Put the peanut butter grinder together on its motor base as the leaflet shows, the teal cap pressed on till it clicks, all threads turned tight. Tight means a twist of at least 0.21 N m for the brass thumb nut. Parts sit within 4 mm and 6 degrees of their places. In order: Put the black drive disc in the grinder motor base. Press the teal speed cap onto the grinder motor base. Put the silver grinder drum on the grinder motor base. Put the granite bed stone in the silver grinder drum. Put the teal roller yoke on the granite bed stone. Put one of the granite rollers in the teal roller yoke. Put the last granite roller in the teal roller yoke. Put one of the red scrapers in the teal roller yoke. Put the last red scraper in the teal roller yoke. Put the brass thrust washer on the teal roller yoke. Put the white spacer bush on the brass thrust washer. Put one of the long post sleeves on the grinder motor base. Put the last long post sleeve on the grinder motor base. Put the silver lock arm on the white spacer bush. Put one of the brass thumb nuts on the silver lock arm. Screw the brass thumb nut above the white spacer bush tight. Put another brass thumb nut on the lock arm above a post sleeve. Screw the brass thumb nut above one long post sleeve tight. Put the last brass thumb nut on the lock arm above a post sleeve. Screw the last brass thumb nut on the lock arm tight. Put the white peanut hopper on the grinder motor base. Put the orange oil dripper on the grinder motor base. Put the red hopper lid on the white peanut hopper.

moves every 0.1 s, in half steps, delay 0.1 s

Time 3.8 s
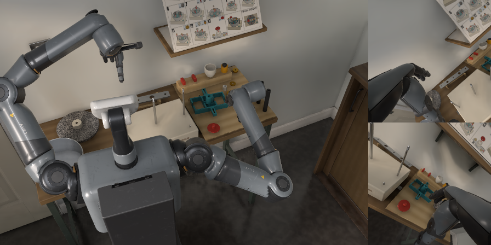C548 R550788523500600500470500595096t517487622i529606624m506607625r482607621e574774420 L440717510500600500531500405096t517513622i529394623m506393625r482393621e368691450

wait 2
R502500498 B500500501
L498500498 B500500502
R502500500 B500500503
R502500500 L496500499500498500500 B499500505
R503498497500502500500 L494500499 B499500506
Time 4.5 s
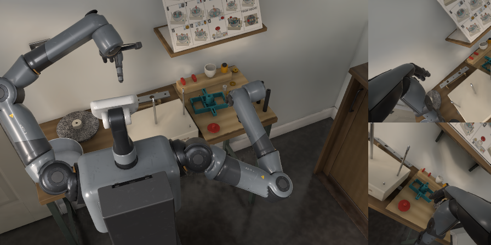C548 R550788523500600500470500595096t517487622i529606624m506607625r482607621e574774420 L439717510500600500531500405096t517513622i529394623m506393625r482393621e368691450

R505498495 B500500507
R507500494500502500500 L498498498 B500500507
R509502496500502500500 L496500501 B499500508
R511500494500504500500 B499500509
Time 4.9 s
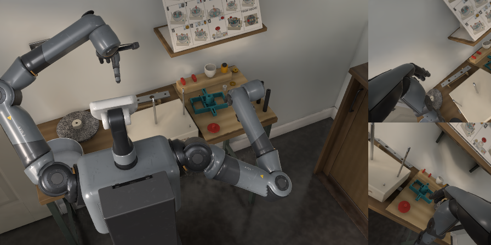C548 R549788524500600500469500595096t517487622i529606624m506607625r482607621e574774421 L436717509500600500534500406096t517513622i529394623m506393625r482393621e366691447

R512500489 L498500498500498500500 B499500510
R514500489500502500500 B499500511
R516498490500504500500 L498500498 B499500511
R516500490500504500500 L496500499 B499500512
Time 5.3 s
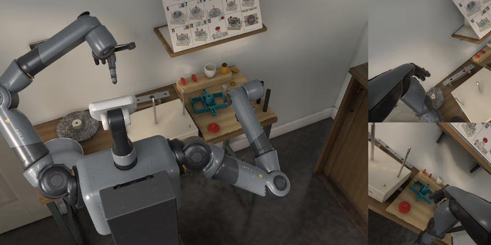C548 R548788524499600500468500595096t517487622i529606624m506607625r482607621e572775422 L432717508500600500538500407096t517513622i529394623m506393625r482393621e365691444

R518500488500504500500 B498500513
R519500486500506500500 L498498498 B498500514
R521500485500506500500 L497498497500498500500 B499500515
R521500485500506500500 L496500499 B499500516
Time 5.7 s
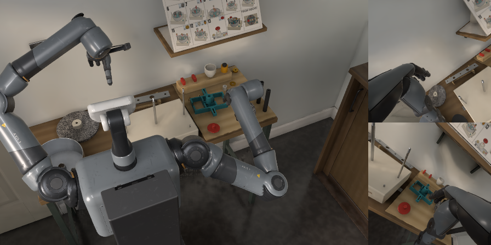C548 R548788525499600500468500595096t517487622i529606624m506607625r482607621e571776422 L428717506500600500541500409096t517513622i529394623m506393625r482393621e363691439

R522500487500506500500 L496502501 B498500516
R525500484500506500500 L496500499 B498500517
R527500482500506500500 B498500518
R526500480500506500500 B498500519
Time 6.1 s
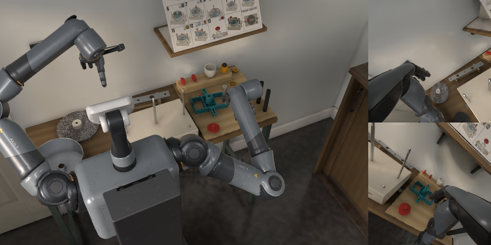C548 R547788525499600500468500595096t517487622i529606624m506607625r482607621e569777423 L422717503500600500547500411096t517513622i529394623m506393625r482393621e361692433

R527500482498506498500 L498500498 B498500519
R531500481498508498500 L496500499500498500500 B498500519
R532500479500508500500 B498500520
R532498479500508500500 B498500521
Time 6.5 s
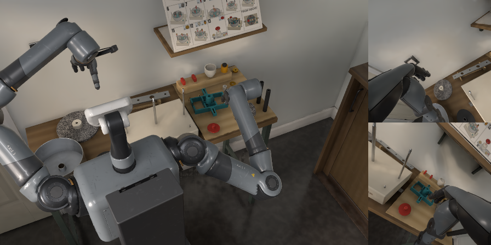C548 R547789526500600499467501594096t517487622i529606623m506607625r482607621e566778424 L416717500500600500552500415096t517513622i529394623m506393625r482393621e360692426

R532500479500508500500 L500500498 B498500522
R532500479500508500500 L498500498 B498500522
R534500478500508500500 B498500522
R536500476500508500500 B498500522
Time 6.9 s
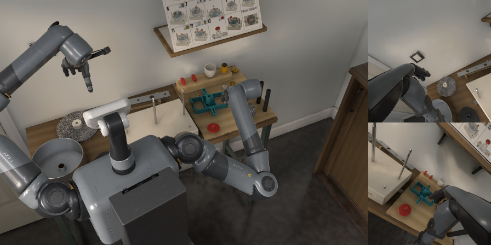C548 R546788526499600500467500594096t517487622i529606623m506607625r482607621e563779425 L410717495500600500558500419096t517513622i529394623m506393625r482393621e358692418

R536500476500510500500 B498500523
R538500476500510500500 L498500498 B498500524
R536500476500508500500 B497500524
R538500476500508498500 L498500498500498500500 B497500524
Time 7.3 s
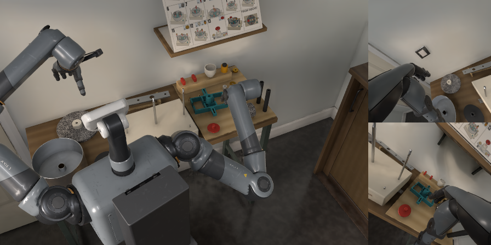C548 R546788526499600500467500594096t517487622i529606623m506607625r482607621e560780425 L404717491500600500563500422096t517513622i529394623m506393625r482393621e357692410

R541500473498510498500 B498500524
R540500475498510500500e494494471 B498500524
R538500476500510500500 B497500524
R539500473500510500500 B497500525
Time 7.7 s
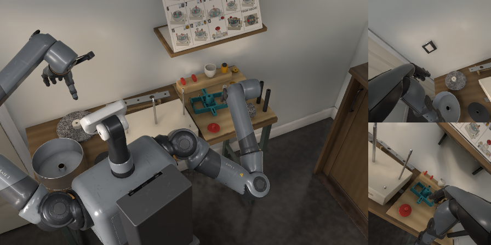C548 R546788526500600500466500594096t517487622i529606623m506607625r482607621e557779425 L397717485500600500570500428096t517513622i529394623m506393625r482393621e358691401

R539500473500510500500 L500500498 B498500525
R540500475500510500500 B498500525
R540500475500510500500 B497500525
R542500475500510500500 B497500525
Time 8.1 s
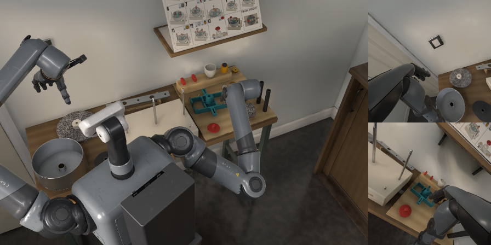C548 R545788526499600500467500594096t517487622i529606623m506607625r482607621e553779425 L391717478500600500575500434096t517513622i529394623m506393625r482393621e358691392

R543500472500510500500 B498500524
R541500473500510500500 B498500524
R539500473498510500500 B497500524
R540502475498510500500 B497500525
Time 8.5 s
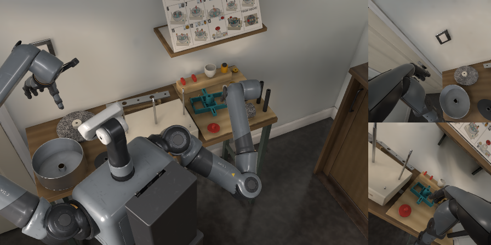C548 R546788526499600500467499594096t517487622i529606623m506607625r482607621e550779425 L386717472500600500580500440096t517513622i529394623m506393625r482393621e360691383

R540500475500510500500 B498500524
R539500473500510500500 B498500523
R539500473500510498500 L500500502 B498500523
R540500475500508500500 B498500523
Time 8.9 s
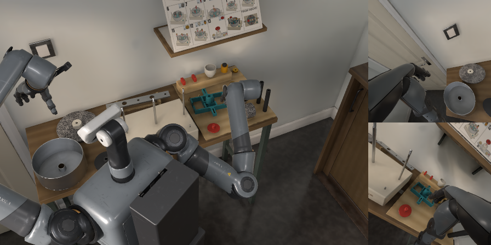C548 R546788526499600500467500594096t517487622i529606623m506607625r482607621e546779426 L381717465500600500584500446096t517513622i529394623m506393625r482393621e362691375

R538500476500508500500 B498500523
R536500476500510500500 B497500522
R538500476500510500500 B497500522
R538500476500508500500 L502500500500502500500 B498500521
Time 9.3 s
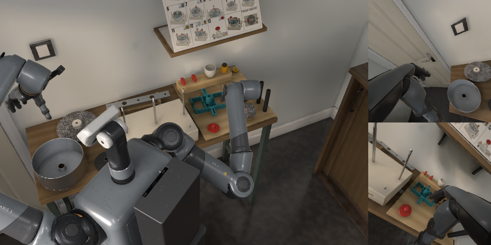C548 R546788526499600500467500594096t517487622i529606623m506607625r482607621e543779426 L377717459500600500588500452096t517513622i529394623m506393625r482393621e364691367

R536500476498508500500 L502500502 B498500521
R534500478498508500500 B498500520
R534500478500508498500 L500500502 B498500520
R534502478500508498500 B498500519
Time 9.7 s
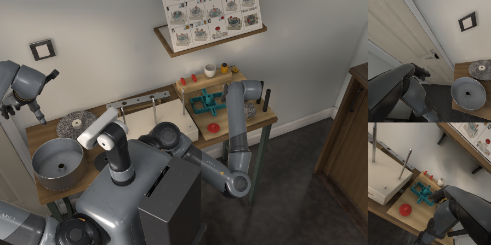C548 R547788525499600500467500594096t517487622i529606623m506607625r482607621e541778426 L374717453500600500590500457096t517513622i529394623m506393625r482393621e367691360

R532500479500508500500 L502500502 B498500518
R532500479500508500500 B499500517
R530500479500508500500 L500500502 B499500517
R527500482500508500500 L498500502500502500500 B498500517
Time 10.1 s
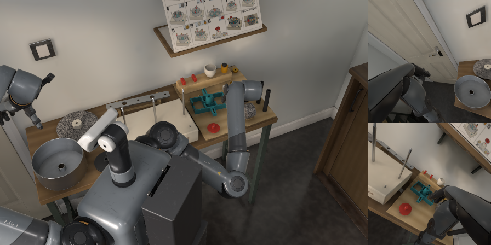C548 R547788525500600500468500595096t517487622i529606623m506607625r482607621e539778426 L372717447500600500593500462096t517513622i529394623m506393625r482393621e370691355

R527500482500508500500 L500498502 B498500516
R529500482500506500500 L502498502 B499500514
R527500482500506500500 L502500502 B499500513
R523500485500506500500 L501500504 B498500513
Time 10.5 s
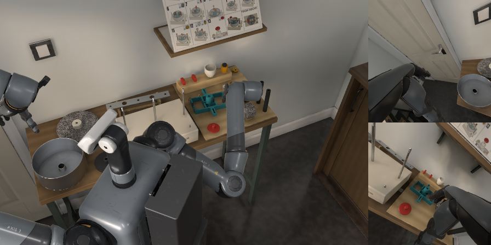C548 R548788525500600500468500595096t517487622i529606623m506607625r482607621e537777426 L371717443500600500594500466096t517513622i529394623m506393625r482393621e372691350

R521500485500506500500 B498500513
R521500485 L502500502 B499500512
R522500487500504500500 L502500502500502500500 B499500510
R520500488498506500500 L501500504 B499500509
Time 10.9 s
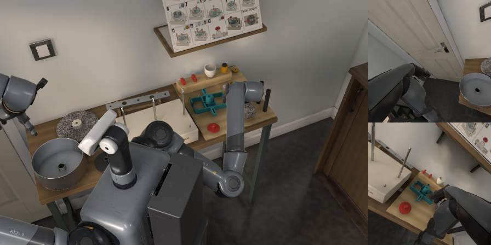C548 R548788524499600500468500595096t517487622i529606623m506607625r482607621e535777426 L370717439500600500595500470096t517513622i529394623m506393625r482393621e375691347

R518500488 B499500509
R516500490500504500500 L500500502 B499500508
R514500491 L500500502 B500500507
R514500491500504500500 L503500503500502500500 B500500506
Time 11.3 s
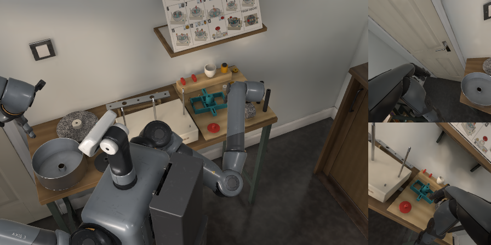C548 R549788524499600500469500595096t517487622i529606623m506607625r482607621e535776426 L369717437500600500596500472096t517513622i529394623m506393625r482393621e377691344

R510500492 L501500504 B499500505
R509500494500502498500 L501500504 B499500503
R509500494500502500500 L503500503 B500500503
R507500494500502500500
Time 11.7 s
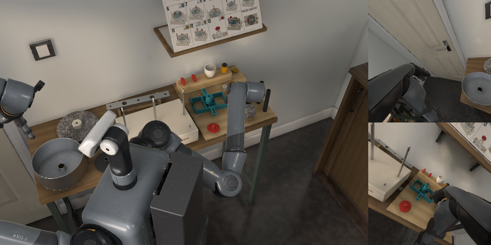C548 R550788523500600500470500595096t517487622i529606623m506607625r482607621e534776425 L369717436500600500596500472096t517513622i529394623m506393625r482393621e377691344

R505500497 L500500502
R503500497 L500500502500502500500
R503500497 L503500503
hold
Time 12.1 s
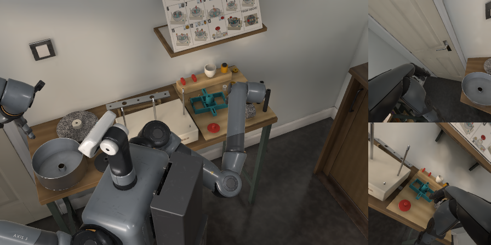C548 R551788523500600500470500595096t517487622i529606623m506607625r482607621e534776425 L369717436500600500596500472096t517513622i529394623m506393625r482393621e378691344

R502500500500502500500 L500498500
hold
hold
hold
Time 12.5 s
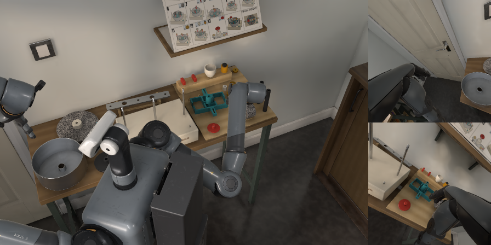C548 R551788522500600500471500596096t517487622i529606623m506607625r482607621e533776425 L369717437500600500596500472096t517513622i529394623m506393625r482393621e378691344

L502502502
L508506507503500495500
L515512515506502491500
L528520525511504485500e497504503
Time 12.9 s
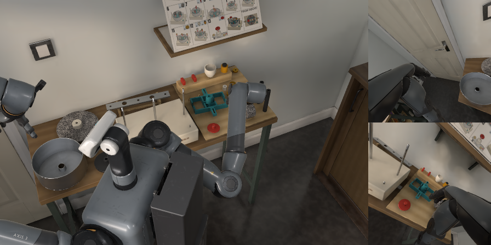C548 R552788522500600500471500596096t517487622i529606623m506607625r482607621e533776425 L370718438503600502596498471096t517513622i529394623m506393625r482393621e377691344

L542528534515504476500e497504505
L555532539518502470500e491510508
L567534545522500461500e488516509
L580532550525498452500e488518511
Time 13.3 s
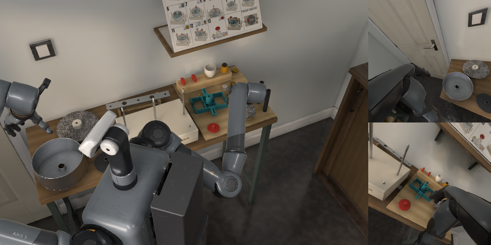C548 R552788522500600500471500596096t517487622i529606623m506607625r482607621e533776425 L379723445518598512594486468096t517513622i529394623m506393625r482393621e376693346

L593528554526494441500e486520511
L603520554526490431500e484522512
L607506551524482421500e482526512
L607492551520474410500e483528514
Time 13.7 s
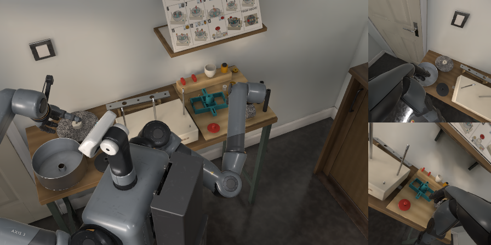C548 R552788522500600500471500596096t517487622i529606623m506607625r482607621e534776425 L404729459560572534580449467096t517513622i529394623m506393625r482393621e373697349

L599480551514468401500e481532516
L580468550506460392500e481536514
L556460552498454386500e481538514
L528458555489446382500e481540516
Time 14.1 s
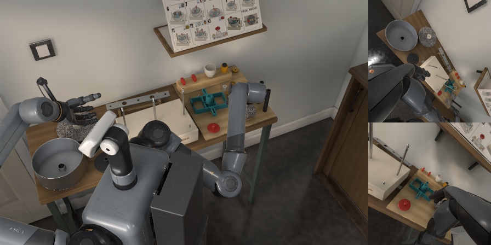C548 R552788522500600500471500596096t517487622i529606623m506607625r482607621e533776425 L424721472580511559530408476096t517513622i529394623m506393625r482393621e369703353

L498466560480442377500e483542518
L471480563471438373500e483544518
L444494563465436373500e486544519
L423512561461436375500
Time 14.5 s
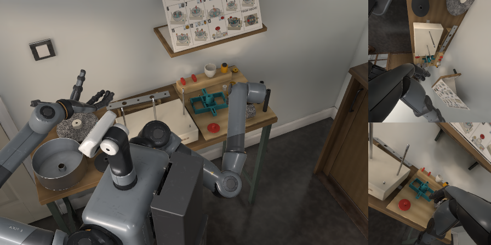C548 R552788522500600500471500596096t517487622i529606623m506607625r482607621e533776425 L421713487531467589448415486096t517513622i529394623m506393625r482393621e366711357

L412530556459436382500
L410540546460438390500e495534524
L416546536460440396500e495536524
L426550526461444404500e497534525
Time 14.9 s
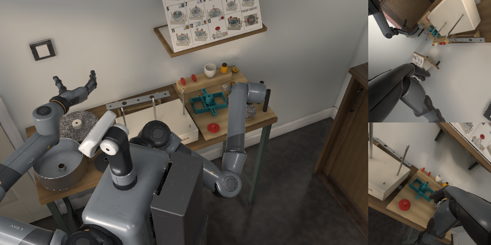C548 R551788522500600500471500596096t517487622i529606623m506607625r482607621e533776425 L399721498465497594409477466096t517513622i529394623m506393625r482393621e364720362

L438552517463450412500e499530523
L453548510462454418500e501528524
L469548500461460424500e503524526
L487548495463466430500e505516523
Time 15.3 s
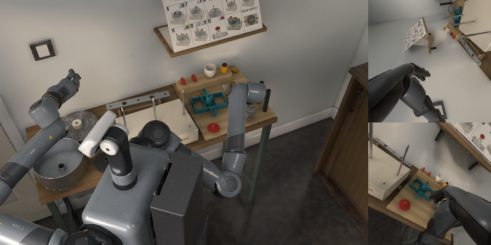C548 R551788522500600500471500596096t517487622i529606623m506607625r482607621e533776425 L386734501451552570427520434096t517513622i529394623m506393625r482393621e364726367

L499544488464472436500e505516522
L511540483465476442500e504518520
L519536482466482448500e504518518
L524528480468486456500e506510519
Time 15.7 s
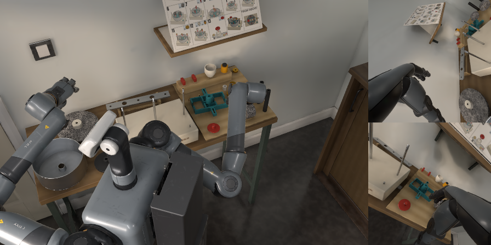C548 R552788522500600500471500596096t517487622i529606623m506607625r482607621e533776425 L388746497473586543456528415096t517513622i529394623m506393625r482393621e365730372

L528522480471490461500e505508515
L526518480475492469500e505508513
L523512483480494476500
L517508486484496481500
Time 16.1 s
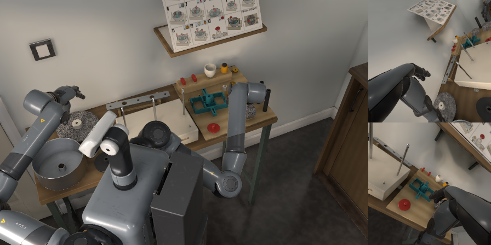C548 R552789522500600500471500596096t517487622i529606623m506607625r482607621e534776425 L395751492497597523469521407096t517513622i529394623m506393625r482393621e366733375

L512504491489498486500
L507502496494500493500
hold
hold
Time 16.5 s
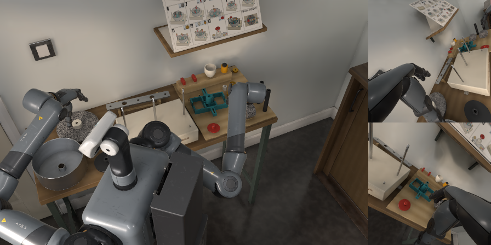C548 R552788522500600500471500596096t517487622i529606623m506607625r482607621e534776425 L397752490505599516472517405096t517513622i529394623m506393625r482393621e366733376

hold
B500500497
B500500488
B500500476
R502500500 B500500463
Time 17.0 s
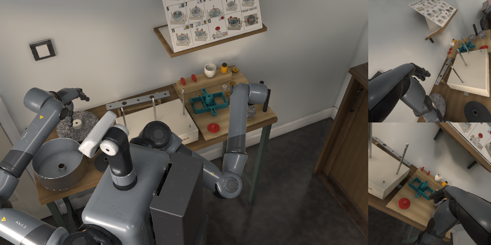C548 R554788520500600500473500596096t517487622i529606623m506607625r482607621e534776424 L399752492505599516470517406096t517513622i529394623m506393625r482393621e366733377

R504500499 L502500502 B500500454
B500500446
R502500498 L502500500 B500500438
B500500432
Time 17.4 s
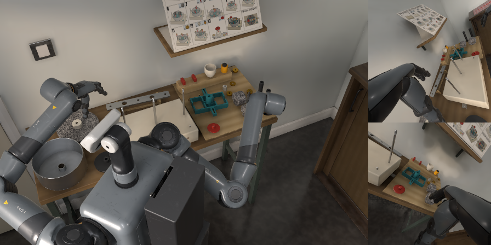C548 R573788506500600500488500599096t517487622i529606623m506607625r482607621e538776415 L415752501508599515456517412096t517513622i529394623m506393625r482393621e365733392

L502500500 B500500427
R502500500 B500500424
B500500422
B500500423
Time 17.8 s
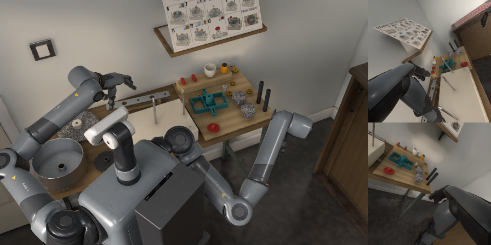C548 R596788480500600500510500599096t517487622i529606623m506607625r482607621e541776400 L441752511511599513438517424096t517513622i529394623m506393625r482393621e367733415

B500500424
B500500427
B500500432
B500500440
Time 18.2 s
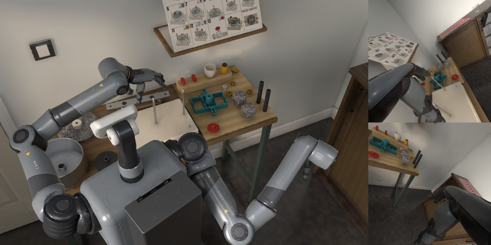C548 R612788449499600500533500594096t517487622i529606623m506607625r482607621e541776383 L469752514513599510422517440096t517513622i529394623m506393625r482393621e375733438

B500500449
B500500458
R498498502 L496500501 B500500467
B500500477
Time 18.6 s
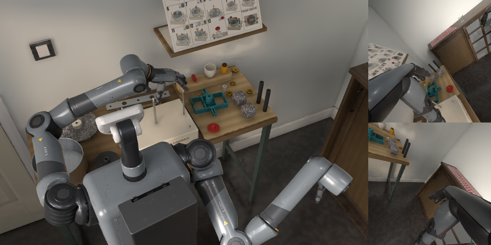C548 R619788427499600500547500588096t517487622i529606623m506607625r482607621e538776372 L487752513515599508414517452096t517513622i529394623m506393625r482393621e384733453

R498500502 B500500489
R498500502 L498498500
hold
L498500500
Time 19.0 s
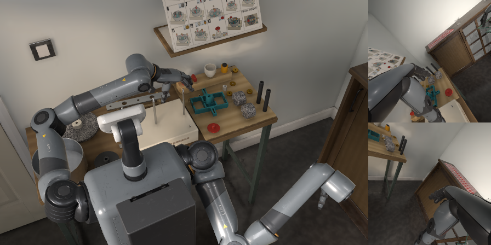C548 R620788423499600500549500587096t517487622i529606623m506607625r482607621e537776369 L491752513515599508412517455096t517513622i529394623m506393625r482393621e386733457

hold
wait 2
Lm500502500
Lm500519499r501511501
Lm500544486r504542495
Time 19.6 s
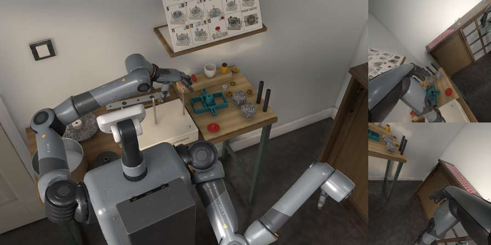C548 R620788423499600500549500587096t517487622i529606623m506607625r482607621e537776369 L490752513515599508412517455096t517513622i529394623m506394625r482393621e386733456

Li500501500m500555464r505563468
Lm500542457r504552449
Lm500519469r501524453
hold
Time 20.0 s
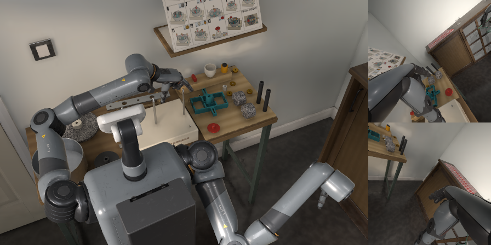C548 R620788423499600500549500587096t517487622i529606623m506607625r482607621e537776369 L490752513515599508412517455072t517513622i529395624m506454586r487460582e386733456

Lm500502493
Li500501501m500500495r500500498
R490498512502496500500t500506502i499494501m500494500r501494500e502516510 L487508497498498500500t500494502i499511502
R478494533504488499500t500511502i499489501m500488500r501488500e508538527 L468518493496494501500t500489502i498517502
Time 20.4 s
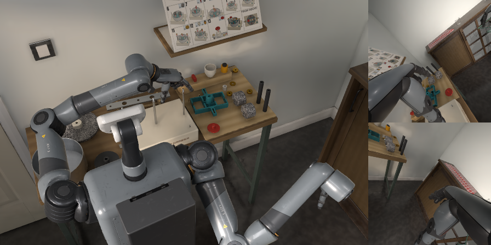C548 R620788424499600500549500587096t517487622i529606624m506607625r482607621e537776369 L490752513515599508412517455070t517513622i529395624m506456576r487460567e386733456

R465488557508482500500t500512501i499489501m500488500r501488500e515556544 L445530489492492500500t500488501i499514500
R454486571510476500500t500511500i499488500m500488500r501489500e518562555 L427540485490490500500t500488500i499510499
R446486581510472500500t500510500i499489500m500489500r501489500e513546544 L419548483488488502500t500490500i499510500
R444484583510472500500t500502500i500498500m500499500r501494500e512524528 L416548481488486502500t500488500i499512500
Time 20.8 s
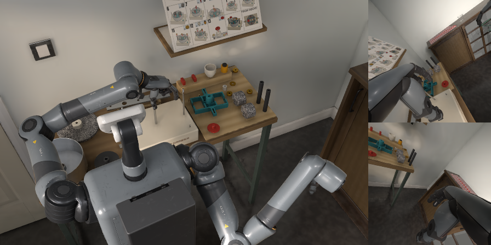C548 R611786437500600506535494594073t517502624i528590625m506592625r483592621e540787378 L477760509515599503416514448047t517498624i527414625m506456575r487460567e376738452

R446484583512472499500t500514500i500493500m500495500r500495500 L414548479488486501500t500488500i499510500
R446486583513470501500t500501500i500500499m500499500 L414548479488488501500t500490500i500505500
R446486585513470501500t500510500i500493500m500495500 L416548479488488502500t500502500
R447486587512470499500t500498500i500501500m500498500 L416550481488488502500t500496500i499509499m500500499r500500498
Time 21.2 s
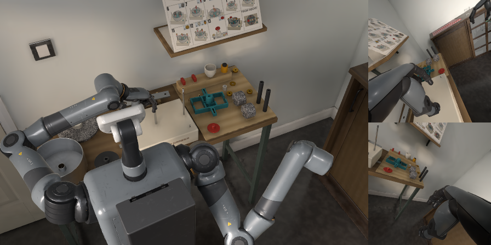C548 R599783456497599514513486598059t517510624i527585624m506587625r484585621e543792384 L458771504514599496422509438029t517485624i526425625m506456575r487460567e362744442

R446486585512472499500 L414552481486488503500t500501500i500501500m500501500r500500499
R446484585513472501500i500502500 L416552481486486503500t500496500
R446484585512470499500 L423558482488488501500t500496500i500501500r500500501e461512443
R446486585512470499500e532504534 L429568484490490500500i500499500
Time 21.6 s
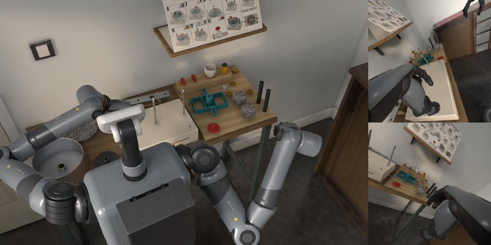C548 R587780476493597522491477597059t517509624i527585625m506585625r484585621e548794391 L439782499514598488429502430027t517485624i526427625m506457575r487460566e351749429

R446486585512472499500e530500537 L436574487492490500500m500499500
R446486585514472499500 L440582488492490500500
R446486585514472499500 L444584487492490500500
R445486585513472501500 L444584487492490500500
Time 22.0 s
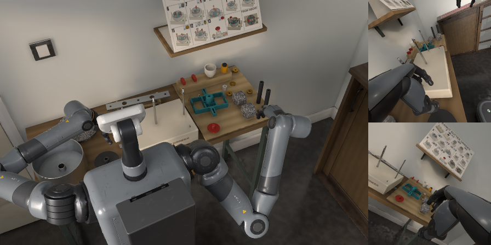C548 R576777492488595528472470591060t517509624i527585625m506585625r484585621e556795400 L427797496516597483433498425024t517482624i526427625m506456575r487460567e346754417

R442486584511470502500 L447578489494490499500
R439486580511470504500 L453570490494492499500
R437486577511472506500 L461556492494494501500
R432486574511472506500 L472540494496496501500
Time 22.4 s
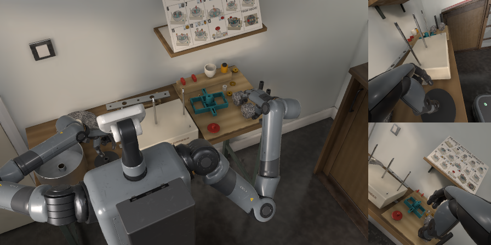C548 R560774513478592532451461578060t517509624i527585625m506585625r484585621e563795414 L414816493518596478439493421024t517482624i526426625m506456575r487460567e344759409

R431486572509472506500 L485524497
R431486572510472508500
R434486567510472508500
R441488561508476507500 L500498500
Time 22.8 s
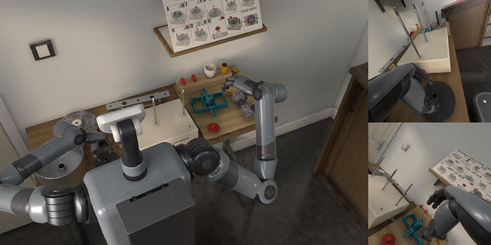C548 R544771529466588532438453562060t517509624i527585625m506585625r484585621e566794431 L411821492518596478440493420024t517482624i526426625m506456575r487460567e343761407

R453490549507482505500
R464494534505486503500
R480496521505492503500
R493498508502498502500
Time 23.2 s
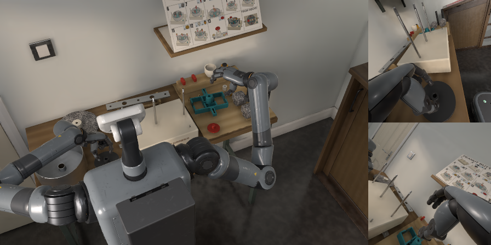C548 R534769539459586530431449551060t517509624i527585625m506585625r484585621e567792443 L411820492518596478440493420024t517482624i526426625m506456575r487460567e343761407

hold
hold
hold
L500502500
L500512500500498500500
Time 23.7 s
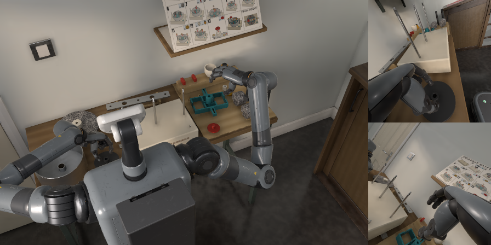C548 R534769539458585531431448551060t517509624i527585625m506585625r484585621e567792444 L411820492518596478440493420024t517482624i526426625m506456575r487460567e343761407

L500522498
L500526498
L500526498
L500520500
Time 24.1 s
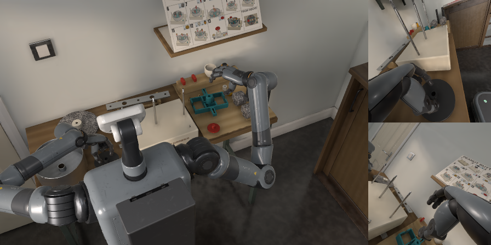C548 R534769539458585531431448551060t517509624i527585625m506585625r484585621e567792444 L411824492518596478441492420024t517482624i526426625m506456575r487460567e344763407

L500516500
hold
hold
L498502498
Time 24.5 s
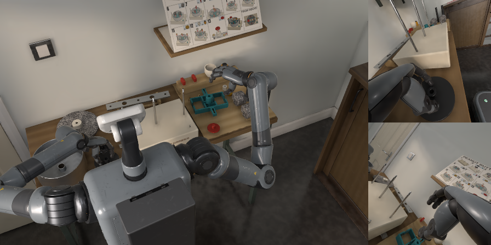C548 R534769539458585531431448551060t517509624i527585625m506585625r484585621e567792444 L411828492518596478441493420024t517482624i526426625m506456575r487460567e344764407

Li500499500
Lt500497500i500503500
Lt500495500i500505500
Lt500495500
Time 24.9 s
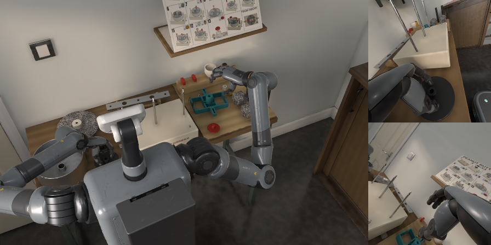C548 R534769539458585531431448551060t517509624i527585625m506585625r484585621e567792444 L411828492518596478441493420023t517480624i526427625m506456575r487460567e344764407

L500502500t500495500i500505500
Lt500495500i500505500
Lt500495500i500505500
Lt500495500i500505500
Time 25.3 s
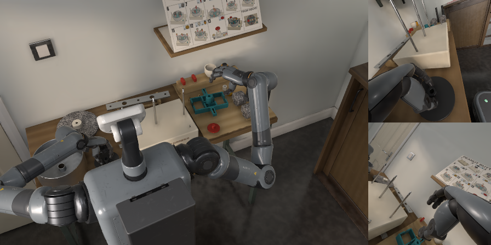C548 R534769539458585531431448551060t517509624i527585625m506585625r484585621e567792444 L411828492518596478441493420014t517474624i525432625m506456575r487460567e344764407

Lt499495500i499506500
Lt499495500i499506500
Lt500499499i500502499
Lt501492497i499508497m500500499r500500499
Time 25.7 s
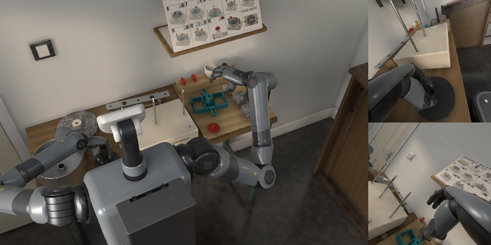C548 R534769539458585531431448551060t517509624i527585625m506585625r484585621e567792444 L411828492518596478441493420008t517470624i525436626m506456575r487460567e344764407

Lt502484495i499515494m500500497r500500497
Lt502480494i498520493
Lt502483495i499516494m500500497r500500497
L500500500t503486496i499514496m500500497r500500497
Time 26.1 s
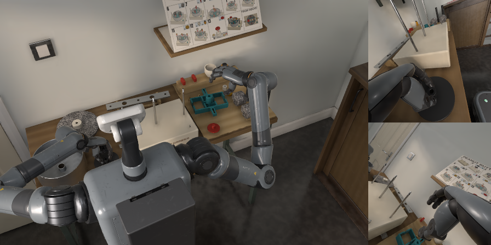C548 R534769539458585531431448551060t517509624i527585625m506585625r484585621e567792444 L411828492518596478441493420006t516469623i525437625m506456572r487460564e344764407

Lt503488496i499512496m500500497r500500497
Lt503490497i499510497m500500497r500500497
L500498500t503492498i499508498m500500497r500500497
L500490500m500500497
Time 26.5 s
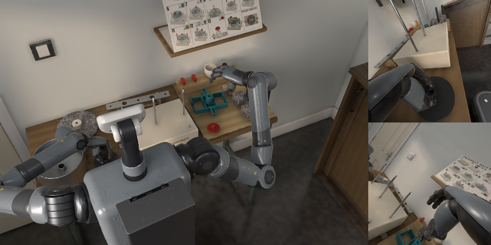C548 R534769539458585531431448551060t517509624i527585625m506585625r484585621e567792444 L411828492518596478441493420007t516469623i525437625m506456568r487460560e344764407

L500478500m500500497r500499498
L502452502i499509497m500500497r500499498
L505428503500498500500
L511410504t502489497i499511496m500499498r500499499e491458506
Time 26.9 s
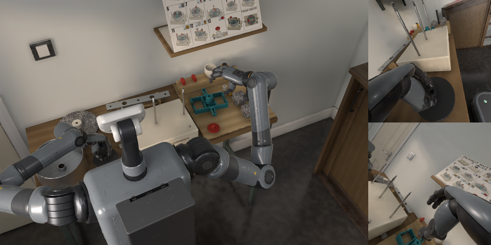C548 R534769539458585531431448551060t517509624i527585625m506585625r484585621e567792444 L411820492518596478441493419007t516470623i525437625m506456565r487459558e344762407

L515400505498496500500t503487497i499512496e495456513
L524400509498494500500t503485496i499514495r500498499e501460522
L532400514500494500500t504483495i499516494e504462528
R500500500 L534402517500492500500t504482494i499518493e507466531
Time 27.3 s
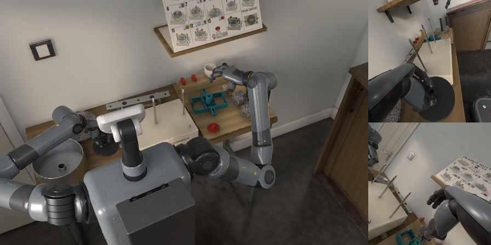C548 R534769539458585531431448551060t517509624i527585625m506585625r484585621e567792444 L415799494519596478444492417007t516469623i525437625m506455563r486457557e342753409

L536402517500492500500t504481494e509462535
L536404515500492500500
L538404516500490498500
L547412521500488498500
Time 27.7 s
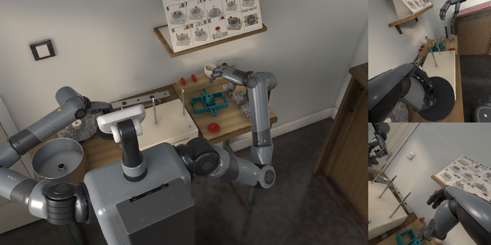C548 R534769539458585531431448551060t517509624i527585625m506585625r484585621e567793444 L423777498520596480450492414006t515469623i525437625m506455563r486457556e344745416

L561426526500486500500
L577452535500482500500
L587476543500478500500
L588488551500476500500
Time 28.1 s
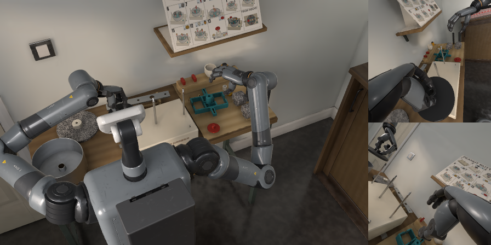C548 R534769539458585531431448551060t517509624i527585625m506585625r484585621e567792445 L438763505523596482461492408006t515469623i525437625m506455563r486457556e351738429

L583494556500476500500e566480568
L576496568500476500500e573478564
L565496576502476500500t506482494i498519493e573484556
L552502573502478500500e566488543
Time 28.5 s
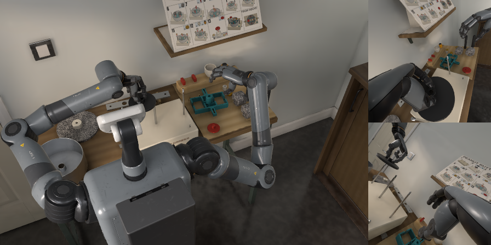C548 R534769539458585531431448551060t517509624i527585625m506585625r484585621e567792444 L454762517525596485476491403006t515469623i525437625m506455563r486457556e366733445

L540508561502482498500
L522516538
L506522517502496500500
L497518505
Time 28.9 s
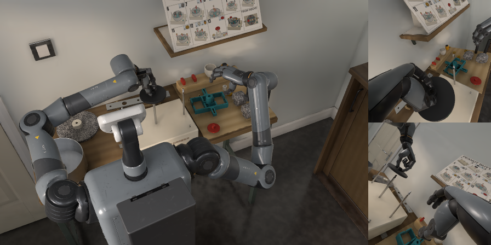C548 R534769539458585531431448551060t517509624i527585625m506585625r484585621e567792444 L464764530527595488488491401006t516469623i525437625m506455563r486457556e378732453

L498506500
L500500500502500500500
hold
L500500500
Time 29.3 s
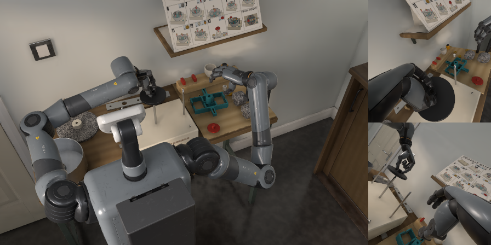C548 R534769539458585531431448551060t517509624i527585625m506585625r484585621e567792444 L464766531527596489489492401006t516469623i525437625m506455563r486457556e378733453

L498508502
L497516503
L498516502
L500512500
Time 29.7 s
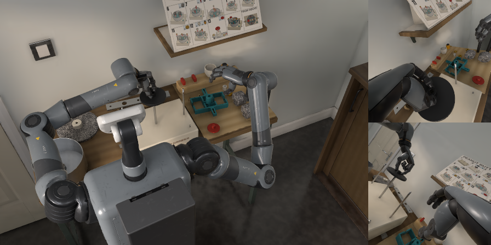C548 R534769539458585531431448551060t517509624i527585625m506585625r484585621e567792444 L463768531527596489489492401006t516469623i525437625m506455563r486457556e378734453

L500510500
L500510500
hold
hold
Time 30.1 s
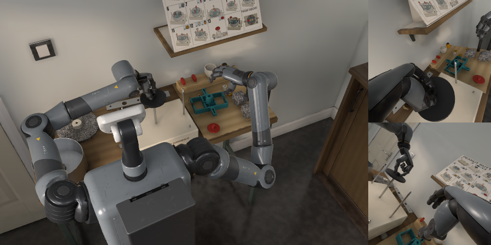C548 R534769539458585531431448551060t517509624i527585625m506585625r484585621e567792444 L463771531527596489489492401006t516469623i525437625m506455563r486457556e378736453

hold
L499516496504500499500
L499536496506500501500
L498556498
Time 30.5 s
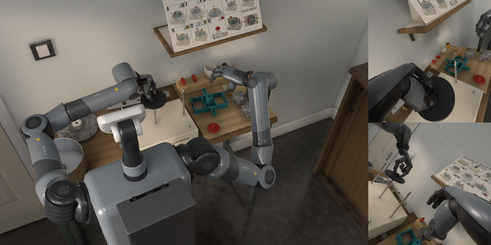C548 R534769539458585531431448551060t517509624i527585625m506585625r484585621e567792444 L463774531527596491489494401006t516469623i525437625m506455563r486457556e378737453

Re500500498 L500568500e495530497
L500574500e495532495
L500576500e500536498
L498578500e499538496
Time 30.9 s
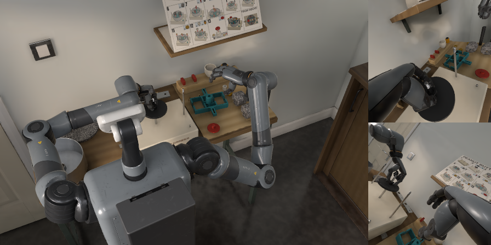C548 R534769539458585531431448551060t517509624i527585625m506585625r484585621e567792444 L463789531527596492489495401007t517469623i525437625m506455563r486457556e377743452

L498576500e499538494
L500566500502498500500e501534496
L500556498
L500538498
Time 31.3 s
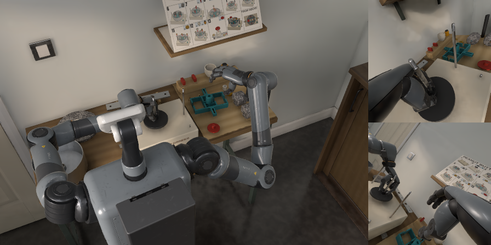C548 R534769539458585531431448551060t517509624i527585625m506585625r484585621e567792444 L463805531527596492489495401007t517469623i525437625m506455563r486457556e377751452

L500522500
hold
hold
hold
L500502500t504486496i499514495
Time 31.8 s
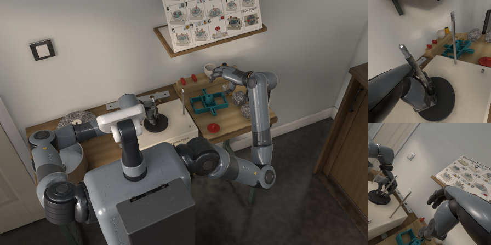C548 R534769539458585531431448551060t517509624i527585625m506585625r484585621e567792444 L463809531527596493490495401008t516470623i525436625m506455563r486457556e378755451

Lt501495499i499505499
Lt500501500i500499500
Lt500501500i500499500
Lt500502500i500498500
Lt500502500i500498500
Lt501506500i501494500m500501502r500501502
Lt501511500i501490500m500501505r500501505
Lt500511500i501489500m500500506r500501505
Lt500506500i501490500m500500506r500501505
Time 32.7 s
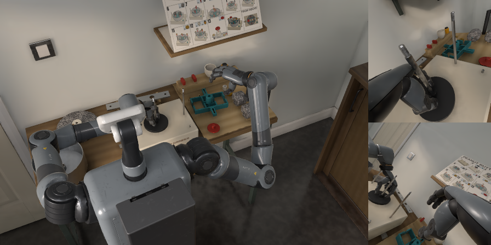C548 R534769539458585531431448551060t517509624i527585625m506585625r484585621e567792444 L463809531527596493489495401019t517479623i526430625m506456567r487458559e378755451

Lt500501500m500500506r500501505
Lt500499500m500501505r500501504
L498500500t500498500r500501503
L500490500i500499500
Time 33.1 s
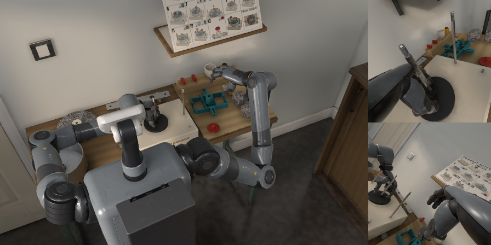C548 R534769539458585531431448551060t517509624i527585625m506585625r484585621e567792444 L463809531527596493489495401025t517482623i526423625m506456574r487459565e378755451

L500476500m500500501
L500456500i500503500r500500501
L500440500i500504500
L500422500e497454505
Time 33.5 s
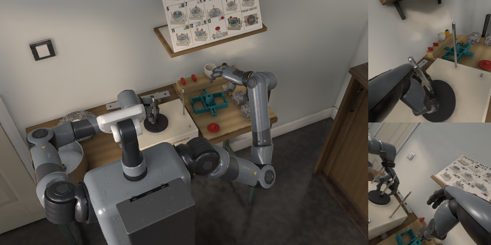C548 R534769539458585531431448551060t517509624i527585625m506585625r484585621e567792444 L463802531527596493490495401024t517480623i526424625m506456575r487460566e377752451

L500410500
L502406500
L500408500
L500416500
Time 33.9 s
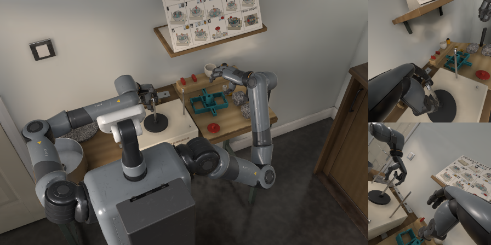C548 R534769539458585531431448551060t517509624i527585625m506585625r484585621e567792444 L463785531527596493490495401022t517480623i526426625m506456575r487460567e376743452

L500426500
L500442500e504464499
L500458500e504470499
L500478498e502488500
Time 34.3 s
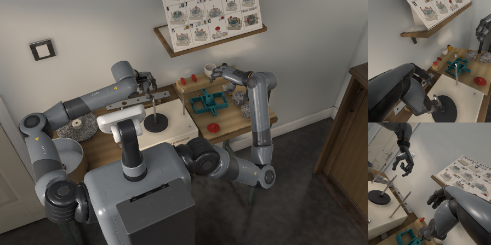C548 R534769539458585531431448551060t517509624i527585625m506585625r484585621e567792444 L463768531527596493490495401022t517480623i526426625m506456575r487460567e377734452

hold
hold
hold
B500500498
L500500500 B500500494
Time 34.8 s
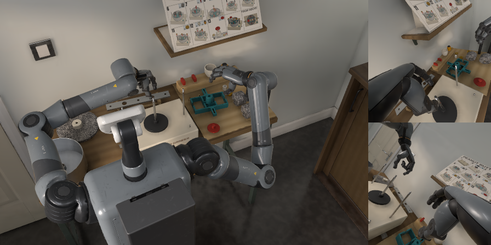C548 R534769539458585531431448551060t517509624i527585625m506585625r484585621e567793445 L463766531527596493490495401022t517480623i526426625m506456575r487460567e377733452

B500500487
B500500479
R502500500 L502500500 B500500472
R504500499 B500500466
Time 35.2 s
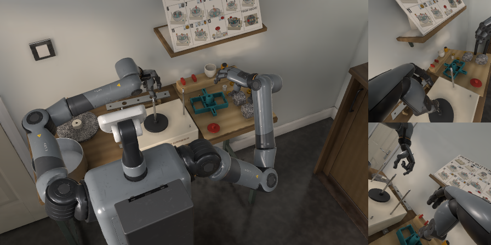C548 R540769536460586533434448554060t517509624i527585625m506585625r484585621e569793441 L469766531527596491485495401022t517480623i526426625m506456575r487460567e380733455

L502500500500502500500 B500500460
L502500500 B500500455
B500500450
R502500498 B500500445
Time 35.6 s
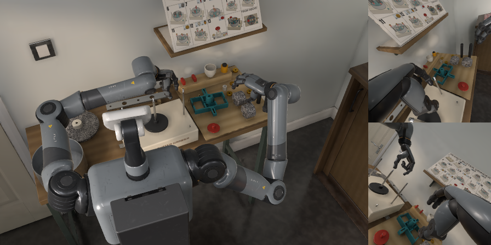C548 R559769526464585538441448562060t517509624i527585625m506585625r484585621e574793429 L487766530526596488472495404022t517480623i526426625m506456575r487460567e388733466

B500500439
B500500435
L502498500 B500500430
B500500427
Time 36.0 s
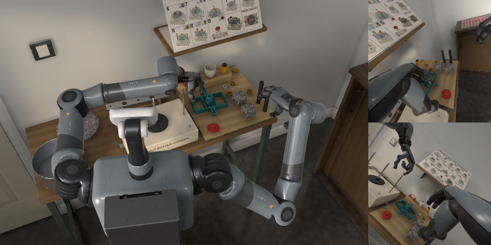C548 R582769507472585544454448572060t517509624i527585625m506585625r484585621e579793410 L513766525523596483454495411022t517480623i526426625m506456575r487460567e403733480

B500500424
L500500498 B500500421
B500500419
B500500418
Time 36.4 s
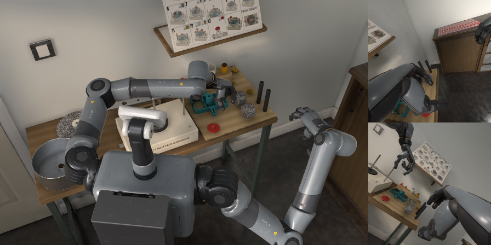C548 R606769477483585549472448581060t517509624i527585625m506585625r484585621e579793384 L543766510518596478435495425022t517480623i526426625m506456575r487460567e425733493

R500498498 B500500416
B500500417
B500500416
B500500417
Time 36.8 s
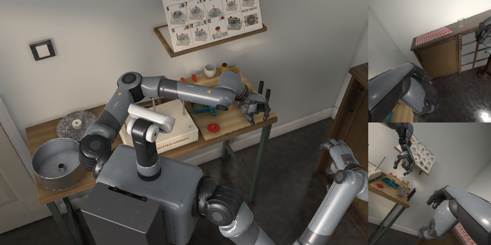C548 R623769440496585552493448585060t517509624i527585625m506585625r484585621e574793357 L571766488512596474418495443022t517480623i526426625m506456575r487460567e451733501

B500500418
B500500420
B500500422
B500500425
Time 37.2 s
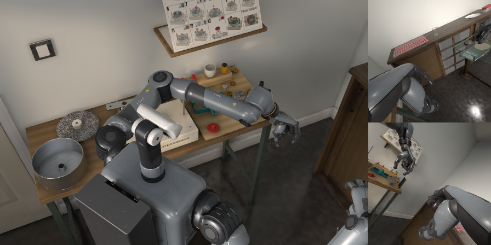C548 R630769400509585551515448584060t517509624i527585625m506585625r484585621e562793332 L591766460505596472406495466022t517480623i526426625m506456575r487460567e479733502

B500500429
B500500432
R498500502 B500500437
B500500442
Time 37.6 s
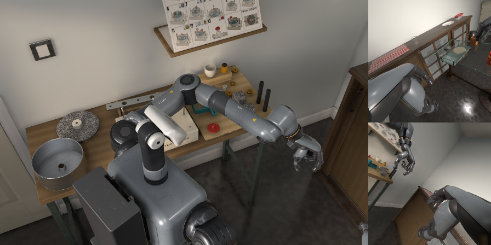C548 R628769366520585548532448579060t517509624i527585625m506585625r484585621e546793313 L603766433499596472401495487022t517480623i526426625m506456575r487460567e503733497

L498500502 B500500448
B500500453
B500500459
R500500502 B500500465
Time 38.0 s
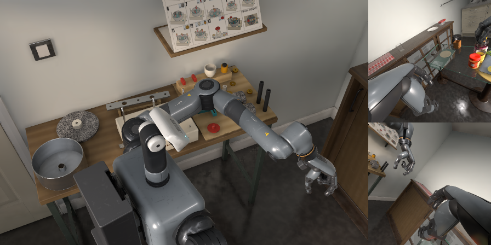C548 R622769344526585545543448574060t517509624i527585625m506585625r484585621e532793302 L607766414495596472400495501022t517480623i526426625m506456575r487460567e520733491

B500500471
B500500477
R500498502 B500500484
R501498504 L499498504 B500500491
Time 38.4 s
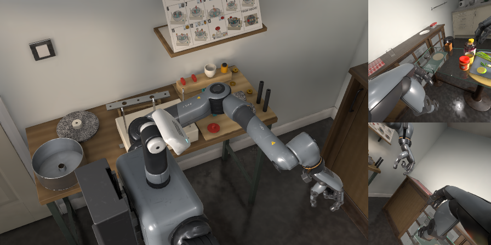C548 R617769329531585542550448569060t517509624i527585625m506585625r484585621e523793297 L609766400492596473401495511022t517480623i526426625m506456575r487460567e529733486

B501500497
B506500500
B515500501
B526500501
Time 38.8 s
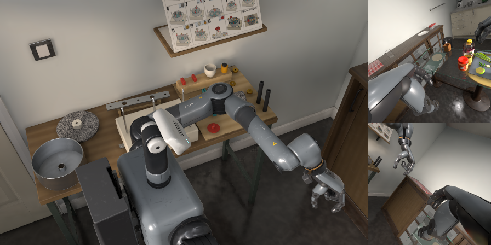C548 R617768328531585542551448568060t517509624i527585625m506585625r484585621e522793296 L609765399492596473401495512022t517480623i526426625m506456575r487460567e531733485

R507504503 B535500501
B542500501
B550500501
B556500501
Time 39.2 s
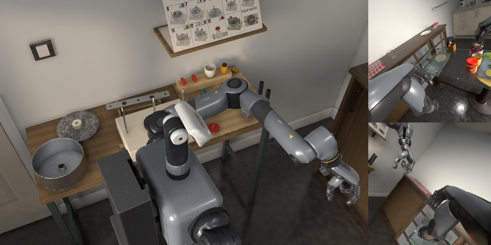C548 R633769336531585542551448568060t517509624i527585625m506585625r484585621e536793303 L625766407492596473401495511022t517480623i526426625m506456575r487460567e544733492

L502502502 B560500501
B564500501
B567500501
B568500501
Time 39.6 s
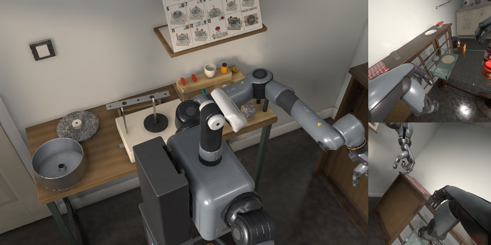C548 R657769349531585542551448569060t517509624i527585625m506585625r484585621e560793315 L649766420492596473401495511022t517480623i526426625m506456575r487460567e567733504

B567500501
B564500501
B560500501
B556500501
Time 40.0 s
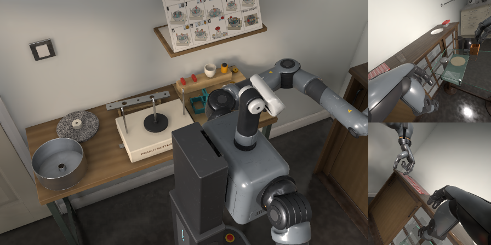C548 R684769363531586542551448569060t517509624i527585625m506585625r484585621e586793328 L676766433492596473401495511022t517480623i526426625m506456575r487460567e593733517

B550500500
B542500500
B534500500
B525500500
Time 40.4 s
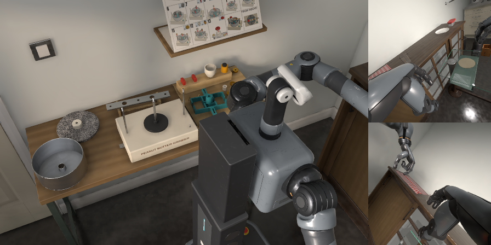C548 R703769372530586542551448569060t517509624i527585625m506585625r484585621e606793338 L695766443492596473401495511022t517480623i526426625m506456575r487460567e613733528

B516500500
hold
B500500504
B498500510
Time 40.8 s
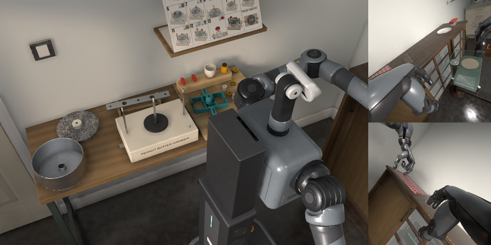C548 R708769375530586542551448569060t517509624i527585625m506585625r484585621e613793342 L700766446492596473401495511022t517480623i526426625m506456575r487460567e620733531

B497500518
B497500526
R501500504 L501500504500498500500 B496500533
R501500504 B495500539
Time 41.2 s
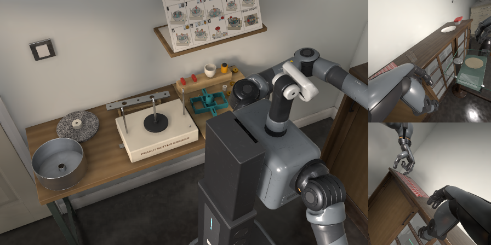C548 R710769383528585544546448572060t517509624i527585625m506585625r484585621e617793344 L698766453494596472400495504022t517480623i526426625m506456575r487460567e615733533

B494500545
R498498500 L498498500 B494500550
R498498502500498500500 L500500502 B493500556
B492500561
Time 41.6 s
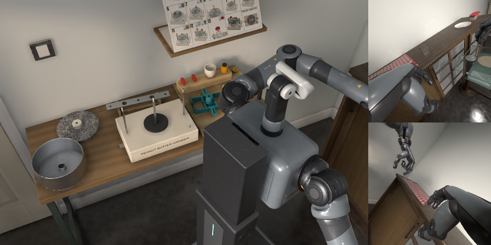C548 R714769404521585547535448578060t517509624i527585625m506585625r484585621e627793351 L692766472498596472401495490022t517480623i526426625m506456575r487460567e599733539

L498500502 B492500566
B492499570
B491499575
R500500502 B490499577
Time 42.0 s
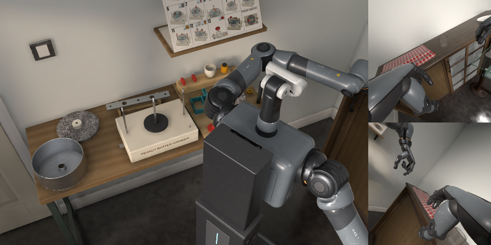C548 R715769435511585551518448584060t517509624i527585625m506585625r484585621e640792364 L679766496504596472405495469022t517480623i526426625m506456575r487460567e575733542

B490499579
B490499581
B490499582
B489499582
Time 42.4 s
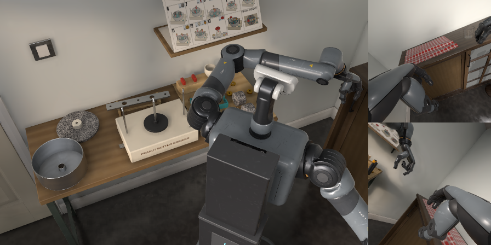C548 R707769470498585552497448585060t517509624i527585625m506585625r484585621e652792383 L657766521511596474415495447022t517480623i526426625m506456575r487460567e546733540

B489499583
B490499582
B490499581
B490499579
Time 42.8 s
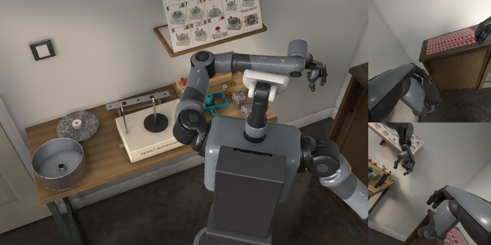C548 R691769503485585550476448582060t517509624i527585625m506585625r484585621e659792405 L629766540517596478431495427022t517480623i526426625m506456575r487460567e517733531

B491499576
B491499573
B491499568
B492499564
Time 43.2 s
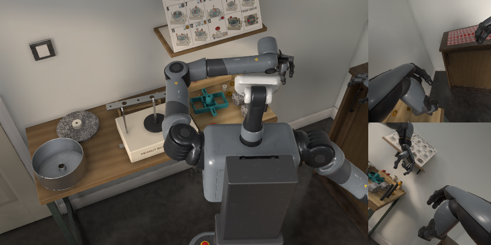C548 R669769530474586545457448574060t517509624i527585625m506585625r484585621e661792427 L600766551522596482450495414022t517480623i526426625m506456575r487460567e493733515

B493499559
B493499554
B494499549
R502498498 B495499543
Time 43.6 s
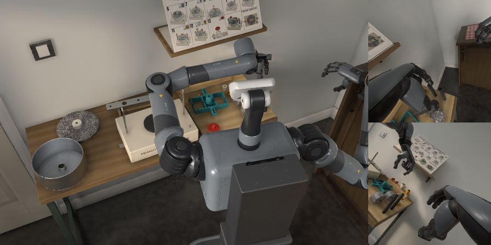C548 R648769545466586539445448565060t517509624i527585625m506585625r484585621e658792444 L577766554525596486466495406022t517480623i526426625m506456575r487460567e477733500

L502500500 B496500536
B496500529
R502502500 B497500522
B498500516
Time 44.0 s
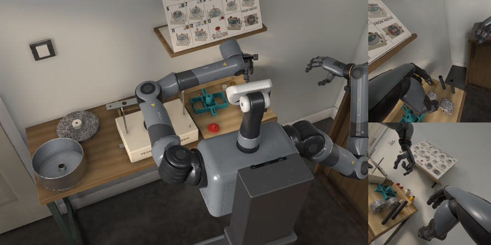C548 R635769553462586536438448559060t517509624i527585625m506585625r484585621e655792454 L563766554526596489476495403022t517480623i526426625m506456575r487460567e468733488

R503500497500502500500 L502500500 B499500509
L502500500
hold
R500500500
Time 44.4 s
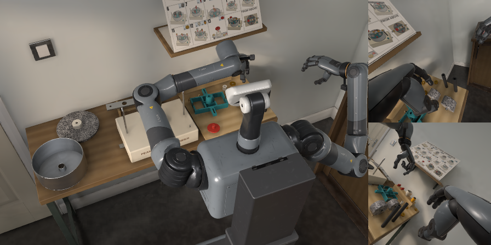C548 R632769554462586535437448558060t517509624i527585625m506585625r484585621e654793456 L560766554526596490479495402022t517480623i526426625m506456575r487460567e467733485

hold
hold
L476500491502502500500t500507500i501494500
L451500482504502501500t500511500i501490500
L425500475506502501500
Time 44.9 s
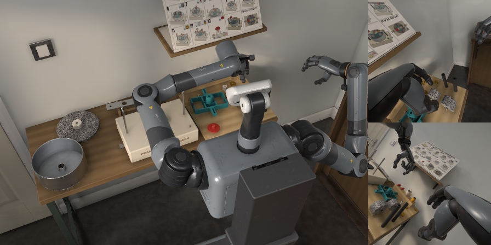C548 R632769554462585535437448558060t517509624i527585625m506585625r484585621e654793456 L560766554526596490478495403023t517480623i526426625m506456575r487460567e464733485

L411500468509504502500
L405500465509506502500e416502442
L403502465509506502500
L402502463509506502500
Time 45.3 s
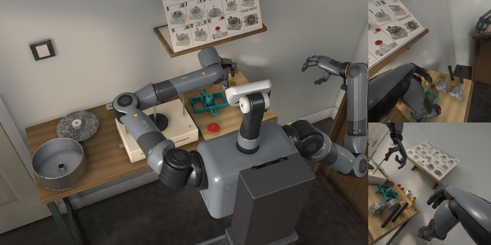C548 R632769554462585535437448558060t517509624i527585625m506585625r484585621e654793457 L541766547525597496475502403038t517491623i527417625m506456575r487460567e448735474

L402500463509504502500
L400502464507504503500
L401502466507506503500
L403500465509506502500e451486402
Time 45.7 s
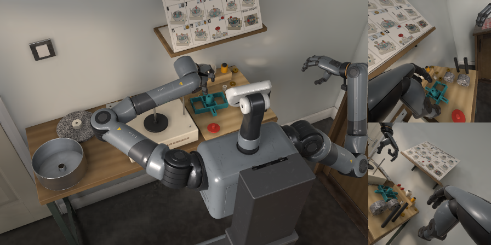C548 R632769554462585535437448558060t517509624i527585625m506585625r484585621e654793457 L519766539523597502472509404038t517491623i527417625m506456575r487460567e431737456

L403500465509504502500
L402502463509504502500
L402502463509506502500
L403500465507506503500
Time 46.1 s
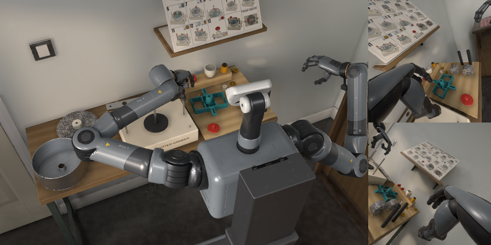C548 R632769554462585535437448558060t517509624i527585625m506585625r484585621e654793456 L497767531521597509468515406038t517491623i527417625m506456575r487460567e422734433

L403502467507504503500
L405502465509504502500
L405500465509506502500
L403500465509506502500
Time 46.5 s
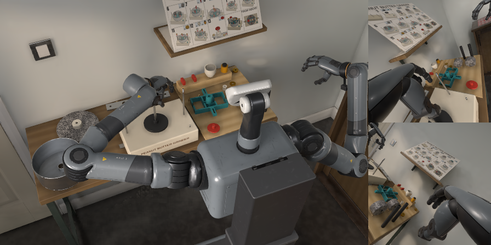C548 R632769554462585535437448558060t517509624i527585625m506585625r484585621e654793456 L476767523520597515465521409038t517491623i527417625m506456575r487460567e422727411

L401502466509504502500
L403502465509504502500
L405500465509506502500
L403502465509506502500
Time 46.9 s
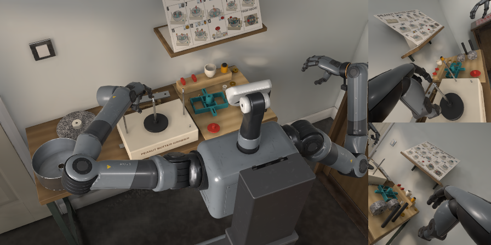C548 R632769554462585535437448558060t517509624i527585625m506585625r484585621e654793456 L454767515519596522461528412038t517491623i527417625m506456575r487460567e428718396

L403502465509506502500
L405502465506506501500
L405500467507506503500
L412502470509504502500
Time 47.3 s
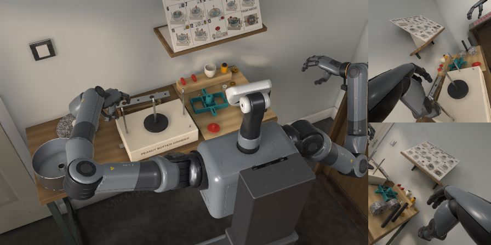C548 R632769554462585535437448558060t517509624i527585625m506585625r484585621e654793456 L432767507519594527457533416038t517491623i527417625m506456575r487460567e431715391

L425502473506504501500
L442502479504504501500
L460502486502502502500
L480500492
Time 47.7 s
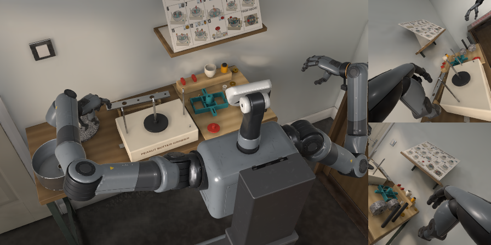C548 R632769554462585535437448558060t517509624i527585625m506585625r484585621e654793456 L415767501518593532454537419038t517491623i527417625m506456575r487460567e431716390

hold
hold
hold
B501500501
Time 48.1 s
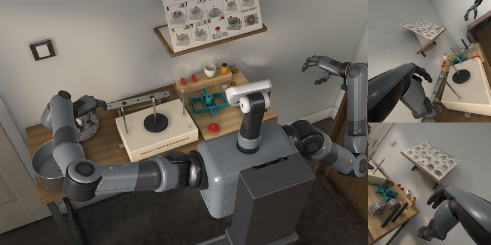C548 R632769554462585535437448558060t517509624i527585625m506585625r484585621e654793456 L413767500518593532454537419038t517491623i527417625m506456575r487460567e431716390

B510500504
B524500511
L496504509500500500500 B537501517
B541501520
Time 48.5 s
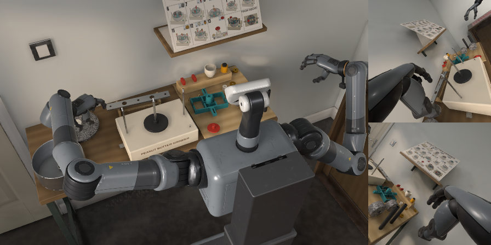C548 R629768558461585535437448557060t517509624i527585625m506585625r484585621e652793462 L411767501517593533455537419038t517491623i527417625m506456575r487460567e429716394

L495506507 B535501516
B521500508
hold
hold
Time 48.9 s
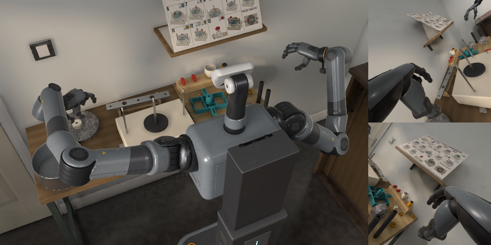C548 R616769578460586532434449555060t517509624i527585625m506585625r484585621e644792481 L400769510516593533459537417038t517491623i527417625m506456575r487460567e425717401

hold
hold
hold
hold
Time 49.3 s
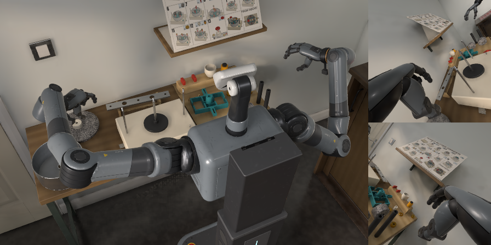C548 R617769576460585533434448555060t517509624i527585625m506585625r484585621e644793480 L401767509516593534459537417038t517491623i527417625m506456575r487460567e425716401

hold
hold
hold
hold
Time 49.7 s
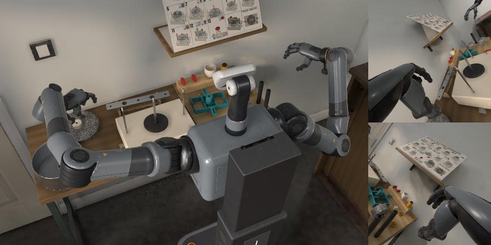C548 R617769576460585533434448555060t517509624i527585625m506585625r484585621e644793480 L401767509516593534458537417038t517491623i527417625m506456575r487460567e425717401

Rt500499500i500501500
Rt500495500i501506501m500503500r501494499
Rt500487500i501514501m500510501r502473489
Rt500482499i501515500m500517501r503461470
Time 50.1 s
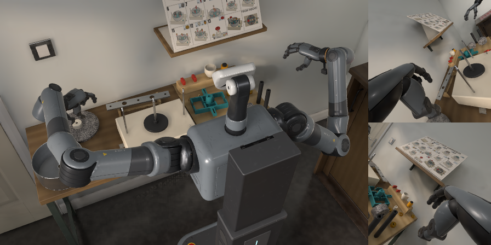C548 R617769576460586533434448555062t517508624i527587625m506586625r484584621e644793480 L401768509516593533459537417038t517491623i527417625m506456575r487460567e425717401

Rt500484498i501513498m500518500r502464456
Ri501508498m500512499r501482459
Rt500496499
hold
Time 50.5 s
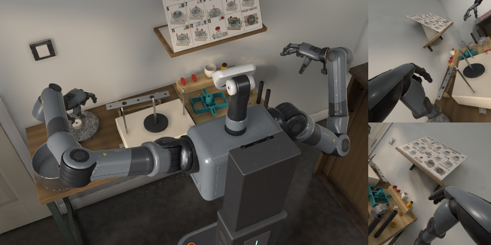C548 R617769576460586533434448555096t517489622i529604624m506605625r487541578e644793480 L401768509516593533459537417038t517491623i527417625m506456575r487460567e425717401

Rr500500496
R493506508500500498500t500506502i499494502m500495500r500500498
R480520523497500495500
R467534538494498493500
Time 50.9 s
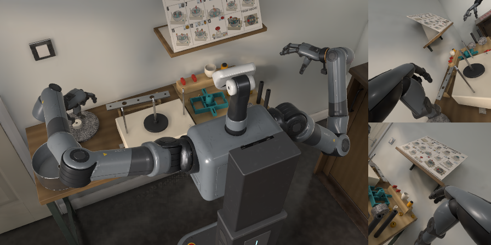C548 R616769577461586533434449555096t517488622i529605624m506606625r487540567e644792480 L401768509516593533459537417038t517491623i527417625m506456575r487460567e425717401

R456544552492498491500m500501500
R449550560491498488500t500509502i500496501m500497500r500500498
R445552561491498488500t500501500i500501500m500499500r500501500
R445554561491498488500t500508501i500497500m500494500r500500499
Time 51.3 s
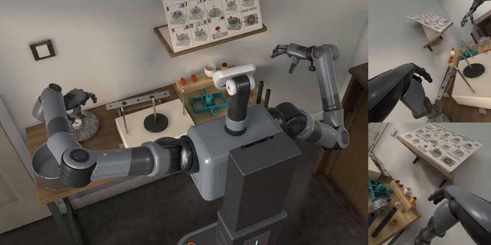C548 R608777586465589528430455556092t517493624i528600625m506603625r487540567e644790488 L401768509516593533459537417038t517491623i527417625m506456575r487460567e425717401

R446554563491498488500t500496499i500501499m500499500r500500501
R446554563491498488500t500502500i500499500m500498500
R446554563491498488500t500495499i500502499m500502500
R446554565493498487500
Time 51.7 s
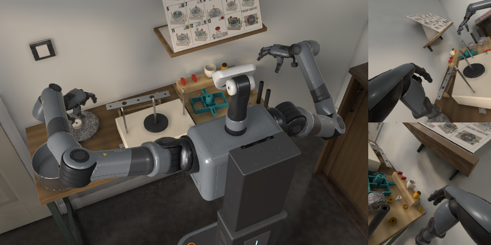C548 R595791601474595519424468557085t517497624i528599625m506599625r487540566e642786500 L401768509516593533459537417038t517491623i527417625m506456575r487460567e425717401

R446556565493498487500t500496499
R446554563491498488500i500501500
R444554563491498488500
R443548567493498487500
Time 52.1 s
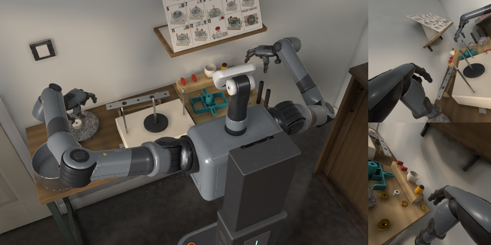C548 R583804614483598511420480557089t517494624i528600625m506600625r487540567e634783515 L401768509516593533459537417038t517491623i527417625m506456575r487460567e425717401

R439540570493498485500
R445534561493498487500
R457534548494500491500
R474536530497500495500
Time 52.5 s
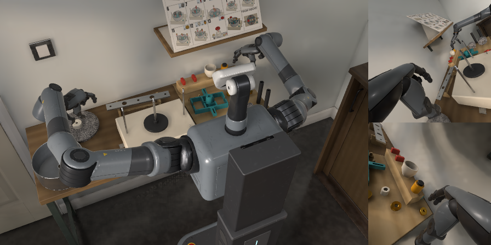C548 R570814628493600504418492556090t517493623i528600625m506600625r487540567e619779531 L401768509516593533459537417038t517491623i527417625m506456575r487460567e425716401

R488538513
R498530500
R502516498
hold
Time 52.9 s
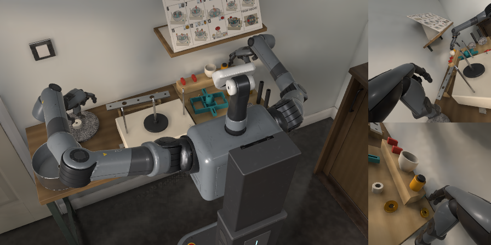C548 R567821632496600502417495556090t517493623i528600625m506600625r487540567e612779534 L401768509516593533459537417038t517491623i527417625m506456575r487460567e425717401

hold
R489498504496494499500
R475496505491488498500
R460494502489484498500
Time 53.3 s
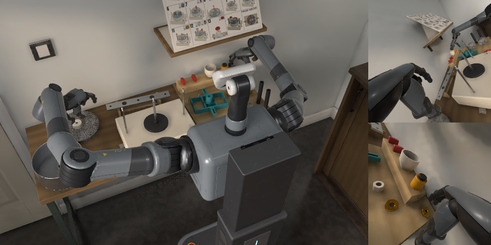C548 R566822632496600501416496555090t517493623i528600625m506600625r487540567e611778535 L401768509516593533458537417038t517491623i527417625m506456575r487460567e425717401

R453494498491482498500
R449496490493486497500
R450500484495490497500
R455504483497492497500
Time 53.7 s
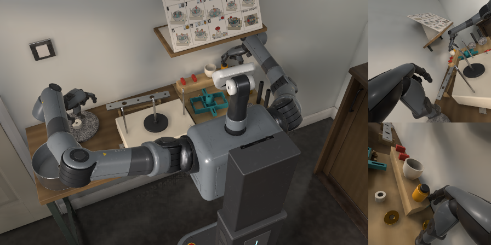C548 R556821631498600494410501544090t517493623i528600625m506600625r487540567e601773540 L401768509516593533459537417038t517491623i527417625m506456575r487460567e425717401

R462506486500492498500
R476516491
R491524498
R500524500
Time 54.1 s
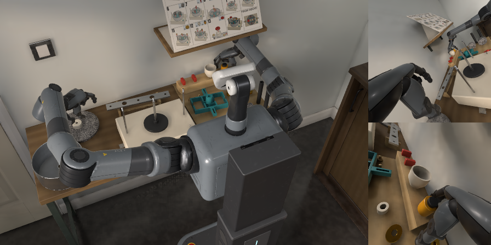C548 R548823628500600493408503539090t517493623i528600625m506600625r487540567e598775540 L401768509516593533459537417038t517491623i527417625m506456575r487460567e425717401

R502520500
hold
R500502500
hold
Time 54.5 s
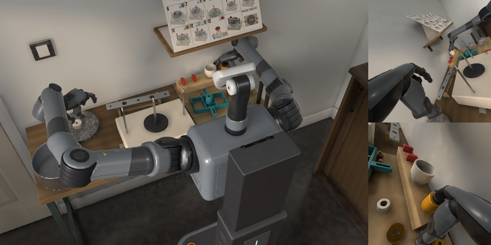C548 R548827628500600493408503539090t517493623i528600625m506600625r487540567e597776540 L401768509516593533459537417038t517491623i527417625m506456575r487460567e425717401

hold
R504502499
R506502501498500500500
R513502503498502500500
R518500506500506500500
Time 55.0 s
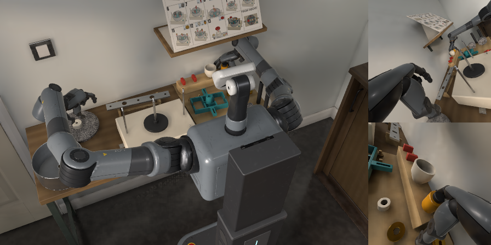C548 R548827628500600492408503539090t517493623i528600625m506600625r487540567e597775540 L401768509516593533459537417038t517491623i527417625m506456575r487460567e425717401

R524500505500510500500
R523500503500512500500
R521500504500516500500
R519500502500522500500
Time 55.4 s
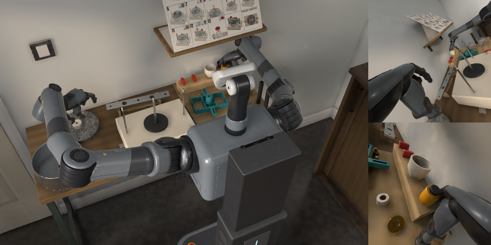C548 R553827629499600492411503546090t517493623i528600625m506600625r487540567e599776539 L401768509516593533459537417038t517491623i527417625m506456575r487460567e425717401

R516500501500526500500
R514500497500530500500
R511500496500532500500
R509500494500530502500
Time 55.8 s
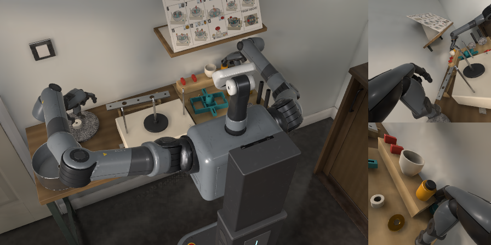C548 R556827629498600492422503562090t517493623i528600625m506600625r487540567e605780536 L401768509516593533459537417038t517491623i527417625m506456575r487460567e425717401

R507502494500526500500
R503502495500522500500
R501500496500516500500
R499500496500508500500
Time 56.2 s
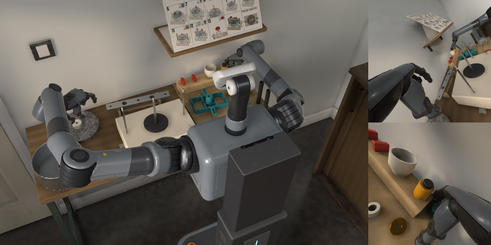C548 R558828628496600492436503577090t517493623i528600625m506601625r487540567e609784532 L401768509516593533459537417038t517491623i527417625m506456575r487460567e425717401

R502500498500504500500
hold
R500500500
hold
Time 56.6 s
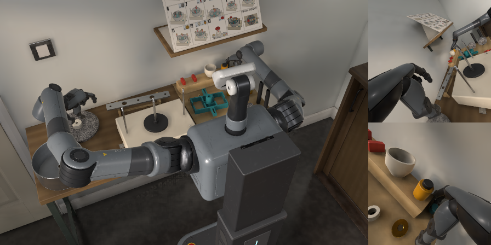C548 R558827628495600493440503580090t517493623i528600625m506601625r487540567e610785531 L401768509516593533459537417038t517491623i527417625m506456575r487460567e425717401

hold
Re507492503
Re520478506
Re531464510
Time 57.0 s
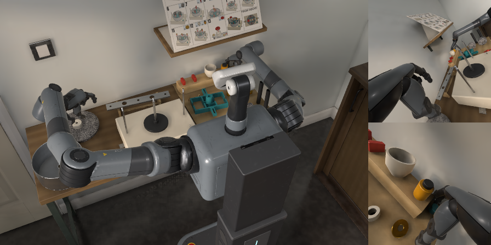C548 R558828628496600493440503580090t517493623i528600625m506601625r487540567e610784531 L401768509516593533459537417038t517491623i527417625m506456575r487460567e425716401

R502498502e533456511
Re529454512
Re525452511
R500498500e521452512
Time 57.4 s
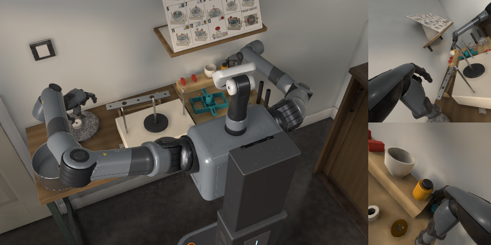C548 R558828628496600492440504580090t517493623i528600625m506601625r487540567e617775534 L401768509516593533459537417038t517491623i527417625m506456575r487460567e425717401

Re517452511
R502498502e512454510
Re508454510
hold
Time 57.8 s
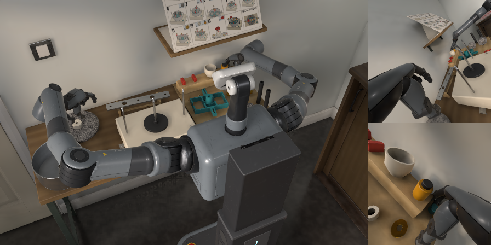C548 R558828628496600492440504580090t517493623i528600625m506601625r487540567e620765536 L401768509516593533459537417038t517491623i527417625m506456575r487460567e425716401

hold
hold
Rt500501500
R495502505502504502500t500507500i499494500m500494500
R490502510503506503500t500512500i499489500m500489500
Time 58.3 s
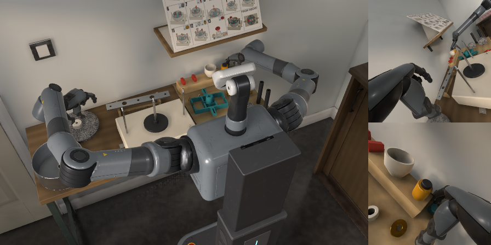C548 R558828628496600492440504580090t517494623i528600625m506601625r487540567e621762537 L401768509516593533459537417038t517491623i527417625m506456575r487460567e425717401

R492502512501506506500t500512500i499489500m500489500
R499502513501506506500t500512500i499490500m500488500
R502502510503508503500t500513500i499489500m500488500
R501500506503508503500t500506500i499489500m500488500
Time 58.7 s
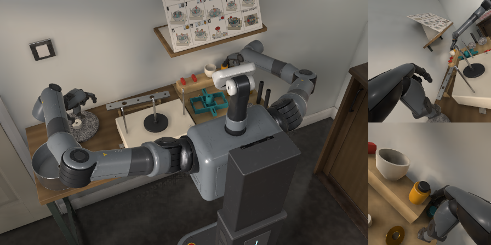C548 R556828630492599493443501582064t517507624i527587625m506588625r487540567e619763537 L401768509516593533459537417038t517491623i527417625m506456575r487460567e425717401

R503500505503506505500t500503500i500496500m500495500
R503500505503506505500t500502500i500496500m500496500
R503502505501506504500t500503500
R502502508501506504500t500499500i500499500m500499500
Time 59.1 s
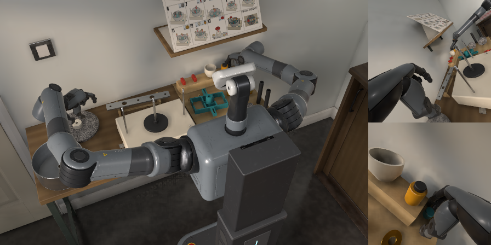C548 R557828632488599496448497585047t517514624i526578625m506578625r487540567e620764537 L401768509516593533459537417038t517491623i527417625m506456575r487460567e425717401

R502500508501506504500t500505499i500496499m500496499r500500499
R501500506503506503500t500502500i500499500m500499500r500500501
R501500504503506505500r500500501
R499500504501506506500r500500501
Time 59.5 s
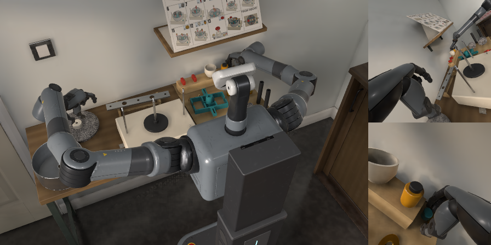C548 R557829633485599497452495588040t517518623i526575625m506575624r487540566e620764537 L401768509516593533459537417038t517491623i527417625m506456575r487460567e425717401

R497500505501506504500m500501500
R495502503503506503500
R497502503503506503500e502498500
R497500503501506504500
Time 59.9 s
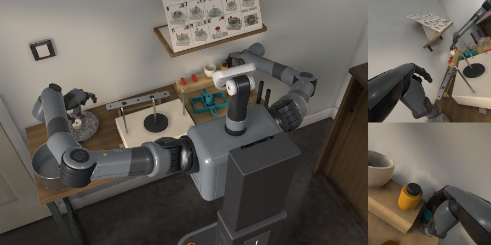C548 R556829634482598500457492590041t517518624i526576625m506576625r487540567e620766536 L401768509516593533459537417038t517491623i527417625m506456575r487460567e425717401

R498500502501504504500
hold
hold
R499500496m500502500
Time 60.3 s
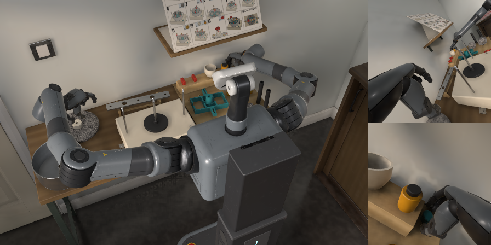C548 R556829635479598501459491591041t517518624i526576625m506575625r487540567e621765536 L401768509516593533459537417038t517491623i527417625m506456575r487460567e425717401

R498500492
R498500492
hold
Rm500499500
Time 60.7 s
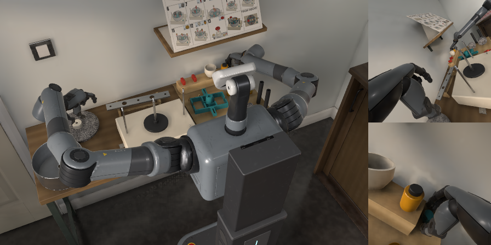C548 R555829633479598501459491591042t517518624i526576625m506577625r487540567e622765535 L401768509516593533459537417038t517491623i527417625m506456575r487460567e425717401

hold
Rt500503500i500496500m500497500
Rt500505500i499494500m500495500
Rt500505500i499494500m500495500
Rt500505500i499493500m500495500
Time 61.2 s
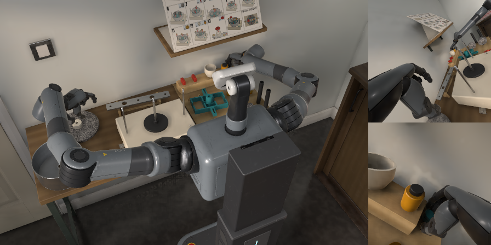C548 R555829633479598501459491591035t517521624i526571625m506573625r487540567e622765535 L401768509516593533459537417038t517491623i527417625m506456575r487460567e425717401

Rt500504500i499493500m500495500
R500500500t500504500i499493500m500495500
Rt500505500i499493500m500495500
Rt500500499i500498500m500495500
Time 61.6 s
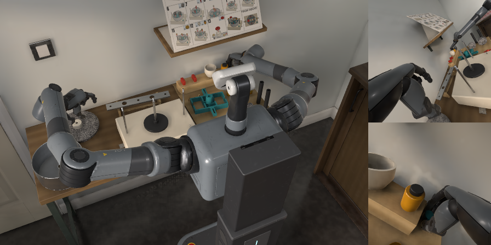C548 R555829633479598501459491591024t517525624i525564625m506567625r487540567e622765535 L401768509516593533459537417038t517491623i527417625m506456575r487460567e425717401

Ri500499499m500495500
Rt500502500i500495499m500499500
Rt501514498i499491498m500496498r500500498
Rt502523494i499487496m500493496r500500497
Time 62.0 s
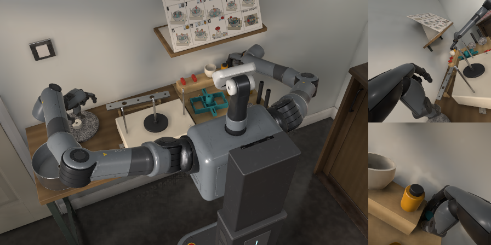C548 R555829633479598501459491591022t517524624i525562625m506563625r487540567e622765535 L401768509516593533459537417038t517491623i527417625m506456575r487460567e425717401

Rt502524493m500492496
Rt503524493i499486495m500491496r500500497
Rr500500497
Rr500500497
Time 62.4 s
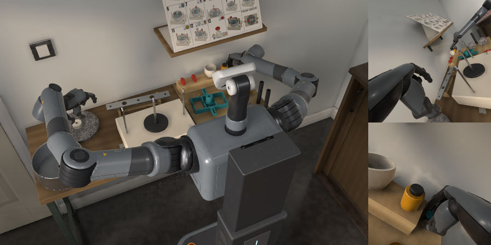C548 R555829633479598501459491591019t516527624i525561625m506563624r487541563e622765535 L401768509516593533459537417038t517491623i527417625m506456575r487460567e425717401

Rr500500497
R500498500
R500488500r500500497
R500474500
R500460500
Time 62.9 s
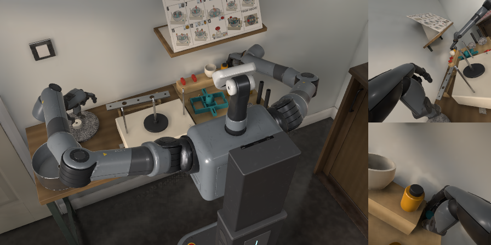C548 R555828633479598501459491591019t516527624i525561625m506563624r487541560e622765535 L401768509516593533459537417038t517491623i527417625m506456575r487460567e425717401

R503448495r500501498
R511438475500492500500
R521436453500484500500
R529446435500476500500t505525492i499485495m500490496r500502499
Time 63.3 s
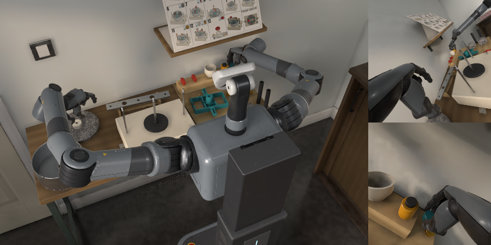C548 R556817631479598501457490590019t516527624i525561625m506563624r487541557e626760534 L401768509516593533459537417038t517491623i527417625m506456575r487460567e425717401

R534458421498472500500t505527490i499484494m500489495
R537472412498470500500t505530489i499482494m500487495
R536482409498466500500
R527484406498464500500
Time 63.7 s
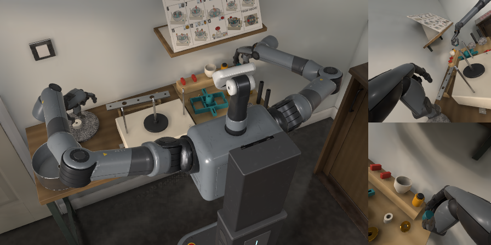C548 R564807615479598497441490580018t517527623i525562625m506563624r486543556e640749524 L401768509516593533459537417038t517491623i527417625m506456575r487460567e425717401

R515482405498464500500
R487480409498464500500e516450470
R457480415498464500500e505464485
R438480421496466501500e501488496
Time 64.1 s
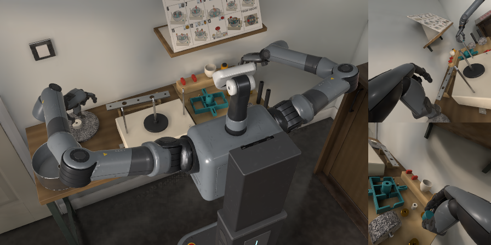C548 R567803594480598492422489562018t517527624i525562626m506563624r486543556e647736514 L401767509516593533458537417038t517491623i527417625m506456575r487460567e425717401

R431482427496466501500e499506504
R429482427498466500500e494510511
R427480427498466500500e491512516
R427480427498468500500e488518521
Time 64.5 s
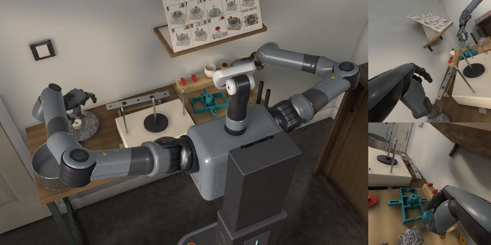C548 R553798577483598487409489540018t517527624i525562626m506563624r486543556e647735515 L401768509516593533459537417038t517491623i527417625m506456575r487460567e425716401

R428482429498468500500
R427482427500466502500
R430480429500468502500
R430480429498468500500
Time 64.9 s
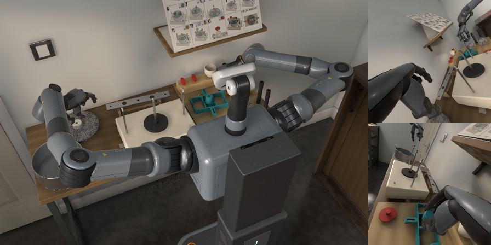C548 R537794560487598483402489515018t517527624i525562626m506563624r486543556e644741520 L401768509516593533459537417038t517491623i527417625m506456575r487460567e425717401

R427480427498468500500
R427480427500468500500
R427482427500468500500e446530546
R427486427498468500500e437526548
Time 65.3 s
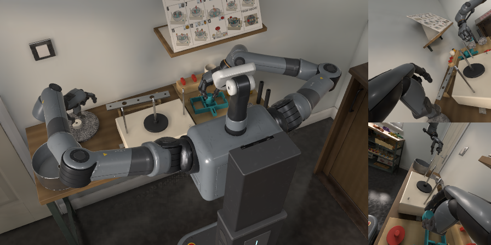C548 R522789544491598480401489490018t517527624i525562626m506563624r486543556e635749530 L401768509516593533459537417038t517491623i527417625m506456575r487460567e425717401

R430494429498468502500
R437520436500470502500
R445544444500476500500
R463564463500484500500
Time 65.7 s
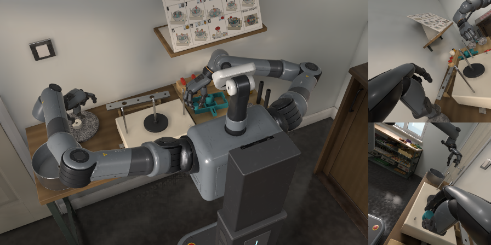C548 R507789528496598479406489467018t517527624i525562626m506563624r486543556e620756539 L401768509516593533459537417038t517491623i527417625m506456575r487460567e425717401

R482570481500492502500
R494560493
R502542498
R502522500500500500500
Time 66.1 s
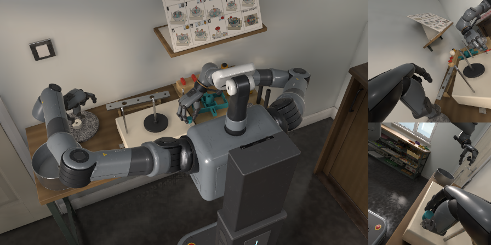C548 R502803522498597478409489459018t517527624i525562626m506563624r486543556e613764540 L401768509516593533459537417038t517491623i527417625m506456575r487460567e425717401

hold
hold
hold
R502502500496500499500
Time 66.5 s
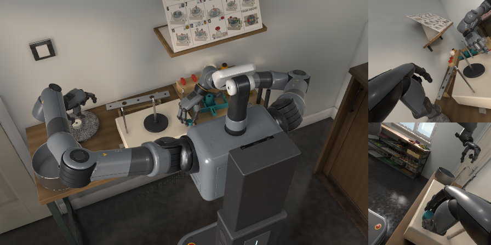C548 R502806522498597478409489459018t517527624i525562626m506563624r486543556e614765540 L401768509516593533459537417038t517491623i527417625m506456575r487460567e425717401

R502504500493500497500
R500510502495500497500
R500514502
R500510500
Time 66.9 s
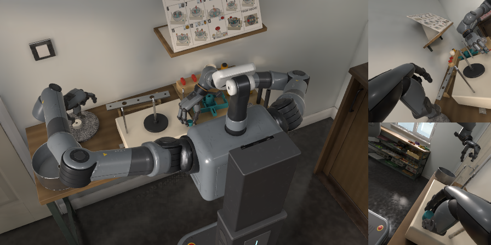C548 R502807522499597475409489460018t517527624i525562626m506563624r486543556e613766540 L401768509516593533459537417038t517491623i527417625m506456575r487460567e425717401

hold
hold
R500506500
R500514500e502498500
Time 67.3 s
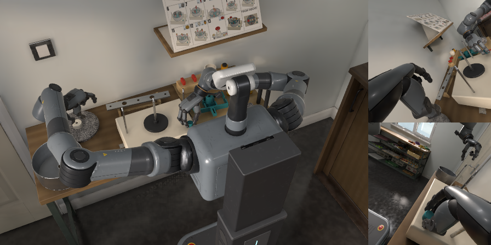C548 R502808522499597474409489460018t517527624i525562626m506563624r486543556e613766540 L401768509516593533459537417038t517491623i527417625m506456575r487460567e425717401

R500516500
R500514500
R502514500
R502518500498500500500
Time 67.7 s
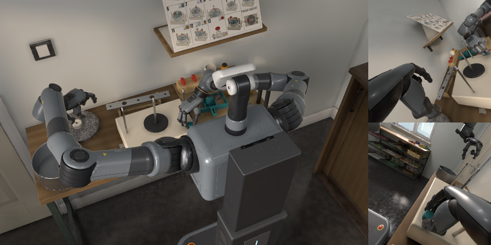C548 R502810522499597475409489460018t517527624i525562626m506563624r486543556e613766539 L401767509516593533458537417038t517491623i527417625m506456575r487460567e425716401

R500518500
hold
R500510500
R500502500
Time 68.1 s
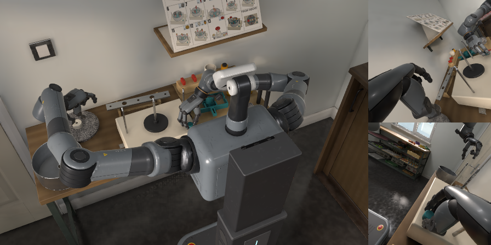C548 R503811522499597475409488460018t517528623i525562626m506563624r486543556e613766539 L401767509516593534458537417038t517491623i527417625m506456575r487460567e425716401

R500496500
R500490500
R500488500
hold
hold
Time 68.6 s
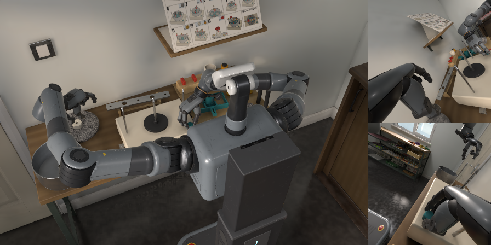C548 R503810522499596474409488460018t517527624i525562626m506563625r486543556e613766539 L401768509516593533459537417038t517491623i527417625m506456575r487460567e425717401

Rt501515496i499491497m500493497
Rt500501500i500500501m500499500
Rt500499500i500501500m500501500
Rt500499500i500502500m500502500
Rt500500499i500502499m500502499
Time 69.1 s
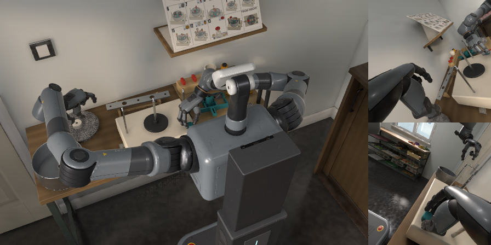C548 R502809522499597474409488460023t516524624i525563626m506564625r486543556e613766539 L401767509516593533459537417038t517491623i527417625m506456575r487460567e425716401

Rt500499499i500503499m500503499
Rt501494499i501510499m500507500r500498504
Rt501490500i501512499m500510500r500499505
Rt500494500i501509499m500507500r500499505
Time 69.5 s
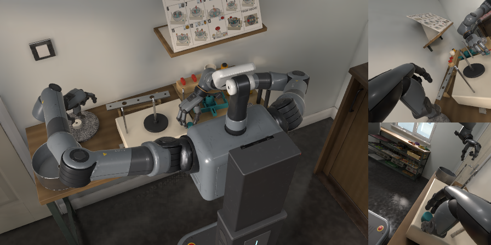C548 R502809522499597474409488460032t517521623i526570625m506570625r487542558e613766539 L401768509516593533459537417038t517491623i527417625m506456575r487460567e425716401

Rt500499501i500503500r500499506
Rt500502500
Rt500502500r500499504
R500496500
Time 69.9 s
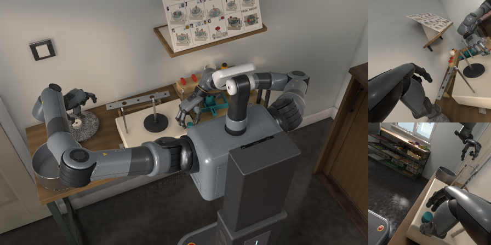C548 R503809522499597474409488460041t517518624i526575625m506575625r487541565e613766539 L401768509516593533459537417038t517491623i527417625m506456575r487460567e425716401

R500486500
R500474500r500500501
R500460500
R500448500
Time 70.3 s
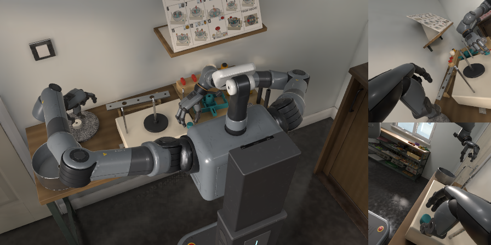C548 R502805522499597474409488460040t517518624i526575625m506575625r487540566e613765540 L401768509516593533459537417038t517491623i527417625m506456575r487460567e425716401

R500444498
R500450500
R500458500
R500472500
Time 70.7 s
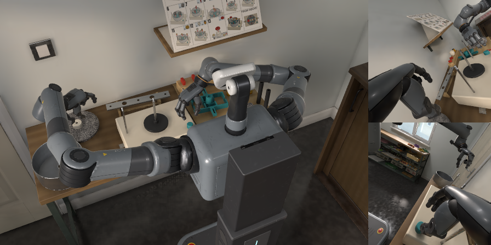C548 R503794522499597474409488460040t517518624i526575625m506575625r487540567e613761541 L401768509516593533459537417038t517491623i527417625m506456575r487460567e425716401

hold
hold
hold
B496500500
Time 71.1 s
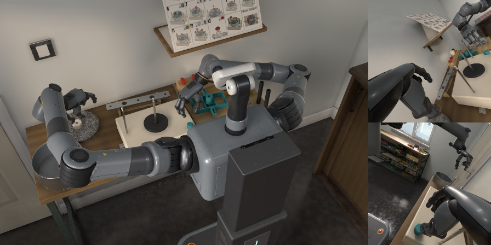C548 R503791522499597474409488460040t517518624i526575625m506575625r487540567e612759542 L401768509516593533459537417038t517491623i527417625m506456575r487460567e425716401

B483500500
B468500499
B461500497
B464500496
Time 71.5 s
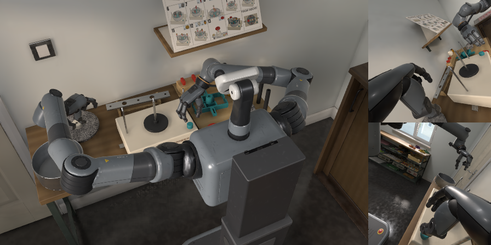C548 R505792514500596473410488459040t517518624i526575625m506575625r487540567e615759535 L404768501516593533459537416038t517491623i527417625m506456575r487460567e428717394

B475500496
hold
R495506513
hold
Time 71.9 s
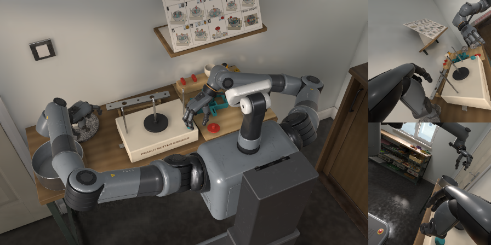C548 R511791505499597474409488460040t517518624i526575625m506575625r487540567e620759525 L409767493516593534458537417038t517491623i527417625m506456575r487460567e432716385

hold
hold
hold
hold
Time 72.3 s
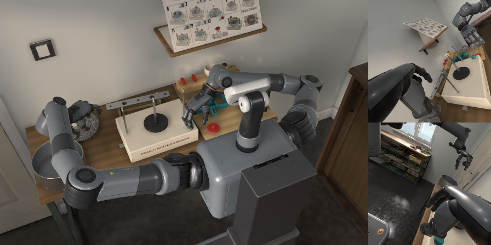C548 R510791506499597474409488460040t517518624i526575625m506575625r487540567e620759525 L409767493516593533458537417038t517491623i527417625m506456575r487460567e432717385

hold
hold
hold
Lt500501500i500499500
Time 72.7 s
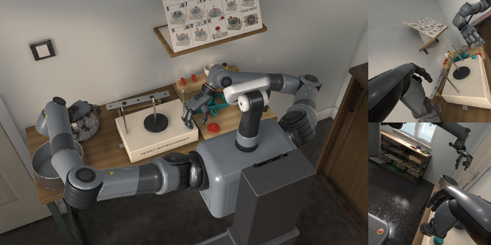C548 R510791506499597474409488460040t517518624i526575625m506575625r487540567e620759525 L408768493516593533459537417038t517491623i527417625m506456575r487460567e432717385

Lt500504500i501494501m500499507r500501503
Lt500511500i501488501m500489529r501503518
Lt500517500i502482500m500462546r499481545
Lt500516499i502484498m500441540r496448551
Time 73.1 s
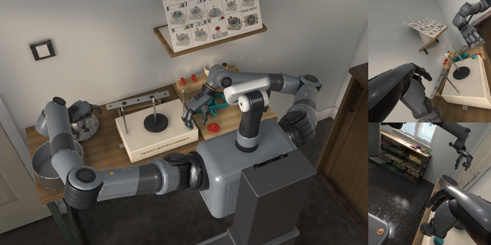C548 R510791506499597474409488460040t517518624i526575625m506575625r487540567e620759525 L408768493516593533459537417052t517498624i528407626m506453594r487463579e432716385

Lt500511498m500448520r495434533
Lm500475503r496451509
Lm500490499r498479499
Lr499492498
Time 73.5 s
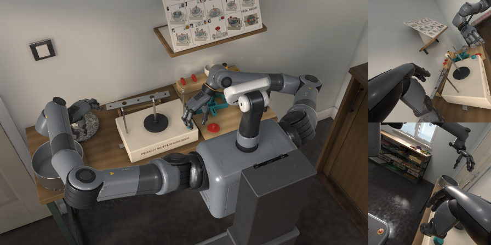C548 R510791506499597474409488460040t517518624i526575625m506575625r487540567e620759525 L408768493516593533458537417096t517512622i529394623m506397625r482398622e432716385

R502498508500502502500t500496500i500504500m500505500 Lt500496501i500504501m500504500r500503499
R507494525501506506500t500490500i501510500m500510500 Lt500491502i499509502m500511500r501510499
R516488546502510512500 Lt500487502i499511501m500511500r501512500
R522482565504514518500 Lt500486501i499512500m500511500r501512500
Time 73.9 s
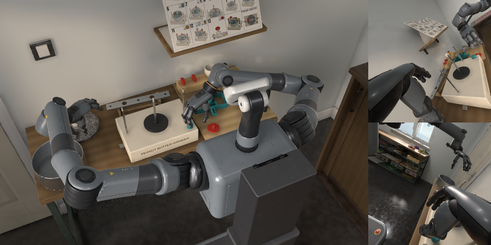C548 R511790510495597475408486463053t517512624i527582625m506582625r487540567e621759525 L408768493516593533459537417088t517507623i528401625m506402625r483402621e432716385

R525480579505516522500 Lt500489500i499510500m500512500r501512500
R526480584505518522500 Lt500491500i499510500m500512500r501512500
R527480586507520521500 Lt500490500i499511500m500512500r501512500
R526480584507520521500 Lt500490500i499510500m500512500r501512500
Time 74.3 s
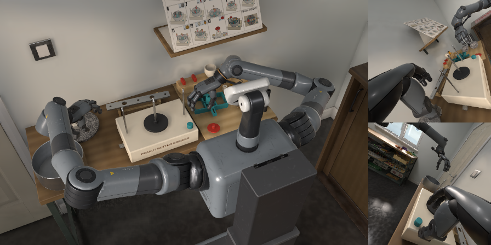C548 R515786528477595479408472474060t517508624i527585625m506585625r487540567e631759520 L408768493516593533458537417061t517493624i527415625m506416625r484417621e432716385

R526480584505518523500 Lt500491500i499511500m500512500r501511500
R526480584505518523500 Lt500491500m500506500r500505500
R525482581505518522500e516504486 Lt500492500i499506500m500504500r500503500
R521484571504516518500 Lt500498499i500504499m500502499
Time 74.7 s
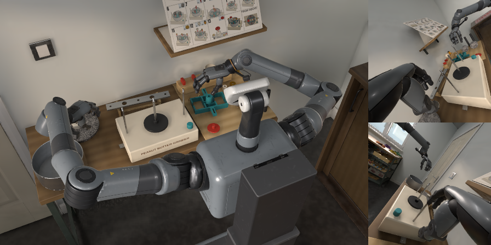C548 R520781547458590488411456486060t517508624i527585625m506585625r487540567e637761515 L408768493516593533458537417037t517481624i526427625m506428625r485428621e432717385

R516486558505514513500 Lt500499500m500501500
R512490545504510511500 Lt500497499i500503499m500501499r500501500
R508492529502506508500 Lt501490498i500505499m500502499
R504496511501504504500 Lt500499500i500499501m500501500
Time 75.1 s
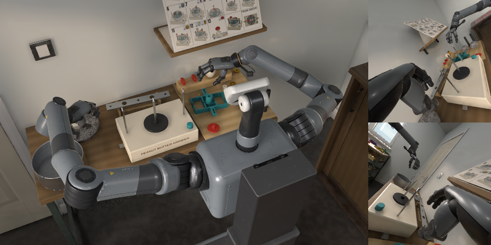C548 R522778560448585494415448493060t517508624i527585625m506585625r487540567e638762514 L408768493516593533458537417030t517477624i526431624m506430624r485429621e432716385

R500500502 Lt500501501i500498501m500499501
Lt499503501m500499501
hold
hold
L498498502500502502500
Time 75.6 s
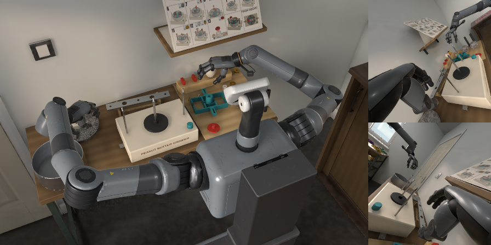C548 R523778560447585495416447494060t517508624i527585625m506585625r487540567e638763514 L408768493516593533458537417030t517476624i526430625m506430625r485430621e432716385

L495494507499504506500
L493490514500508508500
L490486519501512512500
L485482524501514516500
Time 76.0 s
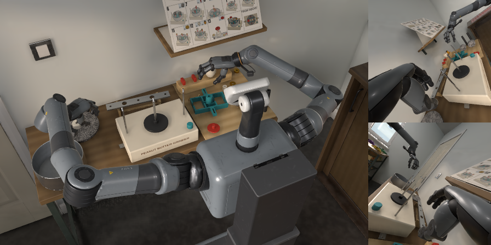C548 R523778560447585495416447494060t517508624i527585625m506585625r487540567e638763514 L407766495514594533454535418030t517476624i526430625m506430625r485430621e431717387

L481480525500516518500
L475476528500516520500
L469474529503514522500e479528535
L462476524502512520500e479538535
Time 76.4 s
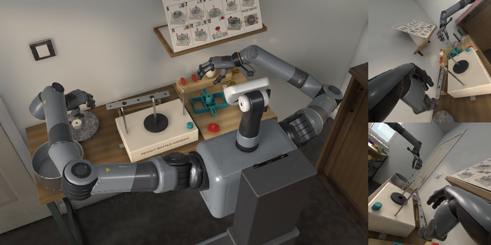C548 R523778560447585495416447494060t517508624i527585625m506585625r487540567e638763514 L402761501503595532439527426030t517476624i526430625m506430625r485430621e427720393

L452482516502510518500e479546535
L445482510506506517500e480544533
L436492499505502513500e483554528
L429502484502496508500e488558523
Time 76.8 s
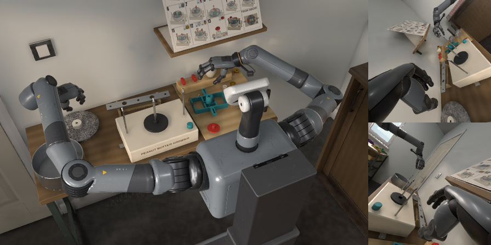C548 R523778560447585495416447494060t517508624i527585625m506585625r487540567e638763514 L390757504493594534431520430030t517476624i526430625m506430625r485430621e423729401

L422516468501492504500e492560518
L419530454500488500500e493564514
Re498500500 L417548438497484495500e498564509
L423564424494480489500e501560504
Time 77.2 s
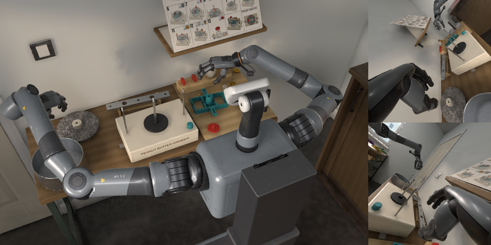C548 R523778561447585495416447494060t517508624i527585625m506585625r487540567e638763514 L375761497490593534435519427030t517476624i526430625m506430625r485430621e421743405

L433576416493480485500e505556497
L446584411493480485500e505560495
L459584411490482484500e510552492
L472580414490484482500e509540492
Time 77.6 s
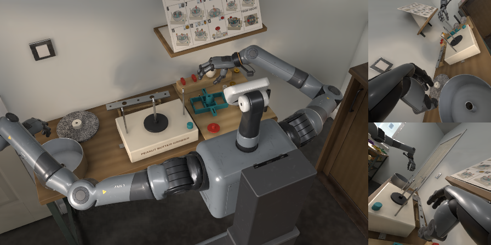C548 R523778560447585495416447494060t517508624i527585625m506585625r487540567e638763514 L359780476497596528451523416030t517476624i526430625m506430625r485430621e422757405

L482574424492486483500e510538492
L491562437493488487500e508532490
L496546452494492489500e507520494
L498528470496494493500e503512497
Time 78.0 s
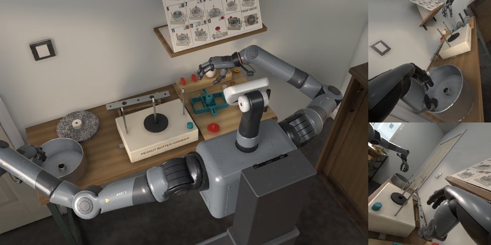C548 R523778560447585495416447494060t517508624i527585625m506585625r487540567e638763514 L356796459506597523463524410030t517476624i526430625m506430625r485430621e424765403

L499512488e502506500
L502502498498500500500
hold
hold
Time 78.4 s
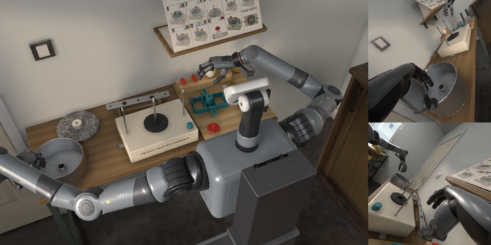C548 R523778560447585495416447494060t517508624i527585625m506585625r487540567e638763514 L357799456508597522465523409030t517476624i526430625m506430625r485430621e425767402

hold
L508508498500490500500
L518516496500480500500
L525522493500474500500
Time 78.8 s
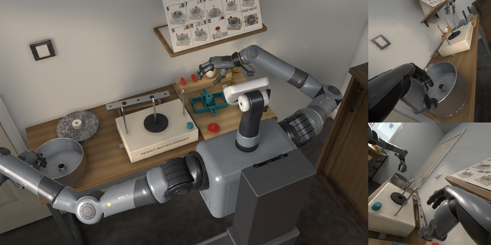C548 R523778561447585495415447494060t517508624i527585625m506585625r487540567e638763514 L358800456507597522469523408030t517476624i526430625m506430625r485430621e426769400

L527522492502472500500
L521518493502478500500
L516514497500484500500
L508508500500492500500
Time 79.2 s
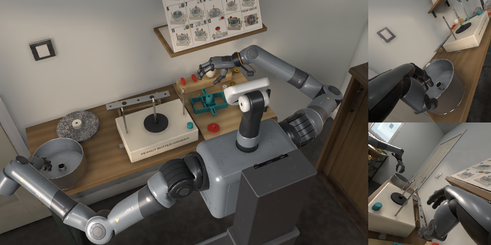C548 R523778560447585495416447494060t517508624i527585625m506585625r487540567e638763514 L362804455502597523487523404030t517476624i526430625m506430625r485430621e434779388

hold
hold
L502516500
L502532500
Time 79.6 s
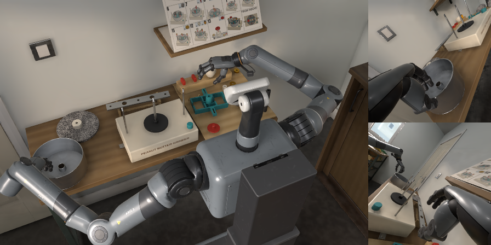C548 R523778560447585495416447494060t517508624i527585625m506585625r487540567e638763514 L363805455502597523489523403030t517476624i526430625m506430625r485430621e435781386

L502540500
L502542500500500498500
L502546498
L500544500
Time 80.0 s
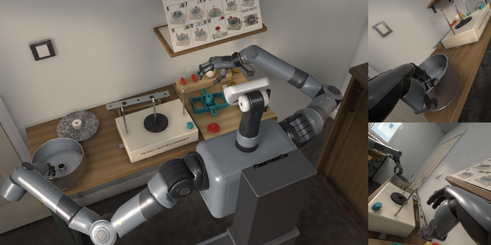C548 R523778560447585495416447494060t517508624i527585625m506585625r487540567e638763514 L364814455503597523489523403030t517476624i526430625m506430625r485430621e437784387

L502544500
L502542500
L502532500
L502522500
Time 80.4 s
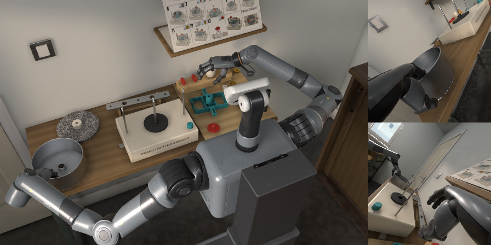C548 R523778560447585495416447494060t517508624i527585625m506585625r487540567e638763514 L364824455503597523489523403030t517476624i526430625m506430625r485430621e438787388

L500512500
hold
hold
hold
hold
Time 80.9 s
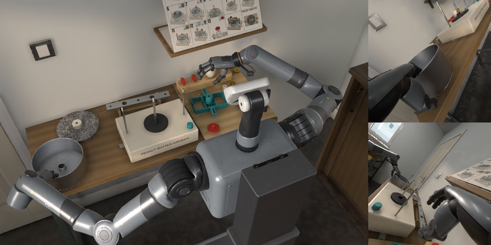C548 R523778560447585495416447494060t517508624i527585625m506585625r487540567e638763514 L364826455503597523489523403030t517476624i526430625m506430625r485430621e438787389

Lt500496500i500504500m500503500r500503500
Lt500494500i499506500m500505500r500505500
Li499506500m500505500
Lt500495500i499506500m500505500r500505500
Lt500496500i499506500m500505500r500505500
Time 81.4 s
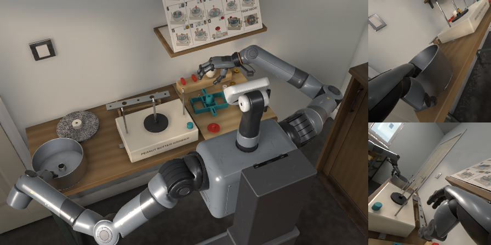C548 R523778560447585495416447494060t517508624i527585625m506585625r487540567e638763514 L364826455503597523489523403019t517471624i525436625m506435625r486434621e438787389

Lt500496500i499506500m500505500r500505500
Lt500495500i499507500m500506500r500505500
Lt500495500i499507500m500506500r500505500
Lt500495500i499507500m500506500r500500499
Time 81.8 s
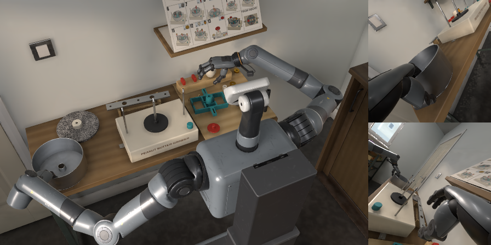C548 R523778560447585495416447494060t517508624i527585625m506585625r487540567e638763514 L364826455503597523489523403007t517466624i524443625m506441625r486439621e438787389

Lt500495500i500501499m500506500r500499500
Lt500495500
Lt501490496i499509496m500502498r500501500
Lt502481492i499516495m500505496r500503499
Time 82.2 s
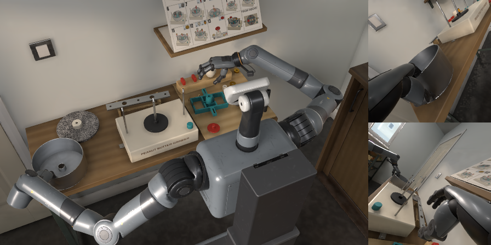C548 R523778560447585495416447494060t517508624i527585625m506585625r487540567e638763514 L364826455502597523489523403000t517462624i524444625m506445626r486439621e438787389

Lm500507496
Lt503480491i499517493m500507496r500503499
Lt504475489i498519492m500508496r500503499
L500496498504500499500t504474488
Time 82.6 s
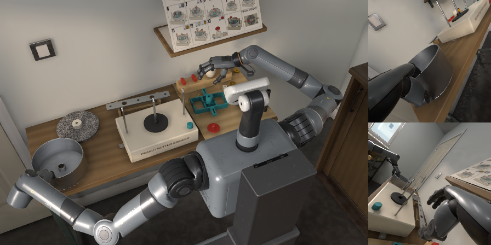C548 R523778561447585495416447494060t517508624i527585625m506585625r487540567e638763514 L364826455503597522489523403000t516461623i524447625m506446624r486441621e438787389

L500490498506500499500
L500484498508500498500
L502476500512500499500
L502470502514500499500
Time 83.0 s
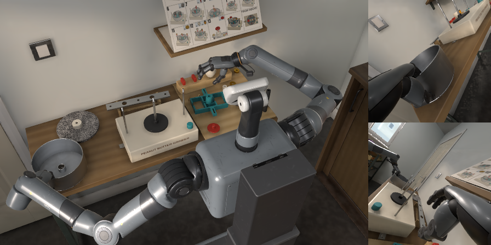C548 R522778560447585495415447494060t517508624i527585625m506585625r487540567e638763514 L364825455504597525490525404000t516462624i524448625m506447624r486442620e439787389

L502468502516500499500
L500466500516500499500t506471487i499513494m500505497
L502472498514500497500
L502482498
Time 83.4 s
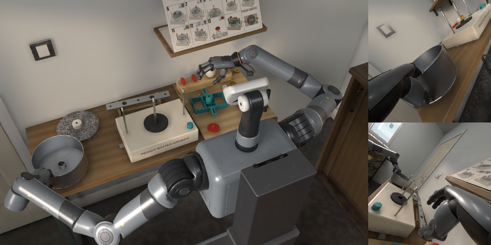C548 R522778560447585495415447494060t517508624i527585625m506585625r487540567e638763514 L364820455504595532490532406000t515464624i524450625m506448624r486441621e439788388

hold
hold
L502492500508500500500
L502492500510500500500
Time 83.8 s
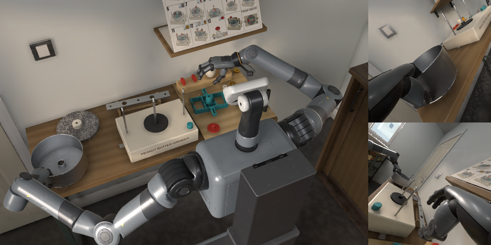C548 R522778561447585495415447494060t517508624i527585625m506585625r487540567e638763514 L364819455505594533490533406000t515463624i524450625m506448624r486441621e439787388

L507486503510502498500
L512474510
L521456522508504500500t507470486
L531442530506506499500e498494490
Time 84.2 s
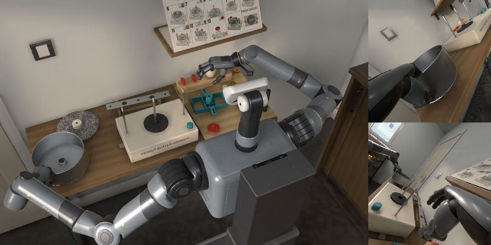C548 R522778560447585495415447494060t517508624i527585625m506585625r487540567e638763514 L365817457505594535489535407000t515464624i524450624m506448624r486441621e439788388

L538432537506508499500e496490491
L541428538506508499500e494492499
L539424541506508499500e493494506
L540424543506508499500e490492508
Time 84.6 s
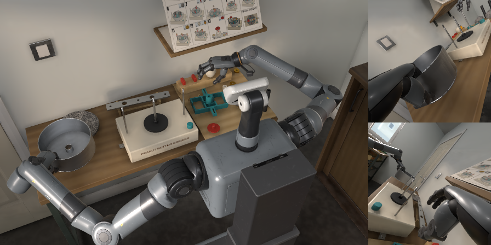C548 R522778560447585495415447494060t517508624i527585625m506585625r487540567e638763514 L373803466507594534483534408000t516464624i524450624m506448624r486441621e438786387

L540426543506508499500e486488511
L541426540506508499500e486488513
L541424540506508499500e483486518
L539426541506508499500e480482523
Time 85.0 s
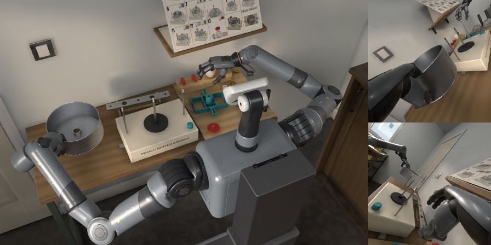C548 R522778561447585495415447494060t517508624i527585625m506585625r487540567e638763514 L381788476509594533478534409000t516464624i524450624m506448624r486441621e435782389

L539426541506508499500e481480525
L539426541508508498500e481480527
L541428540508508498500e480478529
L542430542506508499500e478474531
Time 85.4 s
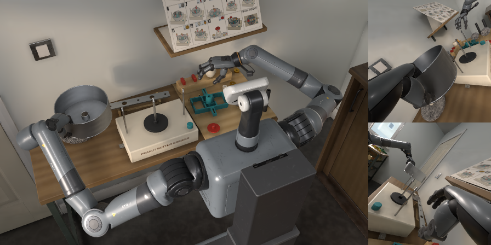C548 R522778561447585495415447494060t517508624i527585625m506585625r487540567e638763514 L389773485511594532472533410000t516464624i524450624m506448624r486441621e431777393

L548442545505510497500e482480532
L559462549506512499500t508470486i499512495m500504498e489490533
L569480545506512499500e495502526
L579486534506512499500e501508514
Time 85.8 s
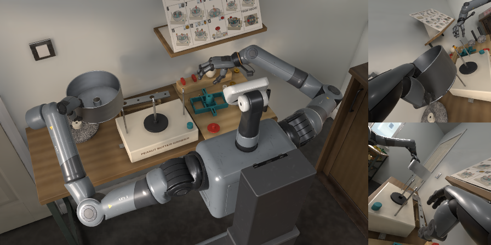C548 R522778561447585495415447494060t517508624i527585625m506585625r487540567e638763514 L401764496513595529464532412000t516464624i524450625m506448624r486441621e427772399

L585488523506512499500e502510510
L586486519505512497500e504512507
L586488521505512497500e503512514
L587486523505514497500e502508518
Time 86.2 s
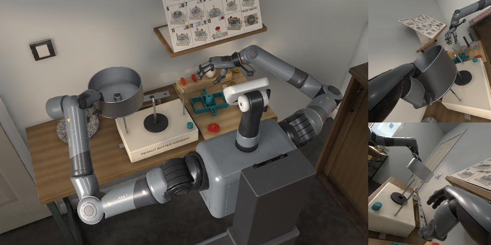C548 R522778560447585495415447494060t517508624i527585625m506585625r487540567e638763514 L419762502515595527456531416000t516463624i524450625m506448624r486441621e427773401

L586488521505514497500e500504518
L586488521505512497500e500504518
L582490519505512497500e501506522
L575494517505512497500e501506524
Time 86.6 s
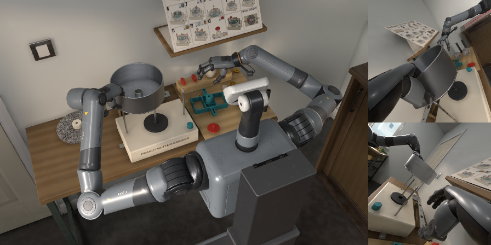C548 R522778561447585495415447494060t517508624i527585625m506585625r487540567e638763514 L438761508517595525447530420000t516463623i524450625m506448624r486441621e426773405

L556504513505508497500e504510518
L530516506e509518504
L510516500e510518498
L502504498505500495500e505510497
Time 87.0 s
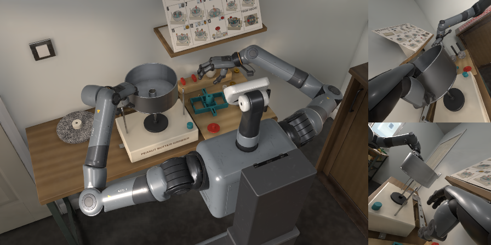C548 R523778561447585495416447494060t517508624i527585625m506585625r487540567e638763514 L448764511517596524443529423000t516463623i524450625m506447624r486440621e426774408

L500494498e504508501
hold
L502494498505500495500
hold
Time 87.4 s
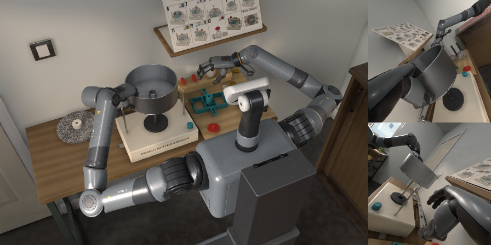C548 R523778561447585495415447494060t517508624i527585625m506585625r487540567e638763514 L448765511518596523443529423000t516463623i524450625m506448624r486441621e427774408

L500500498505500495500
L500512500
L502526502505500495500
L504538501503500497500
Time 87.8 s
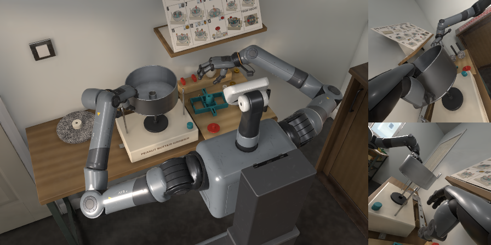C548 R522778561447585495415447494060t517508624i527585625m506585625r487540567e638763514 L448768511519595524444530423000t516463623i524450625m506448624r486441621e427776407

L504552499500500498500
L504564501498500500500
L504570501498500502500
L504568501498500502500
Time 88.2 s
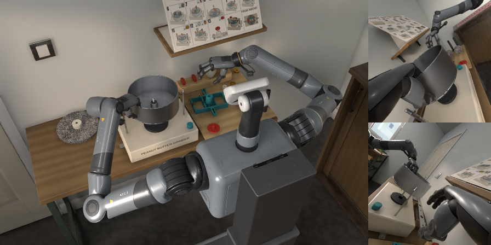C548 R522778561447585495415447494060t517508624i527585625m506585625r487540567e638763514 L449782511517597520443526422000t516463623i524450625m506448624r486441621e429779405

L504556501500500500500
L504542501500500500500
L502522500
L502504500
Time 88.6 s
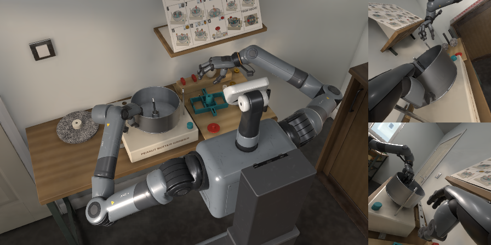C548 R522778561447585495415447494060t517508624i527585625m506585625r487540567e638763514 L449795512513598516442520421000t516463623i524450625m506448624r486441621e431782403

hold
Lt508469485i499512495m500503498r500504498
hold
hold
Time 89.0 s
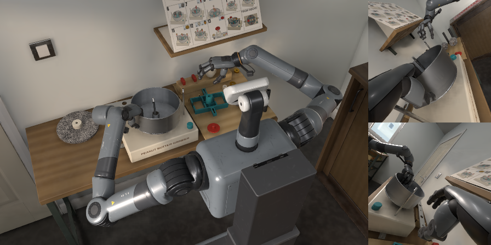C548 R523778561447585495415447494060t517508624i527585625m506585625r487540567e638763514 L449796512513598516442521421000t516463623i524449625m506447624r486441621e431783403

hold
L503492497
hold
L502492498
hold
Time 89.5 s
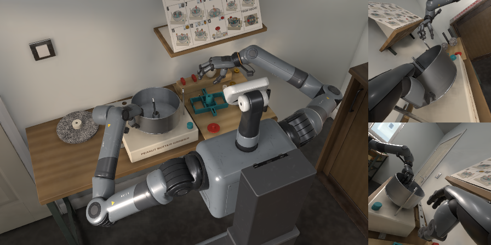C548 R523778561447585495415447494060t517508624i527585625m506585625r487540567e638763514 L449796512513598516442521421000t517463623i524449625m506447624r486441620e431783403

hold
L500498498503500497500
L500504498504500499500
L500508500504500499500
L500506500
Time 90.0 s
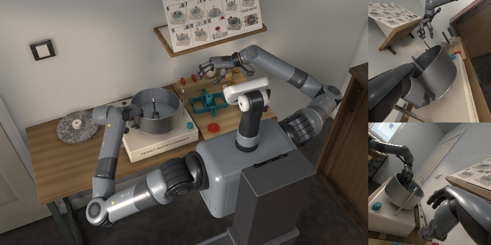C548 R523778561447585495415447494060t517508624i527585625m506585625r487540567e638763514 L449797512512598515442520421000t517463623i524449625m506447624r486441620e431783403

L499502494
L496498491
L496502493509500494500
L497506495510500492500
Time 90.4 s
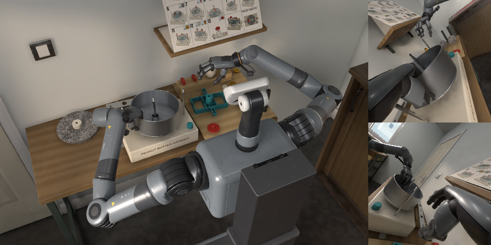C548 R523778561447585495415447494060t517508624i527585625m506585625r487540567e638763514 L448799511512598515442519421000t517463623i524449625m506447624r486441620e432783402

L499508494510500492500
L499508496511500494500
L500508498510500492500
L500506498510500492500
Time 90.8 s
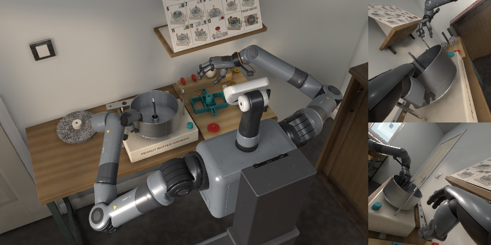C548 R523778561447585495416447494060t517508624i527585625m506585625r487540567e638763514 L448802510515597520442525422000t517463623i524449625m506447624r486441620e434786399

L502506498
L502504498507500494500
hold
hold
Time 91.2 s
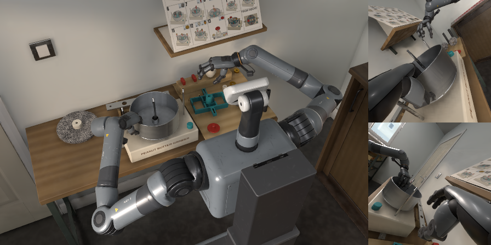C548 R522778561447585495415447494060t517508624i527585625m506585625r487540567e638763514 L448804510517596522443528423000t517463623i524449625m506447624r486441620e436788398

hold
L502498500500500500500t504484494i500506497m500502499r500502499
Lt500501500i500501500m500501500r500501500
Li500499500m500499500r500499500
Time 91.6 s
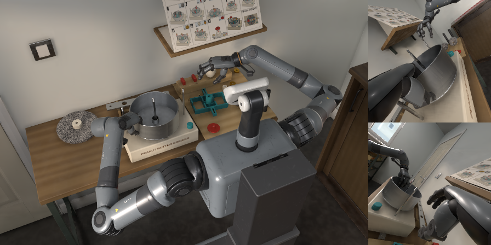C548 R522778560447585495415447494060t517508624i527585625m506585625r487540567e638763514 L448805510516596522443528423000t517463623i524449625m506447624r486441620e436788398

Lt500501500i500499500m500498500r500498500
Lt501500500i500496501m500497500r500497500
Lt501500499i500498499m500496500r500497500
Lt501506499i501486498m500491500r499492500
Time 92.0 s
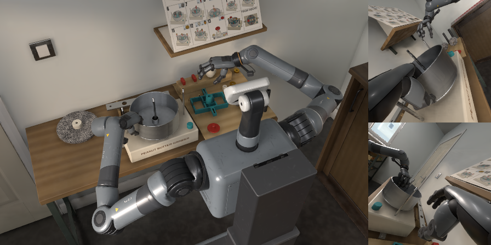C548 R523778561447585495416447494060t517508624i527585625m506585625r487540567e638763514 L448804511517596523443528423005t516467624i524448625m506445624r486439620e436788398

Lt501511499i502482497m500488500r499490500
Lt500509500i501486500
Lt500503501r500497500
Li500500501r500501500
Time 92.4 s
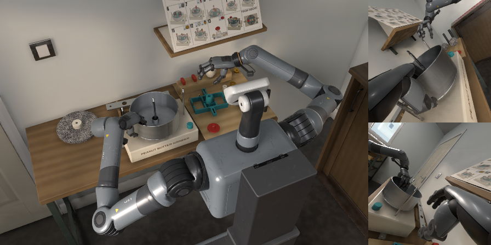C548 R523778560447585495416447494060t517508624i527585625m506585625r487540567e638763514 L448804510518596523443529423027t517476623i526431624m506434624r485429621e436788398

Lt500498500r500503500
L500496500i500501500
L500488500
L500476500
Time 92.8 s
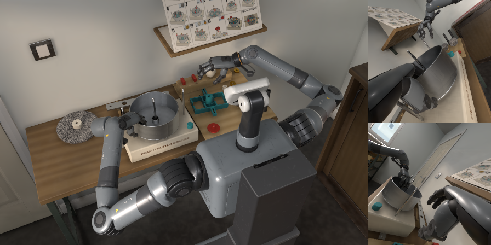C548 R523778560447585495416447494060t517508624i527585625m506585625r487540567e638763514 L448804510518596523443529423026t517475624i525432625m506432624r485431621e436788398

L500466500
L502462500
L502466498
L500476500
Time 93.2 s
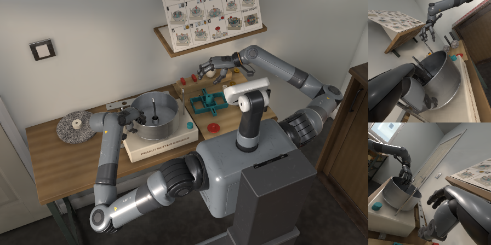C548 R523778560447585495416447494060t517508624i527585625m506585625r487540567e638763514 L448797510518596523443529423026t517475623i525432625m506432624r485431620e434786399

hold
hold
hold
L500500498
hold
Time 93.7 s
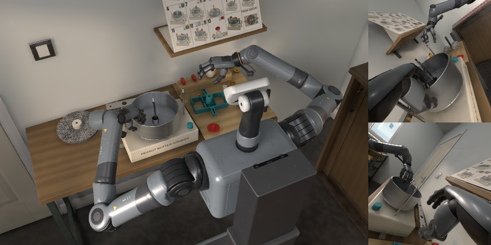C548 R523778560447585495416447494060t517508624i527585625m506585625r487540567e638763514 L448795510518596523443529423026t517475623i525432625m506432624r485431620e434785399

Lt500504501i500495502m500498501r500501500
Lt499516502i502483502m500488502r501511495
Lt500526501i503470500m500475502r502527475
Lt500532498i503470498m500472502r501526459
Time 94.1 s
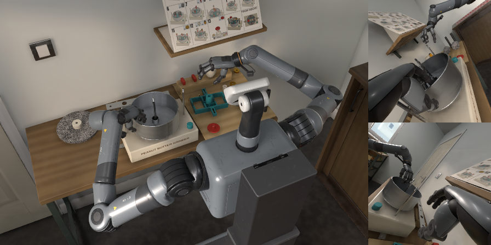C548 R523778560447585495416447494060t517508624i527585625m506585625r487540567e638763514 L448794510518596523443529423044t517484625i526421627m506425626r486438617e434785399

Lt500524496i502481497m500474498r501518455
Lt500514497i501490498m500483498r500513461
R492496493 L483496489m500491498r500505475
Lr500500493
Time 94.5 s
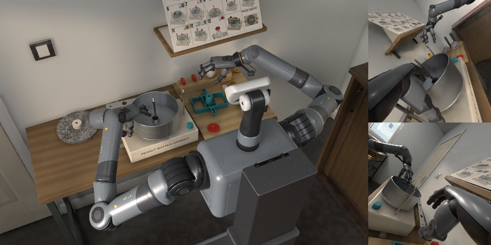C548 R523778561447585495416447494060t517508624i527585625m506585625r487540567e638763513 L448794511518596523443529423096t517512622i529394624m506394625r487460570e434785400

L502498502t500495502i500502501m500502500
R507502505 L506492507t500489502i499507501m500508500
L503484503t500489502i499512501m500512500r500500501
L498460500t500489500i499512500m500511500
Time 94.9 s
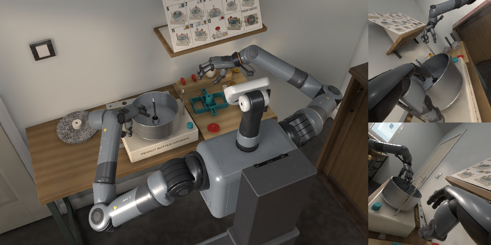C548 R523778561447585495416447494060t517508624i527585625m506585625r487540567e638763514 L448793511517596523443529423089t517505624i528400625m506398625r487459566e434785399

R500498498 L491434504500496500500t500490500i499510500m500511500
L472426512496488499500t500492500i500503500m500511500
R500500500 L455436520493478497500t500496500i500504500m500505500
L438466525493470495500t500497500i500503500m500504500
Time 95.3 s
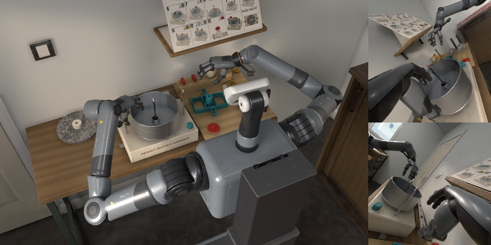C548 R523778560447585495416447494060t517508624i527585625m506585625r487540567e638763514 L444780512517596522449528419065t517494624i527411625m506413625r487459567e430780403

L427498530491466494500i500504500
L423524531492466493500t500498500i500500499m500503500r500500499
R500500500 L423542531494466491500t500490500i500503500m500506499r500500497
L425550532496464491500t500500499i500501500m500501500r500501500
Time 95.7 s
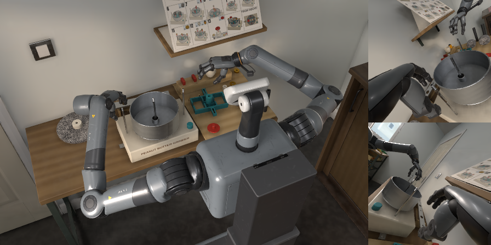C548 R523778560447585495416447494060t517508624i527585625m506585625r487540567e638763514 L428781518516597520472524407060t517491624i527414625m506415625r487459567e427776407

L425552532496464491500m500499500r500500501
L425554530494464491500t500505500m500497500
L425552530494464491500t500502500
L423554533496464491500
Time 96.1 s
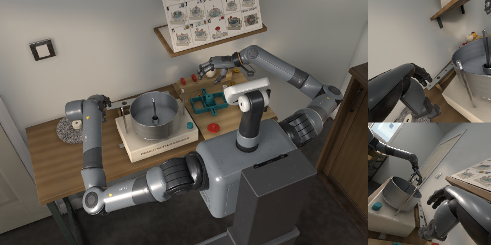C548 R523778560447585495416447494060t517508624i527585625m506585625r487540567e638763514 L411792525519596520500521402059t517491624i527415625m506415625r487460567e428778411

L423554533496464493500
L425554530494464493500
L425552530494464491500
L425554532496464491500
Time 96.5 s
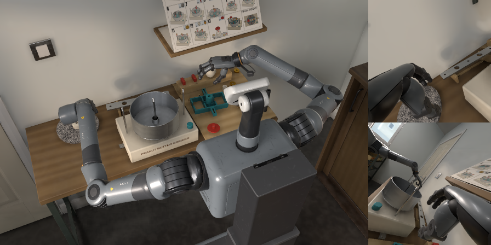C548 R523778560447585495415447494060t517508624i527585625m506585625r487540567e638763514 L396802531520596521525516404060t517491623i527415625m506415624r487459567e429779418

L425554532496464493500
L429550529494466493500
L436544528494468493500
L452536523497476497500
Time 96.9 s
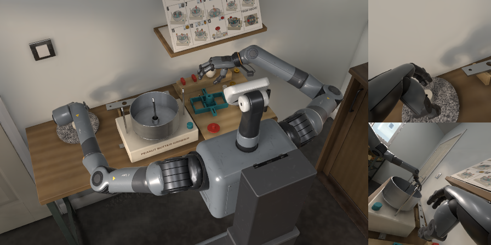C548 R523778560447585495415447494060t517508624i527585625m506585625r487540567e638763514 L377815538522595523553508415060t517491623i527415625m506415624r487459567e431778431

L466526515498484498500
L481514506498490500500
hold
hold
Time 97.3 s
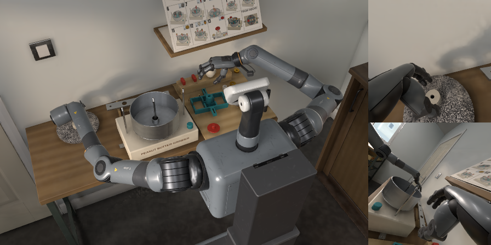C548 R523778560447585495415447494060t517508624i527585625m506585625r487540567e638763514 L371819541521595524562506421060t517491623i527415625m506415624r487459567e433776441

hold
hold
hold
L498502502
hold
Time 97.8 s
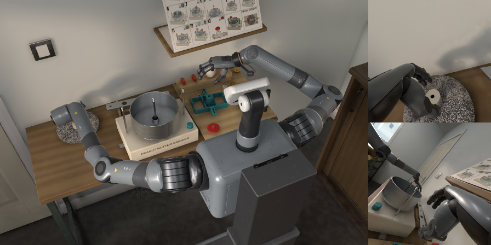C548 R523778560447585495416447494060t517508624i527585625m506585625r487540567e638763514 L371819540521595524562506422060t517491623i527415625m506415624r487459567e433776440

hold
hold
L500510500
L500522500
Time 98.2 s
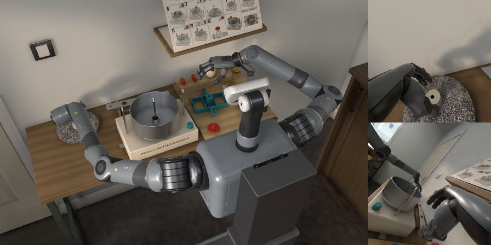C548 R523778560447585495416447494060t517508624i527585625m506585625r487540567e638763514 L371820541521595524562506422060t517491623i527415625m506415624r487459567e433776441

L500528500502500498500
L500528500
L500522500
L500516498
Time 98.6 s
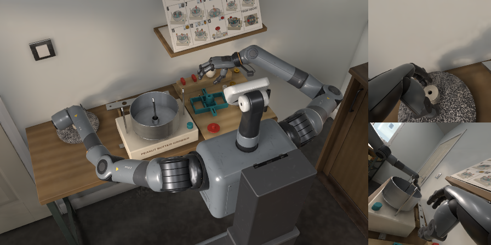C548 R523778560447585495416447494060t517508624i527585625m506585625r487540567e638763514 L371826541522594524562506422060t517491623i527415625m506415624r487459567e434777443

L500508500
hold
hold
Lt500496500i500503500m500503500
Lt500494500i500505500m500505500
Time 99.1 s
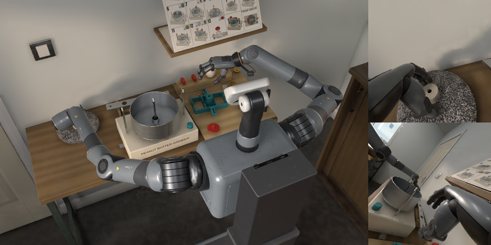C548 R523778560447585495416447494060t517508624i527585625m506585625r487540567e638763514 L371827541522594524562506422060t517491623i527415625m506415624r487459567e434777443

hold
Li500505500m500505500
Lt499495500i500505500m500505500
Li500505500m500505500
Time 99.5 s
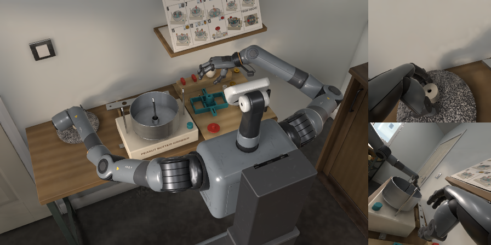C548 R523778560447585495416447494060t517508624i527585625m506585625r487540567e638763514 L371827541522594524562506422051t517488623i526421625m506421624r487459567e434777443

Lt499495500i500505500m500505500
Lt500495500i500502500m500500501
Lt500495500i500500499m500499500
Lt500495500i500499500
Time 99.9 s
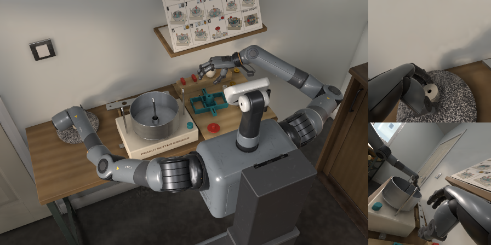C548 R523778560447585495416447494060t517508624i527585625m506585625r487540567e638763514 L371827541522594524562506422043t517484624i526425625m506425625r487459567e434777443

Lt500495500
hold
Lt499495500
Lt499495500
hold
Lt500494499i500504499m500503499r500500499
Lt501484496i499509498m500508498r500500497
Lt502474492i499514497m500513496
Lt502472491i499514497m500513496r500500497
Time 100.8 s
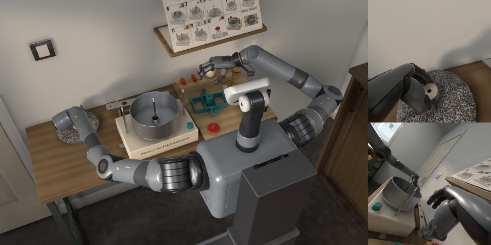C548 R523778560447585495416447494060t517508624i527585625m506585625r487540567e638763514 L371827541522594524562506422037t517478623i526425624m506425624r487459565e434777443

Li499514497m500513496r500500497
Lm500513497r500500497
Lt502473492r500500497
Lr500500497
L498502500
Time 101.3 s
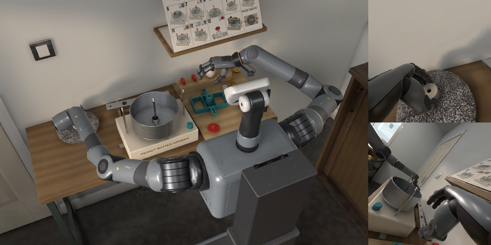C548 R523778560447585495416447494060t517508624i527585625m506585625r487540567e638763514 L371827541522594524562506422035t517478623i526426624m506425624r487459561e434777443

L498496500r500499497
L500488500
L500478500
L500472500r500499499
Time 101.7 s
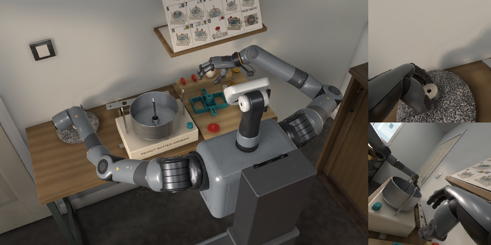C548 R523778560447585495416447494060t517508624i527585625m506585625r487540567e638763514 L371827541522595524562506422035t517478623i526426624m506425624r487459558e434777443

L500474500
hold
L502482498
hold
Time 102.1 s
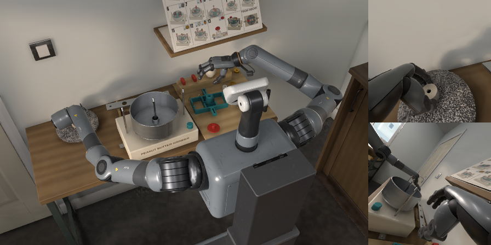C548 R522778561447585495415447494060t517508624i527585625m506585625r487540567e638763514 L371824541522595524562506422035t515477623i526426624m506425625r486458557e434777442

Lt505473492m500514495
hold
hold
L504488499
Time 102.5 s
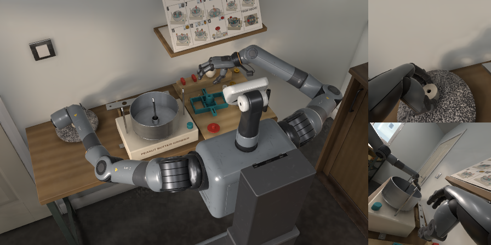C548 R522778561447585495415447494060t517508624i527585625m506585625r487540567e638763514 L371824541522594524562506422035t516477623i526426624m506425625r486458557e433777442

hold
L503488497
hold
hold
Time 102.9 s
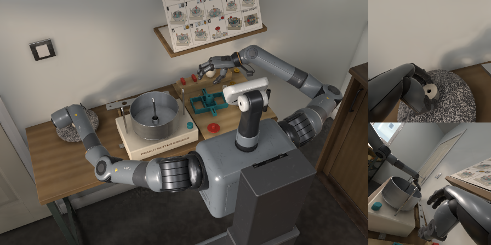C548 R522778561447585495415447494060t517508624i527585625m506585625r487540567e638763514 L371823541522594524562506422035t516478623i526426624m506425624r486458557e433777441

L510478500500504502500
L521462502500506502500
L536442505500508500500
L546430507500510500500
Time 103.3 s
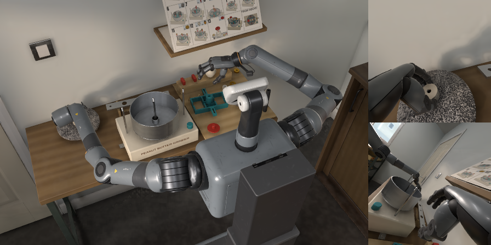C548 R522778561447585495415447494060t517508624i527585625m506585625r487540567e638763514 L373820541522595524560506420035t516478623i526426624m506425624r486458557e433777440

L555424507500512500500
L559424508500514500500e488488484
L561426509502514500500e489488488
L563428509502514500500t505472492e493490495
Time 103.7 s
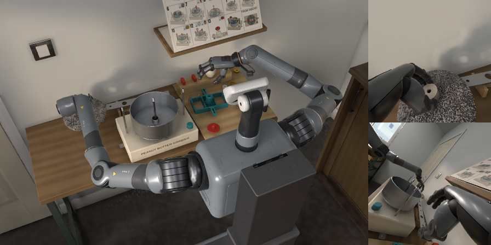C548 R522778561447585495415447494060t517508624i527585625m506585625r487540567e638763514 L384806544524595522553506415035t516478623i526426624m506425624r486458557e431776436

L563428509500516500500e494486501
L564428511500516500500e495484507
L566430511500516500500e496484509
L565428509500516500500
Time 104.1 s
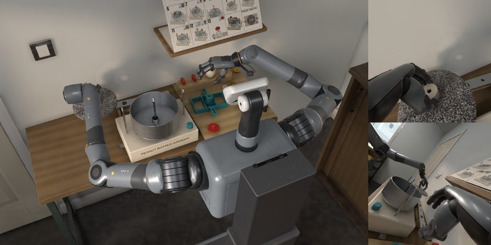C548 R522778561447585495415447494060t517508624i527585625m506585625r487540567e638763514 L398792546526595519543506410035t517477624i526426624m506425624r486458557e430774435

L564428503500516500500
L565428497500516500500
L563428489500514500500
L562428483500514502500
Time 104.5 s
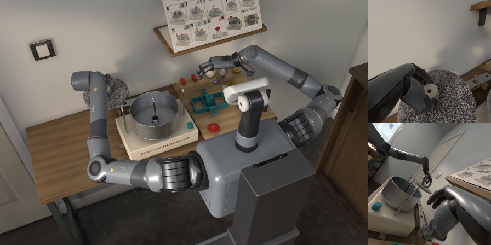C548 R522778561447585495415447494060t517508624i527585625m506585625r487540567e638763514 L413778548528595516532506405035t518477624i526426624m506425624r486458557e429771438

L566436476500516500500
L572446472500518500500
L575458470500520500500
L579468469500520500500
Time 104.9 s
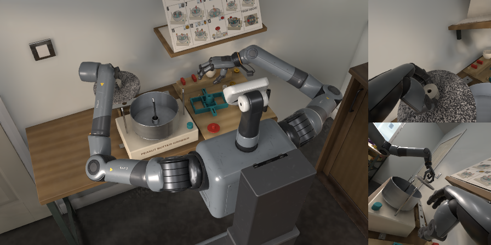C548 R522778561447585495415447494060t517508624i527585625m506585625r487540567e638763514 L427765544529595512520507402035t518477624i526426624m506425624r486458557e428768437

L581478467500520500500
L583484466500520500500
L583488466500522500500
L583488468500522500500
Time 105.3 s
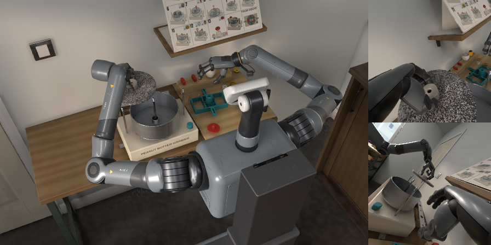C548 R522778561447585495415447494060t517508624i527585625m506585625r487540567e638763514 L445761537530595508505507400035t518477624i526426624m506425624r486458557e428770435

L577492469500520500500
L568498473500516500500
L543508483500510498500
L519516492500504498500
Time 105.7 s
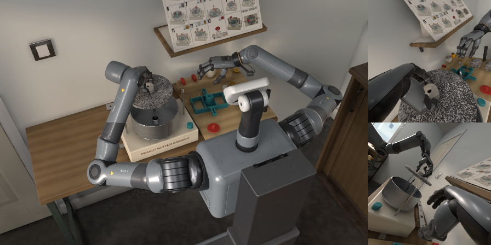C548 R523778561447585495416447494060t517508624i527585625m506585625r487540567e638763514 L462761531530595504490507401035t518478624i526426624m506425624r486458557e429772435

L503512497500502500500
L500500498
hold
hold
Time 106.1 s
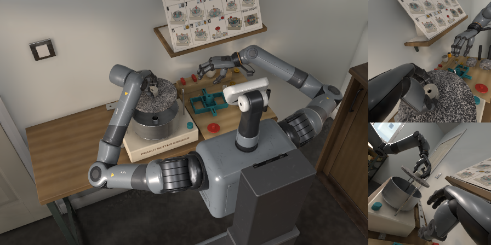C548 R522778561447585495415447494060t517508624i527585625m506585625r487540567e638763514 L465764530530595503488507401035t518478624i526426624m506425624r486458557e429774434

hold
hold
L497494497
hold
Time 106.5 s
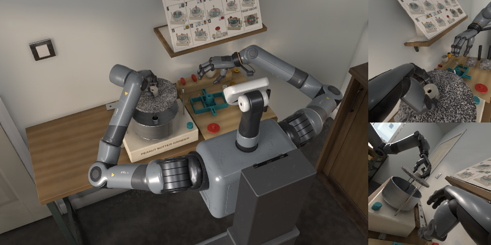C548 R523778561447585495415447494060t517508624i527585625m506585625r487540567e638763514 L465764530530595503488507401035t518478624i526426624m506425624r486458557e429774434

Lt502472491
L502494498
hold
hold
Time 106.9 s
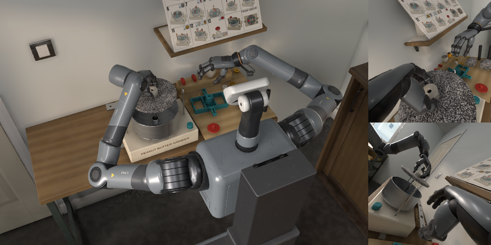C548 R523778561447585495415447494060t517508624i527585625m506585625r487540567e638763514 L465765530530595503488507401035t517477624i526426624m506425624r486458557e429775434

L500496498
L500502498
L500504500
L502504500
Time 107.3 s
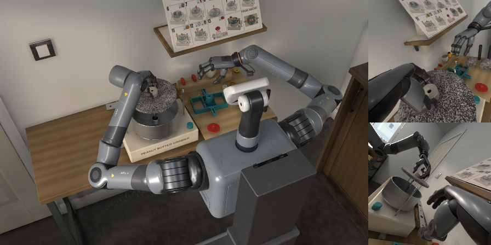C548 R523778561447585495415447494060t517508624i527585625m506585625r487540567e638763514 L464766530530595503488507401035t516477624i526426624m506425624r486458557e429775433

L502504498
L502504498
L500504498
L500504498
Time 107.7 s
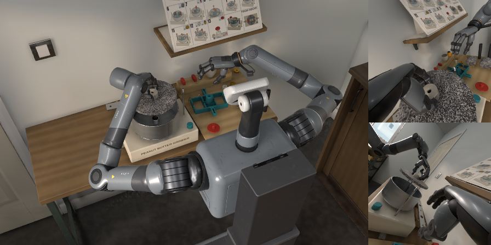C548 R523778561447585495415447494060t517508624i527585625m506585625r487540567e638763514 L465768530530595503488507401035t516477624i526426624m506425624r486458557e430776432

L502500498
hold
hold
Lt505472491
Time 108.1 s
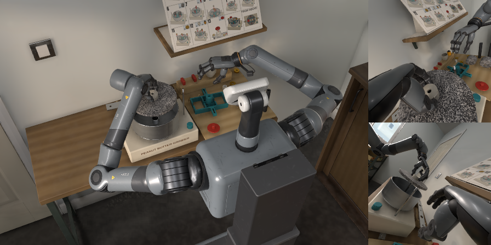C548 R523778561447585495415447494060t517508624i527585625m506585625r487540567e638763514 L465770530530595503488507401035t516477624i526426624m506425624r486458557e430777432

L500496498
L500510498500500500500
L500526500498500500500
L502544500
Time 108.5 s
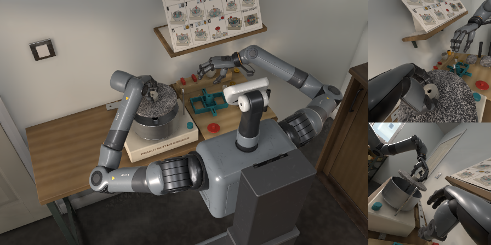C548 R523778561447585495415447494060t517508624i527585625m506585625r487540567e638763514 L464771530530595503488506401035t518477624i526426624m506425624r486458557e430778431

L502556498
L502562498
L500564498
L500562498500500500500
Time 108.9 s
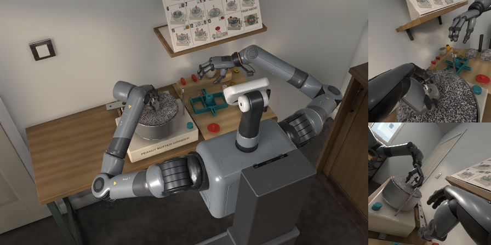C548 R523778560447585495415447494060t517508624i527585625m506585625r487540567e638763514 L465786530530595502488505401035t518478624i526426624m506426624r486458557e432783427

L502562498
L502554498
L502544498
L500532498
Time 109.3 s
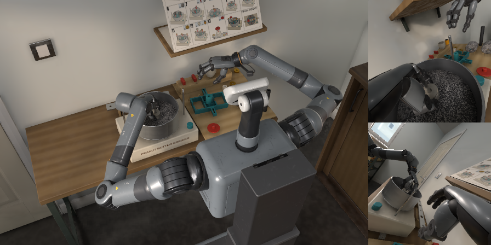C548 R523778560447585495416447494060t517508624i527585625m506585625r487540567e638763514 L464799530530595502488506401035t519478624i526426624m506426624r486458557e435788422

L500520500
L502502500
L502496498
hold
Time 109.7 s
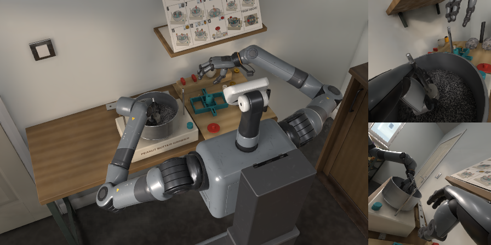C548 R523778560447585495415447494060t517508624i527585625m506585625r487540567e638763514 L464804530530595502488505401035t518478624i526426624m506426624r486458557e436789420

Lt502472491i499513498
R500504500500500498500t500505500i500498500m500497500 L502500498t502479494i499510498m500510497
R502520508500500490500t500506500i500496500m500495500 Lt500493499i500503500m500503500
R503538516500502480500m500495500 L502500500t500501500i500499500m500499500
R503556522500502471500i500496500e483482518 Lt500501500i500499500m500499500
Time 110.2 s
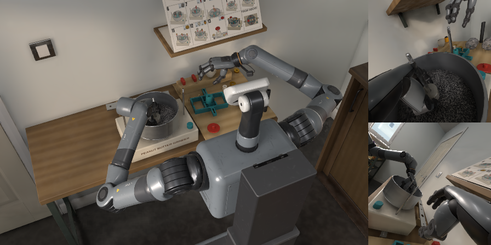C548 R523780561450586495414450494054t517512624i527583625m506582625r487540567e637763514 L464804530530595502488506401036t518478624i526426624m506425624r486458557e436790420

R501566526503502467500t500505500m500498500 Lt500501500i500498500m500498500
R502570530503504465500t500501500m500499500 Lt501502500i500498500m500498500
R502572528502504463500t500504500i500497500m500497500 L500498498t501507500i501495500m500495500r500501502
R501570526503504465500t500498500i500499500m500501500 L500484500t500512500i501491500m500490500r500501505
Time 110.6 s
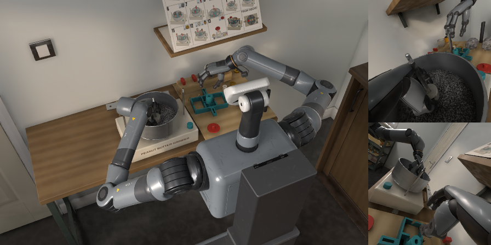C548 R524795567472596497404472495046t517516624i527580625m506579625r487540567e631760519 L465804530530595502488506401041t517481624i526424625m506423624r486458557e436789420

R501562524502502469500m500501500 L500466500t499509500i501493500m500492500r500502506
R500548520503502475500 L500450500i500497500m500497500r500501506
R501534514502502481500 L496438499t499501500m500501500r500501505
R501518506 L478428490504504501500
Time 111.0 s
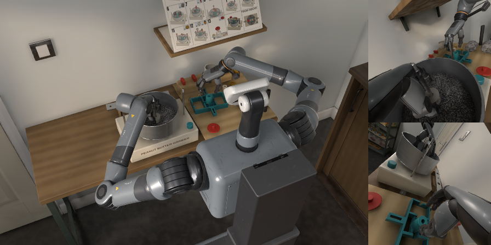C548 R524809572496600498400496496047t517515624i526578625m506579625r487540567e622761524 L465798530530595502488505401059t517491624i527416625m506414624r487460563e434787422

R500504500502500498500 L458424484511506504500r500500502
L440428478515508505500
L429434474518510506500
L425436475518510506500
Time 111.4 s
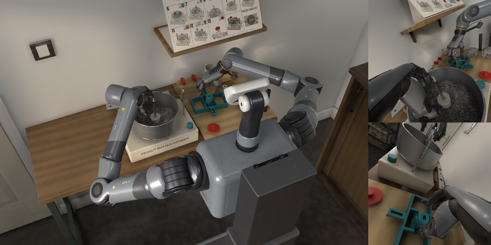C548 R525811573500600499400500496048t517514624i526579625m506579625r487540567e621761524 L456782527528596508484512402059t517491624i527416625m506415625r487460566e431782421

L425436475518510506500
L421446474520510506500
L418462472520510506500
L414492471521508504500
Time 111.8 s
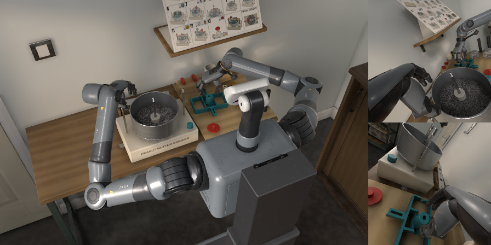C548 R525811573500600499400500496048t517514624i526579625m506579625r487540567e621761524 L439768521524595520475526407059t517491624i527416625m506415625r487460566e428778416

L410522470521508504500
L409538468521508504500
L412538470523508503500
L419534474521508502500
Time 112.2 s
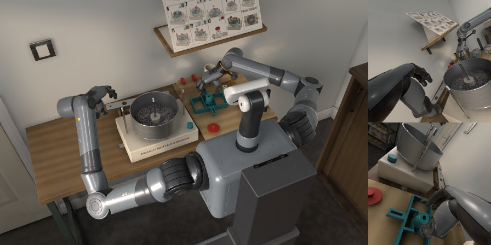C548 R525811573500600499400500496048t517514624i526579625m506579625r487540567e621761524 L422769515523592532469538413059t517491624i527416625m506415625r487460566e431783410

L430530478517506503500
L447524483513504503500
L463516487509504502500
L482506492
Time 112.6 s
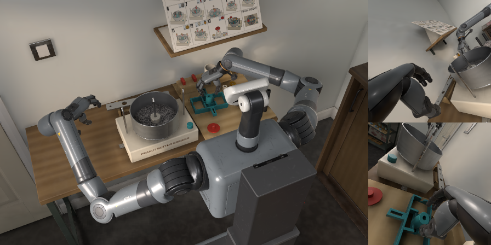C548 R525811573500600499400500496048t517514624i526579625m506579625r487540567e621761524 L404777510523586546463551422059t517491624i527416625m506415625r487460566e433786410

L495502497
hold
hold
hold
hold
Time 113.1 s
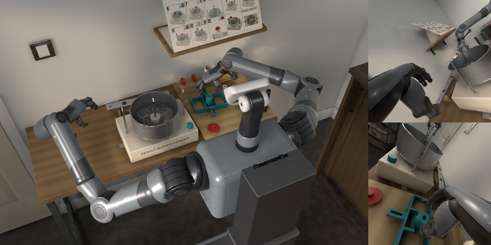C548 R525811573500600499400500496048t517514624i526579625m506579625r487540567e621761524 L401778509523585547462552423059t517491624i527416625m506415625r487460566e433786410

L500500502
L498500502
hold
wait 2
R500512500
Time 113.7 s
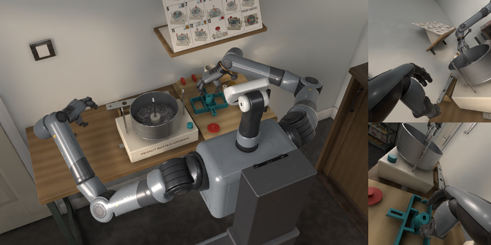C548 R525811573500600499400500496048t517514624i526579625m506579625r487540567e621761524 L401778509523585546462552423059t517491624i527416625m506415625r487460566e433786410

R502526500
R502532502
R500530502498500500500
R500526500
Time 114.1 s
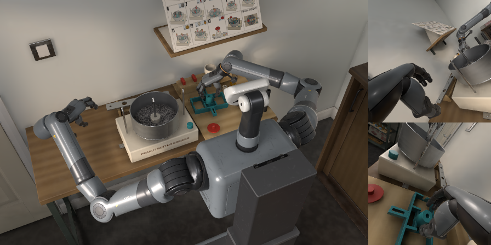C548 R525816573500600499400500497048t517514624i526579625m506579625r487540567e620763524 L401778509523585546462552423059t517491624i527416625m506415625r487460566e433786410

R502520500
R502512500
hold
hold
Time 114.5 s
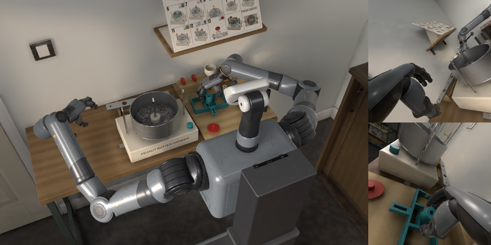C548 R525821573500600498400500497048t517514624i526579625m506579625r487540567e620765523 L401778509523585546462552423059t517491624i527416625m506415625r487460566e433786410

hold
Rt500505500i499494500m500495500
hold
Rt500505500i499494500m500495500
Rt500504500i499493500m500495500
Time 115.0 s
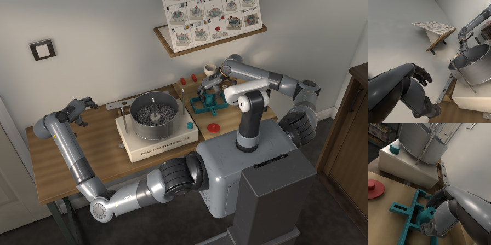C548 R525821573500600498400500497039t517518624i526573625m506575625r487540567e620765523 L401778509523585546462552423059t517491624i527416625m506415625r487460566e433786410

Rt500504500i499494500m500495500
Rt500504500i499493500m500495500
Rt500504500i500498499m500495500
Rt500504500m500495500
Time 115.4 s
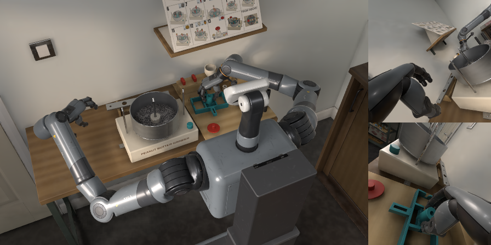C548 R525821573500600498400500497030t517522624i525568625m506570625r487540567e620765523 L401778509523585546462552423059t517491624i527416625m506415625r487460566e433786410

Rt500504500m500495500
Rt500501500m500499500
Rt501510498i500495499m500495498r500500499
Rt502521494i499490498m500490496r500500497
Rt503529490i499486496m500487494
Rt502527490m500487494r500500497
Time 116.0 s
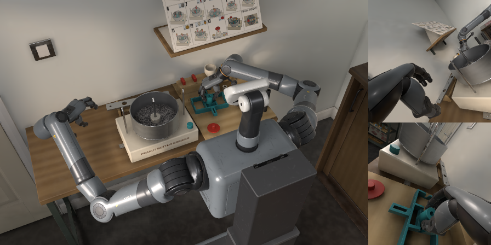C548 R525821573500600498400500496023t517526624i525565624m506566625r487541566e620765523 L401778509523585546462552423059t517491624i527416625m506415625r487460566e433786410

Rt502528490i499486496m500485494r500500497
Rr500500497
Rr500500497
Rr500500497
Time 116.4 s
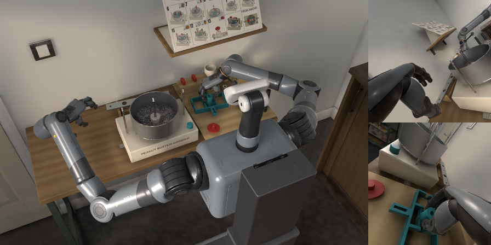C548 R525821573500600498400500497022t517527623i525565624m506566624r487541561e620765523 L401778509523585546462552423059t517491624i527416625m506415625r487460566e433786410

Rt503524492i499488496m500487495
R500494500t502519494i499491497m500489496r500501497e499490504
R500484500
R501464496t502521494i499490497
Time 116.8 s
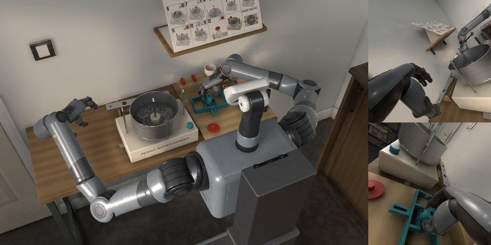C548 R525820573500600498400500496022t517526623i525565624m506566625r487541558e620764524 L401778509523585546462552423059t517491624i527416625m506415625r487460566e433786410

R504442489t502520494r500501499
R510420478500498500500t502522493i499489497m500488495
R514406468t503525492i499488497m500487495
R513402463t503528491i499486496m500485494r500501500
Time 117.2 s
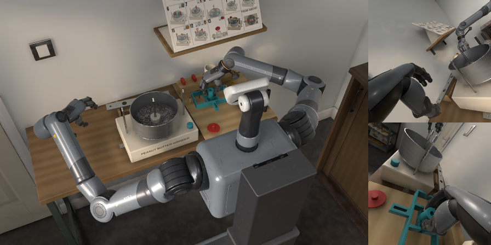C548 R526809571500600498400500496022t517527623i525565624m506566625r487542556e623760524 L401778509523585546462552423059t517491624i527416625m506415625r487460566e433786410

R510402461500498498500
R499400465i499486495e512458499
R484398473498498500500t503527490e497456507
R472398475
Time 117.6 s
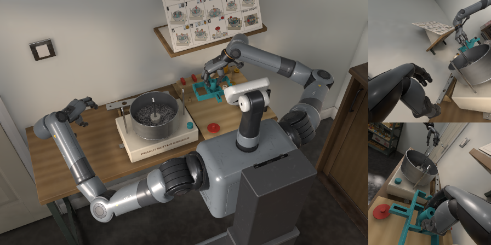C548 R528784562500600499400500495022t517527623i525564625m506566625r486543556e628751523 L401778509523585546462552423059t517491624i527416625m506415625r487460566e433786410

R465402479500498500500
R454408477500496500500
R440422470
R427444462498496500500
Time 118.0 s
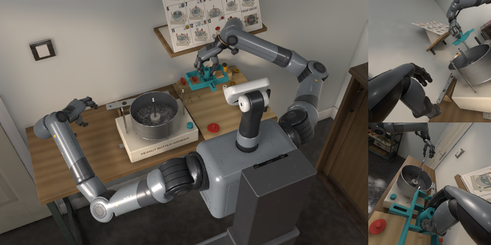C548 R519764557501600499400500493022t517527623i525564624m506566625r486543556e622743526 L401778509523585546462552423059t517491624i527416625m506415625r487460566e433786410

R413470457500496500500
R408488452500496500500e430488519
R406494452500496502500e430490515 Le500500500
R406498452500496502500e426492509
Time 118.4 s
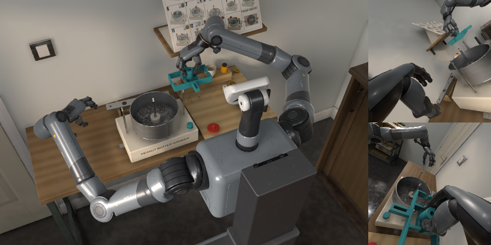C548 R500758547501600498401501489022t517527623i525564624m506566625r486543556e607740531 L401778509523585546462552423059t517491624i527416625m506415625r487460566e433785410

R408500452500496502500e422494508
R406496452500496502500e423488502
R408496452500496502500e420488497 Le502500500
R415502455500496502500e423494492
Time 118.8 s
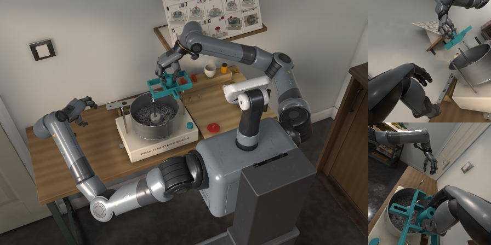C548 R479758536501600498401501486022t517527623i525564624m506566625r486543556e589738532 L401778509523585546462552423059t517491624i527416625m506415625r487460566e433785410

R424504461500496502500
R445512473
R472522485
R493520495
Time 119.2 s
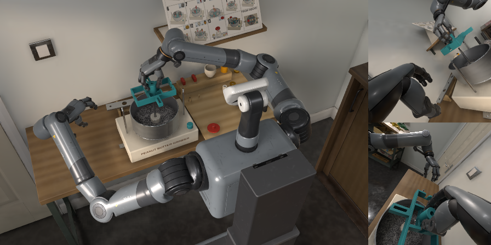C548 R465760528501600498401501484022t517527623i525564624m506566625r486543556e575737530 L401778509523585546462552423059t517491624i527416625m506415625r487460566e433786410

hold
R502500500500498500500
hold
hold
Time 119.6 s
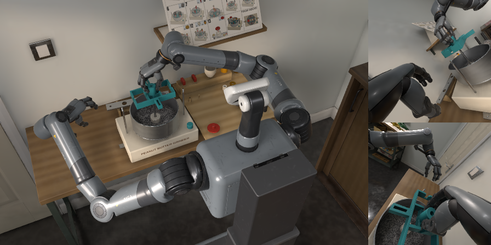C548 R465762528501600498401501483022t517527623i525564624m506566625r486543556e574738530 L401778509523585546462552423059t517491624i527416625m506415625r487460566e433786410

R500504498
R500508498
R500510498
R500510498
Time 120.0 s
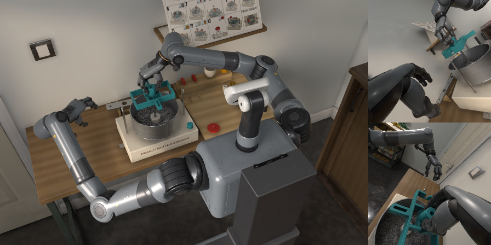C548 R464763528501600498401500483022t517527623i525564624m506566625r486543556e574739530 L401778509523585546462552423059t517491624i527416625m506415625r487460566e433786410

R500510498
R502510500
R502506500
hold
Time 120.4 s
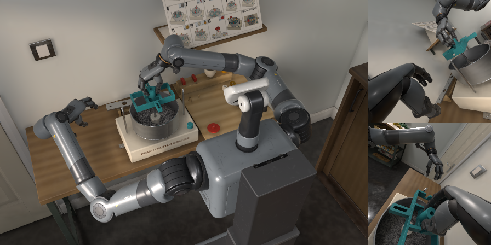C548 R464766527501600498401500483022t517527623i525564624m506566625r486543556e574740530 L401778509523585546462552423059t517491624i527416625m506415625r487460566e433786410

hold
R502514502500500502500
R502532502499500504500
R502550502
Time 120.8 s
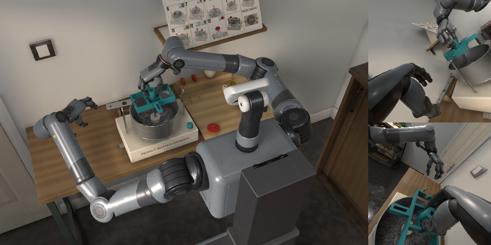C548 R464769527500600498401499483022t517527623i525564624m506566625r486543556e575741530 L401778509523585546462552423059t517491624i527416625m506415625r487460566e433786410

R500560500
R498564500
R500564500e510524500
R500558500
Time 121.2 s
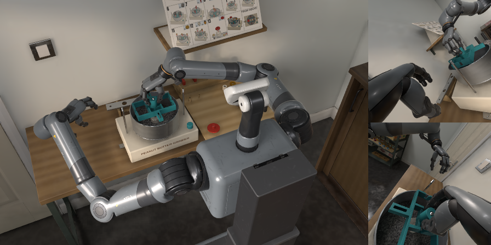C548 R464782527499600497401498483022t517526623i525564624m506565625r486543556e577748530 L401778509523585546462552423059t517491624i527416625m506415625r487460566e433786410

R500548500
R500534500
R500520500
hold
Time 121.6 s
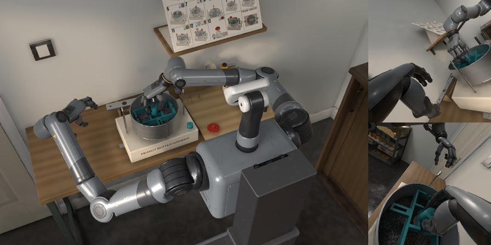C548 R464791527499600497401498483022t517526623i525564624m506565625r486543556e578753530 L401778509523585546462552423059t517491624i527416625m506415625r487460566e433786411

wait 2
R500502500t501514496i499493498m500493497
Rt500501500i500499500m500499500
Rt500499500i500501500m500501500
Rt500499500i500502500m500502500
Rt500499500i500502500m500502500
Rt500498500i500503500m500503500
Rt500492500i501509500m500508500r500498504
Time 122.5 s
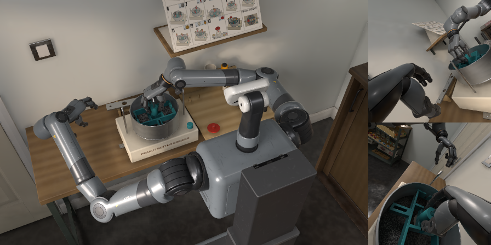C548 R464792527499600497401498483027t517524623i525567625m506568625r486543556e578753530 L401778509523585546462552423059t517491624i527416625m506415625r487460566e433786410

Rt500490500i501511500m500510500r500497506
Rt500493500i501508500r500498507
Rt500498500r500499506
Ri500501500r500500504
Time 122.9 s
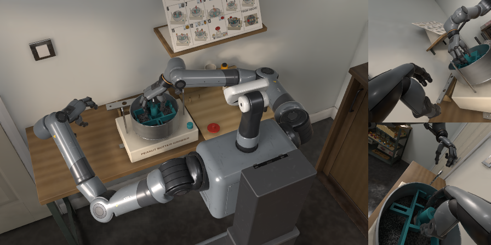C548 R464792527499600497401498483045t517515624i526577625m506577625r487540562e578753530 L401778509523585546462552423059t517491624i527416625m506415625r487460566e433786411

hold
R500494500r500500501
R500482500r500500501
R500466500
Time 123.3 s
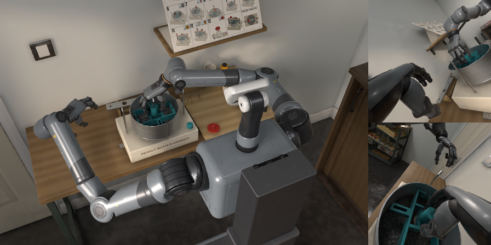C548 R464792527499600497401498483046t517516624i526578625m506578625r487540566e578753530 L401778509523585546462552423059t517491624i527416625m506415625r487460566e433786411

R500450500
R500448500
R500454500
R502468500
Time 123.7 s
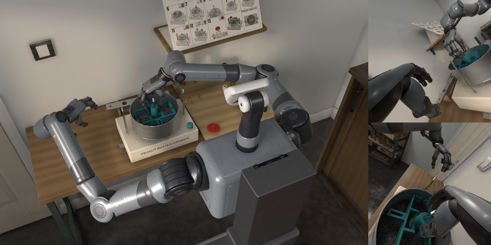C548 R464782527499600497401498483046t517516624i526578625m506578625r487540567e577749530 L401778509523585546462552423059t517491624i527416625m506415625r487460566e433786411

R502484500
hold
hold
hold
Rt500499500i500502500m500499499
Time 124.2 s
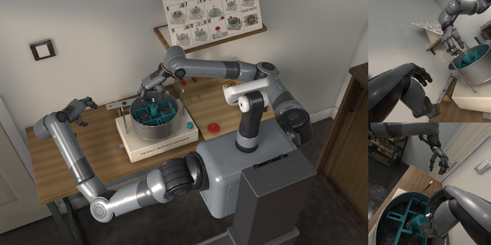C548 R464778527499600497401498483046t517516624i526578625m506578625r487540567e577747530 L401778509523585546462552423059t517491624i527416625m506415625r487460566e433786411

Rt500493501i501508502m500490495
Rt500483501i502517502m500475480
Rt500477499i502523499m500469462
R500500500t500480497m500479462
Rt500487497i501510497m500490475
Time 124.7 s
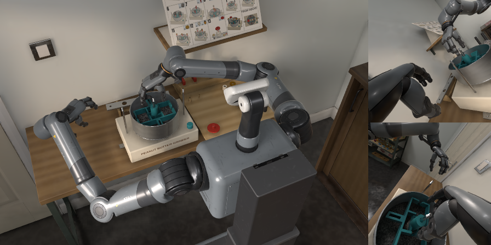C548 R464778527499600497401498483057t517500625i528595626m506553604r487540567e577747530 L401778509523585546462552423059t517491624i527416625m506415625r487460566e433786411

Rm500497490
Rm500499494
Rm500500495
hold
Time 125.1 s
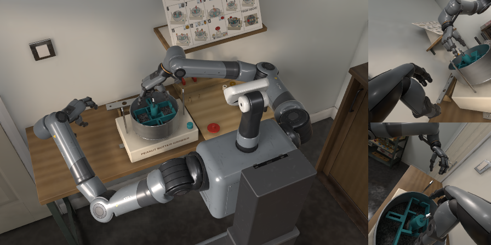C548 R464778527499600497401498483069t517488622i529605624m506543579r487540567e577747530 L401778509523585546462552423059t517491624i527416625m506415625r487460566e433786411

hold
Re491524496
R500502498e483554489
Re476570483
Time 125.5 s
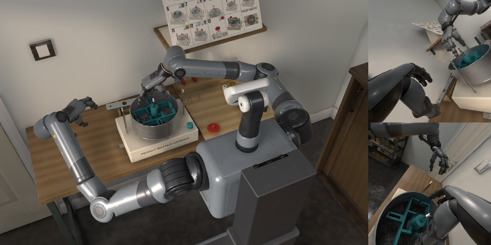C548 R464778527499600497401498483070t517487622i529605623m506544575r487540567e576749530 L401778509523585546462552423059t517491624i527416625m506415625r487460566e433786410

Re470574476
R500502500500500498500e467568470
Re462562465
R502502498e466552466
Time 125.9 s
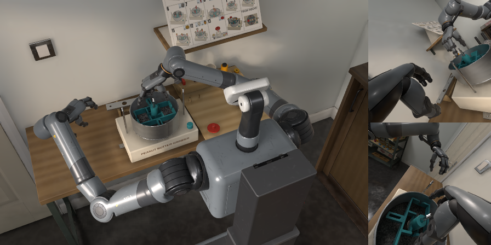C548 R464778527498600497401498483070t517487622i529605623m506544575r487540567e570765525 L401778509523585546462552423059t517491624i527416625m506415625r487460566e433786410

Re481528479
hold
hold
hold
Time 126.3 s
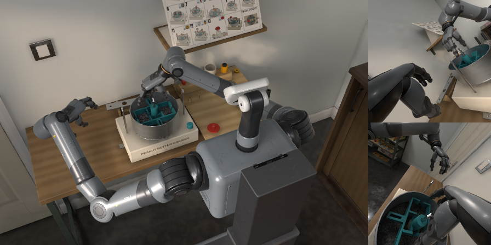C548 R464778527499600497401498484070t517487622i529605623m506544575r487540567e566772520 L401778509523585546462552423059t517491624i527416625m506415625r487460566e433786410

hold
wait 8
R502498502t500502501i500499501
R512482510502498500500t500513502i499489502
R527464521506496501500t500518502i498483502
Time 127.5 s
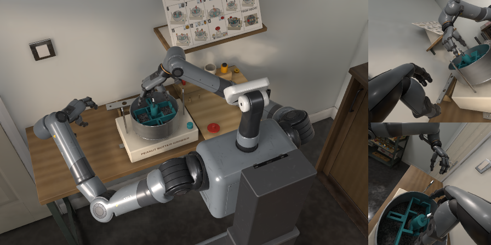C548 R464778527499600497401498484070t517488622i529605624m506544575r487540567e566772520 L401778509523585546462552423059t517491624i527416625m506415625r487460566e433786410

R547456537509496502500
R563460548511494504500t500511500i499490500
R576476558513494503500t500505500i499492500
R581498563515494503500t500505500i500500499
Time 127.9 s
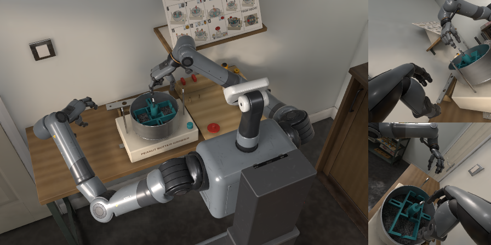C548 R476769537496600505402497479041t517507624i527587626m506544575r487540567e572769524 L401778509523585547462552423059t517491624i527416625m506415625r487460566e433786410

R576522561515492503500t500513499i499492499m500500498r500500498
R576538560513492503500t500502500i500498500m500501500r500499500
R574546558513494503500t500506500i499490500m500500499r500500499
R573550556513494503500t500495500i500501500m500500501r500500501
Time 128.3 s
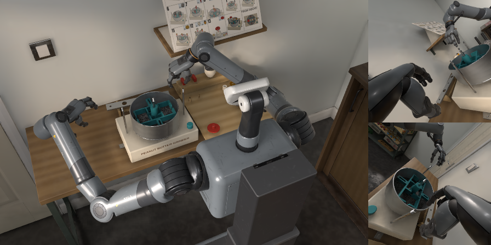C548 R493775551492598515403497474031t517514624i527581625m506544574r487540566e586774525 L401778509523585546462552423059t517491624i527416625m506415625r487460566e433786411

R577548553513494503500
R579544547513494503500
R586544537513494503500i500502500
R591544526513494505500
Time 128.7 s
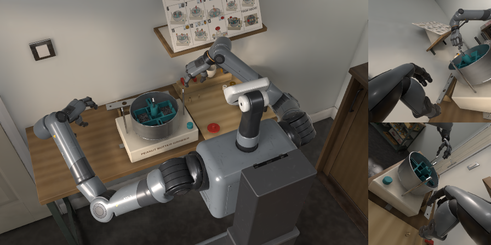C548 R509785563488596525405496470035t517511624i527581625m506544575r487540567e601780522 L401778509523585546462552423059t517491624i527416625m506415625r487460566e433786410

R596544517513494505500
R597544512513494505500e573532450
R597544512513494505500e568528447
R597544512511494504500e564520446
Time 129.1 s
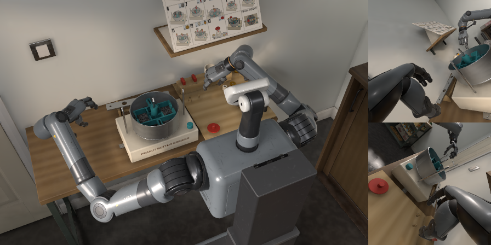C548 R530795568481592535407494465035t517511623i527582625m506544575r487540567e619787512 L401778509523585546462552423059t517491624i527416625m506415625r487460566e433786411

R597544512511494504500
R592542511513494505500
R586540512511494506500
R578536510509494504500
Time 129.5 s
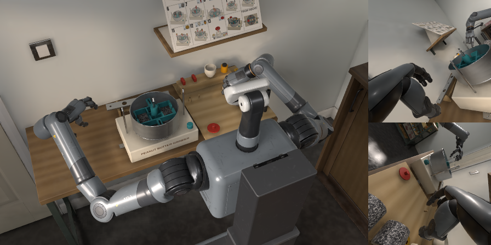C548 R551804571476587543408494460035t517511623i527582625m506544575r487540567e633791499 L401778509523585546462552423059t517491624i527416625m506415625r487460566e433786410

R559528508509496502500 L500500500
R540518506
R521508502502500500500
hold
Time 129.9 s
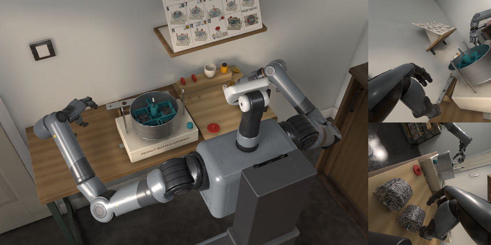C548 R562809573473584546410494458035t517511623i527582625m506544575r487540567e639792492 L401778509523585546462552423059t517491624i527416625m506415625r487460566e433786410

hold
R498500500
hold
hold
R500514500500502500500
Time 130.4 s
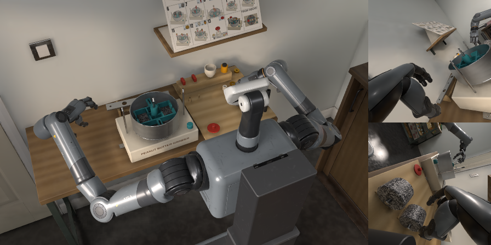C548 R563809573473584547410494458035t517511623i527582625m506544575r487540567e639793491 L401778509523585546462552423059t517491624i527416625m506415625r487460566e433786410

R498528502500504500500
R498530502502504500500
R500526500502504500500
R500516500
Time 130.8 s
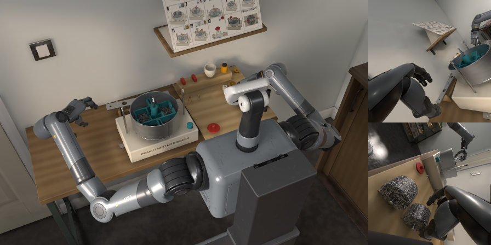C548 R563814574474584548409495460035t517511623i527582625m506544575r487540567e639794490 L401778509523585546462552423059t517491624i527416625m506415625r487460566e433786410

hold
hold
hold
Rt500506500i500495500
hold
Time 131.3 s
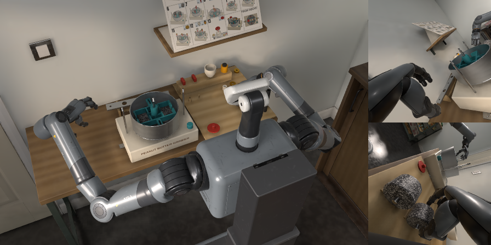C548 R563816574475584548408495461035t517511623i527582625m506544575r487540567e638795489 L401778509523585546462552423059t517491624i527416625m506415625r487460566e433786410

Ri500495500
Rt500503500i500495500
Rt500503500i500495500
Rt500503500i500499500
Rt500504500
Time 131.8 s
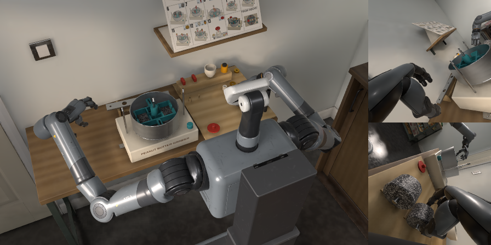C548 R563816574475584548408495461026t517517624i526575625m506544575r487540567e638795489 L401778509523585546462552423059t517491624i527416625m506415625r487460566e433786410

Rt500505500i499493499
Rt501515497i498482496m500500497r500500498
Rt502525494i498472492r500500497
Rt503527493i498472491m500500497
Rt503529492i497471490m500500497r500500497
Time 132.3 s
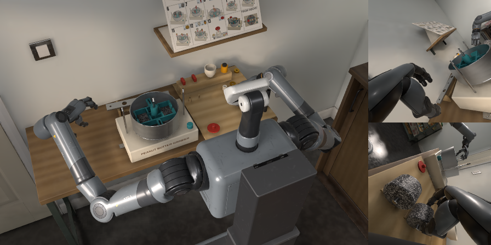C548 R563816574475584548408495461022t516519624i526573625m506544572r487540564e638795489 L401778509523585546462552423059t517491624i527416625m506415625r487460566e433786410

Rt504529492m500500497r500500497
Rm500500497
Rm500500497r500500497
R500494500
R500482500t506529492m500500497r500501497
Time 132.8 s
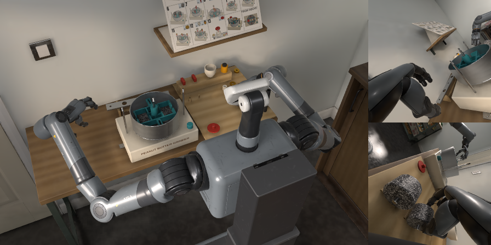C548 R563816574474584548408494461022t515520623i526573625m506544569r487540561e638795489 L401778509523585546462552423059t517491624i527416625m506415625r487460566e433786410

R491464498
R476448495
R458438493m500501498r500501499
R439438491
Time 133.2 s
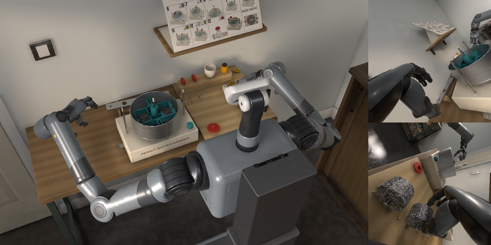C548 R561810573475584548408495461022t515520624i526573625m506544565r487541558e638793491 L401778509523585546462552423059t517491624i527416625m506415625r487460566e433786410

R430442488500500502500
R428444489500502502500r500501499
R428444489e462494541
R428442489
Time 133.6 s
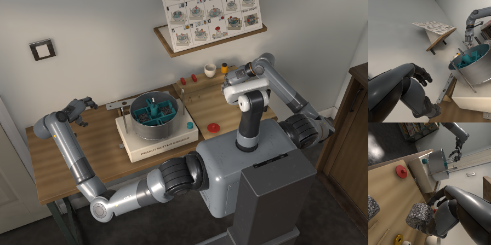C548 R548799571475584548408494461023t515520624i526573625m506545564r487542557e633791500 L401778509523585546462552423059t517491624i527416625m506415625r487460566e433786410

R428444489
R430444488500500502500
R430444488
R430444486
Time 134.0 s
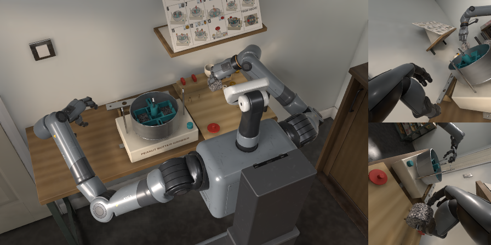C548 R532787569475584548408494461023t515520624i526573625m506545564r486543557e623788510 L401778509523585546462552423059t517491624i527416625m506415625r487460566e433786410

R433444482500502502500
R435444475
R438442466
R442442457
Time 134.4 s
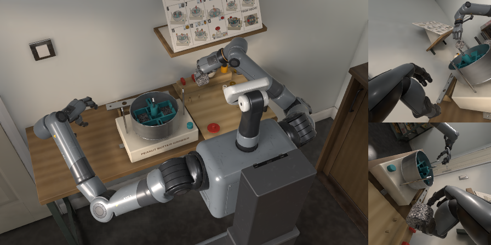C548 R517775566475584548408494462023t515520624i526573625m506545564r486543557e612782518 L401778509523585546462552423059t517491624i527416625m506415625r487460566e433786410

R445444452
R446444450
R446450448
R443460445500502502500t507529491e446482514
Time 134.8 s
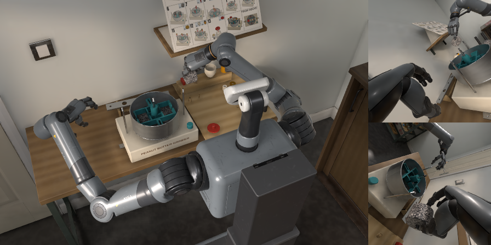C548 R504763556475584548408494462023t515520624i526573625m506545564r486543557e602776524 L401778509523585546462552423059t517491624i527416625m506415625r487460566e433786410

R440480441
R440502441
R446528446
R453550453500500502500
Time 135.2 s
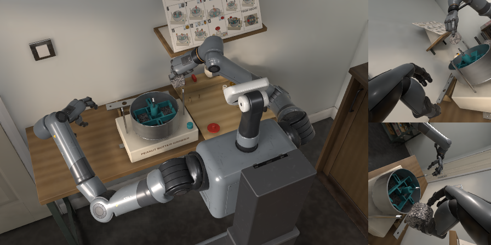C548 R489758542475584548407494463023t517520623i526573625m506545564r486543557e591774525 L401778509523585546462552423059t517491624i527416625m506415625r487460566e433786410

R461562461
R466564466
R476560474
R488548484
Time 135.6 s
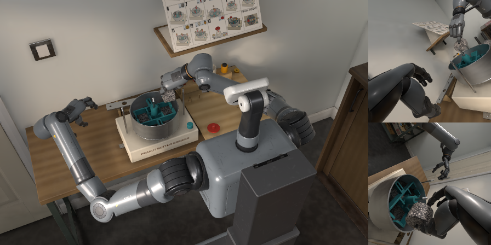C548 R480770533474584548407493463023t518520623i526573625m506545564r486543557e587780522 L401778509523585546462552423059t517491624i527416625m506415625r487460566e433786410

R497528495
R502510498t504529492
hold
hold
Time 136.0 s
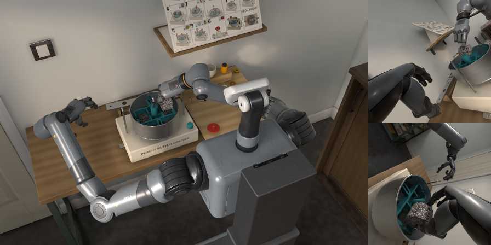C548 R478778531474584548407493463023t518520623i526573625m506545564r486543557e588783520 L401778509523585546462552423059t517491624i527416625m506415625r487460566e433786410

hold
hold
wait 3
R500506502500498500500
R500518502500496500500
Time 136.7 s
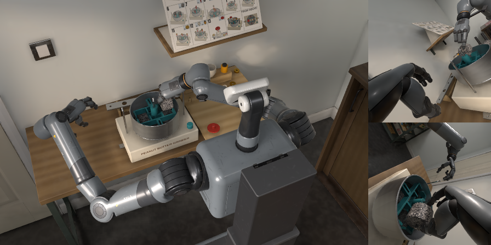C548 R478778531474584548407493463023t517520623i526573625m506545564r486543557e588783520 L401778509523585546462552423059t517491624i527416625m506415625r487460566e433786410

R500528502500496498500
R500534500
R500536500
R500536498
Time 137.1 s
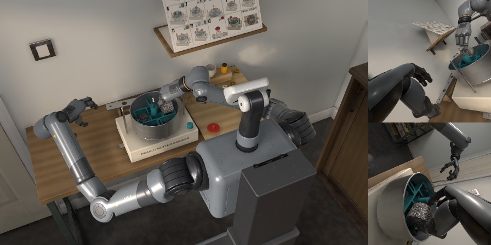C548 R478784532474584547408493461023t517520623i526573625m506545564r486543557e590785519 L401778509523585546462552423059t517491624i527416625m506415625r487460566e433786410

R502528498
R502518498
R502508500
hold
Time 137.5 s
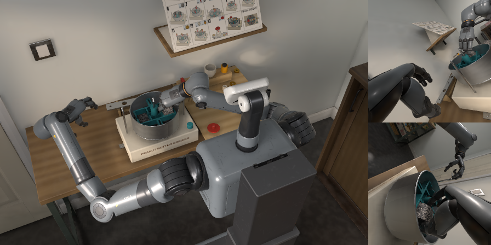C548 R478790531474584547408493461023t517520623i526573625m506545564r486543557e592788517 L401778509523585546462552423059t517491624i527416625m506415625r487460566e433786410

hold
hold
Lt500502500i500497501m500505499
Lt500509500i501490501m500521490
Lt500516499i501484500m500534472
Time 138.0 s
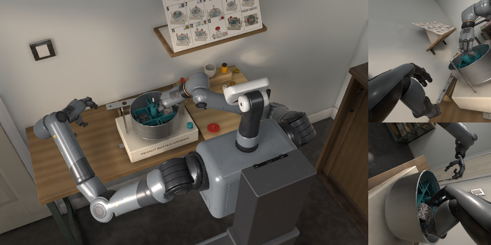C548 R478791531474584547408493461023t517520623i526573625m506545564r486543557e592788517 L401778509523585546462552423059t517492624i527414625m506419624r487460566e433786410

Lt500518498i501486499m500533459
Lt500514498i501489498m500519466
hold
Lm500502493
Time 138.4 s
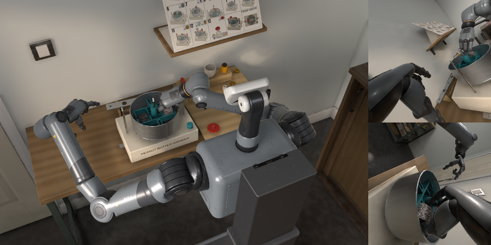C548 R478791531474584547408493461023t517520623i526573625m506545564r486543557e592788517 L401778509523585546462552423069t516512622i529397624m506455582r487460566e433786410

Lm500500495
R500500500t503522495i498478494 Lt500498501i499507501m500500496
Rt501508499i499492499 Lt501492502i499513501
Rt500499500i500501500 Lt500489502i498515501
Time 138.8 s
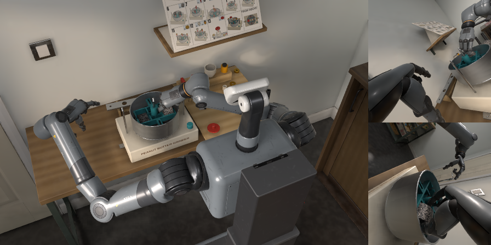C548 R478791532474584547408493461023t517519624i526573625m506545564r486543557e592788517 L401778509523585546462552423067t517512622i528400625m506456576r487460566e433786410

Rt500499500 Lt500489501i499513500
Rt500499500i500502500 Lt500488500i499510500
Lt500490500i500505500
Li500501500
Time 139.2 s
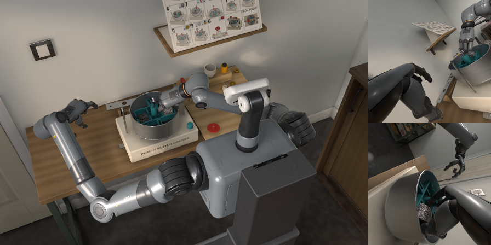C548 R478791531474584547408493461026t517517624i526576625m506545564r486543557e592788517 L401778509523585546462552423044t517497624i527416625m506456575r487460566e433786410

Lt500494500i499509499m500500499
Rt500499500 Lt500500499i500501500
Rt500499499 Lt500498500
Lt500498500
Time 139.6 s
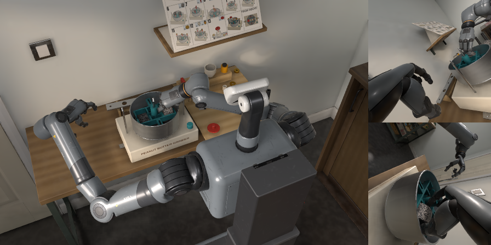C548 R478791531474584547408493461026t517517624i526576625m506545564r486543557e592788517 L401778509523585546462552423037t517492623i527420625m506456574r487460566e433786410

Rt501498499 Li500499500m500500501
hold
hold
R502498500t500502500i500496499m500499511r500498510 L506498501
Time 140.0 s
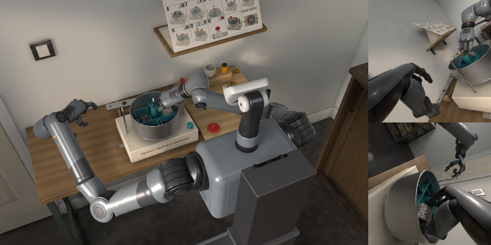C548 R477791531474584547408493461026t517518623i526576625m506545564r486543557e592788517 L401778509523585546462552423036t517490624i527418625m506456575r487460566e433786410

R502488500t500506500i499492499m500499509r500498508 L526488505498502502500
R502474500t500510499i499490498m500500503r500499503 L548478512499504506500
R502462500m500500497r500500497 L571468518500506508500
R504454501t501507499i500495499 L586462521498506511500
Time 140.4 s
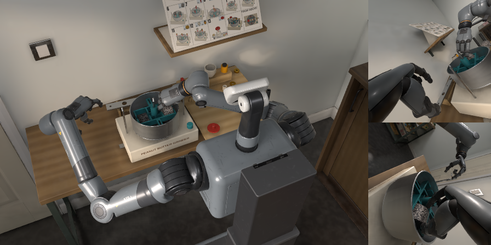C548 R478789532474584547408493461022t517519623i526573625m506544572r487541564e591787518 L406776510522586546460551424036t517490624i527418625m506456575r487460566e433786410

R516436509493502504500t500493501i501507501m500500505r500499505 L595460523496506511500
R531424520485504505500i501508502e502482512 L597460524498508511500
R547426531479506508500r500500505 L600466526498508511500
R559434539476508511500 L604476527498508511500
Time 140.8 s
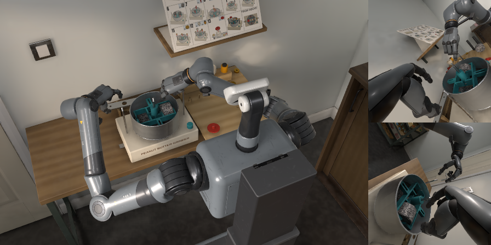C548 R482773534472587541408488463022t517520623i526574625m506544574r487540566e590783520 L429766516516589543451545425036t517489624i527418625m506456575r487460566e432785411

R569450545472508514500 L605492525499508513500
R576462549471506516500 L605502525501508512500
R578470549471506516500 L603510525501510512500
R576474549471506516500 L606512527501510512500
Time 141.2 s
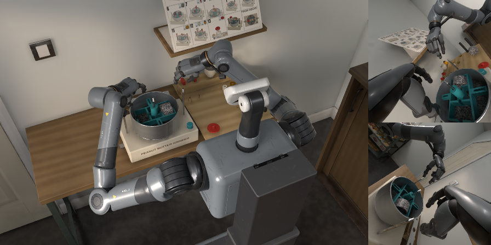C548 R498763544464590524408471473025t517518623i526575625m506544575r487540567e599783520 L452765522510591541443539428036t517489624i527418625m506456575r487460566e431784415

R576476549471506516500e528514486 L606512527501508512500
R576474549471506516500 L605512525501508512500
R569476547473506516500 L603514525501510512500
R562480540476504513500 L603516525502510512500
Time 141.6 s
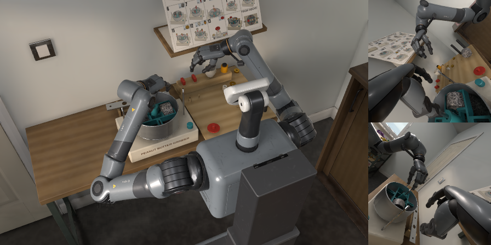C548 R514757555453588506412455485025t517518623i526575625m506544575r487540567e606786517 L475768529504592540434532432036t517489624i527418625m506456575r487460566e431782424

R547484531482504510500 L601520524502510512500
R533490522487504507500 L601528524502510512500e527510562
R517494511493502504500 L597536522502508512500e535514558
L597540522504508511500e538514553
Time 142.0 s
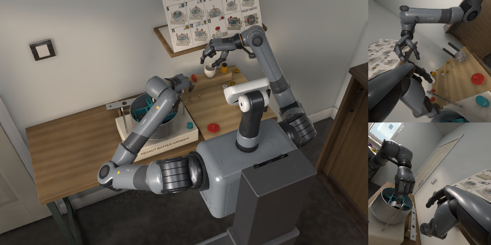C548 R523754561447585496415447494025t517518623i526575625m506544575r487540567e609786516 L498774535498591540427526437036t517489624i527418625m506456575r487460566e435782438

L597544522504510511500e540514553
L595546523504510511500
L595544523504510511500
L595544523504510509500
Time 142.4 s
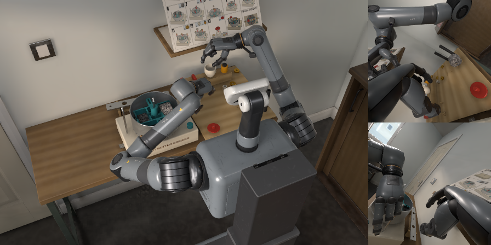C548 R523754561447585496415447494025t517518623i526575625m506544575r487540567e609786517 L519784540492590543420520443036t517489624i527418625m506456575r487460566e444785451

L595544523504510509500
L595544523504510511500
L595546523504510511500
L595546523504510511500
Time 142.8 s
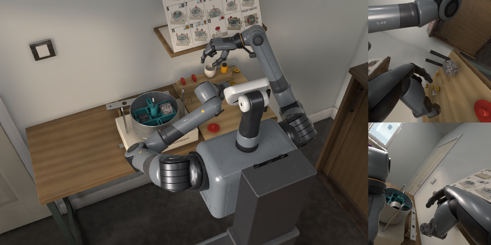C548 R523754561447585496415447494025t517518623i526575625m506544575r487540567e609786517 L540793546487588546414514450036t517489624i527418625m506456575r487460566e456786462

L595544523504510509500
L592544521504510509500
L584540521504510509500
L574536519504508507500
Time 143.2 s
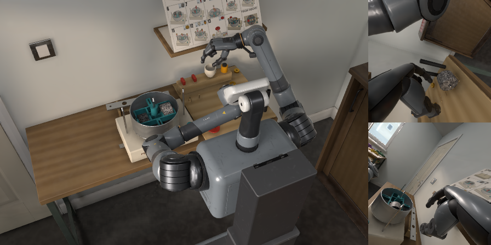C548 R523754561447585496415447494025t517518623i526575625m506544575r487540567e609786517 L561803551483585549410507457036t517489624i527418625m506456575r487460566e471785471

L556528515503506505500
L539520510501504504500
L518508506
hold
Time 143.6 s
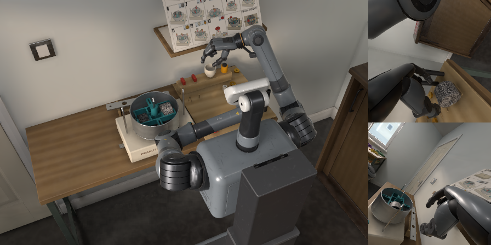C548 R523754561447585496415447494025t517518623i526575625m506544575r487540567e609786517 L572808554481584551408503461036t517489624i527418625m506456575r487460566e483783475

L498500500
hold
hold
hold
L500510500
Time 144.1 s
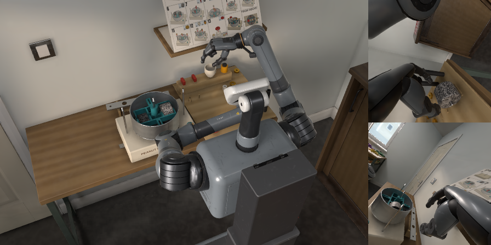C548 R523754561447585496415447494025t517518623i526575625m506544575r487540567e609786517 L572808554482584551408504461036t517489624i527418625m506456575r487460566e483783475

L500522500502498500500
L500526502502496502500
R500500500 L500526502
L500522502500498500500
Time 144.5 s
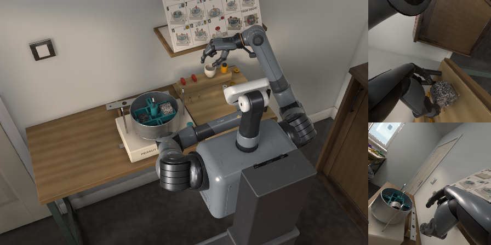C548 R523754561447585496415447494025t517518623i526575625m506544575r487540567e609786517 L572813554480583552409504459036t517489624i527418625m506456575r487460566e484785474

L500516500
L500508500
hold
hold
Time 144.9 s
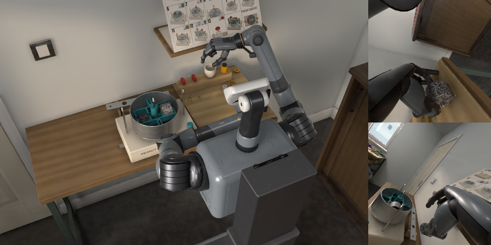C548 R523754561447585496415447494025t517518623i526575625m506544575r487540567e609786517 L572816555480583552409504459036t517489624i527418625m506456575r487460566e484786474

Lt500499500i500503500
Lt500496500i500505500
hold
Lt500496500i500505500
Lt500497500i500505500
Lt500497500i500505500
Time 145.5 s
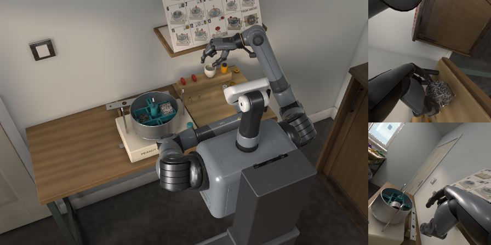C548 R523754561447585496415447494025t517518623i526575625m506544575r487540567e609786517 L572816555480583552409504459030t517486624i526423625m506456575r487460566e484786474

Lt500496500i500499500
Lt499496500i500499500
Lt499500500i500502500
Lt500490499i499513498m500500498r500500499
Lt502479495i498523494m500500497r500500497
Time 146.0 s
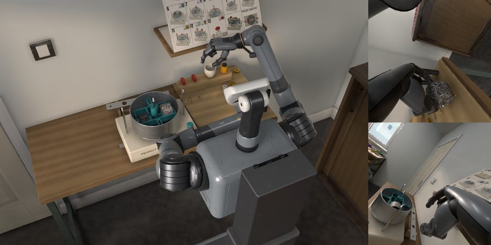C548 R523754561447585496415447494025t517518623i526575625m506544575r487540567e609786517 L572816554480583552409504459026t517483624i526424625m506456575r487460566e484786474

Lt503471492i498528491
Lm500500497r500500497
Lt504471492i498529491m500500497r500500497
Lm500500497
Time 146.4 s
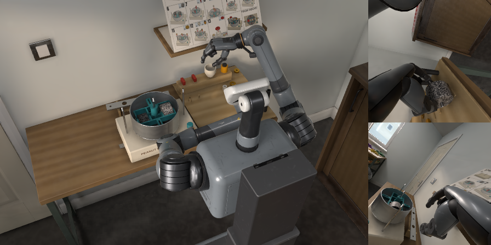C548 R523754561447585496415447494025t517518623i526575625m506544575r487540567e609786517 L572816555480583552409504459022t515480623i526427625m506456572r487460563e484786474

Li498529490m500500497r500500497
hold
L500498498m500500497r500499497
L500488498
L498474498m500500497r500499498
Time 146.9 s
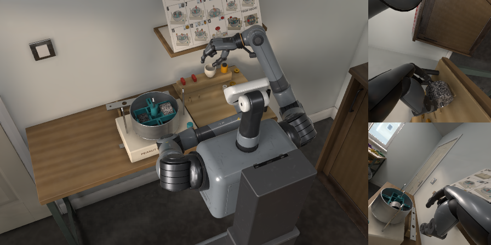C548 R523754561447585496415447494025t517518623i526575625m506544575r487540567e609786517 L572816554480583552409504459022t515480623i526427625m506456568r487459559e484786474

L487454495
L471440488
L452436484t506471492m500499498r500499499
L437440481
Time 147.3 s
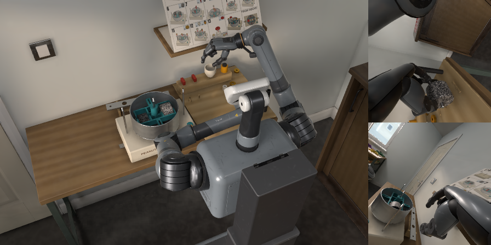C548 R523754561447585496415447494025t517518623i526575625m506544575r487540567e609786517 L569808553480583552409504459022t515480623i526427625m506456565r487458557e481784474

L430442480e433478494
L432442478e435474493
L432440478e440480488
L432442478e445484483
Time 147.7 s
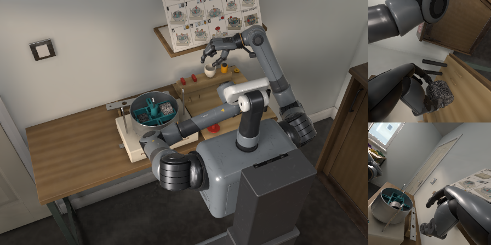C548 R523754561447585496415447494025t517518623i526575625m506544575r487540567e609786516 L554795549480583552409504459023t516481624i526427625m506455563r486458556e468781473

L432442478e447482483
L432442478
L432442480500500500500
L432442480
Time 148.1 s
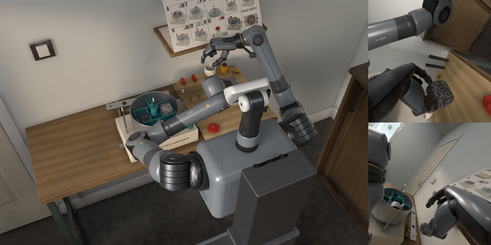C548 R523754561447585496415447494025t517518623i526575625m506544575r487540567e609786517 L539783544480583552409504459023t516481624i526427625m506455563r486458556e456777468

L430440478
L430440478
L432442478
L432442478
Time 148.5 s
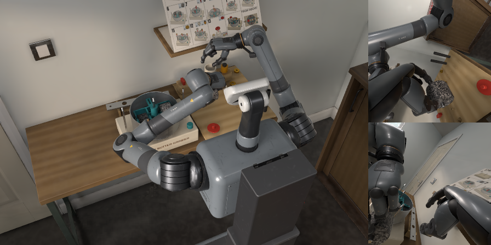C548 R523754561447585496415447494025t517518623i526575625m506544575r487540567e609786517 L524771539481583552409505459023t516481624i526427625m506455563r486458556e446773463

L430444478
L426450477
L421462476
L417472475500500498500
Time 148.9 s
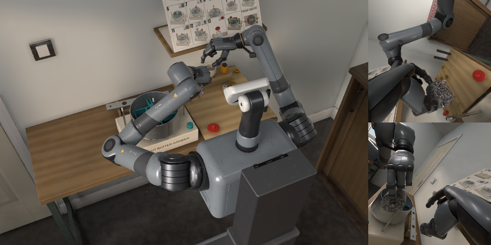C548 R523754561447585496415447494025t517518623i526575625m506544575r487540567e609786517 L509759534481583552409505459023t516481624i526427625m506455563r486458556e438769456

L415484475
L411490478
L410492482
L409492485
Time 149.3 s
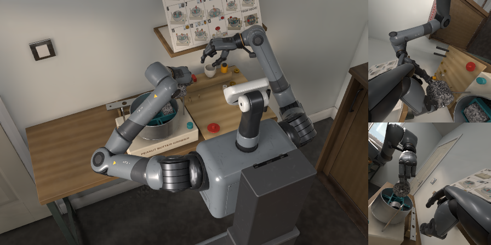C548 R523754561447585496415447494025t517518623i526575625m506544575r487540567e609786517 L490755529482583552409506459023t516481624i526427625m506455563r486458556e430769443

L409494487
L411496486
L411500486500500500500
L416508487t507471492e498514464
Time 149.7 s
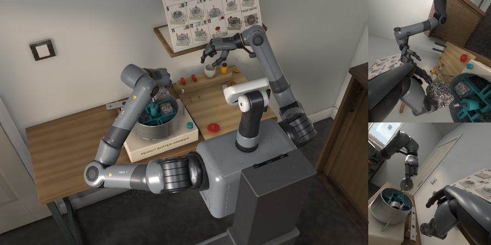C548 R523754561447585496415447494025t517518623i526575625m506544575r487540567e609786517 L473755526482584552409506459023t516481624i526427625m506455563r486458556e427770431

L434536489
L456564493
L472576496
L483574497
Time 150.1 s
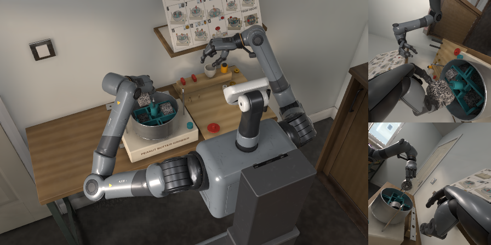C548 R523754561447585496415447494025t517518623i526575625m506544575r487540567e609786516 L455763523483584552409506460023t518481624i526427625m506455563r486458556e428776421

L493560497
L499542496
L502520498t503471491
hold
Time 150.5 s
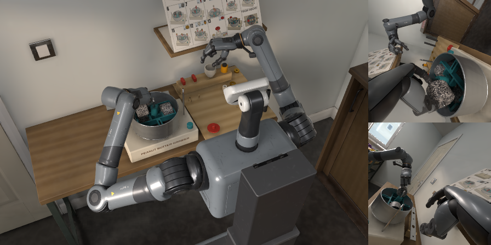C548 R523754561447585496415447494025t517518623i526575625m506544575r487540567e609786516 L452777522482584552409506459023t518481624i526427625m506455563r486458556e430782415

hold
hold
hold
hold
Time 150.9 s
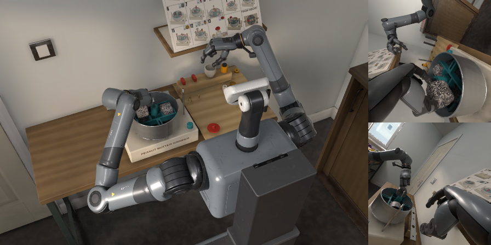C548 R523754561447585496415447494025t517518623i526575625m506544575r487540567e609786516 L453778522482584552409506459023t517481623i526427625m506455563r486458556e430782415

L502496498
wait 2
L502504500
L502512502
L502522502502502498500
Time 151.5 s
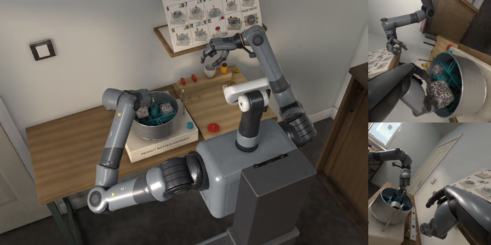C548 R523754561447585496415447494025t517518623i526575625m506544575r487540567e609786516 L453779523482584552409506459023t516481623i526427625m506455563r486458556e431782414

L502526500
L500528500
L500530500
L502530498
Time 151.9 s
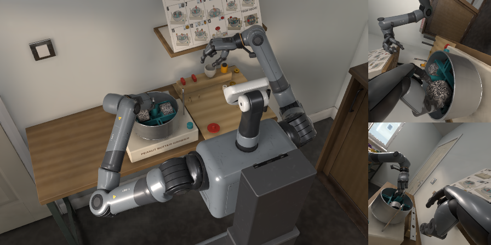C548 R523754561447585496415447494025t517518623i526575625m506544575r487540567e609786516 L453785523484584552408507460023t516481623i526427625m506455563r486458556e432785413

L502526498
L502518498
L502512498
L502506500
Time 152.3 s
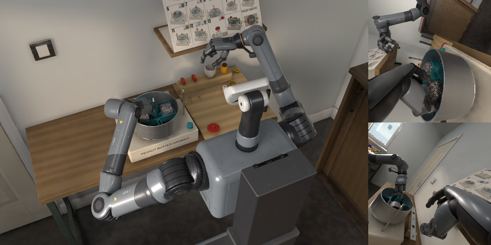C548 R523754561447585496415447494025t517518623i526575625m506544575r487540567e609786516 L453791523483584552409507460023t516481623i526427625m506455563r486458556e434787410

hold
hold
R488520490503500497500t500505501i499494500 L500500500t503485497i499515496
R472542485507502494500 Lt500499500i500501500
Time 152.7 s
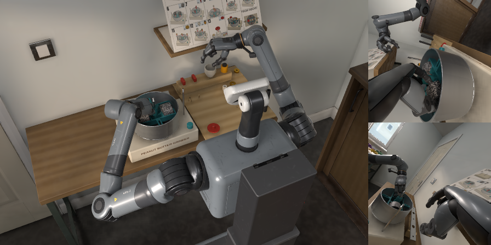C548 R523755561447585496415447494025t517518623i526574625m506544575r487540567e609786516 L453792523483584552409507460023t516481623i526427625m506455563r486458556e434787410

R462560496511506494500t500505500 Lt500501500i500499500
R459572511514508491500t500504499i500496499 Lt499501500i500498500
R462578533516506490500t500502500i500499500 Lt500501500i500498500
R466580552516506490500t500501500 L500496498i500499500
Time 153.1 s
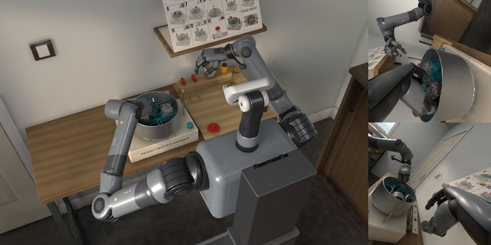C548 R515769562453588506412453493015t517524623i525568625m506544575r487540567e608790513 L453792523483584552409507460027t516483624i526425625m506455563r486458556e434787410

R468578560516508490500 L500488498
R468574562518508490500 L500476500
R467572564520506490500 L500464500
R465570567520506490500 L498454498500498498500t500497500i500503500m500501511r500502510
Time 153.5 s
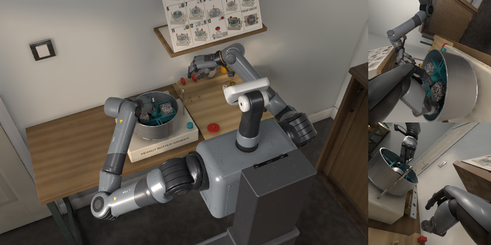C548 R507786575460590520408461492015t517525624i525568625m506544575r487540567e604791513 L453788523483583553409507460028t517484624i526424625m506455563r486458556e433786411

R464566569520506490500 L485436497497494495500t501493499i500507499m500501510r500502508
R462560571522506489500 L470422494494490489500t500499500i500501500m500500510r500501508
R464552569520506490500 L453426490492484483500t500501500m500500504
R466544562518506490500 L442438486493480477500r500500502
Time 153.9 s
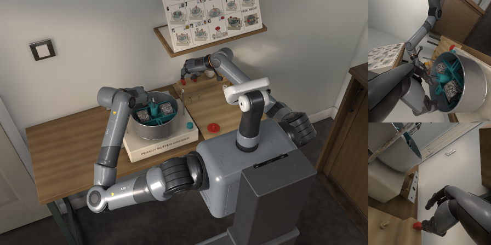C548 R500799589467589532406468490015t517525624i525568625m506544575r487540567e596788516 L450775522485585550411510456020t517479623i526429625m506456573r487460565e430781415

R473530547517504492500 L435462485493480475500
R482520532511502496500 L433484484492480473500i500499500
R492510518506502499500 L431500484494480473500
L429510484496480472500
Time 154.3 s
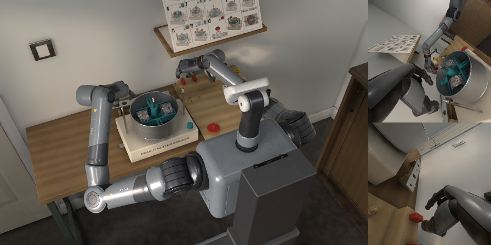C548 R493808600473586543404475490015t517525624i525568625m506544575r487540567e587784519 L434767518496590543424525441024t517482623i526426625m506456575r487460567e428779414

L427518483498482472500
L426526481500482473500
L424530481500480473500
L427528483500482473500
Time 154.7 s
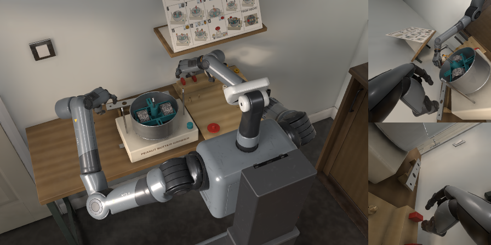C548 R493808600473586544404475490015t517525624i525568625m506544575r487540567e587784519 L418771514509590543440540430025t517482623i526425625m506456575r487460567e430782411

L431526482500484473500
L439524484501484477500
L455518489501488484500
L467512491499492488500
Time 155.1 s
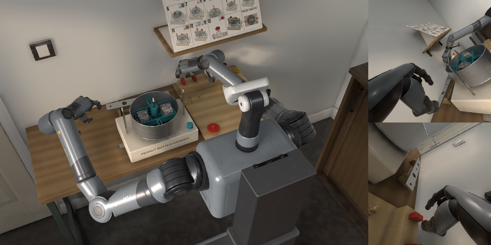C548 R493808601473586544404475490015t517525624i525568625m506544575r487540567e587784519 L404777510521586546458550425025t517482623i526425625m506456575r487460567e432785409

L483506495501494494500
hold
L502498500500500500500
hold
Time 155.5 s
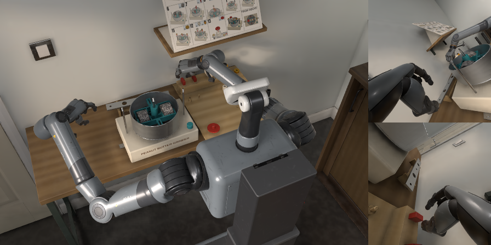C548 R493808600473586544404475490015t517525624i525568625m506544575r487540567e587784519 L401778509523585547462552424025t517482623i526425625m506456575r487460567e432785409

R500500500 L500500500
R500510502
R500520502
R500526500500498498500
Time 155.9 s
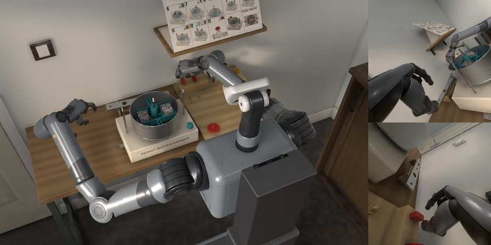C548 R493809601473586544404475490015t517525624i525568625m506544575r487540567e587784519 L401778509524585547462552424025t517482623i526425625m506456575r487460567e432785410

R500526500
R502522500
R502516500
R500508500
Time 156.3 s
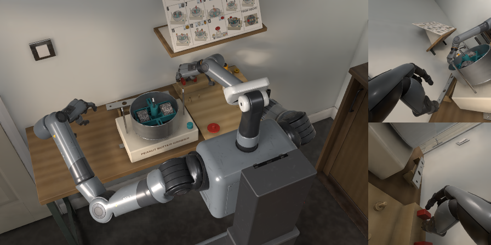C548 R493814601474586543403476489015t517525624i525568625m506544575r487540567e586785518 L401778509524585547462552424025t517482623i526425625m506456575r487460567e432785410

R500504500500498500500
hold
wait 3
Rt500505500i499494500
hold
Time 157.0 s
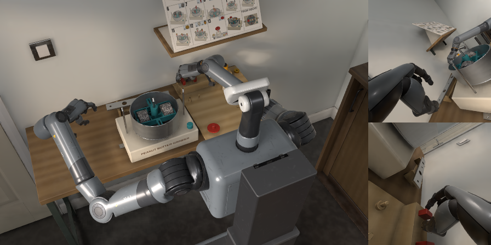C548 R493815601473586543404476488015t517525624i525568625m506544575r487540567e586785518 L401778509524585547462552424025t517482623i526425625m506456575r487460567e432785410

Ri499494500
Rt500504500i499494500
R500498500t500504500i499494500
Rt500504500i499493499
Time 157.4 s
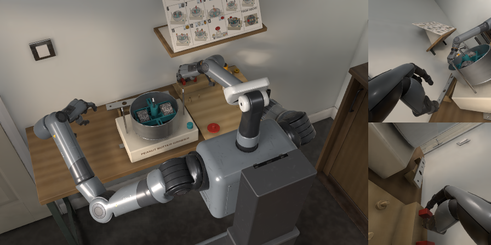C548 R493815601473586543404476488007t517529624i525562625m506544575r487540567e586785518 L401778509524585547462552424025t517482623i526425625m506456575r487460567e432785410

Rt500504500i500498499
Rt501503499i500495498
Rt501507498i499491497m500500498r500500497
Ri499490497m500500497
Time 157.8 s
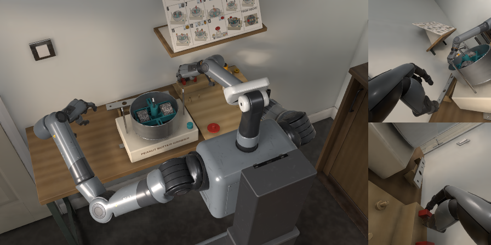C548 R493815601473586543404476488002t516532624i525559625m506544575r487540567e586785518 L401778509524585547462552424025t517482623i526425625m506456575r487460567e432785410

Rt501507498i499490497r500500497
Rm500500497r500500497
Rm500500497r500500497
Rt501508498m500500497r500500497
hold
R502492500m500500497r500500497
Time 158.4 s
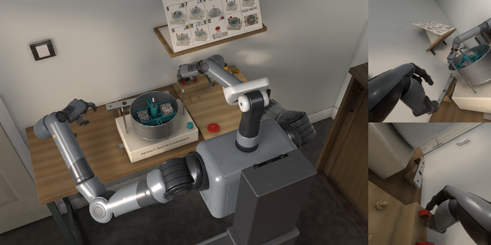C548 R493815601473586543404476488002t516532623i524557625m506544569r487540561e586785518 L401778509524585547462552424025t517482623i526425625m506456575r487460567e432785410

R502476500
R500456502
R500438500m500500497r500501498
R499440478
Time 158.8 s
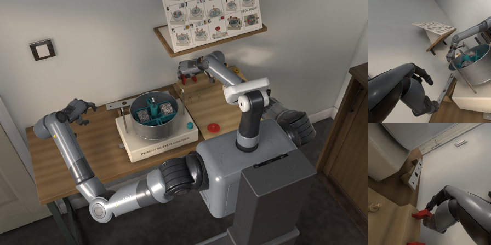C548 R493808601473586543404476488002t516532624i524557625m506544566r487540558e586784519 L401778509524585547462552424025t517482623i526425625m506456575r487460567e432785410

R498458441
R496468415m500501499r500502499
R495464407e527540472
R495456407500500500500
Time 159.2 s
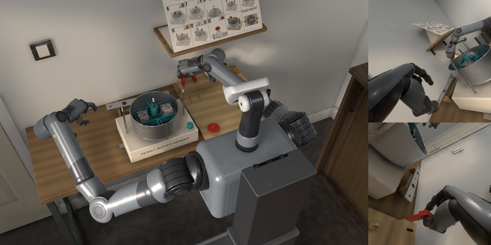C548 R493798588473586544404476488002t516532623i524557625m506545564r486542556e592787517 L401778509524585547462552424025t517482623i526425625m506456575r487460567e432785410

R493448411
R490444414
R485442417
R466440427
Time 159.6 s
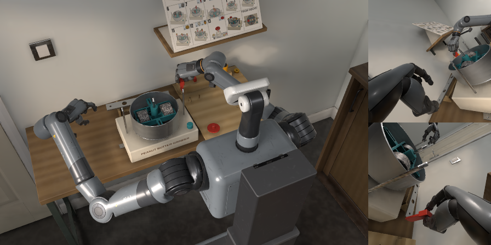C548 R492786568473586544404476489002t516532623i524557625m506545564r486543556e595792513 L401778509524585547462552424025t517482623i526425625m506456575r487460567e432785410

R443440443
R429442456
R427444462
R423458463500500500500
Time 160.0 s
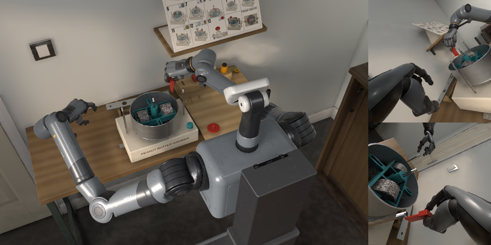C548 R480773556474586543404476489002t516532623i524557625m506545564r486543556e586788516 L401778509524585547462552424025t517482623i526425625m506456575r487460567e432785410

R416482459
R419506458
R431524465e464490493
R452534477e485492499
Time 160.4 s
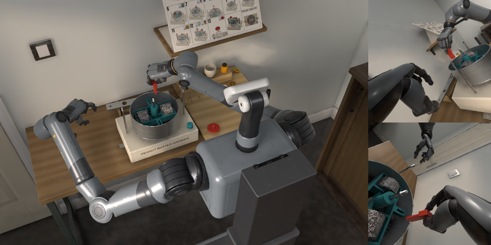C548 R462771547474586543403477489002t516532623i524557625m506545564r486543556e572783517 L401778509523585547462552424025t517482623i526425625m506456575r487460567e432785410

R479536490e502504498
R495526497
R500512498
Rt503508498
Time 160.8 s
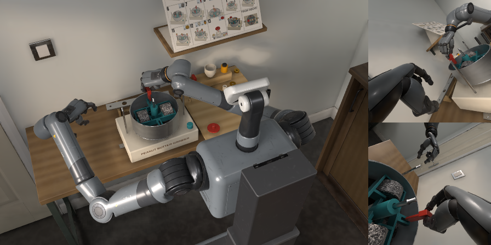C548 R458777545474586543403476489002t516532623i524557625m506545564r486543556e570783516 L401778509523585547462552424025t517482623i526425625m506456575r487460567e432785410

R500500500
R500500500500502500500
hold
hold
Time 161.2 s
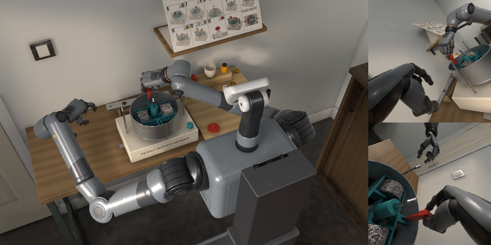C548 R458777545474586544403476489002t516532624i524557625m506545564r486543556e570783516 L401778509524585547462552424025t517482623i526425625m506456575r487460567e432785410

R500504500
R500510500
R500512500
R502512500
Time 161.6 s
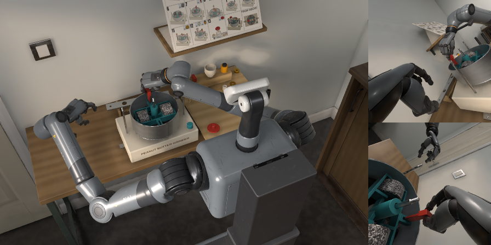C548 R457779544474586543403476489002t516532624i524557625m506545564r486543556e571783515 L401778509524585547462552424025t517482623i526425625m506456575r487460567e432785410

R502512500
R500510500
hold
hold
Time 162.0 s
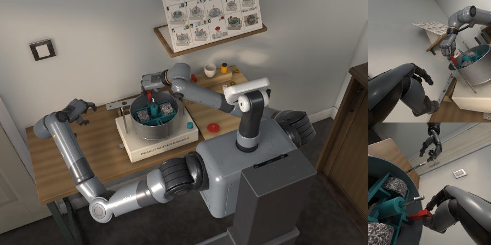C548 R457781545474586544403476489002t516532624i524557625m506545564r486543556e571785515 L401778509524585547462552424025t517482623i526425625m506456575r487460567e432785410

hold
R500514500
R500530500500500502500
R500536500
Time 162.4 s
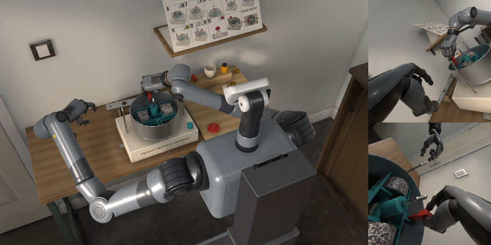C548 R457784544474586544403476489002t516532624i524557625m506545564r486543556e571785515 L401778509524585547462552424025t517482623i526425625m506456575r487460567e432785410

R500534500
R500528500
R500520498
hold
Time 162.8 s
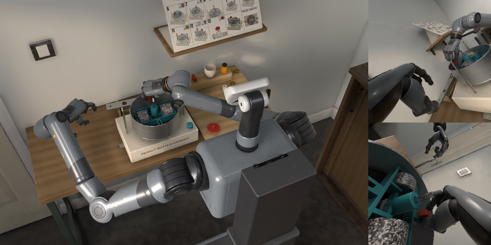C548 R457790545473586544404476489002t516532624i524557625m506545564r486543556e573788513 L401778509524585547462552424025t517482623i526425625m506456575r487460567e432785410

R500502500
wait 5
R500502500
hold
hold
Rt502506498i500494498
Rt501502499i500498499
Rt500499500i500501500
Rt500499500i500501500
Rt500498500i500502500
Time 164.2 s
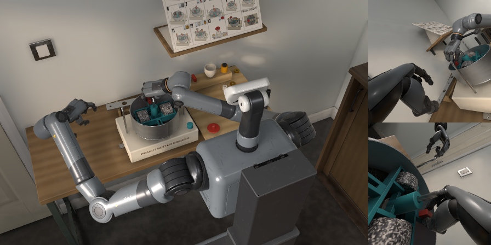C548 R457791544473586544404475489003t516532623i524558625m506545564r486543556e573789512 L401778509524585547462552424025t517482623i526425625m506456575r487460567e432785410

Rt500497500i500502500
Rt501494500i501507500m500500502r500499502
Rt501493500i501509499m500499505r500499505
Rt501496500m500500506r500499505
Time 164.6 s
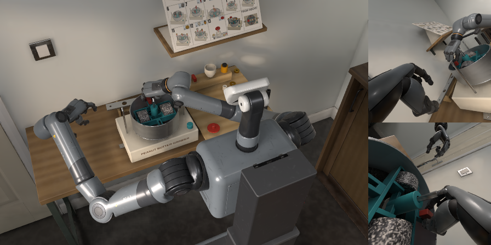C548 R457791544473586544404476489008t516528623i525561625m506545564r486543557e573789512 L401778509524585547462552424025t517482623i526425625m506456575r487460567e432785410

Ri500504500m500500506r500499505
R500494500m500500505r500499505
R500474500m500499505r500499505
R503456503
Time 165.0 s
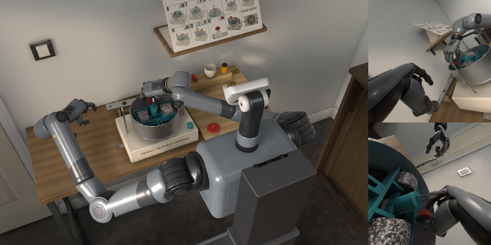C548 R457790544473586544404476490016t517524623i525569625m506544572r487541564e573789512 L401778509524585547462552424025t517482623i526425625m506456575r487460567e432785410

R517456521
R533466542
R550482563502500498500
R560500571503500497500
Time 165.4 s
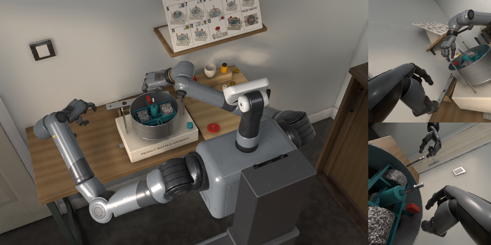C548 R462782551474586544404476489015t517524623i525569625m506544575r487541566e574785516 L401778509524585547462552424025t517482623i526425625m506456575r487460567e432785410

R560518573503500497500
R559530573
R556540570502502498500
R556544570503502497500
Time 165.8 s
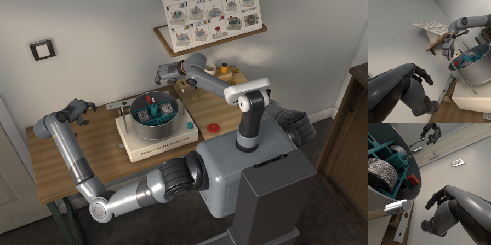C548 R473786566475585546403478489015t517524623i525569625m506544575r487541566e584784519 L401778509524585547462552424025t517482623i526425625m506456575r487460567e432785410

R555544568
R558544570504502499500
R558542570503502497500
R558538572503500497500
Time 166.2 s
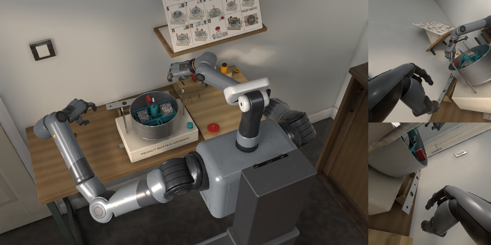C548 R487797583477584548403480490015t517524623i525569625m506544575r487541566e592785519 L401778509524585547462552424025t517482623i526425625m506456575r487460567e432785410

R558534572503500497500
R558530572
R553524565503500497500
R547522556
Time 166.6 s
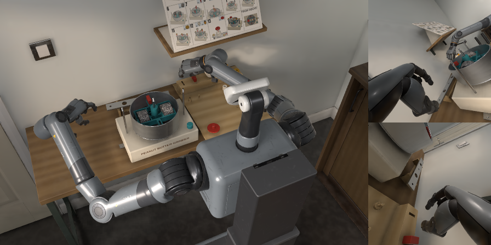C548 R499804600479584550402481489015t517524623i525569625m506544575r487541566e596782521 L401778509524585547462552424025t517482623i526425625m506456575r487460567e432785410

R535518542502502500500
R525510530502502500500
R514504516
hold
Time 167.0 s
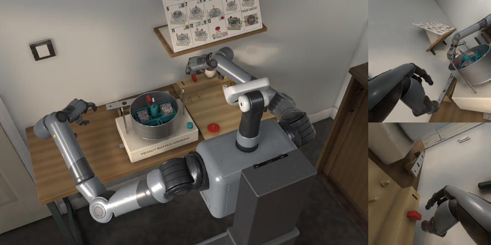C548 R506808608480583552402482490015t517524623i525569625m506544575r487541566e597780522 L401778509524585547462552424025t517482623i526425625m506456575r487460567e432785410

R500500500
hold
R500502500
R500510500
R500520500
R500524500500498500500
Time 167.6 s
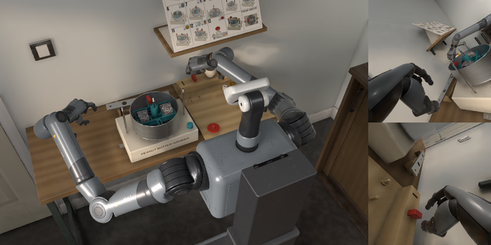C548 R506809608480583552402483490015t517524623i525569625m506544575r487541566e597780522 L401778509524585547462552424025t517482623i526425625m506456575r487460567e432785410

R498524498
R498522500
R500518500
hold
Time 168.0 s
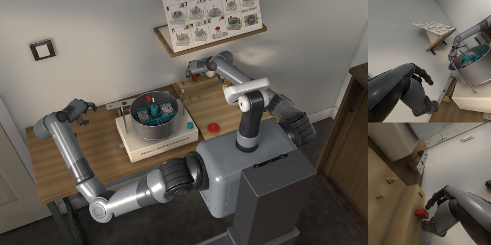C548 R506814608479583552402483489015t517524623i525569625m506544575r487541566e596781521 L401778509524585547462552424025t517482623i526425625m506456575r487460567e432785410

hold
hold
R502500500
Rt500502500i500497500
Rt500504500i500494500
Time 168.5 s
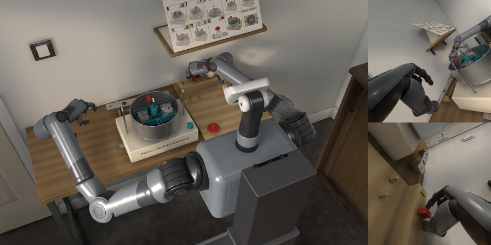C548 R506815608479583552402483489015t517524623i525569625m506544575r487541566e596782521 L401778509524585547462552424025t517482623i526425625m506456575r487460567e432785410

Rt500504500
Rt500504500i500494500
Rt500503500i500494500
Rt500503500i500494500
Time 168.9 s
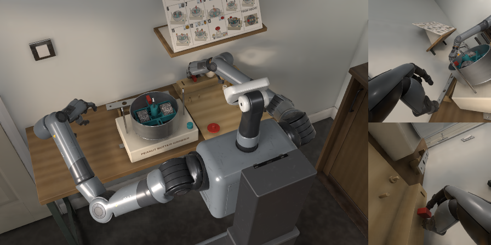C548 R506815608479583552402483489007t517529623i525562625m506544575r487541566e596782521 L401778509524585547462552424025t517482623i526425625m506456575r487460567e432785410

Rt500503500i500494499
R500500500t500504500i500499499
Rt500502500
Rt500503499i499494498
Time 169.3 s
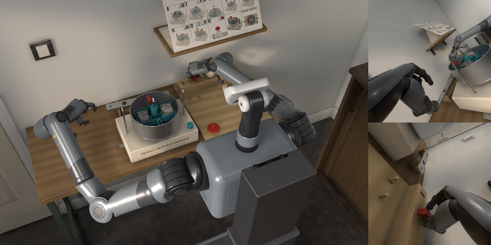C548 R506815608479583552402483489003t517531624i525559625m506544575r487541566e596782521 L401778509524585547462552424025t517482623i526425625m506456575r487460567e432785410

Rt500505498i499490497m500500497r500500497
Rt500502499i499493498
Ri500495499m500500497r500500497
Rm500500497r500500497
hold
Rm500500498
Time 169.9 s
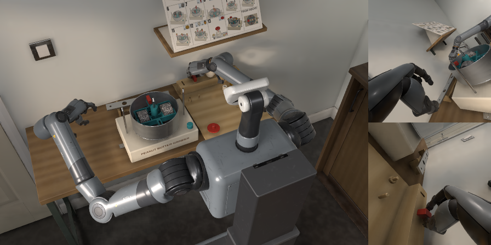C548 R506815608479583552402483489003t517531623i524557625m506544570r487541562e596782521 L401778509524585547462552424025t517482623i526425625m506456575r487460567e432785410

hold
R502498500
R502484500
R500466502
R500446502
R498436492
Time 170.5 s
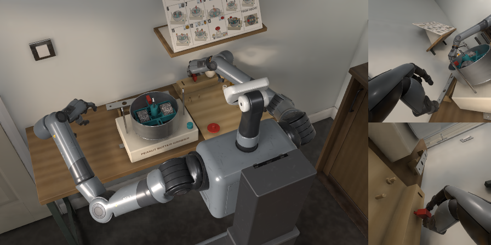C548 R506812608479583552402483489003t517531623i524557625m506544569r487541561e596781522 L401778509524585547462552424025t517482623i526425625m506456575r487460567e432785410

R483448459
R470468425
R463472412
R463464412t502505499
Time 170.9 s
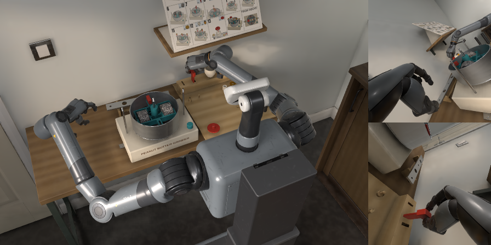C548 R504802602479583552402483489003t516531623i524557625m506544569r487541561e600781521 L401778509524585547462552424025t517482623i526425625m506456575r487460567e432785410

R465456413t502506499i500495498m500500499r500501499
R467448419i500494498m500500498r500501498
R467444423t501507498i499493497m500500497
R467442423i499492497r500501498
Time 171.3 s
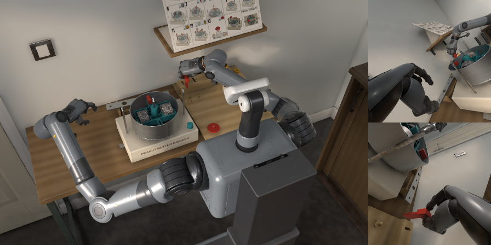C548 R496791581479583552402482489003t517531623i524557625m506544568r487541560e601784519 L401778509524585547462552424025t517482623i526425625m506456575r487460567e432785410

R469442423i499494498m500501498r500501498
R469442421t501505499
R467444419t502506499
R467450419t502507499i500493498
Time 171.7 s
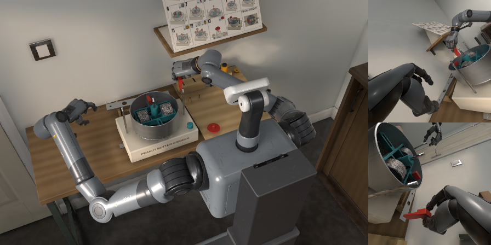C548 R490780566479583552402482489002t517531623i524557625m506544565r487543558e597783520 L401778509524585547462552424025t517482623i526425625m506456575r487460567e432785410

R465462413m500500499r500500499
R462474410502500500500t501505499i499494498
R462484408r500499500
R462490406t501506498i499493497r500500501
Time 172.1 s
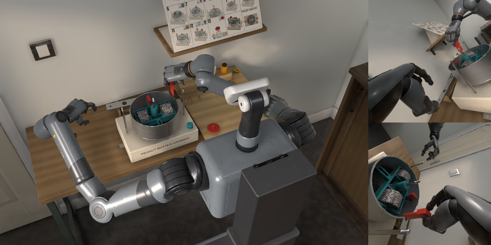C548 R482769544479583552402483489003t517532623i524557625m506545564r486543557e589782521 L401778509524585547462552424025t517482623i526425625m506456575r487460567e432785410

R462504406500500498500t501507498i499492497
R464516409r500501499
R469526423
R475532440t502507498m500500499
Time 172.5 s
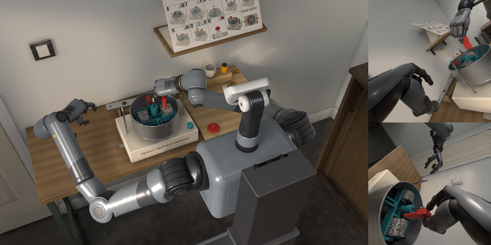C548 R474770523480583552402484489003t517531623i524556625m506545564r486543558e579783519 L401778509524585547462552424025t517482623i526425625m506456575r487460567e432785410

R486536464
R495534485t502506499i500494498
R499520496t502505499m500500501
Rt501503499i499496499m500500502r500499502
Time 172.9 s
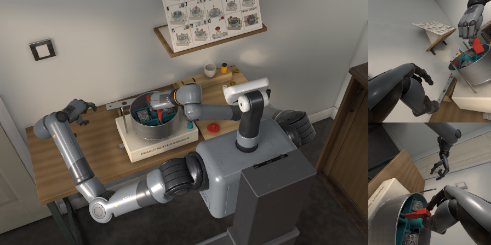C548 R470777514480583552402483489003t517531623i524557625m506545563r486543557e576786516 L401778509524585547462552424025t517482623i526425625m506456575r487460567e432785410

Rm500499503r500499503
Ri500496499m500499503r500499503
Rm500499503r500499502
R502502500498498500500
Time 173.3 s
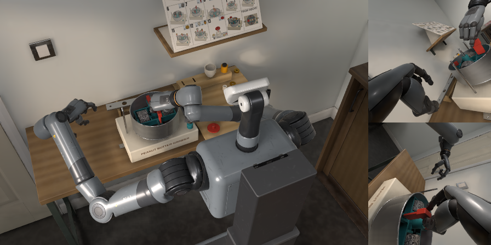C548 R470777514480583552402483489003t517531623i524557625m506544566r487542559e577786516 L401778509524585547462552424025t517482623i526425625m506456575r487460567e432785410

R502502500494496501500
R500502502494494499500
R500504502494494499500
hold
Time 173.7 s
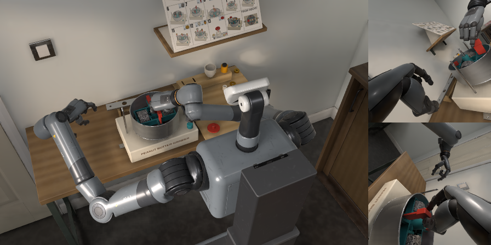C548 R470778514479585549402483486003t517531623i524557625m506544568r487541560e578787516 L401778509524585547462552424025t517482623i526425625m506456575r487460567e432785410

hold
hold
R500498498
R499500496
R500504498
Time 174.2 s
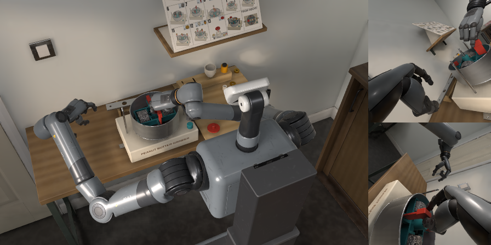C548 R470778514478585547403483486003t517531623i524557625m506544568r487541560e578787515 L401778509524585547462552424025t517482623i526425625m506456575r487460567e432785410

R500508500
R500512500
R500510500
R500506500
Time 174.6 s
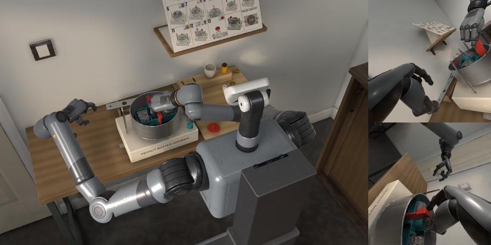C548 R470780514478585547403483485003t517531623i524557625m506544568r487541560e578788515 L401778509524585547462552424025t517482623i526425625m506456575r487460567e432785410

hold
hold
hold
R502512500504504501500
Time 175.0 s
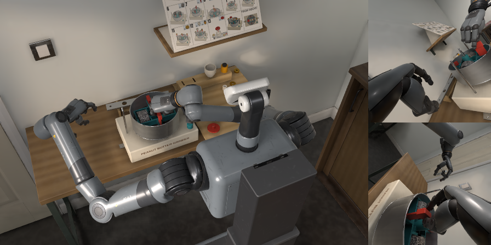C548 R470781514478585547403483485003t517531623i524557625m506544568r487541560e579788515 L401778509524585547462552424025t517482623i526425625m506456575r487460567e432785410

R504524499507508503500
R504534499504506501500
R502538500
R500532500502500500500
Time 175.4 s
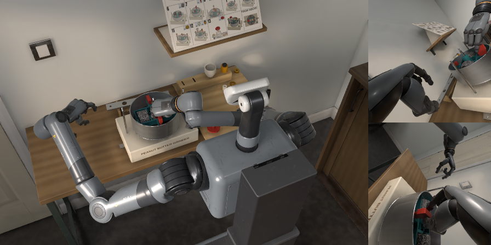C548 R471786514479584551402482489003t517531623i524557625m506544568r487541560e580790513 L401778509524585547462552424025t517482623i526425625m506456575r487460567e432785410

R500520500
R500510500
hold
hold
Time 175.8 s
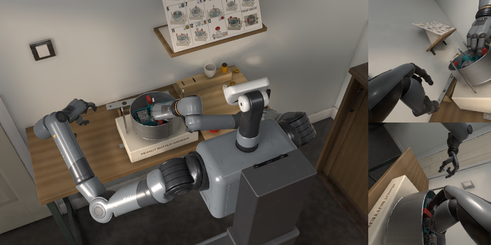C548 R470790514479583551402482489003t517531623i524557625m506544568r487541560e582792512 L401778509524585547462552424025t517482623i526425625m506456575r487460567e432785410

hold
Rt501502500i500498499
Rt500499500i500499500
Ri500501500
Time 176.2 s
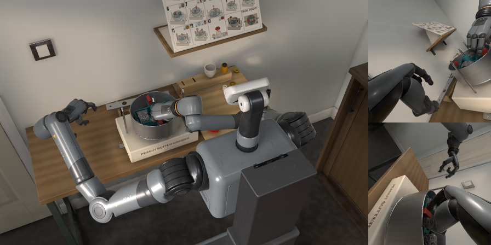C548 R470790514479583551402482489003t517530623i524557625m506544568r487541560e582792512 L401778509524585547462552424025t517482623i526425625m506456575r487460567e432785410

Rt500498500i500502500
Rt500498500i500503500
Rt500497500i500503500
Rt500494500i501509500m500500503r500499502
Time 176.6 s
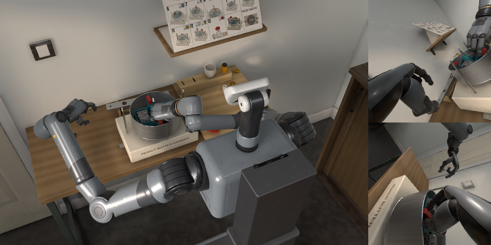C548 R470790514479583551402483489007t517528623i525559625m506544568r487541560e582792512 L401778509524585547462552424025t517482623i526425625m506456575r487460567e432785410

Rt500496500m500500504r500499504
Rt500499500m500500505r500499505
Rr500500504
R500494500m500500502
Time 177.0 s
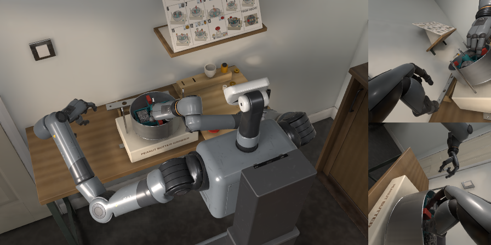C548 R470790514479583551402483489014t517524623i525568625m506543573r487540565e582792512 L401778509524585547462552424025t517482623i526425625m506456575r487460567e432785410

R500480500m500500501
R500468500m500500501r500500501
R500460500
R502468500
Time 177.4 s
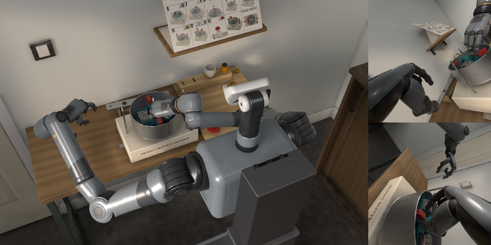C548 R470785514479583551402483489014t517525623i525568625m506543574r487540566e581791513 L401778509524585547462552424025t517482623i526425625m506456575r487460567e432785410

R502484500
hold
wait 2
Rt500499500i500501500
Rt500491502i501511502
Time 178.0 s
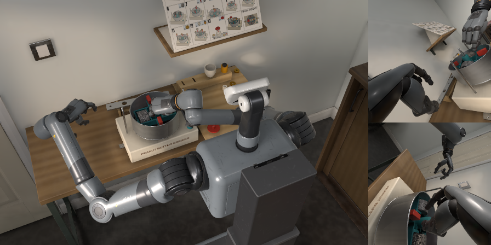C548 R471782514479583551402483489014t517525623i525568625m506543575r487540567e579789514 L401778509524585547462552424025t517482623i526425625m506456575r487460567e432785410

Rt499478502i502524502
Rt500471500i503531499
Rt501472497i503526496
Rt501481496
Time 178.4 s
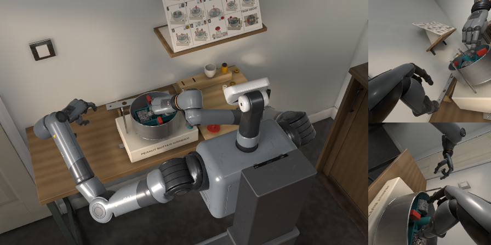C548 R471782514479583551402483489052t516501625i528596627m506543575r487540567e579789514 L401778509524585547462552424025t517482623i526425625m506456575r487460567e432785410

hold
hold
hold
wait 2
R510480510496508501500t500512502i499491501
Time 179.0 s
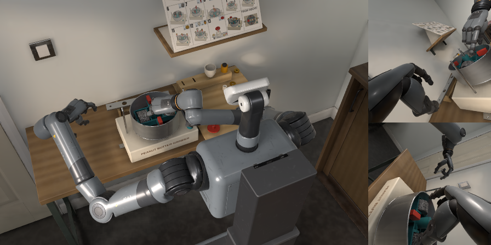C548 R471782514479583551402483489071t517487622i529605624m506543575r487540567e579789514 L401778509524585547462552424025t517482623i526425625m506456575r487460567e432785410

R521462524494516499500t500517500i499485501
R533452538492524500500t500517496i499485499
R543450548489530498500t500514490i499488492
R548464551487532499500t500513486i499487485
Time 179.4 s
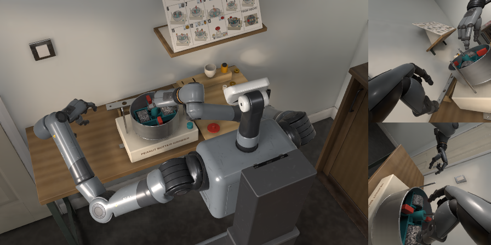C548 R475776519485585550402482500048t517503622i528591624m506543575r487540567e578787515 L401778509524585547462552424025t517482623i526425625m506456575r487460567e432785410

R550482553488532501500t500511489i499489486
R550502555488534501500t500501499i500500501
R550512555488534501500t500503499i500498501m500500498r500500498
R550516555488534501500t500502498i500497497m500501500r500500501
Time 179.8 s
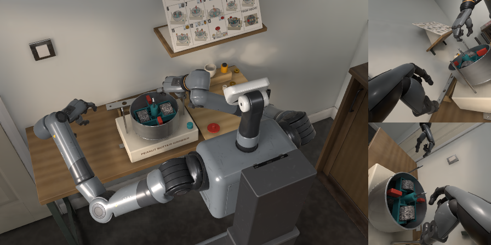C548 R486772531497590543405484526028t517516609i527578612m506543575r487540567e580787516 L401778509524585547462552424025t517482623i526425625m506456575r487460567e432785410

R548518555488534501500i500500499r500500499
R548520555488534502500t500504498i500500502m500500498r500500498
R550520555489534504500t500500499i500499498m500500501r500500501
R550524555489534504500t500501500i500499498m500500501r500500501
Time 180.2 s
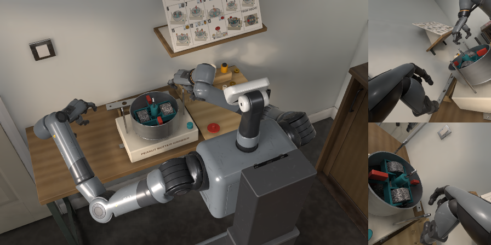C548 R497776543506594533415487551026t517518607i527578613m506544574r487540565e585789515 L401778509524585547462552424025t517482623i526425625m506456575r487460567e432785410

R550528555489534504500t500502500i500498498m500500499r500500499
R550530555489534506500t500504500i500498499m500500497r500500497
R550528553491534508500r500500497
R552530552491534508500t500497500i500502498m500500502r500500502
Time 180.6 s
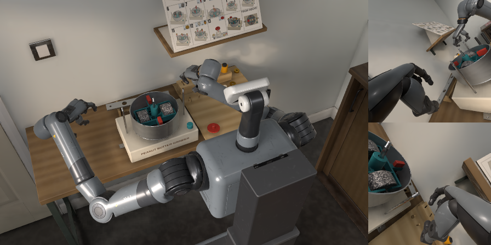C548 R508782555509597522432490573022t517521607i527575611m506544573r487540565e590792513 L401778509524585547462552424025t517482623i526425625m506456575r487460567e432785410

R552530552491534508500i500501499
R550530555491534508500m500500503
R550530555494534509500
R550530553494532511500
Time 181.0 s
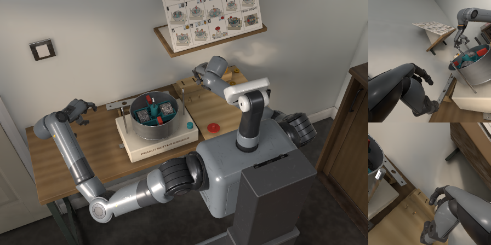C548 R519789567508599512454493588025t517518607i527576609m506544574r487540566e594795511 L401778509524585547462552424025t517482623i526425625m506456575r487460567e432785410

R550530553494532511500
R552530552496534509500
R550532553496534511500
R548530555499534513500
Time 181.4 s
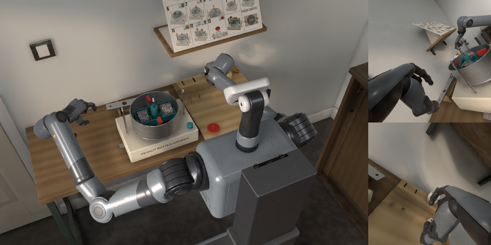C548 R530796579502600506479495598025t517518607i527575609m506544575r487540566e597797509 L401778509524585547462552424025t517482623i526425625m506456575r487460567e432785410

R548530555499534513500
R548530553501534512500
R546530554501534512500
R546530554501534512500
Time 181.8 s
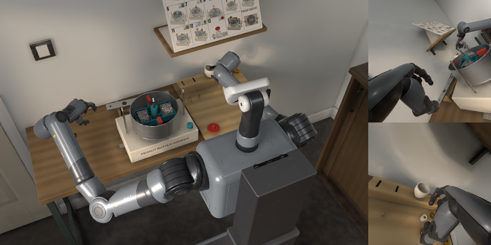C548 R540803591493600504505496600025t517518607i527575609m506544575r487540566e598798507 L401778509524585547462552424025t517482623i526425625m506456575r487460567e432785410

R546530552501532512500
R546530554501534512500
R546532554501534512500
R541540547502528510500
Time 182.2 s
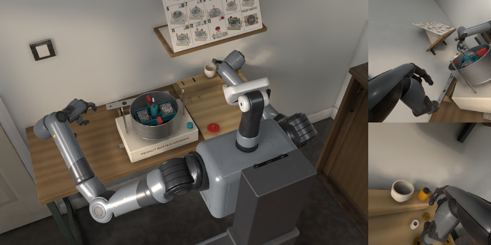C548 R550810603485599506531499595025t517518607i527575609m506544575r487540566e597797508 L401778509523585547462552424025t517482623i526425625m506456575r487460567e432785410

R532546536502522508500
R518552519501514506500e505504497
R505552505
R500542500
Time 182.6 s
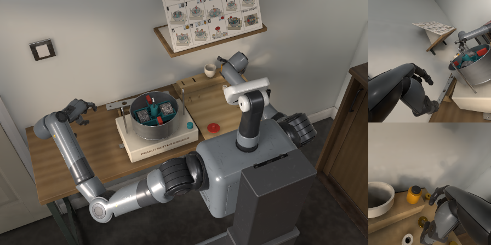C548 R557820611480598508547502588025t517518607i527575609m506544575r487540566e596797509 L401778509524585547462552424025t517482623i526425625m506456575r487460567e432785410

R500532500
R500518500
hold
hold
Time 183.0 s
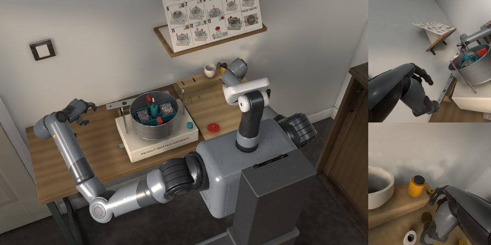C548 R557828612480598509547502588025t517518607i527575609m506544575r487540566e597799507 L401778509524585547462552424025t517482623i526425625m506456575r487460567e432785410

R502512498
R503524497
R502526498500500498500
R500522498
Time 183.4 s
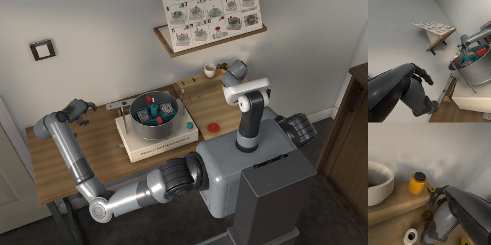C548 R557830611480598509547502588025t517518607i527575609m506544575r487540566e597799506 L401778509524585547462552424025t517482623i526425625m506456575r487460567e432785410

hold
R502504498
hold
hold
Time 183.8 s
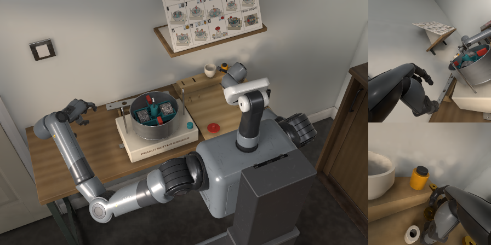C548 R557833611481598509547501588025t517518607i527575609m506544575r487540566e597800506 L401778509524585547462552424025t517482623i526425625m506456575r487460567e432785410

Rt500502500i500497500
Rt500504500i500495500
hold
Rt500504500i500495500
Ri499495500
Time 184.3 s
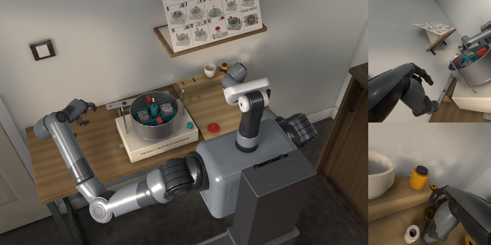C548 R557833611481598509547501588020t518520607i526571609m506544575r487540566e597800506 L401778509524585547462552424025t517482623i526425625m506456575r487460567e432785410

Rt499502501i499495500
Rt499502501i499495500
Rt499503500i499495500
Rt500500499i500499500
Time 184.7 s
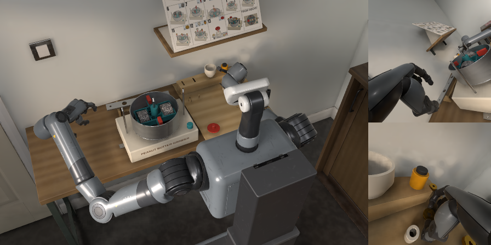C548 R557833611481598509547501588015t518523608i526566609m506544575r487540566e597800506 L401778509524585547462552424025t517482623i526425625m506456575r487460567e432785410

Rt501502499i500498498m500500498r500500498
Ri500498498m500500497r500500497
Rt501504499i500496498
Rm500500497r500500497
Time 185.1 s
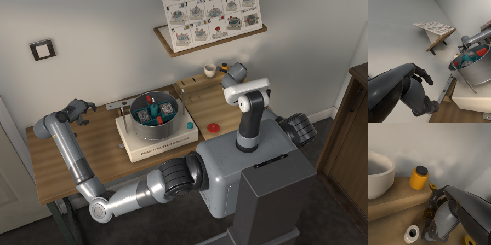C548 R557833611481598509547501588014t518524607i526565608m506544573r487540565e597800506 L401778509524585547462552424025t517482623i526425625m506456575r487460567e432785410

R500502502m500500497r500500497
Rt500504499i499495499m500500497
R500500502m500500497r500500497
R500488500
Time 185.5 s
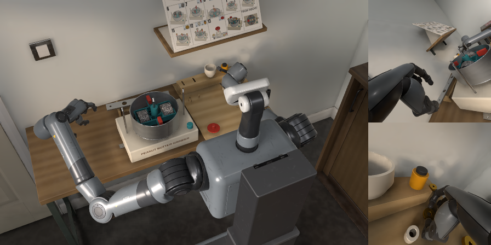C548 R557833611481598509547501588013t517525608i526565609m506544570r487540561e597800506 L401778509524585547462552424025t517482623i526425625m506456575r487460567e432785410

R500470500m500500497r500501497
R500448502t501501499i500497499m500500497
R495434497t501500499m500500498r500501500
R478430482500492500500m500500501
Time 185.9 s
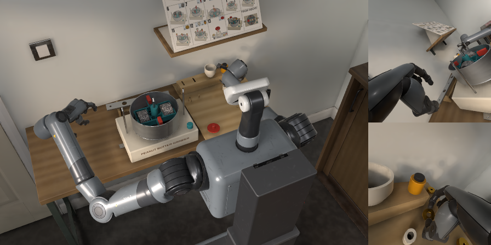C548 R557827611481598509547501588013t517525608i526565609m506544566r487541558e597799507 L401778509524585547462552424025t517482623i526425625m506456575r487460567e432785410

R458432464500480500500m500500502r500500502
R441440451500474500500i500498499m500500502r500500502
R433446443498470500500e497502497
R430450439498468500500t501502499i500497498
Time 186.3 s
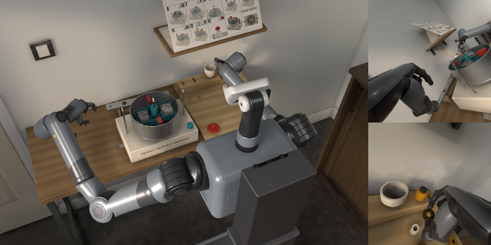C548 R549812604480598507536501593013t517525607i526564609m506544567r487541560e596799507 L401778509524585547462552424025t517482623i526425625m506456575r487460567e432785410

R430452439498468500500m500500499r500500499
R428452440498468500500t501503499i500496498m500500498
R428450442500468500500r500501498
R428450442500468500500m500501498r500501498
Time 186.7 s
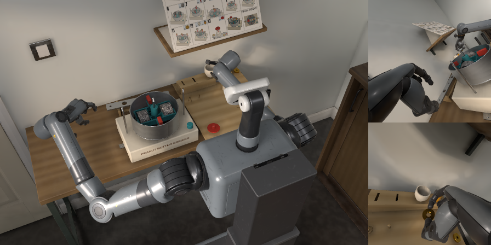C548 R534801590478598502513501599013t518525608i526565609m506544567r487541560e593799507 L401778509524585547462552424025t517482623i526425625m506456575r487460567e432785410

R430450441498470500500m500501498r500501498
R430450439498468500500
R428450440500468500500e470482514
R430450441500470500500
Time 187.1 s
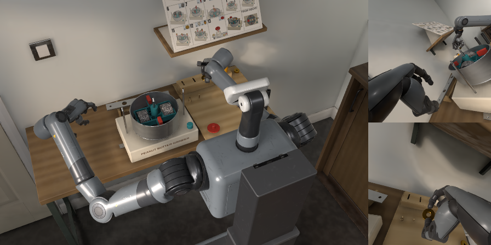C548 R518790576479598497488501599013t518525608i526565609m506545564r486543557e587797508 L401778509524585547462552424025t517482623i526425625m506456575r487460567e432785410

R430450441498468500500
R428452442498468500500t500501499i500496499
R426452440498468500500t500500499i500497499m500499502r500499501e467470519
R426460438500468500500m500499503r500499502e478466523
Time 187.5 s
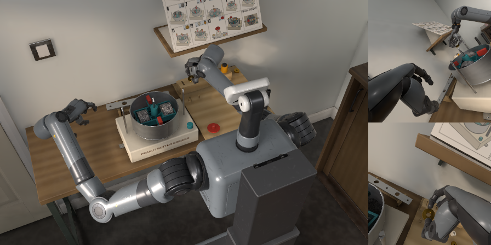C548 R503779563480598492465501594013t518525608i526565609m506545564r486543557e578792511 L401778509523585547462552424025t517482623i526425625m506456575r487460567e432785410

R425468436500466502500m500499503r500499503e483464524
R423478435498466502500t500502499e482466520
R423484435498466500500i500497499e479464519
R420486433498464500500m500500499r500500499e475464516
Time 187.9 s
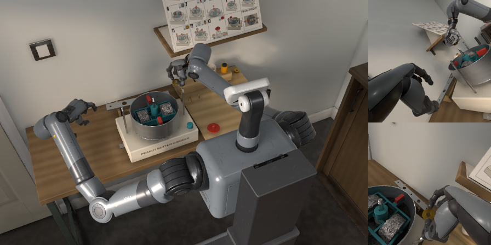C548 R486772548483598487442501581013t518525608i526565609m506544567r487541560e574784516 L401778509524585547462552424025t517482623i526425625m506456575r487460567e432785410

R423488435498466502500t501503499i500495498m500501498r500501498e474462514
R431492443500470502500e478462513
R443500455500476502500t501504498i500493497m500501498r500501498e477474505
R466514473498484502500m500500498
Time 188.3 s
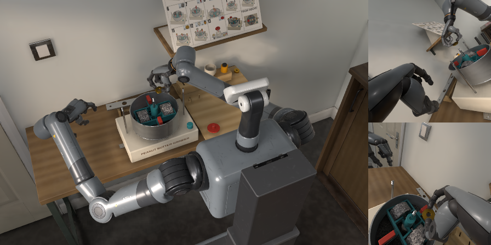C548 R469769533487598483423501564013t517525608i526565609m506545566r487542559e568776519 L401778509523585547462552424025t517482623i526425625m506456575r487460567e432785410

R485522487i500494498
R498518498t501503498
Rt501502499i500496499m500500502r500499501
Rm500500503r500499502
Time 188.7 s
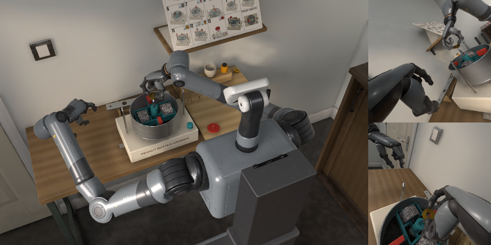C548 R465772529488598482419500558012t517526608i526565610m506545564r486543557e566776518 L401778509524585547462552424025t517482623i526425625m506456575r487460567e432785410

Rt500501499m500499504r500499503
Ri500495498
R500500502495500503500
R500502502489500504500e511496506
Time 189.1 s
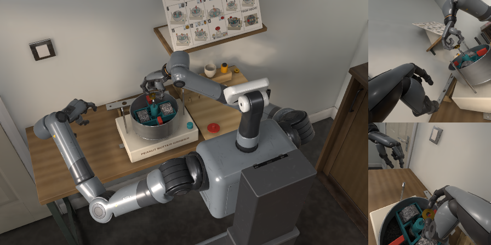C548 R465773529487598482419500558012t517526608i526565610m506544568r487541560e566776518 L401778509524585547462552424025t517482623i526425625m506456575r487460567e432785410

R500504502485500507500e519494510
R501504504483500508500
R501504504483500508500
R500502500487500507500
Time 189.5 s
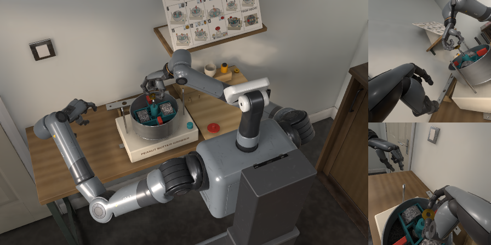C548 R465773529483594472419503558012t517525608i526565610m506544568r487541560e569776519 L401778509524585547462552424025t517482623i526425625m506456575r487460567e432785410

R500502500493500504500
R500500500
hold
hold
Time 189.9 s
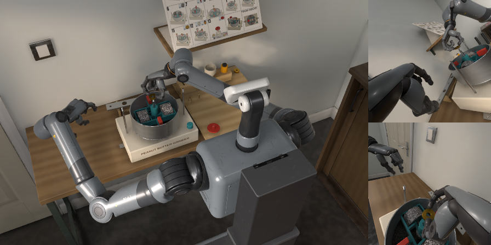C548 R464774529481592465418504558012t517525608i526565610m506544568r487541560e569778518 L401778509524585547462552424025t517482623i526425625m506456575r487460567e432785410

R500502498
R500506498
R502510500
R502512500
R500512500
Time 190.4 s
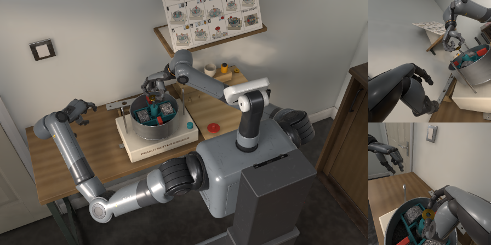C548 R464775529481592466419504558012t517525608i526565610m506544568r487541560e570779518 L401778509524585547462552424025t517482623i526425625m506456575r487460567e432785410

R500512500
hold
hold
hold
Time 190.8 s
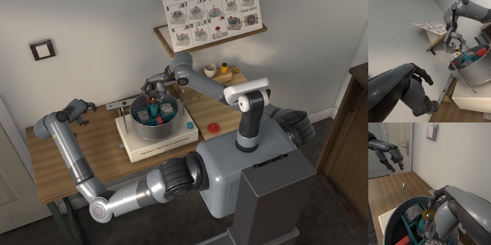C548 R464777529481592466418504558012t517525608i526565610m506544568r487541560e570780518 L401778509524585547462552424025t517482623i526425625m506456575r487460567e432785410

R502508500497500503500
R502516500493500504500
R500524502491500504500
R500530502493500504500
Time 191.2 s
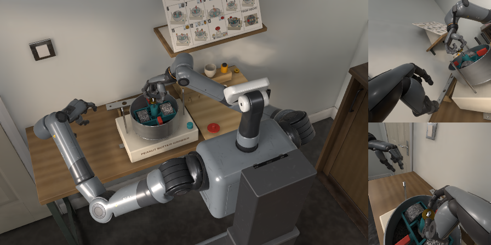C548 R464779529479590462418505558012t517525608i526565610m506544568r487541560e571781517 L401778509524585547462552424025t517482623i526425625m506456575r487460567e432785410

R500534500
R500532500
R500524500
R500514500
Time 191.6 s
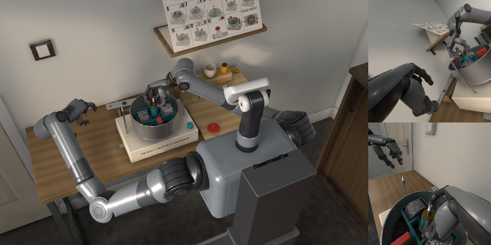C548 R464786529478589460418506558012t517525608i526565610m506544568r487541560e573785515 L401778509524585547462552424025t517482623i526425625m506456575r487460567e432785410

hold
R500502500
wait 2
R500502500t501501500i500498499
Rt500499500i500499500
Ri500501500
Rt500498500i500502500
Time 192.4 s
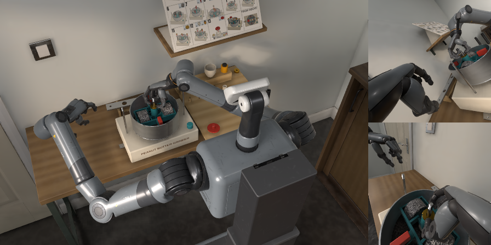C548 R464787529478589460418505558012t517525608i526565610m506544568r487541560e573786515 L401778509524585547462552424025t517482623i526425625m506456575r487460567e432785410

Rt500497500i501503500
Rt500497500i500504500
Rt500493500i501509500m500500503r500499502
Rt500496500i501507499m500500505r500499504
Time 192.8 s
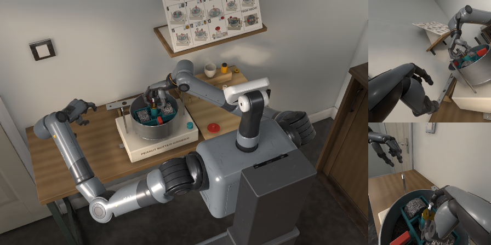C548 R464788529478589460418506558017t517522608i526567610m506544568r487541560e573786515 L401778509524585547462552424025t517482623i526425625m506456575r487460567e432785410

Rm500500505r500499505
Rm500500504
R502494500r500500502
R502484500r500500501
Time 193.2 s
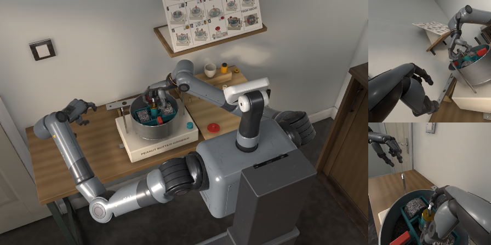C548 R464788529478589460418505558024t517518608i526574609m506543573r487540565e573786515 L401778509524585547462552424025t517482623i526425625m506456575r487460567e432785410

R500476500r500500501
R500470498
R500476498
R500488500
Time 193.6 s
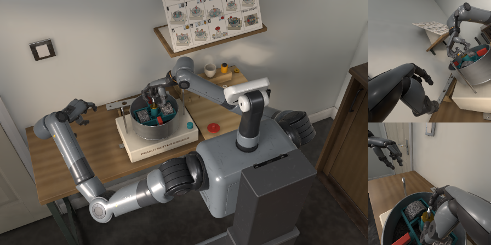C548 R464784529478589460418505558024t517518608i526574609m506543574r487540566e572784516 L401778509524585547462552424025t517482623i526425625m506456575r487460567e432785410

hold
hold
hold
Rt500500501i500501502m500500501
Rt500496507i500507509m500501512
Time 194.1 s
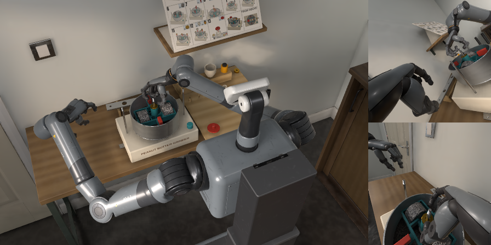C548 R464782529478589460418506558024t517518608i526574609m506543575r487540567e572783516 L401778509524585547462552424025t517482623i526425625m506456575r487460567e432785410

Rt500485514i501519515m500515534
Rt500474513i502525512m500538546
Rt500475507i502520505m500558536
Ri501509500m500543516
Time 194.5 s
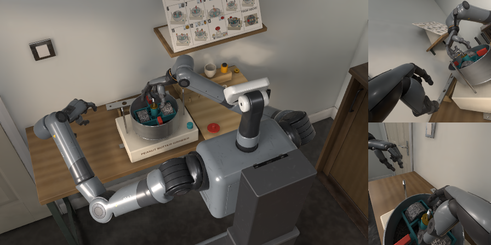C548 R464782529478589460418506558067t517498623i528598625m506566617r487540567e572783516 L401778509524585547462552424025t517482623i526425625m506456575r487460567e432785410

Ri501505499m500526501
Rt500497499m500512499
hold
hold
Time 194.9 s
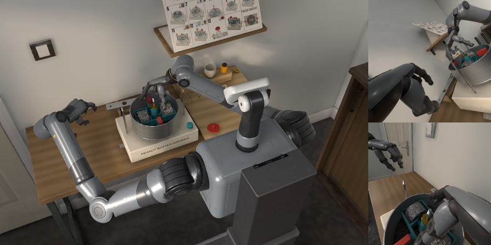C548 R464782529478589460418506558096t517488622i529606623m506605624r487540567e572783516 L401778509524585547462552424025t517482623i526425625m506456575r487460567e432785410

R504498501t500502501m500499500
R521488510503496497500t500512502i499494501m500493500
R543476520507492496500t500518502i499489501m500488500
R563466528509488496500i499489501m500488500
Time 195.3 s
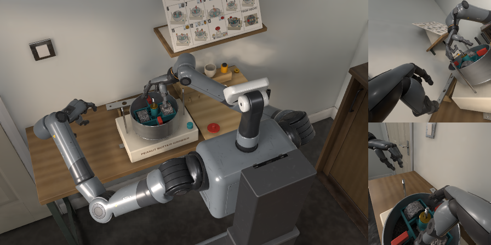C548 R467780530480590462417505556091t517494624i529602624m506602625r487540567e573783517 L401778509524585547462552424025t517482623i526425625m506456575r487460567e432785410

R579460534511484494500t500510500i499488500m500488500
R588464539512482491500t500510500i499488500m500488500
R593476542514482491500t500514500i499489500m500488500
R590504540515482493500t500513500i499488500m500488500
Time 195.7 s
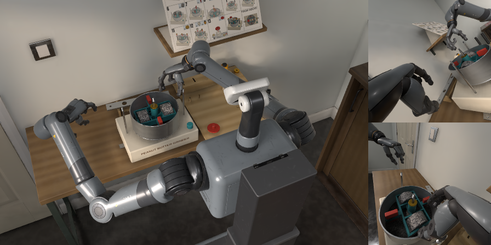C548 R485773539488594469411504546060t517510624i527586625m506586625r487540567e582780521 L401778509524585547462552424025t517482623i526425625m506456575r487460567e432785410

R588532539515482495500i499488500m500489500
R586548541513482495500t500500499i500498500m500498500
R581554542513484493500t500498500i500499500m500499500
R574558548513484495500t500499500i500498500m500499500
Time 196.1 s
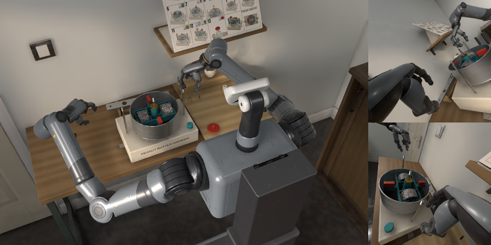C548 R505780549495598479406502535041t517519624i526577625m506577625r487540567e596782521 L401778509524585547462552424025t517482623i526425625m506456575r487460567e432785410

R565560556513484495500t500505499i500495499m500496499r500500499
R558560561514486497500t500501500i500499500m500499500r500500501
R555558568516486497500t500504500i500498500m500498500r500500499
R554558570516484497500t500500501i500500501r500500501
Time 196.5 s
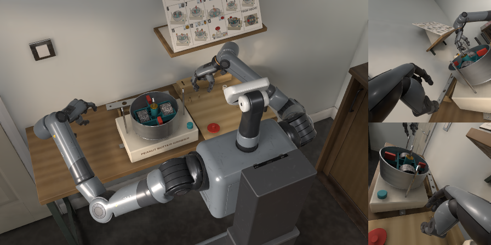C548 R519794562499599489403501524037t517520623i526574625m506574624r487540567e607785518 L401778509524585547462552424025t517482623i526425625m506456575r487460567e432785410

R552556571514484497500t500503500i500498500r500500499
R554556570514486499500t500499500i500499500r500500501
R554554572516486499500i500500499
R557552574516484499500
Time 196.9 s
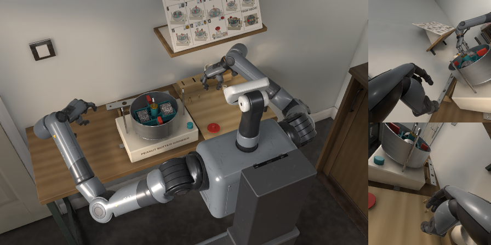C548 R530807578500600500401500512035t517522624i526572625m506573624r487540567e612784517 L401778509524585547462552424025t517482623i526425625m506456575r487460567e432785410

R555548574516484499500i500501500
R551542569516486501500
R545536560515488501500
R536528545510490500500
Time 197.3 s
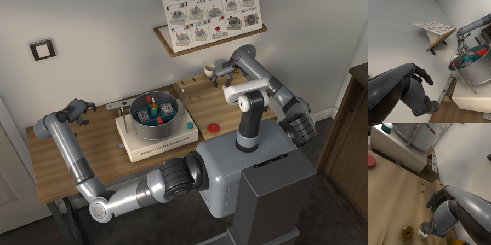C548 R542817595500599512400499501036t517520624i526573625m506573624r487540567e612782518 L401778509523585547462552424025t517482623i526425625m506456575r487460567e432785410

R525520531508494500500
R512510516504496499500
hold
hold
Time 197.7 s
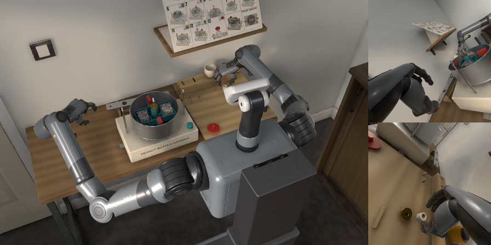C548 R546821601499599516400499496036t517520624i526573625m506573624r487540567e611780520 L401778509523585547462552424025t517482623i526425625m506456575r487460567e432785410

hold
R502516498502502500500
R502530498
R500532500
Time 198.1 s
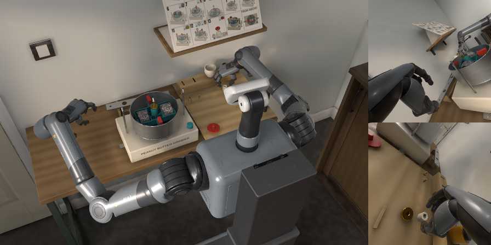C548 R546824601499599517400500497036t517520624i526573625m506573624r487540567e611781519 L401778509524585547462552424025t517482623i526425625m506456575r487460567e432785410

R500526500
R500516498
hold
hold
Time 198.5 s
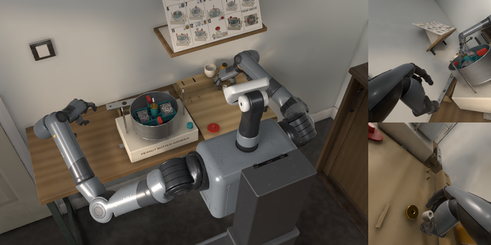C548 R546828601499599517400500497036t517520624i526573625m506573624r487540567e610783518 L401778509524585547462552424025t517482623i526425625m506456575r487460567e432785410

R500500500
Rt500503500i500497500m500498500
Rt500505500i500495500m500495500
Rt500505500
Rt500505500i500495500m500495500
Rt500504500i500495500m500495500
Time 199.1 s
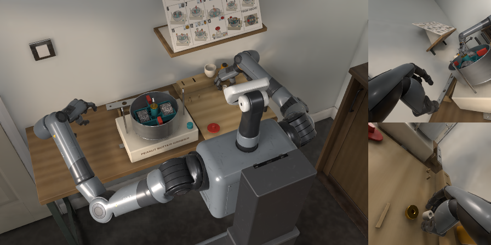C548 R546828601499599517400500497028t517525624i526569625m506569624r487540567e610783518 L401778509524585547462552424025t517482623i526425625m506456575r487460567e432785410

Rt500504500i500495500m500495500
Rt500504500i500495500m500495500
Rt500505500i500495500m500495500
Rt500505500i500495500m500495500
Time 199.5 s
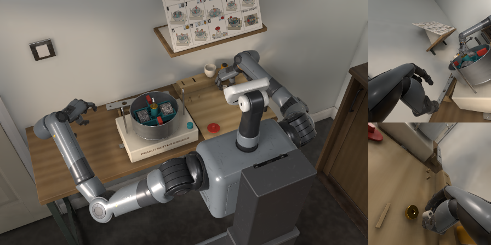C548 R546828601499599517400500497018t517529624i525564625m506563624r487540567e610783518 L401778509524585547462552424025t517482623i526425625m506456575r487460567e432785410

Rt500502500i500499500m500499500
Rt500506498i500498499m500499499r500500499
Rt501510497i500496498m500497498r500500497
Rt501512496i500494498m500495497
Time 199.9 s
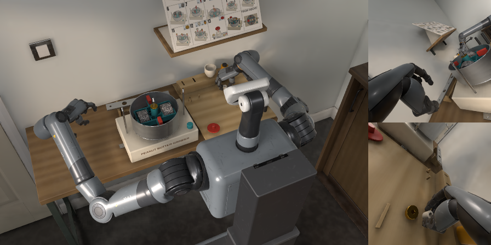C548 R546828601499599517400500497015t517530624i525562625m506562625r487540567e610783518 L401778509524585547462552424025t517482623i526425625m506456575r487460567e432785410

Rt501510497m500495498r500500497
Rt501511497i499493498m500494498r500500497
Rr500500497
Rr500500497
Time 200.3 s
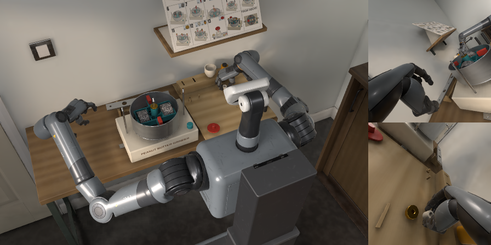C548 R546828601499599517400500497014t517531623i525562625m506561624r487540563e610783518 L401778509524585547462552424025t517482623i526425625m506456575r487460567e432785410

R500498500
R500492500m500495498r500500497
R498482498
R490468490
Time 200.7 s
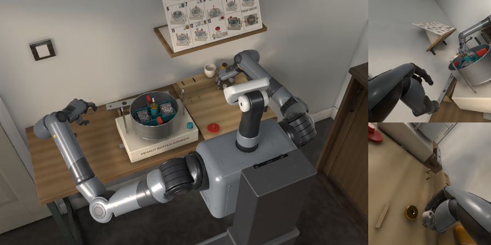C548 R546827601499599517400500497014t517531624i525562625m506561624r487540559e610783518 L401778509524585547462552424025t517482623i526425625m506456575r487460567e432785410

R475458479r500501498
R455456461500498500500
R437458444500496500500
R430458439r500502499
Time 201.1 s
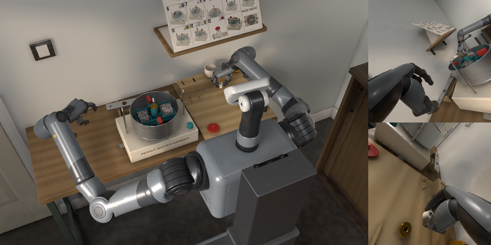C548 R538818594499599517400500496014t517531624i525562625m506561624r487541557e612783518 L402778509524585547462552424025t517482623i526425625m506456575r487460567e432785410

R430458439498496500500
R430458439
R430458439500496500500
R432454441500496500500
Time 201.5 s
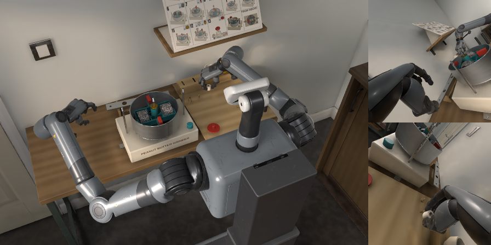C548 R523808580499599517400500494014t517531624i525562625m506561624r486543556e609784517 L401778509524585547462552424025t517482623i526425625m506456575r487460567e432785410

R433446443
R437440444498498500500
R440436447498496500500
R440434449
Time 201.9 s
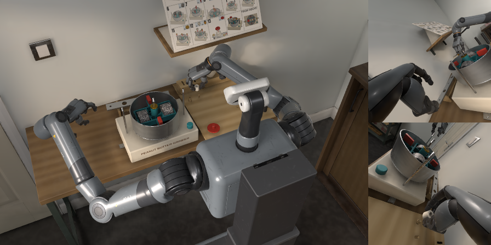C548 R509796567498599516400500491014t517531623i525562625m506561624r486543556e603783520 L401778509524585547462552424025t517482623i526425625m506456575r487460567e432785410

R443432451500496500500
R443434451
R442432449500498502500
R445430450500498502500
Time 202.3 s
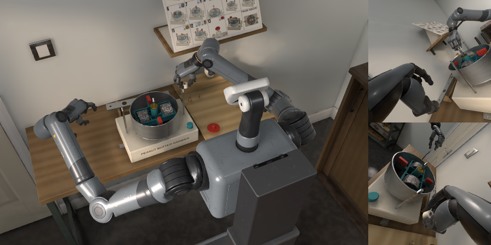C548 R496781556498599516401500489014t517531624i525562625m506561624r486543556e593778523 L401778509523585547462552424025t517482623i526425625m506456575r487460567e432785410

R445432450498496500500
R437446446498496500500
R430464439500496500500
R427478436
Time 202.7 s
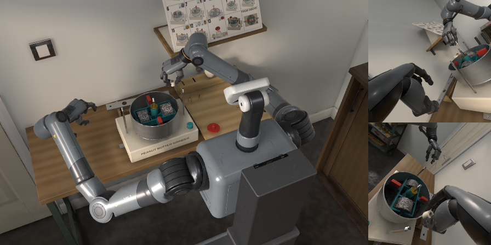C548 R483768544498599516401500486014t517531623i525562625m506561624r486543556e581770526 L401778509523585547462552424025t517482623i526425625m506456575r487460567e432785410

R427486436500498502500
R435494444500496502500
R447502454
R469514472
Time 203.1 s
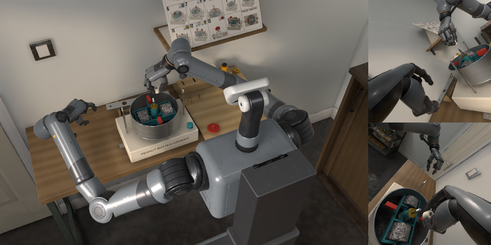C548 R469766531497599516401500484014t517531624i525562625m506561624r486543556e568766524 L401778509523585547462552424025t517482623i526425625m506456575r487460567e432785410

R487522488
R498516498
hold
hold
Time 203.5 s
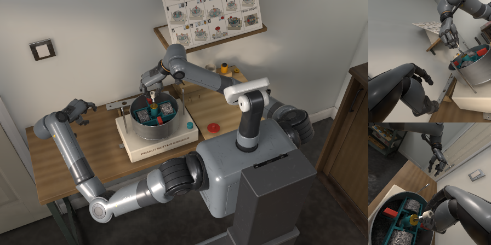C548 R465769527497599516401500484014t517531624i525562625m506561624r486543556e566767522 L401778509524585547462552424025t517482623i526425625m506456575r487460567e432785410

hold
R502504500
R502508500t502511497
R500510500
R500512500
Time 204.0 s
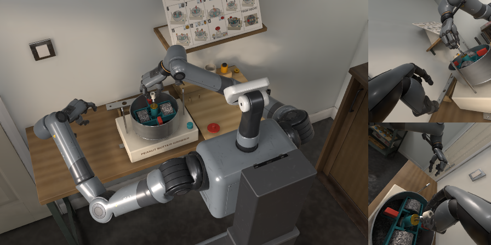C548 R465770527497599516401499484014t517531624i525562625m506561624r486543556e566768522 L401778509524585547462552424025t517482623i526425625m506456575r487460567e432785410

R500512500
R502510500
R502508500
hold
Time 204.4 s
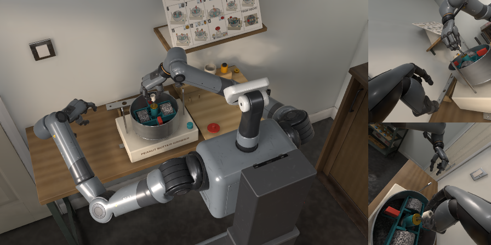C548 R465773527497599516401499484014t517531624i525562625m506561624r486543556e567769522 L401778509524585547462552424025t517482623i526425625m506456575r487460567e432785410

hold
hold
R500514500498500498500
R500530502
R500538502
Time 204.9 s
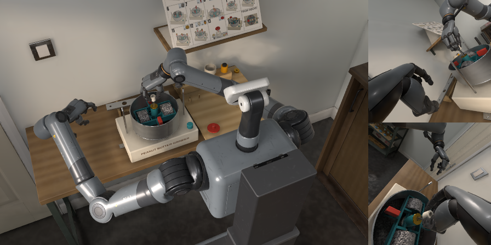C548 R465773527497599516401499484014t517531624i525562625m506561624r486543556e567770522 L401778509524585547462552424025t517482623i526425625m506456575r487460567e432785410

R500536500
R502528500
R500518500
hold
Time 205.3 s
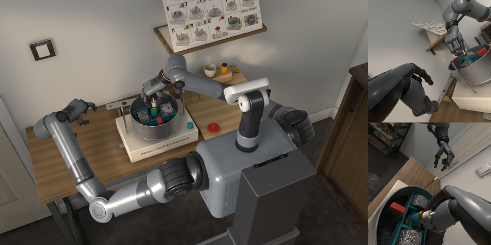C548 R465782527497599515401500484014t517531624i525562625m506561624r486543556e569774521 L401778509524585547462552424025t517482623i526425625m506456575r487460567e432785410

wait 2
Rt501505499i500497499m500497499
Rt500501500i500499500m500499500
Rt500499500i500501500m500501500
Rt500499500i500502500m500502500
Rt500498500i500503500m500503500
R502502500t500497500i500503500m500503500
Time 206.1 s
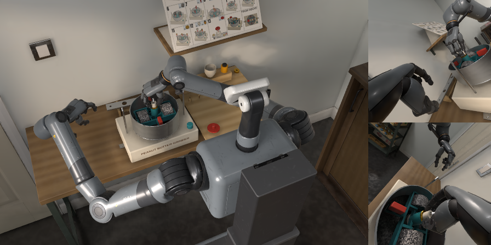C548 R465783527497599515401500484018t517529624i525564625m506563624r486543556e569774520 L401778509524585547462552424025t517482623i526425625m506456575r487460567e432785410

Rt500492500i501508500m500509500r500498504
Ri501508500m500509500r500497506
Rr500498507
Rr500499506
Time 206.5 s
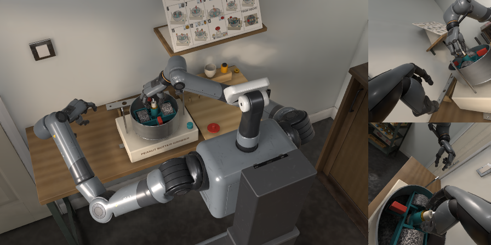C548 R465783527497599515401500484033t517522624i526572625m506571625r487541561e569774520 L401778509524585547462552424025t517482623i526425625m506456575r487460567e432785410

Rr500500504
Rr500500503
R500488500
R500466500
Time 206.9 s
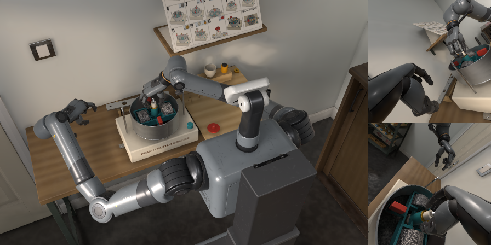C548 R465783527497599515401500484036t517521624i526573625m506573625r487540566e569774520 L401778509524585547462552424025t517482623i526425625m506456575r487460567e432785410

R509444504
R527430511498502500500
R553440519
R578466529497504503500
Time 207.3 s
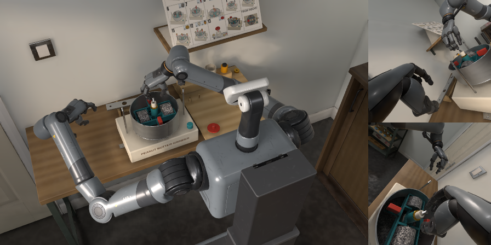C548 R469770529497599514401499485036t517521624i526573625m506573625r487540567e569770522 L401778509524585547462552424025t517482623i526425625m506456575r487460567e432785410

R594488537495506503500
R600498540494506501500
R600502538496506501500
R600504536497506503500
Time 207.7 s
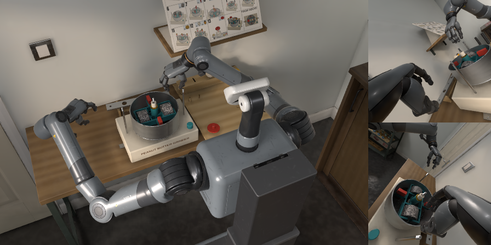C548 R489767538495599511401497489036t517521624i526573625m506573625r487540567e583773525 L401778509524585547462552424025t517482623i526425625m506456575r487460567e432785410

R598506537497506503500
R598510538496506501500
R598518538494506501500
R596524537494504501500
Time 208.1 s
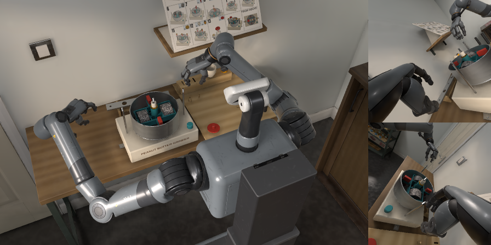C548 R511769546493599509400494494036t517521624i526573625m506573625r487540567e600778523 L401778509524585547462552424025t517482623i526425625m506456575r487460567e432785410

R596526537496504501500e561526471
R593528535497506503500
R593530535497506503500
R594530537496506501500
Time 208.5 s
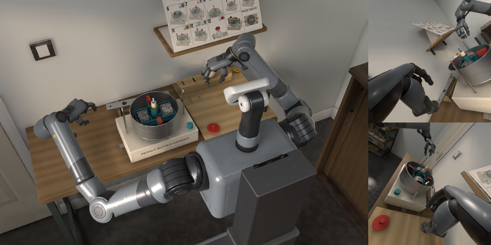C548 R532775555491599507400491498036t517521624i526573625m506573625r487540567e614784516 L401778509524585547462552424025t517482623i526425625m506456575r487460567e432785410

R594530537496504501500
R596530537497504503500
R593528535497506503500
R593528535496506501500
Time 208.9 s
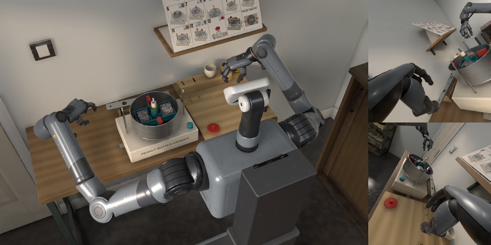C548 R553782563489599505401489502036t517521624i526573625m506573625r487540567e625787509 L401778509524585547462552424025t517482623i526425625m506456575r487460567e432785410

R593528535496506501500e524506477
R593528535497506503500
R587528535497504503500
R580526532496504501500
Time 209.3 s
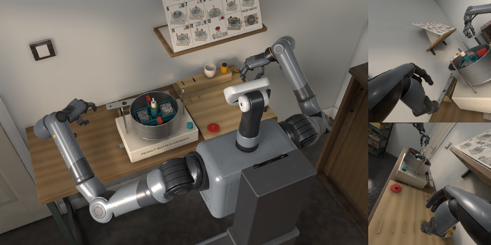C548 R573788571487599502401487507036t517521624i526573625m506573625r487540567e632789503 L401778509524585547462552424025t517482623i526425625m506456575r487460567e432785410

R565520525498504500500
R549514518498504500500
R529508510
R511504504
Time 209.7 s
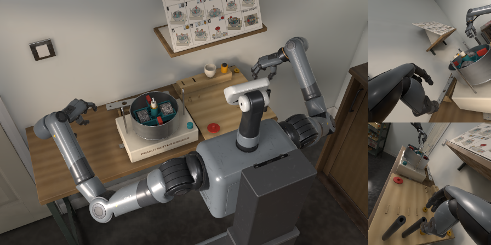C548 R586792577486599500402486510036t517521624i526573625m506573625r487540567e635787501 L401778509524585547462552424025t517482623i526425625m506456575r487460567e432785410

hold
hold
hold
R498512500
R498526500
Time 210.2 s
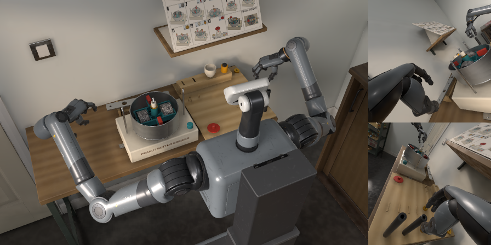C548 R587793577486599501402486510036t517521624i526573625m506573625r487540567e635787501 L401778509524585547462552424025t517482623i526425625m506456575r487460567e432785410

R498532498
R500532498
R500528500
R498522500
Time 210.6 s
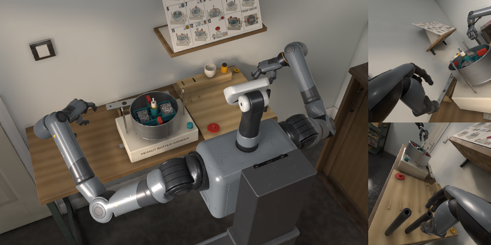C548 R586799577486599501402486510036t517521624i526573625m506573625r487540567e635789499 L401778509524585547462552424025t517482623i526425625m506456575r487460567e432785410

R498512500
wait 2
Rt500504500i500497500m500497500
Rt500506500i499495500m500495500
Ri499495500m500495500
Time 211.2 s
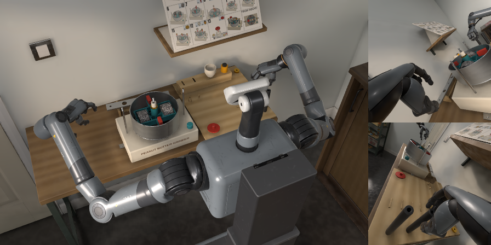C548 R586802577486599501402486510035t517521624i526573625m506572625r487540567e635790499 L401778509524585547462552424025t517482623i526425625m506456575r487460567e432785410

Rt500505500i499495500m500495500
Rt500505500i499494500m500495500
Ri499494500m500495500
Rt500505500i499494500m500495500
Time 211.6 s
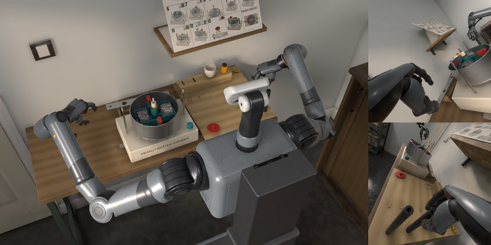C548 R586802577486599501402486510021t517528624i525566625m506566625r487540567e635790499 L401778509524585547462552424025t517482623i526425625m506456575r487460567e432785410

Rt500505500i499494500m500495500
Rt500500499i500499500m500495500
Rt500500499m500495500
Rt500504499i500496499m500499500
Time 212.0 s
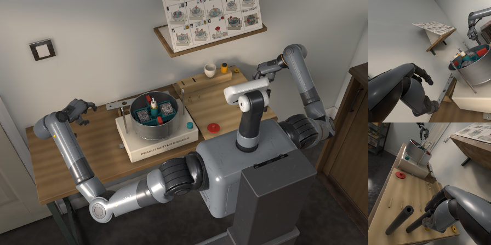C548 R586802577486599501402486510014t517531624i525561626m506560625r487540567e635790499 L401778509524585547462552424025t517482623i526425625m506456575r487460567e432785410

Rt501512497i499493498m500498498r500500499
Rt502518495i499490497m500496497r500500497
Rm500494497
Rr500500497
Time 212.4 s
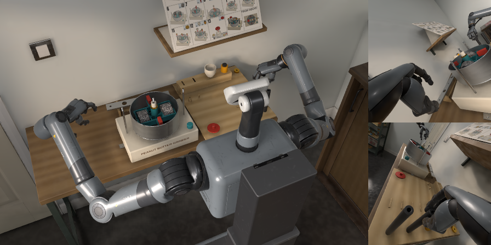C548 R586802577486599501402486510011t517532623i525560625m506559624r487540565e635790499 L401778509524585547462552424025t517482623i526425625m506456575r487460567e432785410

Rr500500497
Ri499490497r500500497
hold
Rt502516495r500500497
R500498500m500494497
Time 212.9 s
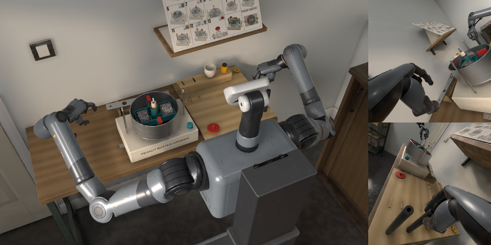C548 R586802577486599501402486510010t517533623i525560625m506559624r487540561e635790498 L401778509524585547462552424025t517482623i526425625m506456575r487460567e432785410

R500492500t502517495i499489496m500493497r500501497
R500482500
R500472500
R497464497t502518494r500501499
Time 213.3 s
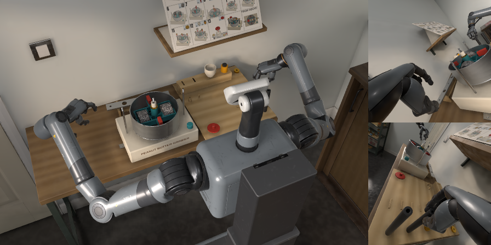C548 R586801577486599500402486510010t517533623i525560625m506559624r487541558e635790499 L401778509524585547462552424025t517482623i526425625m506456575r487460567e432785410

R478452490
R455444483
R435442475t502519494i499488496m500493497r500501500
R422446470
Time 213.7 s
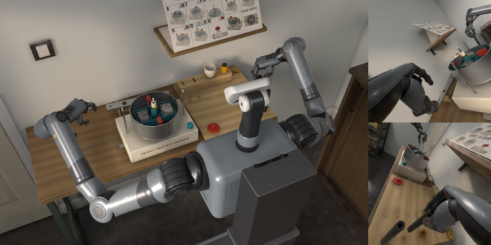C548 R581790575486599501401486510010t517533624i525560625m506559624r487542557e634787502 L402778509523585547462552424025t517482623i526425625m506456575r487460567e432785410

R415448467t502520494
R415448467t502520493m500492496
R415448467
R415448467
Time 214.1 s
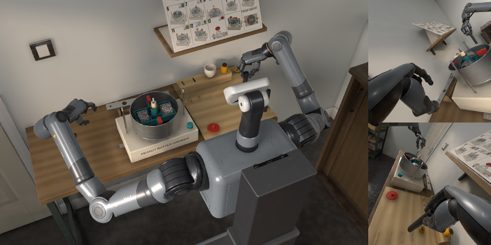C548 R563778568487599501401487510010t516533624i525560625m506559624r486543557e630786507 L401778509523585547462552424025t517482623i526425625m506456575r487460567e432785410

R417448466
R417448466e456484536
R418450468
R415448467
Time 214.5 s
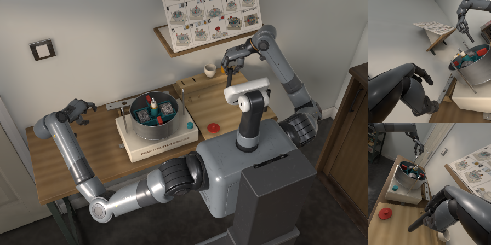C548 R545767560487599500401487510009t516533624i525560625m506559624r486543557e622782515 L401778509523585547462552424025t517482623i526425625m506456575r487460567e432785410

R415448467
R417448466
R418448468
R418448468
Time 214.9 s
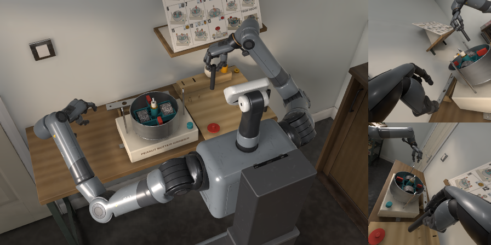C548 R526755552487599500401487510009t516533624i525560625m506559624r486543557e610774523 L401778509523585547462552424025t517482623i526425625m506456575r487460567e432785410

R415452467
R415454465
R411462464
R409474464
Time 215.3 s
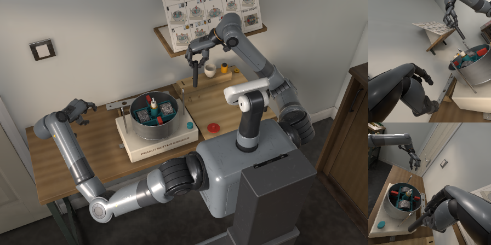C548 R507744545487599500401487509009t516533624i525560625m506559624r486543557e596765529 L401778509523585547462552424025t517482623i526425625m506456575r487460567e432785410

R406486463
R404492463
R404496461
R404498461
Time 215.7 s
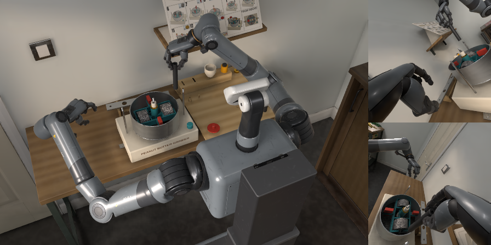C548 R486740536487599500401487509009t516533624i525560625m506559624r486543557e581757530 L401778509523585547462552424025t517482623i526425625m506456575r487460567e432785410

R404498463
R404498463
R404498463
R404496463
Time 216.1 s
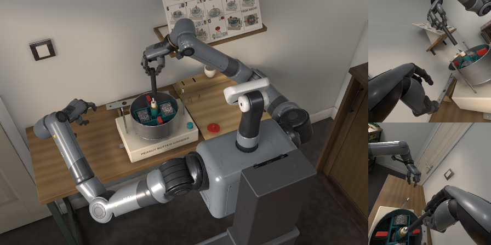C548 R465740527488599500401488509009t516533624i525560625m506559624r486543557e565751526 L401778509523585547462552424025t517482623i526425625m506456575r487460567e432785410

R404496461e443450473
R406496463e456432477 Le500500500
R420500470e466432476
R436506477501500504500e470458476
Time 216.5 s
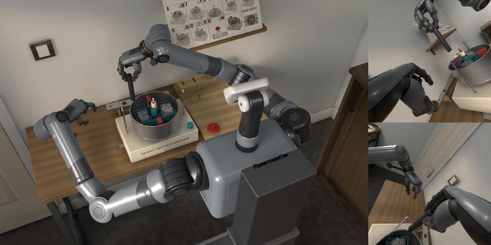C548 R444740518488599500401488509009t516533624i525560625m506559624r486543557e552739520 L401778509523585547462552424025t517482623i526425625m506456575r487460567e432785410

R463516487
R485524495
R496516501i499487495m500493497
hold
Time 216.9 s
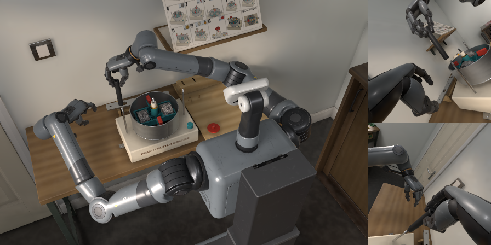C548 R434743514487599500401487509009t516533624i525560625m506559624r486543557e547734516 L401778509524585547462552424025t517482623i526425625m506456575r487460567e432785409

hold
hold
R500502500498500498500
R500506502495500497500
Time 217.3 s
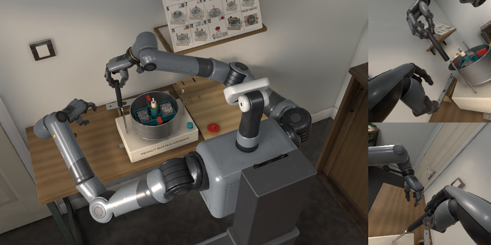C548 R434744514487599500401487509009t516533624i525560625m506559624r486543557e547735516 L401778509524585547462552424025t517482623i526425625m506456575r487460567e432785410

R500506502495500495500
R502504502495500495500
R500508500
R500512500
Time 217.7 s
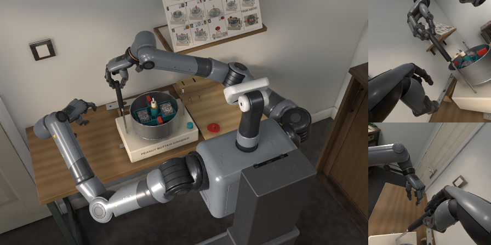C548 R434745514490599497401490509009t516533624i525560625m506559624r486543557e546735515 L401778509524585547462552424025t517482623i526425625m506456575r487460567e432785410

R500514500
R500512500
R502508500
hold
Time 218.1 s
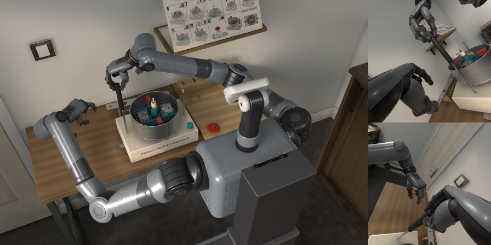C548 R434748514490599496401490509009t516533624i525560625m506559624r486543557e547736516 L401778509524585547462552424025t517482623i526425625m506456575r487460567e432785410

hold
R500500500
R500502500
R500516500
R500532500
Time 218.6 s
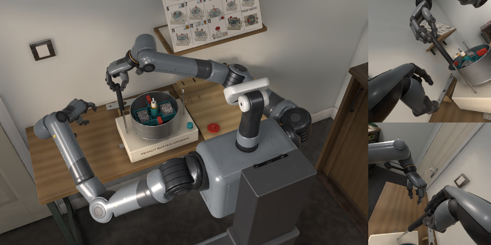C548 R434748514490599496401490509009t516533624i525560625m506559624r486543557e547737516 L401778509524585547462552424025t517482623i526425625m506456575r487460567e432785410

R500552500
R502568500
R502578500
R500582500
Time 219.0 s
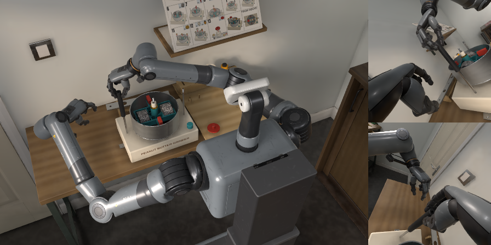C548 R434759514490599496401490509009t516533624i525560625m506559624r486543557e548744517 L401778509524585547462552424025t517482623i526425625m506456575r487460567e432785410

R500582500e511540504
R500576500e511532504
R502564500t504520493i499487495
R502550500
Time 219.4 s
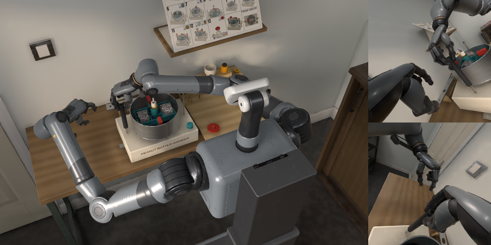C548 R434777514490599496401490509009t516533624i525560625m506559624r486543557e551753518 L401778509524585547462552424025t517482623i526425625m506456575r487460567e432785410

R500534500
R500520500
hold
R502502500
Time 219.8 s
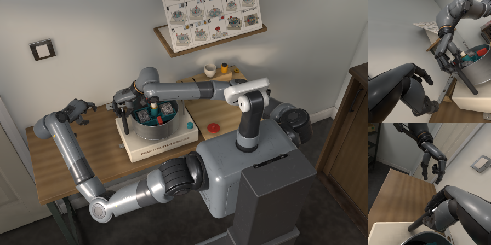C548 R434785514490599496401490509009t517533624i525560625m506558624r486543557e552757518 L401778509524585547462552424025t517482623i526425625m506456575r487460567e432785410

R500502500500500498500
hold
hold
Rt501515495i499490496m500495498
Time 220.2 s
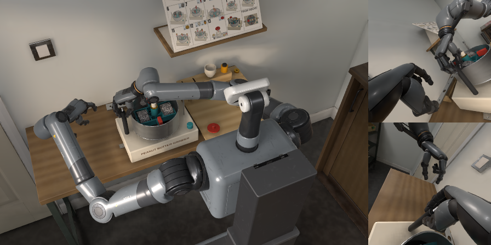C548 R434785514490599496401491509009t517533624i525560625m506558624r486543557e552757518 L401778509523585547462552424025t517482623i526425625m506456575r487460567e432785410

Rt500505499i500497499m500498500
Rt500499500i500501500m500501500 L500500498
Rt500499500i500501500m500501500
R500504500t500498500i500502500m500502500
R500502500t500498500i500502500m500503500
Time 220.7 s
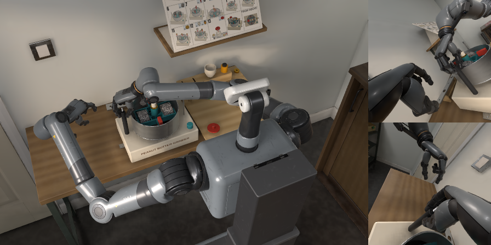C548 R434785514490599496401491509013t517531624i525562625m506560624r486543557e552757518 L401778509524585547462552424025t517482623i526425625m506456575r487460567e432785409

R500490500t500495500i501506500m500506500r500499501
R500476500t500490500i501510500m500512500r500499505
R500464500r500498506 L502498500
R504454501r500498507
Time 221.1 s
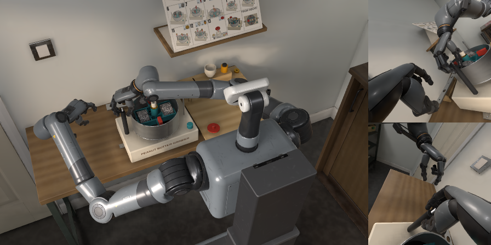C548 R434783514491599496401491509024t517526624i525568625m506566624r487542558e551756518 L401778509524585547462552424025t517482623i526425625m506456575r487460567e432785409

R519438504500502500500r500499505
R537428511498504500500
R566448521498506500500r500500502
R591478526498508500500
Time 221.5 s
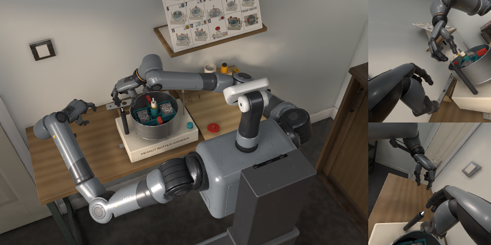C548 R440769516490599496401490511036t517520624i526573625m506573624r487540566e554751520 L401778509524585547462552424025t517482623i526425625m506456575r487460567e432785409

R602496529498510500500
R603500531496510501500e594524529
R600502530496508501500e595518523 L500500500
R602502527498508500500
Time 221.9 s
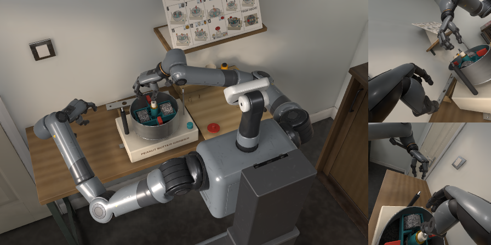C548 R462767523488599495402489519036t517520624i526573625m506573624r487540567e572756528 L402778509524585547462552424025t517482623i526425625m506456575r487460567e432785409

R602502527498508498500
R602502529496508499500
R602500529496510499500
R602500527496510499500
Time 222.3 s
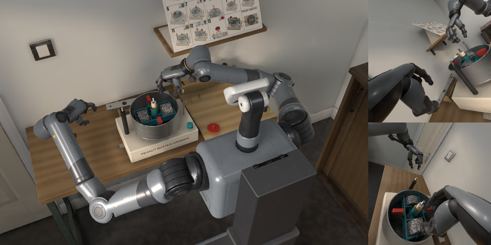C548 R484767529487599494404488526036t517520624i526573625m506573624r487540567e594760530 L401778509524585547462552424025t517482623i526425625m506456575r487460567e432785409

R600502530496508501500
R600504530496508501500
R602510529498508498500
R600516528498508500500
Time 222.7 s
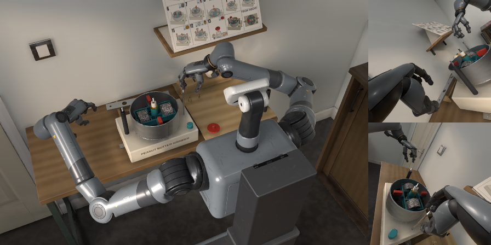C548 R506768536485599493406488533036t517520624i526573625m506573624r487540567e615763526 L401778509524585547462552424025t517482623i526425625m506456575r487460567e432785409

R600522528496510501500
R600526530496510501500
R598526528498508500500
R598528528498508500500
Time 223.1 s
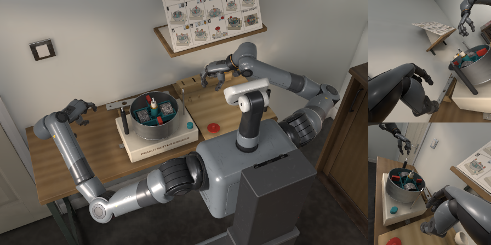C548 R528773543483598493409487540036t517520624i526573625m506573624r487540567e635764515 L401778509524585547462552424025t517482623i526425625m506456575r487460567e432785409

R598528528496508501500
R598528528496510501500
R598528528498510500500
R598528528498508500500
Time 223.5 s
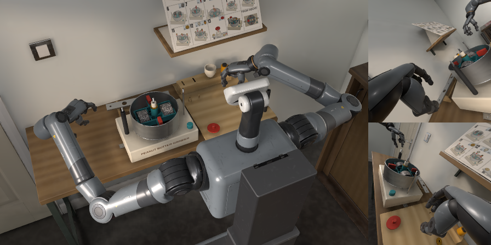C548 R549779550481598493413487547036t517520624i526573625m506573624r487540567e651763500 L401778509524585547462552424025t517482623i526425625m506456575r487460567e432785409

R598528528498508500500
R598528528498510500500
R598528530496510501500
R596528529496508501500
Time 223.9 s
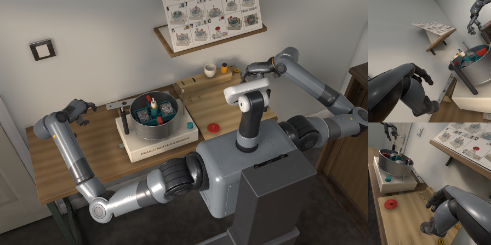C548 R568784555479598493416486552036t517520624i526573625m506573624r487540567e658767486 L401778509524585547462552424025t517482623i526425625m506456575r487460567e432785409

R587528526498508500500
R576528521498506498500
R557524517498504498500
R537520511500504500500
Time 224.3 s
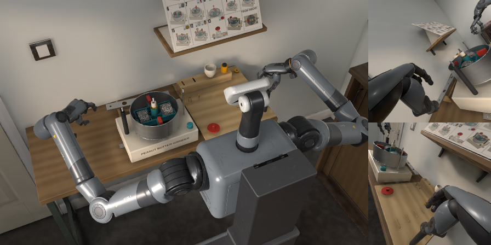C548 R589791562478597492419486557036t517520624i526573625m506573624r487540567e660772479 L402778509524585547462552424025t517482623i526425625m506456575r487460567e432785409

R520510506
hold
R500500500
hold
hold
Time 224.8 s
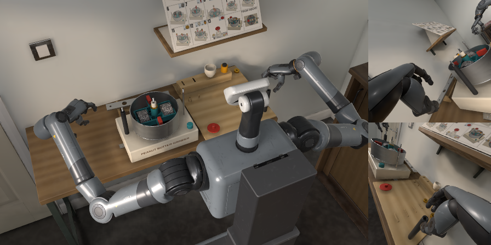C548 R593792563478597493420486558036t517520624i526573625m506573624r487540567e660773477 L401778509524585547462552424025t517482623i526425625m506456575r487460567e432785409

hold
R500514500
R500528500
R500532500
R500532500
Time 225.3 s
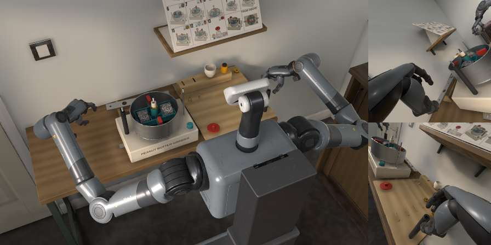C548 R593796563478597493420486558036t517520624i526573625m506573624r487540567e660774476 L401778509524585547462552424025t517482623i526425625m506456575r487460567e432785409

R500528500
R500520500
R498512500
hold
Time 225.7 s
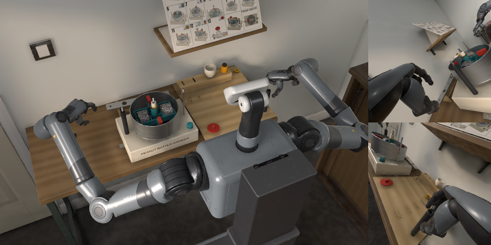C548 R593801563478597493420486558036t517520624i526573625m506573624r487540567e659776475 L401778509524585547462552424025t517482623i526425625m506456575r487460567e432785409

hold
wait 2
Rt500504499i500496499m500498500
Rt500507499i499493499m500495500
Rt500506500
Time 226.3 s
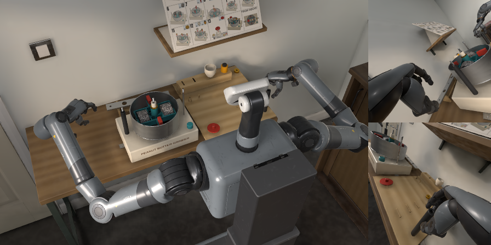C548 R592802563478597493420486558033t517522624i526571625m506572624r487540567e659776475 L401778509524585547462552424025t517482623i526425625m506456575r487460567e432785409

Rt500504500i500496500m500495500
Rt500503500i500497500m500495500
Rt500504500i500497500m500495500
Ri500496500m500495500
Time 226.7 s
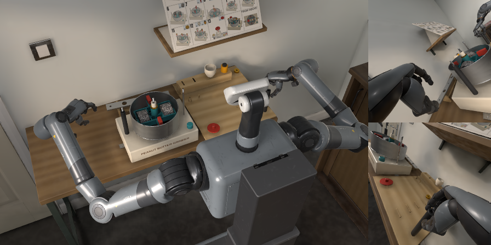C548 R592802563478597493420486558021t517527623i525565624m506565624r487540567e659776475 L401778509524585547462552424025t517482623i526425625m506456575r487460567e432785409

Rt500504500i500496500m500495500
Rt500504500i500496500m500495500
Rt500504500i500496500m500495500
Rt500501500i500501500m500499500
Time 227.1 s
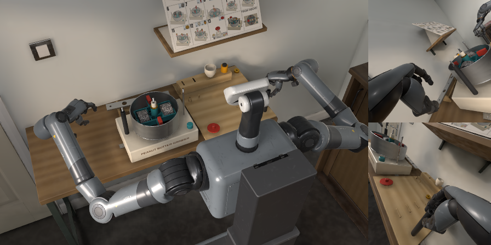C548 R592802563478597493420486558013t517530624i525561625m506560625r487540567e659776475 L401778509524585547462552424025t517482623i526425625m506456575r487460567e432785409

Rt501508497i500498499m500497498r500500499
Rt501516495i500494498m500494497r500500497
Rt502520493i499491497m500491496
Rt502518494i499491497m500491496r500500497
Ri499490497m500490496r500500497
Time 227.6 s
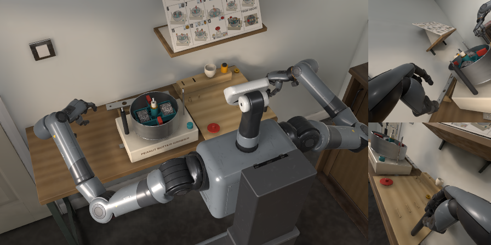C548 R592802563478597493420486558010t517533623i525561624m506560624r487540564e659776475 L401778509524585547462552424025t517482623i526425625m506456575r487460567e432785409

Rr500500497
Rr500500497
Rt502518494m500491496r500500497
R500498500
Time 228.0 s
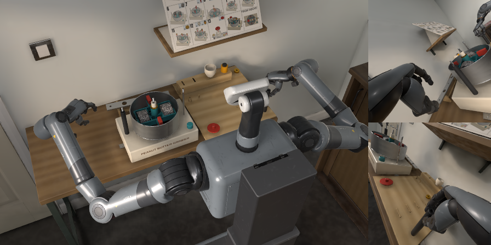C548 R592802563478597493420486558010t517533623i525560624m506559624r487540561e659776475 L401778509524585547462552424025t517482623i526425625m506456575r487460567e432785409

R502490500r500501498
R502482500
R500474500
R496466499r500501499
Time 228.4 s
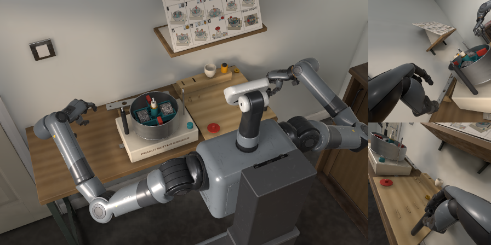C548 R593800563478597493420486558010t517533623i525560624m506559624r487541558e659776475 L401778509524585547462552424025t517482623i526425625m506456575r487460567e432785409

R474452495500498500500
R449442490500496500500
R427440485500494500500
R414444481500494500500
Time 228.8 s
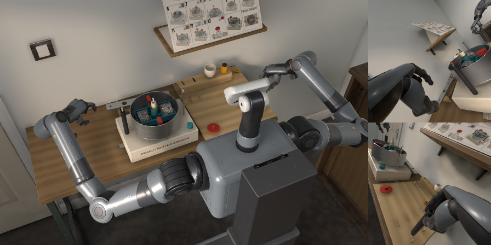C548 R587790562478597493419486557010t517533623i525560624m506559624r487542557e659772480 L402778509523585547462552424025t517482623i526425625m506456575r487460567e432785409

R408446483500492500500
R410448482500492500500
R408448483500494502500
R408448483500494502500
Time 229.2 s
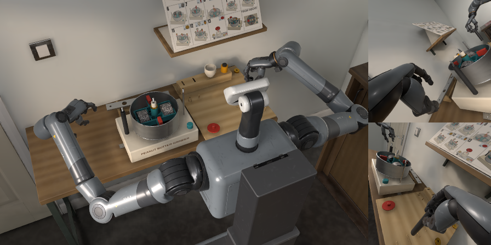C548 R567778558480598491416487552010t517533623i525560624m506559624r487542557e657765491 L401778509523585547462552424025t517482623i526425625m506456575r487460567e432785409

R408446481500492502500
R408446481500492502500
R408446483500494502500
R408446483500494502500
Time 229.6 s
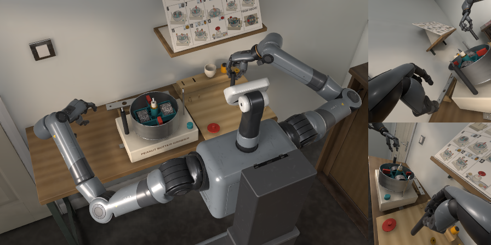C548 R547767553480598490413487547010t517533623i525560624m506559624r487542557e649758505 L401778509523585547462552424025t517482623i526425625m506456575r487460567e432785409

R406446481500492502500
R406446481500492502500
R406448481502492502500
R406446481500494502500
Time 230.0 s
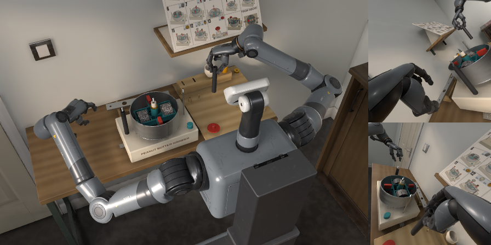C548 R527755549481598489410488542010t517533623i525560624m506559624r487542557e633754519 L401778509523585547462552424025t517482623i526425625m506456575r487460567e432785409

R410446482500494502500
R410450482502492502500
R419464483502494502500
R429480484500496502500
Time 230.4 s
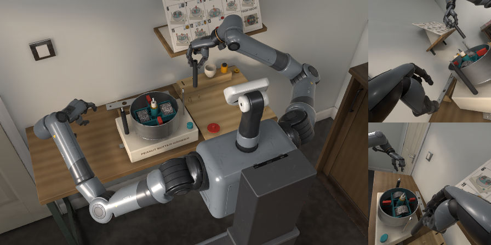C548 R506744544482598488408487537010t517533623i525560624m506559624r487542557e613748529 L401778509523585547462552424025t517482623i526425625m506456575r487460567e432785409

R457504491500496502500
R483518495
R496516499
hold
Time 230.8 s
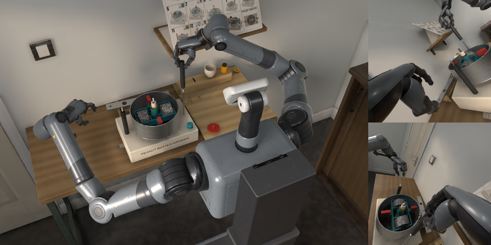C548 R496743542482598488407487534010t517533623i525560624m506559624r487542557e604747531 L401778509524585547462552424025t517482623i526425625m506456575r487460567e432785409

R502500500500500502500
hold
hold
R502502502
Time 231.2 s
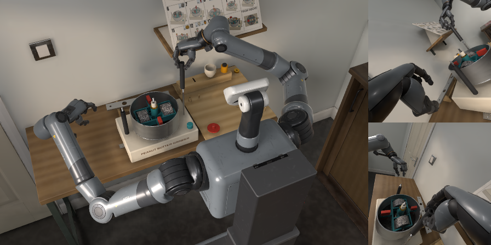C548 R496744542481597488407486534010t517533623i525560624m506559624r487542557e605748531 L401778509524585547462552424025t517482623i526425625m506456575r487460567e432785409

R504506501
R502510502
R500514500
R500516500
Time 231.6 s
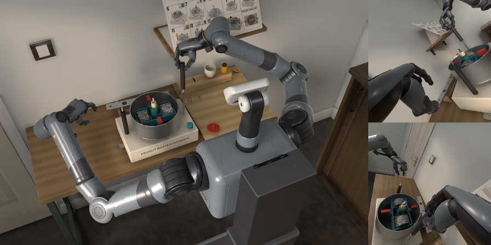C548 R496745542481597488407486534010t517533623i525560624m506559624r487542557e605748531 L401778509524585547462552424025t517482623i526425625m506456575r487460567e432785409

R502514500
hold
hold
R500500500
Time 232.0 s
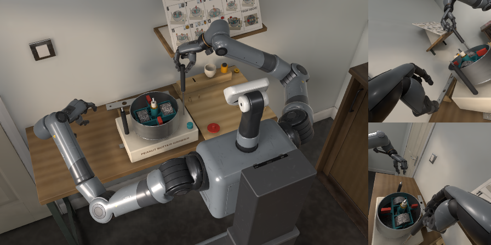C548 R496748542481597488407486534010t517533623i525560624m506559624r487542557e606750531 L401778509524585547462552424025t517482623i526425625m506456575r487460567e432785409

hold
R500502500
R498516498502500498500
R497532497
R498552498e515516495
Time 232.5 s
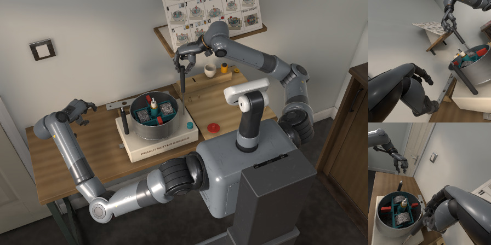C548 R496750542482598489407487534010t517533623i525560624m506559624r487542557e606751531 L401778509524585547462552424025t517482623i526425625m506456575r487460567e432785409

R500568500e519526492
R502578500
R502582500
R500582500
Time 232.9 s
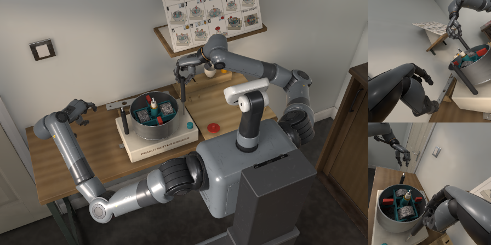C548 R496766541482598489407487534010t517533623i525560624m506559624r487542557e610757529 L401778509524585547462552424025t517482623i526425625m506456575r487460567e432785409

R500578500
R500566500
R500550500
R500532500
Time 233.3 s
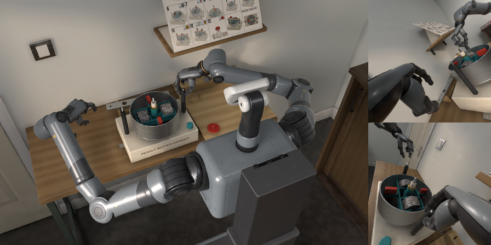C548 R496781541482598489407486534010t517533623i525560624m506559624r487542557e613765526 L401778509524585547462552424025t517482623i526425625m506456575r487460567e432785409

R500520498
hold
R500502500
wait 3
Lt500503501i500495501m500500504r500500501
Lt500513502i501487502m500497520r500502513
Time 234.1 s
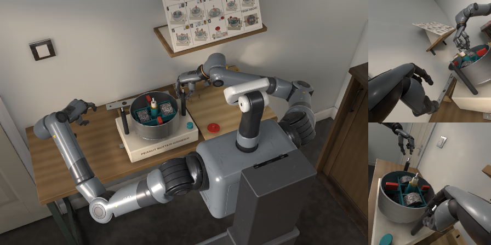C548 R496785541481598489407486534010t517533623i525560624m506559624r487542557e613767525 L401778509524585547462552424025t517482623i526425625m506456575r487460567e432785409

Lt500523500i502477500m500475541r500487540
Lt501523498i502477498m500445543r497458552
Lt500519497m500447528r495433538
Li501491498m500464508r496450515
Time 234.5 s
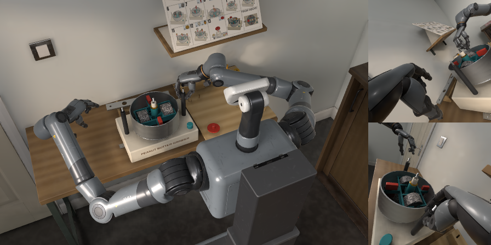C548 R496785541481598489407486534010t517533623i525560624m506559624r487542557e613767525 L401778509524585547462552424067t517502624i528403626m506434617r487449607e432785409

Lm500482500r498475501
Lr499490498
Rt502513496i499493497m500493497r500501499 L503500503498500500500t500498501i500502501m500503500r500500499
Rt501504499i500497499m500498499r500501500 L513508522494496501500t500492502i499508501m500511500r501508499
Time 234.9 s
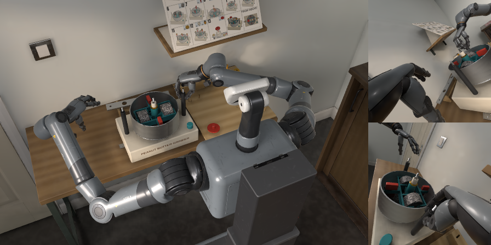C548 R496785541481598489407486534010t517533623i525560624m506559624r487542557e613767525 L401778509524585547462552424096t517513622i529395624m506394625r482397622e432785409

Rt500499500i500501500m500501500r500499500 L528516543490492500500t500489502i499512501r501511500
Rt500499500i500501500r500499501 L540524565484488501500t500487501i499511500m500504500r500505500
Rt500499500i500502500m500502500 L550530581480484502500i500503499m500504499r500505500
Rt500498500i500502500m500502500 L554532589478482503500t500499500i500499500m500500499
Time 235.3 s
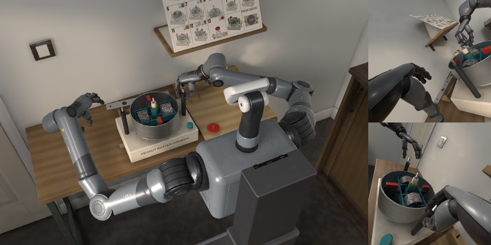C548 R496785541482598489407486534013t517531623i525561624m506560625r487542557e613767525 L407782517521589541466546418080t517503625i528407625m506405625r483405621e432785413

R500498500t500494500i501506500m500507500r500500501 L554532589478482503500t500499500i500505500m500505499
R500488500t500490500i501511500m500513500r500499505 L556532588478482503500t500502499i500502500m500502500
R500474500t500493500i501509500m500510500r500498506 L556532590480484502500t500500499i500502500
R502462500t500496500i500505500m500505500r500499506 L556532588480484502500t500500499
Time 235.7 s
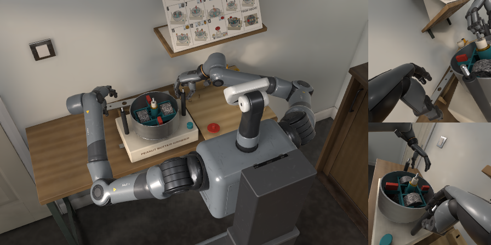C548 R496784541482598489407486534025t517526623i525567624m506567625r487541559e613767525 L418789537515595526478529407073t517499625i527410625m506408624r483409621e432783425

R504454501r500500504 L556534590478482503500t500498500i500502500m500502500
R519450512505492503500r500500503 L556534590478482503500t500488501i499507500m500505500
R536456525508484507500 L554534589478482503500t500498500i500501500m500501500
R552472534510478510500 L552530583480484502500t500501499i500497500m500499500
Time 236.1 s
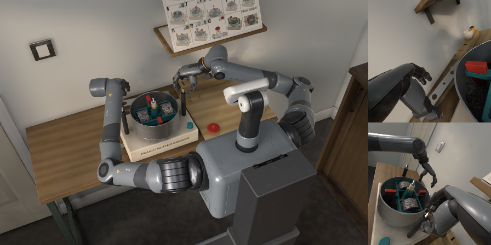C548 R497775542481598490406485532034t517522623i526572624m506573625r487540565e614762527 L429797556512599511489513401068t517496624i527412625m506410624r483409621e436779444

R561490538513476512500 L546526574484486503500t500505499
R564508542513474514500 L534520556488488502500
R564520542512474516500 L524514538490492502500
R559526539509476514500 L512508520
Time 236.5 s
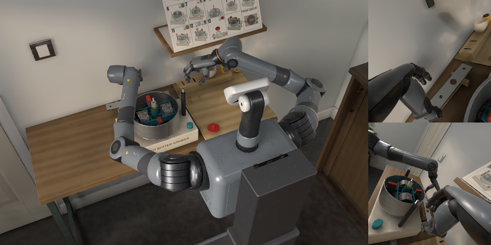C548 R510772551473596495404474513034t517522623i526572624m506573625r487540566e624763522 L439803572510599499500499400071t517497623i528409625m506410624r483409621e445774461

R552526534509478512500
R540522526508484509500
R528516517505488505500
R514508509
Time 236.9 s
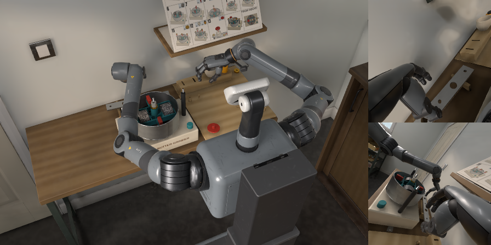C548 R521777559464593496407463496034t517522623i526572624m506573625r487540566e631767517 L441804574510599497501497400071t517497623i528409625m506410624r483409621e447772465

R505502503500498500500
R500500500500500500500
hold
hold
hold
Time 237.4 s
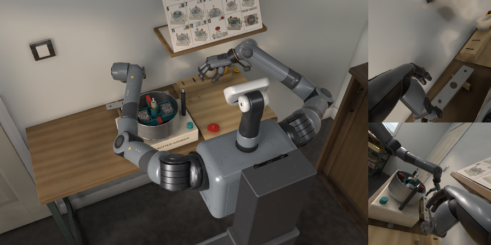C548 R523778561463593496408462493034t517522623i526572624m506573625r487540566e631768517 L440804574510599497501497400071t517497623i528409625m506410624r483409621e447772464

L500502500
hold
hold
L500500500
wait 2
Le493492497
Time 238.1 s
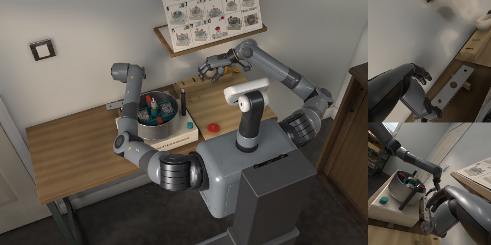C548 R523778561463593496408462493034t517522623i526572624m506573625r487540566e631768517 L440804574510599497501497400071t517497623i528409625m506410624r483409621e447772464

Le478476492
L502498500e469464490
L500500500e469458490
Le472452492
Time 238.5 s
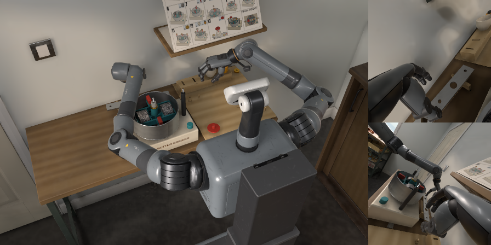C548 R523778561463593496408462493034t517522623i526572624m506573625r487540566e631768516 L441804574509600497501497400071t517497623i528409625m506410624r483409621e443768463

L500500500e476450493
L502500498e479448496
Le483448497
Le489452498
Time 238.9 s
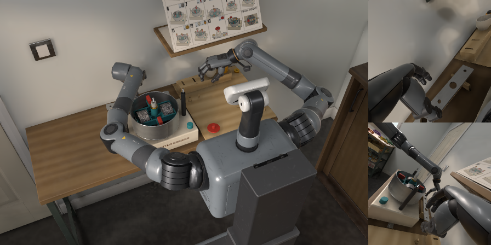C548 R523778561463593496408462493034t517522623i526572624m506573625r487540566e631768516 L441804574509600497502497400071t517497623i528409625m506410624r483409621e438757462

L500500500e494450501
Le497450507
Re502496502 Le504450507
R500498500e504490499 L500500498e506448509
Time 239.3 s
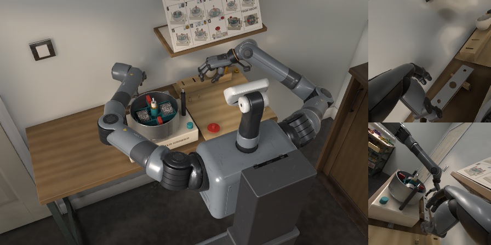C548 R522779560463593496408463493034t517522623i526572624m506573625r487540566e631769517 L441804574510600498501498400071t517497623i528409625m506410624r483409621e437746462

Le508452509
L500500498498500500500
hold
hold
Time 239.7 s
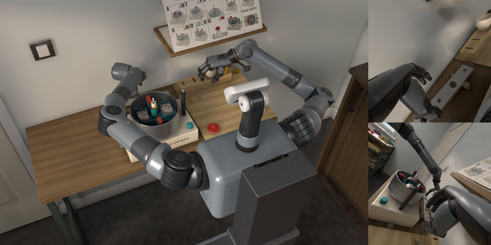C548 R523778560463593496408462493034t517522623i526572624m506573625r487540566e632767517 L440804574510600497502497400071t517497623i528409625m506410624r483409621e438737463

L500516500
L500530500e505508505
L500540500502498500500
L498540500
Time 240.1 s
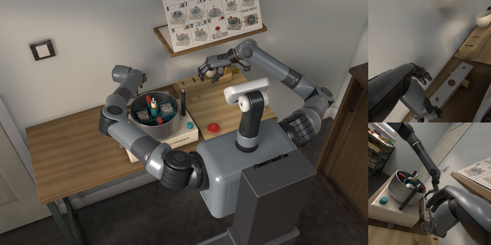C548 R522778560463593496408462493034t517522623i526572624m506573625r487540566e632767517 L440808574510599497502497400071t517497623i528409625m506410624r483409621e439738464

L498544498
L498540500
L500532500
L498520500
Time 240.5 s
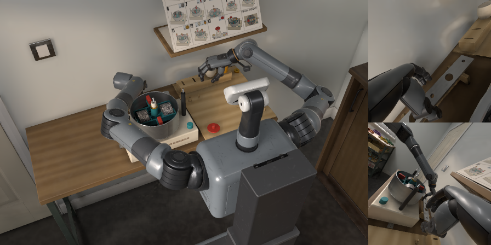C548 R522778560463593496408463493034t517522623i526572624m506573625r487540566e632767517 L440818574510599498502497400071t517497623i528409625m506410624r483409621e439743465

L500510500
hold
hold
hold
L500500500500500498500
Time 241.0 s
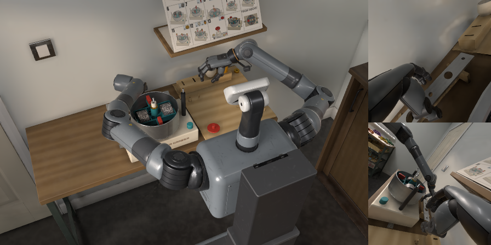C548 R522778560463593496408462493034t517522623i526572624m506573625r487540566e632767517 L440820574510600498502498400071t517497623i528409625m506410624r483409621e440744466

Lt500494500i500505500m500505500r500505500
hold
Lt500494500i500505500m500505500r500505500
Lt500495500i500505500m500505500r500505500
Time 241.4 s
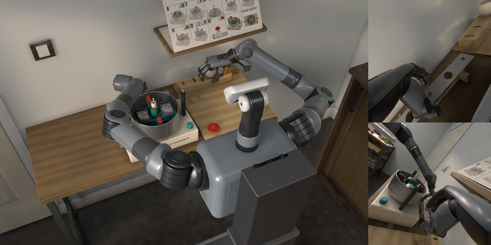C548 R522778560463593496408462493034t517522623i526572624m506573625r487540566e632767517 L440820574511599498502497400064t517493623i527413625m506413624r484412621e440745466

Lt500495500i500505500m500505500r500505500
Lt500496500i500505500m500505500r500505500
Lt500496500i500505500m500505500r500505500
Lt500496500i500505500m500505500r500505500
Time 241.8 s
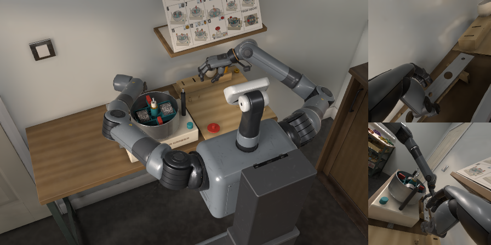C548 R522778560463593496408462493034t517522623i526572624m506573625r487540566e632767517 L440820574511599498502497400053t517488623i527419625m506419624r484418621e440745466

Lt500496500i500505500m500505500r500505500
Lt500496500i500505500m500504500r500505500
Lt500501500i500505500m500504500r500505500
Li500505500m500504500r500505500
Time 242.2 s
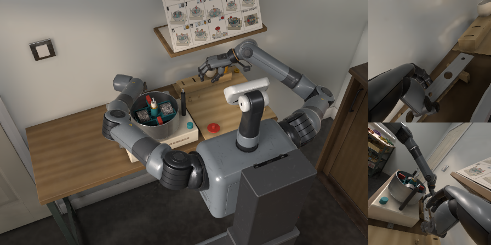C548 R522778560463593496408462493034t517522623i526572624m506573625r487540566e632767517 L440820574511599498502497400043t517485624i526424625m506425624r485424621e440745466

Li500500499m500504500r500505500
Li500499500m500504500r500505500
Lm500504500r500505500
Lm500504500r500505500
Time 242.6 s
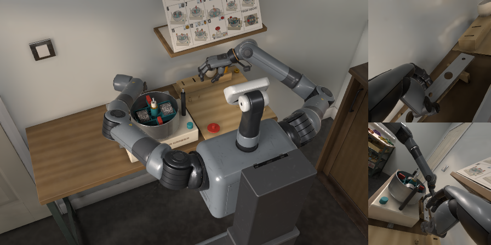C548 R522778560463593496408462493034t517522623i526572624m506573625r487540566e632767517 L440820574511599498502497400042t517486624i526425625m506430624r485431621e440745466

Lm500504500r500505500
Lt500495500i500502500m500501500r500501500
Lt501489499i500506499m500501499r500499500
hold
Lt500490499m500502499
Lt500489499i500506499m500504499
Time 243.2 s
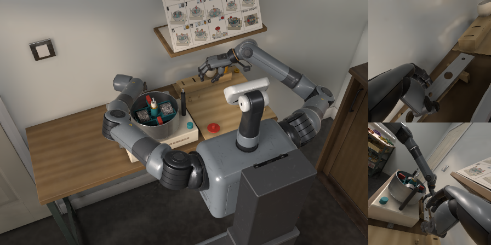C548 R522778560463593496408462493034t517522623i526572624m506573625r487540566e632767517 L440820574511599498502497400038t517483624i526426625m506431624r486434621e440745466

L500498500t500487498i499507499
Lt501485498i499508499m500505499
Lt501483497i499510498
Lt502482497i499511498m500506498
L500498500
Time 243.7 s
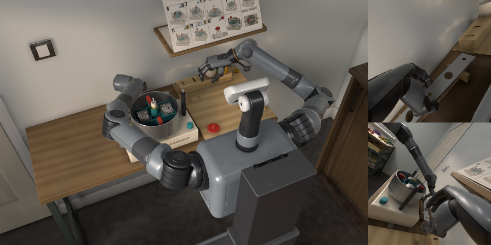C548 R522778560463593496408462493034t517522623i526572624m506573625r487540566e632767517 L440820574511599498502497400037t517482624i526427625m506431625r486434621e440745466

L500492500t502480496i499513497m500509497r500502500
L500486500m500509498
L500482500
L502482500
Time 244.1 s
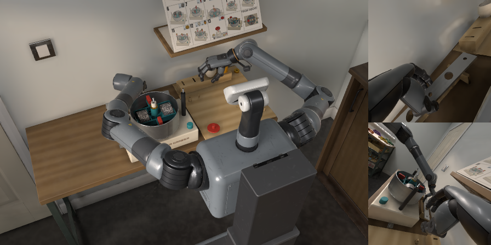C548 R522778561463593496408463493034t517522623i526572624m506573625r487540566e632767517 L440818575511599498502497400036t516482624i526427625m506432625r486435621e440744466

L502486500
hold
L500498498
hold
L500496498
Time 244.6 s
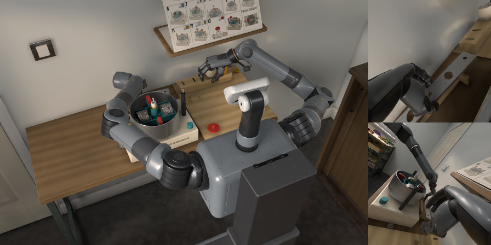C548 R522778561463593496408462493034t517522623i526572624m506573625r487540566e632767517 L440816575511599498502497400036t516482624i526428625m506432625r486435621e439743465

L503482495
L504466491500498502500e490472490
L505444485e486454481
L510428478500498500500
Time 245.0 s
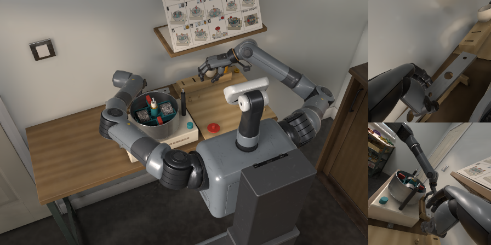C548 R522778561463593496408463493034t517522623i526572624m506573625r487540566e632767517 L440813574510599498503497400036t516482624i526428625m506432625r486435621e438740464

L511420475
L511416473500498500500
L512416471
L515420466498496500500
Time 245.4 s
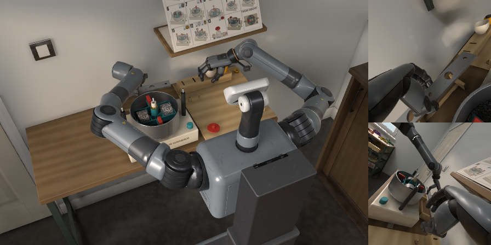C548 R522778561463593496408462493034t517522623i526572624m506573625r487540566e632767517 L442796569510600499505498400036t516482624i526428625m506432625r486435621e434730457

L519426455498496502500t503479496m500509497e487452458
L523432446498496502500e487450450
L528442437498494500500
L529450433498494500500
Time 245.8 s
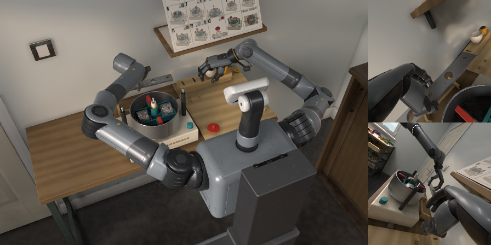C548 R522778561463593496408462493034t517522623i526572624m506573625r487540566e632767517 L446780559509600499508498400036t516482624i526428625m506432625r486435621e431720447

L529454433498494502500
L528454431498494502500
L532460428498494502500
L536470429498494500500
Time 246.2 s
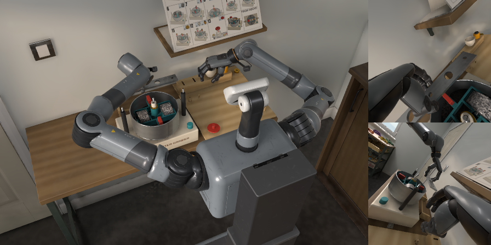C548 R522778561463593496408462493034t517522623i526572624m506573625r487540566e632767517 L453770544507600499513498401036t516482624i526428625m506432625r486435621e428714433

L545482443496494501500
L549496463497494503500
L535512482498496502500e502494500
L517522494e501498504
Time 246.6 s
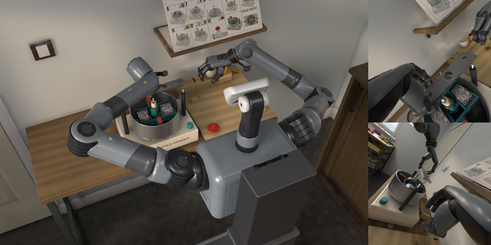C548 R522778560463593496408462493034t517522623i526572624m506573625r487540566e632767517 L462766532506600498518497402036t516482624i526428624m506432625r486435621e427712425

L506516499e501500504
hold
hold
hold
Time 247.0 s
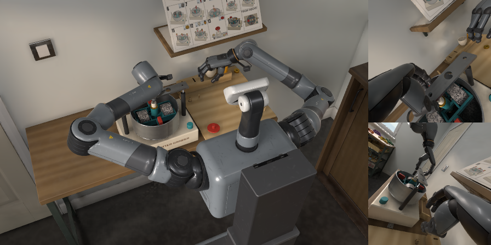C548 R522778561463593496408463493034t517522623i526572624m506573625r487540566e632767517 L465769532506600498519497402036t516482624i526428624m506432625r486435621e427712426

L502508500
L502516500
L502516500
L500510500t504479496i499511498
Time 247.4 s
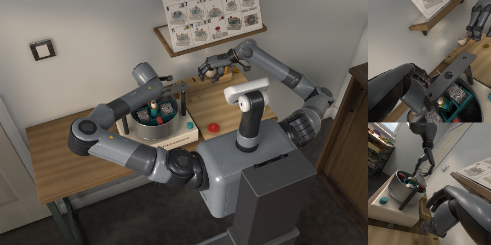C548 R522778561463593496408462493034t517522623i526572624m506573625r487540566e632767517 L465771532506600498518497402036t516482624i526428624m506432625r486435621e427713426

L500510500
L500508500
hold
hold
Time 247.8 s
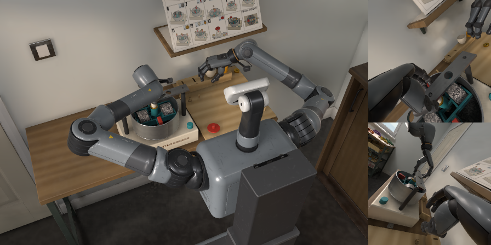C548 R522778560463593496408462493034t517522623i526572624m506573625r487540566e632767517 L465774532506600498518497402036t517482624i526428625m506432625r486435621e426714427

hold
L502508498
L502518498
L500520500502502502500
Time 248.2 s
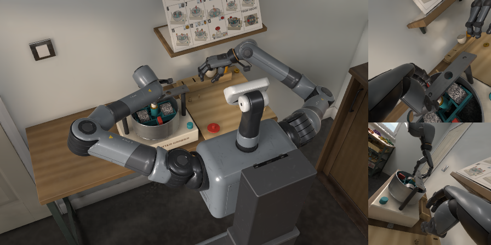C548 R522778560463593496408462493034t517522623i526572624m506573625r487540566e632767517 L465775532506600498518497402036t517482624i526428625m506432625r486435621e426714427

L498516500
L500508498500500500500
hold
hold
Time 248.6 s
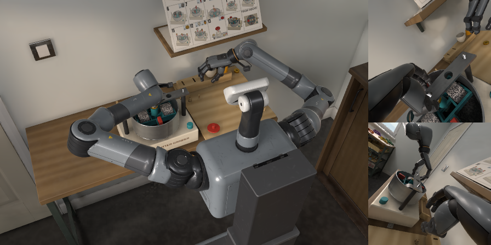C548 R522778560463593496408463493034t517522623i526572624m506573625r487540566e632767517 L465778532505600499517498402036t518482624i526428625m506432625r486436621e426715427

hold
hold
R510516510499502496500t500497500i500503500m500503500 L500502500t501484497i499509498m500507497
R523534524500504492500t500496500i500504500 Lt500495499i500503499m500502499
R534550534500506490500m500503500 Lt500501500i500499500m500499500r500499500
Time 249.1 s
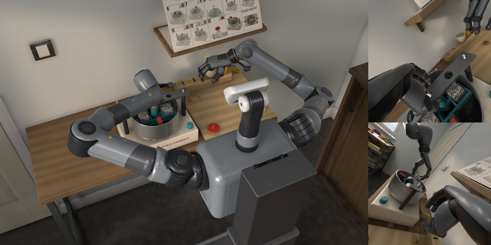C548 R523780561464593496407464494035t517521623i526573624m506573625r487540566e632767516 L465778531505600499518498402036t517482624i526427625m506432625r486436621e426715427

R539562541499506488500 Lt500501500i500499500m500499500r500498500
R542566544499508486500 Lt501501500i500498500m500498500r500497500
R544568546501508485500 L500498500t500502500i500498500m500497500r500497500
R546570545501508485500 L500486500t500505500i501494500m500493500r499493500
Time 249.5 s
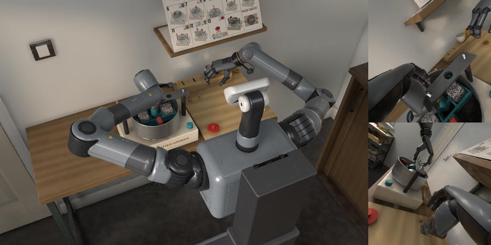C548 R532793570472596497404472498042t517518623i526576624m506576625r487540566e632769515 L465778532505600499518498402040t517485624i526426625m506430625r486434621e426715427

R547570547501508485500 L496472501t500509500i501490500m500486500r499486500
R545568548501508485500 L477466509502508500500t500507500m500487500
R543566546501508485500 L455468518504516501500t500503500r499488500
R537560541499508486500 L428480528506524501500
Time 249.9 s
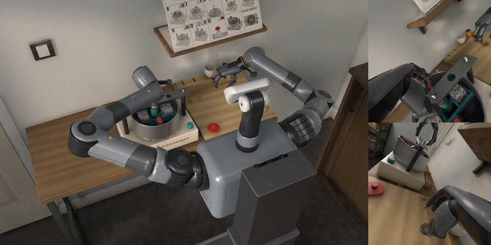C548 R542809581483598499402483504042t517518623i526576624m506576625r487540566e631771516 L463773532505600499515498401058t517492624i527416625m506418625r485421621e426714426

R534552534499506488500 L409490534506530501500
R526540525500506492500 L404494537508532500500e499504504
R518528519501504494500 L405496536508532500500
R510514510 L405494532509532502500
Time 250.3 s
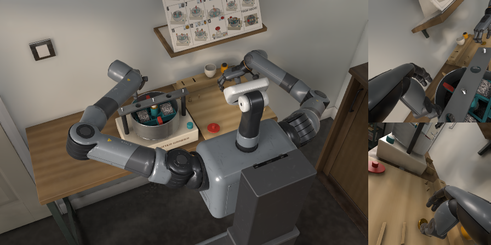C548 R549820588491600499401491508042t517518623i526576624m506576625r487540566e628772517 L447771538505600502497502400061t517492624i527415625m506415625r484415621e425715425

L405494526509534502500
L411494503508534500500
L418496472508536500500
L432494441508536500500
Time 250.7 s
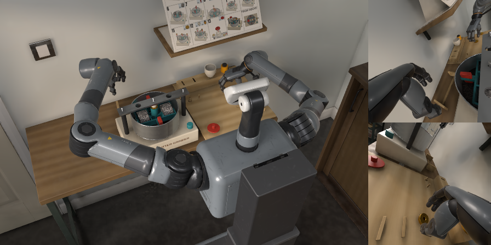C548 R551823590492600499401493510042t517518623i526576624m506576625r487540566e627772517 L424770544506600507469509405061t517492624i527415625m506415625r484415621e425720430

L444494418508534498500
L448494409507532496500e494504452
L450496408507532496500e497498458
L456496417506530499500
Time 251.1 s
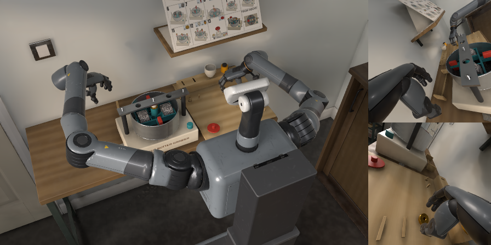C548 R551823590492600500401493510042t517518623i526576624m506576625r487540566e627773517 L412769530509599512448514416061t517492624i527415625m506415625r484415621e423724422

L462498428504526499500
L470498443502520498500
L479498459500514498500
L490500480500508500500
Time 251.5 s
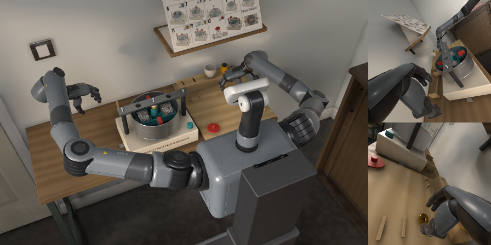C548 R551823590492600500401493510042t517518623i526576624m506576625r487540566e627772517 L402768511513598515431520430061t517492624i527415625m506415625r484415621e422724416

hold
hold
hold
R500512500
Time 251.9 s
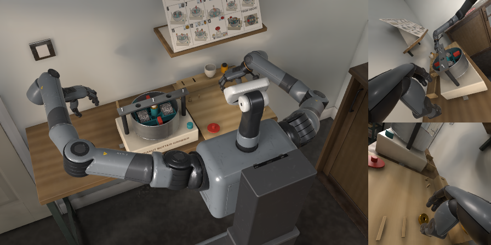C548 R551823590492600500401493510042t517518623i526576624m506576625r487540566e627772517 L401768509514598515429520433061t517492624i527415625m506415625r484415621e422724415

R502526502
R502530502
R500524502
R500514500
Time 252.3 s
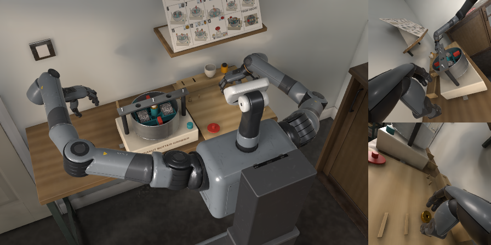C548 R551827590492600499401493510042t517518623i526576624m506576625r487540566e626774517 L401768509514598514429520433061t517492624i527415625m506415625r484415621e422724415

hold
hold
hold
Rt501503500i500498500m500497500
Rt501506500i500496500m500495500
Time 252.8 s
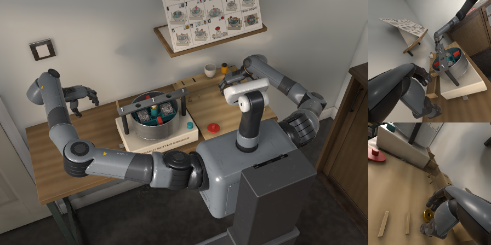C548 R551828590493600500401493510042t516518623i526576624m506576625r487540566e626775517 L401768509514598514429520433061t517492624i527415625m506415625r484415621e422724415

Ri500496500m500495500
Rt500505500i500496500m500495500
Rt500504500i500496500m500495500 L500500500
Rt500504500i500496500m500495500
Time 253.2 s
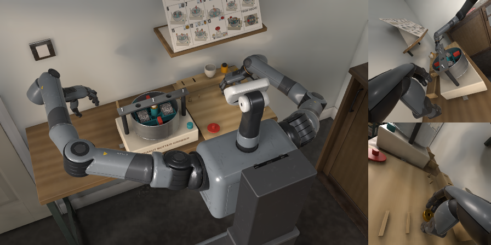C548 R551828590493600500401493510033t517522624i526572624m506571625r487540566e626775517 L401768509514598514429520433061t517492624i527415625m506415625r484415621e422724415

Rt500504500i500496500m500495500
Rt500505500i500496500m500495500
Rt500505500i500496500m500497500
Rt500501500i500496500m500500499
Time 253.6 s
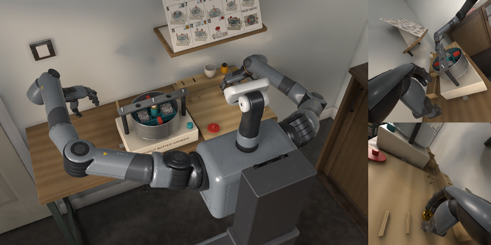C548 R551828590493600500401493510026t517524624i525567624m506565625r487540566e626775517 L401768509514598514429520433061t517492624i527415625m506415625r484415621e422724415

Rt500503499i500501500m500498499
Rt501510498i500497499m500494498r500500499
Rt502518495i500494498m500491497r500500497
Rt502522494i499491497m500490496
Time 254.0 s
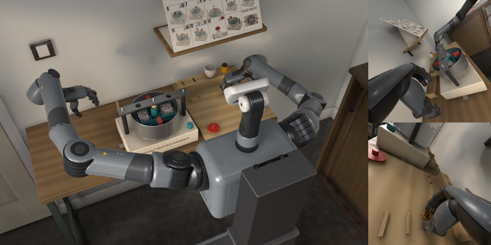C548 R551828590493600500401493510024t517524624i525566625m506564625r487540566e626775517 L401768509514598514429520433061t517492624i527415625m506415625r484415621e422724415

Rr500500497
Rm500490496r500500497
hold
Rr500500497
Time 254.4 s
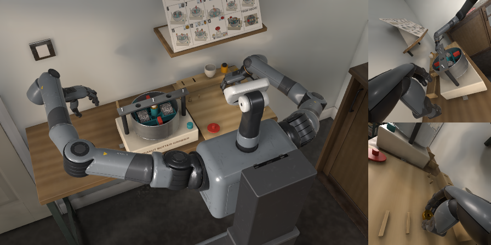C548 R551828590493600500401493510022t517526623i525565624m506564624r487540562e626775517 L401768509514598514429520433061t517492624i527415625m506415625r484415621e422724415

hold
R500500500r500501497
R500494502
R498484500e507486503
R490464490r500501499e515480501
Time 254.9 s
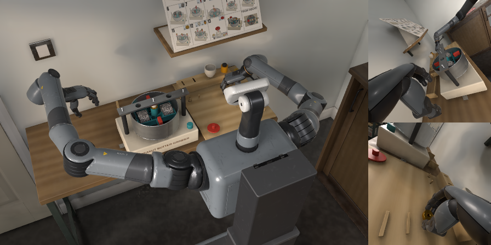C548 R551828590493600499401493509022t516526623i525565624m506564624r487541558e626775517 L401768509514598514429520432061t517492624i527415625m506415625r484415621e422724415

R481446477e518482498
R469438460
R455434444r500501499
R452432439
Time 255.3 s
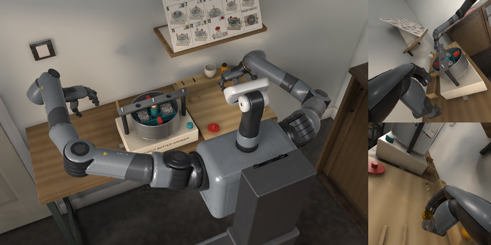C548 R547818585493600500401493510022t516526623i525565624m506564624r487542557e630770516 L401768509514598514429520432061t517492624i527415625m506415625r484415621e422724415

R450432439500500500500
R450434439
R448434439
R445432444
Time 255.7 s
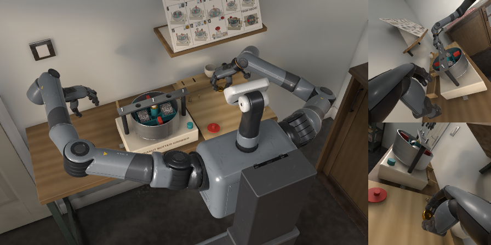C548 R536803571493600500401493510022t516526623i525565624m506564624r486543556e633767516 L401768509514598514429520432061t517492624i527415625m506415625r484415621e422724415

R442432449
R437432454
R432434459
R431432462
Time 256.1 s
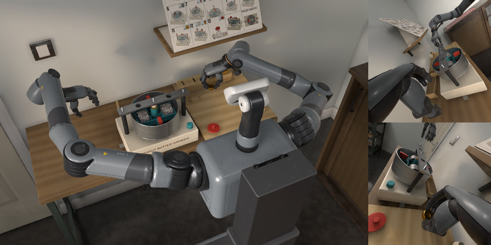C548 R526790561493600500401493510022t516526623i525565624m506564624r486543556e628763520 L401768509514598514429520433061t517492624i527415625m506415625r484415621e422724415

R429434462
R427440462
R422448461
R416462459
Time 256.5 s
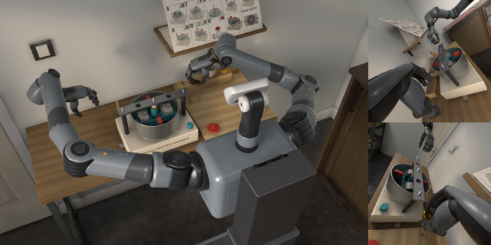C548 R510775552493600500401493509022t516526623i525565624m506564624r486543556e616759527 L401768509514598514429520432061t517492624i527415625m506415625r484415621e422724415

R411476456
R408484454e423482514
R408490454
R408492454
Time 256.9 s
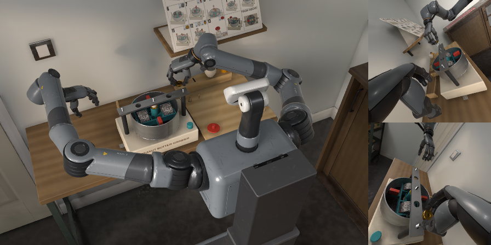C548 R489767541494600499401494509022t516526623i525565624m506564624r486543556e598755531 L401768509514598514429520432061t517492624i527415625m506415625r484415621e422724415

R411494456
R422498459
R438504466
R461514482
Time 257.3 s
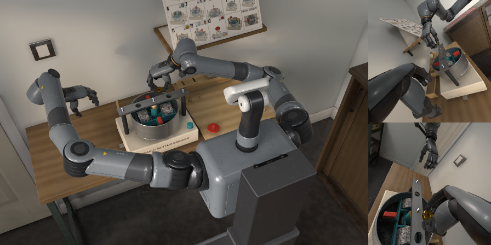C548 R470766531494600500401494509022t516526623i525565624m506564624r486543556e581753531 L401768509514598514429520432061t517492624i527415625m506415625r484415621e422724415

R484522493
R498518498
hold
hold
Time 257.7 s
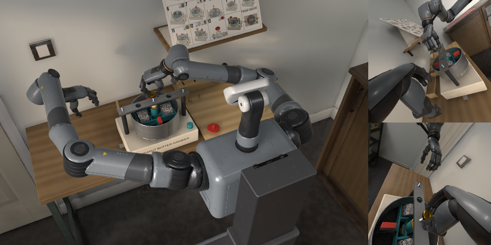C548 R464770528494600500401494509022t516526623i525565624m506564624r486543556e577754529 L401768509514598514429520432061t517492624i527415625m506415625r484415621e422724415

hold
R502502500
R504506499
R504510499
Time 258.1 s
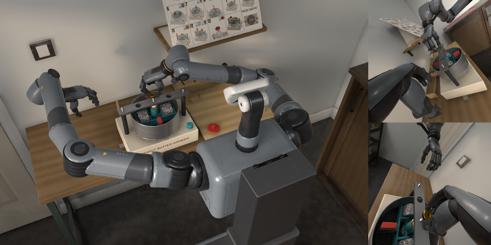C548 R464770528493600500401493509022t516526623i525565624m506564624r486543556e577754529 L401768509514598514429520433061t517492624i527415625m506415625r484415621e422724415

R502512500
R500508500
hold
hold
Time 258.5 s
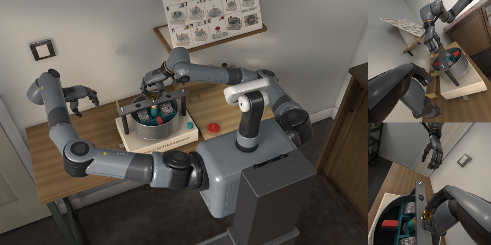C548 R465772528493600500401493509022t516526623i525565624m506564624r486543556e578755529 L401768509514598514429520433061t517492624i527415625m506415625r484415621e422724415

R500504498500516500500
R500510498500532500500
R502510498500536500500
R502506500500536500500
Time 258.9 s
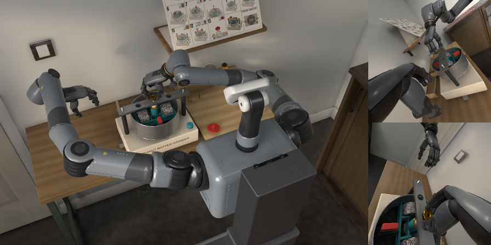C548 R465773528494600500402494521022t516526623i525565624m506564624r486543556e577756529 L401768509514598514429520433061t517492624i527415625m506415625r484415621e422724415

R500504500500536500500
R500500498500536500500e487492499
R500500498500536500500
R500500500500536500500
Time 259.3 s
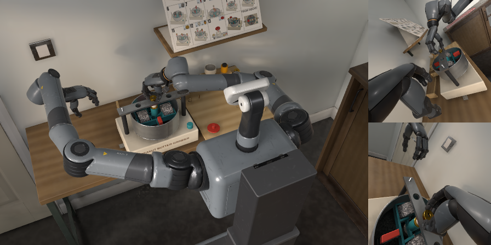C548 R465774527494600502412494547021t516526623i525565624m506564625r486543556e575756529 L401768509514598514429520433061t517492624i527415625m506415625r484415621e422724415

R500500498500536500500
R500500498502534498500
R500500500502520498500
R500500500500506500500
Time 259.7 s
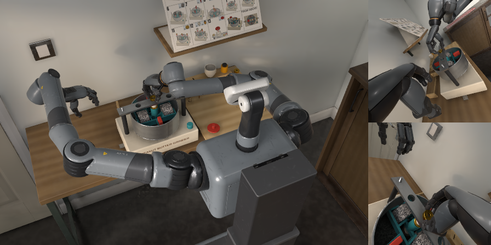C548 R465774527495600503428495569021t516526623i525565624m506564625r486543556e571755528 L401768509514598514429520432061t517492624i527415625m506415625r484415621e422724415

Rt505520495i499491498
hold
Rt503515496i499493498m500492497
Rt500505499i500498499m500497499
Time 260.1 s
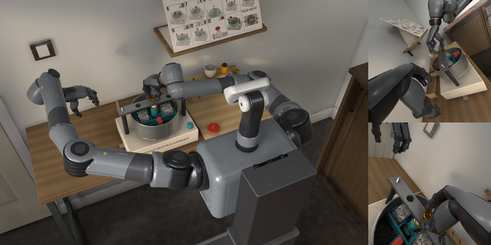C548 R465774528496600503430495571021t517526624i525565624m506564625r486543556e570755527 L401768509514598514429520433061t517492624i527415625m506415625r484415621e422724415

Rt499499500i500500499m500501500
Rt499499500i500501500m500501500
Rt499499500i500502500m500502500
Rt500498500i500502500m500502500
Rt500495500i501506500m500507500r500499502
Rt501489500i501512501m500514500r500499505
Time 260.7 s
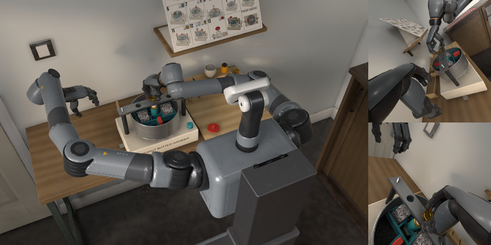C548 R465774527496600503430495571027t515524624i525567624m506567625r486543556e570755527 L401768509514598514429520433061t517492624i527415625m506415625r484415621e422724415

Rt501490500i501512501m500513500r500498506
Rr500498506
Rr500499505
Rr500500504
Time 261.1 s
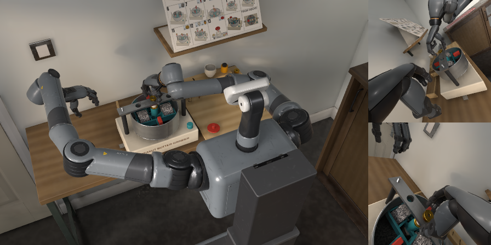C548 R465774527496600503430495571051t516513624i527580625m506581625r487540563e570755527 L401768509514598514429520432061t517492624i527415625m506415625r484415621e422724415

hold
hold
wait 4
R503500497
R512504487503500503500
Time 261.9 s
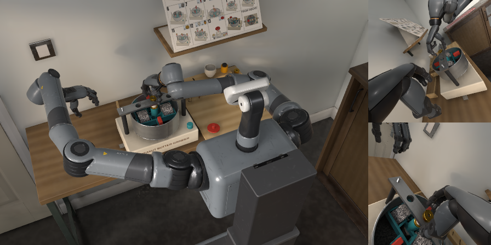C548 R465774527496600503430495571052t516512624i527581625m506581625r487540566e570755527 L401768509514598514429520433061t517492624i527415625m506415625r484415621e422724415

R521508481505500505500
R529506492505500503500
R536500507
R540500506
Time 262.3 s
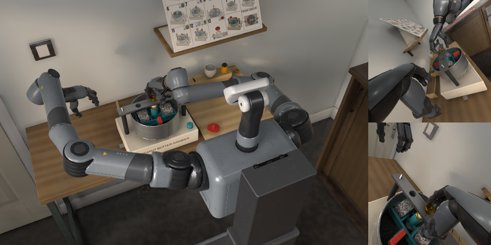C548 R469776525493600506430491571054t516512624i527585625m506581625r487540566e574757528 L401768509514598514429520433061t517492624i527415625m506415625r484415621e422724415

R540500494i499493500
R530500475i499489500e519500504
R514498460i499486500 L503496497500500500500
R492498451i499484499
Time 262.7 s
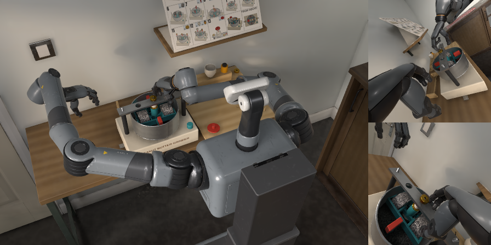C548 R477776526493600506432490572056t516512624i527589625m506581625r487540566e581758529 L401768510514598514429520433061t517492624i527415625m506415625r484415621e422724415

R470498447i499487499 L496500493
R455500452 L492502490
R457502472i500501500
R459508488i501506501
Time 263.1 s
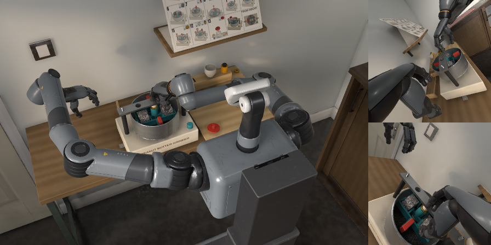C548 R472775516493600507431490572045t516512624i526573624m506574623r487540566e575758528 L401767508514598514429520433061t517492624i527415625m506415625r484415621e422724415

R463508510i501507501m500508502
R476508530m500510502 L499502506
R489506543m500511502
R512504547i500501500m500510501 L504500507
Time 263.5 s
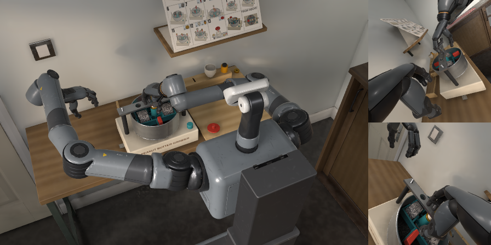C548 R465775517493600506429491570050t517513624i527580625m506578624r487540566e569757527 L400768508514598514429520432061t517492624i527415625m506415625r484415621e422724415

R530502545 L506500507
R538502535
R536500525m500497500e541500510
R537500511500502500500m500495500
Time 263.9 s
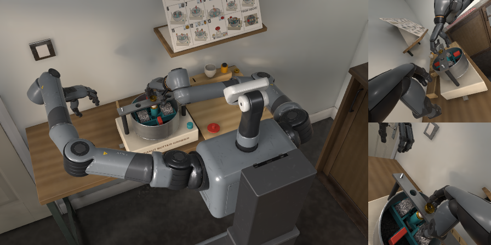C548 R470776526493600506430491570058t517513624i527587625m506587625r487540566e575758528 L401768509514598514429520432061t517492624i527415625m506415625r484415621e422724415

R535500493i499492500m500494499
R525498474i499490500 L501498496
R512498459i499487500
R492498451i499486499
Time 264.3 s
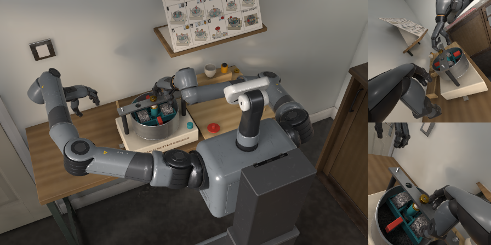C548 R477776526493600506432491572055t516512624i527587625m506581624r487540566e581758529 L401768510514598514429520433061t517492624i527415625m506415625r484415621e422724416

R469498449500494500500i499489499 L496498491
R456500454 L492502491
R459502472i500502500 L493502495
R461508490i501506501m500506502 L498502502
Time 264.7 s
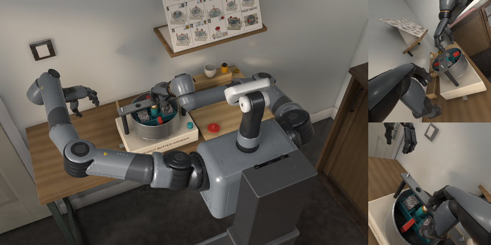C548 R473775517492599507431490572046t517512624i526574624m506575623r487540566e575758528 L401767508514598514429520433061t517492624i527415625m506415625r484415621e422724415

R464508512m500508502 L499502506
R476508530i500505501m500509503 L500502508
R490506541i500502500m500511502
R512504547m500509501 L503500505
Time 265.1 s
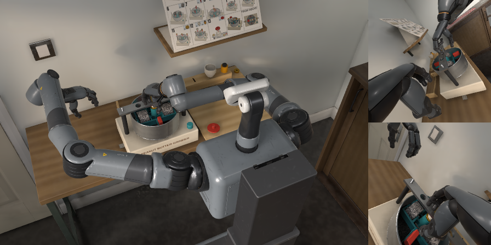C548 R465776517493600506429490570050t517513624i527580625m506578625r487540566e569757527 L400768508514598514429520432061t517492624i527415625m506415625r484415621e422724415

R526504546 L505500505
R516502536 L507498505
R497498523m500497500
R488498509m500495500 L497500497
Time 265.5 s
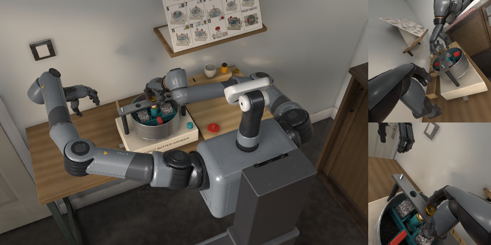C548 R467776526493600506430491571055t517513624i527581625m506587625r487540566e573758528 L402767510514598514429520432061t517492624i527415625m506415625r484415621e422724416

R490500500m500495499 L495502495
hold
L502498500
hold
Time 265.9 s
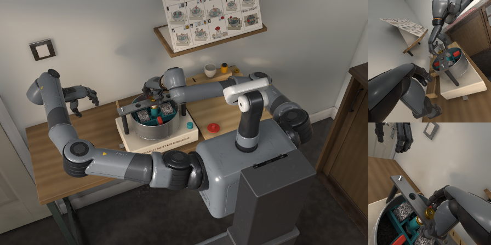C548 R466776526493600506430491571052t517512624i527581625m506582624r487540566e572757528 L401768509514598514429520433061t517492624i527415625m506415625r484415621e422724415

hold
R507500492e507496503
R514500489e511498504
R526500499e522502506
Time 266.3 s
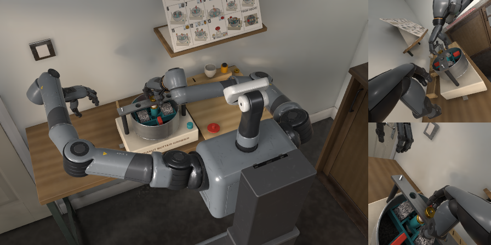C548 R467776525493600506430491571052t517512624i527581625m506581624r487540566e573757528 L401768509514598514429520432061t517492624i527415625m506415625r484415621e422724415

R537500511
R540500506
R540498494i499493500
R527498474i499489500
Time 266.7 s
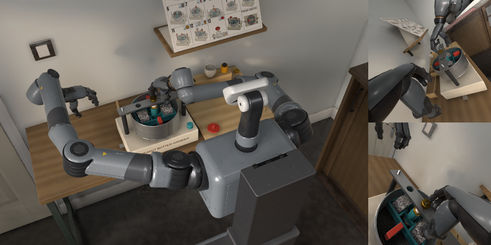C548 R473776527493600506430490571057t517512624i528590624m506582624r487540566e579758529 L400768509514598514429520432061t517492624i527415625m506415625r484415621e422724415

R512498459i499487500
R490500451i499485500
R468500447i499488499
R453502451 L492502491
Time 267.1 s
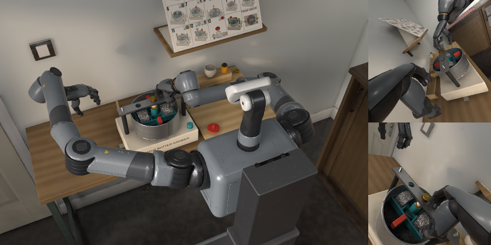C548 R477776521492600506431490572049t517512624i526575624m506582624r487540566e580759529 L402767510514598514429520433061t517492624i527415625m506415625r484415621e422724416

R455500473i500501500 L491504494
R458504493i501506501m500508502
R463508516i501507501m500509502 L499502504
R480508533m500510503 L502502508
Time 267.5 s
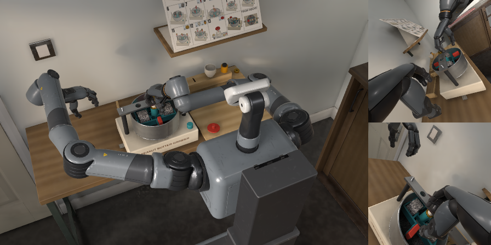C548 R467775515492599507430490571046t517513624i526577624m506574623r487540566e571758527 L401768508514598514429520432061t517492624i527415625m506415625r484415621e422725415

R497506546m500512503e513494505
R519504549m500509502 L504500507
R536504545 L506498507
R540500532
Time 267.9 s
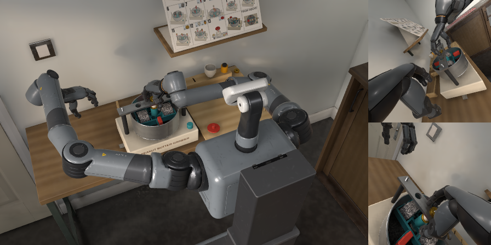C548 R467777523493600506429491570055t517513624i527581625m506588626r487540566e572757528 L400768509514598514429520432061t517492624i527415625m506415625r484415621e422724415

R537498521500502500500m500496499
R537500500i499493500m500495499 L499498496
R533500481i499492500m500495499 L499498494
R518498468i499489500
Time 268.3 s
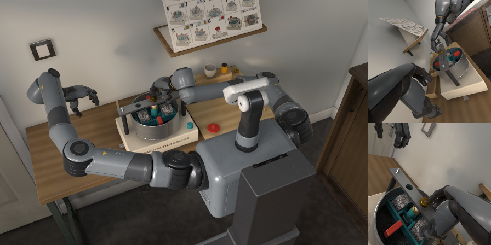C548 R475777527493600506431490571057t517512624i527588625m506584625r487540566e580758529 L401768510514598514429520433061t517492624i527415625m506415625r484415621e422724416

R505498456i499488500
R505500458i499488500 L498500492
R506500460i499488499 L496500491
R489498459500494500500 L494500491
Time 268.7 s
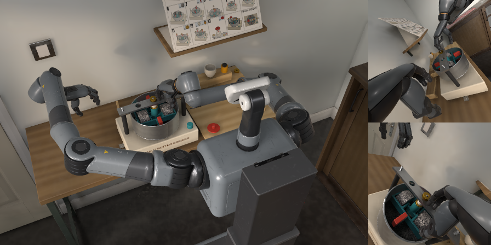C548 R478777521492600506432490572051t517512624i526578625m506582625r487540566e581759529 L401768510514598514429520433061t517492624i527415625m506415625r484415621e422724416

R470498463i500503500e464490495
R459500470i501506501 L503500505
R453502479 L504500507
R451502498i500503500
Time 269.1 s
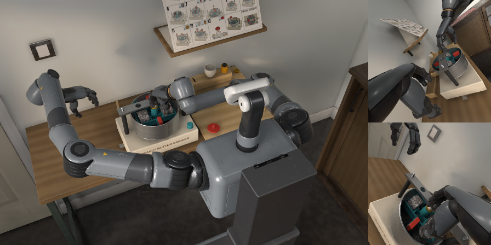C548 R473776514492600506430490571050t517513624i526578625m506581625r487540566e574758528 L401768508514598514429520432061t517492624i527415625m506415625r484415621e422724415

R451500519500500500500 L500500500
R468500540
R486500552
R511498553 L502498500
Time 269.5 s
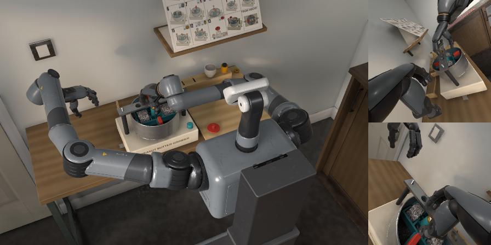C548 R462777518493600506430491571052t517513624i527581625m506581625r487540566e567756526 L401768509514598514429520432061t517492624i527415625m506415625r484415621e422724415

R526498546498500500500
R518498529495500497500
R503498514492500493500
R493496506492500491500
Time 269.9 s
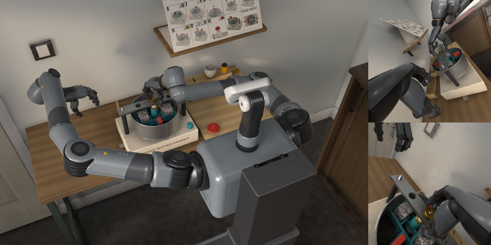C548 R466776527495600503430494571052t517513624i527581625m506581625r487540566e572757528 L401767509514598514429520433061t517492624i527415625m506415625r484415621e422724415

R493496504492492491500e490484500
R498498502494456493500e516490507
R502498502497418497500
R505498503500402500500
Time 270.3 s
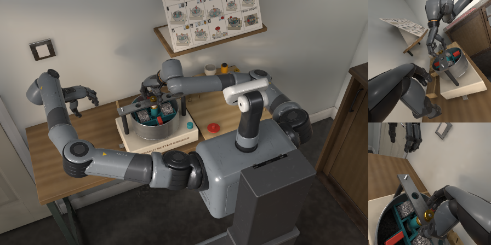C548 R465776527501600499415502553052t517513624i527581625m506581625r487540566e571754528 L401768509514598514429520432061t517492624i527415625m506415625r484415621e422724415

R502500500498396502500
R498500488498394500500i499494500
R497500474498392500500t500502500i500498500m500499500
R497500458498388500500t500506499i500495500m500497499r500500499 L499496486
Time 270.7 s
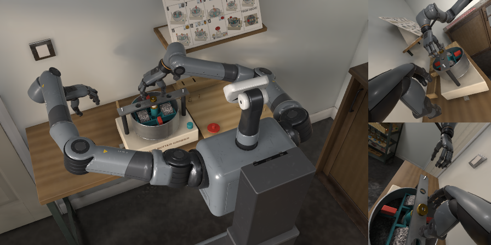C548 R465776534501600500401501483056t517512624i527590625m506581625r487540566e574753529 L401768511514598513429520433061t517492624i527415625m506415625r484415621e422724416

R502500444498384498500t500512499i499492500m500494499r500500497 L504492481
R512488477502504502500t500516498i499490500m500493498 L512486477 B500500500
R518486498509538504500i499491500r500500497
R520488490i499492500r500500497 L520486479
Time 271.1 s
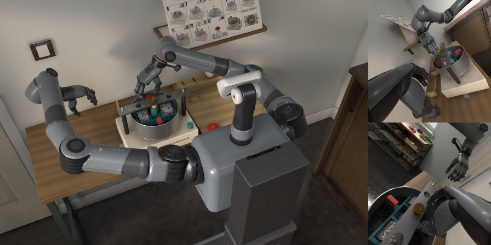C548 R462776535500600501409500458036t517525622i527581624m506575623r487540564e569751528 L399769511515598513429520432061t517492624i527415625m506415625r484415621e423724412

Ri499493499m500499500r500500497
R493508516r500500497
Rt499489502i500500501m500502502r500500502
R494512518t499483502i501508501m500508502r500500506
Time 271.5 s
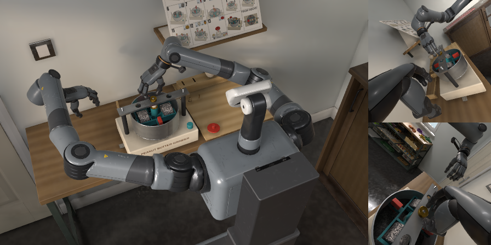C548 R464774533498600502412500453027t518530622i526573624m506573623r487541560e569751527 L401767508514598514429520433061t517492624i527415625m506415625r484415621e422724415

R503496495500500500500
L507488484
R502494491
R497500503
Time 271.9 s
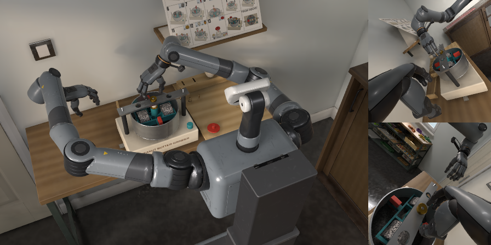C548 R464774533498600502412500453051t516514624i527581625m506581625r487541566e568751527 L402767509514598514429520433061t517492624i527415625m506415625r484415621e422725416

R495488505500504500500
R500472500500508500500
R505474493500520500500
R504490491498530500500
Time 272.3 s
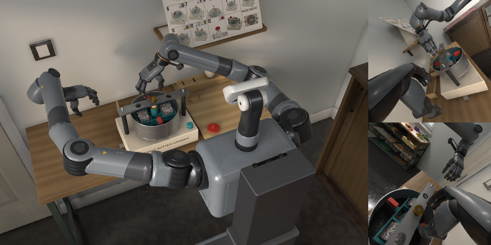C548 R464771534499600502409500458051t516513624i527581625m506581625r487541566e568749528 L401768510514598514429520433061t517492624i527415625m506415625r484415621e422725416

R501500494498534500500
R499504496498536500500
R499504494500536500500
R501500494500536500500
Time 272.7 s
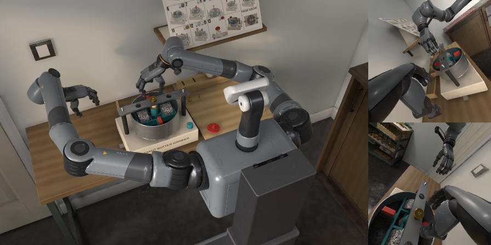C548 R464771532500600501401500483051t516513624i527581625m506581625r487541566e572750529 L401768510514598514429520433061t517492624i527415625m506415625r484415621e422725416

R503498493500536500500
R503502493500536500500
R501502494498536500500
R501502496498536500500
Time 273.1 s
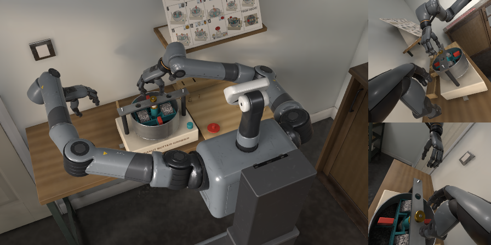C548 R464771531500600501401500511051t516513624i527581625m506581625r487541566e574750529 L401768509514598514429520433061t517492624i527415625m506415625r484415621e422725416

R501502494500536500500
R501502494500534500500
R501500494500534500500
R501500494500536500500
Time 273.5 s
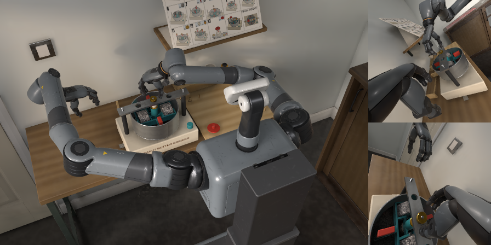C548 R464771529500600500407500538051t516513624i527581625m506581625r487541566e574751529 L401768509514598514429520433061t517492624i527415625m506415625r484415621e422725416

R501502494500536500500
R501502494500534500500e487494497
R501500494500534500500
R501504494498530500500
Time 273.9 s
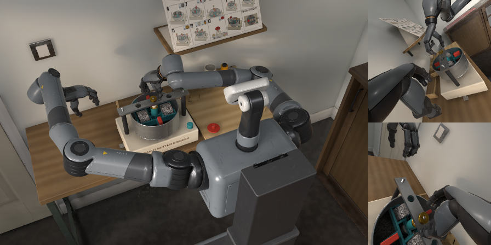C548 R465771528500600499421500562051t516513624i527581625m506581625r487541566e571750529 L401768510514598514429520433061t517492624i527415625m506415625r484415621e422724416

R501518496498520500500
R502530498
R502522500
hold
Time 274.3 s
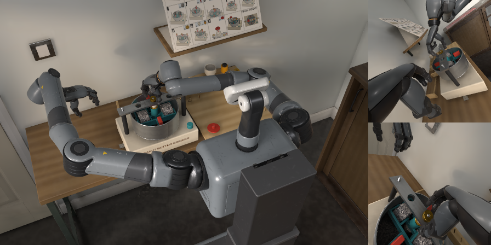C548 R465776527500600498430501571051t516513624i527581625m506581625r487541566e569752528 L401768509514598514429520433061t517492624i527415625m506415625r484415621e422724416

R500500500
hold
hold
hold
R502498500500496500500
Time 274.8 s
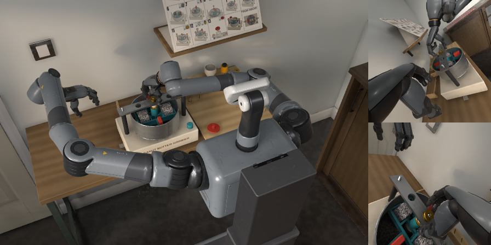C548 R465776527500600498429501571051t516513624i527581625m506581625r487541566e569752528 L401768509514598514429520433061t517492624i527415625m506415625r484415621e422724416

R502498498500462500500
R502500498500420500500
R502502502500402500500
R501500504500398500500
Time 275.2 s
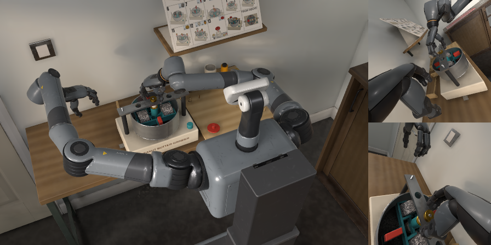C548 R465776527501600499407501537051t516513624i527581625m506581625r487541566e574753529 L401768509514598514429520433061t517492624i527415625m506415625r484415621e422724416

R500498502500398500500
R500498500498396500500 L498500498
R498498498498396500500
R498500498500398500500
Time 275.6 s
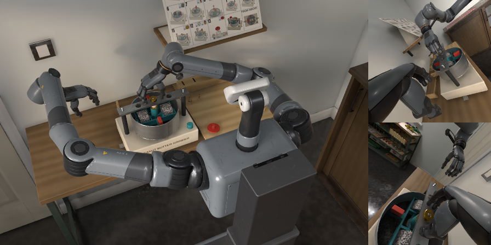C548 R465776528501600500408501461052t516513624i527581625m506581625r487541566e573752529 L401768509514598514429520433061t517492624i527415625m506415625r484415621e422724416

R500500500500400500500
R500498500498404500500
R500498498498436500500
hold
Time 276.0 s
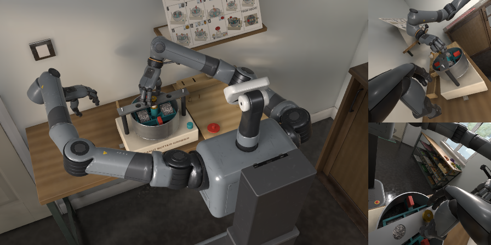C548 R464776527500600499457499410052t516513624i527581625m506581625r487541566e554745521 L401768510514598514429520433061t517492624i527415625m506415625r484415621e422724416

R504500499502496500500
R504500501
Rt500502500i500498500m500498500
Rt500506500i500495500m500495500
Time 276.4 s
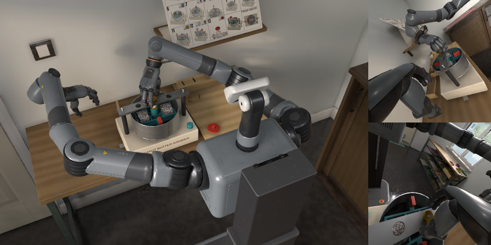C548 R465776527499600499462499408051t516513624i527581625m506581625r487541566e551743519 L401768510514598514429520433061t517492624i527415625m506415625r484415621e422724416

Rm500495500
Ri500495500m500495500
Rt500504500i500495500m500495500
Rt500504500i500495500m500495500
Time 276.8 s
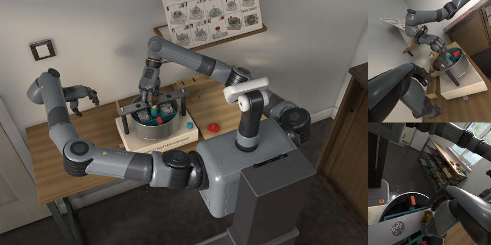C548 R465776527500600499461499408040t517518624i526576625m506575625r487541566e551743519 L401768509514598514429520433061t517492624i527415625m506415625r484415621e422724416

Ri500495500m500495500
Rt500504500i500495500m500495500
Rt500504500i500495500m500495500
Rt500504500i500495500m500495500
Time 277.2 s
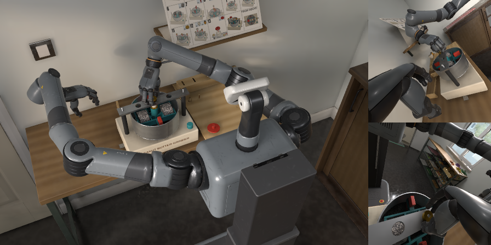C548 R465776527500600499461499408031t517522624i526570625m506570625r487541566e551743519 L401768509514598514429520433061t517492624i527415625m506415625r484415621e422724416

Rt500499500i500495500m500495500
Ri500495500m500495500
Rt500502500i500499500m500499500
Rt501512498i500497499m500497498r500500499
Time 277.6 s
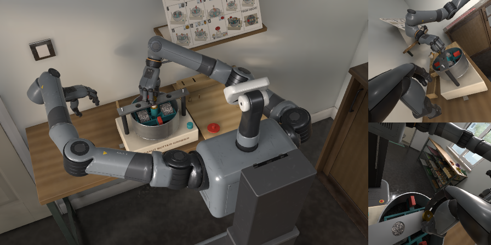C548 R465776527500600499461499408026t516522624i525564625m506564625r487541566e551743519 L401768509514598514429520433061t517492624i527415625m506415625r484415621e422724416

Rt502524494i499492497m500492496r500500497
Rt503531489i499487495m500487494
Rt503529490r500500497
Rt503529490i499486495m500486494r500500497
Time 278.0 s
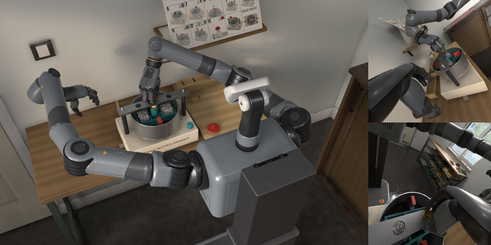C548 R465776528500600499461499408021t516526623i525564624m506564624r487541564e551743519 L401768510514598514429520433061t517492624i527415625m506415625r484415621e422724416

hold
Rr500500497
hold
R500498498500502500500i499486496r500501497
R498498500500534500500
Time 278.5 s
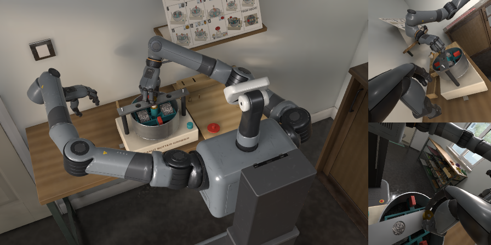C548 R465776528500600499461499408021t516526623i525564624m506564624r487541560e551743519 L401768510514598514429520433061t517492624i527415625m506415625r484415621e422724416

R498500500500574500500e577534543
R500500500500592500500t504529490r500501498
R500500500500598500500
R500500500500598502500
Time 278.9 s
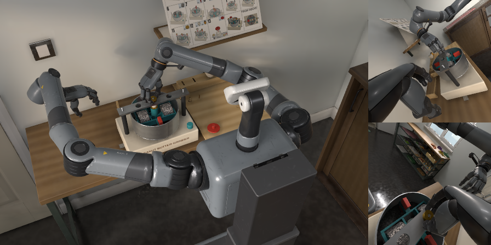C548 R465776527501600500425500434020t513526623i525563624m506564624r487542558e564749526 L401768509514598514429520433061t517492624i527415625m506415625r484415621e422724416

R500500502500598502500t509528490
R500500502500600500500
R500500502500600500500t512528490m500485494
R501500504500600502500
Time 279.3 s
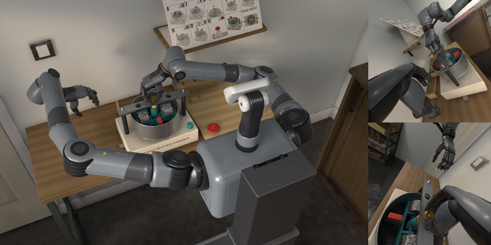C548 R465776527501600499400501502020t511527623i525562624m506565625r486542556e576751530 L401768509514598514429520433061t517492624i527415625m506415625r484415621e422724416

R503500503500600500500
R504502507500602500500t508527491i499491497m500481492
R509502512500602500500t502521492m500478490e445486483 L505500505
R515502513500602498500t498518493i500494498m500480493e431482476
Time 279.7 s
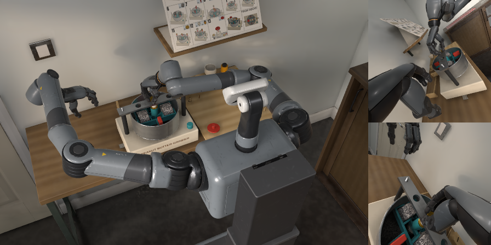C548 R463776525500600498428501569008t523537621i524555622m506568626r486542556e569750528 L400768509515598514429520433061t517492624i527415625m506415625r484415621e422724416

R519500510500598498500e428482470 L509496504
R522500508499568496500e457484479
R523502503499528496500t496512495i500494498m500478492
R523502501499508496500t496513494
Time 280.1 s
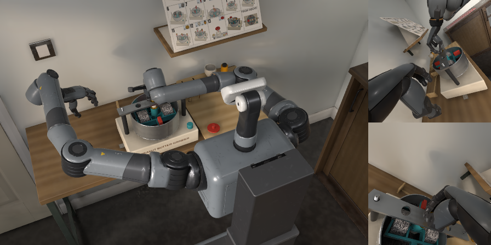C548 R462776527498600498484501599000t524544619i524553622m506568626r486542556e557746523 L399769510515598514429520433061t517492624i527415625m506415625r484415621e422724416

Rt497514494i499493497m500477491
Rt498514495m500481492
Rt497508497i500497498m500483493r500500501 L510492498
R522504499t494491502i501508501m500496496r500499505e503490503 L509492496
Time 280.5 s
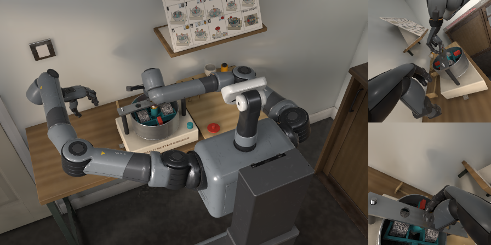C548 R462776527499600499486501599001t524543620i524555623m506567627r486542556e556745522 L400769510515598514429520433061t517492624i527415625m506415625r484415621e422724416

Rt492477504i502518502m500506498r500498508e507486505
Rt492474504m500508498r500500507 L508494498
Rt491475503i501516501m500508499r500499505
Rt493486500i501506500m500504500r500499503
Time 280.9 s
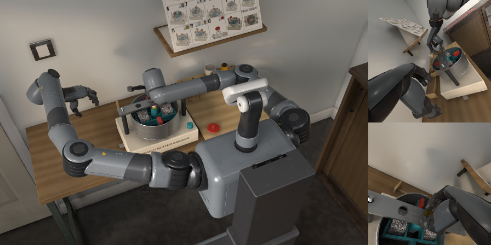C548 R464776527500600499488501599029t521526623i526570625m506572625r487541564e557743523 L401768509514598514429520433061t517492624i527415625m506415625r484415621e422725416

R495502497t498497500i500502500m500501500r500499502 L498502498
R493500495t500503500m500499500 L495502495
R497498497500498500500i500499500 L497500495
Rt501503500
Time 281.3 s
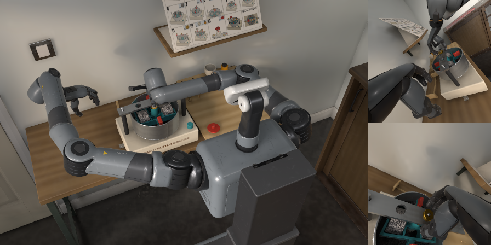C548 R464776527500600498488502599044t516515624i526576625m506576625r487540567e557743523 L401768510514598514429520433061t517492624i527415625m506415625r484415621e422725416

hold
R500502502500498500500e500492502 L502500502
R498502500500466500500e528488517 L500500502
R500500500500426500500 L500500502
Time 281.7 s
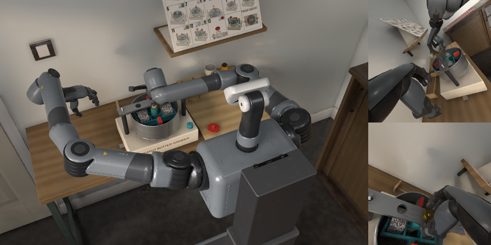C548 R464776527500600498486502599041t517518624i526575625m506575625r487540567e557743523 L401768509514598514429520433061t517492624i527415625m506415625r484415621e422725416

R505500503500406500500e572522530 L505498503
R505498503500404500500
R502500502500434502500
R500500500500472502500
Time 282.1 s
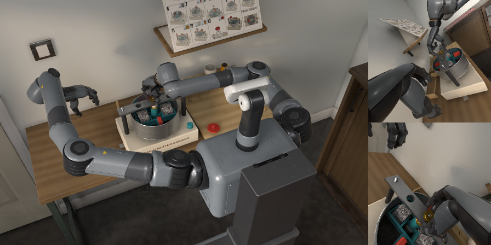C548 R464776527501600499430502571041t517518624i526575625m506575625r487540567e570745529 L401767509514598514429520433061t517492624i527415625m506415625r484415621e422724416

hold
L498500498
Rt500502500i500497500m500498500
Rt500505500i499494500m500495500
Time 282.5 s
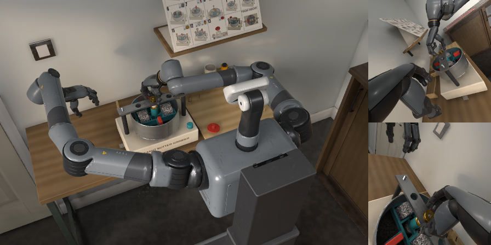C548 R464776527500600499422501562041t517518624i526575625m506575625r487540567e573746529 L401768509514598514429520433061t517492624i527415625m506415625r484415621e422724416

Ri499494500m500495500
Rt500505500i499494500m500495500
Rt500504500i499493500m500495500
Rt500504500i499494500m500495500
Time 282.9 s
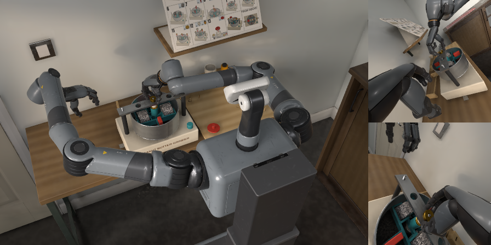C548 R464776527500600499422501562030t517523624i526569625m506570625r487540567e573746529 L401768509514598514429520433061t517492624i527415625m506415625r484415621e422724416

Rt500505500i499493500m500495500
Rt500501500i500497499m500499500
Rt501509498i499493498m500496498r500500499
Rt502520494i499488496m500491496r500500497
Rt503529489i499484494m500487494
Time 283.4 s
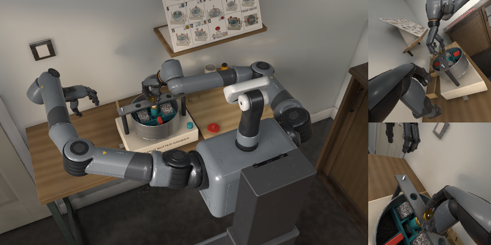C548 R464776527500600499422501562023t517526624i525565625m506566624r487540566e573746529 L401768509514598514429520433061t517492624i527415625m506415625r484415621e422724416

Rt503528490r500500497
Rt503528490i499483494m500486494r500500497
Rm500486495r500500497
Rr500500497
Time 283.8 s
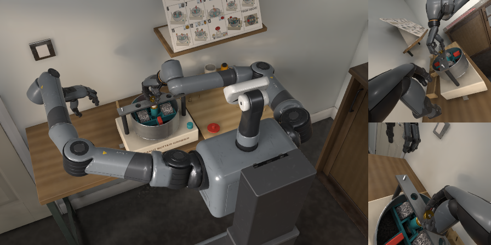C548 R464776527500600499422501562020t517527623i525563625m506565624r487540562e573746529 L401768509514598514429520433061t517492624i527415625m506415625r484415621e422724416

R502498502500504500500
R502500500500530500500r500501497
R502500500500564500500
R502500500500584500500
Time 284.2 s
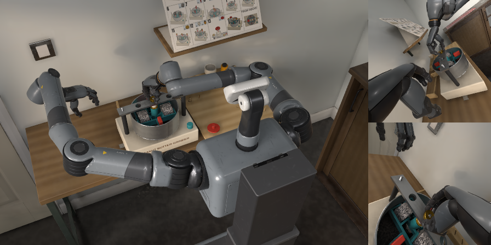C548 R464776527500600499433501574020t515527623i525563625m506566625r487541559e571746529 L401768509514598514429520433061t517492624i527415625m506415625r484415621e422724416

R502500500500586500500r500501498e437488474
R502498502500560500500
R506500501500524498500t512527491i499486495m500483493r500501499
hold
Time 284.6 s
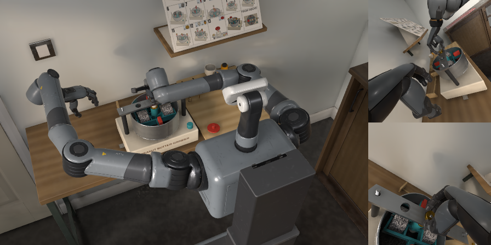C548 R463776527500600499475501597019t513528623i525560624m506567625r487542557e559744524 L400768509515598514429520433061t517492624i527415625m506415625r484415621e422725416

hold
Rt506523493i499490497m500485494 L506520501
Rt502510498i500496499m500494498 L504542501
Rt499499500i500500499m500500501 L504542501
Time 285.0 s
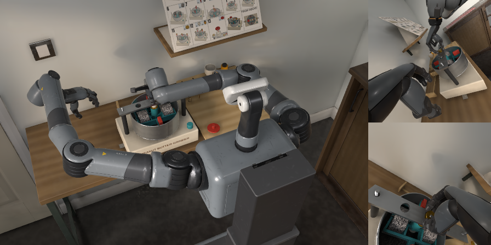C548 R463776527500600498476502597019t516529623i525561624m506567625r486542556e559744524 L400772509515598514429520433061t517492624i527415625m506415625r484415621e422725416

Rt499499500i500501500m500501500 L506534501
R509500502t500498500i500501500m500501500 L506518501
R509498502t500498500i500501500m500502500 L504504499
R508484500t500496500i500504500m500504500
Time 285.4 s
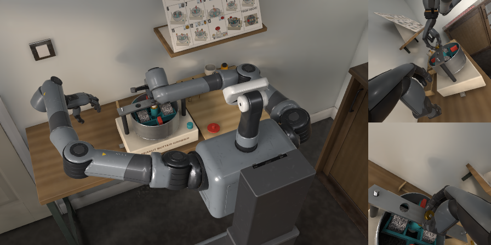C548 R463776527500600498476502597024t515526623i525563625m506569625r486542556e559744524 L401778510514598514429520433061t517492624i527415625m506415625r484415621e422727416

R509468502t501490499i501512499m500509499r500499505
R525462511500496500500t501491500i501513499m500506499
R544466523500492500500t501495500i501509500r500500506
R567482537500488500500i500502500r500499505 L500500498
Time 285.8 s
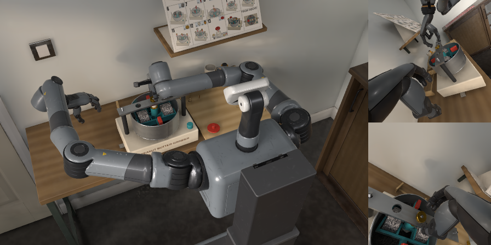C548 R468770529500600499475501597043t516517623i526576624m506577624r487541561e561742525 L401778510514598514429520433061t517492624i527415625m506415625r484415621e422727416

R584494548500484500500m500499500r500499505
R590500550500484500500i500499500e603508525
R590500550500484500500 L502498502
R588504549500484498500
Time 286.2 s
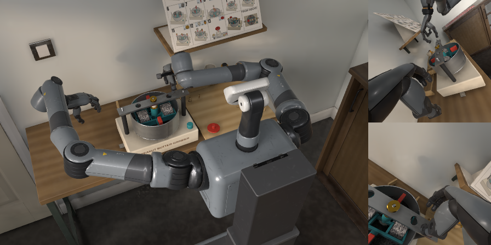C548 R486768540500600499464501593042t516517623i526576624m506576624r487540566e580744531 L401778510514598514429520433061t517492624i527415625m506415625r484415621e422727416

R588512549498484498500
R588526549498486500500 L500500502
R586538547500486500500
R579546545500486500500e593516476
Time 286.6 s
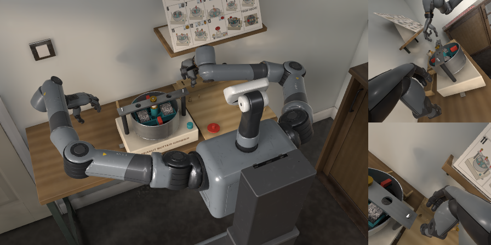C548 R502771550500600498454501589042t516517623i526576624m506576624r487540566e603748531 L401778510514598514429520433061t517492624i527415625m506415625r484415621e422727416

R577550543500486498500e588512471
R576552541500486498500e579506469
R577554543500486500500
R577552543500486500500
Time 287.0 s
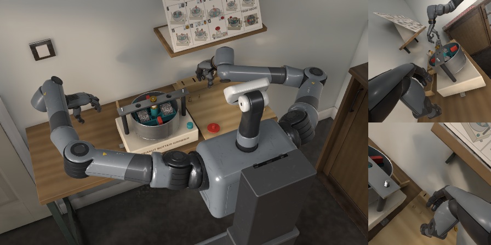C548 R521784561500600498443501582042t516517623i526576624m506576624r487540566e623750526 L401778510514598514429520433061t517492624i527415625m506415625r484415621e422727416

R577554543500486500500
R577554543500488500500
R577554543500488500500
R577552543500486500500
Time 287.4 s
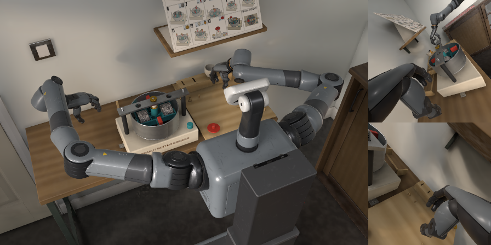C548 R538796571500600498435501576042t516517623i526576624m506576624r487540566e637751517 L401777510514598514429520433061t517492624i527415625m506415625r484415621e422728416

R577552543500486500500
R577552543500486500500
R576552541500486500500
R576552541500488500500e514490487
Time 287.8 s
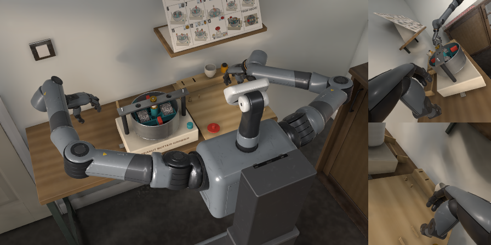C548 R555808581500600498427501568042t516517623i526576624m506576624r487540566e644749511 L401778510514598514429520433061t517492624i527415625m506415625r484415621e422728416

R574552542500488500500e505498495
R568546539500488500500
R560544532500488500500
R546532525500490500500
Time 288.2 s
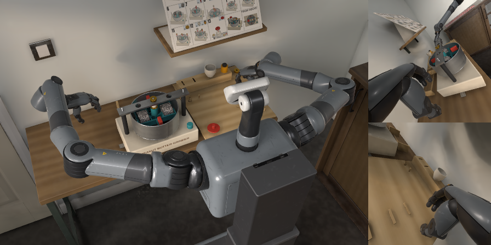C548 R570819590499600498421501561042t516517623i526576624m506576624r487540566e646749509 L401778510514598514429520433061t517492624i527415625m506415625r484415621e422727416

R532520518
R516510509
L500500498
R500500500502498500500
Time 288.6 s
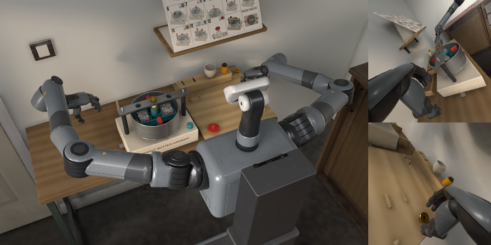C548 R576823593499600498419500558042t516517623i526576624m506576624r487540566e646752510 L401778510514598514429520433061t517492624i527415625m506415625r484415621e422727416

hold
hold
R500512500
R500526500498502498500
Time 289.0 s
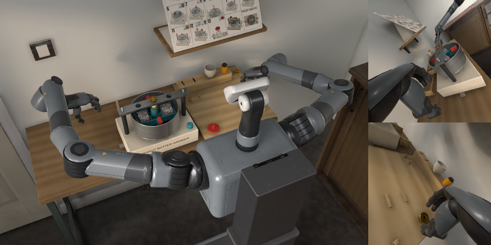C548 R576823593499600499418500558042t516517623i526576624m506576624r487540566e646752510 L401778510514598514429520433061t517492624i527415625m506415625r484415621e422727416

R500530500
R500522500
R500512500
R500504500
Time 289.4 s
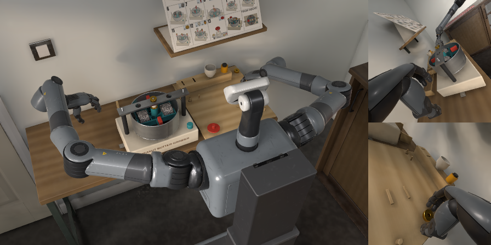C548 R576829593500600497419501558042t516517623i526576624m506576624r487540566e644754510 L401778510514598514429520433061t517492624i527415625m506415625r484415621e422727416

hold
hold
Rt501505500i500496500m500495500
hold
Ri500496500m500495500
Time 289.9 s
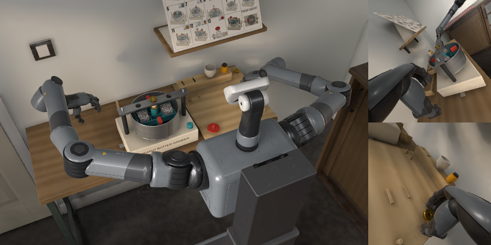C548 R576829593500600498419501558038t517519623i526574624m506573624r487540566e644755510 L401778510514598514429520433061t517492624i527415625m506415625r484415621e422727416

Rt500503500i500496500m500495500
Rt500503500i500496500m500495500
Rt500503500i500496500m500495500
Rt500504500i500496500m500495500
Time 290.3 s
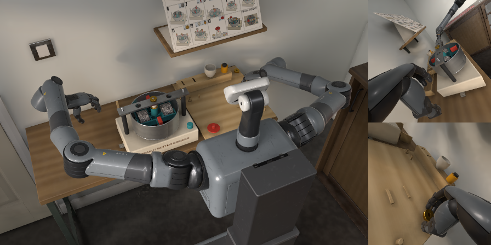C548 R576829593500600498419501558028t517523623i526569624m506567625r487540566e644755510 L401778510514598514429520433061t517492624i527415625m506415625r484415621e422727416

Rt500504500i500496500m500495500
Rt500499500i500496500m500501500
Ri500496500m500501499
Rt500504499i500499500m500497499
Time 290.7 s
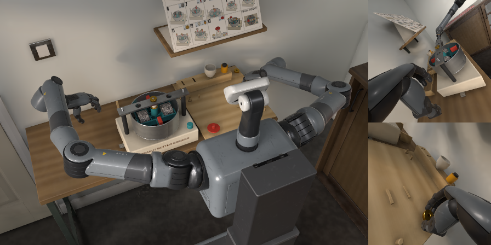C548 R576829593500600498419501558025t517524624i525566625m506566625r487540566e644755510 L401778510514598514429520433061t517492624i527415625m506415625r484415621e422727416

Rt501513497i500497499m500493498r500500498
Rt501514497m500493498r500500497
Rt501511498
Rt501512498i500495499r500500497
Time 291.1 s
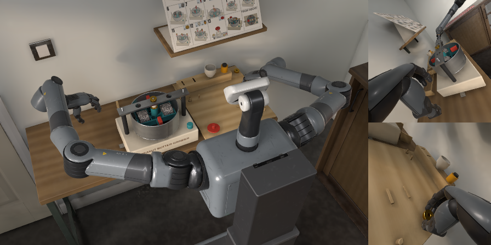C548 R576829593500600498419501558022t517526623i525565624m506564624r487541564e644755510 L401778510514598514429520433061t517492624i527415625m506415625r484415621e422727416

Rt501513497i500494498m500493497r500500497
hold
Rr500500497
Rm500493498
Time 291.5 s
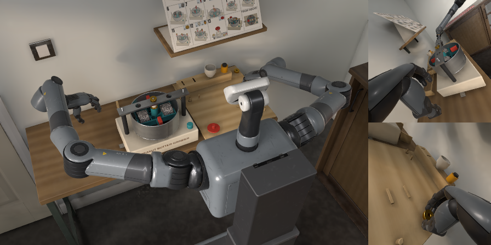C548 R576829593500600498419501558022t517526623i525565624m506564624r487541561e644755510 L401778510514598514429520433061t517492624i527415625m506415625r484415621e422727416

R500494500
R500488500r500501498
R493474495
R479458488
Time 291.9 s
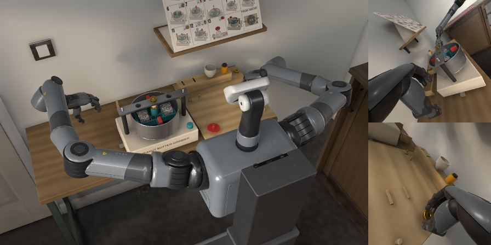C548 R576828593500600497419501558022t517526623i525565624m506564625r487541558e645754510 L401778510514598514429520433061t517492624i527415625m506415625r484415621e422727416

R459448480500498500500r500501499
R436444467500496500500
R424444459500496500500
R419446456500496500500t501514497m500492497r500501499e492484510
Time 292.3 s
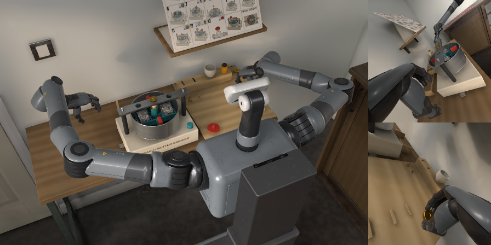C548 R565816587500600498418501557022t517526623i525565624m506564625r487542557e645751510 L401778510514598514429520433061t517492624i527415625m506415625r484415621e422727416

R419446456500496500500t501516496i500494499m500491497
R419446458500494500500t502518495i499493498m500490496
R419446458t502519495i499492498
R419444458498496500500
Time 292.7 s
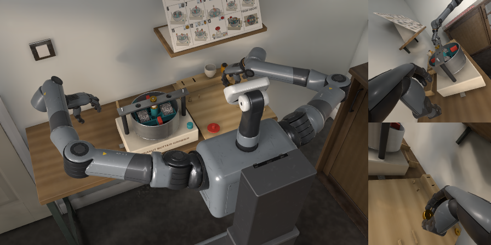C548 R548804577500600498416501554021t517527623i525565624m506564625r486543556e642748513 L401778510514598514429520433061t517492624i527415625m506415625r484415621e422727416

R419444458498494500500
R419444456
R419446456500496500500
R419446458500496500500e450490533
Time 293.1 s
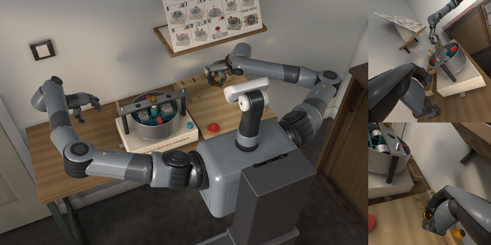C548 R532793569501600497414502551021t517527623i525565624m506564625r486543556e635749519 L401778510514598514429520433061t517492624i527415625m506415625r484415621e422727416

R419446458500496502500
R419444456500494502500
R419444458
R419446458500496500500
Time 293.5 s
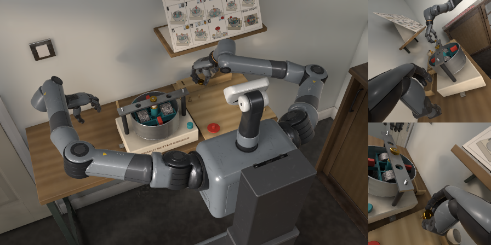C548 R512779558500600498412501548021t517527623i525565624m506564625r486543556e623747526 L401778510514598514429520433061t517492624i527415625m506415625r484415621e422727416

R419450456500496500500
R415456455500496500500
R412466453500494500500t502518495m500489495
R410478452e417480512
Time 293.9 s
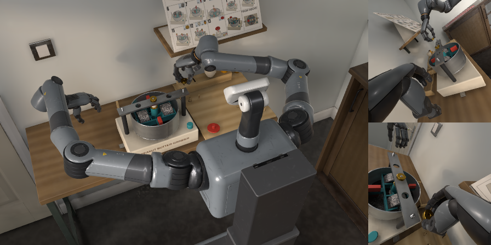C548 R494769548501600498411502545021t517527623i525565624m506564625r486543556e606745531 L401778510514598514429520433061t517492624i527415625m506415625r484415621e422727416

R408488450500496502500
R406492450502494502500
R408496450500494502500
R408496450500496502500
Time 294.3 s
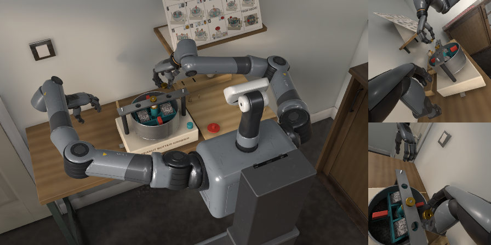C548 R474767536502600498409502541021t517527623i525565624m506564624r486543556e586741532 L401778510514598514429520433061t517492624i527415625m506415625r484415621e422728416

R408496450500496502500
R408496450500494502500
R408496450
R406496450500496502500e416478459
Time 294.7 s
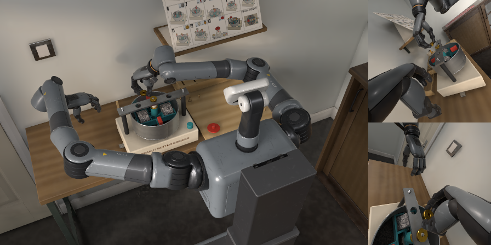C548 R453766525502600498408502538021t517527623i525565624m506564624r486543556e566739527 L401778510514598514429520433061t517492624i527415625m506415625r484415621e422728416

R413500455500494502500 Le500494502
R426502460
R449512472500498502500
R475522487
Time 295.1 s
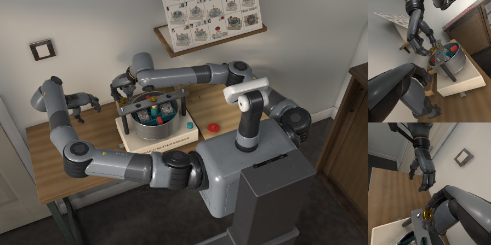C548 R436767514502600498406503535021t517527623i525565624m506564624r486543556e549735517 L401778510514598514429520433061t517492624i527415625m506415625r484415621e422727416

R491520498
hold
R502502502
hold
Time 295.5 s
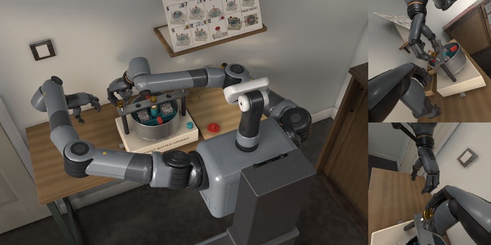C548 R433770514501600498406502535021t517527623i525565624m506564624r486543556e546737515 L401778510514598514429520433061t517492624i527415625m506415625r484415621e422727416

R500500500
R500502502
R502508502
R504514501
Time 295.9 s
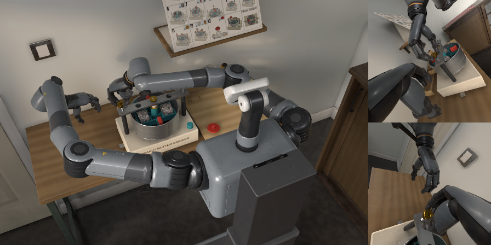C548 R433771514501600498406502535021t517527623i525565624m506564624r486543556e546737515 L401778510514598514429520433061t517492624i527415625m506415625r484415621e422727416

R504516501
R502512502
R500504500
hold
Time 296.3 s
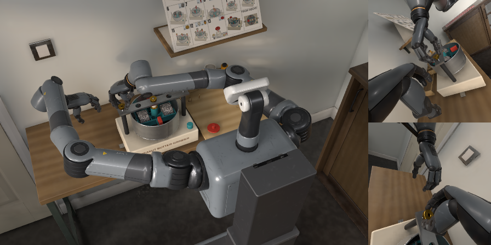C548 R434774514501600498406502535021t517527623i525565624m506564624r486543556e547739516 L401778510514598514429520433061t517492624i527415625m506415625r484415621e422727416

hold
hold
R502504500500512500500
R502508500500524500500
R500508500500528500500
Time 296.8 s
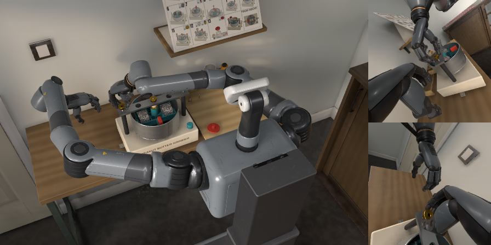C548 R434774514501600498408502539021t517527623i525565624m506564624r486543556e546739516 L401778510514598514429520433061t517492624i527415625m506415625r484415621e422727416

R500506500500528498500
R502502500500528500500
R502500500502528500500
R502500500502528500500
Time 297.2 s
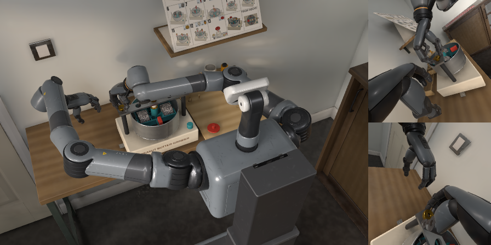C548 R434775514501600497418502558021t517527623i525565624m506564624r486543556e544739514 L401778510514598514429520433061t517492624i527415625m506415625r484415621e422727416

R502500500500526500500
R502500500500516500500
hold
hold
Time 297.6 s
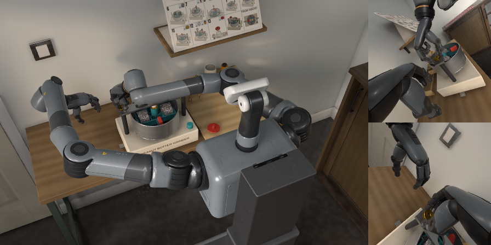C548 R434775514501600498430502571021t517527623i525565624m506564624r486543556e542738512 L401778509514598514429520433061t517492624i527415625m506415625r484415621e422727416

Rt501514497i500494499m500492497
Rt500505499i500498499m500497499
Rt500499500i500501500m500501500
Rt500499500i500501500m500501500
Rt500498500i500502500m500501500
Rt500498500i500502500m500502500
R500502500t500494500i501506500m500507500r500499502
Rt500490500i501511500m500513500r500499505
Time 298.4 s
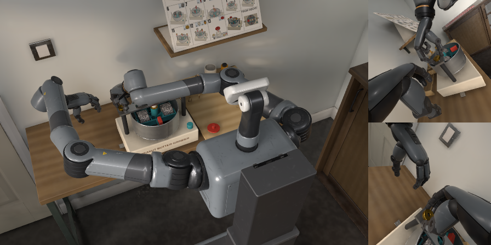C548 R434775514501600498430502571027t517524624i525568625m506567625r486543556e542738512 L401778510514598514429520433061t517492624i527415625m506415625r484415621e422727416

Rt500489500i501511500m500513500r500499505
Ri501508500r500499505
Rr500499505
Rt500499500r500499504
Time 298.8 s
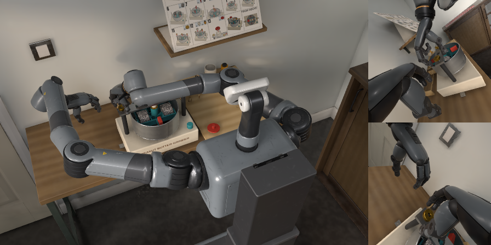C548 R434776514501600498430502571051t517513624i527580625m506581625r487541562e542738511 L401778510514598514429520433061t517492624i527415625m506415625r484415621e422727416

Rr500499503
hold
hold
Rr500500501
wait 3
R503500497505500505500
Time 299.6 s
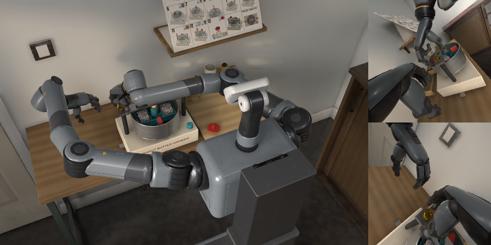C548 R434776514501600498430502571052t517512624i527581625m506581625r487540567e542738511 L401778510514598514429520433061t517492624i527415625m506415625r484415621e422727416

R507502492510500510500
R511502485510500510500
R519502484508500509500e523500520
R527502494
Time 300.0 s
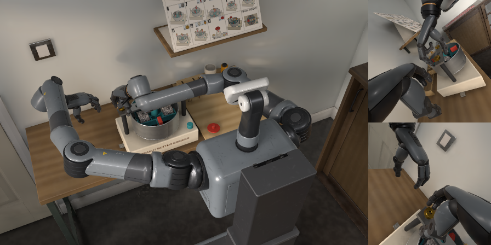C548 R436776512494600504430493571052t517512624i527581625m506581625r487540567e544739514 L401778510514598514429520433061t517492624i527415625m506415625r484415621e422727416

R535502509
R538502506
R540500494i499493500
R530500475i499490500
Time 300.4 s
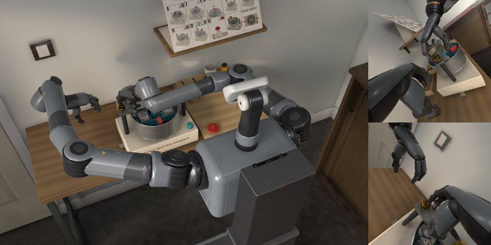C548 R442776513493600505430491571056t517512624i527590624m506581625r487540567e551740519 L401778510514598514429520433061t517492624i527415625m506415625r484415621e422726416

R514498460i499487500
R492498451i499486500
R470500447i499488500 L496498493
R456502446500492500500 L492500491
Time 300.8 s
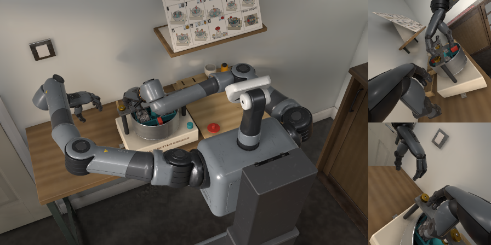C548 R446776508493600505432491573049t517512624i526574624m506581625r487540567e552741520 L402777511514598514428519433061t517492624i527415625m506415625r484415621e422726417

R456502468i500502500 L490504492
R455506483i500505500e468490474 Le502500498
R461508510i501506500m500508502 L499502504
R476506532m500509502 L502500508
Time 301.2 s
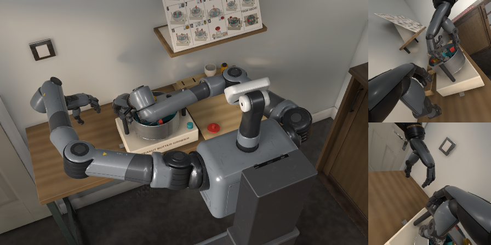C548 R437775501493600506430490571047t517513624i526577624m506575623r487540567e544739514 L401777508514598514429520433061t517492624i527415625m506415625r484415621e422726416

R491504543i500503500m500510502 L504500509
R512502547m500508501
R530502547 L503500505
R537502537 L505498505
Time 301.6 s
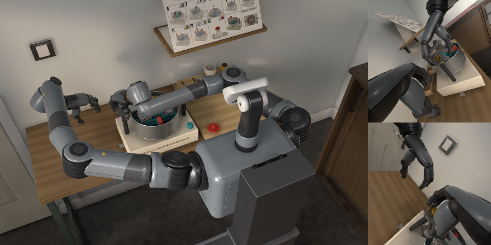C548 R435776508493600506429491570055t517513624i527581624m506588626r487540567e544739514 L400778509514598514429520432061t517492624i527415625m506415625r484415621e422726416

R536500523500502500500m500496499 L504498501
R534500507m500495499 L499498496
R535498491i499493500 L498498492
R525498474i499491500m500497500 L501498496
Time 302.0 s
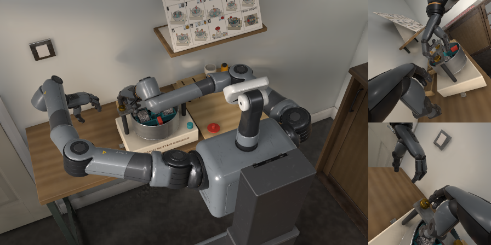C548 R443776513493600506431491571056t517512624i527588624m506583625r487540567e551741519 L401778510514598514429520433061t517492624i527415625m506415625r484415621e422726417

R512498459i499489500e498494500 L502498498
R490500451i499488500 L499498496
R471500449500494498500i499491500 L496500493
R456502446 L492502490
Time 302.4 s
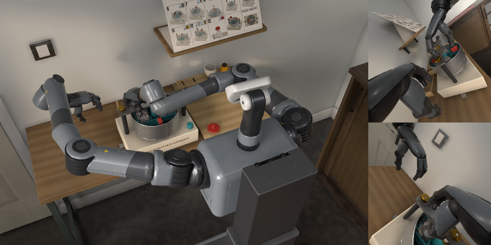C548 R446776508493600506432491573048t517512624i526574624m506581625r487540567e552740520 L402777511514598514428520433061t517492624i527415625m506415625r484415621e422726417

R456502468i500503500
R456504485i500505500m500508501
R462508512i500505500m500508501 L499502506
R478506531i500504500m500509502 L502502510
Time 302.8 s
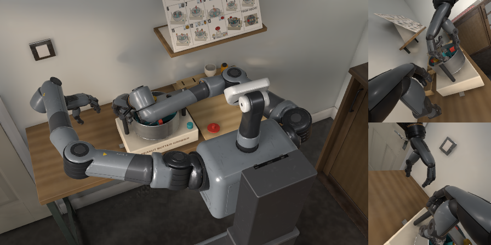C548 R437776501493600506430491571047t517513624i526578624m506575623r487540567e544739514 L401777508514598514429520433061t517492624i527415625m506415625r484415621e422726416

R493504542498500500500m500509502 L504500507
R512502547m500508501 L505500505
R526502548 L505498505
R516502536m500499500e515496513 L505498505
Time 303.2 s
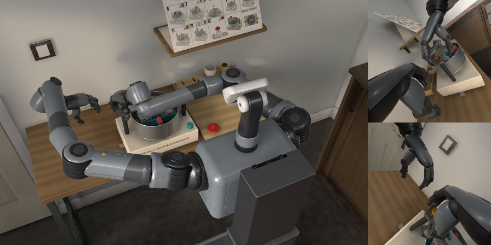C548 R435777508493600506429491570055t517513624i527581624m506587625r487540567e544740514 L401778509514598514429520432061t517492624i527415625m506415625r484415621e422726416

R495500524m500496500
R488498509m500495500 L497500495
R489500498 L494502493
R495500497 L497500497
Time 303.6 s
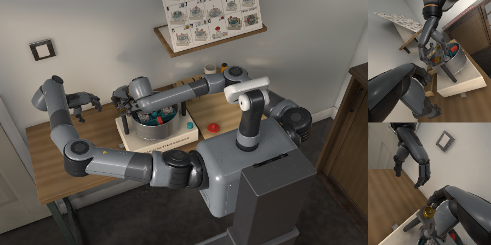C548 R435777513493600505430492571053t517512624i527581624m506583625r487540567e546739515 L401778510514598514429520433061t517492624i527415625m506415625r484415621e422726417

hold
L502498500
hold
R503500495
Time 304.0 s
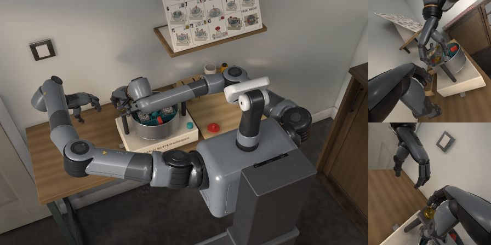C548 R435777512493600505430491571052t517512624i527581624m506582625r487540567e545739515 L401777510514598514429520433061t517492624i527415625m506415625r484415621e422726416

R510498490
R522498495 L502500502
R530500506
R537500509
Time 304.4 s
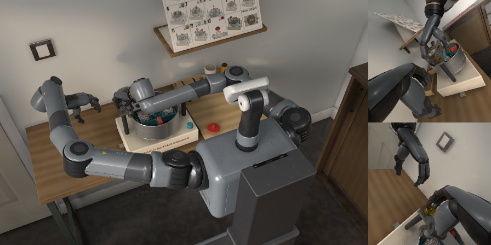C548 R438777511493600505430491571053t517512624i527583625m506582625r487540567e547740516 L401778509514598514429520433061t517492624i527415625m506415625r484415621e422726416

R539500502
R534500487i499491500
R524500468i499489501
R507500456i499487500
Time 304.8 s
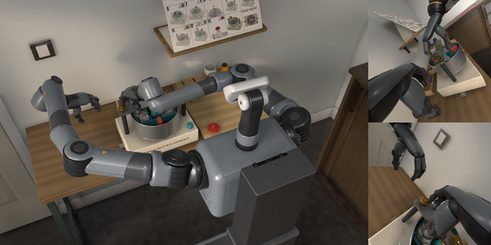C548 R445777513493600506431491572056t517512624i527589624m506582625r487540567e553741520 L401778510514598514429520433061t517492624i527415625m506415625r484415621e422726416

R485500450i499487500
R466500448e469490480 L494500493
R457502454e464490477 L490502492
R460502474i500503500m500501500e468494476
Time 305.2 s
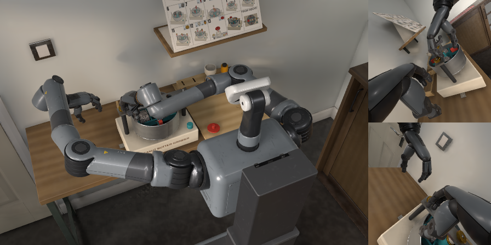C548 R443776505493600506431491572046t517512624i526575624m506576624r487540567e550740518 L401777509514598514429520433061t517492624i527415625m506415625r484415621e422726417

R459506490i500505500m500508501
R466506513i500505500m500508501 L501502504
R476506530i500504500m500509501 L501502506
R492504540m500510502 L502500508
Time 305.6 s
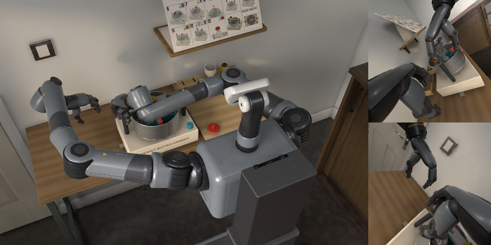C548 R435776502493600506430491570048t517513624i527579624m506576623r487540567e543739513 L401777508514598514429520433061t517492624i527415625m506415625r484415621e422727416

R512504545m500509502 L504500507
R529502549m500507501
R535502540m500499500
R536500523m500497500
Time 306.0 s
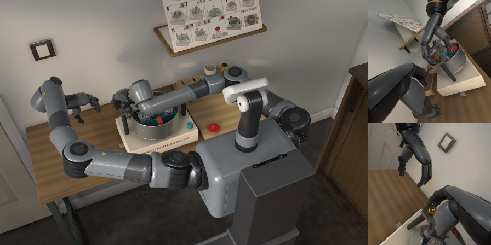C548 R437777510493600505430491570056t517513624i527583625m506588625r487540567e546740515 L401778510514598514429520433061t517492624i527415625m506415625r484415621e422727416

R537500509m500495499
R533500493i499493500m500495499e525498519 L499498494
R528500476i499491500e515494513
R525498472i499489500 L501498496
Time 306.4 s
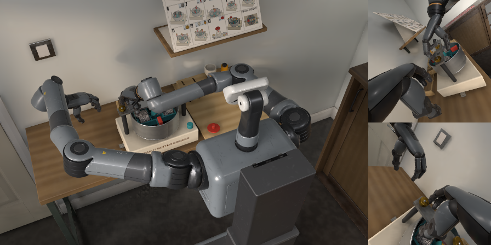C548 R444777513493600506431491572056t517512624i527588624m506582624r487540567e553741520 L401778510514598514429520433061t517492624i527415625m506415625r484415621e422727417

R524498479i499487500
R511498502
R490500531i500501500 L498500498
R471502537i500504500
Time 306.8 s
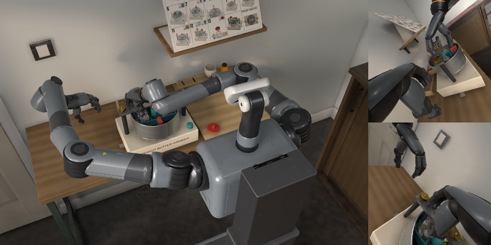C548 R448777511493600506430491571050t517512624i526576624m506581624r487540567e556741522 L401777509514598514429520433061t517492624i527415625m506415625r484415621e422727416

R458502523i500505500
R451500502 L502500502
R453498481
R465498479500500498500
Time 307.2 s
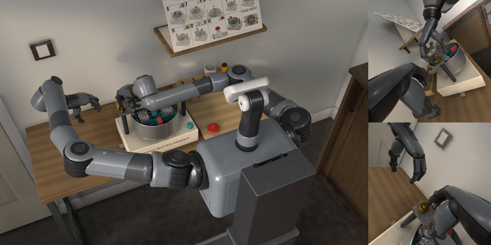C548 R438777515494600505430492571052t517513624i527581624m506581624r487540567e549740518 L401778510514598514429520433061t517492624i527415625m506415625r484415621e422727416

R480496492495500495500
R493494504491500494500
R495494507490500492500
R497496505494478493500
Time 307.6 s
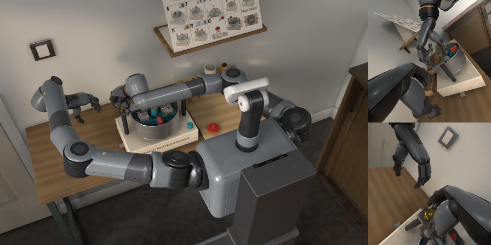C548 R434776513498600500430499571052t517513624i527581624m506581624r487540567e543739513 L401778510514598514429520433061t517492624i527415625m506415625r484415621e422727416

R498498500497440497500e525500521
R500500500498414500500
R502498502500408500500
R502498502500408500500
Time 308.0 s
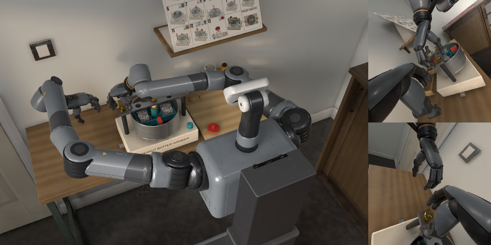C548 R434776513502600499405502530052t517513624i527581624m506581624r487540567e546739516 L401778510514598514429520433061t517492624i527415625m506415625r484415621e422727416

R500498500498406500500
R500500498498416502500
R500500500500432502500
R500500502500444500500
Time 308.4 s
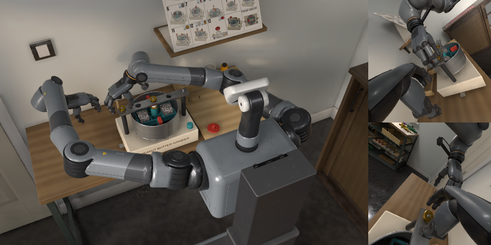C548 R434776513501600499406500466052t517513624i527581624m506581624r487540567e544741514 L401778510514598514429520433061t517492624i527415625m506415625r484415621e422727416

R500498500500450500500e449460441
R502498498500468500500
R502498500500488500500
hold
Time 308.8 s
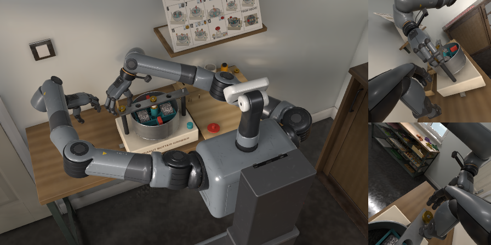C548 R434776513501600499420500440052t517513624i527581624m506581624r487540567e535735503 L401778509514598514429520433061t517492624i527415625m506415625r484415621e422727416

hold
hold
hold
Rt500505500i500496500m500496500
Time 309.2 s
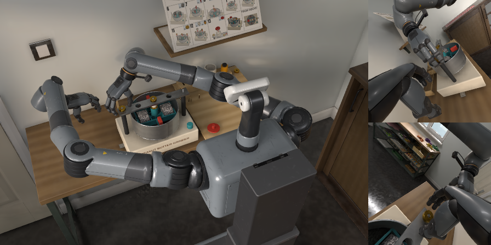C548 R434776514501600499421500439052t517513624i527581624m506581624r487540567e534735503 L401778510514598514429520433061t517492624i527415625m506415625r484415621e422727416

Ri500495500m500495500
Rt500505500m500495500
R500498500t500504500i500495500m500495500
Rt500504500i500495500m500495500
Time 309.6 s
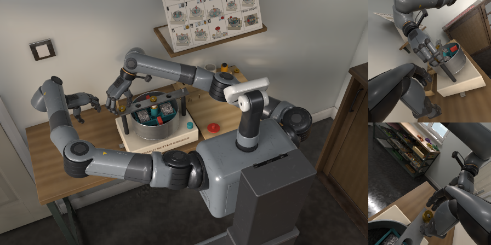C548 R434776514501600499420500439042t517517624i526576624m506576624r487540567e534735503 L401778510514598514429520433061t517492624i527415625m506415625r484415621e422727416

R500500498t500504500m500495500
Rt500504500i500496500m500495500
Rt500504500i500496500m500495500
Rt500505500i500496500m500495500
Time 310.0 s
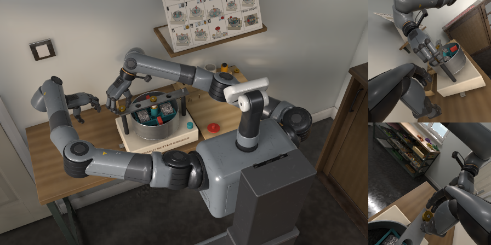C548 R434776513501600499420500439032t517522624i526571624m506570624r487540567e534735502 L401778510514598514429520433061t517492624i527415625m506415625r484415621e422727416

Rt500502500i500496500m500495500
Rt500499500i500496500m500495500
Ri500496500m500495500
Ri500496500m500501500
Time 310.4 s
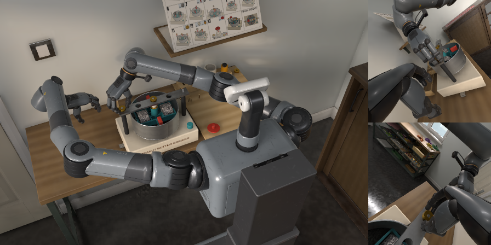C548 R434776514501600499420500439026t517523624i525566624m506565625r487540567e534735502 L401778510514598514429520433061t517492624i527415625m506415625r484415621e422727416

Ri500496500m500501500
Ri500495500
Rt500509498i500497499m500495499r500500499
Rt501516497i500495498m500492498r500500497
Ri500495498
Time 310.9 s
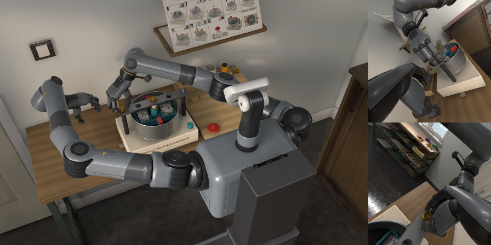C548 R434776513501600499420500439024t517523624i525563625m506563624r487540566e534735502 L401778509514598514429520433061t517492624i527415625m506415625r484415621e422727416

Rt502517496i499493498m500493497r500500497
Rt502519495i499491497m500491496r500500497
Rt502520495r500500497
Rr500500497
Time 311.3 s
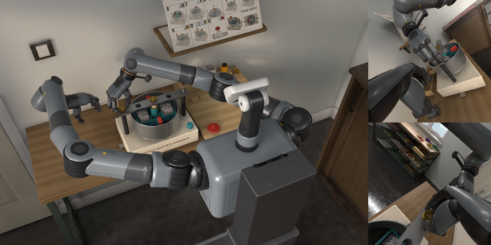C548 R434776514501600499420500439022t517525624i525563624m506563624r487540563e534735502 L401778510514598514429520433061t517492624i527415625m506415625r484415621e422727416

Ri499491497r500500497
R500498500502508500500
R498496502502530500500m500491496r500501497e543498548
R498496502500548502500e554484560
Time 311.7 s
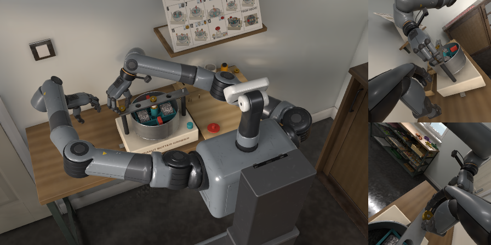C548 R434776514501600500417501444021t517525624i525563624m506563624r487540559e535736504 L401778510514598514429520433061t517492624i527415625m506415625r484415621e422727416

R500498502498552502500t502523493i499490497m500490496
R500498500498564500500t502525492i499489496m500489495r500501499
R500498500500578500500t503523492e538458525
R500498500500586502500t503520494i499491497m500491496r500501499
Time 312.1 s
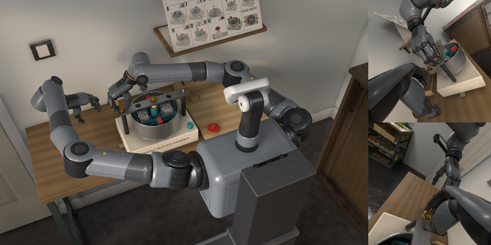C548 R434776513502600499401502486021t516525624i525563624m506563624r487542557e546732514 L401778510514598514429520433061t517492624i527415625m506415625r484415621e422727416

R500498500500590502500m500490496
R500498502500592500500t504523493i499490497m500486494
R503498503498596500500t506525492i499489496m500484493e468468464
R502498502498596500500t507526491m500483492
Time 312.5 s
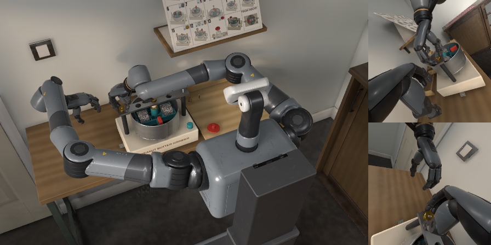C548 R434777513502600498414502551020t513526623i525562624m506565625r486543556e547723513 L401778509514598514429520433061t517492624i527415625m506415625r484415621e422727416

R502498500500596500500t509526491
R504498499502580500500
R508498500502542500500t506524492i499491497m500481491
Rt502520494m500479491
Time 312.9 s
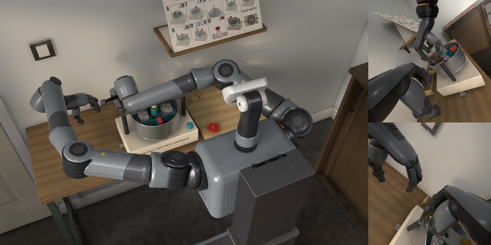C548 R432777513501600499459501591014t519532622i524558623m506567625r486543556e536721502 L400778509515598514429520433061t517492624i527415625m506415625r484415621e422727416

R515496503 L511494504
hold
Rt500511497i500497499m500488496
R513498503t500501500i500499500m500499500
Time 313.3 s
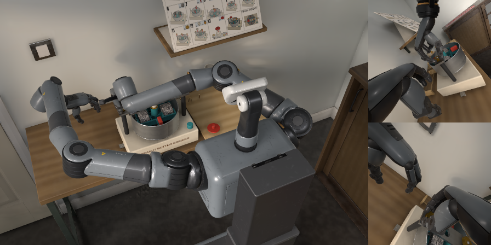C548 R432777513500600499460501592014t519531623i524557623m506567625r486543556e535721501 L400778510515598514429520433061t517492624i527415625m506415625r484415621e422727416

Rt500499500i500501500m500501500
Rt500499499i500501499m500501499 L506496499
Rt500498499i500501499m500501499 L504498499
Rt500498499i500501499m500501499
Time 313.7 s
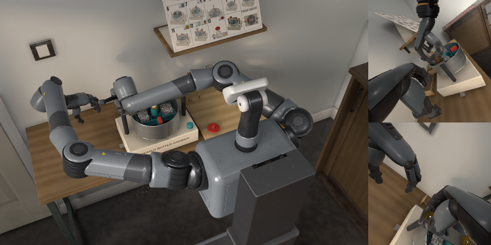C548 R433777513500600499461501592019t520529622i525560623m506570625r486543556e535721501 L401778509514598514429520433061t517492624i527415625m506415625r484415621e422727416

Rt499491501i501511501m500506500r500499503
R509498504t498491501i501515501m500508499r500498506
Rt497491501i501515501m500504499r500497507
R499502496t498496501i501506501r500499506 L500500498
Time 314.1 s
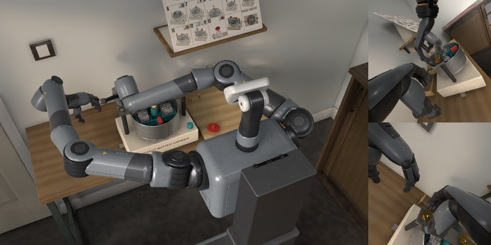C548 R434776514500600499462501592037t519521623i526572624m506576625r487541560e536721501 L401778510514598514429520433061t517492624i527415625m506415625r484415621e422727417

R497502495m500498500r500500505 L495500497
Ri500498500 L497500497
R500498498
Ri500499500
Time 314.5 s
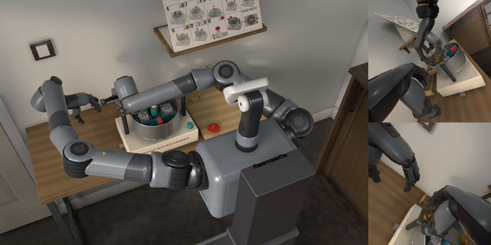C548 R434777513501600499461501592041t517518624i526576625m506575624r487540566e536721501 L401778509514598514429520433061t517492624i527415625m506415625r484415621e422727416

R502500500
L500500502
R500502502500484500500e511492512
R501500504500452500500 L502498502
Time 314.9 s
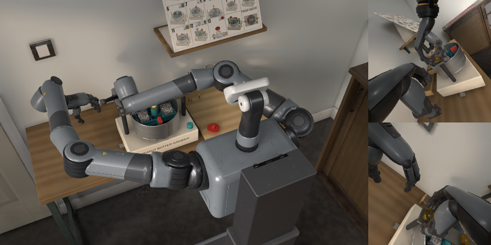C548 R433777513501600499460502591040t517518624i526575625m506575624r487540566e535721501 L401778509514598514429520433061t517492624i527415625m506415625r484415621e422727416

R503498503500428500500 L502498502
R504500501498420500500
R502500502498434500500e537510537
R500498500500466500500
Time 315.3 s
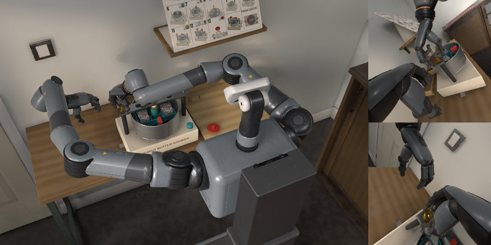C548 R434777514501600498419502559040t517518624i526575625m506575624r487540566e544721510 L401777510514598514429520433061t517492624i527415625m506415625r484415621e422727416

hold
hold
R500500500
Rt500506500i500495500m500496500
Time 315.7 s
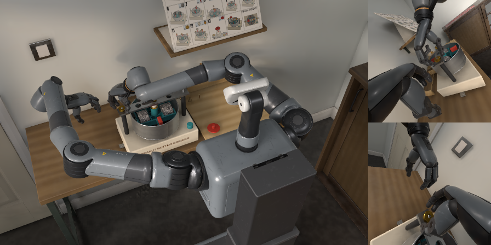C548 R434776513501600499414502552040t517518624i526575625m506575624r487540566e546722512 L401778509514598514429520433061t517492624i527415625m506415625r484415621e422727416

hold
Ri500495500m500496500
Rt500505500i500495500m500496500
Rt500505500i500495500m500496500
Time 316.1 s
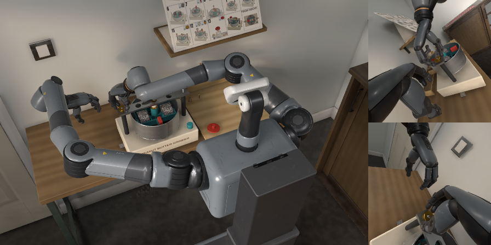C548 R434776513501600499415502552030t517523624i526570625m506571624r487540566e546722512 L401778510514598514429520433061t517492624i527415625m506415625r484415621e422727416

Rt500500499i500495500m500496500
Ri500495500m500496500
Ri500495500m500495500
Ri500499500m500495500
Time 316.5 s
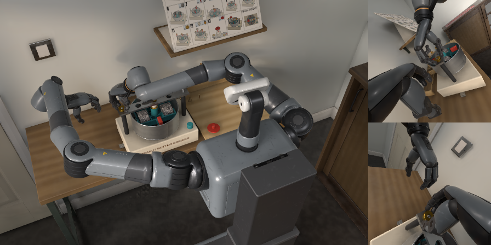C548 R434776513501600499415502552025t517524623i525564625m506566625r487540566e546722512 L401778510514598514429520433061t517492624i527415625m506415625r484415621e422727416

Rt501510499i500496499m500497499r500500499
Rt502521495i499492497m500494497r500500497
Rt502523494i499490497m500492496
Rt502519495i499491497r500500497
Rt502521494i499489496m500490496r500500497
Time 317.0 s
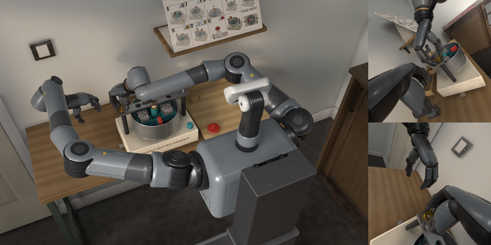C548 R434777513501600499414502552021t517526623i525563625m506565624r487540564e546722512 L401777510514598514429520433061t517492624i527415625m506415625r484415621e422727416

Ri499488496
Rt502522493m500490496r500500497
Rt502523493r500500497
Rm500489496
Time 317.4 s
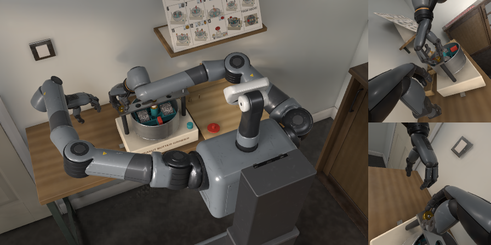C548 R434777513501600499415502552021t517526623i525562624m506565624r487540561e546722512 L401778510514598514429520433061t517492624i527415625m506415625r484415621e422727416

R502500500t503524493r500501498e499518506
R502502500t503524492i499488496r500501498e500534510
R500502500500516500500t503525492i499487496m500488495e493514497
R500502500500552500500t503526491i499486495r500501499
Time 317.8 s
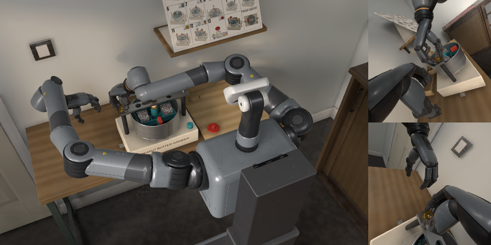C548 R434776513501600499415502552021t517527623i525563624m506565624r487541558e546725513 L401778510514598514429520433061t517492624i527415625m506415625r484415621e422727416

R500502502500578500500t504528490i499485495m500486494
R500502502500586500500i499486495r500501499
R505500503500572500500t506526491i499488496m500484493
R509500504500538500500e475496469
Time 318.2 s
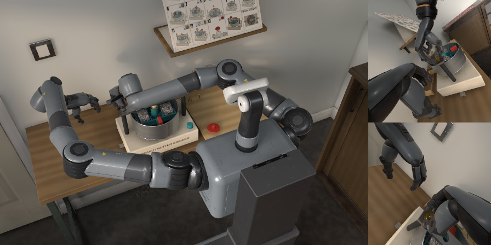C548 R433777513501600498450502586018t514528623i525559624m506567625r487542557e538725505 L400778509514598514429520433061t517492624i527415625m506415625r484415621e422727416

Rt503522492i499492497m500481492
L509496502
L509496502
Rt501512496i500496498m500489496
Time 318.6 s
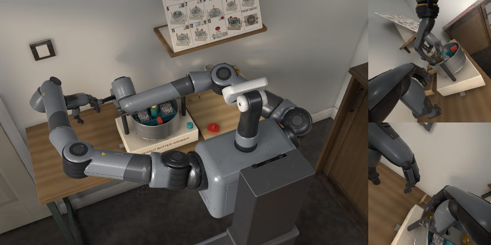C548 R432777513500600498464502593014t518531622i524557623m506568625r486543556e534724501 L400778509514598514429520433061t517492624i527415625m506415625r484415621e422727416

Rt500501500i500499500m500499500
Rt500499500i500501500m500501500
Rt500499500i500501500m500501500
Rt500498500i500501500m500501500 L504498499
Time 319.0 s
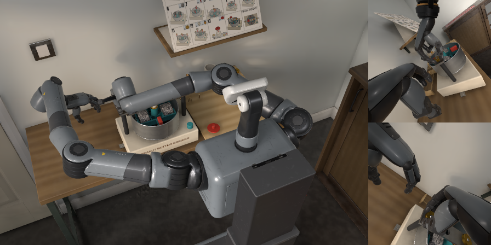C548 R432777513500600498464502593019t518529623i525559624m506570625r486543556e534724501 L401778510514598514429520433061t517492624i527415625m506415625r484415621e422727416

Rt500497500i500501500m500501500
Rt499491500i501512500m500507499r500499503
Rt499490501i501515500m500510499r500498506
R509498506i502519500m500507499r500498508
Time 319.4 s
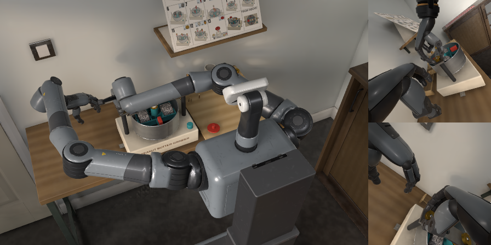C548 R433777513501600498465502594030t518524623i525566624m506575625r487542558e534724501 L401778509514598514429520433061t517492624i527415625m506415625r484415621e422727416

Ri501509501m500501500r500499506 L502498502
R497500497i500502501m500497500r500500504 L498500498
R495500495t500499500r500500503 L497500497
R497496497i500497500m500498500 L499500496
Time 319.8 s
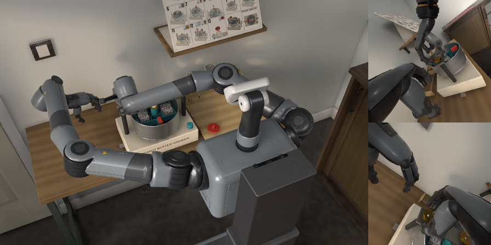C548 R434777514501600498465502594043t517518624i526578625m506577624r487540565e535724501 L401778510514598514429520433061t517492624i527415625m506415625r484415621e422727417

R502486500
R502476502 L502498502
R502470502
R502476500 L500500502
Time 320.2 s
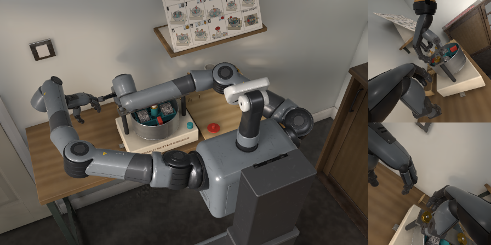C548 R433773513501600498465502594041t517518624i526576625m506576624r487540567e535723500 L401777509514598514429520433061t517492624i527415625m506415625r484415621e422727416

R502488502 L500500502
hold
hold
hold
Re498508502 L502500500
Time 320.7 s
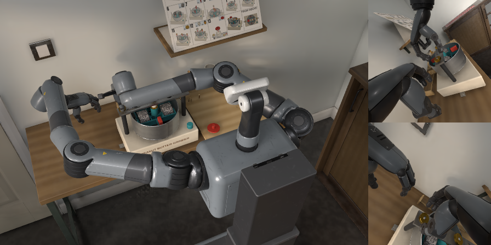C548 R434771514501600498465502594041t517518624i526576625m506576624r487540567e535722500 L401778510514598514429520433061t517492624i527415625m506415625r484415621e422727416

Re495532507
R500502500e496550509
R502504500500500498500e493556504
R502504502e494556499
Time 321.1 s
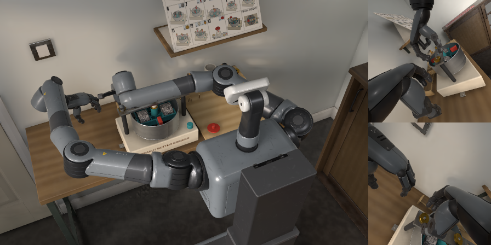C548 R434771513500600498465502594041t517518624i526576625m506576624r487540567e534728501 L401778509514598514429520433061t517492624i527415625m506415625r484415621e422727416

Re493554495
Re490546490
R502502500
hold
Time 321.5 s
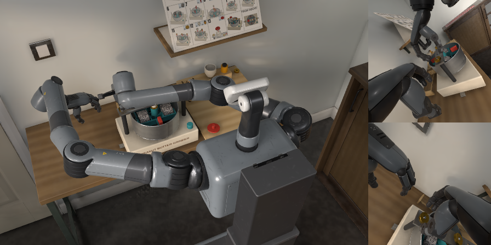C548 R434771514501600498465502594041t517518624i526576625m506576624r487540567e532739500 L401778510514598514429520433061t517492624i527415625m506415625r484415621e422727416

hold
R521500514e522494528 L500476500
R545498527502502500500e547484558 L500454500
R568498539e564482570 L502452500
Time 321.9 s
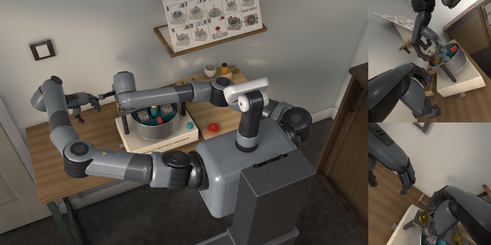C548 R435771515501600498465502594041t517518624i526576625m506576624r487540567e534740503 L401776509514598514429520433061t517492624i527415625m506415625r484415621e422726416

R581496546500502500500e577476572 L504462499
R588496551e584484568 L502478500
R590498550500504500500e586504559
R590498550e584506550
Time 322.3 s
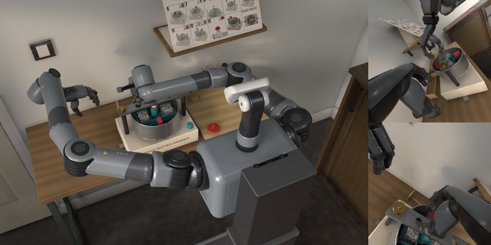C548 R452770525500600500466500594041t517518624i526576625m506576624r487540567e550736518 L401768509514598514429520433061t517492624i527415625m506415625r484415621e422725416

R590496550500502498500 L500500500
R593496552500502498500
R591496552500504500500
R591496552
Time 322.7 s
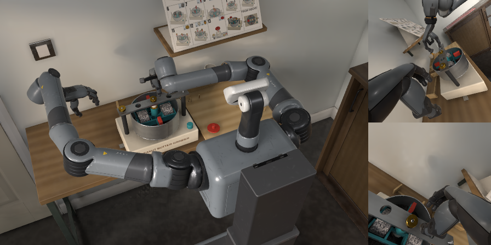C548 R472770536500600500468500595041t517518624i526576625m506576624r487540567e569738528 L401768509514598514429520433061t517492624i527415625m506415625r484415621e422725416

R588496551500502498500e589502516
R588500551500504498500
R590504550502504500500
R590512550
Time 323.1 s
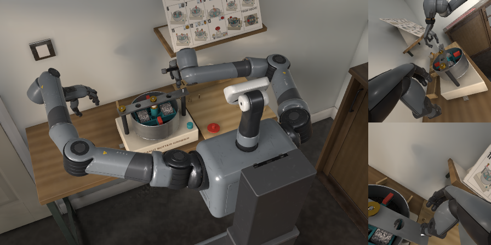C548 R491769548499600500471500596041t517518624i526576625m506576624r487540567e589740532 L401767509514598514429520433061t517492624i527415625m506415625r484415621e422724416

R588522549500502498500
R584532548500504498500
R584538548
R584540548502502500500
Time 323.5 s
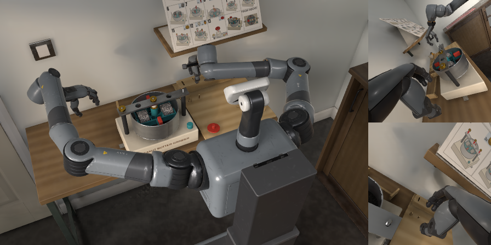C548 R510774560499600501473499596041t517518624i526576625m506576624r487540567e608743531 L401768509514598514429520433061t517492624i527415625m506415625r484415621e422724416

R583540546502504500500
R581540546
R584540548500502500500
R584540548500502500500
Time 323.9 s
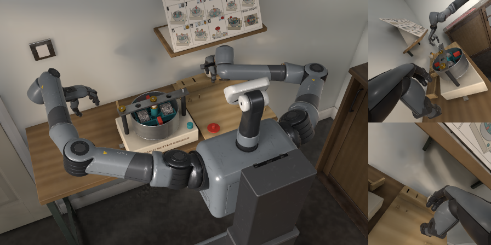C548 R528783570499600502475498597041t517518624i526576625m506576624r487540567e625746525 L401768509514598514429520433061t517492624i527415625m506415625r484415621e422724416

R583540546502504500500
R583540546
R583540546502502502500
R581538546502504502500e537486472
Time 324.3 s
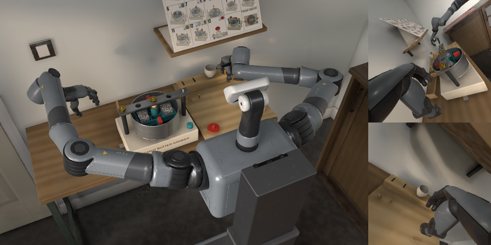C548 R547792581499600502477497597041t517518624i526576625m506576624r487540567e637746518 L401768509514598514429520433061t517492624i527415625m506415625r484415621e422724416

R582540548
R581540546500502500500
R580540548500502500500
R568542559502504500500
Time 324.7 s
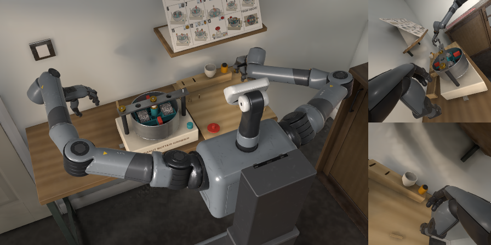C548 R564801592499600503479497598041t517518624i526576625m506576624r487540567e644744512 L401768509514598514429520433061t517492624i527415625m506415625r484415621e422724416

R547546570502504500500
R513546579502504500500
R483544585
R466542589502502500500
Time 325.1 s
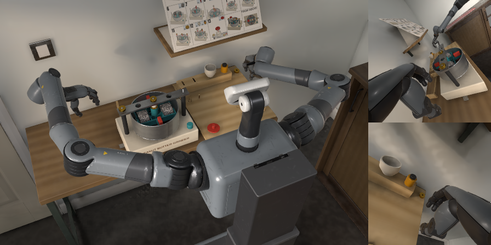C548 R575811607499600504481496598041t517518624i526576625m506576624r487540567e641750514 L401767509514598514429520433061t517492624i527415625m506415625r484415621e422724416

R461540586e410538550
R463534575504502501500e413528541
R467526566504504501500
R474520551
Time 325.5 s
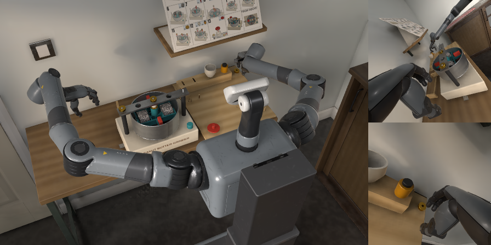C548 R567820626498600504482496598041t517518624i526576625m506576624r487540567e622758525 L401768510514598514429520433061t517492624i527415625m506415625r484415621e422724416

R481514535
R489508517
hold
hold
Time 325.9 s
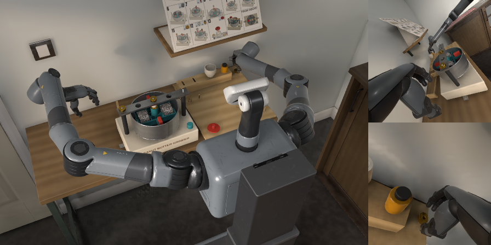C548 R563824634498600505483495599041t517518624i526576625m506576624r487540567e609761528 L401768510514598514429520433061t517492624i527415625m506415625r484415621e422724416

hold
R498512500
R496524501
R496526499500500498500
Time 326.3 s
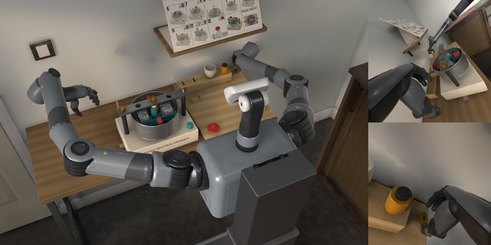C548 R563825634498600505484494599041t517518624i526576625m506576624r487540567e609762528 L401768509514598514429520433061t517492624i527415625m506415625r484415621e422724416

R500520498
R500510498
hold
hold
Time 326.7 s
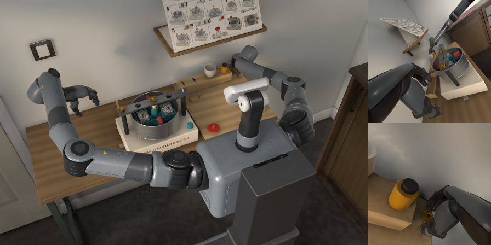C548 R562829634499600505484495599041t517518624i526576625m506576624r487540567e607764528 L401768509514598514429520433061t517492624i527415625m506415625r484415621e422724416

hold
Rt500505500i500495500m500495500
hold
Ri500495500m500495500
Rt500504500i500495500m500495500
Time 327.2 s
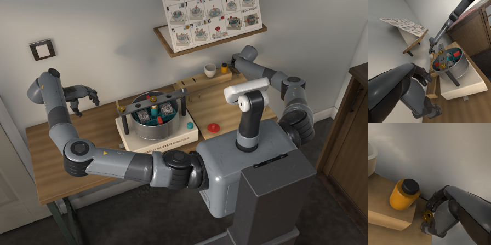C548 R562829634499600505484495599033t517522624i526572625m506572624r487540567e607764528 L401768509514598514429520433061t517492624i527415625m506415625r484415621e422724416

Rt500504500i500495500m500495500
Rt500504500i500495500m500495500
Rt500504500i500495500m500495500
Rt500499500i500497500m500501500
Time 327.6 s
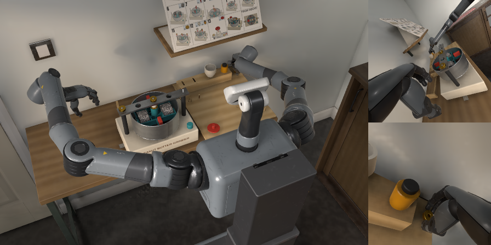C548 R562829634499600505484495599025t517525624i525566625m506567625r487540567e607764528 L401768509514598514429520433061t517492624i527415625m506415625r484415621e422724416

Rt500507498i500497499m500498499r500500499
Rt501515496i500494498m500494498r500500497
Rm500494498
Ri499493498m500493498r500500497
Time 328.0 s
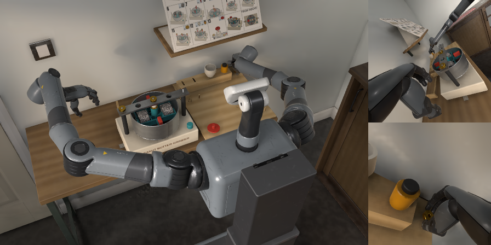C548 R562829634499600505484495599022t517527623i525565625m506566624r487540565e607764528 L401768509514598514429520433061t517492624i527415625m506415625r484415621e422724416

Rr500500497
Rr500500497
Rt502514497r500500497
hold
Rt502515496r500501497
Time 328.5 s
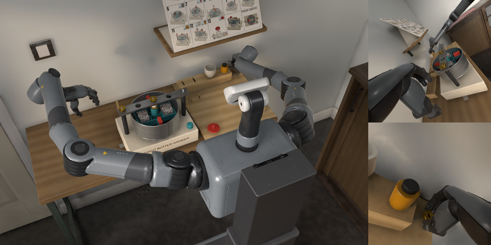C548 R562829634499600505484495599022t517527623i525565624m506566624r487540560e607764528 L401768509514598514429520433061t517492624i527415625m506415625r484415621e422724416

R500496500i499493498m500493497
R500488500t502516496i499492498m500492497r500501498
R498472492500498500500r500501498
R498454480500494500500
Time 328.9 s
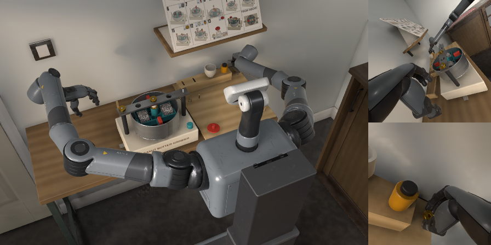C548 R562828634499600505483495598022t517527623i525565625m506566624r487541558e607763528 L401768510514598514429520433061t517492624i527415625m506415625r484415621e422724416

R498440462500488500500t502517495r500501499
R495434438500482500500t502519495i499491498m500491497e581462479
R493440418498478500500i499490497e586456472
R490452406498474500500
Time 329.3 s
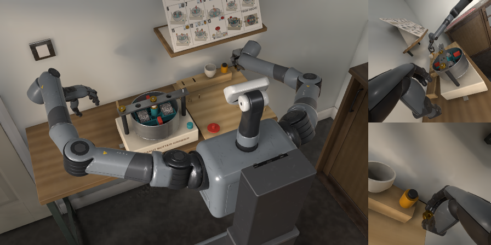C548 R561814623499600506473494596021t517527623i525565625m506566624r486543556e621757525 L401768510514598514429520433061t517492624i527415625m506415625r484415621e422724416

R488458404498472500500
R487460402498470500500
R489462402496470501500
R489462400496472501500
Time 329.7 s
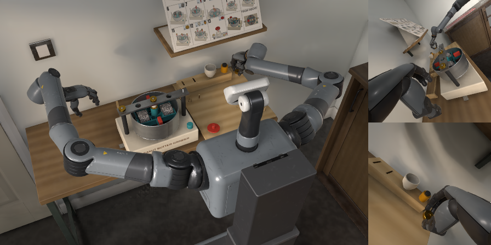C548 R560806605498600506456494590021t517527624i525564625m506566624r486543556e637749517 L401768510514598514429520433061t517492624i527415625m506415625r484415621e422725416

R485460401498472500500
R484460403498470500500
R473460410498470500500
R456460419496470501500
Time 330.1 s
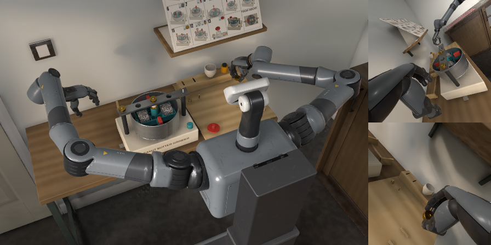C548 R557796580496600505435494576021t517527624i525564625m506566624r486543556e647739508 L401768509514598514429520433061t517492624i527415625m506415625r484415621e422725416

R436460432496468501500e493482506
R421460445498470500500
R415460455498472500500
R413460455498470500500
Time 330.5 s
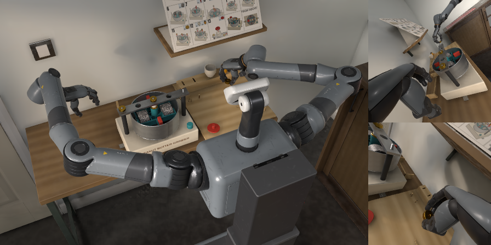C548 R542787566495600503420494560021t517527624i525564625m506566624r486543556e647735508 L401768509514598514429520433061t517492624i527415625m506415625r484415621e422724416

R415460457500472500500
R415460455500472500500
R413460455500472500500
R413460457500472500500e437500542
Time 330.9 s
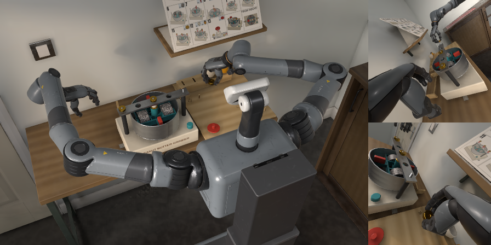C548 R526779557495600502410494543021t517527624i525564625m506566624r486543556e637739518 L401768509514598514429520433061t517492624i527415625m506415625r484415621e422724416

R413460457498472502500
R415460457498472502500
R421466457500474500500
R431474464500478500500
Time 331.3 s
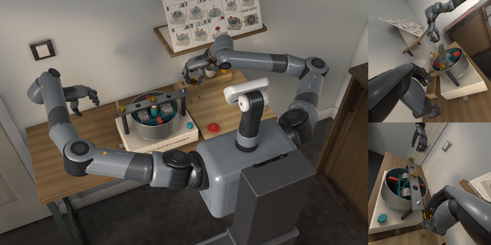C548 R504769546494600500402494520021t517527624i525564625m506566624r486543556e621739527 L401768509514598514429520433061t517492624i527415625m506415625r484415621e422724416

R452492475500484502500
R475512487500492502500
R493518495
hold
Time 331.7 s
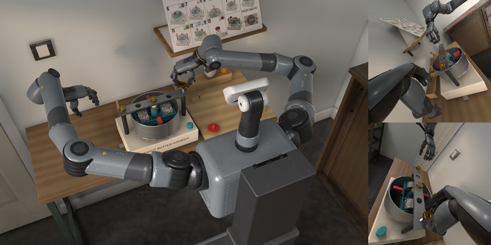C548 R495769541494600500401494510021t517527624i525564625m506566624r486543556e611740530 L401768509514598514429520433061t517492624i527415625m506415625r484415621e422724416

hold
hold
hold
R500504500
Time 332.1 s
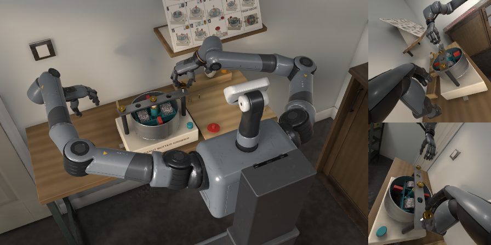C548 R496770541494600500401494510021t517527624i525564625m506566624r486543556e611741530 L401768509514598514429520433061t517492624i527415625m506415625r484415621e422724416

R500508500
R500514500
R500514500
R500510500
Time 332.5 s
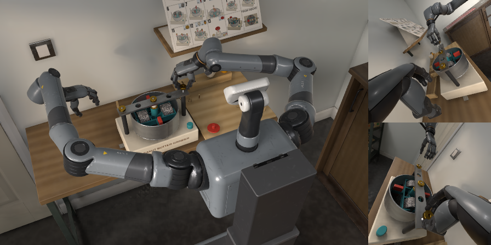C548 R496772541494600500401494510021t517527624i525564625m506566624r486543556e611742530 L401768509514598514429520433061t517492624i527415625m506415625r484415621e422724416

Rt503519494i499491497m500491496
hold
hold
R500504498500514500500
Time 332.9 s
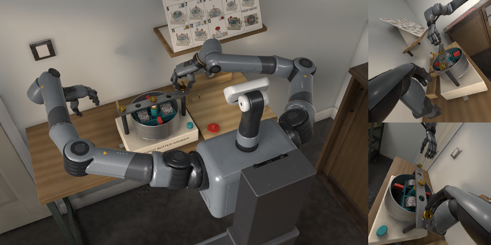C548 R495773541493600500401494510021t517527623i525565624m506565624r486543556e611742530 L401768509514598514429520433061t517492624i527415625m506415625r484415621e422724416

R498508498500530500500e504490499
R498506498500536500500e500490500
R500504498500536500500
R500504498500536500500
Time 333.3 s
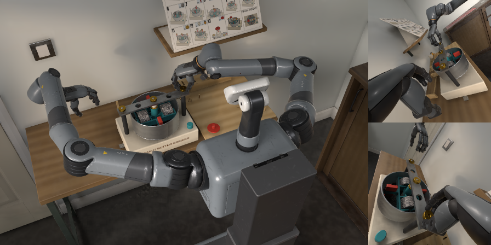C548 R495774541494600501405494531021t517527623i525564624m506565624r486543556e612741530 L401767509514598514429520433061t517492624i527415625m506415625r484415621e422724416

R498502500500536500500
R498500498502536500500
R498500498502536500500
R498500500500536500500
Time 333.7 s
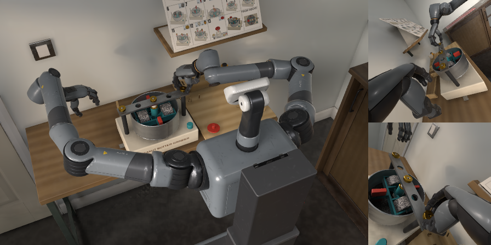C548 R495775541495600503417494556021t517527623i525564624m506565624r486543556e609741530 L401768509514598514429520433061t517492624i527415625m506415625r484415621e422724416

R498500500500534500500
R498498498500520500500
hold
hold
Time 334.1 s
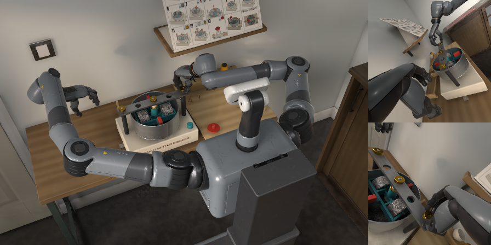C548 R495775541496600503430495571021t517527623i525564624m506565624r486543556e606741531 L401768509514598514429520433061t517492624i527415625m506415625r484415621e422724416

hold
R498500500t502510498i500496499m500495499
Rt500499500i500499500m500499500
Ri500501500m500501500
Rt500499500i500502500m500502500
Rt500499500i500503500m500502500
Rt500498500i500503500m500503500
Rt501492500i501509500m500508500r500499504
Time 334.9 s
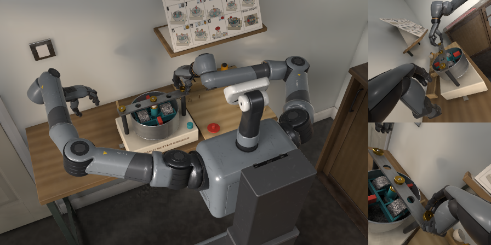C548 R495775541496600503430494571027t516524624i525567624m506568624r486543556e605741531 L401768509514598514429520433061t517492624i527415625m506415625r484415621e422724416

Rt501488500i501513500m500513500r500498506
Rt501491500r500497507
Rt500495500r500499506
Rr500500504
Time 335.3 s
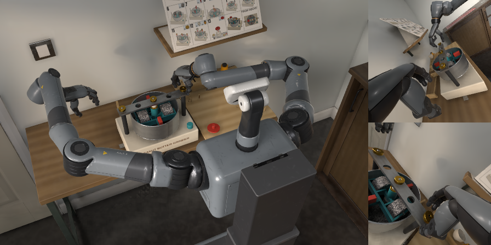C548 R495775541496600503430494571050t517513624i527579624m506580624r487540563e605742531 L401768509514598514429520433061t517492624i527415625m506415625r484415621e422724416

Ri500501500
Rr500500501
Rr500500501
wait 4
R507502492
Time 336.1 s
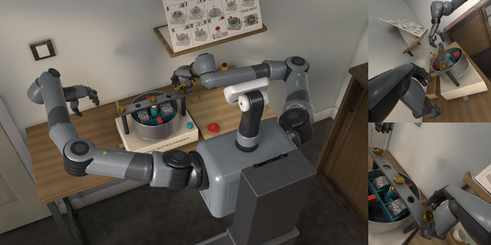C548 R495775541496600503430494571052t517512624i527580624m506581624r487540567e605742531 L401768509514598514429520433061t517492624i527415625m506415625r484415621e422724416

R519506484505500503500
R530508487505500505500
R537506502
R539502508
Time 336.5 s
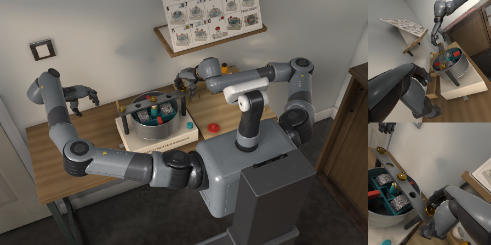C548 R499776539493600506430491570053t517512624i527583625m506581624r487540567e610743530 L401768509514598514429520433061t517492624i527415625m506415625r484415621e422724416

R539502502e540486487
R534500485i499491500e535488491
R524500466i499488500
R505500454i499485500
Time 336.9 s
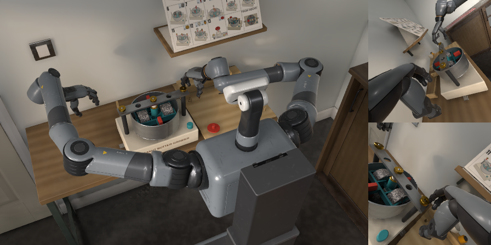C548 R507776540493600506431491572057t517512624i528591624m506581624r487540567e618741528 L401768510514598514429520433061t517492624i527415625m506415625r484415621e422724416

R481500449i498484500
R460500447i499489500 L494500491
R453500463 L488504490
R457504479i500504500
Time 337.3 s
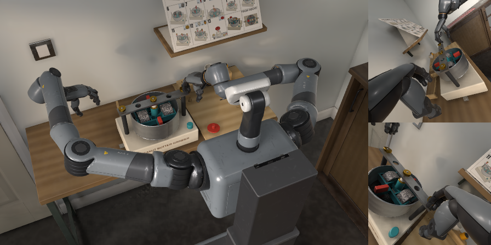C548 R504775531493600507431490572046t517512624i526574624m506575623r487540567e615742529 L401767509514598514429520433061t517492624i527415625m506415625r484415621e422724416

R459508500i501507500m500508502 L499502504
R467508519m500510502
R483508536m500512503 L502502508
R501506545m500512502
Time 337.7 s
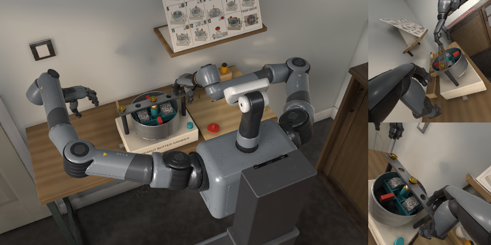C548 R496775530493600506429491570049t517512624i527580624m506577624r487540567e606743531 L400768508514598514429520432061t517492624i527415625m506415625r484415621e422724415

R522504544i500501500
R535504538 L505498505
R537500529500502502500m500499500e539494492
R536500517m500496500e541490489
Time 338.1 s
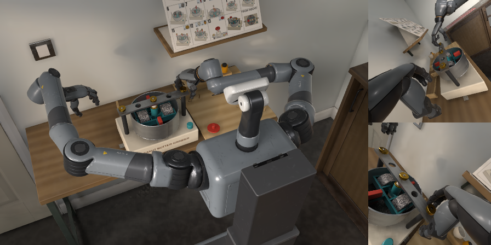C548 R500776538493600506429491570057t517512624i527585625m506587625r487540567e610743530 L401768510514598514429520433061t517492624i527415625m506415625r484415621e422725416

R537500502i499493500m500494499
R531500483i499491500 L501498496
R522500467i499488500
R503498454i499485500
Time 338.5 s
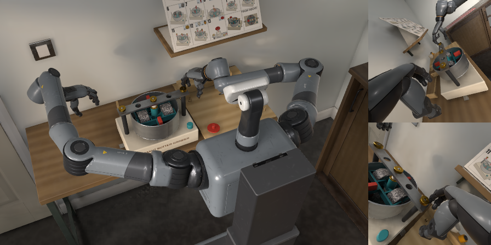C548 R507776540493600506431490572057t517512624i528590624m506582624r487540567e618741528 L401768510514598514429520433061t517492624i527415625m506415625r484415621e422724416

R481498449i499485500
R459498449i499490500 L494500491
R456500464500496498500i500498500 L490502492
R459504478i500504500
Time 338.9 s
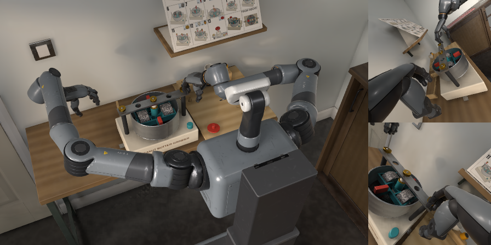C548 R505776532493599507432490572047t517512624i526574624m506578624r487540567e615742529 L402767509514598514429520433061t517492624i527415625m506415625r484415621e422724416

R461508500i501507500m500508502
R467508519m500510503 L499504506
R481508537m500511503 L502502508
R501506545i500502500m500511502 L501502506
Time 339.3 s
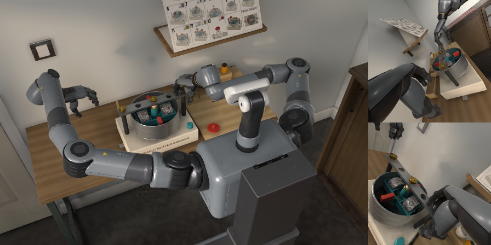C548 R496776530493600506430490570049t517512624i527580624m506577624r487540567e606743531 L401768508514598514429520433061t517492624i527415625m506415625r484415621e422724415

R522504544m500508501 L503500505
R524502538e524492497 L507498505
R504500528500502500500m500499500
R489498517m500495499 L500498498
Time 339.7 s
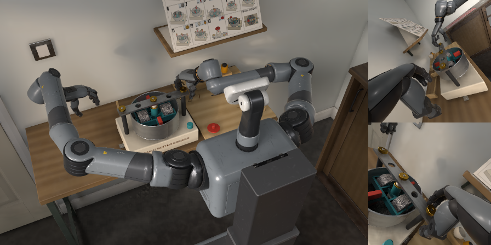C548 R498777539493600506430491571056t517512624i527582624m506587626r487540567e610743530 L402768510514598514429520433061t517492624i527415625m506415625r484415621e422724416

R487500505m500494499 L495502495
hold
L502498500
hold
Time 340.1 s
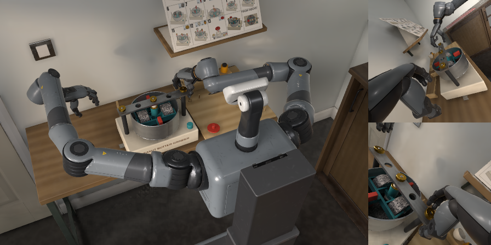C548 R496777540493600506430491571053t517512624i527582624m506582625r487540567e608742531 L401768509514598514429520433061t517492624i527415625m506415625r484415621e422724416

hold
R505500493
R514500489
R526500499 L500500500
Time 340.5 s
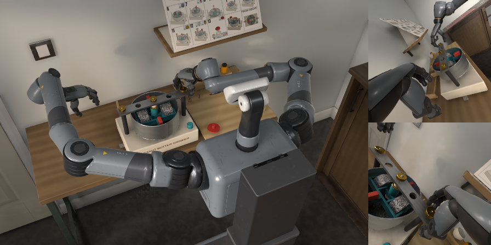C548 R497777539493600506430491571053t517512624i527582624m506581625r487540567e609742531 L401768509514598514429520433061t517492624i527415625m506415625r484415621e422724416

R535500509
R540500506i500497500
R540500494i499493500
R530500475i499490500
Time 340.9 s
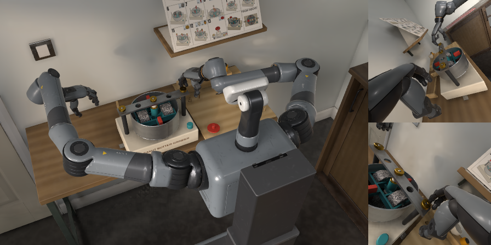C548 R504776540493600506430491571056t517512624i527589624m506581625r487540567e615742529 L401768510514598514429520433061t517492624i527415625m506415625r484415621e422724416

R514500460498498500500i499487500
R490500453i499485500
R469498451i499488500
R456500454 L490502492
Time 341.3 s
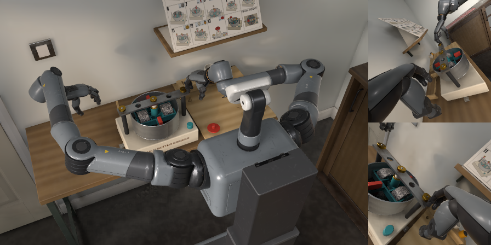C548 R507776534492600505431491572049t517512624i526575624m506581625r487540567e619742528 L402767510514598514428520433061t517492624i527415625m506415625r484415621e422724416

R457502472500496498500i500501500e458498515
R458506486i500505500e460496513
R461508508i501506500m500510502
R473508528i500505500m500512502 L499504504
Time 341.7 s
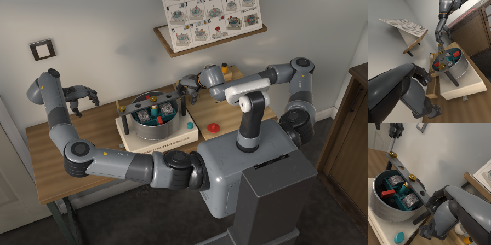C548 R499776528493600506430490571046t517512624i526577624m506573623r487540567e610742530 L401767509514598514429520433061t517492624i527415625m506415625r484415621e422724416

R488508541m500514502 L501504506
R510506545m500512502
R530504543500504500500 L506498507
R538500533 L507496505
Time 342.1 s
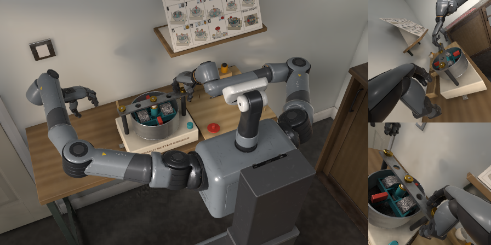C548 R497777536493600506429491570055t517512624i527580624m506588625r487540567e608743531 L400768509514598514429520432061t517492624i527415625m506415625r484415621e422724415

R536498523m500496500
R537500511m500494499
R536500494i499492500m500494499 L500498498
R528500476i499490500 L501498496
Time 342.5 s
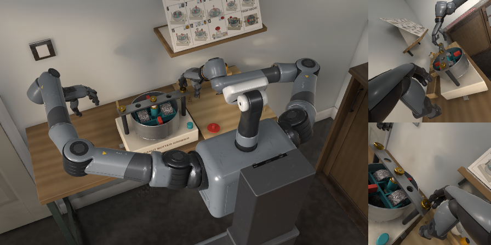C548 R504777540493600506430491571058t517512624i527589624m506584625r487540567e616742529 L401768510514598514429520433061t517492624i527415625m506415625r484415621e422724416

R514500460i499487500m500498500 L503498495
R492498453i499486500
R469498451498494500500i499489500 L494500493
R458500456i500496500e464498512 L490502492
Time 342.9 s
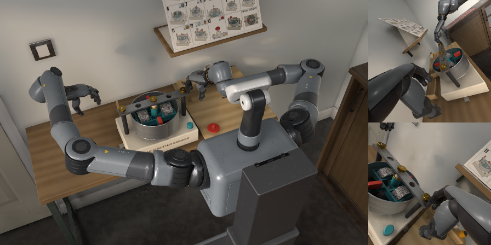C548 R508777536493600506432491573050t517512624i526577624m506581625r487540567e619742528 L402767511514598514428520433061t517492624i527415625m506415625r484415621e422724416

R463502471500496498500i500502501
R473506469i501505500m500507501
R484508475i501506500m500509501
R472506494m500507501 L498500502
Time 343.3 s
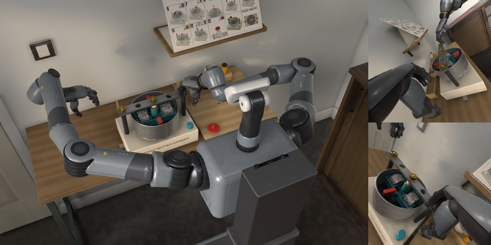C548 R501777527493600506430491571049t517512624i526577625m506579624r487540567e611742530 L401768509514598514429520433061t517492624i527415625m506415625r484415621e422724416

R458500513500500500500i500503500m500504501 L503498503
R462498535m500500501
R478500552m500498500
R508500556 L502500502
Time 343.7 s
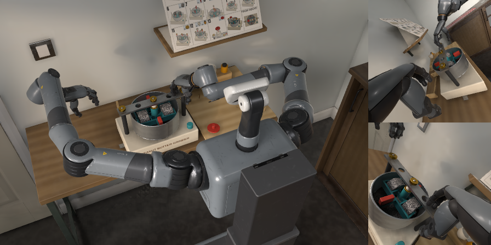C548 R494777530493600506430491571053t517512624i527581625m506584625r487540567e604743532 L401768509514598514429520433061t517492624i527415625m506415625r484415621e422724416

R527500550498500500500
R521498532495500497500
R503496514492500493500 L500500498
R493496506490500490500
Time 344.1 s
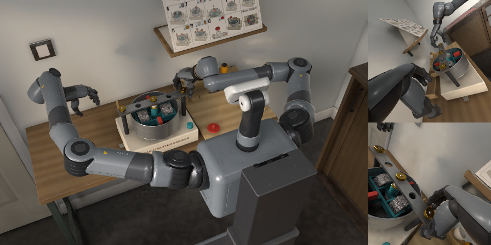C548 R497777540495600503430494571052t517512624i527581625m506581625r487540567e608743531 L402767510514598514429520433061t517492624i527415625m506415625r484415621e422724416

R491496504492494490500
R497496503495460495500e510490498 Le500502500
R502498500498424498500
R504498501500408500500
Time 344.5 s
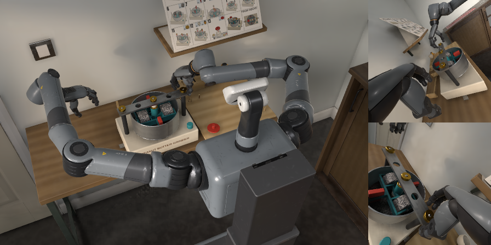C548 R495777541501600498421502561052t517512624i527581625m506581625r487540567e606741531 L401768509514598514429520433061t517492624i527415625m506415625r484415621e422725416

R502500500500406502500i500498500
R499500496498406502500
R497500497498406500500i500498500
R497502495498404500500
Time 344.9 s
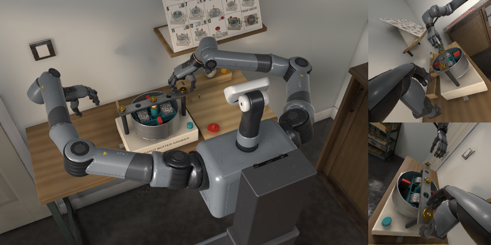C548 R496776541501600499401501487053t517512624i527581625m506582625r487540567e607742531 L401768509514598514429520433061t517492624i527415625m506415625r484415621e422725416

R500500500500412500500
R502500500500446500500
R500500500500482500500
R502500500
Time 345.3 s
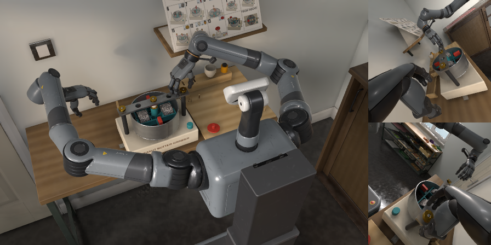C548 R495776541500600499420499440052t517512624i527580625m506581625r487540567e596745532 L401768510514598514429520433061t517492624i527415625m506415625r484415621e422725416

hold
R502500500500500500500
hold
Rt500505500i500495500m500495500 L500500500
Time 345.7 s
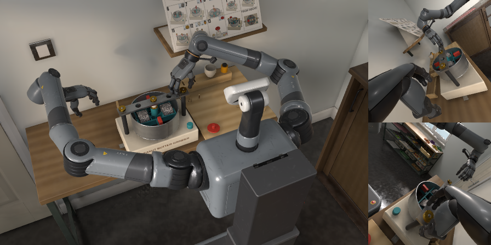C548 R496776541500600499421499439052t517512624i527580625m506581625r487540567e596745532 L401768509514598514429520433061t517492624i527415625m506415625r484415621e422725416

R500500500
Rt500505500i500495500m500495500
Rt500504500i500495500m500495500
Rt500504500i500495500m500495500
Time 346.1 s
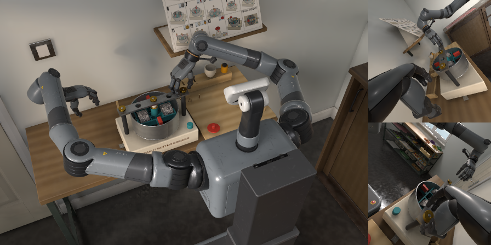C548 R496776541500600499421499439042t517517624i526575625m506576625r487540567e596745532 L401768509514598514429520433061t517492624i527415625m506415625r484415621e422725416

Rt500504500i500495500m500495500
R500500500t500504500i500495500m500495500
Rt500504500i500495500m500495500
Rt500505500i500495500m500495500
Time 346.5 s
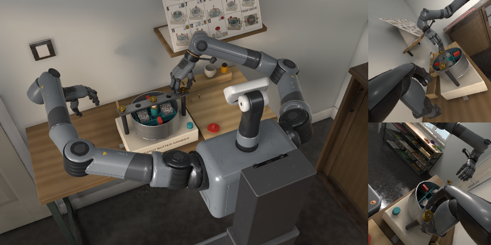C548 R495776541500600499420499439031t517522624i526569625m506570625r487540567e596745532 L401768509514598514429520433061t517492624i527415625m506415625r484415621e422725416

Rt500505500i500495500m500495500
Rt500505500i500495500m500494500
Rt500500499i500499500m500494500
Rt501511498i500495499m500495498r500500499
Rt502522494i499491497m500492496r500500497
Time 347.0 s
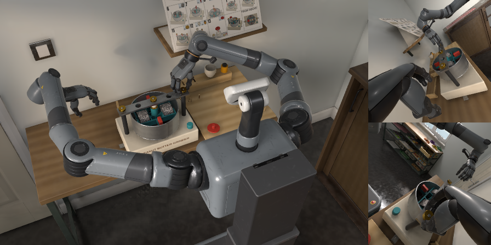C548 R495776541500600499420499439024t517524624i525565625m506565625r487540567e596745532 L401768509514598514429520433061t517492624i527415625m506415625r484415621e422725416

Rt503531489i499487495m500488493
Ri499487495r500500497
Rt503529490i499485495m500486494r500500497
Rr500500497
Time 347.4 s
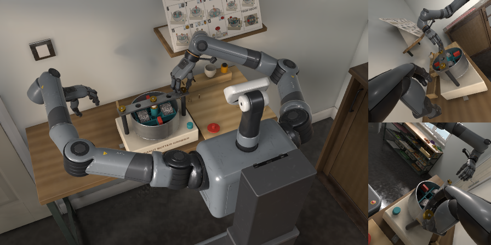C548 R496776541500600499421499439020t516527623i525564624m506564624r487540564e596745532 L401768510514598514429520433061t517492624i527415625m506415625r484415621e422725416

Rr500500497
hold
Rr500501497
R500500500500522500500
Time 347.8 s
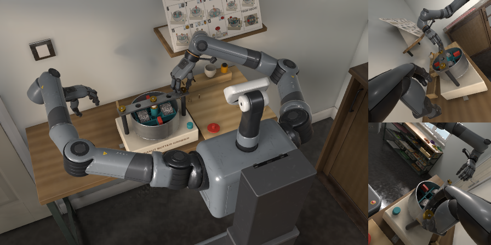C548 R496776541500600499420499439020t516527623i525563624m506564624r487540560e596745532 L401768509514598514429520433061t517492624i527415625m506415625r484415621e422725416

R500500500502562498500
R500500502502588498500t505529489r500501498e564480493
R500500502500594500500
R501502504500596502500
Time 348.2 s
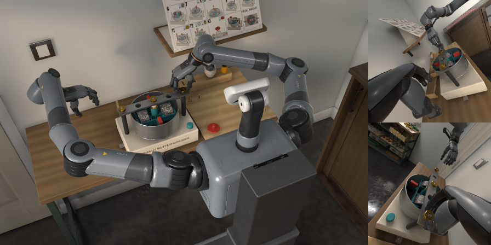C548 R496776541502600499401501483020t513527623i525563624m506565625r487542557e604743531 L401767509514598514429520433061t517492624i527415625m506415625r484415621e422725416

R501502504500598500500t510529490i499487496m500484494r500501500
R502502508500598500500
R504502511502598500500i499491497m500481492
R507502513502600498500t503525490m500480491e455486508
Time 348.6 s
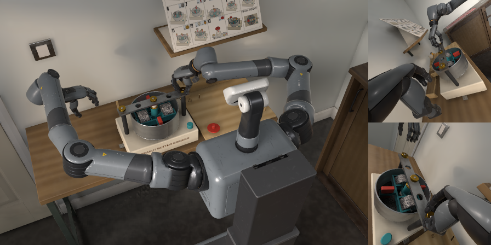C548 R494776539500600498411501545016t518530623i524558623m506567625r486543556e608740531 L401768509514598514429520433061t517492624i527415625m506415625r484415621e422725416

R513502514500602498500t499521492i499493498m500477490e438486507 L505498505
R517502513502580498500t497517493i500494497m500481492e448492505 L507496505
R521502510502540498500e480496502 L509496504
R526502507
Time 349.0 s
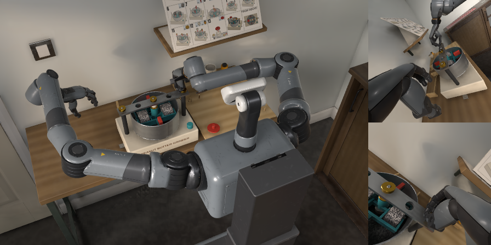C548 R492776540499600498460501592000t523544619i524553622m506566625r486543557e596738532 L399768509515598514429520432061t517492624i527415625m506415625r484415621e422725416

Ri499493498m500481493 L513492501
hold
Rt497509496i500494498m500483493
R522504506t495496501i500504500m500493496r500498504 L508494498
Rt493480504i501514501m500505498r500497507
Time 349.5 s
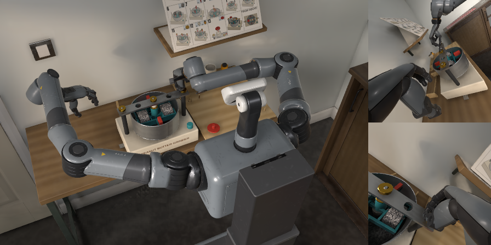C548 R493776540498600498462501592000t525544619i524555623m506566626r486543557e596737532 L400768510515598514429520433061t517492624i527415625m506415625r484415621e422725416

R521504504499502496500t492475504m500509499r500499506
Rt491473504i501515502m500510500r500500506 L508496498
R509502502t491482501i501509501r500500504 L504498499
Rt497494500m500502500 L498502498
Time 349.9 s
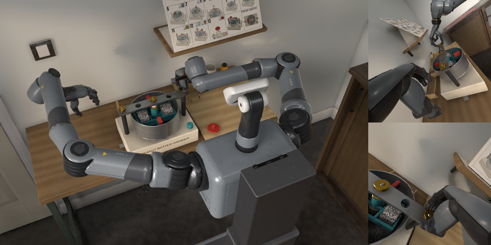C548 R496776541500600498463501593034t519521623i526570624m506574625r487541564e597737532 L402767510514598514429520433061t517492624i527415625m506415625r484415621e422725416

R493500497500498498500t499502500m500499500 L493502495
R493500497 L495500495
Rt501503500
hold
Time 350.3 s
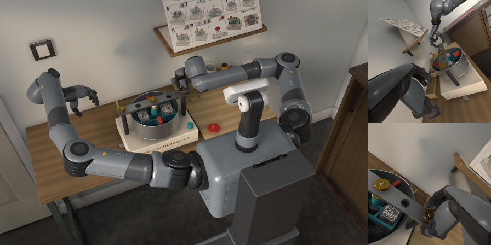C548 R495777541501600498462502593042t516517624i526575625m506575625r487540566e596737532 L401768509514598514429520433061t517492624i527415625m506415625r484415621e422725416

R504500501
L500500502
R500498500 L502500502
R500498500500486500500 L503500503
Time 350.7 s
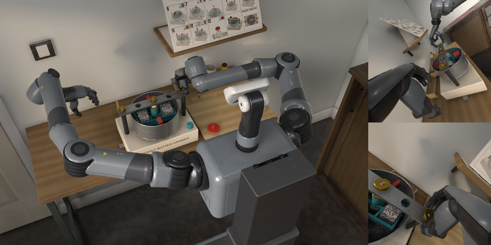C548 R495777541501600498462502593040t517518624i526575625m506575625r487540566e596737532 L401768509514598514429520433061t517492624i527415625m506415625r484415621e422725416

R502498502500460500500
R504500501500456500500
L502498500
R500500500500494500500
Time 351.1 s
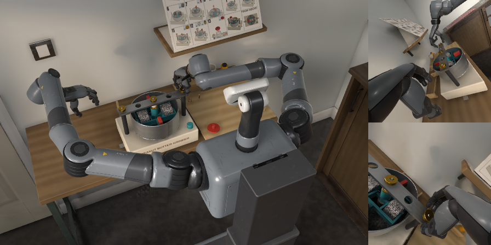C548 R495776541501600498443502582040t517518624i526575625m506575625r487540566e601738532 L401768510514598514429520433061t517492624i527415625m506415625r484415621e422725416

hold
hold
Rt500505500i499494500m500495500
hold
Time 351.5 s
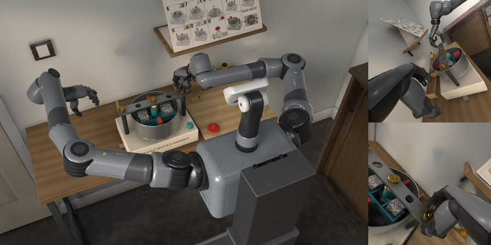C548 R495776541501600498441502580040t517518624i526575625m506575625r487540566e601738532 L401768509514598514429520433061t517492624i527415625m506415625r484415621e422725416

Rt500505500i499494500m500495500
Rt500504500i499494500m500495500
Rt500504500i500498500m500495500
Rt500504500i500499499m500495500
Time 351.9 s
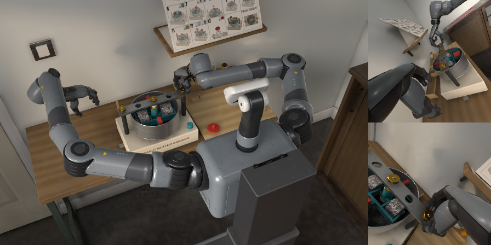C548 R495776541501600498441502581030t517523624i526570625m506570625r487540566e601738532 L401768510514598514429520433061t517492624i527415625m506415625r484415621e422725416

Rt500500499m500495500
Rt500501499i500496499m500499499
Rt501512497i499491498m500495497r500500499
Rt502522494i499487497m500490495r500500497
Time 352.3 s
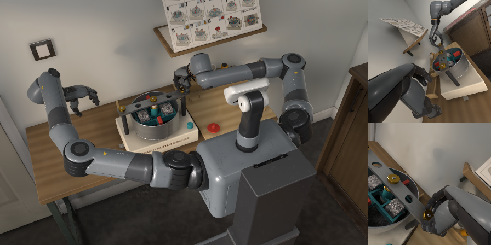C548 R495776541501600498441502581026t517524623i525568625m506566625r487540566e601738532 L401768510514598514429520433061t517492624i527415625m506415625r484415621e422725416

Rt503528491i499485496m500486495
Rt503520494i499489497m500490496r500500497
Rr500500497
Rt504522493i499488496m500489495
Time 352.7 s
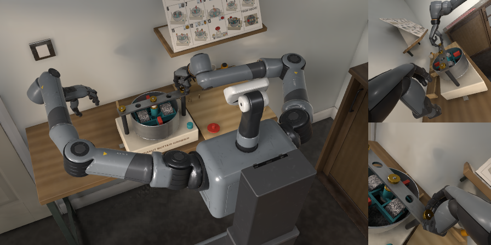C548 R495776541501600498441502580021t516527623i525565624m506565624r487540563e601738532 L401768509514598514429520433061t517492624i527415625m506415625r484415621e422725416

Rt504525492i499487496m500488495r500500497
Rt504527491i499486496m500487495
Rr500501497
R500500500500520500500
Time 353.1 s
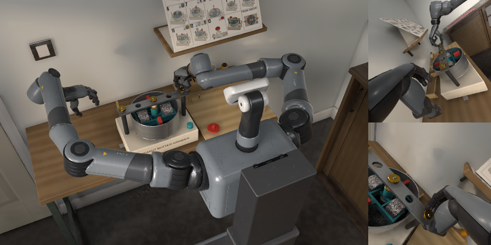C548 R495776541501600498441502580021t516527623i525565624m506565624r487541560e601738532 L401768509514598514429520433061t517492624i527415625m506415625r484415621e422725416

R500500500500556500500
R500500500500580500500r500501498e435490503
R500500500500586500500
R502500500500568498500t508526491r500501499e440478496
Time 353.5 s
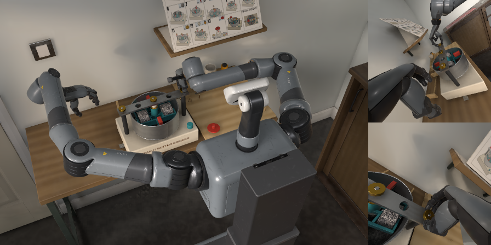C548 R495776541500600498481502598020t513528623i525564624m506565625r487542557e593738532 L401768509514598514429520433061t517492624i527415625m506415625r484415621e422725416

R504498499502532498500
hold
hold
Rt511526491i499489496m500485494
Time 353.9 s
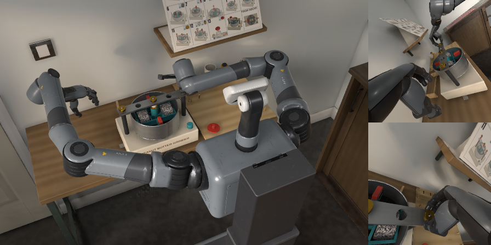C548 R495777541501600499503501600020t512528623i525563624m506566625r486543557e585735532 L401768509514598514429520433061t517492624i527415625m506415625r484415621e422725416

R504500499t506514496i499494498m500492497
Rt499500500i500499500m500499500e502490500
Rt499499500i500501500m500501500
Rt500499500i500502500m500502500
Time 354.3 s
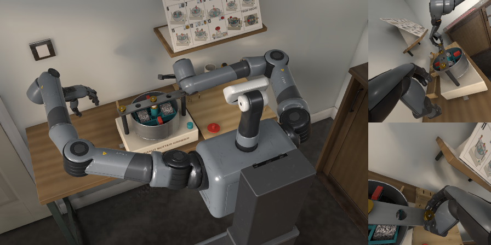C548 R495776541501600499503501600023t512526623i525564625m506567625r486543557e585734532 L401768510514598514429520433061t517492624i527415625m506415625r484415621e422725416

R504500499498500500500t500499500i500502500m500502500
Rt500498500i500502500m500503500
Rt502492500i501508500m500507500r500499504
Rt503493500i501510499r500498506
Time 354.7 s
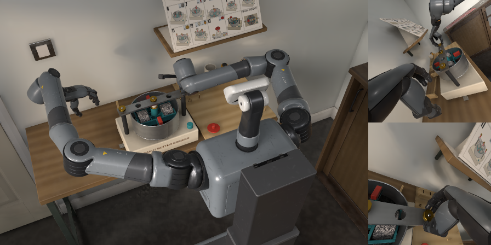C548 R495776541501600498503502600028t512524623i525568625m506570625r486543557e586733532 L401768510514598514429520433061t517492624i527415625m506415625r484415621e422725416

Rt504495501i501507500m500505500r500498507
Rt503499500i500502500r500499505 L500500498
R498500500r500500504e498490498
Rt501500500e500484498
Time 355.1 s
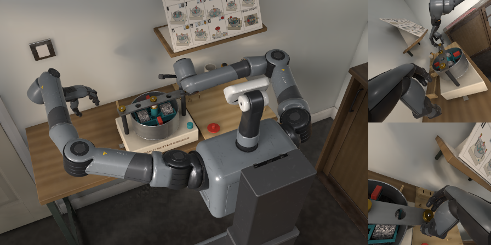C548 R495777541501600498503502600040t516518623i526576625m506575625r487540564e586733532 L401768509514598514429520433061t517492624i527415625m506415625r484415621e422725416

Rr500500502
R502500498
R504500499500480500500 L500500502
R504500499500446500500m500499500
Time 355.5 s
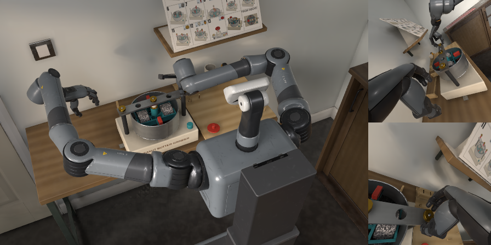C548 R495777541501600498501502600041t517518624i526575625m506576625r487540567e586731531 L401768509514598514429520433061t517492624i527415625m506415625r484415621e422725416

R502500500500422500500
R502500502498416502500
R502500502498414502500
R500500500500414500500
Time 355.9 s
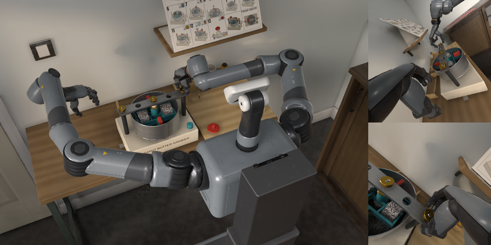C548 R496777541501600498446502584040t517518624i526575625m506575625r487540567e599733532 L401768510514598514429520433061t517492624i527415625m506415625r484415621e422725416

R500498500500434502500
R500498500498470502500
hold
R500500498500500500500i500499500
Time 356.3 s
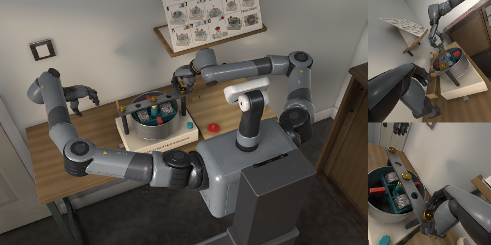C548 R496776541501600498418502558040t517518624i526576625m506575625r487540567e607735531 L401768510514598514429520433061t517492624i527415625m506415625r484415621e422725416

hold
R500500500t500505500i500495500m500494500
hold
Rt500505500i500495500m500494500
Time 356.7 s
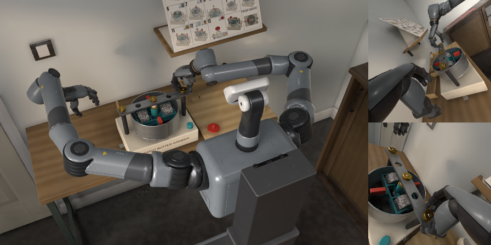C548 R495776541501600498418502558038t517519624i526574625m506574625r487540567e607735531 L401768509514598514429520433061t517492624i527415625m506415625r484415621e422725416

Rt500504500i500495500m500494500
Rt500504500i500495500m500499499
Rt500504500i500495500
Rt500499500i500495500m500500499
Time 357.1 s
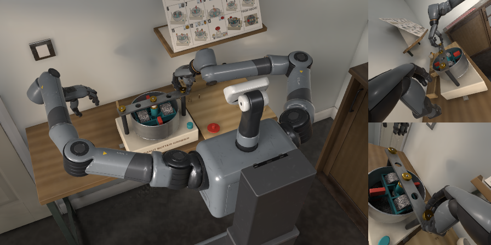C548 R495776541501600498419502558027t517524624i525567625m506569625r487540567e607735531 L401768510514598514429520433061t517492624i527415625m506415625r484415621e422725416

Rt500504499i500498499m500498499
Rt501513497i500494498m500493498r500500498
Rt502522494i499490497m500489497r500500497
Rt503525492i499488496m500489496
Rt502525492i499487496m500489496r500500497
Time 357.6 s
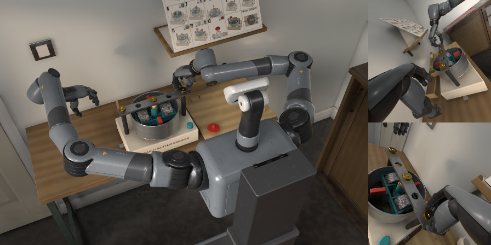C548 R495776541501600498419502558022t517527623i525566624m506566624r487540565e607735531 L401768509514598514429520433061t517492624i527415625m506415625r484415621e422725416

Rt502521494i499488497m500490497r500500497
Rt501519494i499490497m500491497
Rr500500497
hold
hold
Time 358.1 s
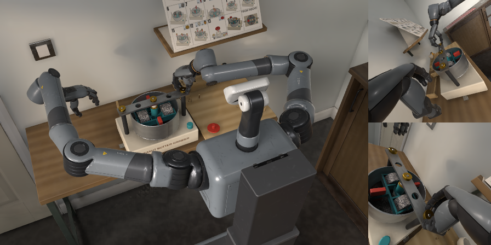C548 R495776541501600498419502558022t517527623i525565624m506566624r487540560e607735531 L401768509514598514429520433061t517492624i527415625m506415625r484415621e422725416

R500500502500536500500r500501497
R500500502500574500500
R500500500500588500500t503520494i499489497m500490496e440486507
R500500502500588500500t506520494r500501499 L500500500
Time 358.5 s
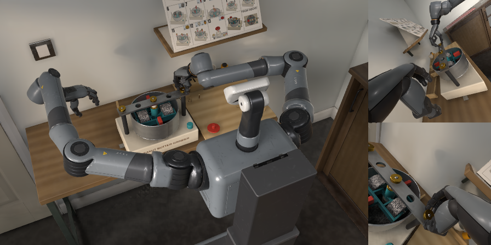C548 R495777541500600498444502583021t513528623i525565624m506566624r487541557e603735531 L401768509514598514429520433061t517492624i527415625m506415625r484415621e422725416

R502500502502588498500t508522493i499489497m500488495r500502499
R504500501502582498500t510526492i499489497m500486495e426484497
R506500501502552500500t511527491i499488496m500485494
Ri499491497m500483494
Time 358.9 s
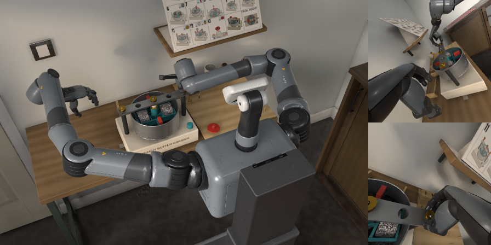C548 R494777541500600498497502600020t514528623i525562624m506568624r486543556e587732532 L400768509514598514429520433061t517492624i527415625m506415625r484415621e422725416

R514500499500506498500t506526490i499491497m500481492 L508496500
Rt502524491
hold
Rt500518494i499493498m500485495
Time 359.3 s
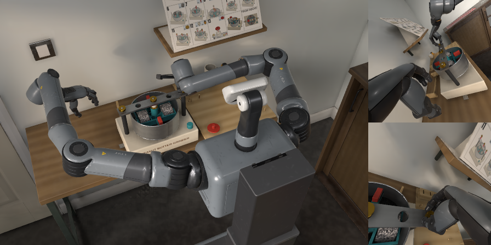C548 R494777541500600499505501600016t520531623i525560623m506568625r486543556e584732531 L400768510515598514429520433061t517492624i527415625m506415625r484415621e422725416

Rt500506498i500498499m500495498 L508494498
R514500499498500500500t500499500i500501500m500501500
Ri500501500m500501500
Rt500499500i500501500m500502500 L505496497
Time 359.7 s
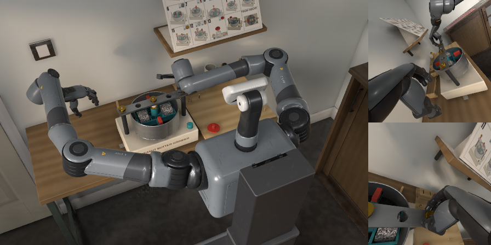C548 R494777541500600499506501600021t521529623i525563624m506569625r486543556e585732531 L401768510515598514429520433061t517492624i527415625m506415625r484415621e422725416

Rt499499499i500500499m500503500
Rt498496500i500505500m500506500r500499502
R504500499t496488500i501513500m500510500r500498505
R502500498t495481500i502519500m500514500r500497506 L502498498
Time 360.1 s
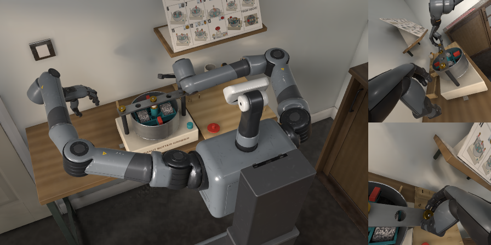C548 R495777541500600499506501600029t520525623i525568624m506573625r486543557e585732531 L401768510514598514429520433061t517492624i527415625m506415625r484415621e422725416

Rt497479500i502521500m500516500r500498507
Rt499484500i501515500m500514500r500499505
Rt500492500m500507500r500500504
hold
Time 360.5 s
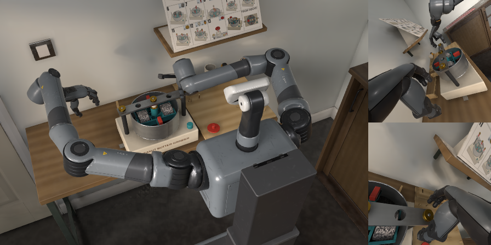C548 R495777541500600498506502600072t517503624i528591625m506592625r487540565e585732531 L401768509514598514429520433061t517492624i527415625m506415625r484415621e422725416

hold
R502496502
R513484512502498500500 L500500502
R528470525504498499500
R543466540506496499500e547480498 L502498502
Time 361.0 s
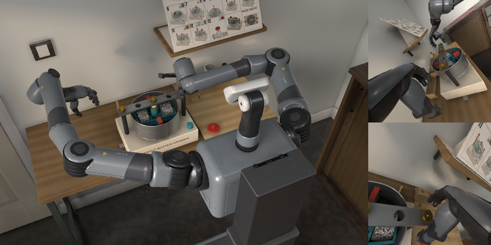C548 R496775542501600499505501600074t517501623i528592625m506592625r487540566e586731531 L401768509514598514429520433061t517492624i527415625m506415625r484415621e422725416

R556474552508494500500e565482497
R561500559508494500500
R562528562510492500500
R559544567510492500500
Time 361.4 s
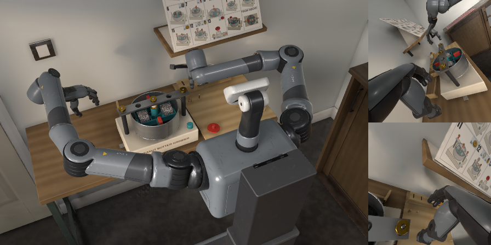C548 R507771553500600504501496600074t517501623i528592625m506592625r487540566e599729531 L401767509514598514429520433061t517492624i527415625m506415625r484415621e422725416

R552546571510494500500
R540544575510494500500
R531544579510494500500e527516494
R524544585511492502500e522518495
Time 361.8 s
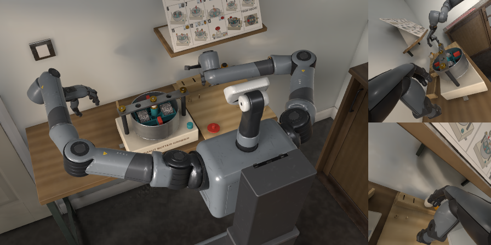C548 R518780569500599512496488599074t517501623i528592625m506592625r487540566e611734530 L401767509514598514429520433061t517492624i527415625m506415625r484415621e422725416

R521542588511492502500e510520498
R520544586511494502500
R520542584511494502500
R520542584511494502500
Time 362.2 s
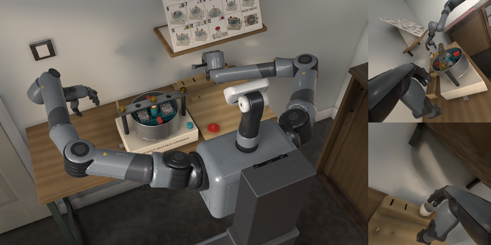C548 R522790589498598519490481598074t517501623i528592625m506592625r487540566e614738529 L401768509514598514429520433061t517492624i527415625m506415625r484415621e422725416

R518542584511494502500
R516536576511494502500e487522505
R514528565509494502500e492516500
R510520545507496503500e489514504
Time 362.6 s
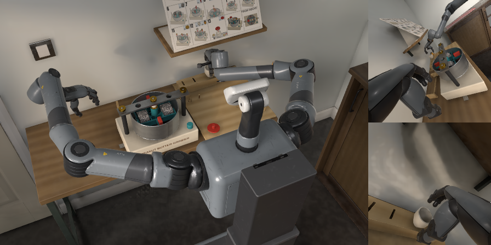C548 R526799605497597525486475596074t517501623i528592625m506592625r487540566e612744530 L401767509514598514429520433061t517492624i527415625m506415625r484415621e422725416

R505516525505498503500
R501506512
hold
R500500500
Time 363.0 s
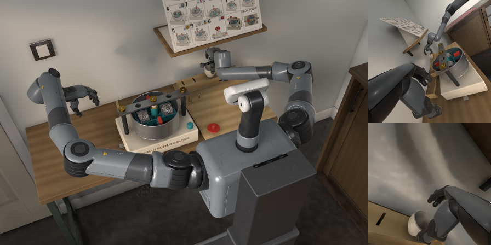C548 R527803614494596528484471594074t517501623i528592625m506592625r487540566e611746530 L401768510514598514429520433061t517492624i527415625m506415625r484415621e422725416

hold
R500502500
R498510500
R498520500
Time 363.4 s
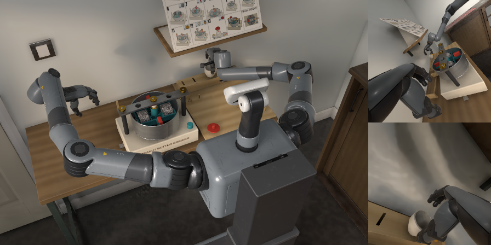C548 R527804614494596528484471594074t517501623i528592625m506592625r487540566e611746530 L401768509514598514429520433061t517492624i527415625m506415625r484415621e422725416

R498526500500500498500
R498528498 L500500500
R500524498
R500518500
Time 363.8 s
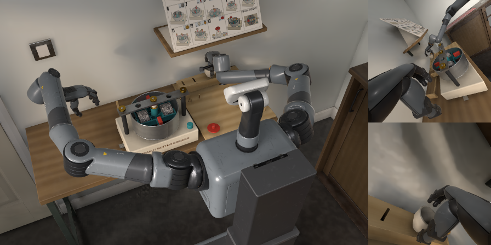C548 R527810614495596528484472595074t517501623i528592625m506592625r487540566e610749530 L401768509514598514429520433061t517492624i527415625m506415625r484415621e422725416

R500508500
hold
hold
R500500500t500504500i500496500m500498500
Rt500506500i499494500m500495500
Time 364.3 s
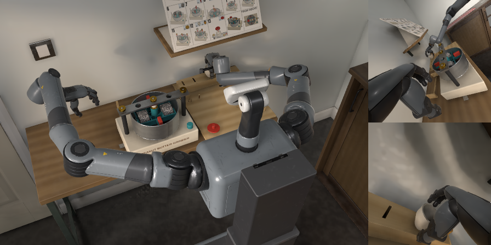C548 R527811614495596528484471594074t517501623i528592625m506592625r487540566e609751530 L401768509514598514429520433061t517492624i527415625m506415625r484415621e422725416

hold
Rt500505500i499494500m500495500
Rt500505500i499495500m500495500
Rt500505500i499495500m500495500
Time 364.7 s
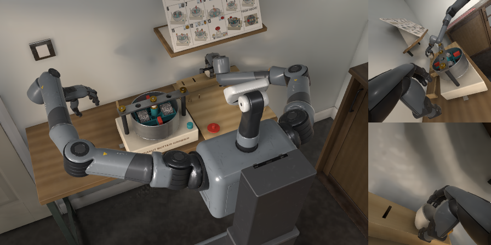C548 R527811614495596528484471594061t517508623i527584625m506587625r487540566e609751530 L401768509514598514429520433061t517492624i527415625m506415625r484415621e422725416

Rt500505500i499495500m500495500
Rt500499500i500499500m500495500
Rt500503500i500499500m500498499
Rt501512500i500495500m500496499r500500498
Rt501521498i499492499m500493498r500500497
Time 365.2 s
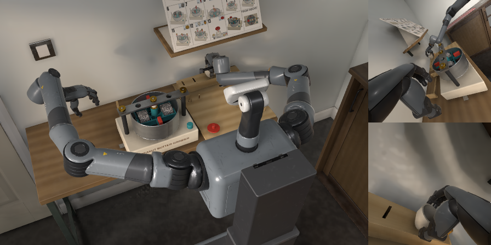C548 R527811614495596528484471594057t516508623i527582625m506582625r487540566e609751530 L401768509514598514429520433061t517492624i527415625m506415625r484415621e422725416

Rt501522497i499490499m500491498
Ri499489499m500490498r500500497
Rt502521497r500500497
Rm500490498
Rr500500497
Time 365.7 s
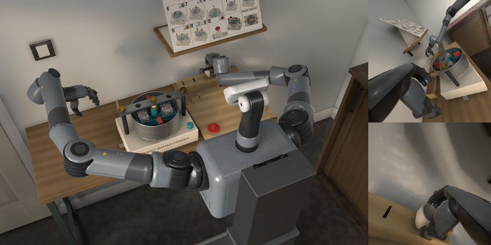C548 R527811614495596528484471594053t516511623i527581625m506582624r487540562e609751530 L401768509514598514429520433061t517492624i527415625m506415625r484415621e422725416

hold
R500496500
R500478500r500501498
R496460499
R478452484500494500500e500472502
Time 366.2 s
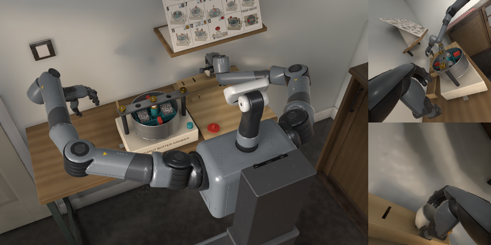C548 R527811614495596528484472595053t516511623i527581625m506582624r487540559e610750530 L401768509514598514429520433061t517492624i527415625m506415625r484415621e422725416

R456454466500490500500r500501499e495474503
R434464451500486500500e486480503
R422476441498482498500
R415478438500480500500
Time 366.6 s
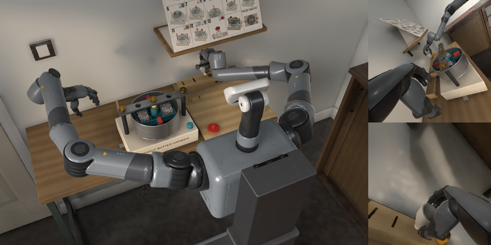C548 R518800607493596528478471593053t516511623i527581625m506582624r487542557e608745531 L401768509514598514429520433061t517492624i527415625m506415625r484415621e422725416

R417480438500480500500
R417478438498482500500e463492508
R417480438498482500500e458488507
R419478437498480500500e460488506
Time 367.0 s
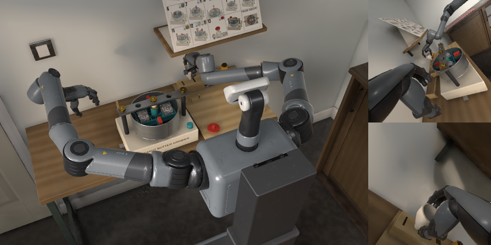C548 R500795593489596526464472589053t516511623i527581625m506582624r487542557e601744532 L401768510514598514429520433061t517492624i527415625m506415625r484415621e422725416

R419474435498480500500
R426470432500482500500
R436462428500482500500
R445456424500482500500e475474499
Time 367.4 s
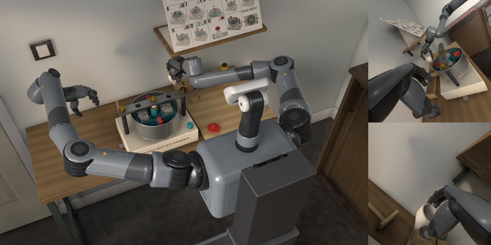C548 R482790578485596523451473583053t516511623i527581625m506582624r487542557e592742532 L401768509514598514429520433061t517492624i527415625m506415625r484415621e422725416

R452450420498482500500
R455446422498484500500
R458444425500484500500
R458442425500484500500
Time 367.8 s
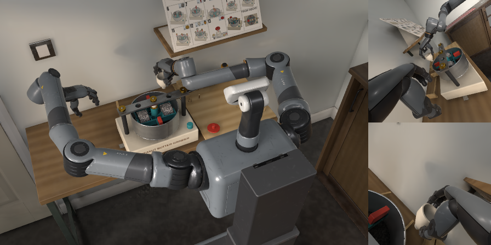C548 R471779561482596521441473576053t516511623i527581625m506582624r487542557e587736532 L401768509514598514429520433061t517492624i527415625m506415625r484415621e422725416

R458442425498484500500
R458440425498484500500e467462491
R457440423500484498500
R456450417500484498500
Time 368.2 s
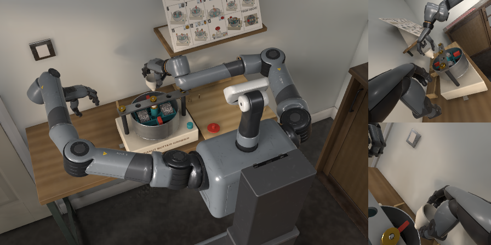C548 R462766544480596518432473568053t516511623i527581625m506582624r487542557e581730530 L401768509514598514429520433061t517492624i527415625m506415625r484415621e422725416

R454468416500482500500
R457492423500484500500
R464510438498486500500
R477522460
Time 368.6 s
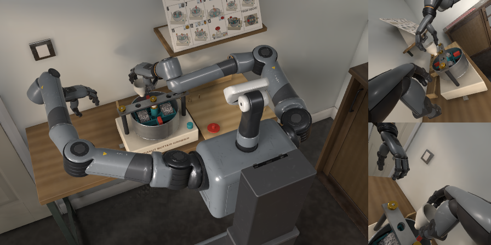C548 R453759526479597516424474559053t516511623i527581625m506582624r487542557e571726528 L401768509514598514429520433061t517492624i527415625m506415625r484415621e422725416

R490526484500496500500e489508498
R499518496e500500500
R502506500
hold
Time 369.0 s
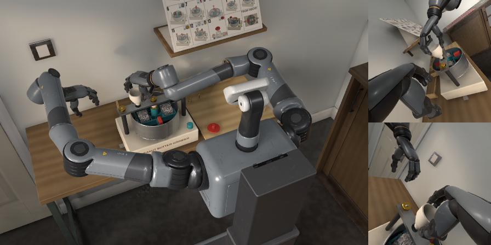C548 R450764520478597514421474556053t516511623i527581625m506582624r487542557e568727527 L401768509514598514429520433061t517492624i527415625m506415625r484415621e422725416

hold
R500502498
R500508498
R500512498
R502514498
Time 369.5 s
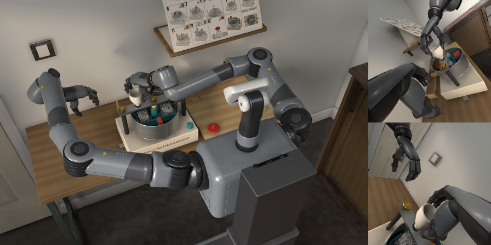C548 R450765520478597514421474556053t516511623i527581625m506582624r487542557e568728527 L401768509514598514429520433061t517492624i527415625m506415625r484415621e422725416

R502516500
R500516500
R500516500
R500514500
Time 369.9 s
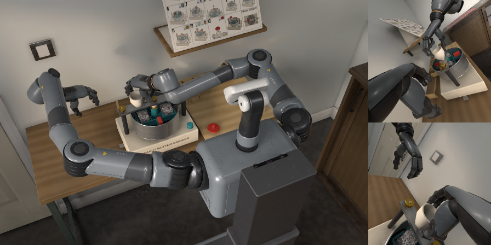C548 R450768520478597514421474556053t516511623i527581625m506582624r487542557e568730527 L401768509514598514429520433061t517492624i527415625m506415625r484415621e422725416

R500508500
hold
hold
Rt502516498i499492499m500493499r500501499
Rt501505500i500497500m500498500r500501500
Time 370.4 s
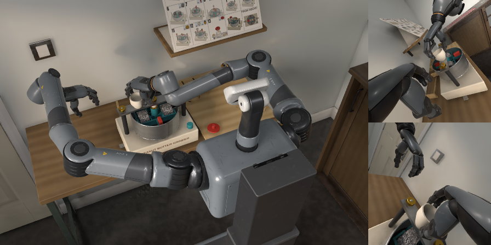C548 R450770520478597514421474556053t516511623i527581625m506582624r487542557e568731527 L401768509514598514429520433061t517492624i527415625m506415625r484415621e422725416

R500500500t500499500i500501500m500501500r500499500
Rt500499500i500501500r500499501
Rt500499500i500502500m500502500
Rt500498500i500502500m500502500
Rt500495500i501506500m500506500r500500501
Rt500493500i501508500m500507500r500499505
Rt500495500r500499505
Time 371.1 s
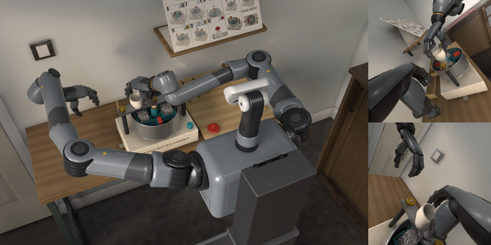C548 R450770520478597514421474556061t517507624i527585625m506585624r487542558e568731527 L401768509514598514429520433061t517492624i527415625m506415625r484415621e422725416

Ri500503500r500499506
R502498500r500499505
R502486500
R500472500r500500502
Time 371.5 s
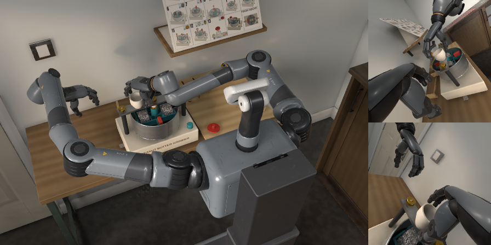C548 R450770520478597514421474556072t516502624i528591625m506591624r487540564e568731527 L401768509514598514429520433061t517492624i527415625m506415625r484415621e422725416

R500460500
R505454503500502500500
R528460517500506500500e528476504
R554476533498510502500e550486512
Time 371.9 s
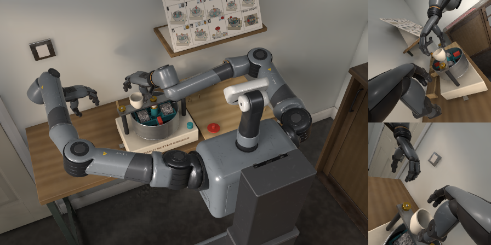C548 R450762520478597514421474556072t516502624i528591625m506591624r487540566e568727527 L401768509514598514429520433061t517492624i527415625m506415625r484415621e422725416

R574494550497512503500e571502518
R586510557496514501500e579508516
R588516559496516501500e586510512
R588518557496516501500e585510506
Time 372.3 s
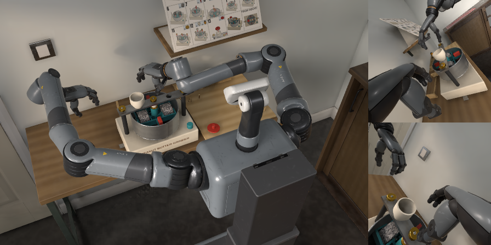C548 R465760531478597514427474563072t516502624i528591625m506591624r487540566e583726530 L401768509514598514429520433061t517492624i527415625m506415625r484415621e422725416

R588518557496516501500
R588516557496516501500
R588516559496516499500
R586518559496514499500e574502484
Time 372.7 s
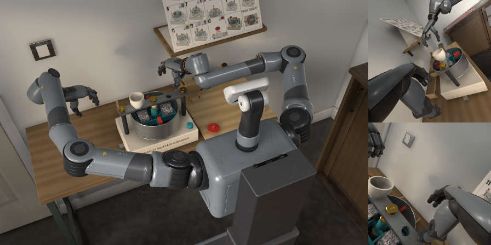C548 R484764544478597514436475573072t516502624i528591625m506591624r487540566e602729531 L401768509514598514429520433061t517492624i527415625m506415625r484415621e422725416

R584524558496514501500e574504480
R580532557496516501500e565510480
R569540565498516500500e550514483
R561546575498514502500e540518485
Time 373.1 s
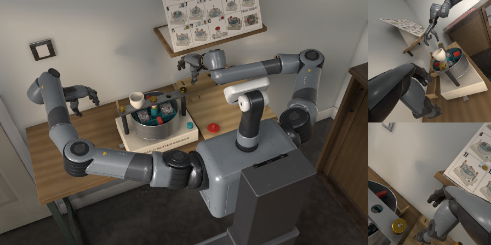C548 R502769557479597514445477580072t516502624i528591625m506591624r487540566e618731527 L401768509514598514429520433061t517492624i527415625m506415625r484415621e422725416

R556548580498514502500e530516487
R553546579497514503500
R554544581498516502500
R553546579498516502500
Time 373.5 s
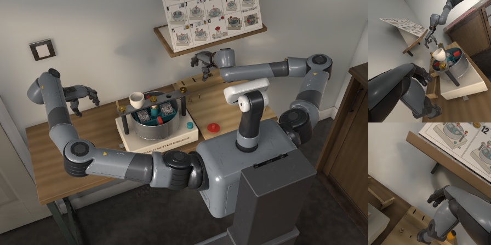C548 R514780575479597514454478586072t516502624i528591625m506591624r487540566e625735524 L401768509514598514429520433061t517492624i527415625m506415625r484415621e422725416

R556546580498514502500
R556544580498514502500
R553546579498514502500
R553546579498514502500e495516503
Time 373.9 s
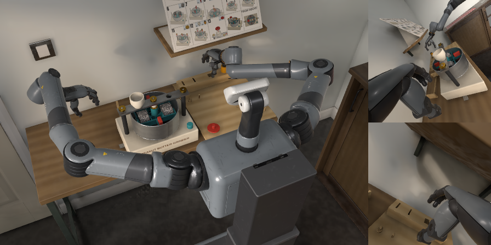C548 R526790593479597514465479591072t516502624i528591625m506591624r487540566e627739524 L401768509514598514429520433061t517492624i527415625m506415625r484415621e422725416

R553544577498516502500e491514508
R553542577498516502500
R550540571498514502500
R544532562498512502500
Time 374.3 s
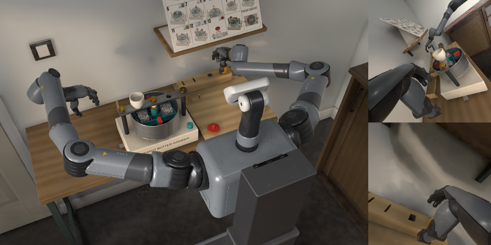C548 R536799608479597515475480595072t516502624i528591625m506591624r487540566e625743525 L401768509514598514429520433061t517492624i527415625m506415625r484415621e422725416

R533516550500508502500
R524502536500506502500
R512496516
R503496503502502500500
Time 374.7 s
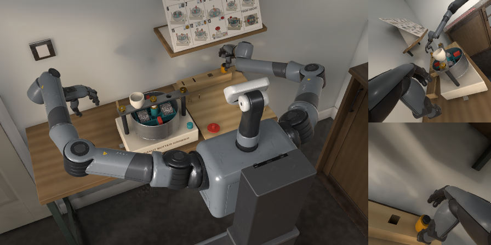C548 R545805622479597515482482597072t516502624i528591625m506591624r487540566e622746526 L401768510514598514429520433061t517492624i527415625m506415625r484415621e422725416

hold
R500500500
R500502500t500503500i500497500m500497500
R500514500t500509500i499491500m500492500
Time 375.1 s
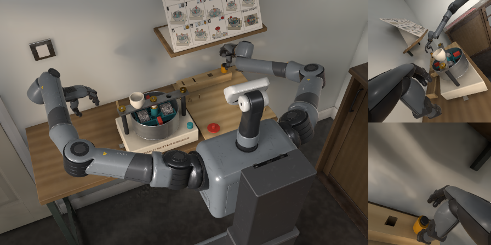C548 R545805623479597516483481597072t516502624i528591625m506591624r487540566e622747526 L401768509514598514429520433061t517492624i527415625m506415625r484415621e422725416

R500526500t500502500i500499500m500499500
R500534500498500500500t501508500i500496500m500496500r500500499
R500534498t500503500i500496500m500496500r500500501
R500528500t500504500
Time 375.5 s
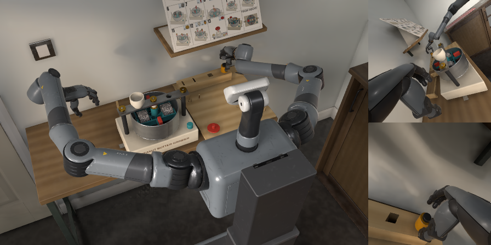C548 R545809623479597515483481597063t517507624i527587625m506587624r487540566e621749526 L401768509514598514429520433061t517492624i527415625m506415625r484415621e422725416

R500522500t500499500i500499500m500499500r500500501
R500512498t500508500i500497500m500497500r500500499
Rt500501500i500498500m500498500r500500499
R500500500t500504500i500497500
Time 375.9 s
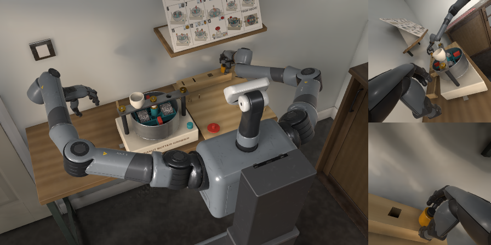C548 R545814622479597515483482597054t517511624i527582625m506582625r487540567e620752526 L401768509514598514429520433061t517492624i527415625m506415625r484415621e422725416

Rt500499500i500499500
Rt500502500i500497500m500497500
Rt500504500i500495500m500495500
Rm500495500
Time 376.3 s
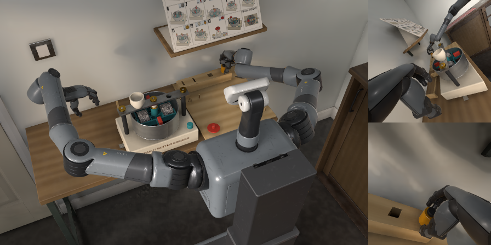C548 R545814622479597515483482597048t517515624i526578625m506579625r487540566e620752526 L401768509514598514429520433061t517492624i527415625m506415625r484415621e422725416

Rt500504500i500495500m500495500
Rt500504500i500495500m500495500
Rt500504500i500495500m500495500
Rt500504500i500495500m500495500
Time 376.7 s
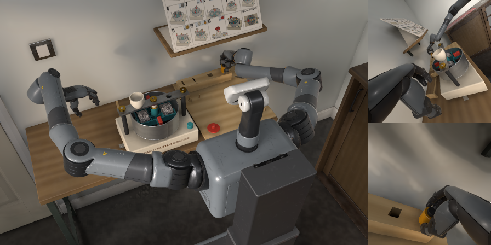C548 R545814622479597515483482597036t517520624i526572625m506573625r487540566e620752526 L401768509514598514429520433061t517492624i527415625m506415625r484415621e422725416

Rt500504500i500495500m500495500
Rt500499500i500497500m500495500
Rt500505499m500499499
Rt501513497i500495498m500496498r500500498
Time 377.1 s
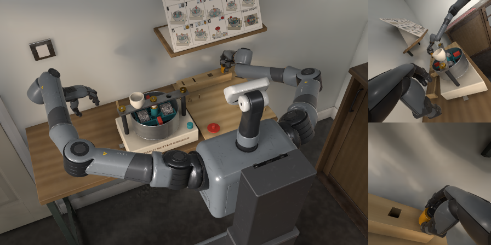C548 R545814622479597515483482597032t517520624i525569625m506568625r487540566e620752526 L401768509514598514429520433061t517492624i527415625m506415625r484415621e422725416

Rt502521495i499492498m500493497r500500497
Rt502520495i499491497m500492497
Rt502520495i499490498m500491497r500500497
Rr500500497
hold
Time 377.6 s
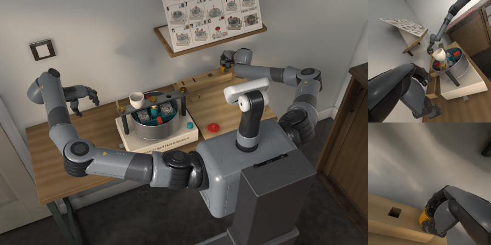C548 R545815622479597515483482597028t517523623i525568624m506569624r487540563e620752526 L401768509514598514429520433061t517492624i527415625m506415625r484415621e422725416

Rr500500497
R500496500
R500480500e499482504
R499460496r500501498
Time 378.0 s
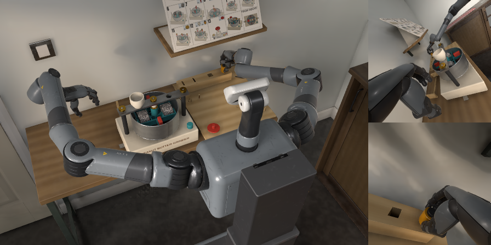C548 R545814622479597515483482597028t517523623i525568625m506568624r487540560e620752526 L401768509514598514429520433061t517492624i527415625m506415625r484415621e422725416

R489446478500496500500
R478442456500490498500
R468444435500486500500r500501499
R463450420498482500500
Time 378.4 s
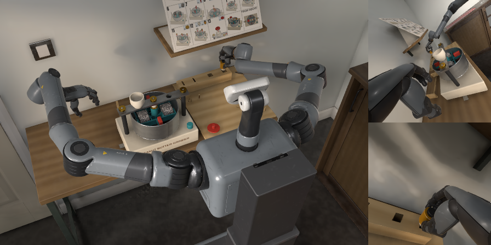C548 R543804618479597514480481596028t517523623i525568625m506568624r487541558e624745525 L401768509514598514429520433061t517492624i527415625m506415625r484415621e422724416

R459452415498480500500
R457450413498480500500
R457452413498480498500e521468485
R457452413498480500500e517466486
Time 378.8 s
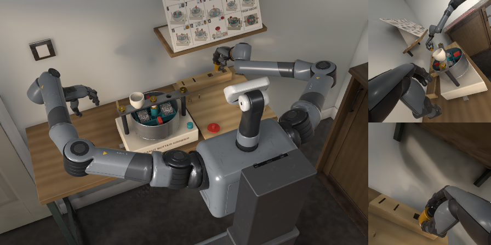C548 R534793599477597511467481593028t517523623i525568625m506568624r487542557e631739522 L401768509514598514429520433061t517492624i527415625m506415625r484415621e422724416

R457452415498482500500
R457452413498480500500
R457452415500480500500
R454452418500480500500
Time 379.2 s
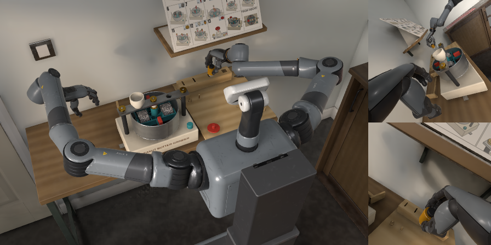C548 R526782580475597507454482587028t517523623i525568625m506568624r487542557e634733519 L401768509514598514429520433061t517492624i527415625m506415625r484415621e422725416

R448452421498480498500
R440450427498480498500e478474511
R431452435498480500500
R426454440498480500500
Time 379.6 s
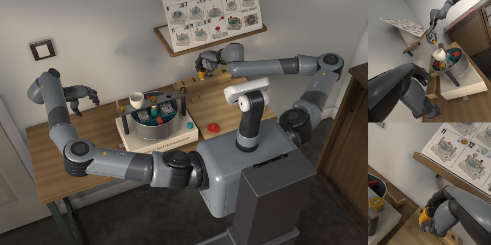C548 R515771562475597504441482579028t517523623i525568625m506568624r487542557e631729520 L401768509514598514429520433061t517492624i527415625m506415625r484415621e422725416

R422458441500480500500
R420466441500480500500
R417480438498480500500
R417494438500480500500e433494522
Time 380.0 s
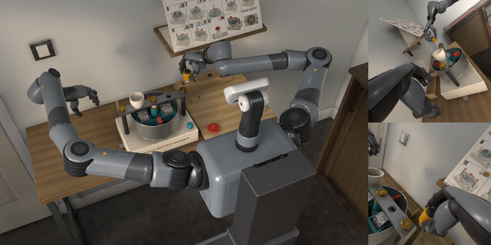C548 R498762548475597499430482569028t517523623i525568625m506568624r487542557e619726526 L401768509514598514429520433061t517492624i527415625m506415625r484415621e422725416

R427508446500480502500
R439518456500484502500
R464526473500492500500
R485528489500496500500
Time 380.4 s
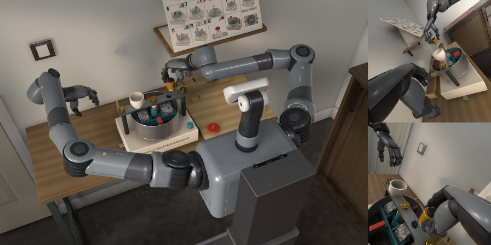C548 R482763536475597496421482558028t517523623i525568625m506568624r487542557e606727530 L401768509514598514429520433061t517492624i527415625m506415625r484415621e422725416

R498518498
hold
R502500498
hold
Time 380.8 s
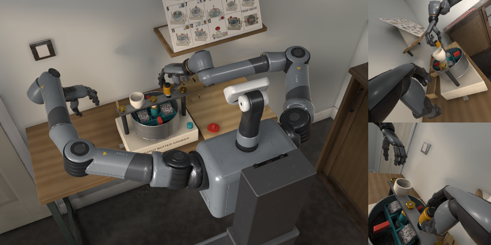C548 R480767534475597495420483557028t517523623i525568625m506568624r487542557e604729531 L401768509514598514429520433061t517492624i527415625m506415625r484415621e422725416

hold
hold
R502504502
R504508499
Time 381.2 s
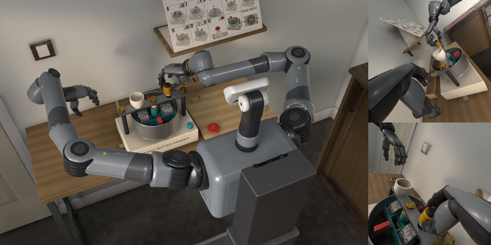C548 R480767534475597495420482557028t517523623i525568625m506568624r487542557e604729531 L401768509514598514429520433061t517492624i527415625m506415625r484415621e422725416

R502512500
R500514500
R500514500
R502514500
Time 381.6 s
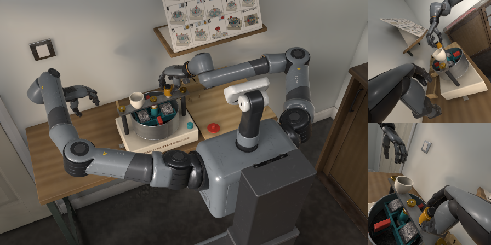C548 R480770534475597495420482557028t517523623i525568625m506568624r487542557e604731531 L401768509514598514429520433061t517492624i527415625m506415625r484415621e422725416

R502516500
R500514500
hold
R500502500
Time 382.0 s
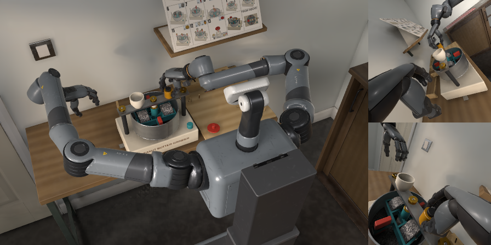C548 R481773534475597495420482557028t517523623i525568625m506568624r487542557e604733531 L401768509514598514429520433061t517492624i527415625m506415625r484415621e422725416

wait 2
Rt501510498i500495499m500496499
Rt499500500i500499500m500499500
Rt500499500i500501500m500501500
Rt500499500i500502500m500502500
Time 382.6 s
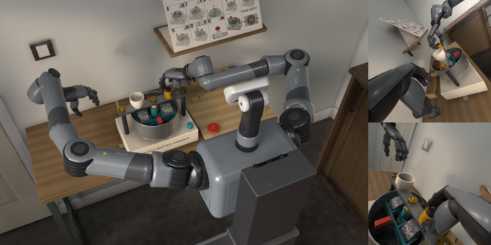C548 R480773534475597495420482557030t517522623i525568625m506569624r487542557e604733531 L401768509514598514429520433061t517492624i527415625m506415625r484415621e422725416

Rt500499500i500502500m500502500
Rt500498500i500503500m500503500
Rt500491500i501509500m500508500r500499504
Rt500493500r500499505
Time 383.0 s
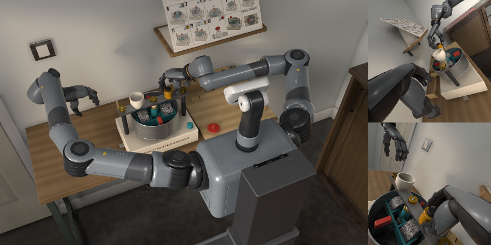C548 R481773534475597495420482557035t516520623i526572625m506572624r487542557e604733531 L401768509514598514429520433061t517492624i527415625m506415625r484415621e422725416

Rt500496500r500499505
Rm500502500r500499505
Rr500499505
hold
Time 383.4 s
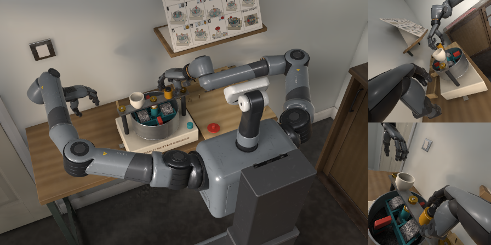C548 R481773534475597495420482557048t516514624i526579625m506579625r487540564e604733531 L401768509514598514429520433061t517492624i527415625m506415625r484415621e422725416

R500494500
R500484500
R500472500
R500462500e499474496
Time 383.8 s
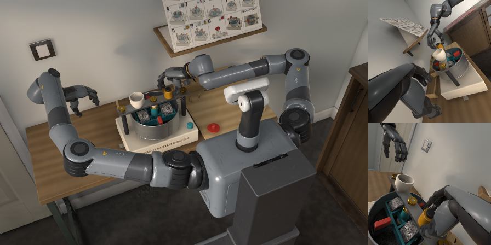C548 R480772534475597495420482557048t516514624i526579625m506579625r487540566e604732531 L401768509514598514429520433061t517492624i527415625m506415625r484415621e422725416

R514462507498496498500
R536474525497488497500
R558492541497482495500
R574510552496476493500
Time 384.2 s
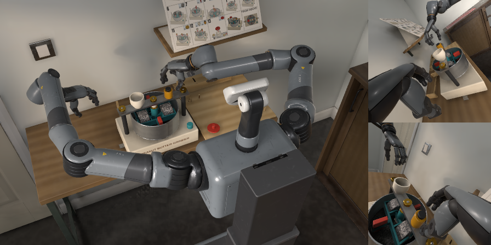C548 R485765538478597493416485552048t516514624i526579625m506579625r487540566e608727529 L401768509514598514429520433061t517492624i527415625m506415625r484415621e422725416

R584520541494474491500
R589524516494472491500
R586532490496472491500
R580542473498476490500e553502472
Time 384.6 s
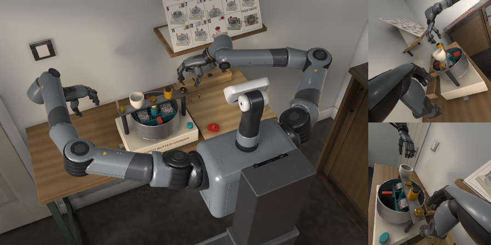C548 R504769544485598485407491534048t516514624i526579625m506579625r487540566e621728525 L401768510514598514429520433061t517492624i527415625m506415625r484415621e422725416

R565560470498480490500e544504476
R546582476498484492500e528514486
R533594483499488494500
R532598485499490496500
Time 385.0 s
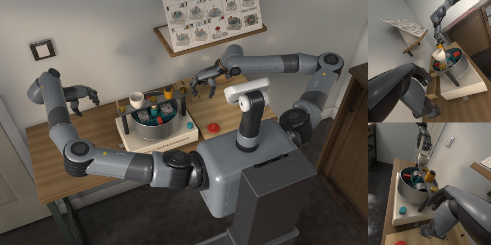C548 R518784539493598483402496521048t516514624i526579625m506579625r487540566e631729520 L401768509514598514429520433061t517492624i527415625m506415625r484415621e422725416

R533598483497492497500
R533596483499492496500
R532590485499490496500
R526582486500492498500e502520500
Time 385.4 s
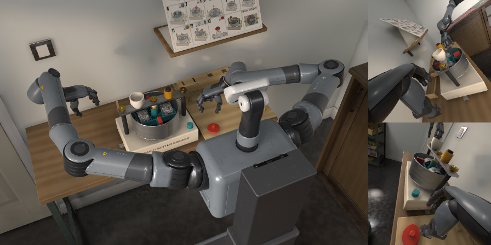C548 R525805535496598482401499514048t516514624i526579625m506579625r487540566e635736519 L401767509514598514429520433061t517492624i527415625m506415625r484415621e422725416

R520566490500494498500e502516500
R516548490500494498500
R511528494
R506512499
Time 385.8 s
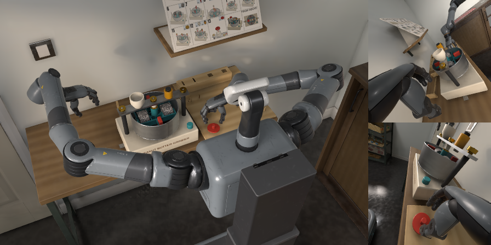C548 R529818533498598481400500510048t516514624i526579625m506579625r487540566e636740519 L401768509514598514429520433061t517492624i527415625m506415625r484415621e422725416

hold
hold
hold
R500514500t500505500i499494500m500495500
R500528500
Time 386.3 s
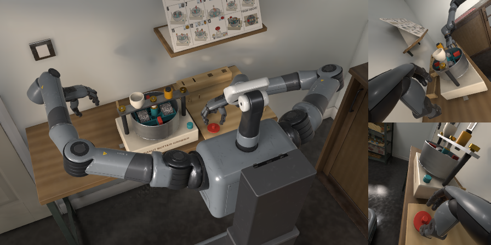C548 R529819533498598481400500510048t516514624i526579625m506579625r487540566e636741518 L401768509514598514429520433061t517492624i527415625m506415625r484415621e422725416

R500530500502500500500t500505500m500495500
R500524498t500504500i500495500m500495500
R500512498t500504500
Rt500504500
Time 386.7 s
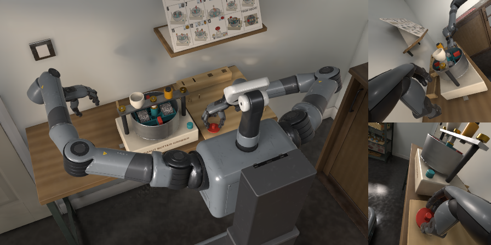C548 R529825533498598481400500509035t517520624i526572625m506572625r487540566e635744519 L401768509514598514429520433061t517492624i527415625m506415625r484415621e422725416

Rt501504499i500497499m500498499
Rt501510498i500494499m500495499r500500497
Rt500501500i500496500m500498500r500500501
Rt500502501i500496501m500497501r500500501
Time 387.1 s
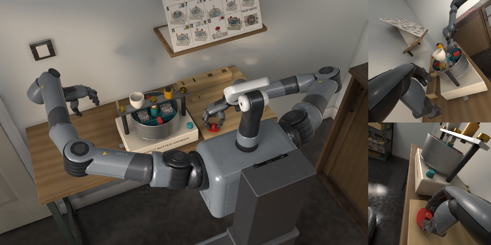C548 R529825533498598482400500510023t517527622i525567624m506568624r487540565e635744519 L401768509514598514429520433061t517492624i527415625m506415625r484415621e422725416

R500500500t499500501i500496500m500497501
Rt500503501i499494500m500496501
Rt500504500i499494500m500495500
Rt500505500i500495500m500494500
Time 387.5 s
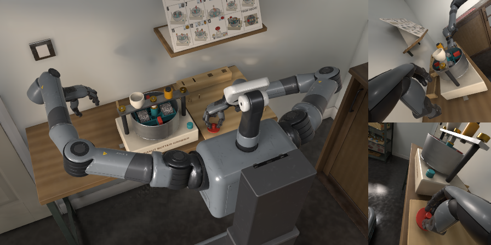C548 R529825533498598482400500510019t517528624i525562625m506565625r487540567e635744519 L401768509514598514429520433061t517492624i527415625m506415625r484415621e422725416

Rt500506500i499494500m500494500
Rt500505500i499494500m500494500
Rt500500499i500499500m500494500
Rt500504499i500497499m500498499
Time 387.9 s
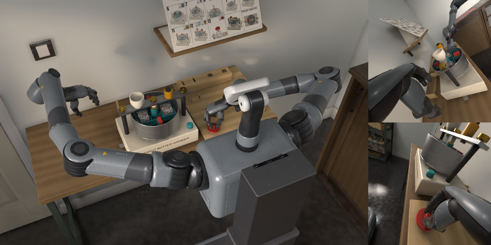C548 R529825533498598482400500510009t517532624i524557626m506558625r487540567e635744519 L401768509514598514429520433061t517492624i527415625m506415625r484415621e422725416

Rt501509497i500496498m500498498r500500498
Rt501511497r500500497
hold
Ri500496498m500497498r500500497
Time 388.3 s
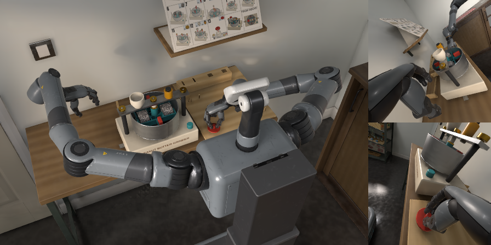C548 R529825533498598482400500510008t517532624i524556625m506558625r487540565e635744519 L401768509514598514429520433061t517492624i527415625m506415625r484415621e422725416

Rt501508498i500495498m500496498r500500497
Rr500500497
hold
Rt501509498r500500497
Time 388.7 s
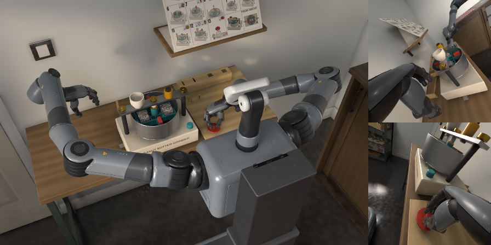C548 R529825533498598482400500510008t517533623i524556625m506558624r487540561e635744519 L401768509514598514429520433061t517492624i527415625m506415625r484415621e422725416

R500492500
R498482500r500501497
R491464496
R481446488t501510497i500494498m500495498
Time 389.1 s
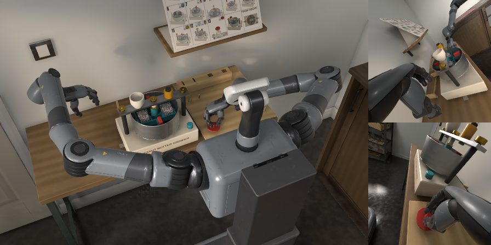C548 R529824533498598482400500510008t517533624i524556625m506558624r487540558e635744519 L401768509514598514429520433061t517492624i527415625m506415625r484415621e422725416

R465432479r500501499
R451426472e475474516
R444424469
R442426467r500501499
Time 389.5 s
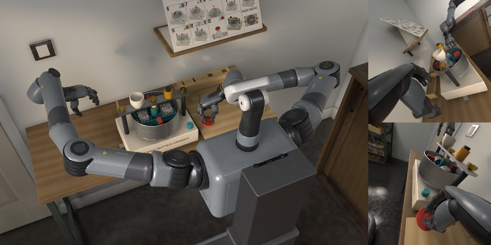C548 R521807528499598482400500509007t517533623i524556625m506558624r487542557e633739521 L401767509514598514429520433061t517492624i527415625m506415625r484415621e422724416

R442428467t501510497
R442428467
R439430464
R435434465
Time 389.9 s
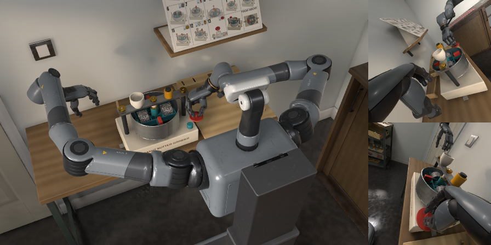C548 R508792520499598482400501509007t517533623i524556625m506558624r486543556e624735525 L401768509514598514429520433061t517492624i527415625m506415625r484415621e422724416

R430436470e435476520
R428436478e430472517
R427436491
R425436502
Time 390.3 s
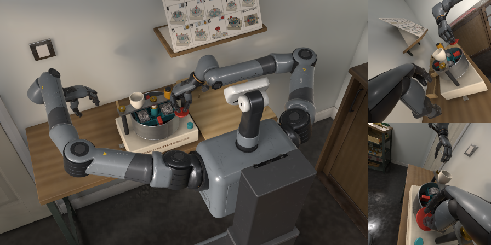C548 R492778514500598482400501509007t517533623i524556625m506558624r486543556e610730529 L401768509514598514429520433061t517492624i527415625m506415625r484415621e422725416

R424438508
R423440512
R421440515
R421446515
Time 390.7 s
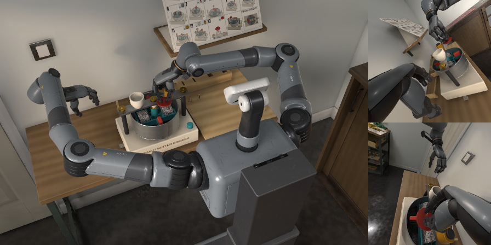C548 R475764516500598482400502509007t517533623i524556625m506558624r486543556e592726531 L401768509514598514429520433061t517492624i527415625m506415625r484415621e422725416

R415456514e413478484
R413470514
R421486513502502502500
R437502511
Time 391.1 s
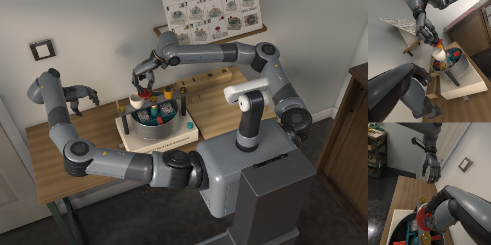C548 R456756519500598482400502509007t517533623i524556625m506558624r486543556e573722527 L401768509514598514429520433061t517492624i527415625m506415625r484415621e422725416

R463514510
R485522505
R498516502
R502506502
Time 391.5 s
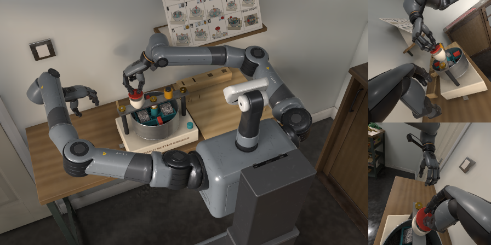C548 R449759520500598482400502510007t517533623i524556625m506558624r486543556e563724524 L401768509514598514429520433061t517492624i527415625m506415625r484415621e422725416

hold
hold
R500502500503500497500
R500504498505500497500
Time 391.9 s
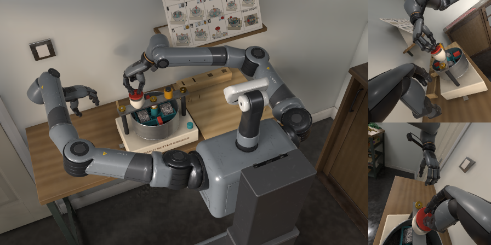C548 R449760521500599483401501510007t517533623i524556625m506558624r486543556e564724524 L401768509514598514429520433061t517492624i527415625m506415625r484415621e422725416

R500504498505500497500
R500504498505500495500
R500506498
R500510498
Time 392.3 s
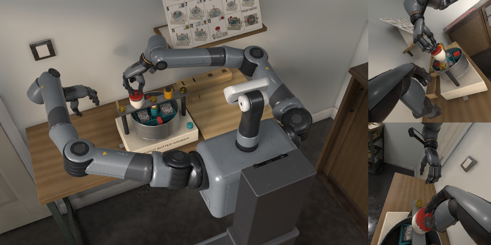C548 R449761520503599487401504510007t517533623i524556625m506558624r486543556e562723523 L401768509514598514429520433061t517492624i527415625m506415625r484415621e422725416

R500510500
R502510502
hold
hold
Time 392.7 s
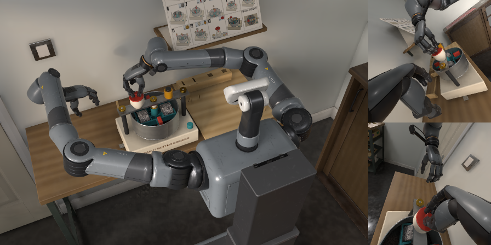C548 R449763520503599487401504510007t516533623i524556625m506558624r486543556e562724524 L401768509514598514429520433061t517492624i527415625m506415625r484415621e422725416

hold
Rt502508498i500495499m500496499
Rt501503499i500498499m500499499
R500500500t500499500i500501500m500501500
Rt500499500i500502500
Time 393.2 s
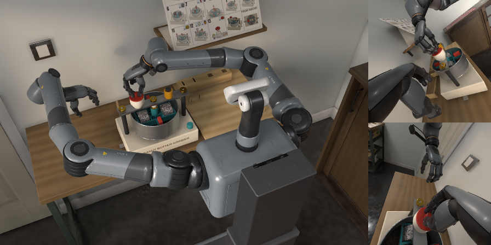C548 R449763520503599487401504510008t517532624i524556625m506559624r486543556e562724524 L401768509514598514429520433061t517492624i527415625m506415625r484415621e422725416

Rt500499500i500502500m500502500
Rt500498500i500503500m500503500
Rt500494500i501508500m500507500r500499502
R500500500t500489500i501513500m500511500r500499505
Rt500485500i501515500m500513500r500497506
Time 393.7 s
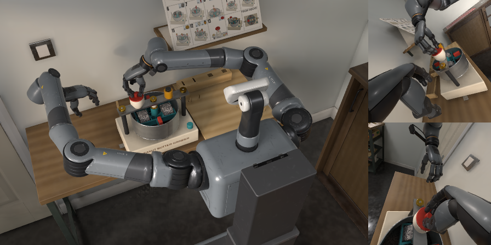C548 R449763520503599487401504510016t517529624i525561625m506562624r486542556e562724524 L401768509514598514429520433061t517492624i527415625m506415625r484415621e422725416

Rt500483500i502518500m500517500r500498506
Rt500483500i502518500m500521500r500499505
Rt500487500i501514500m500525498r500500504
Rt500493500i501508500m500514499
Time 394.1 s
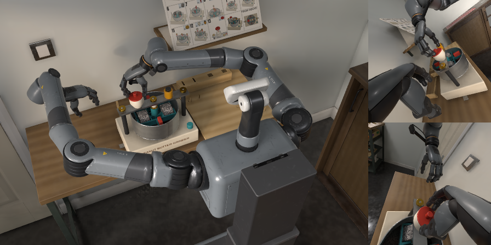C548 R449763520503599487401504510055t517511624i527582625m506582624r487540564e562724524 L401768509514598514429520433061t517492624i527415625m506415625r484415621e422725416

Rm500502500
R500498500m500495501
R500484500m500495501r500500501
R504468501
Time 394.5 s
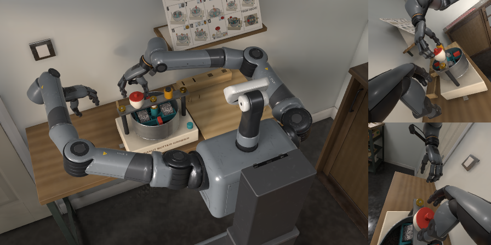C548 R449763520503599487401504510071t516504624i527590625m506593624r487540566e562724524 L401768509514598514429520433061t517492624i527415625m506415625r484415621e422725416

R522464510500498502500e521480504
R545470521503496503500
R569486535503494505500
R585502543504494507500
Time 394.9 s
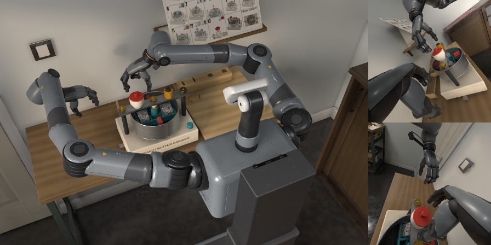C548 R453756523502599488400503508070t516504624i527590625m506591624r487540567e567721525 L401768509514598514429520433061t517492624i527415625m506415625r484415621e422725416

R590512546504494507500
R589516544504494507500e596518517
R587520543504494507500e594516509
R589520543503494505500
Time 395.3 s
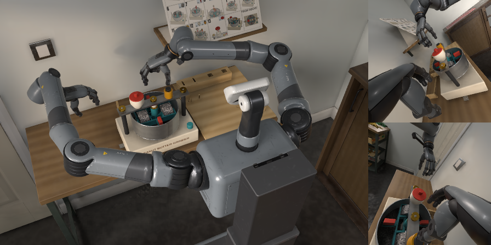C548 R472758533495600491400496504070t516504624i527590625m506590624r487540567e588725530 L401768510514598514429520433061t517492624i527415625m506415625r484415621e422725416

R589520543503494505500
R590520546504494507500
R588520547502494508500
R587518543502494508500e574514480
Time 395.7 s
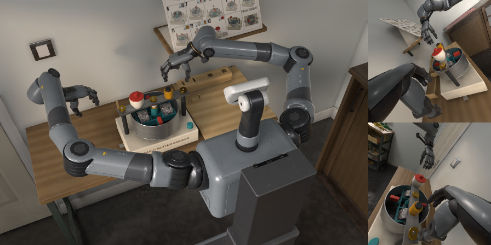C548 R491762543489599494401489499070t516504624i527590625m506590624r487540567e608730530 L401768509514598514429520433061t517492624i527415625m506415625r484415621e422725416

R587518543503494505500e572510474
R587518543503494505500e564514474
R578518541503496505500e556510474
R567514535503496505500
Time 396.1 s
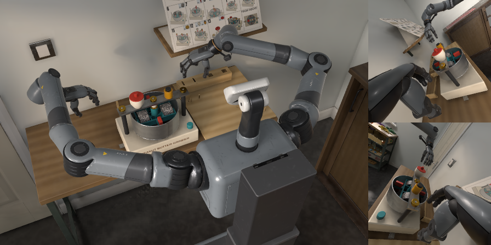C548 R510766554484599496402483495070t516504624i527590625m506590624r487540567e624734525 L401768509514598514429520433061t517492624i527415625m506415625r484415621e422725416

R551510526501496504500
R534508517500498502500
R516504509
hold
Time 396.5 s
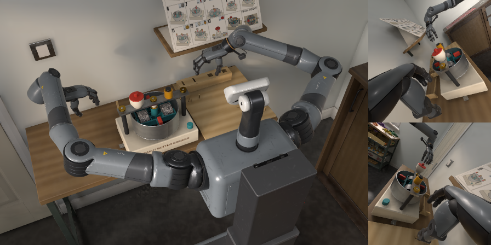C548 R522769560480598497402479492070t516504624i527590625m506590624r487540567e631735521 L401768509514598514429520433061t517492624i527415625m506415625r484415621e422725416

R500500500
hold
hold
hold
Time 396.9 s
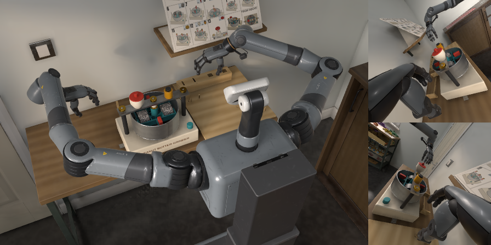C548 R522769560480598497402480492070t516504624i527590625m506590624r487540567e632735521 L401768509514598514429520433061t517492624i527415625m506415625r484415621e422725416

hold
hold
hold
hold
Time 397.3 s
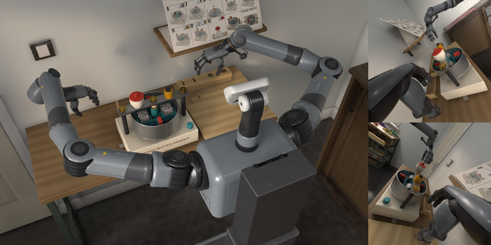C548 R522769560480598497402480492070t516504624i527590625m506590624r487540567e632735521 L401768509514598514429520433061t517492624i527415625m506415625r484415621e422725416

done
